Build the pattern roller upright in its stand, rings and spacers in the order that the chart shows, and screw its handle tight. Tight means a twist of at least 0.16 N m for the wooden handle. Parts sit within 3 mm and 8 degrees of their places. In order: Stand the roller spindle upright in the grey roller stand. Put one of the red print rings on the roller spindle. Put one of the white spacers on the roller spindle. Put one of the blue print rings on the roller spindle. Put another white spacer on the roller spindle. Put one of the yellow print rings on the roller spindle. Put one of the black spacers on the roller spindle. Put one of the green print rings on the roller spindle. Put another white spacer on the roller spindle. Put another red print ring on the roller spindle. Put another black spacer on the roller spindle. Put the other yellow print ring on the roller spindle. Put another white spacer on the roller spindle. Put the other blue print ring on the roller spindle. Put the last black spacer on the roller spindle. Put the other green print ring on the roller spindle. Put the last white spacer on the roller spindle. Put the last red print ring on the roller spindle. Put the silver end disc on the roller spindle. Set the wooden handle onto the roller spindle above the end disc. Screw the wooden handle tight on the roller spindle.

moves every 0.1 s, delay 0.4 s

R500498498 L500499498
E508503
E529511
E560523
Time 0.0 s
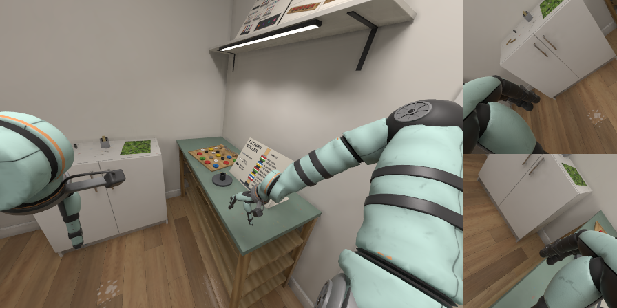C525 R519605353500600500429500571081t513490603i518589604m503590605e578508309 L435564300500600500571500429080t513510603i518411604m503410605e402527226 E455519

E592535
E619546
E638553
E646556
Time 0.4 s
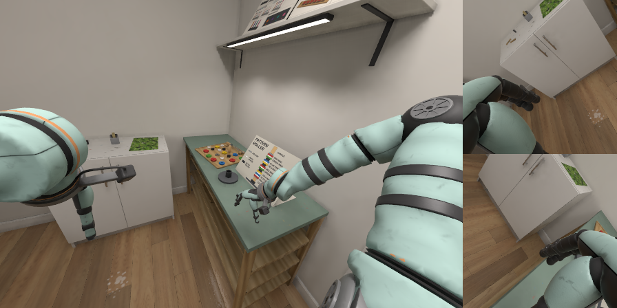C527 R528604351500600500434500575081t513490603i518589604m503590605e584507303 L440564304500600500566500425080t513510603i518411604m503410605e402526233 E459520

E643555
L499498499 E629549
E605540
E574528
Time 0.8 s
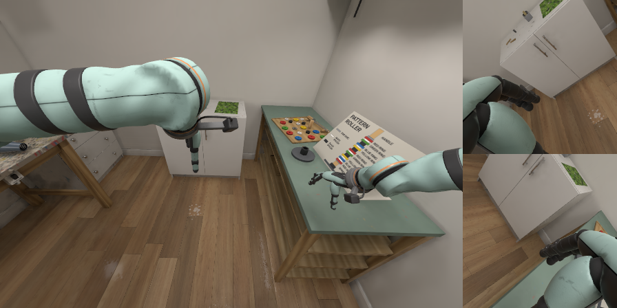C540 R587599323500600500480500598081t513490603i518589604m503590605e611501253 L487558325500600500519500402080t513510603i518411604m503410605e419521283 E489532

hold
hold
hold
hold
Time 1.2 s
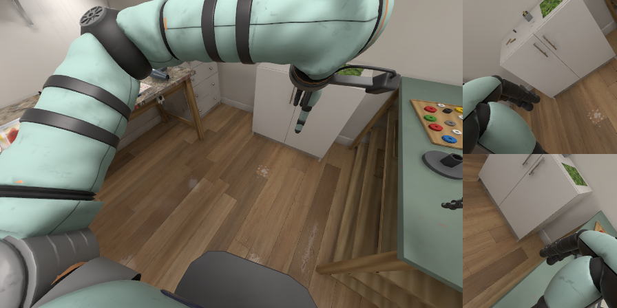C552 R624595267500600500534500594081t513490603i518589604m503590605e609497195 L541554321500600500466500406080t513510603i518411604m503410605e461517320 E520544

hold
hold
hold
B501500499
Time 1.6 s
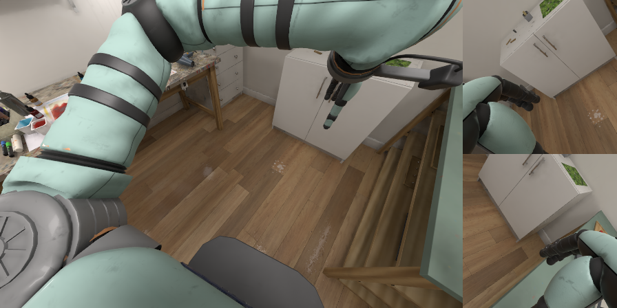C554 R628594256500600500543500590081t513490603i518589604m503590605e606497185 L550553317500600500457500410080t513510603i518411604m503410605e470516324 E526546

B505502493
B512505485
B519508476
B525511467
B531513459
B537515452
B543517445
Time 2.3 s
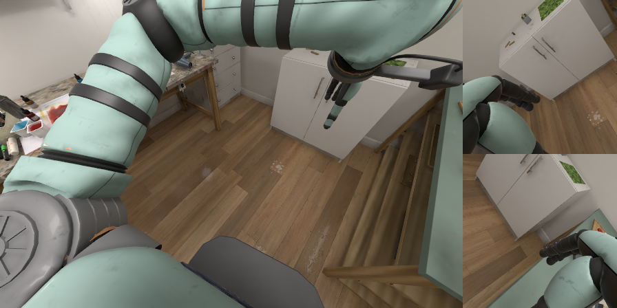C553 R628594256500600500543500590081t513490603i518589604m503590605e606497187 L550553318500600500457500410080t513510603i518411604m503410605e470516325 E526546

B548519438
B552520433
B556521429
B559522425
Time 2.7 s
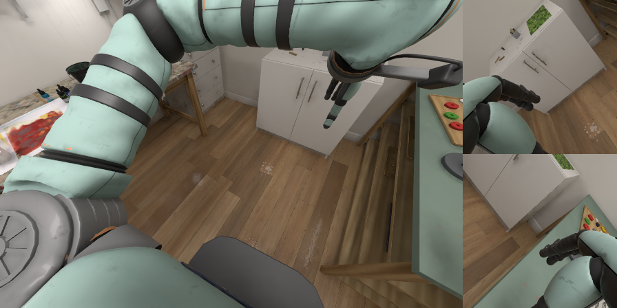C553 R628594256500600500543500590081t513490603i518589604m503590605e606497186 L550553318500600500457500410080t513510603i518411604m503410605e470516325 E526546

B561523423
R500499499 B562523421
B562523421
B562523422
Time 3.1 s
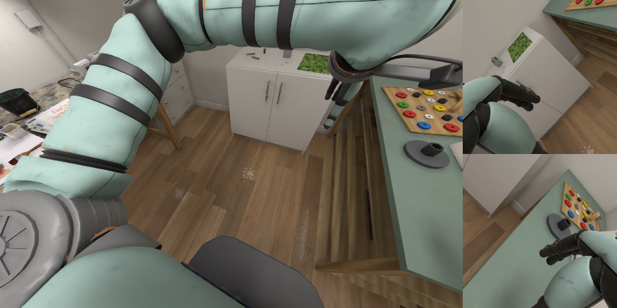C553 R628594256500600500543500590081t513490603i518589604m503590605e607497186 L550553318500600500457500410080t513510603i518411604m503410605e471516324 E526546

B561522422
B559522425
B556521429
B552520433
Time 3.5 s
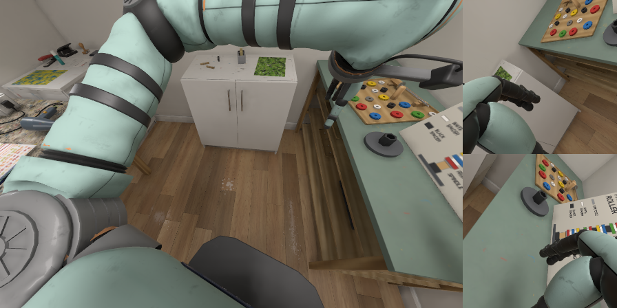C554 R628594256500600500543500590081t513490603i518589604m503590605e607497185 L550553317500600500457500410080t513510603i518411604m503410605e471516324 E526546

B548518438
B544517444
B538515451
B532513459
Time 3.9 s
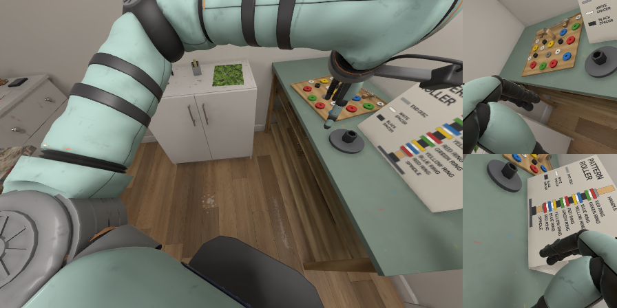C554 R628594255500600500543500590081t513490603i518589604m503590605e606497185 L550553317500600500457500410080t513510603i518411604m503410605e470516323 E526546

B526511467
B519508475
B512505484
B505502493
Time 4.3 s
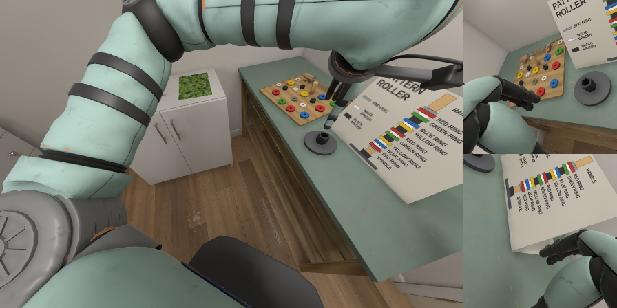C554 R628594255500600500543500590081t513490603i518589604m503590605e606497184 L550553317500600500457500410080t513510603i518411604m503410605e470516323 E526546

B501503495
B501508490
B503515481
B505521472
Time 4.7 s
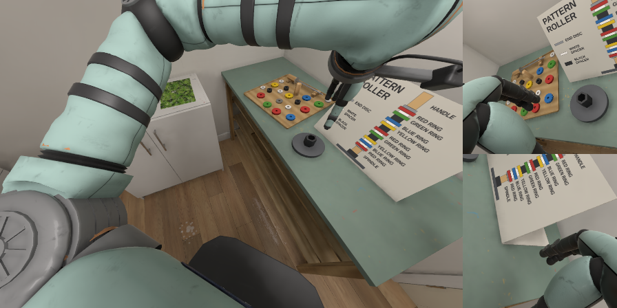C554 R628594255500600500543500590081t513490603i518589604m503590605e606497184 L550553317500600500457500410080t513510603i518411604m503410605e470515323 E526546

B506527464
B507534456
B509539449
B511543442
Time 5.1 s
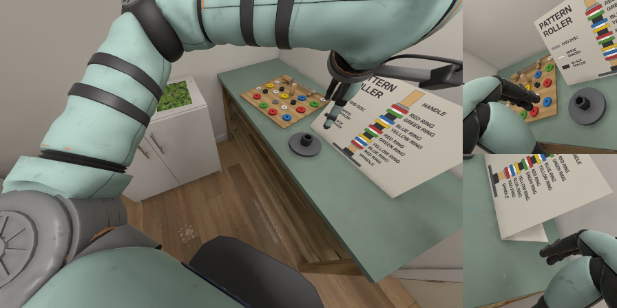C553 R627595256500600500543500590081t513490603i518589604m503590605e605497187 L549553317500600500457500410080t513510603i518411604m503410605e468516325 E526546

B512548436
B513552431
B515555427
B516557424
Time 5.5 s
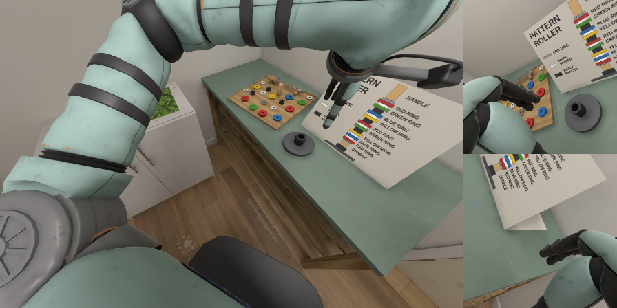C553 R627594256500600500543500590081t513490603i518589604m503590605e605497186 L549553317500600500457500410080t513510603i518411604m503410605e469516324 E526546

B516558422
B516559421
B516560421
B515559421
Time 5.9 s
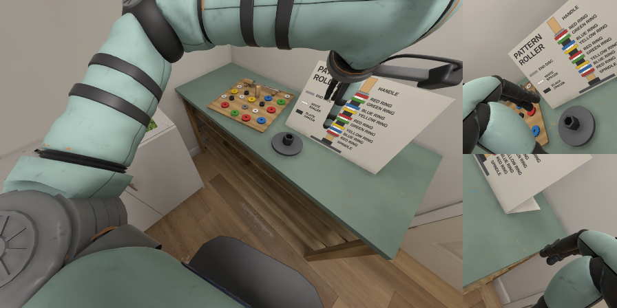C553 R628594256500600500543500590081t513490603i518589604m503590605e606497186 L550553318500600500457500410080t513510603i518411604m503410605e470516325 E526546

B515557423
B515556426
B514553430
B513549435
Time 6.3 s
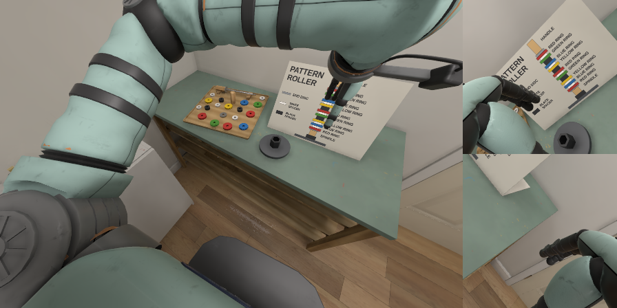C553 R628594256500600500543500590081t513490603i518589604m503590605e606497186 L550553317500600500457500410080t513510603i518411604m503410605e470516324 E526546

B512545440
B510540446
B508535453
B507530461
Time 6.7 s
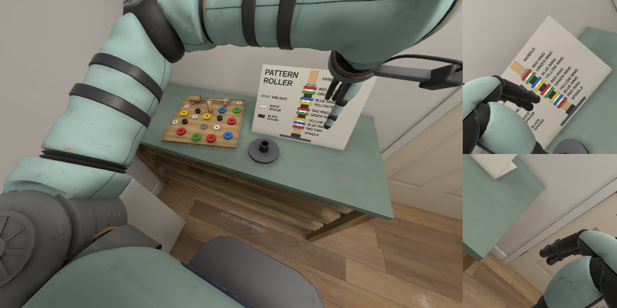C554 R628594256500600500543500590081t513490603i518589604m503590605e607497186 L550553317500600500457500410080t513510603i518411604m503410605e471516324 E526546

B506524469
B504517477
B502510486
B501504494
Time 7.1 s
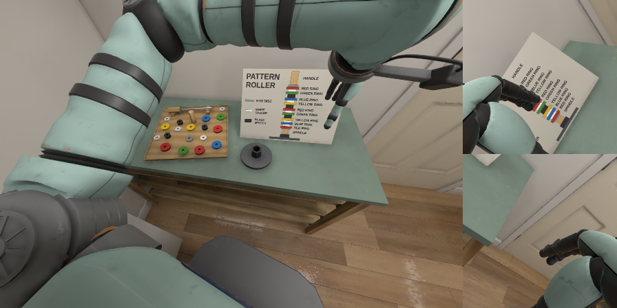C554 R628594255500600500543500590081t513490603i518589604m503590605e607497185 L550553317500600500457500410080t513510603i518411604m503410605e471516323 E526546

hold
hold
hold
hold
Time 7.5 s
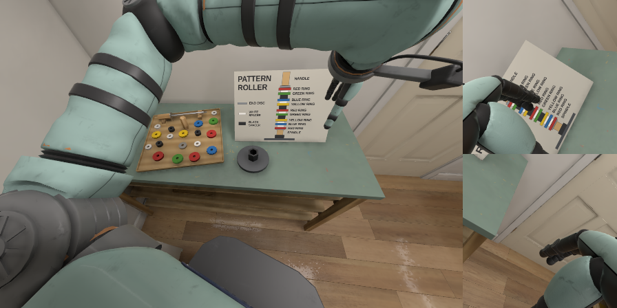C554 R628594255500600500543500590081t513490603i518589604m503590605e607497185 L550553317500600500457500410080t513510603i518411604m503410605e471516323 E526546

hold
hold
L498502499498502500500
L496506498495505501500
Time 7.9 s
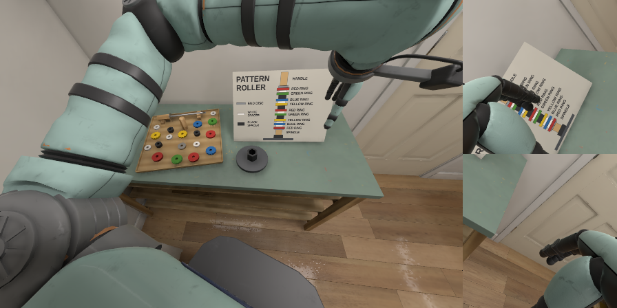C553 R628595256500600500543500590081t513490603i518589604m503590605e606497186 L550553317500600500457500410080t513510603i518411604m503410605e470516324 E526546

L492511499492509501500e492526511
L489515502490512501500e488537514
L485519504488515500500e483544514
L481521506488516498500e475551513
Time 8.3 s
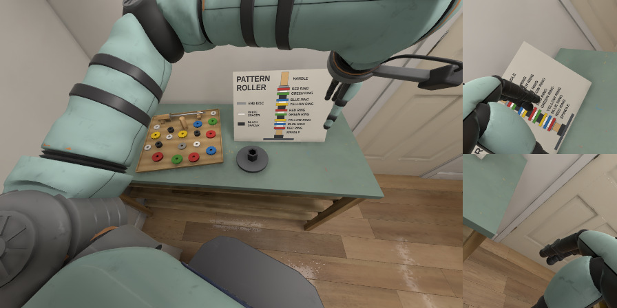C554 R628594256500600500543500590081t513490603i518589604m503590605e606497185 L550554317500600499456499410080t513510603i518411604m503410605e470517324 E526546

L476522509488517496500e471557509
L472522513489517494500e466559504
L466524517491515492500e461560498
L460526520494514491500e457558491
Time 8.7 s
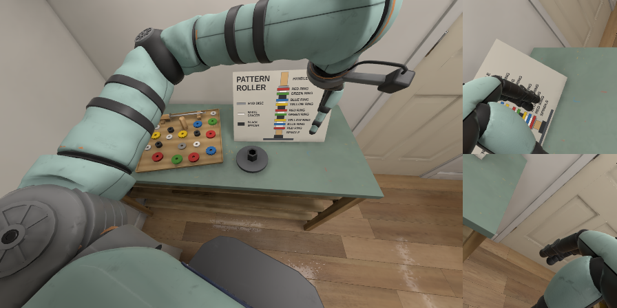C553 R628594256500600500543500590081t513490603i518589604m503590605e606497185 L545561317497599484440486421080t513510603i518411604m503410605e463531330 E526546

L456527522497512491500e455553484
L453527521499509492500e456547478
L452527519502507493500e457540474
L453525516504505495500e460531473
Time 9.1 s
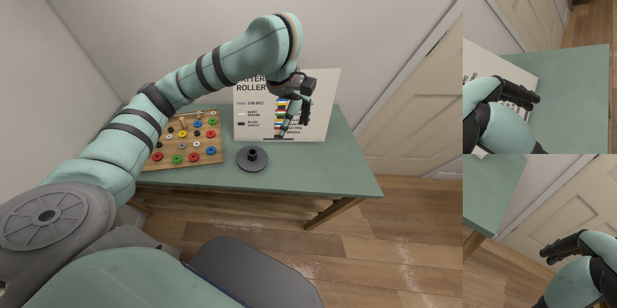C554 R628594255500600500543500590081t513490603i518589604m503590605e606497185 L533571323500595469421481441080t513510603i518411604m503410605e448557331 E526546

L456521513505503497500e465524475
L462517510506503498500e471517477
L470514507505502499500e478511481
L478509504504501500500e485506487
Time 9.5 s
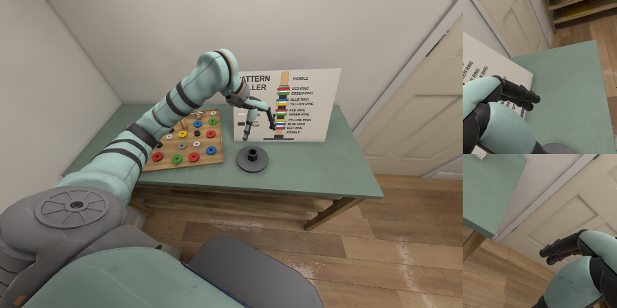C554 R628594255500600500543500590081t513490603i518589604m503590605e606497185 L514584332508594467411492454080t513510603i518411604m503410605e427578322 E526546

L488504501e493503494
L496500500
hold
hold
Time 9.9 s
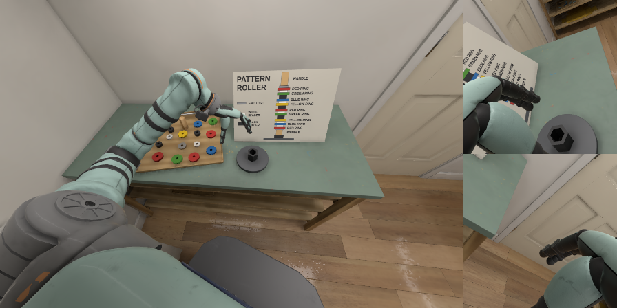C554 R628594256500600500543500590081t513490603i518589604m503590605e606497185 L497592337512596475409500458080t513510603i518411604m503410605e414587311 E526546

hold
hold
hold
L499498498
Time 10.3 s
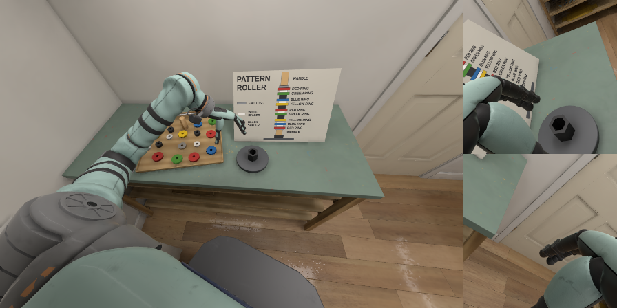C554 R628594256500600500543500590081t513490603i518589604m503590605e606497185 L494594338511597476409500458080t513510603i518411604m503410605e412588309 E526546

hold
L499498499
hold
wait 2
B502505500
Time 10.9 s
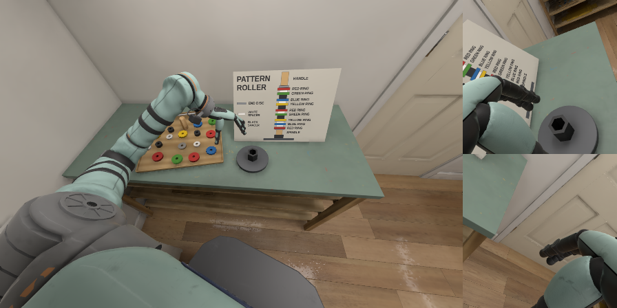C554 R628594256500600500543500590081t513490603i518589604m503590605e606497185 L494593338511597476409500458080t513510603i518411604m503410605e411587309 E526546

B507518500
B511531501
B513536501
B513533501
B508522501
hold
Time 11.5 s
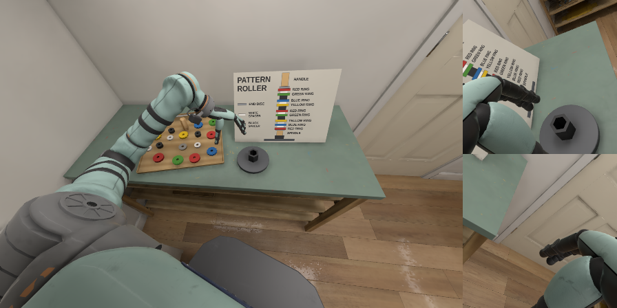C553 R627595256499600500543500590081t513490603i518589604m503590605e604497188 L493593339510597477409500458080t513510603i518411604m503410605e409588312 E526546

hold
hold
hold
hold
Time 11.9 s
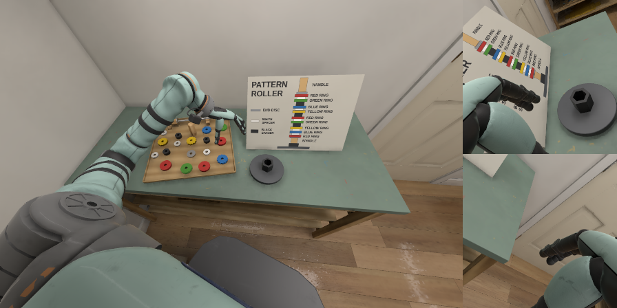C554 R629593255501600499543501590081t513490603i518589604m503590605e609496182 L494594337512596475409500458080t513510603i518411604m503410605e414587306 E526546

hold
hold
hold
hold
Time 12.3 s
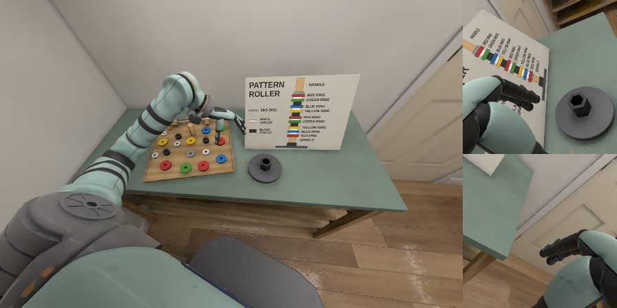C553 R627595256499600500543500590081t513490603i518589604m503590605e605497187 L493593338511597477409500458080t513510603i518411604m503410605e410587311 E526546

hold
L491502507503496501500t500495501i500505501m500505500
L482505515506491502500t500490501i500510501m500511500
L476507519508487503500t500489501i500512501m500512500
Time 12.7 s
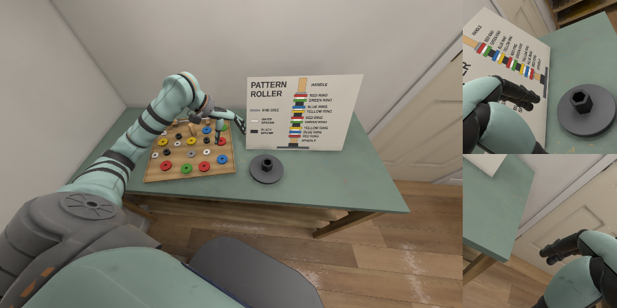C554 R628594255500600500543500590081t513490603i518589604m503590605e606497185 L494593338511597476409500458080t513510603i518411604m503410605e412587309 E526546

L473508521510485504500t500487500i500512500m500512500e488507486
L471509522510485504500t500489500i500511500m500512500e491509485
L472509523510484504500t500489500i500511500m500512500e492509485
L472510524511484505500t500495500i500503500m500502500e494509486
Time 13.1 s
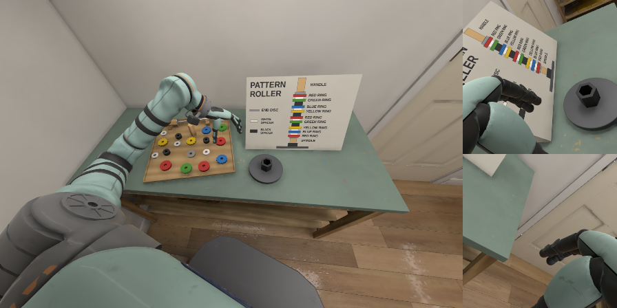C554 R628594256500600500543500590081t513490603i518589604m503590605e606497185 L490595341511598481412501452077t513506604i518416605m503415605e409588307 E526546

L471510524511484505500t501485498i500509499m500504499e496510486
L472509524511484505500t500497500i500502500m500502500e499511487
L472510524511484505500t500492499i500507499m500505499e501512488
L472510524510484504500t499504500i500498500m500501500e502512488
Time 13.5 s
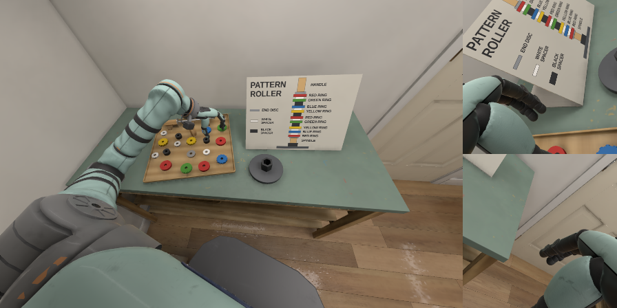C554 R628594256500600500543500590081t513490603i518589604m503590605e606497186 L478599352508600498426504433049t513492605i518431606m503430605e404591301 E526546

L472510524510484504500t500503500e503512490
L472510524511484505500
L472510524511484505500
L472509525511484505500
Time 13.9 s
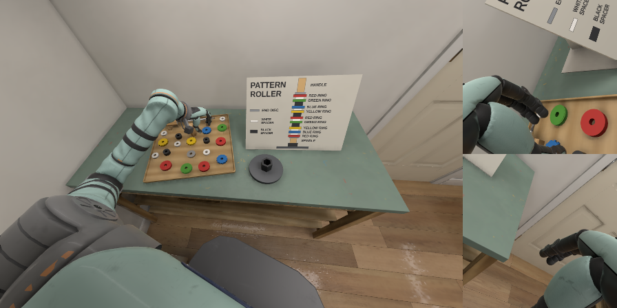C554 R628594256500600500543500590081t513490603i518589604m503590605e606497186 L465604364499599514443511418036t513484604i518436605m503434605e403596295 E526546

L473510525511484505500
L473510524511484504500
L473510524511484504500
L473510525511484505500
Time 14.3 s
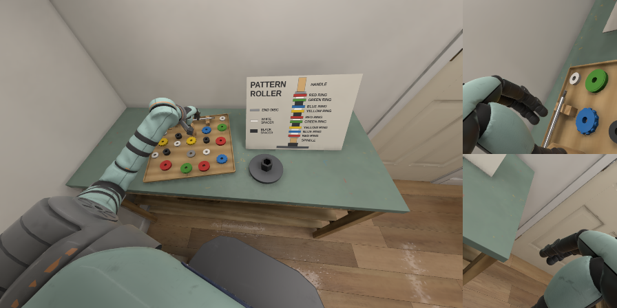C554 R628594256500600500543500590081t513490603i518589604m503590605e606497186 L452609375488595527463521409039t513486604i518435605m503434605e404600291 E526546

L473511525511484505500
L473515525510484505500
L474518525509485506500
L478520521507488506500
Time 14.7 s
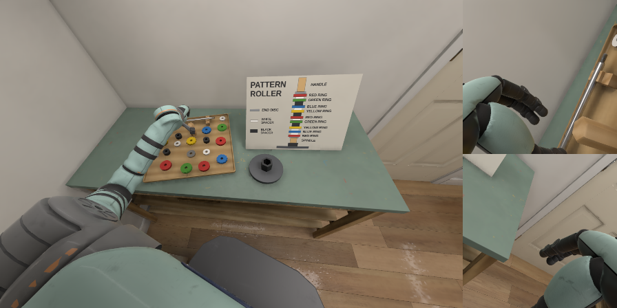C554 R628594256500600500543500590081t513490603i518589604m503590605e606497186 L439614387474589537484534407039t513486604i518434605m503434605e408604290 E526546

L484518515505491505500
L492510508503495503500
L498502502
hold
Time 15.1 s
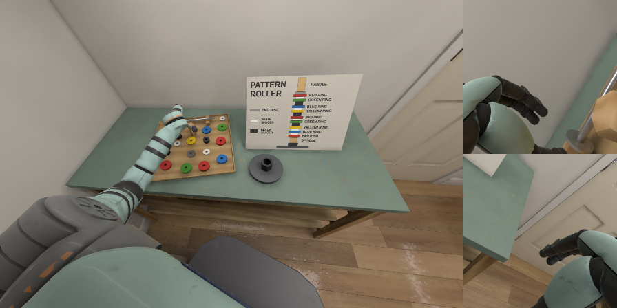C554 R628594256500600500543500590081t513490603i518589604m503590605e606497186 L426620398458581541503546411040t513486604i518434605m503434605e414606293 E526546

hold
L497505500
L494511502
L493511504
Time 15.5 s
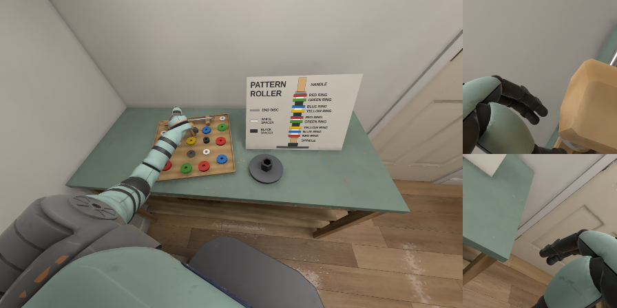C554 R628594255500600500543500590081t513490603i518589604m503590605e606497185 L421626403451577540508550414040t513486604i518434605m503434605e418606295 E526546

L493509504
L493509504
L493508504
L496504502
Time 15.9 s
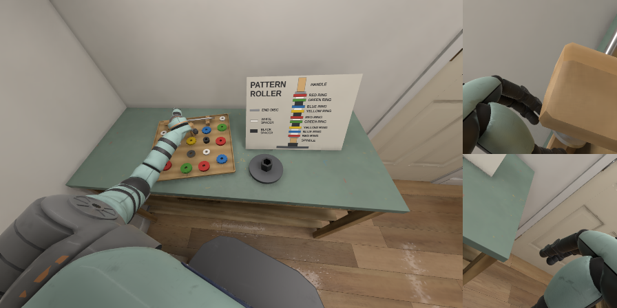C554 R628594256500600500543500590081t513490603i518589604m503590605e606497186 L420628403451577540508550414040t513486604i518434605m503434605e418606295 E526546

hold
hold
hold
Lt500495500i500505500m500504500
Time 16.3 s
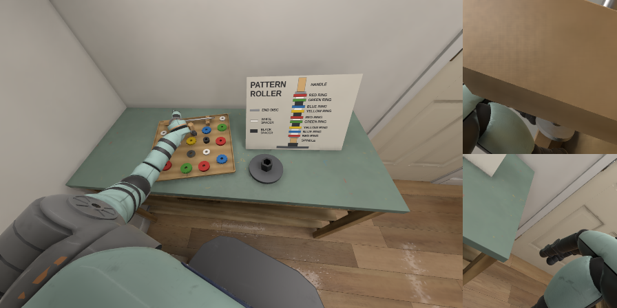C554 R628594255500600500543500590081t513490603i518589604m503590605e606497185 L417633405451577540508550414040t513486604i518434605m503434605e418605296 E526546

hold
Lm500504500
Lt500496500i500504500m500504500
Li500504500m500504500
Lt500497500i500504500m500504500
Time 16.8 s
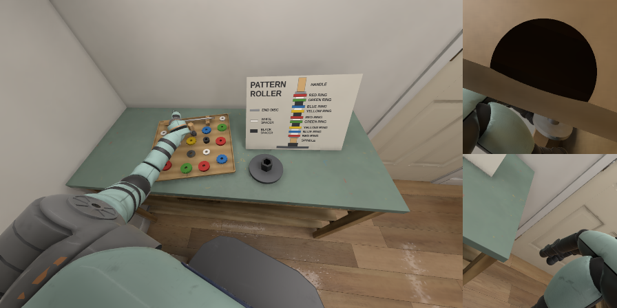C554 R628594255500600500543500590081t513490603i518589604m503590605e606497185 L417634406451577540508550414036t513485604i518437605m503436605e418605297 E526546

Lt500497500i500502500m500504500
Lt499497500i500499500m500504500
Lt499497500m500499500
Lt500496499i500504499m500501499
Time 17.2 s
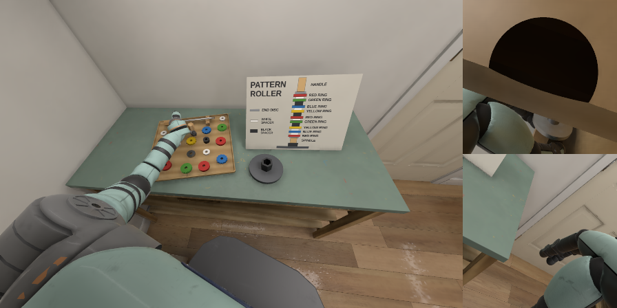C554 R628594255500600500543500590081t513490603i518589604m503590605e606497185 L417634406451577540508550414027t513480604i518441605m504441605e418605297 E526546

Lt502484495i500512497m500505498
Lt503474490i499519494m500510497
L499493499500500497500t503473489i499519494m500511497
L499484499501500492500t503473488i499519493m500511496e492495500
L499476499501500489500t503475490i500516495m501509497
L499471498501500486500t504472488i500517494m501510497
L507469493501500484500
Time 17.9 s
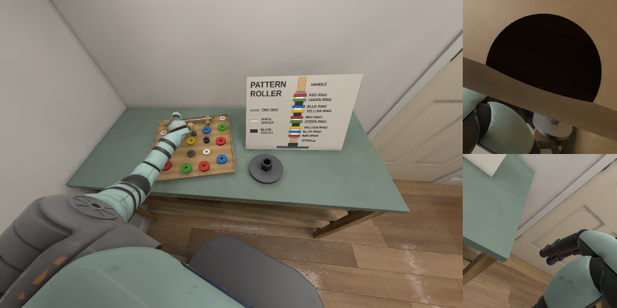C554 R628594255500600500543500590081t513490603i518589604m503590605e606497185 L417634406451578540508550414020t513477604i517444605m503443605e419605297 E526546

L520470485501501483500
L530473478501501483500i499518493m500510496
L535475474501501484500e510513489
L538476473501501484500e514513490
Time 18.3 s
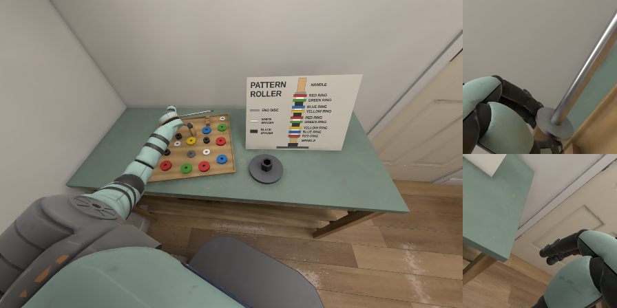C554 R628594255500600500543500590081t513490603i518589604m503590605e606497185 L418624405466585541518549415020t513477604i518444605m504444605e415603296 E526546

L539478473501501484500e519514491
L539478473500501484500
L539479472500502484500
L539480472501502483500
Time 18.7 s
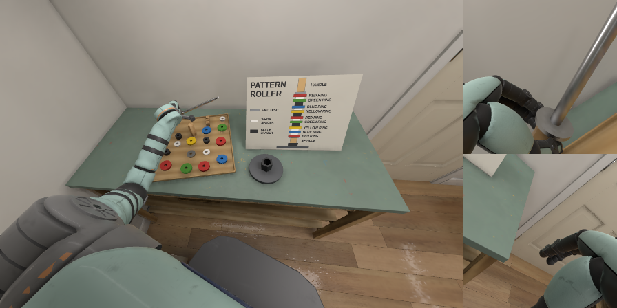C554 R628594256500600500543500590081t513490603i518589604m503590605e606497185 L432613396490589543528545415020t513477604i518444605m504444605e416608291 E526546

L540482472501501483500e528512491
L541485472500501484500
L541488471500502484500
L541490471500502484500e523508485
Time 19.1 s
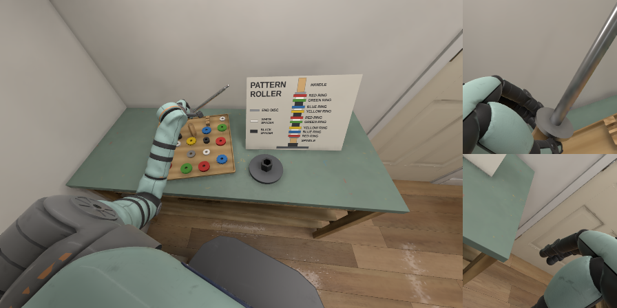C554 R628594256500600500543500590081t513490603i518589604m503590605e606497185 L450604384513589544536538415020t513477604i518444605m504444605e426614287 E526546

L542493471500501484500e506505488
L542496470500501484500e500505488
L542499470501502483500e498505488
L542501471501502484500e495503490
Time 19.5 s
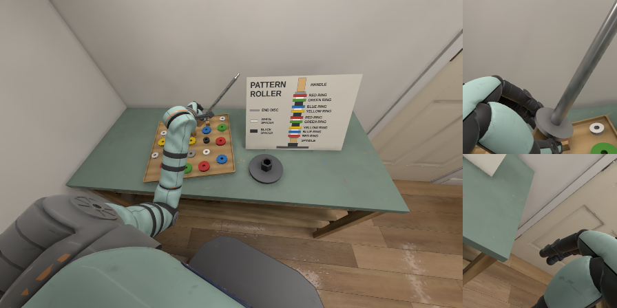C554 R628594256500600500543500590081t513490603i518589604m503590605e606497185 L469598372535582545542529414020t513477604i518444605m504444605e439619282 E526546

L542503471500502485500e496502491
L543504470500502484500t505472488e499502490
L542504470500502484500e500502492
L541505471500502485500e499501496
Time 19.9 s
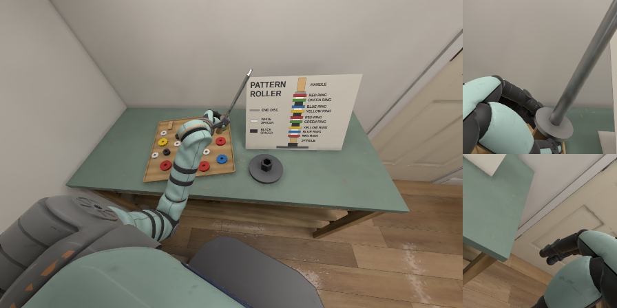C554 R628594256500600500543500590081t513490603i518589604m503590605e606497186 L488597359554571545547519414020t512477604i518444605m504444605e440621277 E526546

L540507472500502486500e502501496
L535510475500502487500e503501496
L529513479500501490500e499501499
L523516483500501493500e499500498
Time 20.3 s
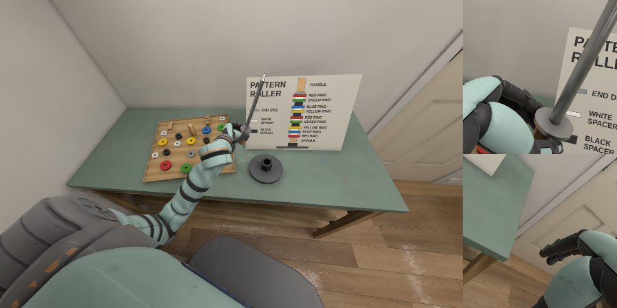C554 R628594256500600500543500590081t513490603i518589604m503590605e606497186 L508599346570556544548509413020t513477604i518444605m504444605e440622272 E526546

L517517487500501495500e500501494
L510513491
L503505496500501499500
hold
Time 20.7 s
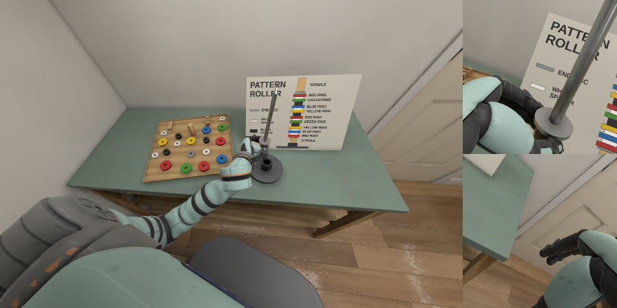C554 R628594256500600500543500590081t513490603i518589604m503590605e606497186 L523604337579544543548501412020t513477604i518444605m504444605e440623271 E526546

hold
hold
hold
hold
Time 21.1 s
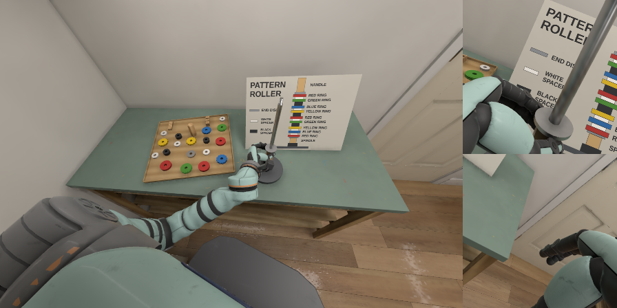C553 R628594256500600500543500590081t513490603i518589604m503590605e606497186 L527609334581541543547500412020t513477604i518444605m504444605e441623269 E526546

L498498500
hold
L498498500
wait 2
L497499499t503474490i499516495m500509497
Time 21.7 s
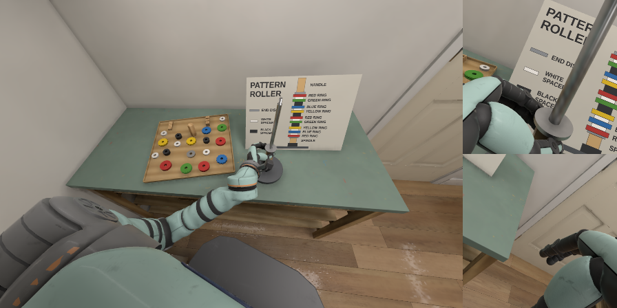C553 R628594256500600500543500590081t513490603i518589604m503590605e606497186 L527609334581541542547500411020t513477604i518444605m504444605e440623269 E526546

L496499499500499500500t503477491i500514495m500508497
L497499499t503479493i500513496m500507498
Lt502481494i500512496m500506498
Lt502482494i499511497
Lt502483495
Li500510497
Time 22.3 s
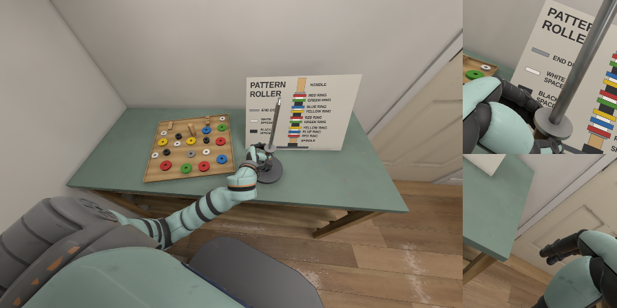C554 R628594256500600500543500590081t513490603i518589604m503590605e606497186 L526609334581541543547500412020t513477604i517444605m503444605e440623269 E526546

Lt502484495m500505498
hold
Li500509497
hold
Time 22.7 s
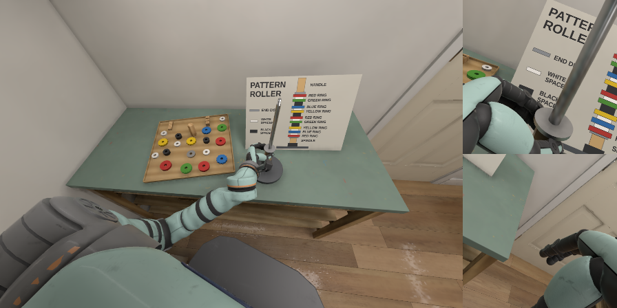C553 R628594256500600500543500590081t513490603i518589604m503590605e606497186 L526610334580541543547500412021t513477604i517444605m503444605e440623268 E526546

L498502499500501500500t503485495
L498507498
L498507499
L498506499
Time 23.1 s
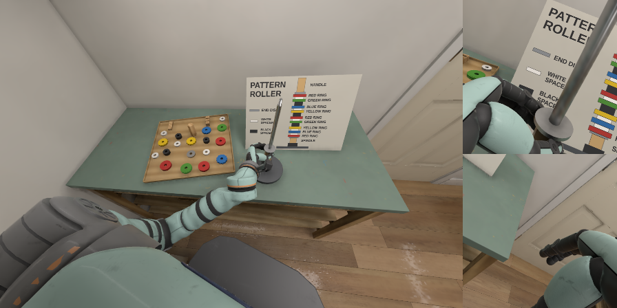C553 R628594256500600500543500590081t513490603i518589604m503590605e606497186 L526610334580541543547500412021t513477604i518444605m503443605e440623268 E526546

L499506499
L499506499
hold
hold
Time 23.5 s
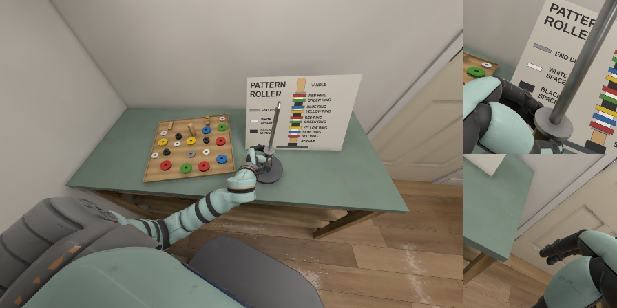C554 R628594256500600500543500590081t513490603i518589604m503590605e606497186 L526612334581541542547500412021t514477604i518444605m503444605e438623268 E526546

hold
L499504500
L499511500e495499502
L498512499
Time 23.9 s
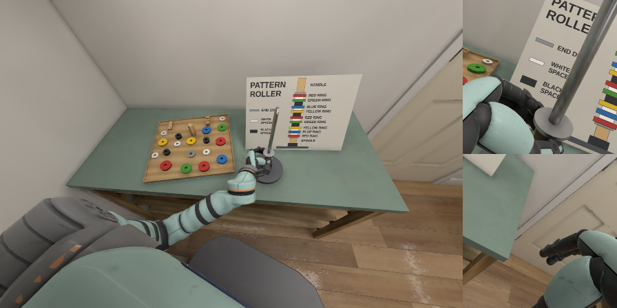C554 R628594256500600500543500590081t513490603i518589604m503590605e606497186 L526615333581541542547500411021t513477604i518444605m503443605e438623267 E526546

L498511499
L499508499t501485496
L499506499
L498503499
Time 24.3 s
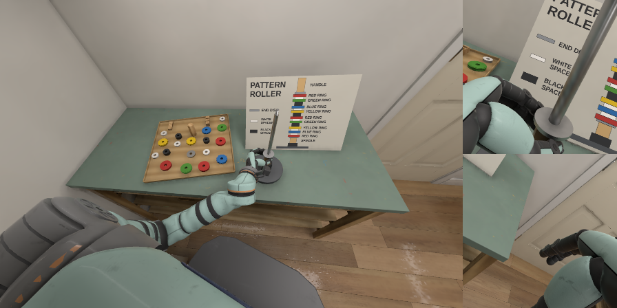C553 R628594256500600500543500590081t513490603i518589604m503590605e606497186 L526618334581541542547500411021t513477604i518444605m503444605e437623267 E526546

L498500499
hold
hold
Lt501492498i500504499m500503499
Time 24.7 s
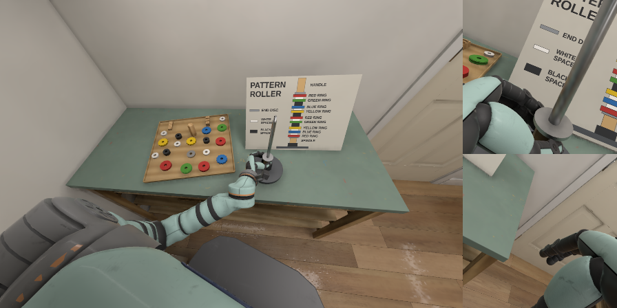C553 R628594256500600500543500590081t513490603i518589604m503590605e606497186 L526623334581541542547500411021t513478604i518444605m503443605e436623267 E526546

Lt499500500i500501500m500501500
Lt500501500i500499500m500499500
Lt500502500i500498500m500498500
Lt500502500i500498500m500497500
Lt500502500i500497500m500497500
Lt500508500i500492500m500492500
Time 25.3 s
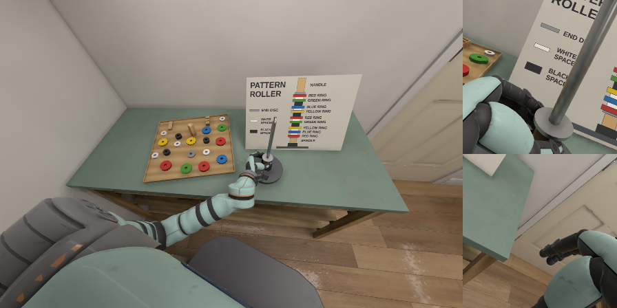C553 R628594256500600500543500590081t513490603i518589604m503590605e606497186 L526623334581541542547500411022t513478604i518443605m503443605e435623266 E526546

Lt500511500i500488500m500490500
Li500491500
hold
hold
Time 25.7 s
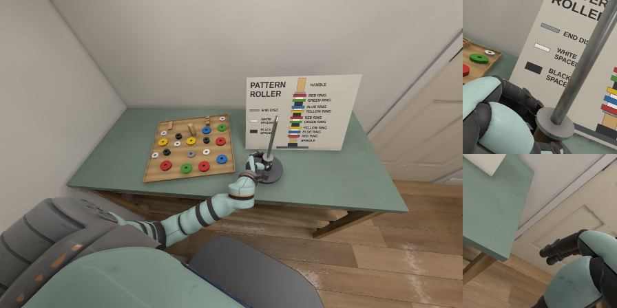C553 R628594256500600500543500590081t513490603i518589604m503590605e606497186 L526623334581541542547500411027t513481604i518441605m503440605e435623267 E526546

hold
hold
hold
hold
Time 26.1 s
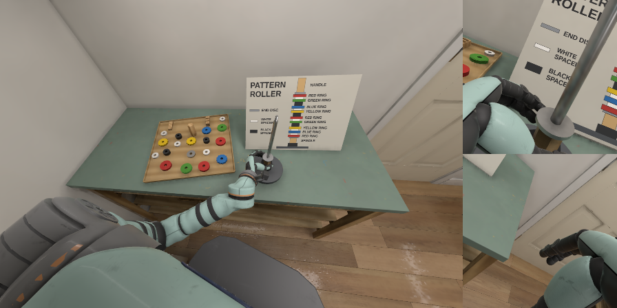C553 R628594256500600500543500590081t513490603i518589604m503590605e606497186 L526623334581541542547500411048t513491604i518430605m503431605e435623267 E526546

Le504502494
L500498499e510504482
L499498499e512504478
Le508502485
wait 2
L487492494
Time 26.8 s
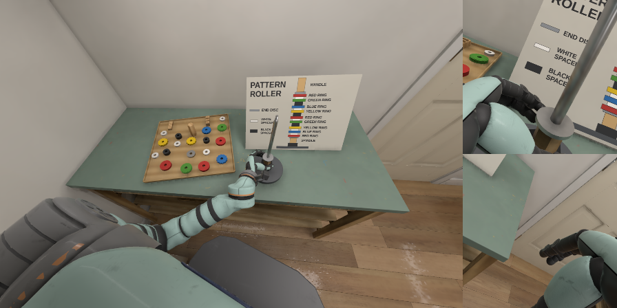C554 R628594256500600500543500590081t513490603i518589604m503590605e606497186 L526623333581541542546500411049t513491604i518430605m503430605e437624263 E526546

L477483490
L478473496
L485466507e498499510
L491463518e507499523
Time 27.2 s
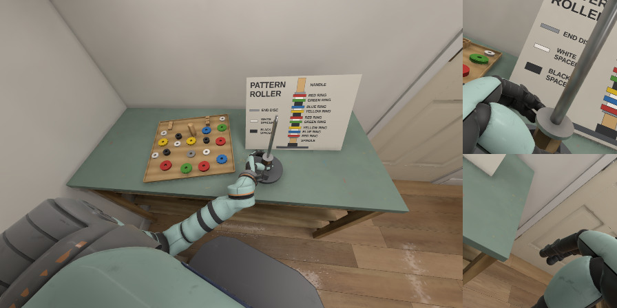C553 R628594256500600500543500590081t513490603i518589604m503590605e606497186 L526623333581541542546500411049t513491604i518430605m503430605e439625259 E526546

L493461526e513499530
L488460528e512497531
L481459527e508494530
L477458525e505492531
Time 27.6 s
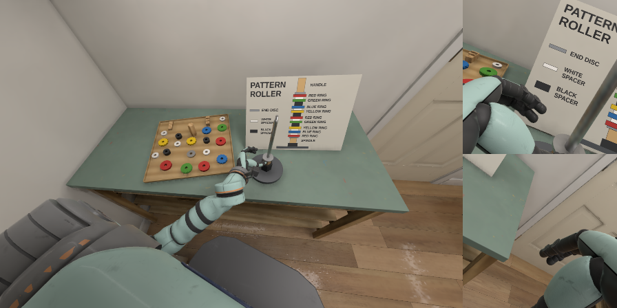C553 R628594256500600500543500590081t513490603i518589604m503590605e606497186 L518612333581541542547500411049t513491604i518430605m503430605e435624258 E526546

L475460525e503491532
L470464524501500501500e497490530
L465467522501501501500e488488527
L459473518500503501500e476487522
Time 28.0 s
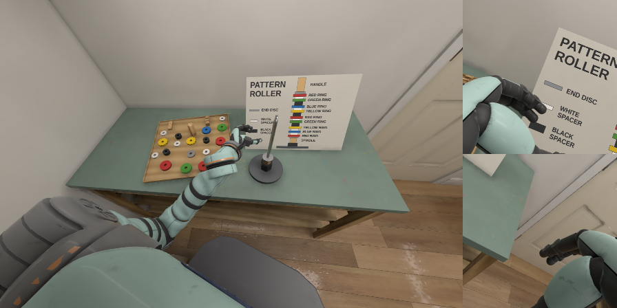C554 R628594256500600500543500590081t513490603i518589604m503590605e606497186 L512595344581541542546500411049t513491604i518430605m503430605e439623271 E526546

L454479515501504502500e465486515
L450484511501506503500
L448490507501507503500
L448497502502509504500
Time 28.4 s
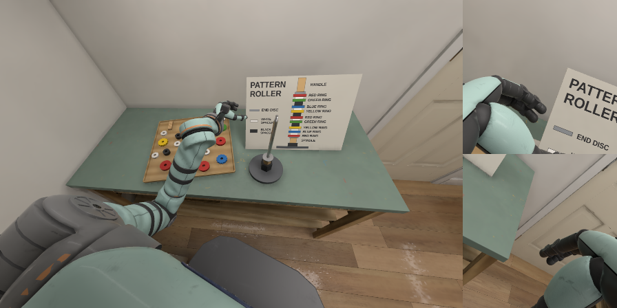C554 R628594256500600500543500590081t513490603i518589604m503590605e606497186 L500579355581542541545501411049t513491604i518430605m503430605e437618285 E526546

L449502498502511506500
L452508493502513507500e460487472
L455513489502515507500e469490469
L461515486502516508500e475490472
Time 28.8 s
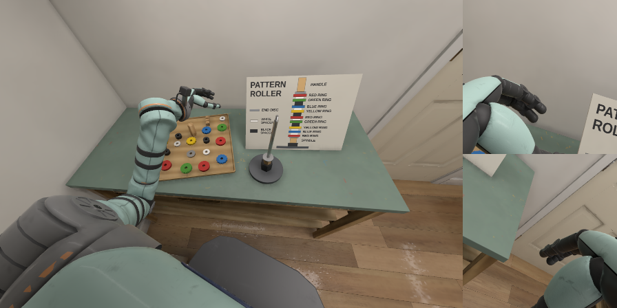C554 R628594256500600500543500590081t513490603i518589604m503590605e606497185 L478572360583545534537503407049t513491604i518430605m503430605e418611287 E526546

L468515484503516508500
L475515483503516508500
L480516484502517508500
L483516486502517509500
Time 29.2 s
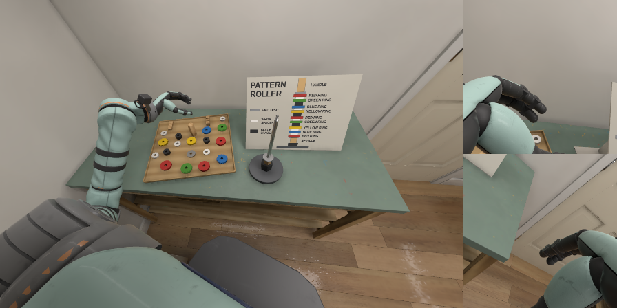C554 R628594256500600500543500590081t513490603i518589604m503590605e607497186 L457577357583553519517509402049t513491604i518430605m503430605e400605275 E526546

L484516487503517509500
L485515488503517508500e494495500
L486515490502516508500e495494503
L486516492502516509500e494491505
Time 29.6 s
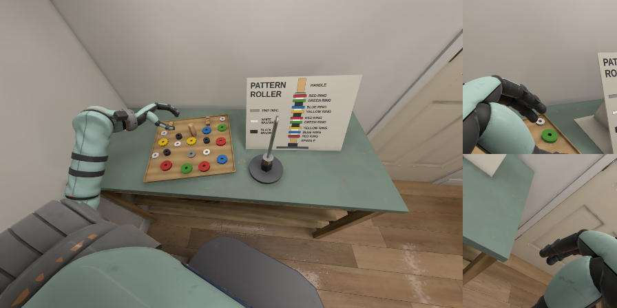C553 R628594256500600500543500590081t513490603i518589604m503590605e607497186 L445585350578562501491514401049t513491604i518430605m503430605e393602267 E526546

L485516494502517509500e493490507
L484516496502517509500e494490510
L484515498503516509500
L484516498503516509500
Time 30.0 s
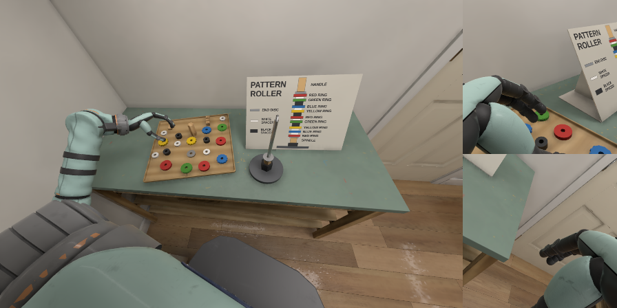C554 R628594256500600500543500590081t513490603i518589604m503590605e607497186 L438592344568572486464515408049t513491604i518430605m503430605e390598265 E526546

L483519499502516509500
L484526499502516509500
L485534499503516509500
L487541500503514508500e511509510
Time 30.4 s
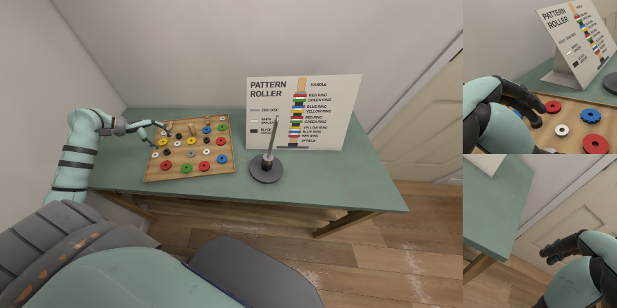C554 R628594256500600500543500590081t513490603i518589604m503590605e607497186 L430600342552581473440512421049t513491604i518430605m503430605e387594269 E526546

L489544501502512506500e515514510
L493538501501508505500
L496528501501505504500
L498514499
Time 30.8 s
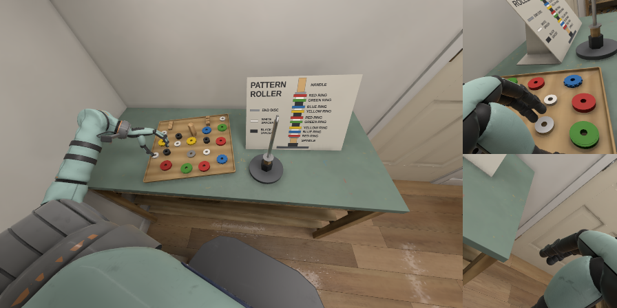C554 R628594256500600500543500590081t513490603i518589604m503590605e607497186 L423613341533588465421505439049t513491604i518430605m503430605e387592274 E526546

L500503499
hold
hold
hold
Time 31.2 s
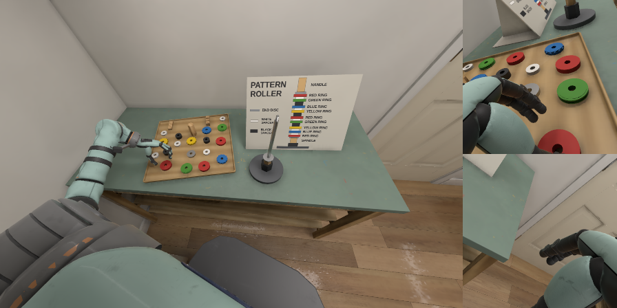C554 R628594256500600500543500590081t513490603i518589604m503590605e607497186 L419631342522590463413501450049t513491604i518430605m503430605e393597277 E526546

hold
hold
hold
hold
Li500499500
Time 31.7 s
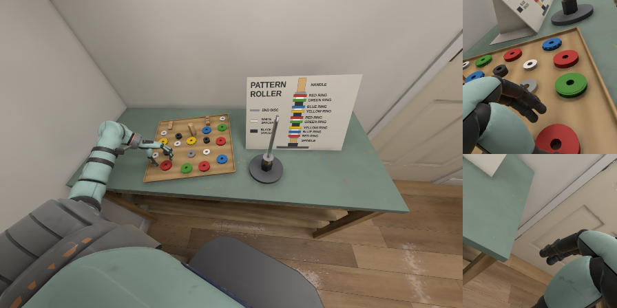C554 R628594256500600500543500590081t513490603i518589604m503590605e607497186 L419632342521591463413500450049t513491604i518430605m503430605e393598277 E526546

Lt500505501i499494501m500509498
Lt500511501i497487501m501524484
Lt500516499i496484499m502530469
Lt500514498i496488497m502523465
Lm501511475
hold
Lm500501494
Lm500500496
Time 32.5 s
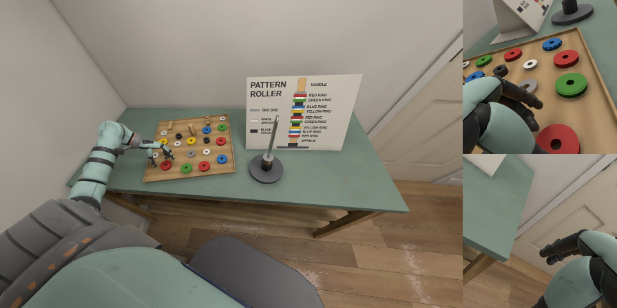C554 R628594256500600500543500590081t513490603i518589604m503590605e607497186 L419632342521591463413500450054t513501605i516417606m504453590e393598277 E526546

hold
hold
hold
hold
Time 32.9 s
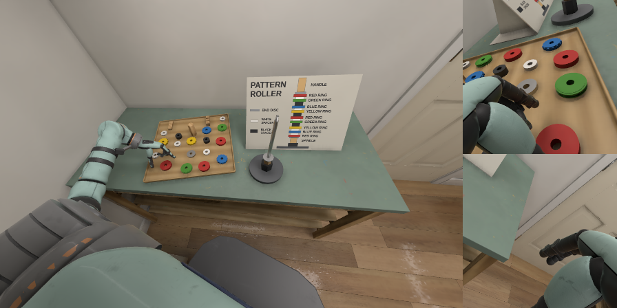C554 R628594256500600500543500590081t513490603i518589604m503590605e607497186 L419632342521591463413500450058t513510603i513415605m505464565e393598277 E526546

hold
L500505498t500492501i500504500
L500512497t500491501i500505500
L499514498t500492501i500504500
L499512499t500494500i500500499
L500506499t500495500i500497498
Li500497498
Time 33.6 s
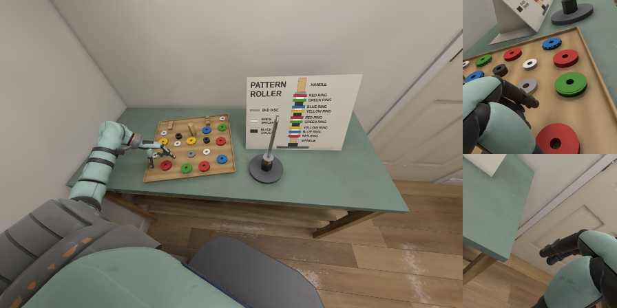C554 R628594256500600500543500590081t513490603i518589604m503590605e607497186 L419633342521591463413500450056t513509604i513416605m505464562e394598277 E526546

Lt500495501
Lt500489501i500503500m500500498
Lt500482500i500510501m500500497
hold
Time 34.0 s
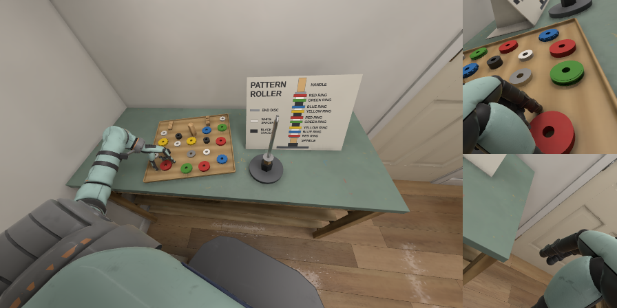C554 R628594256500600500543500590081t513490603i518589604m503590605e607497186 L418638342521591463413500451044t513500604i513423607m505464562e395600277 E526546

L501498499m500500497
L501486499t499491499i500505499
L502470499i500505499m500500497e491491500
L512461498500499500500t501492499i500505498
L524459497500497500500t501491499m500500497
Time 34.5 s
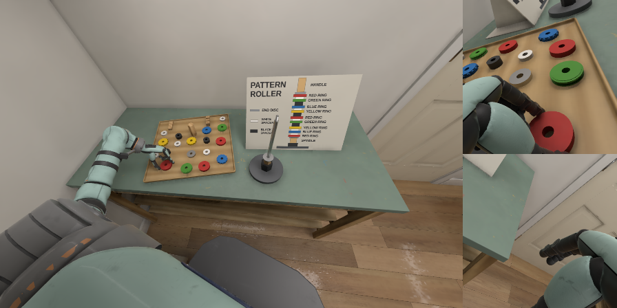C553 R628594256500600500543500590081t513490603i518589604m503590605e607497186 L418638342521591463413500450030t514490605i513430608m505464560e395600277 E526546

L533462496500496500500i500505498
L539467496500495499500t501490499i500508498m500500498e499498502
L541469496500495499500t501489498i501511498m500499498e503500506
L541470496500495499500t501488498i501512498
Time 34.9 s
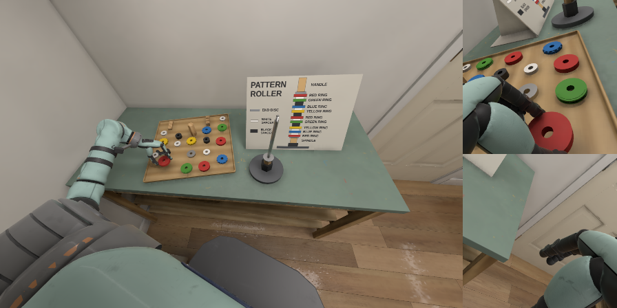C554 R628594256500600500543500590081t513490603i518589604m503590605e607497186 L421627341521591464414500450028t513488605i513431608m505463557e392597276 E526546

L542470496500495499500t501486498i501513498
L542469496500495499500i501514498
L542469495500495499500e505493519
L542469495500495499500e507493523
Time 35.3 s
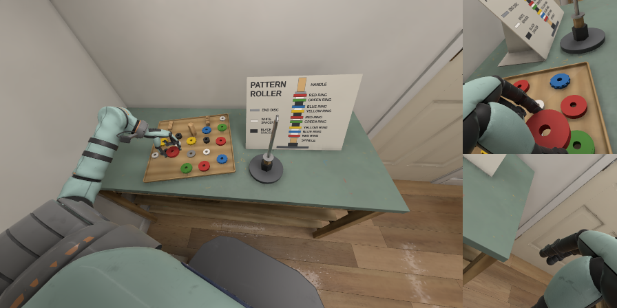C554 R628594256500600500543500590081t513490603i518589604m503590605e606497186 L437612340523591465417499444027t514487604i513431606m505463554e390595277 E526546

L541469496500494499500e508489526
L541469496500494499500e510486528
L541468496500495499500e512483531
L542469496500495499500e515481533
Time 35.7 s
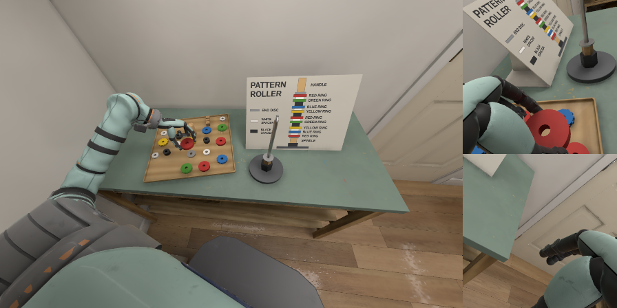C554 R628594256500600500543500590081t513490603i518589604m503590605e607497186 L456600339525591467422499438026t514486604i513431605m505462553e391591284 E526546

L542469496500495499500e518480534
L541468496500494498500e522478534
L541469496500494498500e526477533
L541469496501495499500e531476532
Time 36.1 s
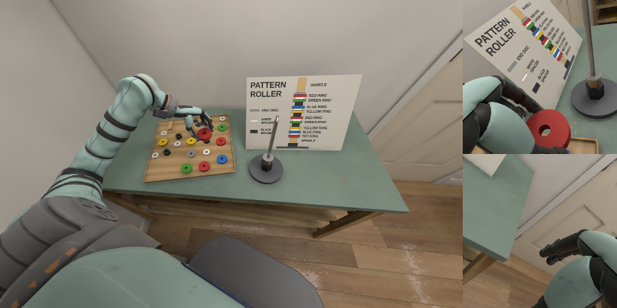C554 R628594256500600500543500590081t513490603i518589604m503590605e607497186 L474587338528591469427499432026t514486604i513432605m505462553e395584297 E526546

L543472496501495499500e536478531
L546477496500495499500e541482529
L548485496500495499500e545488524
L548493495501495499500e546494519
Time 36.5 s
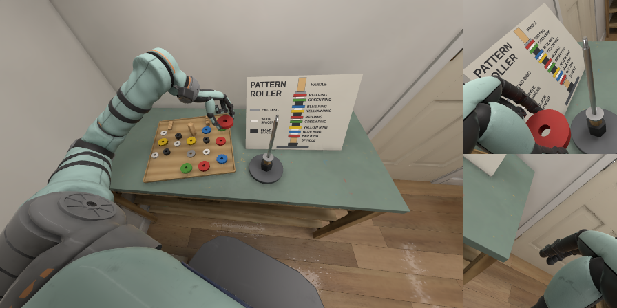C554 R628594256500600500543500590081t513490603i518589604m503590605e606497185 L493574336531591471433499426026t514486604i513432605m505462553e404574312 E526546

L541499495501496499500e540499513
L531502496500497499500e531502507
L517501498
hold
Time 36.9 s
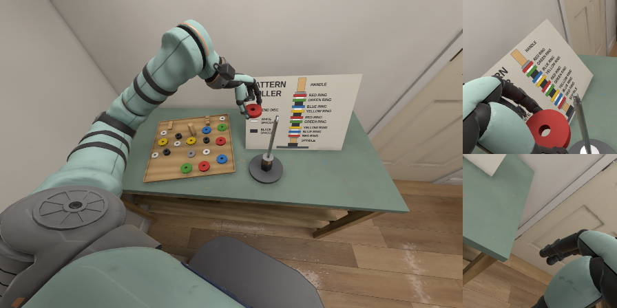C554 R628594256500600500543500590081t513490603i518589604m503590605e606497185 L513565335532591473438499421026t514486604i513432605m505462553e422565325 E526546

hold
hold
hold
Lt501485498
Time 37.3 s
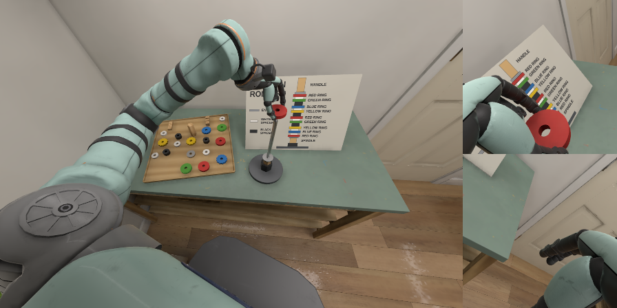C554 R628594256500600500543500590081t513490603i518589604m503590605e606497185 L527566334534591475442499419026t514486604i513432605m505462553e434565329 E526546

L499502498
L499509497
L499516498
L499520499
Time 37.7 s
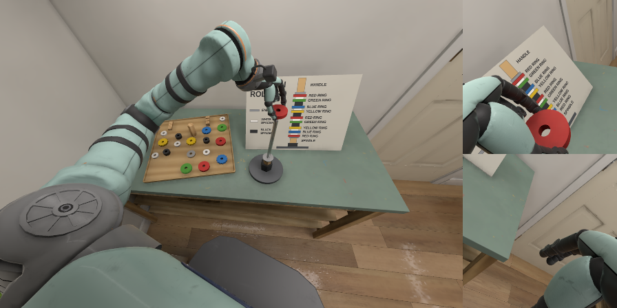C554 R628594256500600500543500590081t513490603i518589604m503590605e606497185 L527566334534591475442500419026t514486604i513432605m505462553e435565329 E526546

L499526499
L499534500
L499540499e497534485
L499542499
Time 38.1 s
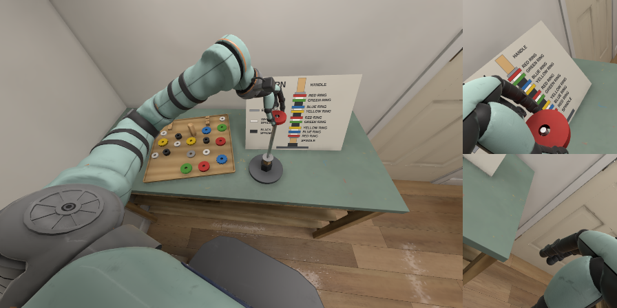C554 R628594256500600500543500590081t513490603i518589604m503590605e606497185 L527571333534591475442500419026t514486605i513431605m505462553e434568328 E526546

L499543499
L499543499
L499541499t501485497i500513499
L499539499
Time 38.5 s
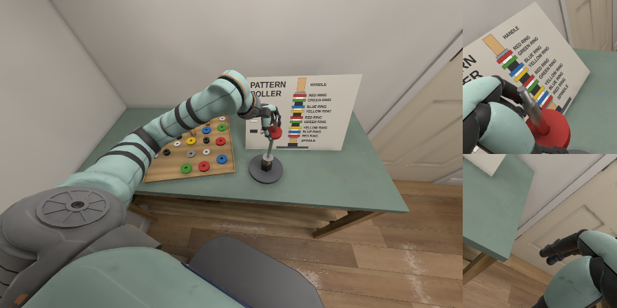C554 R628594256500600500543500590081t513490603i518589604m503590605e606497185 L527588333534591475442500419027t514486605i513431605m505462553e432580323 E526546

L499532500
L499522500
L499513499t501486497i502515498
hold
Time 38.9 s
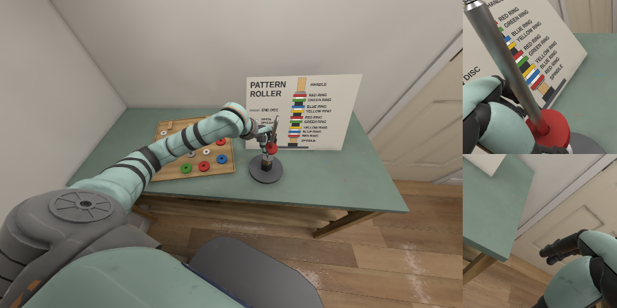C554 R628594256500600500543500590081t513490603i518589604m503590605e606497185 L528607333534591475442499419027t514486605i513430605m505462553e430592315 E526546

hold
hold
hold
L499499500t500486497i501514499
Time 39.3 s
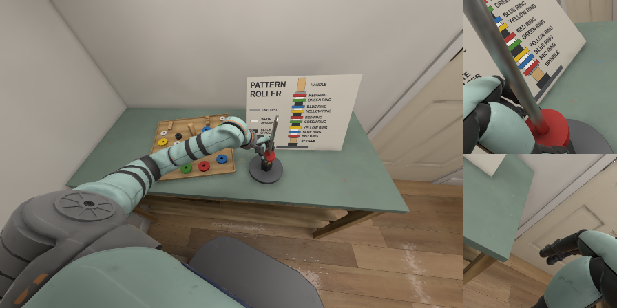C554 R628594256500600500543500590081t513490603i518589604m503590605e606497185 L527616333534591475442500419027t514486605i512430605m505462553e429597310 E526546

Lt500490499i501509501
Lt499501501i501500501m500500502
Lt498513501i500489500m500501506
Lt499521500i500485499m500501507
Lt500518499m500501507
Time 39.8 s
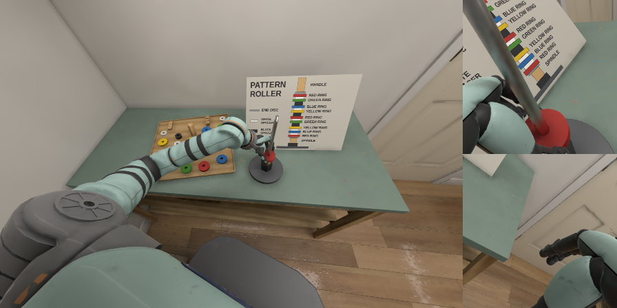C554 R628594256500600500543500590081t513490603i518589604m503590605e606497185 L527616333534591475442500419027t514486604i513430605m505462553e429598310 E526546

Lt500514498i500491498
Li500495498
Li500497499
L497497500t500497501i500503501
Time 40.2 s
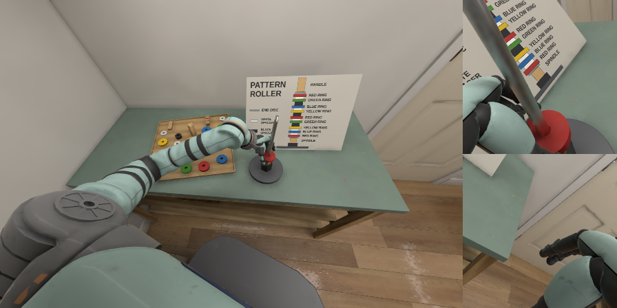C554 R628594256500600500543500590081t513490603i518589604m503590605e606497185 L527616333534591475442500419048t513501606i513417606m505464559e429598310 E526546

L487493508t500492500i500508499
L475489516t500488496i500512494
L465484520500499500500t500487490i500512489e472486500
L458479520500497500500t500489487i500510487
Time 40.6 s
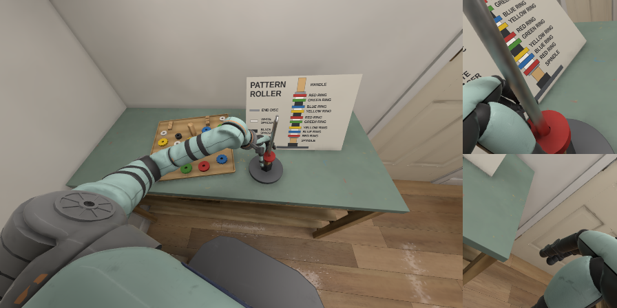C554 R628594256500600500543500590081t513490603i518589604m503590605e606497185 L527616333534591475442500419059t513510603i513413604m505464562e429598310 E526546

L455475515500496500500t500491490i500509492
L454472509500495500500t499499499i500500499
L455470505500493500500t500497500i501502500m500500499
L455470504500493500500t500498498i500502499m500499500e464472487
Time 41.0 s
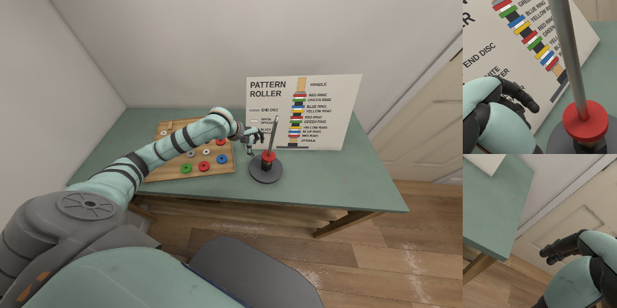C554 R628594255500600500543500590081t513490603i518589604m503590605e606497185 L515611341535591476443500418037t513495599i513428597m505464562e420593310 E526546

L453473505500493500500t500498497i500502498e465473482
L451477505499493500500t500498498i500502499m500500501e466473478
L449483505499492500500t500499499e469477473
L448489505500492501500t500496499i500504499m500500499e471484468
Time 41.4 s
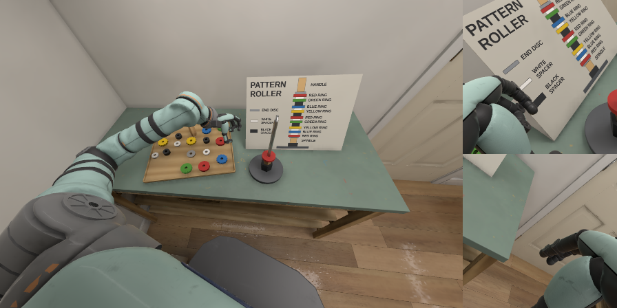C554 R628594256500600500543500590081t513490603i518589604m503590605e606497185 L495599345537591480451501413029t513490594i513432593m505464562e403581307 E526546

L447496505500492501500t500499500i500500499m501500500e476494466
L447503505499492500500i500499500m501500500e482504465
L447509506500493500500m500500501e487511466
L447512506500493501500e491514468
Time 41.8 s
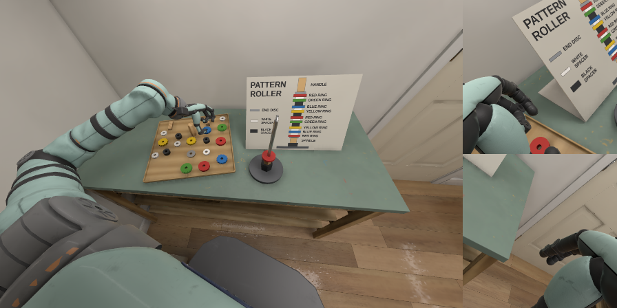C554 R628594256500600500543500590081t513490603i518589604m503590605e606497186 L474590348540590484461501408026t513488591i513435592m505464563e388570297 E526546

L448514505499492501500
L448514505500492501500
L448515505500492501500
L448517505500492501500
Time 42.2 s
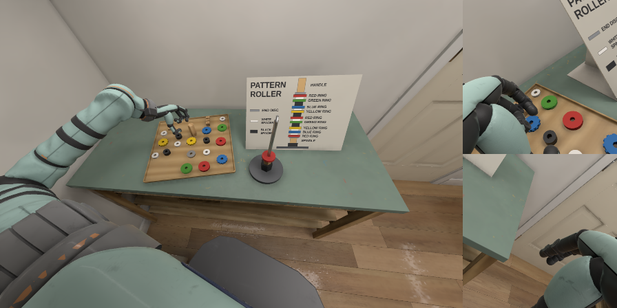C554 R628594256500600500543500590081t513490603i518589604m503590605e607497186 L450592351541590488471501404025t513487591i513435591m506463563e379571281 E526546

L451523505500492501500e503516483
L455529504500493500500e506520486
L461536503500493500500e508521489
L467542503500493501500e511522492
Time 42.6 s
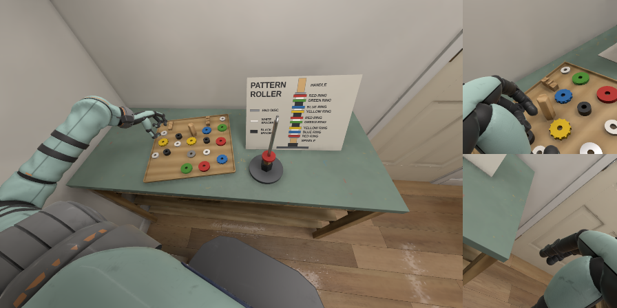C553 R628594256500600500543500590081t513490603i518589604m503590605e607497186 L428599353542590493483500402025t513487591i513435591m505463563e377577269 E526546

L476547501500494501500e514525494
L485549500500496501500e516526496
L492544499500497501500e515522498
L497533499500498501500e513517499
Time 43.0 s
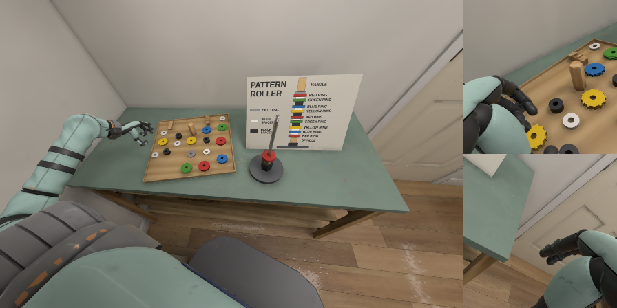C554 R628594256500600500543500590081t513490603i518589604m503590605e607497186 L409612356543590498493501400025t513487591i513435591m505463563e379584262 E526546

L499518499
hold
L500499498500499500500
hold
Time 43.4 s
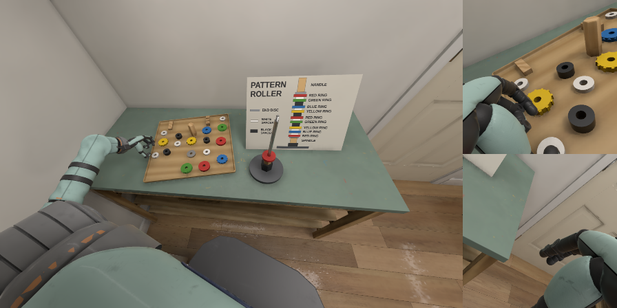C554 R628594256500600500543500590081t513490603i518589604m503590605e607497186 L403632356543590500498501400025t513487591i513435591m505463563e385594260 E526546

hold
L499505499
L499511499
L499513499
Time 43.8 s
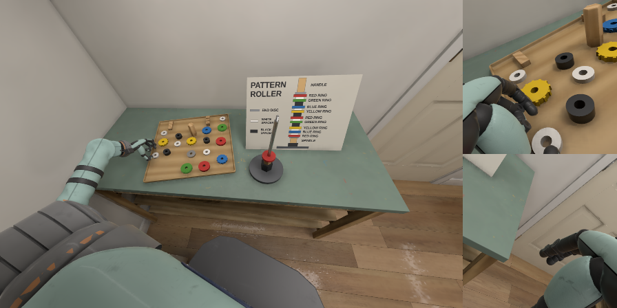C554 R628594256500600500543500590081t513490603i518589604m503590605e607497186 L403635356543590500499500400025t513487591i513435591m505463563e387597260 E526546

L500511499
L500506499
L500501499500500501500
hold
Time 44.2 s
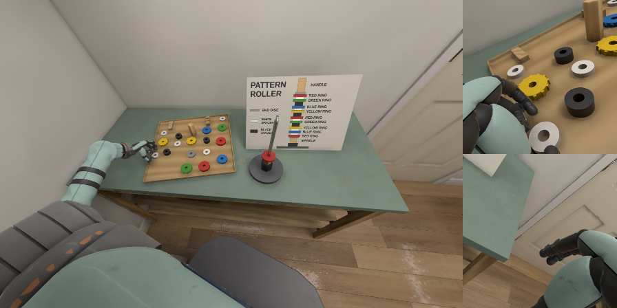C554 R628594256500600500543500590081t513490603i518589604m503590605e607497186 L403639356543590500499500400025t513487591i513435591m505463563e388598260 E526546

L500500499
Lt500497500i500503500
Lt500495500i500505500
hold
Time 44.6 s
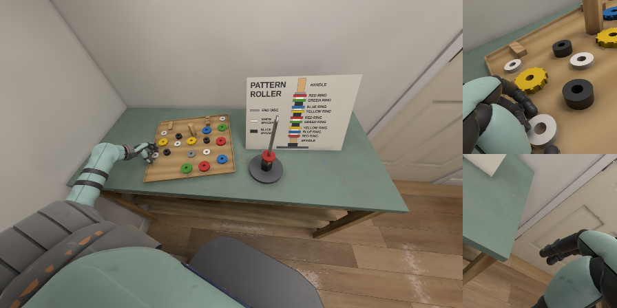C553 R628594256500600500543500590081t513490603i518589604m503590605e607497186 L403641356542591500499500400025t513487591i513435591m505463563e389599261 E526546

Li500505500
Li501505500
hold
Lt499502500i500501500
Lt499499499i500502499m500500498
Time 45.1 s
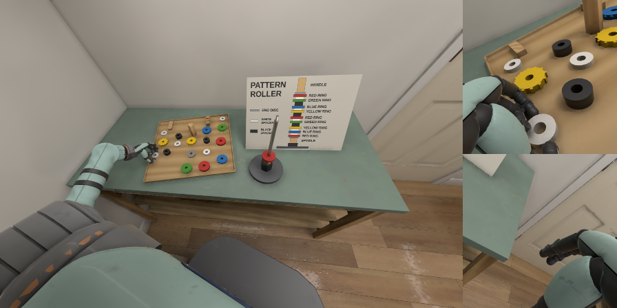C553 R628594256500600500543500590081t513490603i518589604m503590605e607497186 L403641356542591500499500400019t514483590i514439591m505463563e389599261 E526546

Lt500495499i501505498m500500497
Lt500493499i501506498
L500496499t500493499i501507498m500500497
L501483499t500493499i501508498m500500497
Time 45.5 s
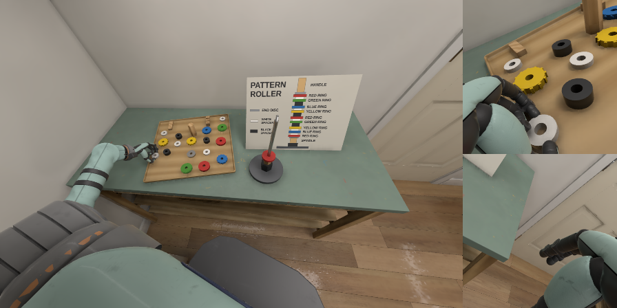C553 R628594256500600500543500590081t513490603i518589604m503590605e607497186 L403641356542591500499500400018t514483590i514442591m505463563e389599261 E526546

L503468499t501495499i501506499
L514461496500502500500t501496499i501505499m500500497
L527461494500505499500t500495498i501506498
L537465493500506499500i501507497m500500497e493489503
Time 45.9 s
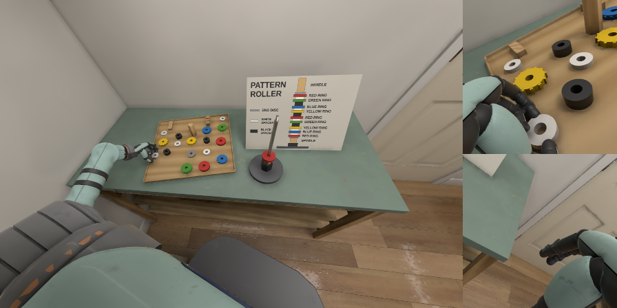C554 R628594256500600500543500590081t513490603i518589604m503590605e607497186 L403640356542591500499500400016t514481590i514442591m505463559e389599260 E526546

L542470492500506500500t500494498i501508497e496492506
L544472492500507500500t500493498m500500498e495491509
L545472491500507499500m500499498e495490513
L545472491500507499500e497490516
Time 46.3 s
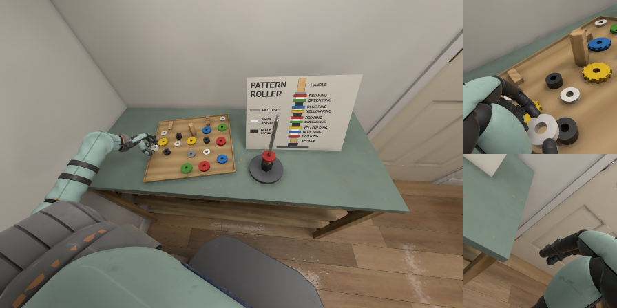C553 R628594256500600500543500590081t513490603i518589604m503590605e607497186 L411624355542591498495500400016t514481591i514442592m505463556e384592260 E526546

L545472492500507499500e498488520
L544472492499507499500e499487524
L545472491499507499500
L545472491500507499500
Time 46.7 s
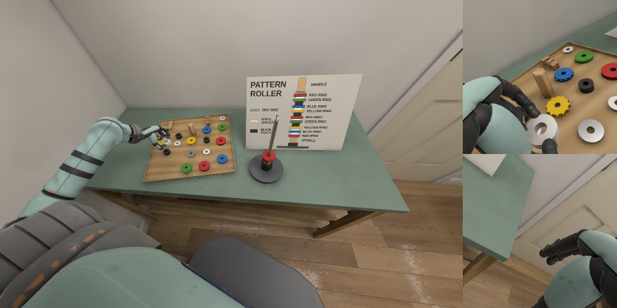C554 R628594256500600500543500590081t513490603i518589604m503590605e607497186 L431612351541591494485500401016t514481591i514442592m505463553e381588263 E526546

L545472492500507499500
L544472492500507499500e509481537
L544471492500507499500e512481538
L545471491500507499500e515479539
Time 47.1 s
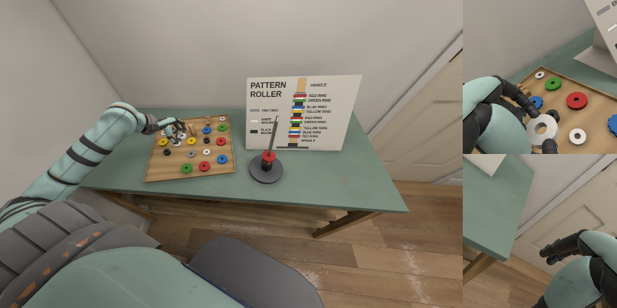C553 R628594256500600500543500590081t513490603i518589604m503590605e607497186 L451601348540591489475500403016t514481591i514442592m505462553e381582274 E526546

L545471491500506500500e519480540
L544472491500506499500
L544472492500507499500
L545471492500507499500
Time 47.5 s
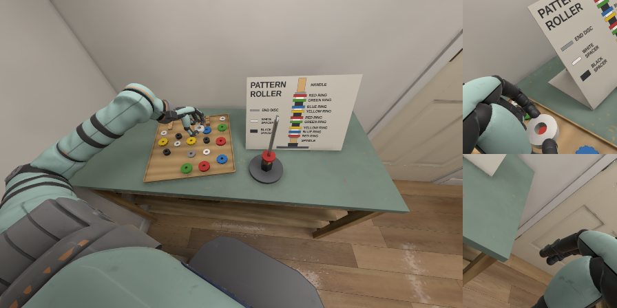C554 R628594256500600500543500590081t513490603i518589604m503590605e607497186 L471589344539591485465500406016t514481591i514442592m505462553e384573289 E526546

L545471492500507499500e541493537
L546475491500507499500
L548479491501507499500
L550486491501506499500
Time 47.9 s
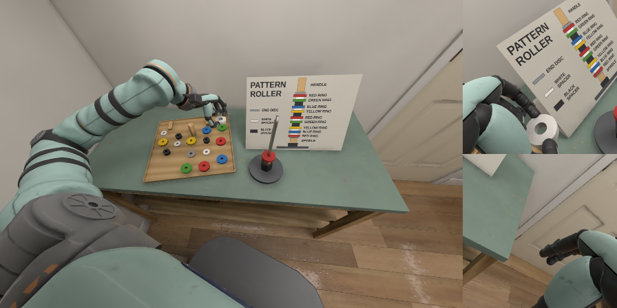C554 R628594256500600500543500590081t513490603i518589604m503590605e606497186 L491578340537591481456499410016t514481591i514442592m505462553e394564307 E526546

L549494490500506499500e551505520
L542500491500505499500
L532502493501503499500
L517501496501502499500
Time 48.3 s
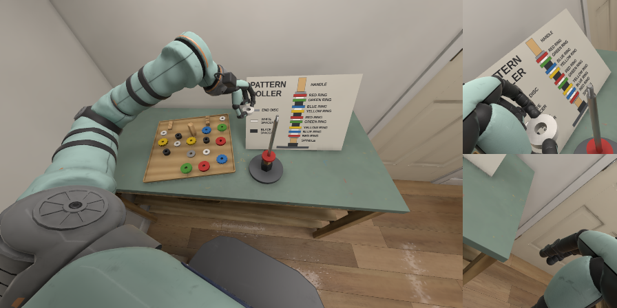C554 R628594256500600500543500590081t513490603i518589604m503590605e606497185 L511568337535591478447500415016t514481591i514442592m505462553e413560322 E526546

hold
L499499499t500496498i501506497
Lt500498499i500504499
Lm500500501
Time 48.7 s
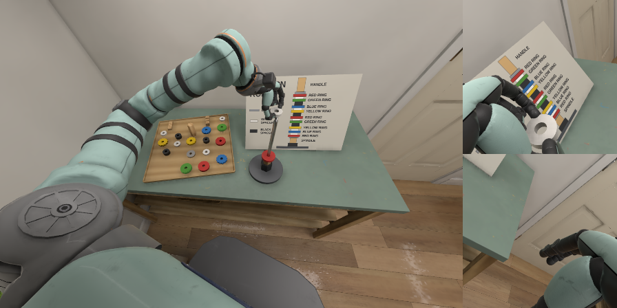C554 R628594255500600500543500590081t513490603i518589604m503590605e606497185 L528569334534591476442500418016t514481591i514442592m505462553e431562329 E526546

hold
L499502500i501505498
L499509500
L498516500
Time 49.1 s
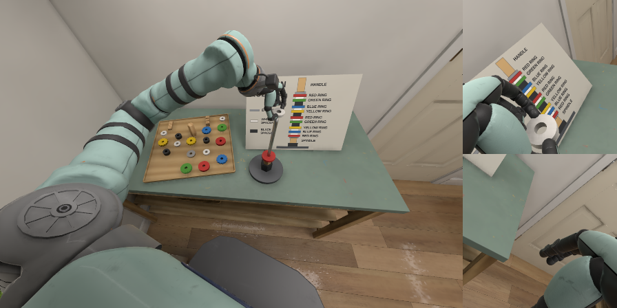C554 R628594255500600500543500590081t513490603i518589604m503590605e606497185 L529569333534591476442500419016t514481591i514442592m505462553e433562329 E526546

L498520500
L499525500
L499533499e498528490
L499538499
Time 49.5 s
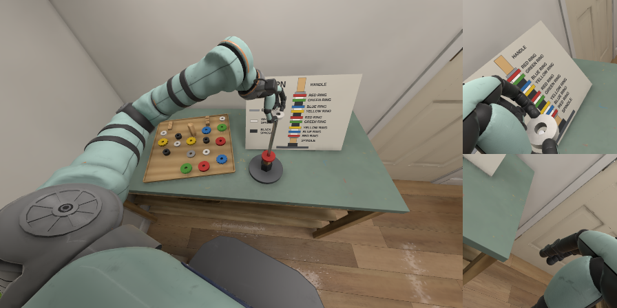C554 R628594255500600500543500590081t513490603i518589604m503590605e606497185 L529572334534591476442500419016t514481591i514442592m505462554e432564328 E526546

L499540499
L499541499
L499540499
L499538499
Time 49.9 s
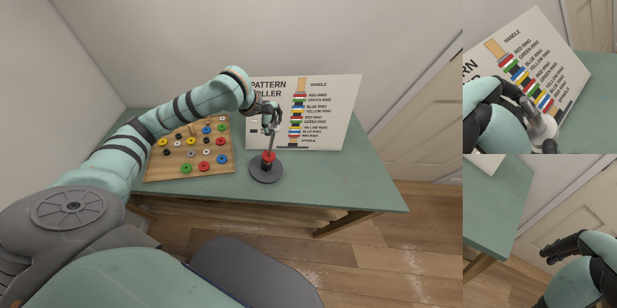C554 R628594255500600500543500590081t513490603i518589604m503590605e606497185 L528586334534591475442500419016t514481591i514442592m505462554e431573325 E526546

L499536499
L499529500
L499520500
L499512499
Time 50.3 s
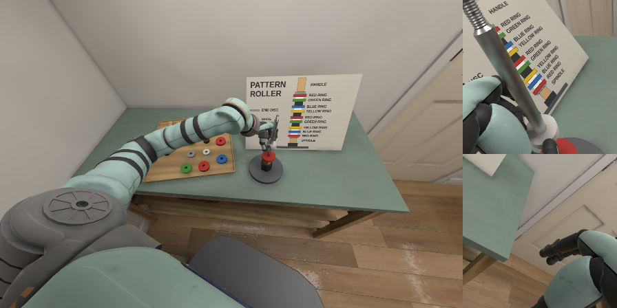C554 R628594255500600500543500590081t513490603i518589604m503590605e606497185 L528604334534591475442500419016t514481591i514442592m505462554e429585319 E526546

hold
hold
hold
Lt500498500i500503501m500501501
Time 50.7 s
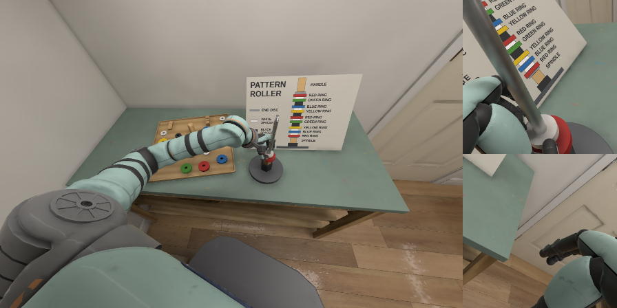C554 R628594256500600500543500590081t513490603i518589604m503590605e606497185 L528616334534591476442500419016t514481591i514442592m505462554e428592314 E526546

Lt501502506i499497508m500501502
Lt499511512i498483513m500501504
Lt498520513i497474511m500501506
Lt498525508i498472507m500501506
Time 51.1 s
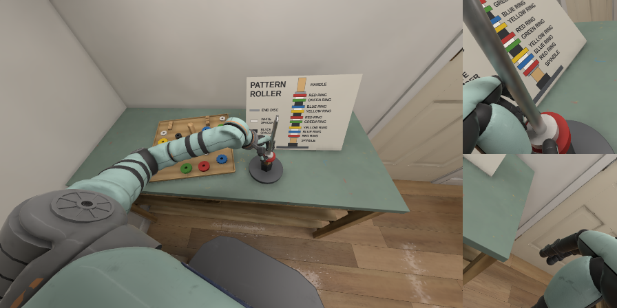C554 R628594256500600500543500590081t513490603i518589604m503590605e606497185 L528617334534591476442500419016t514481591i514442592m505462554e427593313 E526546

Lt498521502i499474502m500500505
Lt500511498i500473498m500500502
Lt500505499i501473495m500499501
Lt500503499i501470493
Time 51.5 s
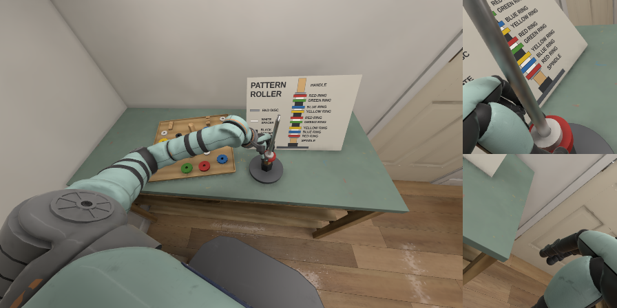C553 R628594256500600500543500590081t513490603i518589604m503590605e607497186 L529615335535591477442502419029t514493605i513439605m505464559e428592315 E526546

L504507502t500496501i501482495
L491497506t500490501i500507501
L476491512t500492501i499514503
L465489519t500495500i499512502
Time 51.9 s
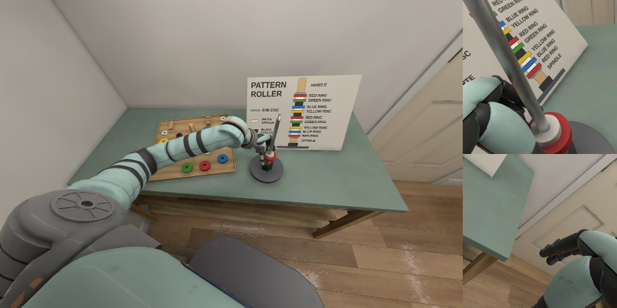C553 R628594256500600500543500590081t513490603i518589604m503590605e607497187 L528616335535591477442502419057t513509604i513417606m505464562e428593314 E526546

L459490525499501500500t500496500i500501500e469483497
L455494525499504500500t500496500
L453498519500508500500i500495498
L451503510500512500500i500496498
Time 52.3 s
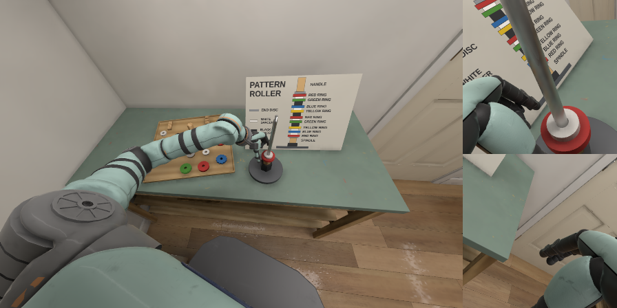C554 R628594255500600500543500590081t513490603i518589604m503590605e606497185 L522615338534591476442500419046t513501605i513421607m505463562e423591313 E526546

L450509503500515500500i500496498
L455519500500514500500i500496498e479499482
L463530499500511500500t500497500
L474534499500508500500t500501500i500493498
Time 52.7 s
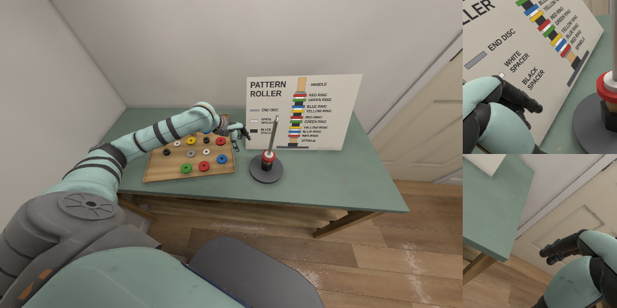C554 R628594255500600500543500590081t513490603i518589604m503590605e606497185 L502614347532591472435500424041t513497605i513423607m505463562e408582310 E526546

L484532499t499500500i500497498
L492520499500502501500t500501500i500497499
Li500498499
Li500497499
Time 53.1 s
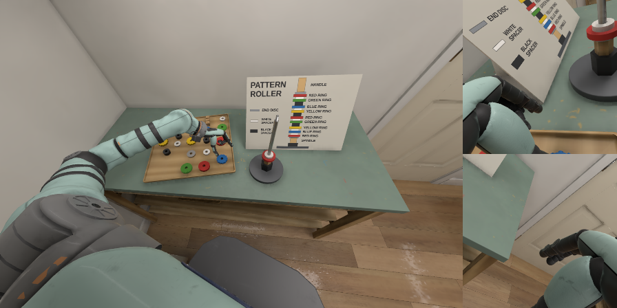C554 R628594256500600500543500590081t513490603i518589604m503590605e606497186 L484624348527591467422501438040t513496605i513423607m505463562e398581302 E526546

Li500497498
Li500495499
Lt500495500i500498499m500500499
Lt500490500i500504501m500500497
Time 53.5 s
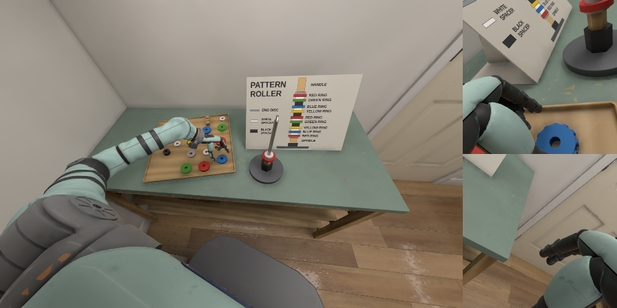C554 R628594256500600500543500590081t513490603i518589604m503590605e606497185 L480632348525591466420500440041t513497605i513423607m505463562e397585299 E526546

Lt500486499i500510501
Lt500504500i500498499m500500501
L500500499
L500505499i500494498
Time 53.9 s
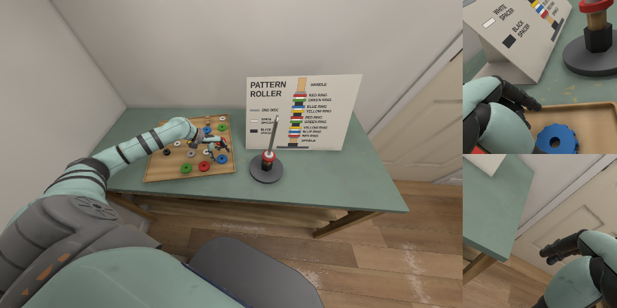C554 R628594256500600500543500590081t513490603i518589604m503590605e606497185 L481632348525591466420500440040t513495605i513421607m505463562e398585300 E526546

L500511499i500500499m500500501
L500513499i500502499
L499512499500499500500t500498500i500501500
L499507499t500491500i500507501m500500498
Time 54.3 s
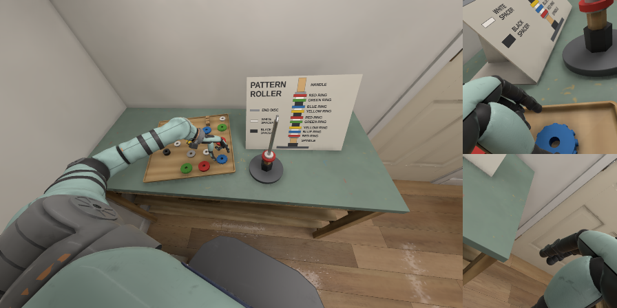C554 R628594256500600500543500590081t513490603i518589604m503590605e606497186 L481632348525591466420500440039t513494605i513422606m505463562e398585300 E526546

L500502499500500500500t499500500i500503500m500500501
Lt500495500i500507500m500500499
Lt499491500i500512500m500500497
Lt499489499i500512499m500500497
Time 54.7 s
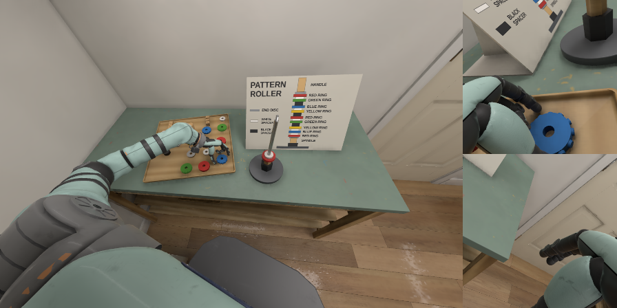C554 R628594256500600500543500590081t513490603i518589604m503590605e606497185 L481638348526591466420500439041t513497605i513423605m505463562e399588298 E526546

Lt499487499i500513499m500500497
L499499499t500487498i501513498m500500497
L500486499t500485498i501514498
L501470499m500500497
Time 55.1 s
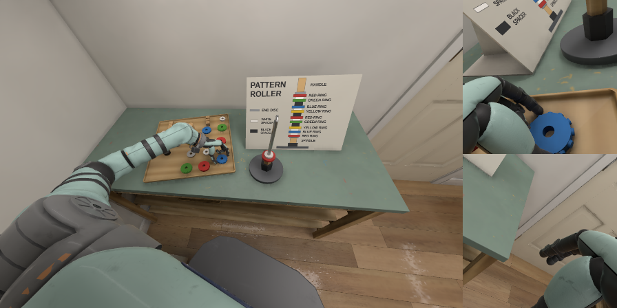C554 R628594256500600500543500590081t513490603i518589604m503590605e606497186 L481638348525591466420500440032t514492605i513430606m505463560e399588299 E526546

L505457497500499500500i501514498
L511451495500497500500
L516449494500495500500m500500498
L520451493500495500500
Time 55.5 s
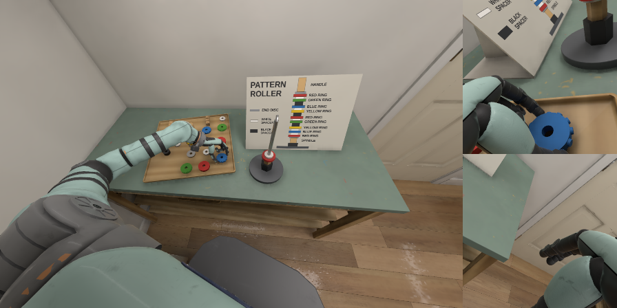C554 R628594256500600500543500590081t513490603i518589604m503590605e606497185 L481634348525591466420500440028t514488604i513433605m505463557e399587299 E526546

L521452493500495499500
L521451493499494499500m500499499e508481515
L521451493499494500500e511482517
L521452493500495500500
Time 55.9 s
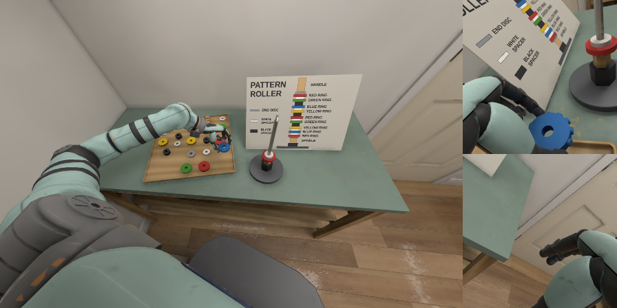C554 R628594256500600500543500590081t513490603i518589604m503590605e606497186 L487613346527591468424500435027t513488604i513433605m505463554e396575304 E526546

L521452493500495499500
L522451493500494499500
L525453492500494500500
L528457490500495500500
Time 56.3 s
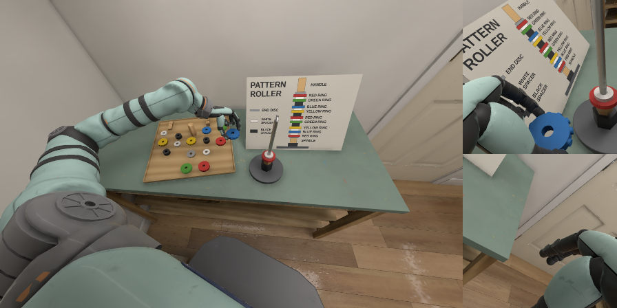C554 R628594256500600500543500590081t513490603i518589604m503590605e606497185 L496592343529591470430499429028t513488604i513433605m505462553e399566310 E526546

L535468488500495499500
L542480487500495499500
L540492487500496499500
L532500489
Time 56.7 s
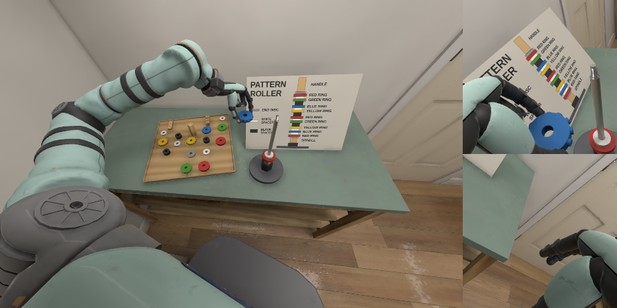C554 R628594255500600500543500590081t513490603i518589604m503590605e606496185 L507571340532591473436499423028t513488604i513433605m505462553e407555319 E526546

L517501494
L504500498
hold
hold
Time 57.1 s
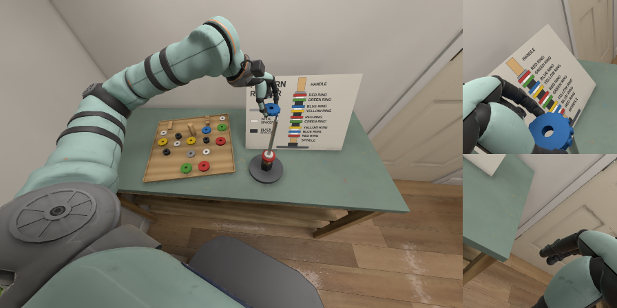C554 R628594255500600500543500590081t513490603i518589604m503590605e606496185 L524565335534591475442500419028t513488604i513433605m505462553e423550328 E526546

hold
L499498499500499500500
L499502499
L499509498e501511499
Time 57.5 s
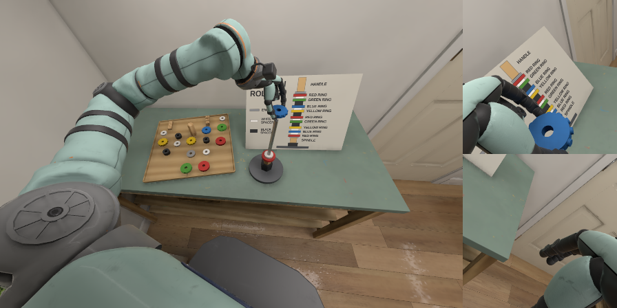C554 R628594255500600500543500590081t513490603i518589604m503590605e606496185 L527565334534591475442500419028t513488604i513433605m505462553e428551329 E526546

L499514498
L499518499
L499524500
L499531500
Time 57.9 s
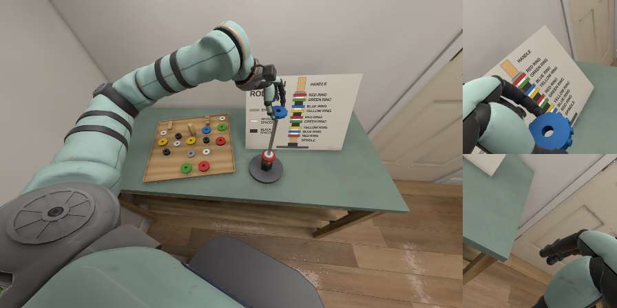C554 R628594255500600500543500590081t513490603i518589604m503590605e606496185 L527567334535591475442500418028t513488604i513433605m505462553e428551329 E526546

L499536499
L499538499
L499539499
L499540499
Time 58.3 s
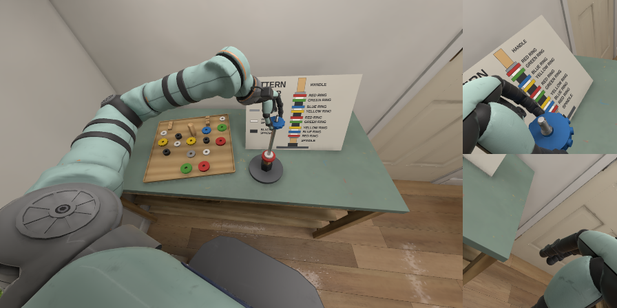C554 R628594256500600500543500590081t513490603i518589604m503590605e606497185 L527577334535591475442500418028t513489604i513433605m505462553e427558328 E526546

L498538499
L499535499
L499529499
L499520499
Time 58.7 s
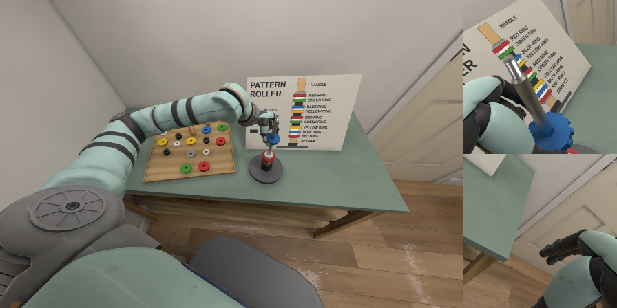C554 R628594256500600500543500590081t513490603i518589604m503590605e606497185 L527595334535591475442500418029t513489604i513433605m505462553e425569325 E526546

L499512499
L499504499
hold
hold
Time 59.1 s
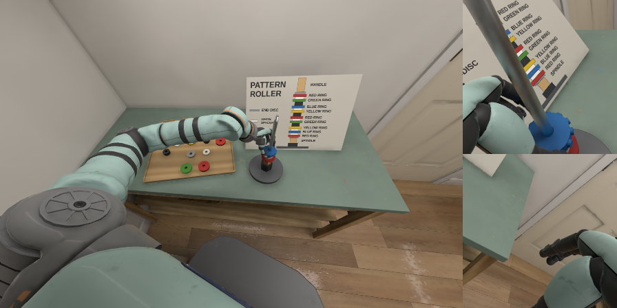C554 R628594256500600500543500590081t513490603i518589604m503590605e606497185 L527610334535590475442500418029t513489604i513433605m505462553e424579321 E526546

Lt501486499i500513499
Lt501493500i500505501m500500501
Lt500505502i499494502m500501504
Lt500513500i500482499m500500505
Lt499517499m500500505
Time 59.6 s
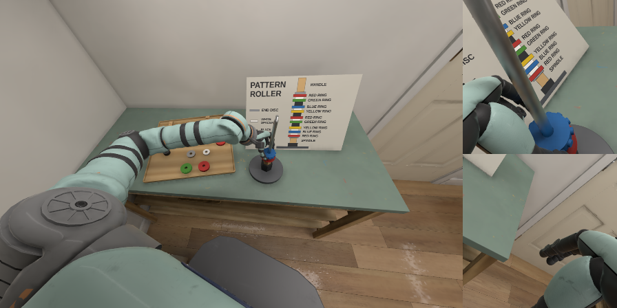C554 R628594256500600500543500590081t513490603i518589604m503590605e606497185 L527612334535591475442500418029t513489604i513433605m505462553e424581320 E526546

Lt500516498i501485497m500500505
Lt499511498m500500504
Lm500501503
hold
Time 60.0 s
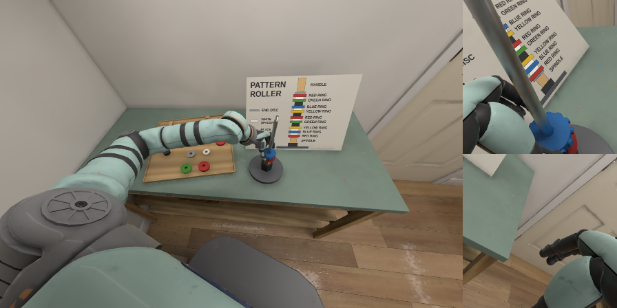C554 R628594256500600500543500590081t513490603i518589604m503590605e606497185 L527612334535591475442500418041t514496606i512421606m505463557e424581320 E526546

L494497503t500494501i500504501
L482494512t500491498i499510499
L470492520t500488494i500511496
L462490525t500488488i500513489
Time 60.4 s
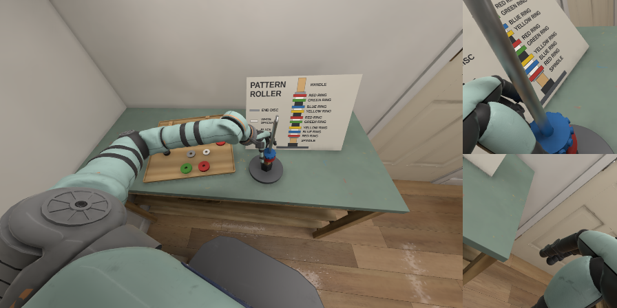C554 R628594256500600500543500590081t513490603i518589604m503590605e606497185 L527612334535591475442500418060t513510604i513411604m505463562e424581320 E526546

L457490527500501500500t500489488i500511488
L455491527t500490492i500510491e469480489
L454493524500502500500t500498498i500500501
L452495522500502500500t500501499i500499499
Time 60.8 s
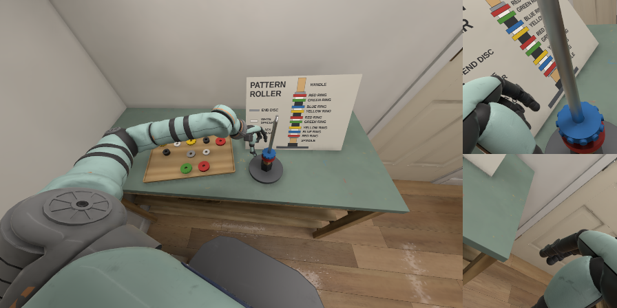C554 R628594256500600500543500590081t513490603i518589604m503590605e606497185 L518610341535591475442500418042t513498601i513423602m505464562e417577319 E526546

L452500519500503500500t500498499i500501499
L452509515500504501500t500495498i500502498
L457520509500505501500t500491498i500504499m500500498
L465533501500506500500t500499499i500501499m500500501
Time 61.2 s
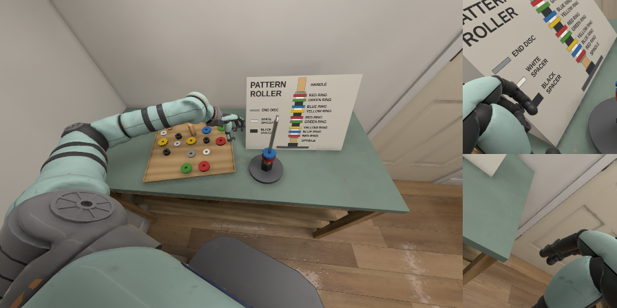C554 R628594255500600500543500590081t513490603i518589604m503590605e606497185 L498607352534590475440500420029t513489592i513432594m505464562e403567314 E526546

L470541496500506500500t500499500i500503499m500500501
L472542496500506501500t500503501i500500499
L474538497501505501500
L477530499501503500500
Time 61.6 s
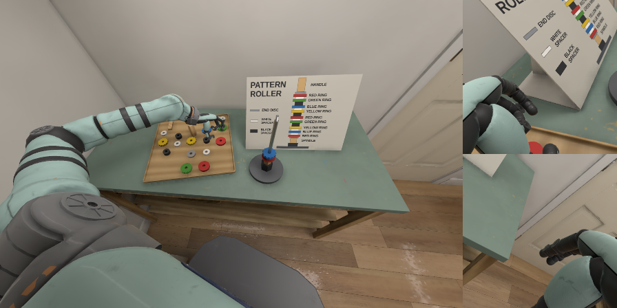C554 R628594256500600500543500590081t513490603i518589604m503590605e606497185 L478613358532591472435500424022t513484590i513434592m505464561e394562307 E526546

L483518501t500501500
L492507500i500500501
hold
hold
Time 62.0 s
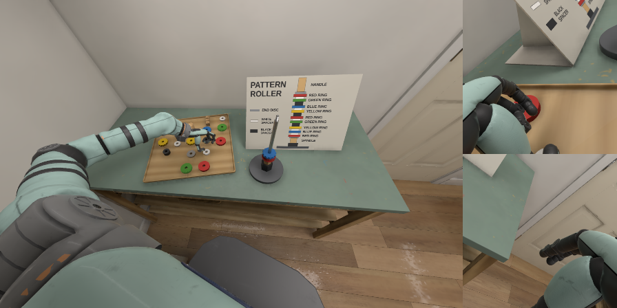C554 R628594256500600500543500590081t513490603i518589604m503590605e606497185 L466631357530591470430500429024t513486591i513435591m505464563e391571300 E526546

hold
hold
L500505500
L501512500500501500500
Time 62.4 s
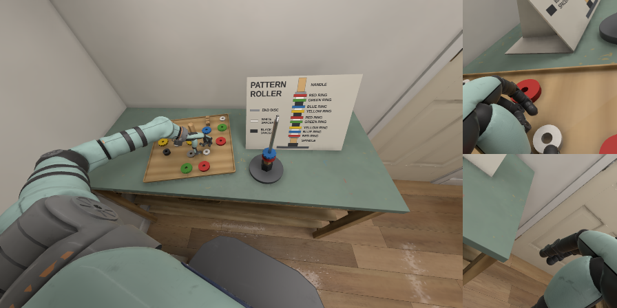C554 R628594256500600500543500590081t513490603i518589604m503590605e606497186 L463635357530591470429500429025t513487591i513435592m505464563e391574299 E526546

L501514500
L500512499
L500506499
L500501499
hold
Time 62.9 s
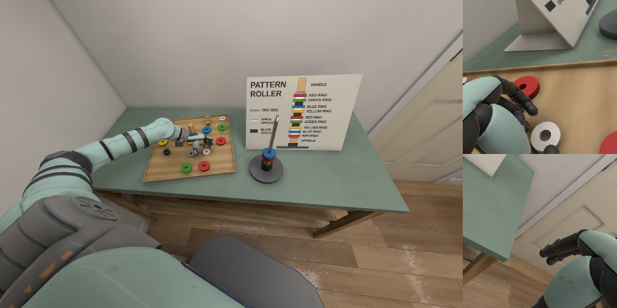C554 R628594256500600500543500590081t513490603i518589604m503590605e606497186 L463638357530591470429500430025t513487591i513435592m505464563e392577299 E526546

hold
Lt500498500i500503500
Lt500496500i500505500
hold
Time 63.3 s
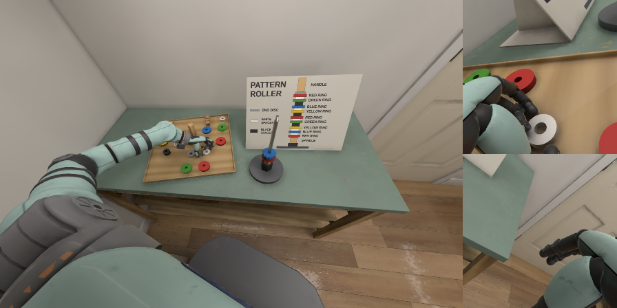C554 R628594256500600500543500590081t513490603i518589604m503590605e606497186 L463641358530591470429500430025t513487591i513435591m505464563e393579299 E526546

Lt500496500i500505500
Li500505500
hold
Lt500502500i500501500
Lt500498500i501503499m500500498
Lt500495499i501506498m500500497
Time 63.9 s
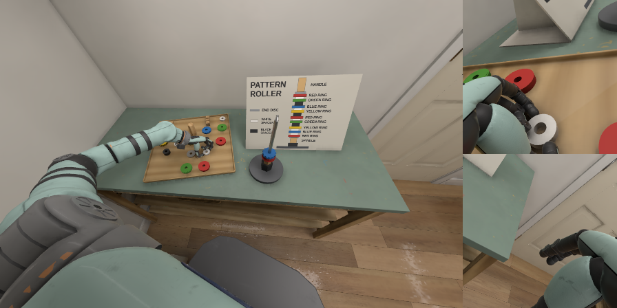C554 R628594256500600500543500590081t513490603i518589604m503590605e606497186 L463641357530591470429500430019t514483590i514440591m505464563e393579299 E526546

Lt500493499
L500497499t500492498i501508497m500500497
L500483499t500492498m500500497
L502467499t500495498i501506498
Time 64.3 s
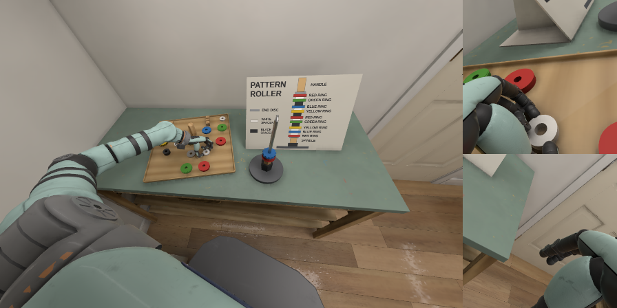C554 R628594256500600500543500590081t513490603i518589604m503590605e606497186 L463641357530591470429500430017t514483590i514442591m505464562e393579299 E526546

L509458496500499500500t500496499m500500497
L518453493500498500500t500495498
L525454490500498500500i501508497m500500497
L529457488499498500500t500494498
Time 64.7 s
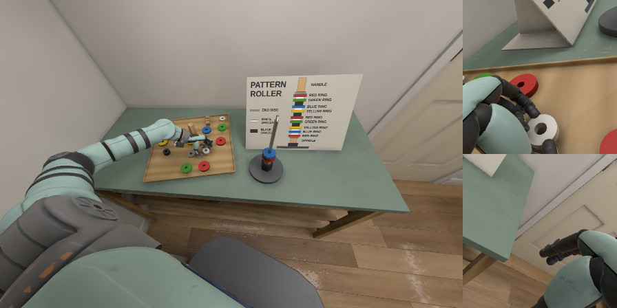C554 R628594256500600500543500590081t513490603i518589604m503590605e606497185 L463637357529591470429500430016t514481591i514442591m505464558e392577299 E526546

L531457488499497500500t500493498i501509497
L531458488500497499500m500499499
L531458487500497499500m500499499
L531458487
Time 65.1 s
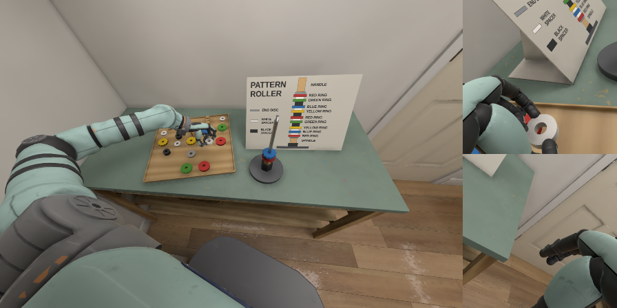C554 R628594256500600500543500590081t513490603i518589604m503590605e606497186 L472617354530591471431500428015t514481591i514442592m505464555e390564302 E526546

L530457488500498499500
L530457488500497499500
L531458488500497500500
L532459487499497500500
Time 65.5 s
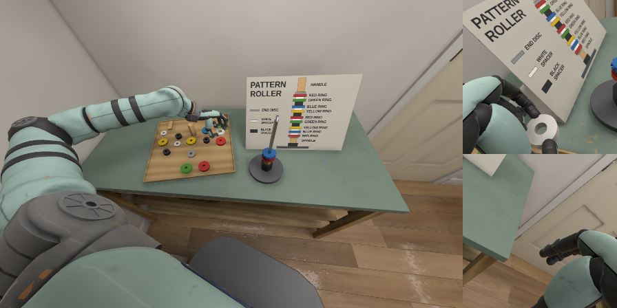C554 R628594256500600500543500590081t513490603i518589604m503590605e606497185 L486599349531591472434500425016t514481591i514442592m505463553e392555307 E526546

L534461486499497499500
L536465485500497499500
L541476484
L544486483500498499500
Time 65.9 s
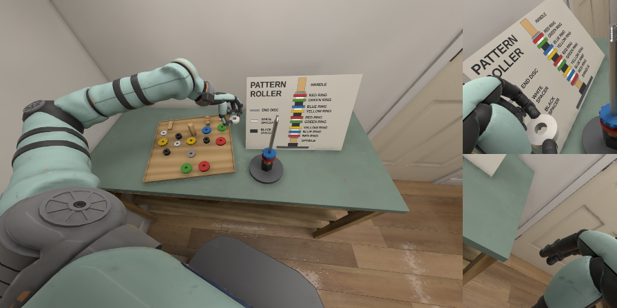C554 R628594256500600500543500590081t513490603i518589604m503590605e606497185 L500581344532591474437500422016t514481591i514442592m505463553e400551314 E526546

L539495485
L530501487501499500500
L515502492
L503500497t500494497i501508497
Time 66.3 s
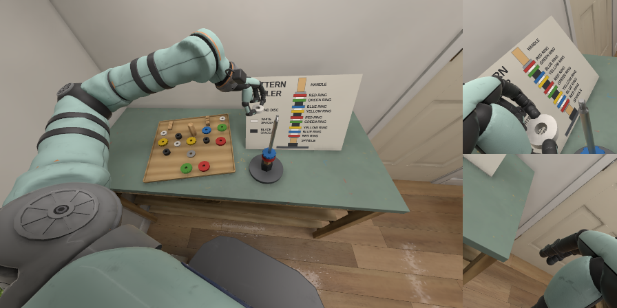C554 R628594256500600500543500590081t513490603i518589604m503590605e606497185 L518568338534591475440499420016t514481591i514442592m505463553e414547324 E526546

Lt500495498i501507498
Lt500498499i501504499
hold
Li501505498m500500501
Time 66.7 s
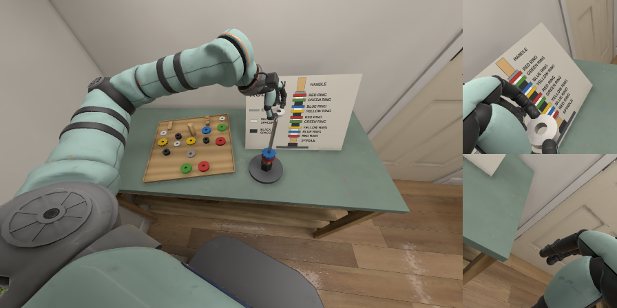C554 R628594255500600500543500590081t513490603i518589604m503590605e606497185 L529569334534591476442500419016t514481591i514443592m505463553e427548329 E526546

L499499500
hold
hold
L498506499
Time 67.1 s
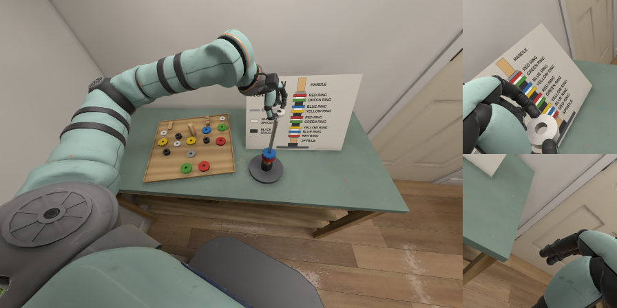C554 R628594255500600500543500590081t513490603i518589604m503590605e606497185 L529569334534591476442500419016t514481591i514442592m505463553e427548329 E526546

L497513500
L498516500
L499519499
L499525499
L499532499e499525496
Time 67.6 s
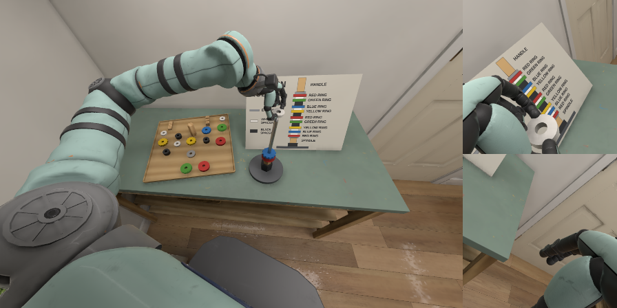C554 R628594255500600500543500590081t513490603i518589604m503590605e606497185 L528570334534591476442500419016t514481591i514442592m505463554e427549329 E526546

L499536499
L499537499
L499538499
L499537499
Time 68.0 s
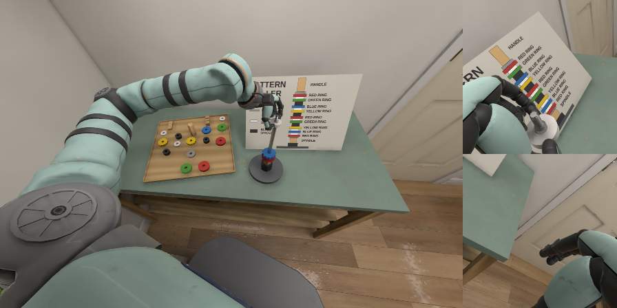C554 R628594255500600500543500590081t513490603i518589604m503590605e606497185 L528580334534591476442500419016t514481591i514442592m505463554e426555328 E526546

L499534499
L499530499
L499522499
L499514499
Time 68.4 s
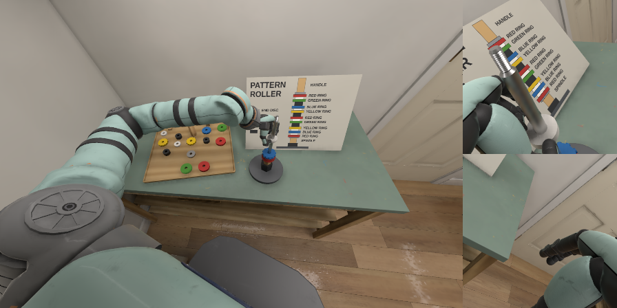C554 R628594256500600500543500590081t513490603i518589604m503590605e606497185 L528597334534591475442500419016t514481591i514442592m505463554e425567326 E526546

L499507499
hold
hold
Lm500500501
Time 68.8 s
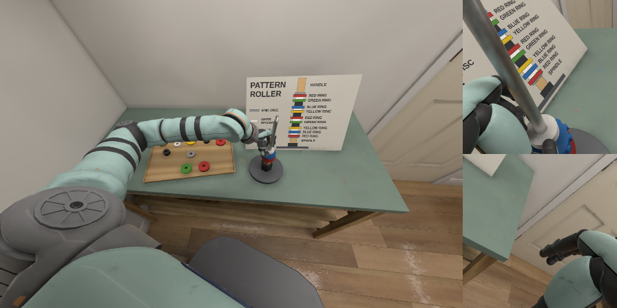C554 R628594256500600500543500590081t513490603i518589604m503590605e606497185 L528611334534591475442500419016t514481591i514442592m505463554e425575323 E526546

Lt500499502i499501504
Lt501505509i498490511m500501503
Lt500518513i498477513m500500505
Lt498523511i498470509m500500505
Lt498525505i499471504m500500505
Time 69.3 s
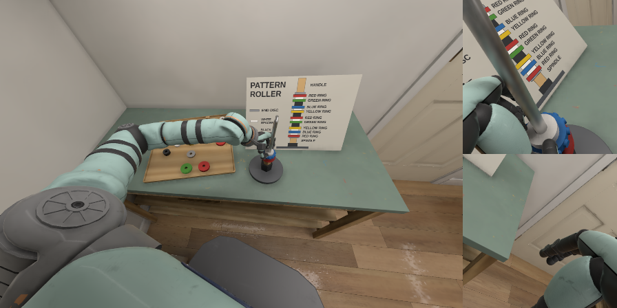C554 R628594256500600500543500590081t513490603i518589604m503590605e606497185 L528613334534591476442500419016t514481591i514442592m505463555e425576322 E526546

hold
Lt500507499i501496499
Lt500504499m500500501
hold
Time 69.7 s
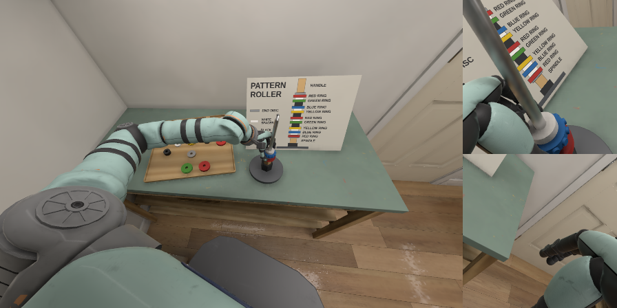C553 R628595256500600500543500590081t513490603i518589604m503590605e607497186 L528612334534591476442500419045t514499605i512419606m505463560e425576323 E526546

L495497501t500493501i500504501
L484495511t500489501i500509501
L473493520t500492501
L464491526t500495500i500506500
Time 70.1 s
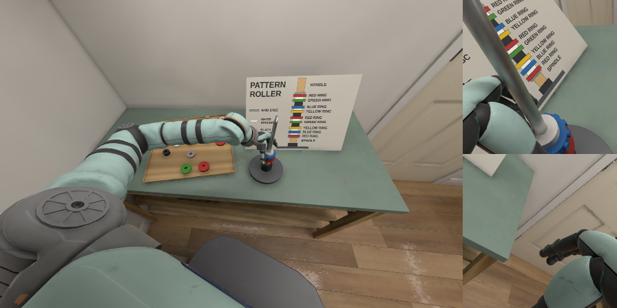C554 R628594256500600500543500590081t513490603i518589604m503590605e606497185 L528613334534591476442500419060t513510603i513412604m505463562e425576322 E526546

L459490530499499500500
L459492533t500495501i500505501m500500499
L462496536500499500500t500497500i500503500m500500501
L465499539t500496500i500505500m500500499
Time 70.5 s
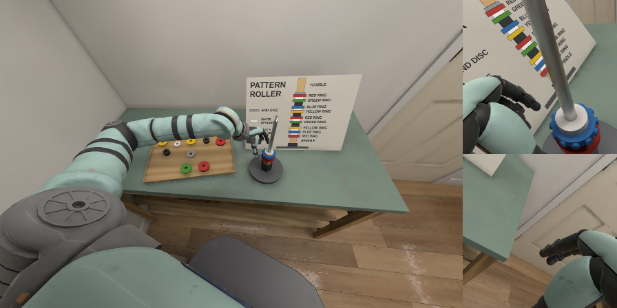C554 R628594256500600500543500590081t513490603i518589604m503590605e606497185 L520611340534591476442500419046t513501605i513420605m505463562e419573321 E526546

L466502540500498500500t500492500i500509500m500500498
L467504541500497500500t499501500i499499500m499500500
L467504541i500497500m500500501
L467503541501498500500
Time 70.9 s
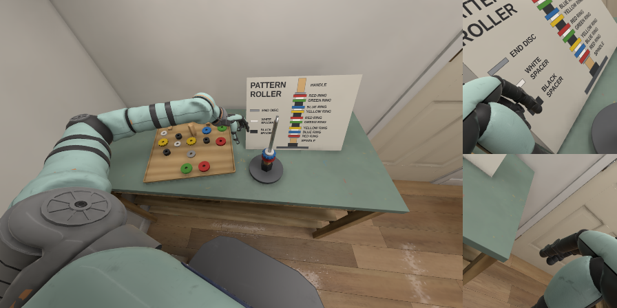C554 R628594256500600500543500590081t513490603i518589604m503590605e607497185 L503609356534591475443499418040t513497605i513425606m505463562e407564318 E526546

L466504540
L465504538501497501500i500499500
L463505534501496501500
L458506527501496500500
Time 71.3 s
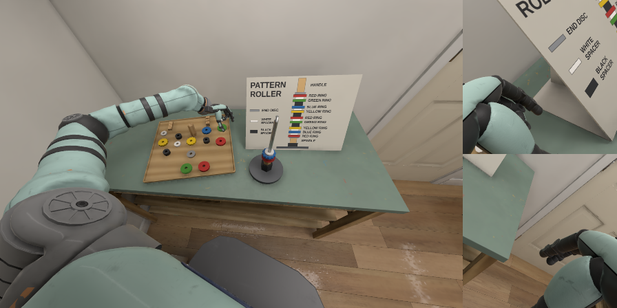C554 R628594256500600500543500590081t513490603i518589604m503590605e606497185 L488611374535590476445499416039t513496605i513426606m505463562e405562316 E526546

L453507519501496500500
L450508508500495501500
L449508497500494501500
L450508487501494501500
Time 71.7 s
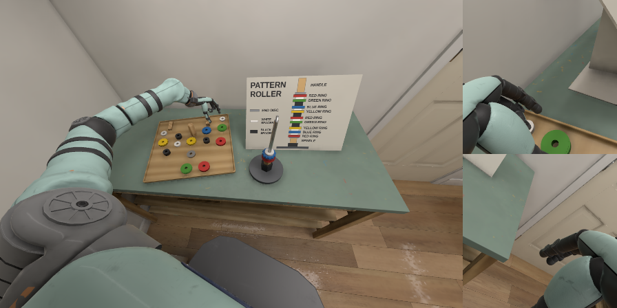C554 R628594256500600500543500590081t513490603i518589604m503590605e606497185 L471613391537590478449500414041t512497605i513425606m505463562e407565317 E526546

L452508480500494500500
L453507476500494500500
L454507474500494500500
L455507473500494500500
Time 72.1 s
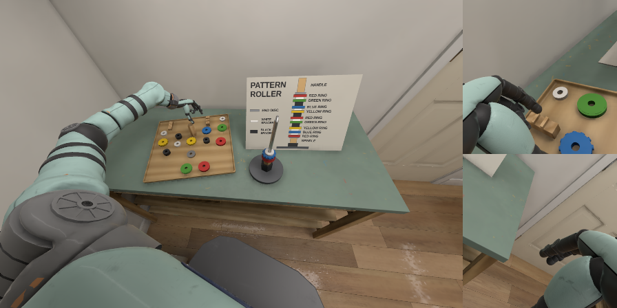C554 R628594255500600500543500590081t513490603i518589604m503590605e606497185 L449617393538591481456500410041t512497605i513424606m505463562e402567313 E526546

L455509475500495500500e480490475
L455514479499495500500
L458517485499495500500e492512484
L467519493500496500500e499523491
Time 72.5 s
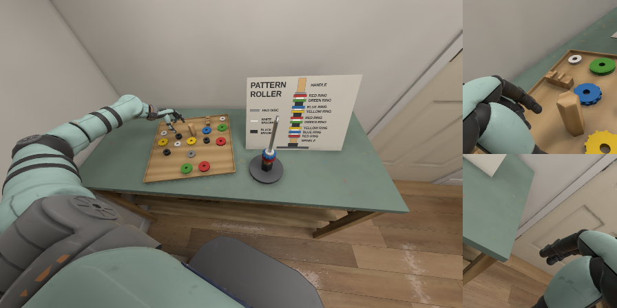C554 R628594256500600500543500590081t513490603i518589604m503590605e607497185 L428621383540591485465500406041t512498605i513424606m505463562e389564301 E526546

L477517499
L490508500
L498501499
L500498499
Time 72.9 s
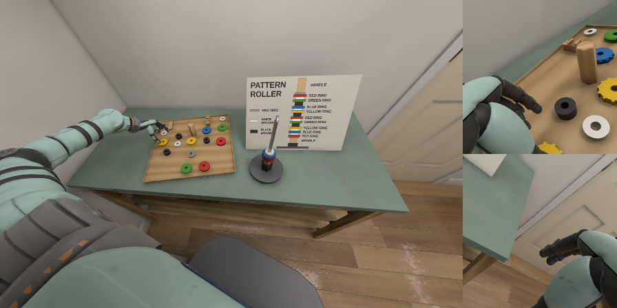C554 R628594256500600500543500590081t513490603i518589604m503590605e607497186 L409628375541591488472500404041t512498605i513424606m505463562e382563291 E526546

hold
L501500499
L502506500500499500500
L502511500
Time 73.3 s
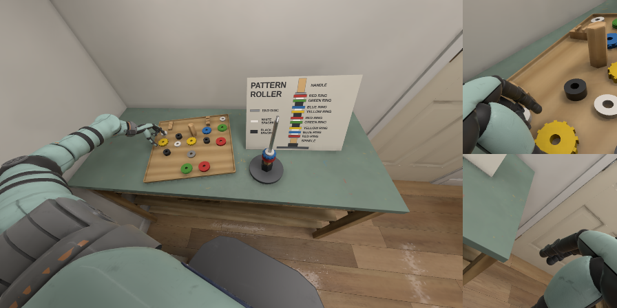C554 R628594256500600500543500590081t513490603i518589604m503590605e607497185 L405632376541591489473500404041t512498605i513424606m505463562e383569290 E526546

L502512499
L501509499
L500505499
hold
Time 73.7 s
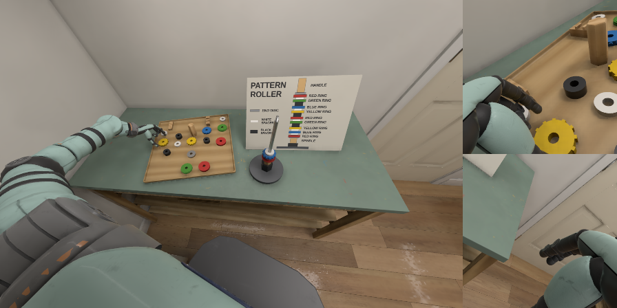C553 R628594256500600500543500590081t513490603i518589604m503590605e607497186 L405635376541591489474500403041t512498605i513424606m505463562e384570291 E526546

hold
L501500499500500500500t500499500i500502500
Lt500494500i500507500m500500498
Lt501488500i501513500m500500497
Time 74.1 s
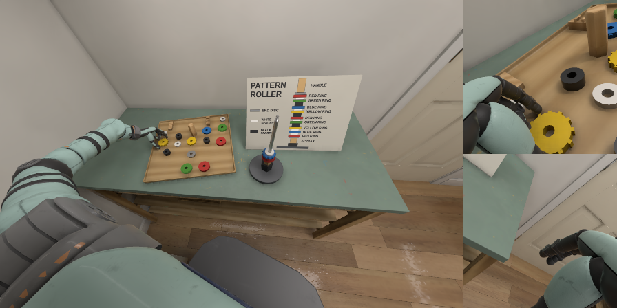C553 R628594256500600500543500590081t513490603i518589604m503590605e607497186 L405638376541591489474500404041t513498605i513424606m505463562e385573292 E526546

L500495499t501486500i501514500
L500482499t500487499i501513499m500500497
L501467499t500487498i501512498m500500497
L506456497t500487498i501513498
L514452495500501500500t500486498i500514498m500500497e489461496
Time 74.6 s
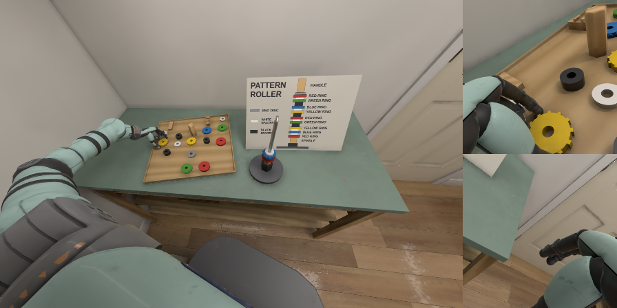C553 R628594256500600500543500590081t513490603i518589604m503590605e607497186 L406638376541591488474500404032t514492605i513431606m505463560e385573292 E526546

L525457493500503500500t501486498e494461500
L535463491500504500500m500500498
L540468489500504499500m500500498
L542473488499504499500
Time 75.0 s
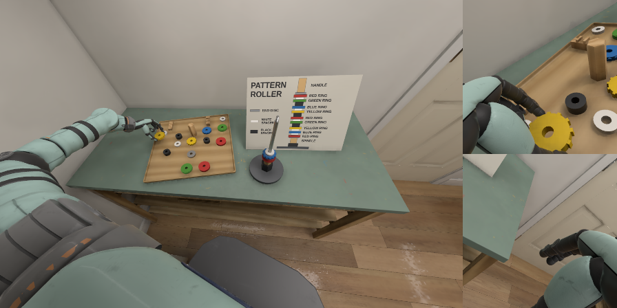C554 R628594256500600500543500590081t513490603i518589604m503590605e607497185 L408623376540591489474500404028t513489605i514434605m505463557e382564289 E526546

L543473489500504499500
L544473489500504499500i502514498m500499498e509472508
L544472489500504499500
L543472489500504499500
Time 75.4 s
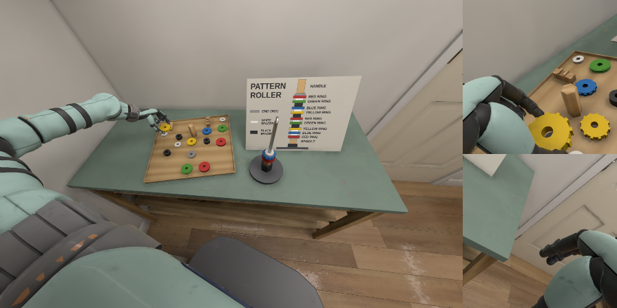C553 R628595256500600500543500590081t513490603i518589604m503590605e608498186 L423609372539591487469500405028t513489604i512434605m505463554e380548289 E526546

L543472488500504500500
L543473488500504500500
L543473489500504499500
L543473489500504499500
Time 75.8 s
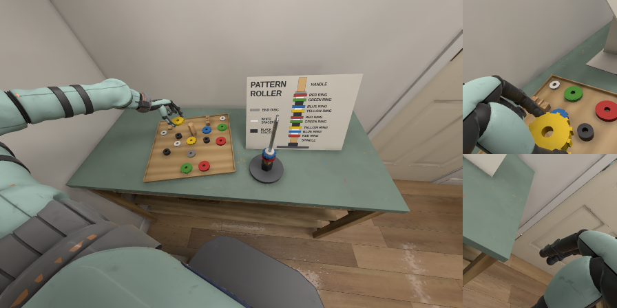C554 R628594256500600500543500590081t513490603i518589604m503590605e606497186 L442597367539591484463500407028t514489604i513434605m505462552e383534292 E526546

L543473489500504499500
L543474489500504499500
L543474488500504499500t499487499
L543473488500504500500
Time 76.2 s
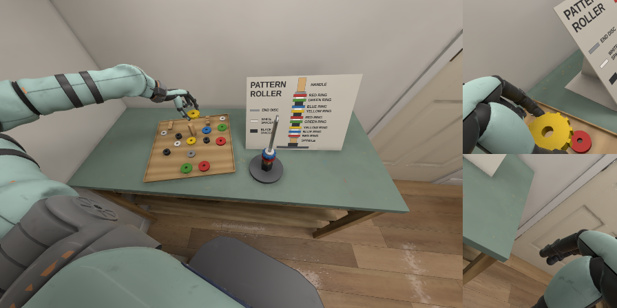C554 R628594256500600500543500590081t513490603i518589604m503590605e606497186 L462586363538591482458500409028t514489604i513434605m505462552e385534295 E526546

L543473488500504500500
L543474488500504499500
L544477486500504499500
L544481483500504499500
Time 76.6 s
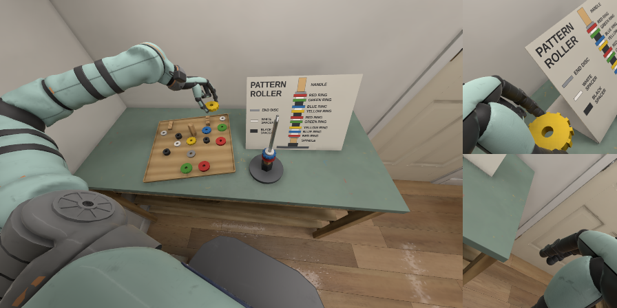C554 R628594256500600500543500590081t513490603i518589604m503590605e606497185 L481574358537591480452500412028t513489605i513434605m505462552e390542304 E526546

L544487479500504499500
L542494475500503500500
L540501472500502500500
L537505471500502499500t501487498
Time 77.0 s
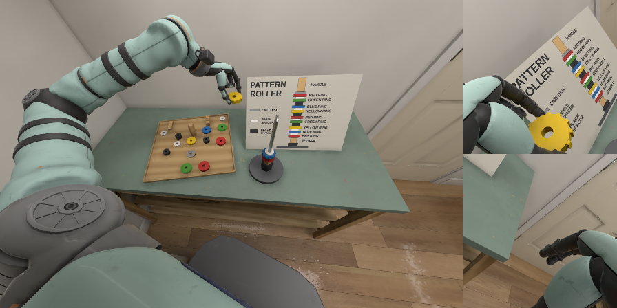C554 R628594255500600500543500590081t513490603i518589604m503590605e606497185 L501564352535591477447499415028t512489605i513434605m505462552e403546317 E526546

L531505475
L522504481500501499500
L510501490
L501499497
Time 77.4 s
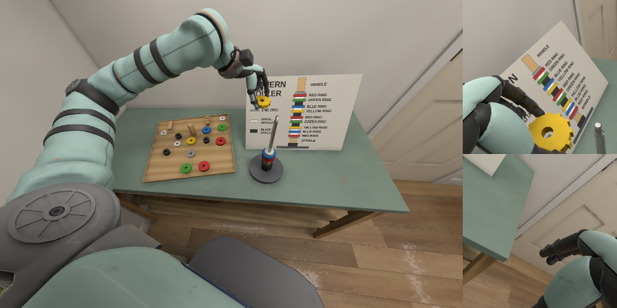C554 R628594255500600500543500590081t513490603i518589604m503590605e606497185 L520563341534591476443499418028t512489605i513434605m505462552e418546326 E526546

hold
hold
hold
L499505498
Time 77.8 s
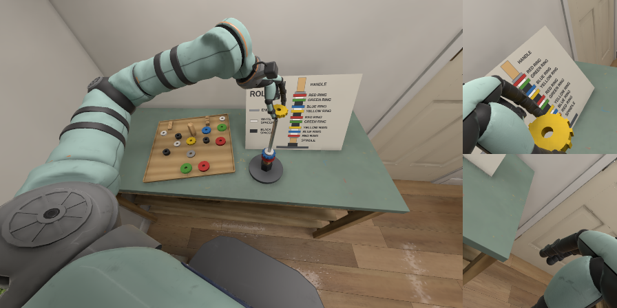C554 R628594255500600500543500590081t513490603i518589604m503590605e606497185 L528565335534591475442499418028t512489605i513434605m505462552e427548329 E526546

L499512497
L499515497
L498517499t502487498
L498523499
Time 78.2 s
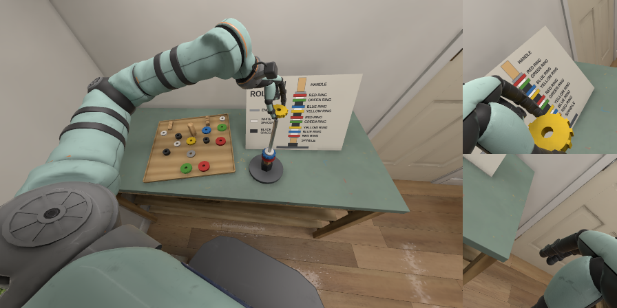C554 R628594255500600500543500590081t513490603i518589604m503590605e606497185 L528566335535590475442500418028t512489605i513434605m505462552e427548329 E526546

L499530499
L499534499e499528495
L499536499e499528494
L499537499
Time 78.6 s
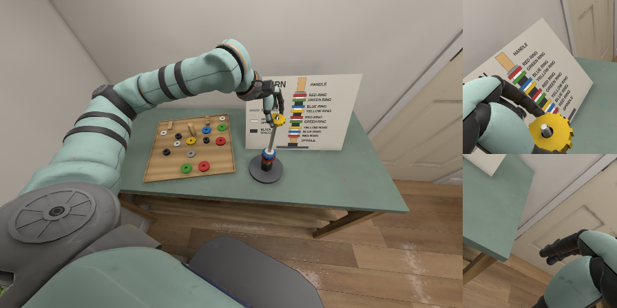C554 R628594255500600500543500590081t513490603i518589604m503590605e606497185 L528574334535590475442500418029t513489605i513434605m505462552e426552329 E526546

L499537499
L499534500
L499529500
L499521499
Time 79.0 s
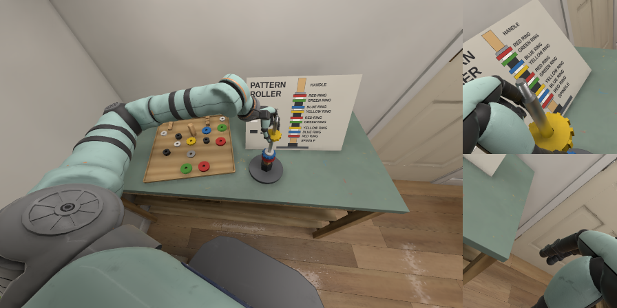C554 R628594256500600500543500590081t513490603i518589604m503590605e606497185 L528590334534590475442499418029t514490604i513434605m505462552e425563327 E526546

L499514498
L499507499
hold
hold
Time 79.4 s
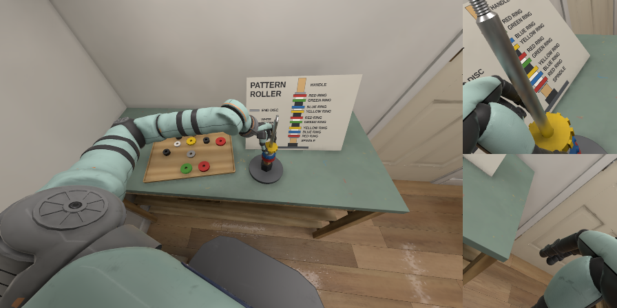C554 R628594256500600500543500590081t513490603i518589604m503590605e606497185 L528605334534590475442499418029t514490604i513434605m505462552e424572324 E526546

hold
Lt500489499i501510499
Lt500496500i500504500
Lt500501500i500499500
Lt500501500i500499500
Lt500502500i500498500
Lt500502500i500498500
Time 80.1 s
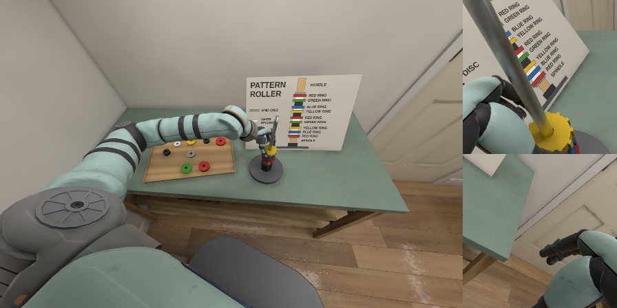C554 R628594256500600500543500590081t513490603i518589604m503590605e606497185 L528608334535590475442500418030t514490604i513433605m505462552e424575323 E526546

Lt500505500i500494500m500500502
Lt499506500i500493500m500501505
Lt499504500i500495500
Lt499501500m500500505
Lm500500505
Lm500500505
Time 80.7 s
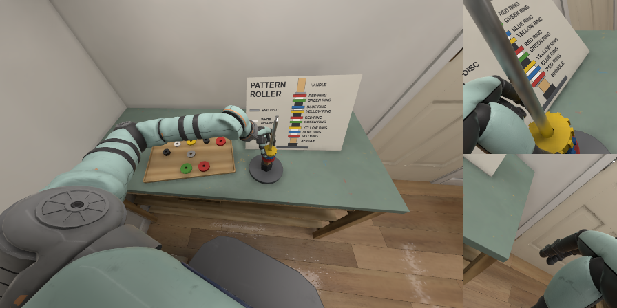C554 R628594256500600500543500590081t513490603i518589604m503590605e606497185 L528608334535590475442500418035t514494605i513430606m505462553e424575323 E526546

hold
hold
L487494508
L474489518
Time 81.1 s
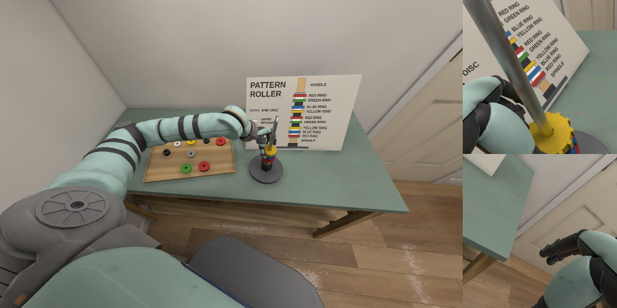C554 R628594256500600500543500590081t513490603i518589604m503590605e606497185 L528608334535590475442500418041t513497605i513425606m505463559e424575323 E526546

L465490525
L461494531
L462502535
L464509537500501500500
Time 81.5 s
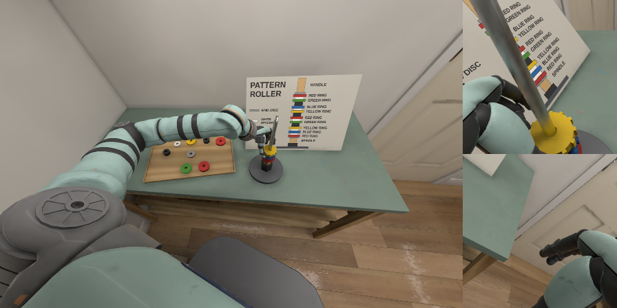C554 R628594256500600500543500590081t513490603i518589604m503590605e606497185 L525607336534591475442500418040t513497605i513425606m505463562e422574322 E526546

L466512538
L465513536
L461514531
L457513526501501500500
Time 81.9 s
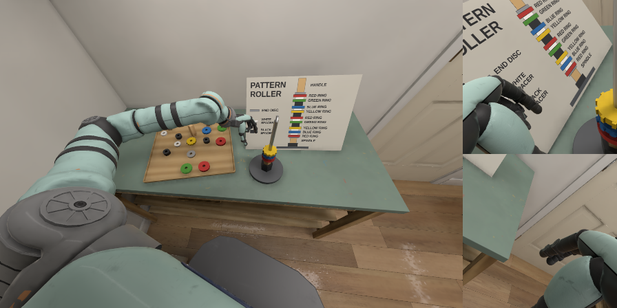C554 R628594256500600500543500590081t513490603i518589604m503590605e607497185 L510605349535590475442500418040t513497605i513425606m505463562e410566319 E526546

L453511518
L450510509
L449509499
L449508492500501501500
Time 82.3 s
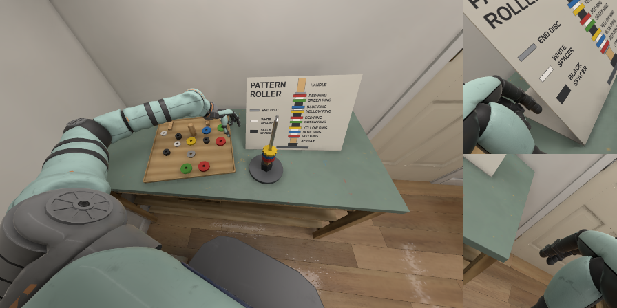C554 R628594256500600500543500590081t513490603i518589604m503590605e606497185 L493612365535590474441499419040t513497605i513425606m505463562e404565315 E526546

L449506489
L449505488500501500500
L449506487
L449506486
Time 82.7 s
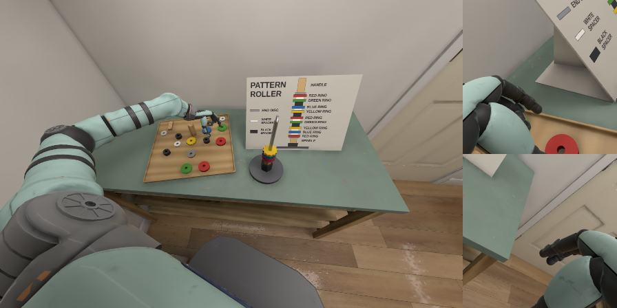C554 R628594256500600500543500590081t513490603i518589604m503590605e606497185 L472617370534590475441500419040t513497605i513425606m505463562e395564308 E526546

L449506486
L449507487500501500500
L451511489e491512481
L454516492499501501500e496521486
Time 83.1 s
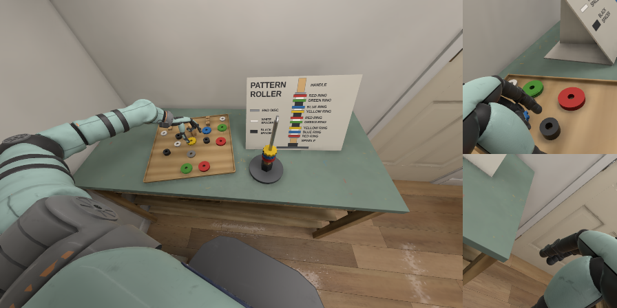C554 R628594256500600500543500590081t513490603i518589604m503590605e607497185 L449620365534591475440500420040t513497605i513425606m505463562e385560297 E526546

L463518497499501501500e501523492
L474518499e505525497
L487511499e505519499
Le502506501
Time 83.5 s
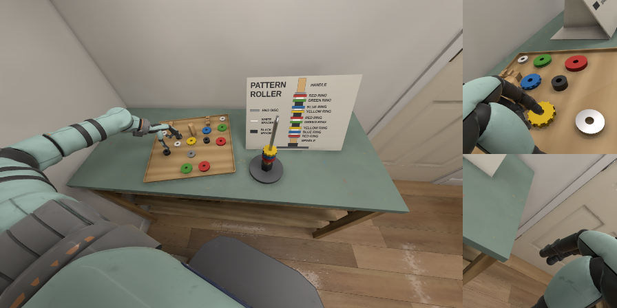C554 R628594256500600500543500590081t513490603i518589604m503590605e607497186 L426624360534591475439501421040t513497605i513425606m505463562e380560287 E526546

L501499499
hold
hold
hold
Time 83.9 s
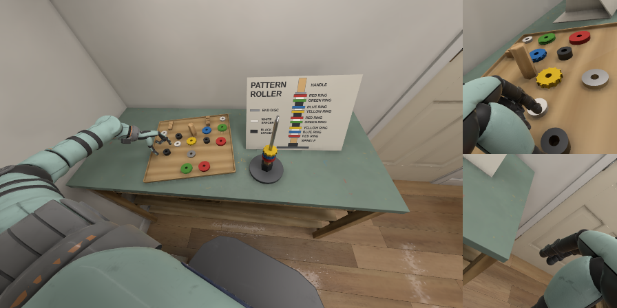C554 R628594256500600500543500590081t513490603i518589604m503590605e607497186 L414631360534591474439500421040t513497605i513425606m505463562e381570285 E526546

hold
L501498499
hold
hold
hold
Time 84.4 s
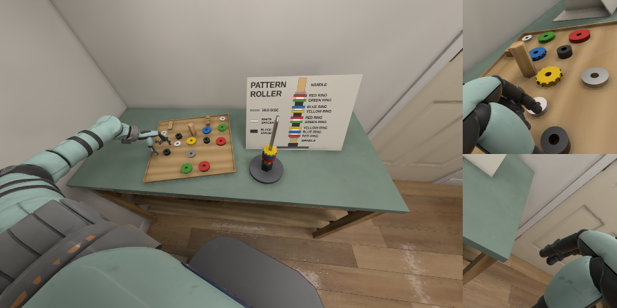C554 R628594256500600500543500590081t513490603i518589604m503590605e607497186 L414631360533591474439500421040t513497605i513425606m505463562e381570285 E526546

L501505499t500496500i500504500
L501512499
L501513499t500496500
L500511499t500497500i500504500
L500506499t500497500i500504500
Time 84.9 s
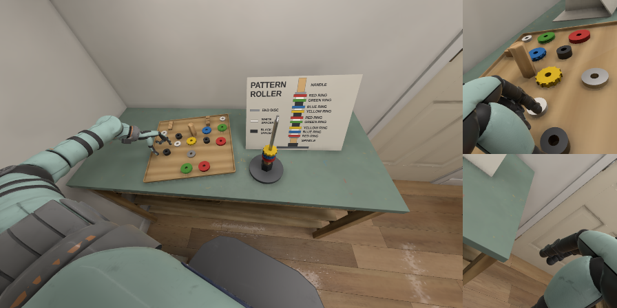C554 R628594256500600500543500590081t513490603i518589604m503590605e607497186 L414631360533591474439500421040t513497605i513425606m505463562e381570285 E526546

Lt500497500i500504500
Lt500496500i500503500
Lt500498500
Li500502500
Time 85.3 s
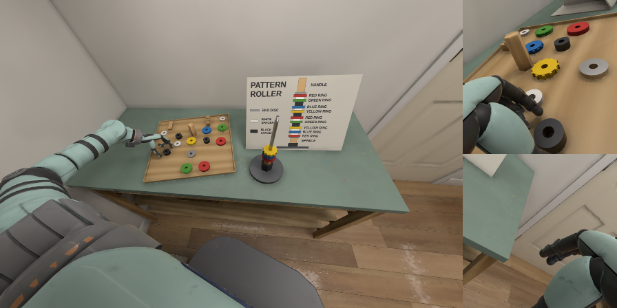C554 R628594256500600500543500590081t513490603i518589604m503590605e607497186 L415637360533591474439500421034t513493605i513429606m505463562e383574286 E526546

Lt500496500i500505500
Li500505500
Lt500496500i500506500
Lt500496500i500506500
Lt500496500i500506500
Lt500496500i500506500
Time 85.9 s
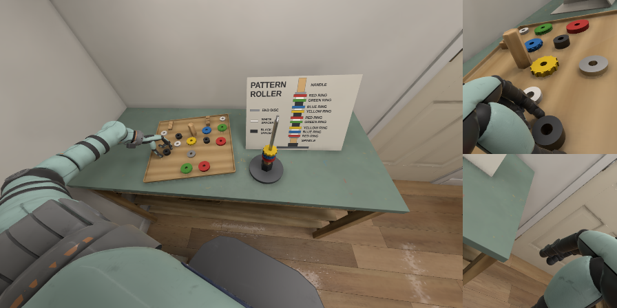C554 R628594256500600500543500590081t513490603i518589604m503590605e607497186 L415638360533591474439500421027t513489605i513435606m505463562e383575286 E526546

Lt500495500i500507500
Lt500495499i500506498
Lt501490498i502510497m500500498
L500496499t501485496i502514495m500500497
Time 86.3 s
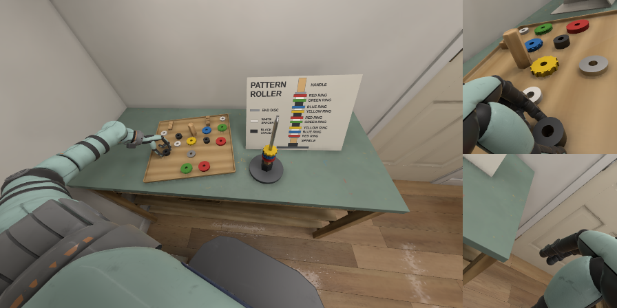C554 R628594256500600500543500590081t513490603i518589604m503590605e607497186 L415638360533591474439500421019t513484605i513441606m505463562e383575286 E526546

L501483499i502513496
L504468498t501485497i502514496m500500497
L514460496
L526459493m500500497
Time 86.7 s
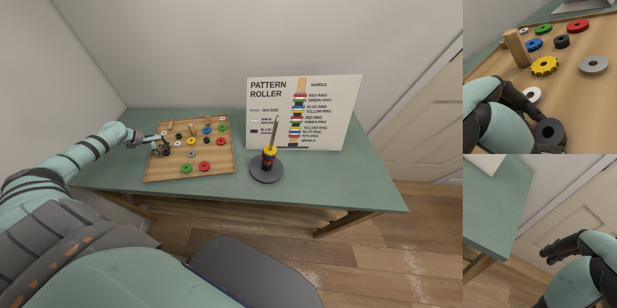C554 R628594256500600500543500590081t513490603i518589604m503590605e607497186 L415637360533591474439500421017t513483605i513444605m505463561e383575286 E526546

L536463490500500499500e493468498
L541467489
L543469489m500500498
L543470489500499499500
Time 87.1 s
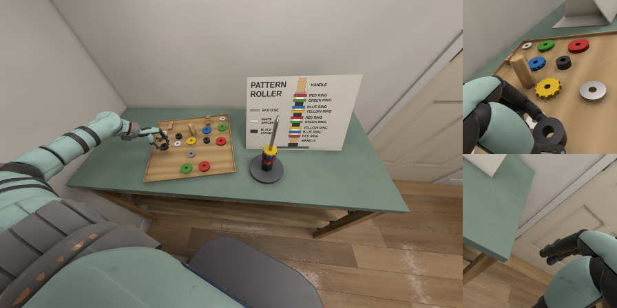C554 R628594256500600500543500590081t513490603i518589604m503590605e607497186 L419624359533591474439500421016t513482604i513444605m505463558e379566284 E526546

L543469489
L543469489m500500498
L543469489e513464515
L544469489e516464516
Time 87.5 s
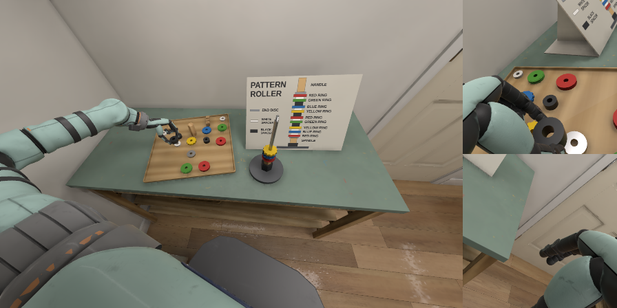C554 R628594256500600500543500590081t513490603i518589604m503590605e607497186 L437610355533591474439500421016t513482604i513444605m505463556e377552285 E526546

L543469489500499499500e513480514
L542469490
L542469490
L543470489
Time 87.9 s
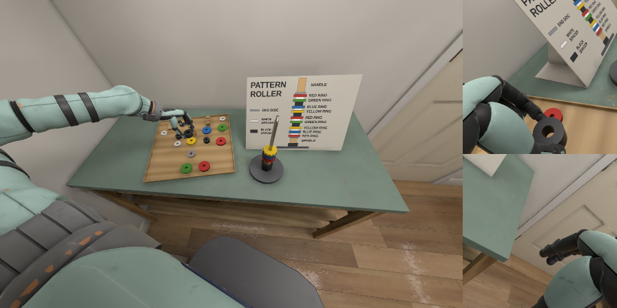C554 R628594256500600500543500590081t513490603i518589604m503590605e607497186 L457597350533591475439500420016t513482604i513444605m505463554e381537290 E526546

L543470490500499500500
L543469490
L544469489
L543470489
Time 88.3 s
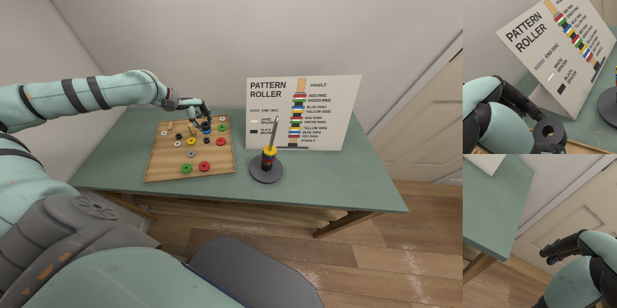C553 R628594256500600500543500590081t513490603i518589604m503590605e607497186 L476585346534591475440500420016t513482604i513444605m505463553e385535296 E526546

L544472488
L546477488500499499500
L548485488
L548493487
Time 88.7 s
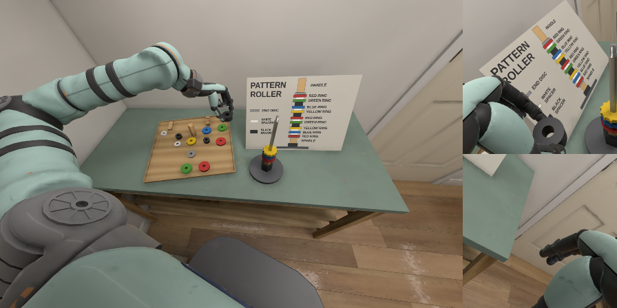C554 R628594256500600500543500590081t513490603i518589604m503590605e607497185 L495572342533591475441499419016t513482604i513444605m505463553e395544309 E526546

L541499489
L531503492
L516502495
hold
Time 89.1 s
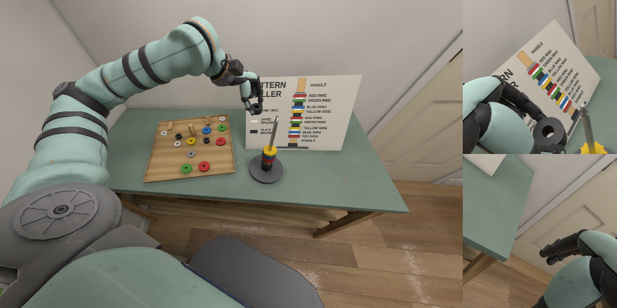C554 R628594256500600500543500590081t513490603i518589604m503590605e607497185 L516564337533591475441499419016t513482604i513444605m505463553e413546324 E526546

L498499499
hold
hold
hold
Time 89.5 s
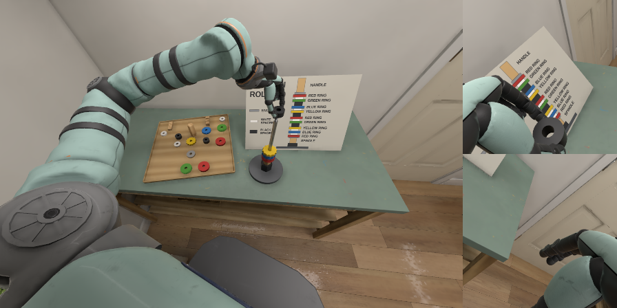C554 R628595256500600500543500590081t513490603i518589604m503590605e606497185 L528565334534591475442500419016t513482604i513444605m505463553e427547329 E526546

hold
hold
hold
L499506501t502485497m500499499
L499513503
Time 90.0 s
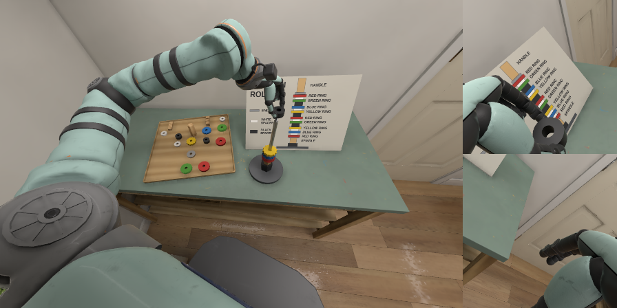C554 R628595256500600500543500590081t513490603i518589604m503590605e606497185 L528565334534591475442500419016t513482604i513444605m505463553e427548329 E526546

L499517502
L499521500e499518499
L499529499e499524497
L499537499
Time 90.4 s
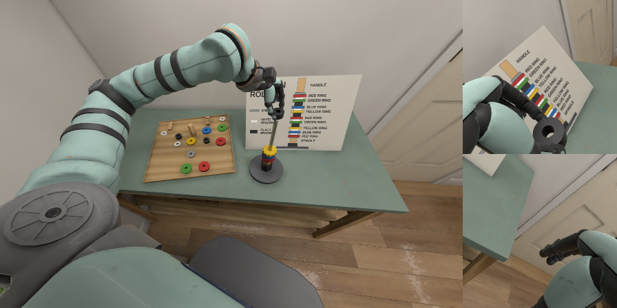C553 R628595256500600500543500590081t513490603i518589604m503590605e606497185 L528568335534591475442500419016t513482604i513444605m505462553e427549329 E526546

L499540499
L499541499
L499539499
L499536500
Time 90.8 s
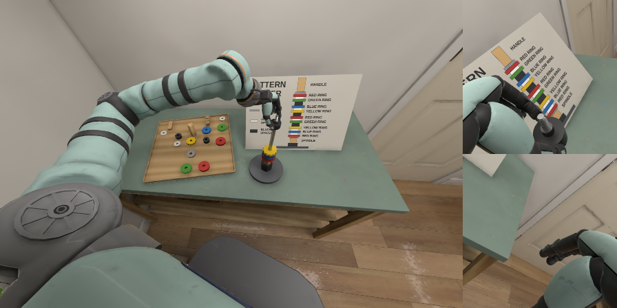C554 R628594256500600500543500590081t513490603i518589604m503590605e606497185 L528579335534591475441500419016t514482605i513444605m505462552e426556328 E526546

L499527499
L499517499
L499508499
hold
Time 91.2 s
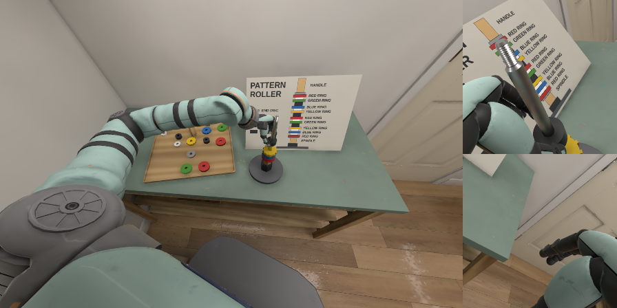C553 R628595256500600500543500590081t513490603i518589604m503590605e606497185 L528598335534591475441500419016t514482605i513444605m505462552e425568325 E526546

hold
hold
Lt501493498i501507498
Lt500501500i500501500
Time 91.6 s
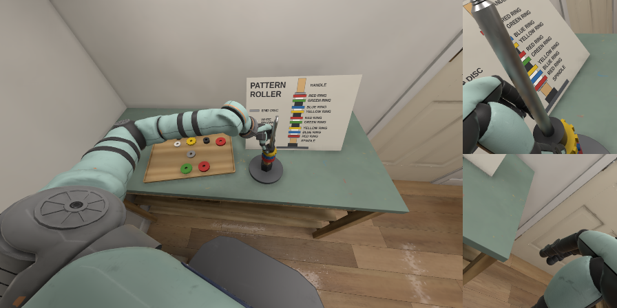C553 R628595256500600500543500590081t513490603i518589604m503590605e606497185 L528605335534591475442500419016t514482605i513444605m505462552e424574323 E526546

Li500499500
Lt500501500i500498500
Lt500501500i500498500
Lt500502500i500497500
Lt500507500i500491500m500501504
Lt500512500i500486500m500502506
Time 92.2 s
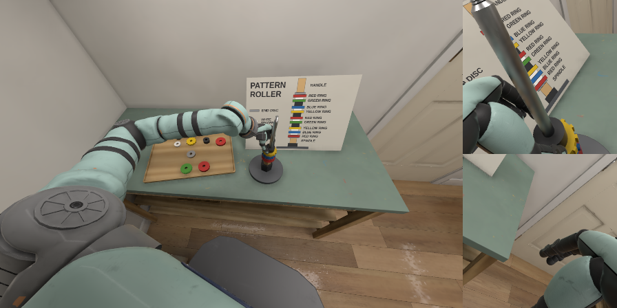C553 R628595256500600500543500590081t513490603i518589604m503590605e606497185 L528605335534591475442500419019t514484605i513443606m505462552e424574323 E526546

Lt500512500i500486500m500501507
Lt499507500m500500505
Lm500500504
hold
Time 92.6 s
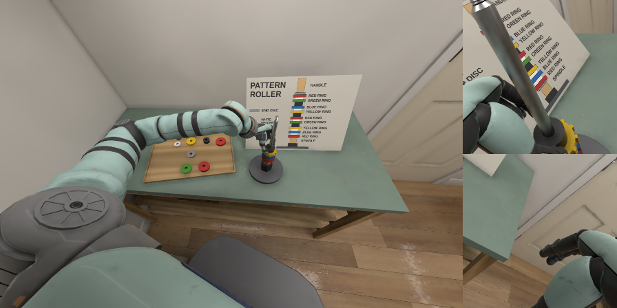C553 R628595256500600500543500590081t513490603i518589604m503590605e606497185 L528605335534591475442500419023t513486605i513439606m505462553e424574323 E526546

Lm500500502
hold
hold
L487494508
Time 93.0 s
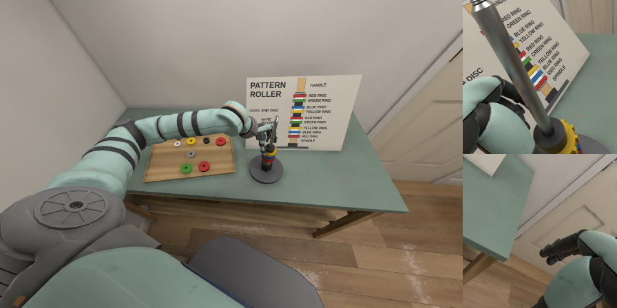C553 R628595256500600500543500590081t513490603i518589604m503590605e606497185 L528605335534591475442500419040t513497605i513425606m505464561e424574323 E526546

L474490518
L465490525500501500500
L459493529500503500500
L457498530500505500500
L458504530500507500500
L458508530500509500500
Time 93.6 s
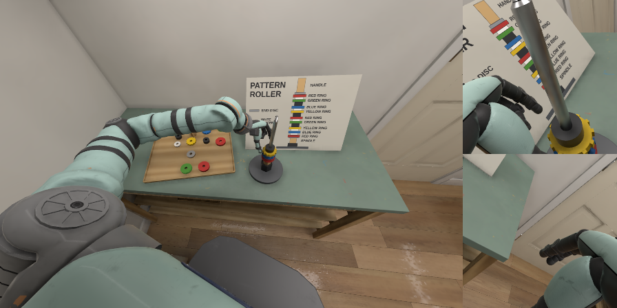C553 R628595256500600500543500590081t513490603i518589604m503590605e606497185 L522603339534591475442500419040t512497605i513425606m505463562e419571322 E526546

L457510528500510500500
L455513520500512500500
L453515511501514500500
L454516498501516500500
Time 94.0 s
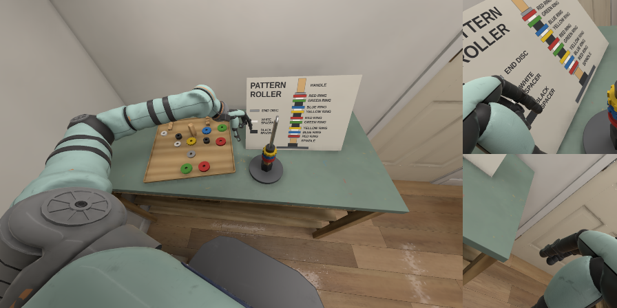C553 R628594256500600500543500590081t513490603i518589604m503590605e607497185 L504603352532591473436500423040t512497605i513425606m505463562e406563317 E526546

L455517485500517500500
L459517475500517500500
L463518469500518501500
L464518467500518501500
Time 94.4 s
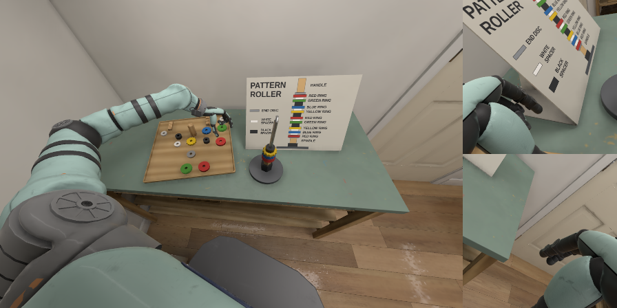C554 R628595256500600500543500590081t513490603i518589604m503590605e607497185 L484609362527591468423500436040t512497605i513425606m505463562e400564312 E526546

L464518467499517501500
L463520469499516501500
L464523474499515500500
L470523483499512500500
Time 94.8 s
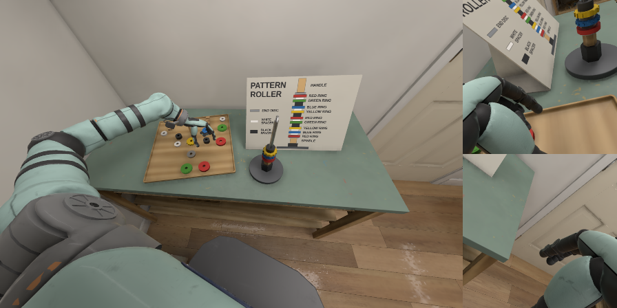C553 R628594256500600500543500590081t513490603i518589604m503590605e607497185 L465617352518591462409501458040t512497605i513425606m505463562e392565304 E526546

L478520491500508501500
L488511495
hold
hold
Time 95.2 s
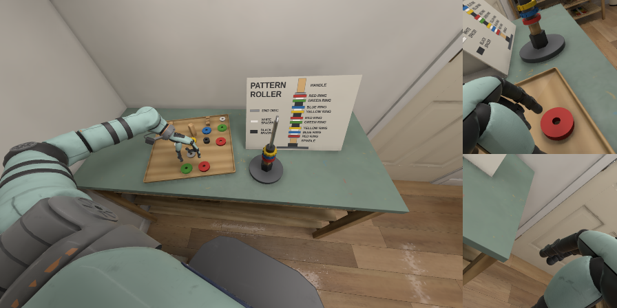C553 R628594256500600500543500590081t513490603i518589604m503590605e607497186 L448627340509591459402501480040t512497605i513425606m505463562e386565296 E526546

hold
hold
hold
L501499499
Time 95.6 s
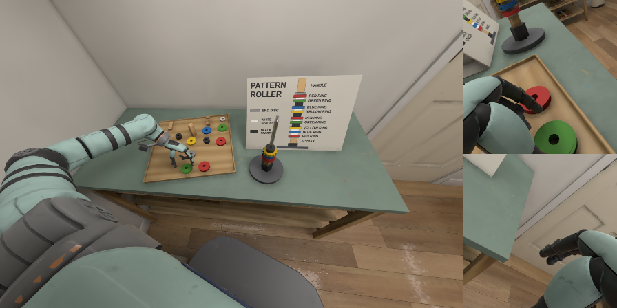C554 R628594256500600500543500590081t513490603i518589604m503590605e607497185 L442632337506591458401501487040t512497605i513425606m505463562e386568295 E526546

hold
hold
hold
L500504499
L501511499500501500500
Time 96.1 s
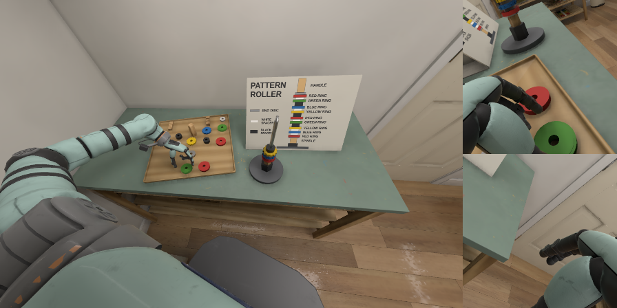C553 R628594256500600500543500590081t513490603i518589604m503590605e607497186 L442632337505591458401500487040t512497605i513425606m505463562e386568295 E526546

L501513499
L500511499
L500506498
hold
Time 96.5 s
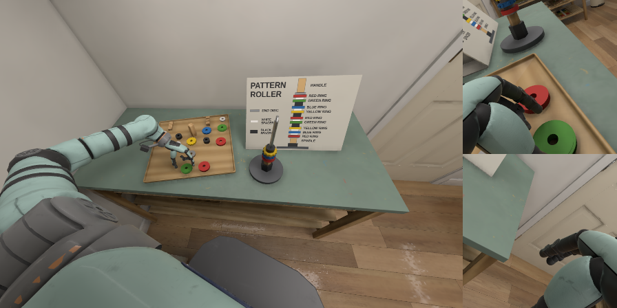C553 R628594256500600500543500590081t513490603i518589604m503590605e607497186 L443634337505591458401500488040t512497605i513425606m505463562e386569295 E526546

hold
Lt500496500i499503500
hold
hold
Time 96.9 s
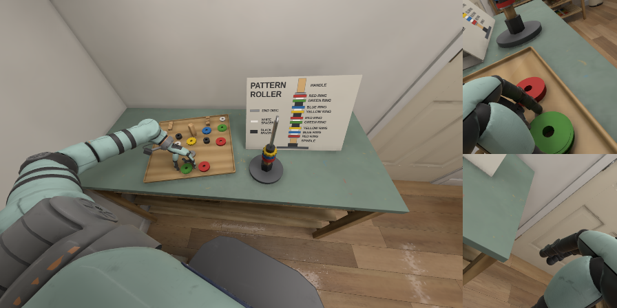C553 R628594256500600500543500590081t513490603i518589604m503590605e607497186 L443638337505591458401500488040t513497605i513425606m505463562e387572295 E526546

Lt500496500i500503500
Lt500496500
Lt500496500i500503500
Lt500496500i500504500
Lt499496500
Lt499496500i500504500
Lt499496500i500504500
Lt499496500i500504500
Lt499495500i500504500
Li500504500
Lt499495500i500505500
Lt499497500i500503500
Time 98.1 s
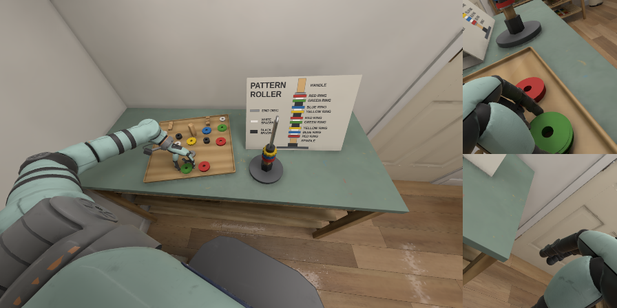C553 R628595256500600500543500590081t513490603i518589604m503590605e607497186 L443638337505591458401500488032t513492604i513430606m505463562e387572295 E526546

Lt500492499i501508499m500500498
Lt500486498i501513498m500500497
Lt500486498i501513498
L500491499t500484498i501514498m500500497
L501476500m500500497
L506463499500497500500i501514498
L516456498500494500500m500500497
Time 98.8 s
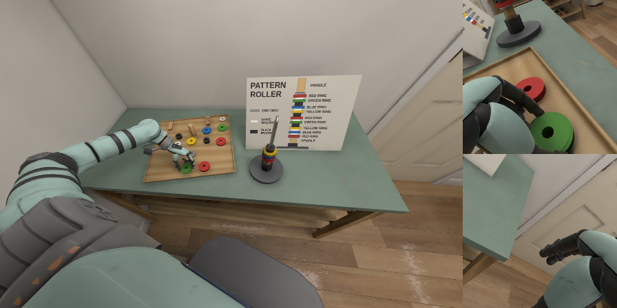C553 R628595256500600500543500590081t513490603i518589604m503590605e607497186 L443638337505591458401500488029t514490604i513433605m505463561e387572295 E526546

L526456498499492500500
L533459498499490499500
L536462498500488499500t501486498m500500498
L537463497500488499500
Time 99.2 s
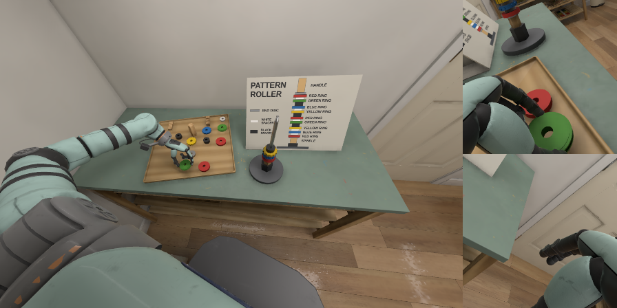C554 R628594256500600500543500590081t513490603i518589604m503590605e607497185 L444629337506591459401500486027t513488604i513434605m505463557e385566295 E526546

L537462497500488499500
L537462498500487499500m500499499
L538462498500487499500
L538463498500488499500
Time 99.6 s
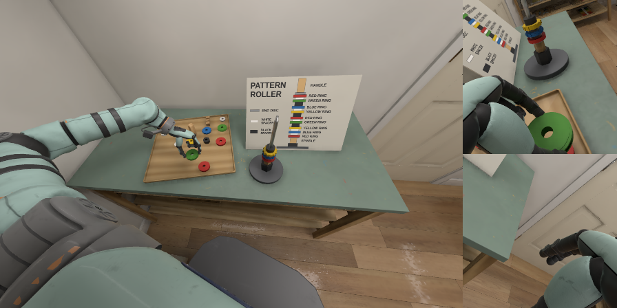C553 R628594256500600500543500590081t513490603i518589604m503590605e607497186 L458611337511591460404499472027t513488604i513434605m505463555e384555296 E526546

L537462498500488499500
L537462497500488499500
L538462497500488499500
L538462497500488499500
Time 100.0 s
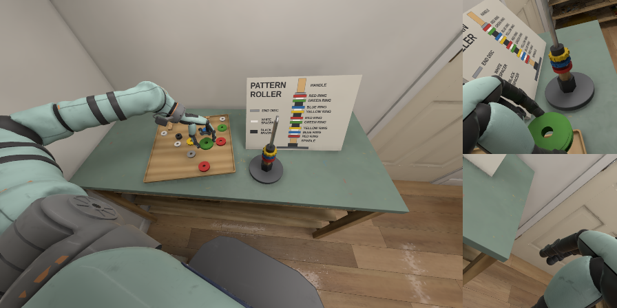C553 R628594256500600500543500590081t513490603i518589604m503590605e607497186 L475595336519591463411499454027t513488604i513434605m505463553e387547300 E526546

L538464497500487500500
L541468498501487500500
L544475497501489499500
L548485497500490499500
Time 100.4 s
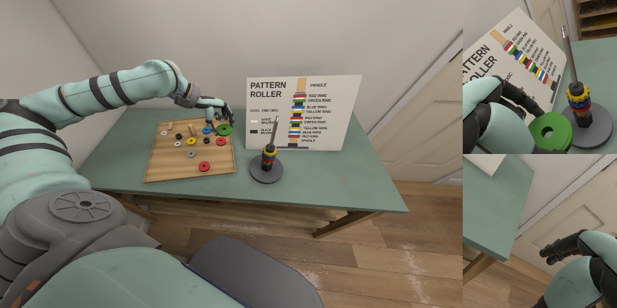C553 R628594256500600500543500590081t513490603i518589604m503590605e607497186 L492579336526591466421499439027t513488604i513434605m505462553e394545309 E526546

L545494497500491499500
L537500497500493499500
L524503498500495499500
L510502498
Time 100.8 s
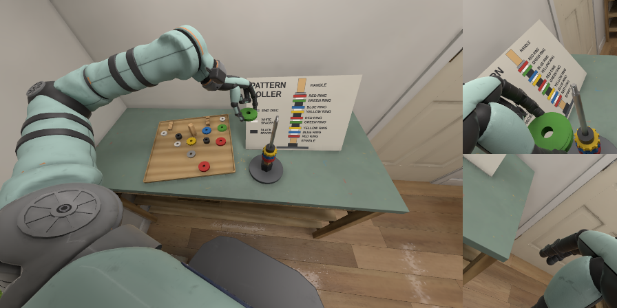C553 R628595256500600500543500590081t513490603i518589604m503590605e607497185 L510566335531591472433500425027t513488604i513434605m505462553e409543321 E526546

Lt502486498
hold
L498499500
L499502500
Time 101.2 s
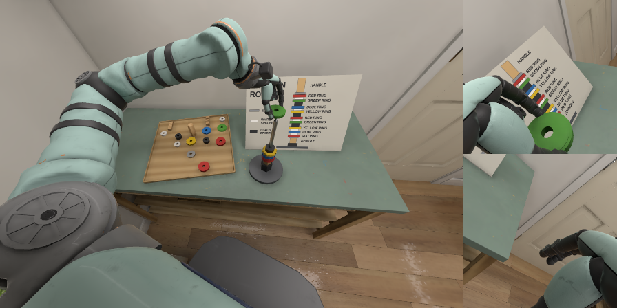C554 R628595256500600500543500590081t513490603i518589604m503590605e606497185 L527565334534591475442499419027t513488604i513434605m505462553e425544328 E526546

L499509500
L498515500
L498518500
L499522499
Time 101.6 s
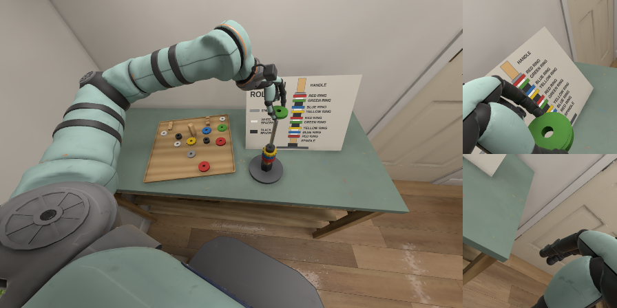C553 R628594256500600500543500590081t513490603i518589604m503590605e607497185 L528565334535590475442500418027t514488604i513434605m505462553e426544329 E526546

L499529499
L499535499
L499538499
L499537499
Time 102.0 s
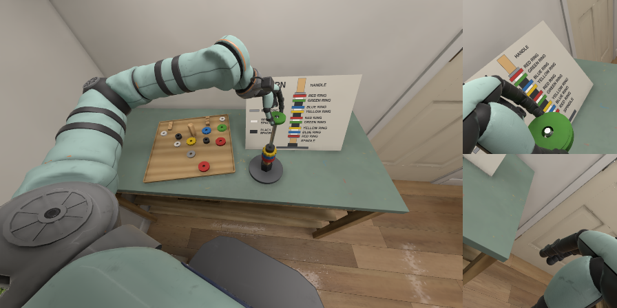C553 R628595256500600500543500590081t513490603i518589604m503590605e606497185 L527572335535590475442500419027t514488604i513434605m505462553e425548328 E526546

L498534499
L499528499
L499519500
L499510500
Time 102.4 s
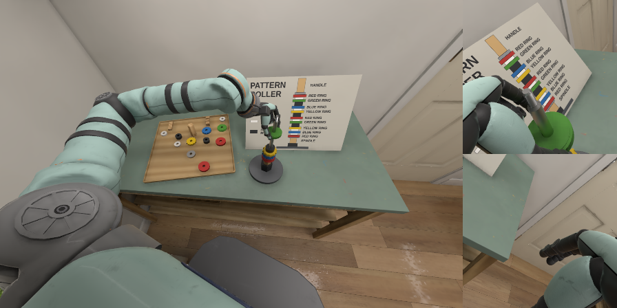C553 R628595256500600500543500590081t513490603i518589604m503590605e606497185 L527587334535590475442500419028t514488604i513433605m505462553e424558327 E526546

L499503499
L499500499
hold
hold
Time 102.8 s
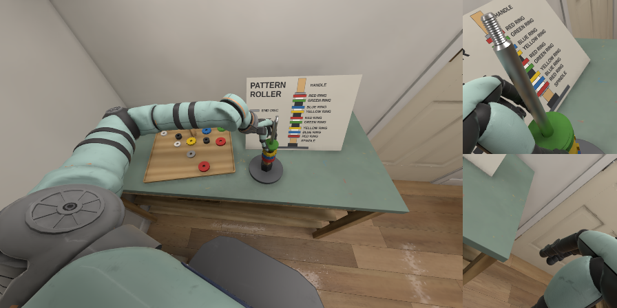C554 R628595256500600500543500590081t513490603i518589604m503590605e606497185 L527600335535590475442500419028t514489604i513433605m505462553e424566325 E526546

hold
hold
L498498500
hold
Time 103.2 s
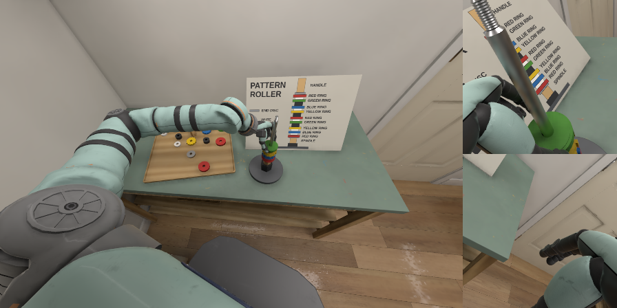C553 R628595256500600500543500590081t513490603i518589604m503590605e606497185 L527602335535590475442500418028t514489604i513433605m505462553e424567325 E526546

L499499499
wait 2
Lt500489499i501511499
Lt500496500i500504500
Lt500501500i500499500
Lt500501500i500499500
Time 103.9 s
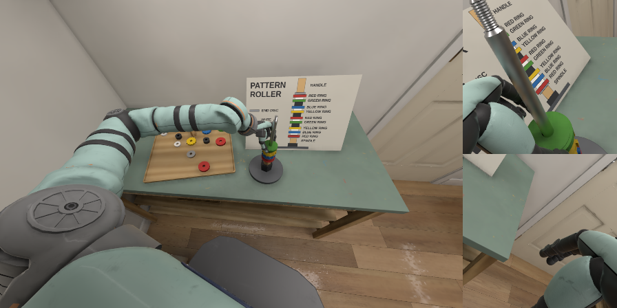C553 R628595256500600500543500590081t513490603i518589604m503590605e606497185 L527601335535590475442500418028t514489604i513433605m505462553e423566325 E526546

Lt500502500i500498500
Lt500502500i500498500
Lt500506500i500495500m500500501
Lt499506500i500494500m500501505
Lm500500505
Lm500500505
Lt499501500m500500505
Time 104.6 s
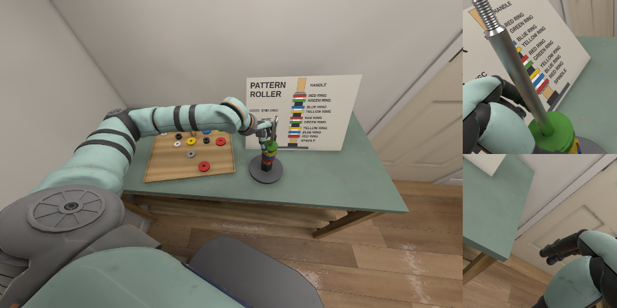C553 R628595256500600500543500590081t513490603i518589604m503590605e606497185 L527602335535590475442500418032t514491605i513430606m505462553e423567325 E526546

hold
hold
L487494508m500500501
L473489516
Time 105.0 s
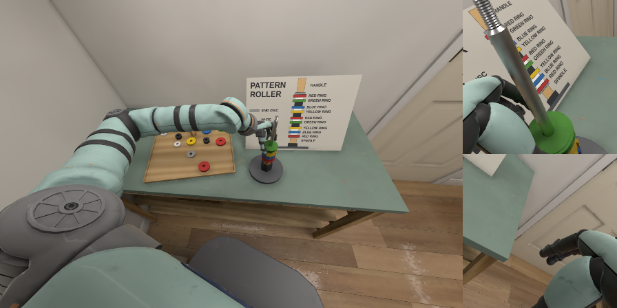C553 R628595256500600500543500590081t513490603i518589604m503590605e606497185 L527602335535590475442500418040t514497605i513425606m505463558e423567325 E526546

L462487513
L455488504
L455493488
L459498476499497500500
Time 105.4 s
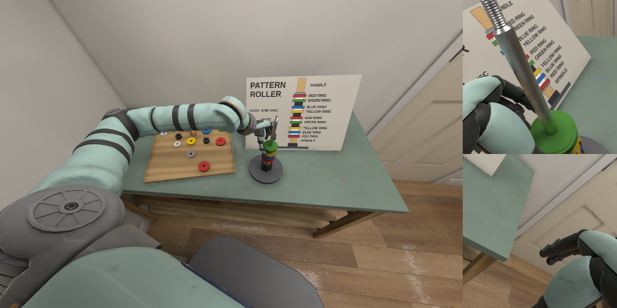C553 R628595256500600500543500590081t513490603i518589604m503590605e606497185 L525601336535590475442500418041t513497605i513425606m505463562e421565325 E526546

L467504489498491501500
L475510510496485501500
L484512526495482500500
L491512534495481500500
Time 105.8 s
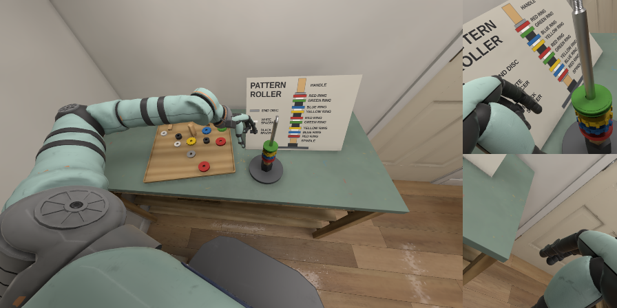C554 R628594256500600500543500590081t513490603i518589604m503590605e607497185 L507597337535590476442500418041t513497605i513425606m505463562e404556317 E526546

L493511536496481500500
L493511536497481500500
L493511535497481500500
L493510535496481501500
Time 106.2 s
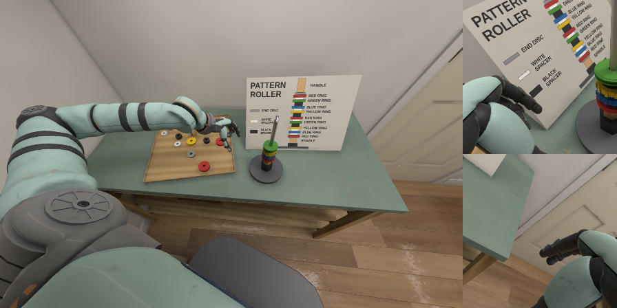C553 R628595256500600500543500590081t513490603i518589604m503590605e607497186 L496600340540589479460496409041t513497605i513425606m505463562e397553312 E526546

L494510535496481501500
L494511536497481500500
L494511536497481500500
L494511535496481500500
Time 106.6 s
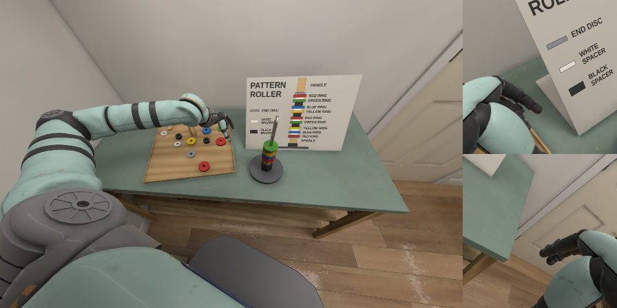C554 R628594256500600500543500590081t513490603i518589604m503590605e607497185 L493606357545588485487489401041t513497605i513425606m505463562e400557314 E526546

L494510535497481500500
L494511535497481501500
L494511535497481501500
L494511536497481500500
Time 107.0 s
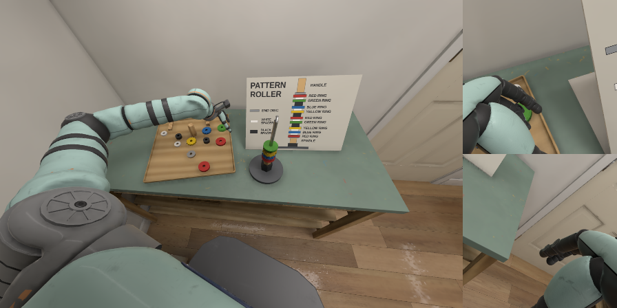C554 R628595256500600500543500590081t513490603i518589604m503590605e607497185 L490611373548587492516482403041t513497605i513425606m505463562e407562318 E526546

L494515537497481500500
L495519537497481500500
L496520531498485500500
L497517522499489500500
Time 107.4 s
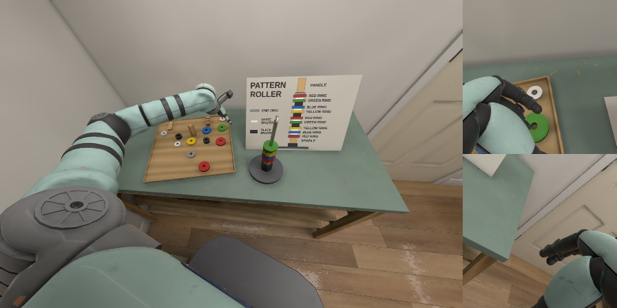C554 R628594256500600500543500590081t513490603i518589604m503590605e607497185 L487617390549587500543476413041t513497605i513425606m505463562e417567322 E526546

L498509511
L499502502501498500500
hold
hold
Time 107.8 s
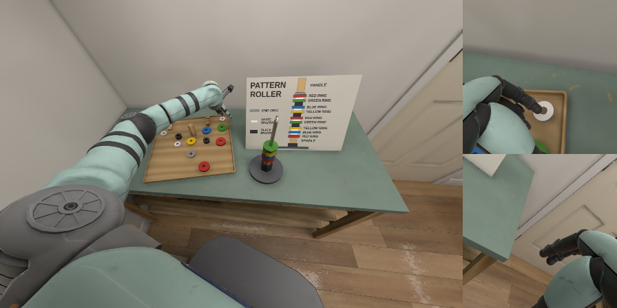C554 R628594256500600500543500590081t513490603i518589604m503590605e606497185 L484625406549587508563471428041t513497605i513425606m505463562e432571326 E526546

hold
hold
hold
L501498500
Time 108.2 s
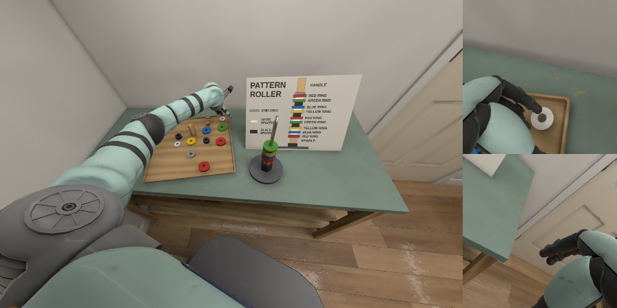C554 R628594256500600500543500590081t513490603i518589604m503590605e606497185 L484628409549587510567470432041t513497605i513425606m505463562e436572327 E526546

hold
hold
hold
L499505497
L499512496
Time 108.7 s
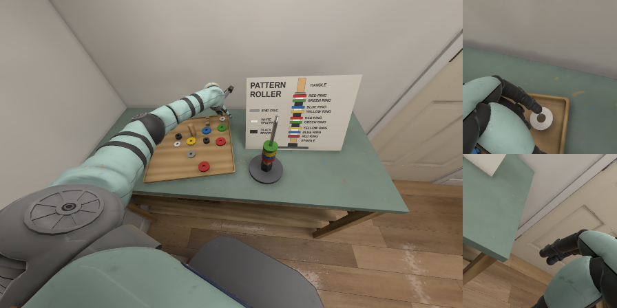C554 R628594256500600500543500590081t513490603i518589604m503590605e606497185 L484628409549587510567471432041t513497605i513425606m505463562e437572327 E526546

L499512497
L498509498
L497505497
L495501495
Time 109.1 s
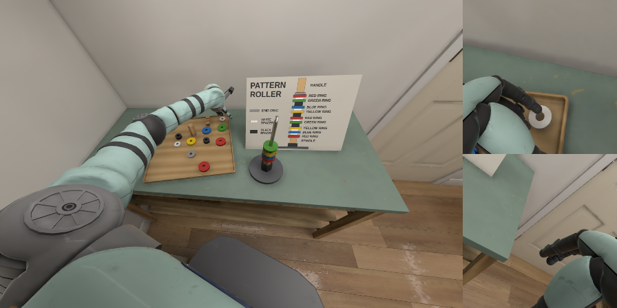C554 R628594256500600500543500590081t513490603i518589604m503590605e606497185 L484630409549587511567471432041t513497605i513425606m505463562e437572327 E526546

L493497494
L492494493
L495487495
L498482498
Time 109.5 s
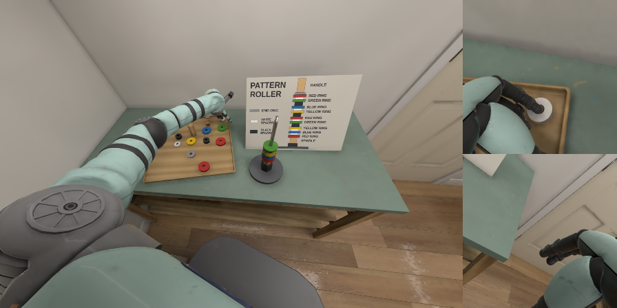C554 R628595256500600500543500590081t513490603i518589604m503590605e606497185 L484634408549587511567471432041t513497605i513425606m505463562e437575326 E526546

L499487499
hold
hold
hold
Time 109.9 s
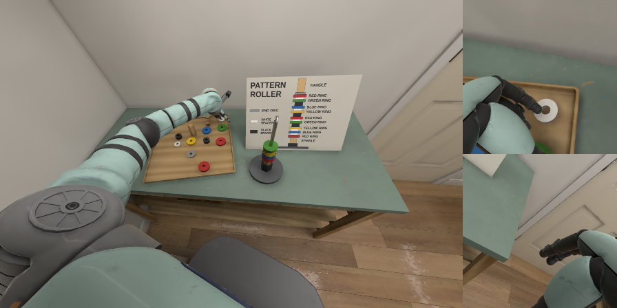C554 R628594256500600500543500590081t513490603i518589604m503590605e607497185 L481631406549587511567471432041t513497605i513425606m505463562e432574325 E526546

L500486500501506500500
L500475500501512500500
L499480500500515500500
L499492501500516500500
L500508501500511499500
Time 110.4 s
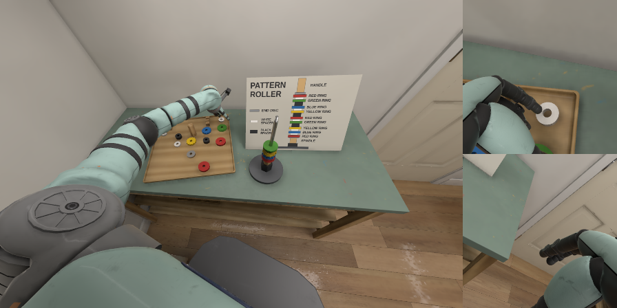C554 R628595256500600500543500590081t513490603i518589604m503590605e606497185 L481629406549587511567471432041t513497605i513425606m505463562e431573325 E526546

L499520500500505500500
L499515499500502500500
L499504499
hold
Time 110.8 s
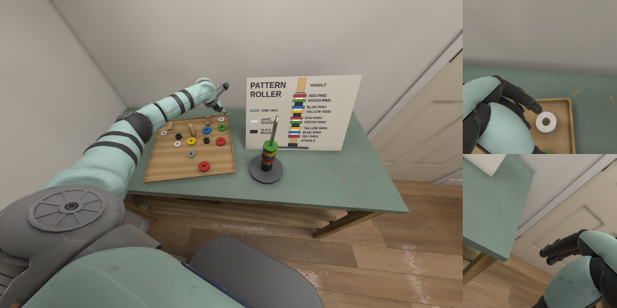C553 R628594256500600500543500590081t513490603i518589604m503590605e607497185 L482622406550587501551471419041t513497605i513425606m505463562e428570326 E526546

hold
hold
hold
hold
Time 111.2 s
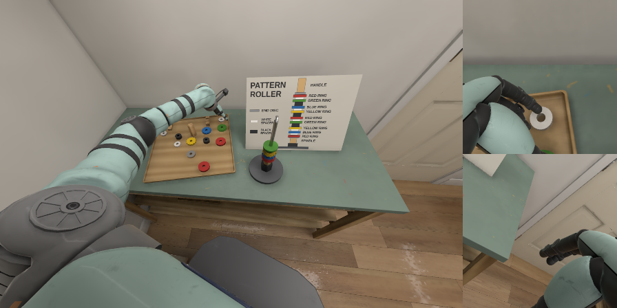C554 R628594255500600500543500590081t513490603i518589604m503590605e606497185 L481628406550587498547471417041t513497605i513425606m505463562e430573325 E526546

L499498498
hold
hold
hold
L500506499
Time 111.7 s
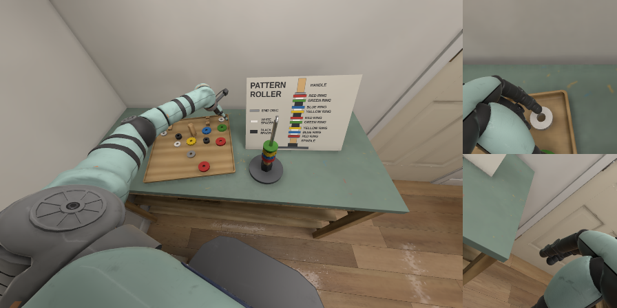C554 R628595256500600500543500590081t513490603i518589604m503590605e606497185 L481628406550587498547471417041t513497605i513425606m505463562e430573325 E526546

L500513499
L500513499
L499509499
L499505499
L497501498
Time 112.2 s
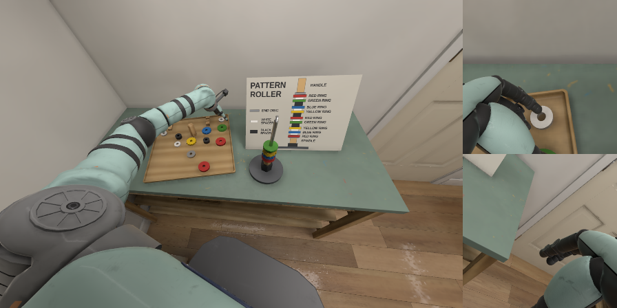C554 R628594256500600500543500590081t513490603i518589604m503590605e606497185 L481629406550587498547471417041t513497605i513425606m505463562e430573325 E526546

L494498494
L491498492e487497499
L489499491
L489498491
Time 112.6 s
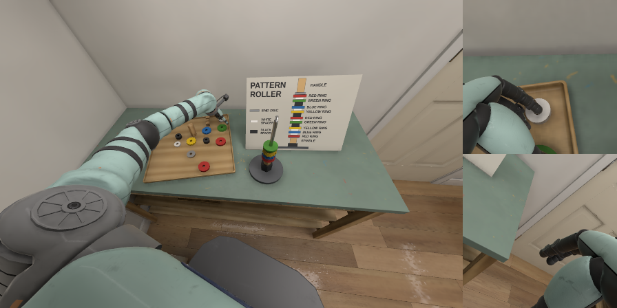C554 R628594256500600500543500590081t513490603i518589604m503590605e606497185 L481634406550587498547471417041t513497605i513425606m505463562e431575324 E526546

L490496492
L491494492
L495487495
L498482498
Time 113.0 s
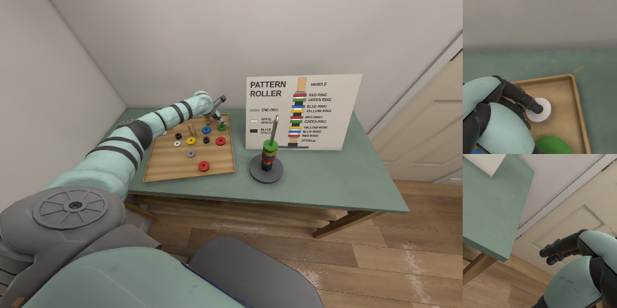C554 R628594255500600500543500590081t513490603i518589604m503590605e606497185 L478634403550587498547471417041t513497605i513425606m505463562e426574323 E526546

L500487499
hold
hold
hold
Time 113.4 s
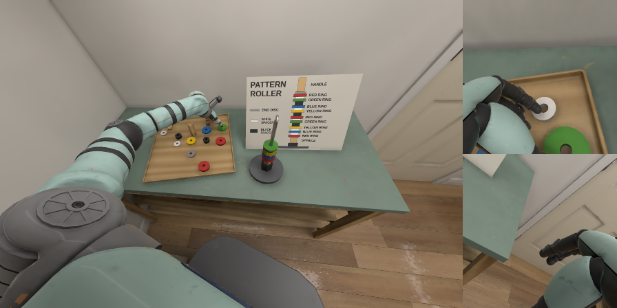C554 R628594255500600500543500590081t513490603i518589604m503590605e606496185 L474631400550587498547471417041t513497605i513425606m505463562e420573322 E526546

L499499502502504501500
L499500505505509501500
L499501506507513502500
L498502507508515502500
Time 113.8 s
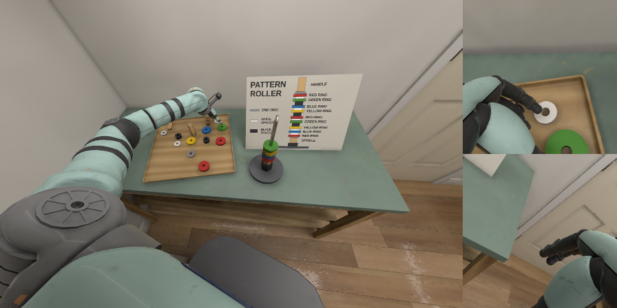C554 R628594255500600500543500590081t513490603i518589604m503590605e606497185 L474629400550587498547471417041t513497605i513425606m505463562e419571322 E526546

L498502508509516502500
L498502508509516502500
L498502508509515502500
L498503508509515502500
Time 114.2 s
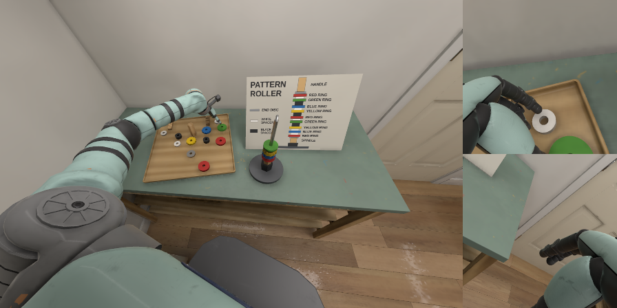C554 R628594255500600500543500590081t513490603i518589604m503590605e606497185 L474630403547588497534479408041t513497605i513425606m505463562e420572322 E526546

L499506507508513502500
L499509506506509501500
L499506503504505500500
L499501500
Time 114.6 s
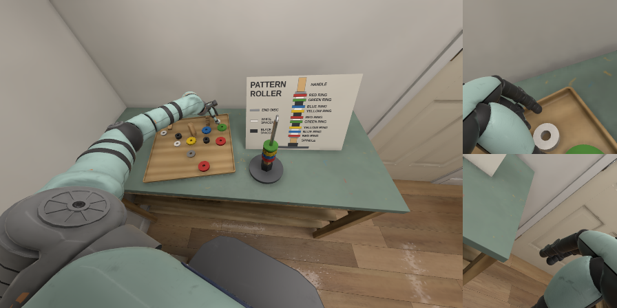C554 R628594255500600500543500590081t513490603i518589604m503590605e606497185 L473631407544590498511493401041t513497605i513425606m505463562e421574321 E526546

hold
hold
hold
hold
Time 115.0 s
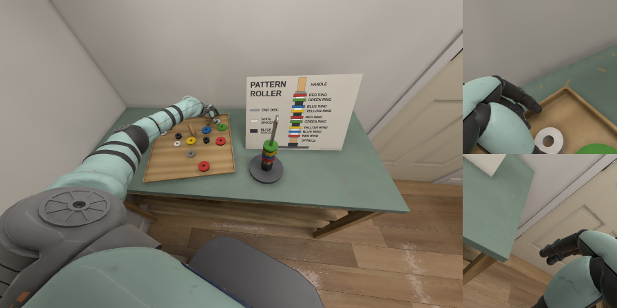C554 R628594255500600500543500590081t513490603i518589604m503590605e606497185 L473635410542591500499500400041t513497605i513425606m505463562e424577321 E526546

Lt500501500i500498500
Lt500505500i500493500
Lt500510500i500489499
Lt500511499i500489498
Lt500508498
Lt500504499
hold
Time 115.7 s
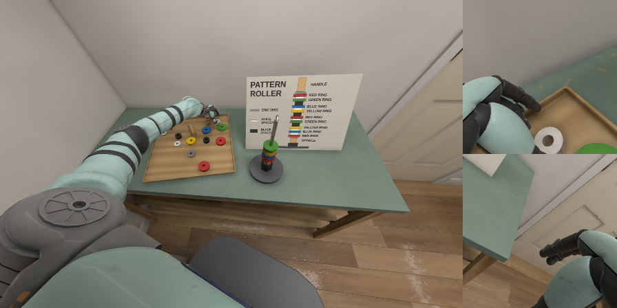C554 R628594255500600500543500590081t513490603i518589604m503590605e606497185 L473635410542591500499500400046t513500605i513420606m505463562e424577321 E526546

hold
hold
L500502499t500498501i500507502
L500505498499500500500t500492501i500513495
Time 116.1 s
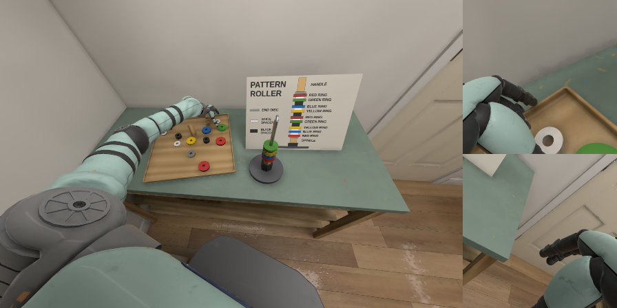C554 R628594255500600500543500590081t513490603i518589604m503590605e606497185 L473635410542591500499500400061t513510603i513411604m505463562e424577321 E526546

L500507498t500490498i500516490
L499510498t500488494i500516487
L500512498i500511491
L500514499i500503496
L501513500i500503499
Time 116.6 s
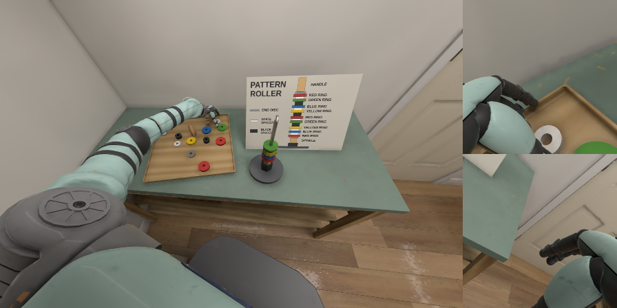C554 R628594255500600500543500590081t513490603i518589604m503590605e606497185 L473636410542591500499500400054t513508604i513418603m505463562e424578321 E526546

L501514501i500502500
Lt494488491
Lt494482492
Lt494485498i500502499
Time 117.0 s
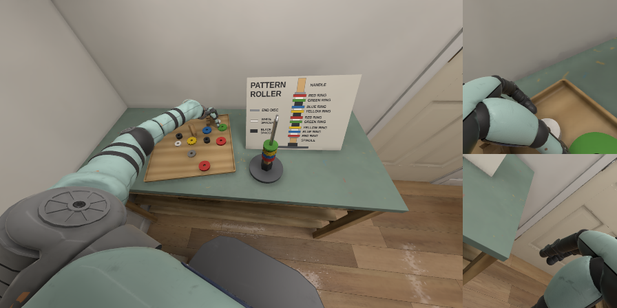C553 R628594256500600500543500590081t513490603i518589604m503590605e607497187 L473637411543590498499499400045t518505605i513432592m505463562e427579323 E526546

L501508504t494490502i501504499m500500499
L499503503t494492501i501506498m500500497
L499499502t494491500
L499496501t495489499i500504499m500500497
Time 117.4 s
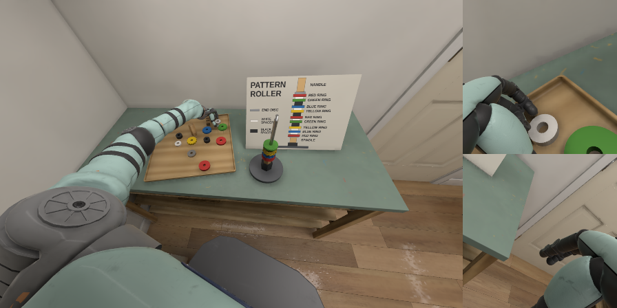C553 R628594256500600500543500590081t513490603i518589604m503590605e607497187 L473639410543590496498497400036t520497594i513435592m505463562e427579323 E526546

L499492501i500502500m500500497
L499488499t499494498i500502500
L499489497t500500497i499493502m500500504
hold
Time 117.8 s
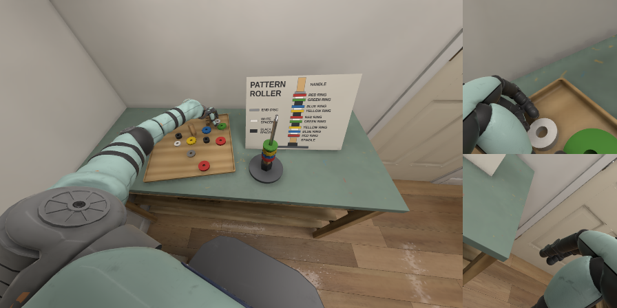C554 R628594256500600500543500590081t513490603i518589604m503590605e606497186 L473638409542591498499498400026t515491594i514440590m505463559e426579322 E526546

Li499494501
hold
hold
L500502500500504500500
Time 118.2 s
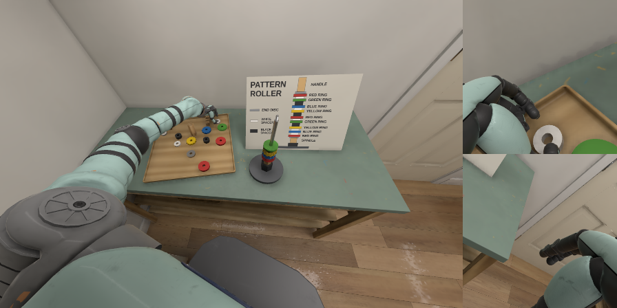C554 R628594255500600500543500590081t513490603i518589604m503590605e606496185 L473635409542591499499499400021t513485592i514439591m505463559e424577321 E526546

L500505500500507500500
L500507500500507500500
L500508499501505500500
L500509499501503500500
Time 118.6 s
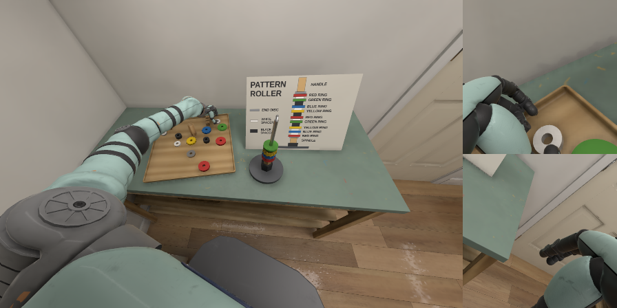C554 R628594255500600500543500590081t513490603i518589604m503590605e606496185 L473635409542591499498499400025t514487591i513435591m505463562e424577321 E526546

L500509499
hold
L499501498
Lt499500500
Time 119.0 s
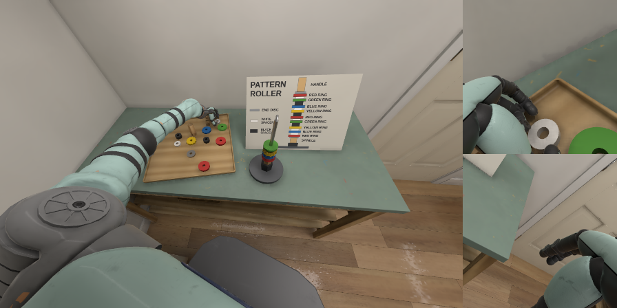C554 R628594255500600500543500590081t513490603i518589604m503590605e606496185 L473640409542591495489500401025t514487591i513435591m505463562e428580321 E526546

hold
Lt499498500i500502500
Lt500496500i500505500
hold
Li501504501
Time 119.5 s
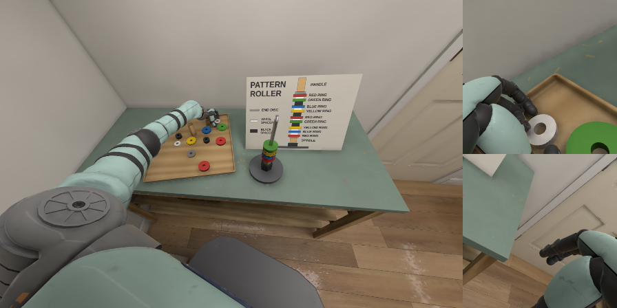C554 R628594256500600500543500590081t513490603i518589604m503590605e606497186 L473641410542591495488500401025t514486590i513435591m505463562e430581322 E526546

Lt500497501i501504501
Li500504501
Li500504500
Lt499500500i500501500
Lt499497499i500503499m500500499
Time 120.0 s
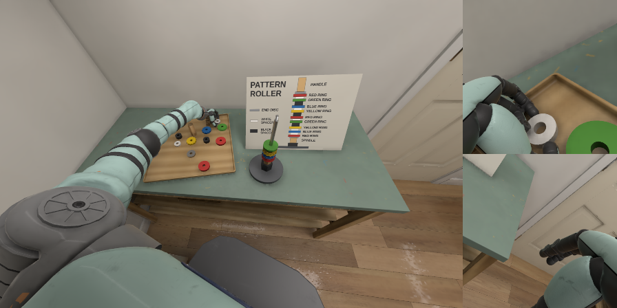C554 R628594256500600500543500590081t513490603i518589604m503590605e606497186 L473641410542591495488500401020t514484590i514440591m505463562e430581322 E526546

Lt500493498i501506497m500500497
L500498499
L500485498t500492499i501508498m500500497
L501469497t500494498i501507498m500500497e482484502
L506460490500502499500t500495499i501506499e476478501
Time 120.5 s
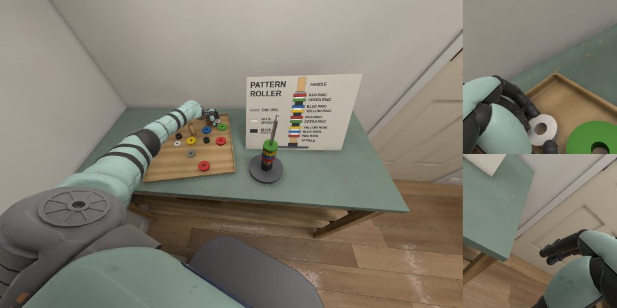C554 R628594256500600500543500590081t513490603i518589604m503590605e606497186 L473641410542591495488500401017t515482590i514442591m505463562e430581322 E526546

L512456481500504499500t500494498i501507498m500500497e474478499
L517460473499506500500t500493498
L521464469499507500500i502508497m500500498
L523465468499507500500m500500498
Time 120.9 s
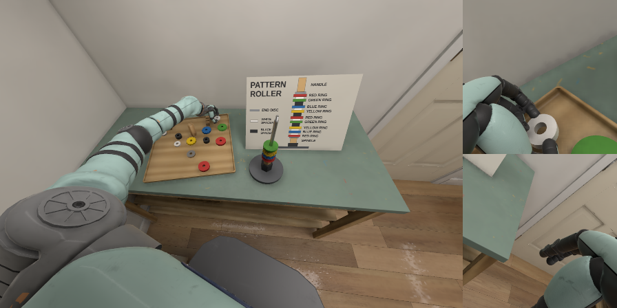C554 R628594255500600500543500590081t513490603i518589604m503590605e606497185 L474633409542591495488500401016t514481591i514442591m505463558e426578321 E526546

L523465468499507500500m500500498
L523466468499507499500m500499498
L523466467500507499500
L523465467500507499500
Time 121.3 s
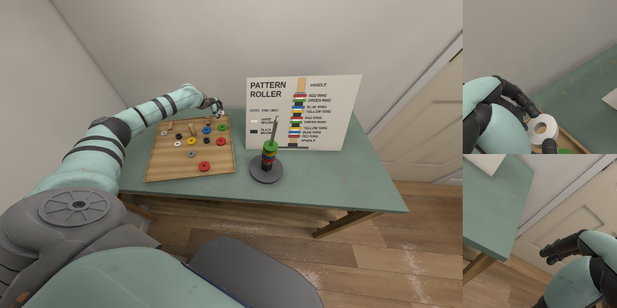C554 R628594256500600500543500590081t513490603i518589604m503590605e606497185 L482617398541591492480500402016t514481591i515442592m505463555e415569321 E526546

L523465468499507500500
L522466468499508500500
L523465468499508500500
L523465468499507500500
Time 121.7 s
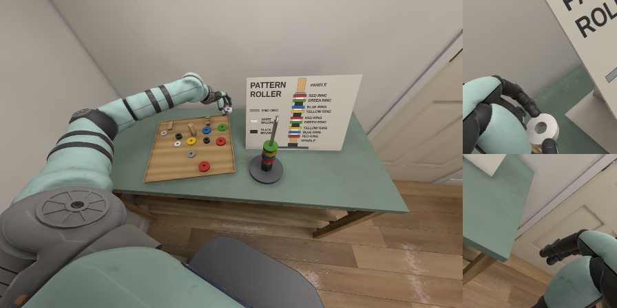C554 R628594256500600500543500590081t513490603i518589604m503590605e606497185 L492602383540591488470501405016t514481591i515442592m505462553e410561320 E526546

L522466468499507499500
L523466468499507499500
L523466467500507500500
L524469466500507500500
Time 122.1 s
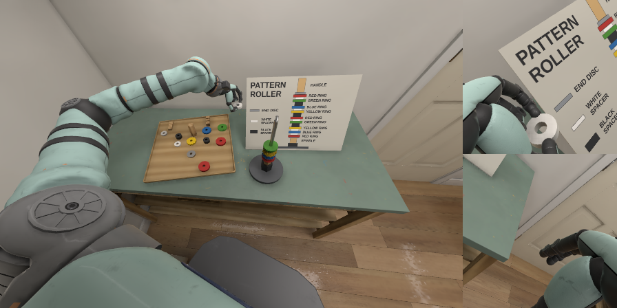C554 R628594256500600500543500590081t513490603i518589604m503590605e606497185 L503587370538591483460500408016t514481591i515442592m505462553e410555321 E526546

L525475464499507500500
L527484462499506500500
L527492462500505500500
L523498466500505500500
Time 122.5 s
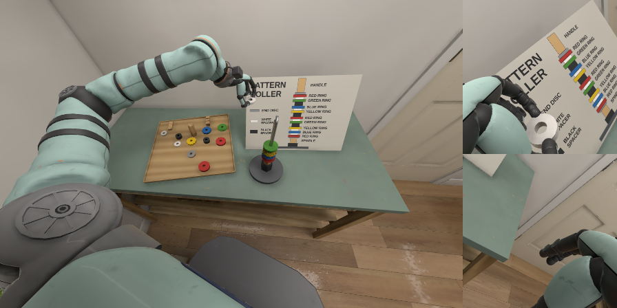C554 R628594256500600500543500590081t513490603i518589604m503590605e606497185 L513573355537591480451500413016t514481591i515442592m505462553e414549324 E526546

L518502474
L509502486500502499500
Lt501495498i500507497
L498498499
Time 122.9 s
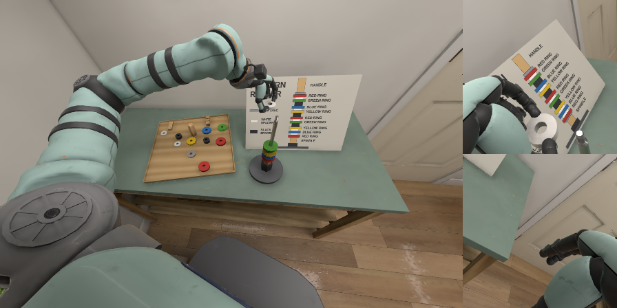C554 R628594256500600500543500590081t513490603i518589604m503590605e606497185 L525568339534591476444500417016t514481591i515442592m505462553e422545328 E526546

Lt501498499i500504498
Lm500500501
Lt500498499m500501501
L499502499
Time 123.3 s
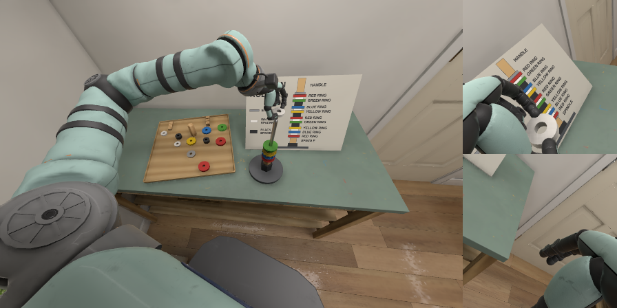C554 R628594256500600500543500590081t513490603i518589604m503590605e606497185 L529569334534591476442500419016t514481591i515442592m505462553e427546329 E526546

L499509499
L498513499
L498515499
L499521499
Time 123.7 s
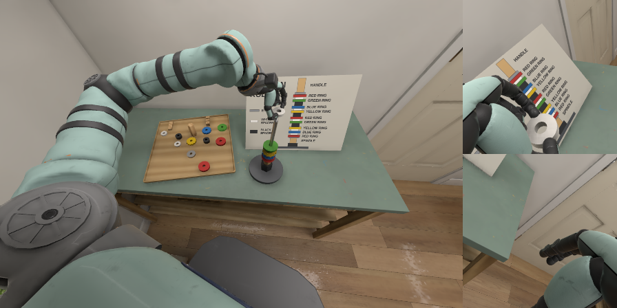C554 R628594256500600500543500590081t513490603i518589604m503590605e606497185 L529569334534591475442500419016t515481591i514442591m505462554e427546329 E526546

L499527499
L499532499
L499535499
L499535499
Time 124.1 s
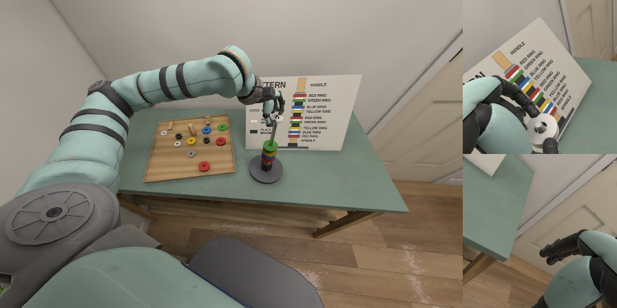C554 R628594256500600500543500590081t513490603i518589604m503590605e606497185 L528576334534591475442500419016t515481591i514442591m505463554e426549329 E526546

L499532499
L499526499
L499518499
L499510499
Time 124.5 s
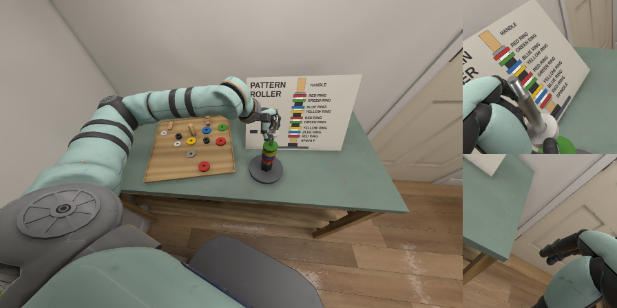C554 R628594256500600500543500590081t513490603i518589604m503590605e606497185 L528591334534591475442500419016t515481591i514442591m505463554e425558327 E526546

hold
hold
hold
Lt499498500i500503501m500500501
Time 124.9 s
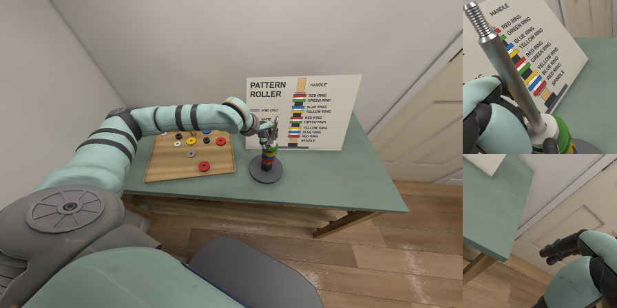C554 R628594256500600500543500590081t513490603i518589604m503590605e606497185 L528602334534591475442500419016t515481591i514442591m505463554e425566326 E526546

Lt500502506i499497508m500500502
Lt499512512i498483513m500500504
Lt498522513i497474512m500501506
Lt497525508i498473507m500501506
Lt499521501i500481500m500500505
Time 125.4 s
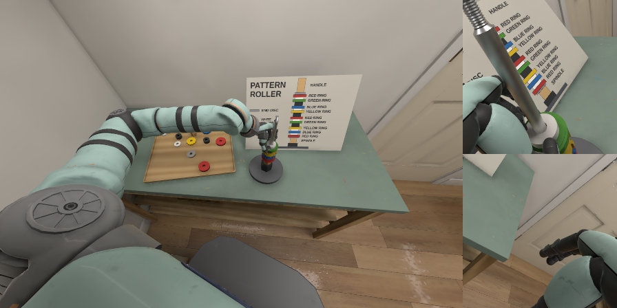C554 R628594256500600500543500590081t513490603i518589604m503590605e606497185 L528602334534591475442500419016t515481591i514441592m505463554e425567325 E526546

Lt499510498i501493498
L499498499t500505499
hold
Lt500498501i500501501
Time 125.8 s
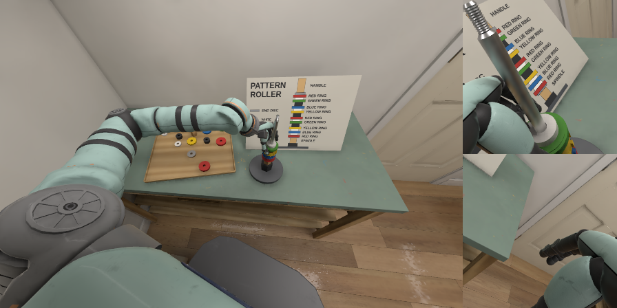C553 R628595256500600500543500590081t513490603i518589604m503590605e607497186 L528602334535591476442500419046t513500605i512418606m505464560e425567326 E526546

L491497506t500491501i500508501
L479494515t500489501i500511501
L468492521t500494500i500506500
L460492525499501500500t500496500i500504500
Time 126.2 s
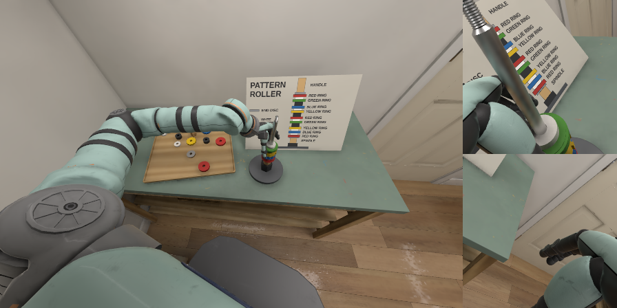C554 R628594256500600500543500590081t513490603i518589604m503590605e606497185 L528602334534591475442500419060t513510603i513412604m505463562e425567325 E526546

L455498522499505500500t500499500
L452506515500509500500t500494501i500507501m500500499
L454515506500514500500t500497500i500501500m499500500
L458522498500517500500t500496500i500504500m500500499
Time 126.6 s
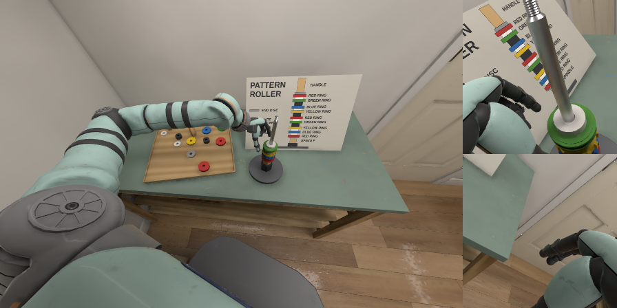C554 R628595256500600500543500590081t513490603i518589604m503590605e606497185 L520600339534591475442500419045t513500605i513422605m505463563e417563323 E526546

L460525494500518500500t500492500i500507500m500500497
L461526493500519500500t500501500i500498500m500500501
L461527492500520500500m500500501
L461527491500520500500
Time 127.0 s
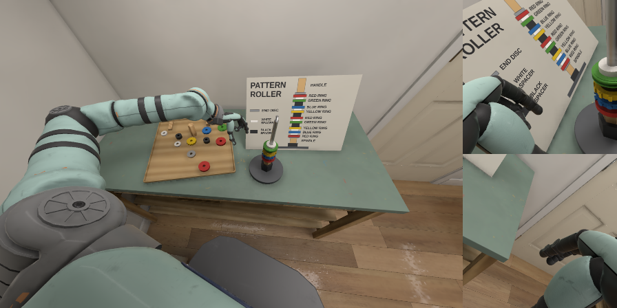C554 R628594256500600500543500590081t513490603i518589604m503590605e607497185 L500603346531590470431500428039t513497605i513427606m505463562e402556315 E526546

L461528491500518501500
L462530491500516501500
L467527492500513500500
L474522494500508500500
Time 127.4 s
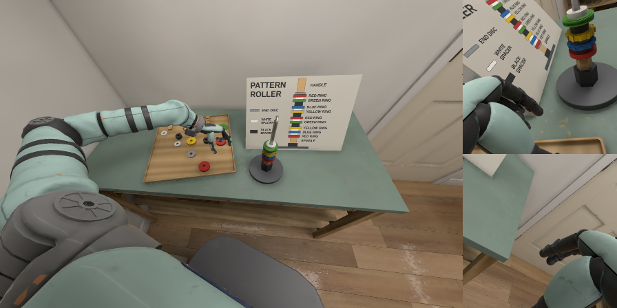C554 R628594256500600500543500590081t513490603i518589604m503590605e607497185 L482616343522590463414500450037t513495605i513427606m505463562e394558308 E526546

L485514496500504501500
L495504498500502501500
hold
L500499499
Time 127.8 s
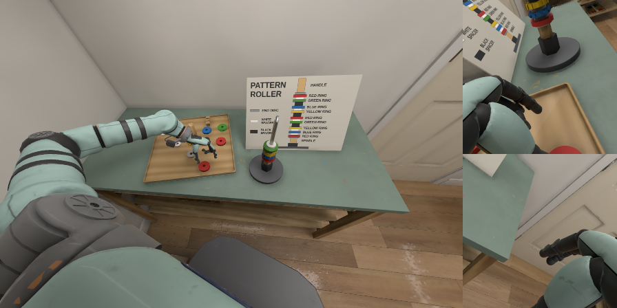C554 R628594256500600500543500590081t513490603i518589604m503590605e607497185 L466628340513590459404501471040t513497605i513424606m505463562e391564303 E526546

hold
hold
L500505499
L501511499
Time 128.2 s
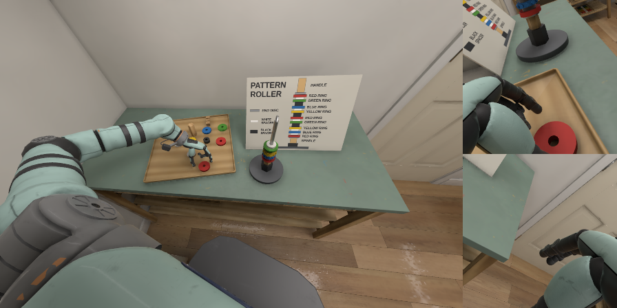C554 R628594256500600500543500590081t513490603i518589604m503590605e607497186 L462632339511590459403500475040t513497605i513424606m505463562e391566302 E526546

L501513499
L500511499
L500506499
hold
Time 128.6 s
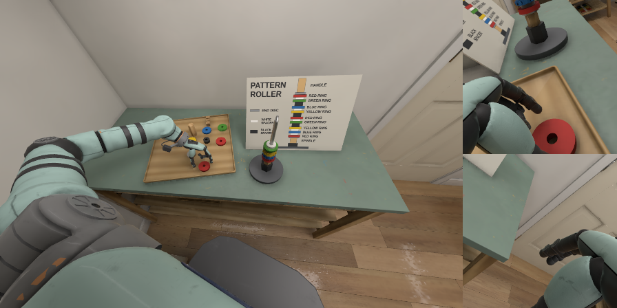C553 R628594256500600500543500590081t513490603i518589604m503590605e607497186 L462634339511590459403500475040t513497605i513424606m505463562e391567302 E526546

Lt499497500i500502500
Lt499491500i500508500m500500498
Lt500486500i501514500m500500497
Lt500486500
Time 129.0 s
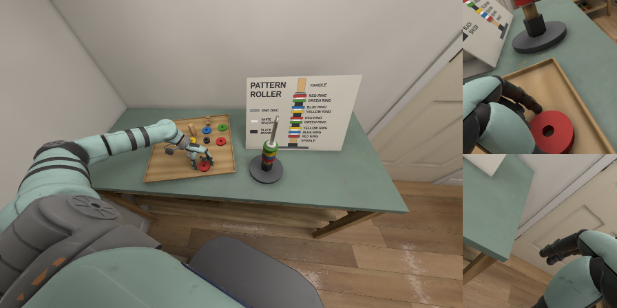C553 R628594256500600500543500590081t513490603i518589604m503590605e607497186 L462638339511590459403500475041t513497605i513425606m505463562e392570302 E526546

L499498499t500487499i501513499m500500497
L500485499t499487498i500512498
L502469499500499500500t499486498i500513498m500500497
L508458499500496500500t500486498i500514498
L516453498500494500500t501486498i501514498m500500497
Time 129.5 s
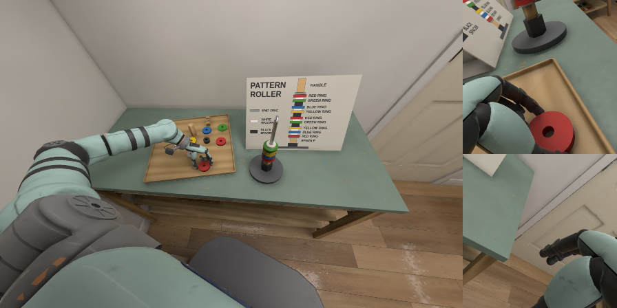C553 R628595256500600500543500590081t513490603i518589604m503590605e607497186 L462638339511590459403500475030t514490605i514432606m505463560e392570302 E526546

L524454497500491500500
L529457496500489500500
L530458497500489499500m500500498
L530457497500489499500
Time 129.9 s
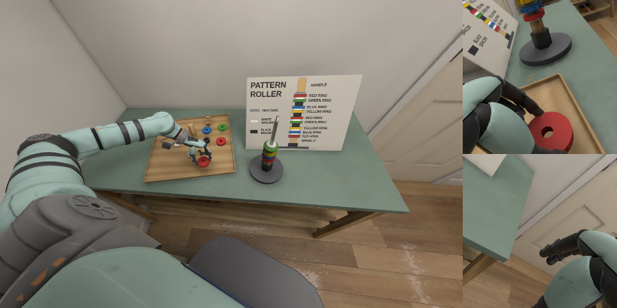C554 R628594256500600500543500590081t513490603i518589604m503590605e607497185 L464627339512591459404500472027t513488605i513433606m505463557e390563302 E526546

L530457496500489499500
L530457496499488499500
L530458496499488499500
L530458497500488500500
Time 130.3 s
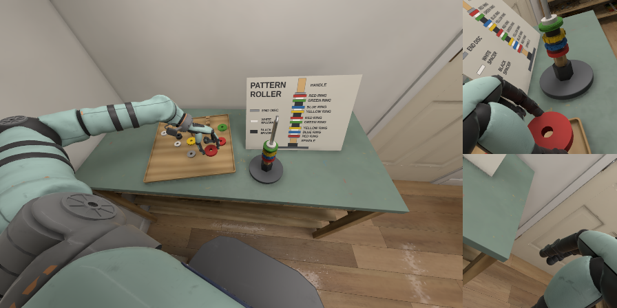C553 R628594256500600500543500590081t513490603i518589604m503590605e607497186 L476608338517591462409500458027t513488605i513433606m505463554e390552304 E526546

L530458497500488500500
L530458496500489499500
L533461495500489499500
L537465496500488499500
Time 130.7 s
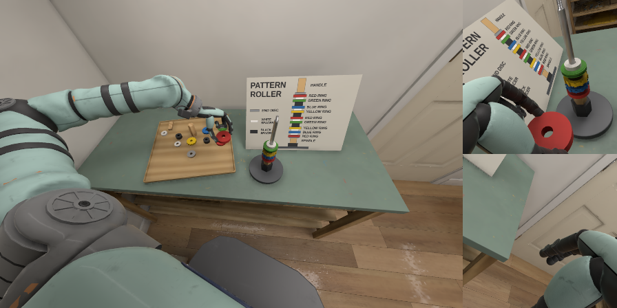C553 R628594256500600500543500590081t513490603i518589604m503590605e607497186 L490589337524591465418500442027t513488605i513433606m505463553e393544308 E526546

L542476496500489500500
L545487495500491500500
L541496495500493499500
L531501496500495499500
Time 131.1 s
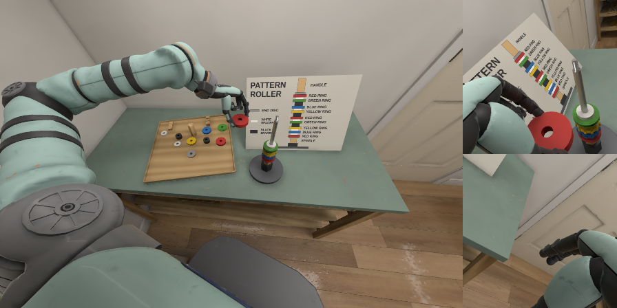C554 R628594256500600500543500590081t513490603i518589604m503590605e607497185 L504571336530591470430500429027t513488605i513433606m505463553e402541316 E526546

L516502497
hold
hold
hold
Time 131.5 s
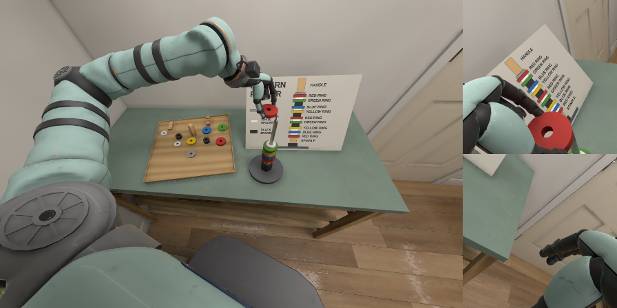C554 R628595256500600500543500590081t513490603i518589604m503590605e606497185 L523565335533591474440499420027t513488605i513433606m505463553e421540327 E526546

hold
hold
L500499500
L499499500
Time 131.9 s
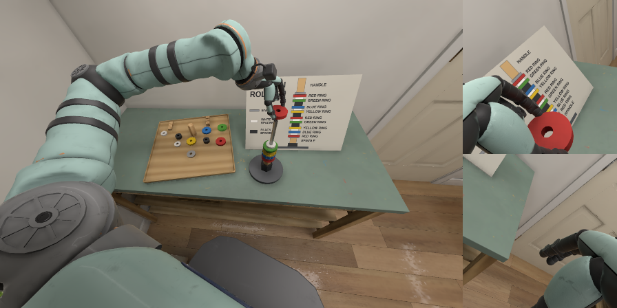C554 R628594256500600500543500590081t513490603i518589604m503590605e606497185 L527566334534591475442500419027t513488605i513433606m505463553e425541328 E526546

hold
hold
L499499499
hold
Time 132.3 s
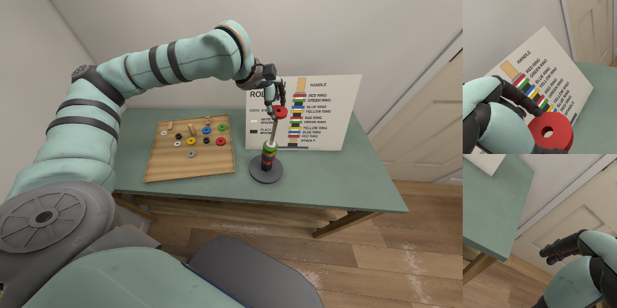C554 R628595256500600500543500590081t513490603i518589604m503590605e606497185 L527566335534591475442500419027t513488605i513433606m505463553e425541328 E526546

L499503499
L499510498
L499516497
L499520498
L499527499
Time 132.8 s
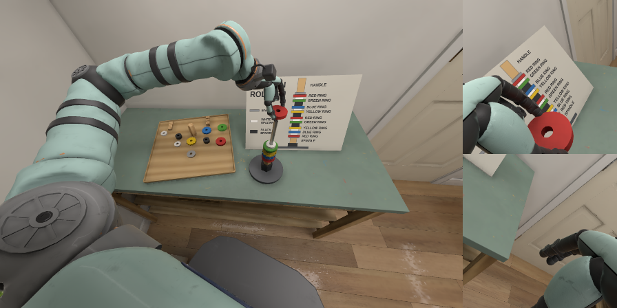C554 R628594256500600500543500590081t513490603i518589604m503590605e606497185 L527566335534591475442500419027t513488605i513433606m505463553e425541328 E526546

L499535499
L499538499
L499537499
L498531500
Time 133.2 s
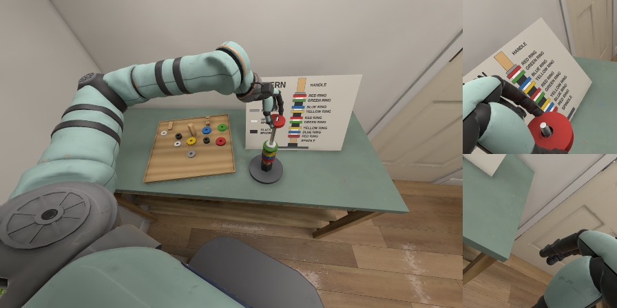C554 R628594256500600500543500590081t513490603i518589604m503590605e606497185 L527575334534591475442500419027t513488605i513433606m505463553e424545328 E526546

L499522499
L499512499
L499505499
L499500499
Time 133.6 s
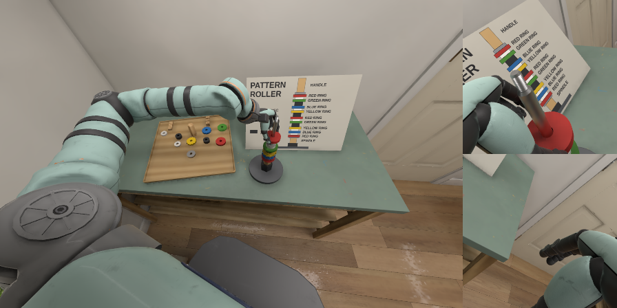C554 R628594256500600500543500590081t513490603i518589604m503590605e606497185 L527591334534590475442499419028t513488605i513433606m505463553e424555327 E526546

hold
hold
hold
hold
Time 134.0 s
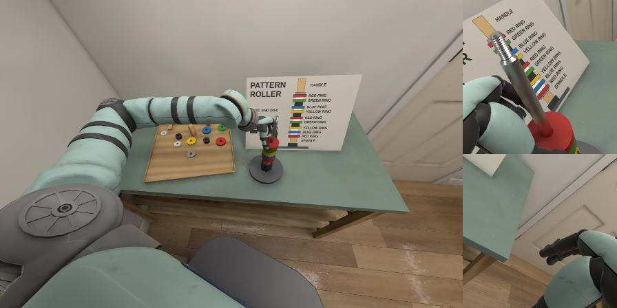C554 R628594256500600500543500590081t513490603i518589604m503590605e606497185 L527597334534590475442500419028t513489605i513433606m505463553e424560327 E526546

hold
L499497499
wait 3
Lt501493499i501507499
Lt499500500i500501500
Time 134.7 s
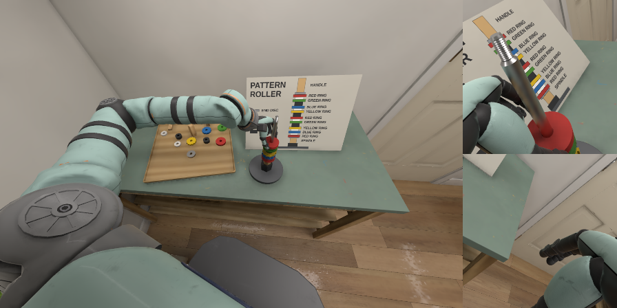C554 R628594256500600500543500590081t513490603i518589604m503590605e606497185 L527596334534590475442500419028t513489605i513433606m505463553e424559327 E526546

Lt500501500i500499500
Lt500501500i500499500
Lt500502500i500498500
L499499500t500503500i500498500
Lt500507500i500493500m500500503
Lt500506500i500494500m500500505
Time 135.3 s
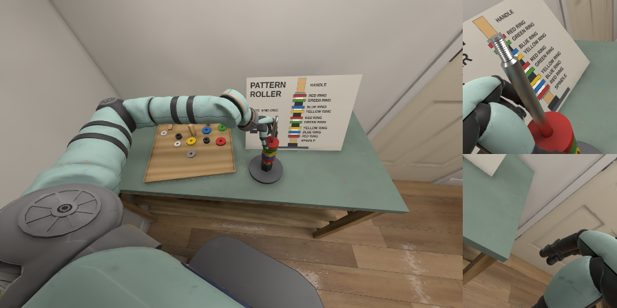C554 R628594256500600500543500590081t513490603i518589604m503590605e606497185 L527596334534590475442500419030t513490605i513431606m505463553e424559327 E526546

Lm500500507
hold
Lm500500504
hold
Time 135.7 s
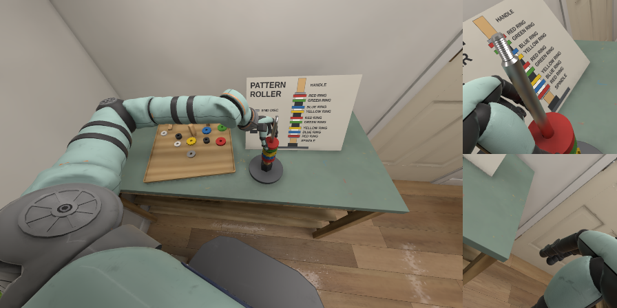C554 R628594256500600500543500590081t513490603i518589604m503590605e606497185 L527596334534590475442500419037t513495605i512427606m505463555e424559327 E526546

Lm500500502
hold
hold
L487494507
L475490517
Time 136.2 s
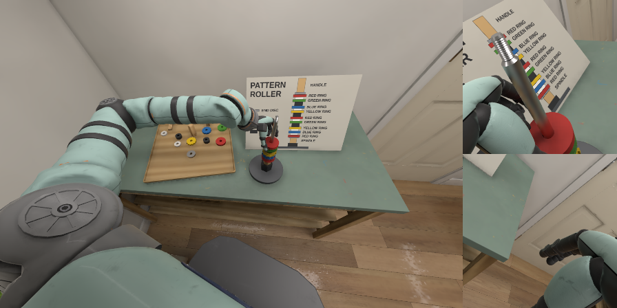C554 R628594256500600500543500590081t513490603i518589604m503590605e606497185 L527596334534590475442500419041t513498605i513424606m505463562e424559327 E526546

L467493525
L462500530
L464510533
L469520534
L472525533
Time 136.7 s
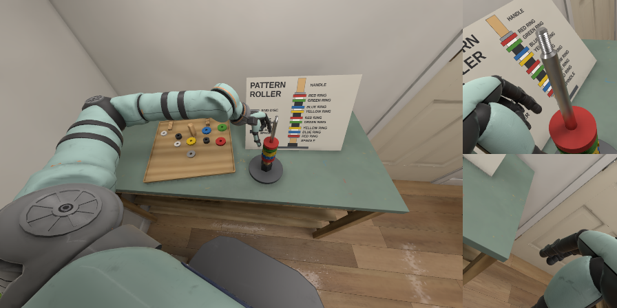C554 R628595256500600500543500590081t513490603i518589604m503590605e606497185 L520594339534591475442500419041t513498605i513424606m505463562e418557325 E526546

L473527533
L473528533501499500500
L472527532
L468526529
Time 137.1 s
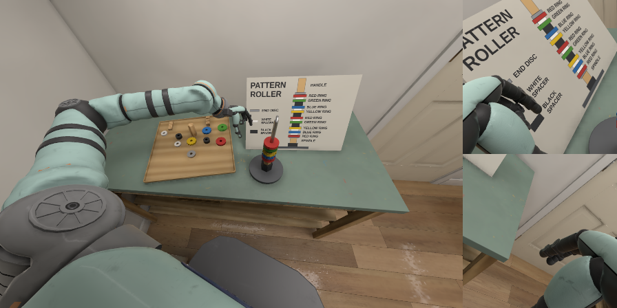C554 R628594256500600500543500590081t513490603i518589604m503590605e607497185 L505601354534590475442499419041t513498605i513424606m505463562e408555320 E526546

L464525523501498500500
L458520512501497501500
L453515502501496501500
L452515499501495500500
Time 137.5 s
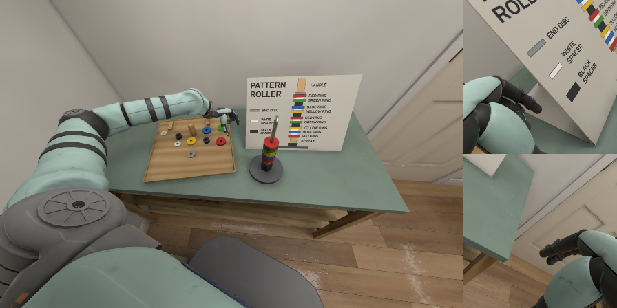C554 R628594256500600500543500590081t513490603i518589604m503590605e606497185 L493614369535590475442500418041t513498605i513424606m505463562e406560318 E526546

L455518500500496500500
L465519503500497500500
L477518506
L488510504
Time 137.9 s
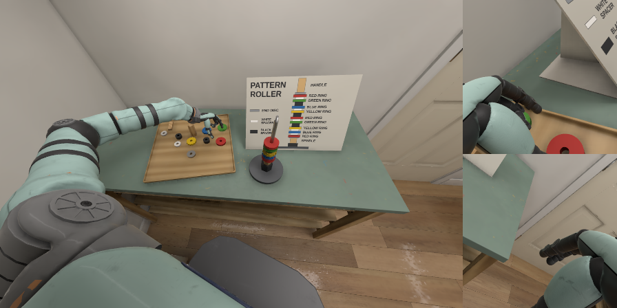C554 R628594256500600500543500590081t513490603i518589604m503590605e606497185 L474623374536591477446500416041t513498605i513424606m505463562e400563312 E526546

hold
hold
hold
hold
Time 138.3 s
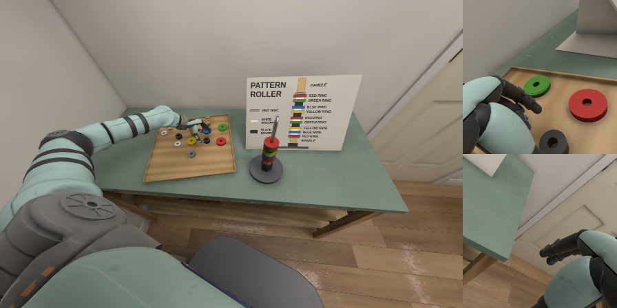C554 R628594256500600500543500590081t513490603i518589604m503590605e607497185 L460631376537590479449500414041t513498605i513424606m505463562e396567307 E526546

hold
L501499499
hold
hold
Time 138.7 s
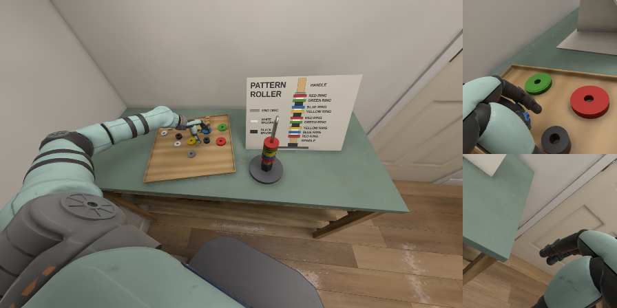C554 R628594256500600500543500590081t513490603i518589604m503590605e607497185 L460631376537591479449500414041t513498605i513424606m505463562e395567307 E526546

hold
L501501499t499495500i500505500
L501505500t499490500i500509500
L501507500t500497500i500503500m500500499
L500508500t500501500m500501500
L500509499t500498500i500503500m500501500
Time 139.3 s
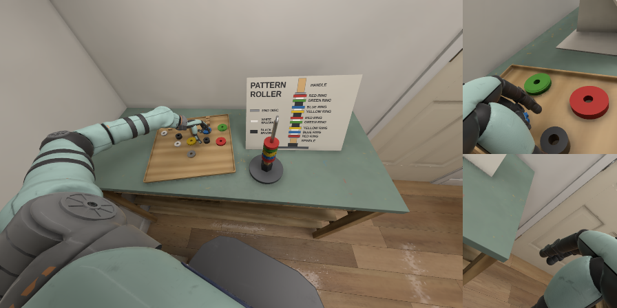C554 R628594256500600500543500590081t513490603i518589604m503590605e607497185 L460632376537591479449500414041t513498605i513424606m505463562e395567307 E526546

L500509499t500497500i500504500m500500501e504504503
L500505499m500499500e503502503
L500500499t501500500i500501500
Lt501494499i501506499m500500499
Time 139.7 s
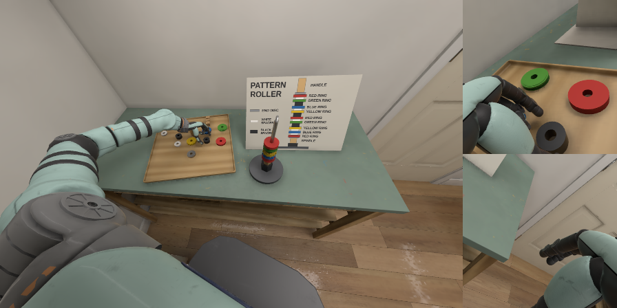C554 R628594256500600500543500590081t513490603i518589604m503590605e607497185 L460636376537591479449500414034t513493605i513429606m505464562e397570307 E526546

Lt501489499i501511499m500500497
Lt500489499i501511499
Lt499500500i499500500m500500501
Lt499501500i499499500
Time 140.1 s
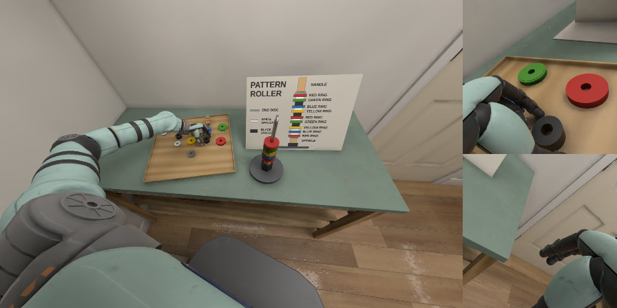C554 R628594256500600500543500590081t513490603i518589604m503590605e606497185 L461638376537591479449500414029t513490605i513433606m505463562e397571307 E526546

Lt500495499i500505499m500500501
Lt500489498i501511498m500500497
Lt501487498i502513497m500500497
L500496499t501487498i502512497m500500497
L500483499m500500497
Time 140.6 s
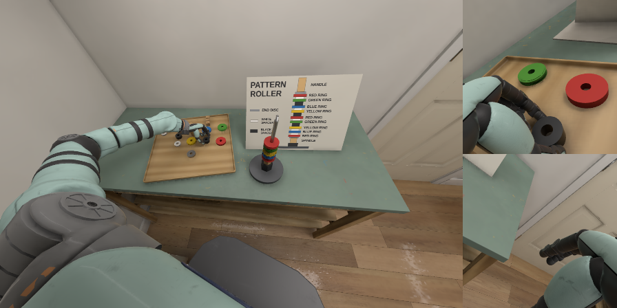C554 R628594256500600500543500590081t513490603i518589604m503590605e606497185 L461638376537591479449500414020t513484604i513440605m505464562e397571307 E526546

L502469498i501512497
L509460494m500500497
L516457489499501500500
L523457484499502500500
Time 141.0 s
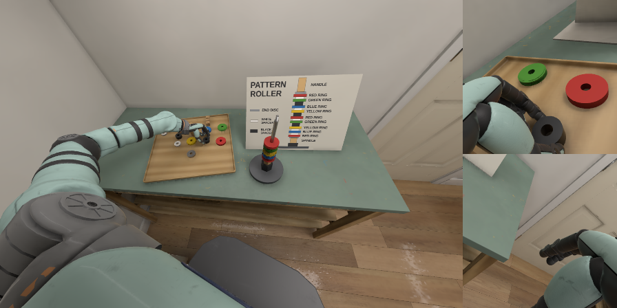C554 R628594256500600500543500590081t513490603i518589604m503590605e606497185 L461637376537591479449500414015t513481604i513442605m505463559e397570307 E526546

L528460482m500500498
L529462481500501500500
L530462480500502500500
L530462480
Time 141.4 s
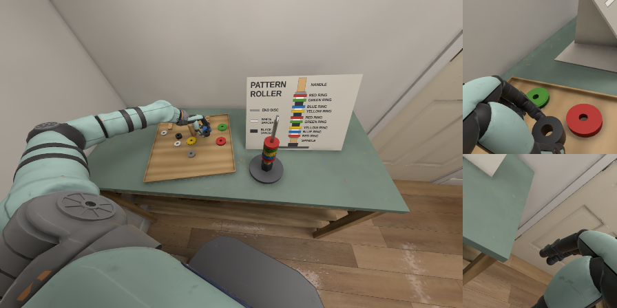C554 R628594256500600500543500590081t513490603i518589604m503590605e606497185 L464622374536591479449500414015t513481604i513442605m505463555e394559308 E526546

L529462481500502499500m500499499
L529462481
L530462480499502500500
L530462481
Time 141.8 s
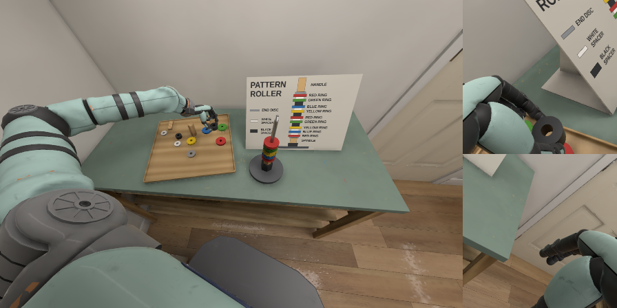C554 R628594256500600500543500590081t513490603i518589604m503590605e606497185 L477605366535591478448500415015t513481604i513442605m505463554e394549309 E526546

L529462481
L529463480500502499500
L530463480
L532466479500502500500
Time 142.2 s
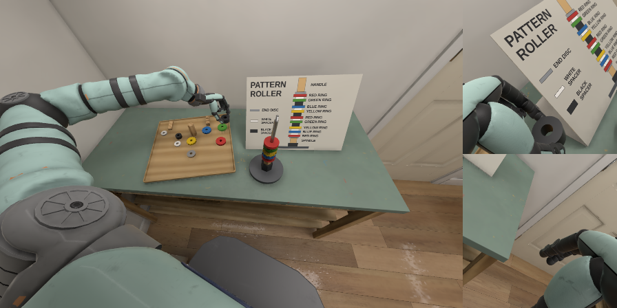C554 R628594256500600500543500590081t513490603i518589604m503590605e606497185 L491588357535591477446500416016t513481604i513442605m505462553e397544312 E526546

L534472477
L538481475
L539490475500501499500
L534498478
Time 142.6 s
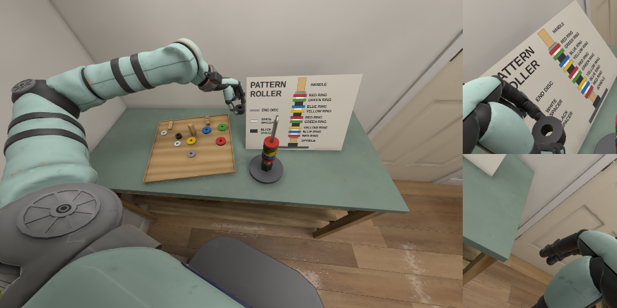C554 R628594256500600500543500590081t513490603i518589604m503590605e606497185 L504572349535591476444500417016t513481604i513442605m505462553e405541318 E526546

L525502483500501499500
L513501490
hold
L498499499
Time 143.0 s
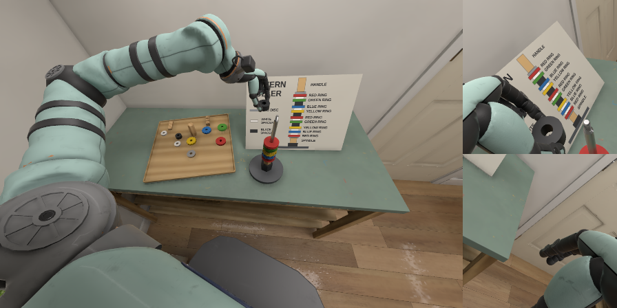C554 R628594256500600500543500590081t513490603i518589604m503590605e606497185 L521564339534591476443500418016t513481604i513442605m505462553e419539326 E526546

L498499499500500500500
hold
L499500500
L499506500
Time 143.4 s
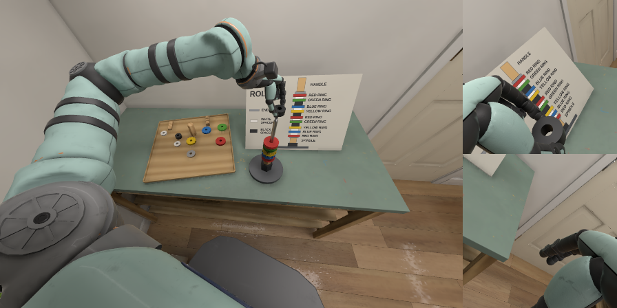C554 R628594255500600500543500590081t513490603i518589604m503590605e606497185 L528565334535591475442500419016t513481604i513442605m505462553e425540328 E526546

L498513499
L498517499
L499521500
L499528499
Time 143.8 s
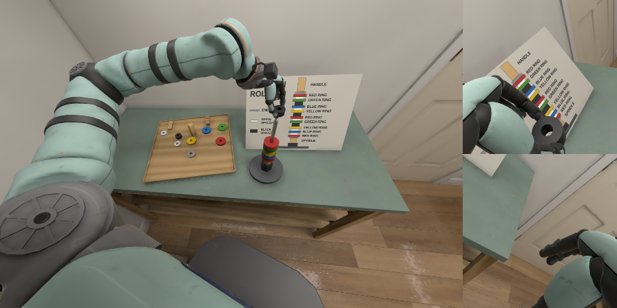C554 R628594255500600500543500590081t513490603i518589604m503590605e606497185 L528565334534591475442500419016t513481604i513442605m505462553e425540328 E526546

L499535499
L499536499
L499533499
L499525499
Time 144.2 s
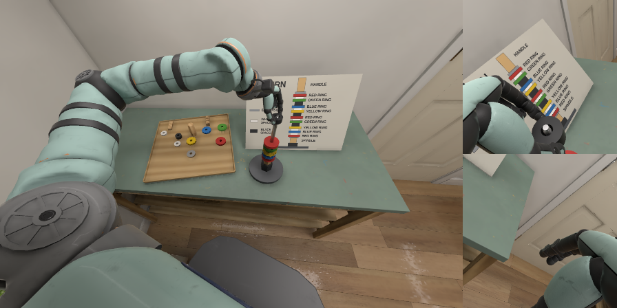C554 R628594255500600500543500590081t513490603i518589604m503590605e606497185 L528573335534591475442500419016t513481604i513442605m505462553e424544328 E526546

L499516499
L499507499
hold
hold
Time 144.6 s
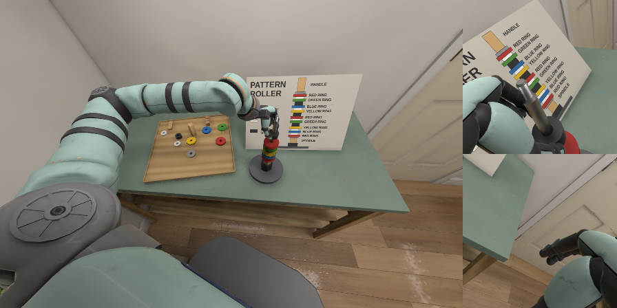C554 R628594255500600500543500590081t513490603i518589604m503590605e606497185 L528589334534591475442500419016t513481604i513443605m505462553e424554328 E526546

hold
hold
L499499500
L498499500
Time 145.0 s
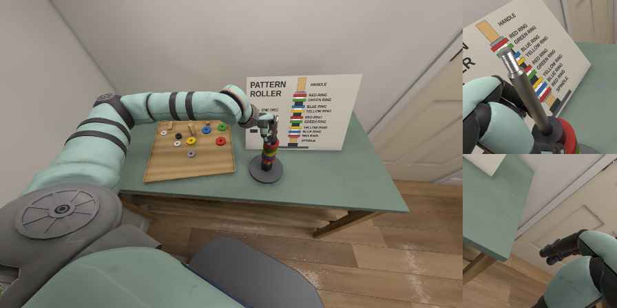C554 R628594255500600500543500590081t513490603i518589604m503590605e606497185 L527594334535591475442500419016t513481604i513442605m505462553e424557327 E526546

hold
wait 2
Lt500494499i501506499
Lt499500500i500501500
Lt500501500i500499500
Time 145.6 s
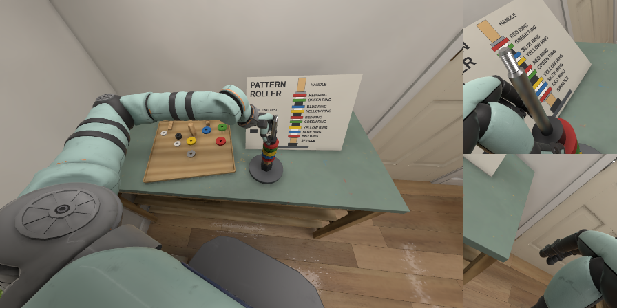C554 R628594255500600500543500590081t513490603i518589604m503590605e606497185 L527594335535591475442500419016t513481604i513442605m505462553e423557327 E526546

Lt500502500i500498500
Lt500502500i500498500
Lt500503500i500497500
Lt500508500i500492500m500501504
Lt500513500i500486500m500501506
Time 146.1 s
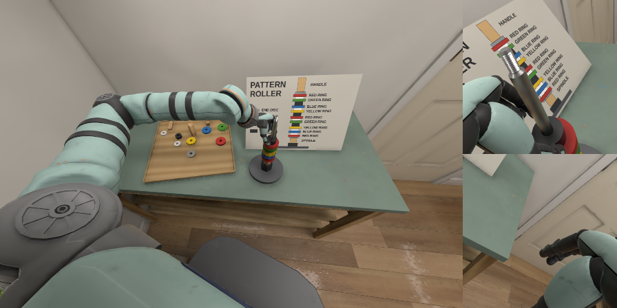C554 R628594255500600500543500590081t513490603i518589604m503590605e606497185 L527594335535591475442500419018t513483604i513441605m505462553e423557327 E526546

Lm500501506
Li500492500m500500505
Lm500500504
hold
Li500499500
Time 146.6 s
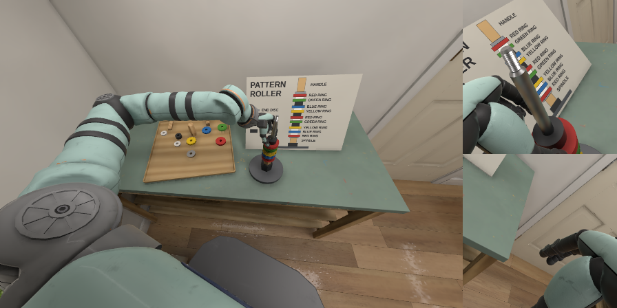C554 R628594255500600500543500590081t513490603i518589604m503590605e606497185 L527594335535591475442500419029t513490605i513433605m505463556e423557327 E526546

hold
hold
hold
L487494508
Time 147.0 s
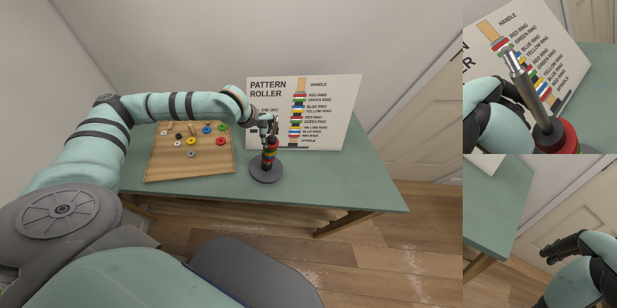C554 R628594255500600500543500590081t513490603i518589604m503590605e606497185 L527594335535591475442500419040t513497604i513425605m505464562e423557327 E526546

L473491517
L464500519
L462514516
L468531507500499500500
L476543499
L480548496500499500500
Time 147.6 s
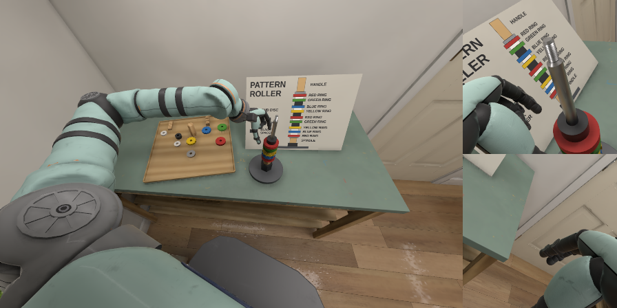C554 R628594255500600500543500590081t513490603i518589604m503590605e606497185 L519592339535591476442500419041t513497604i513424605m505464562e418554325 E526546

L480548496500497500500e490519489
L476546498500494501500e488518487
L471541501500490500500
L469530505500486500500
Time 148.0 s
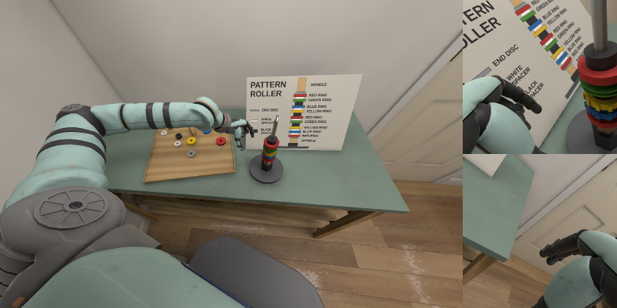C554 R628594256500600500543500590081t513490603i518589604m503590605e606497185 L507608342535590476443500418041t513497604i513424605m505464562e407557319 E526546

L469517510501482500500
L471506513501481501500
L474499514500481501500
L476496515500480500500
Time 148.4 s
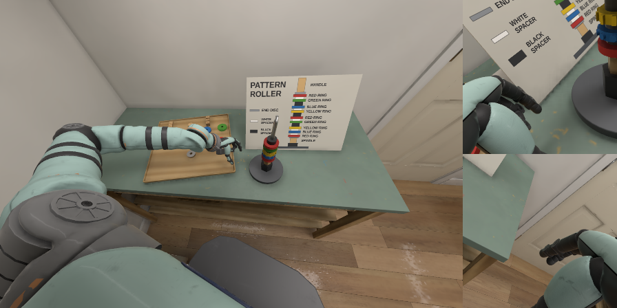C554 R628594256500600500543500590081t513490603i518589604m503590605e606497185 L496628342538590479453500412041t513497604i513424605m505464562e400566312 E526546

L477495514501480500500
L476494514501481500500
L476493514501481500500
L476494514500480500500
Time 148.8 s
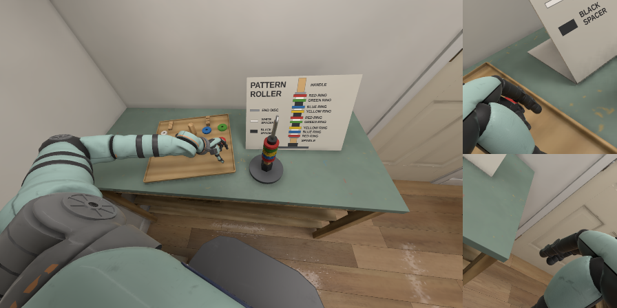C554 R628594256500600500543500590081t513490603i518589604m503590605e606497186 L483631349541591491480499402041t513497604i513424605m505464562e394569305 E526546

L476495514500480501500
L477494514500481501500e499498500
L477494514501481501500e500498501
L477495514501480500500
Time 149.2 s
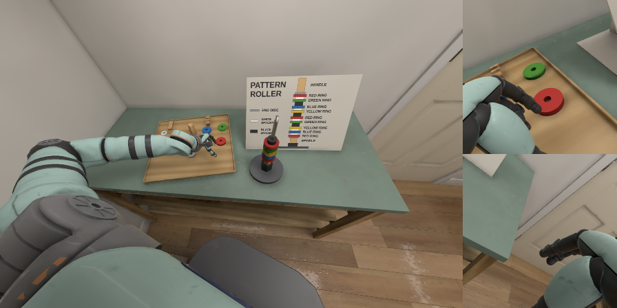C554 R628594256500600500543500590081t513490603i518589604m503590605e606497186 L473629356543590504510500400041t513497604i513424605m505464562e391568302 E526546

L477495514500480500500
L477494514500481501500
L477495515500481501500
L475501515500481500500
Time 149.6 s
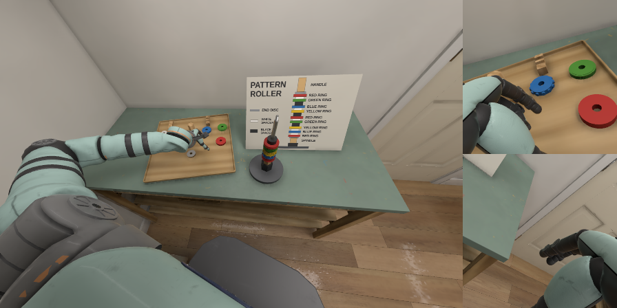C554 R628594256500600500543500590081t513490603i518589604m503590605e606497186 L462627363539591516539500408041t513497604i513424605m505464562e390567301 E526546

L473507514501482500500
L475513511501485501500
L480515509500489501500
L489509505500494500500
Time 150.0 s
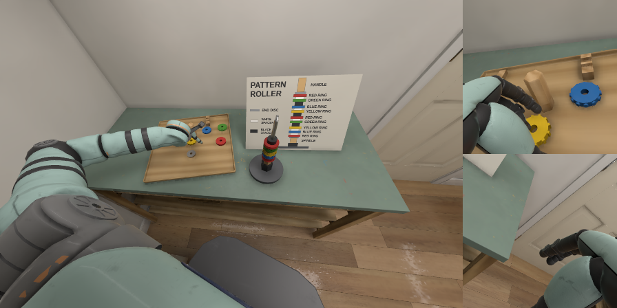C554 R628594256500600500543500590081t513490603i518589604m503590605e606497186 L451626370533591527564500423041t513497604i513424605m505464562e390568301 E526546

L496502500
hold
L500498499
hold
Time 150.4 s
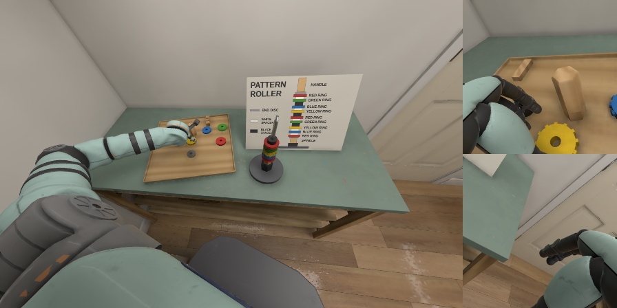C554 R628594256500600500543500590081t513490603i518589604m503590605e606497185 L441632375526591533578500438041t513497604i513424605m505464562e392573301 E526546

hold
hold
L501498499
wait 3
L501506500e503503502
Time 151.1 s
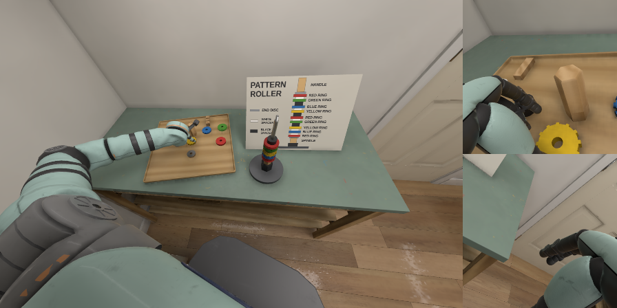C554 R628594256500600500543500590081t513490603i518589604m503590605e606497185 L441632375526591533579500438041t513497604i513424605m505464562e392573301 E526546

L502512500e505507502
L501513499500499500500e505509501
L500511499
L500506499
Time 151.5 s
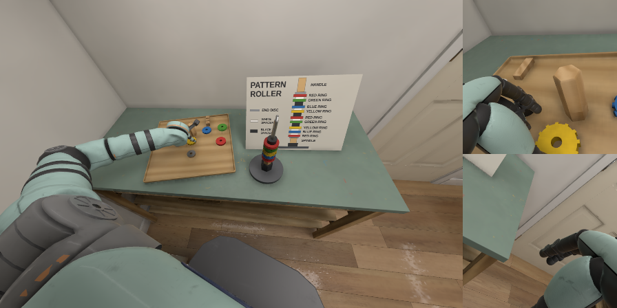C554 R628594256500600500543500590081t513490603i518589604m503590605e606497186 L441632375526591533579500438041t513497604i513424605m505464562e392573301 E526546

hold
hold
hold
Lt499497500i500504500
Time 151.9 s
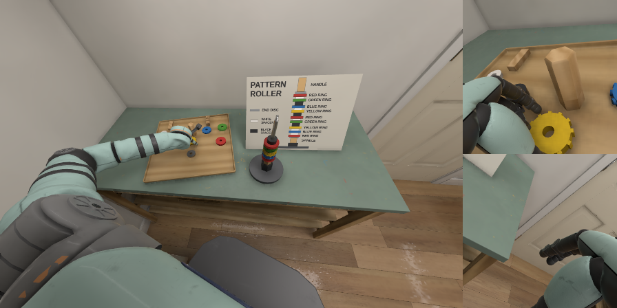C554 R628594256500600500543500590081t513490603i518589604m503590605e606497186 L442638376526591533579500439041t513497604i513424605m505464562e394576301 E526546

Lt499495500i500506500
hold
Li500506500
Lt499496500i500506500
Lt499495500
Li500506500
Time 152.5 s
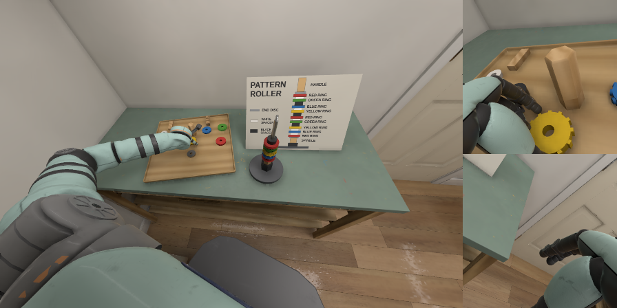C554 R628594256500600500543500590081t513490603i518589604m503590605e606497186 L442638376526591533579500439039t514497604i513426605m505464562e394576301 E526546

Lt499495500
Lt499495500i500505500
Lt499499500i499500500
Lt499495500i500505500
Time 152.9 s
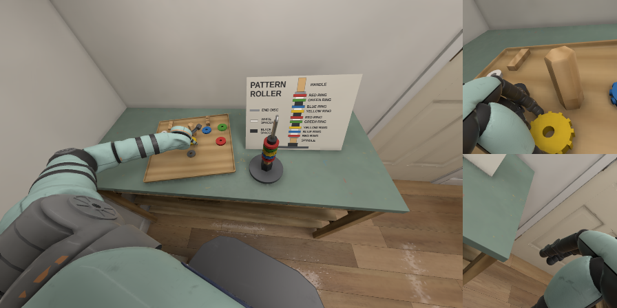C554 R628594256500600500543500590081t513490603i518589604m503590605e606497186 L442638376526591534579500439033t514494604i513431605m505464562e394576301 E526546

Lt499489499i500510499m500500498
L499499499t500485499i501514498m500500497
L500487499i501514498
L502471498500502500500t500485499i501515498m500500497
L509461495500506500500m500500497
L517458490500510500500
L525462487500514500500
L530467486500517500500m500500497
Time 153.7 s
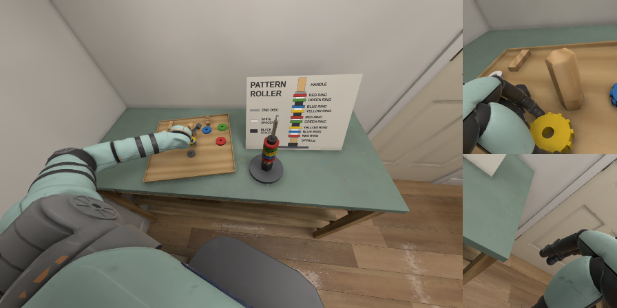C554 R628594256500600500543500590081t513490603i518589604m503590605e606497186 L442636375526591533579500439029t513490604i513434605m505464559e393575301 E526546

L531469485500518500500e499481505
L531469485500519500500
L531469485499519499500
L531469485499518499500m500499499
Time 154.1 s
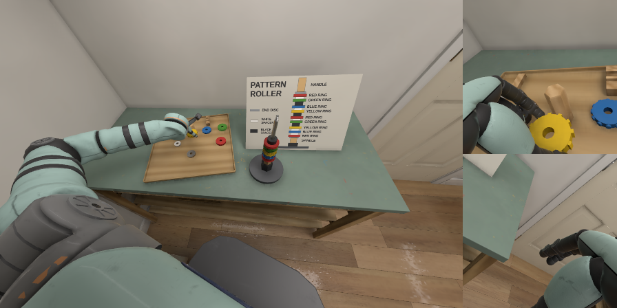C554 R628594256500600500543500590081t513490603i518589604m503590605e606497186 L449619372530591530569501428028t513490605i513435605m505464557e390566302 E526546

L531469485500518499500
L532469485500518500500
L532469485499518500500
L532470485499519499500
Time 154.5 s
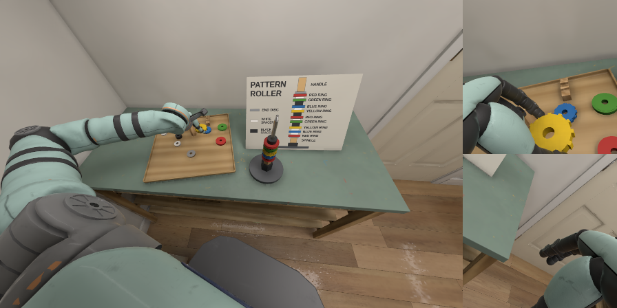C554 R628594256500600500543500590081t513490603i518589604m503590605e606497185 L463606365537591520547501412028t513490605i513435605m505463554e390559304 E526546

L532469485500519499500
L531469485500518499500
L531469485500518499500
L532469485500519499500
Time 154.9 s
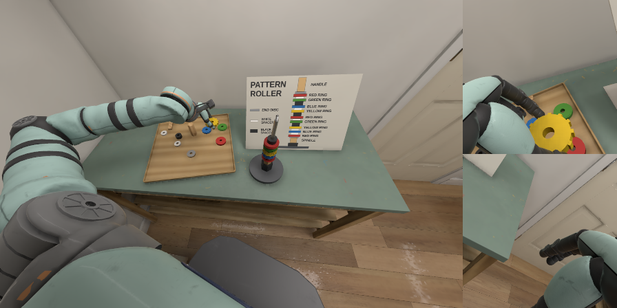C554 R628594256500600500543500590081t513490603i518589604m503590605e606497186 L477593358540591509522500402029t513490605i513435605m505462553e393555308 E526546

L532469485500519500500
L532470484499518500500
L534473483499518499500
L537477482500518499500
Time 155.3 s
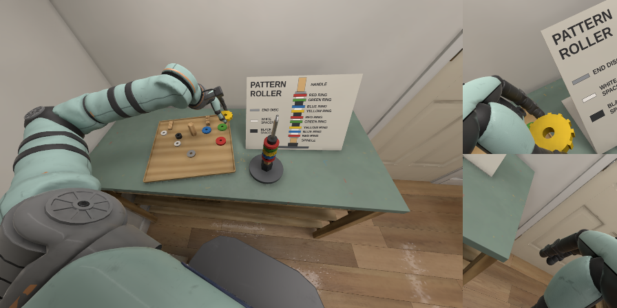C554 R628594255500600500543500590081t513490603i518589604m503590605e606497186 L491580352542591498494500400029t513490605i513435605m505462553e399553313 E526546

L540486481500517499500
L541494480500515499500
L536499482500512499500
L527502486500508499500e528511507
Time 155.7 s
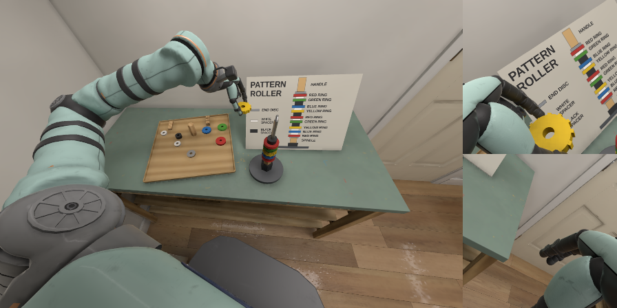C554 R628594255500600500543500590081t513490603i518589604m503590605e606497185 L506568345539591485466500406029t513490605i513435605m505462553e410552321 E526546

L514502492500504499500
hold
hold
hold
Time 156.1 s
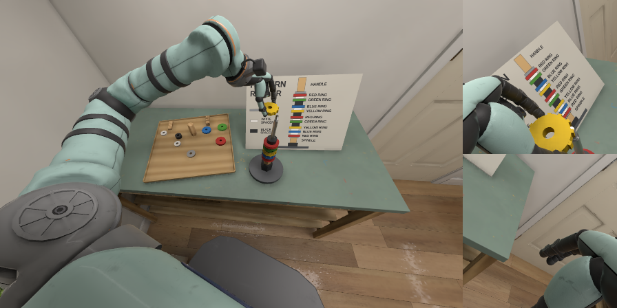C554 R628594255500600500543500590081t513490603i518589604m503590605e606496185 L524565336535591477445499416029t513490605i513435605m505462553e426553328 E526546

hold
hold
hold
L498499500
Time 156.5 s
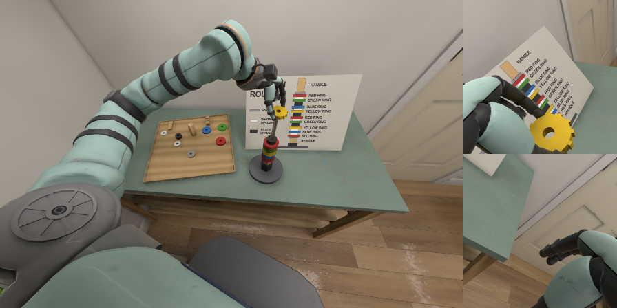C554 R628594256500600500543500590081t513490603i518589604m503590605e606497185 L528566334534591475442500419029t513490605i513435605m505462553e430556329 E526546

hold
hold
hold
L500505498
L500512498
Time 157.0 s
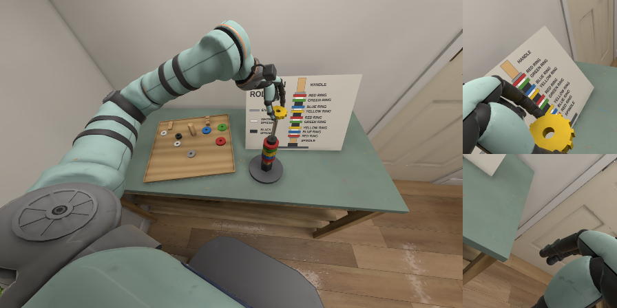C554 R628594256500600500543500590081t513490603i518589604m503590605e606497185 L527566335535591475442500418029t513490605i513435605m505462553e430556329 E526546

L499516499
L499518499
L499524499
L499529499
L499530499
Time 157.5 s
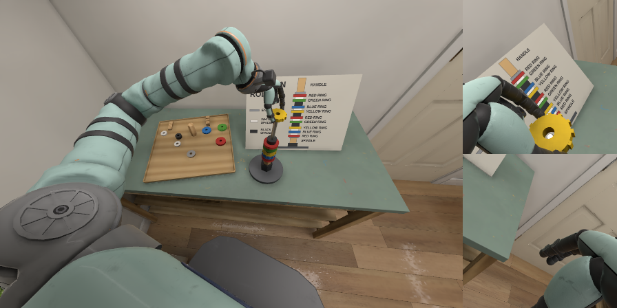C554 R628594256500600500543500590081t513490603i518589604m503590605e606497185 L528569334534591475442500418029t513490605i513435605m505462553e429558329 E526546

L499527499
L499520499
L499513499
L499506499
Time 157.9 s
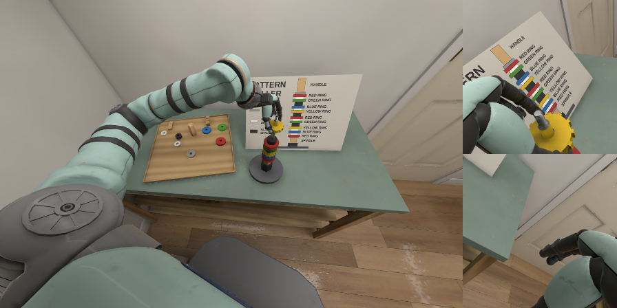C554 R628594256500600500543500590081t513490603i518589604m503590605e606497185 L528580334535591475442500418029t513491605i512434605m505462553e428565327 E526546

hold
hold
Lm500500499
Lt500489499i501509499m500499500
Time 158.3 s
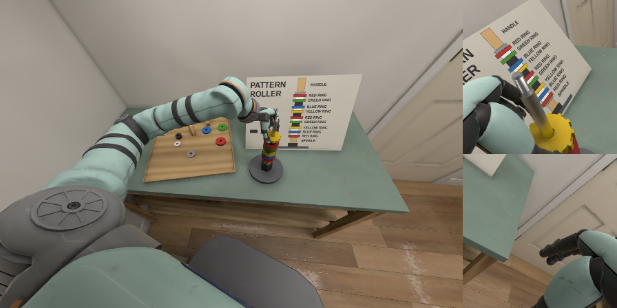C554 R628594256500600500543500590081t513490603i518589604m503590605e606497185 L528590334535591475442500418030t513491605i512434605m505462553e427571325 E526546

Lt500499501i501497502m500500502
Lt500508501i500487501m500500505
Lt500516499i500479498m500502507
Li500482497m500501507
Lt500513497
Lm500500503
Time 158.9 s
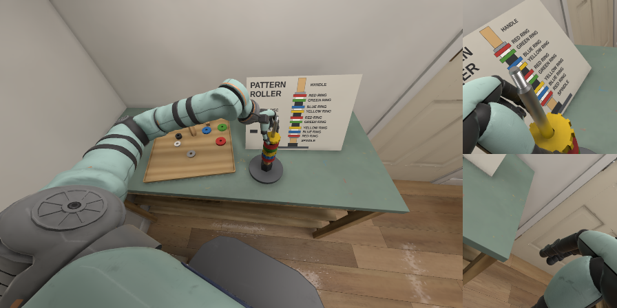C554 R628594256500600500543500590081t513490603i518589604m503590605e606497185 L528590334535591475442500418031t513491605i513433606m505462553e427572325 E526546

Lt500505499
Lt500502500
L496498501t500494501i500503501
L486496509t500488497i500508500e489499497
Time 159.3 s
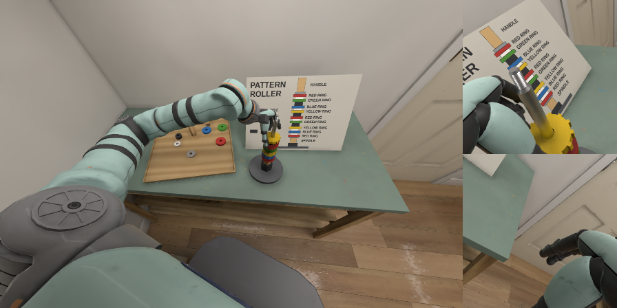C554 R628594256500600500543500590081t513490603i518589604m503590605e606497185 L528590334535591475442500418055t513506604i513412604m505464561e427572325 E526546

L474493517t500485491i500511495e479495494
L464490523t500487488i500512490e471490491
L458490527500499500500t500489489i500511487
L456492526500496500500t500495494i501510491
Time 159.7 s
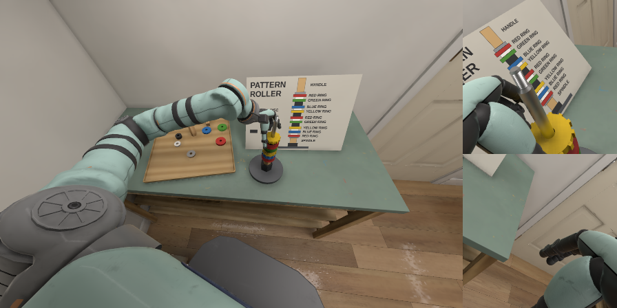C554 R628594256500600500543500590081t513490603i518589604m503590605e606497185 L527590335535591475442500418059t513510603i513412604m505464562e426572324 E526546

L455493524500494500500t500496497i500504495
L453495522500492501500t500498499i500503499
L452497520500489501500t500497499
L452499519500488500500t500495499i500504499m500500498e471487478
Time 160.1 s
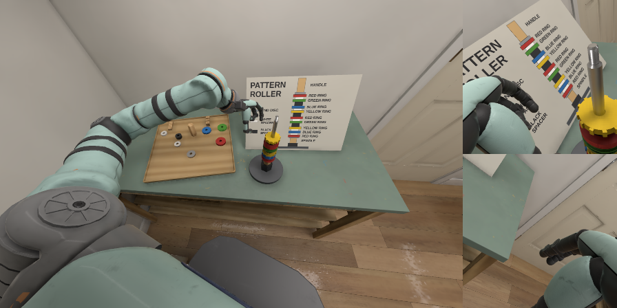C554 R628594256500600500543500590081t513490603i518589604m503590605e606497185 L513587345535591476443500418033t513492593i513428596m505464563e414568320 E526546

L452500519500488500500t500499500i500501500m500499500
L452504519500488501500t500496500i500504499m500500499
L453507518501488501500t500501500i500499500m500500501
L454511517501488500500t500501500
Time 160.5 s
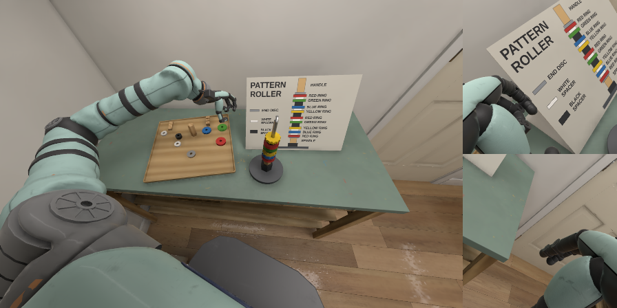C554 R628594256500600500543500590081t513490603i518589604m503590605e606497185 L492585355537591480454500411026t513488591i513434591m505464563e398560312 E526546

L455515517500489500500e487495483
L456519517500490501500e489503484
L457522516500490501500e492508487
L458524515500490501500
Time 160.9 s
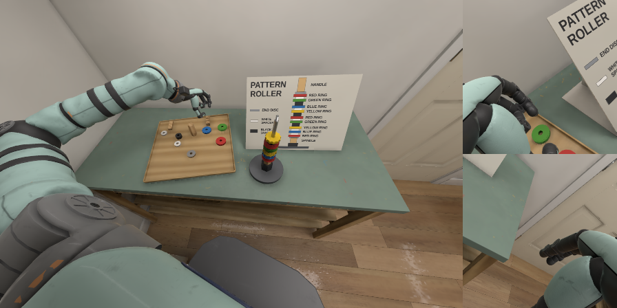C554 R628594256500600500543500590081t513490603i518589604m503590605e606497185 L471587364540591488471500404022t513485590i514437591m505463562e388553301 E526546

L460527515500490500500
L460527515500491500500
L460527515501491501500
L460528515501490501500
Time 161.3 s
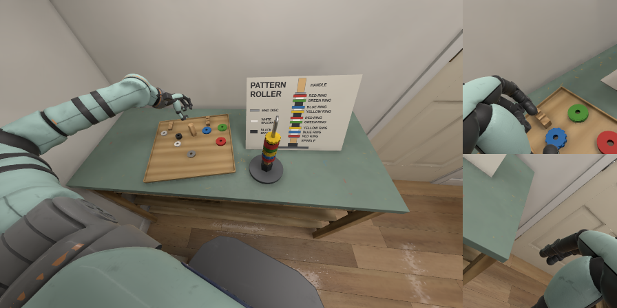C553 R628594256500600500543500590081t513490603i518589604m503590605e607497185 L451596372542591494486500401024t513486590i513435591m505464562e383553294 E526546

L461528515500490501500
L462528515500491501500
L462529515500491500500
L464531514500491500500
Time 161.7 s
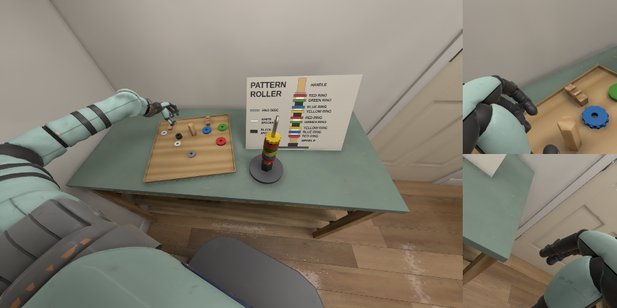C554 R628594256500600500543500590081t513490603i518589604m503590605e607497186 L433608380543590500500500400024t513486590i513435591m505464562e381560290 E526546

L468532513501492501500
L476528510501493501500
L484522507500495501500
L493512503
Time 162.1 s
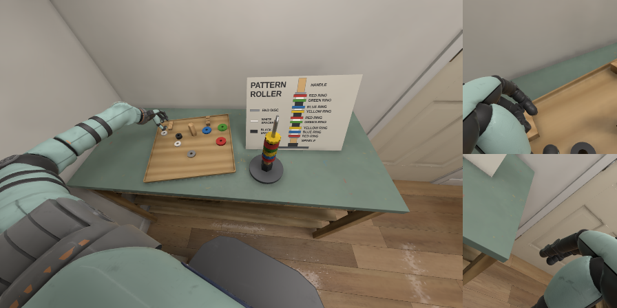C554 R628594256500600500543500590081t513490603i518589604m503590605e607497186 L415621387542590506515499401024t513486590i513435591m505464562e383568290 E526546

hold
hold
hold
hold
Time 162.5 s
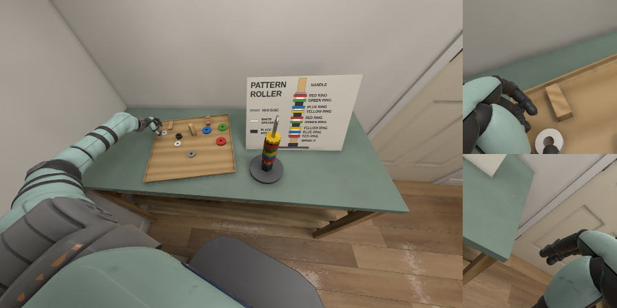C554 R628594256500600500543500590081t513490603i518589604m503590605e607497185 L403634392541591510524500403024t513486590i513435591m505464562e388577293 E526546

hold
L501497499
L502497499
hold
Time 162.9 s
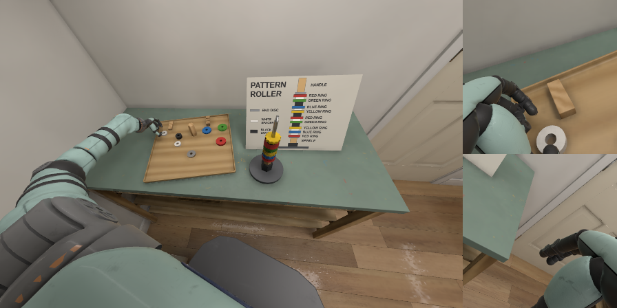C554 R628594256500600500543500590081t513490603i518589604m503590605e607497186 L403635392540591510525500403024t513486590i513435591m505464562e389578293 E526546

hold
L500499499
L501506499
L501512499501500499500
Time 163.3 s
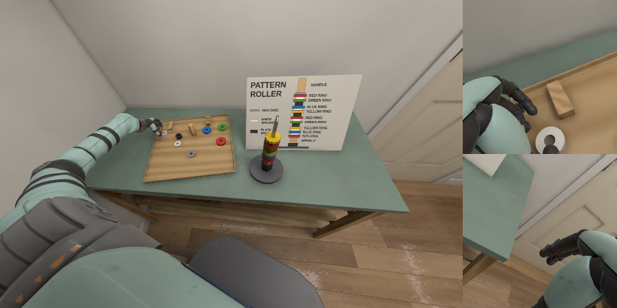C554 R628594256500600500543500590081t513490603i518589604m503590605e607497186 L403635392540591510525500403024t513486590i513435591m505464562e389578293 E526546

L501513499
L501512498
L500507498
hold
Li500500501
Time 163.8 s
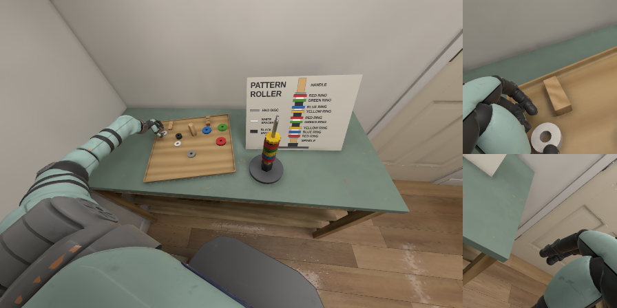C554 R628594256500600500543500590081t513490603i518589604m503590605e607497186 L403638392541591511525500403024t513486590i513435591m505464562e390580294 E526546

hold
Lt500498501i500502501
Lt500496500i500505500
hold
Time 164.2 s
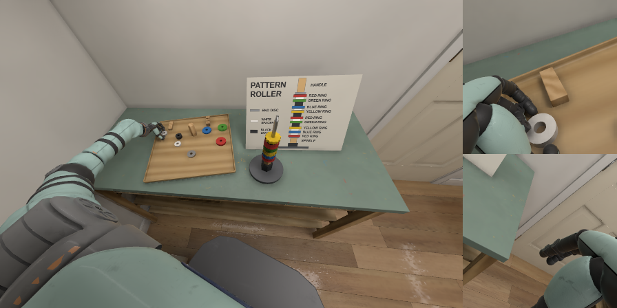C553 R628594256500600500543500590081t513490603i518589604m503590605e607497186 L404641392541590511525500403024t513486590i513435591m505464562e391582294 E526546

Li500505500
Lt500498500i501505500
hold
Lt500500501i500500501
Lt499499500i500502500m500500499
Lt499496499i500504498m500500497
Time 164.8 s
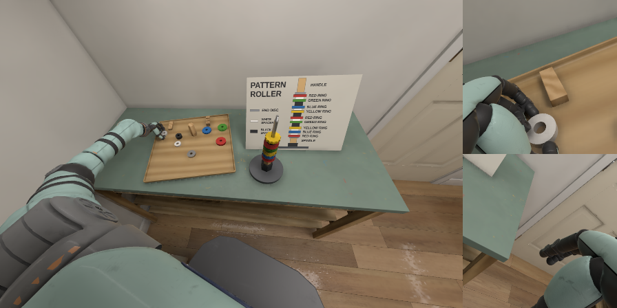C553 R628594256500600500543500590081t513490603i518589604m503590605e607497186 L404641392541590511525500403019t514483590i514439591m505464562e391582294 E526546

Lt500494498i501507497
L500497499m500500497
L500484499t500493499i501508498m500500497
L503469498t500494499i501507498
L513462493500503500500t500495499m500500497
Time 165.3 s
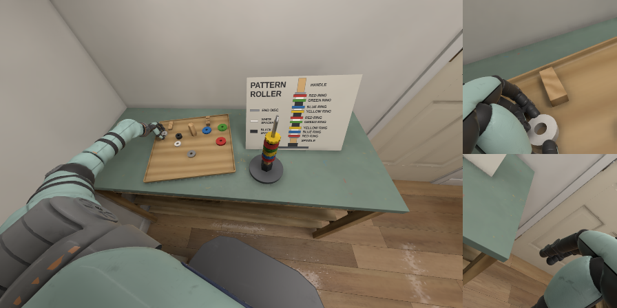C553 R628594256500600500543500590081t513490603i518589604m503590605e607497186 L404642392541590511525500403016t514482590i514442591m505463561e391582294 E526546

L524460487500505500500t500494498
L534465483500507500500i501508497m500500497
L540472481499509500500t500493497
L541474480499509499500m500500498
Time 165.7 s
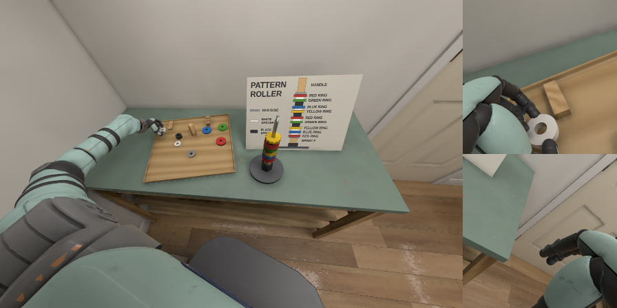C554 R628594256500600500543500590081t513490603i518589604m503590605e607497185 L405633391541591511524500403016t514481591i514442591m505463557e389578292 E526546

L541474480500509499500m500499498
L542473480500509499500
L542473479500509499500
L541474479500509499500
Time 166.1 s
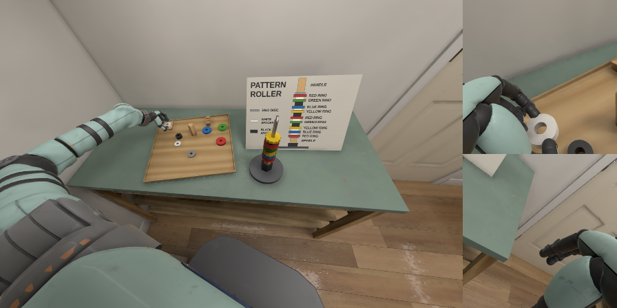C554 R628594256500600500543500590081t513490603i518589604m503590605e607497186 L420619384541591506514500401015t514481591i514442591m505463554e382567290 E526546

L541474480499509500500
L542473481499509500500
L542473480500509499500
L541474480500510499500e507496512
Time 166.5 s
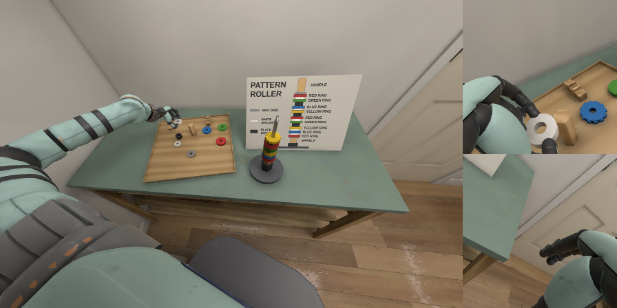C554 R628594256500600500543500590081t513490603i518589604m503590605e607497186 L439609375542591501501501400016t514481591i514442592m505462553e381559289 E526546

L541474480500510499500e509499514
L541474480500509499500e512499517
L541473480500509499500e513501518
L541474480499509500500e516504521
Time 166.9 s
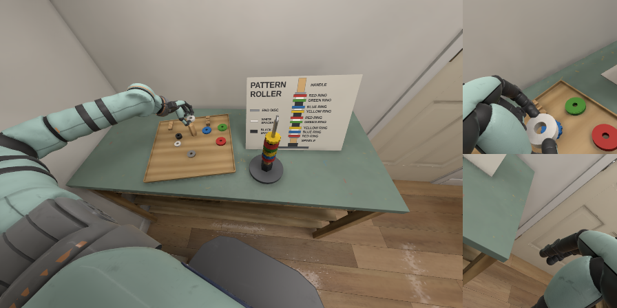C554 R628594256500600500543500590081t513490603i518589604m503590605e607497186 L457598367541591495488501401016t514481591i514442592m505462553e382553293 E526546

L541473480499509500500e521506524
L541474480500509499500
L541475480500509499500
L541474480500509499500
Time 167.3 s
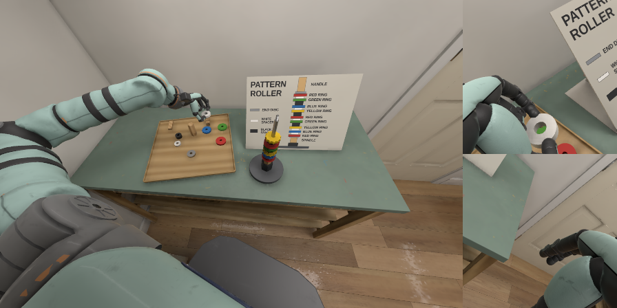C554 R628594256500600500543500590081t513490603i518589604m503590605e606496186 L475587358541591490474501403016t514481590i514442592m505462553e387552300 E526546

L541474480500508500500
L542478480500508500500
L543483479500509499500
L544489478500509499500
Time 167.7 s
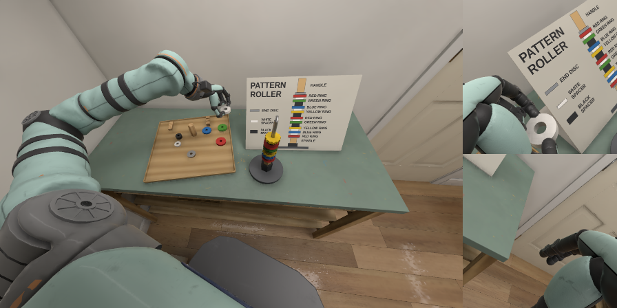C553 R628595256500600500543500590081t513490603i518589604m503590605e607497186 L494576350539591484461500408016t514481590i514442592m505462553e397555311 E526546

L543495478500508499500e543508518
L537500482500506499500
L528503486500505499500
L514502491
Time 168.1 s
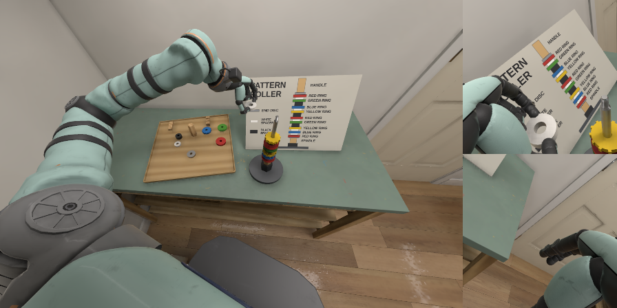C554 R628595256500600500543500590081t513490603i518589604m503590605e606497185 L513568341536591479450500414016t514481590i514442592m505462553e413554323 E526546

L503500497t500495498i501507497
Lt500498499i501505498
Li501504499m500500501
hold
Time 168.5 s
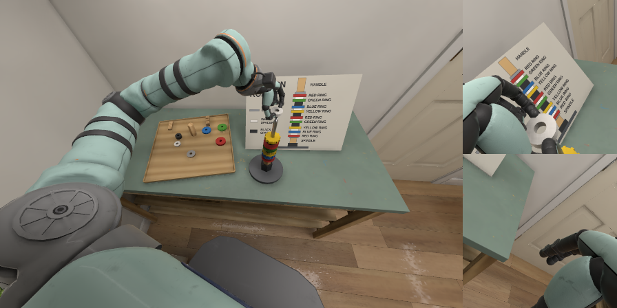C554 R628594256500600500543500590081t513490603i518589604m503590605e606497185 L528569333534591476442500419016t514481590i514442592m505462553e429556329 E526546

hold
Lt499499499m500500501
L497499499
hold
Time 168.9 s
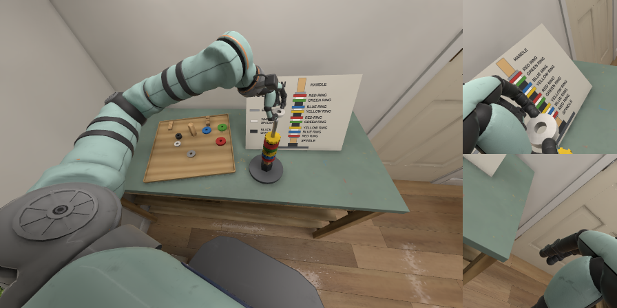C554 R628594256500600500543500590081t513490603i518589604m503590605e606497185 L529569333535591476442500419016t514481591i514442592m505462553e430557329 E526546

hold
hold
L500505500
L500511501
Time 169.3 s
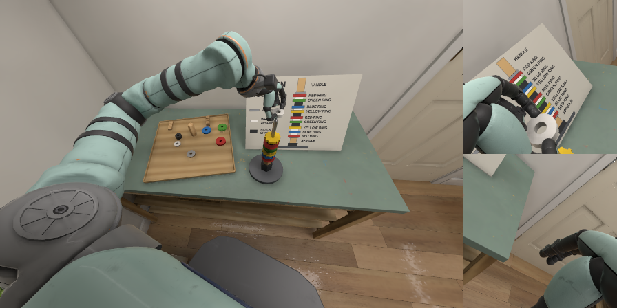C554 R628594256500600500543500590081t513490603i518589604m503590605e606497185 L528569333535591476442500418016t514481590i514442592m505462554e429557329 E526546

L500514501
L500515500
L499521499
L498526499
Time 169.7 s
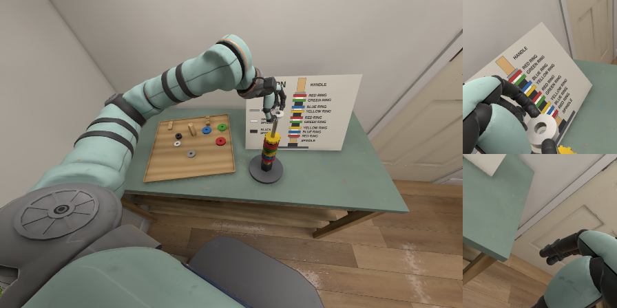C554 R628594256500600500543500590081t513490603i518589604m503590605e606497185 L528571334535591476442500419016t514481590i514442592m505462554e429558329 E526546

L499527499
L499525499
L499519499
L499512499e501513496
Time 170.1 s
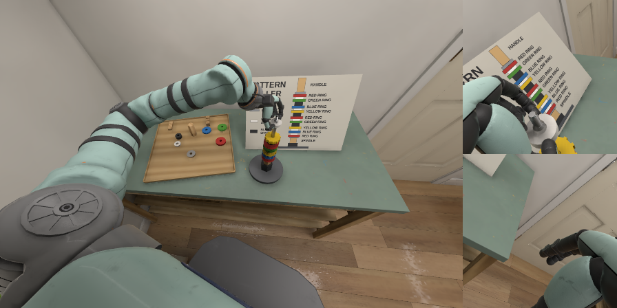C554 R628594256500600500543500590081t513490603i518589604m503590605e606497185 L528580334535591476442500418016t514481590i514442592m505462554e429563328 E526546

L499506499
hold
hold
hold
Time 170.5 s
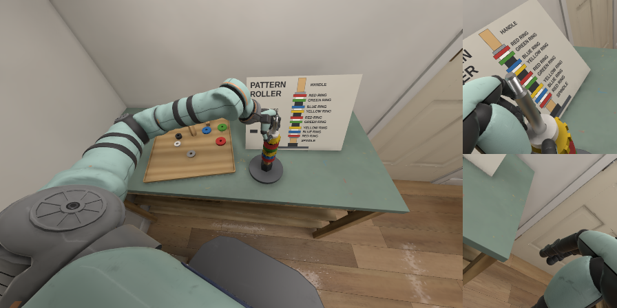C554 R628594256500600500543500590081t513490603i518589604m503590605e606497185 L528590334535591476442500419016t514481590i514442592m505462554e427570325 E526546

Lt501499500i500504500m500500501
Lt502502506i499497507m500501502
Lt500511512i498484513m500501504
Lt498520513i498474512m500501506
Lt495526508i499473507m500500506
Lt498522503
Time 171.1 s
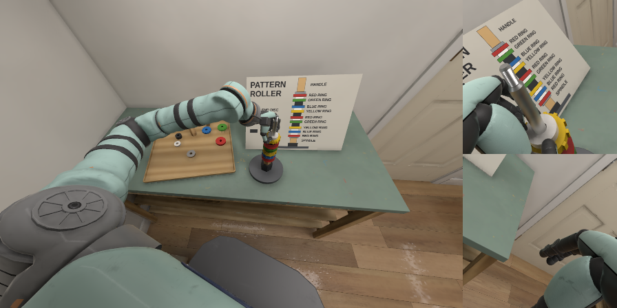C554 R628594255500600500543500590081t513490603i518589604m503590605e606497185 L528591334535591476442500418016t514481590i514442592m505462554e427573324 E526546

Lt500511499i500492498
L499498500t501505499
Li500495498
Lt500499500i500501500
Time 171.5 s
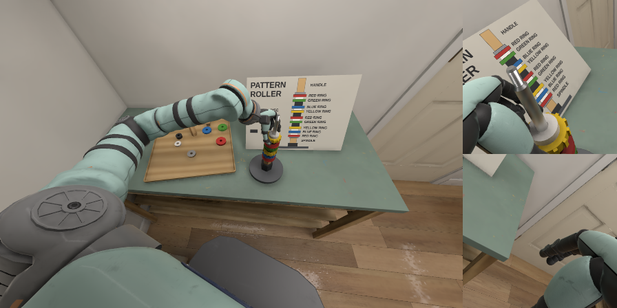C553 R628594256500600500543500590081t513490603i518589604m503590605e607497186 L528591334535591476442501418044t513498605i513419606m505464560e428572325 E526546

L491496504t500493501i500507501
L480494514t500492501i500508501
L469493522t500493500i500502499
L461492528500499500500t500495500i500498499
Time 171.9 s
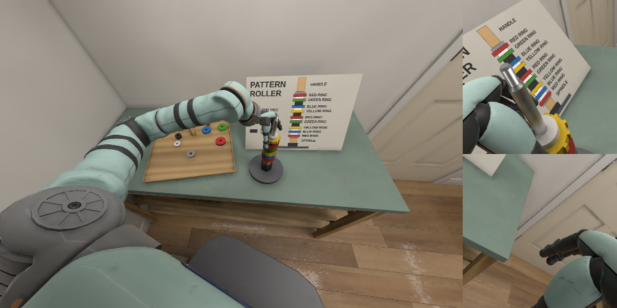C554 R628594255500600500543500590081t513490603i518589604m503590605e606497185 L528591334535591476442500418059t513510604i513412604m505463562e427572324 E526546

L459500530500496500500t500495500i500496498
L462512530500492500500i500496498
L468524529500488500500i500496498
L474533527500485501500i500493498
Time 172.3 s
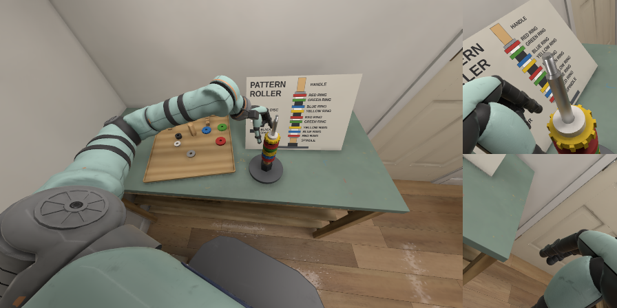C554 R628594255500600500543500590081t513490603i518589604m503590605e606497185 L520589339535591476442500418046t513502605i513424607m505463562e419570323 E526546

L477538525500484501500t500495500i500498499m500500499
L478540524501483500500t500499500i500494498m500500501e496524487
L478538523501482500500i500497498e499525488
L479534522501481500500t500502500i500496498m500500501
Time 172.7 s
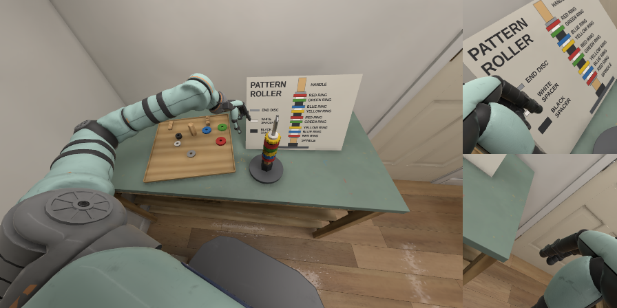C554 R628594256500600500543500590081t513490603i518589604m503590605e606497185 L504595353538590480452500412041t513498605i513423607m505463562e407568316 E526546

L480528520501480500500i500497498
L482522517501480501500i500497498
L484516514500480501500i500497498
L485511512500480500500t500498500i500495499
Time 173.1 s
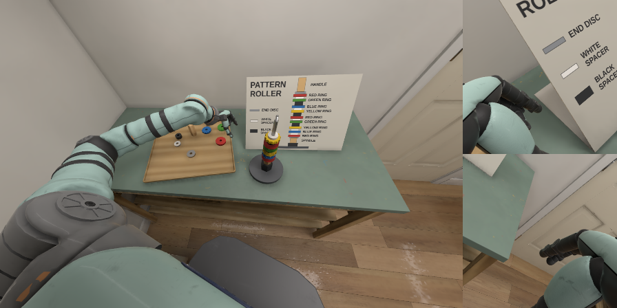C554 R628594255500600500543500590081t513490603i518589604m503590605e606497185 L494612365541590489476500403040t513495605i513422607m505463563e405577311 E526546

L487506509501481500500t500492500i499500500m500500498
L488501508501480500500t500487500i500506501m500500497
L488499507501480500500t500502500i500497499m499500500
L488498506501480500500i500497498m500500501
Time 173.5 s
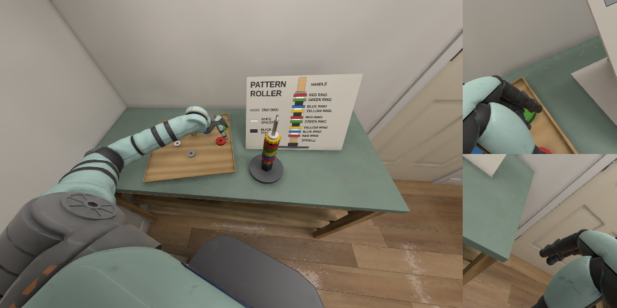C554 R628594255500600500543500590081t513490603i518589604m503590605e606496185 L486623374542591502505500400041t513497605i513423607m505463563e406584308 E526546

L489498506500481501500i500495498
L489498506500481501500i500497498
L489498507500480500500i500497499
L489498507500480500500i500496498
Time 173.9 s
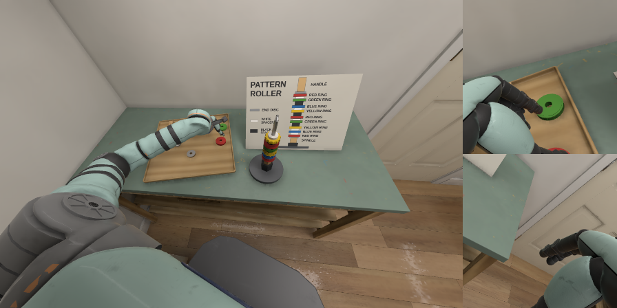C554 R628594255500600500543500590081t513490603i518589604m503590605e606496185 L479625378540590515534500406032t513488605i513425607m505463561e409589306 E526546

L489497506501481500500t500498500i500494499
L489498506501481501500t500492500i500499500m500500499e517506504
L489498507500481501500t500487500i500506501m500500497
L489498508500481500500t500487499i500510501
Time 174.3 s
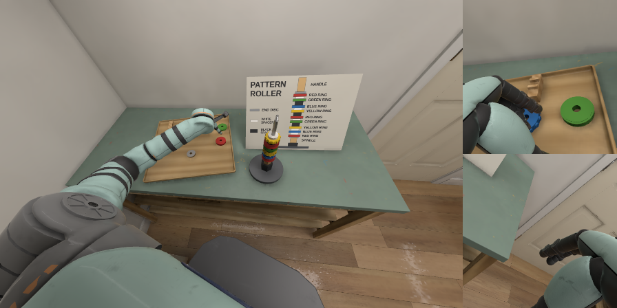C554 R628594255500600500543500590081t513490603i518589604m503590605e606496185 L474625382534591525560499420040t513496605i513423607m505463562e414593306 E526546

L487502509501480500500t500507500i500497498m500500501
L485508512501481501500e524508501
L485513512500483501500i500493498e523507501
L485515512500486500500i500501499m500500501e518503502
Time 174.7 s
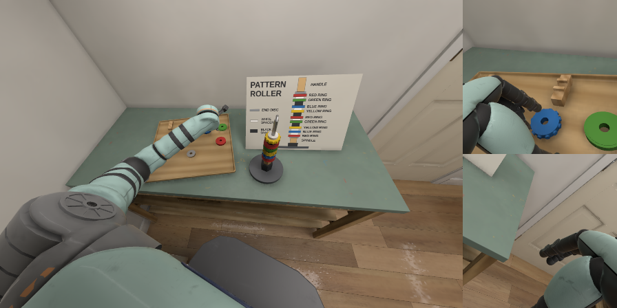C554 R628594255500600500543500590081t513490603i518589604m503590605e606497185 L468624386525591534581500441035t513490605i513422607m505463561e421596308 E526546

L489511508501492500500t500497500i500503501e512502502
L496504503501497500500t500490500i500508501m500500498
Lt500499500i500502500m500500501
Lt500497500i500506500m500500499
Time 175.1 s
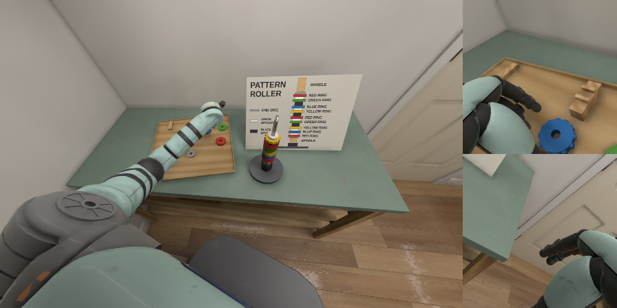C554 R628594256500600500543500590081t513490603i518589604m503590605e606497185 L461629391514591539594500466041t513495605i513421605m505463562e430599308 E526546

Lt500506500i500497499m500500501
hold
hold
L500498499
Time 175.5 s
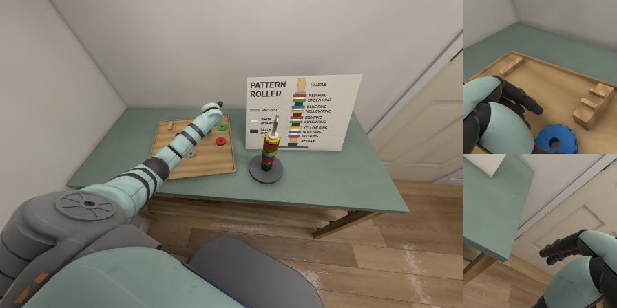C554 R628594255500600500543500590081t513490603i518589604m503590605e606497185 L458632393512591541596500473033t513491605i513427606m505463561e433600309 E526546

hold
hold
L500500499
L500506499
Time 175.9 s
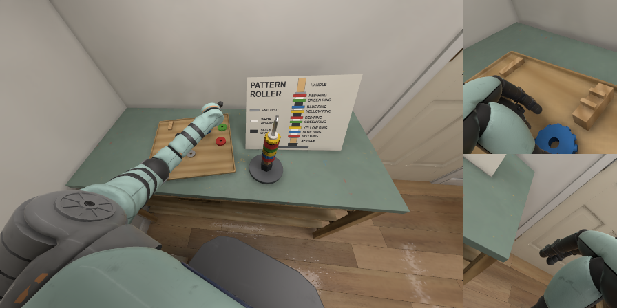C554 R628594256500600500543500590081t513490603i518589604m503590605e606497185 L459632393512591541596500473040t513496605i513424605m505463562e433600309 E526546

L499512499
L499513499
L499511498
L499506498
hold
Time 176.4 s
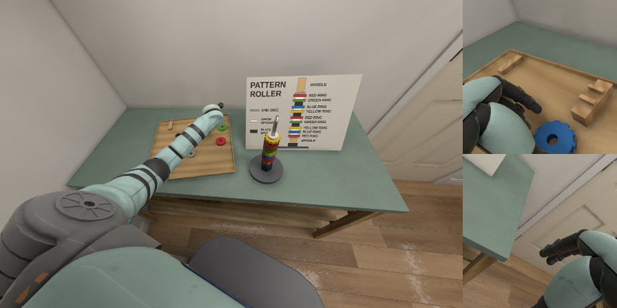C554 R628594256500600500543500590081t513490603i518589604m503590605e606497185 L459634393512591541596500473040t513497605i513424605m505463562e433600308 E526546

hold
Lt498501499
Lt498499499i499503500
Lt499496500i500505500
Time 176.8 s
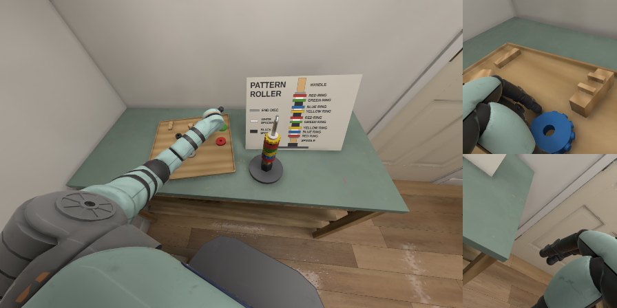C553 R628594256500600500543500590081t513490603i518589604m503590605e606497186 L459638393512590541596500473040t514497605i513424605m505463562e433601308 E526546

Lt499495500i500506500
Lt499494500
Li500506500
L499501500t499495500i500506500
hold
Lt499495500i500506500
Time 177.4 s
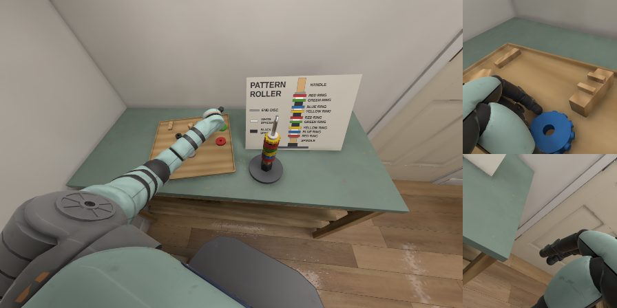C553 R628594256500600500543500590081t513490603i518589604m503590605e606497186 L459638393512590541596500473037t514495604i513427605m505463562e433601308 E526546

hold
Lt499495500
Lt499495500i499505500
Lt499496500i499503500
Lt499491499i500508499m500500498
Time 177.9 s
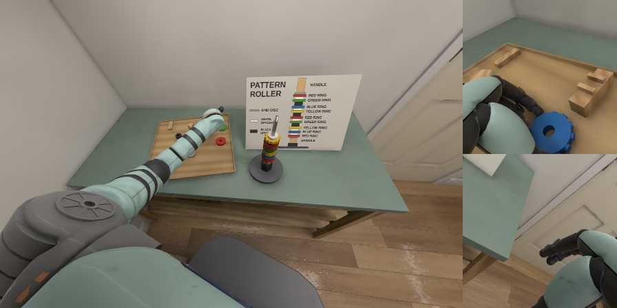C553 R628594256500600500543500590081t513490603i518589604m503590605e606497186 L459638393512590541596500473033t514492604i513431605m505463562e433601308 E526546

Lt500486499i501514499m500500497
L499499499i501514498
L500486499t500486498i501515498m500500497
L501470498500501500500t500486498
L506461493500507500500m500500497e495497502
L512460487500512500500e491497500
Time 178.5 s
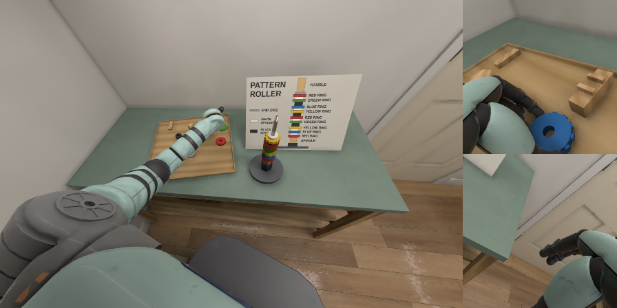C553 R628594256500600500543500590081t513490603i518589604m503590605e606497186 L459638393511590541596500473028t514489604i513433605m505463560e433601308 E526546

L516466484500516500500e491499498
L518472483500518501500m500500498e491499498
L519475483500519501500e491498499
L520475482499519500500e492497500
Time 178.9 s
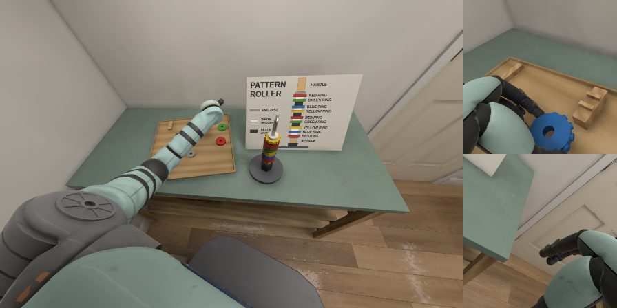C554 R628594255500600500543500590081t513490603i518589604m503590605e606497185 L461625391515590540594500466027t513488604i513434605m505463557e432601308 E526546

L520475482499519499500m500499498
L519475483500519499500
L519474482500519500500
L519474482499519500500
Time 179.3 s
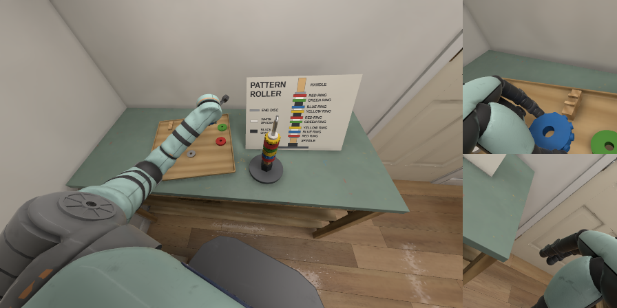C554 R628594256500600500543500590081t513490603i518589604m503590605e606497185 L470613384524591535581501442027t513488604i513434605m505463555e428600307 E526546

L520475483499519500500
L520475483500518500500
L519475482500518499500e500490509
L519474482500519499500
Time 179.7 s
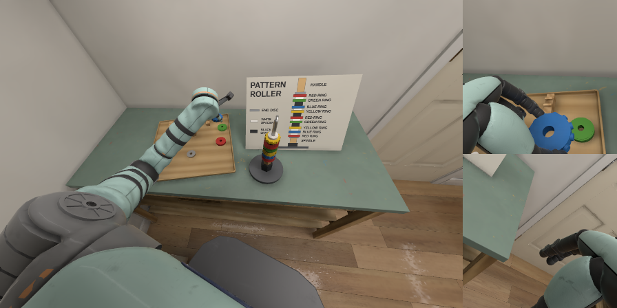C554 R628594256500600500543500590081t513490603i518589604m503590605e606497185 L479602376533591526562501421027t513488604i513434605m505462553e425599307 E526546

L519474483499519500500
L520474483499519500500
L520475483500519499500
L520475482500519499500
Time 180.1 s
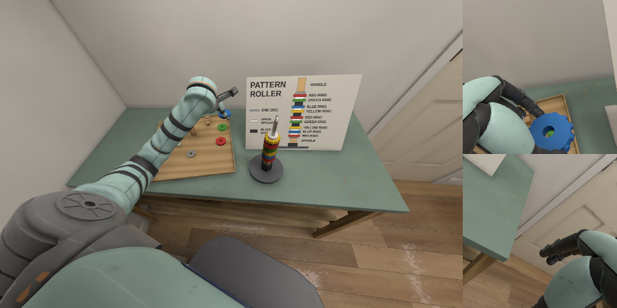C554 R628594256500600500543500590081t513490603i518589604m503590605e606497185 L488592368539591516537501407027t513488604i513434605m505462553e425596310 E526546

L520474482499519500500
L519474483499519500500
L519474483500519499500e514487511
L520475482500519499500e517488510
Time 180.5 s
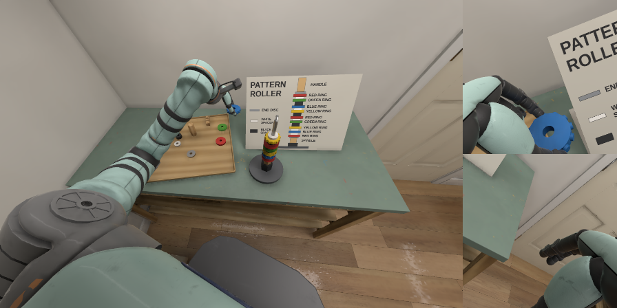C554 R628594256500600500543500590081t513490603i518589604m503590605e606497185 L497581360542591505509501400027t513488604i513434605m505462553e427591315 E526546

L522478481499518500500e518488510
L525482479499518500500
L529489475500519499500
L531495472500518499500e527502502
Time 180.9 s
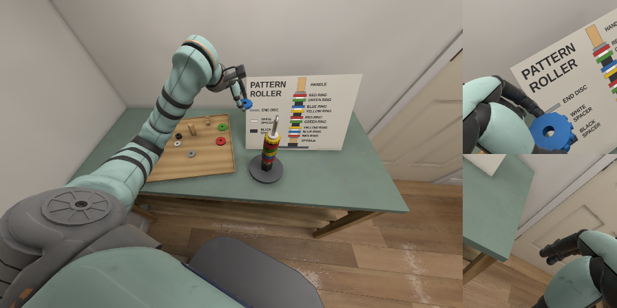C554 R628594255500600500543500590081t513490603i518589604m503590605e606497185 L507570352541591492480500402027t513488604i513434605m505462553e432584320 E526546

L529501474500514499500e527506499
L523503479500511499500e522507497
L512502488
hold
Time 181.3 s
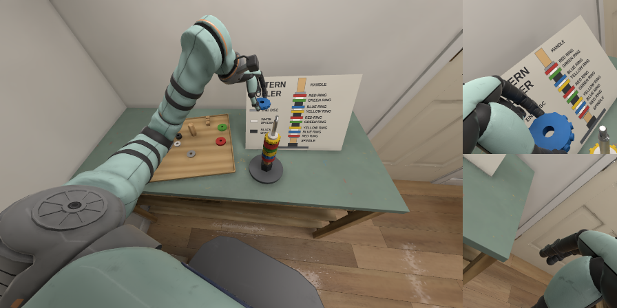C554 R628594256500600500543500590081t513490603i518589604m503590605e606497185 L519564342537591481453500412027t513488604i513434605m505462553e440580324 E526546

hold
hold
hold
hold
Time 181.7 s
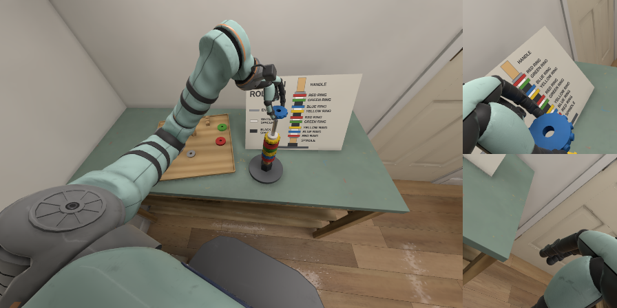C554 R628594255500600500543500590081t513490603i518589604m503590605e606497185 L527566334534591476442500418027t513488604i513434605m505462553e449581324 E526546

hold
L498499499
hold
L498498499
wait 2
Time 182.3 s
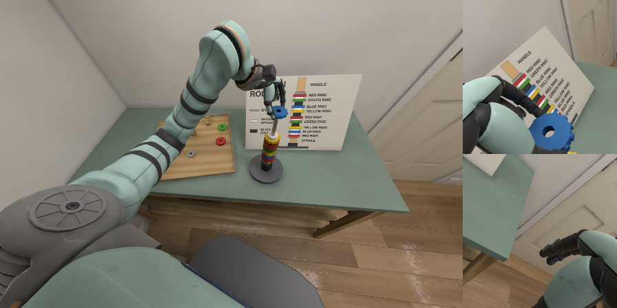C554 R628594255500600500543500590081t513490603i518589604m503590605e606497185 L527566334535591476442500418027t513488604i513434605m505462553e449582324 E526546

L499506499
L500514499
L499519499
L499522499e501522486
L499526499e502526482
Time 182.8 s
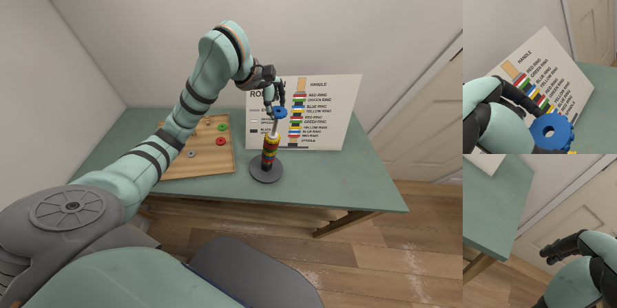C554 R628594255500600500543500590081t513490603i518589604m503590605e606497185 L527566334535591476442500418027t513488604i513434605m505462553e449582324 E526546

L499529499e500526481
L499524499e499520484
L499516500e500513489
L498508500e500507494
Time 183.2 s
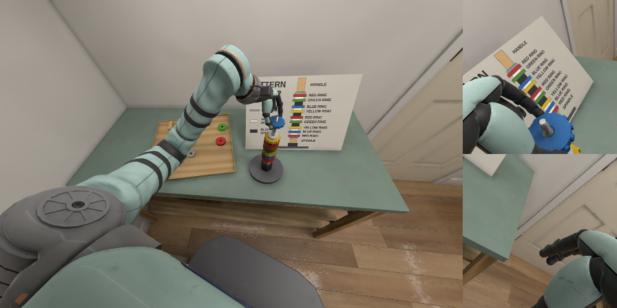C554 R628594255500600500543500590081t513490603i518589604m503590605e606497185 L527576334535591476442500418028t513489604i513434605m505462553e448589319 E526546

L498502499e500502498
Le501499500
hold
Lt501489499i501511499
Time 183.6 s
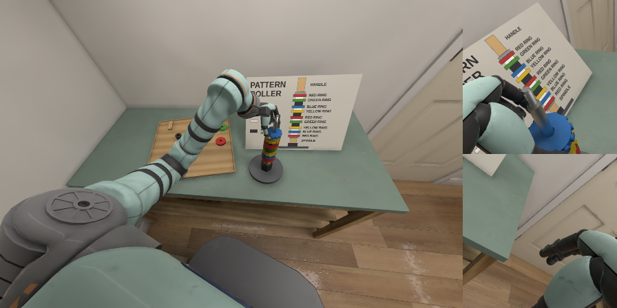C554 R628594255500600500543500590081t513490603i518589604m503590605e606497185 L527586334535591476442500418028t513489604i513433605m505462553e448598312 E526546

Lt500496500i500504500
Lt500501500i500499500
Lt500501500i500499500
Lt500502500i500498500
Lt500502500i500498500
Lt500506500i500495500m500500501
Lt500506500i500494500m500501504
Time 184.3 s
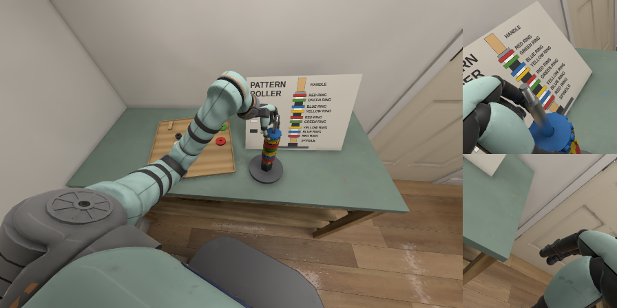C554 R628594256500600500543500590081t513490603i518589604m503590605e606497185 L527586334535591476442500418031t513491604i512431605m505462553e448599312 E526546

Lm500502506
Lt500502500m500501506
Lm500500505
hold
Lm500500502
hold
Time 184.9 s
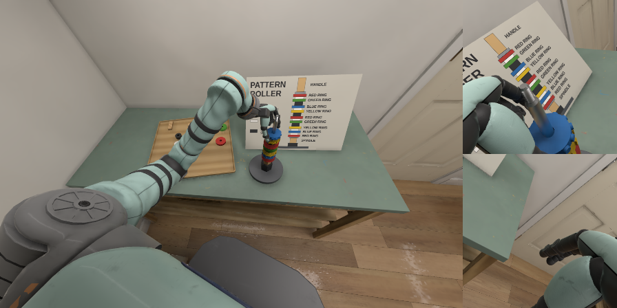C554 R628594256500600500543500590081t513490603i518589604m503590605e606497185 L527586334535591476442500418040t513497605i512425606m505463556e448599312 E526546

Lm500500501
L497498501
L487494508
L475490516
L465491522e478495503
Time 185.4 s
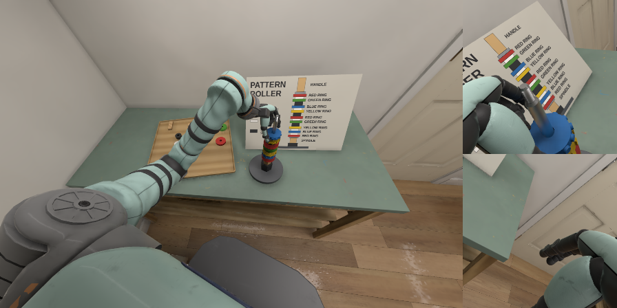C554 R628594256500600500543500590081t513490603i518589604m503590605e606497185 L527586334535591476442500418040t513497605i512425605m505464562e448599312 E526546

L458495525e475498499
L455503524500498500500e473503493
L454510521500497501500e474507487
L454515520500497501500e476509484
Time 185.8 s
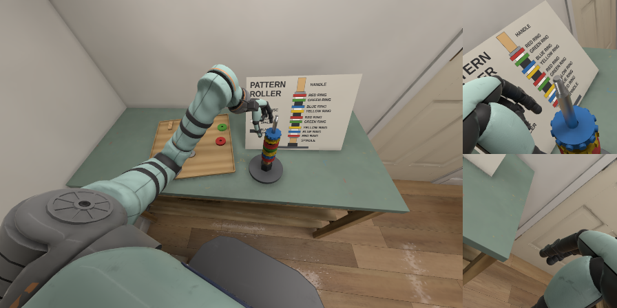C554 R628594256500600500543500590081t513490603i518589604m503590605e606497185 L520584339535591476442500418041t513497605i512425605m505463562e443597313 E526546

L455517519500497500500e479510483
L456517519500497500500e482509484
L456517520500497501500e484507486
L455518520500497501500e487505487
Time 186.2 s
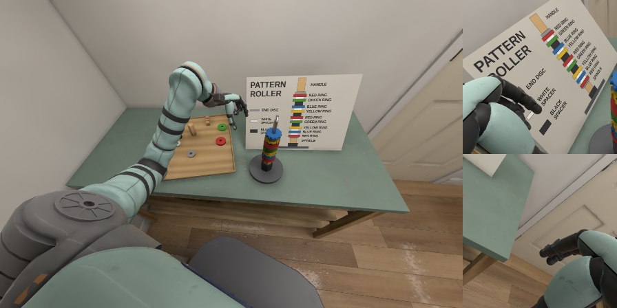C554 R628594256500600500543500590081t513490603i518589604m503590605e606497185 L500586350535591477445500417041t513497605i512425605m505463562e432598310 E526546

L455518519500497501500e489505488
L455517519501497500500e490503491
L455517519501497500500e492502494
L456517519500497501500e494499497
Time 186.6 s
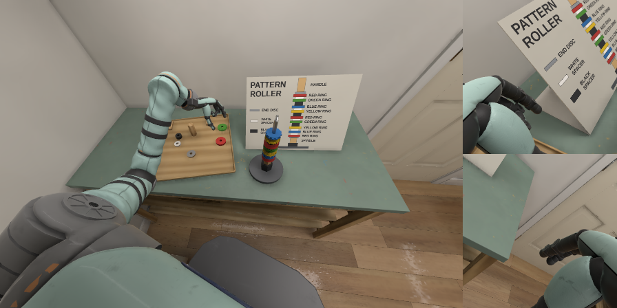C554 R628594256500600500543500590081t513490603i518589604m503590605e606497185 L480595359536590478448500414041t513497605i512425605m505463562e423602303 E526546

L456517520500496501500e495497499
L456517520500496501500e495496501
L456517519500497501500e496495504
L457520518501497501500e498494506
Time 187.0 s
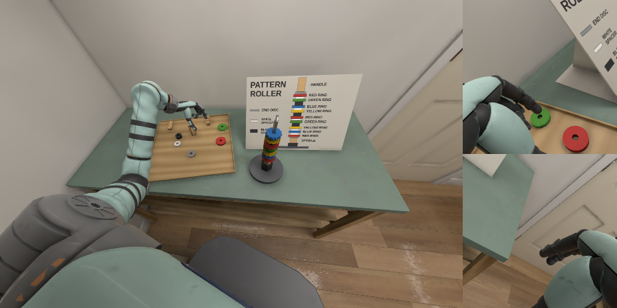C554 R628594256500600500543500590081t513490603i518589604m503590605e606497185 L460603368538590480452500412041t513497605i512425605m505463562e418604298 E526546

L459523518501497501500e499493507
L464529516500497501500
L471535513500497501500
L480533509
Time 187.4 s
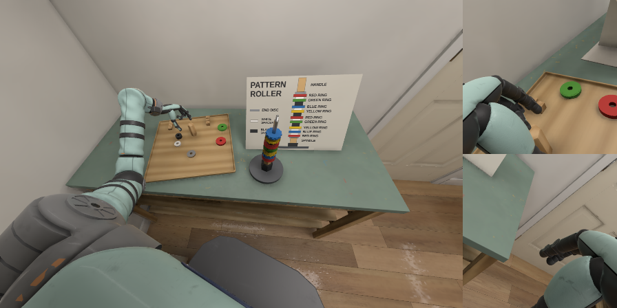C554 R628594256500600500543500590081t513490603i518589604m503590605e606497185 L440611377539590481456500410041t513497605i512425605m505463562e415602299 E526546

L488526505501498502500
L495514502
L499503500
hold
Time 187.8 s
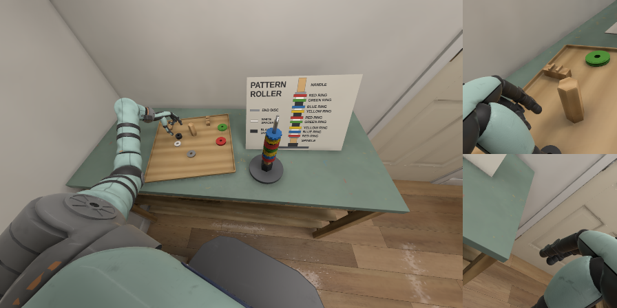C554 R628594256500600500543500590081t513490603i518589604m503590605e606497185 L425625384540590482460500409041t513497605i512425605m505463562e415599302 E526546

hold
hold
hold
L501498499
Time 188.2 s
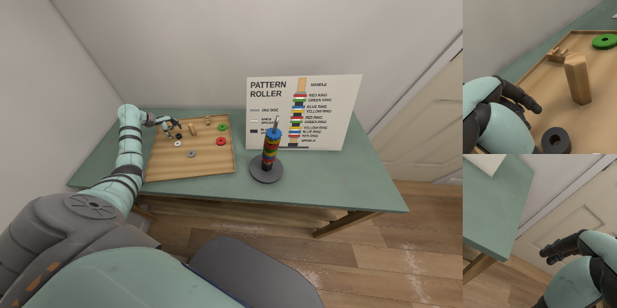C554 R628594256500600500543500590081t513490603i518589604m503590605e606497185 L423631385539591483461500408041t513497605i512425605m505463562e416599302 E526546

hold
L501498499
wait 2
Lt500498500i500502500
Lt500496500i500504500
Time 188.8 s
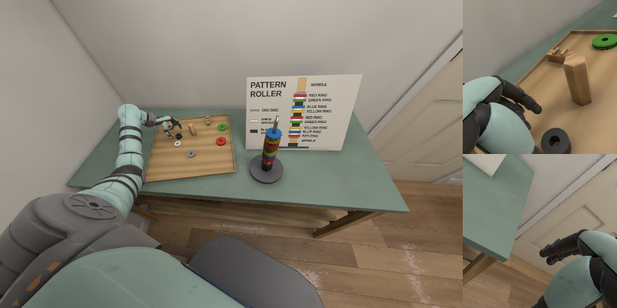C554 R628594256500600500543500590081t513490603i518589604m503590605e606497185 L423631385538591484461500408041t513497605i512425605m505463562e416599302 E526546

Lt500496500
Lt500496500i500504500
Lt500496500i500504500
Li500504500
Lt500496500i500503500
Lt500499500
Lt500495500i500506500m500500499
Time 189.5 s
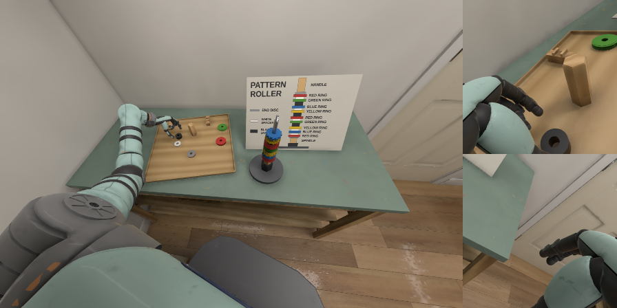C554 R628594256500600500543500590081t513490603i518589604m503590605e606497185 L423631385538591484461500408034t513493605i512429605m505463562e416599302 E526546

Lt500499500i500501500m499500500
Lt501494499i501506499m500500499
Lt500501500i500498500m500500501
Lt500501500
hold
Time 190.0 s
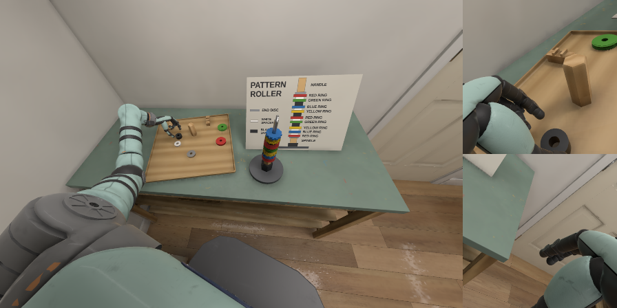C554 R628594256500600500543500590081t513490603i518589604m503590605e606497185 L423631385538591484461500408027t513488605i512435606m505463562e416599302 E526546

hold
L500505499
L500512499
L500513498
L500511499
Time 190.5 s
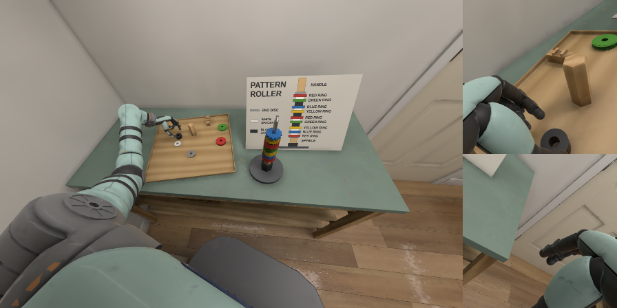C554 R628594256500600500543500590081t513490603i518589604m503590605e606497185 L423631385538591484461500408026t513488604i513434606m505464563e416599302 E526546

L500506499500500500500
L500501499
hold
hold
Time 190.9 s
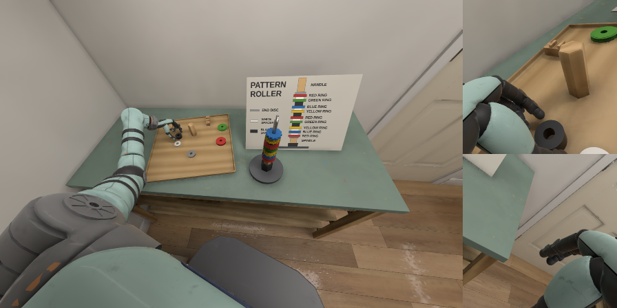C554 R628594256500600500543500590081t513490603i518589604m503590605e606497185 L424636385539591483461500408027t513488604i513434606m505463563e417599302 E526546

Lt500497500i500503500
Lt500495500i500505500
Lt500495500i500505500
Lt500495500i500506500
Lt500496500i500506500
Lt500496500i500506500
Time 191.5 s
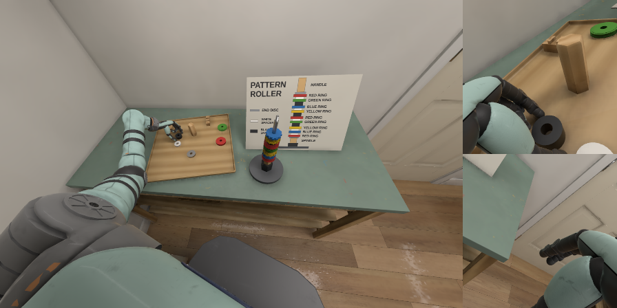C554 R628594256500600500543500590081t513490603i518589604m503590605e606497185 L424638385539591483461500408026t513488604i513434606m505463563e417599302 E526546

Lt500499500i500503500
Lt500495499i501507498m500500499
Lt501489498i502512497m500500497
Lt501486497i502514496
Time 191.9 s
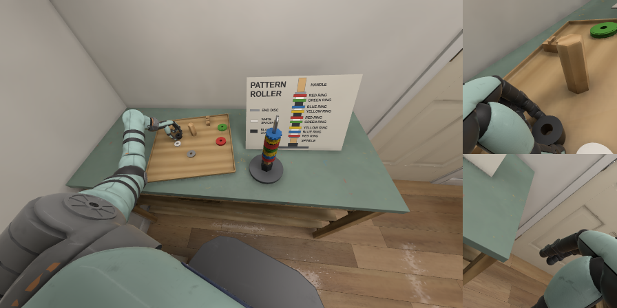C554 R628594256500600500543500590081t513490603i518589604m503590605e606497185 L424638385539591483461500408018t513482604i513440606m505463563e417599302 E526546

L500495499t501488497i501510497m500500497
L500482499t500492498i500507498m500500497
L503468498t500493499i500506499
L513461492500501500500i501507499m500500497
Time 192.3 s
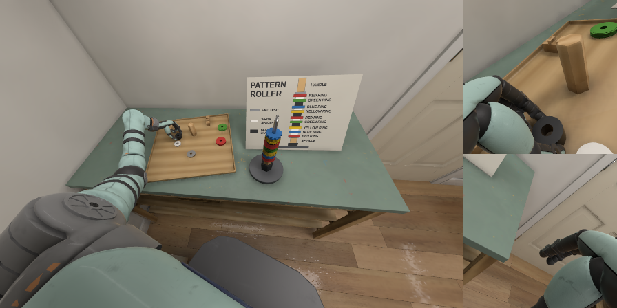C554 R628594256500600500543500590081t513490603i518589604m503590605e606497185 L424638385539591483461500408017t513482605i513442605m505463562e417599302 E526546

L524459486500502499500t500491498i501509498e501506494
L533463483500503499500t500490498i501510498m500500497e504508494
L538468481500503499500t501488497i502512497e503508493
L540470480499503499500t501487497i502513497m500500498e502506495
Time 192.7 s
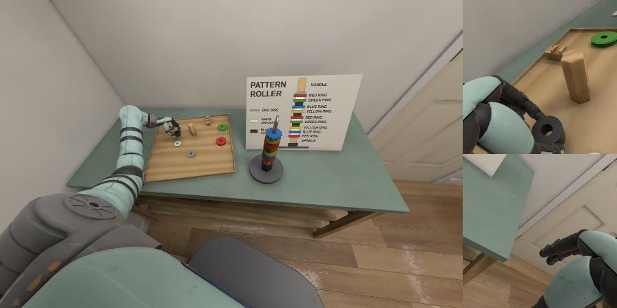C554 R628594256500600500543500590081t513490603i518589604m503590605e606497185 L424631385538591484461500408016t513482604i513442605m505463558e416599302 E526546

L539470480499503499500t501486497i502514496m500499498e502502498
L539470479499503499500e501500500
L539470479500503499500e501498503
L540470480500503499500e501495507
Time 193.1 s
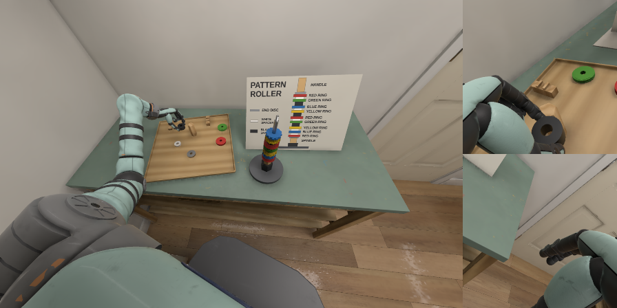C554 R628594256500600500543500590081t513490603i518589604m503590605e606497186 L438615378538591483458500409016t513481604i513442605m505463555e416603298 E526546

L540469480499503499500e501492510
L539470480499503499500e502490513
L540469480500503499500e504488515
L540469479500503499500e506486518
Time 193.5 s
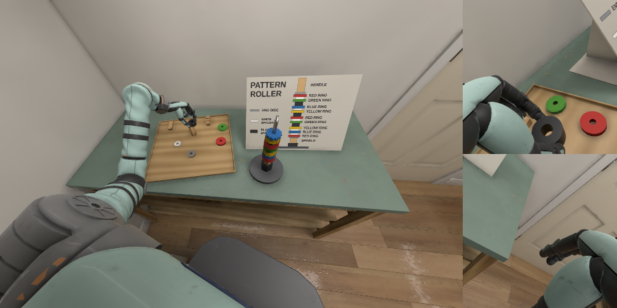C554 R628594256500600500543500590081t513490603i518589604m503590605e606497186 L455602369537591481455500411016t513481604i513442605m505462553e416603298 E526546

L539469479499503499500e508484520
L539470480499503499500e510482522
L539469480500503499500e513479523
L539469480500503499500e516477524
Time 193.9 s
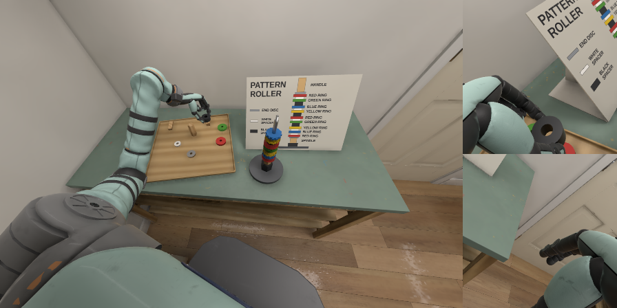C554 R628594256500600500543500590081t513490603i518589604m503590605e606497185 L473589361536591480451500413016t513481604i513442605m505462553e417599303 E526546

L540470479499503499500e520476524
L541473479499503499500e525477522
L542476479500503499500e529480519
L544484477e533486515
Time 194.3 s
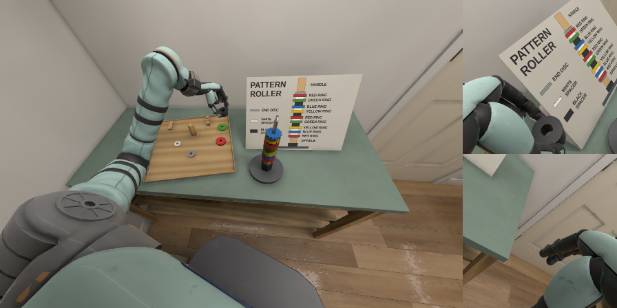C554 R628594256500600500543500590081t513490603i518589604m503590605e606497185 L490576352535591478448500415016t513481604i513442605m505462553e421590313 E526546

L545493477500502499500e536493510
L539499480500502499500e532498505
L529501484500502499500e526502501
L515501491e515503499
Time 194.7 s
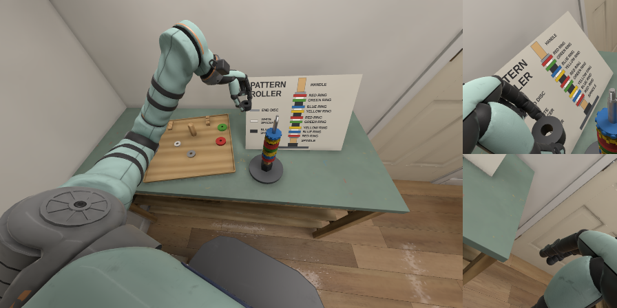C554 R628594256500600500543500590081t513490603i518589604m503590605e606497185 L509565343534591476444499417016t513481604i513442605m505462553e431579322 E526546

L504500497t501488497i501511497
Lt501489498i501510498
L498498499500500499500t501494499i501506499
Lm500500501
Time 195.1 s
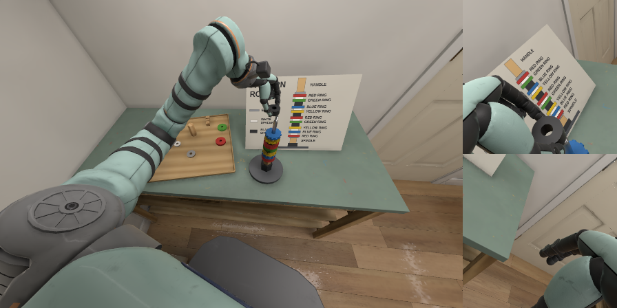C554 R628594256500600500543500590081t513490603i518589604m503590605e606497185 L526565334534591475442499419016t513481604i513442605m505462553e444577326 E526546

L499500500
L500505501
L500511501
L499516501
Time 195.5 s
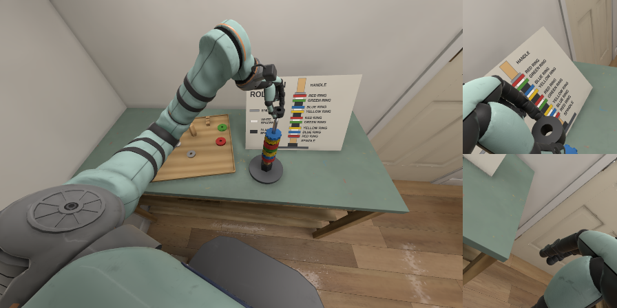C554 R628594256500600500543500590081t513490603i518589604m503590605e606497185 L527565334534591475442500419016t513481604i512442605m505462553e445578325 E526546

L498519500
L498523499e500523488
L499526499e501525485
L499521499e500519487
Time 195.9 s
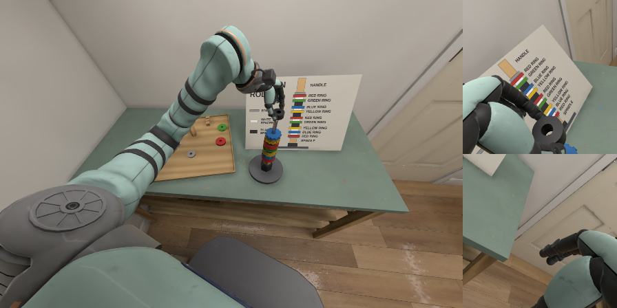C553 R628595256500600500543500590081t513490603i518589604m503590605e606497185 L528568334534591475442500419017t514482604i513442605m505462554e445580324 E526546

L499514499
L499507499
hold
L499499500
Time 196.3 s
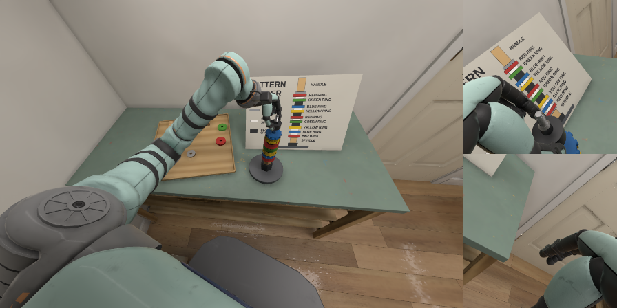C554 R628594255500600500543500590081t513490603i518589604m503590605e606497185 L527579334534591475442500419017t514482604i513442605m505462554e444590319 E526546

hold
hold
Lt499495499i500505499m500500501
Lt500498500i500502500m500500501
Lt500501500i500499500m500500499
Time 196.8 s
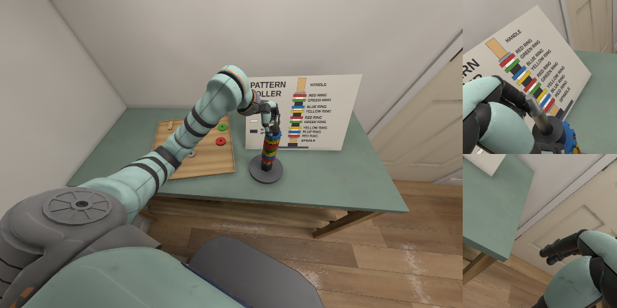C554 R628594256500600500543500590081t513490603i518589604m503590605e606497185 L527583335534591475442500419017t514482604i513442605m505462554e444593316 E526546

Lt500501500i500499500m500500499
Lt500502500i500498500
Lt500502500i500498500
Lt500505500i500494500m500500502
Lt500510500i500489500m500501505
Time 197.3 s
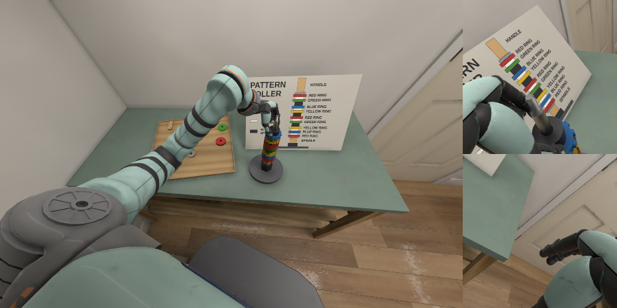C554 R628594256500600500543500590081t513490603i518589604m503590605e606497185 L527583335534591475442500419019t513483605i513441606m505462554e444593316 E526546

Lt500513500i500486500m500501506
Lt499509500m500501506
Lm500500504
Lt500502500
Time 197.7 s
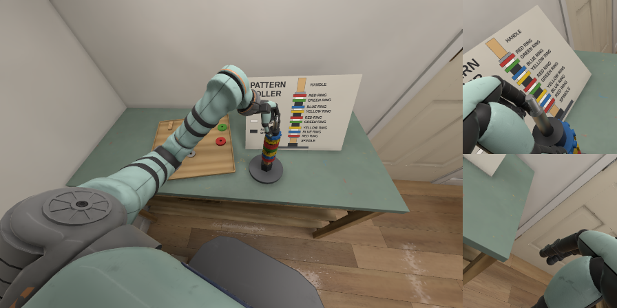C554 R628594256500600500543500590081t513490603i518589604m503590605e606497185 L527583335534591475442500419024t513486605i512436606m505462554e444593316 E526546

hold
Lm500500501
hold
hold
hold
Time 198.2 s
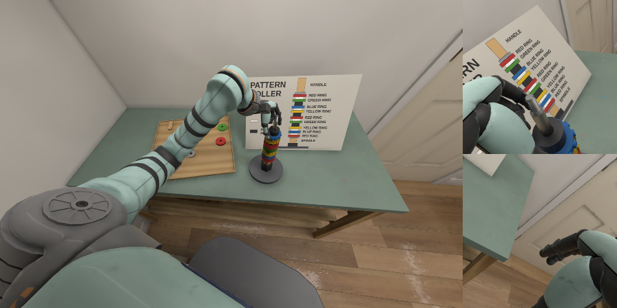C554 R628594256500600500543500590081t513490603i518589604m503590605e606497185 L527583335534591475442500419041t513497605i512424606m505463562e444593316 E526546

hold
L498499499
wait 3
L487494507
L476491516
L469493524500499500500e480496500
L465497530500498500500e480500497
L467507532500496500500e484506493
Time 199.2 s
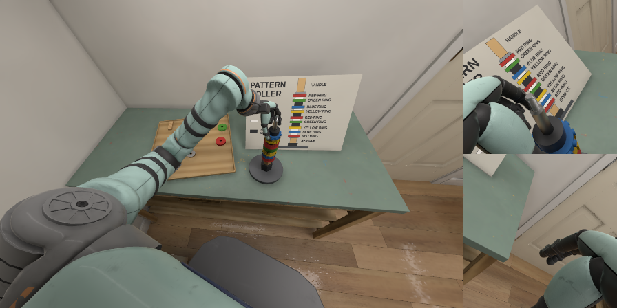C554 R628594256500600500543500590081t513490603i518589604m503590605e606497185 L527583334534591475442500419041t513497605i512424606m505464562e444593316 E526546

L471517533500494500500e489511489
L475523534500494500500
L476526534501494501500
L477526533501493501500
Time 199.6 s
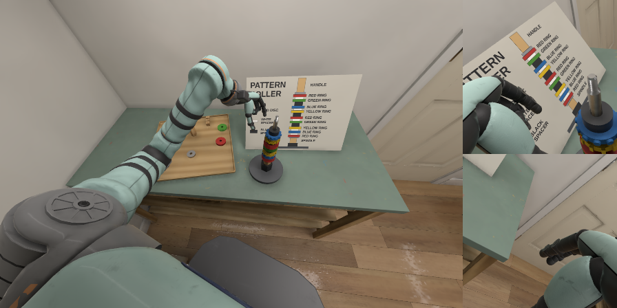C554 R628594256500600500543500590081t513490603i518589604m503590605e606497185 L515581345535590476443500418041t513497605i512424606m505464562e435592316 E526546

L477526533501493500500
L477526533501493500500e503509493
L477526533501492500500
L477527534501492501500
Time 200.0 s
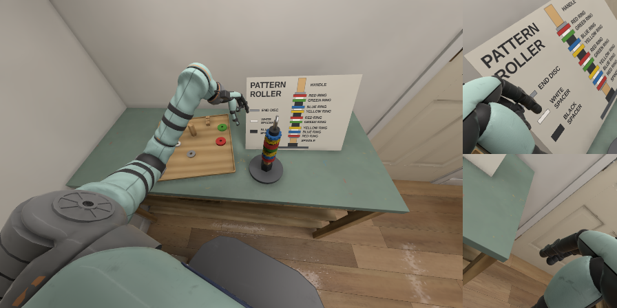C554 R628594256500600500543500590081t513490603i518589604m503590605e606497185 L503591360537590478450500413041t513497605i512424606m505464562e430596311 E526546

L478527533501493501500
L479528531501494500500
L480531529501494500500
L482535525501494500500
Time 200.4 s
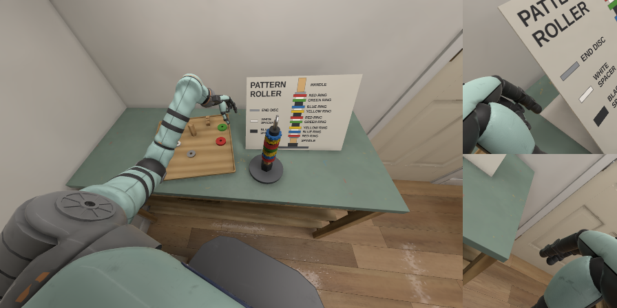C554 R628594256500600500543500590081t513490603i518589604m503590605e606497185 L493603376539590482459500409041t513497605i512424606m505464562e430600308 E526546

L486537521501495501500
L490533515501496501500
L494525508
L497513503
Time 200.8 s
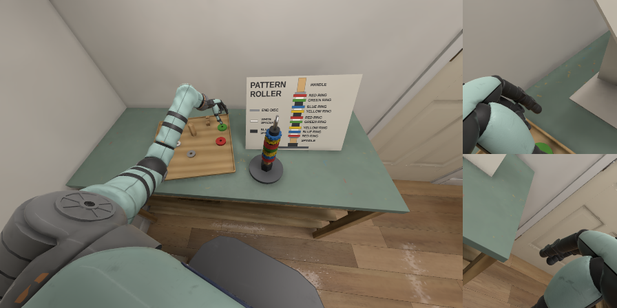C554 R628594256500600500543500590081t513490603i518589604m503590605e606497185 L483616390541590486468500405041t513497605i512424606m505464562e432599309 E526546

L499503500
hold
hold
hold
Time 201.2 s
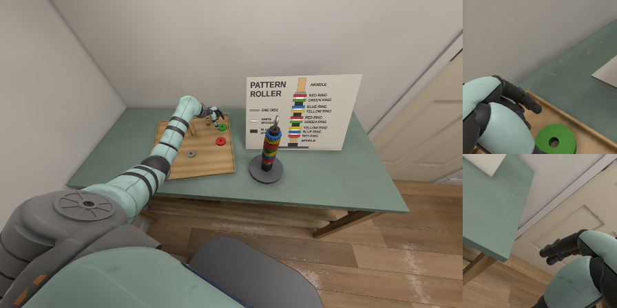C554 R628594255500600500543500590081t513490603i518589604m503590605e606497185 L478631397541590488473500404041t513497605i512424606m505464562e434599310 E526546

hold
L501498500
hold
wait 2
L500505499
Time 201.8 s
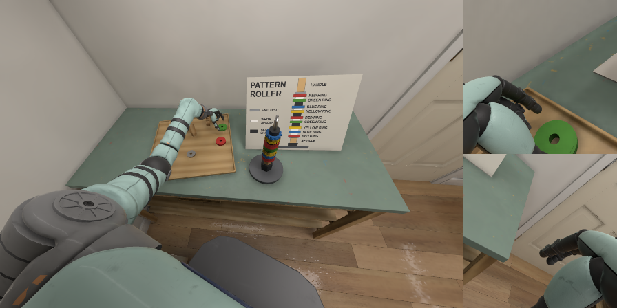C554 R628594255500600500543500590081t513490603i518589604m503590605e606497185 L478632398541591489473500404041t513497605i512424606m505464562e434599310 E526546

L500512500
L500513500
L500511500
L500506499
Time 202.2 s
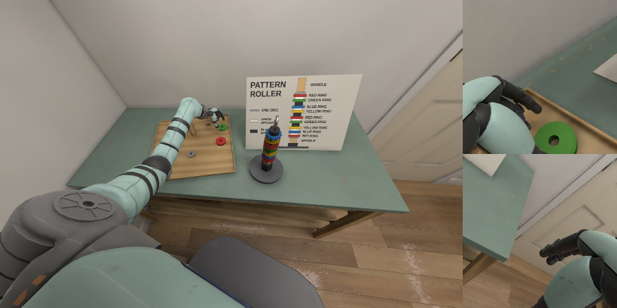C554 R628594255500600500543500590081t513490603i518589604m503590605e606497185 L478632398541591489473500404041t513497605i512424606m505464562e435599310 E526546

hold
Lt499497500i500503500
Lt500492500i501508500m500500498
Lt500486500i501514500m500500497
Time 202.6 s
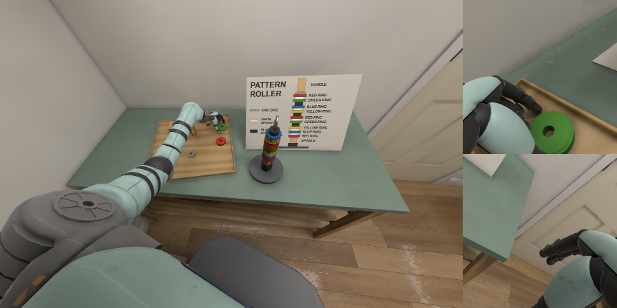C554 R628594255500600500543500590081t513490603i518589604m503590605e606497185 L479638398541591489473500404041t513498605i513424606m505464562e436600310 E526546

Lt500485500i501513500
L500498499t500486499i501512499m500500497
L500485499t499486498i500512498m500500497
L501470498i501513498
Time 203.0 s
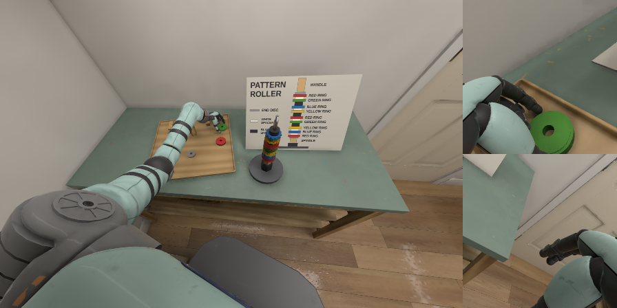C554 R628594256500600500543500590081t513490603i518589604m503590605e606497186 L479638398541591489473500404037t514495605i513427606m505463561e436600310 E526546

L505459491500501500500t501486498i501514498m500500497
L511455483500503500500i501514498e497500499
L516457476500504500500m500500498
L520460472499505500500m500500498
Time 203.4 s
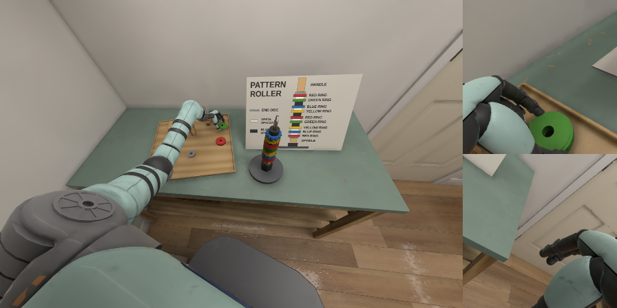C554 R628594255500600500543500590081t513490603i518589604m503590605e606497185 L479634398541591489473500404027t513488605i513433606m505463558e436599310 E526546

L521462472499506499500
L521462472500506499500
L521462471500506500500m500499499
L521462471499506500500
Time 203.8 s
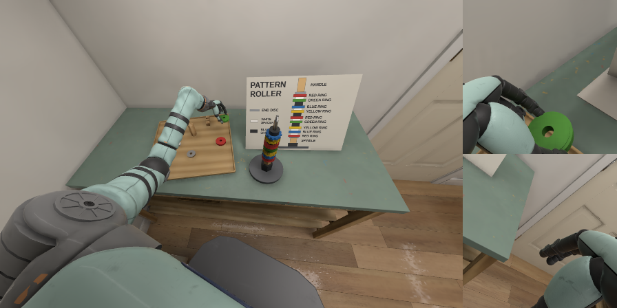C554 R628594255500600500543500590081t513490603i518589604m503590605e606497185 L484616390540591488469500405027t513488605i513433606m505463555e433600309 E526546

L521462471499506499500
L521461471499506499500e506488512
L521461471499505500500e507485513
L521462471499505500500e507481515
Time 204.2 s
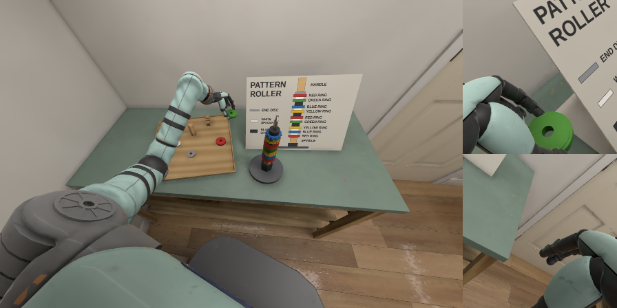C554 R628594255500600500543500590081t513490603i518589604m503590605e606497185 L494599377539591485462501408027t513488605i513433605m505463553e432598310 E526546

L521462471499506500500e507478516
L521462470499506500500e508476517
L523465468499506499500e510476516
L524470466499506499500e512478514
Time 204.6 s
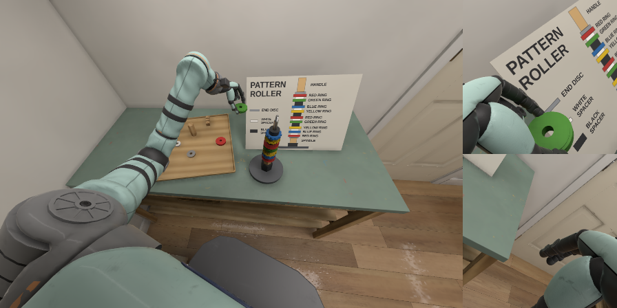C554 R628594256500600500543500590081t513490603i518589604m503590605e606497185 L504583365537591482455501411027t513488605i513433605m505462553e434593315 E526546

L526479464500505500500e515484510
L528489462500504500500e518490506
L524497466499504499500e517497503
L518501474e513502500
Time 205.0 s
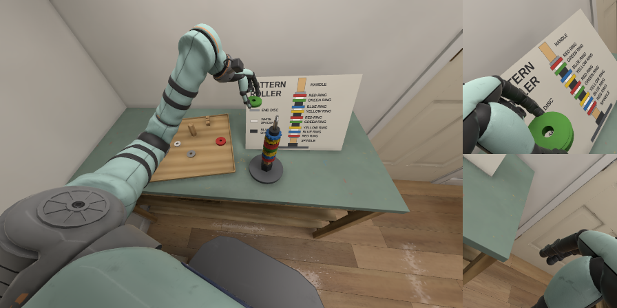C554 R628594255500600500543500590081t513490603i518589604m503590605e606497185 L514568351536591478447500415027t513488605i513433605m505462553e437583322 E526546

L509501486
L502499495
hold
hold
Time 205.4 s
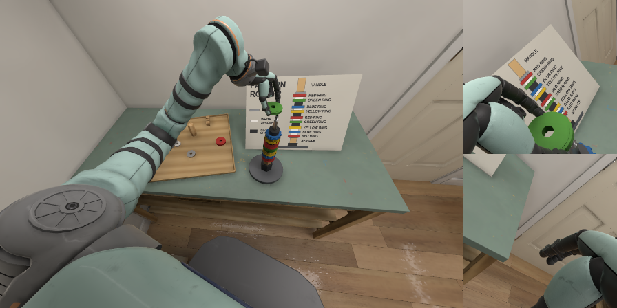C554 R628594255500600500543500590081t513490603i518589604m503590605e606497185 L525565336534591476443500418027t513488605i513433605m505462553e443578325 E526546

hold
hold
L498499499
hold
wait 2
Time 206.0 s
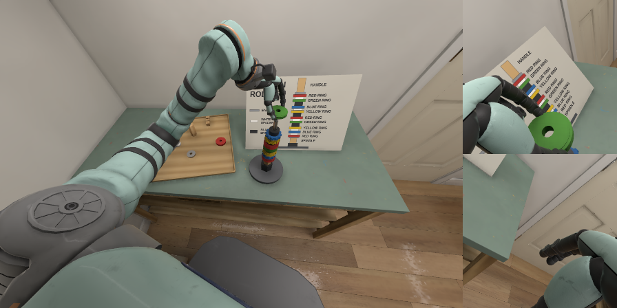C554 R628594256500600500543500590081t513490603i518589604m503590605e606497185 L527565334535590475442500418027t513488605i513433605m505462553e445578325 E526546

L499504499
L499509499
L499510499
L499511499
L499511500
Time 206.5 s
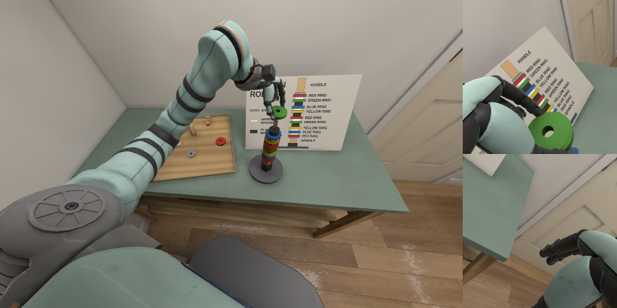C554 R628594256500600500543500590081t513490603i518589604m503590605e606497185 L527566334535590475442500418027t513488605i513433605m505462553e445578325 E526546

L499511499e502514493
L499511499
L498512499
L498511500
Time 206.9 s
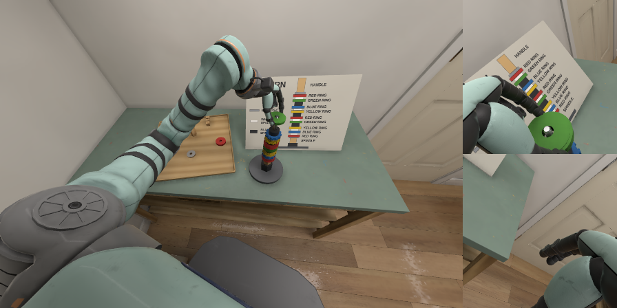C554 R628594256500600500543500590081t513490603i518589604m503590605e606497185 L527571334535590475442500418028t513488605i513433605m505462553e444582323 E526546

L499510500
L499505499
hold
hold
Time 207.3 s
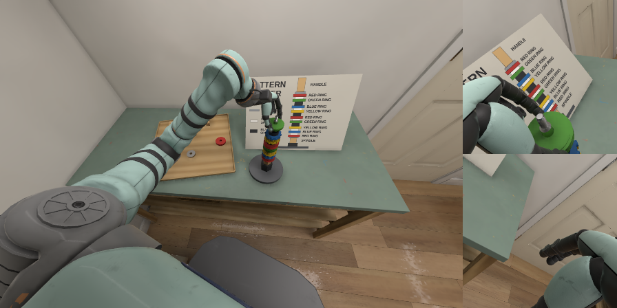C554 R628594255500600500543500590081t513490603i518589604m503590605e606497185 L527577334535590475442500418028t513488605i513433605m505462553e444588320 E526546

Lt502486498i501513498
Lt501490499i500508500
Lt501500501i500497501m500500502
Lt500511501i500489501m500501506
Lt499521499i501481498m500501507
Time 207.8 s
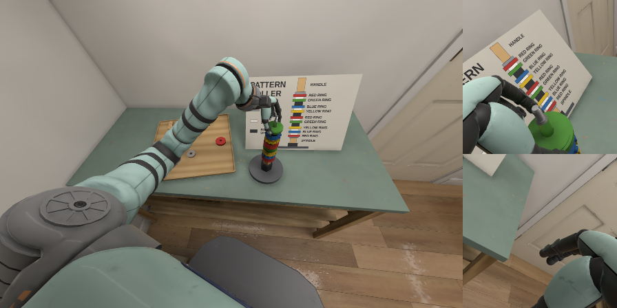C554 R628594256500600500543500590081t513490603i518589604m503590605e606497185 L527579334535590475442500418028t513489605i513433605m505462553e444590318 E526546

Li500483497m500500505
Lt499513497m500500504
Lm500500503
hold
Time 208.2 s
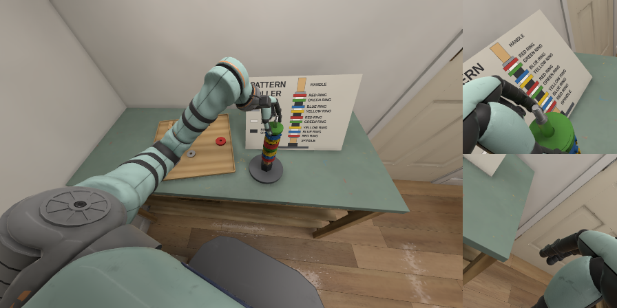C554 R628594256500600500543500590081t513490603i518589604m503590605e606497185 L527579334535590475442500418037t514494606i513425607m505463557e444590318 E526546

Lt500501500
L495498503t500492501i500508500
L484494510t500488497i500516492
L473491517t500484491i500517488e482497500
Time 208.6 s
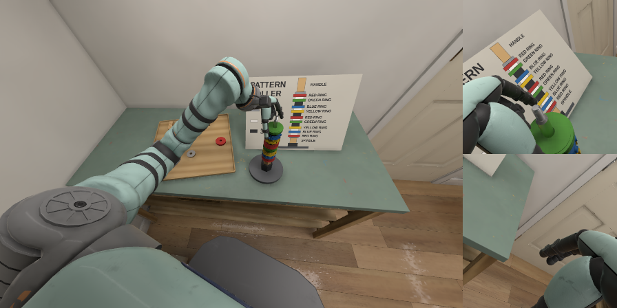C554 R628594256500600500543500590081t513490603i518589604m503590605e606497185 L527579334535590475442500418060t513510603i513411604m505463562e444590319 E526546

L463493522t500488487i500512488e477499497
L457501522500501500500t500490489e472504492
L457511518t500496494i501503498e472511486
L457519516t500496498i501503500e474516480
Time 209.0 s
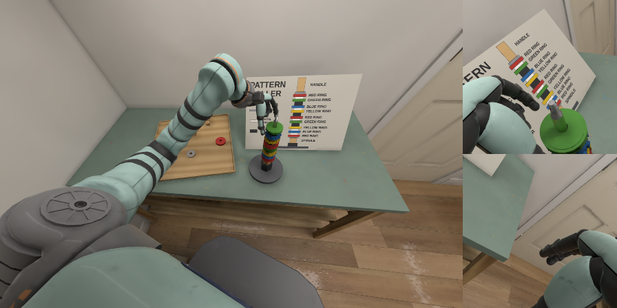C554 R628594256500600500543500590081t513490603i518589604m503590605e606497185 L522578337535590475442500418044t513501603i513425601m505463562e441589319 E526546

L458524514t500499500i500501500e477518477
L459526512t500497499i500504499m500500499e479517476
L459526512500501501500i500501500m499500500e482516477
L459526513t500497499i500503499m500500499e485514478
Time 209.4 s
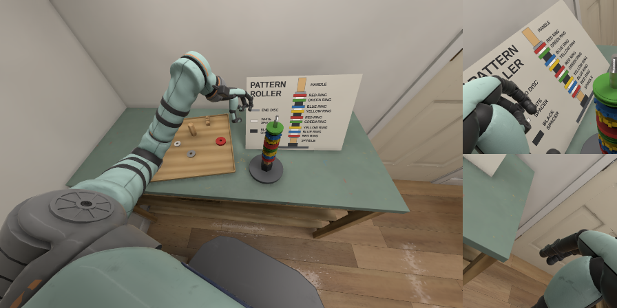C554 R628594255500600500543500590081t513490603i518589604m503590605e606497185 L504581346535590475442500419029t513490591i513433591m505463562e429591315 E526546

L459526513t500499500i500499500m500500501e488512479
L459526512501501501500e490510481
L459526512e491508484
L459525512e493506487
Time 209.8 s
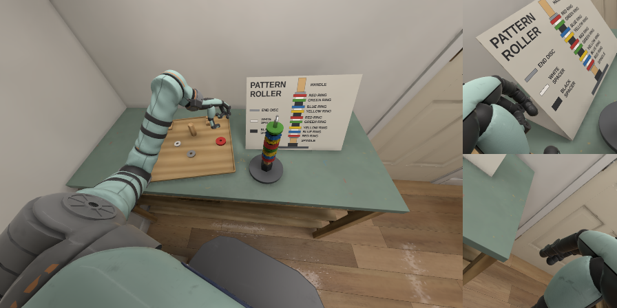C554 R628594256500600500543500590081t513490603i518589604m503590605e606497185 L486592353535590475441500419025t513487590i513436591m505463562e420599304 E526546

L460525513500500500500e495504490
L460526513e496503493
L459526512500501501500e497501496
L459525512e498499499
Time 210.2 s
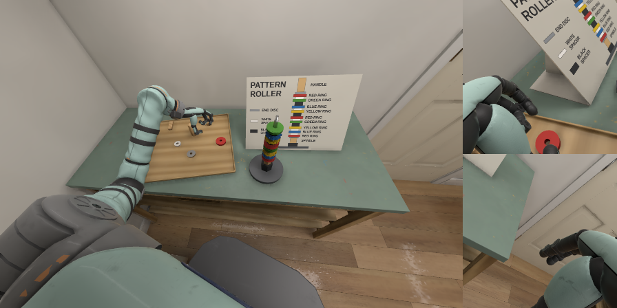C554 R628594256500600500543500590081t513490603i518589604m503590605e606497186 L467604358534591475440500420024t513486590i513435591m505463563e415604295 E526546

L460525513e499497502
L460526513e499496505
L462527512e500495508
L466526510e501494510
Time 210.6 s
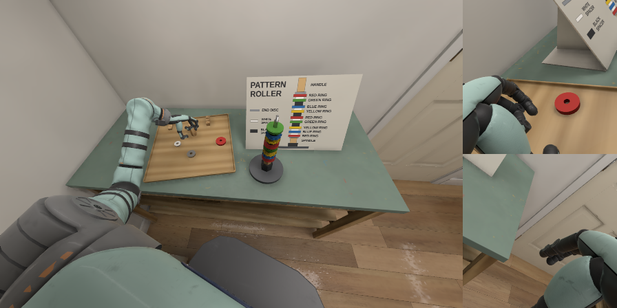C554 R628594256500600500543500590081t513490603i518589604m503590605e606497186 L449617364534590474439500421024t513486590i513435591m505463563e412605292 E526546

L473522508501501501500
L482516506
L492507503
hold
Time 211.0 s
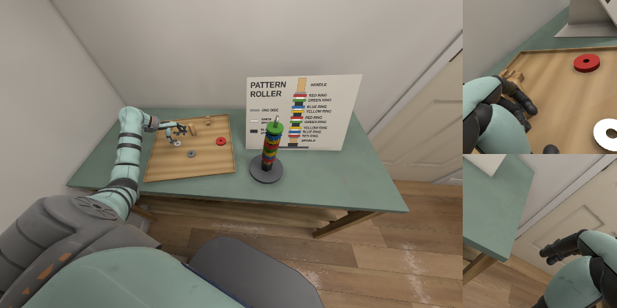C554 R628594256500600500543500590081t513490603i518589604m503590605e607497185 L432629370534590474439500421024t513486590i513435591m505463563e412604293 E526546

hold
hold
hold
hold
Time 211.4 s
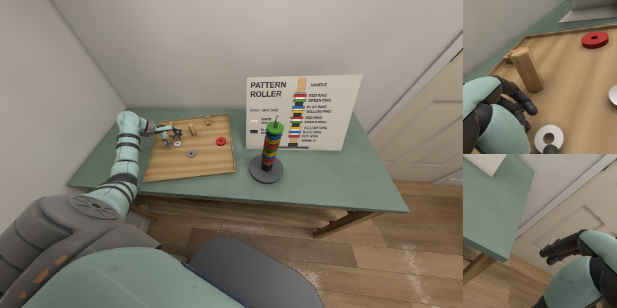C554 R628594256500600500543500590081t513490603i518589604m503590605e607497185 L425635372534590474438501421024t513486590i513435591m505463563e412601297 E526546

hold
L501498499
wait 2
L500505499
L500512498
L500513498
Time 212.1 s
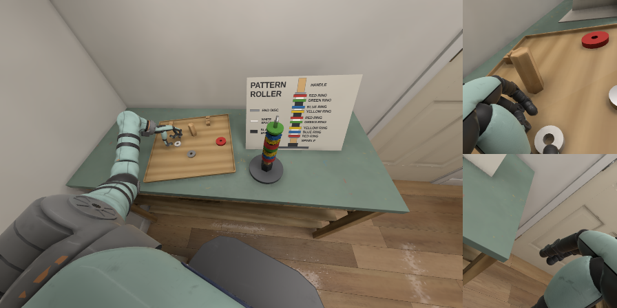C554 R628594256500600500543500590081t513490603i518589604m503590605e607497185 L425635372533591474438500421024t513486590i513435591m505463563e412601297 E526546

L500511499
L500506499
hold
hold
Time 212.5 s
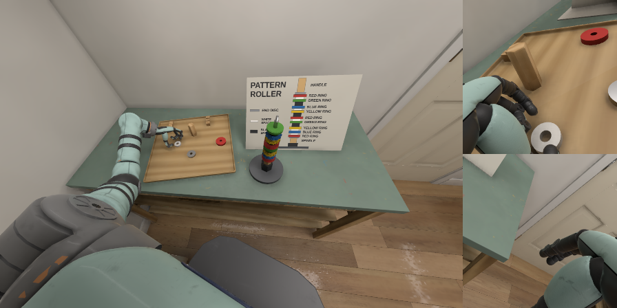C554 R628594256500600500543500590081t513490603i518589604m503590605e607497185 L426638372533591474438500421024t513486590i513435591m505463563e413602296 E526546

L500499499499500500500i500500501
hold
Lt500501501
Lt500498501i500502501
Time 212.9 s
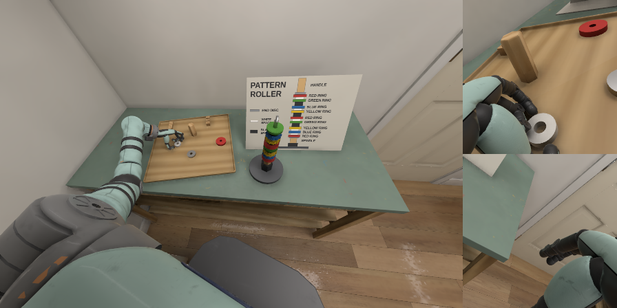C553 R628594256500600500543500590081t513490603i518589604m503590605e607497186 L425642372533591474438500421024t513486590i513435591m505463563e414602297 E526546

L500500499t500496500i500505500
hold
Lt500496500i500505500
Li500505500
Lt500498500
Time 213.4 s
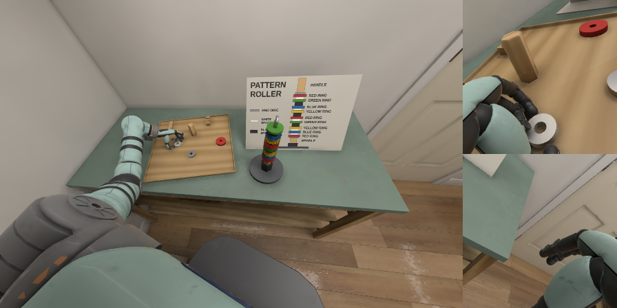C554 R628594256500600500543500590081t513490603i518589604m503590605e607497186 L425641372533590474438500421023t513486591i514436592m505463563e414602297 E526546

Lt499502500i500501500
Lt499499499i500502499m500500499
Lt500496499i501505498m500500497
Lt500493499i501506498
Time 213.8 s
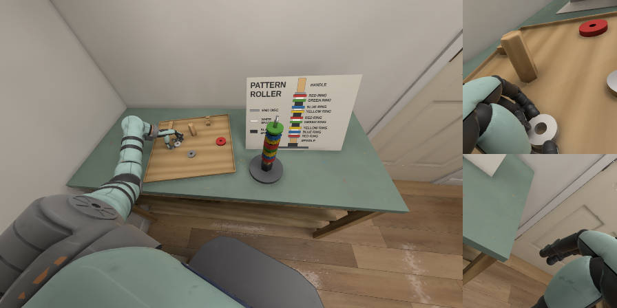C553 R628594256500600500543500590081t513490603i518589604m503590605e607497186 L425642372533591473438500421017t514483591i514441591m505463563e414602297 E526546

L500496499t500494499m500500497
L501484499t500493499i501508498m500500497
L503469498t500495499i501506499
L511461494t500496499m500500497
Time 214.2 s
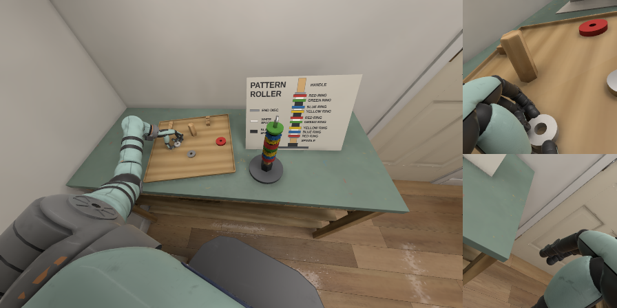C554 R628594256500600500543500590081t513490603i518589604m503590605e607497186 L425642372533591473438500421016t514482590i514442591m505463561e414602297 E526546

L522459490i501506498
L532462487500499500500t500495498i501507497m500500497e499505493
L537467485t500494498i501508497e502506494
L539470485t500493497i501509496m500500498e501504496
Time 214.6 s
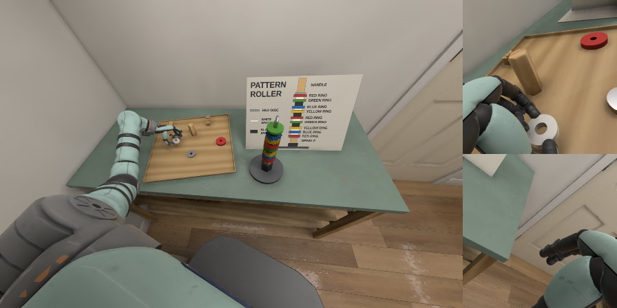C554 R628594256500600500543500590081t513490603i518589604m503590605e607497185 L427633371533591474438500421016t514481591i514442592m505463558e412602296 E526546

L540470485m500499498e500501499
L540469484e501499502
L539469484e501497505
L539469484500499498500e502495509
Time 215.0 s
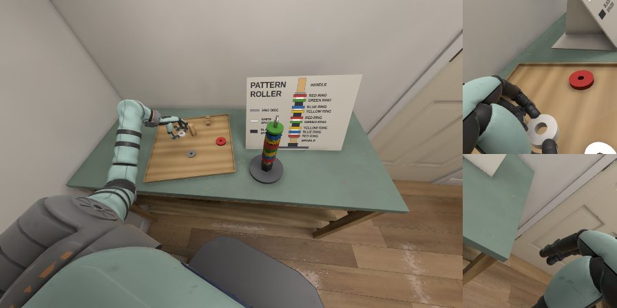C554 R628594256500600500543500590081t513490603i518589604m503590605e607497186 L441617366532591475439499421016t514481591i514442592m505463555e410603292 E526546

L539469484e503493512
L539469485e505490516
L539469485e507488519
L539469484e508486521
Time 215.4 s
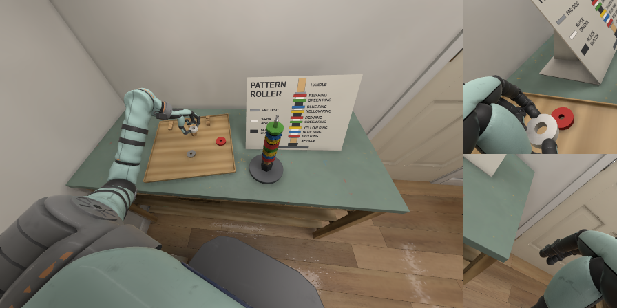C554 R628594256500600500543500590081t513490603i518589604m503590605e606497186 L459604360533591475440500420016t514481591i514442592m505462553e410603293 E526546

L539469484499499499500e511484524
L539469485e513481525
L539469485e516479526
L539468484e520478527
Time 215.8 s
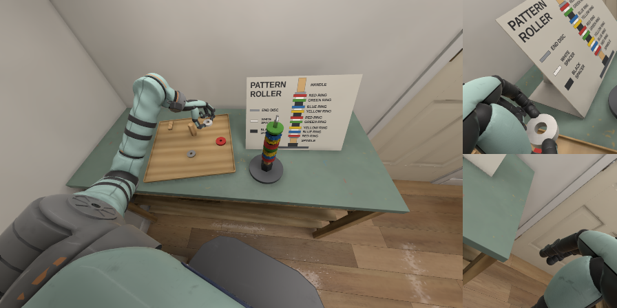C554 R628594256500600500543500590081t513490603i518589604m503590605e606497186 L476591353533591475440500420016t514481591i514442592m505462553e411599299 E526546

L539469484e523477527
L541472484500499500500e527477525
L543477483e532480522
L545485482e536487517
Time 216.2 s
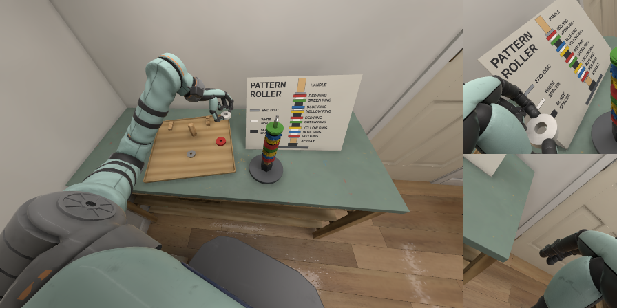C554 R628594256500600500543500590081t513490603i518589604m503590605e606497185 L494579346534591475441499419016t514481591i514442592m505462553e417590310 E526546

L545493481e538493512
L538499484e533499506
L529502488501499499500
L516501493
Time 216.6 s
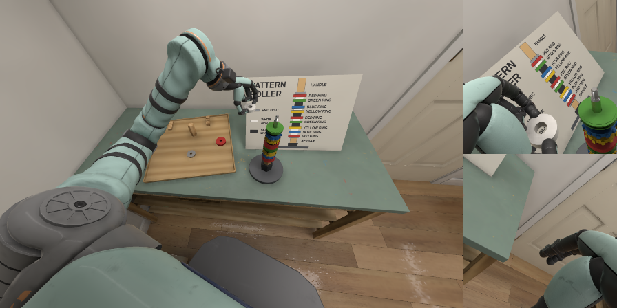C554 R628594256500600500543500590081t513490603i518589604m503590605e606497185 L512568339533591475442499419016t514481591i514442592m505462553e428580322 E526546

L504499497500500499500
Lt500495498i501508497
Lt500498499i501505498
hold
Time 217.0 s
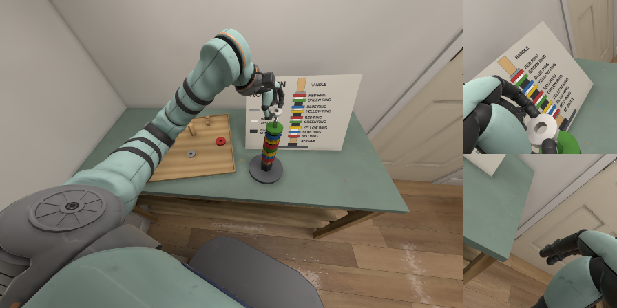C554 R628594256500600500543500590081t513490603i518589604m503590605e606497185 L528569334533591476442499418016t514481591i514442592m505462553e442577325 E526546

Lm500500501
L499501500
L498506500
L498510500
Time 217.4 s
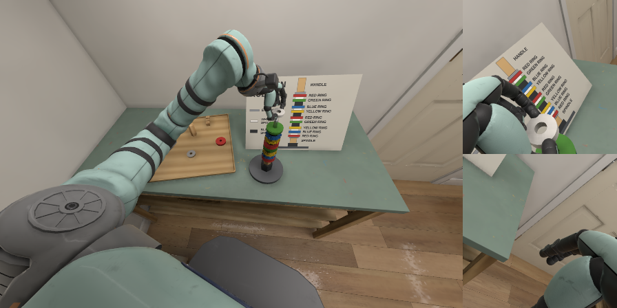C554 R628594256500600500543500590081t513490603i518589604m503590605e606497185 L528569333534591475442500418016t514481591i514442592m505462553e443578325 E526546

L499512500
L499512500
L499512499e501514492
L499512499
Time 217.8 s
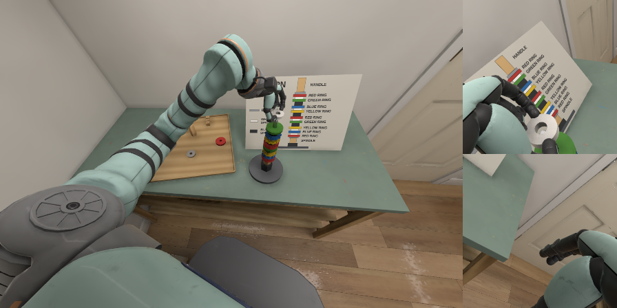C554 R628594256500600500543500590081t513490603i518589604m503590605e606497185 L528571334534591475442500419016t514481591i514442592m505462554e443579325 E526546

L499512500
L499509499
L499504499
hold
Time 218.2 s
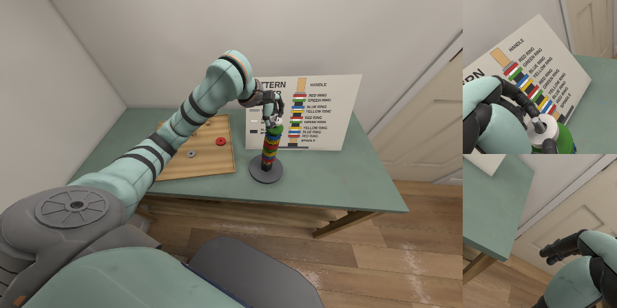C554 R628594256500600500543500590081t513490603i518589604m503590605e606497185 L528577334534591475442500419016t514481591i514442592m505462554e442584322 E526546

hold
hold
hold
hold
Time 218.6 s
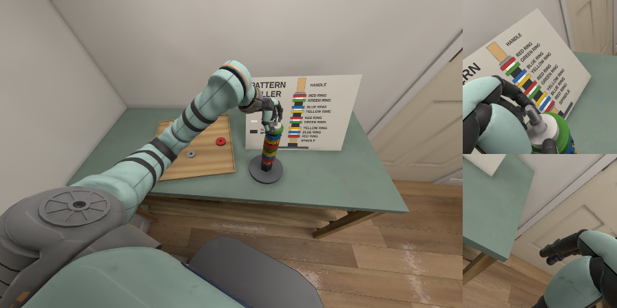C554 R628595256500600500543500590081t513490603i518589604m503590605e606497185 L528581334534591475442500418016t514481591i514442592m505462554e442588320 E526546

L498498500
hold
L498499499
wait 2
Lt500499500m500500501
Lt500500502i500501503m500501501
Lt501506509i498491511m500501503
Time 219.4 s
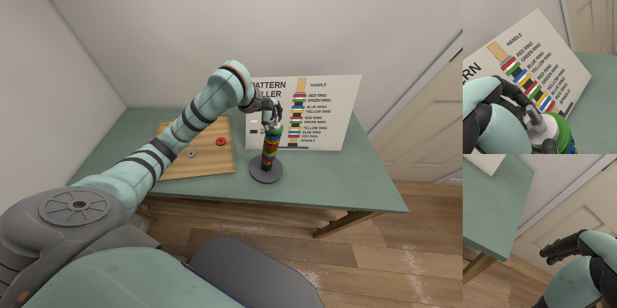C554 R628595256500600500543500590081t513490603i518589604m503590605e606497185 L528581334534591475442500418016t514481591i514442592m505462554e442588320 E526546

Lt499517513i498477513m500500505
Lt498526510i498470509m500501506
Li499472504m500500505
Lt499514500i499481499
Li500494498m500500502
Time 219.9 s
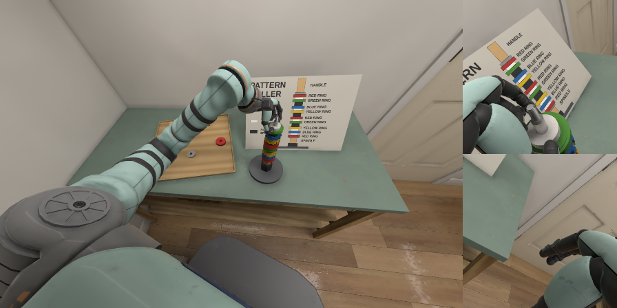C553 R628595256500600500543500590081t513490603i518589604m503590605e606497185 L528580334534591476442500418017t515482594i514442595m505463555e442588320 E526546

Lt500503499i500498499m500500501
hold
L494496501t500493501i500504501
L485493510t500491501i500508501
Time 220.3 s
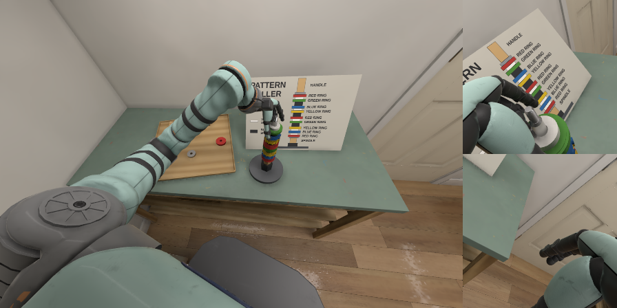C553 R628595256500600500543500590081t513490603i518589604m503590605e607497186 L528581334534591475442500418056t513507604i513413604m505463562e442588320 E526546

L475492518i500504500
L467496524t500494500i500500499e478501496
L464505525t500495500i500497498e478509491
L467518524500501500500i500497498e480516485
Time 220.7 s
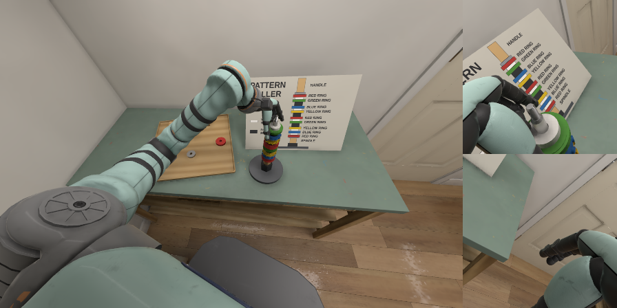C553 R628594256500600500543500590081t513490603i518589604m503590605e606497186 L527581334534591476442500418056t513508604i513415605m505464562e441588320 E526546

L471528522i500497498e484521481
L474534520i500497498e488522479
L476536519501501500500t500496500i500496499e491521479
L476536519t499500500i500492498e494518481
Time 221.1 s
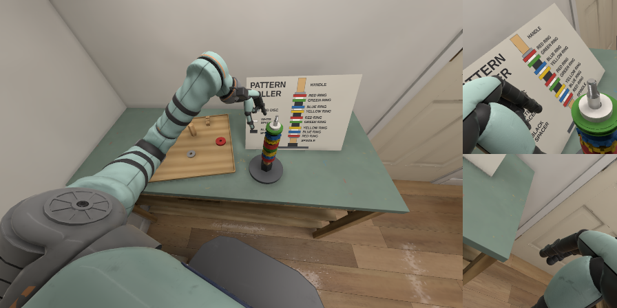C554 R628594255500600500543500590081t513490603i518589604m503590605e606497185 L514580344534591475442500418043t513499604i513423607m505463562e431588318 E526546

L476537519i500496498e496516483
L476536519500501501500e497513485
L475535519t500501500i500499499
L475536519i500498499
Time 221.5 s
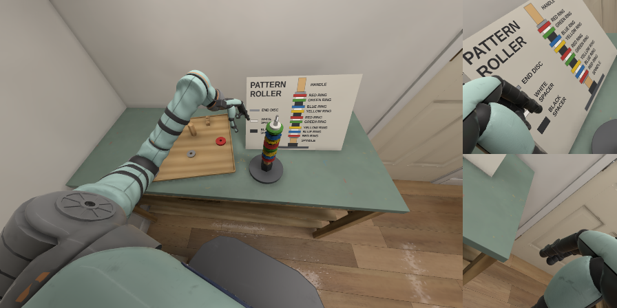C554 R628594256500600500543500590081t513490603i518589604m503590605e606497185 L502595354535590475440500420040t513496604i513423607m505463562e425597309 E526546

L476536519501500500500i500497498
L476534519501501500500i500495499
L477531518t500494500i500498499m500500499
L481524515t500488500i500505501m500500497
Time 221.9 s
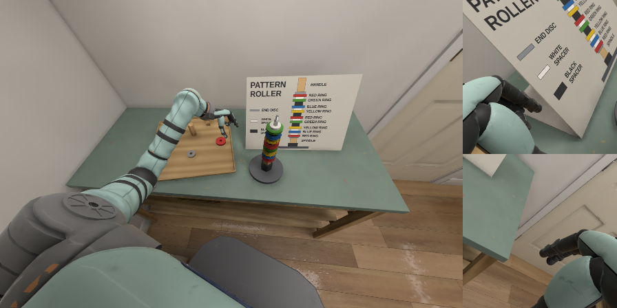C554 R628594256500600500543500590081t513490603i518589604m503590605e606497185 L492611363534590474439500421041t512497604i513422607m505463562e423603302 E526546

L487516510t500486500i500510502e506501501
L494506504t500505500i500498499m500500501
hold
L499498499i500493498
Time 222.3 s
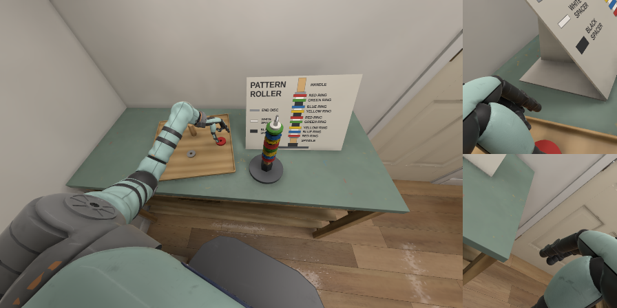C554 R628594256500600500543500590081t513490603i518589604m503590605e606497185 L481627371534590473438500421042t513496605i513420607m505463562e424605300 E526546

Li500499499
Li500502500
Li500503500
L500501500t500497500i500501500
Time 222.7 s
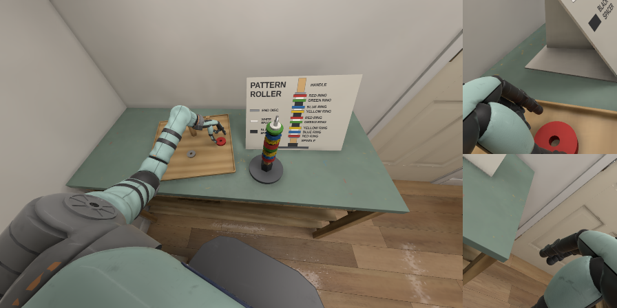C554 R628594256500600500543500590081t513490603i518589604m503590605e606497185 L478632374534590474438500421036t513492605i513423607m505464562e425605300 E526546

L501507500t500491500i500506500m500500498
L501511499t500501500i500501500m500500501
L500512499t500498500i500503500m500500499
L500510499t500505500i500498500m500500501
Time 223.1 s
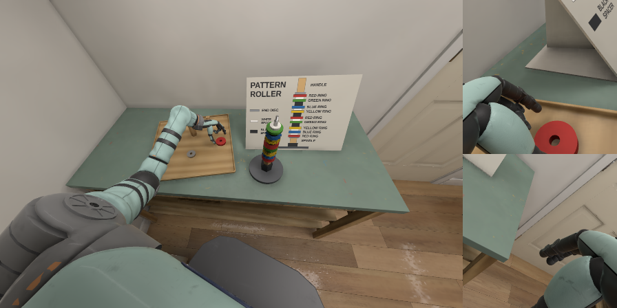C554 R628594256500600500543500590081t513490603i518589604m503590605e606497185 L478632374533591474438500421041t513497605i513423606m505463562e425605300 E526546

hold
hold
Li500499499
Lt499499500
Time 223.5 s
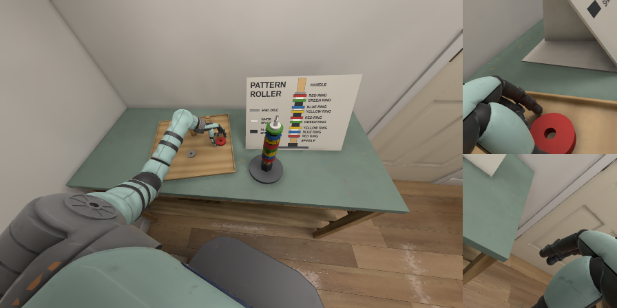C554 R628594256500600500543500590081t513490603i518589604m503590605e606497185 L478638374533591474438500421037t513494605i513426606m505463562e426606299 E526546

Lt499493500i500505500m500500499
Lt500486499i501512500m500500497
Lt500484499i501514500
Lt500485498i501512499m500500497
L500495499t499486498i500513498m500500497
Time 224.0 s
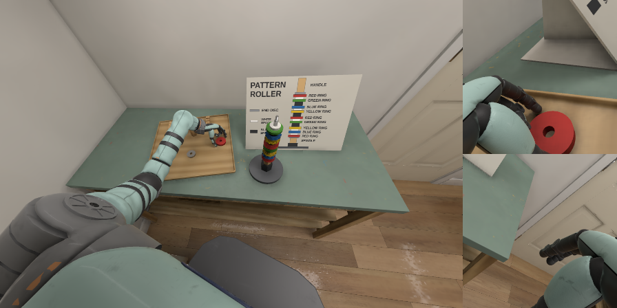C554 R628594256500600500543500590081t513490603i518589604m503590605e606497186 L478638375533591474439500421039t514496605i513424605m505463562e426606300 E526546

L500481499
L502465497t500487498i500514498m500500497
L508456492t501487498
L514453488e496492508
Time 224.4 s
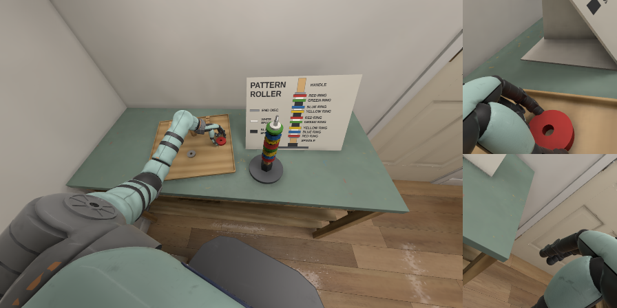C554 R628594256500600500543500590081t513490603i518589604m503590605e606497186 L478638374533591474439500421027t514487604i514432605m505463559e427606300 E526546

L518454484m500500498e498492508
L522456482499499500500e498491510
L523457481e500489512
L522457481m500499498
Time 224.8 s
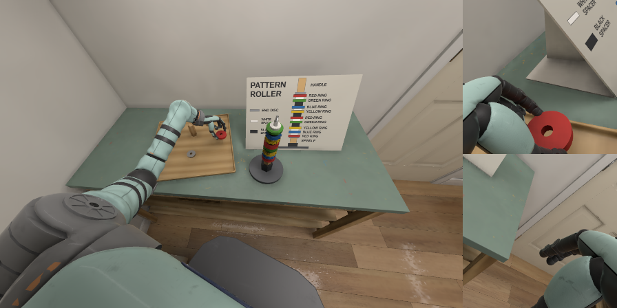C554 R628594256500600500543500590081t513490603i518589604m503590605e606497185 L481623372533591474439500421026t513487604i512432605m505463556e423604301 E526546

L522456481500500499500
L523456480
L523456480500499499500e507479519
L522456481e510477520
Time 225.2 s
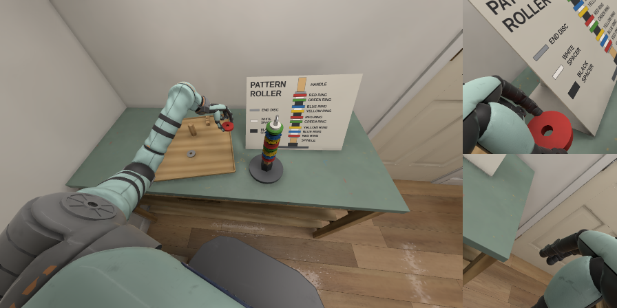C554 R628594255500600500543500590081t513490603i518589604m503590605e606497185 L490604364533591475440500420026t513487604i512432605m505463554e422600305 E526546

L522457481e511474522
L523458480499500500500e513472522
L526461478
L529468475500499499500
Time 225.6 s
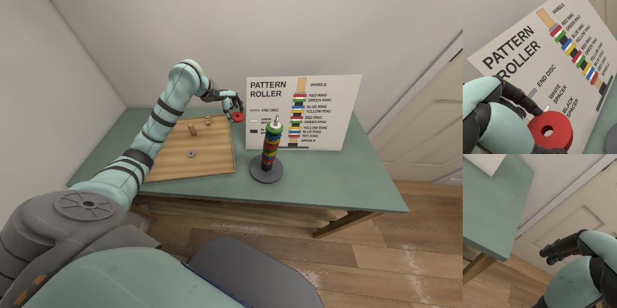C554 R628594256500600500543500590081t513490603i518589604m503590605e606497185 L501585356534591476441500419027t513487604i512432605m505462553e423591313 E526546

L533479471
L534489471e527490509
L529497475e526498505
L520502482e518502502
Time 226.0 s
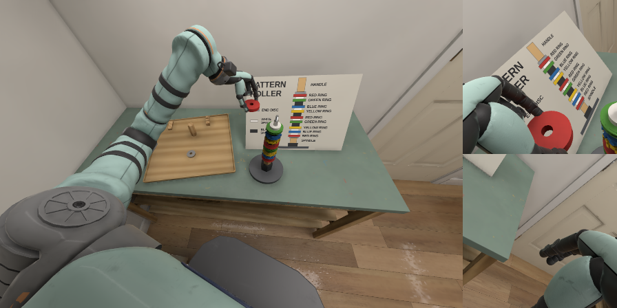C554 R628594255500600500543500590081t513490603i518589604m503590605e606497185 L512568347534591475441500419027t513487604i512432605m505462553e428578322 E526546

L508501491e509502500
hold
hold
hold
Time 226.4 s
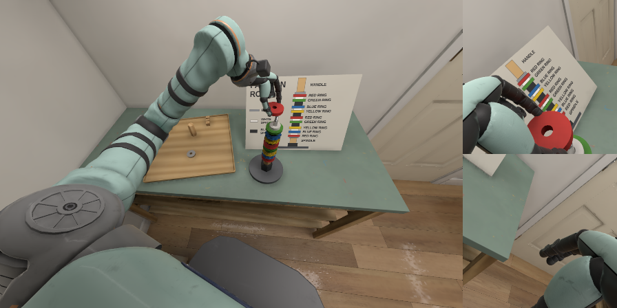C554 R628594256500600500543500590081t513490603i518589604m503590605e606497185 L526565336534591476442500419027t513487604i512432605m505462553e438572327 E526546

L499505498
L498511497
L498513498
L498513499
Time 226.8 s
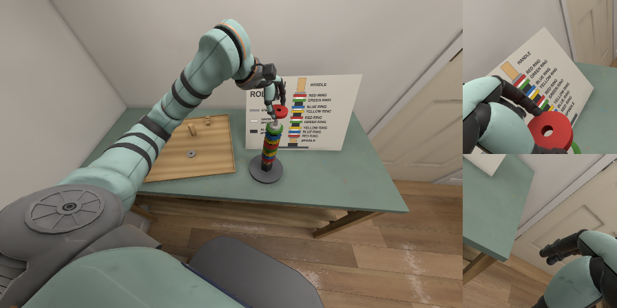C554 R628594256500600500543500590081t513490603i518589604m503590605e606497185 L527565334535591476442500419027t513487604i512432605m505462553e441573327 E526546

L499513499
L499513499
L499507499
hold
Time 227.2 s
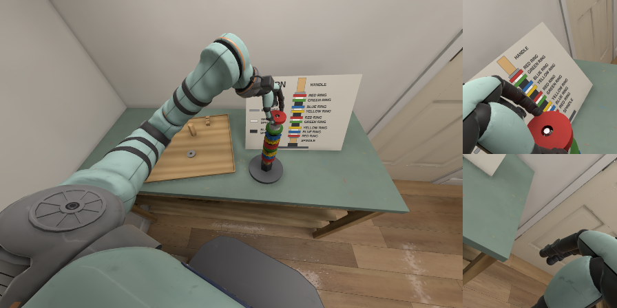C554 R628594256500600500543500590081t513490603i518589604m503590605e606497185 L527570334535591475442500419027t513487604i512432605m505462553e439576325 E526546

hold
Lt500486498i502513499
Lt500490499i502508500
Lt500501502i501497502m500501503
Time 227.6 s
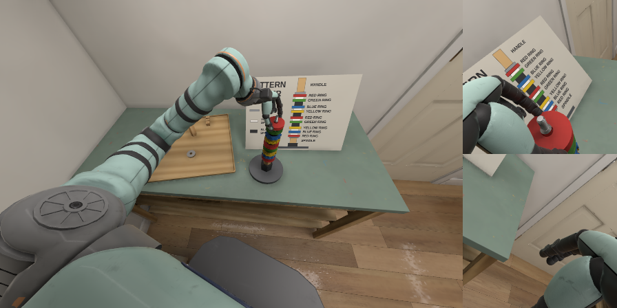C554 R628594256500600500543500590081t513490603i518589604m503590605e606497185 L527575334535591476442500419028t513487604i512432605m505462553e439581323 E526546

Lt500513501i500489501m500500505
Lt501520499i500481498m500502507
Lt500519498m500501507
Lt500513497m500500505
hold
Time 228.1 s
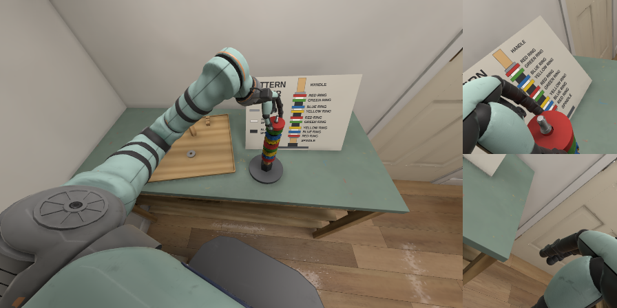C554 R628594256500600500543500590081t513490603i518589604m503590605e606497185 L527575334535591476442500419030t513488605i513429607m505463554e439581323 E526546

Lt500503499
L497498501t500494501i500502501e502503499
L487494508t500490499i500508501e493500499
L474491516t500486494i500511496e481497499
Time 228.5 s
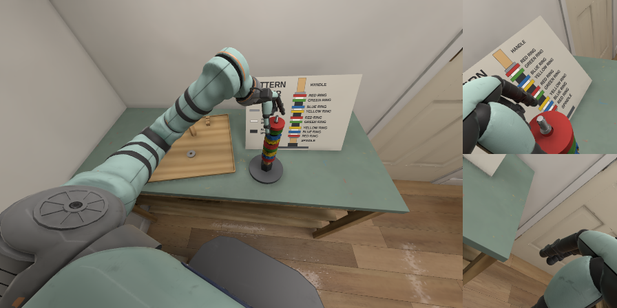C554 R628594256500600500543500590081t513490603i518589604m503590605e606497185 L527575334535591476442500419058t513509604i513412604m505464562e439581323 E526546

L463496521t500487487i500512491e472500494
L456504522500501500500t500490488i500511486e468507488
L456516516500502500500t500497498i500502499e468516481
L459528510500503500500t500496500i500504500m500500498e471524474
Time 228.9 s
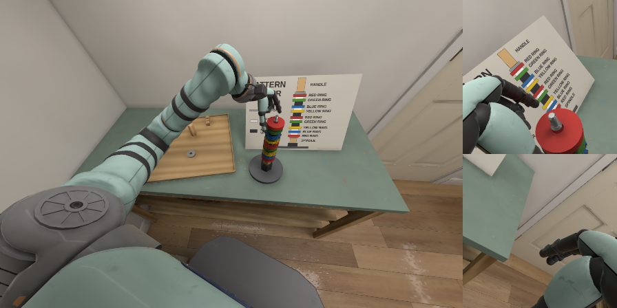C554 R628594256500600500543500590081t513490603i518589604m503590605e606497185 L523573337535591476442500419049t513502604i513417605m505463562e437581323 E526546

L460534508500503501500t500499498i500502497m500500501e474526470
L461535506500503501500t500497497i500503497m500501500e477525469
L461536506500503501500t500495498i500504498m500500498e480523469
L461536506500503501500t500500499i500499498m500500501e484521470
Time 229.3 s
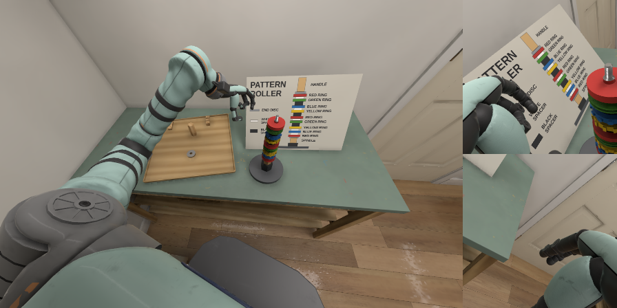C554 R628594255500600500543500590081t513490603i518589604m503590605e606497185 L505578345535590475440501420033t513491594i513428597m505463562e423584318 E526546

L461535506500503500500t500500499i500501497m500500501
L462535506500502500500t500503499i500498497
L462535506500502501500
L461535506500503501500i500499500e496511479
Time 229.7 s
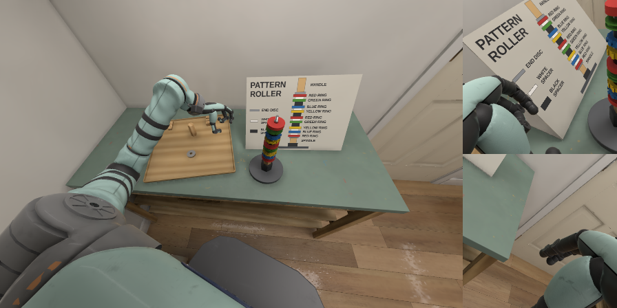C554 R628594256500600500543500590081t513490603i518589604m503590605e606497185 L487595348533590473436500423027t513487592i513433594m505464561e413595304 E526546

L462535506500503501500e499511482
L462535506500503501500e499508485
L462535507500503501500
L464534506
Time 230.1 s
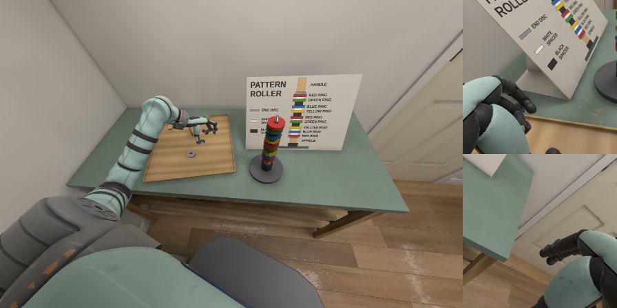C554 R628594256500600500543500590081t513490603i518589604m503590605e606497186 L470611351532590472433500426029t513490591i513431591m505464563e407602291 E526546

L470529505501501501500
L477521503501501501500
L488510501
L497502500
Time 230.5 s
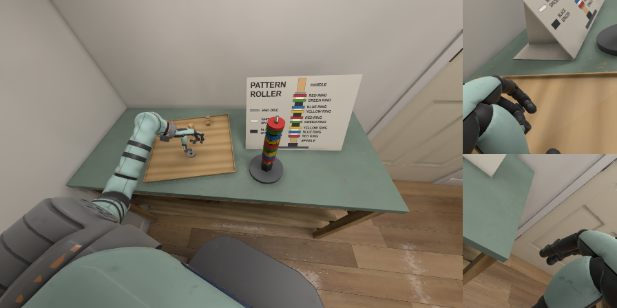C554 R628594256500600500543500590081t513490603i518589604m503590605e606497186 L453627354531590470430500429030t513490591i513431591m505464563e406606284 E526546

hold
hold
hold
hold
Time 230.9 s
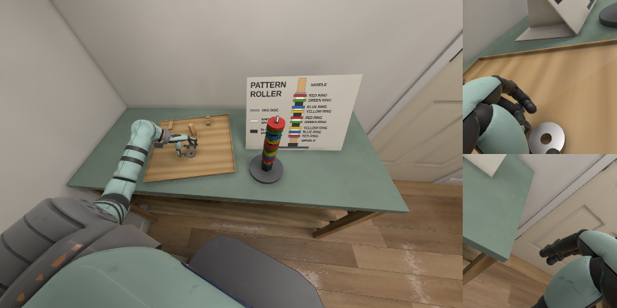C554 R628594256500600500543500590081t513490603i518589604m503590605e607497186 L445636355530591470429500430030t513490591i513431591m505464563e406607282 E526546

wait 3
L500505500500501500500
L500511500
L500512500
L500511499
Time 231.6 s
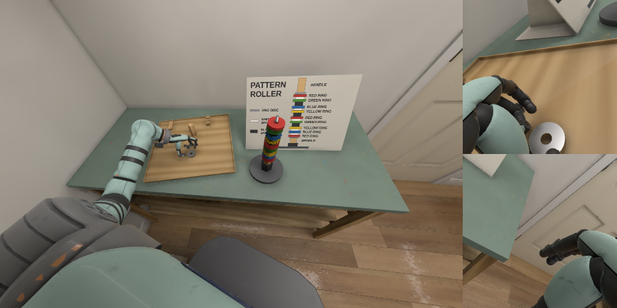C554 R628594256500600500543500590081t513490603i518589604m503590605e607497186 L445636356530591470429500429030t513490591i513431591m505464563e406607282 E526546

L500506499
L500501499
Lt499500500
hold
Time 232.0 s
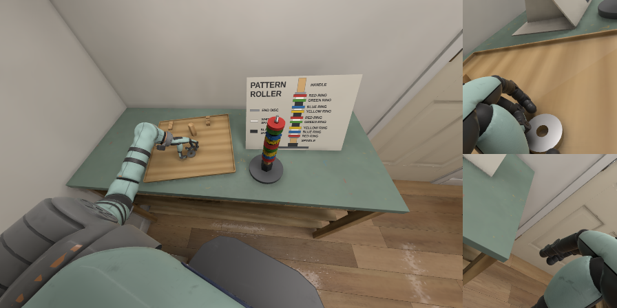C554 R628594256500600500543500590081t513490603i518589604m503590605e607497186 L445641356529591470428500430030t513490591i513431591m505464563e408608283 E526546

Lt500498500i500503500
Lt500495500i500505500
hold
Lt500495500i501505500
Lt500496500i501505500
hold
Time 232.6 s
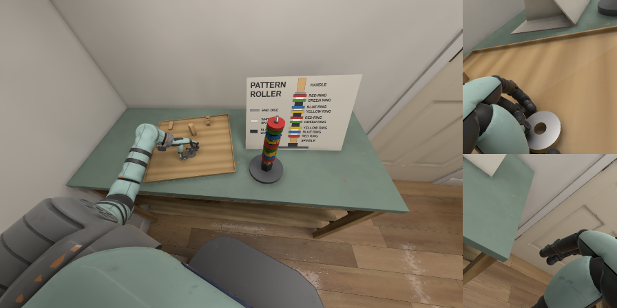C553 R628594256500600500543500590081t513490603i518589604m503590605e607497186 L445641356529591470428500430030t514490591i513431591m505464563e409608283 E526546

Lt499500500i500501500
Lt499497499i500504499m500500498
Lt499494499i500507498m500500497
Lt499493499
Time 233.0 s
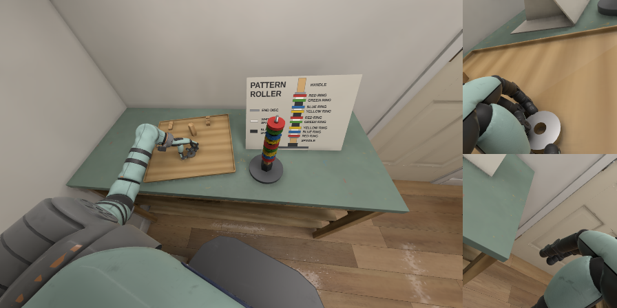C553 R628594256500600500543500590081t513490603i518589604m503590605e607497186 L445641356529591470428500430023t514486591i514437591m505464563e409608283 E526546

L499497499t500492499i501508498m500500497e503502500
L500483499m500500497
L503468499t501493499i501507499
L511459496500499500500t501494499i501506499m500500497
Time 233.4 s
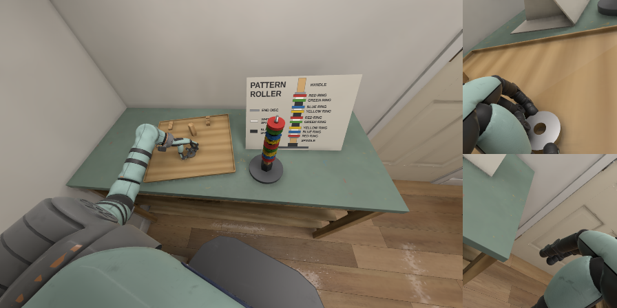C553 R628594256500600500543500590081t513490603i518589604m503590605e606497186 L445642356529591470428500430021t514485590i514438591m505464560e409608283 E526546

L521456493500498499500t501493498i501507498
L530458491500498499500i501508497m500500497e496493507
L535461489500498499500t500492498e500494510
L536462489499498499500m500499498e501493513
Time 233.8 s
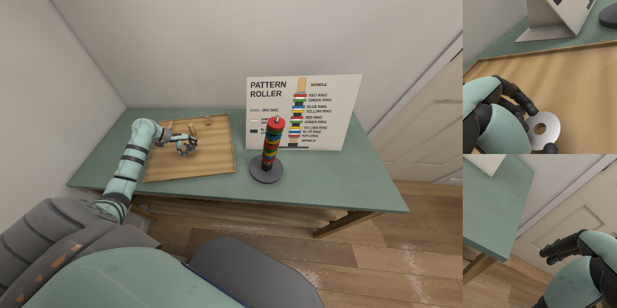C554 R628594256500600500543500590081t513490603i518589604m503590605e606497185 L447632355529591470429500430021t514485591i514438591m505464557e407607283 E526546

L537462489499498499500e502490517
L537462489500498499500m500499499e503488520
L536462489500497499500e505486523
L536462489500497499500e507484526
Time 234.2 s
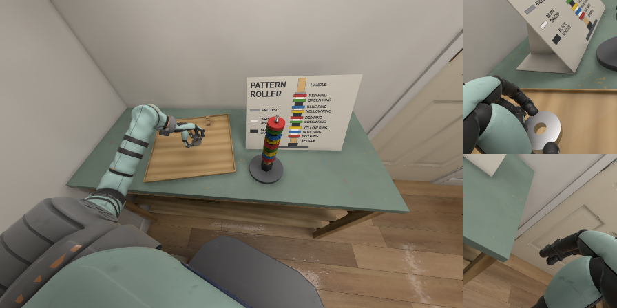C554 R628594256500600500543500590081t513490603i518589604m503590605e606497186 L460615352530591471431500427021t514485591i514438591m505464554e404603286 E526546

L537462489500498499500e510482529
L537462489500498499500e513479531
L536462490500498500500e516476532
L536462490500497500500e520474532
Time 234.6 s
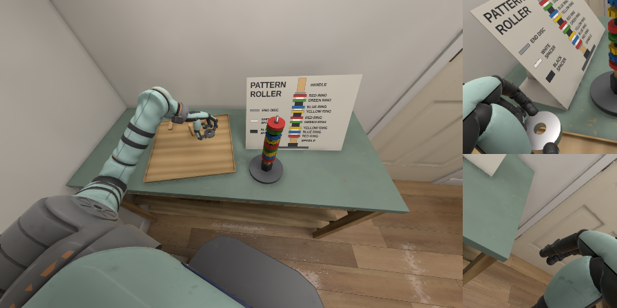C554 R628594256500600500543500590081t513490603i518589604m503590605e607497186 L477598347532591472434500425021t514485591i514438591m505462553e405598294 E526546

L537462489500497499500e524473531
L539465488500498499500e528474530
L542470487500498499500e534476527
L545479487500498499500e539482522
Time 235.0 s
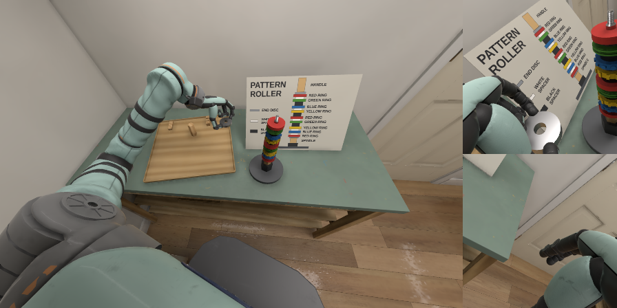C554 R628594256500600500543500590081t513490603i518589604m503590605e606497185 L493582343532591473437499422021t514485591i514438591m505462553e410588308 E526546

L546488487500498499500e542489517
L541497488500498499500e538497511
L532501490e530502505
L517501495
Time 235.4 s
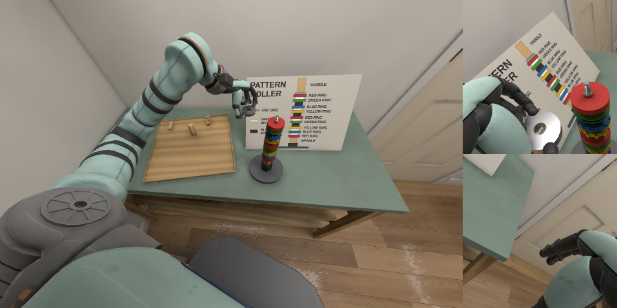C554 R628594256500600500543500590081t513490603i518589604m503590605e606497185 L512569338533591475440499420021t514485591i514438591m505462553e422576321 E526546

L504499498
Lt501494499i501507498
Lt501496499i501504499
Lt500497499
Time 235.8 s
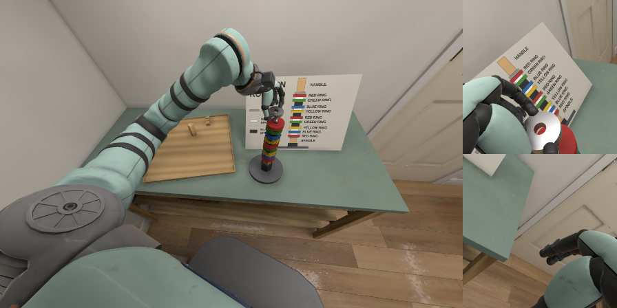C554 R628594256500600500543500590081t513490603i518589604m503590605e606497185 L528568333534591475442499419021t514485591i514438591m505462553e437572327 E526546

Lt500497499i500504499m500500501
L499501500
L499506500
L499509500
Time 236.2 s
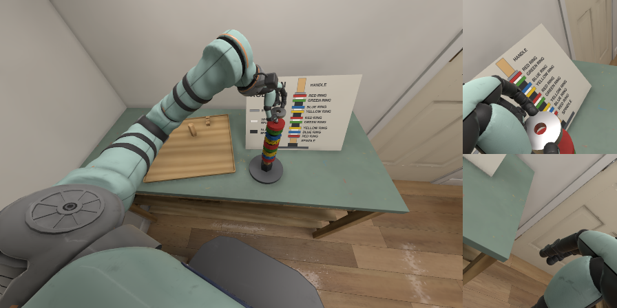C554 R628594256500600500543500590081t513490603i518589604m503590605e606497185 L528569333534591475442500419022t514485591i514438592m505462553e439573327 E526546

L499510500
L499510500
L499510499
L499508499
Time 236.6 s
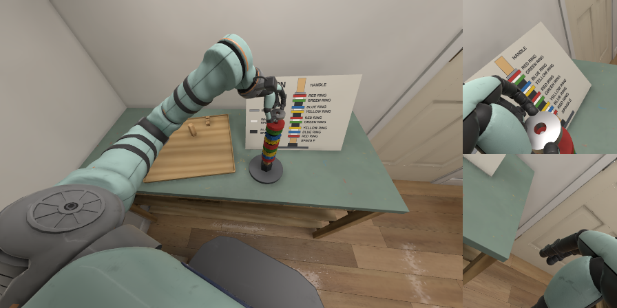C554 R628595256500600500543500590081t513490603i518589604m503590605e606497185 L528571334534591475442500419022t514485591i514438592m505462554e439574326 E526546

hold
hold
hold
hold
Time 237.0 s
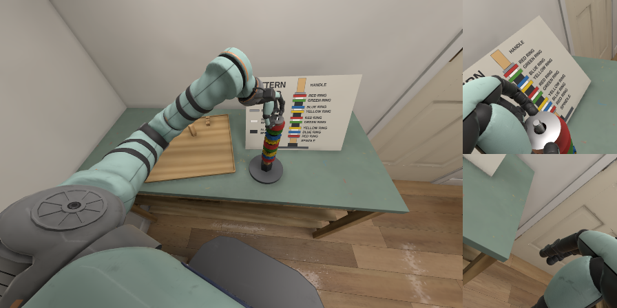C554 R628594256500600500543500590081t513490603i518589604m503590605e606497185 L529576334534591475442500419022t514485591i514438592m505462554e438578325 E526546

hold
L498499499
hold
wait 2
Lt500498500i500503500m500500501
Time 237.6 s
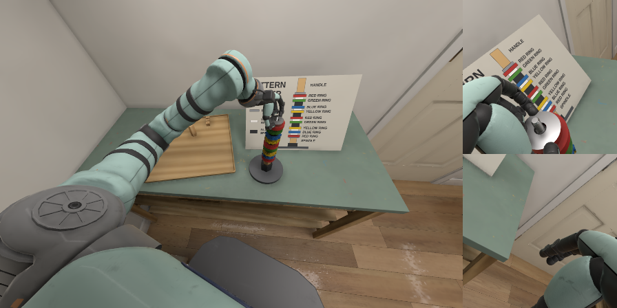C554 R628594256500600500543500590081t513490603i518589604m503590605e606497185 L528576334534591475442500419022t514485591i514438592m505462554e438579324 E526546

Lt501502506i499497507m500501502
Lt500510512i498485513m500501504
Lt496519512i498477511m500500505
L499503500t499523508i499477507m500500505
Lt499516502i500486502m500500505
Li501497500
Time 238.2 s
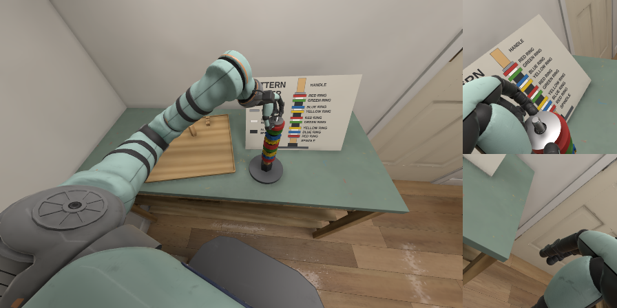C554 R628594256500600500543500590081t513490603i518589604m503590605e606497185 L528576334535590475442500419023t514485592i513437593m505463555e438579324 E526546

Lt500504499i501497499
hold
hold
hold
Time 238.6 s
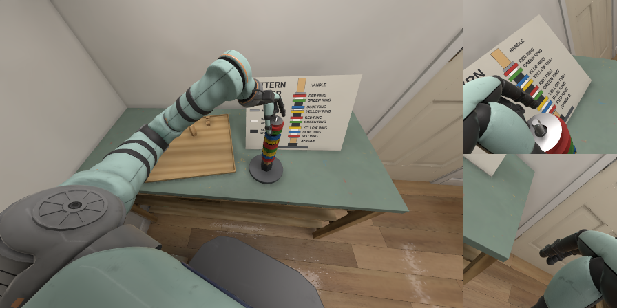C554 R628595256500600500543500590081t513490603i518589604m503590605e606497186 L528576334535591475442500419056t513507604i512414605m505463561e438579324 E526546

L497499501i500497499
L487496509
L474492517e481499497
L464491524500499500500e475498495
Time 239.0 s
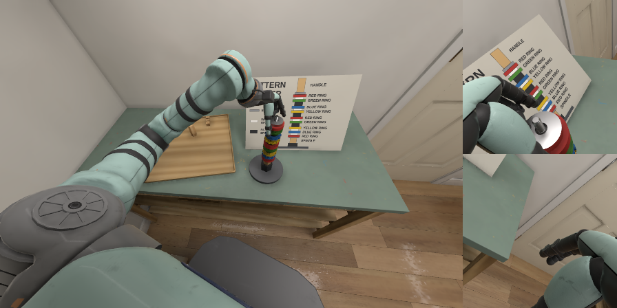C553 R628594256500600500543500590081t513490603i518589604m503590605e606497185 L528576334534591475442500419059t513510603i513414605m505463563e437579324 E526546

L458492528500498501500e471496494
L456498528501494502500e470496492
L457506527501490504500e471497490
L460513525501486506500e475499490
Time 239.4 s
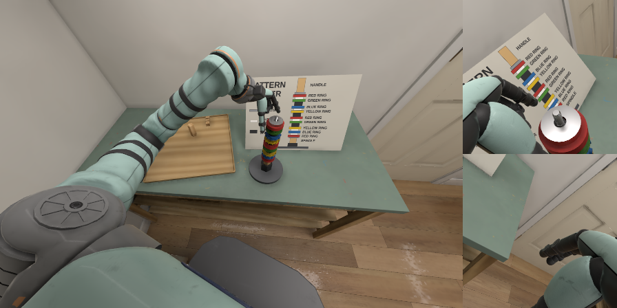C554 R628595256500600500543500590081t513490603i518589604m503590605e606497185 L522575338534591475442500419061t513511603i513412604m505463563e432578323 E526546

L463519523501483508500e478500490
L464521521501482508500e481500490
L465521520501482508500e483500490
L465522520501482508500e486501491
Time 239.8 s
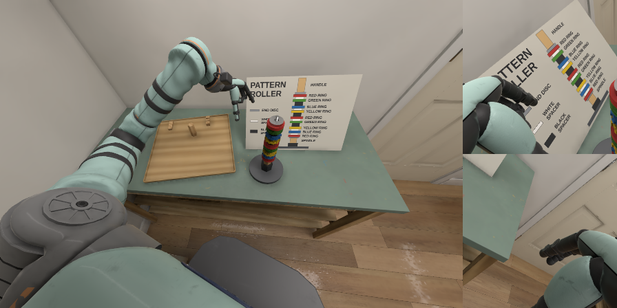C554 R628594256500600500543500590081t513490603i518589604m503590605e606497185 L504575351534592479449499414061t513511603i513411604m505463563e419577320 E526546

L465522520501482508500e489502492
L465521520501482508500e491502493
L466521520501482508500
L466522520501482508500
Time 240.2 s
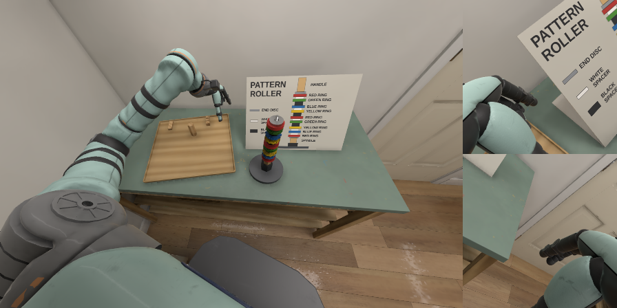C554 R628594256500600500543500590081t513490603i518589604m503590605e606497185 L488584361528595488474495404061t513511603i513411604m505463563e410577315 E526546

L466522520501482508500
L466521521502482508500
L466522521502482508500
L465525521501482508500
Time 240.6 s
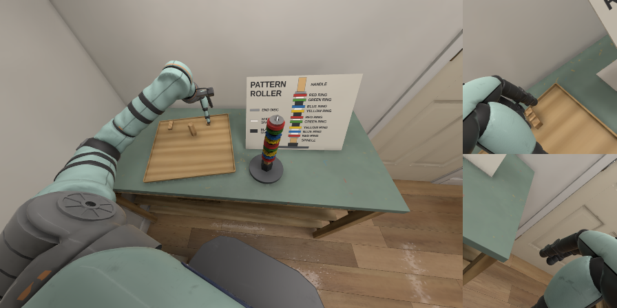C554 R628594255500600500543500590081t513490603i518589604m503590605e606496185 L472594370519598495502494400061t513511603i513411604m505463563e405577311 E526546

L466527520500483507500
L473525517500487505500
L480521512500492504500
L490511506501496502500
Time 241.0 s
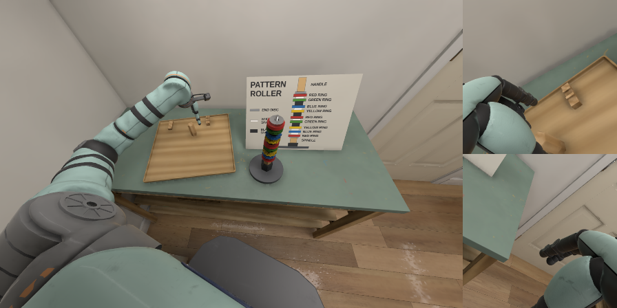C554 R628594255500600500543500590081t513490603i518589604m503590605e606496185 L456604380509600500529497404061t513511603i513411604m505463563e404578310 E526546

L497502501
hold
hold
hold
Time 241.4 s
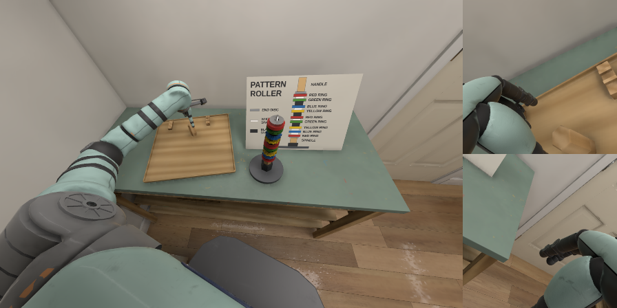C554 R628594255500600500543500590081t513490603i518589604m503590605e606496185 L443616388501600499547499412061t513511603i513411604m505463563e406580310 E526546

hold
hold
L501499499
hold
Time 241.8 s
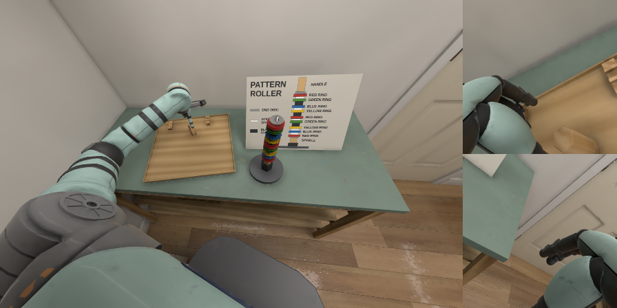C554 R628594255500600500543500590081t513490603i518589604m503590605e606496185 L443616389500600500548500412061t513511603i513411604m505463563e406581310 E526546

L500498499
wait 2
L500502499500501500500t500495501i500505501
L500505499t500489501i500511501
L499506499500502501500t500488501i500512501
L500506499t500487500i500510499
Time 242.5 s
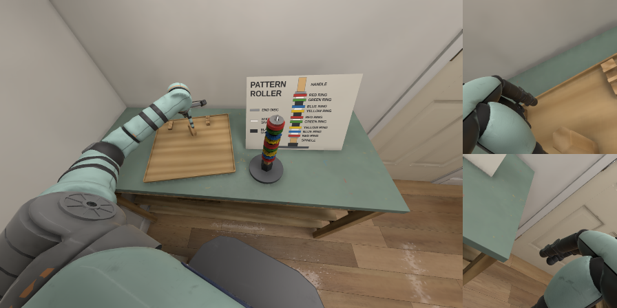C554 R628594255500600500543500590081t513490603i518589604m503590605e606496185 L443617388500600500548500412061t513511603i513411604m505463563e406581310 E526546

L500506499500502500500t500488500i500509499
L500506499t500497500i500502500
L500506499t500492500i500508500m500500499
L500506499t500496500i500505500m500500499
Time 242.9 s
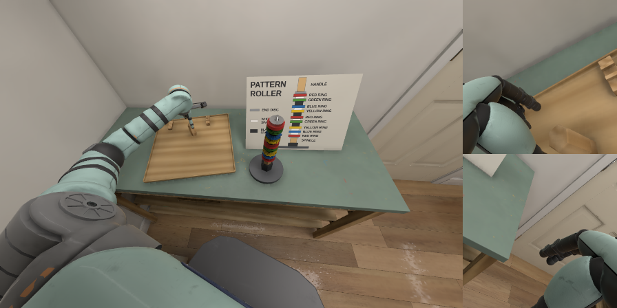C554 R628594255500600500543500590081t513490603i518589604m503590605e606496185 L443619389500600500547500412046t513502604i513422606m505463563e406581309 E526546

L499506499
L499505499t499500500m500500501
L500502499t500498500i500503500
L500500499t500493499i500508499m500500499
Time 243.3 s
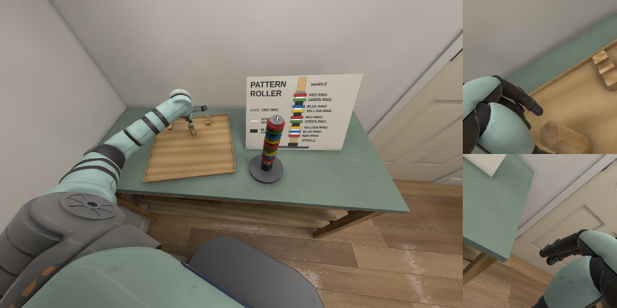C554 R628594255500600500543500590081t513490603i518589604m503590605e606496185 L443622388500600500545500411034t513493605i513429605m505463562e406583309 E526546

Lt500499500i500499500m500500499
Lm500501500
Lt500499501i500501501m500500501
Lt500496500
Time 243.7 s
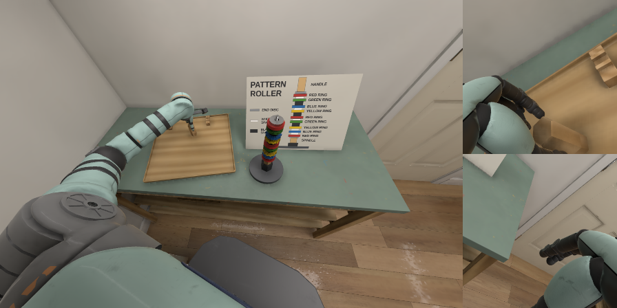C554 R628594255500600500543500590081t513490603i518589604m503590605e606496185 L443625388500600500545500411028t513489605i513434605m505463562e407584308 E526546

Lt500495500
Lt500494500i500505500
Li500506500
Lt500496500i500506500
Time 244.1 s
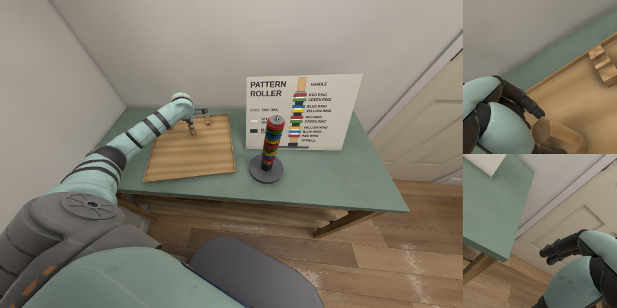C554 R628594255500600500543500590081t513490603i518589604m503590605e606496185 L443625388500600500545500411025t513487605i513435605m505464562e407584308 E526546

Lt500495500i500506500
Lt500499499i500502499
Lt500487497i501513496m500500499
Lt502476491i504523490m500500497
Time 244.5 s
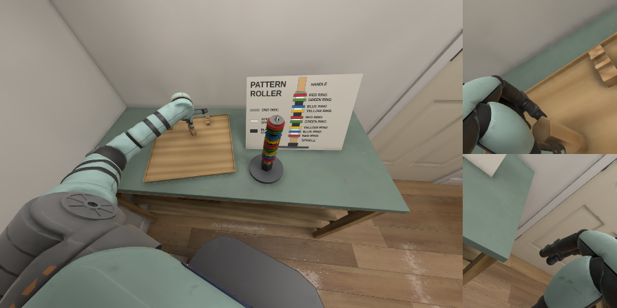C554 R628594255500600500543500590081t513490603i518589604m503590605e606496185 L443625388500600500545500411015t513481605i513441606m505463562e407584308 E526546

L500496499t503468487i505530486
L500483499m500500497
L501469498m500500497
L507460494500501500500t507471487
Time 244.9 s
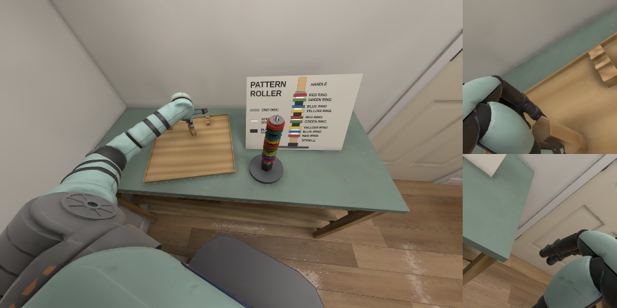C554 R628594255500600500543500590081t513490603i518589604m503590605e606496185 L443625388500600500545500411013t513479605i513445605m505463562e407584308 E526546

L515456490500502500500m500500497
L523458484500502500500
L530463480499503500500
L533467478499504500500m500500498
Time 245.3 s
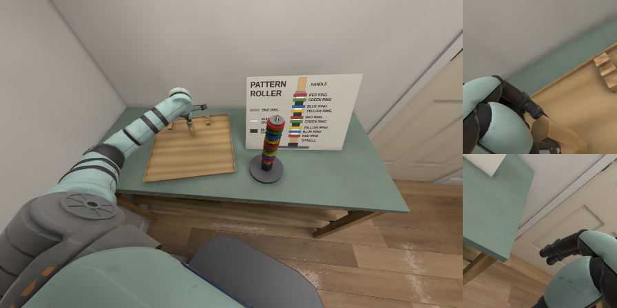C554 R628594255500600500543500590081t513490603i518589604m503590605e606496185 L443618388500600500545500411010t510477604i514445605m505463559e406581309 E526546

L534468477499504500500
L534467477499504500500
L534467478500505500500m500499498
L535467478500507500500e511466517
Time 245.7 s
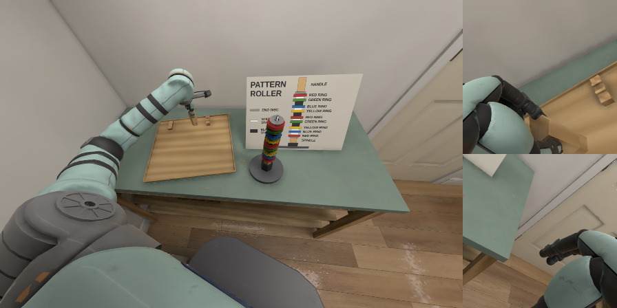C554 R628594255500600500543500590081t513490603i518589604m503590605e606496185 L453601382500600500542500409010t513477604i514445605m505463556e408577313 E526546

L534467477499508500500e509454516
L533467476499508499500e511454514
L534468476499509499500e515460512
L534468477499510499500e518463510
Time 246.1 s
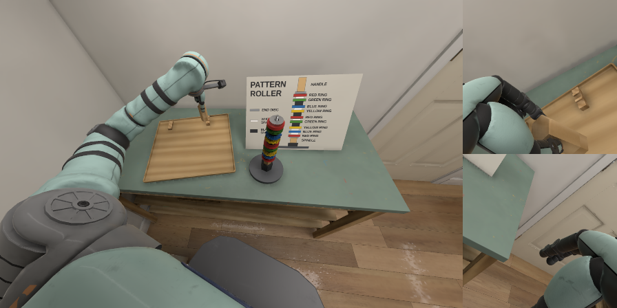C554 R628594255500600500543500590081t513490603i518589604m503590605e606496185 L468587372500600501535501406010t513477604i514445605m505463554e413571319 E526546

L533466478499511499500e522468509
L534467477499512499500e522469507
L534467477499513500500
L534467476499513500500
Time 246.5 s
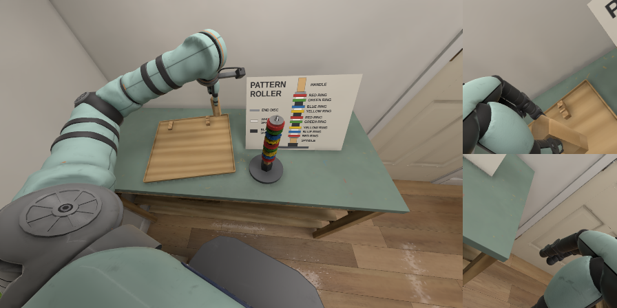C554 R628594255500600500543500590081t513490603i518589604m503590605e606497185 L483574363499600501523501403010t513477604i514445605m505462553e418551326 E526546

L534470476500513499500
L537476475500512499500
L539484474500510499500
L539493474500507499500
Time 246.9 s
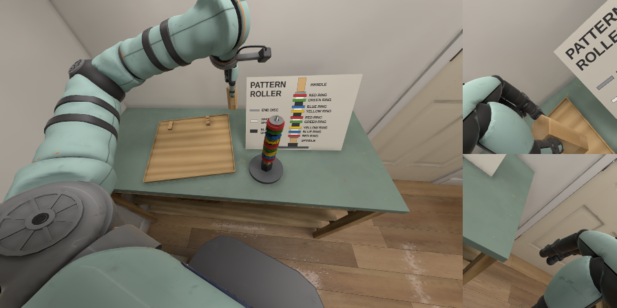C554 R628594256500600500543500590081t513490603i518589604m503590605e606497185 L499560353499600500505500400010t513477604i514445605m505462553e428537329 E526546

L536500475500505499500
L525507482
L513510489499502499500
L504507495
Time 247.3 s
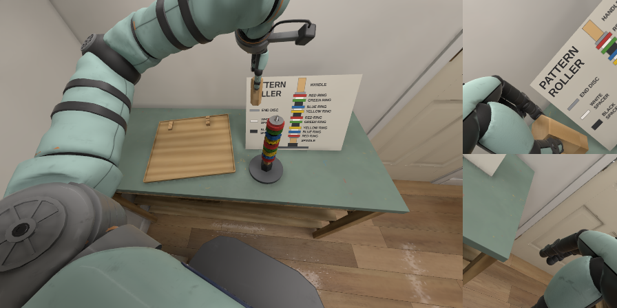C554 R628594256500600500543500590081t513490603i518589604m503590605e606497185 L515550342499600500487500401010t514477604i514445605m505462553e442528330 E526546

hold
hold
hold
hold
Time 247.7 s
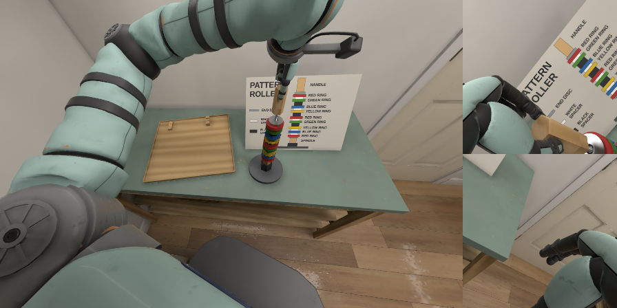C554 R628594256500600500543500590081t513490603i518589604m503590605e606497185 L527553335500600500482500402010t514477604i514445605m505462553e452527330 E526546

hold
hold
L497498500
Lt505471488
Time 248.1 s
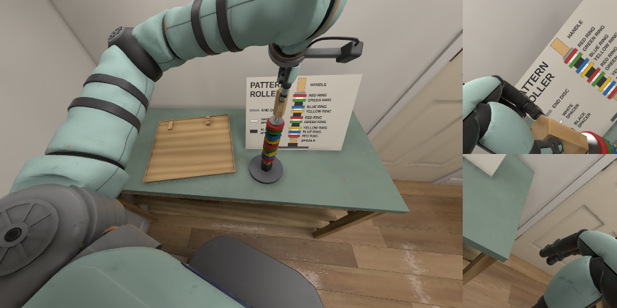C554 R628594256500600500543500590081t513490603i518589604m503590605e606497185 L528554334500600500482500402010t514477604i514445605m505462553e453527330 E526546

hold
hold
L498501499
L498503499
L498504499
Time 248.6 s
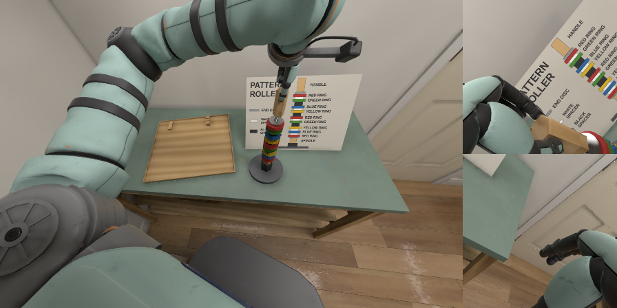C554 R628594256500600500543500590081t513490603i518589604m503590605e606497185 L528554334500600500482500402011t514477604i514445605m505462553e453527330 E526546

L498504499
hold
L498502500t501471488
hold
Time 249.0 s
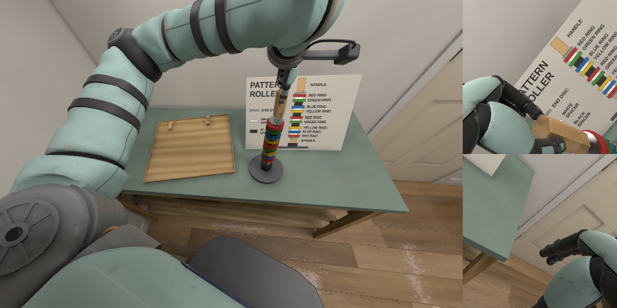C554 R628594256500600500543500590081t513490603i518589604m503590605e606497185 L527555334500600500482500402011t516477604i514445605m505462553e452528330 E526546

hold
L498498500
L498495500
L499494500
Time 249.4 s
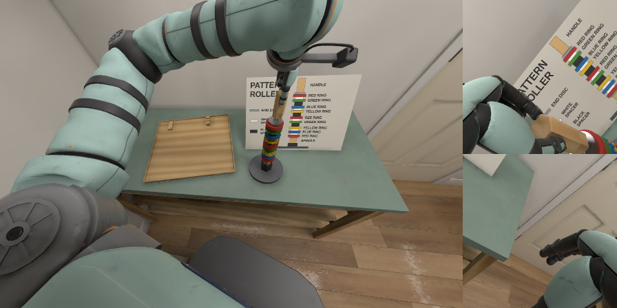C553 R628594256500600500543500590081t513490603i518589604m503590605e606497186 L527555335500600500482500402011t517477604i513445605m505462553e452529331 E526546

Lt500471488
hold
L498497499
hold
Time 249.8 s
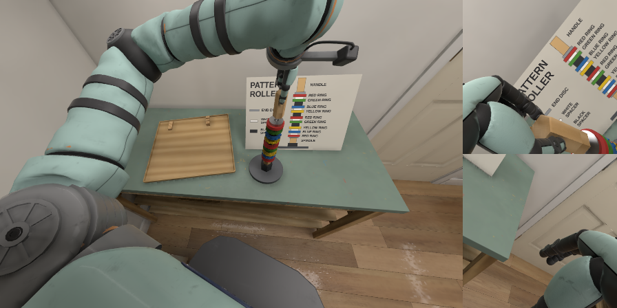C554 R628594256500600500543500590081t513490603i518589604m503590605e606497185 L527555334500600499482500402011t516477604i513445605m505462553e452528330 E526546

hold
L498501500
L498504499
L498505499
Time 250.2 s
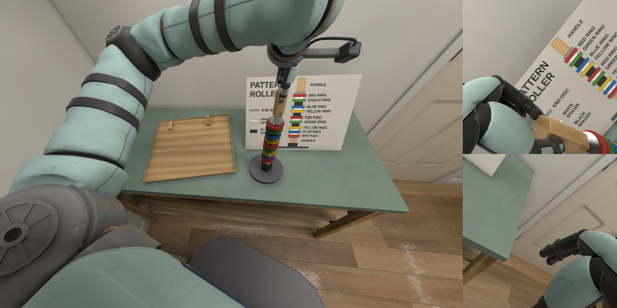C554 R628594256500600500543500590081t513490603i518589604m503590605e606497185 L527554334500600500482500402011t515477604i514445605m505462553e452527330 E526546

L498504499
hold
hold
hold
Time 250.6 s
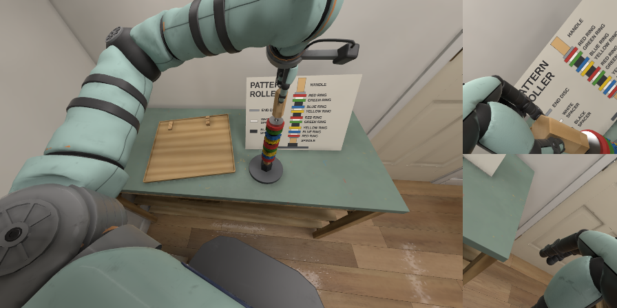C554 R628594256500600500543500590081t513490603i518589604m503590605e606497185 L527555334500600500482500402011t515477604i514445605m505462553e452528330 E526546

L499500500
L499501500
L498502499
L498501499500503500500t500471488i505530485
L499500499500519500500e495532505
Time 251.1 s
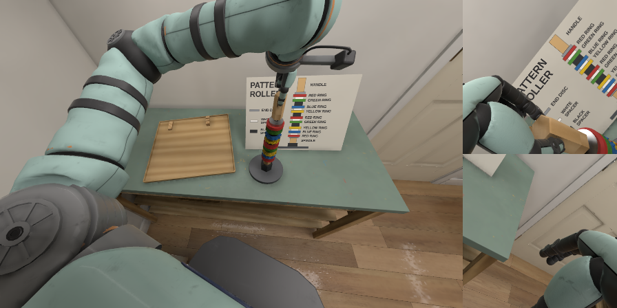C554 R628594256500600500543500590081t513490603i518589604m503590605e606497185 L527556334500600500482500402011t515477604i514445605m505462553e452529331 E526546

L499500499500536500500
L498500500500546500500e493563502
L498500500500551500500
L498500500500553500500e506553494
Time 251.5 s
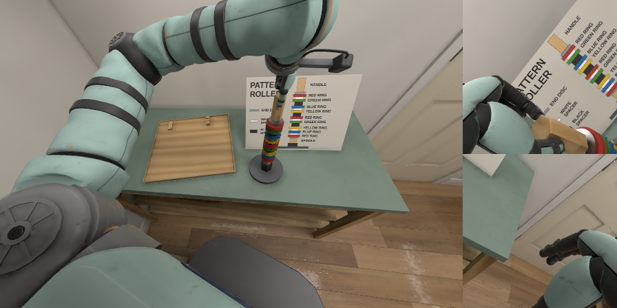C554 R628594256500600500543500590081t513490603i518589604m503590605e606497185 L527557334500600500480500402011t515477604i513445605m505462553e451530331 E526546

L498500500500554500500
L498500500500554500500e516525494
L499500500499554500500
L499499500499554500500e521499498
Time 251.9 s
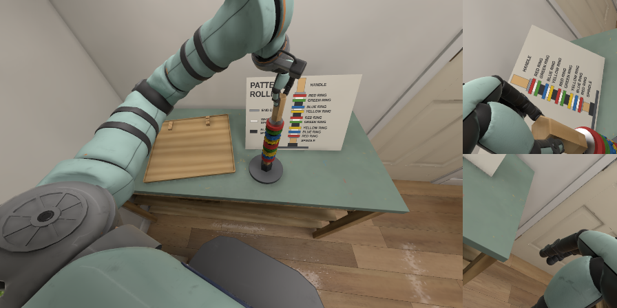C554 R628594256500600500543500590081t513490603i518589604m503590605e606497185 L527557334499600500424499435011t514477604i513445605m505462553e449554332 E526546

L499499499500553500500
L499499499500546500500e510475504
L499499500500538500500e503469505
L498499500500522500500
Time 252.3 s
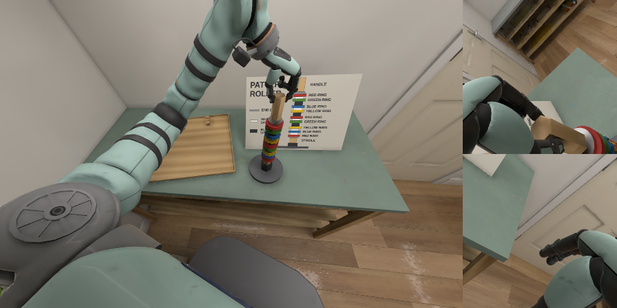C554 R628594255500600500543500590081t513490603i518589604m503590605e606497185 L527557335499600500401499511011t514477604i513445605m505462553e455565330 E526546

hold
hold
hold
hold
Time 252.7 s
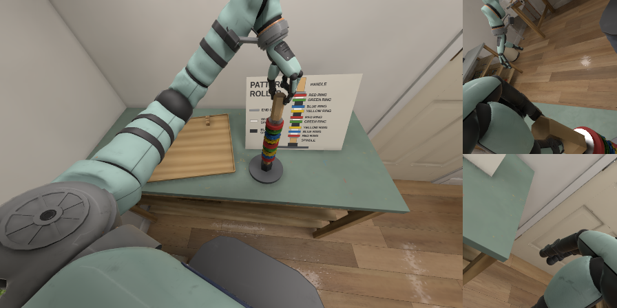C554 R628594255500600500543500590081t513490603i518589604m503590605e606497185 L527557334500600500433500574011t514477604i513445605m505462553e460556331 E526546

L499499499500499500500t500477492i504523490
L500498499500498500500t500492498i502508498
L500498498500497500500t500501500i499500500
L499498498500494500500i497498500
L499498499501478500500t502501500i499498500
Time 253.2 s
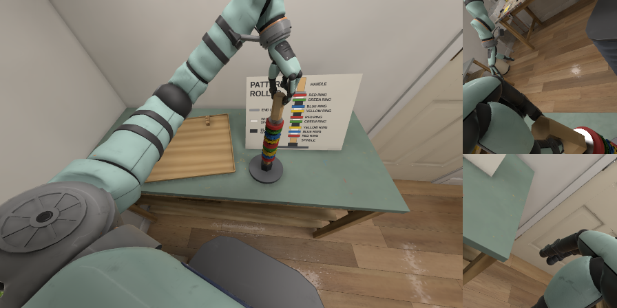C554 R628594255500600500543500590081t513490603i518589604m503590605e606496185 L527557334500600500437500578011t514477604i513445605m505462553e460554331 E526546

L499498499501460500500t502502500i499498500
L498498499500451500500t501506500i499495500m500500501
L498499499500448499500t501507500i499492500m500501505e476505500
L498499499500447499500i499492500m500502506e480497500
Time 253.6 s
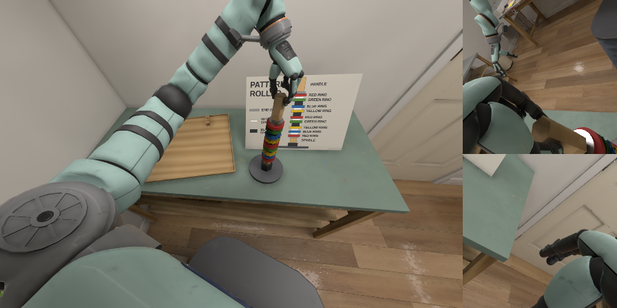C554 R628594255500600500543500590081t513490603i518589604m503590605e606496185 L527557334500600500433500574014t512480604i514444605m505462553e460555331 E526546

L499498499500447500500t500502500i500497500m500501506
L499498499500447500500t499500500m500500505e490472503
L499499499500447499500t499499500i500502500
L499499500501446499500
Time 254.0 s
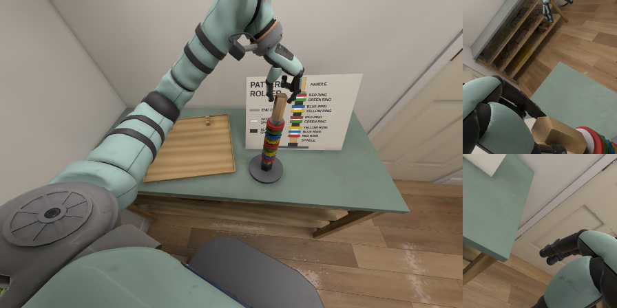C554 R628594255500600500543500590081t513490603i518589604m503590605e606497185 L528557334499600500401499512021t513484604i513438606m505463554e450559331 E526546

L499498499500446500500m500500501e516446497
L499497499500447500500m500500501
L500497499500447500500
L500498499500447500500e534429472
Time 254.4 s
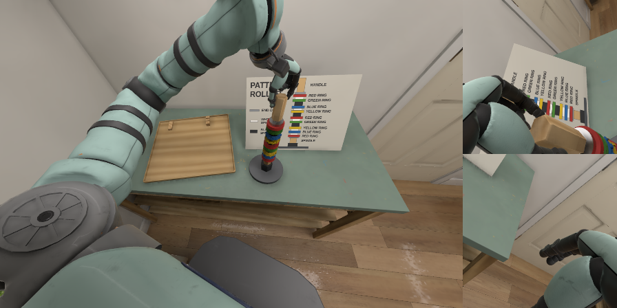C554 R628594256500600500543500590081t513490603i518589604m503590605e606497185 L528557334499600500423499436024t513487604i513435606m505464561e445547332 E526546

L499498499501447500500e539426459
L498497499501449501500e544434449
L497496499501455500500e546449445
L498495501501473499500e529472463
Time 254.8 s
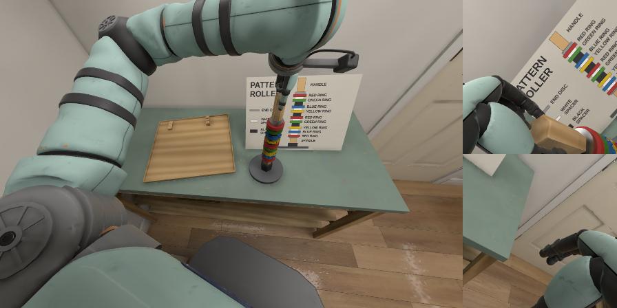C554 R628594255500600500543500590081t513490603i518589604m503590605e606497185 L528557334499600499495499400024t513486604i512436606m505464562e454520328 E526546

L498496502501491499500
L497499501
hold
hold
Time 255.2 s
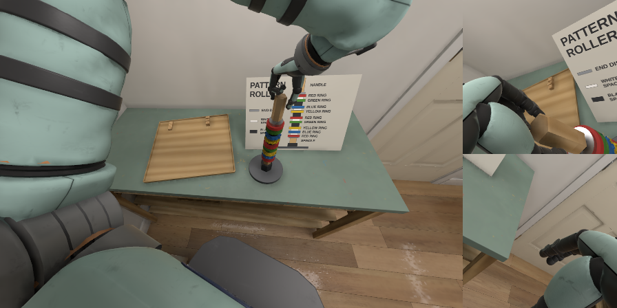C553 R628595256500600500543500590081t513490603i518589604m503590605e606497185 L527558334499600499565500424024t513486604i512436606m505464562e472492308 E526546

hold
L500499498
L499499498
hold
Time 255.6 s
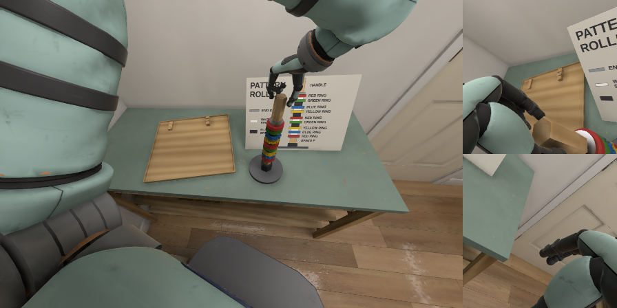C554 R628595256500600500543500590081t513490603i518589604m503590605e606497185 L527557334500600500571500430024t513486604i512436606m505464562e475489304 E526546

hold
hold
L499499499
Lt500495500i500506500
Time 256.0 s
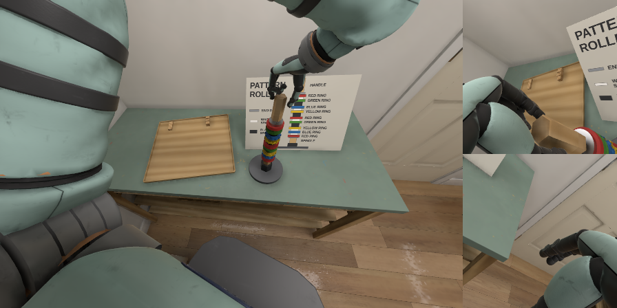C553 R628595256500600500543500590081t513490603i518589604m503590605e606497186 L528557334500600500571500430024t513486604i512436606m505464562e475490304 E526546

L499498499500501500500e502499497
L498498500500502500500i500506500e502498496
L498498499500503500500t500496500i500507500e501497496
L498498499500503500500t500496500i500507500e501498498
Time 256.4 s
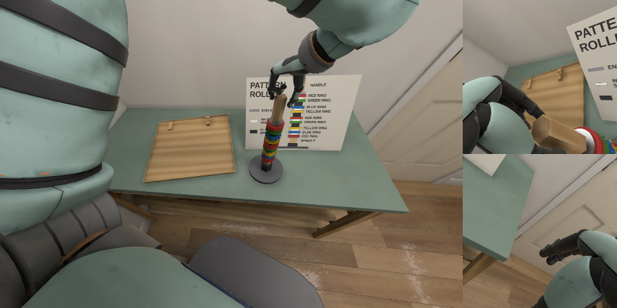C553 R628595256500600500543500590081t513490603i518589604m503590605e606497185 L528557334500600500571500430024t513486604i512436606m505464562e475490304 E526546

L499499499500502500500t500496500i501507500
L499499500500513500500t500496499i501507498
L499499500500532500500t501483495i503518493m500500498
L498499500500545499500t502472490i505528487m500500497
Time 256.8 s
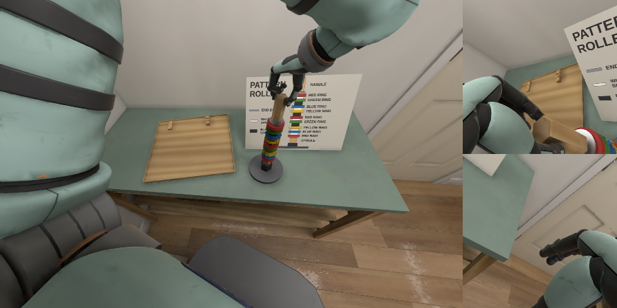C554 R628594256500600500543500590081t513490603i518589604m503590605e606497185 L528557334500600500569500427015t513481604i512443606m505464562e475488302 E526546

L497499500499551499500t503468487i506530485e450521532
L497499499499553499500i506530485m500500497e449534535
L498499499500553499500m500500497
L499499500500553499500
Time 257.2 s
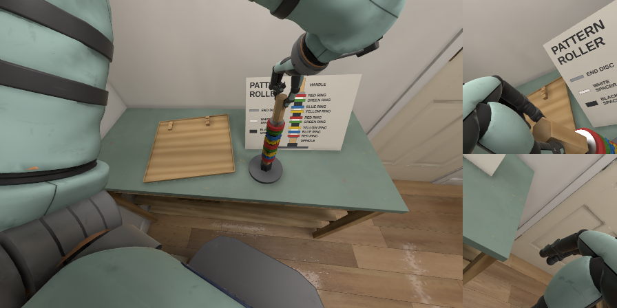C553 R628595256500600500543500590081t513490603i518589604m503590605e606497186 L528557334499600500541500409012t513480604i513447605m505464561e469489306 E526546

L499499500499553500500m500500497
L498499499499554500500
L498499499499554499500
L499499500499554499500m500500498
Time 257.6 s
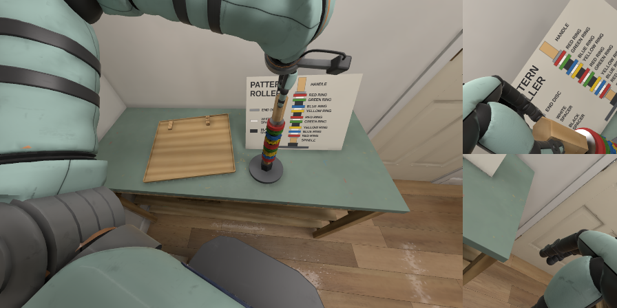C554 R628594255500600500543500590081t513490603i518589604m503590605e606496185 L528557333499600500462500408011t514479604i513447605m505463558e447500319 E526546

L499499500499554499500
L500499500498554499500
L500498499498554500500t502469487m500499499
L500498499499552500500
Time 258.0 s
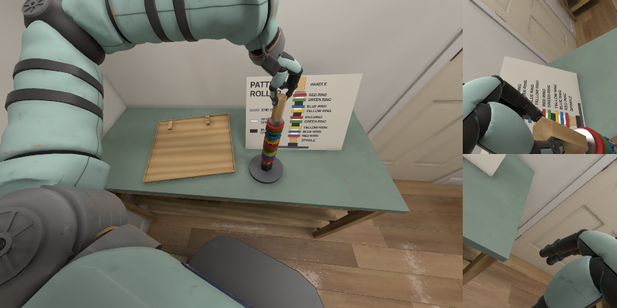C554 R628594255500600500543500590081t513490603i518589604m503590605e606496185 L528557333498600501406499465011t514479604i513447605m506463555e433516325 E526546

L500498498499548499500
L500498498499536500500
L500498498499517500500
L499498498
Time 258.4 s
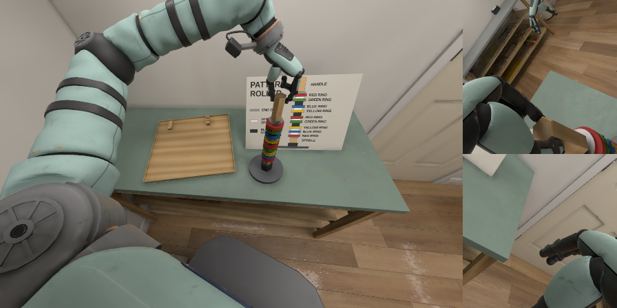C554 R628594255500600500543500590081t513490603i518589604m503590605e606496185 L527557334499600501411499545011t514479604i513447605m506463554e438528329 E526546

hold
hold
hold
hold
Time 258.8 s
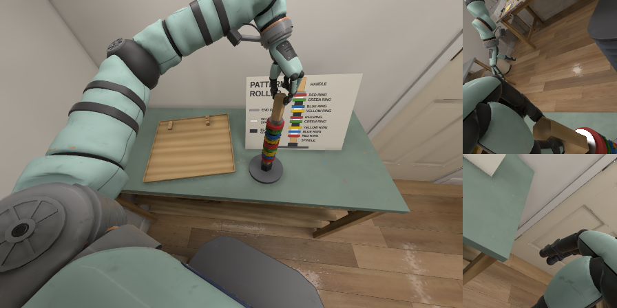C554 R628594255500600500543500590081t513490603i518589604m503590605e605496185 L528557334501600500437500578011t514479604i513447605m506462553e448532331 E526546

L498497500
hold
hold
hold
L499498499500499500500t500483495i503517494
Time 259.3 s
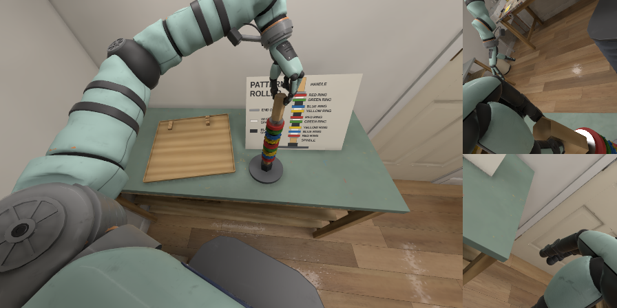C554 R628594255500600500543500590081t513490603i518589604m503590605e606496185 L528557334500600500437500577011t514478604i513447605m506462553e449532331 E526546

L499498499500498500500t501500500i500501500
L499498499500498500500t500501500i500499500
L499498499500495500500t500501500i500499500
L499499499500478500500t500501500i500498500
L499499499500460501500t500502500i500498500
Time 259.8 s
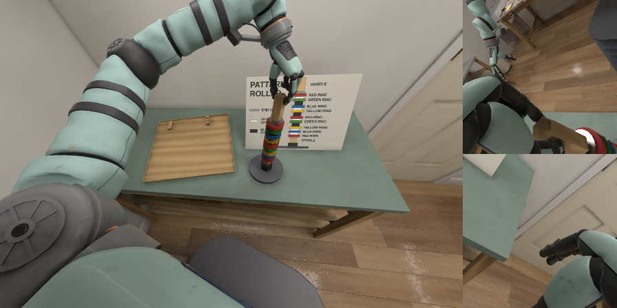C554 R628594255500600500543500590081t513490603i518589604m503590605e606496185 L528557334500600500436500577012t514479604i513446605m506462553e449532331 E526546

L498498499501451500500t500507499i500491499m500501503e466484493
L497498499501447499500t499508499i500490499m500500505
L498499499500446499500t499505500i500493499m500500505
L499499499500446499500t499500500i500498500m500500505
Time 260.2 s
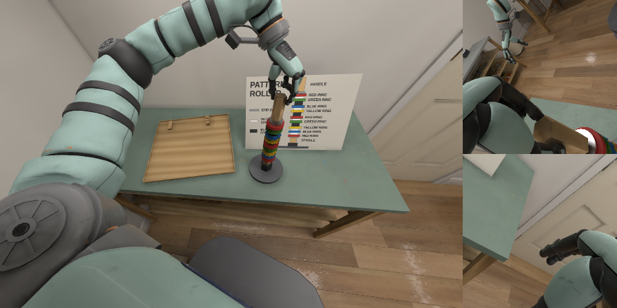C554 R628594255500600500543500590081t513490603i518589604m503590605e605496185 L528557334499600500419499559016t514481605i513443606m506462553e445532331 E526546

L500498499501447500500i500501500m500501504
L500498499501446500500t500498500m500501503
L500498499501446499500
L499498499501446500500m500500501
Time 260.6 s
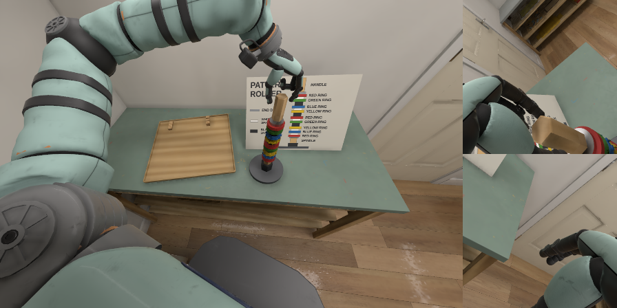C554 R628594255500600500543500590081t513490603i518589604m503590605e606497185 L528557334499600500402499482027t513488604i513434605m506463558e433522327 E526546

L499498499501446500500
L499498499502446501500
L499498500501446501500
L499497500501446501500
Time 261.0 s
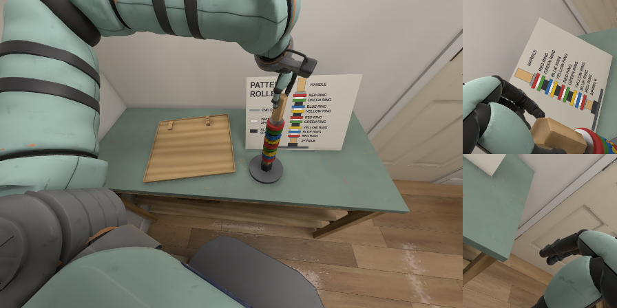C554 R628594255500600500543500590081t513490603i518589604m503590605e606497185 L528557334500600499446499416024t513486604i513435605m506464562e438508322 E526546

L498497499501449501500
L498497499501456501500
L499498500501473501500
L499498500
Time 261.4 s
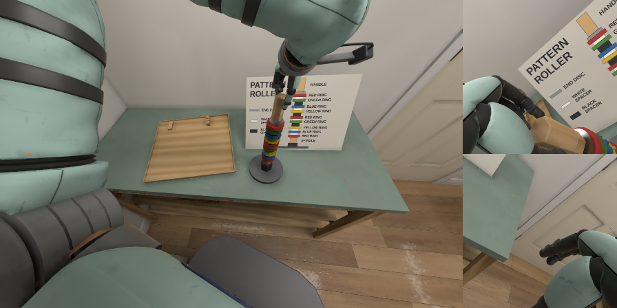C554 R628594256500600500543500590081t513490603i518589604m503590605e606497186 L528557334501600499525498403024t513486604i513435605m506464562e458494313 E526546

hold
hold
hold
hold
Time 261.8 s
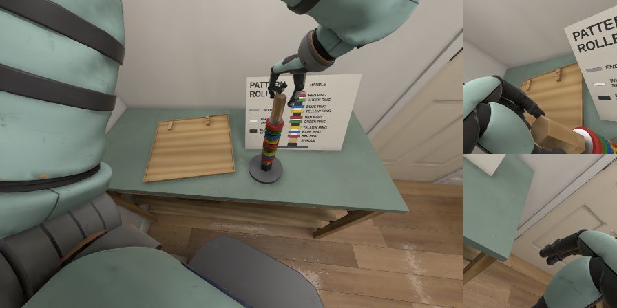C554 R628594256500600500543500590081t513490603i518589604m503590605e605497186 L528557334500600500571500429024t513486604i513435605m506464562e475488303 E526546

L499499499500501500500t500496500i500504500
L498499499500502500500
L497499500500502500500t500496500i500504500
L498499500500502500500t500496500i500504500
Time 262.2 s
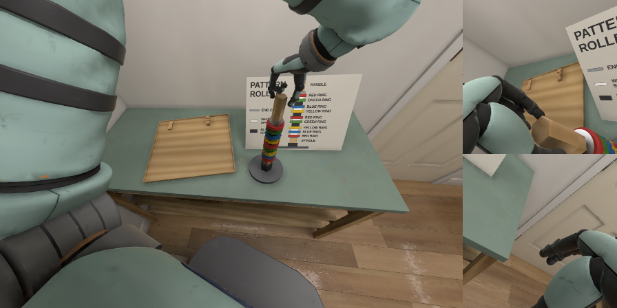C554 R628594256500600500543500590081t513490603i518589604m503590605e606497185 L528557334500600500571500429024t513486604i513435605m506464562e476488302 E526546

L499498499500503500500i500504500
L499498499500506499500t500497500i500504500
L498499500500521499500t500497500i500504500
L498499500500539500500t500496500i500499500
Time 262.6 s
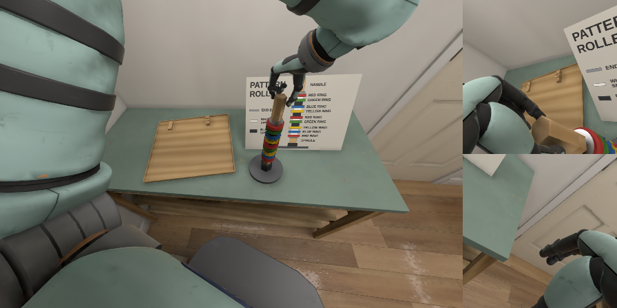C554 R628594256500600500543500590081t513490603i518589604m503590605e606497185 L528557334499600500569500427018t513483604i513439605m506464562e475488302 E526546

L498499499500549500500t500499500
L497499499500552499500t501490498i502512497m500500499
L498499500499553499500t501480493i504525491m500500498
L498499500499554500500t503471488i505530487m500500497
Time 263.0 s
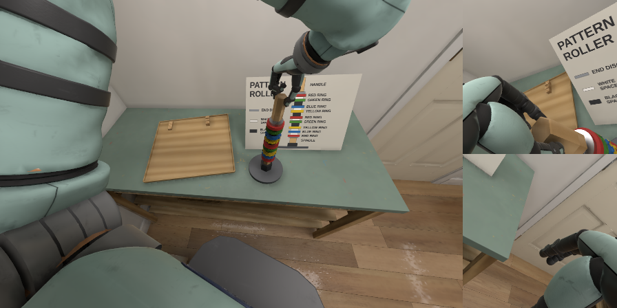C554 R628594256500600500543500590081t513490603i518589604m503590605e605497186 L528557334500600500549500413014t513480604i512442605m506464562e470489305 E526546

L498499500500554499500i504524489
L497499500500553499500t501480491i503517492m500500497
L497499500499553499500t501482491
L497499501499554499500t497508504i498486505m499500504
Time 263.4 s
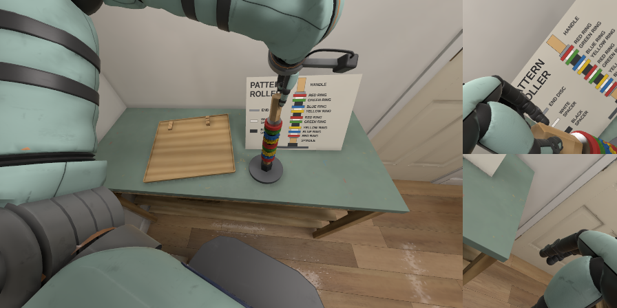C554 R628594256500600500543500590081t513490603i518589604m503590605e606497185 L528557334499600499471499404004t515473603i514450603m506464561e450498317 E526546

L497499502499554499500t497503503
L498500502499553500500t497502503
L499500502499553500500t496499502
L499500501498552500500t496499501
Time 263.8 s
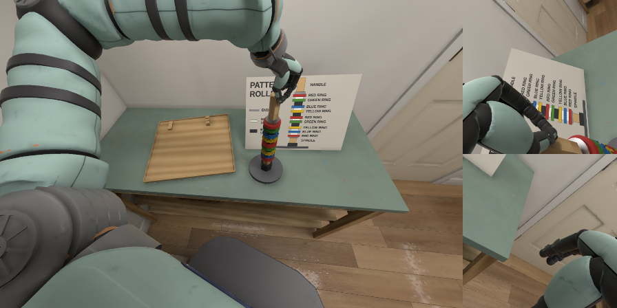C553 R628594256500600500543500590081t513490603i518589604m503590605e606497186 L528557333499600501410499456000t516465601i515458601m506464558e434514324 E526546

L499501500498532500500t497499501
L499501500499511500500t498493497i501512497m500500498
L498500500499502500500t500483491i504524491m501500497
Lt501477485i505530485
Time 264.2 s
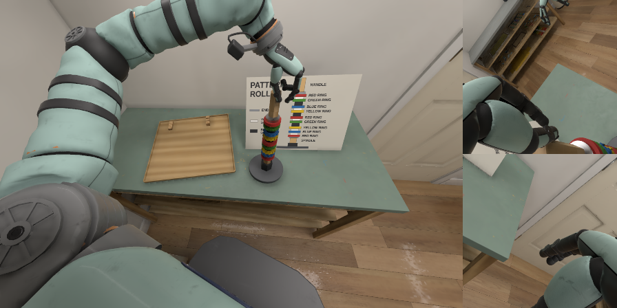C553 R628594256500600500543500590081t513490603i518589604m503590605e606497186 L528556334499600501406499535000t516463604i513445605m505464563e436526329 E526546

L498499500500500500500i505526486m500500497
Lt499482488i505524487m500500497
Lt498484488i504522487
Li504522488m500500497
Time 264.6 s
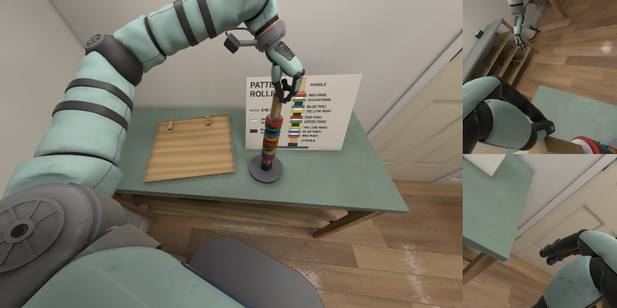C554 R628594256500600500543500590081t513490603i518589604m503590605e606497186 L528557334500600501415500553000t517456601i513451604m505464561e441530331 E526546

Lt498485488i504521488
Lm500500497
L499498499t493514505i498492503m500500499
L499497496t492510504i498494502m500500507
L499497495t494500500i500506498m500500506
L499497495t498486492i504522489m500500502
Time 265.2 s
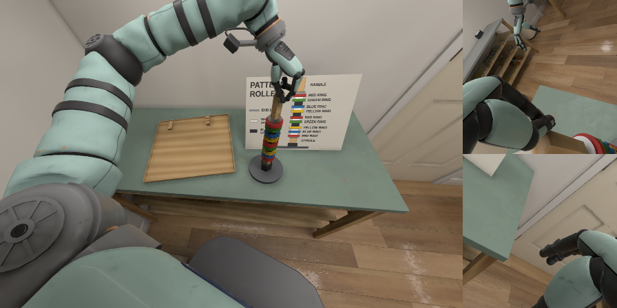C554 R628594256500600500543500590081t513490603i518589604m503590605e606497186 L528557334500600501415499553000t521454599i514453603m505463556e441530331 E526546

L499494496t500479488i505527486m500500497
L499490497m500500497
L499487498m500500497
L499487498m500500497
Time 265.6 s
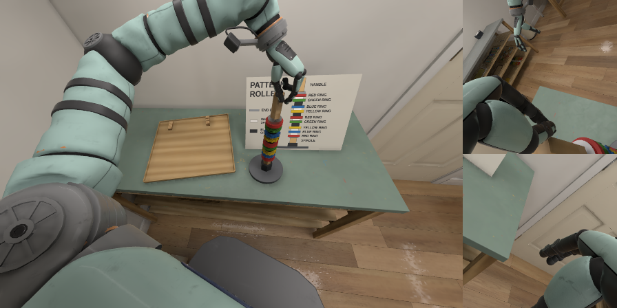C554 R628594256500600500543500590081t513490603i518589604m503590605e606497186 L528556332500600501415499553000t517459601i513450605m506464560e441529330 E526546

L499491499t495512504i499495502m500500499
Lt495509504i499499502m500500506
hold
Li500504501
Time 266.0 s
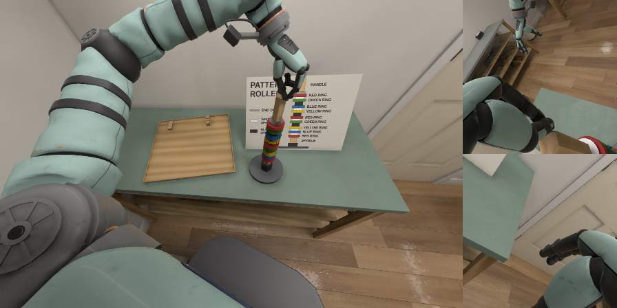C554 R628594255500600500543500590081t513490603i518589604m503590605e606497185 L528552331500600501415499553000t518456600i514453604m506464557e441527330 E526546

Lt499503500
L498498502500495500500t499511500i499494499
L497498507499488500500t499516500i499488499
L497499506499475500500t499519500i499482499
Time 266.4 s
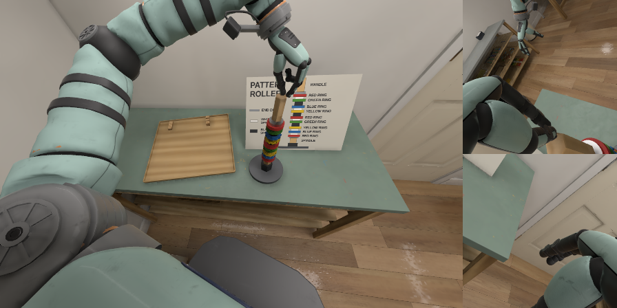C554 R628594255500600500543500590081t513490603i518589604m503590605e606497185 L528550331500600501415500553000t514464603i513451606m506464560e442526330 E526546

L498499502500460500500t500514500
L498498500500452500500
L499498498500451500500i500498500
L499498498501451500500t500501501
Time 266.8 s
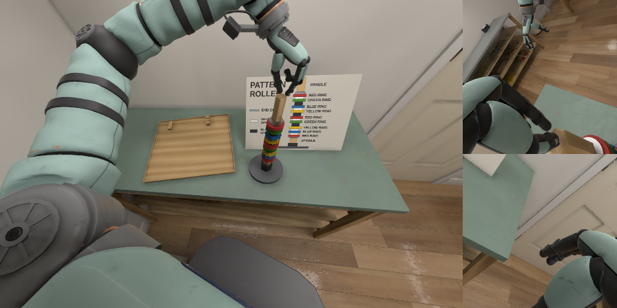C554 R628594255500600500543500590081t513490603i518589604m503590605e606497185 L528550333500600500411500545004t513472604i513448606m506464562e440526329 E526546

L500498499501451500500
L500498500501451500500
L500498499501450500500
L499498499501450500500e535464482
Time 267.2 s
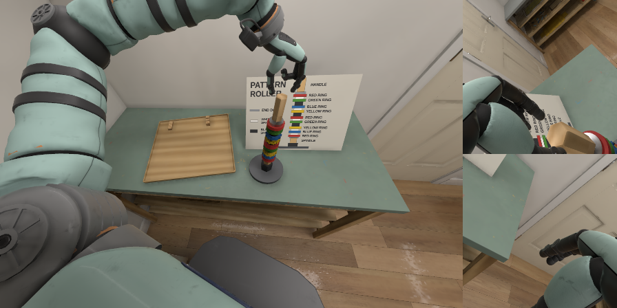C554 R628594255500600500543500590081t513490603i518589604m503590605e606497185 L528551334499600499402499479024t513486604i512435605m506464562e433517325 E526546

L499498499501451501500
L499498499501451501500
L499498499501451501500
L499502499501465501500
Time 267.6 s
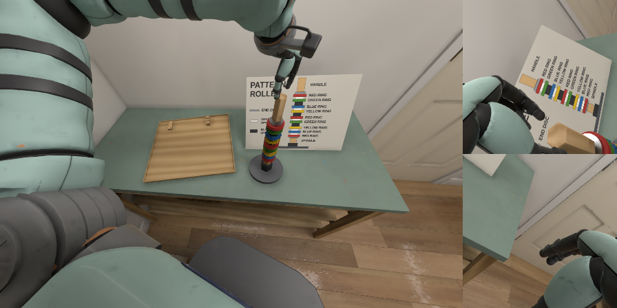C554 R628594255500600500543500590081t513490603i518589604m503590605e606497185 L528551334500600498443499418024t513486605i512435605m506464562e439503320 E526546

L498508499501485501500
L497512500
L497513500
L498509499
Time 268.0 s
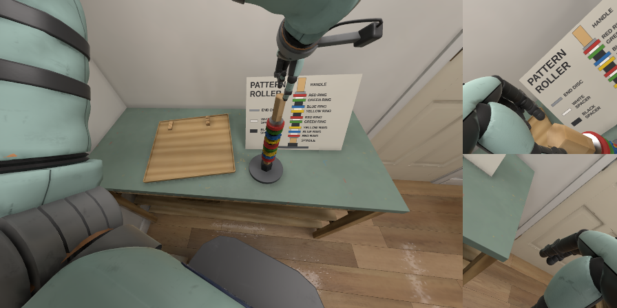C554 R628594256500600500543500590081t513490603i518589604m503590605e606497186 L528551334501600498515498401024t513486605i512435605m506464562e457489309 E526546

hold
hold
hold
L499499500500501500500t500498500i500502500
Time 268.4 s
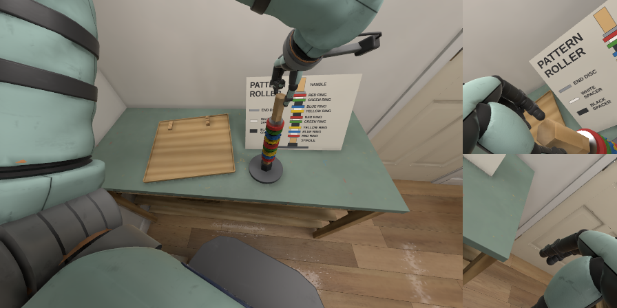C554 R628594256500600500543500590081t513490603i518589604m503590605e606497185 L527556334500600499528499404024t513486605i512435605m506464562e462489308 E526546

L498499500500502500500t500494500i500506500
L498499500500503500500
L498498500500503500500t500494500i500506500
L499498499500502500500t500495500i500506500
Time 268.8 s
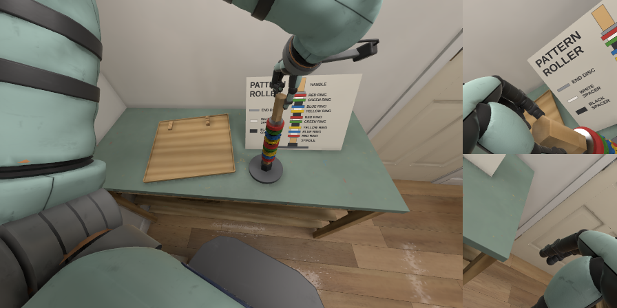C554 R628594256500600500543500590081t513490603i518589604m503590605e606497186 L527557334500600499528499404024t513486605i512435605m506464562e462489309 E526546

L499499499500502500500t500495500i500506500
L498499499500503500500t500499500i500502500
L498499499500505500500t501488496i502513496m500500499
L499499500500519499500t502476491i504524490m500500497
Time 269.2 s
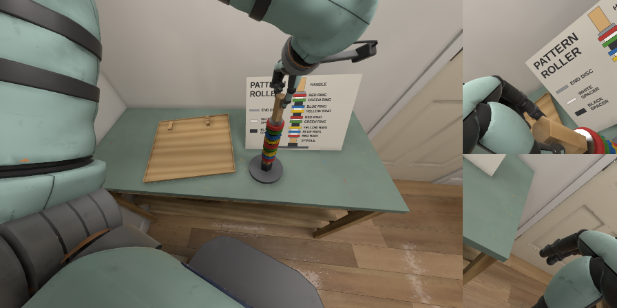C554 R628594256500600500543500590081t513490603i518589604m503590605e606497185 L527557334500600499524499403016t513481605i512441606m506464562e461490309 E526546

L499499500500535499500t503468486i506531485
L497499500499546499500i506529486m500500497
L497499499499551499500i506530485m500500497
L498499499500553499500
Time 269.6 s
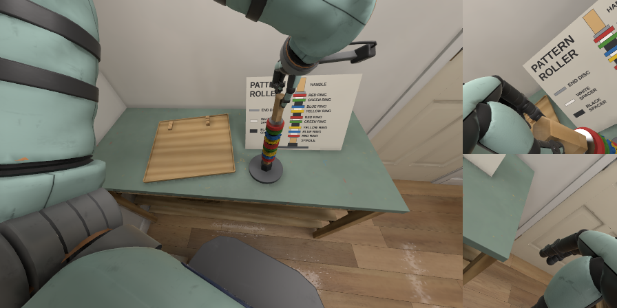C554 R628594256500600500543500590081t513490603i518589604m503590605e606497185 L527557334499600499519500402012t513478605i512444606m506464562e460490310 E526546

L499499500500554499500m500500497
L499499500499554499500
L499499500499554499500
L499499500499554499500m500500498
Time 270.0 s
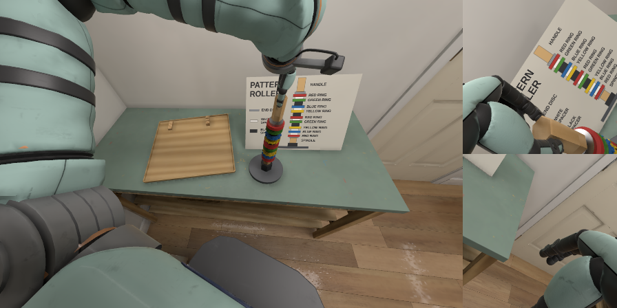C554 R628594256500600500543500590081t513490603i518589604m503590605e606497185 L528557334499600499456499410010t513477604i513445605m506463558e443502319 E526546

L499499500499554499500
L499499499499554499500
L500498499499553499500m500499498
L500498499499547499500
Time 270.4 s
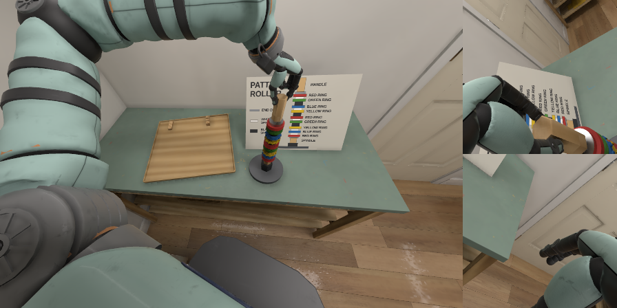C554 R628594255500600500543500590081t513490603i518589604m503590605e606497185 L528557334499600500404499472010t513477604i513445605m506463555e432517325 E526546

L500498498499538499500
L499498498500522500500
hold
hold
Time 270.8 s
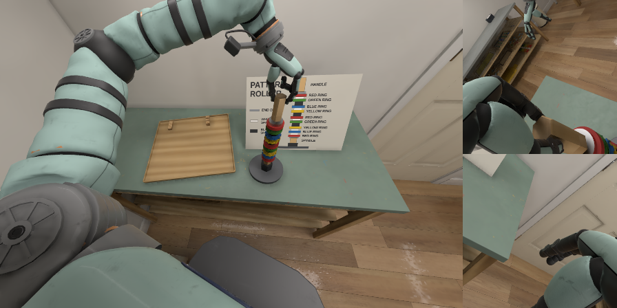C554 R628594255500600500543500590081t513490603i518589604m503590605e606497185 L527557334499600500414500551010t513477604i513445605m506463554e440528330 E526546

hold
hold
L499498499500499500500t501483495i503516495
L499498498500498500500t499500500i500501500
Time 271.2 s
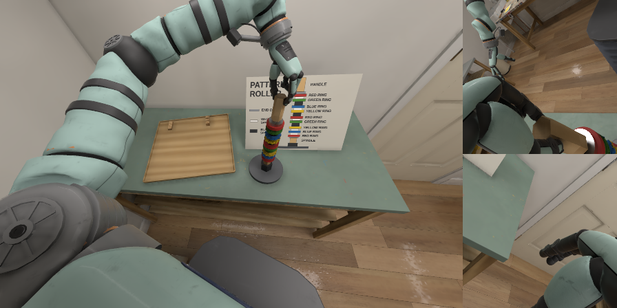C554 R628594255500600500543500590081t513490603i518589604m503590605e606497185 L527557334500600500437500578010t513477604i513445605m506462552e448530331 E526546

L499499498500498500500t500501500i500499500
L499499498500495500500t500501500i499499500
L499499499500478500500t500501500i500498500
L498499499500460500500t501502500i500497500
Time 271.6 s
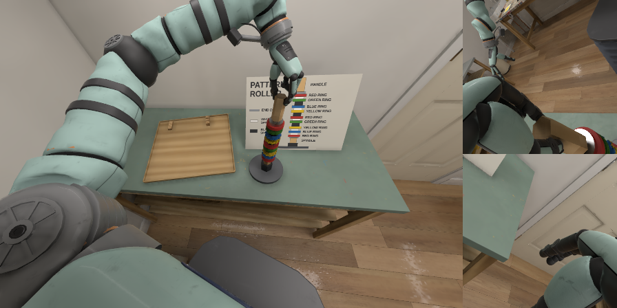C554 R628594255500600500543500590081t513490603i518589604m503590605e606497185 L527557334500600500436500577011t513477604i513445605m506462552e448530331 E526546

L498499499500451500500t500508499i500491499m500501504
L498498499500447500500t500508499i500491499m500501505e470477489
L498498499500446499500i500494500m499500506
L499498499501447499500t500501500i500499500m499500505
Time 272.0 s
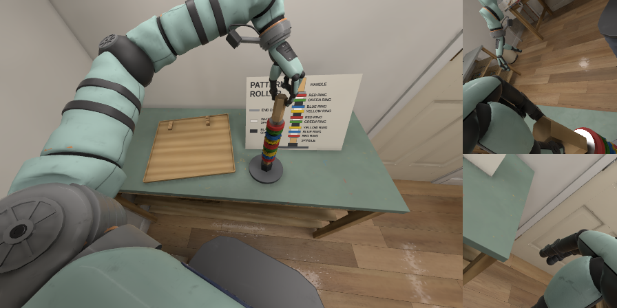C554 R628594255500600500543500590081t513490603i518589604m503590605e606497185 L528557333499600500424500565015t513480605i513442606m506462552e444530331 E526546

L500498499501446500500i500502500m500500505
L500498499500446500500i500502500
L500498500501446500500m500500502
L499498500501446500500t500499500
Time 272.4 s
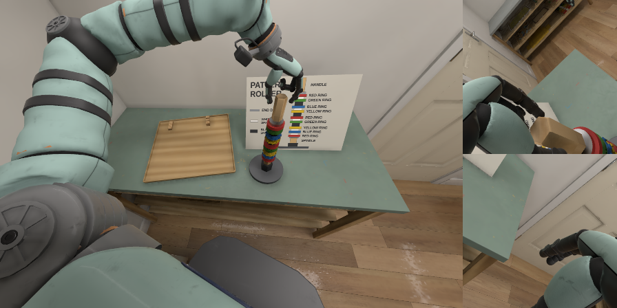C554 R628594255500600500543500590081t513490603i518589604m503590605e606497185 L528557333499600499400499493026t513487604i513434605m506463557e432521326 E526546

L499498499501446500500
L499497499501446501500
L499497499502446502500
L499498500502446502500
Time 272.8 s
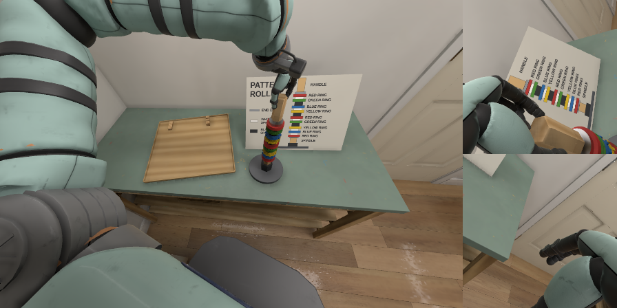C554 R628594256500600500543500590081t513490603i518589604m503590605e606497185 L528557333500600498437498422025t513487604i513435605m505463562e438506321 E526546

L499498500501449501500
L498497499501456501500
L498497499501474501500
L498498500501491500500
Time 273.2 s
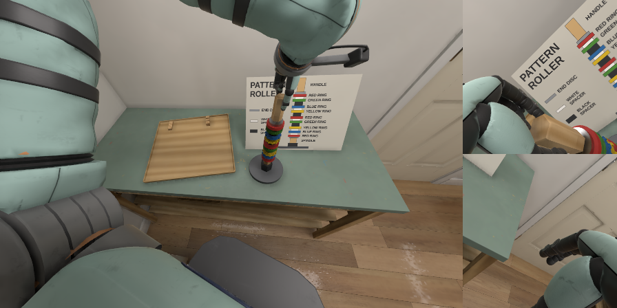C554 R628594256500600500543500590081t513490603i518589604m503590605e606497185 L528557333500600498515498401024t513486604i513435605m505463562e459492312 E526546

L498498500
hold
Lt500498500i500502500
L499499499500501500500t500496500i500504500
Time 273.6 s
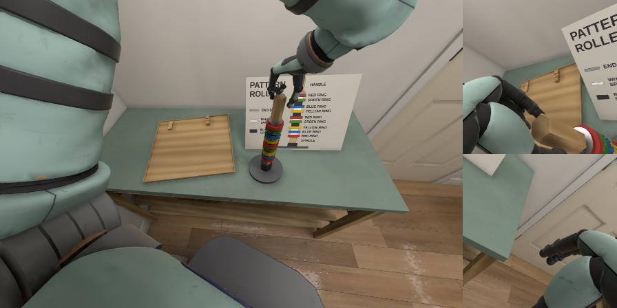C554 R628594256500600500543500590081t513490603i518589604m503590605e605497186 L527557334500600499569500428024t513486604i513435605m505463562e475487301 E526546

L499499499500502500500t500496500i500504500
L498499500500503500500t500496500i500504500
L498499500500503500500t500496500i500504500
L498499499500502500500i500504500
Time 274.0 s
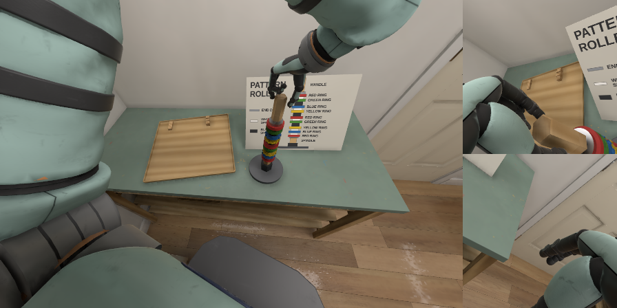C554 R628594256500600500543500590081t513490603i518589604m503590605e606497185 L528557334500600500571500429024t513486604i513436605m505463562e476487301 E526546

L498498499500502500500t500497500i500504500
L498498500500503500500t500497500i500504500
L498499500500506500500t500496500i499500500
L498499499500521500500t500496499i501505499
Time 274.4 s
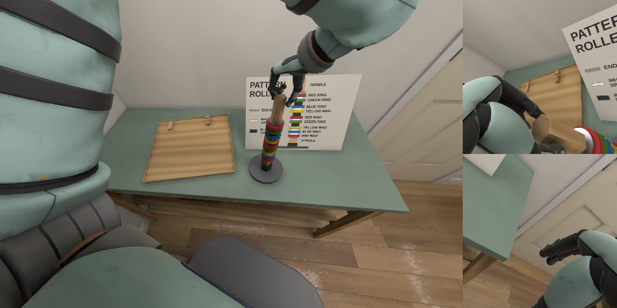C554 R628594256500600500543500590081t513490603i518589604m503590605e606497185 L528557334500600500568500426017t513481604i513440605m505463562e475487301 E526546

L499499499499538499500t501485496i503517495m500500498
L498499499499548499500t502475490i505528488m500500497
L498499500500552499500t502471488i505531486
L498499500500553499500i505530486m500500497
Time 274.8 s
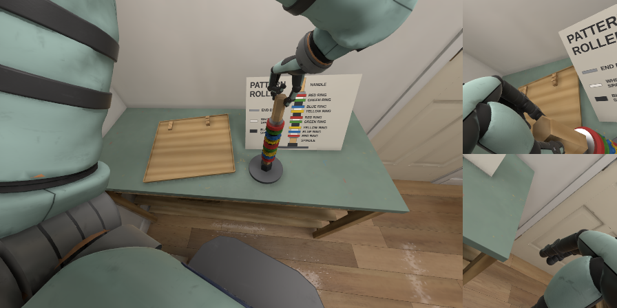C554 R628594256500600500543500590081t513490603i518589604m503590605e606497185 L527557334500600500563500423013t513479604i513442606m505463562e473487302 E526546

L498499499499553499500t502471487
L499499499499554499500m500500497
L499499500499554499500
L498499500499554499500
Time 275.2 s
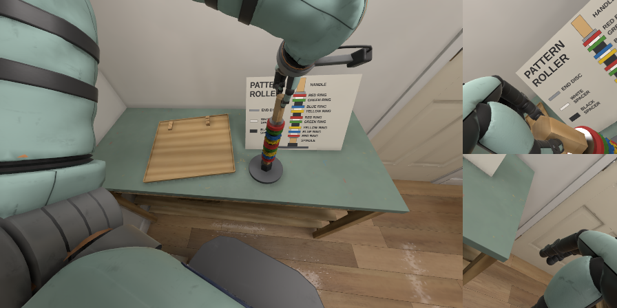C554 R628594256500600500543500590081t513490603i518589604m503590605e606497185 L528557334500600499500499400010t514477604i513444605m505463560e455493313 E526546

L498498499499554499500m500500498
L499498499499553499500
L500498500499553499500
L500498499498554499500m500499498
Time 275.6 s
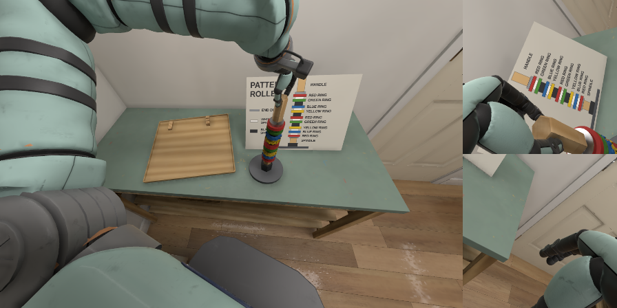C554 R628594255500600500543500590081t513490603i518589604m503590605e606497185 L528557333499600499427499432010t514476604i512444605m505463556e436509322 E526546

L500498499498553499500
L500498498499549499500
L500498498499542500500
L500498498499525500500
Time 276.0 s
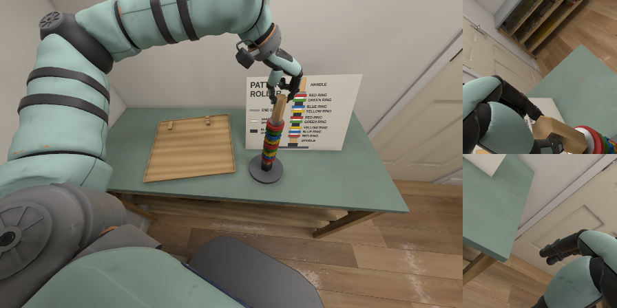C554 R628594255500600500543500590081t513490603i518589604m503590605e606497185 L527557334499600501400499508010t514476604i512444605m505463555e433522327 E526546

L500498498499509500500
hold
hold
hold
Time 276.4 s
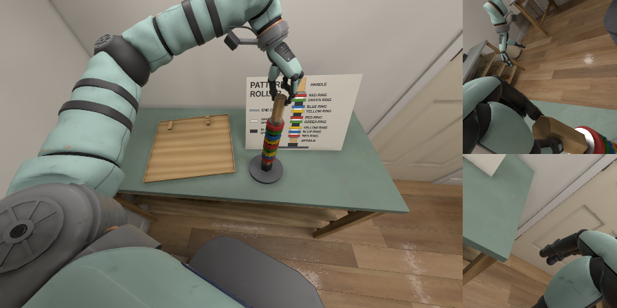C554 R628594255500600500543500590081t513490603i518589604m503590605e606497185 L527557334500600500431500573010t514476604i512444605m505462553e446530331 E526546

hold
L499498498500499500500t500485495i503516495
L499498499500498500500t499500500i500501500
L498498499500497500500t500501500i500499500
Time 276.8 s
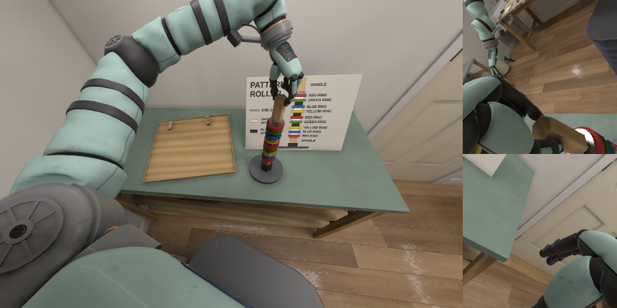C554 R628594255500600500543500590081t513490603i518589604m503590605e606497185 L528557334500600499437500578010t514476604i512444605m505462553e449531331 E526546

L498499499500495500500t500501500i499498500
L499499499500485500500t501501500i500498500
L499499500500472500500t501502500i500498500
L498499500500460500500t500508500i500493500m500501503
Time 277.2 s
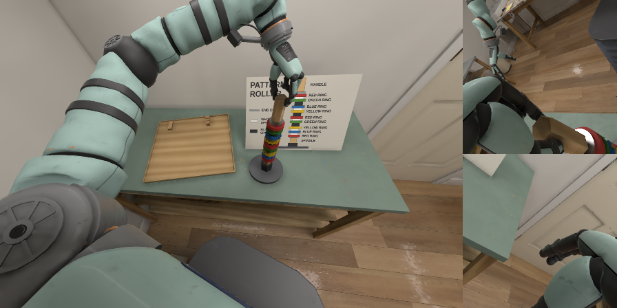C554 R628594255500600500543500590081t513490603i518589604m503590605e606497185 L528557334500600499435500576013t513478604i513443605m505462553e448531331 E526546

L497498499500451500500i500495500m500501506e470480492
L498498499501447500500t499505500m500502506
L499498499501447500500m500500505
L499498499500447499500m500500504
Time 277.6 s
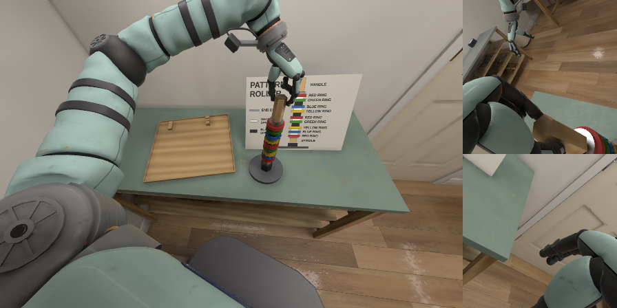C554 R628594255500600500543500590081t513490603i518589604m503590605e606497185 L528558334499600499414499552016t514480604i512441605m505462553e442530330 E526546

L500498499500446500500
L500498499501446500500t500499500
L499498499502446500500
L499498499501446501500
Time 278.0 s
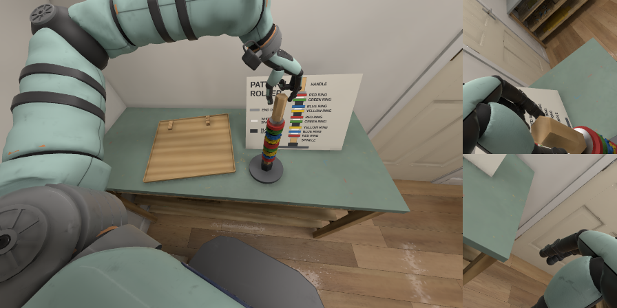C554 R628594255500600500543500590081t513490603i518589604m503590605e606496185 L528557334499600499403499475024t513486604i512436605m505464560e432519326 E526546

L499497499501446501500
L499497500502446501500
L499498500501446502500
L499498500501446502500
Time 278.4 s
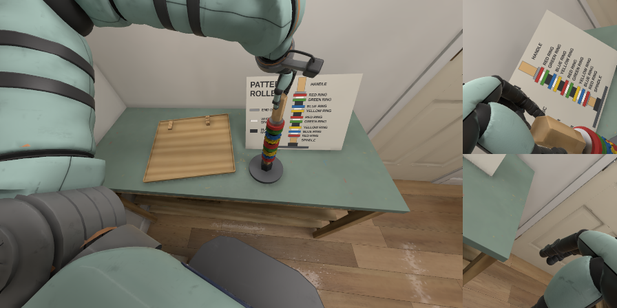C554 R628594255500600500543500590081t513490603i518589604m503590605e606496185 L528557333500600498453498412023t513486604i512436605m505464562e440504320 E526546

L499497499501448501500
L498497499501459501500
L498497499501474501500
L498498500501487501500
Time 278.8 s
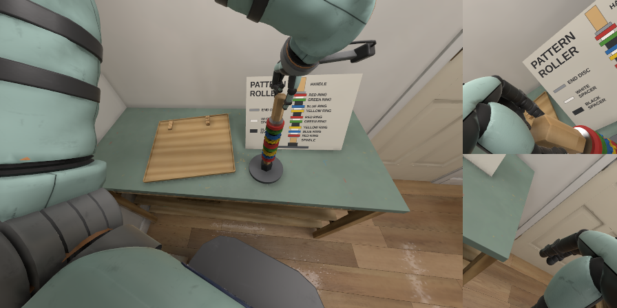C554 R628594255500600500543500590081t513490603i518589604m503590605e606496186 L527557334500600498533498406023t513486604i512436605m505464562e461491310 E526546

hold
hold
hold
L499498499500501500500t499498500i500503500
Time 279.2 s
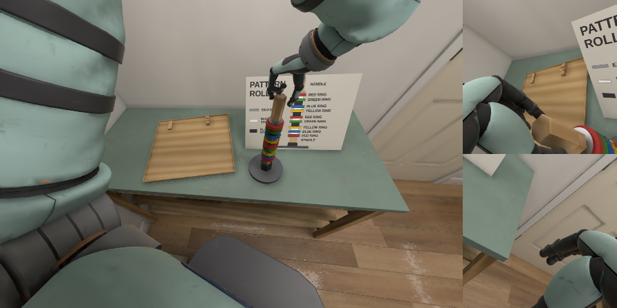C554 R627594255500600500543500590081t513490603i518589604m503590605e605496186 L527557334500600499577499436023t513486604i512436605m505464562e477487300 E526546

L499498499500502500500t499495500i500505500
L498499499500503500500i501505500
L498499500500503499500t500496500i500506500
L498499500500502499500t500496500i500505500
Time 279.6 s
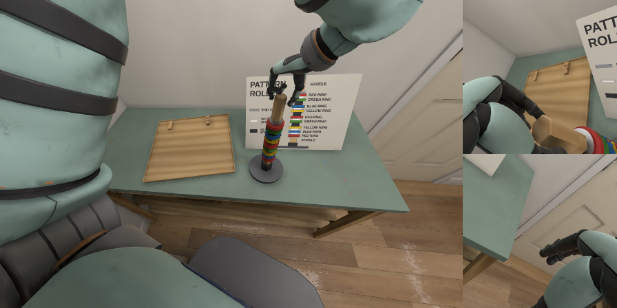C554 R628594255500600500543500590081t513490603i518589604m503590605e605496185 L527557334500600500577500437023t513486604i512436605m505464562e478487299 E526546

L498499499500502500500i500505500
L499498499500503500500t500496500i500506500
L499498499500506500500t501495499i501507498
L498499499500523500500t502483495i503518493m500500498
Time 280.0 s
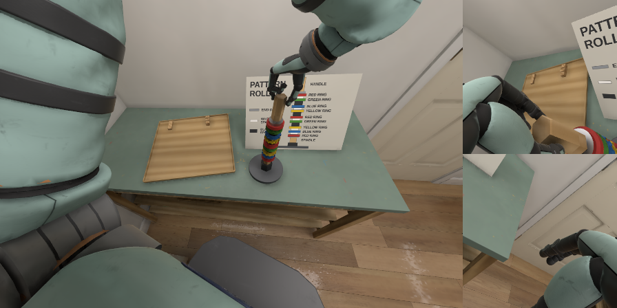C554 R628594255500600500543500590081t513490603i518589604m503590605e605496185 L527557334500600500575500434015t512481604i513442605m505464562e477487300 E526546

L498499499499542500500t503472489i505528487m500500497
L498499500499551499500t502470488i505529486
L498499500500553499500t502470487i505530485m500500497e449522534
L498499499500554499500m500500497
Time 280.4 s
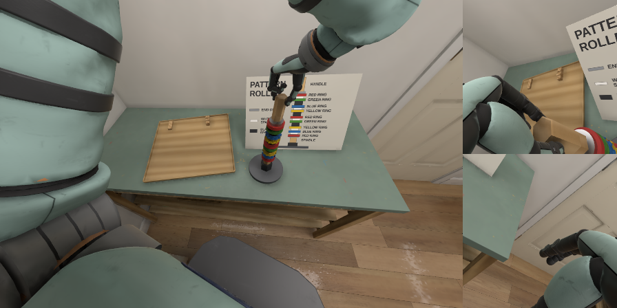C554 R628594255500600500543500590081t513490603i518589604m503590605e605496185 L527557334500600500568500426012t513479604i513445606m505464562e476487300 E526546

L498499499499553499500
L499499500499553499500m500500497
L499499500499554499500
L498499500499554499500
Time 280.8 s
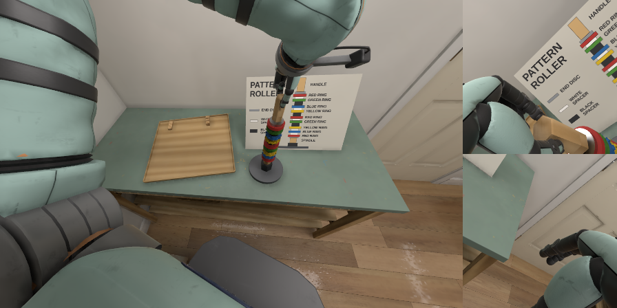C554 R628594256500600500543500590081t513490603i518589604m503590605e606497185 L528557334499600499496499400010t514477604i514445605m505464558e457492312 E526546

L498499500499554499500m500499498
L499499500499554499500
L499498499499553499500
L499498499498553499500
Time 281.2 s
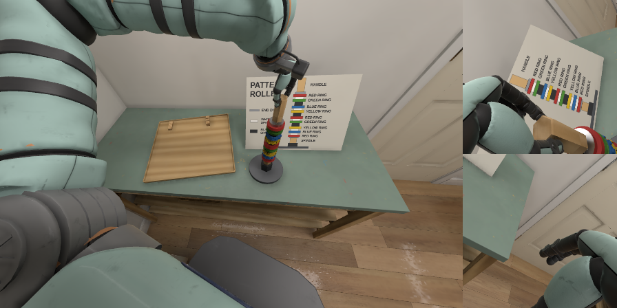C554 R628594255500600500543500590081t513490603i518589604m503590605e606497185 L528557333498600500424499435010t513477604i514445605m505464555e437508322 E526546

L500498499498554499500
L500498498498553499500
L500498498499548500500
L500498498499530500500
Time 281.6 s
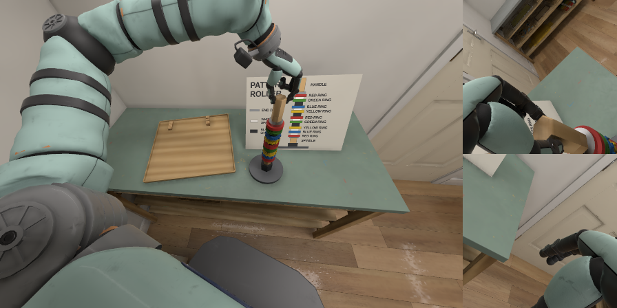C554 R628594255500600500543500590081t513490603i518589604m503590605e606497185 L527557334499600501401499511011t513477604i514445605m505463553e433522327 E526546

L500498498499511500500
hold
hold
hold
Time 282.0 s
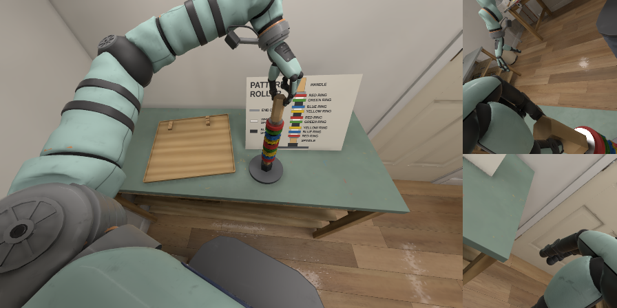C554 R628594255500600500543500590081t513490603i518589604m503590605e606497185 L527557334500600500434500575011t513477604i514445605m505463553e446530330 E526546

hold
L499498499500499500500t501484495i502516494
L499498499500498500500t499500500i500501500
L498498499500497500500t500501500i500499500
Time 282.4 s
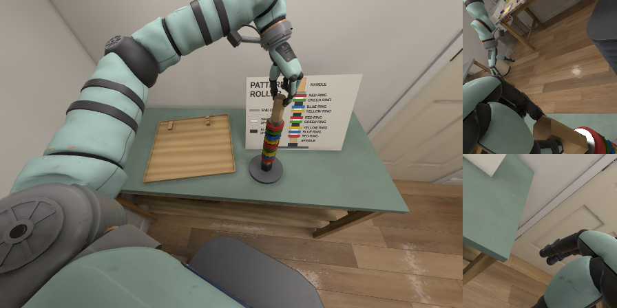C554 R628594255500600500543500590081t513490603i518589604m503590605e606497185 L528557334500600499437501578011t513477604i514445605m505463553e448531331 E526546

L498499499500494500500t500501500i500499500
L499499499500478500500t500501500i500498500
L498499499500461501500t501502500i500498500
L497499499500452500500t501508500i500492500m500501503e467485493
L498498499501448500500t501508500i499491500m500501506
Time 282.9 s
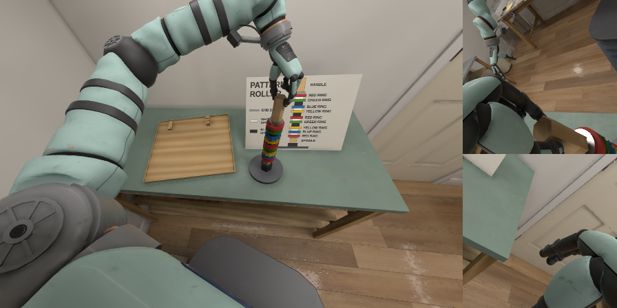C554 R628594255500600500543500590081t513490603i518589604m503590605e606497185 L527557334500600499435500576013t513479604i514444606m505463553e448531331 E526546

L499498499501447500500t500505500m500501506
L499498499500446499500t499501500i499499500m500500505
L499498499500446499500m500500504
L500498499501446500500t500499500
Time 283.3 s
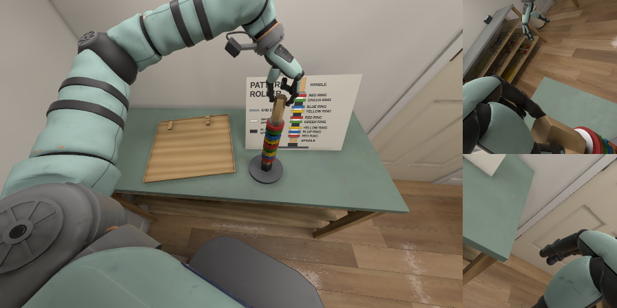C554 R628594255500600500543500590081t513490603i518589604m503590605e606497185 L527558334499600499406499534018t513482604i514440606m505463554e437527329 E526546

L500498499501446500500t500499500
L500498499501446500500
L499497500501446501500e544461479
L499497500502446501500
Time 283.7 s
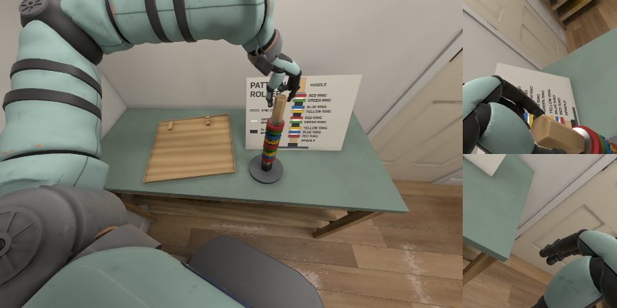C554 R628594256500600500543500590081t513490603i518589604m503590605e606497185 L527558334499600498411499454025t513487604i513435606m505464561e433514324 E526546

L499497499502446502500
L499497499501446502500
L498498500501450501500
L498498500501457501500
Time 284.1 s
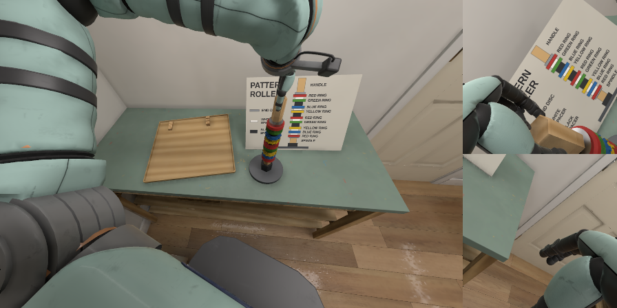C554 R628594256500600500543500590081t513490603i518589604m503590605e606497185 L528558334500600497473498404024t513486604i513435606m505464562e447499317 E526546

L499497499501474501500
hold
L497498500501499500500
hold
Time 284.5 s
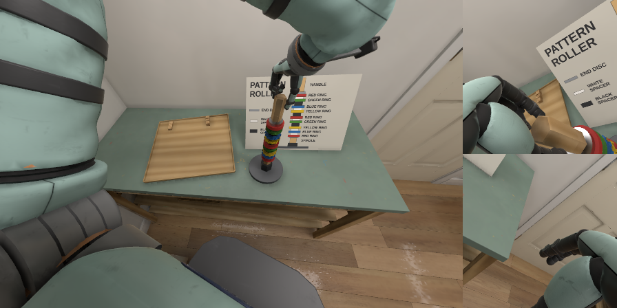C554 R628594256500600500543500590081t513490603i518589604m503590605e606497186 L527558334500600498550498414024t513486604i513435606m505464562e469488305 E526546

L499499499t500497500i500503500
L500499499500501500500t500495500i500506500
L499499499500502500500i500506500
L498499499500503500500t500496500i500506500
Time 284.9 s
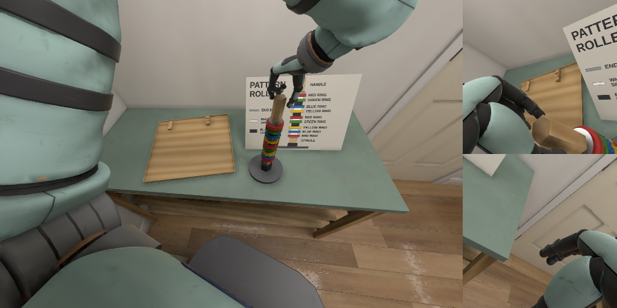C554 R628594256500600500543500590081t513490603i518589604m503590605e606497185 L527557334500600500569500428024t513486604i513435606m505464562e475487301 E526546

L498499500500503500500t500496500i500506500
L498499500500502500500t500496500i500506500
L498498499500502500500t500496500i500501500
L499498499500503500500t500495499i501507498
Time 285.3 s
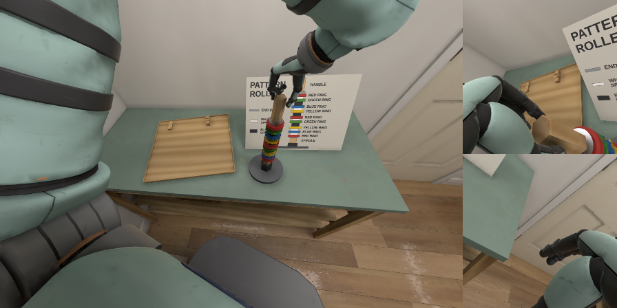C554 R628594256500600500543500590081t513490603i518589604m503590605e606497186 L527557334500600500568500427018t513483604i513440606m505464562e475487301 E526546

L499499499500506499500t501483495i503519493m500500498
L498499500500520499500t502473490i505530487m500500497
L498499500500537500500t503470488i506531485e466510524
L498499499499547500500t503470487i506531485m500500497
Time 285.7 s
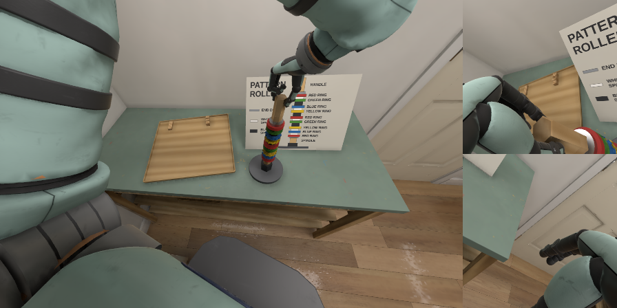C554 R628594256500600500543500590081t513490603i518589604m503590605e606497185 L527557334499600500565500424013t513480605i513444606m505464562e474487301 E526546

L498499499499552499500m500500497
L498499500500553499500
L498499499500554499500m500500497
L499499499499554499500
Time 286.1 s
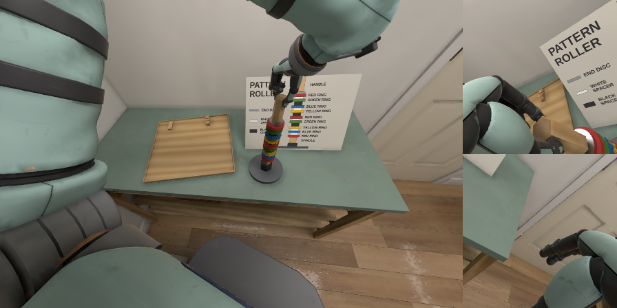C554 R628594256500600500543500590081t513490603i518589604m503590605e605497186 L527557334499600500538500407010t513478604i513446605m506464560e465488307 E526546

L498499500499553499500
L498499500499553499500t502470487m500500498
L499499499499554499500
L499499499499554499500
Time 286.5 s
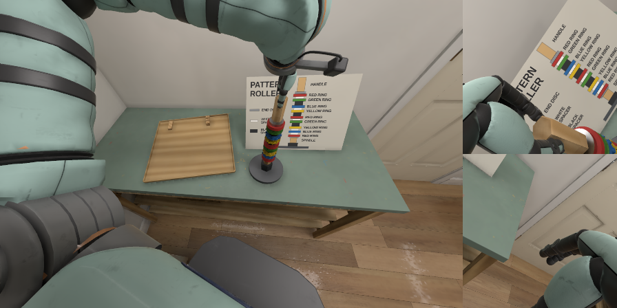C554 R628594255500600500543500590081t513490603i518589604m503590605e606496185 L528557333499600500459500409010t514477604i513446605m506464557e444501319 E526546

L499498500499554499500m500499499
L500498500498554499500
L500498499498553500500
L500498498499549500500
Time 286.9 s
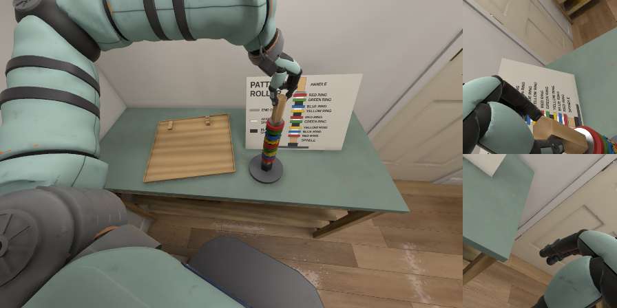C554 R628594255500600500543500590081t513490603i518589604m503590605e606496185 L528557333499600500405499468010t514477604i513446605m506464554e432516325 E526546

L500498498499541499500
L500498498499524500500
hold
L499498498500502500500
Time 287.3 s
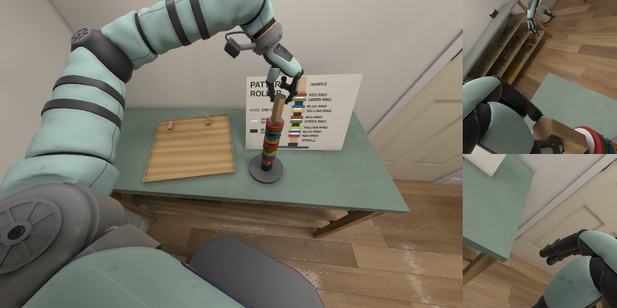C554 R628594255500600500543500590081t513490603i518589604m503590605e606496185 L527557334499600500412499547011t514477604i513446605m506463553e439528329 E526546

hold
hold
L499498499500499500500t500477492i504525490
L499498499500498500500t500492498i502509498
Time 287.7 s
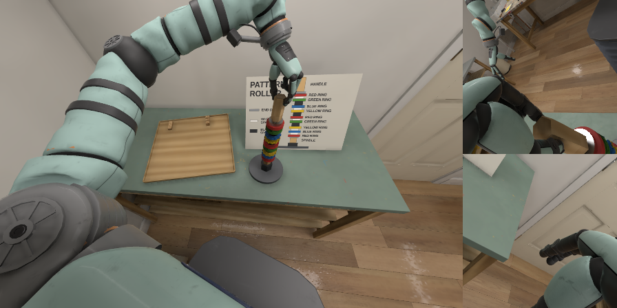C554 R628594255500600500543500590081t513490603i518589604m503590605e605496185 L527557334500600500437500577011t514477604i513446605m506463553e448531331 E526546

L498498499500497500500t500501500i499500500
L498499499500494500500t501501500i498499500
L498499499500478500500t501501500i499498500
L498499499500459501500t501501500i499498500e468489495
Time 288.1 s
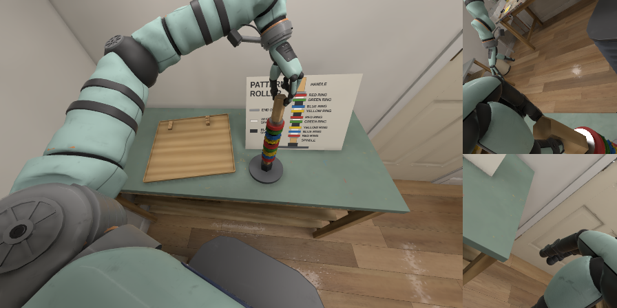C554 R628594255500600500543500590081t513490603i518589604m503590605e606496185 L528557334500600500437500577011t514477604i513445605m506463553e448531331 E526546

L498499499500450500500t501505499i500495499m500500501
L498498499500447500500t501507500i500492499m500501505
L498498499500446500500t500506500i500492499m500501506
L499498499501447499500t499503500i500496500m500501506
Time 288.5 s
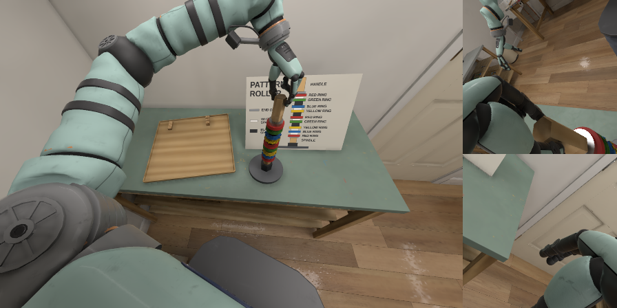C554 R628594255500600500543500590081t513490603i518589604m503590605e605496185 L527557334500600500424500565015t513480605i513443606m506463553e444530331 E526546

L500498499501446499500t499500500i500500501m500500505
L500498499500446500500i500502500
L500498499501446500500
L499498499501446500500
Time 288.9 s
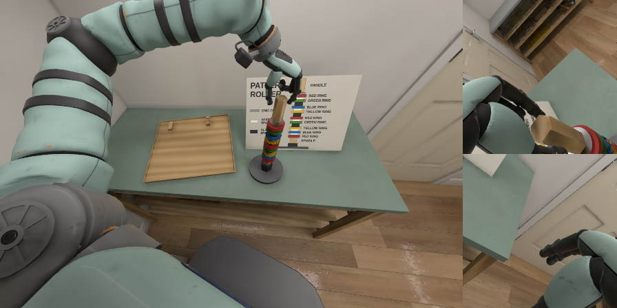C553 R628594256500600500543500590081t513490603i518589604m503590605e607497185 L528558334498600499400498492024t514486604i513435605m506464557e433521326 E526546

L499498499501446501500
L499498500501446501500e552464473
L499497500502446501500
L499497500502446502500
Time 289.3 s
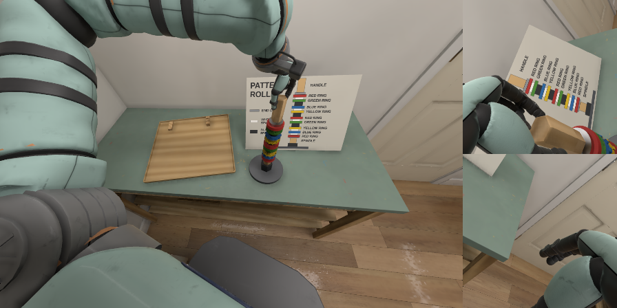C554 R628595256500600500543500590081t513490603i518589604m503590605e606497185 L528558334500600498438498421024t513486604i513436605m506464562e439506321 E526546

L499497499501448502500
L498497499501455501500
L498497499501473501500
hold
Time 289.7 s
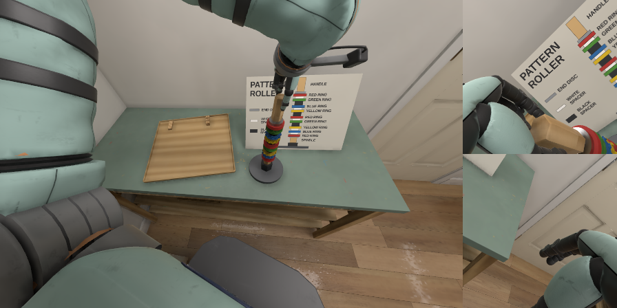C554 R628594255500600500543500590081t513490603i518589604m503590605e606496186 L527558334501600498516498401024t513486604i513436605m506464562e459491311 E526546

L498499500500499500500
hold
hold
hold
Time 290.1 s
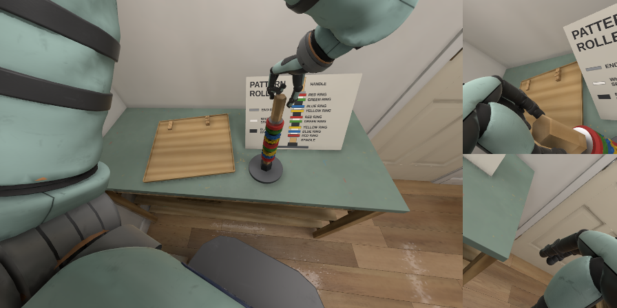C554 R627594256500600500543500590081t513490603i518589604m503590605e605496186 L527557334500600499571499430024t513486604i513436605m506464562e476487300 E526546

Lt500495500i500504500
L498498499500502500500
L498498499500503500500i500504500
L498499500500502500500t500496500i500504500
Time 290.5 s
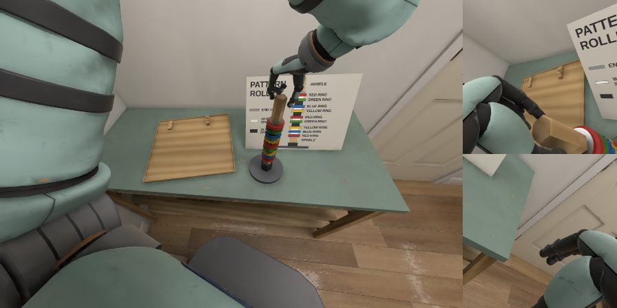C554 R628594255500600500543500590081t513490603i518589604m503590605e606496185 L527557334500600499572499431024t513486604i513436605m506464562e477487300 E526546

L498499500500502500500t500496500i500504500
L498499499500503500500t500496500i500504500
L499499499500503500500t500496500i500504500
L499499499500505499500t499500500i500501500
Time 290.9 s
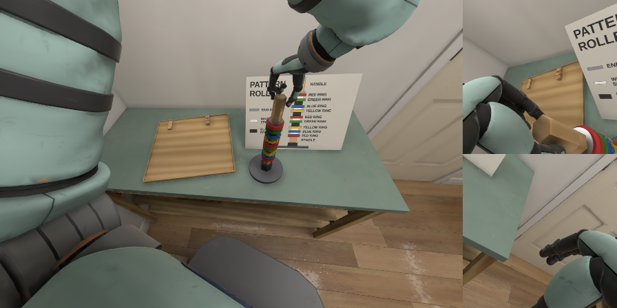C554 R628594255500600500543500590081t513490603i518589604m503590605e605496185 L527557334500600499570500429018t513482604i513440605m506464562e476487300 E526546

L498499500500521499500t501489497i502511497m500500499e480504515
L498499500500539500500t502477492i504522492m500500497
L498499500500549499500t503469487i505530486
L498499499500552499500t502471488m500500497
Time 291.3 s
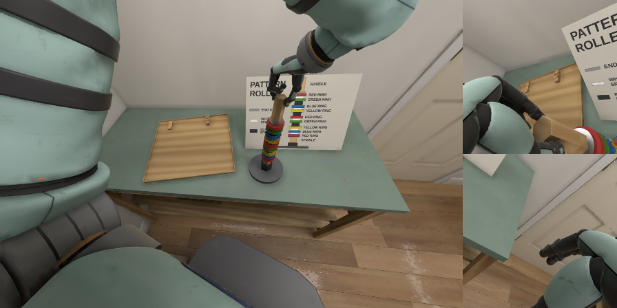C554 R628594255500600500543500590081t513490603i518589604m503590605e605496185 L527557334499600499567500426013t513479605i513443605m506464562e475487301 E526546

L498499499500553499500t503471487m500500497
L498498499499554499500i504529486
L498498500499554499500m500500497
L499499500499554499500
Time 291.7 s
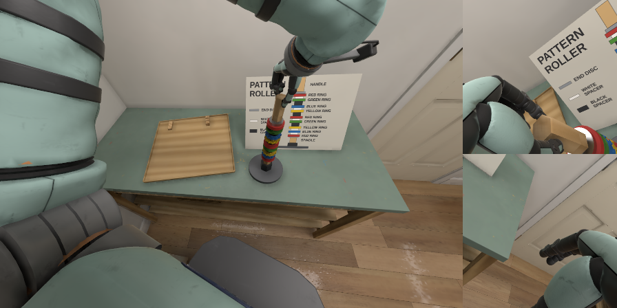C554 R628594256500600500543500590081t513490603i518589604m503590605e605496186 L527558334499600499522499402010t513477604i515444605m506464560e461490309 E526546

L499499499499554499500
L498498499499554499500m500500498
L499498500499553499500
L500498500499553499500
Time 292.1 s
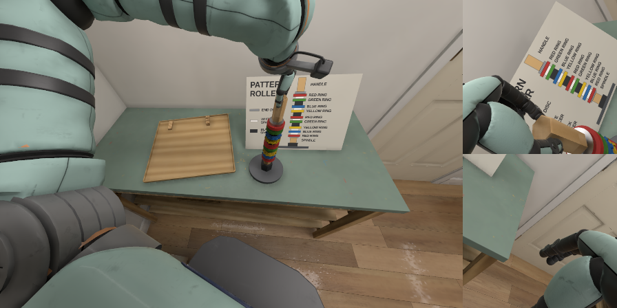C554 R628594255500600500543500590081t513490603i518589604m503590605e606496185 L528557333499600500443499418010t513476604i513444605m506464557e440504320 E526546

L500498499498554499500m500499499
L500498499498554499500
L500498498499550499500
L500498498499544500500
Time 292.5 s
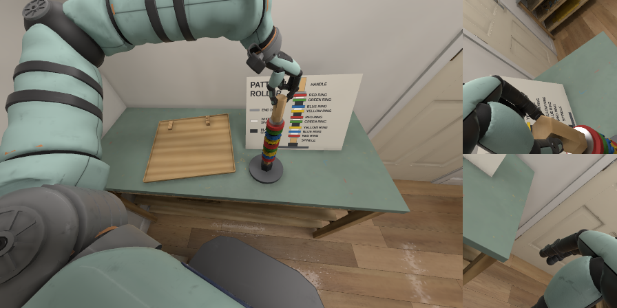C554 R628594255500600500543500590081t513490603i518589604m503590605e606496185 L527557334499600501401499485010t514476604i513444605m506463554e432519326 E526546

L500498498499527500500
hold
hold
hold
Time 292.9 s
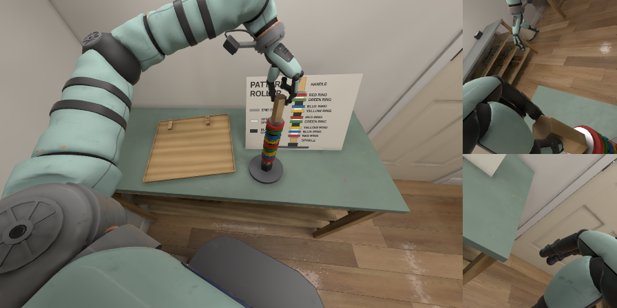C554 R628594255500600500543500590081t513490603i518589604m503590605e606496185 L527558334500600500421500561010t514476604i513444605m506463553e442529330 E526546

hold
L499498499500499500500t501478492i503523491
L499498499500498500500t500492498i501508498
L499498499500498500500t500501500i501500500
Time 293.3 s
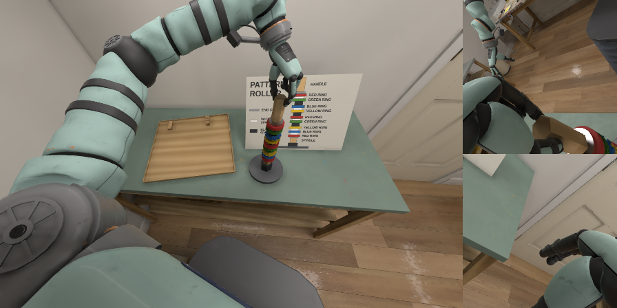C554 R628594255500600500543500590081t513490603i518589604m503590605e606496185 L527558334500600500437500578010t514476604i513444605m506463553e448531331 E526546

L499498499500494500500i501499500
L499499499500476500500t501501500i501498500
L498499499500457500500t501501500i500498500e466489495
L497498499500449500500t501507500i500494500m500500501
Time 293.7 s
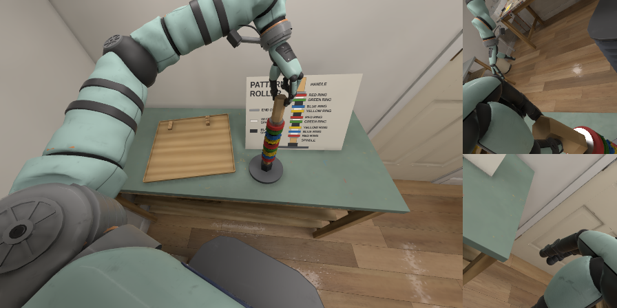C554 R628594255500600500543500590081t513490603i518589604m503590605e606496185 L527558334500600500436500577011t513477604i512444605m506463553e448530331 E526546

L498498499500447500500t500509500i500492500m500501505
L499498499500446500500t500508500i500492500m500501506
L499498499501446500500t499503500i500498500m500501506
L500499499501446500500t499499500m499500505
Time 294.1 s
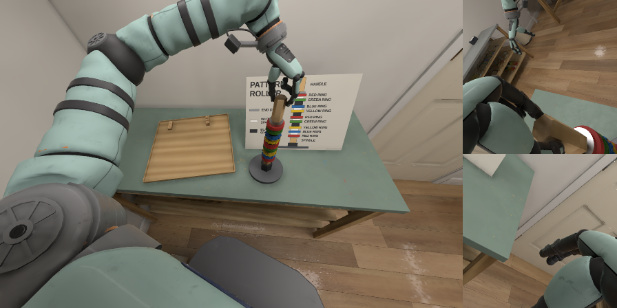C554 R628594255500600500543500590081t513490603i518589604m503590605e605496185 L528558334499600500413499549015t513479604i513441605m506463553e440528330 E526546

L500499499501447499500i500503500
L499498499501446500500
L499497499501446500500
L499498499501446501500
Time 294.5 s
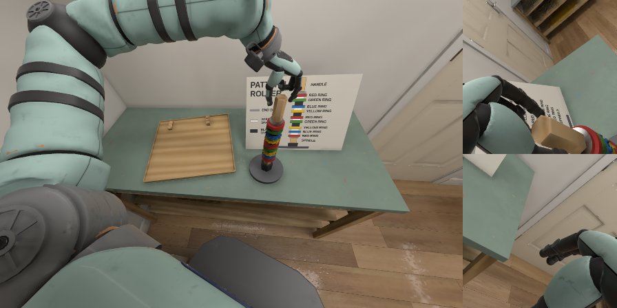C554 R628594255500600500543500590081t513490603i518589604m503590605e606497185 L528558334498600499405498470027t513488604i513433605m506464559e432516325 E526546

L499498500501446501500
L499498500502446501500
L499498499502446502500
L498497499501447502500
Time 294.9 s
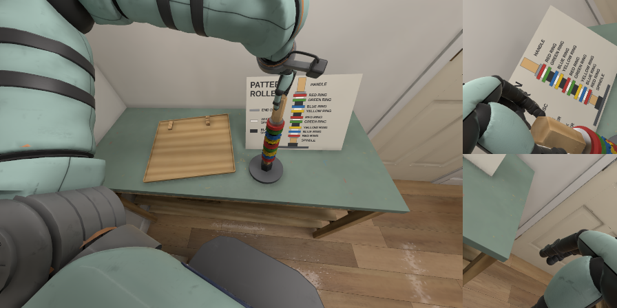C554 R628594255500600500543500590081t513490603i518589604m503590605e606497185 L528558333500600498457498410023t513486604i513436605m505464562e443501319 E526546

L498497500501452501500
L499497500501470500500
hold
hold
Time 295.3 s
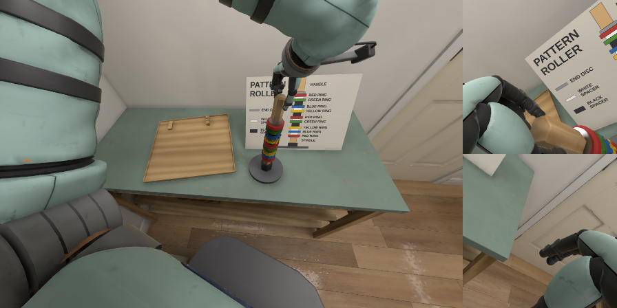C554 R628594255500600500543500590081t513490603i518589604m503590605e606497186 L528558334500600499537499407023t513486604i513436605m505464562e465489307 E526546

hold
hold
hold
L499500499
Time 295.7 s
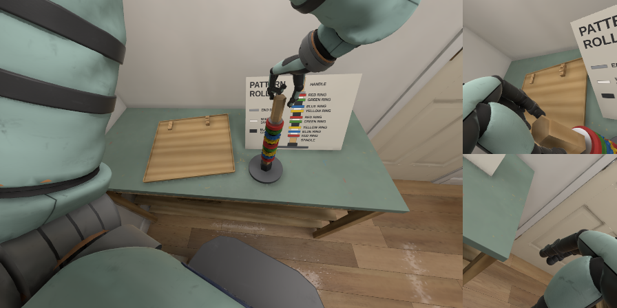C554 R627594256500600500543500590081t513490603i518589604m503590605e605496186 L527557334500600499575499434023t513486604i513436605m505464562e477487300 E526546

hold
hold
hold
Lt500496500i500505500
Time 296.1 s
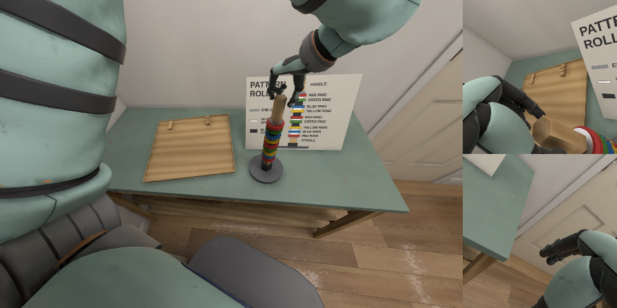C554 R628594256500600500543500590081t513490603i518589604m503590605e606497185 L528557334500600500575500434023t513486604i513436605m505464562e478487300 E526546

L499499499500502500500
L499499499500503500500t500496500
L498498499500502500500t500496500i500505500
L498498500500502500500t500496500
L498499500500503500500t500496500i500505500
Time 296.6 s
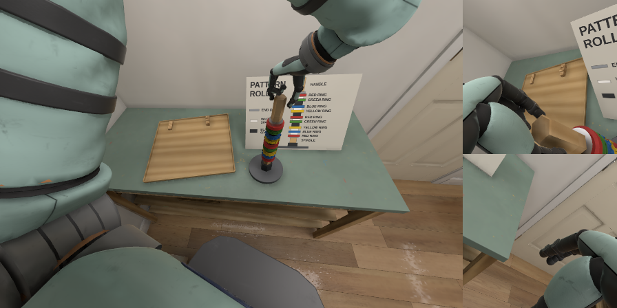C554 R628594255500600500543500590081t513490603i518589604m503590605e606497185 L527558334500600500575500434022t513485604i513437605m505464562e477487300 E526546

L498499499500503500500t500496500i500505500
L498498499500506500500t500499500i500501500
L499499500500522500500t501488497i502512496m500500499
L499499500500540499500t502477492i504523490m500500497
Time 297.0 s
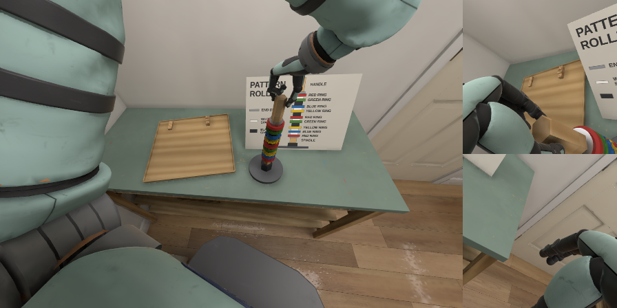C554 R628594256500600500543500590081t513490603i518589604m503590605e606497185 L528558334500600499572500431015t513480604i513442605m505464562e477487300 E526546

L498499499500550499500t503470487i505530485
L497499499500553499500i503529486m501500497
L498498500499553499500t504471487m501500497
L499498500499553499500
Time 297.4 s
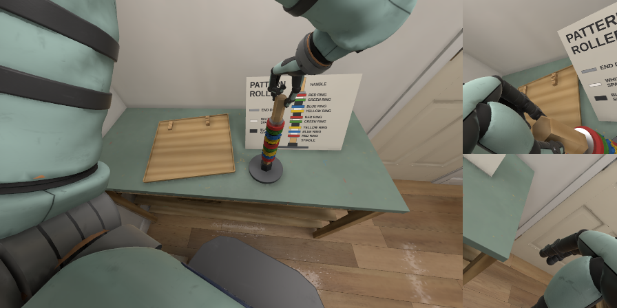C554 R628594256500600500543500590081t513490603i518589604m503590605e605497186 L527558334499600499559500419012t513479605i513444606m505464562e472487303 E526546

L499499499500553499500m500500497
L498498499500554499500
L498498499499554499500
L499498500499553499500m500500498
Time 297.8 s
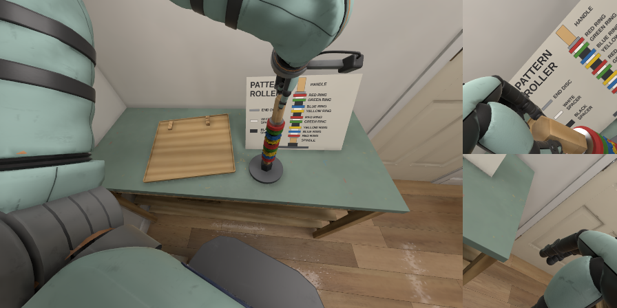C554 R628594255500600500543500590081t513490603i518589604m503590605e606497185 L528558334499600499484499401010t512477604i513445605m506464558e451495315 E526546

L499498500499553499500
L499498500498554499500
L500498500498554499500m500499499
L500498499498553499500
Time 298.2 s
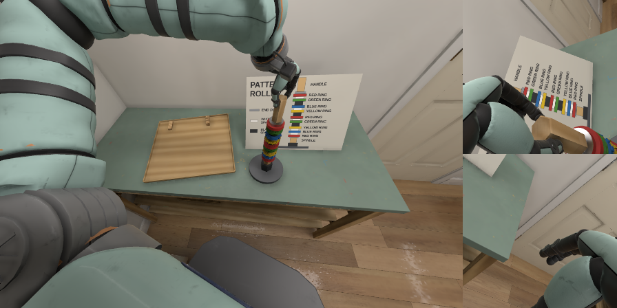C554 R628594255500600500543500590081t513490603i518589604m503590605e606496185 L528558333499600500416499445010t513477604i513445605m506463555e434511323 E526546

L500498498499552500500
L501498497499547500500
L501497497499528500500
L500498498499509500500
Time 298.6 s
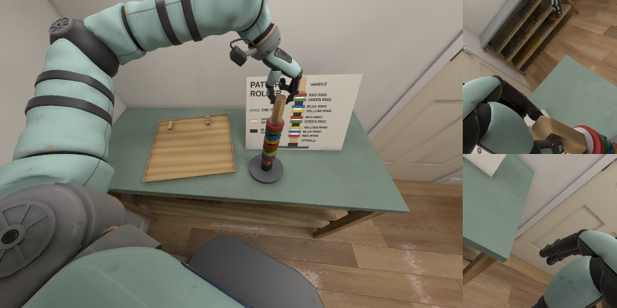C554 R628594255500600500543500590081t513490603i518589604m503590605e606496185 L527558334499600501403499524010t514477604i513445605m506463554e435524328 E526546

hold
hold
hold
hold
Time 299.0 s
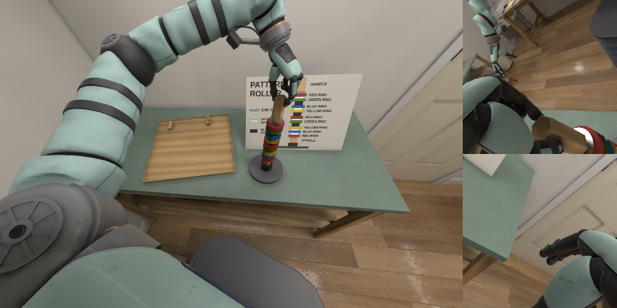C554 R628594255500600500543500590081t513490603i518589604m503590605e605496185 L527558334500600500436500577011t514477604i513445605m506463553e447530331 E526546

L499497499
L499497498
hold
Lt501471488
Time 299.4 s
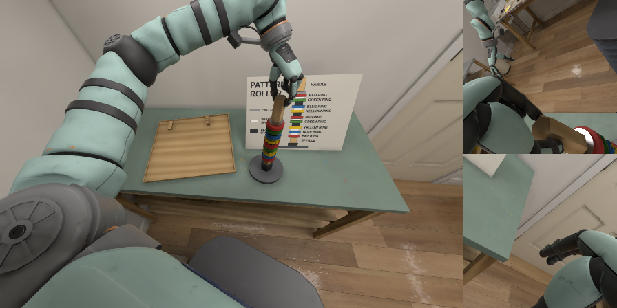C554 R628594255500600500543500590081t513490603i518589604m503590605e606497185 L528558334500600500437500578011t514477604i513445605m506463553e448530331 E526546

hold
hold
L499497499500499500500t501484495i503516495
L499497499500498500500t501500500i500501500
L498497499500498500500t501501500i500499500
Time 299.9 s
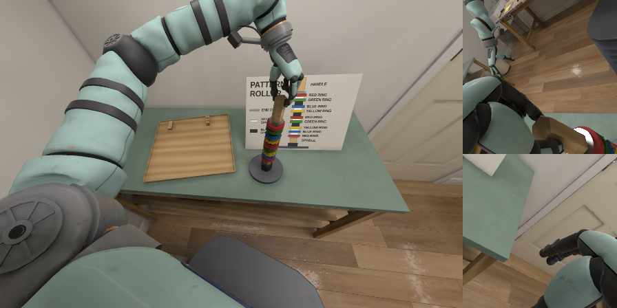C554 R628594255500600500543500590081t513490603i518589604m503590605e606496185 L528558333500600499437500577011t514477604i513445605m506463553e448530331 E526546

L498498499500495500500t501501500i500499500
L499499499500481500500t501501500i500498500
L499499499500465500500t501502500i500498500
L498499499500455500500t500508500i500492500m500501503
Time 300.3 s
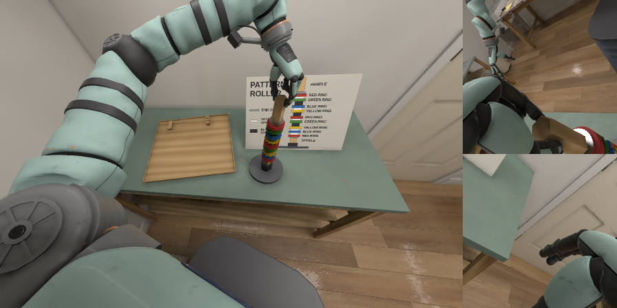C554 R628594255500600500543500590081t513490603i518589604m503590605e606496185 L528558333500600499436500576012t513478604i513444605m506463553e448530331 E526546

L498498499501449500500t500508500i500493500m500500505
L498498499501447500500t500505500i500495500m500500505e477470487
L499498499500446499500t500501500i500499500m500500505
L499498499500446499500m500500504
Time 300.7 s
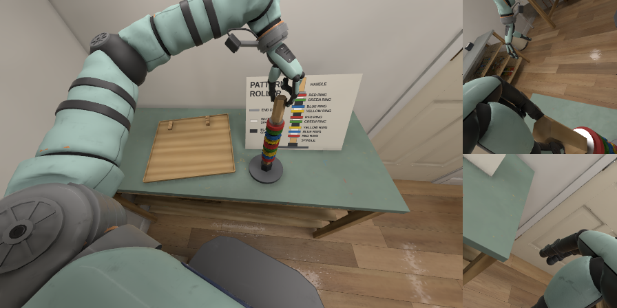C554 R628594255500600500543500590081t513490603i518589604m503590605e606497185 L528558333499600499416500554016t513481604i513442605m506463553e441529330 E526546

L499499499501446500500t500499500m500500504
L500498500501446501500
L500498500501448500500
L499498499502454500500
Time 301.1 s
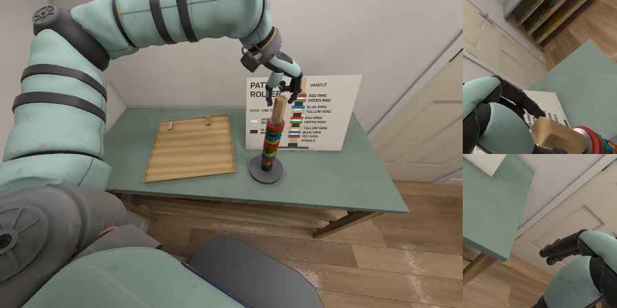C553 R628594256500600500543500590081t513490603i518589604m503590605e607497185 L528558334499600499403499477025t513487604i513435605m506463559e432517325 E526546

L498498499502463501500
L498497500501478501500
hold
hold
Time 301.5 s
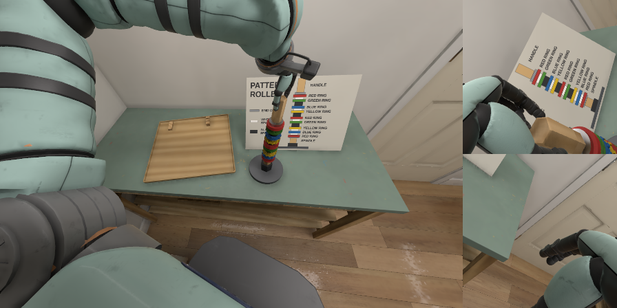C554 R628595256500600500543500590081t513490603i518589604m503590605e606497185 L528558334500600498449499414024t513486604i513436605m506463562e441503320 E526546

hold
hold
hold
L499499499500501500500t499495500i500505500
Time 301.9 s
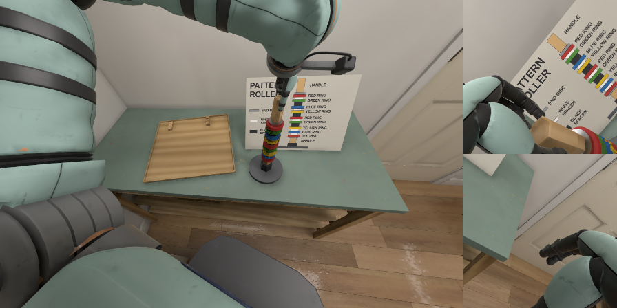C553 R628595256500600500543500590081t513490603i518589604m503590605e606497186 L528558334500600499483499402024t513486604i513436605m506463562e450496316 E526546

L499499499500502500500
L498499499500503500500i500505500
L498499500500503500500t500496500i500505500
L498499500500502500500t500496500i500505500
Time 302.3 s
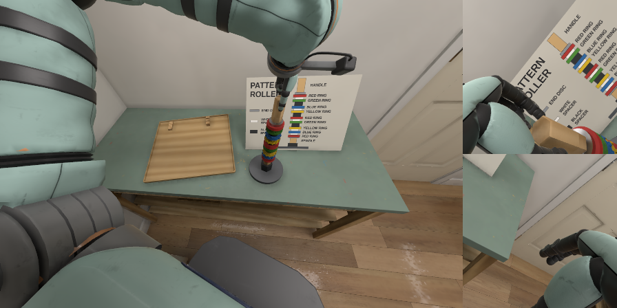C554 R628595256500600500543500590081t513490603i518589604m503590605e606497185 L528558334500600499483499402024t513486604i513436605m506463562e450496316 E526546

L499498499500502500500t500496500i500505500
L499498499500502499500t500496500i500501500
L498499499500502499500t501495499i501506498
L498499499500503500500t502484495i503518494m500500498
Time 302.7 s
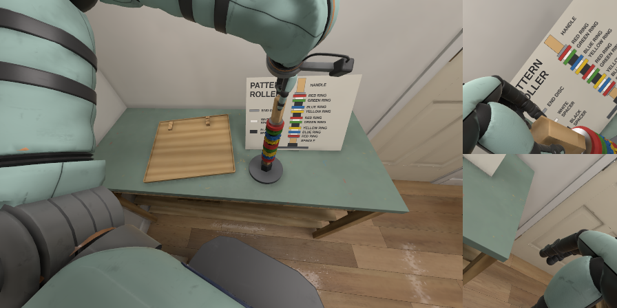C553 R628595256500600500543500590081t513490603i518589604m503590605e606497185 L528558334500600499479499402017t512481604i513441605m506463562e449497316 E526546

L499500500500503500500t503473490i505529488m500500497
L499500500500503500500t503470488i505530486
L498501499500503500500t502470487i505530485m500500497
L498501499500505500500t503470487
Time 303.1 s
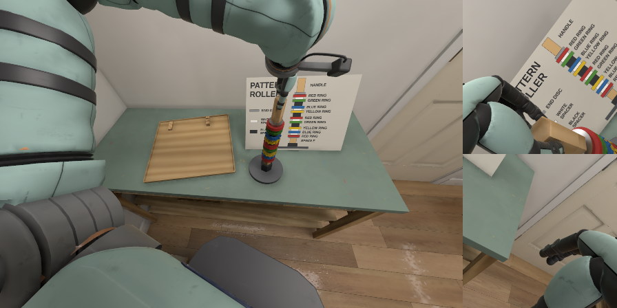C553 R628595256500600500543500590081t513490603i518589604m503590605e606497185 L528558334500600499476499403013t513479605i513443606m506463562e448497317 E526546

L498500499500508500500i505530486m500500497
L498500500500516500500
L499501500500524500500
L498501500499527499500m500500498
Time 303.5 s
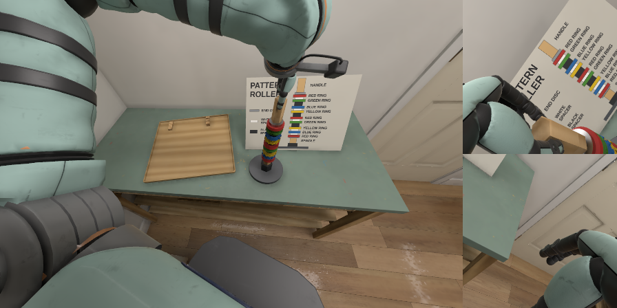C553 R628595256500600500543500590081t513490603i518589604m503590605e606497185 L528558334500600500471500404010t513477604i513445605m506463559e447499318 E526546

L498500499499527499500
L498500499500527500500
L499501500500527500500m500500498
L499501500499527500500
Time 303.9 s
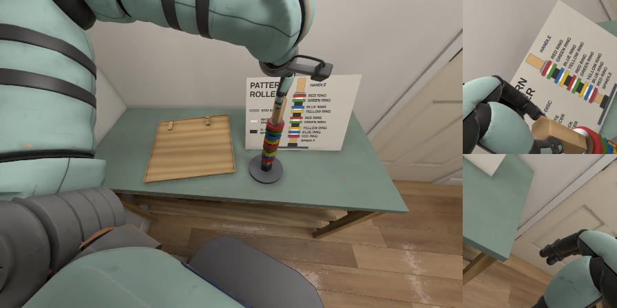C553 R628595256500600500543500590081t513490603i518589604m503590605e606497186 L528558334499600500449500414010t513477604i513445605m506463557e442503320 E526546

L499500499499528499500
L499500499499528499500t498471488i506531485m500499499
L499500499500526500500
L499500499500516500500
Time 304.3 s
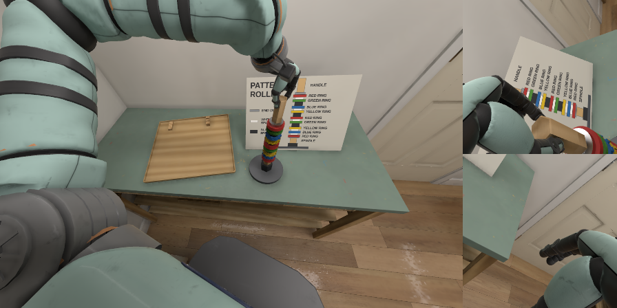C553 R628594256500600500543500590081t513490603i518589604m503590605e606497185 L528558334500600500419500441010t515477604i513445605m506463555e434511323 E526546

hold
Lt493472488
hold
hold
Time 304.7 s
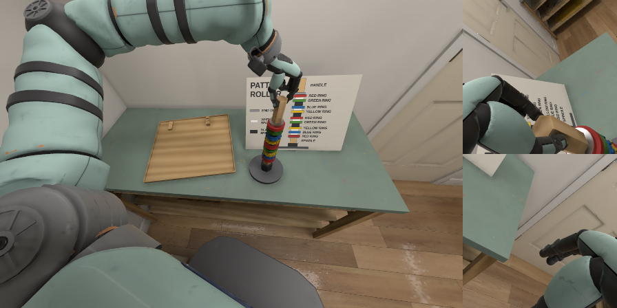C554 R628594256500600500543500590081t513490603i518589604m503590605e606497185 L528558334500600500402500478010t519476604i512445605m506462553e432518325 E526546

hold
Lt492472488
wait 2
Lt491472487i506532484
hold
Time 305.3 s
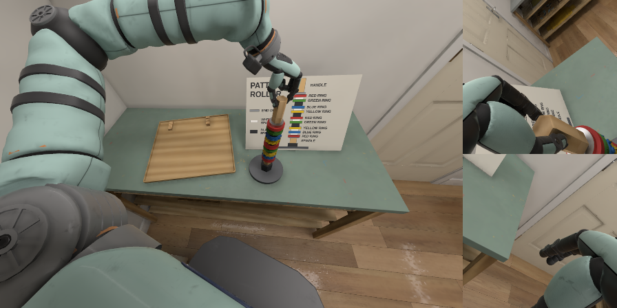C554 R628594256500600500543500590081t513490603i518589604m503590605e606497185 L528558334500600500402500482010t520476604i512445605m506462553e432519326 E526546

hold
Lt491472488
hold
hold
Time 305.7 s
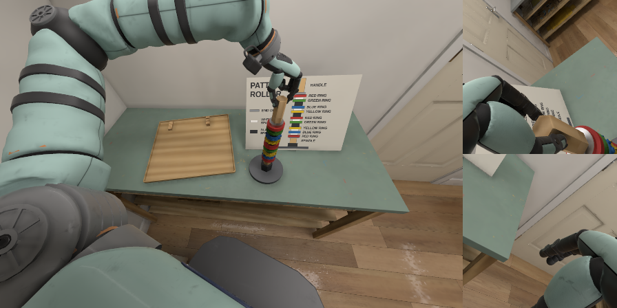C554 R628594256500600500543500590081t513490603i518589604m503590605e606497185 L528558334500600500402500482010t519476604i512445605m506462553e432519326 E526546

L499501498500503500500
L499500498500506500500t491472487
hold
hold
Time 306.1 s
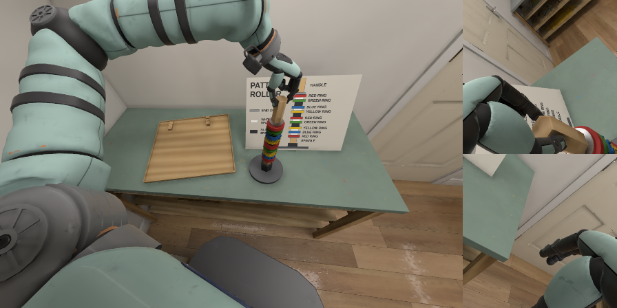C554 R628594256500600500543500590081t513490603i518589604m503590605e606497185 L528558334500600500402500482010t517476604i512445605m506462553e432519326 E526546

hold
Lt491471487i506532483
hold
hold
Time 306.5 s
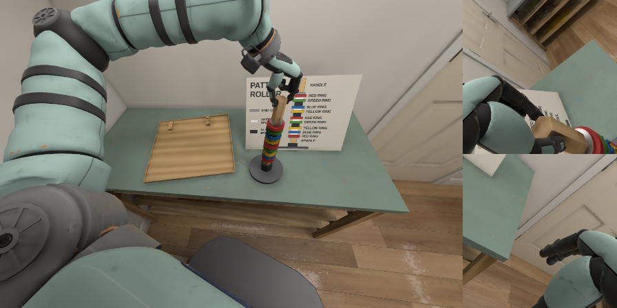C554 R628595256500600500543500590081t513490603i518589604m503590605e606497185 L528558334500600500401500486011t516477604i512445605m506462553e432520326 E526546

hold
hold
hold
hold
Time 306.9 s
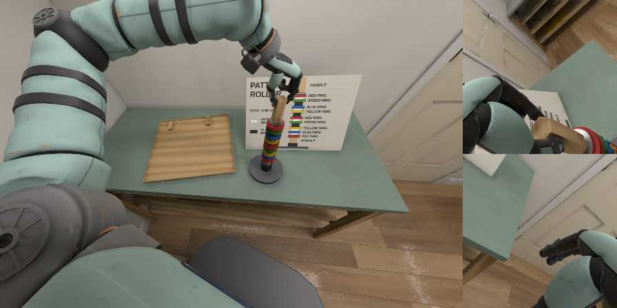C554 R628594256500600500543500590081t513490603i518589604m503590605e606497185 L528558334500600500401500486011t514477604i512445605m506462553e432520326 E526546

hold
L499500499500506500500
L499500499500509500500
L499500500500507500500
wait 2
Lt492471487i506533483
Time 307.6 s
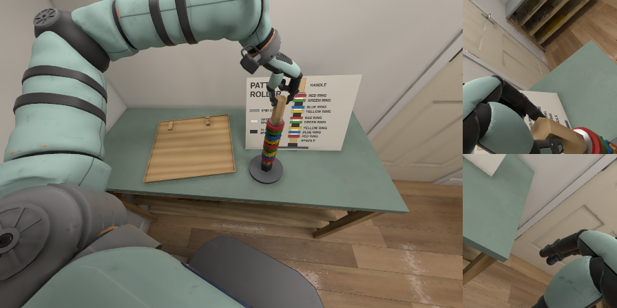C553 R628594256500600500543500590081t513490603i518589604m503590605e606497185 L528558334500600500401500489011t513477604i512445605m506462553e432520326 E526546

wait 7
Lt496485496i503518494
Lt499500500i500501500
Lt500501500i500499500
Lt499501500i500498500
Lt499501500i500498500
Lt499502500i500498500
Lt499508500i501492500m500501503
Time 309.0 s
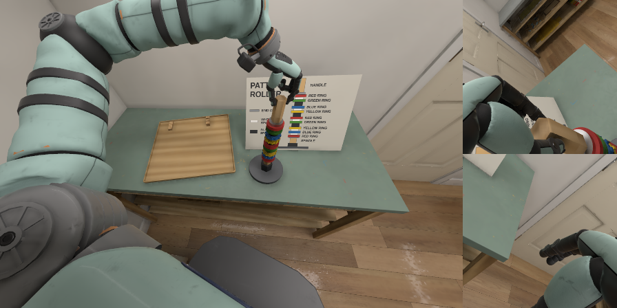C553 R628595256500600500543500590081t513490603i518589604m503590605e606497186 L528558334500600500400500494012t515478604i512444605m506462553e432521327 E526546

Lt499512500i501490500m500500505
Lt499509500i500492500
Lt499504500m499500505
Lm499501504
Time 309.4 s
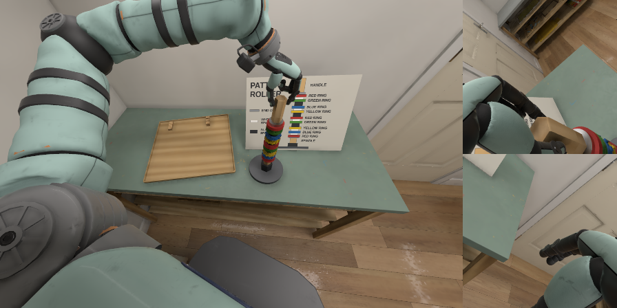C554 R628594256500600500543500590081t513490603i518589604m503590605e606497185 L528559334500600500400500495017t514481605i512441606m506462553e432521327 E526546

Lm500501504
hold
hold
Lm500500501
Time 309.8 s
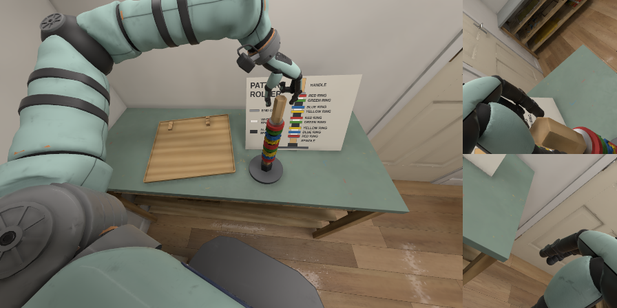C554 R628594256500600500543500590081t513490603i518589604m503590605e606497185 L528559334500600500400500495030t513490605i512432606m505462559e432521327 E526546

hold
L498499499
L498500499
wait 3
L499486499t500505500i500494500
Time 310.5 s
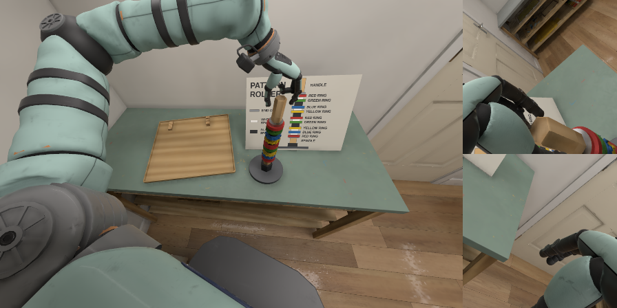C554 R628594256500600500543500590081t513490603i518589604m503590605e606497185 L528559334500600500400500495030t513490605i512432606m506463563e432521327 E526546

L497474499500499500500t500511500i500489500e501488496
L488472501500496500500t500516500i500484500e492484492
L476475502500492500500t500517498i501485498e480487489
L462482503500487500500t500511498i501490498
L452489505500484500500
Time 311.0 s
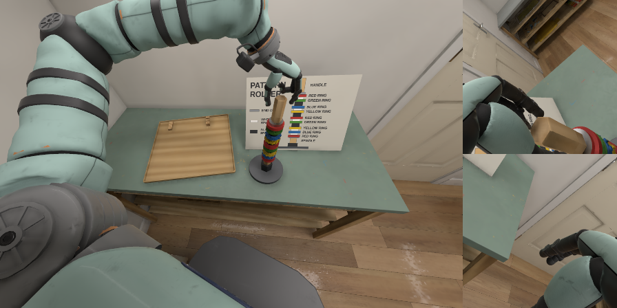C554 R628594256500600500543500590081t513490603i518589604m503590605e606497185 L528557334500600499400500495031t513491605i512431606m505463563e432520326 E526546

L449492506500483500500
L451494505500483501500
L458495504499485501500
L468496503499488501500
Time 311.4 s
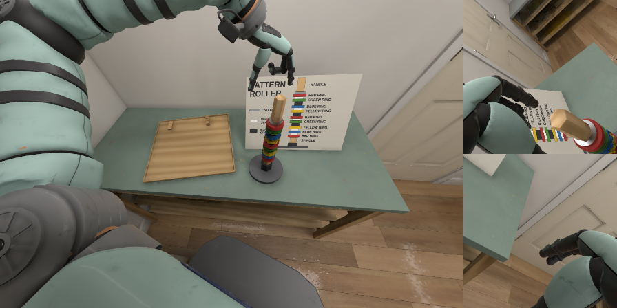C554 R628594255500600500543500590081t513490603i518589604m503590605e606497185 L518547335500600500402500483057t513508604i513413604m505463563e422514321 E526546

L483497502500494501500
L494498500
L499499499
hold
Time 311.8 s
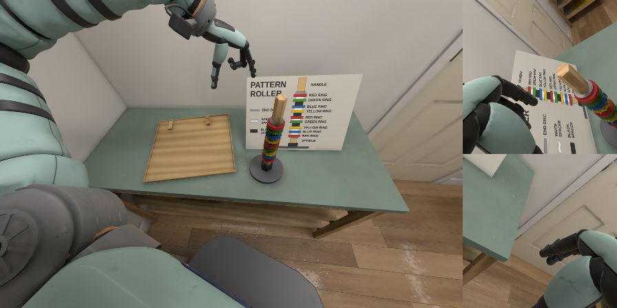C554 R628594256500600500543500590081t513490603i518589604m503590605e606497186 L497544337501600500409501459060t513510603i513412604m505463563e406515311 E526546

hold
hold
hold
hold
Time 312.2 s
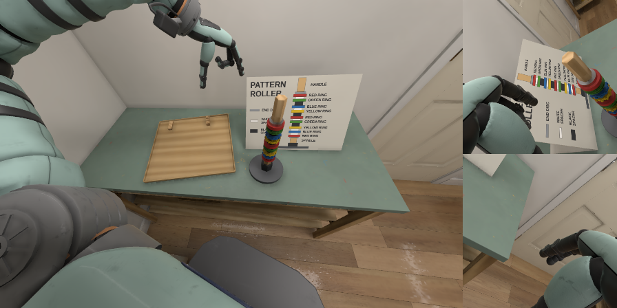C554 R628594256500600500543500590081t513490603i518589604m503590605e606497186 L493544338500600499411500454060t513510603i513412604m505463563e402515308 E526546

hold
hold
hold
hold
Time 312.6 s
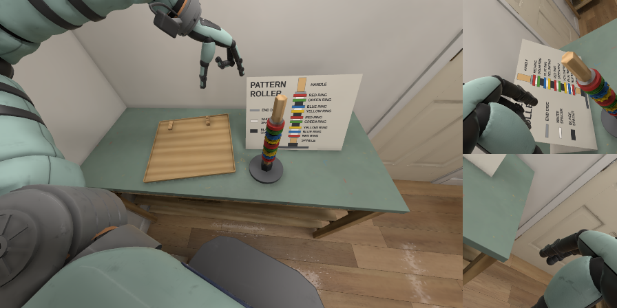C554 R628594256500600500543500590081t513490603i518589604m503590605e606497186 L493544337500600499411500454060t513510603i513412604m505463563e403515308 E526546

hold
hold
hold
hold
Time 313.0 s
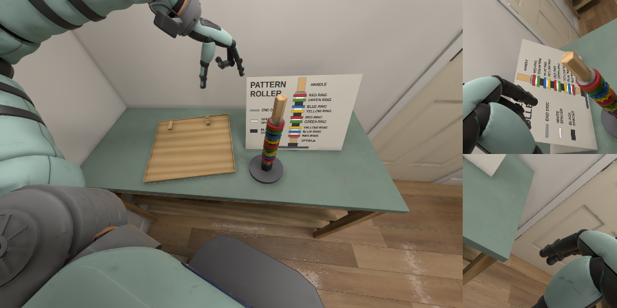C554 R628594256500600500543500590081t513490603i518589604m503590605e606497185 L493544338500600499411500454060t513510603i513412604m505463563e403515308 E526546

done
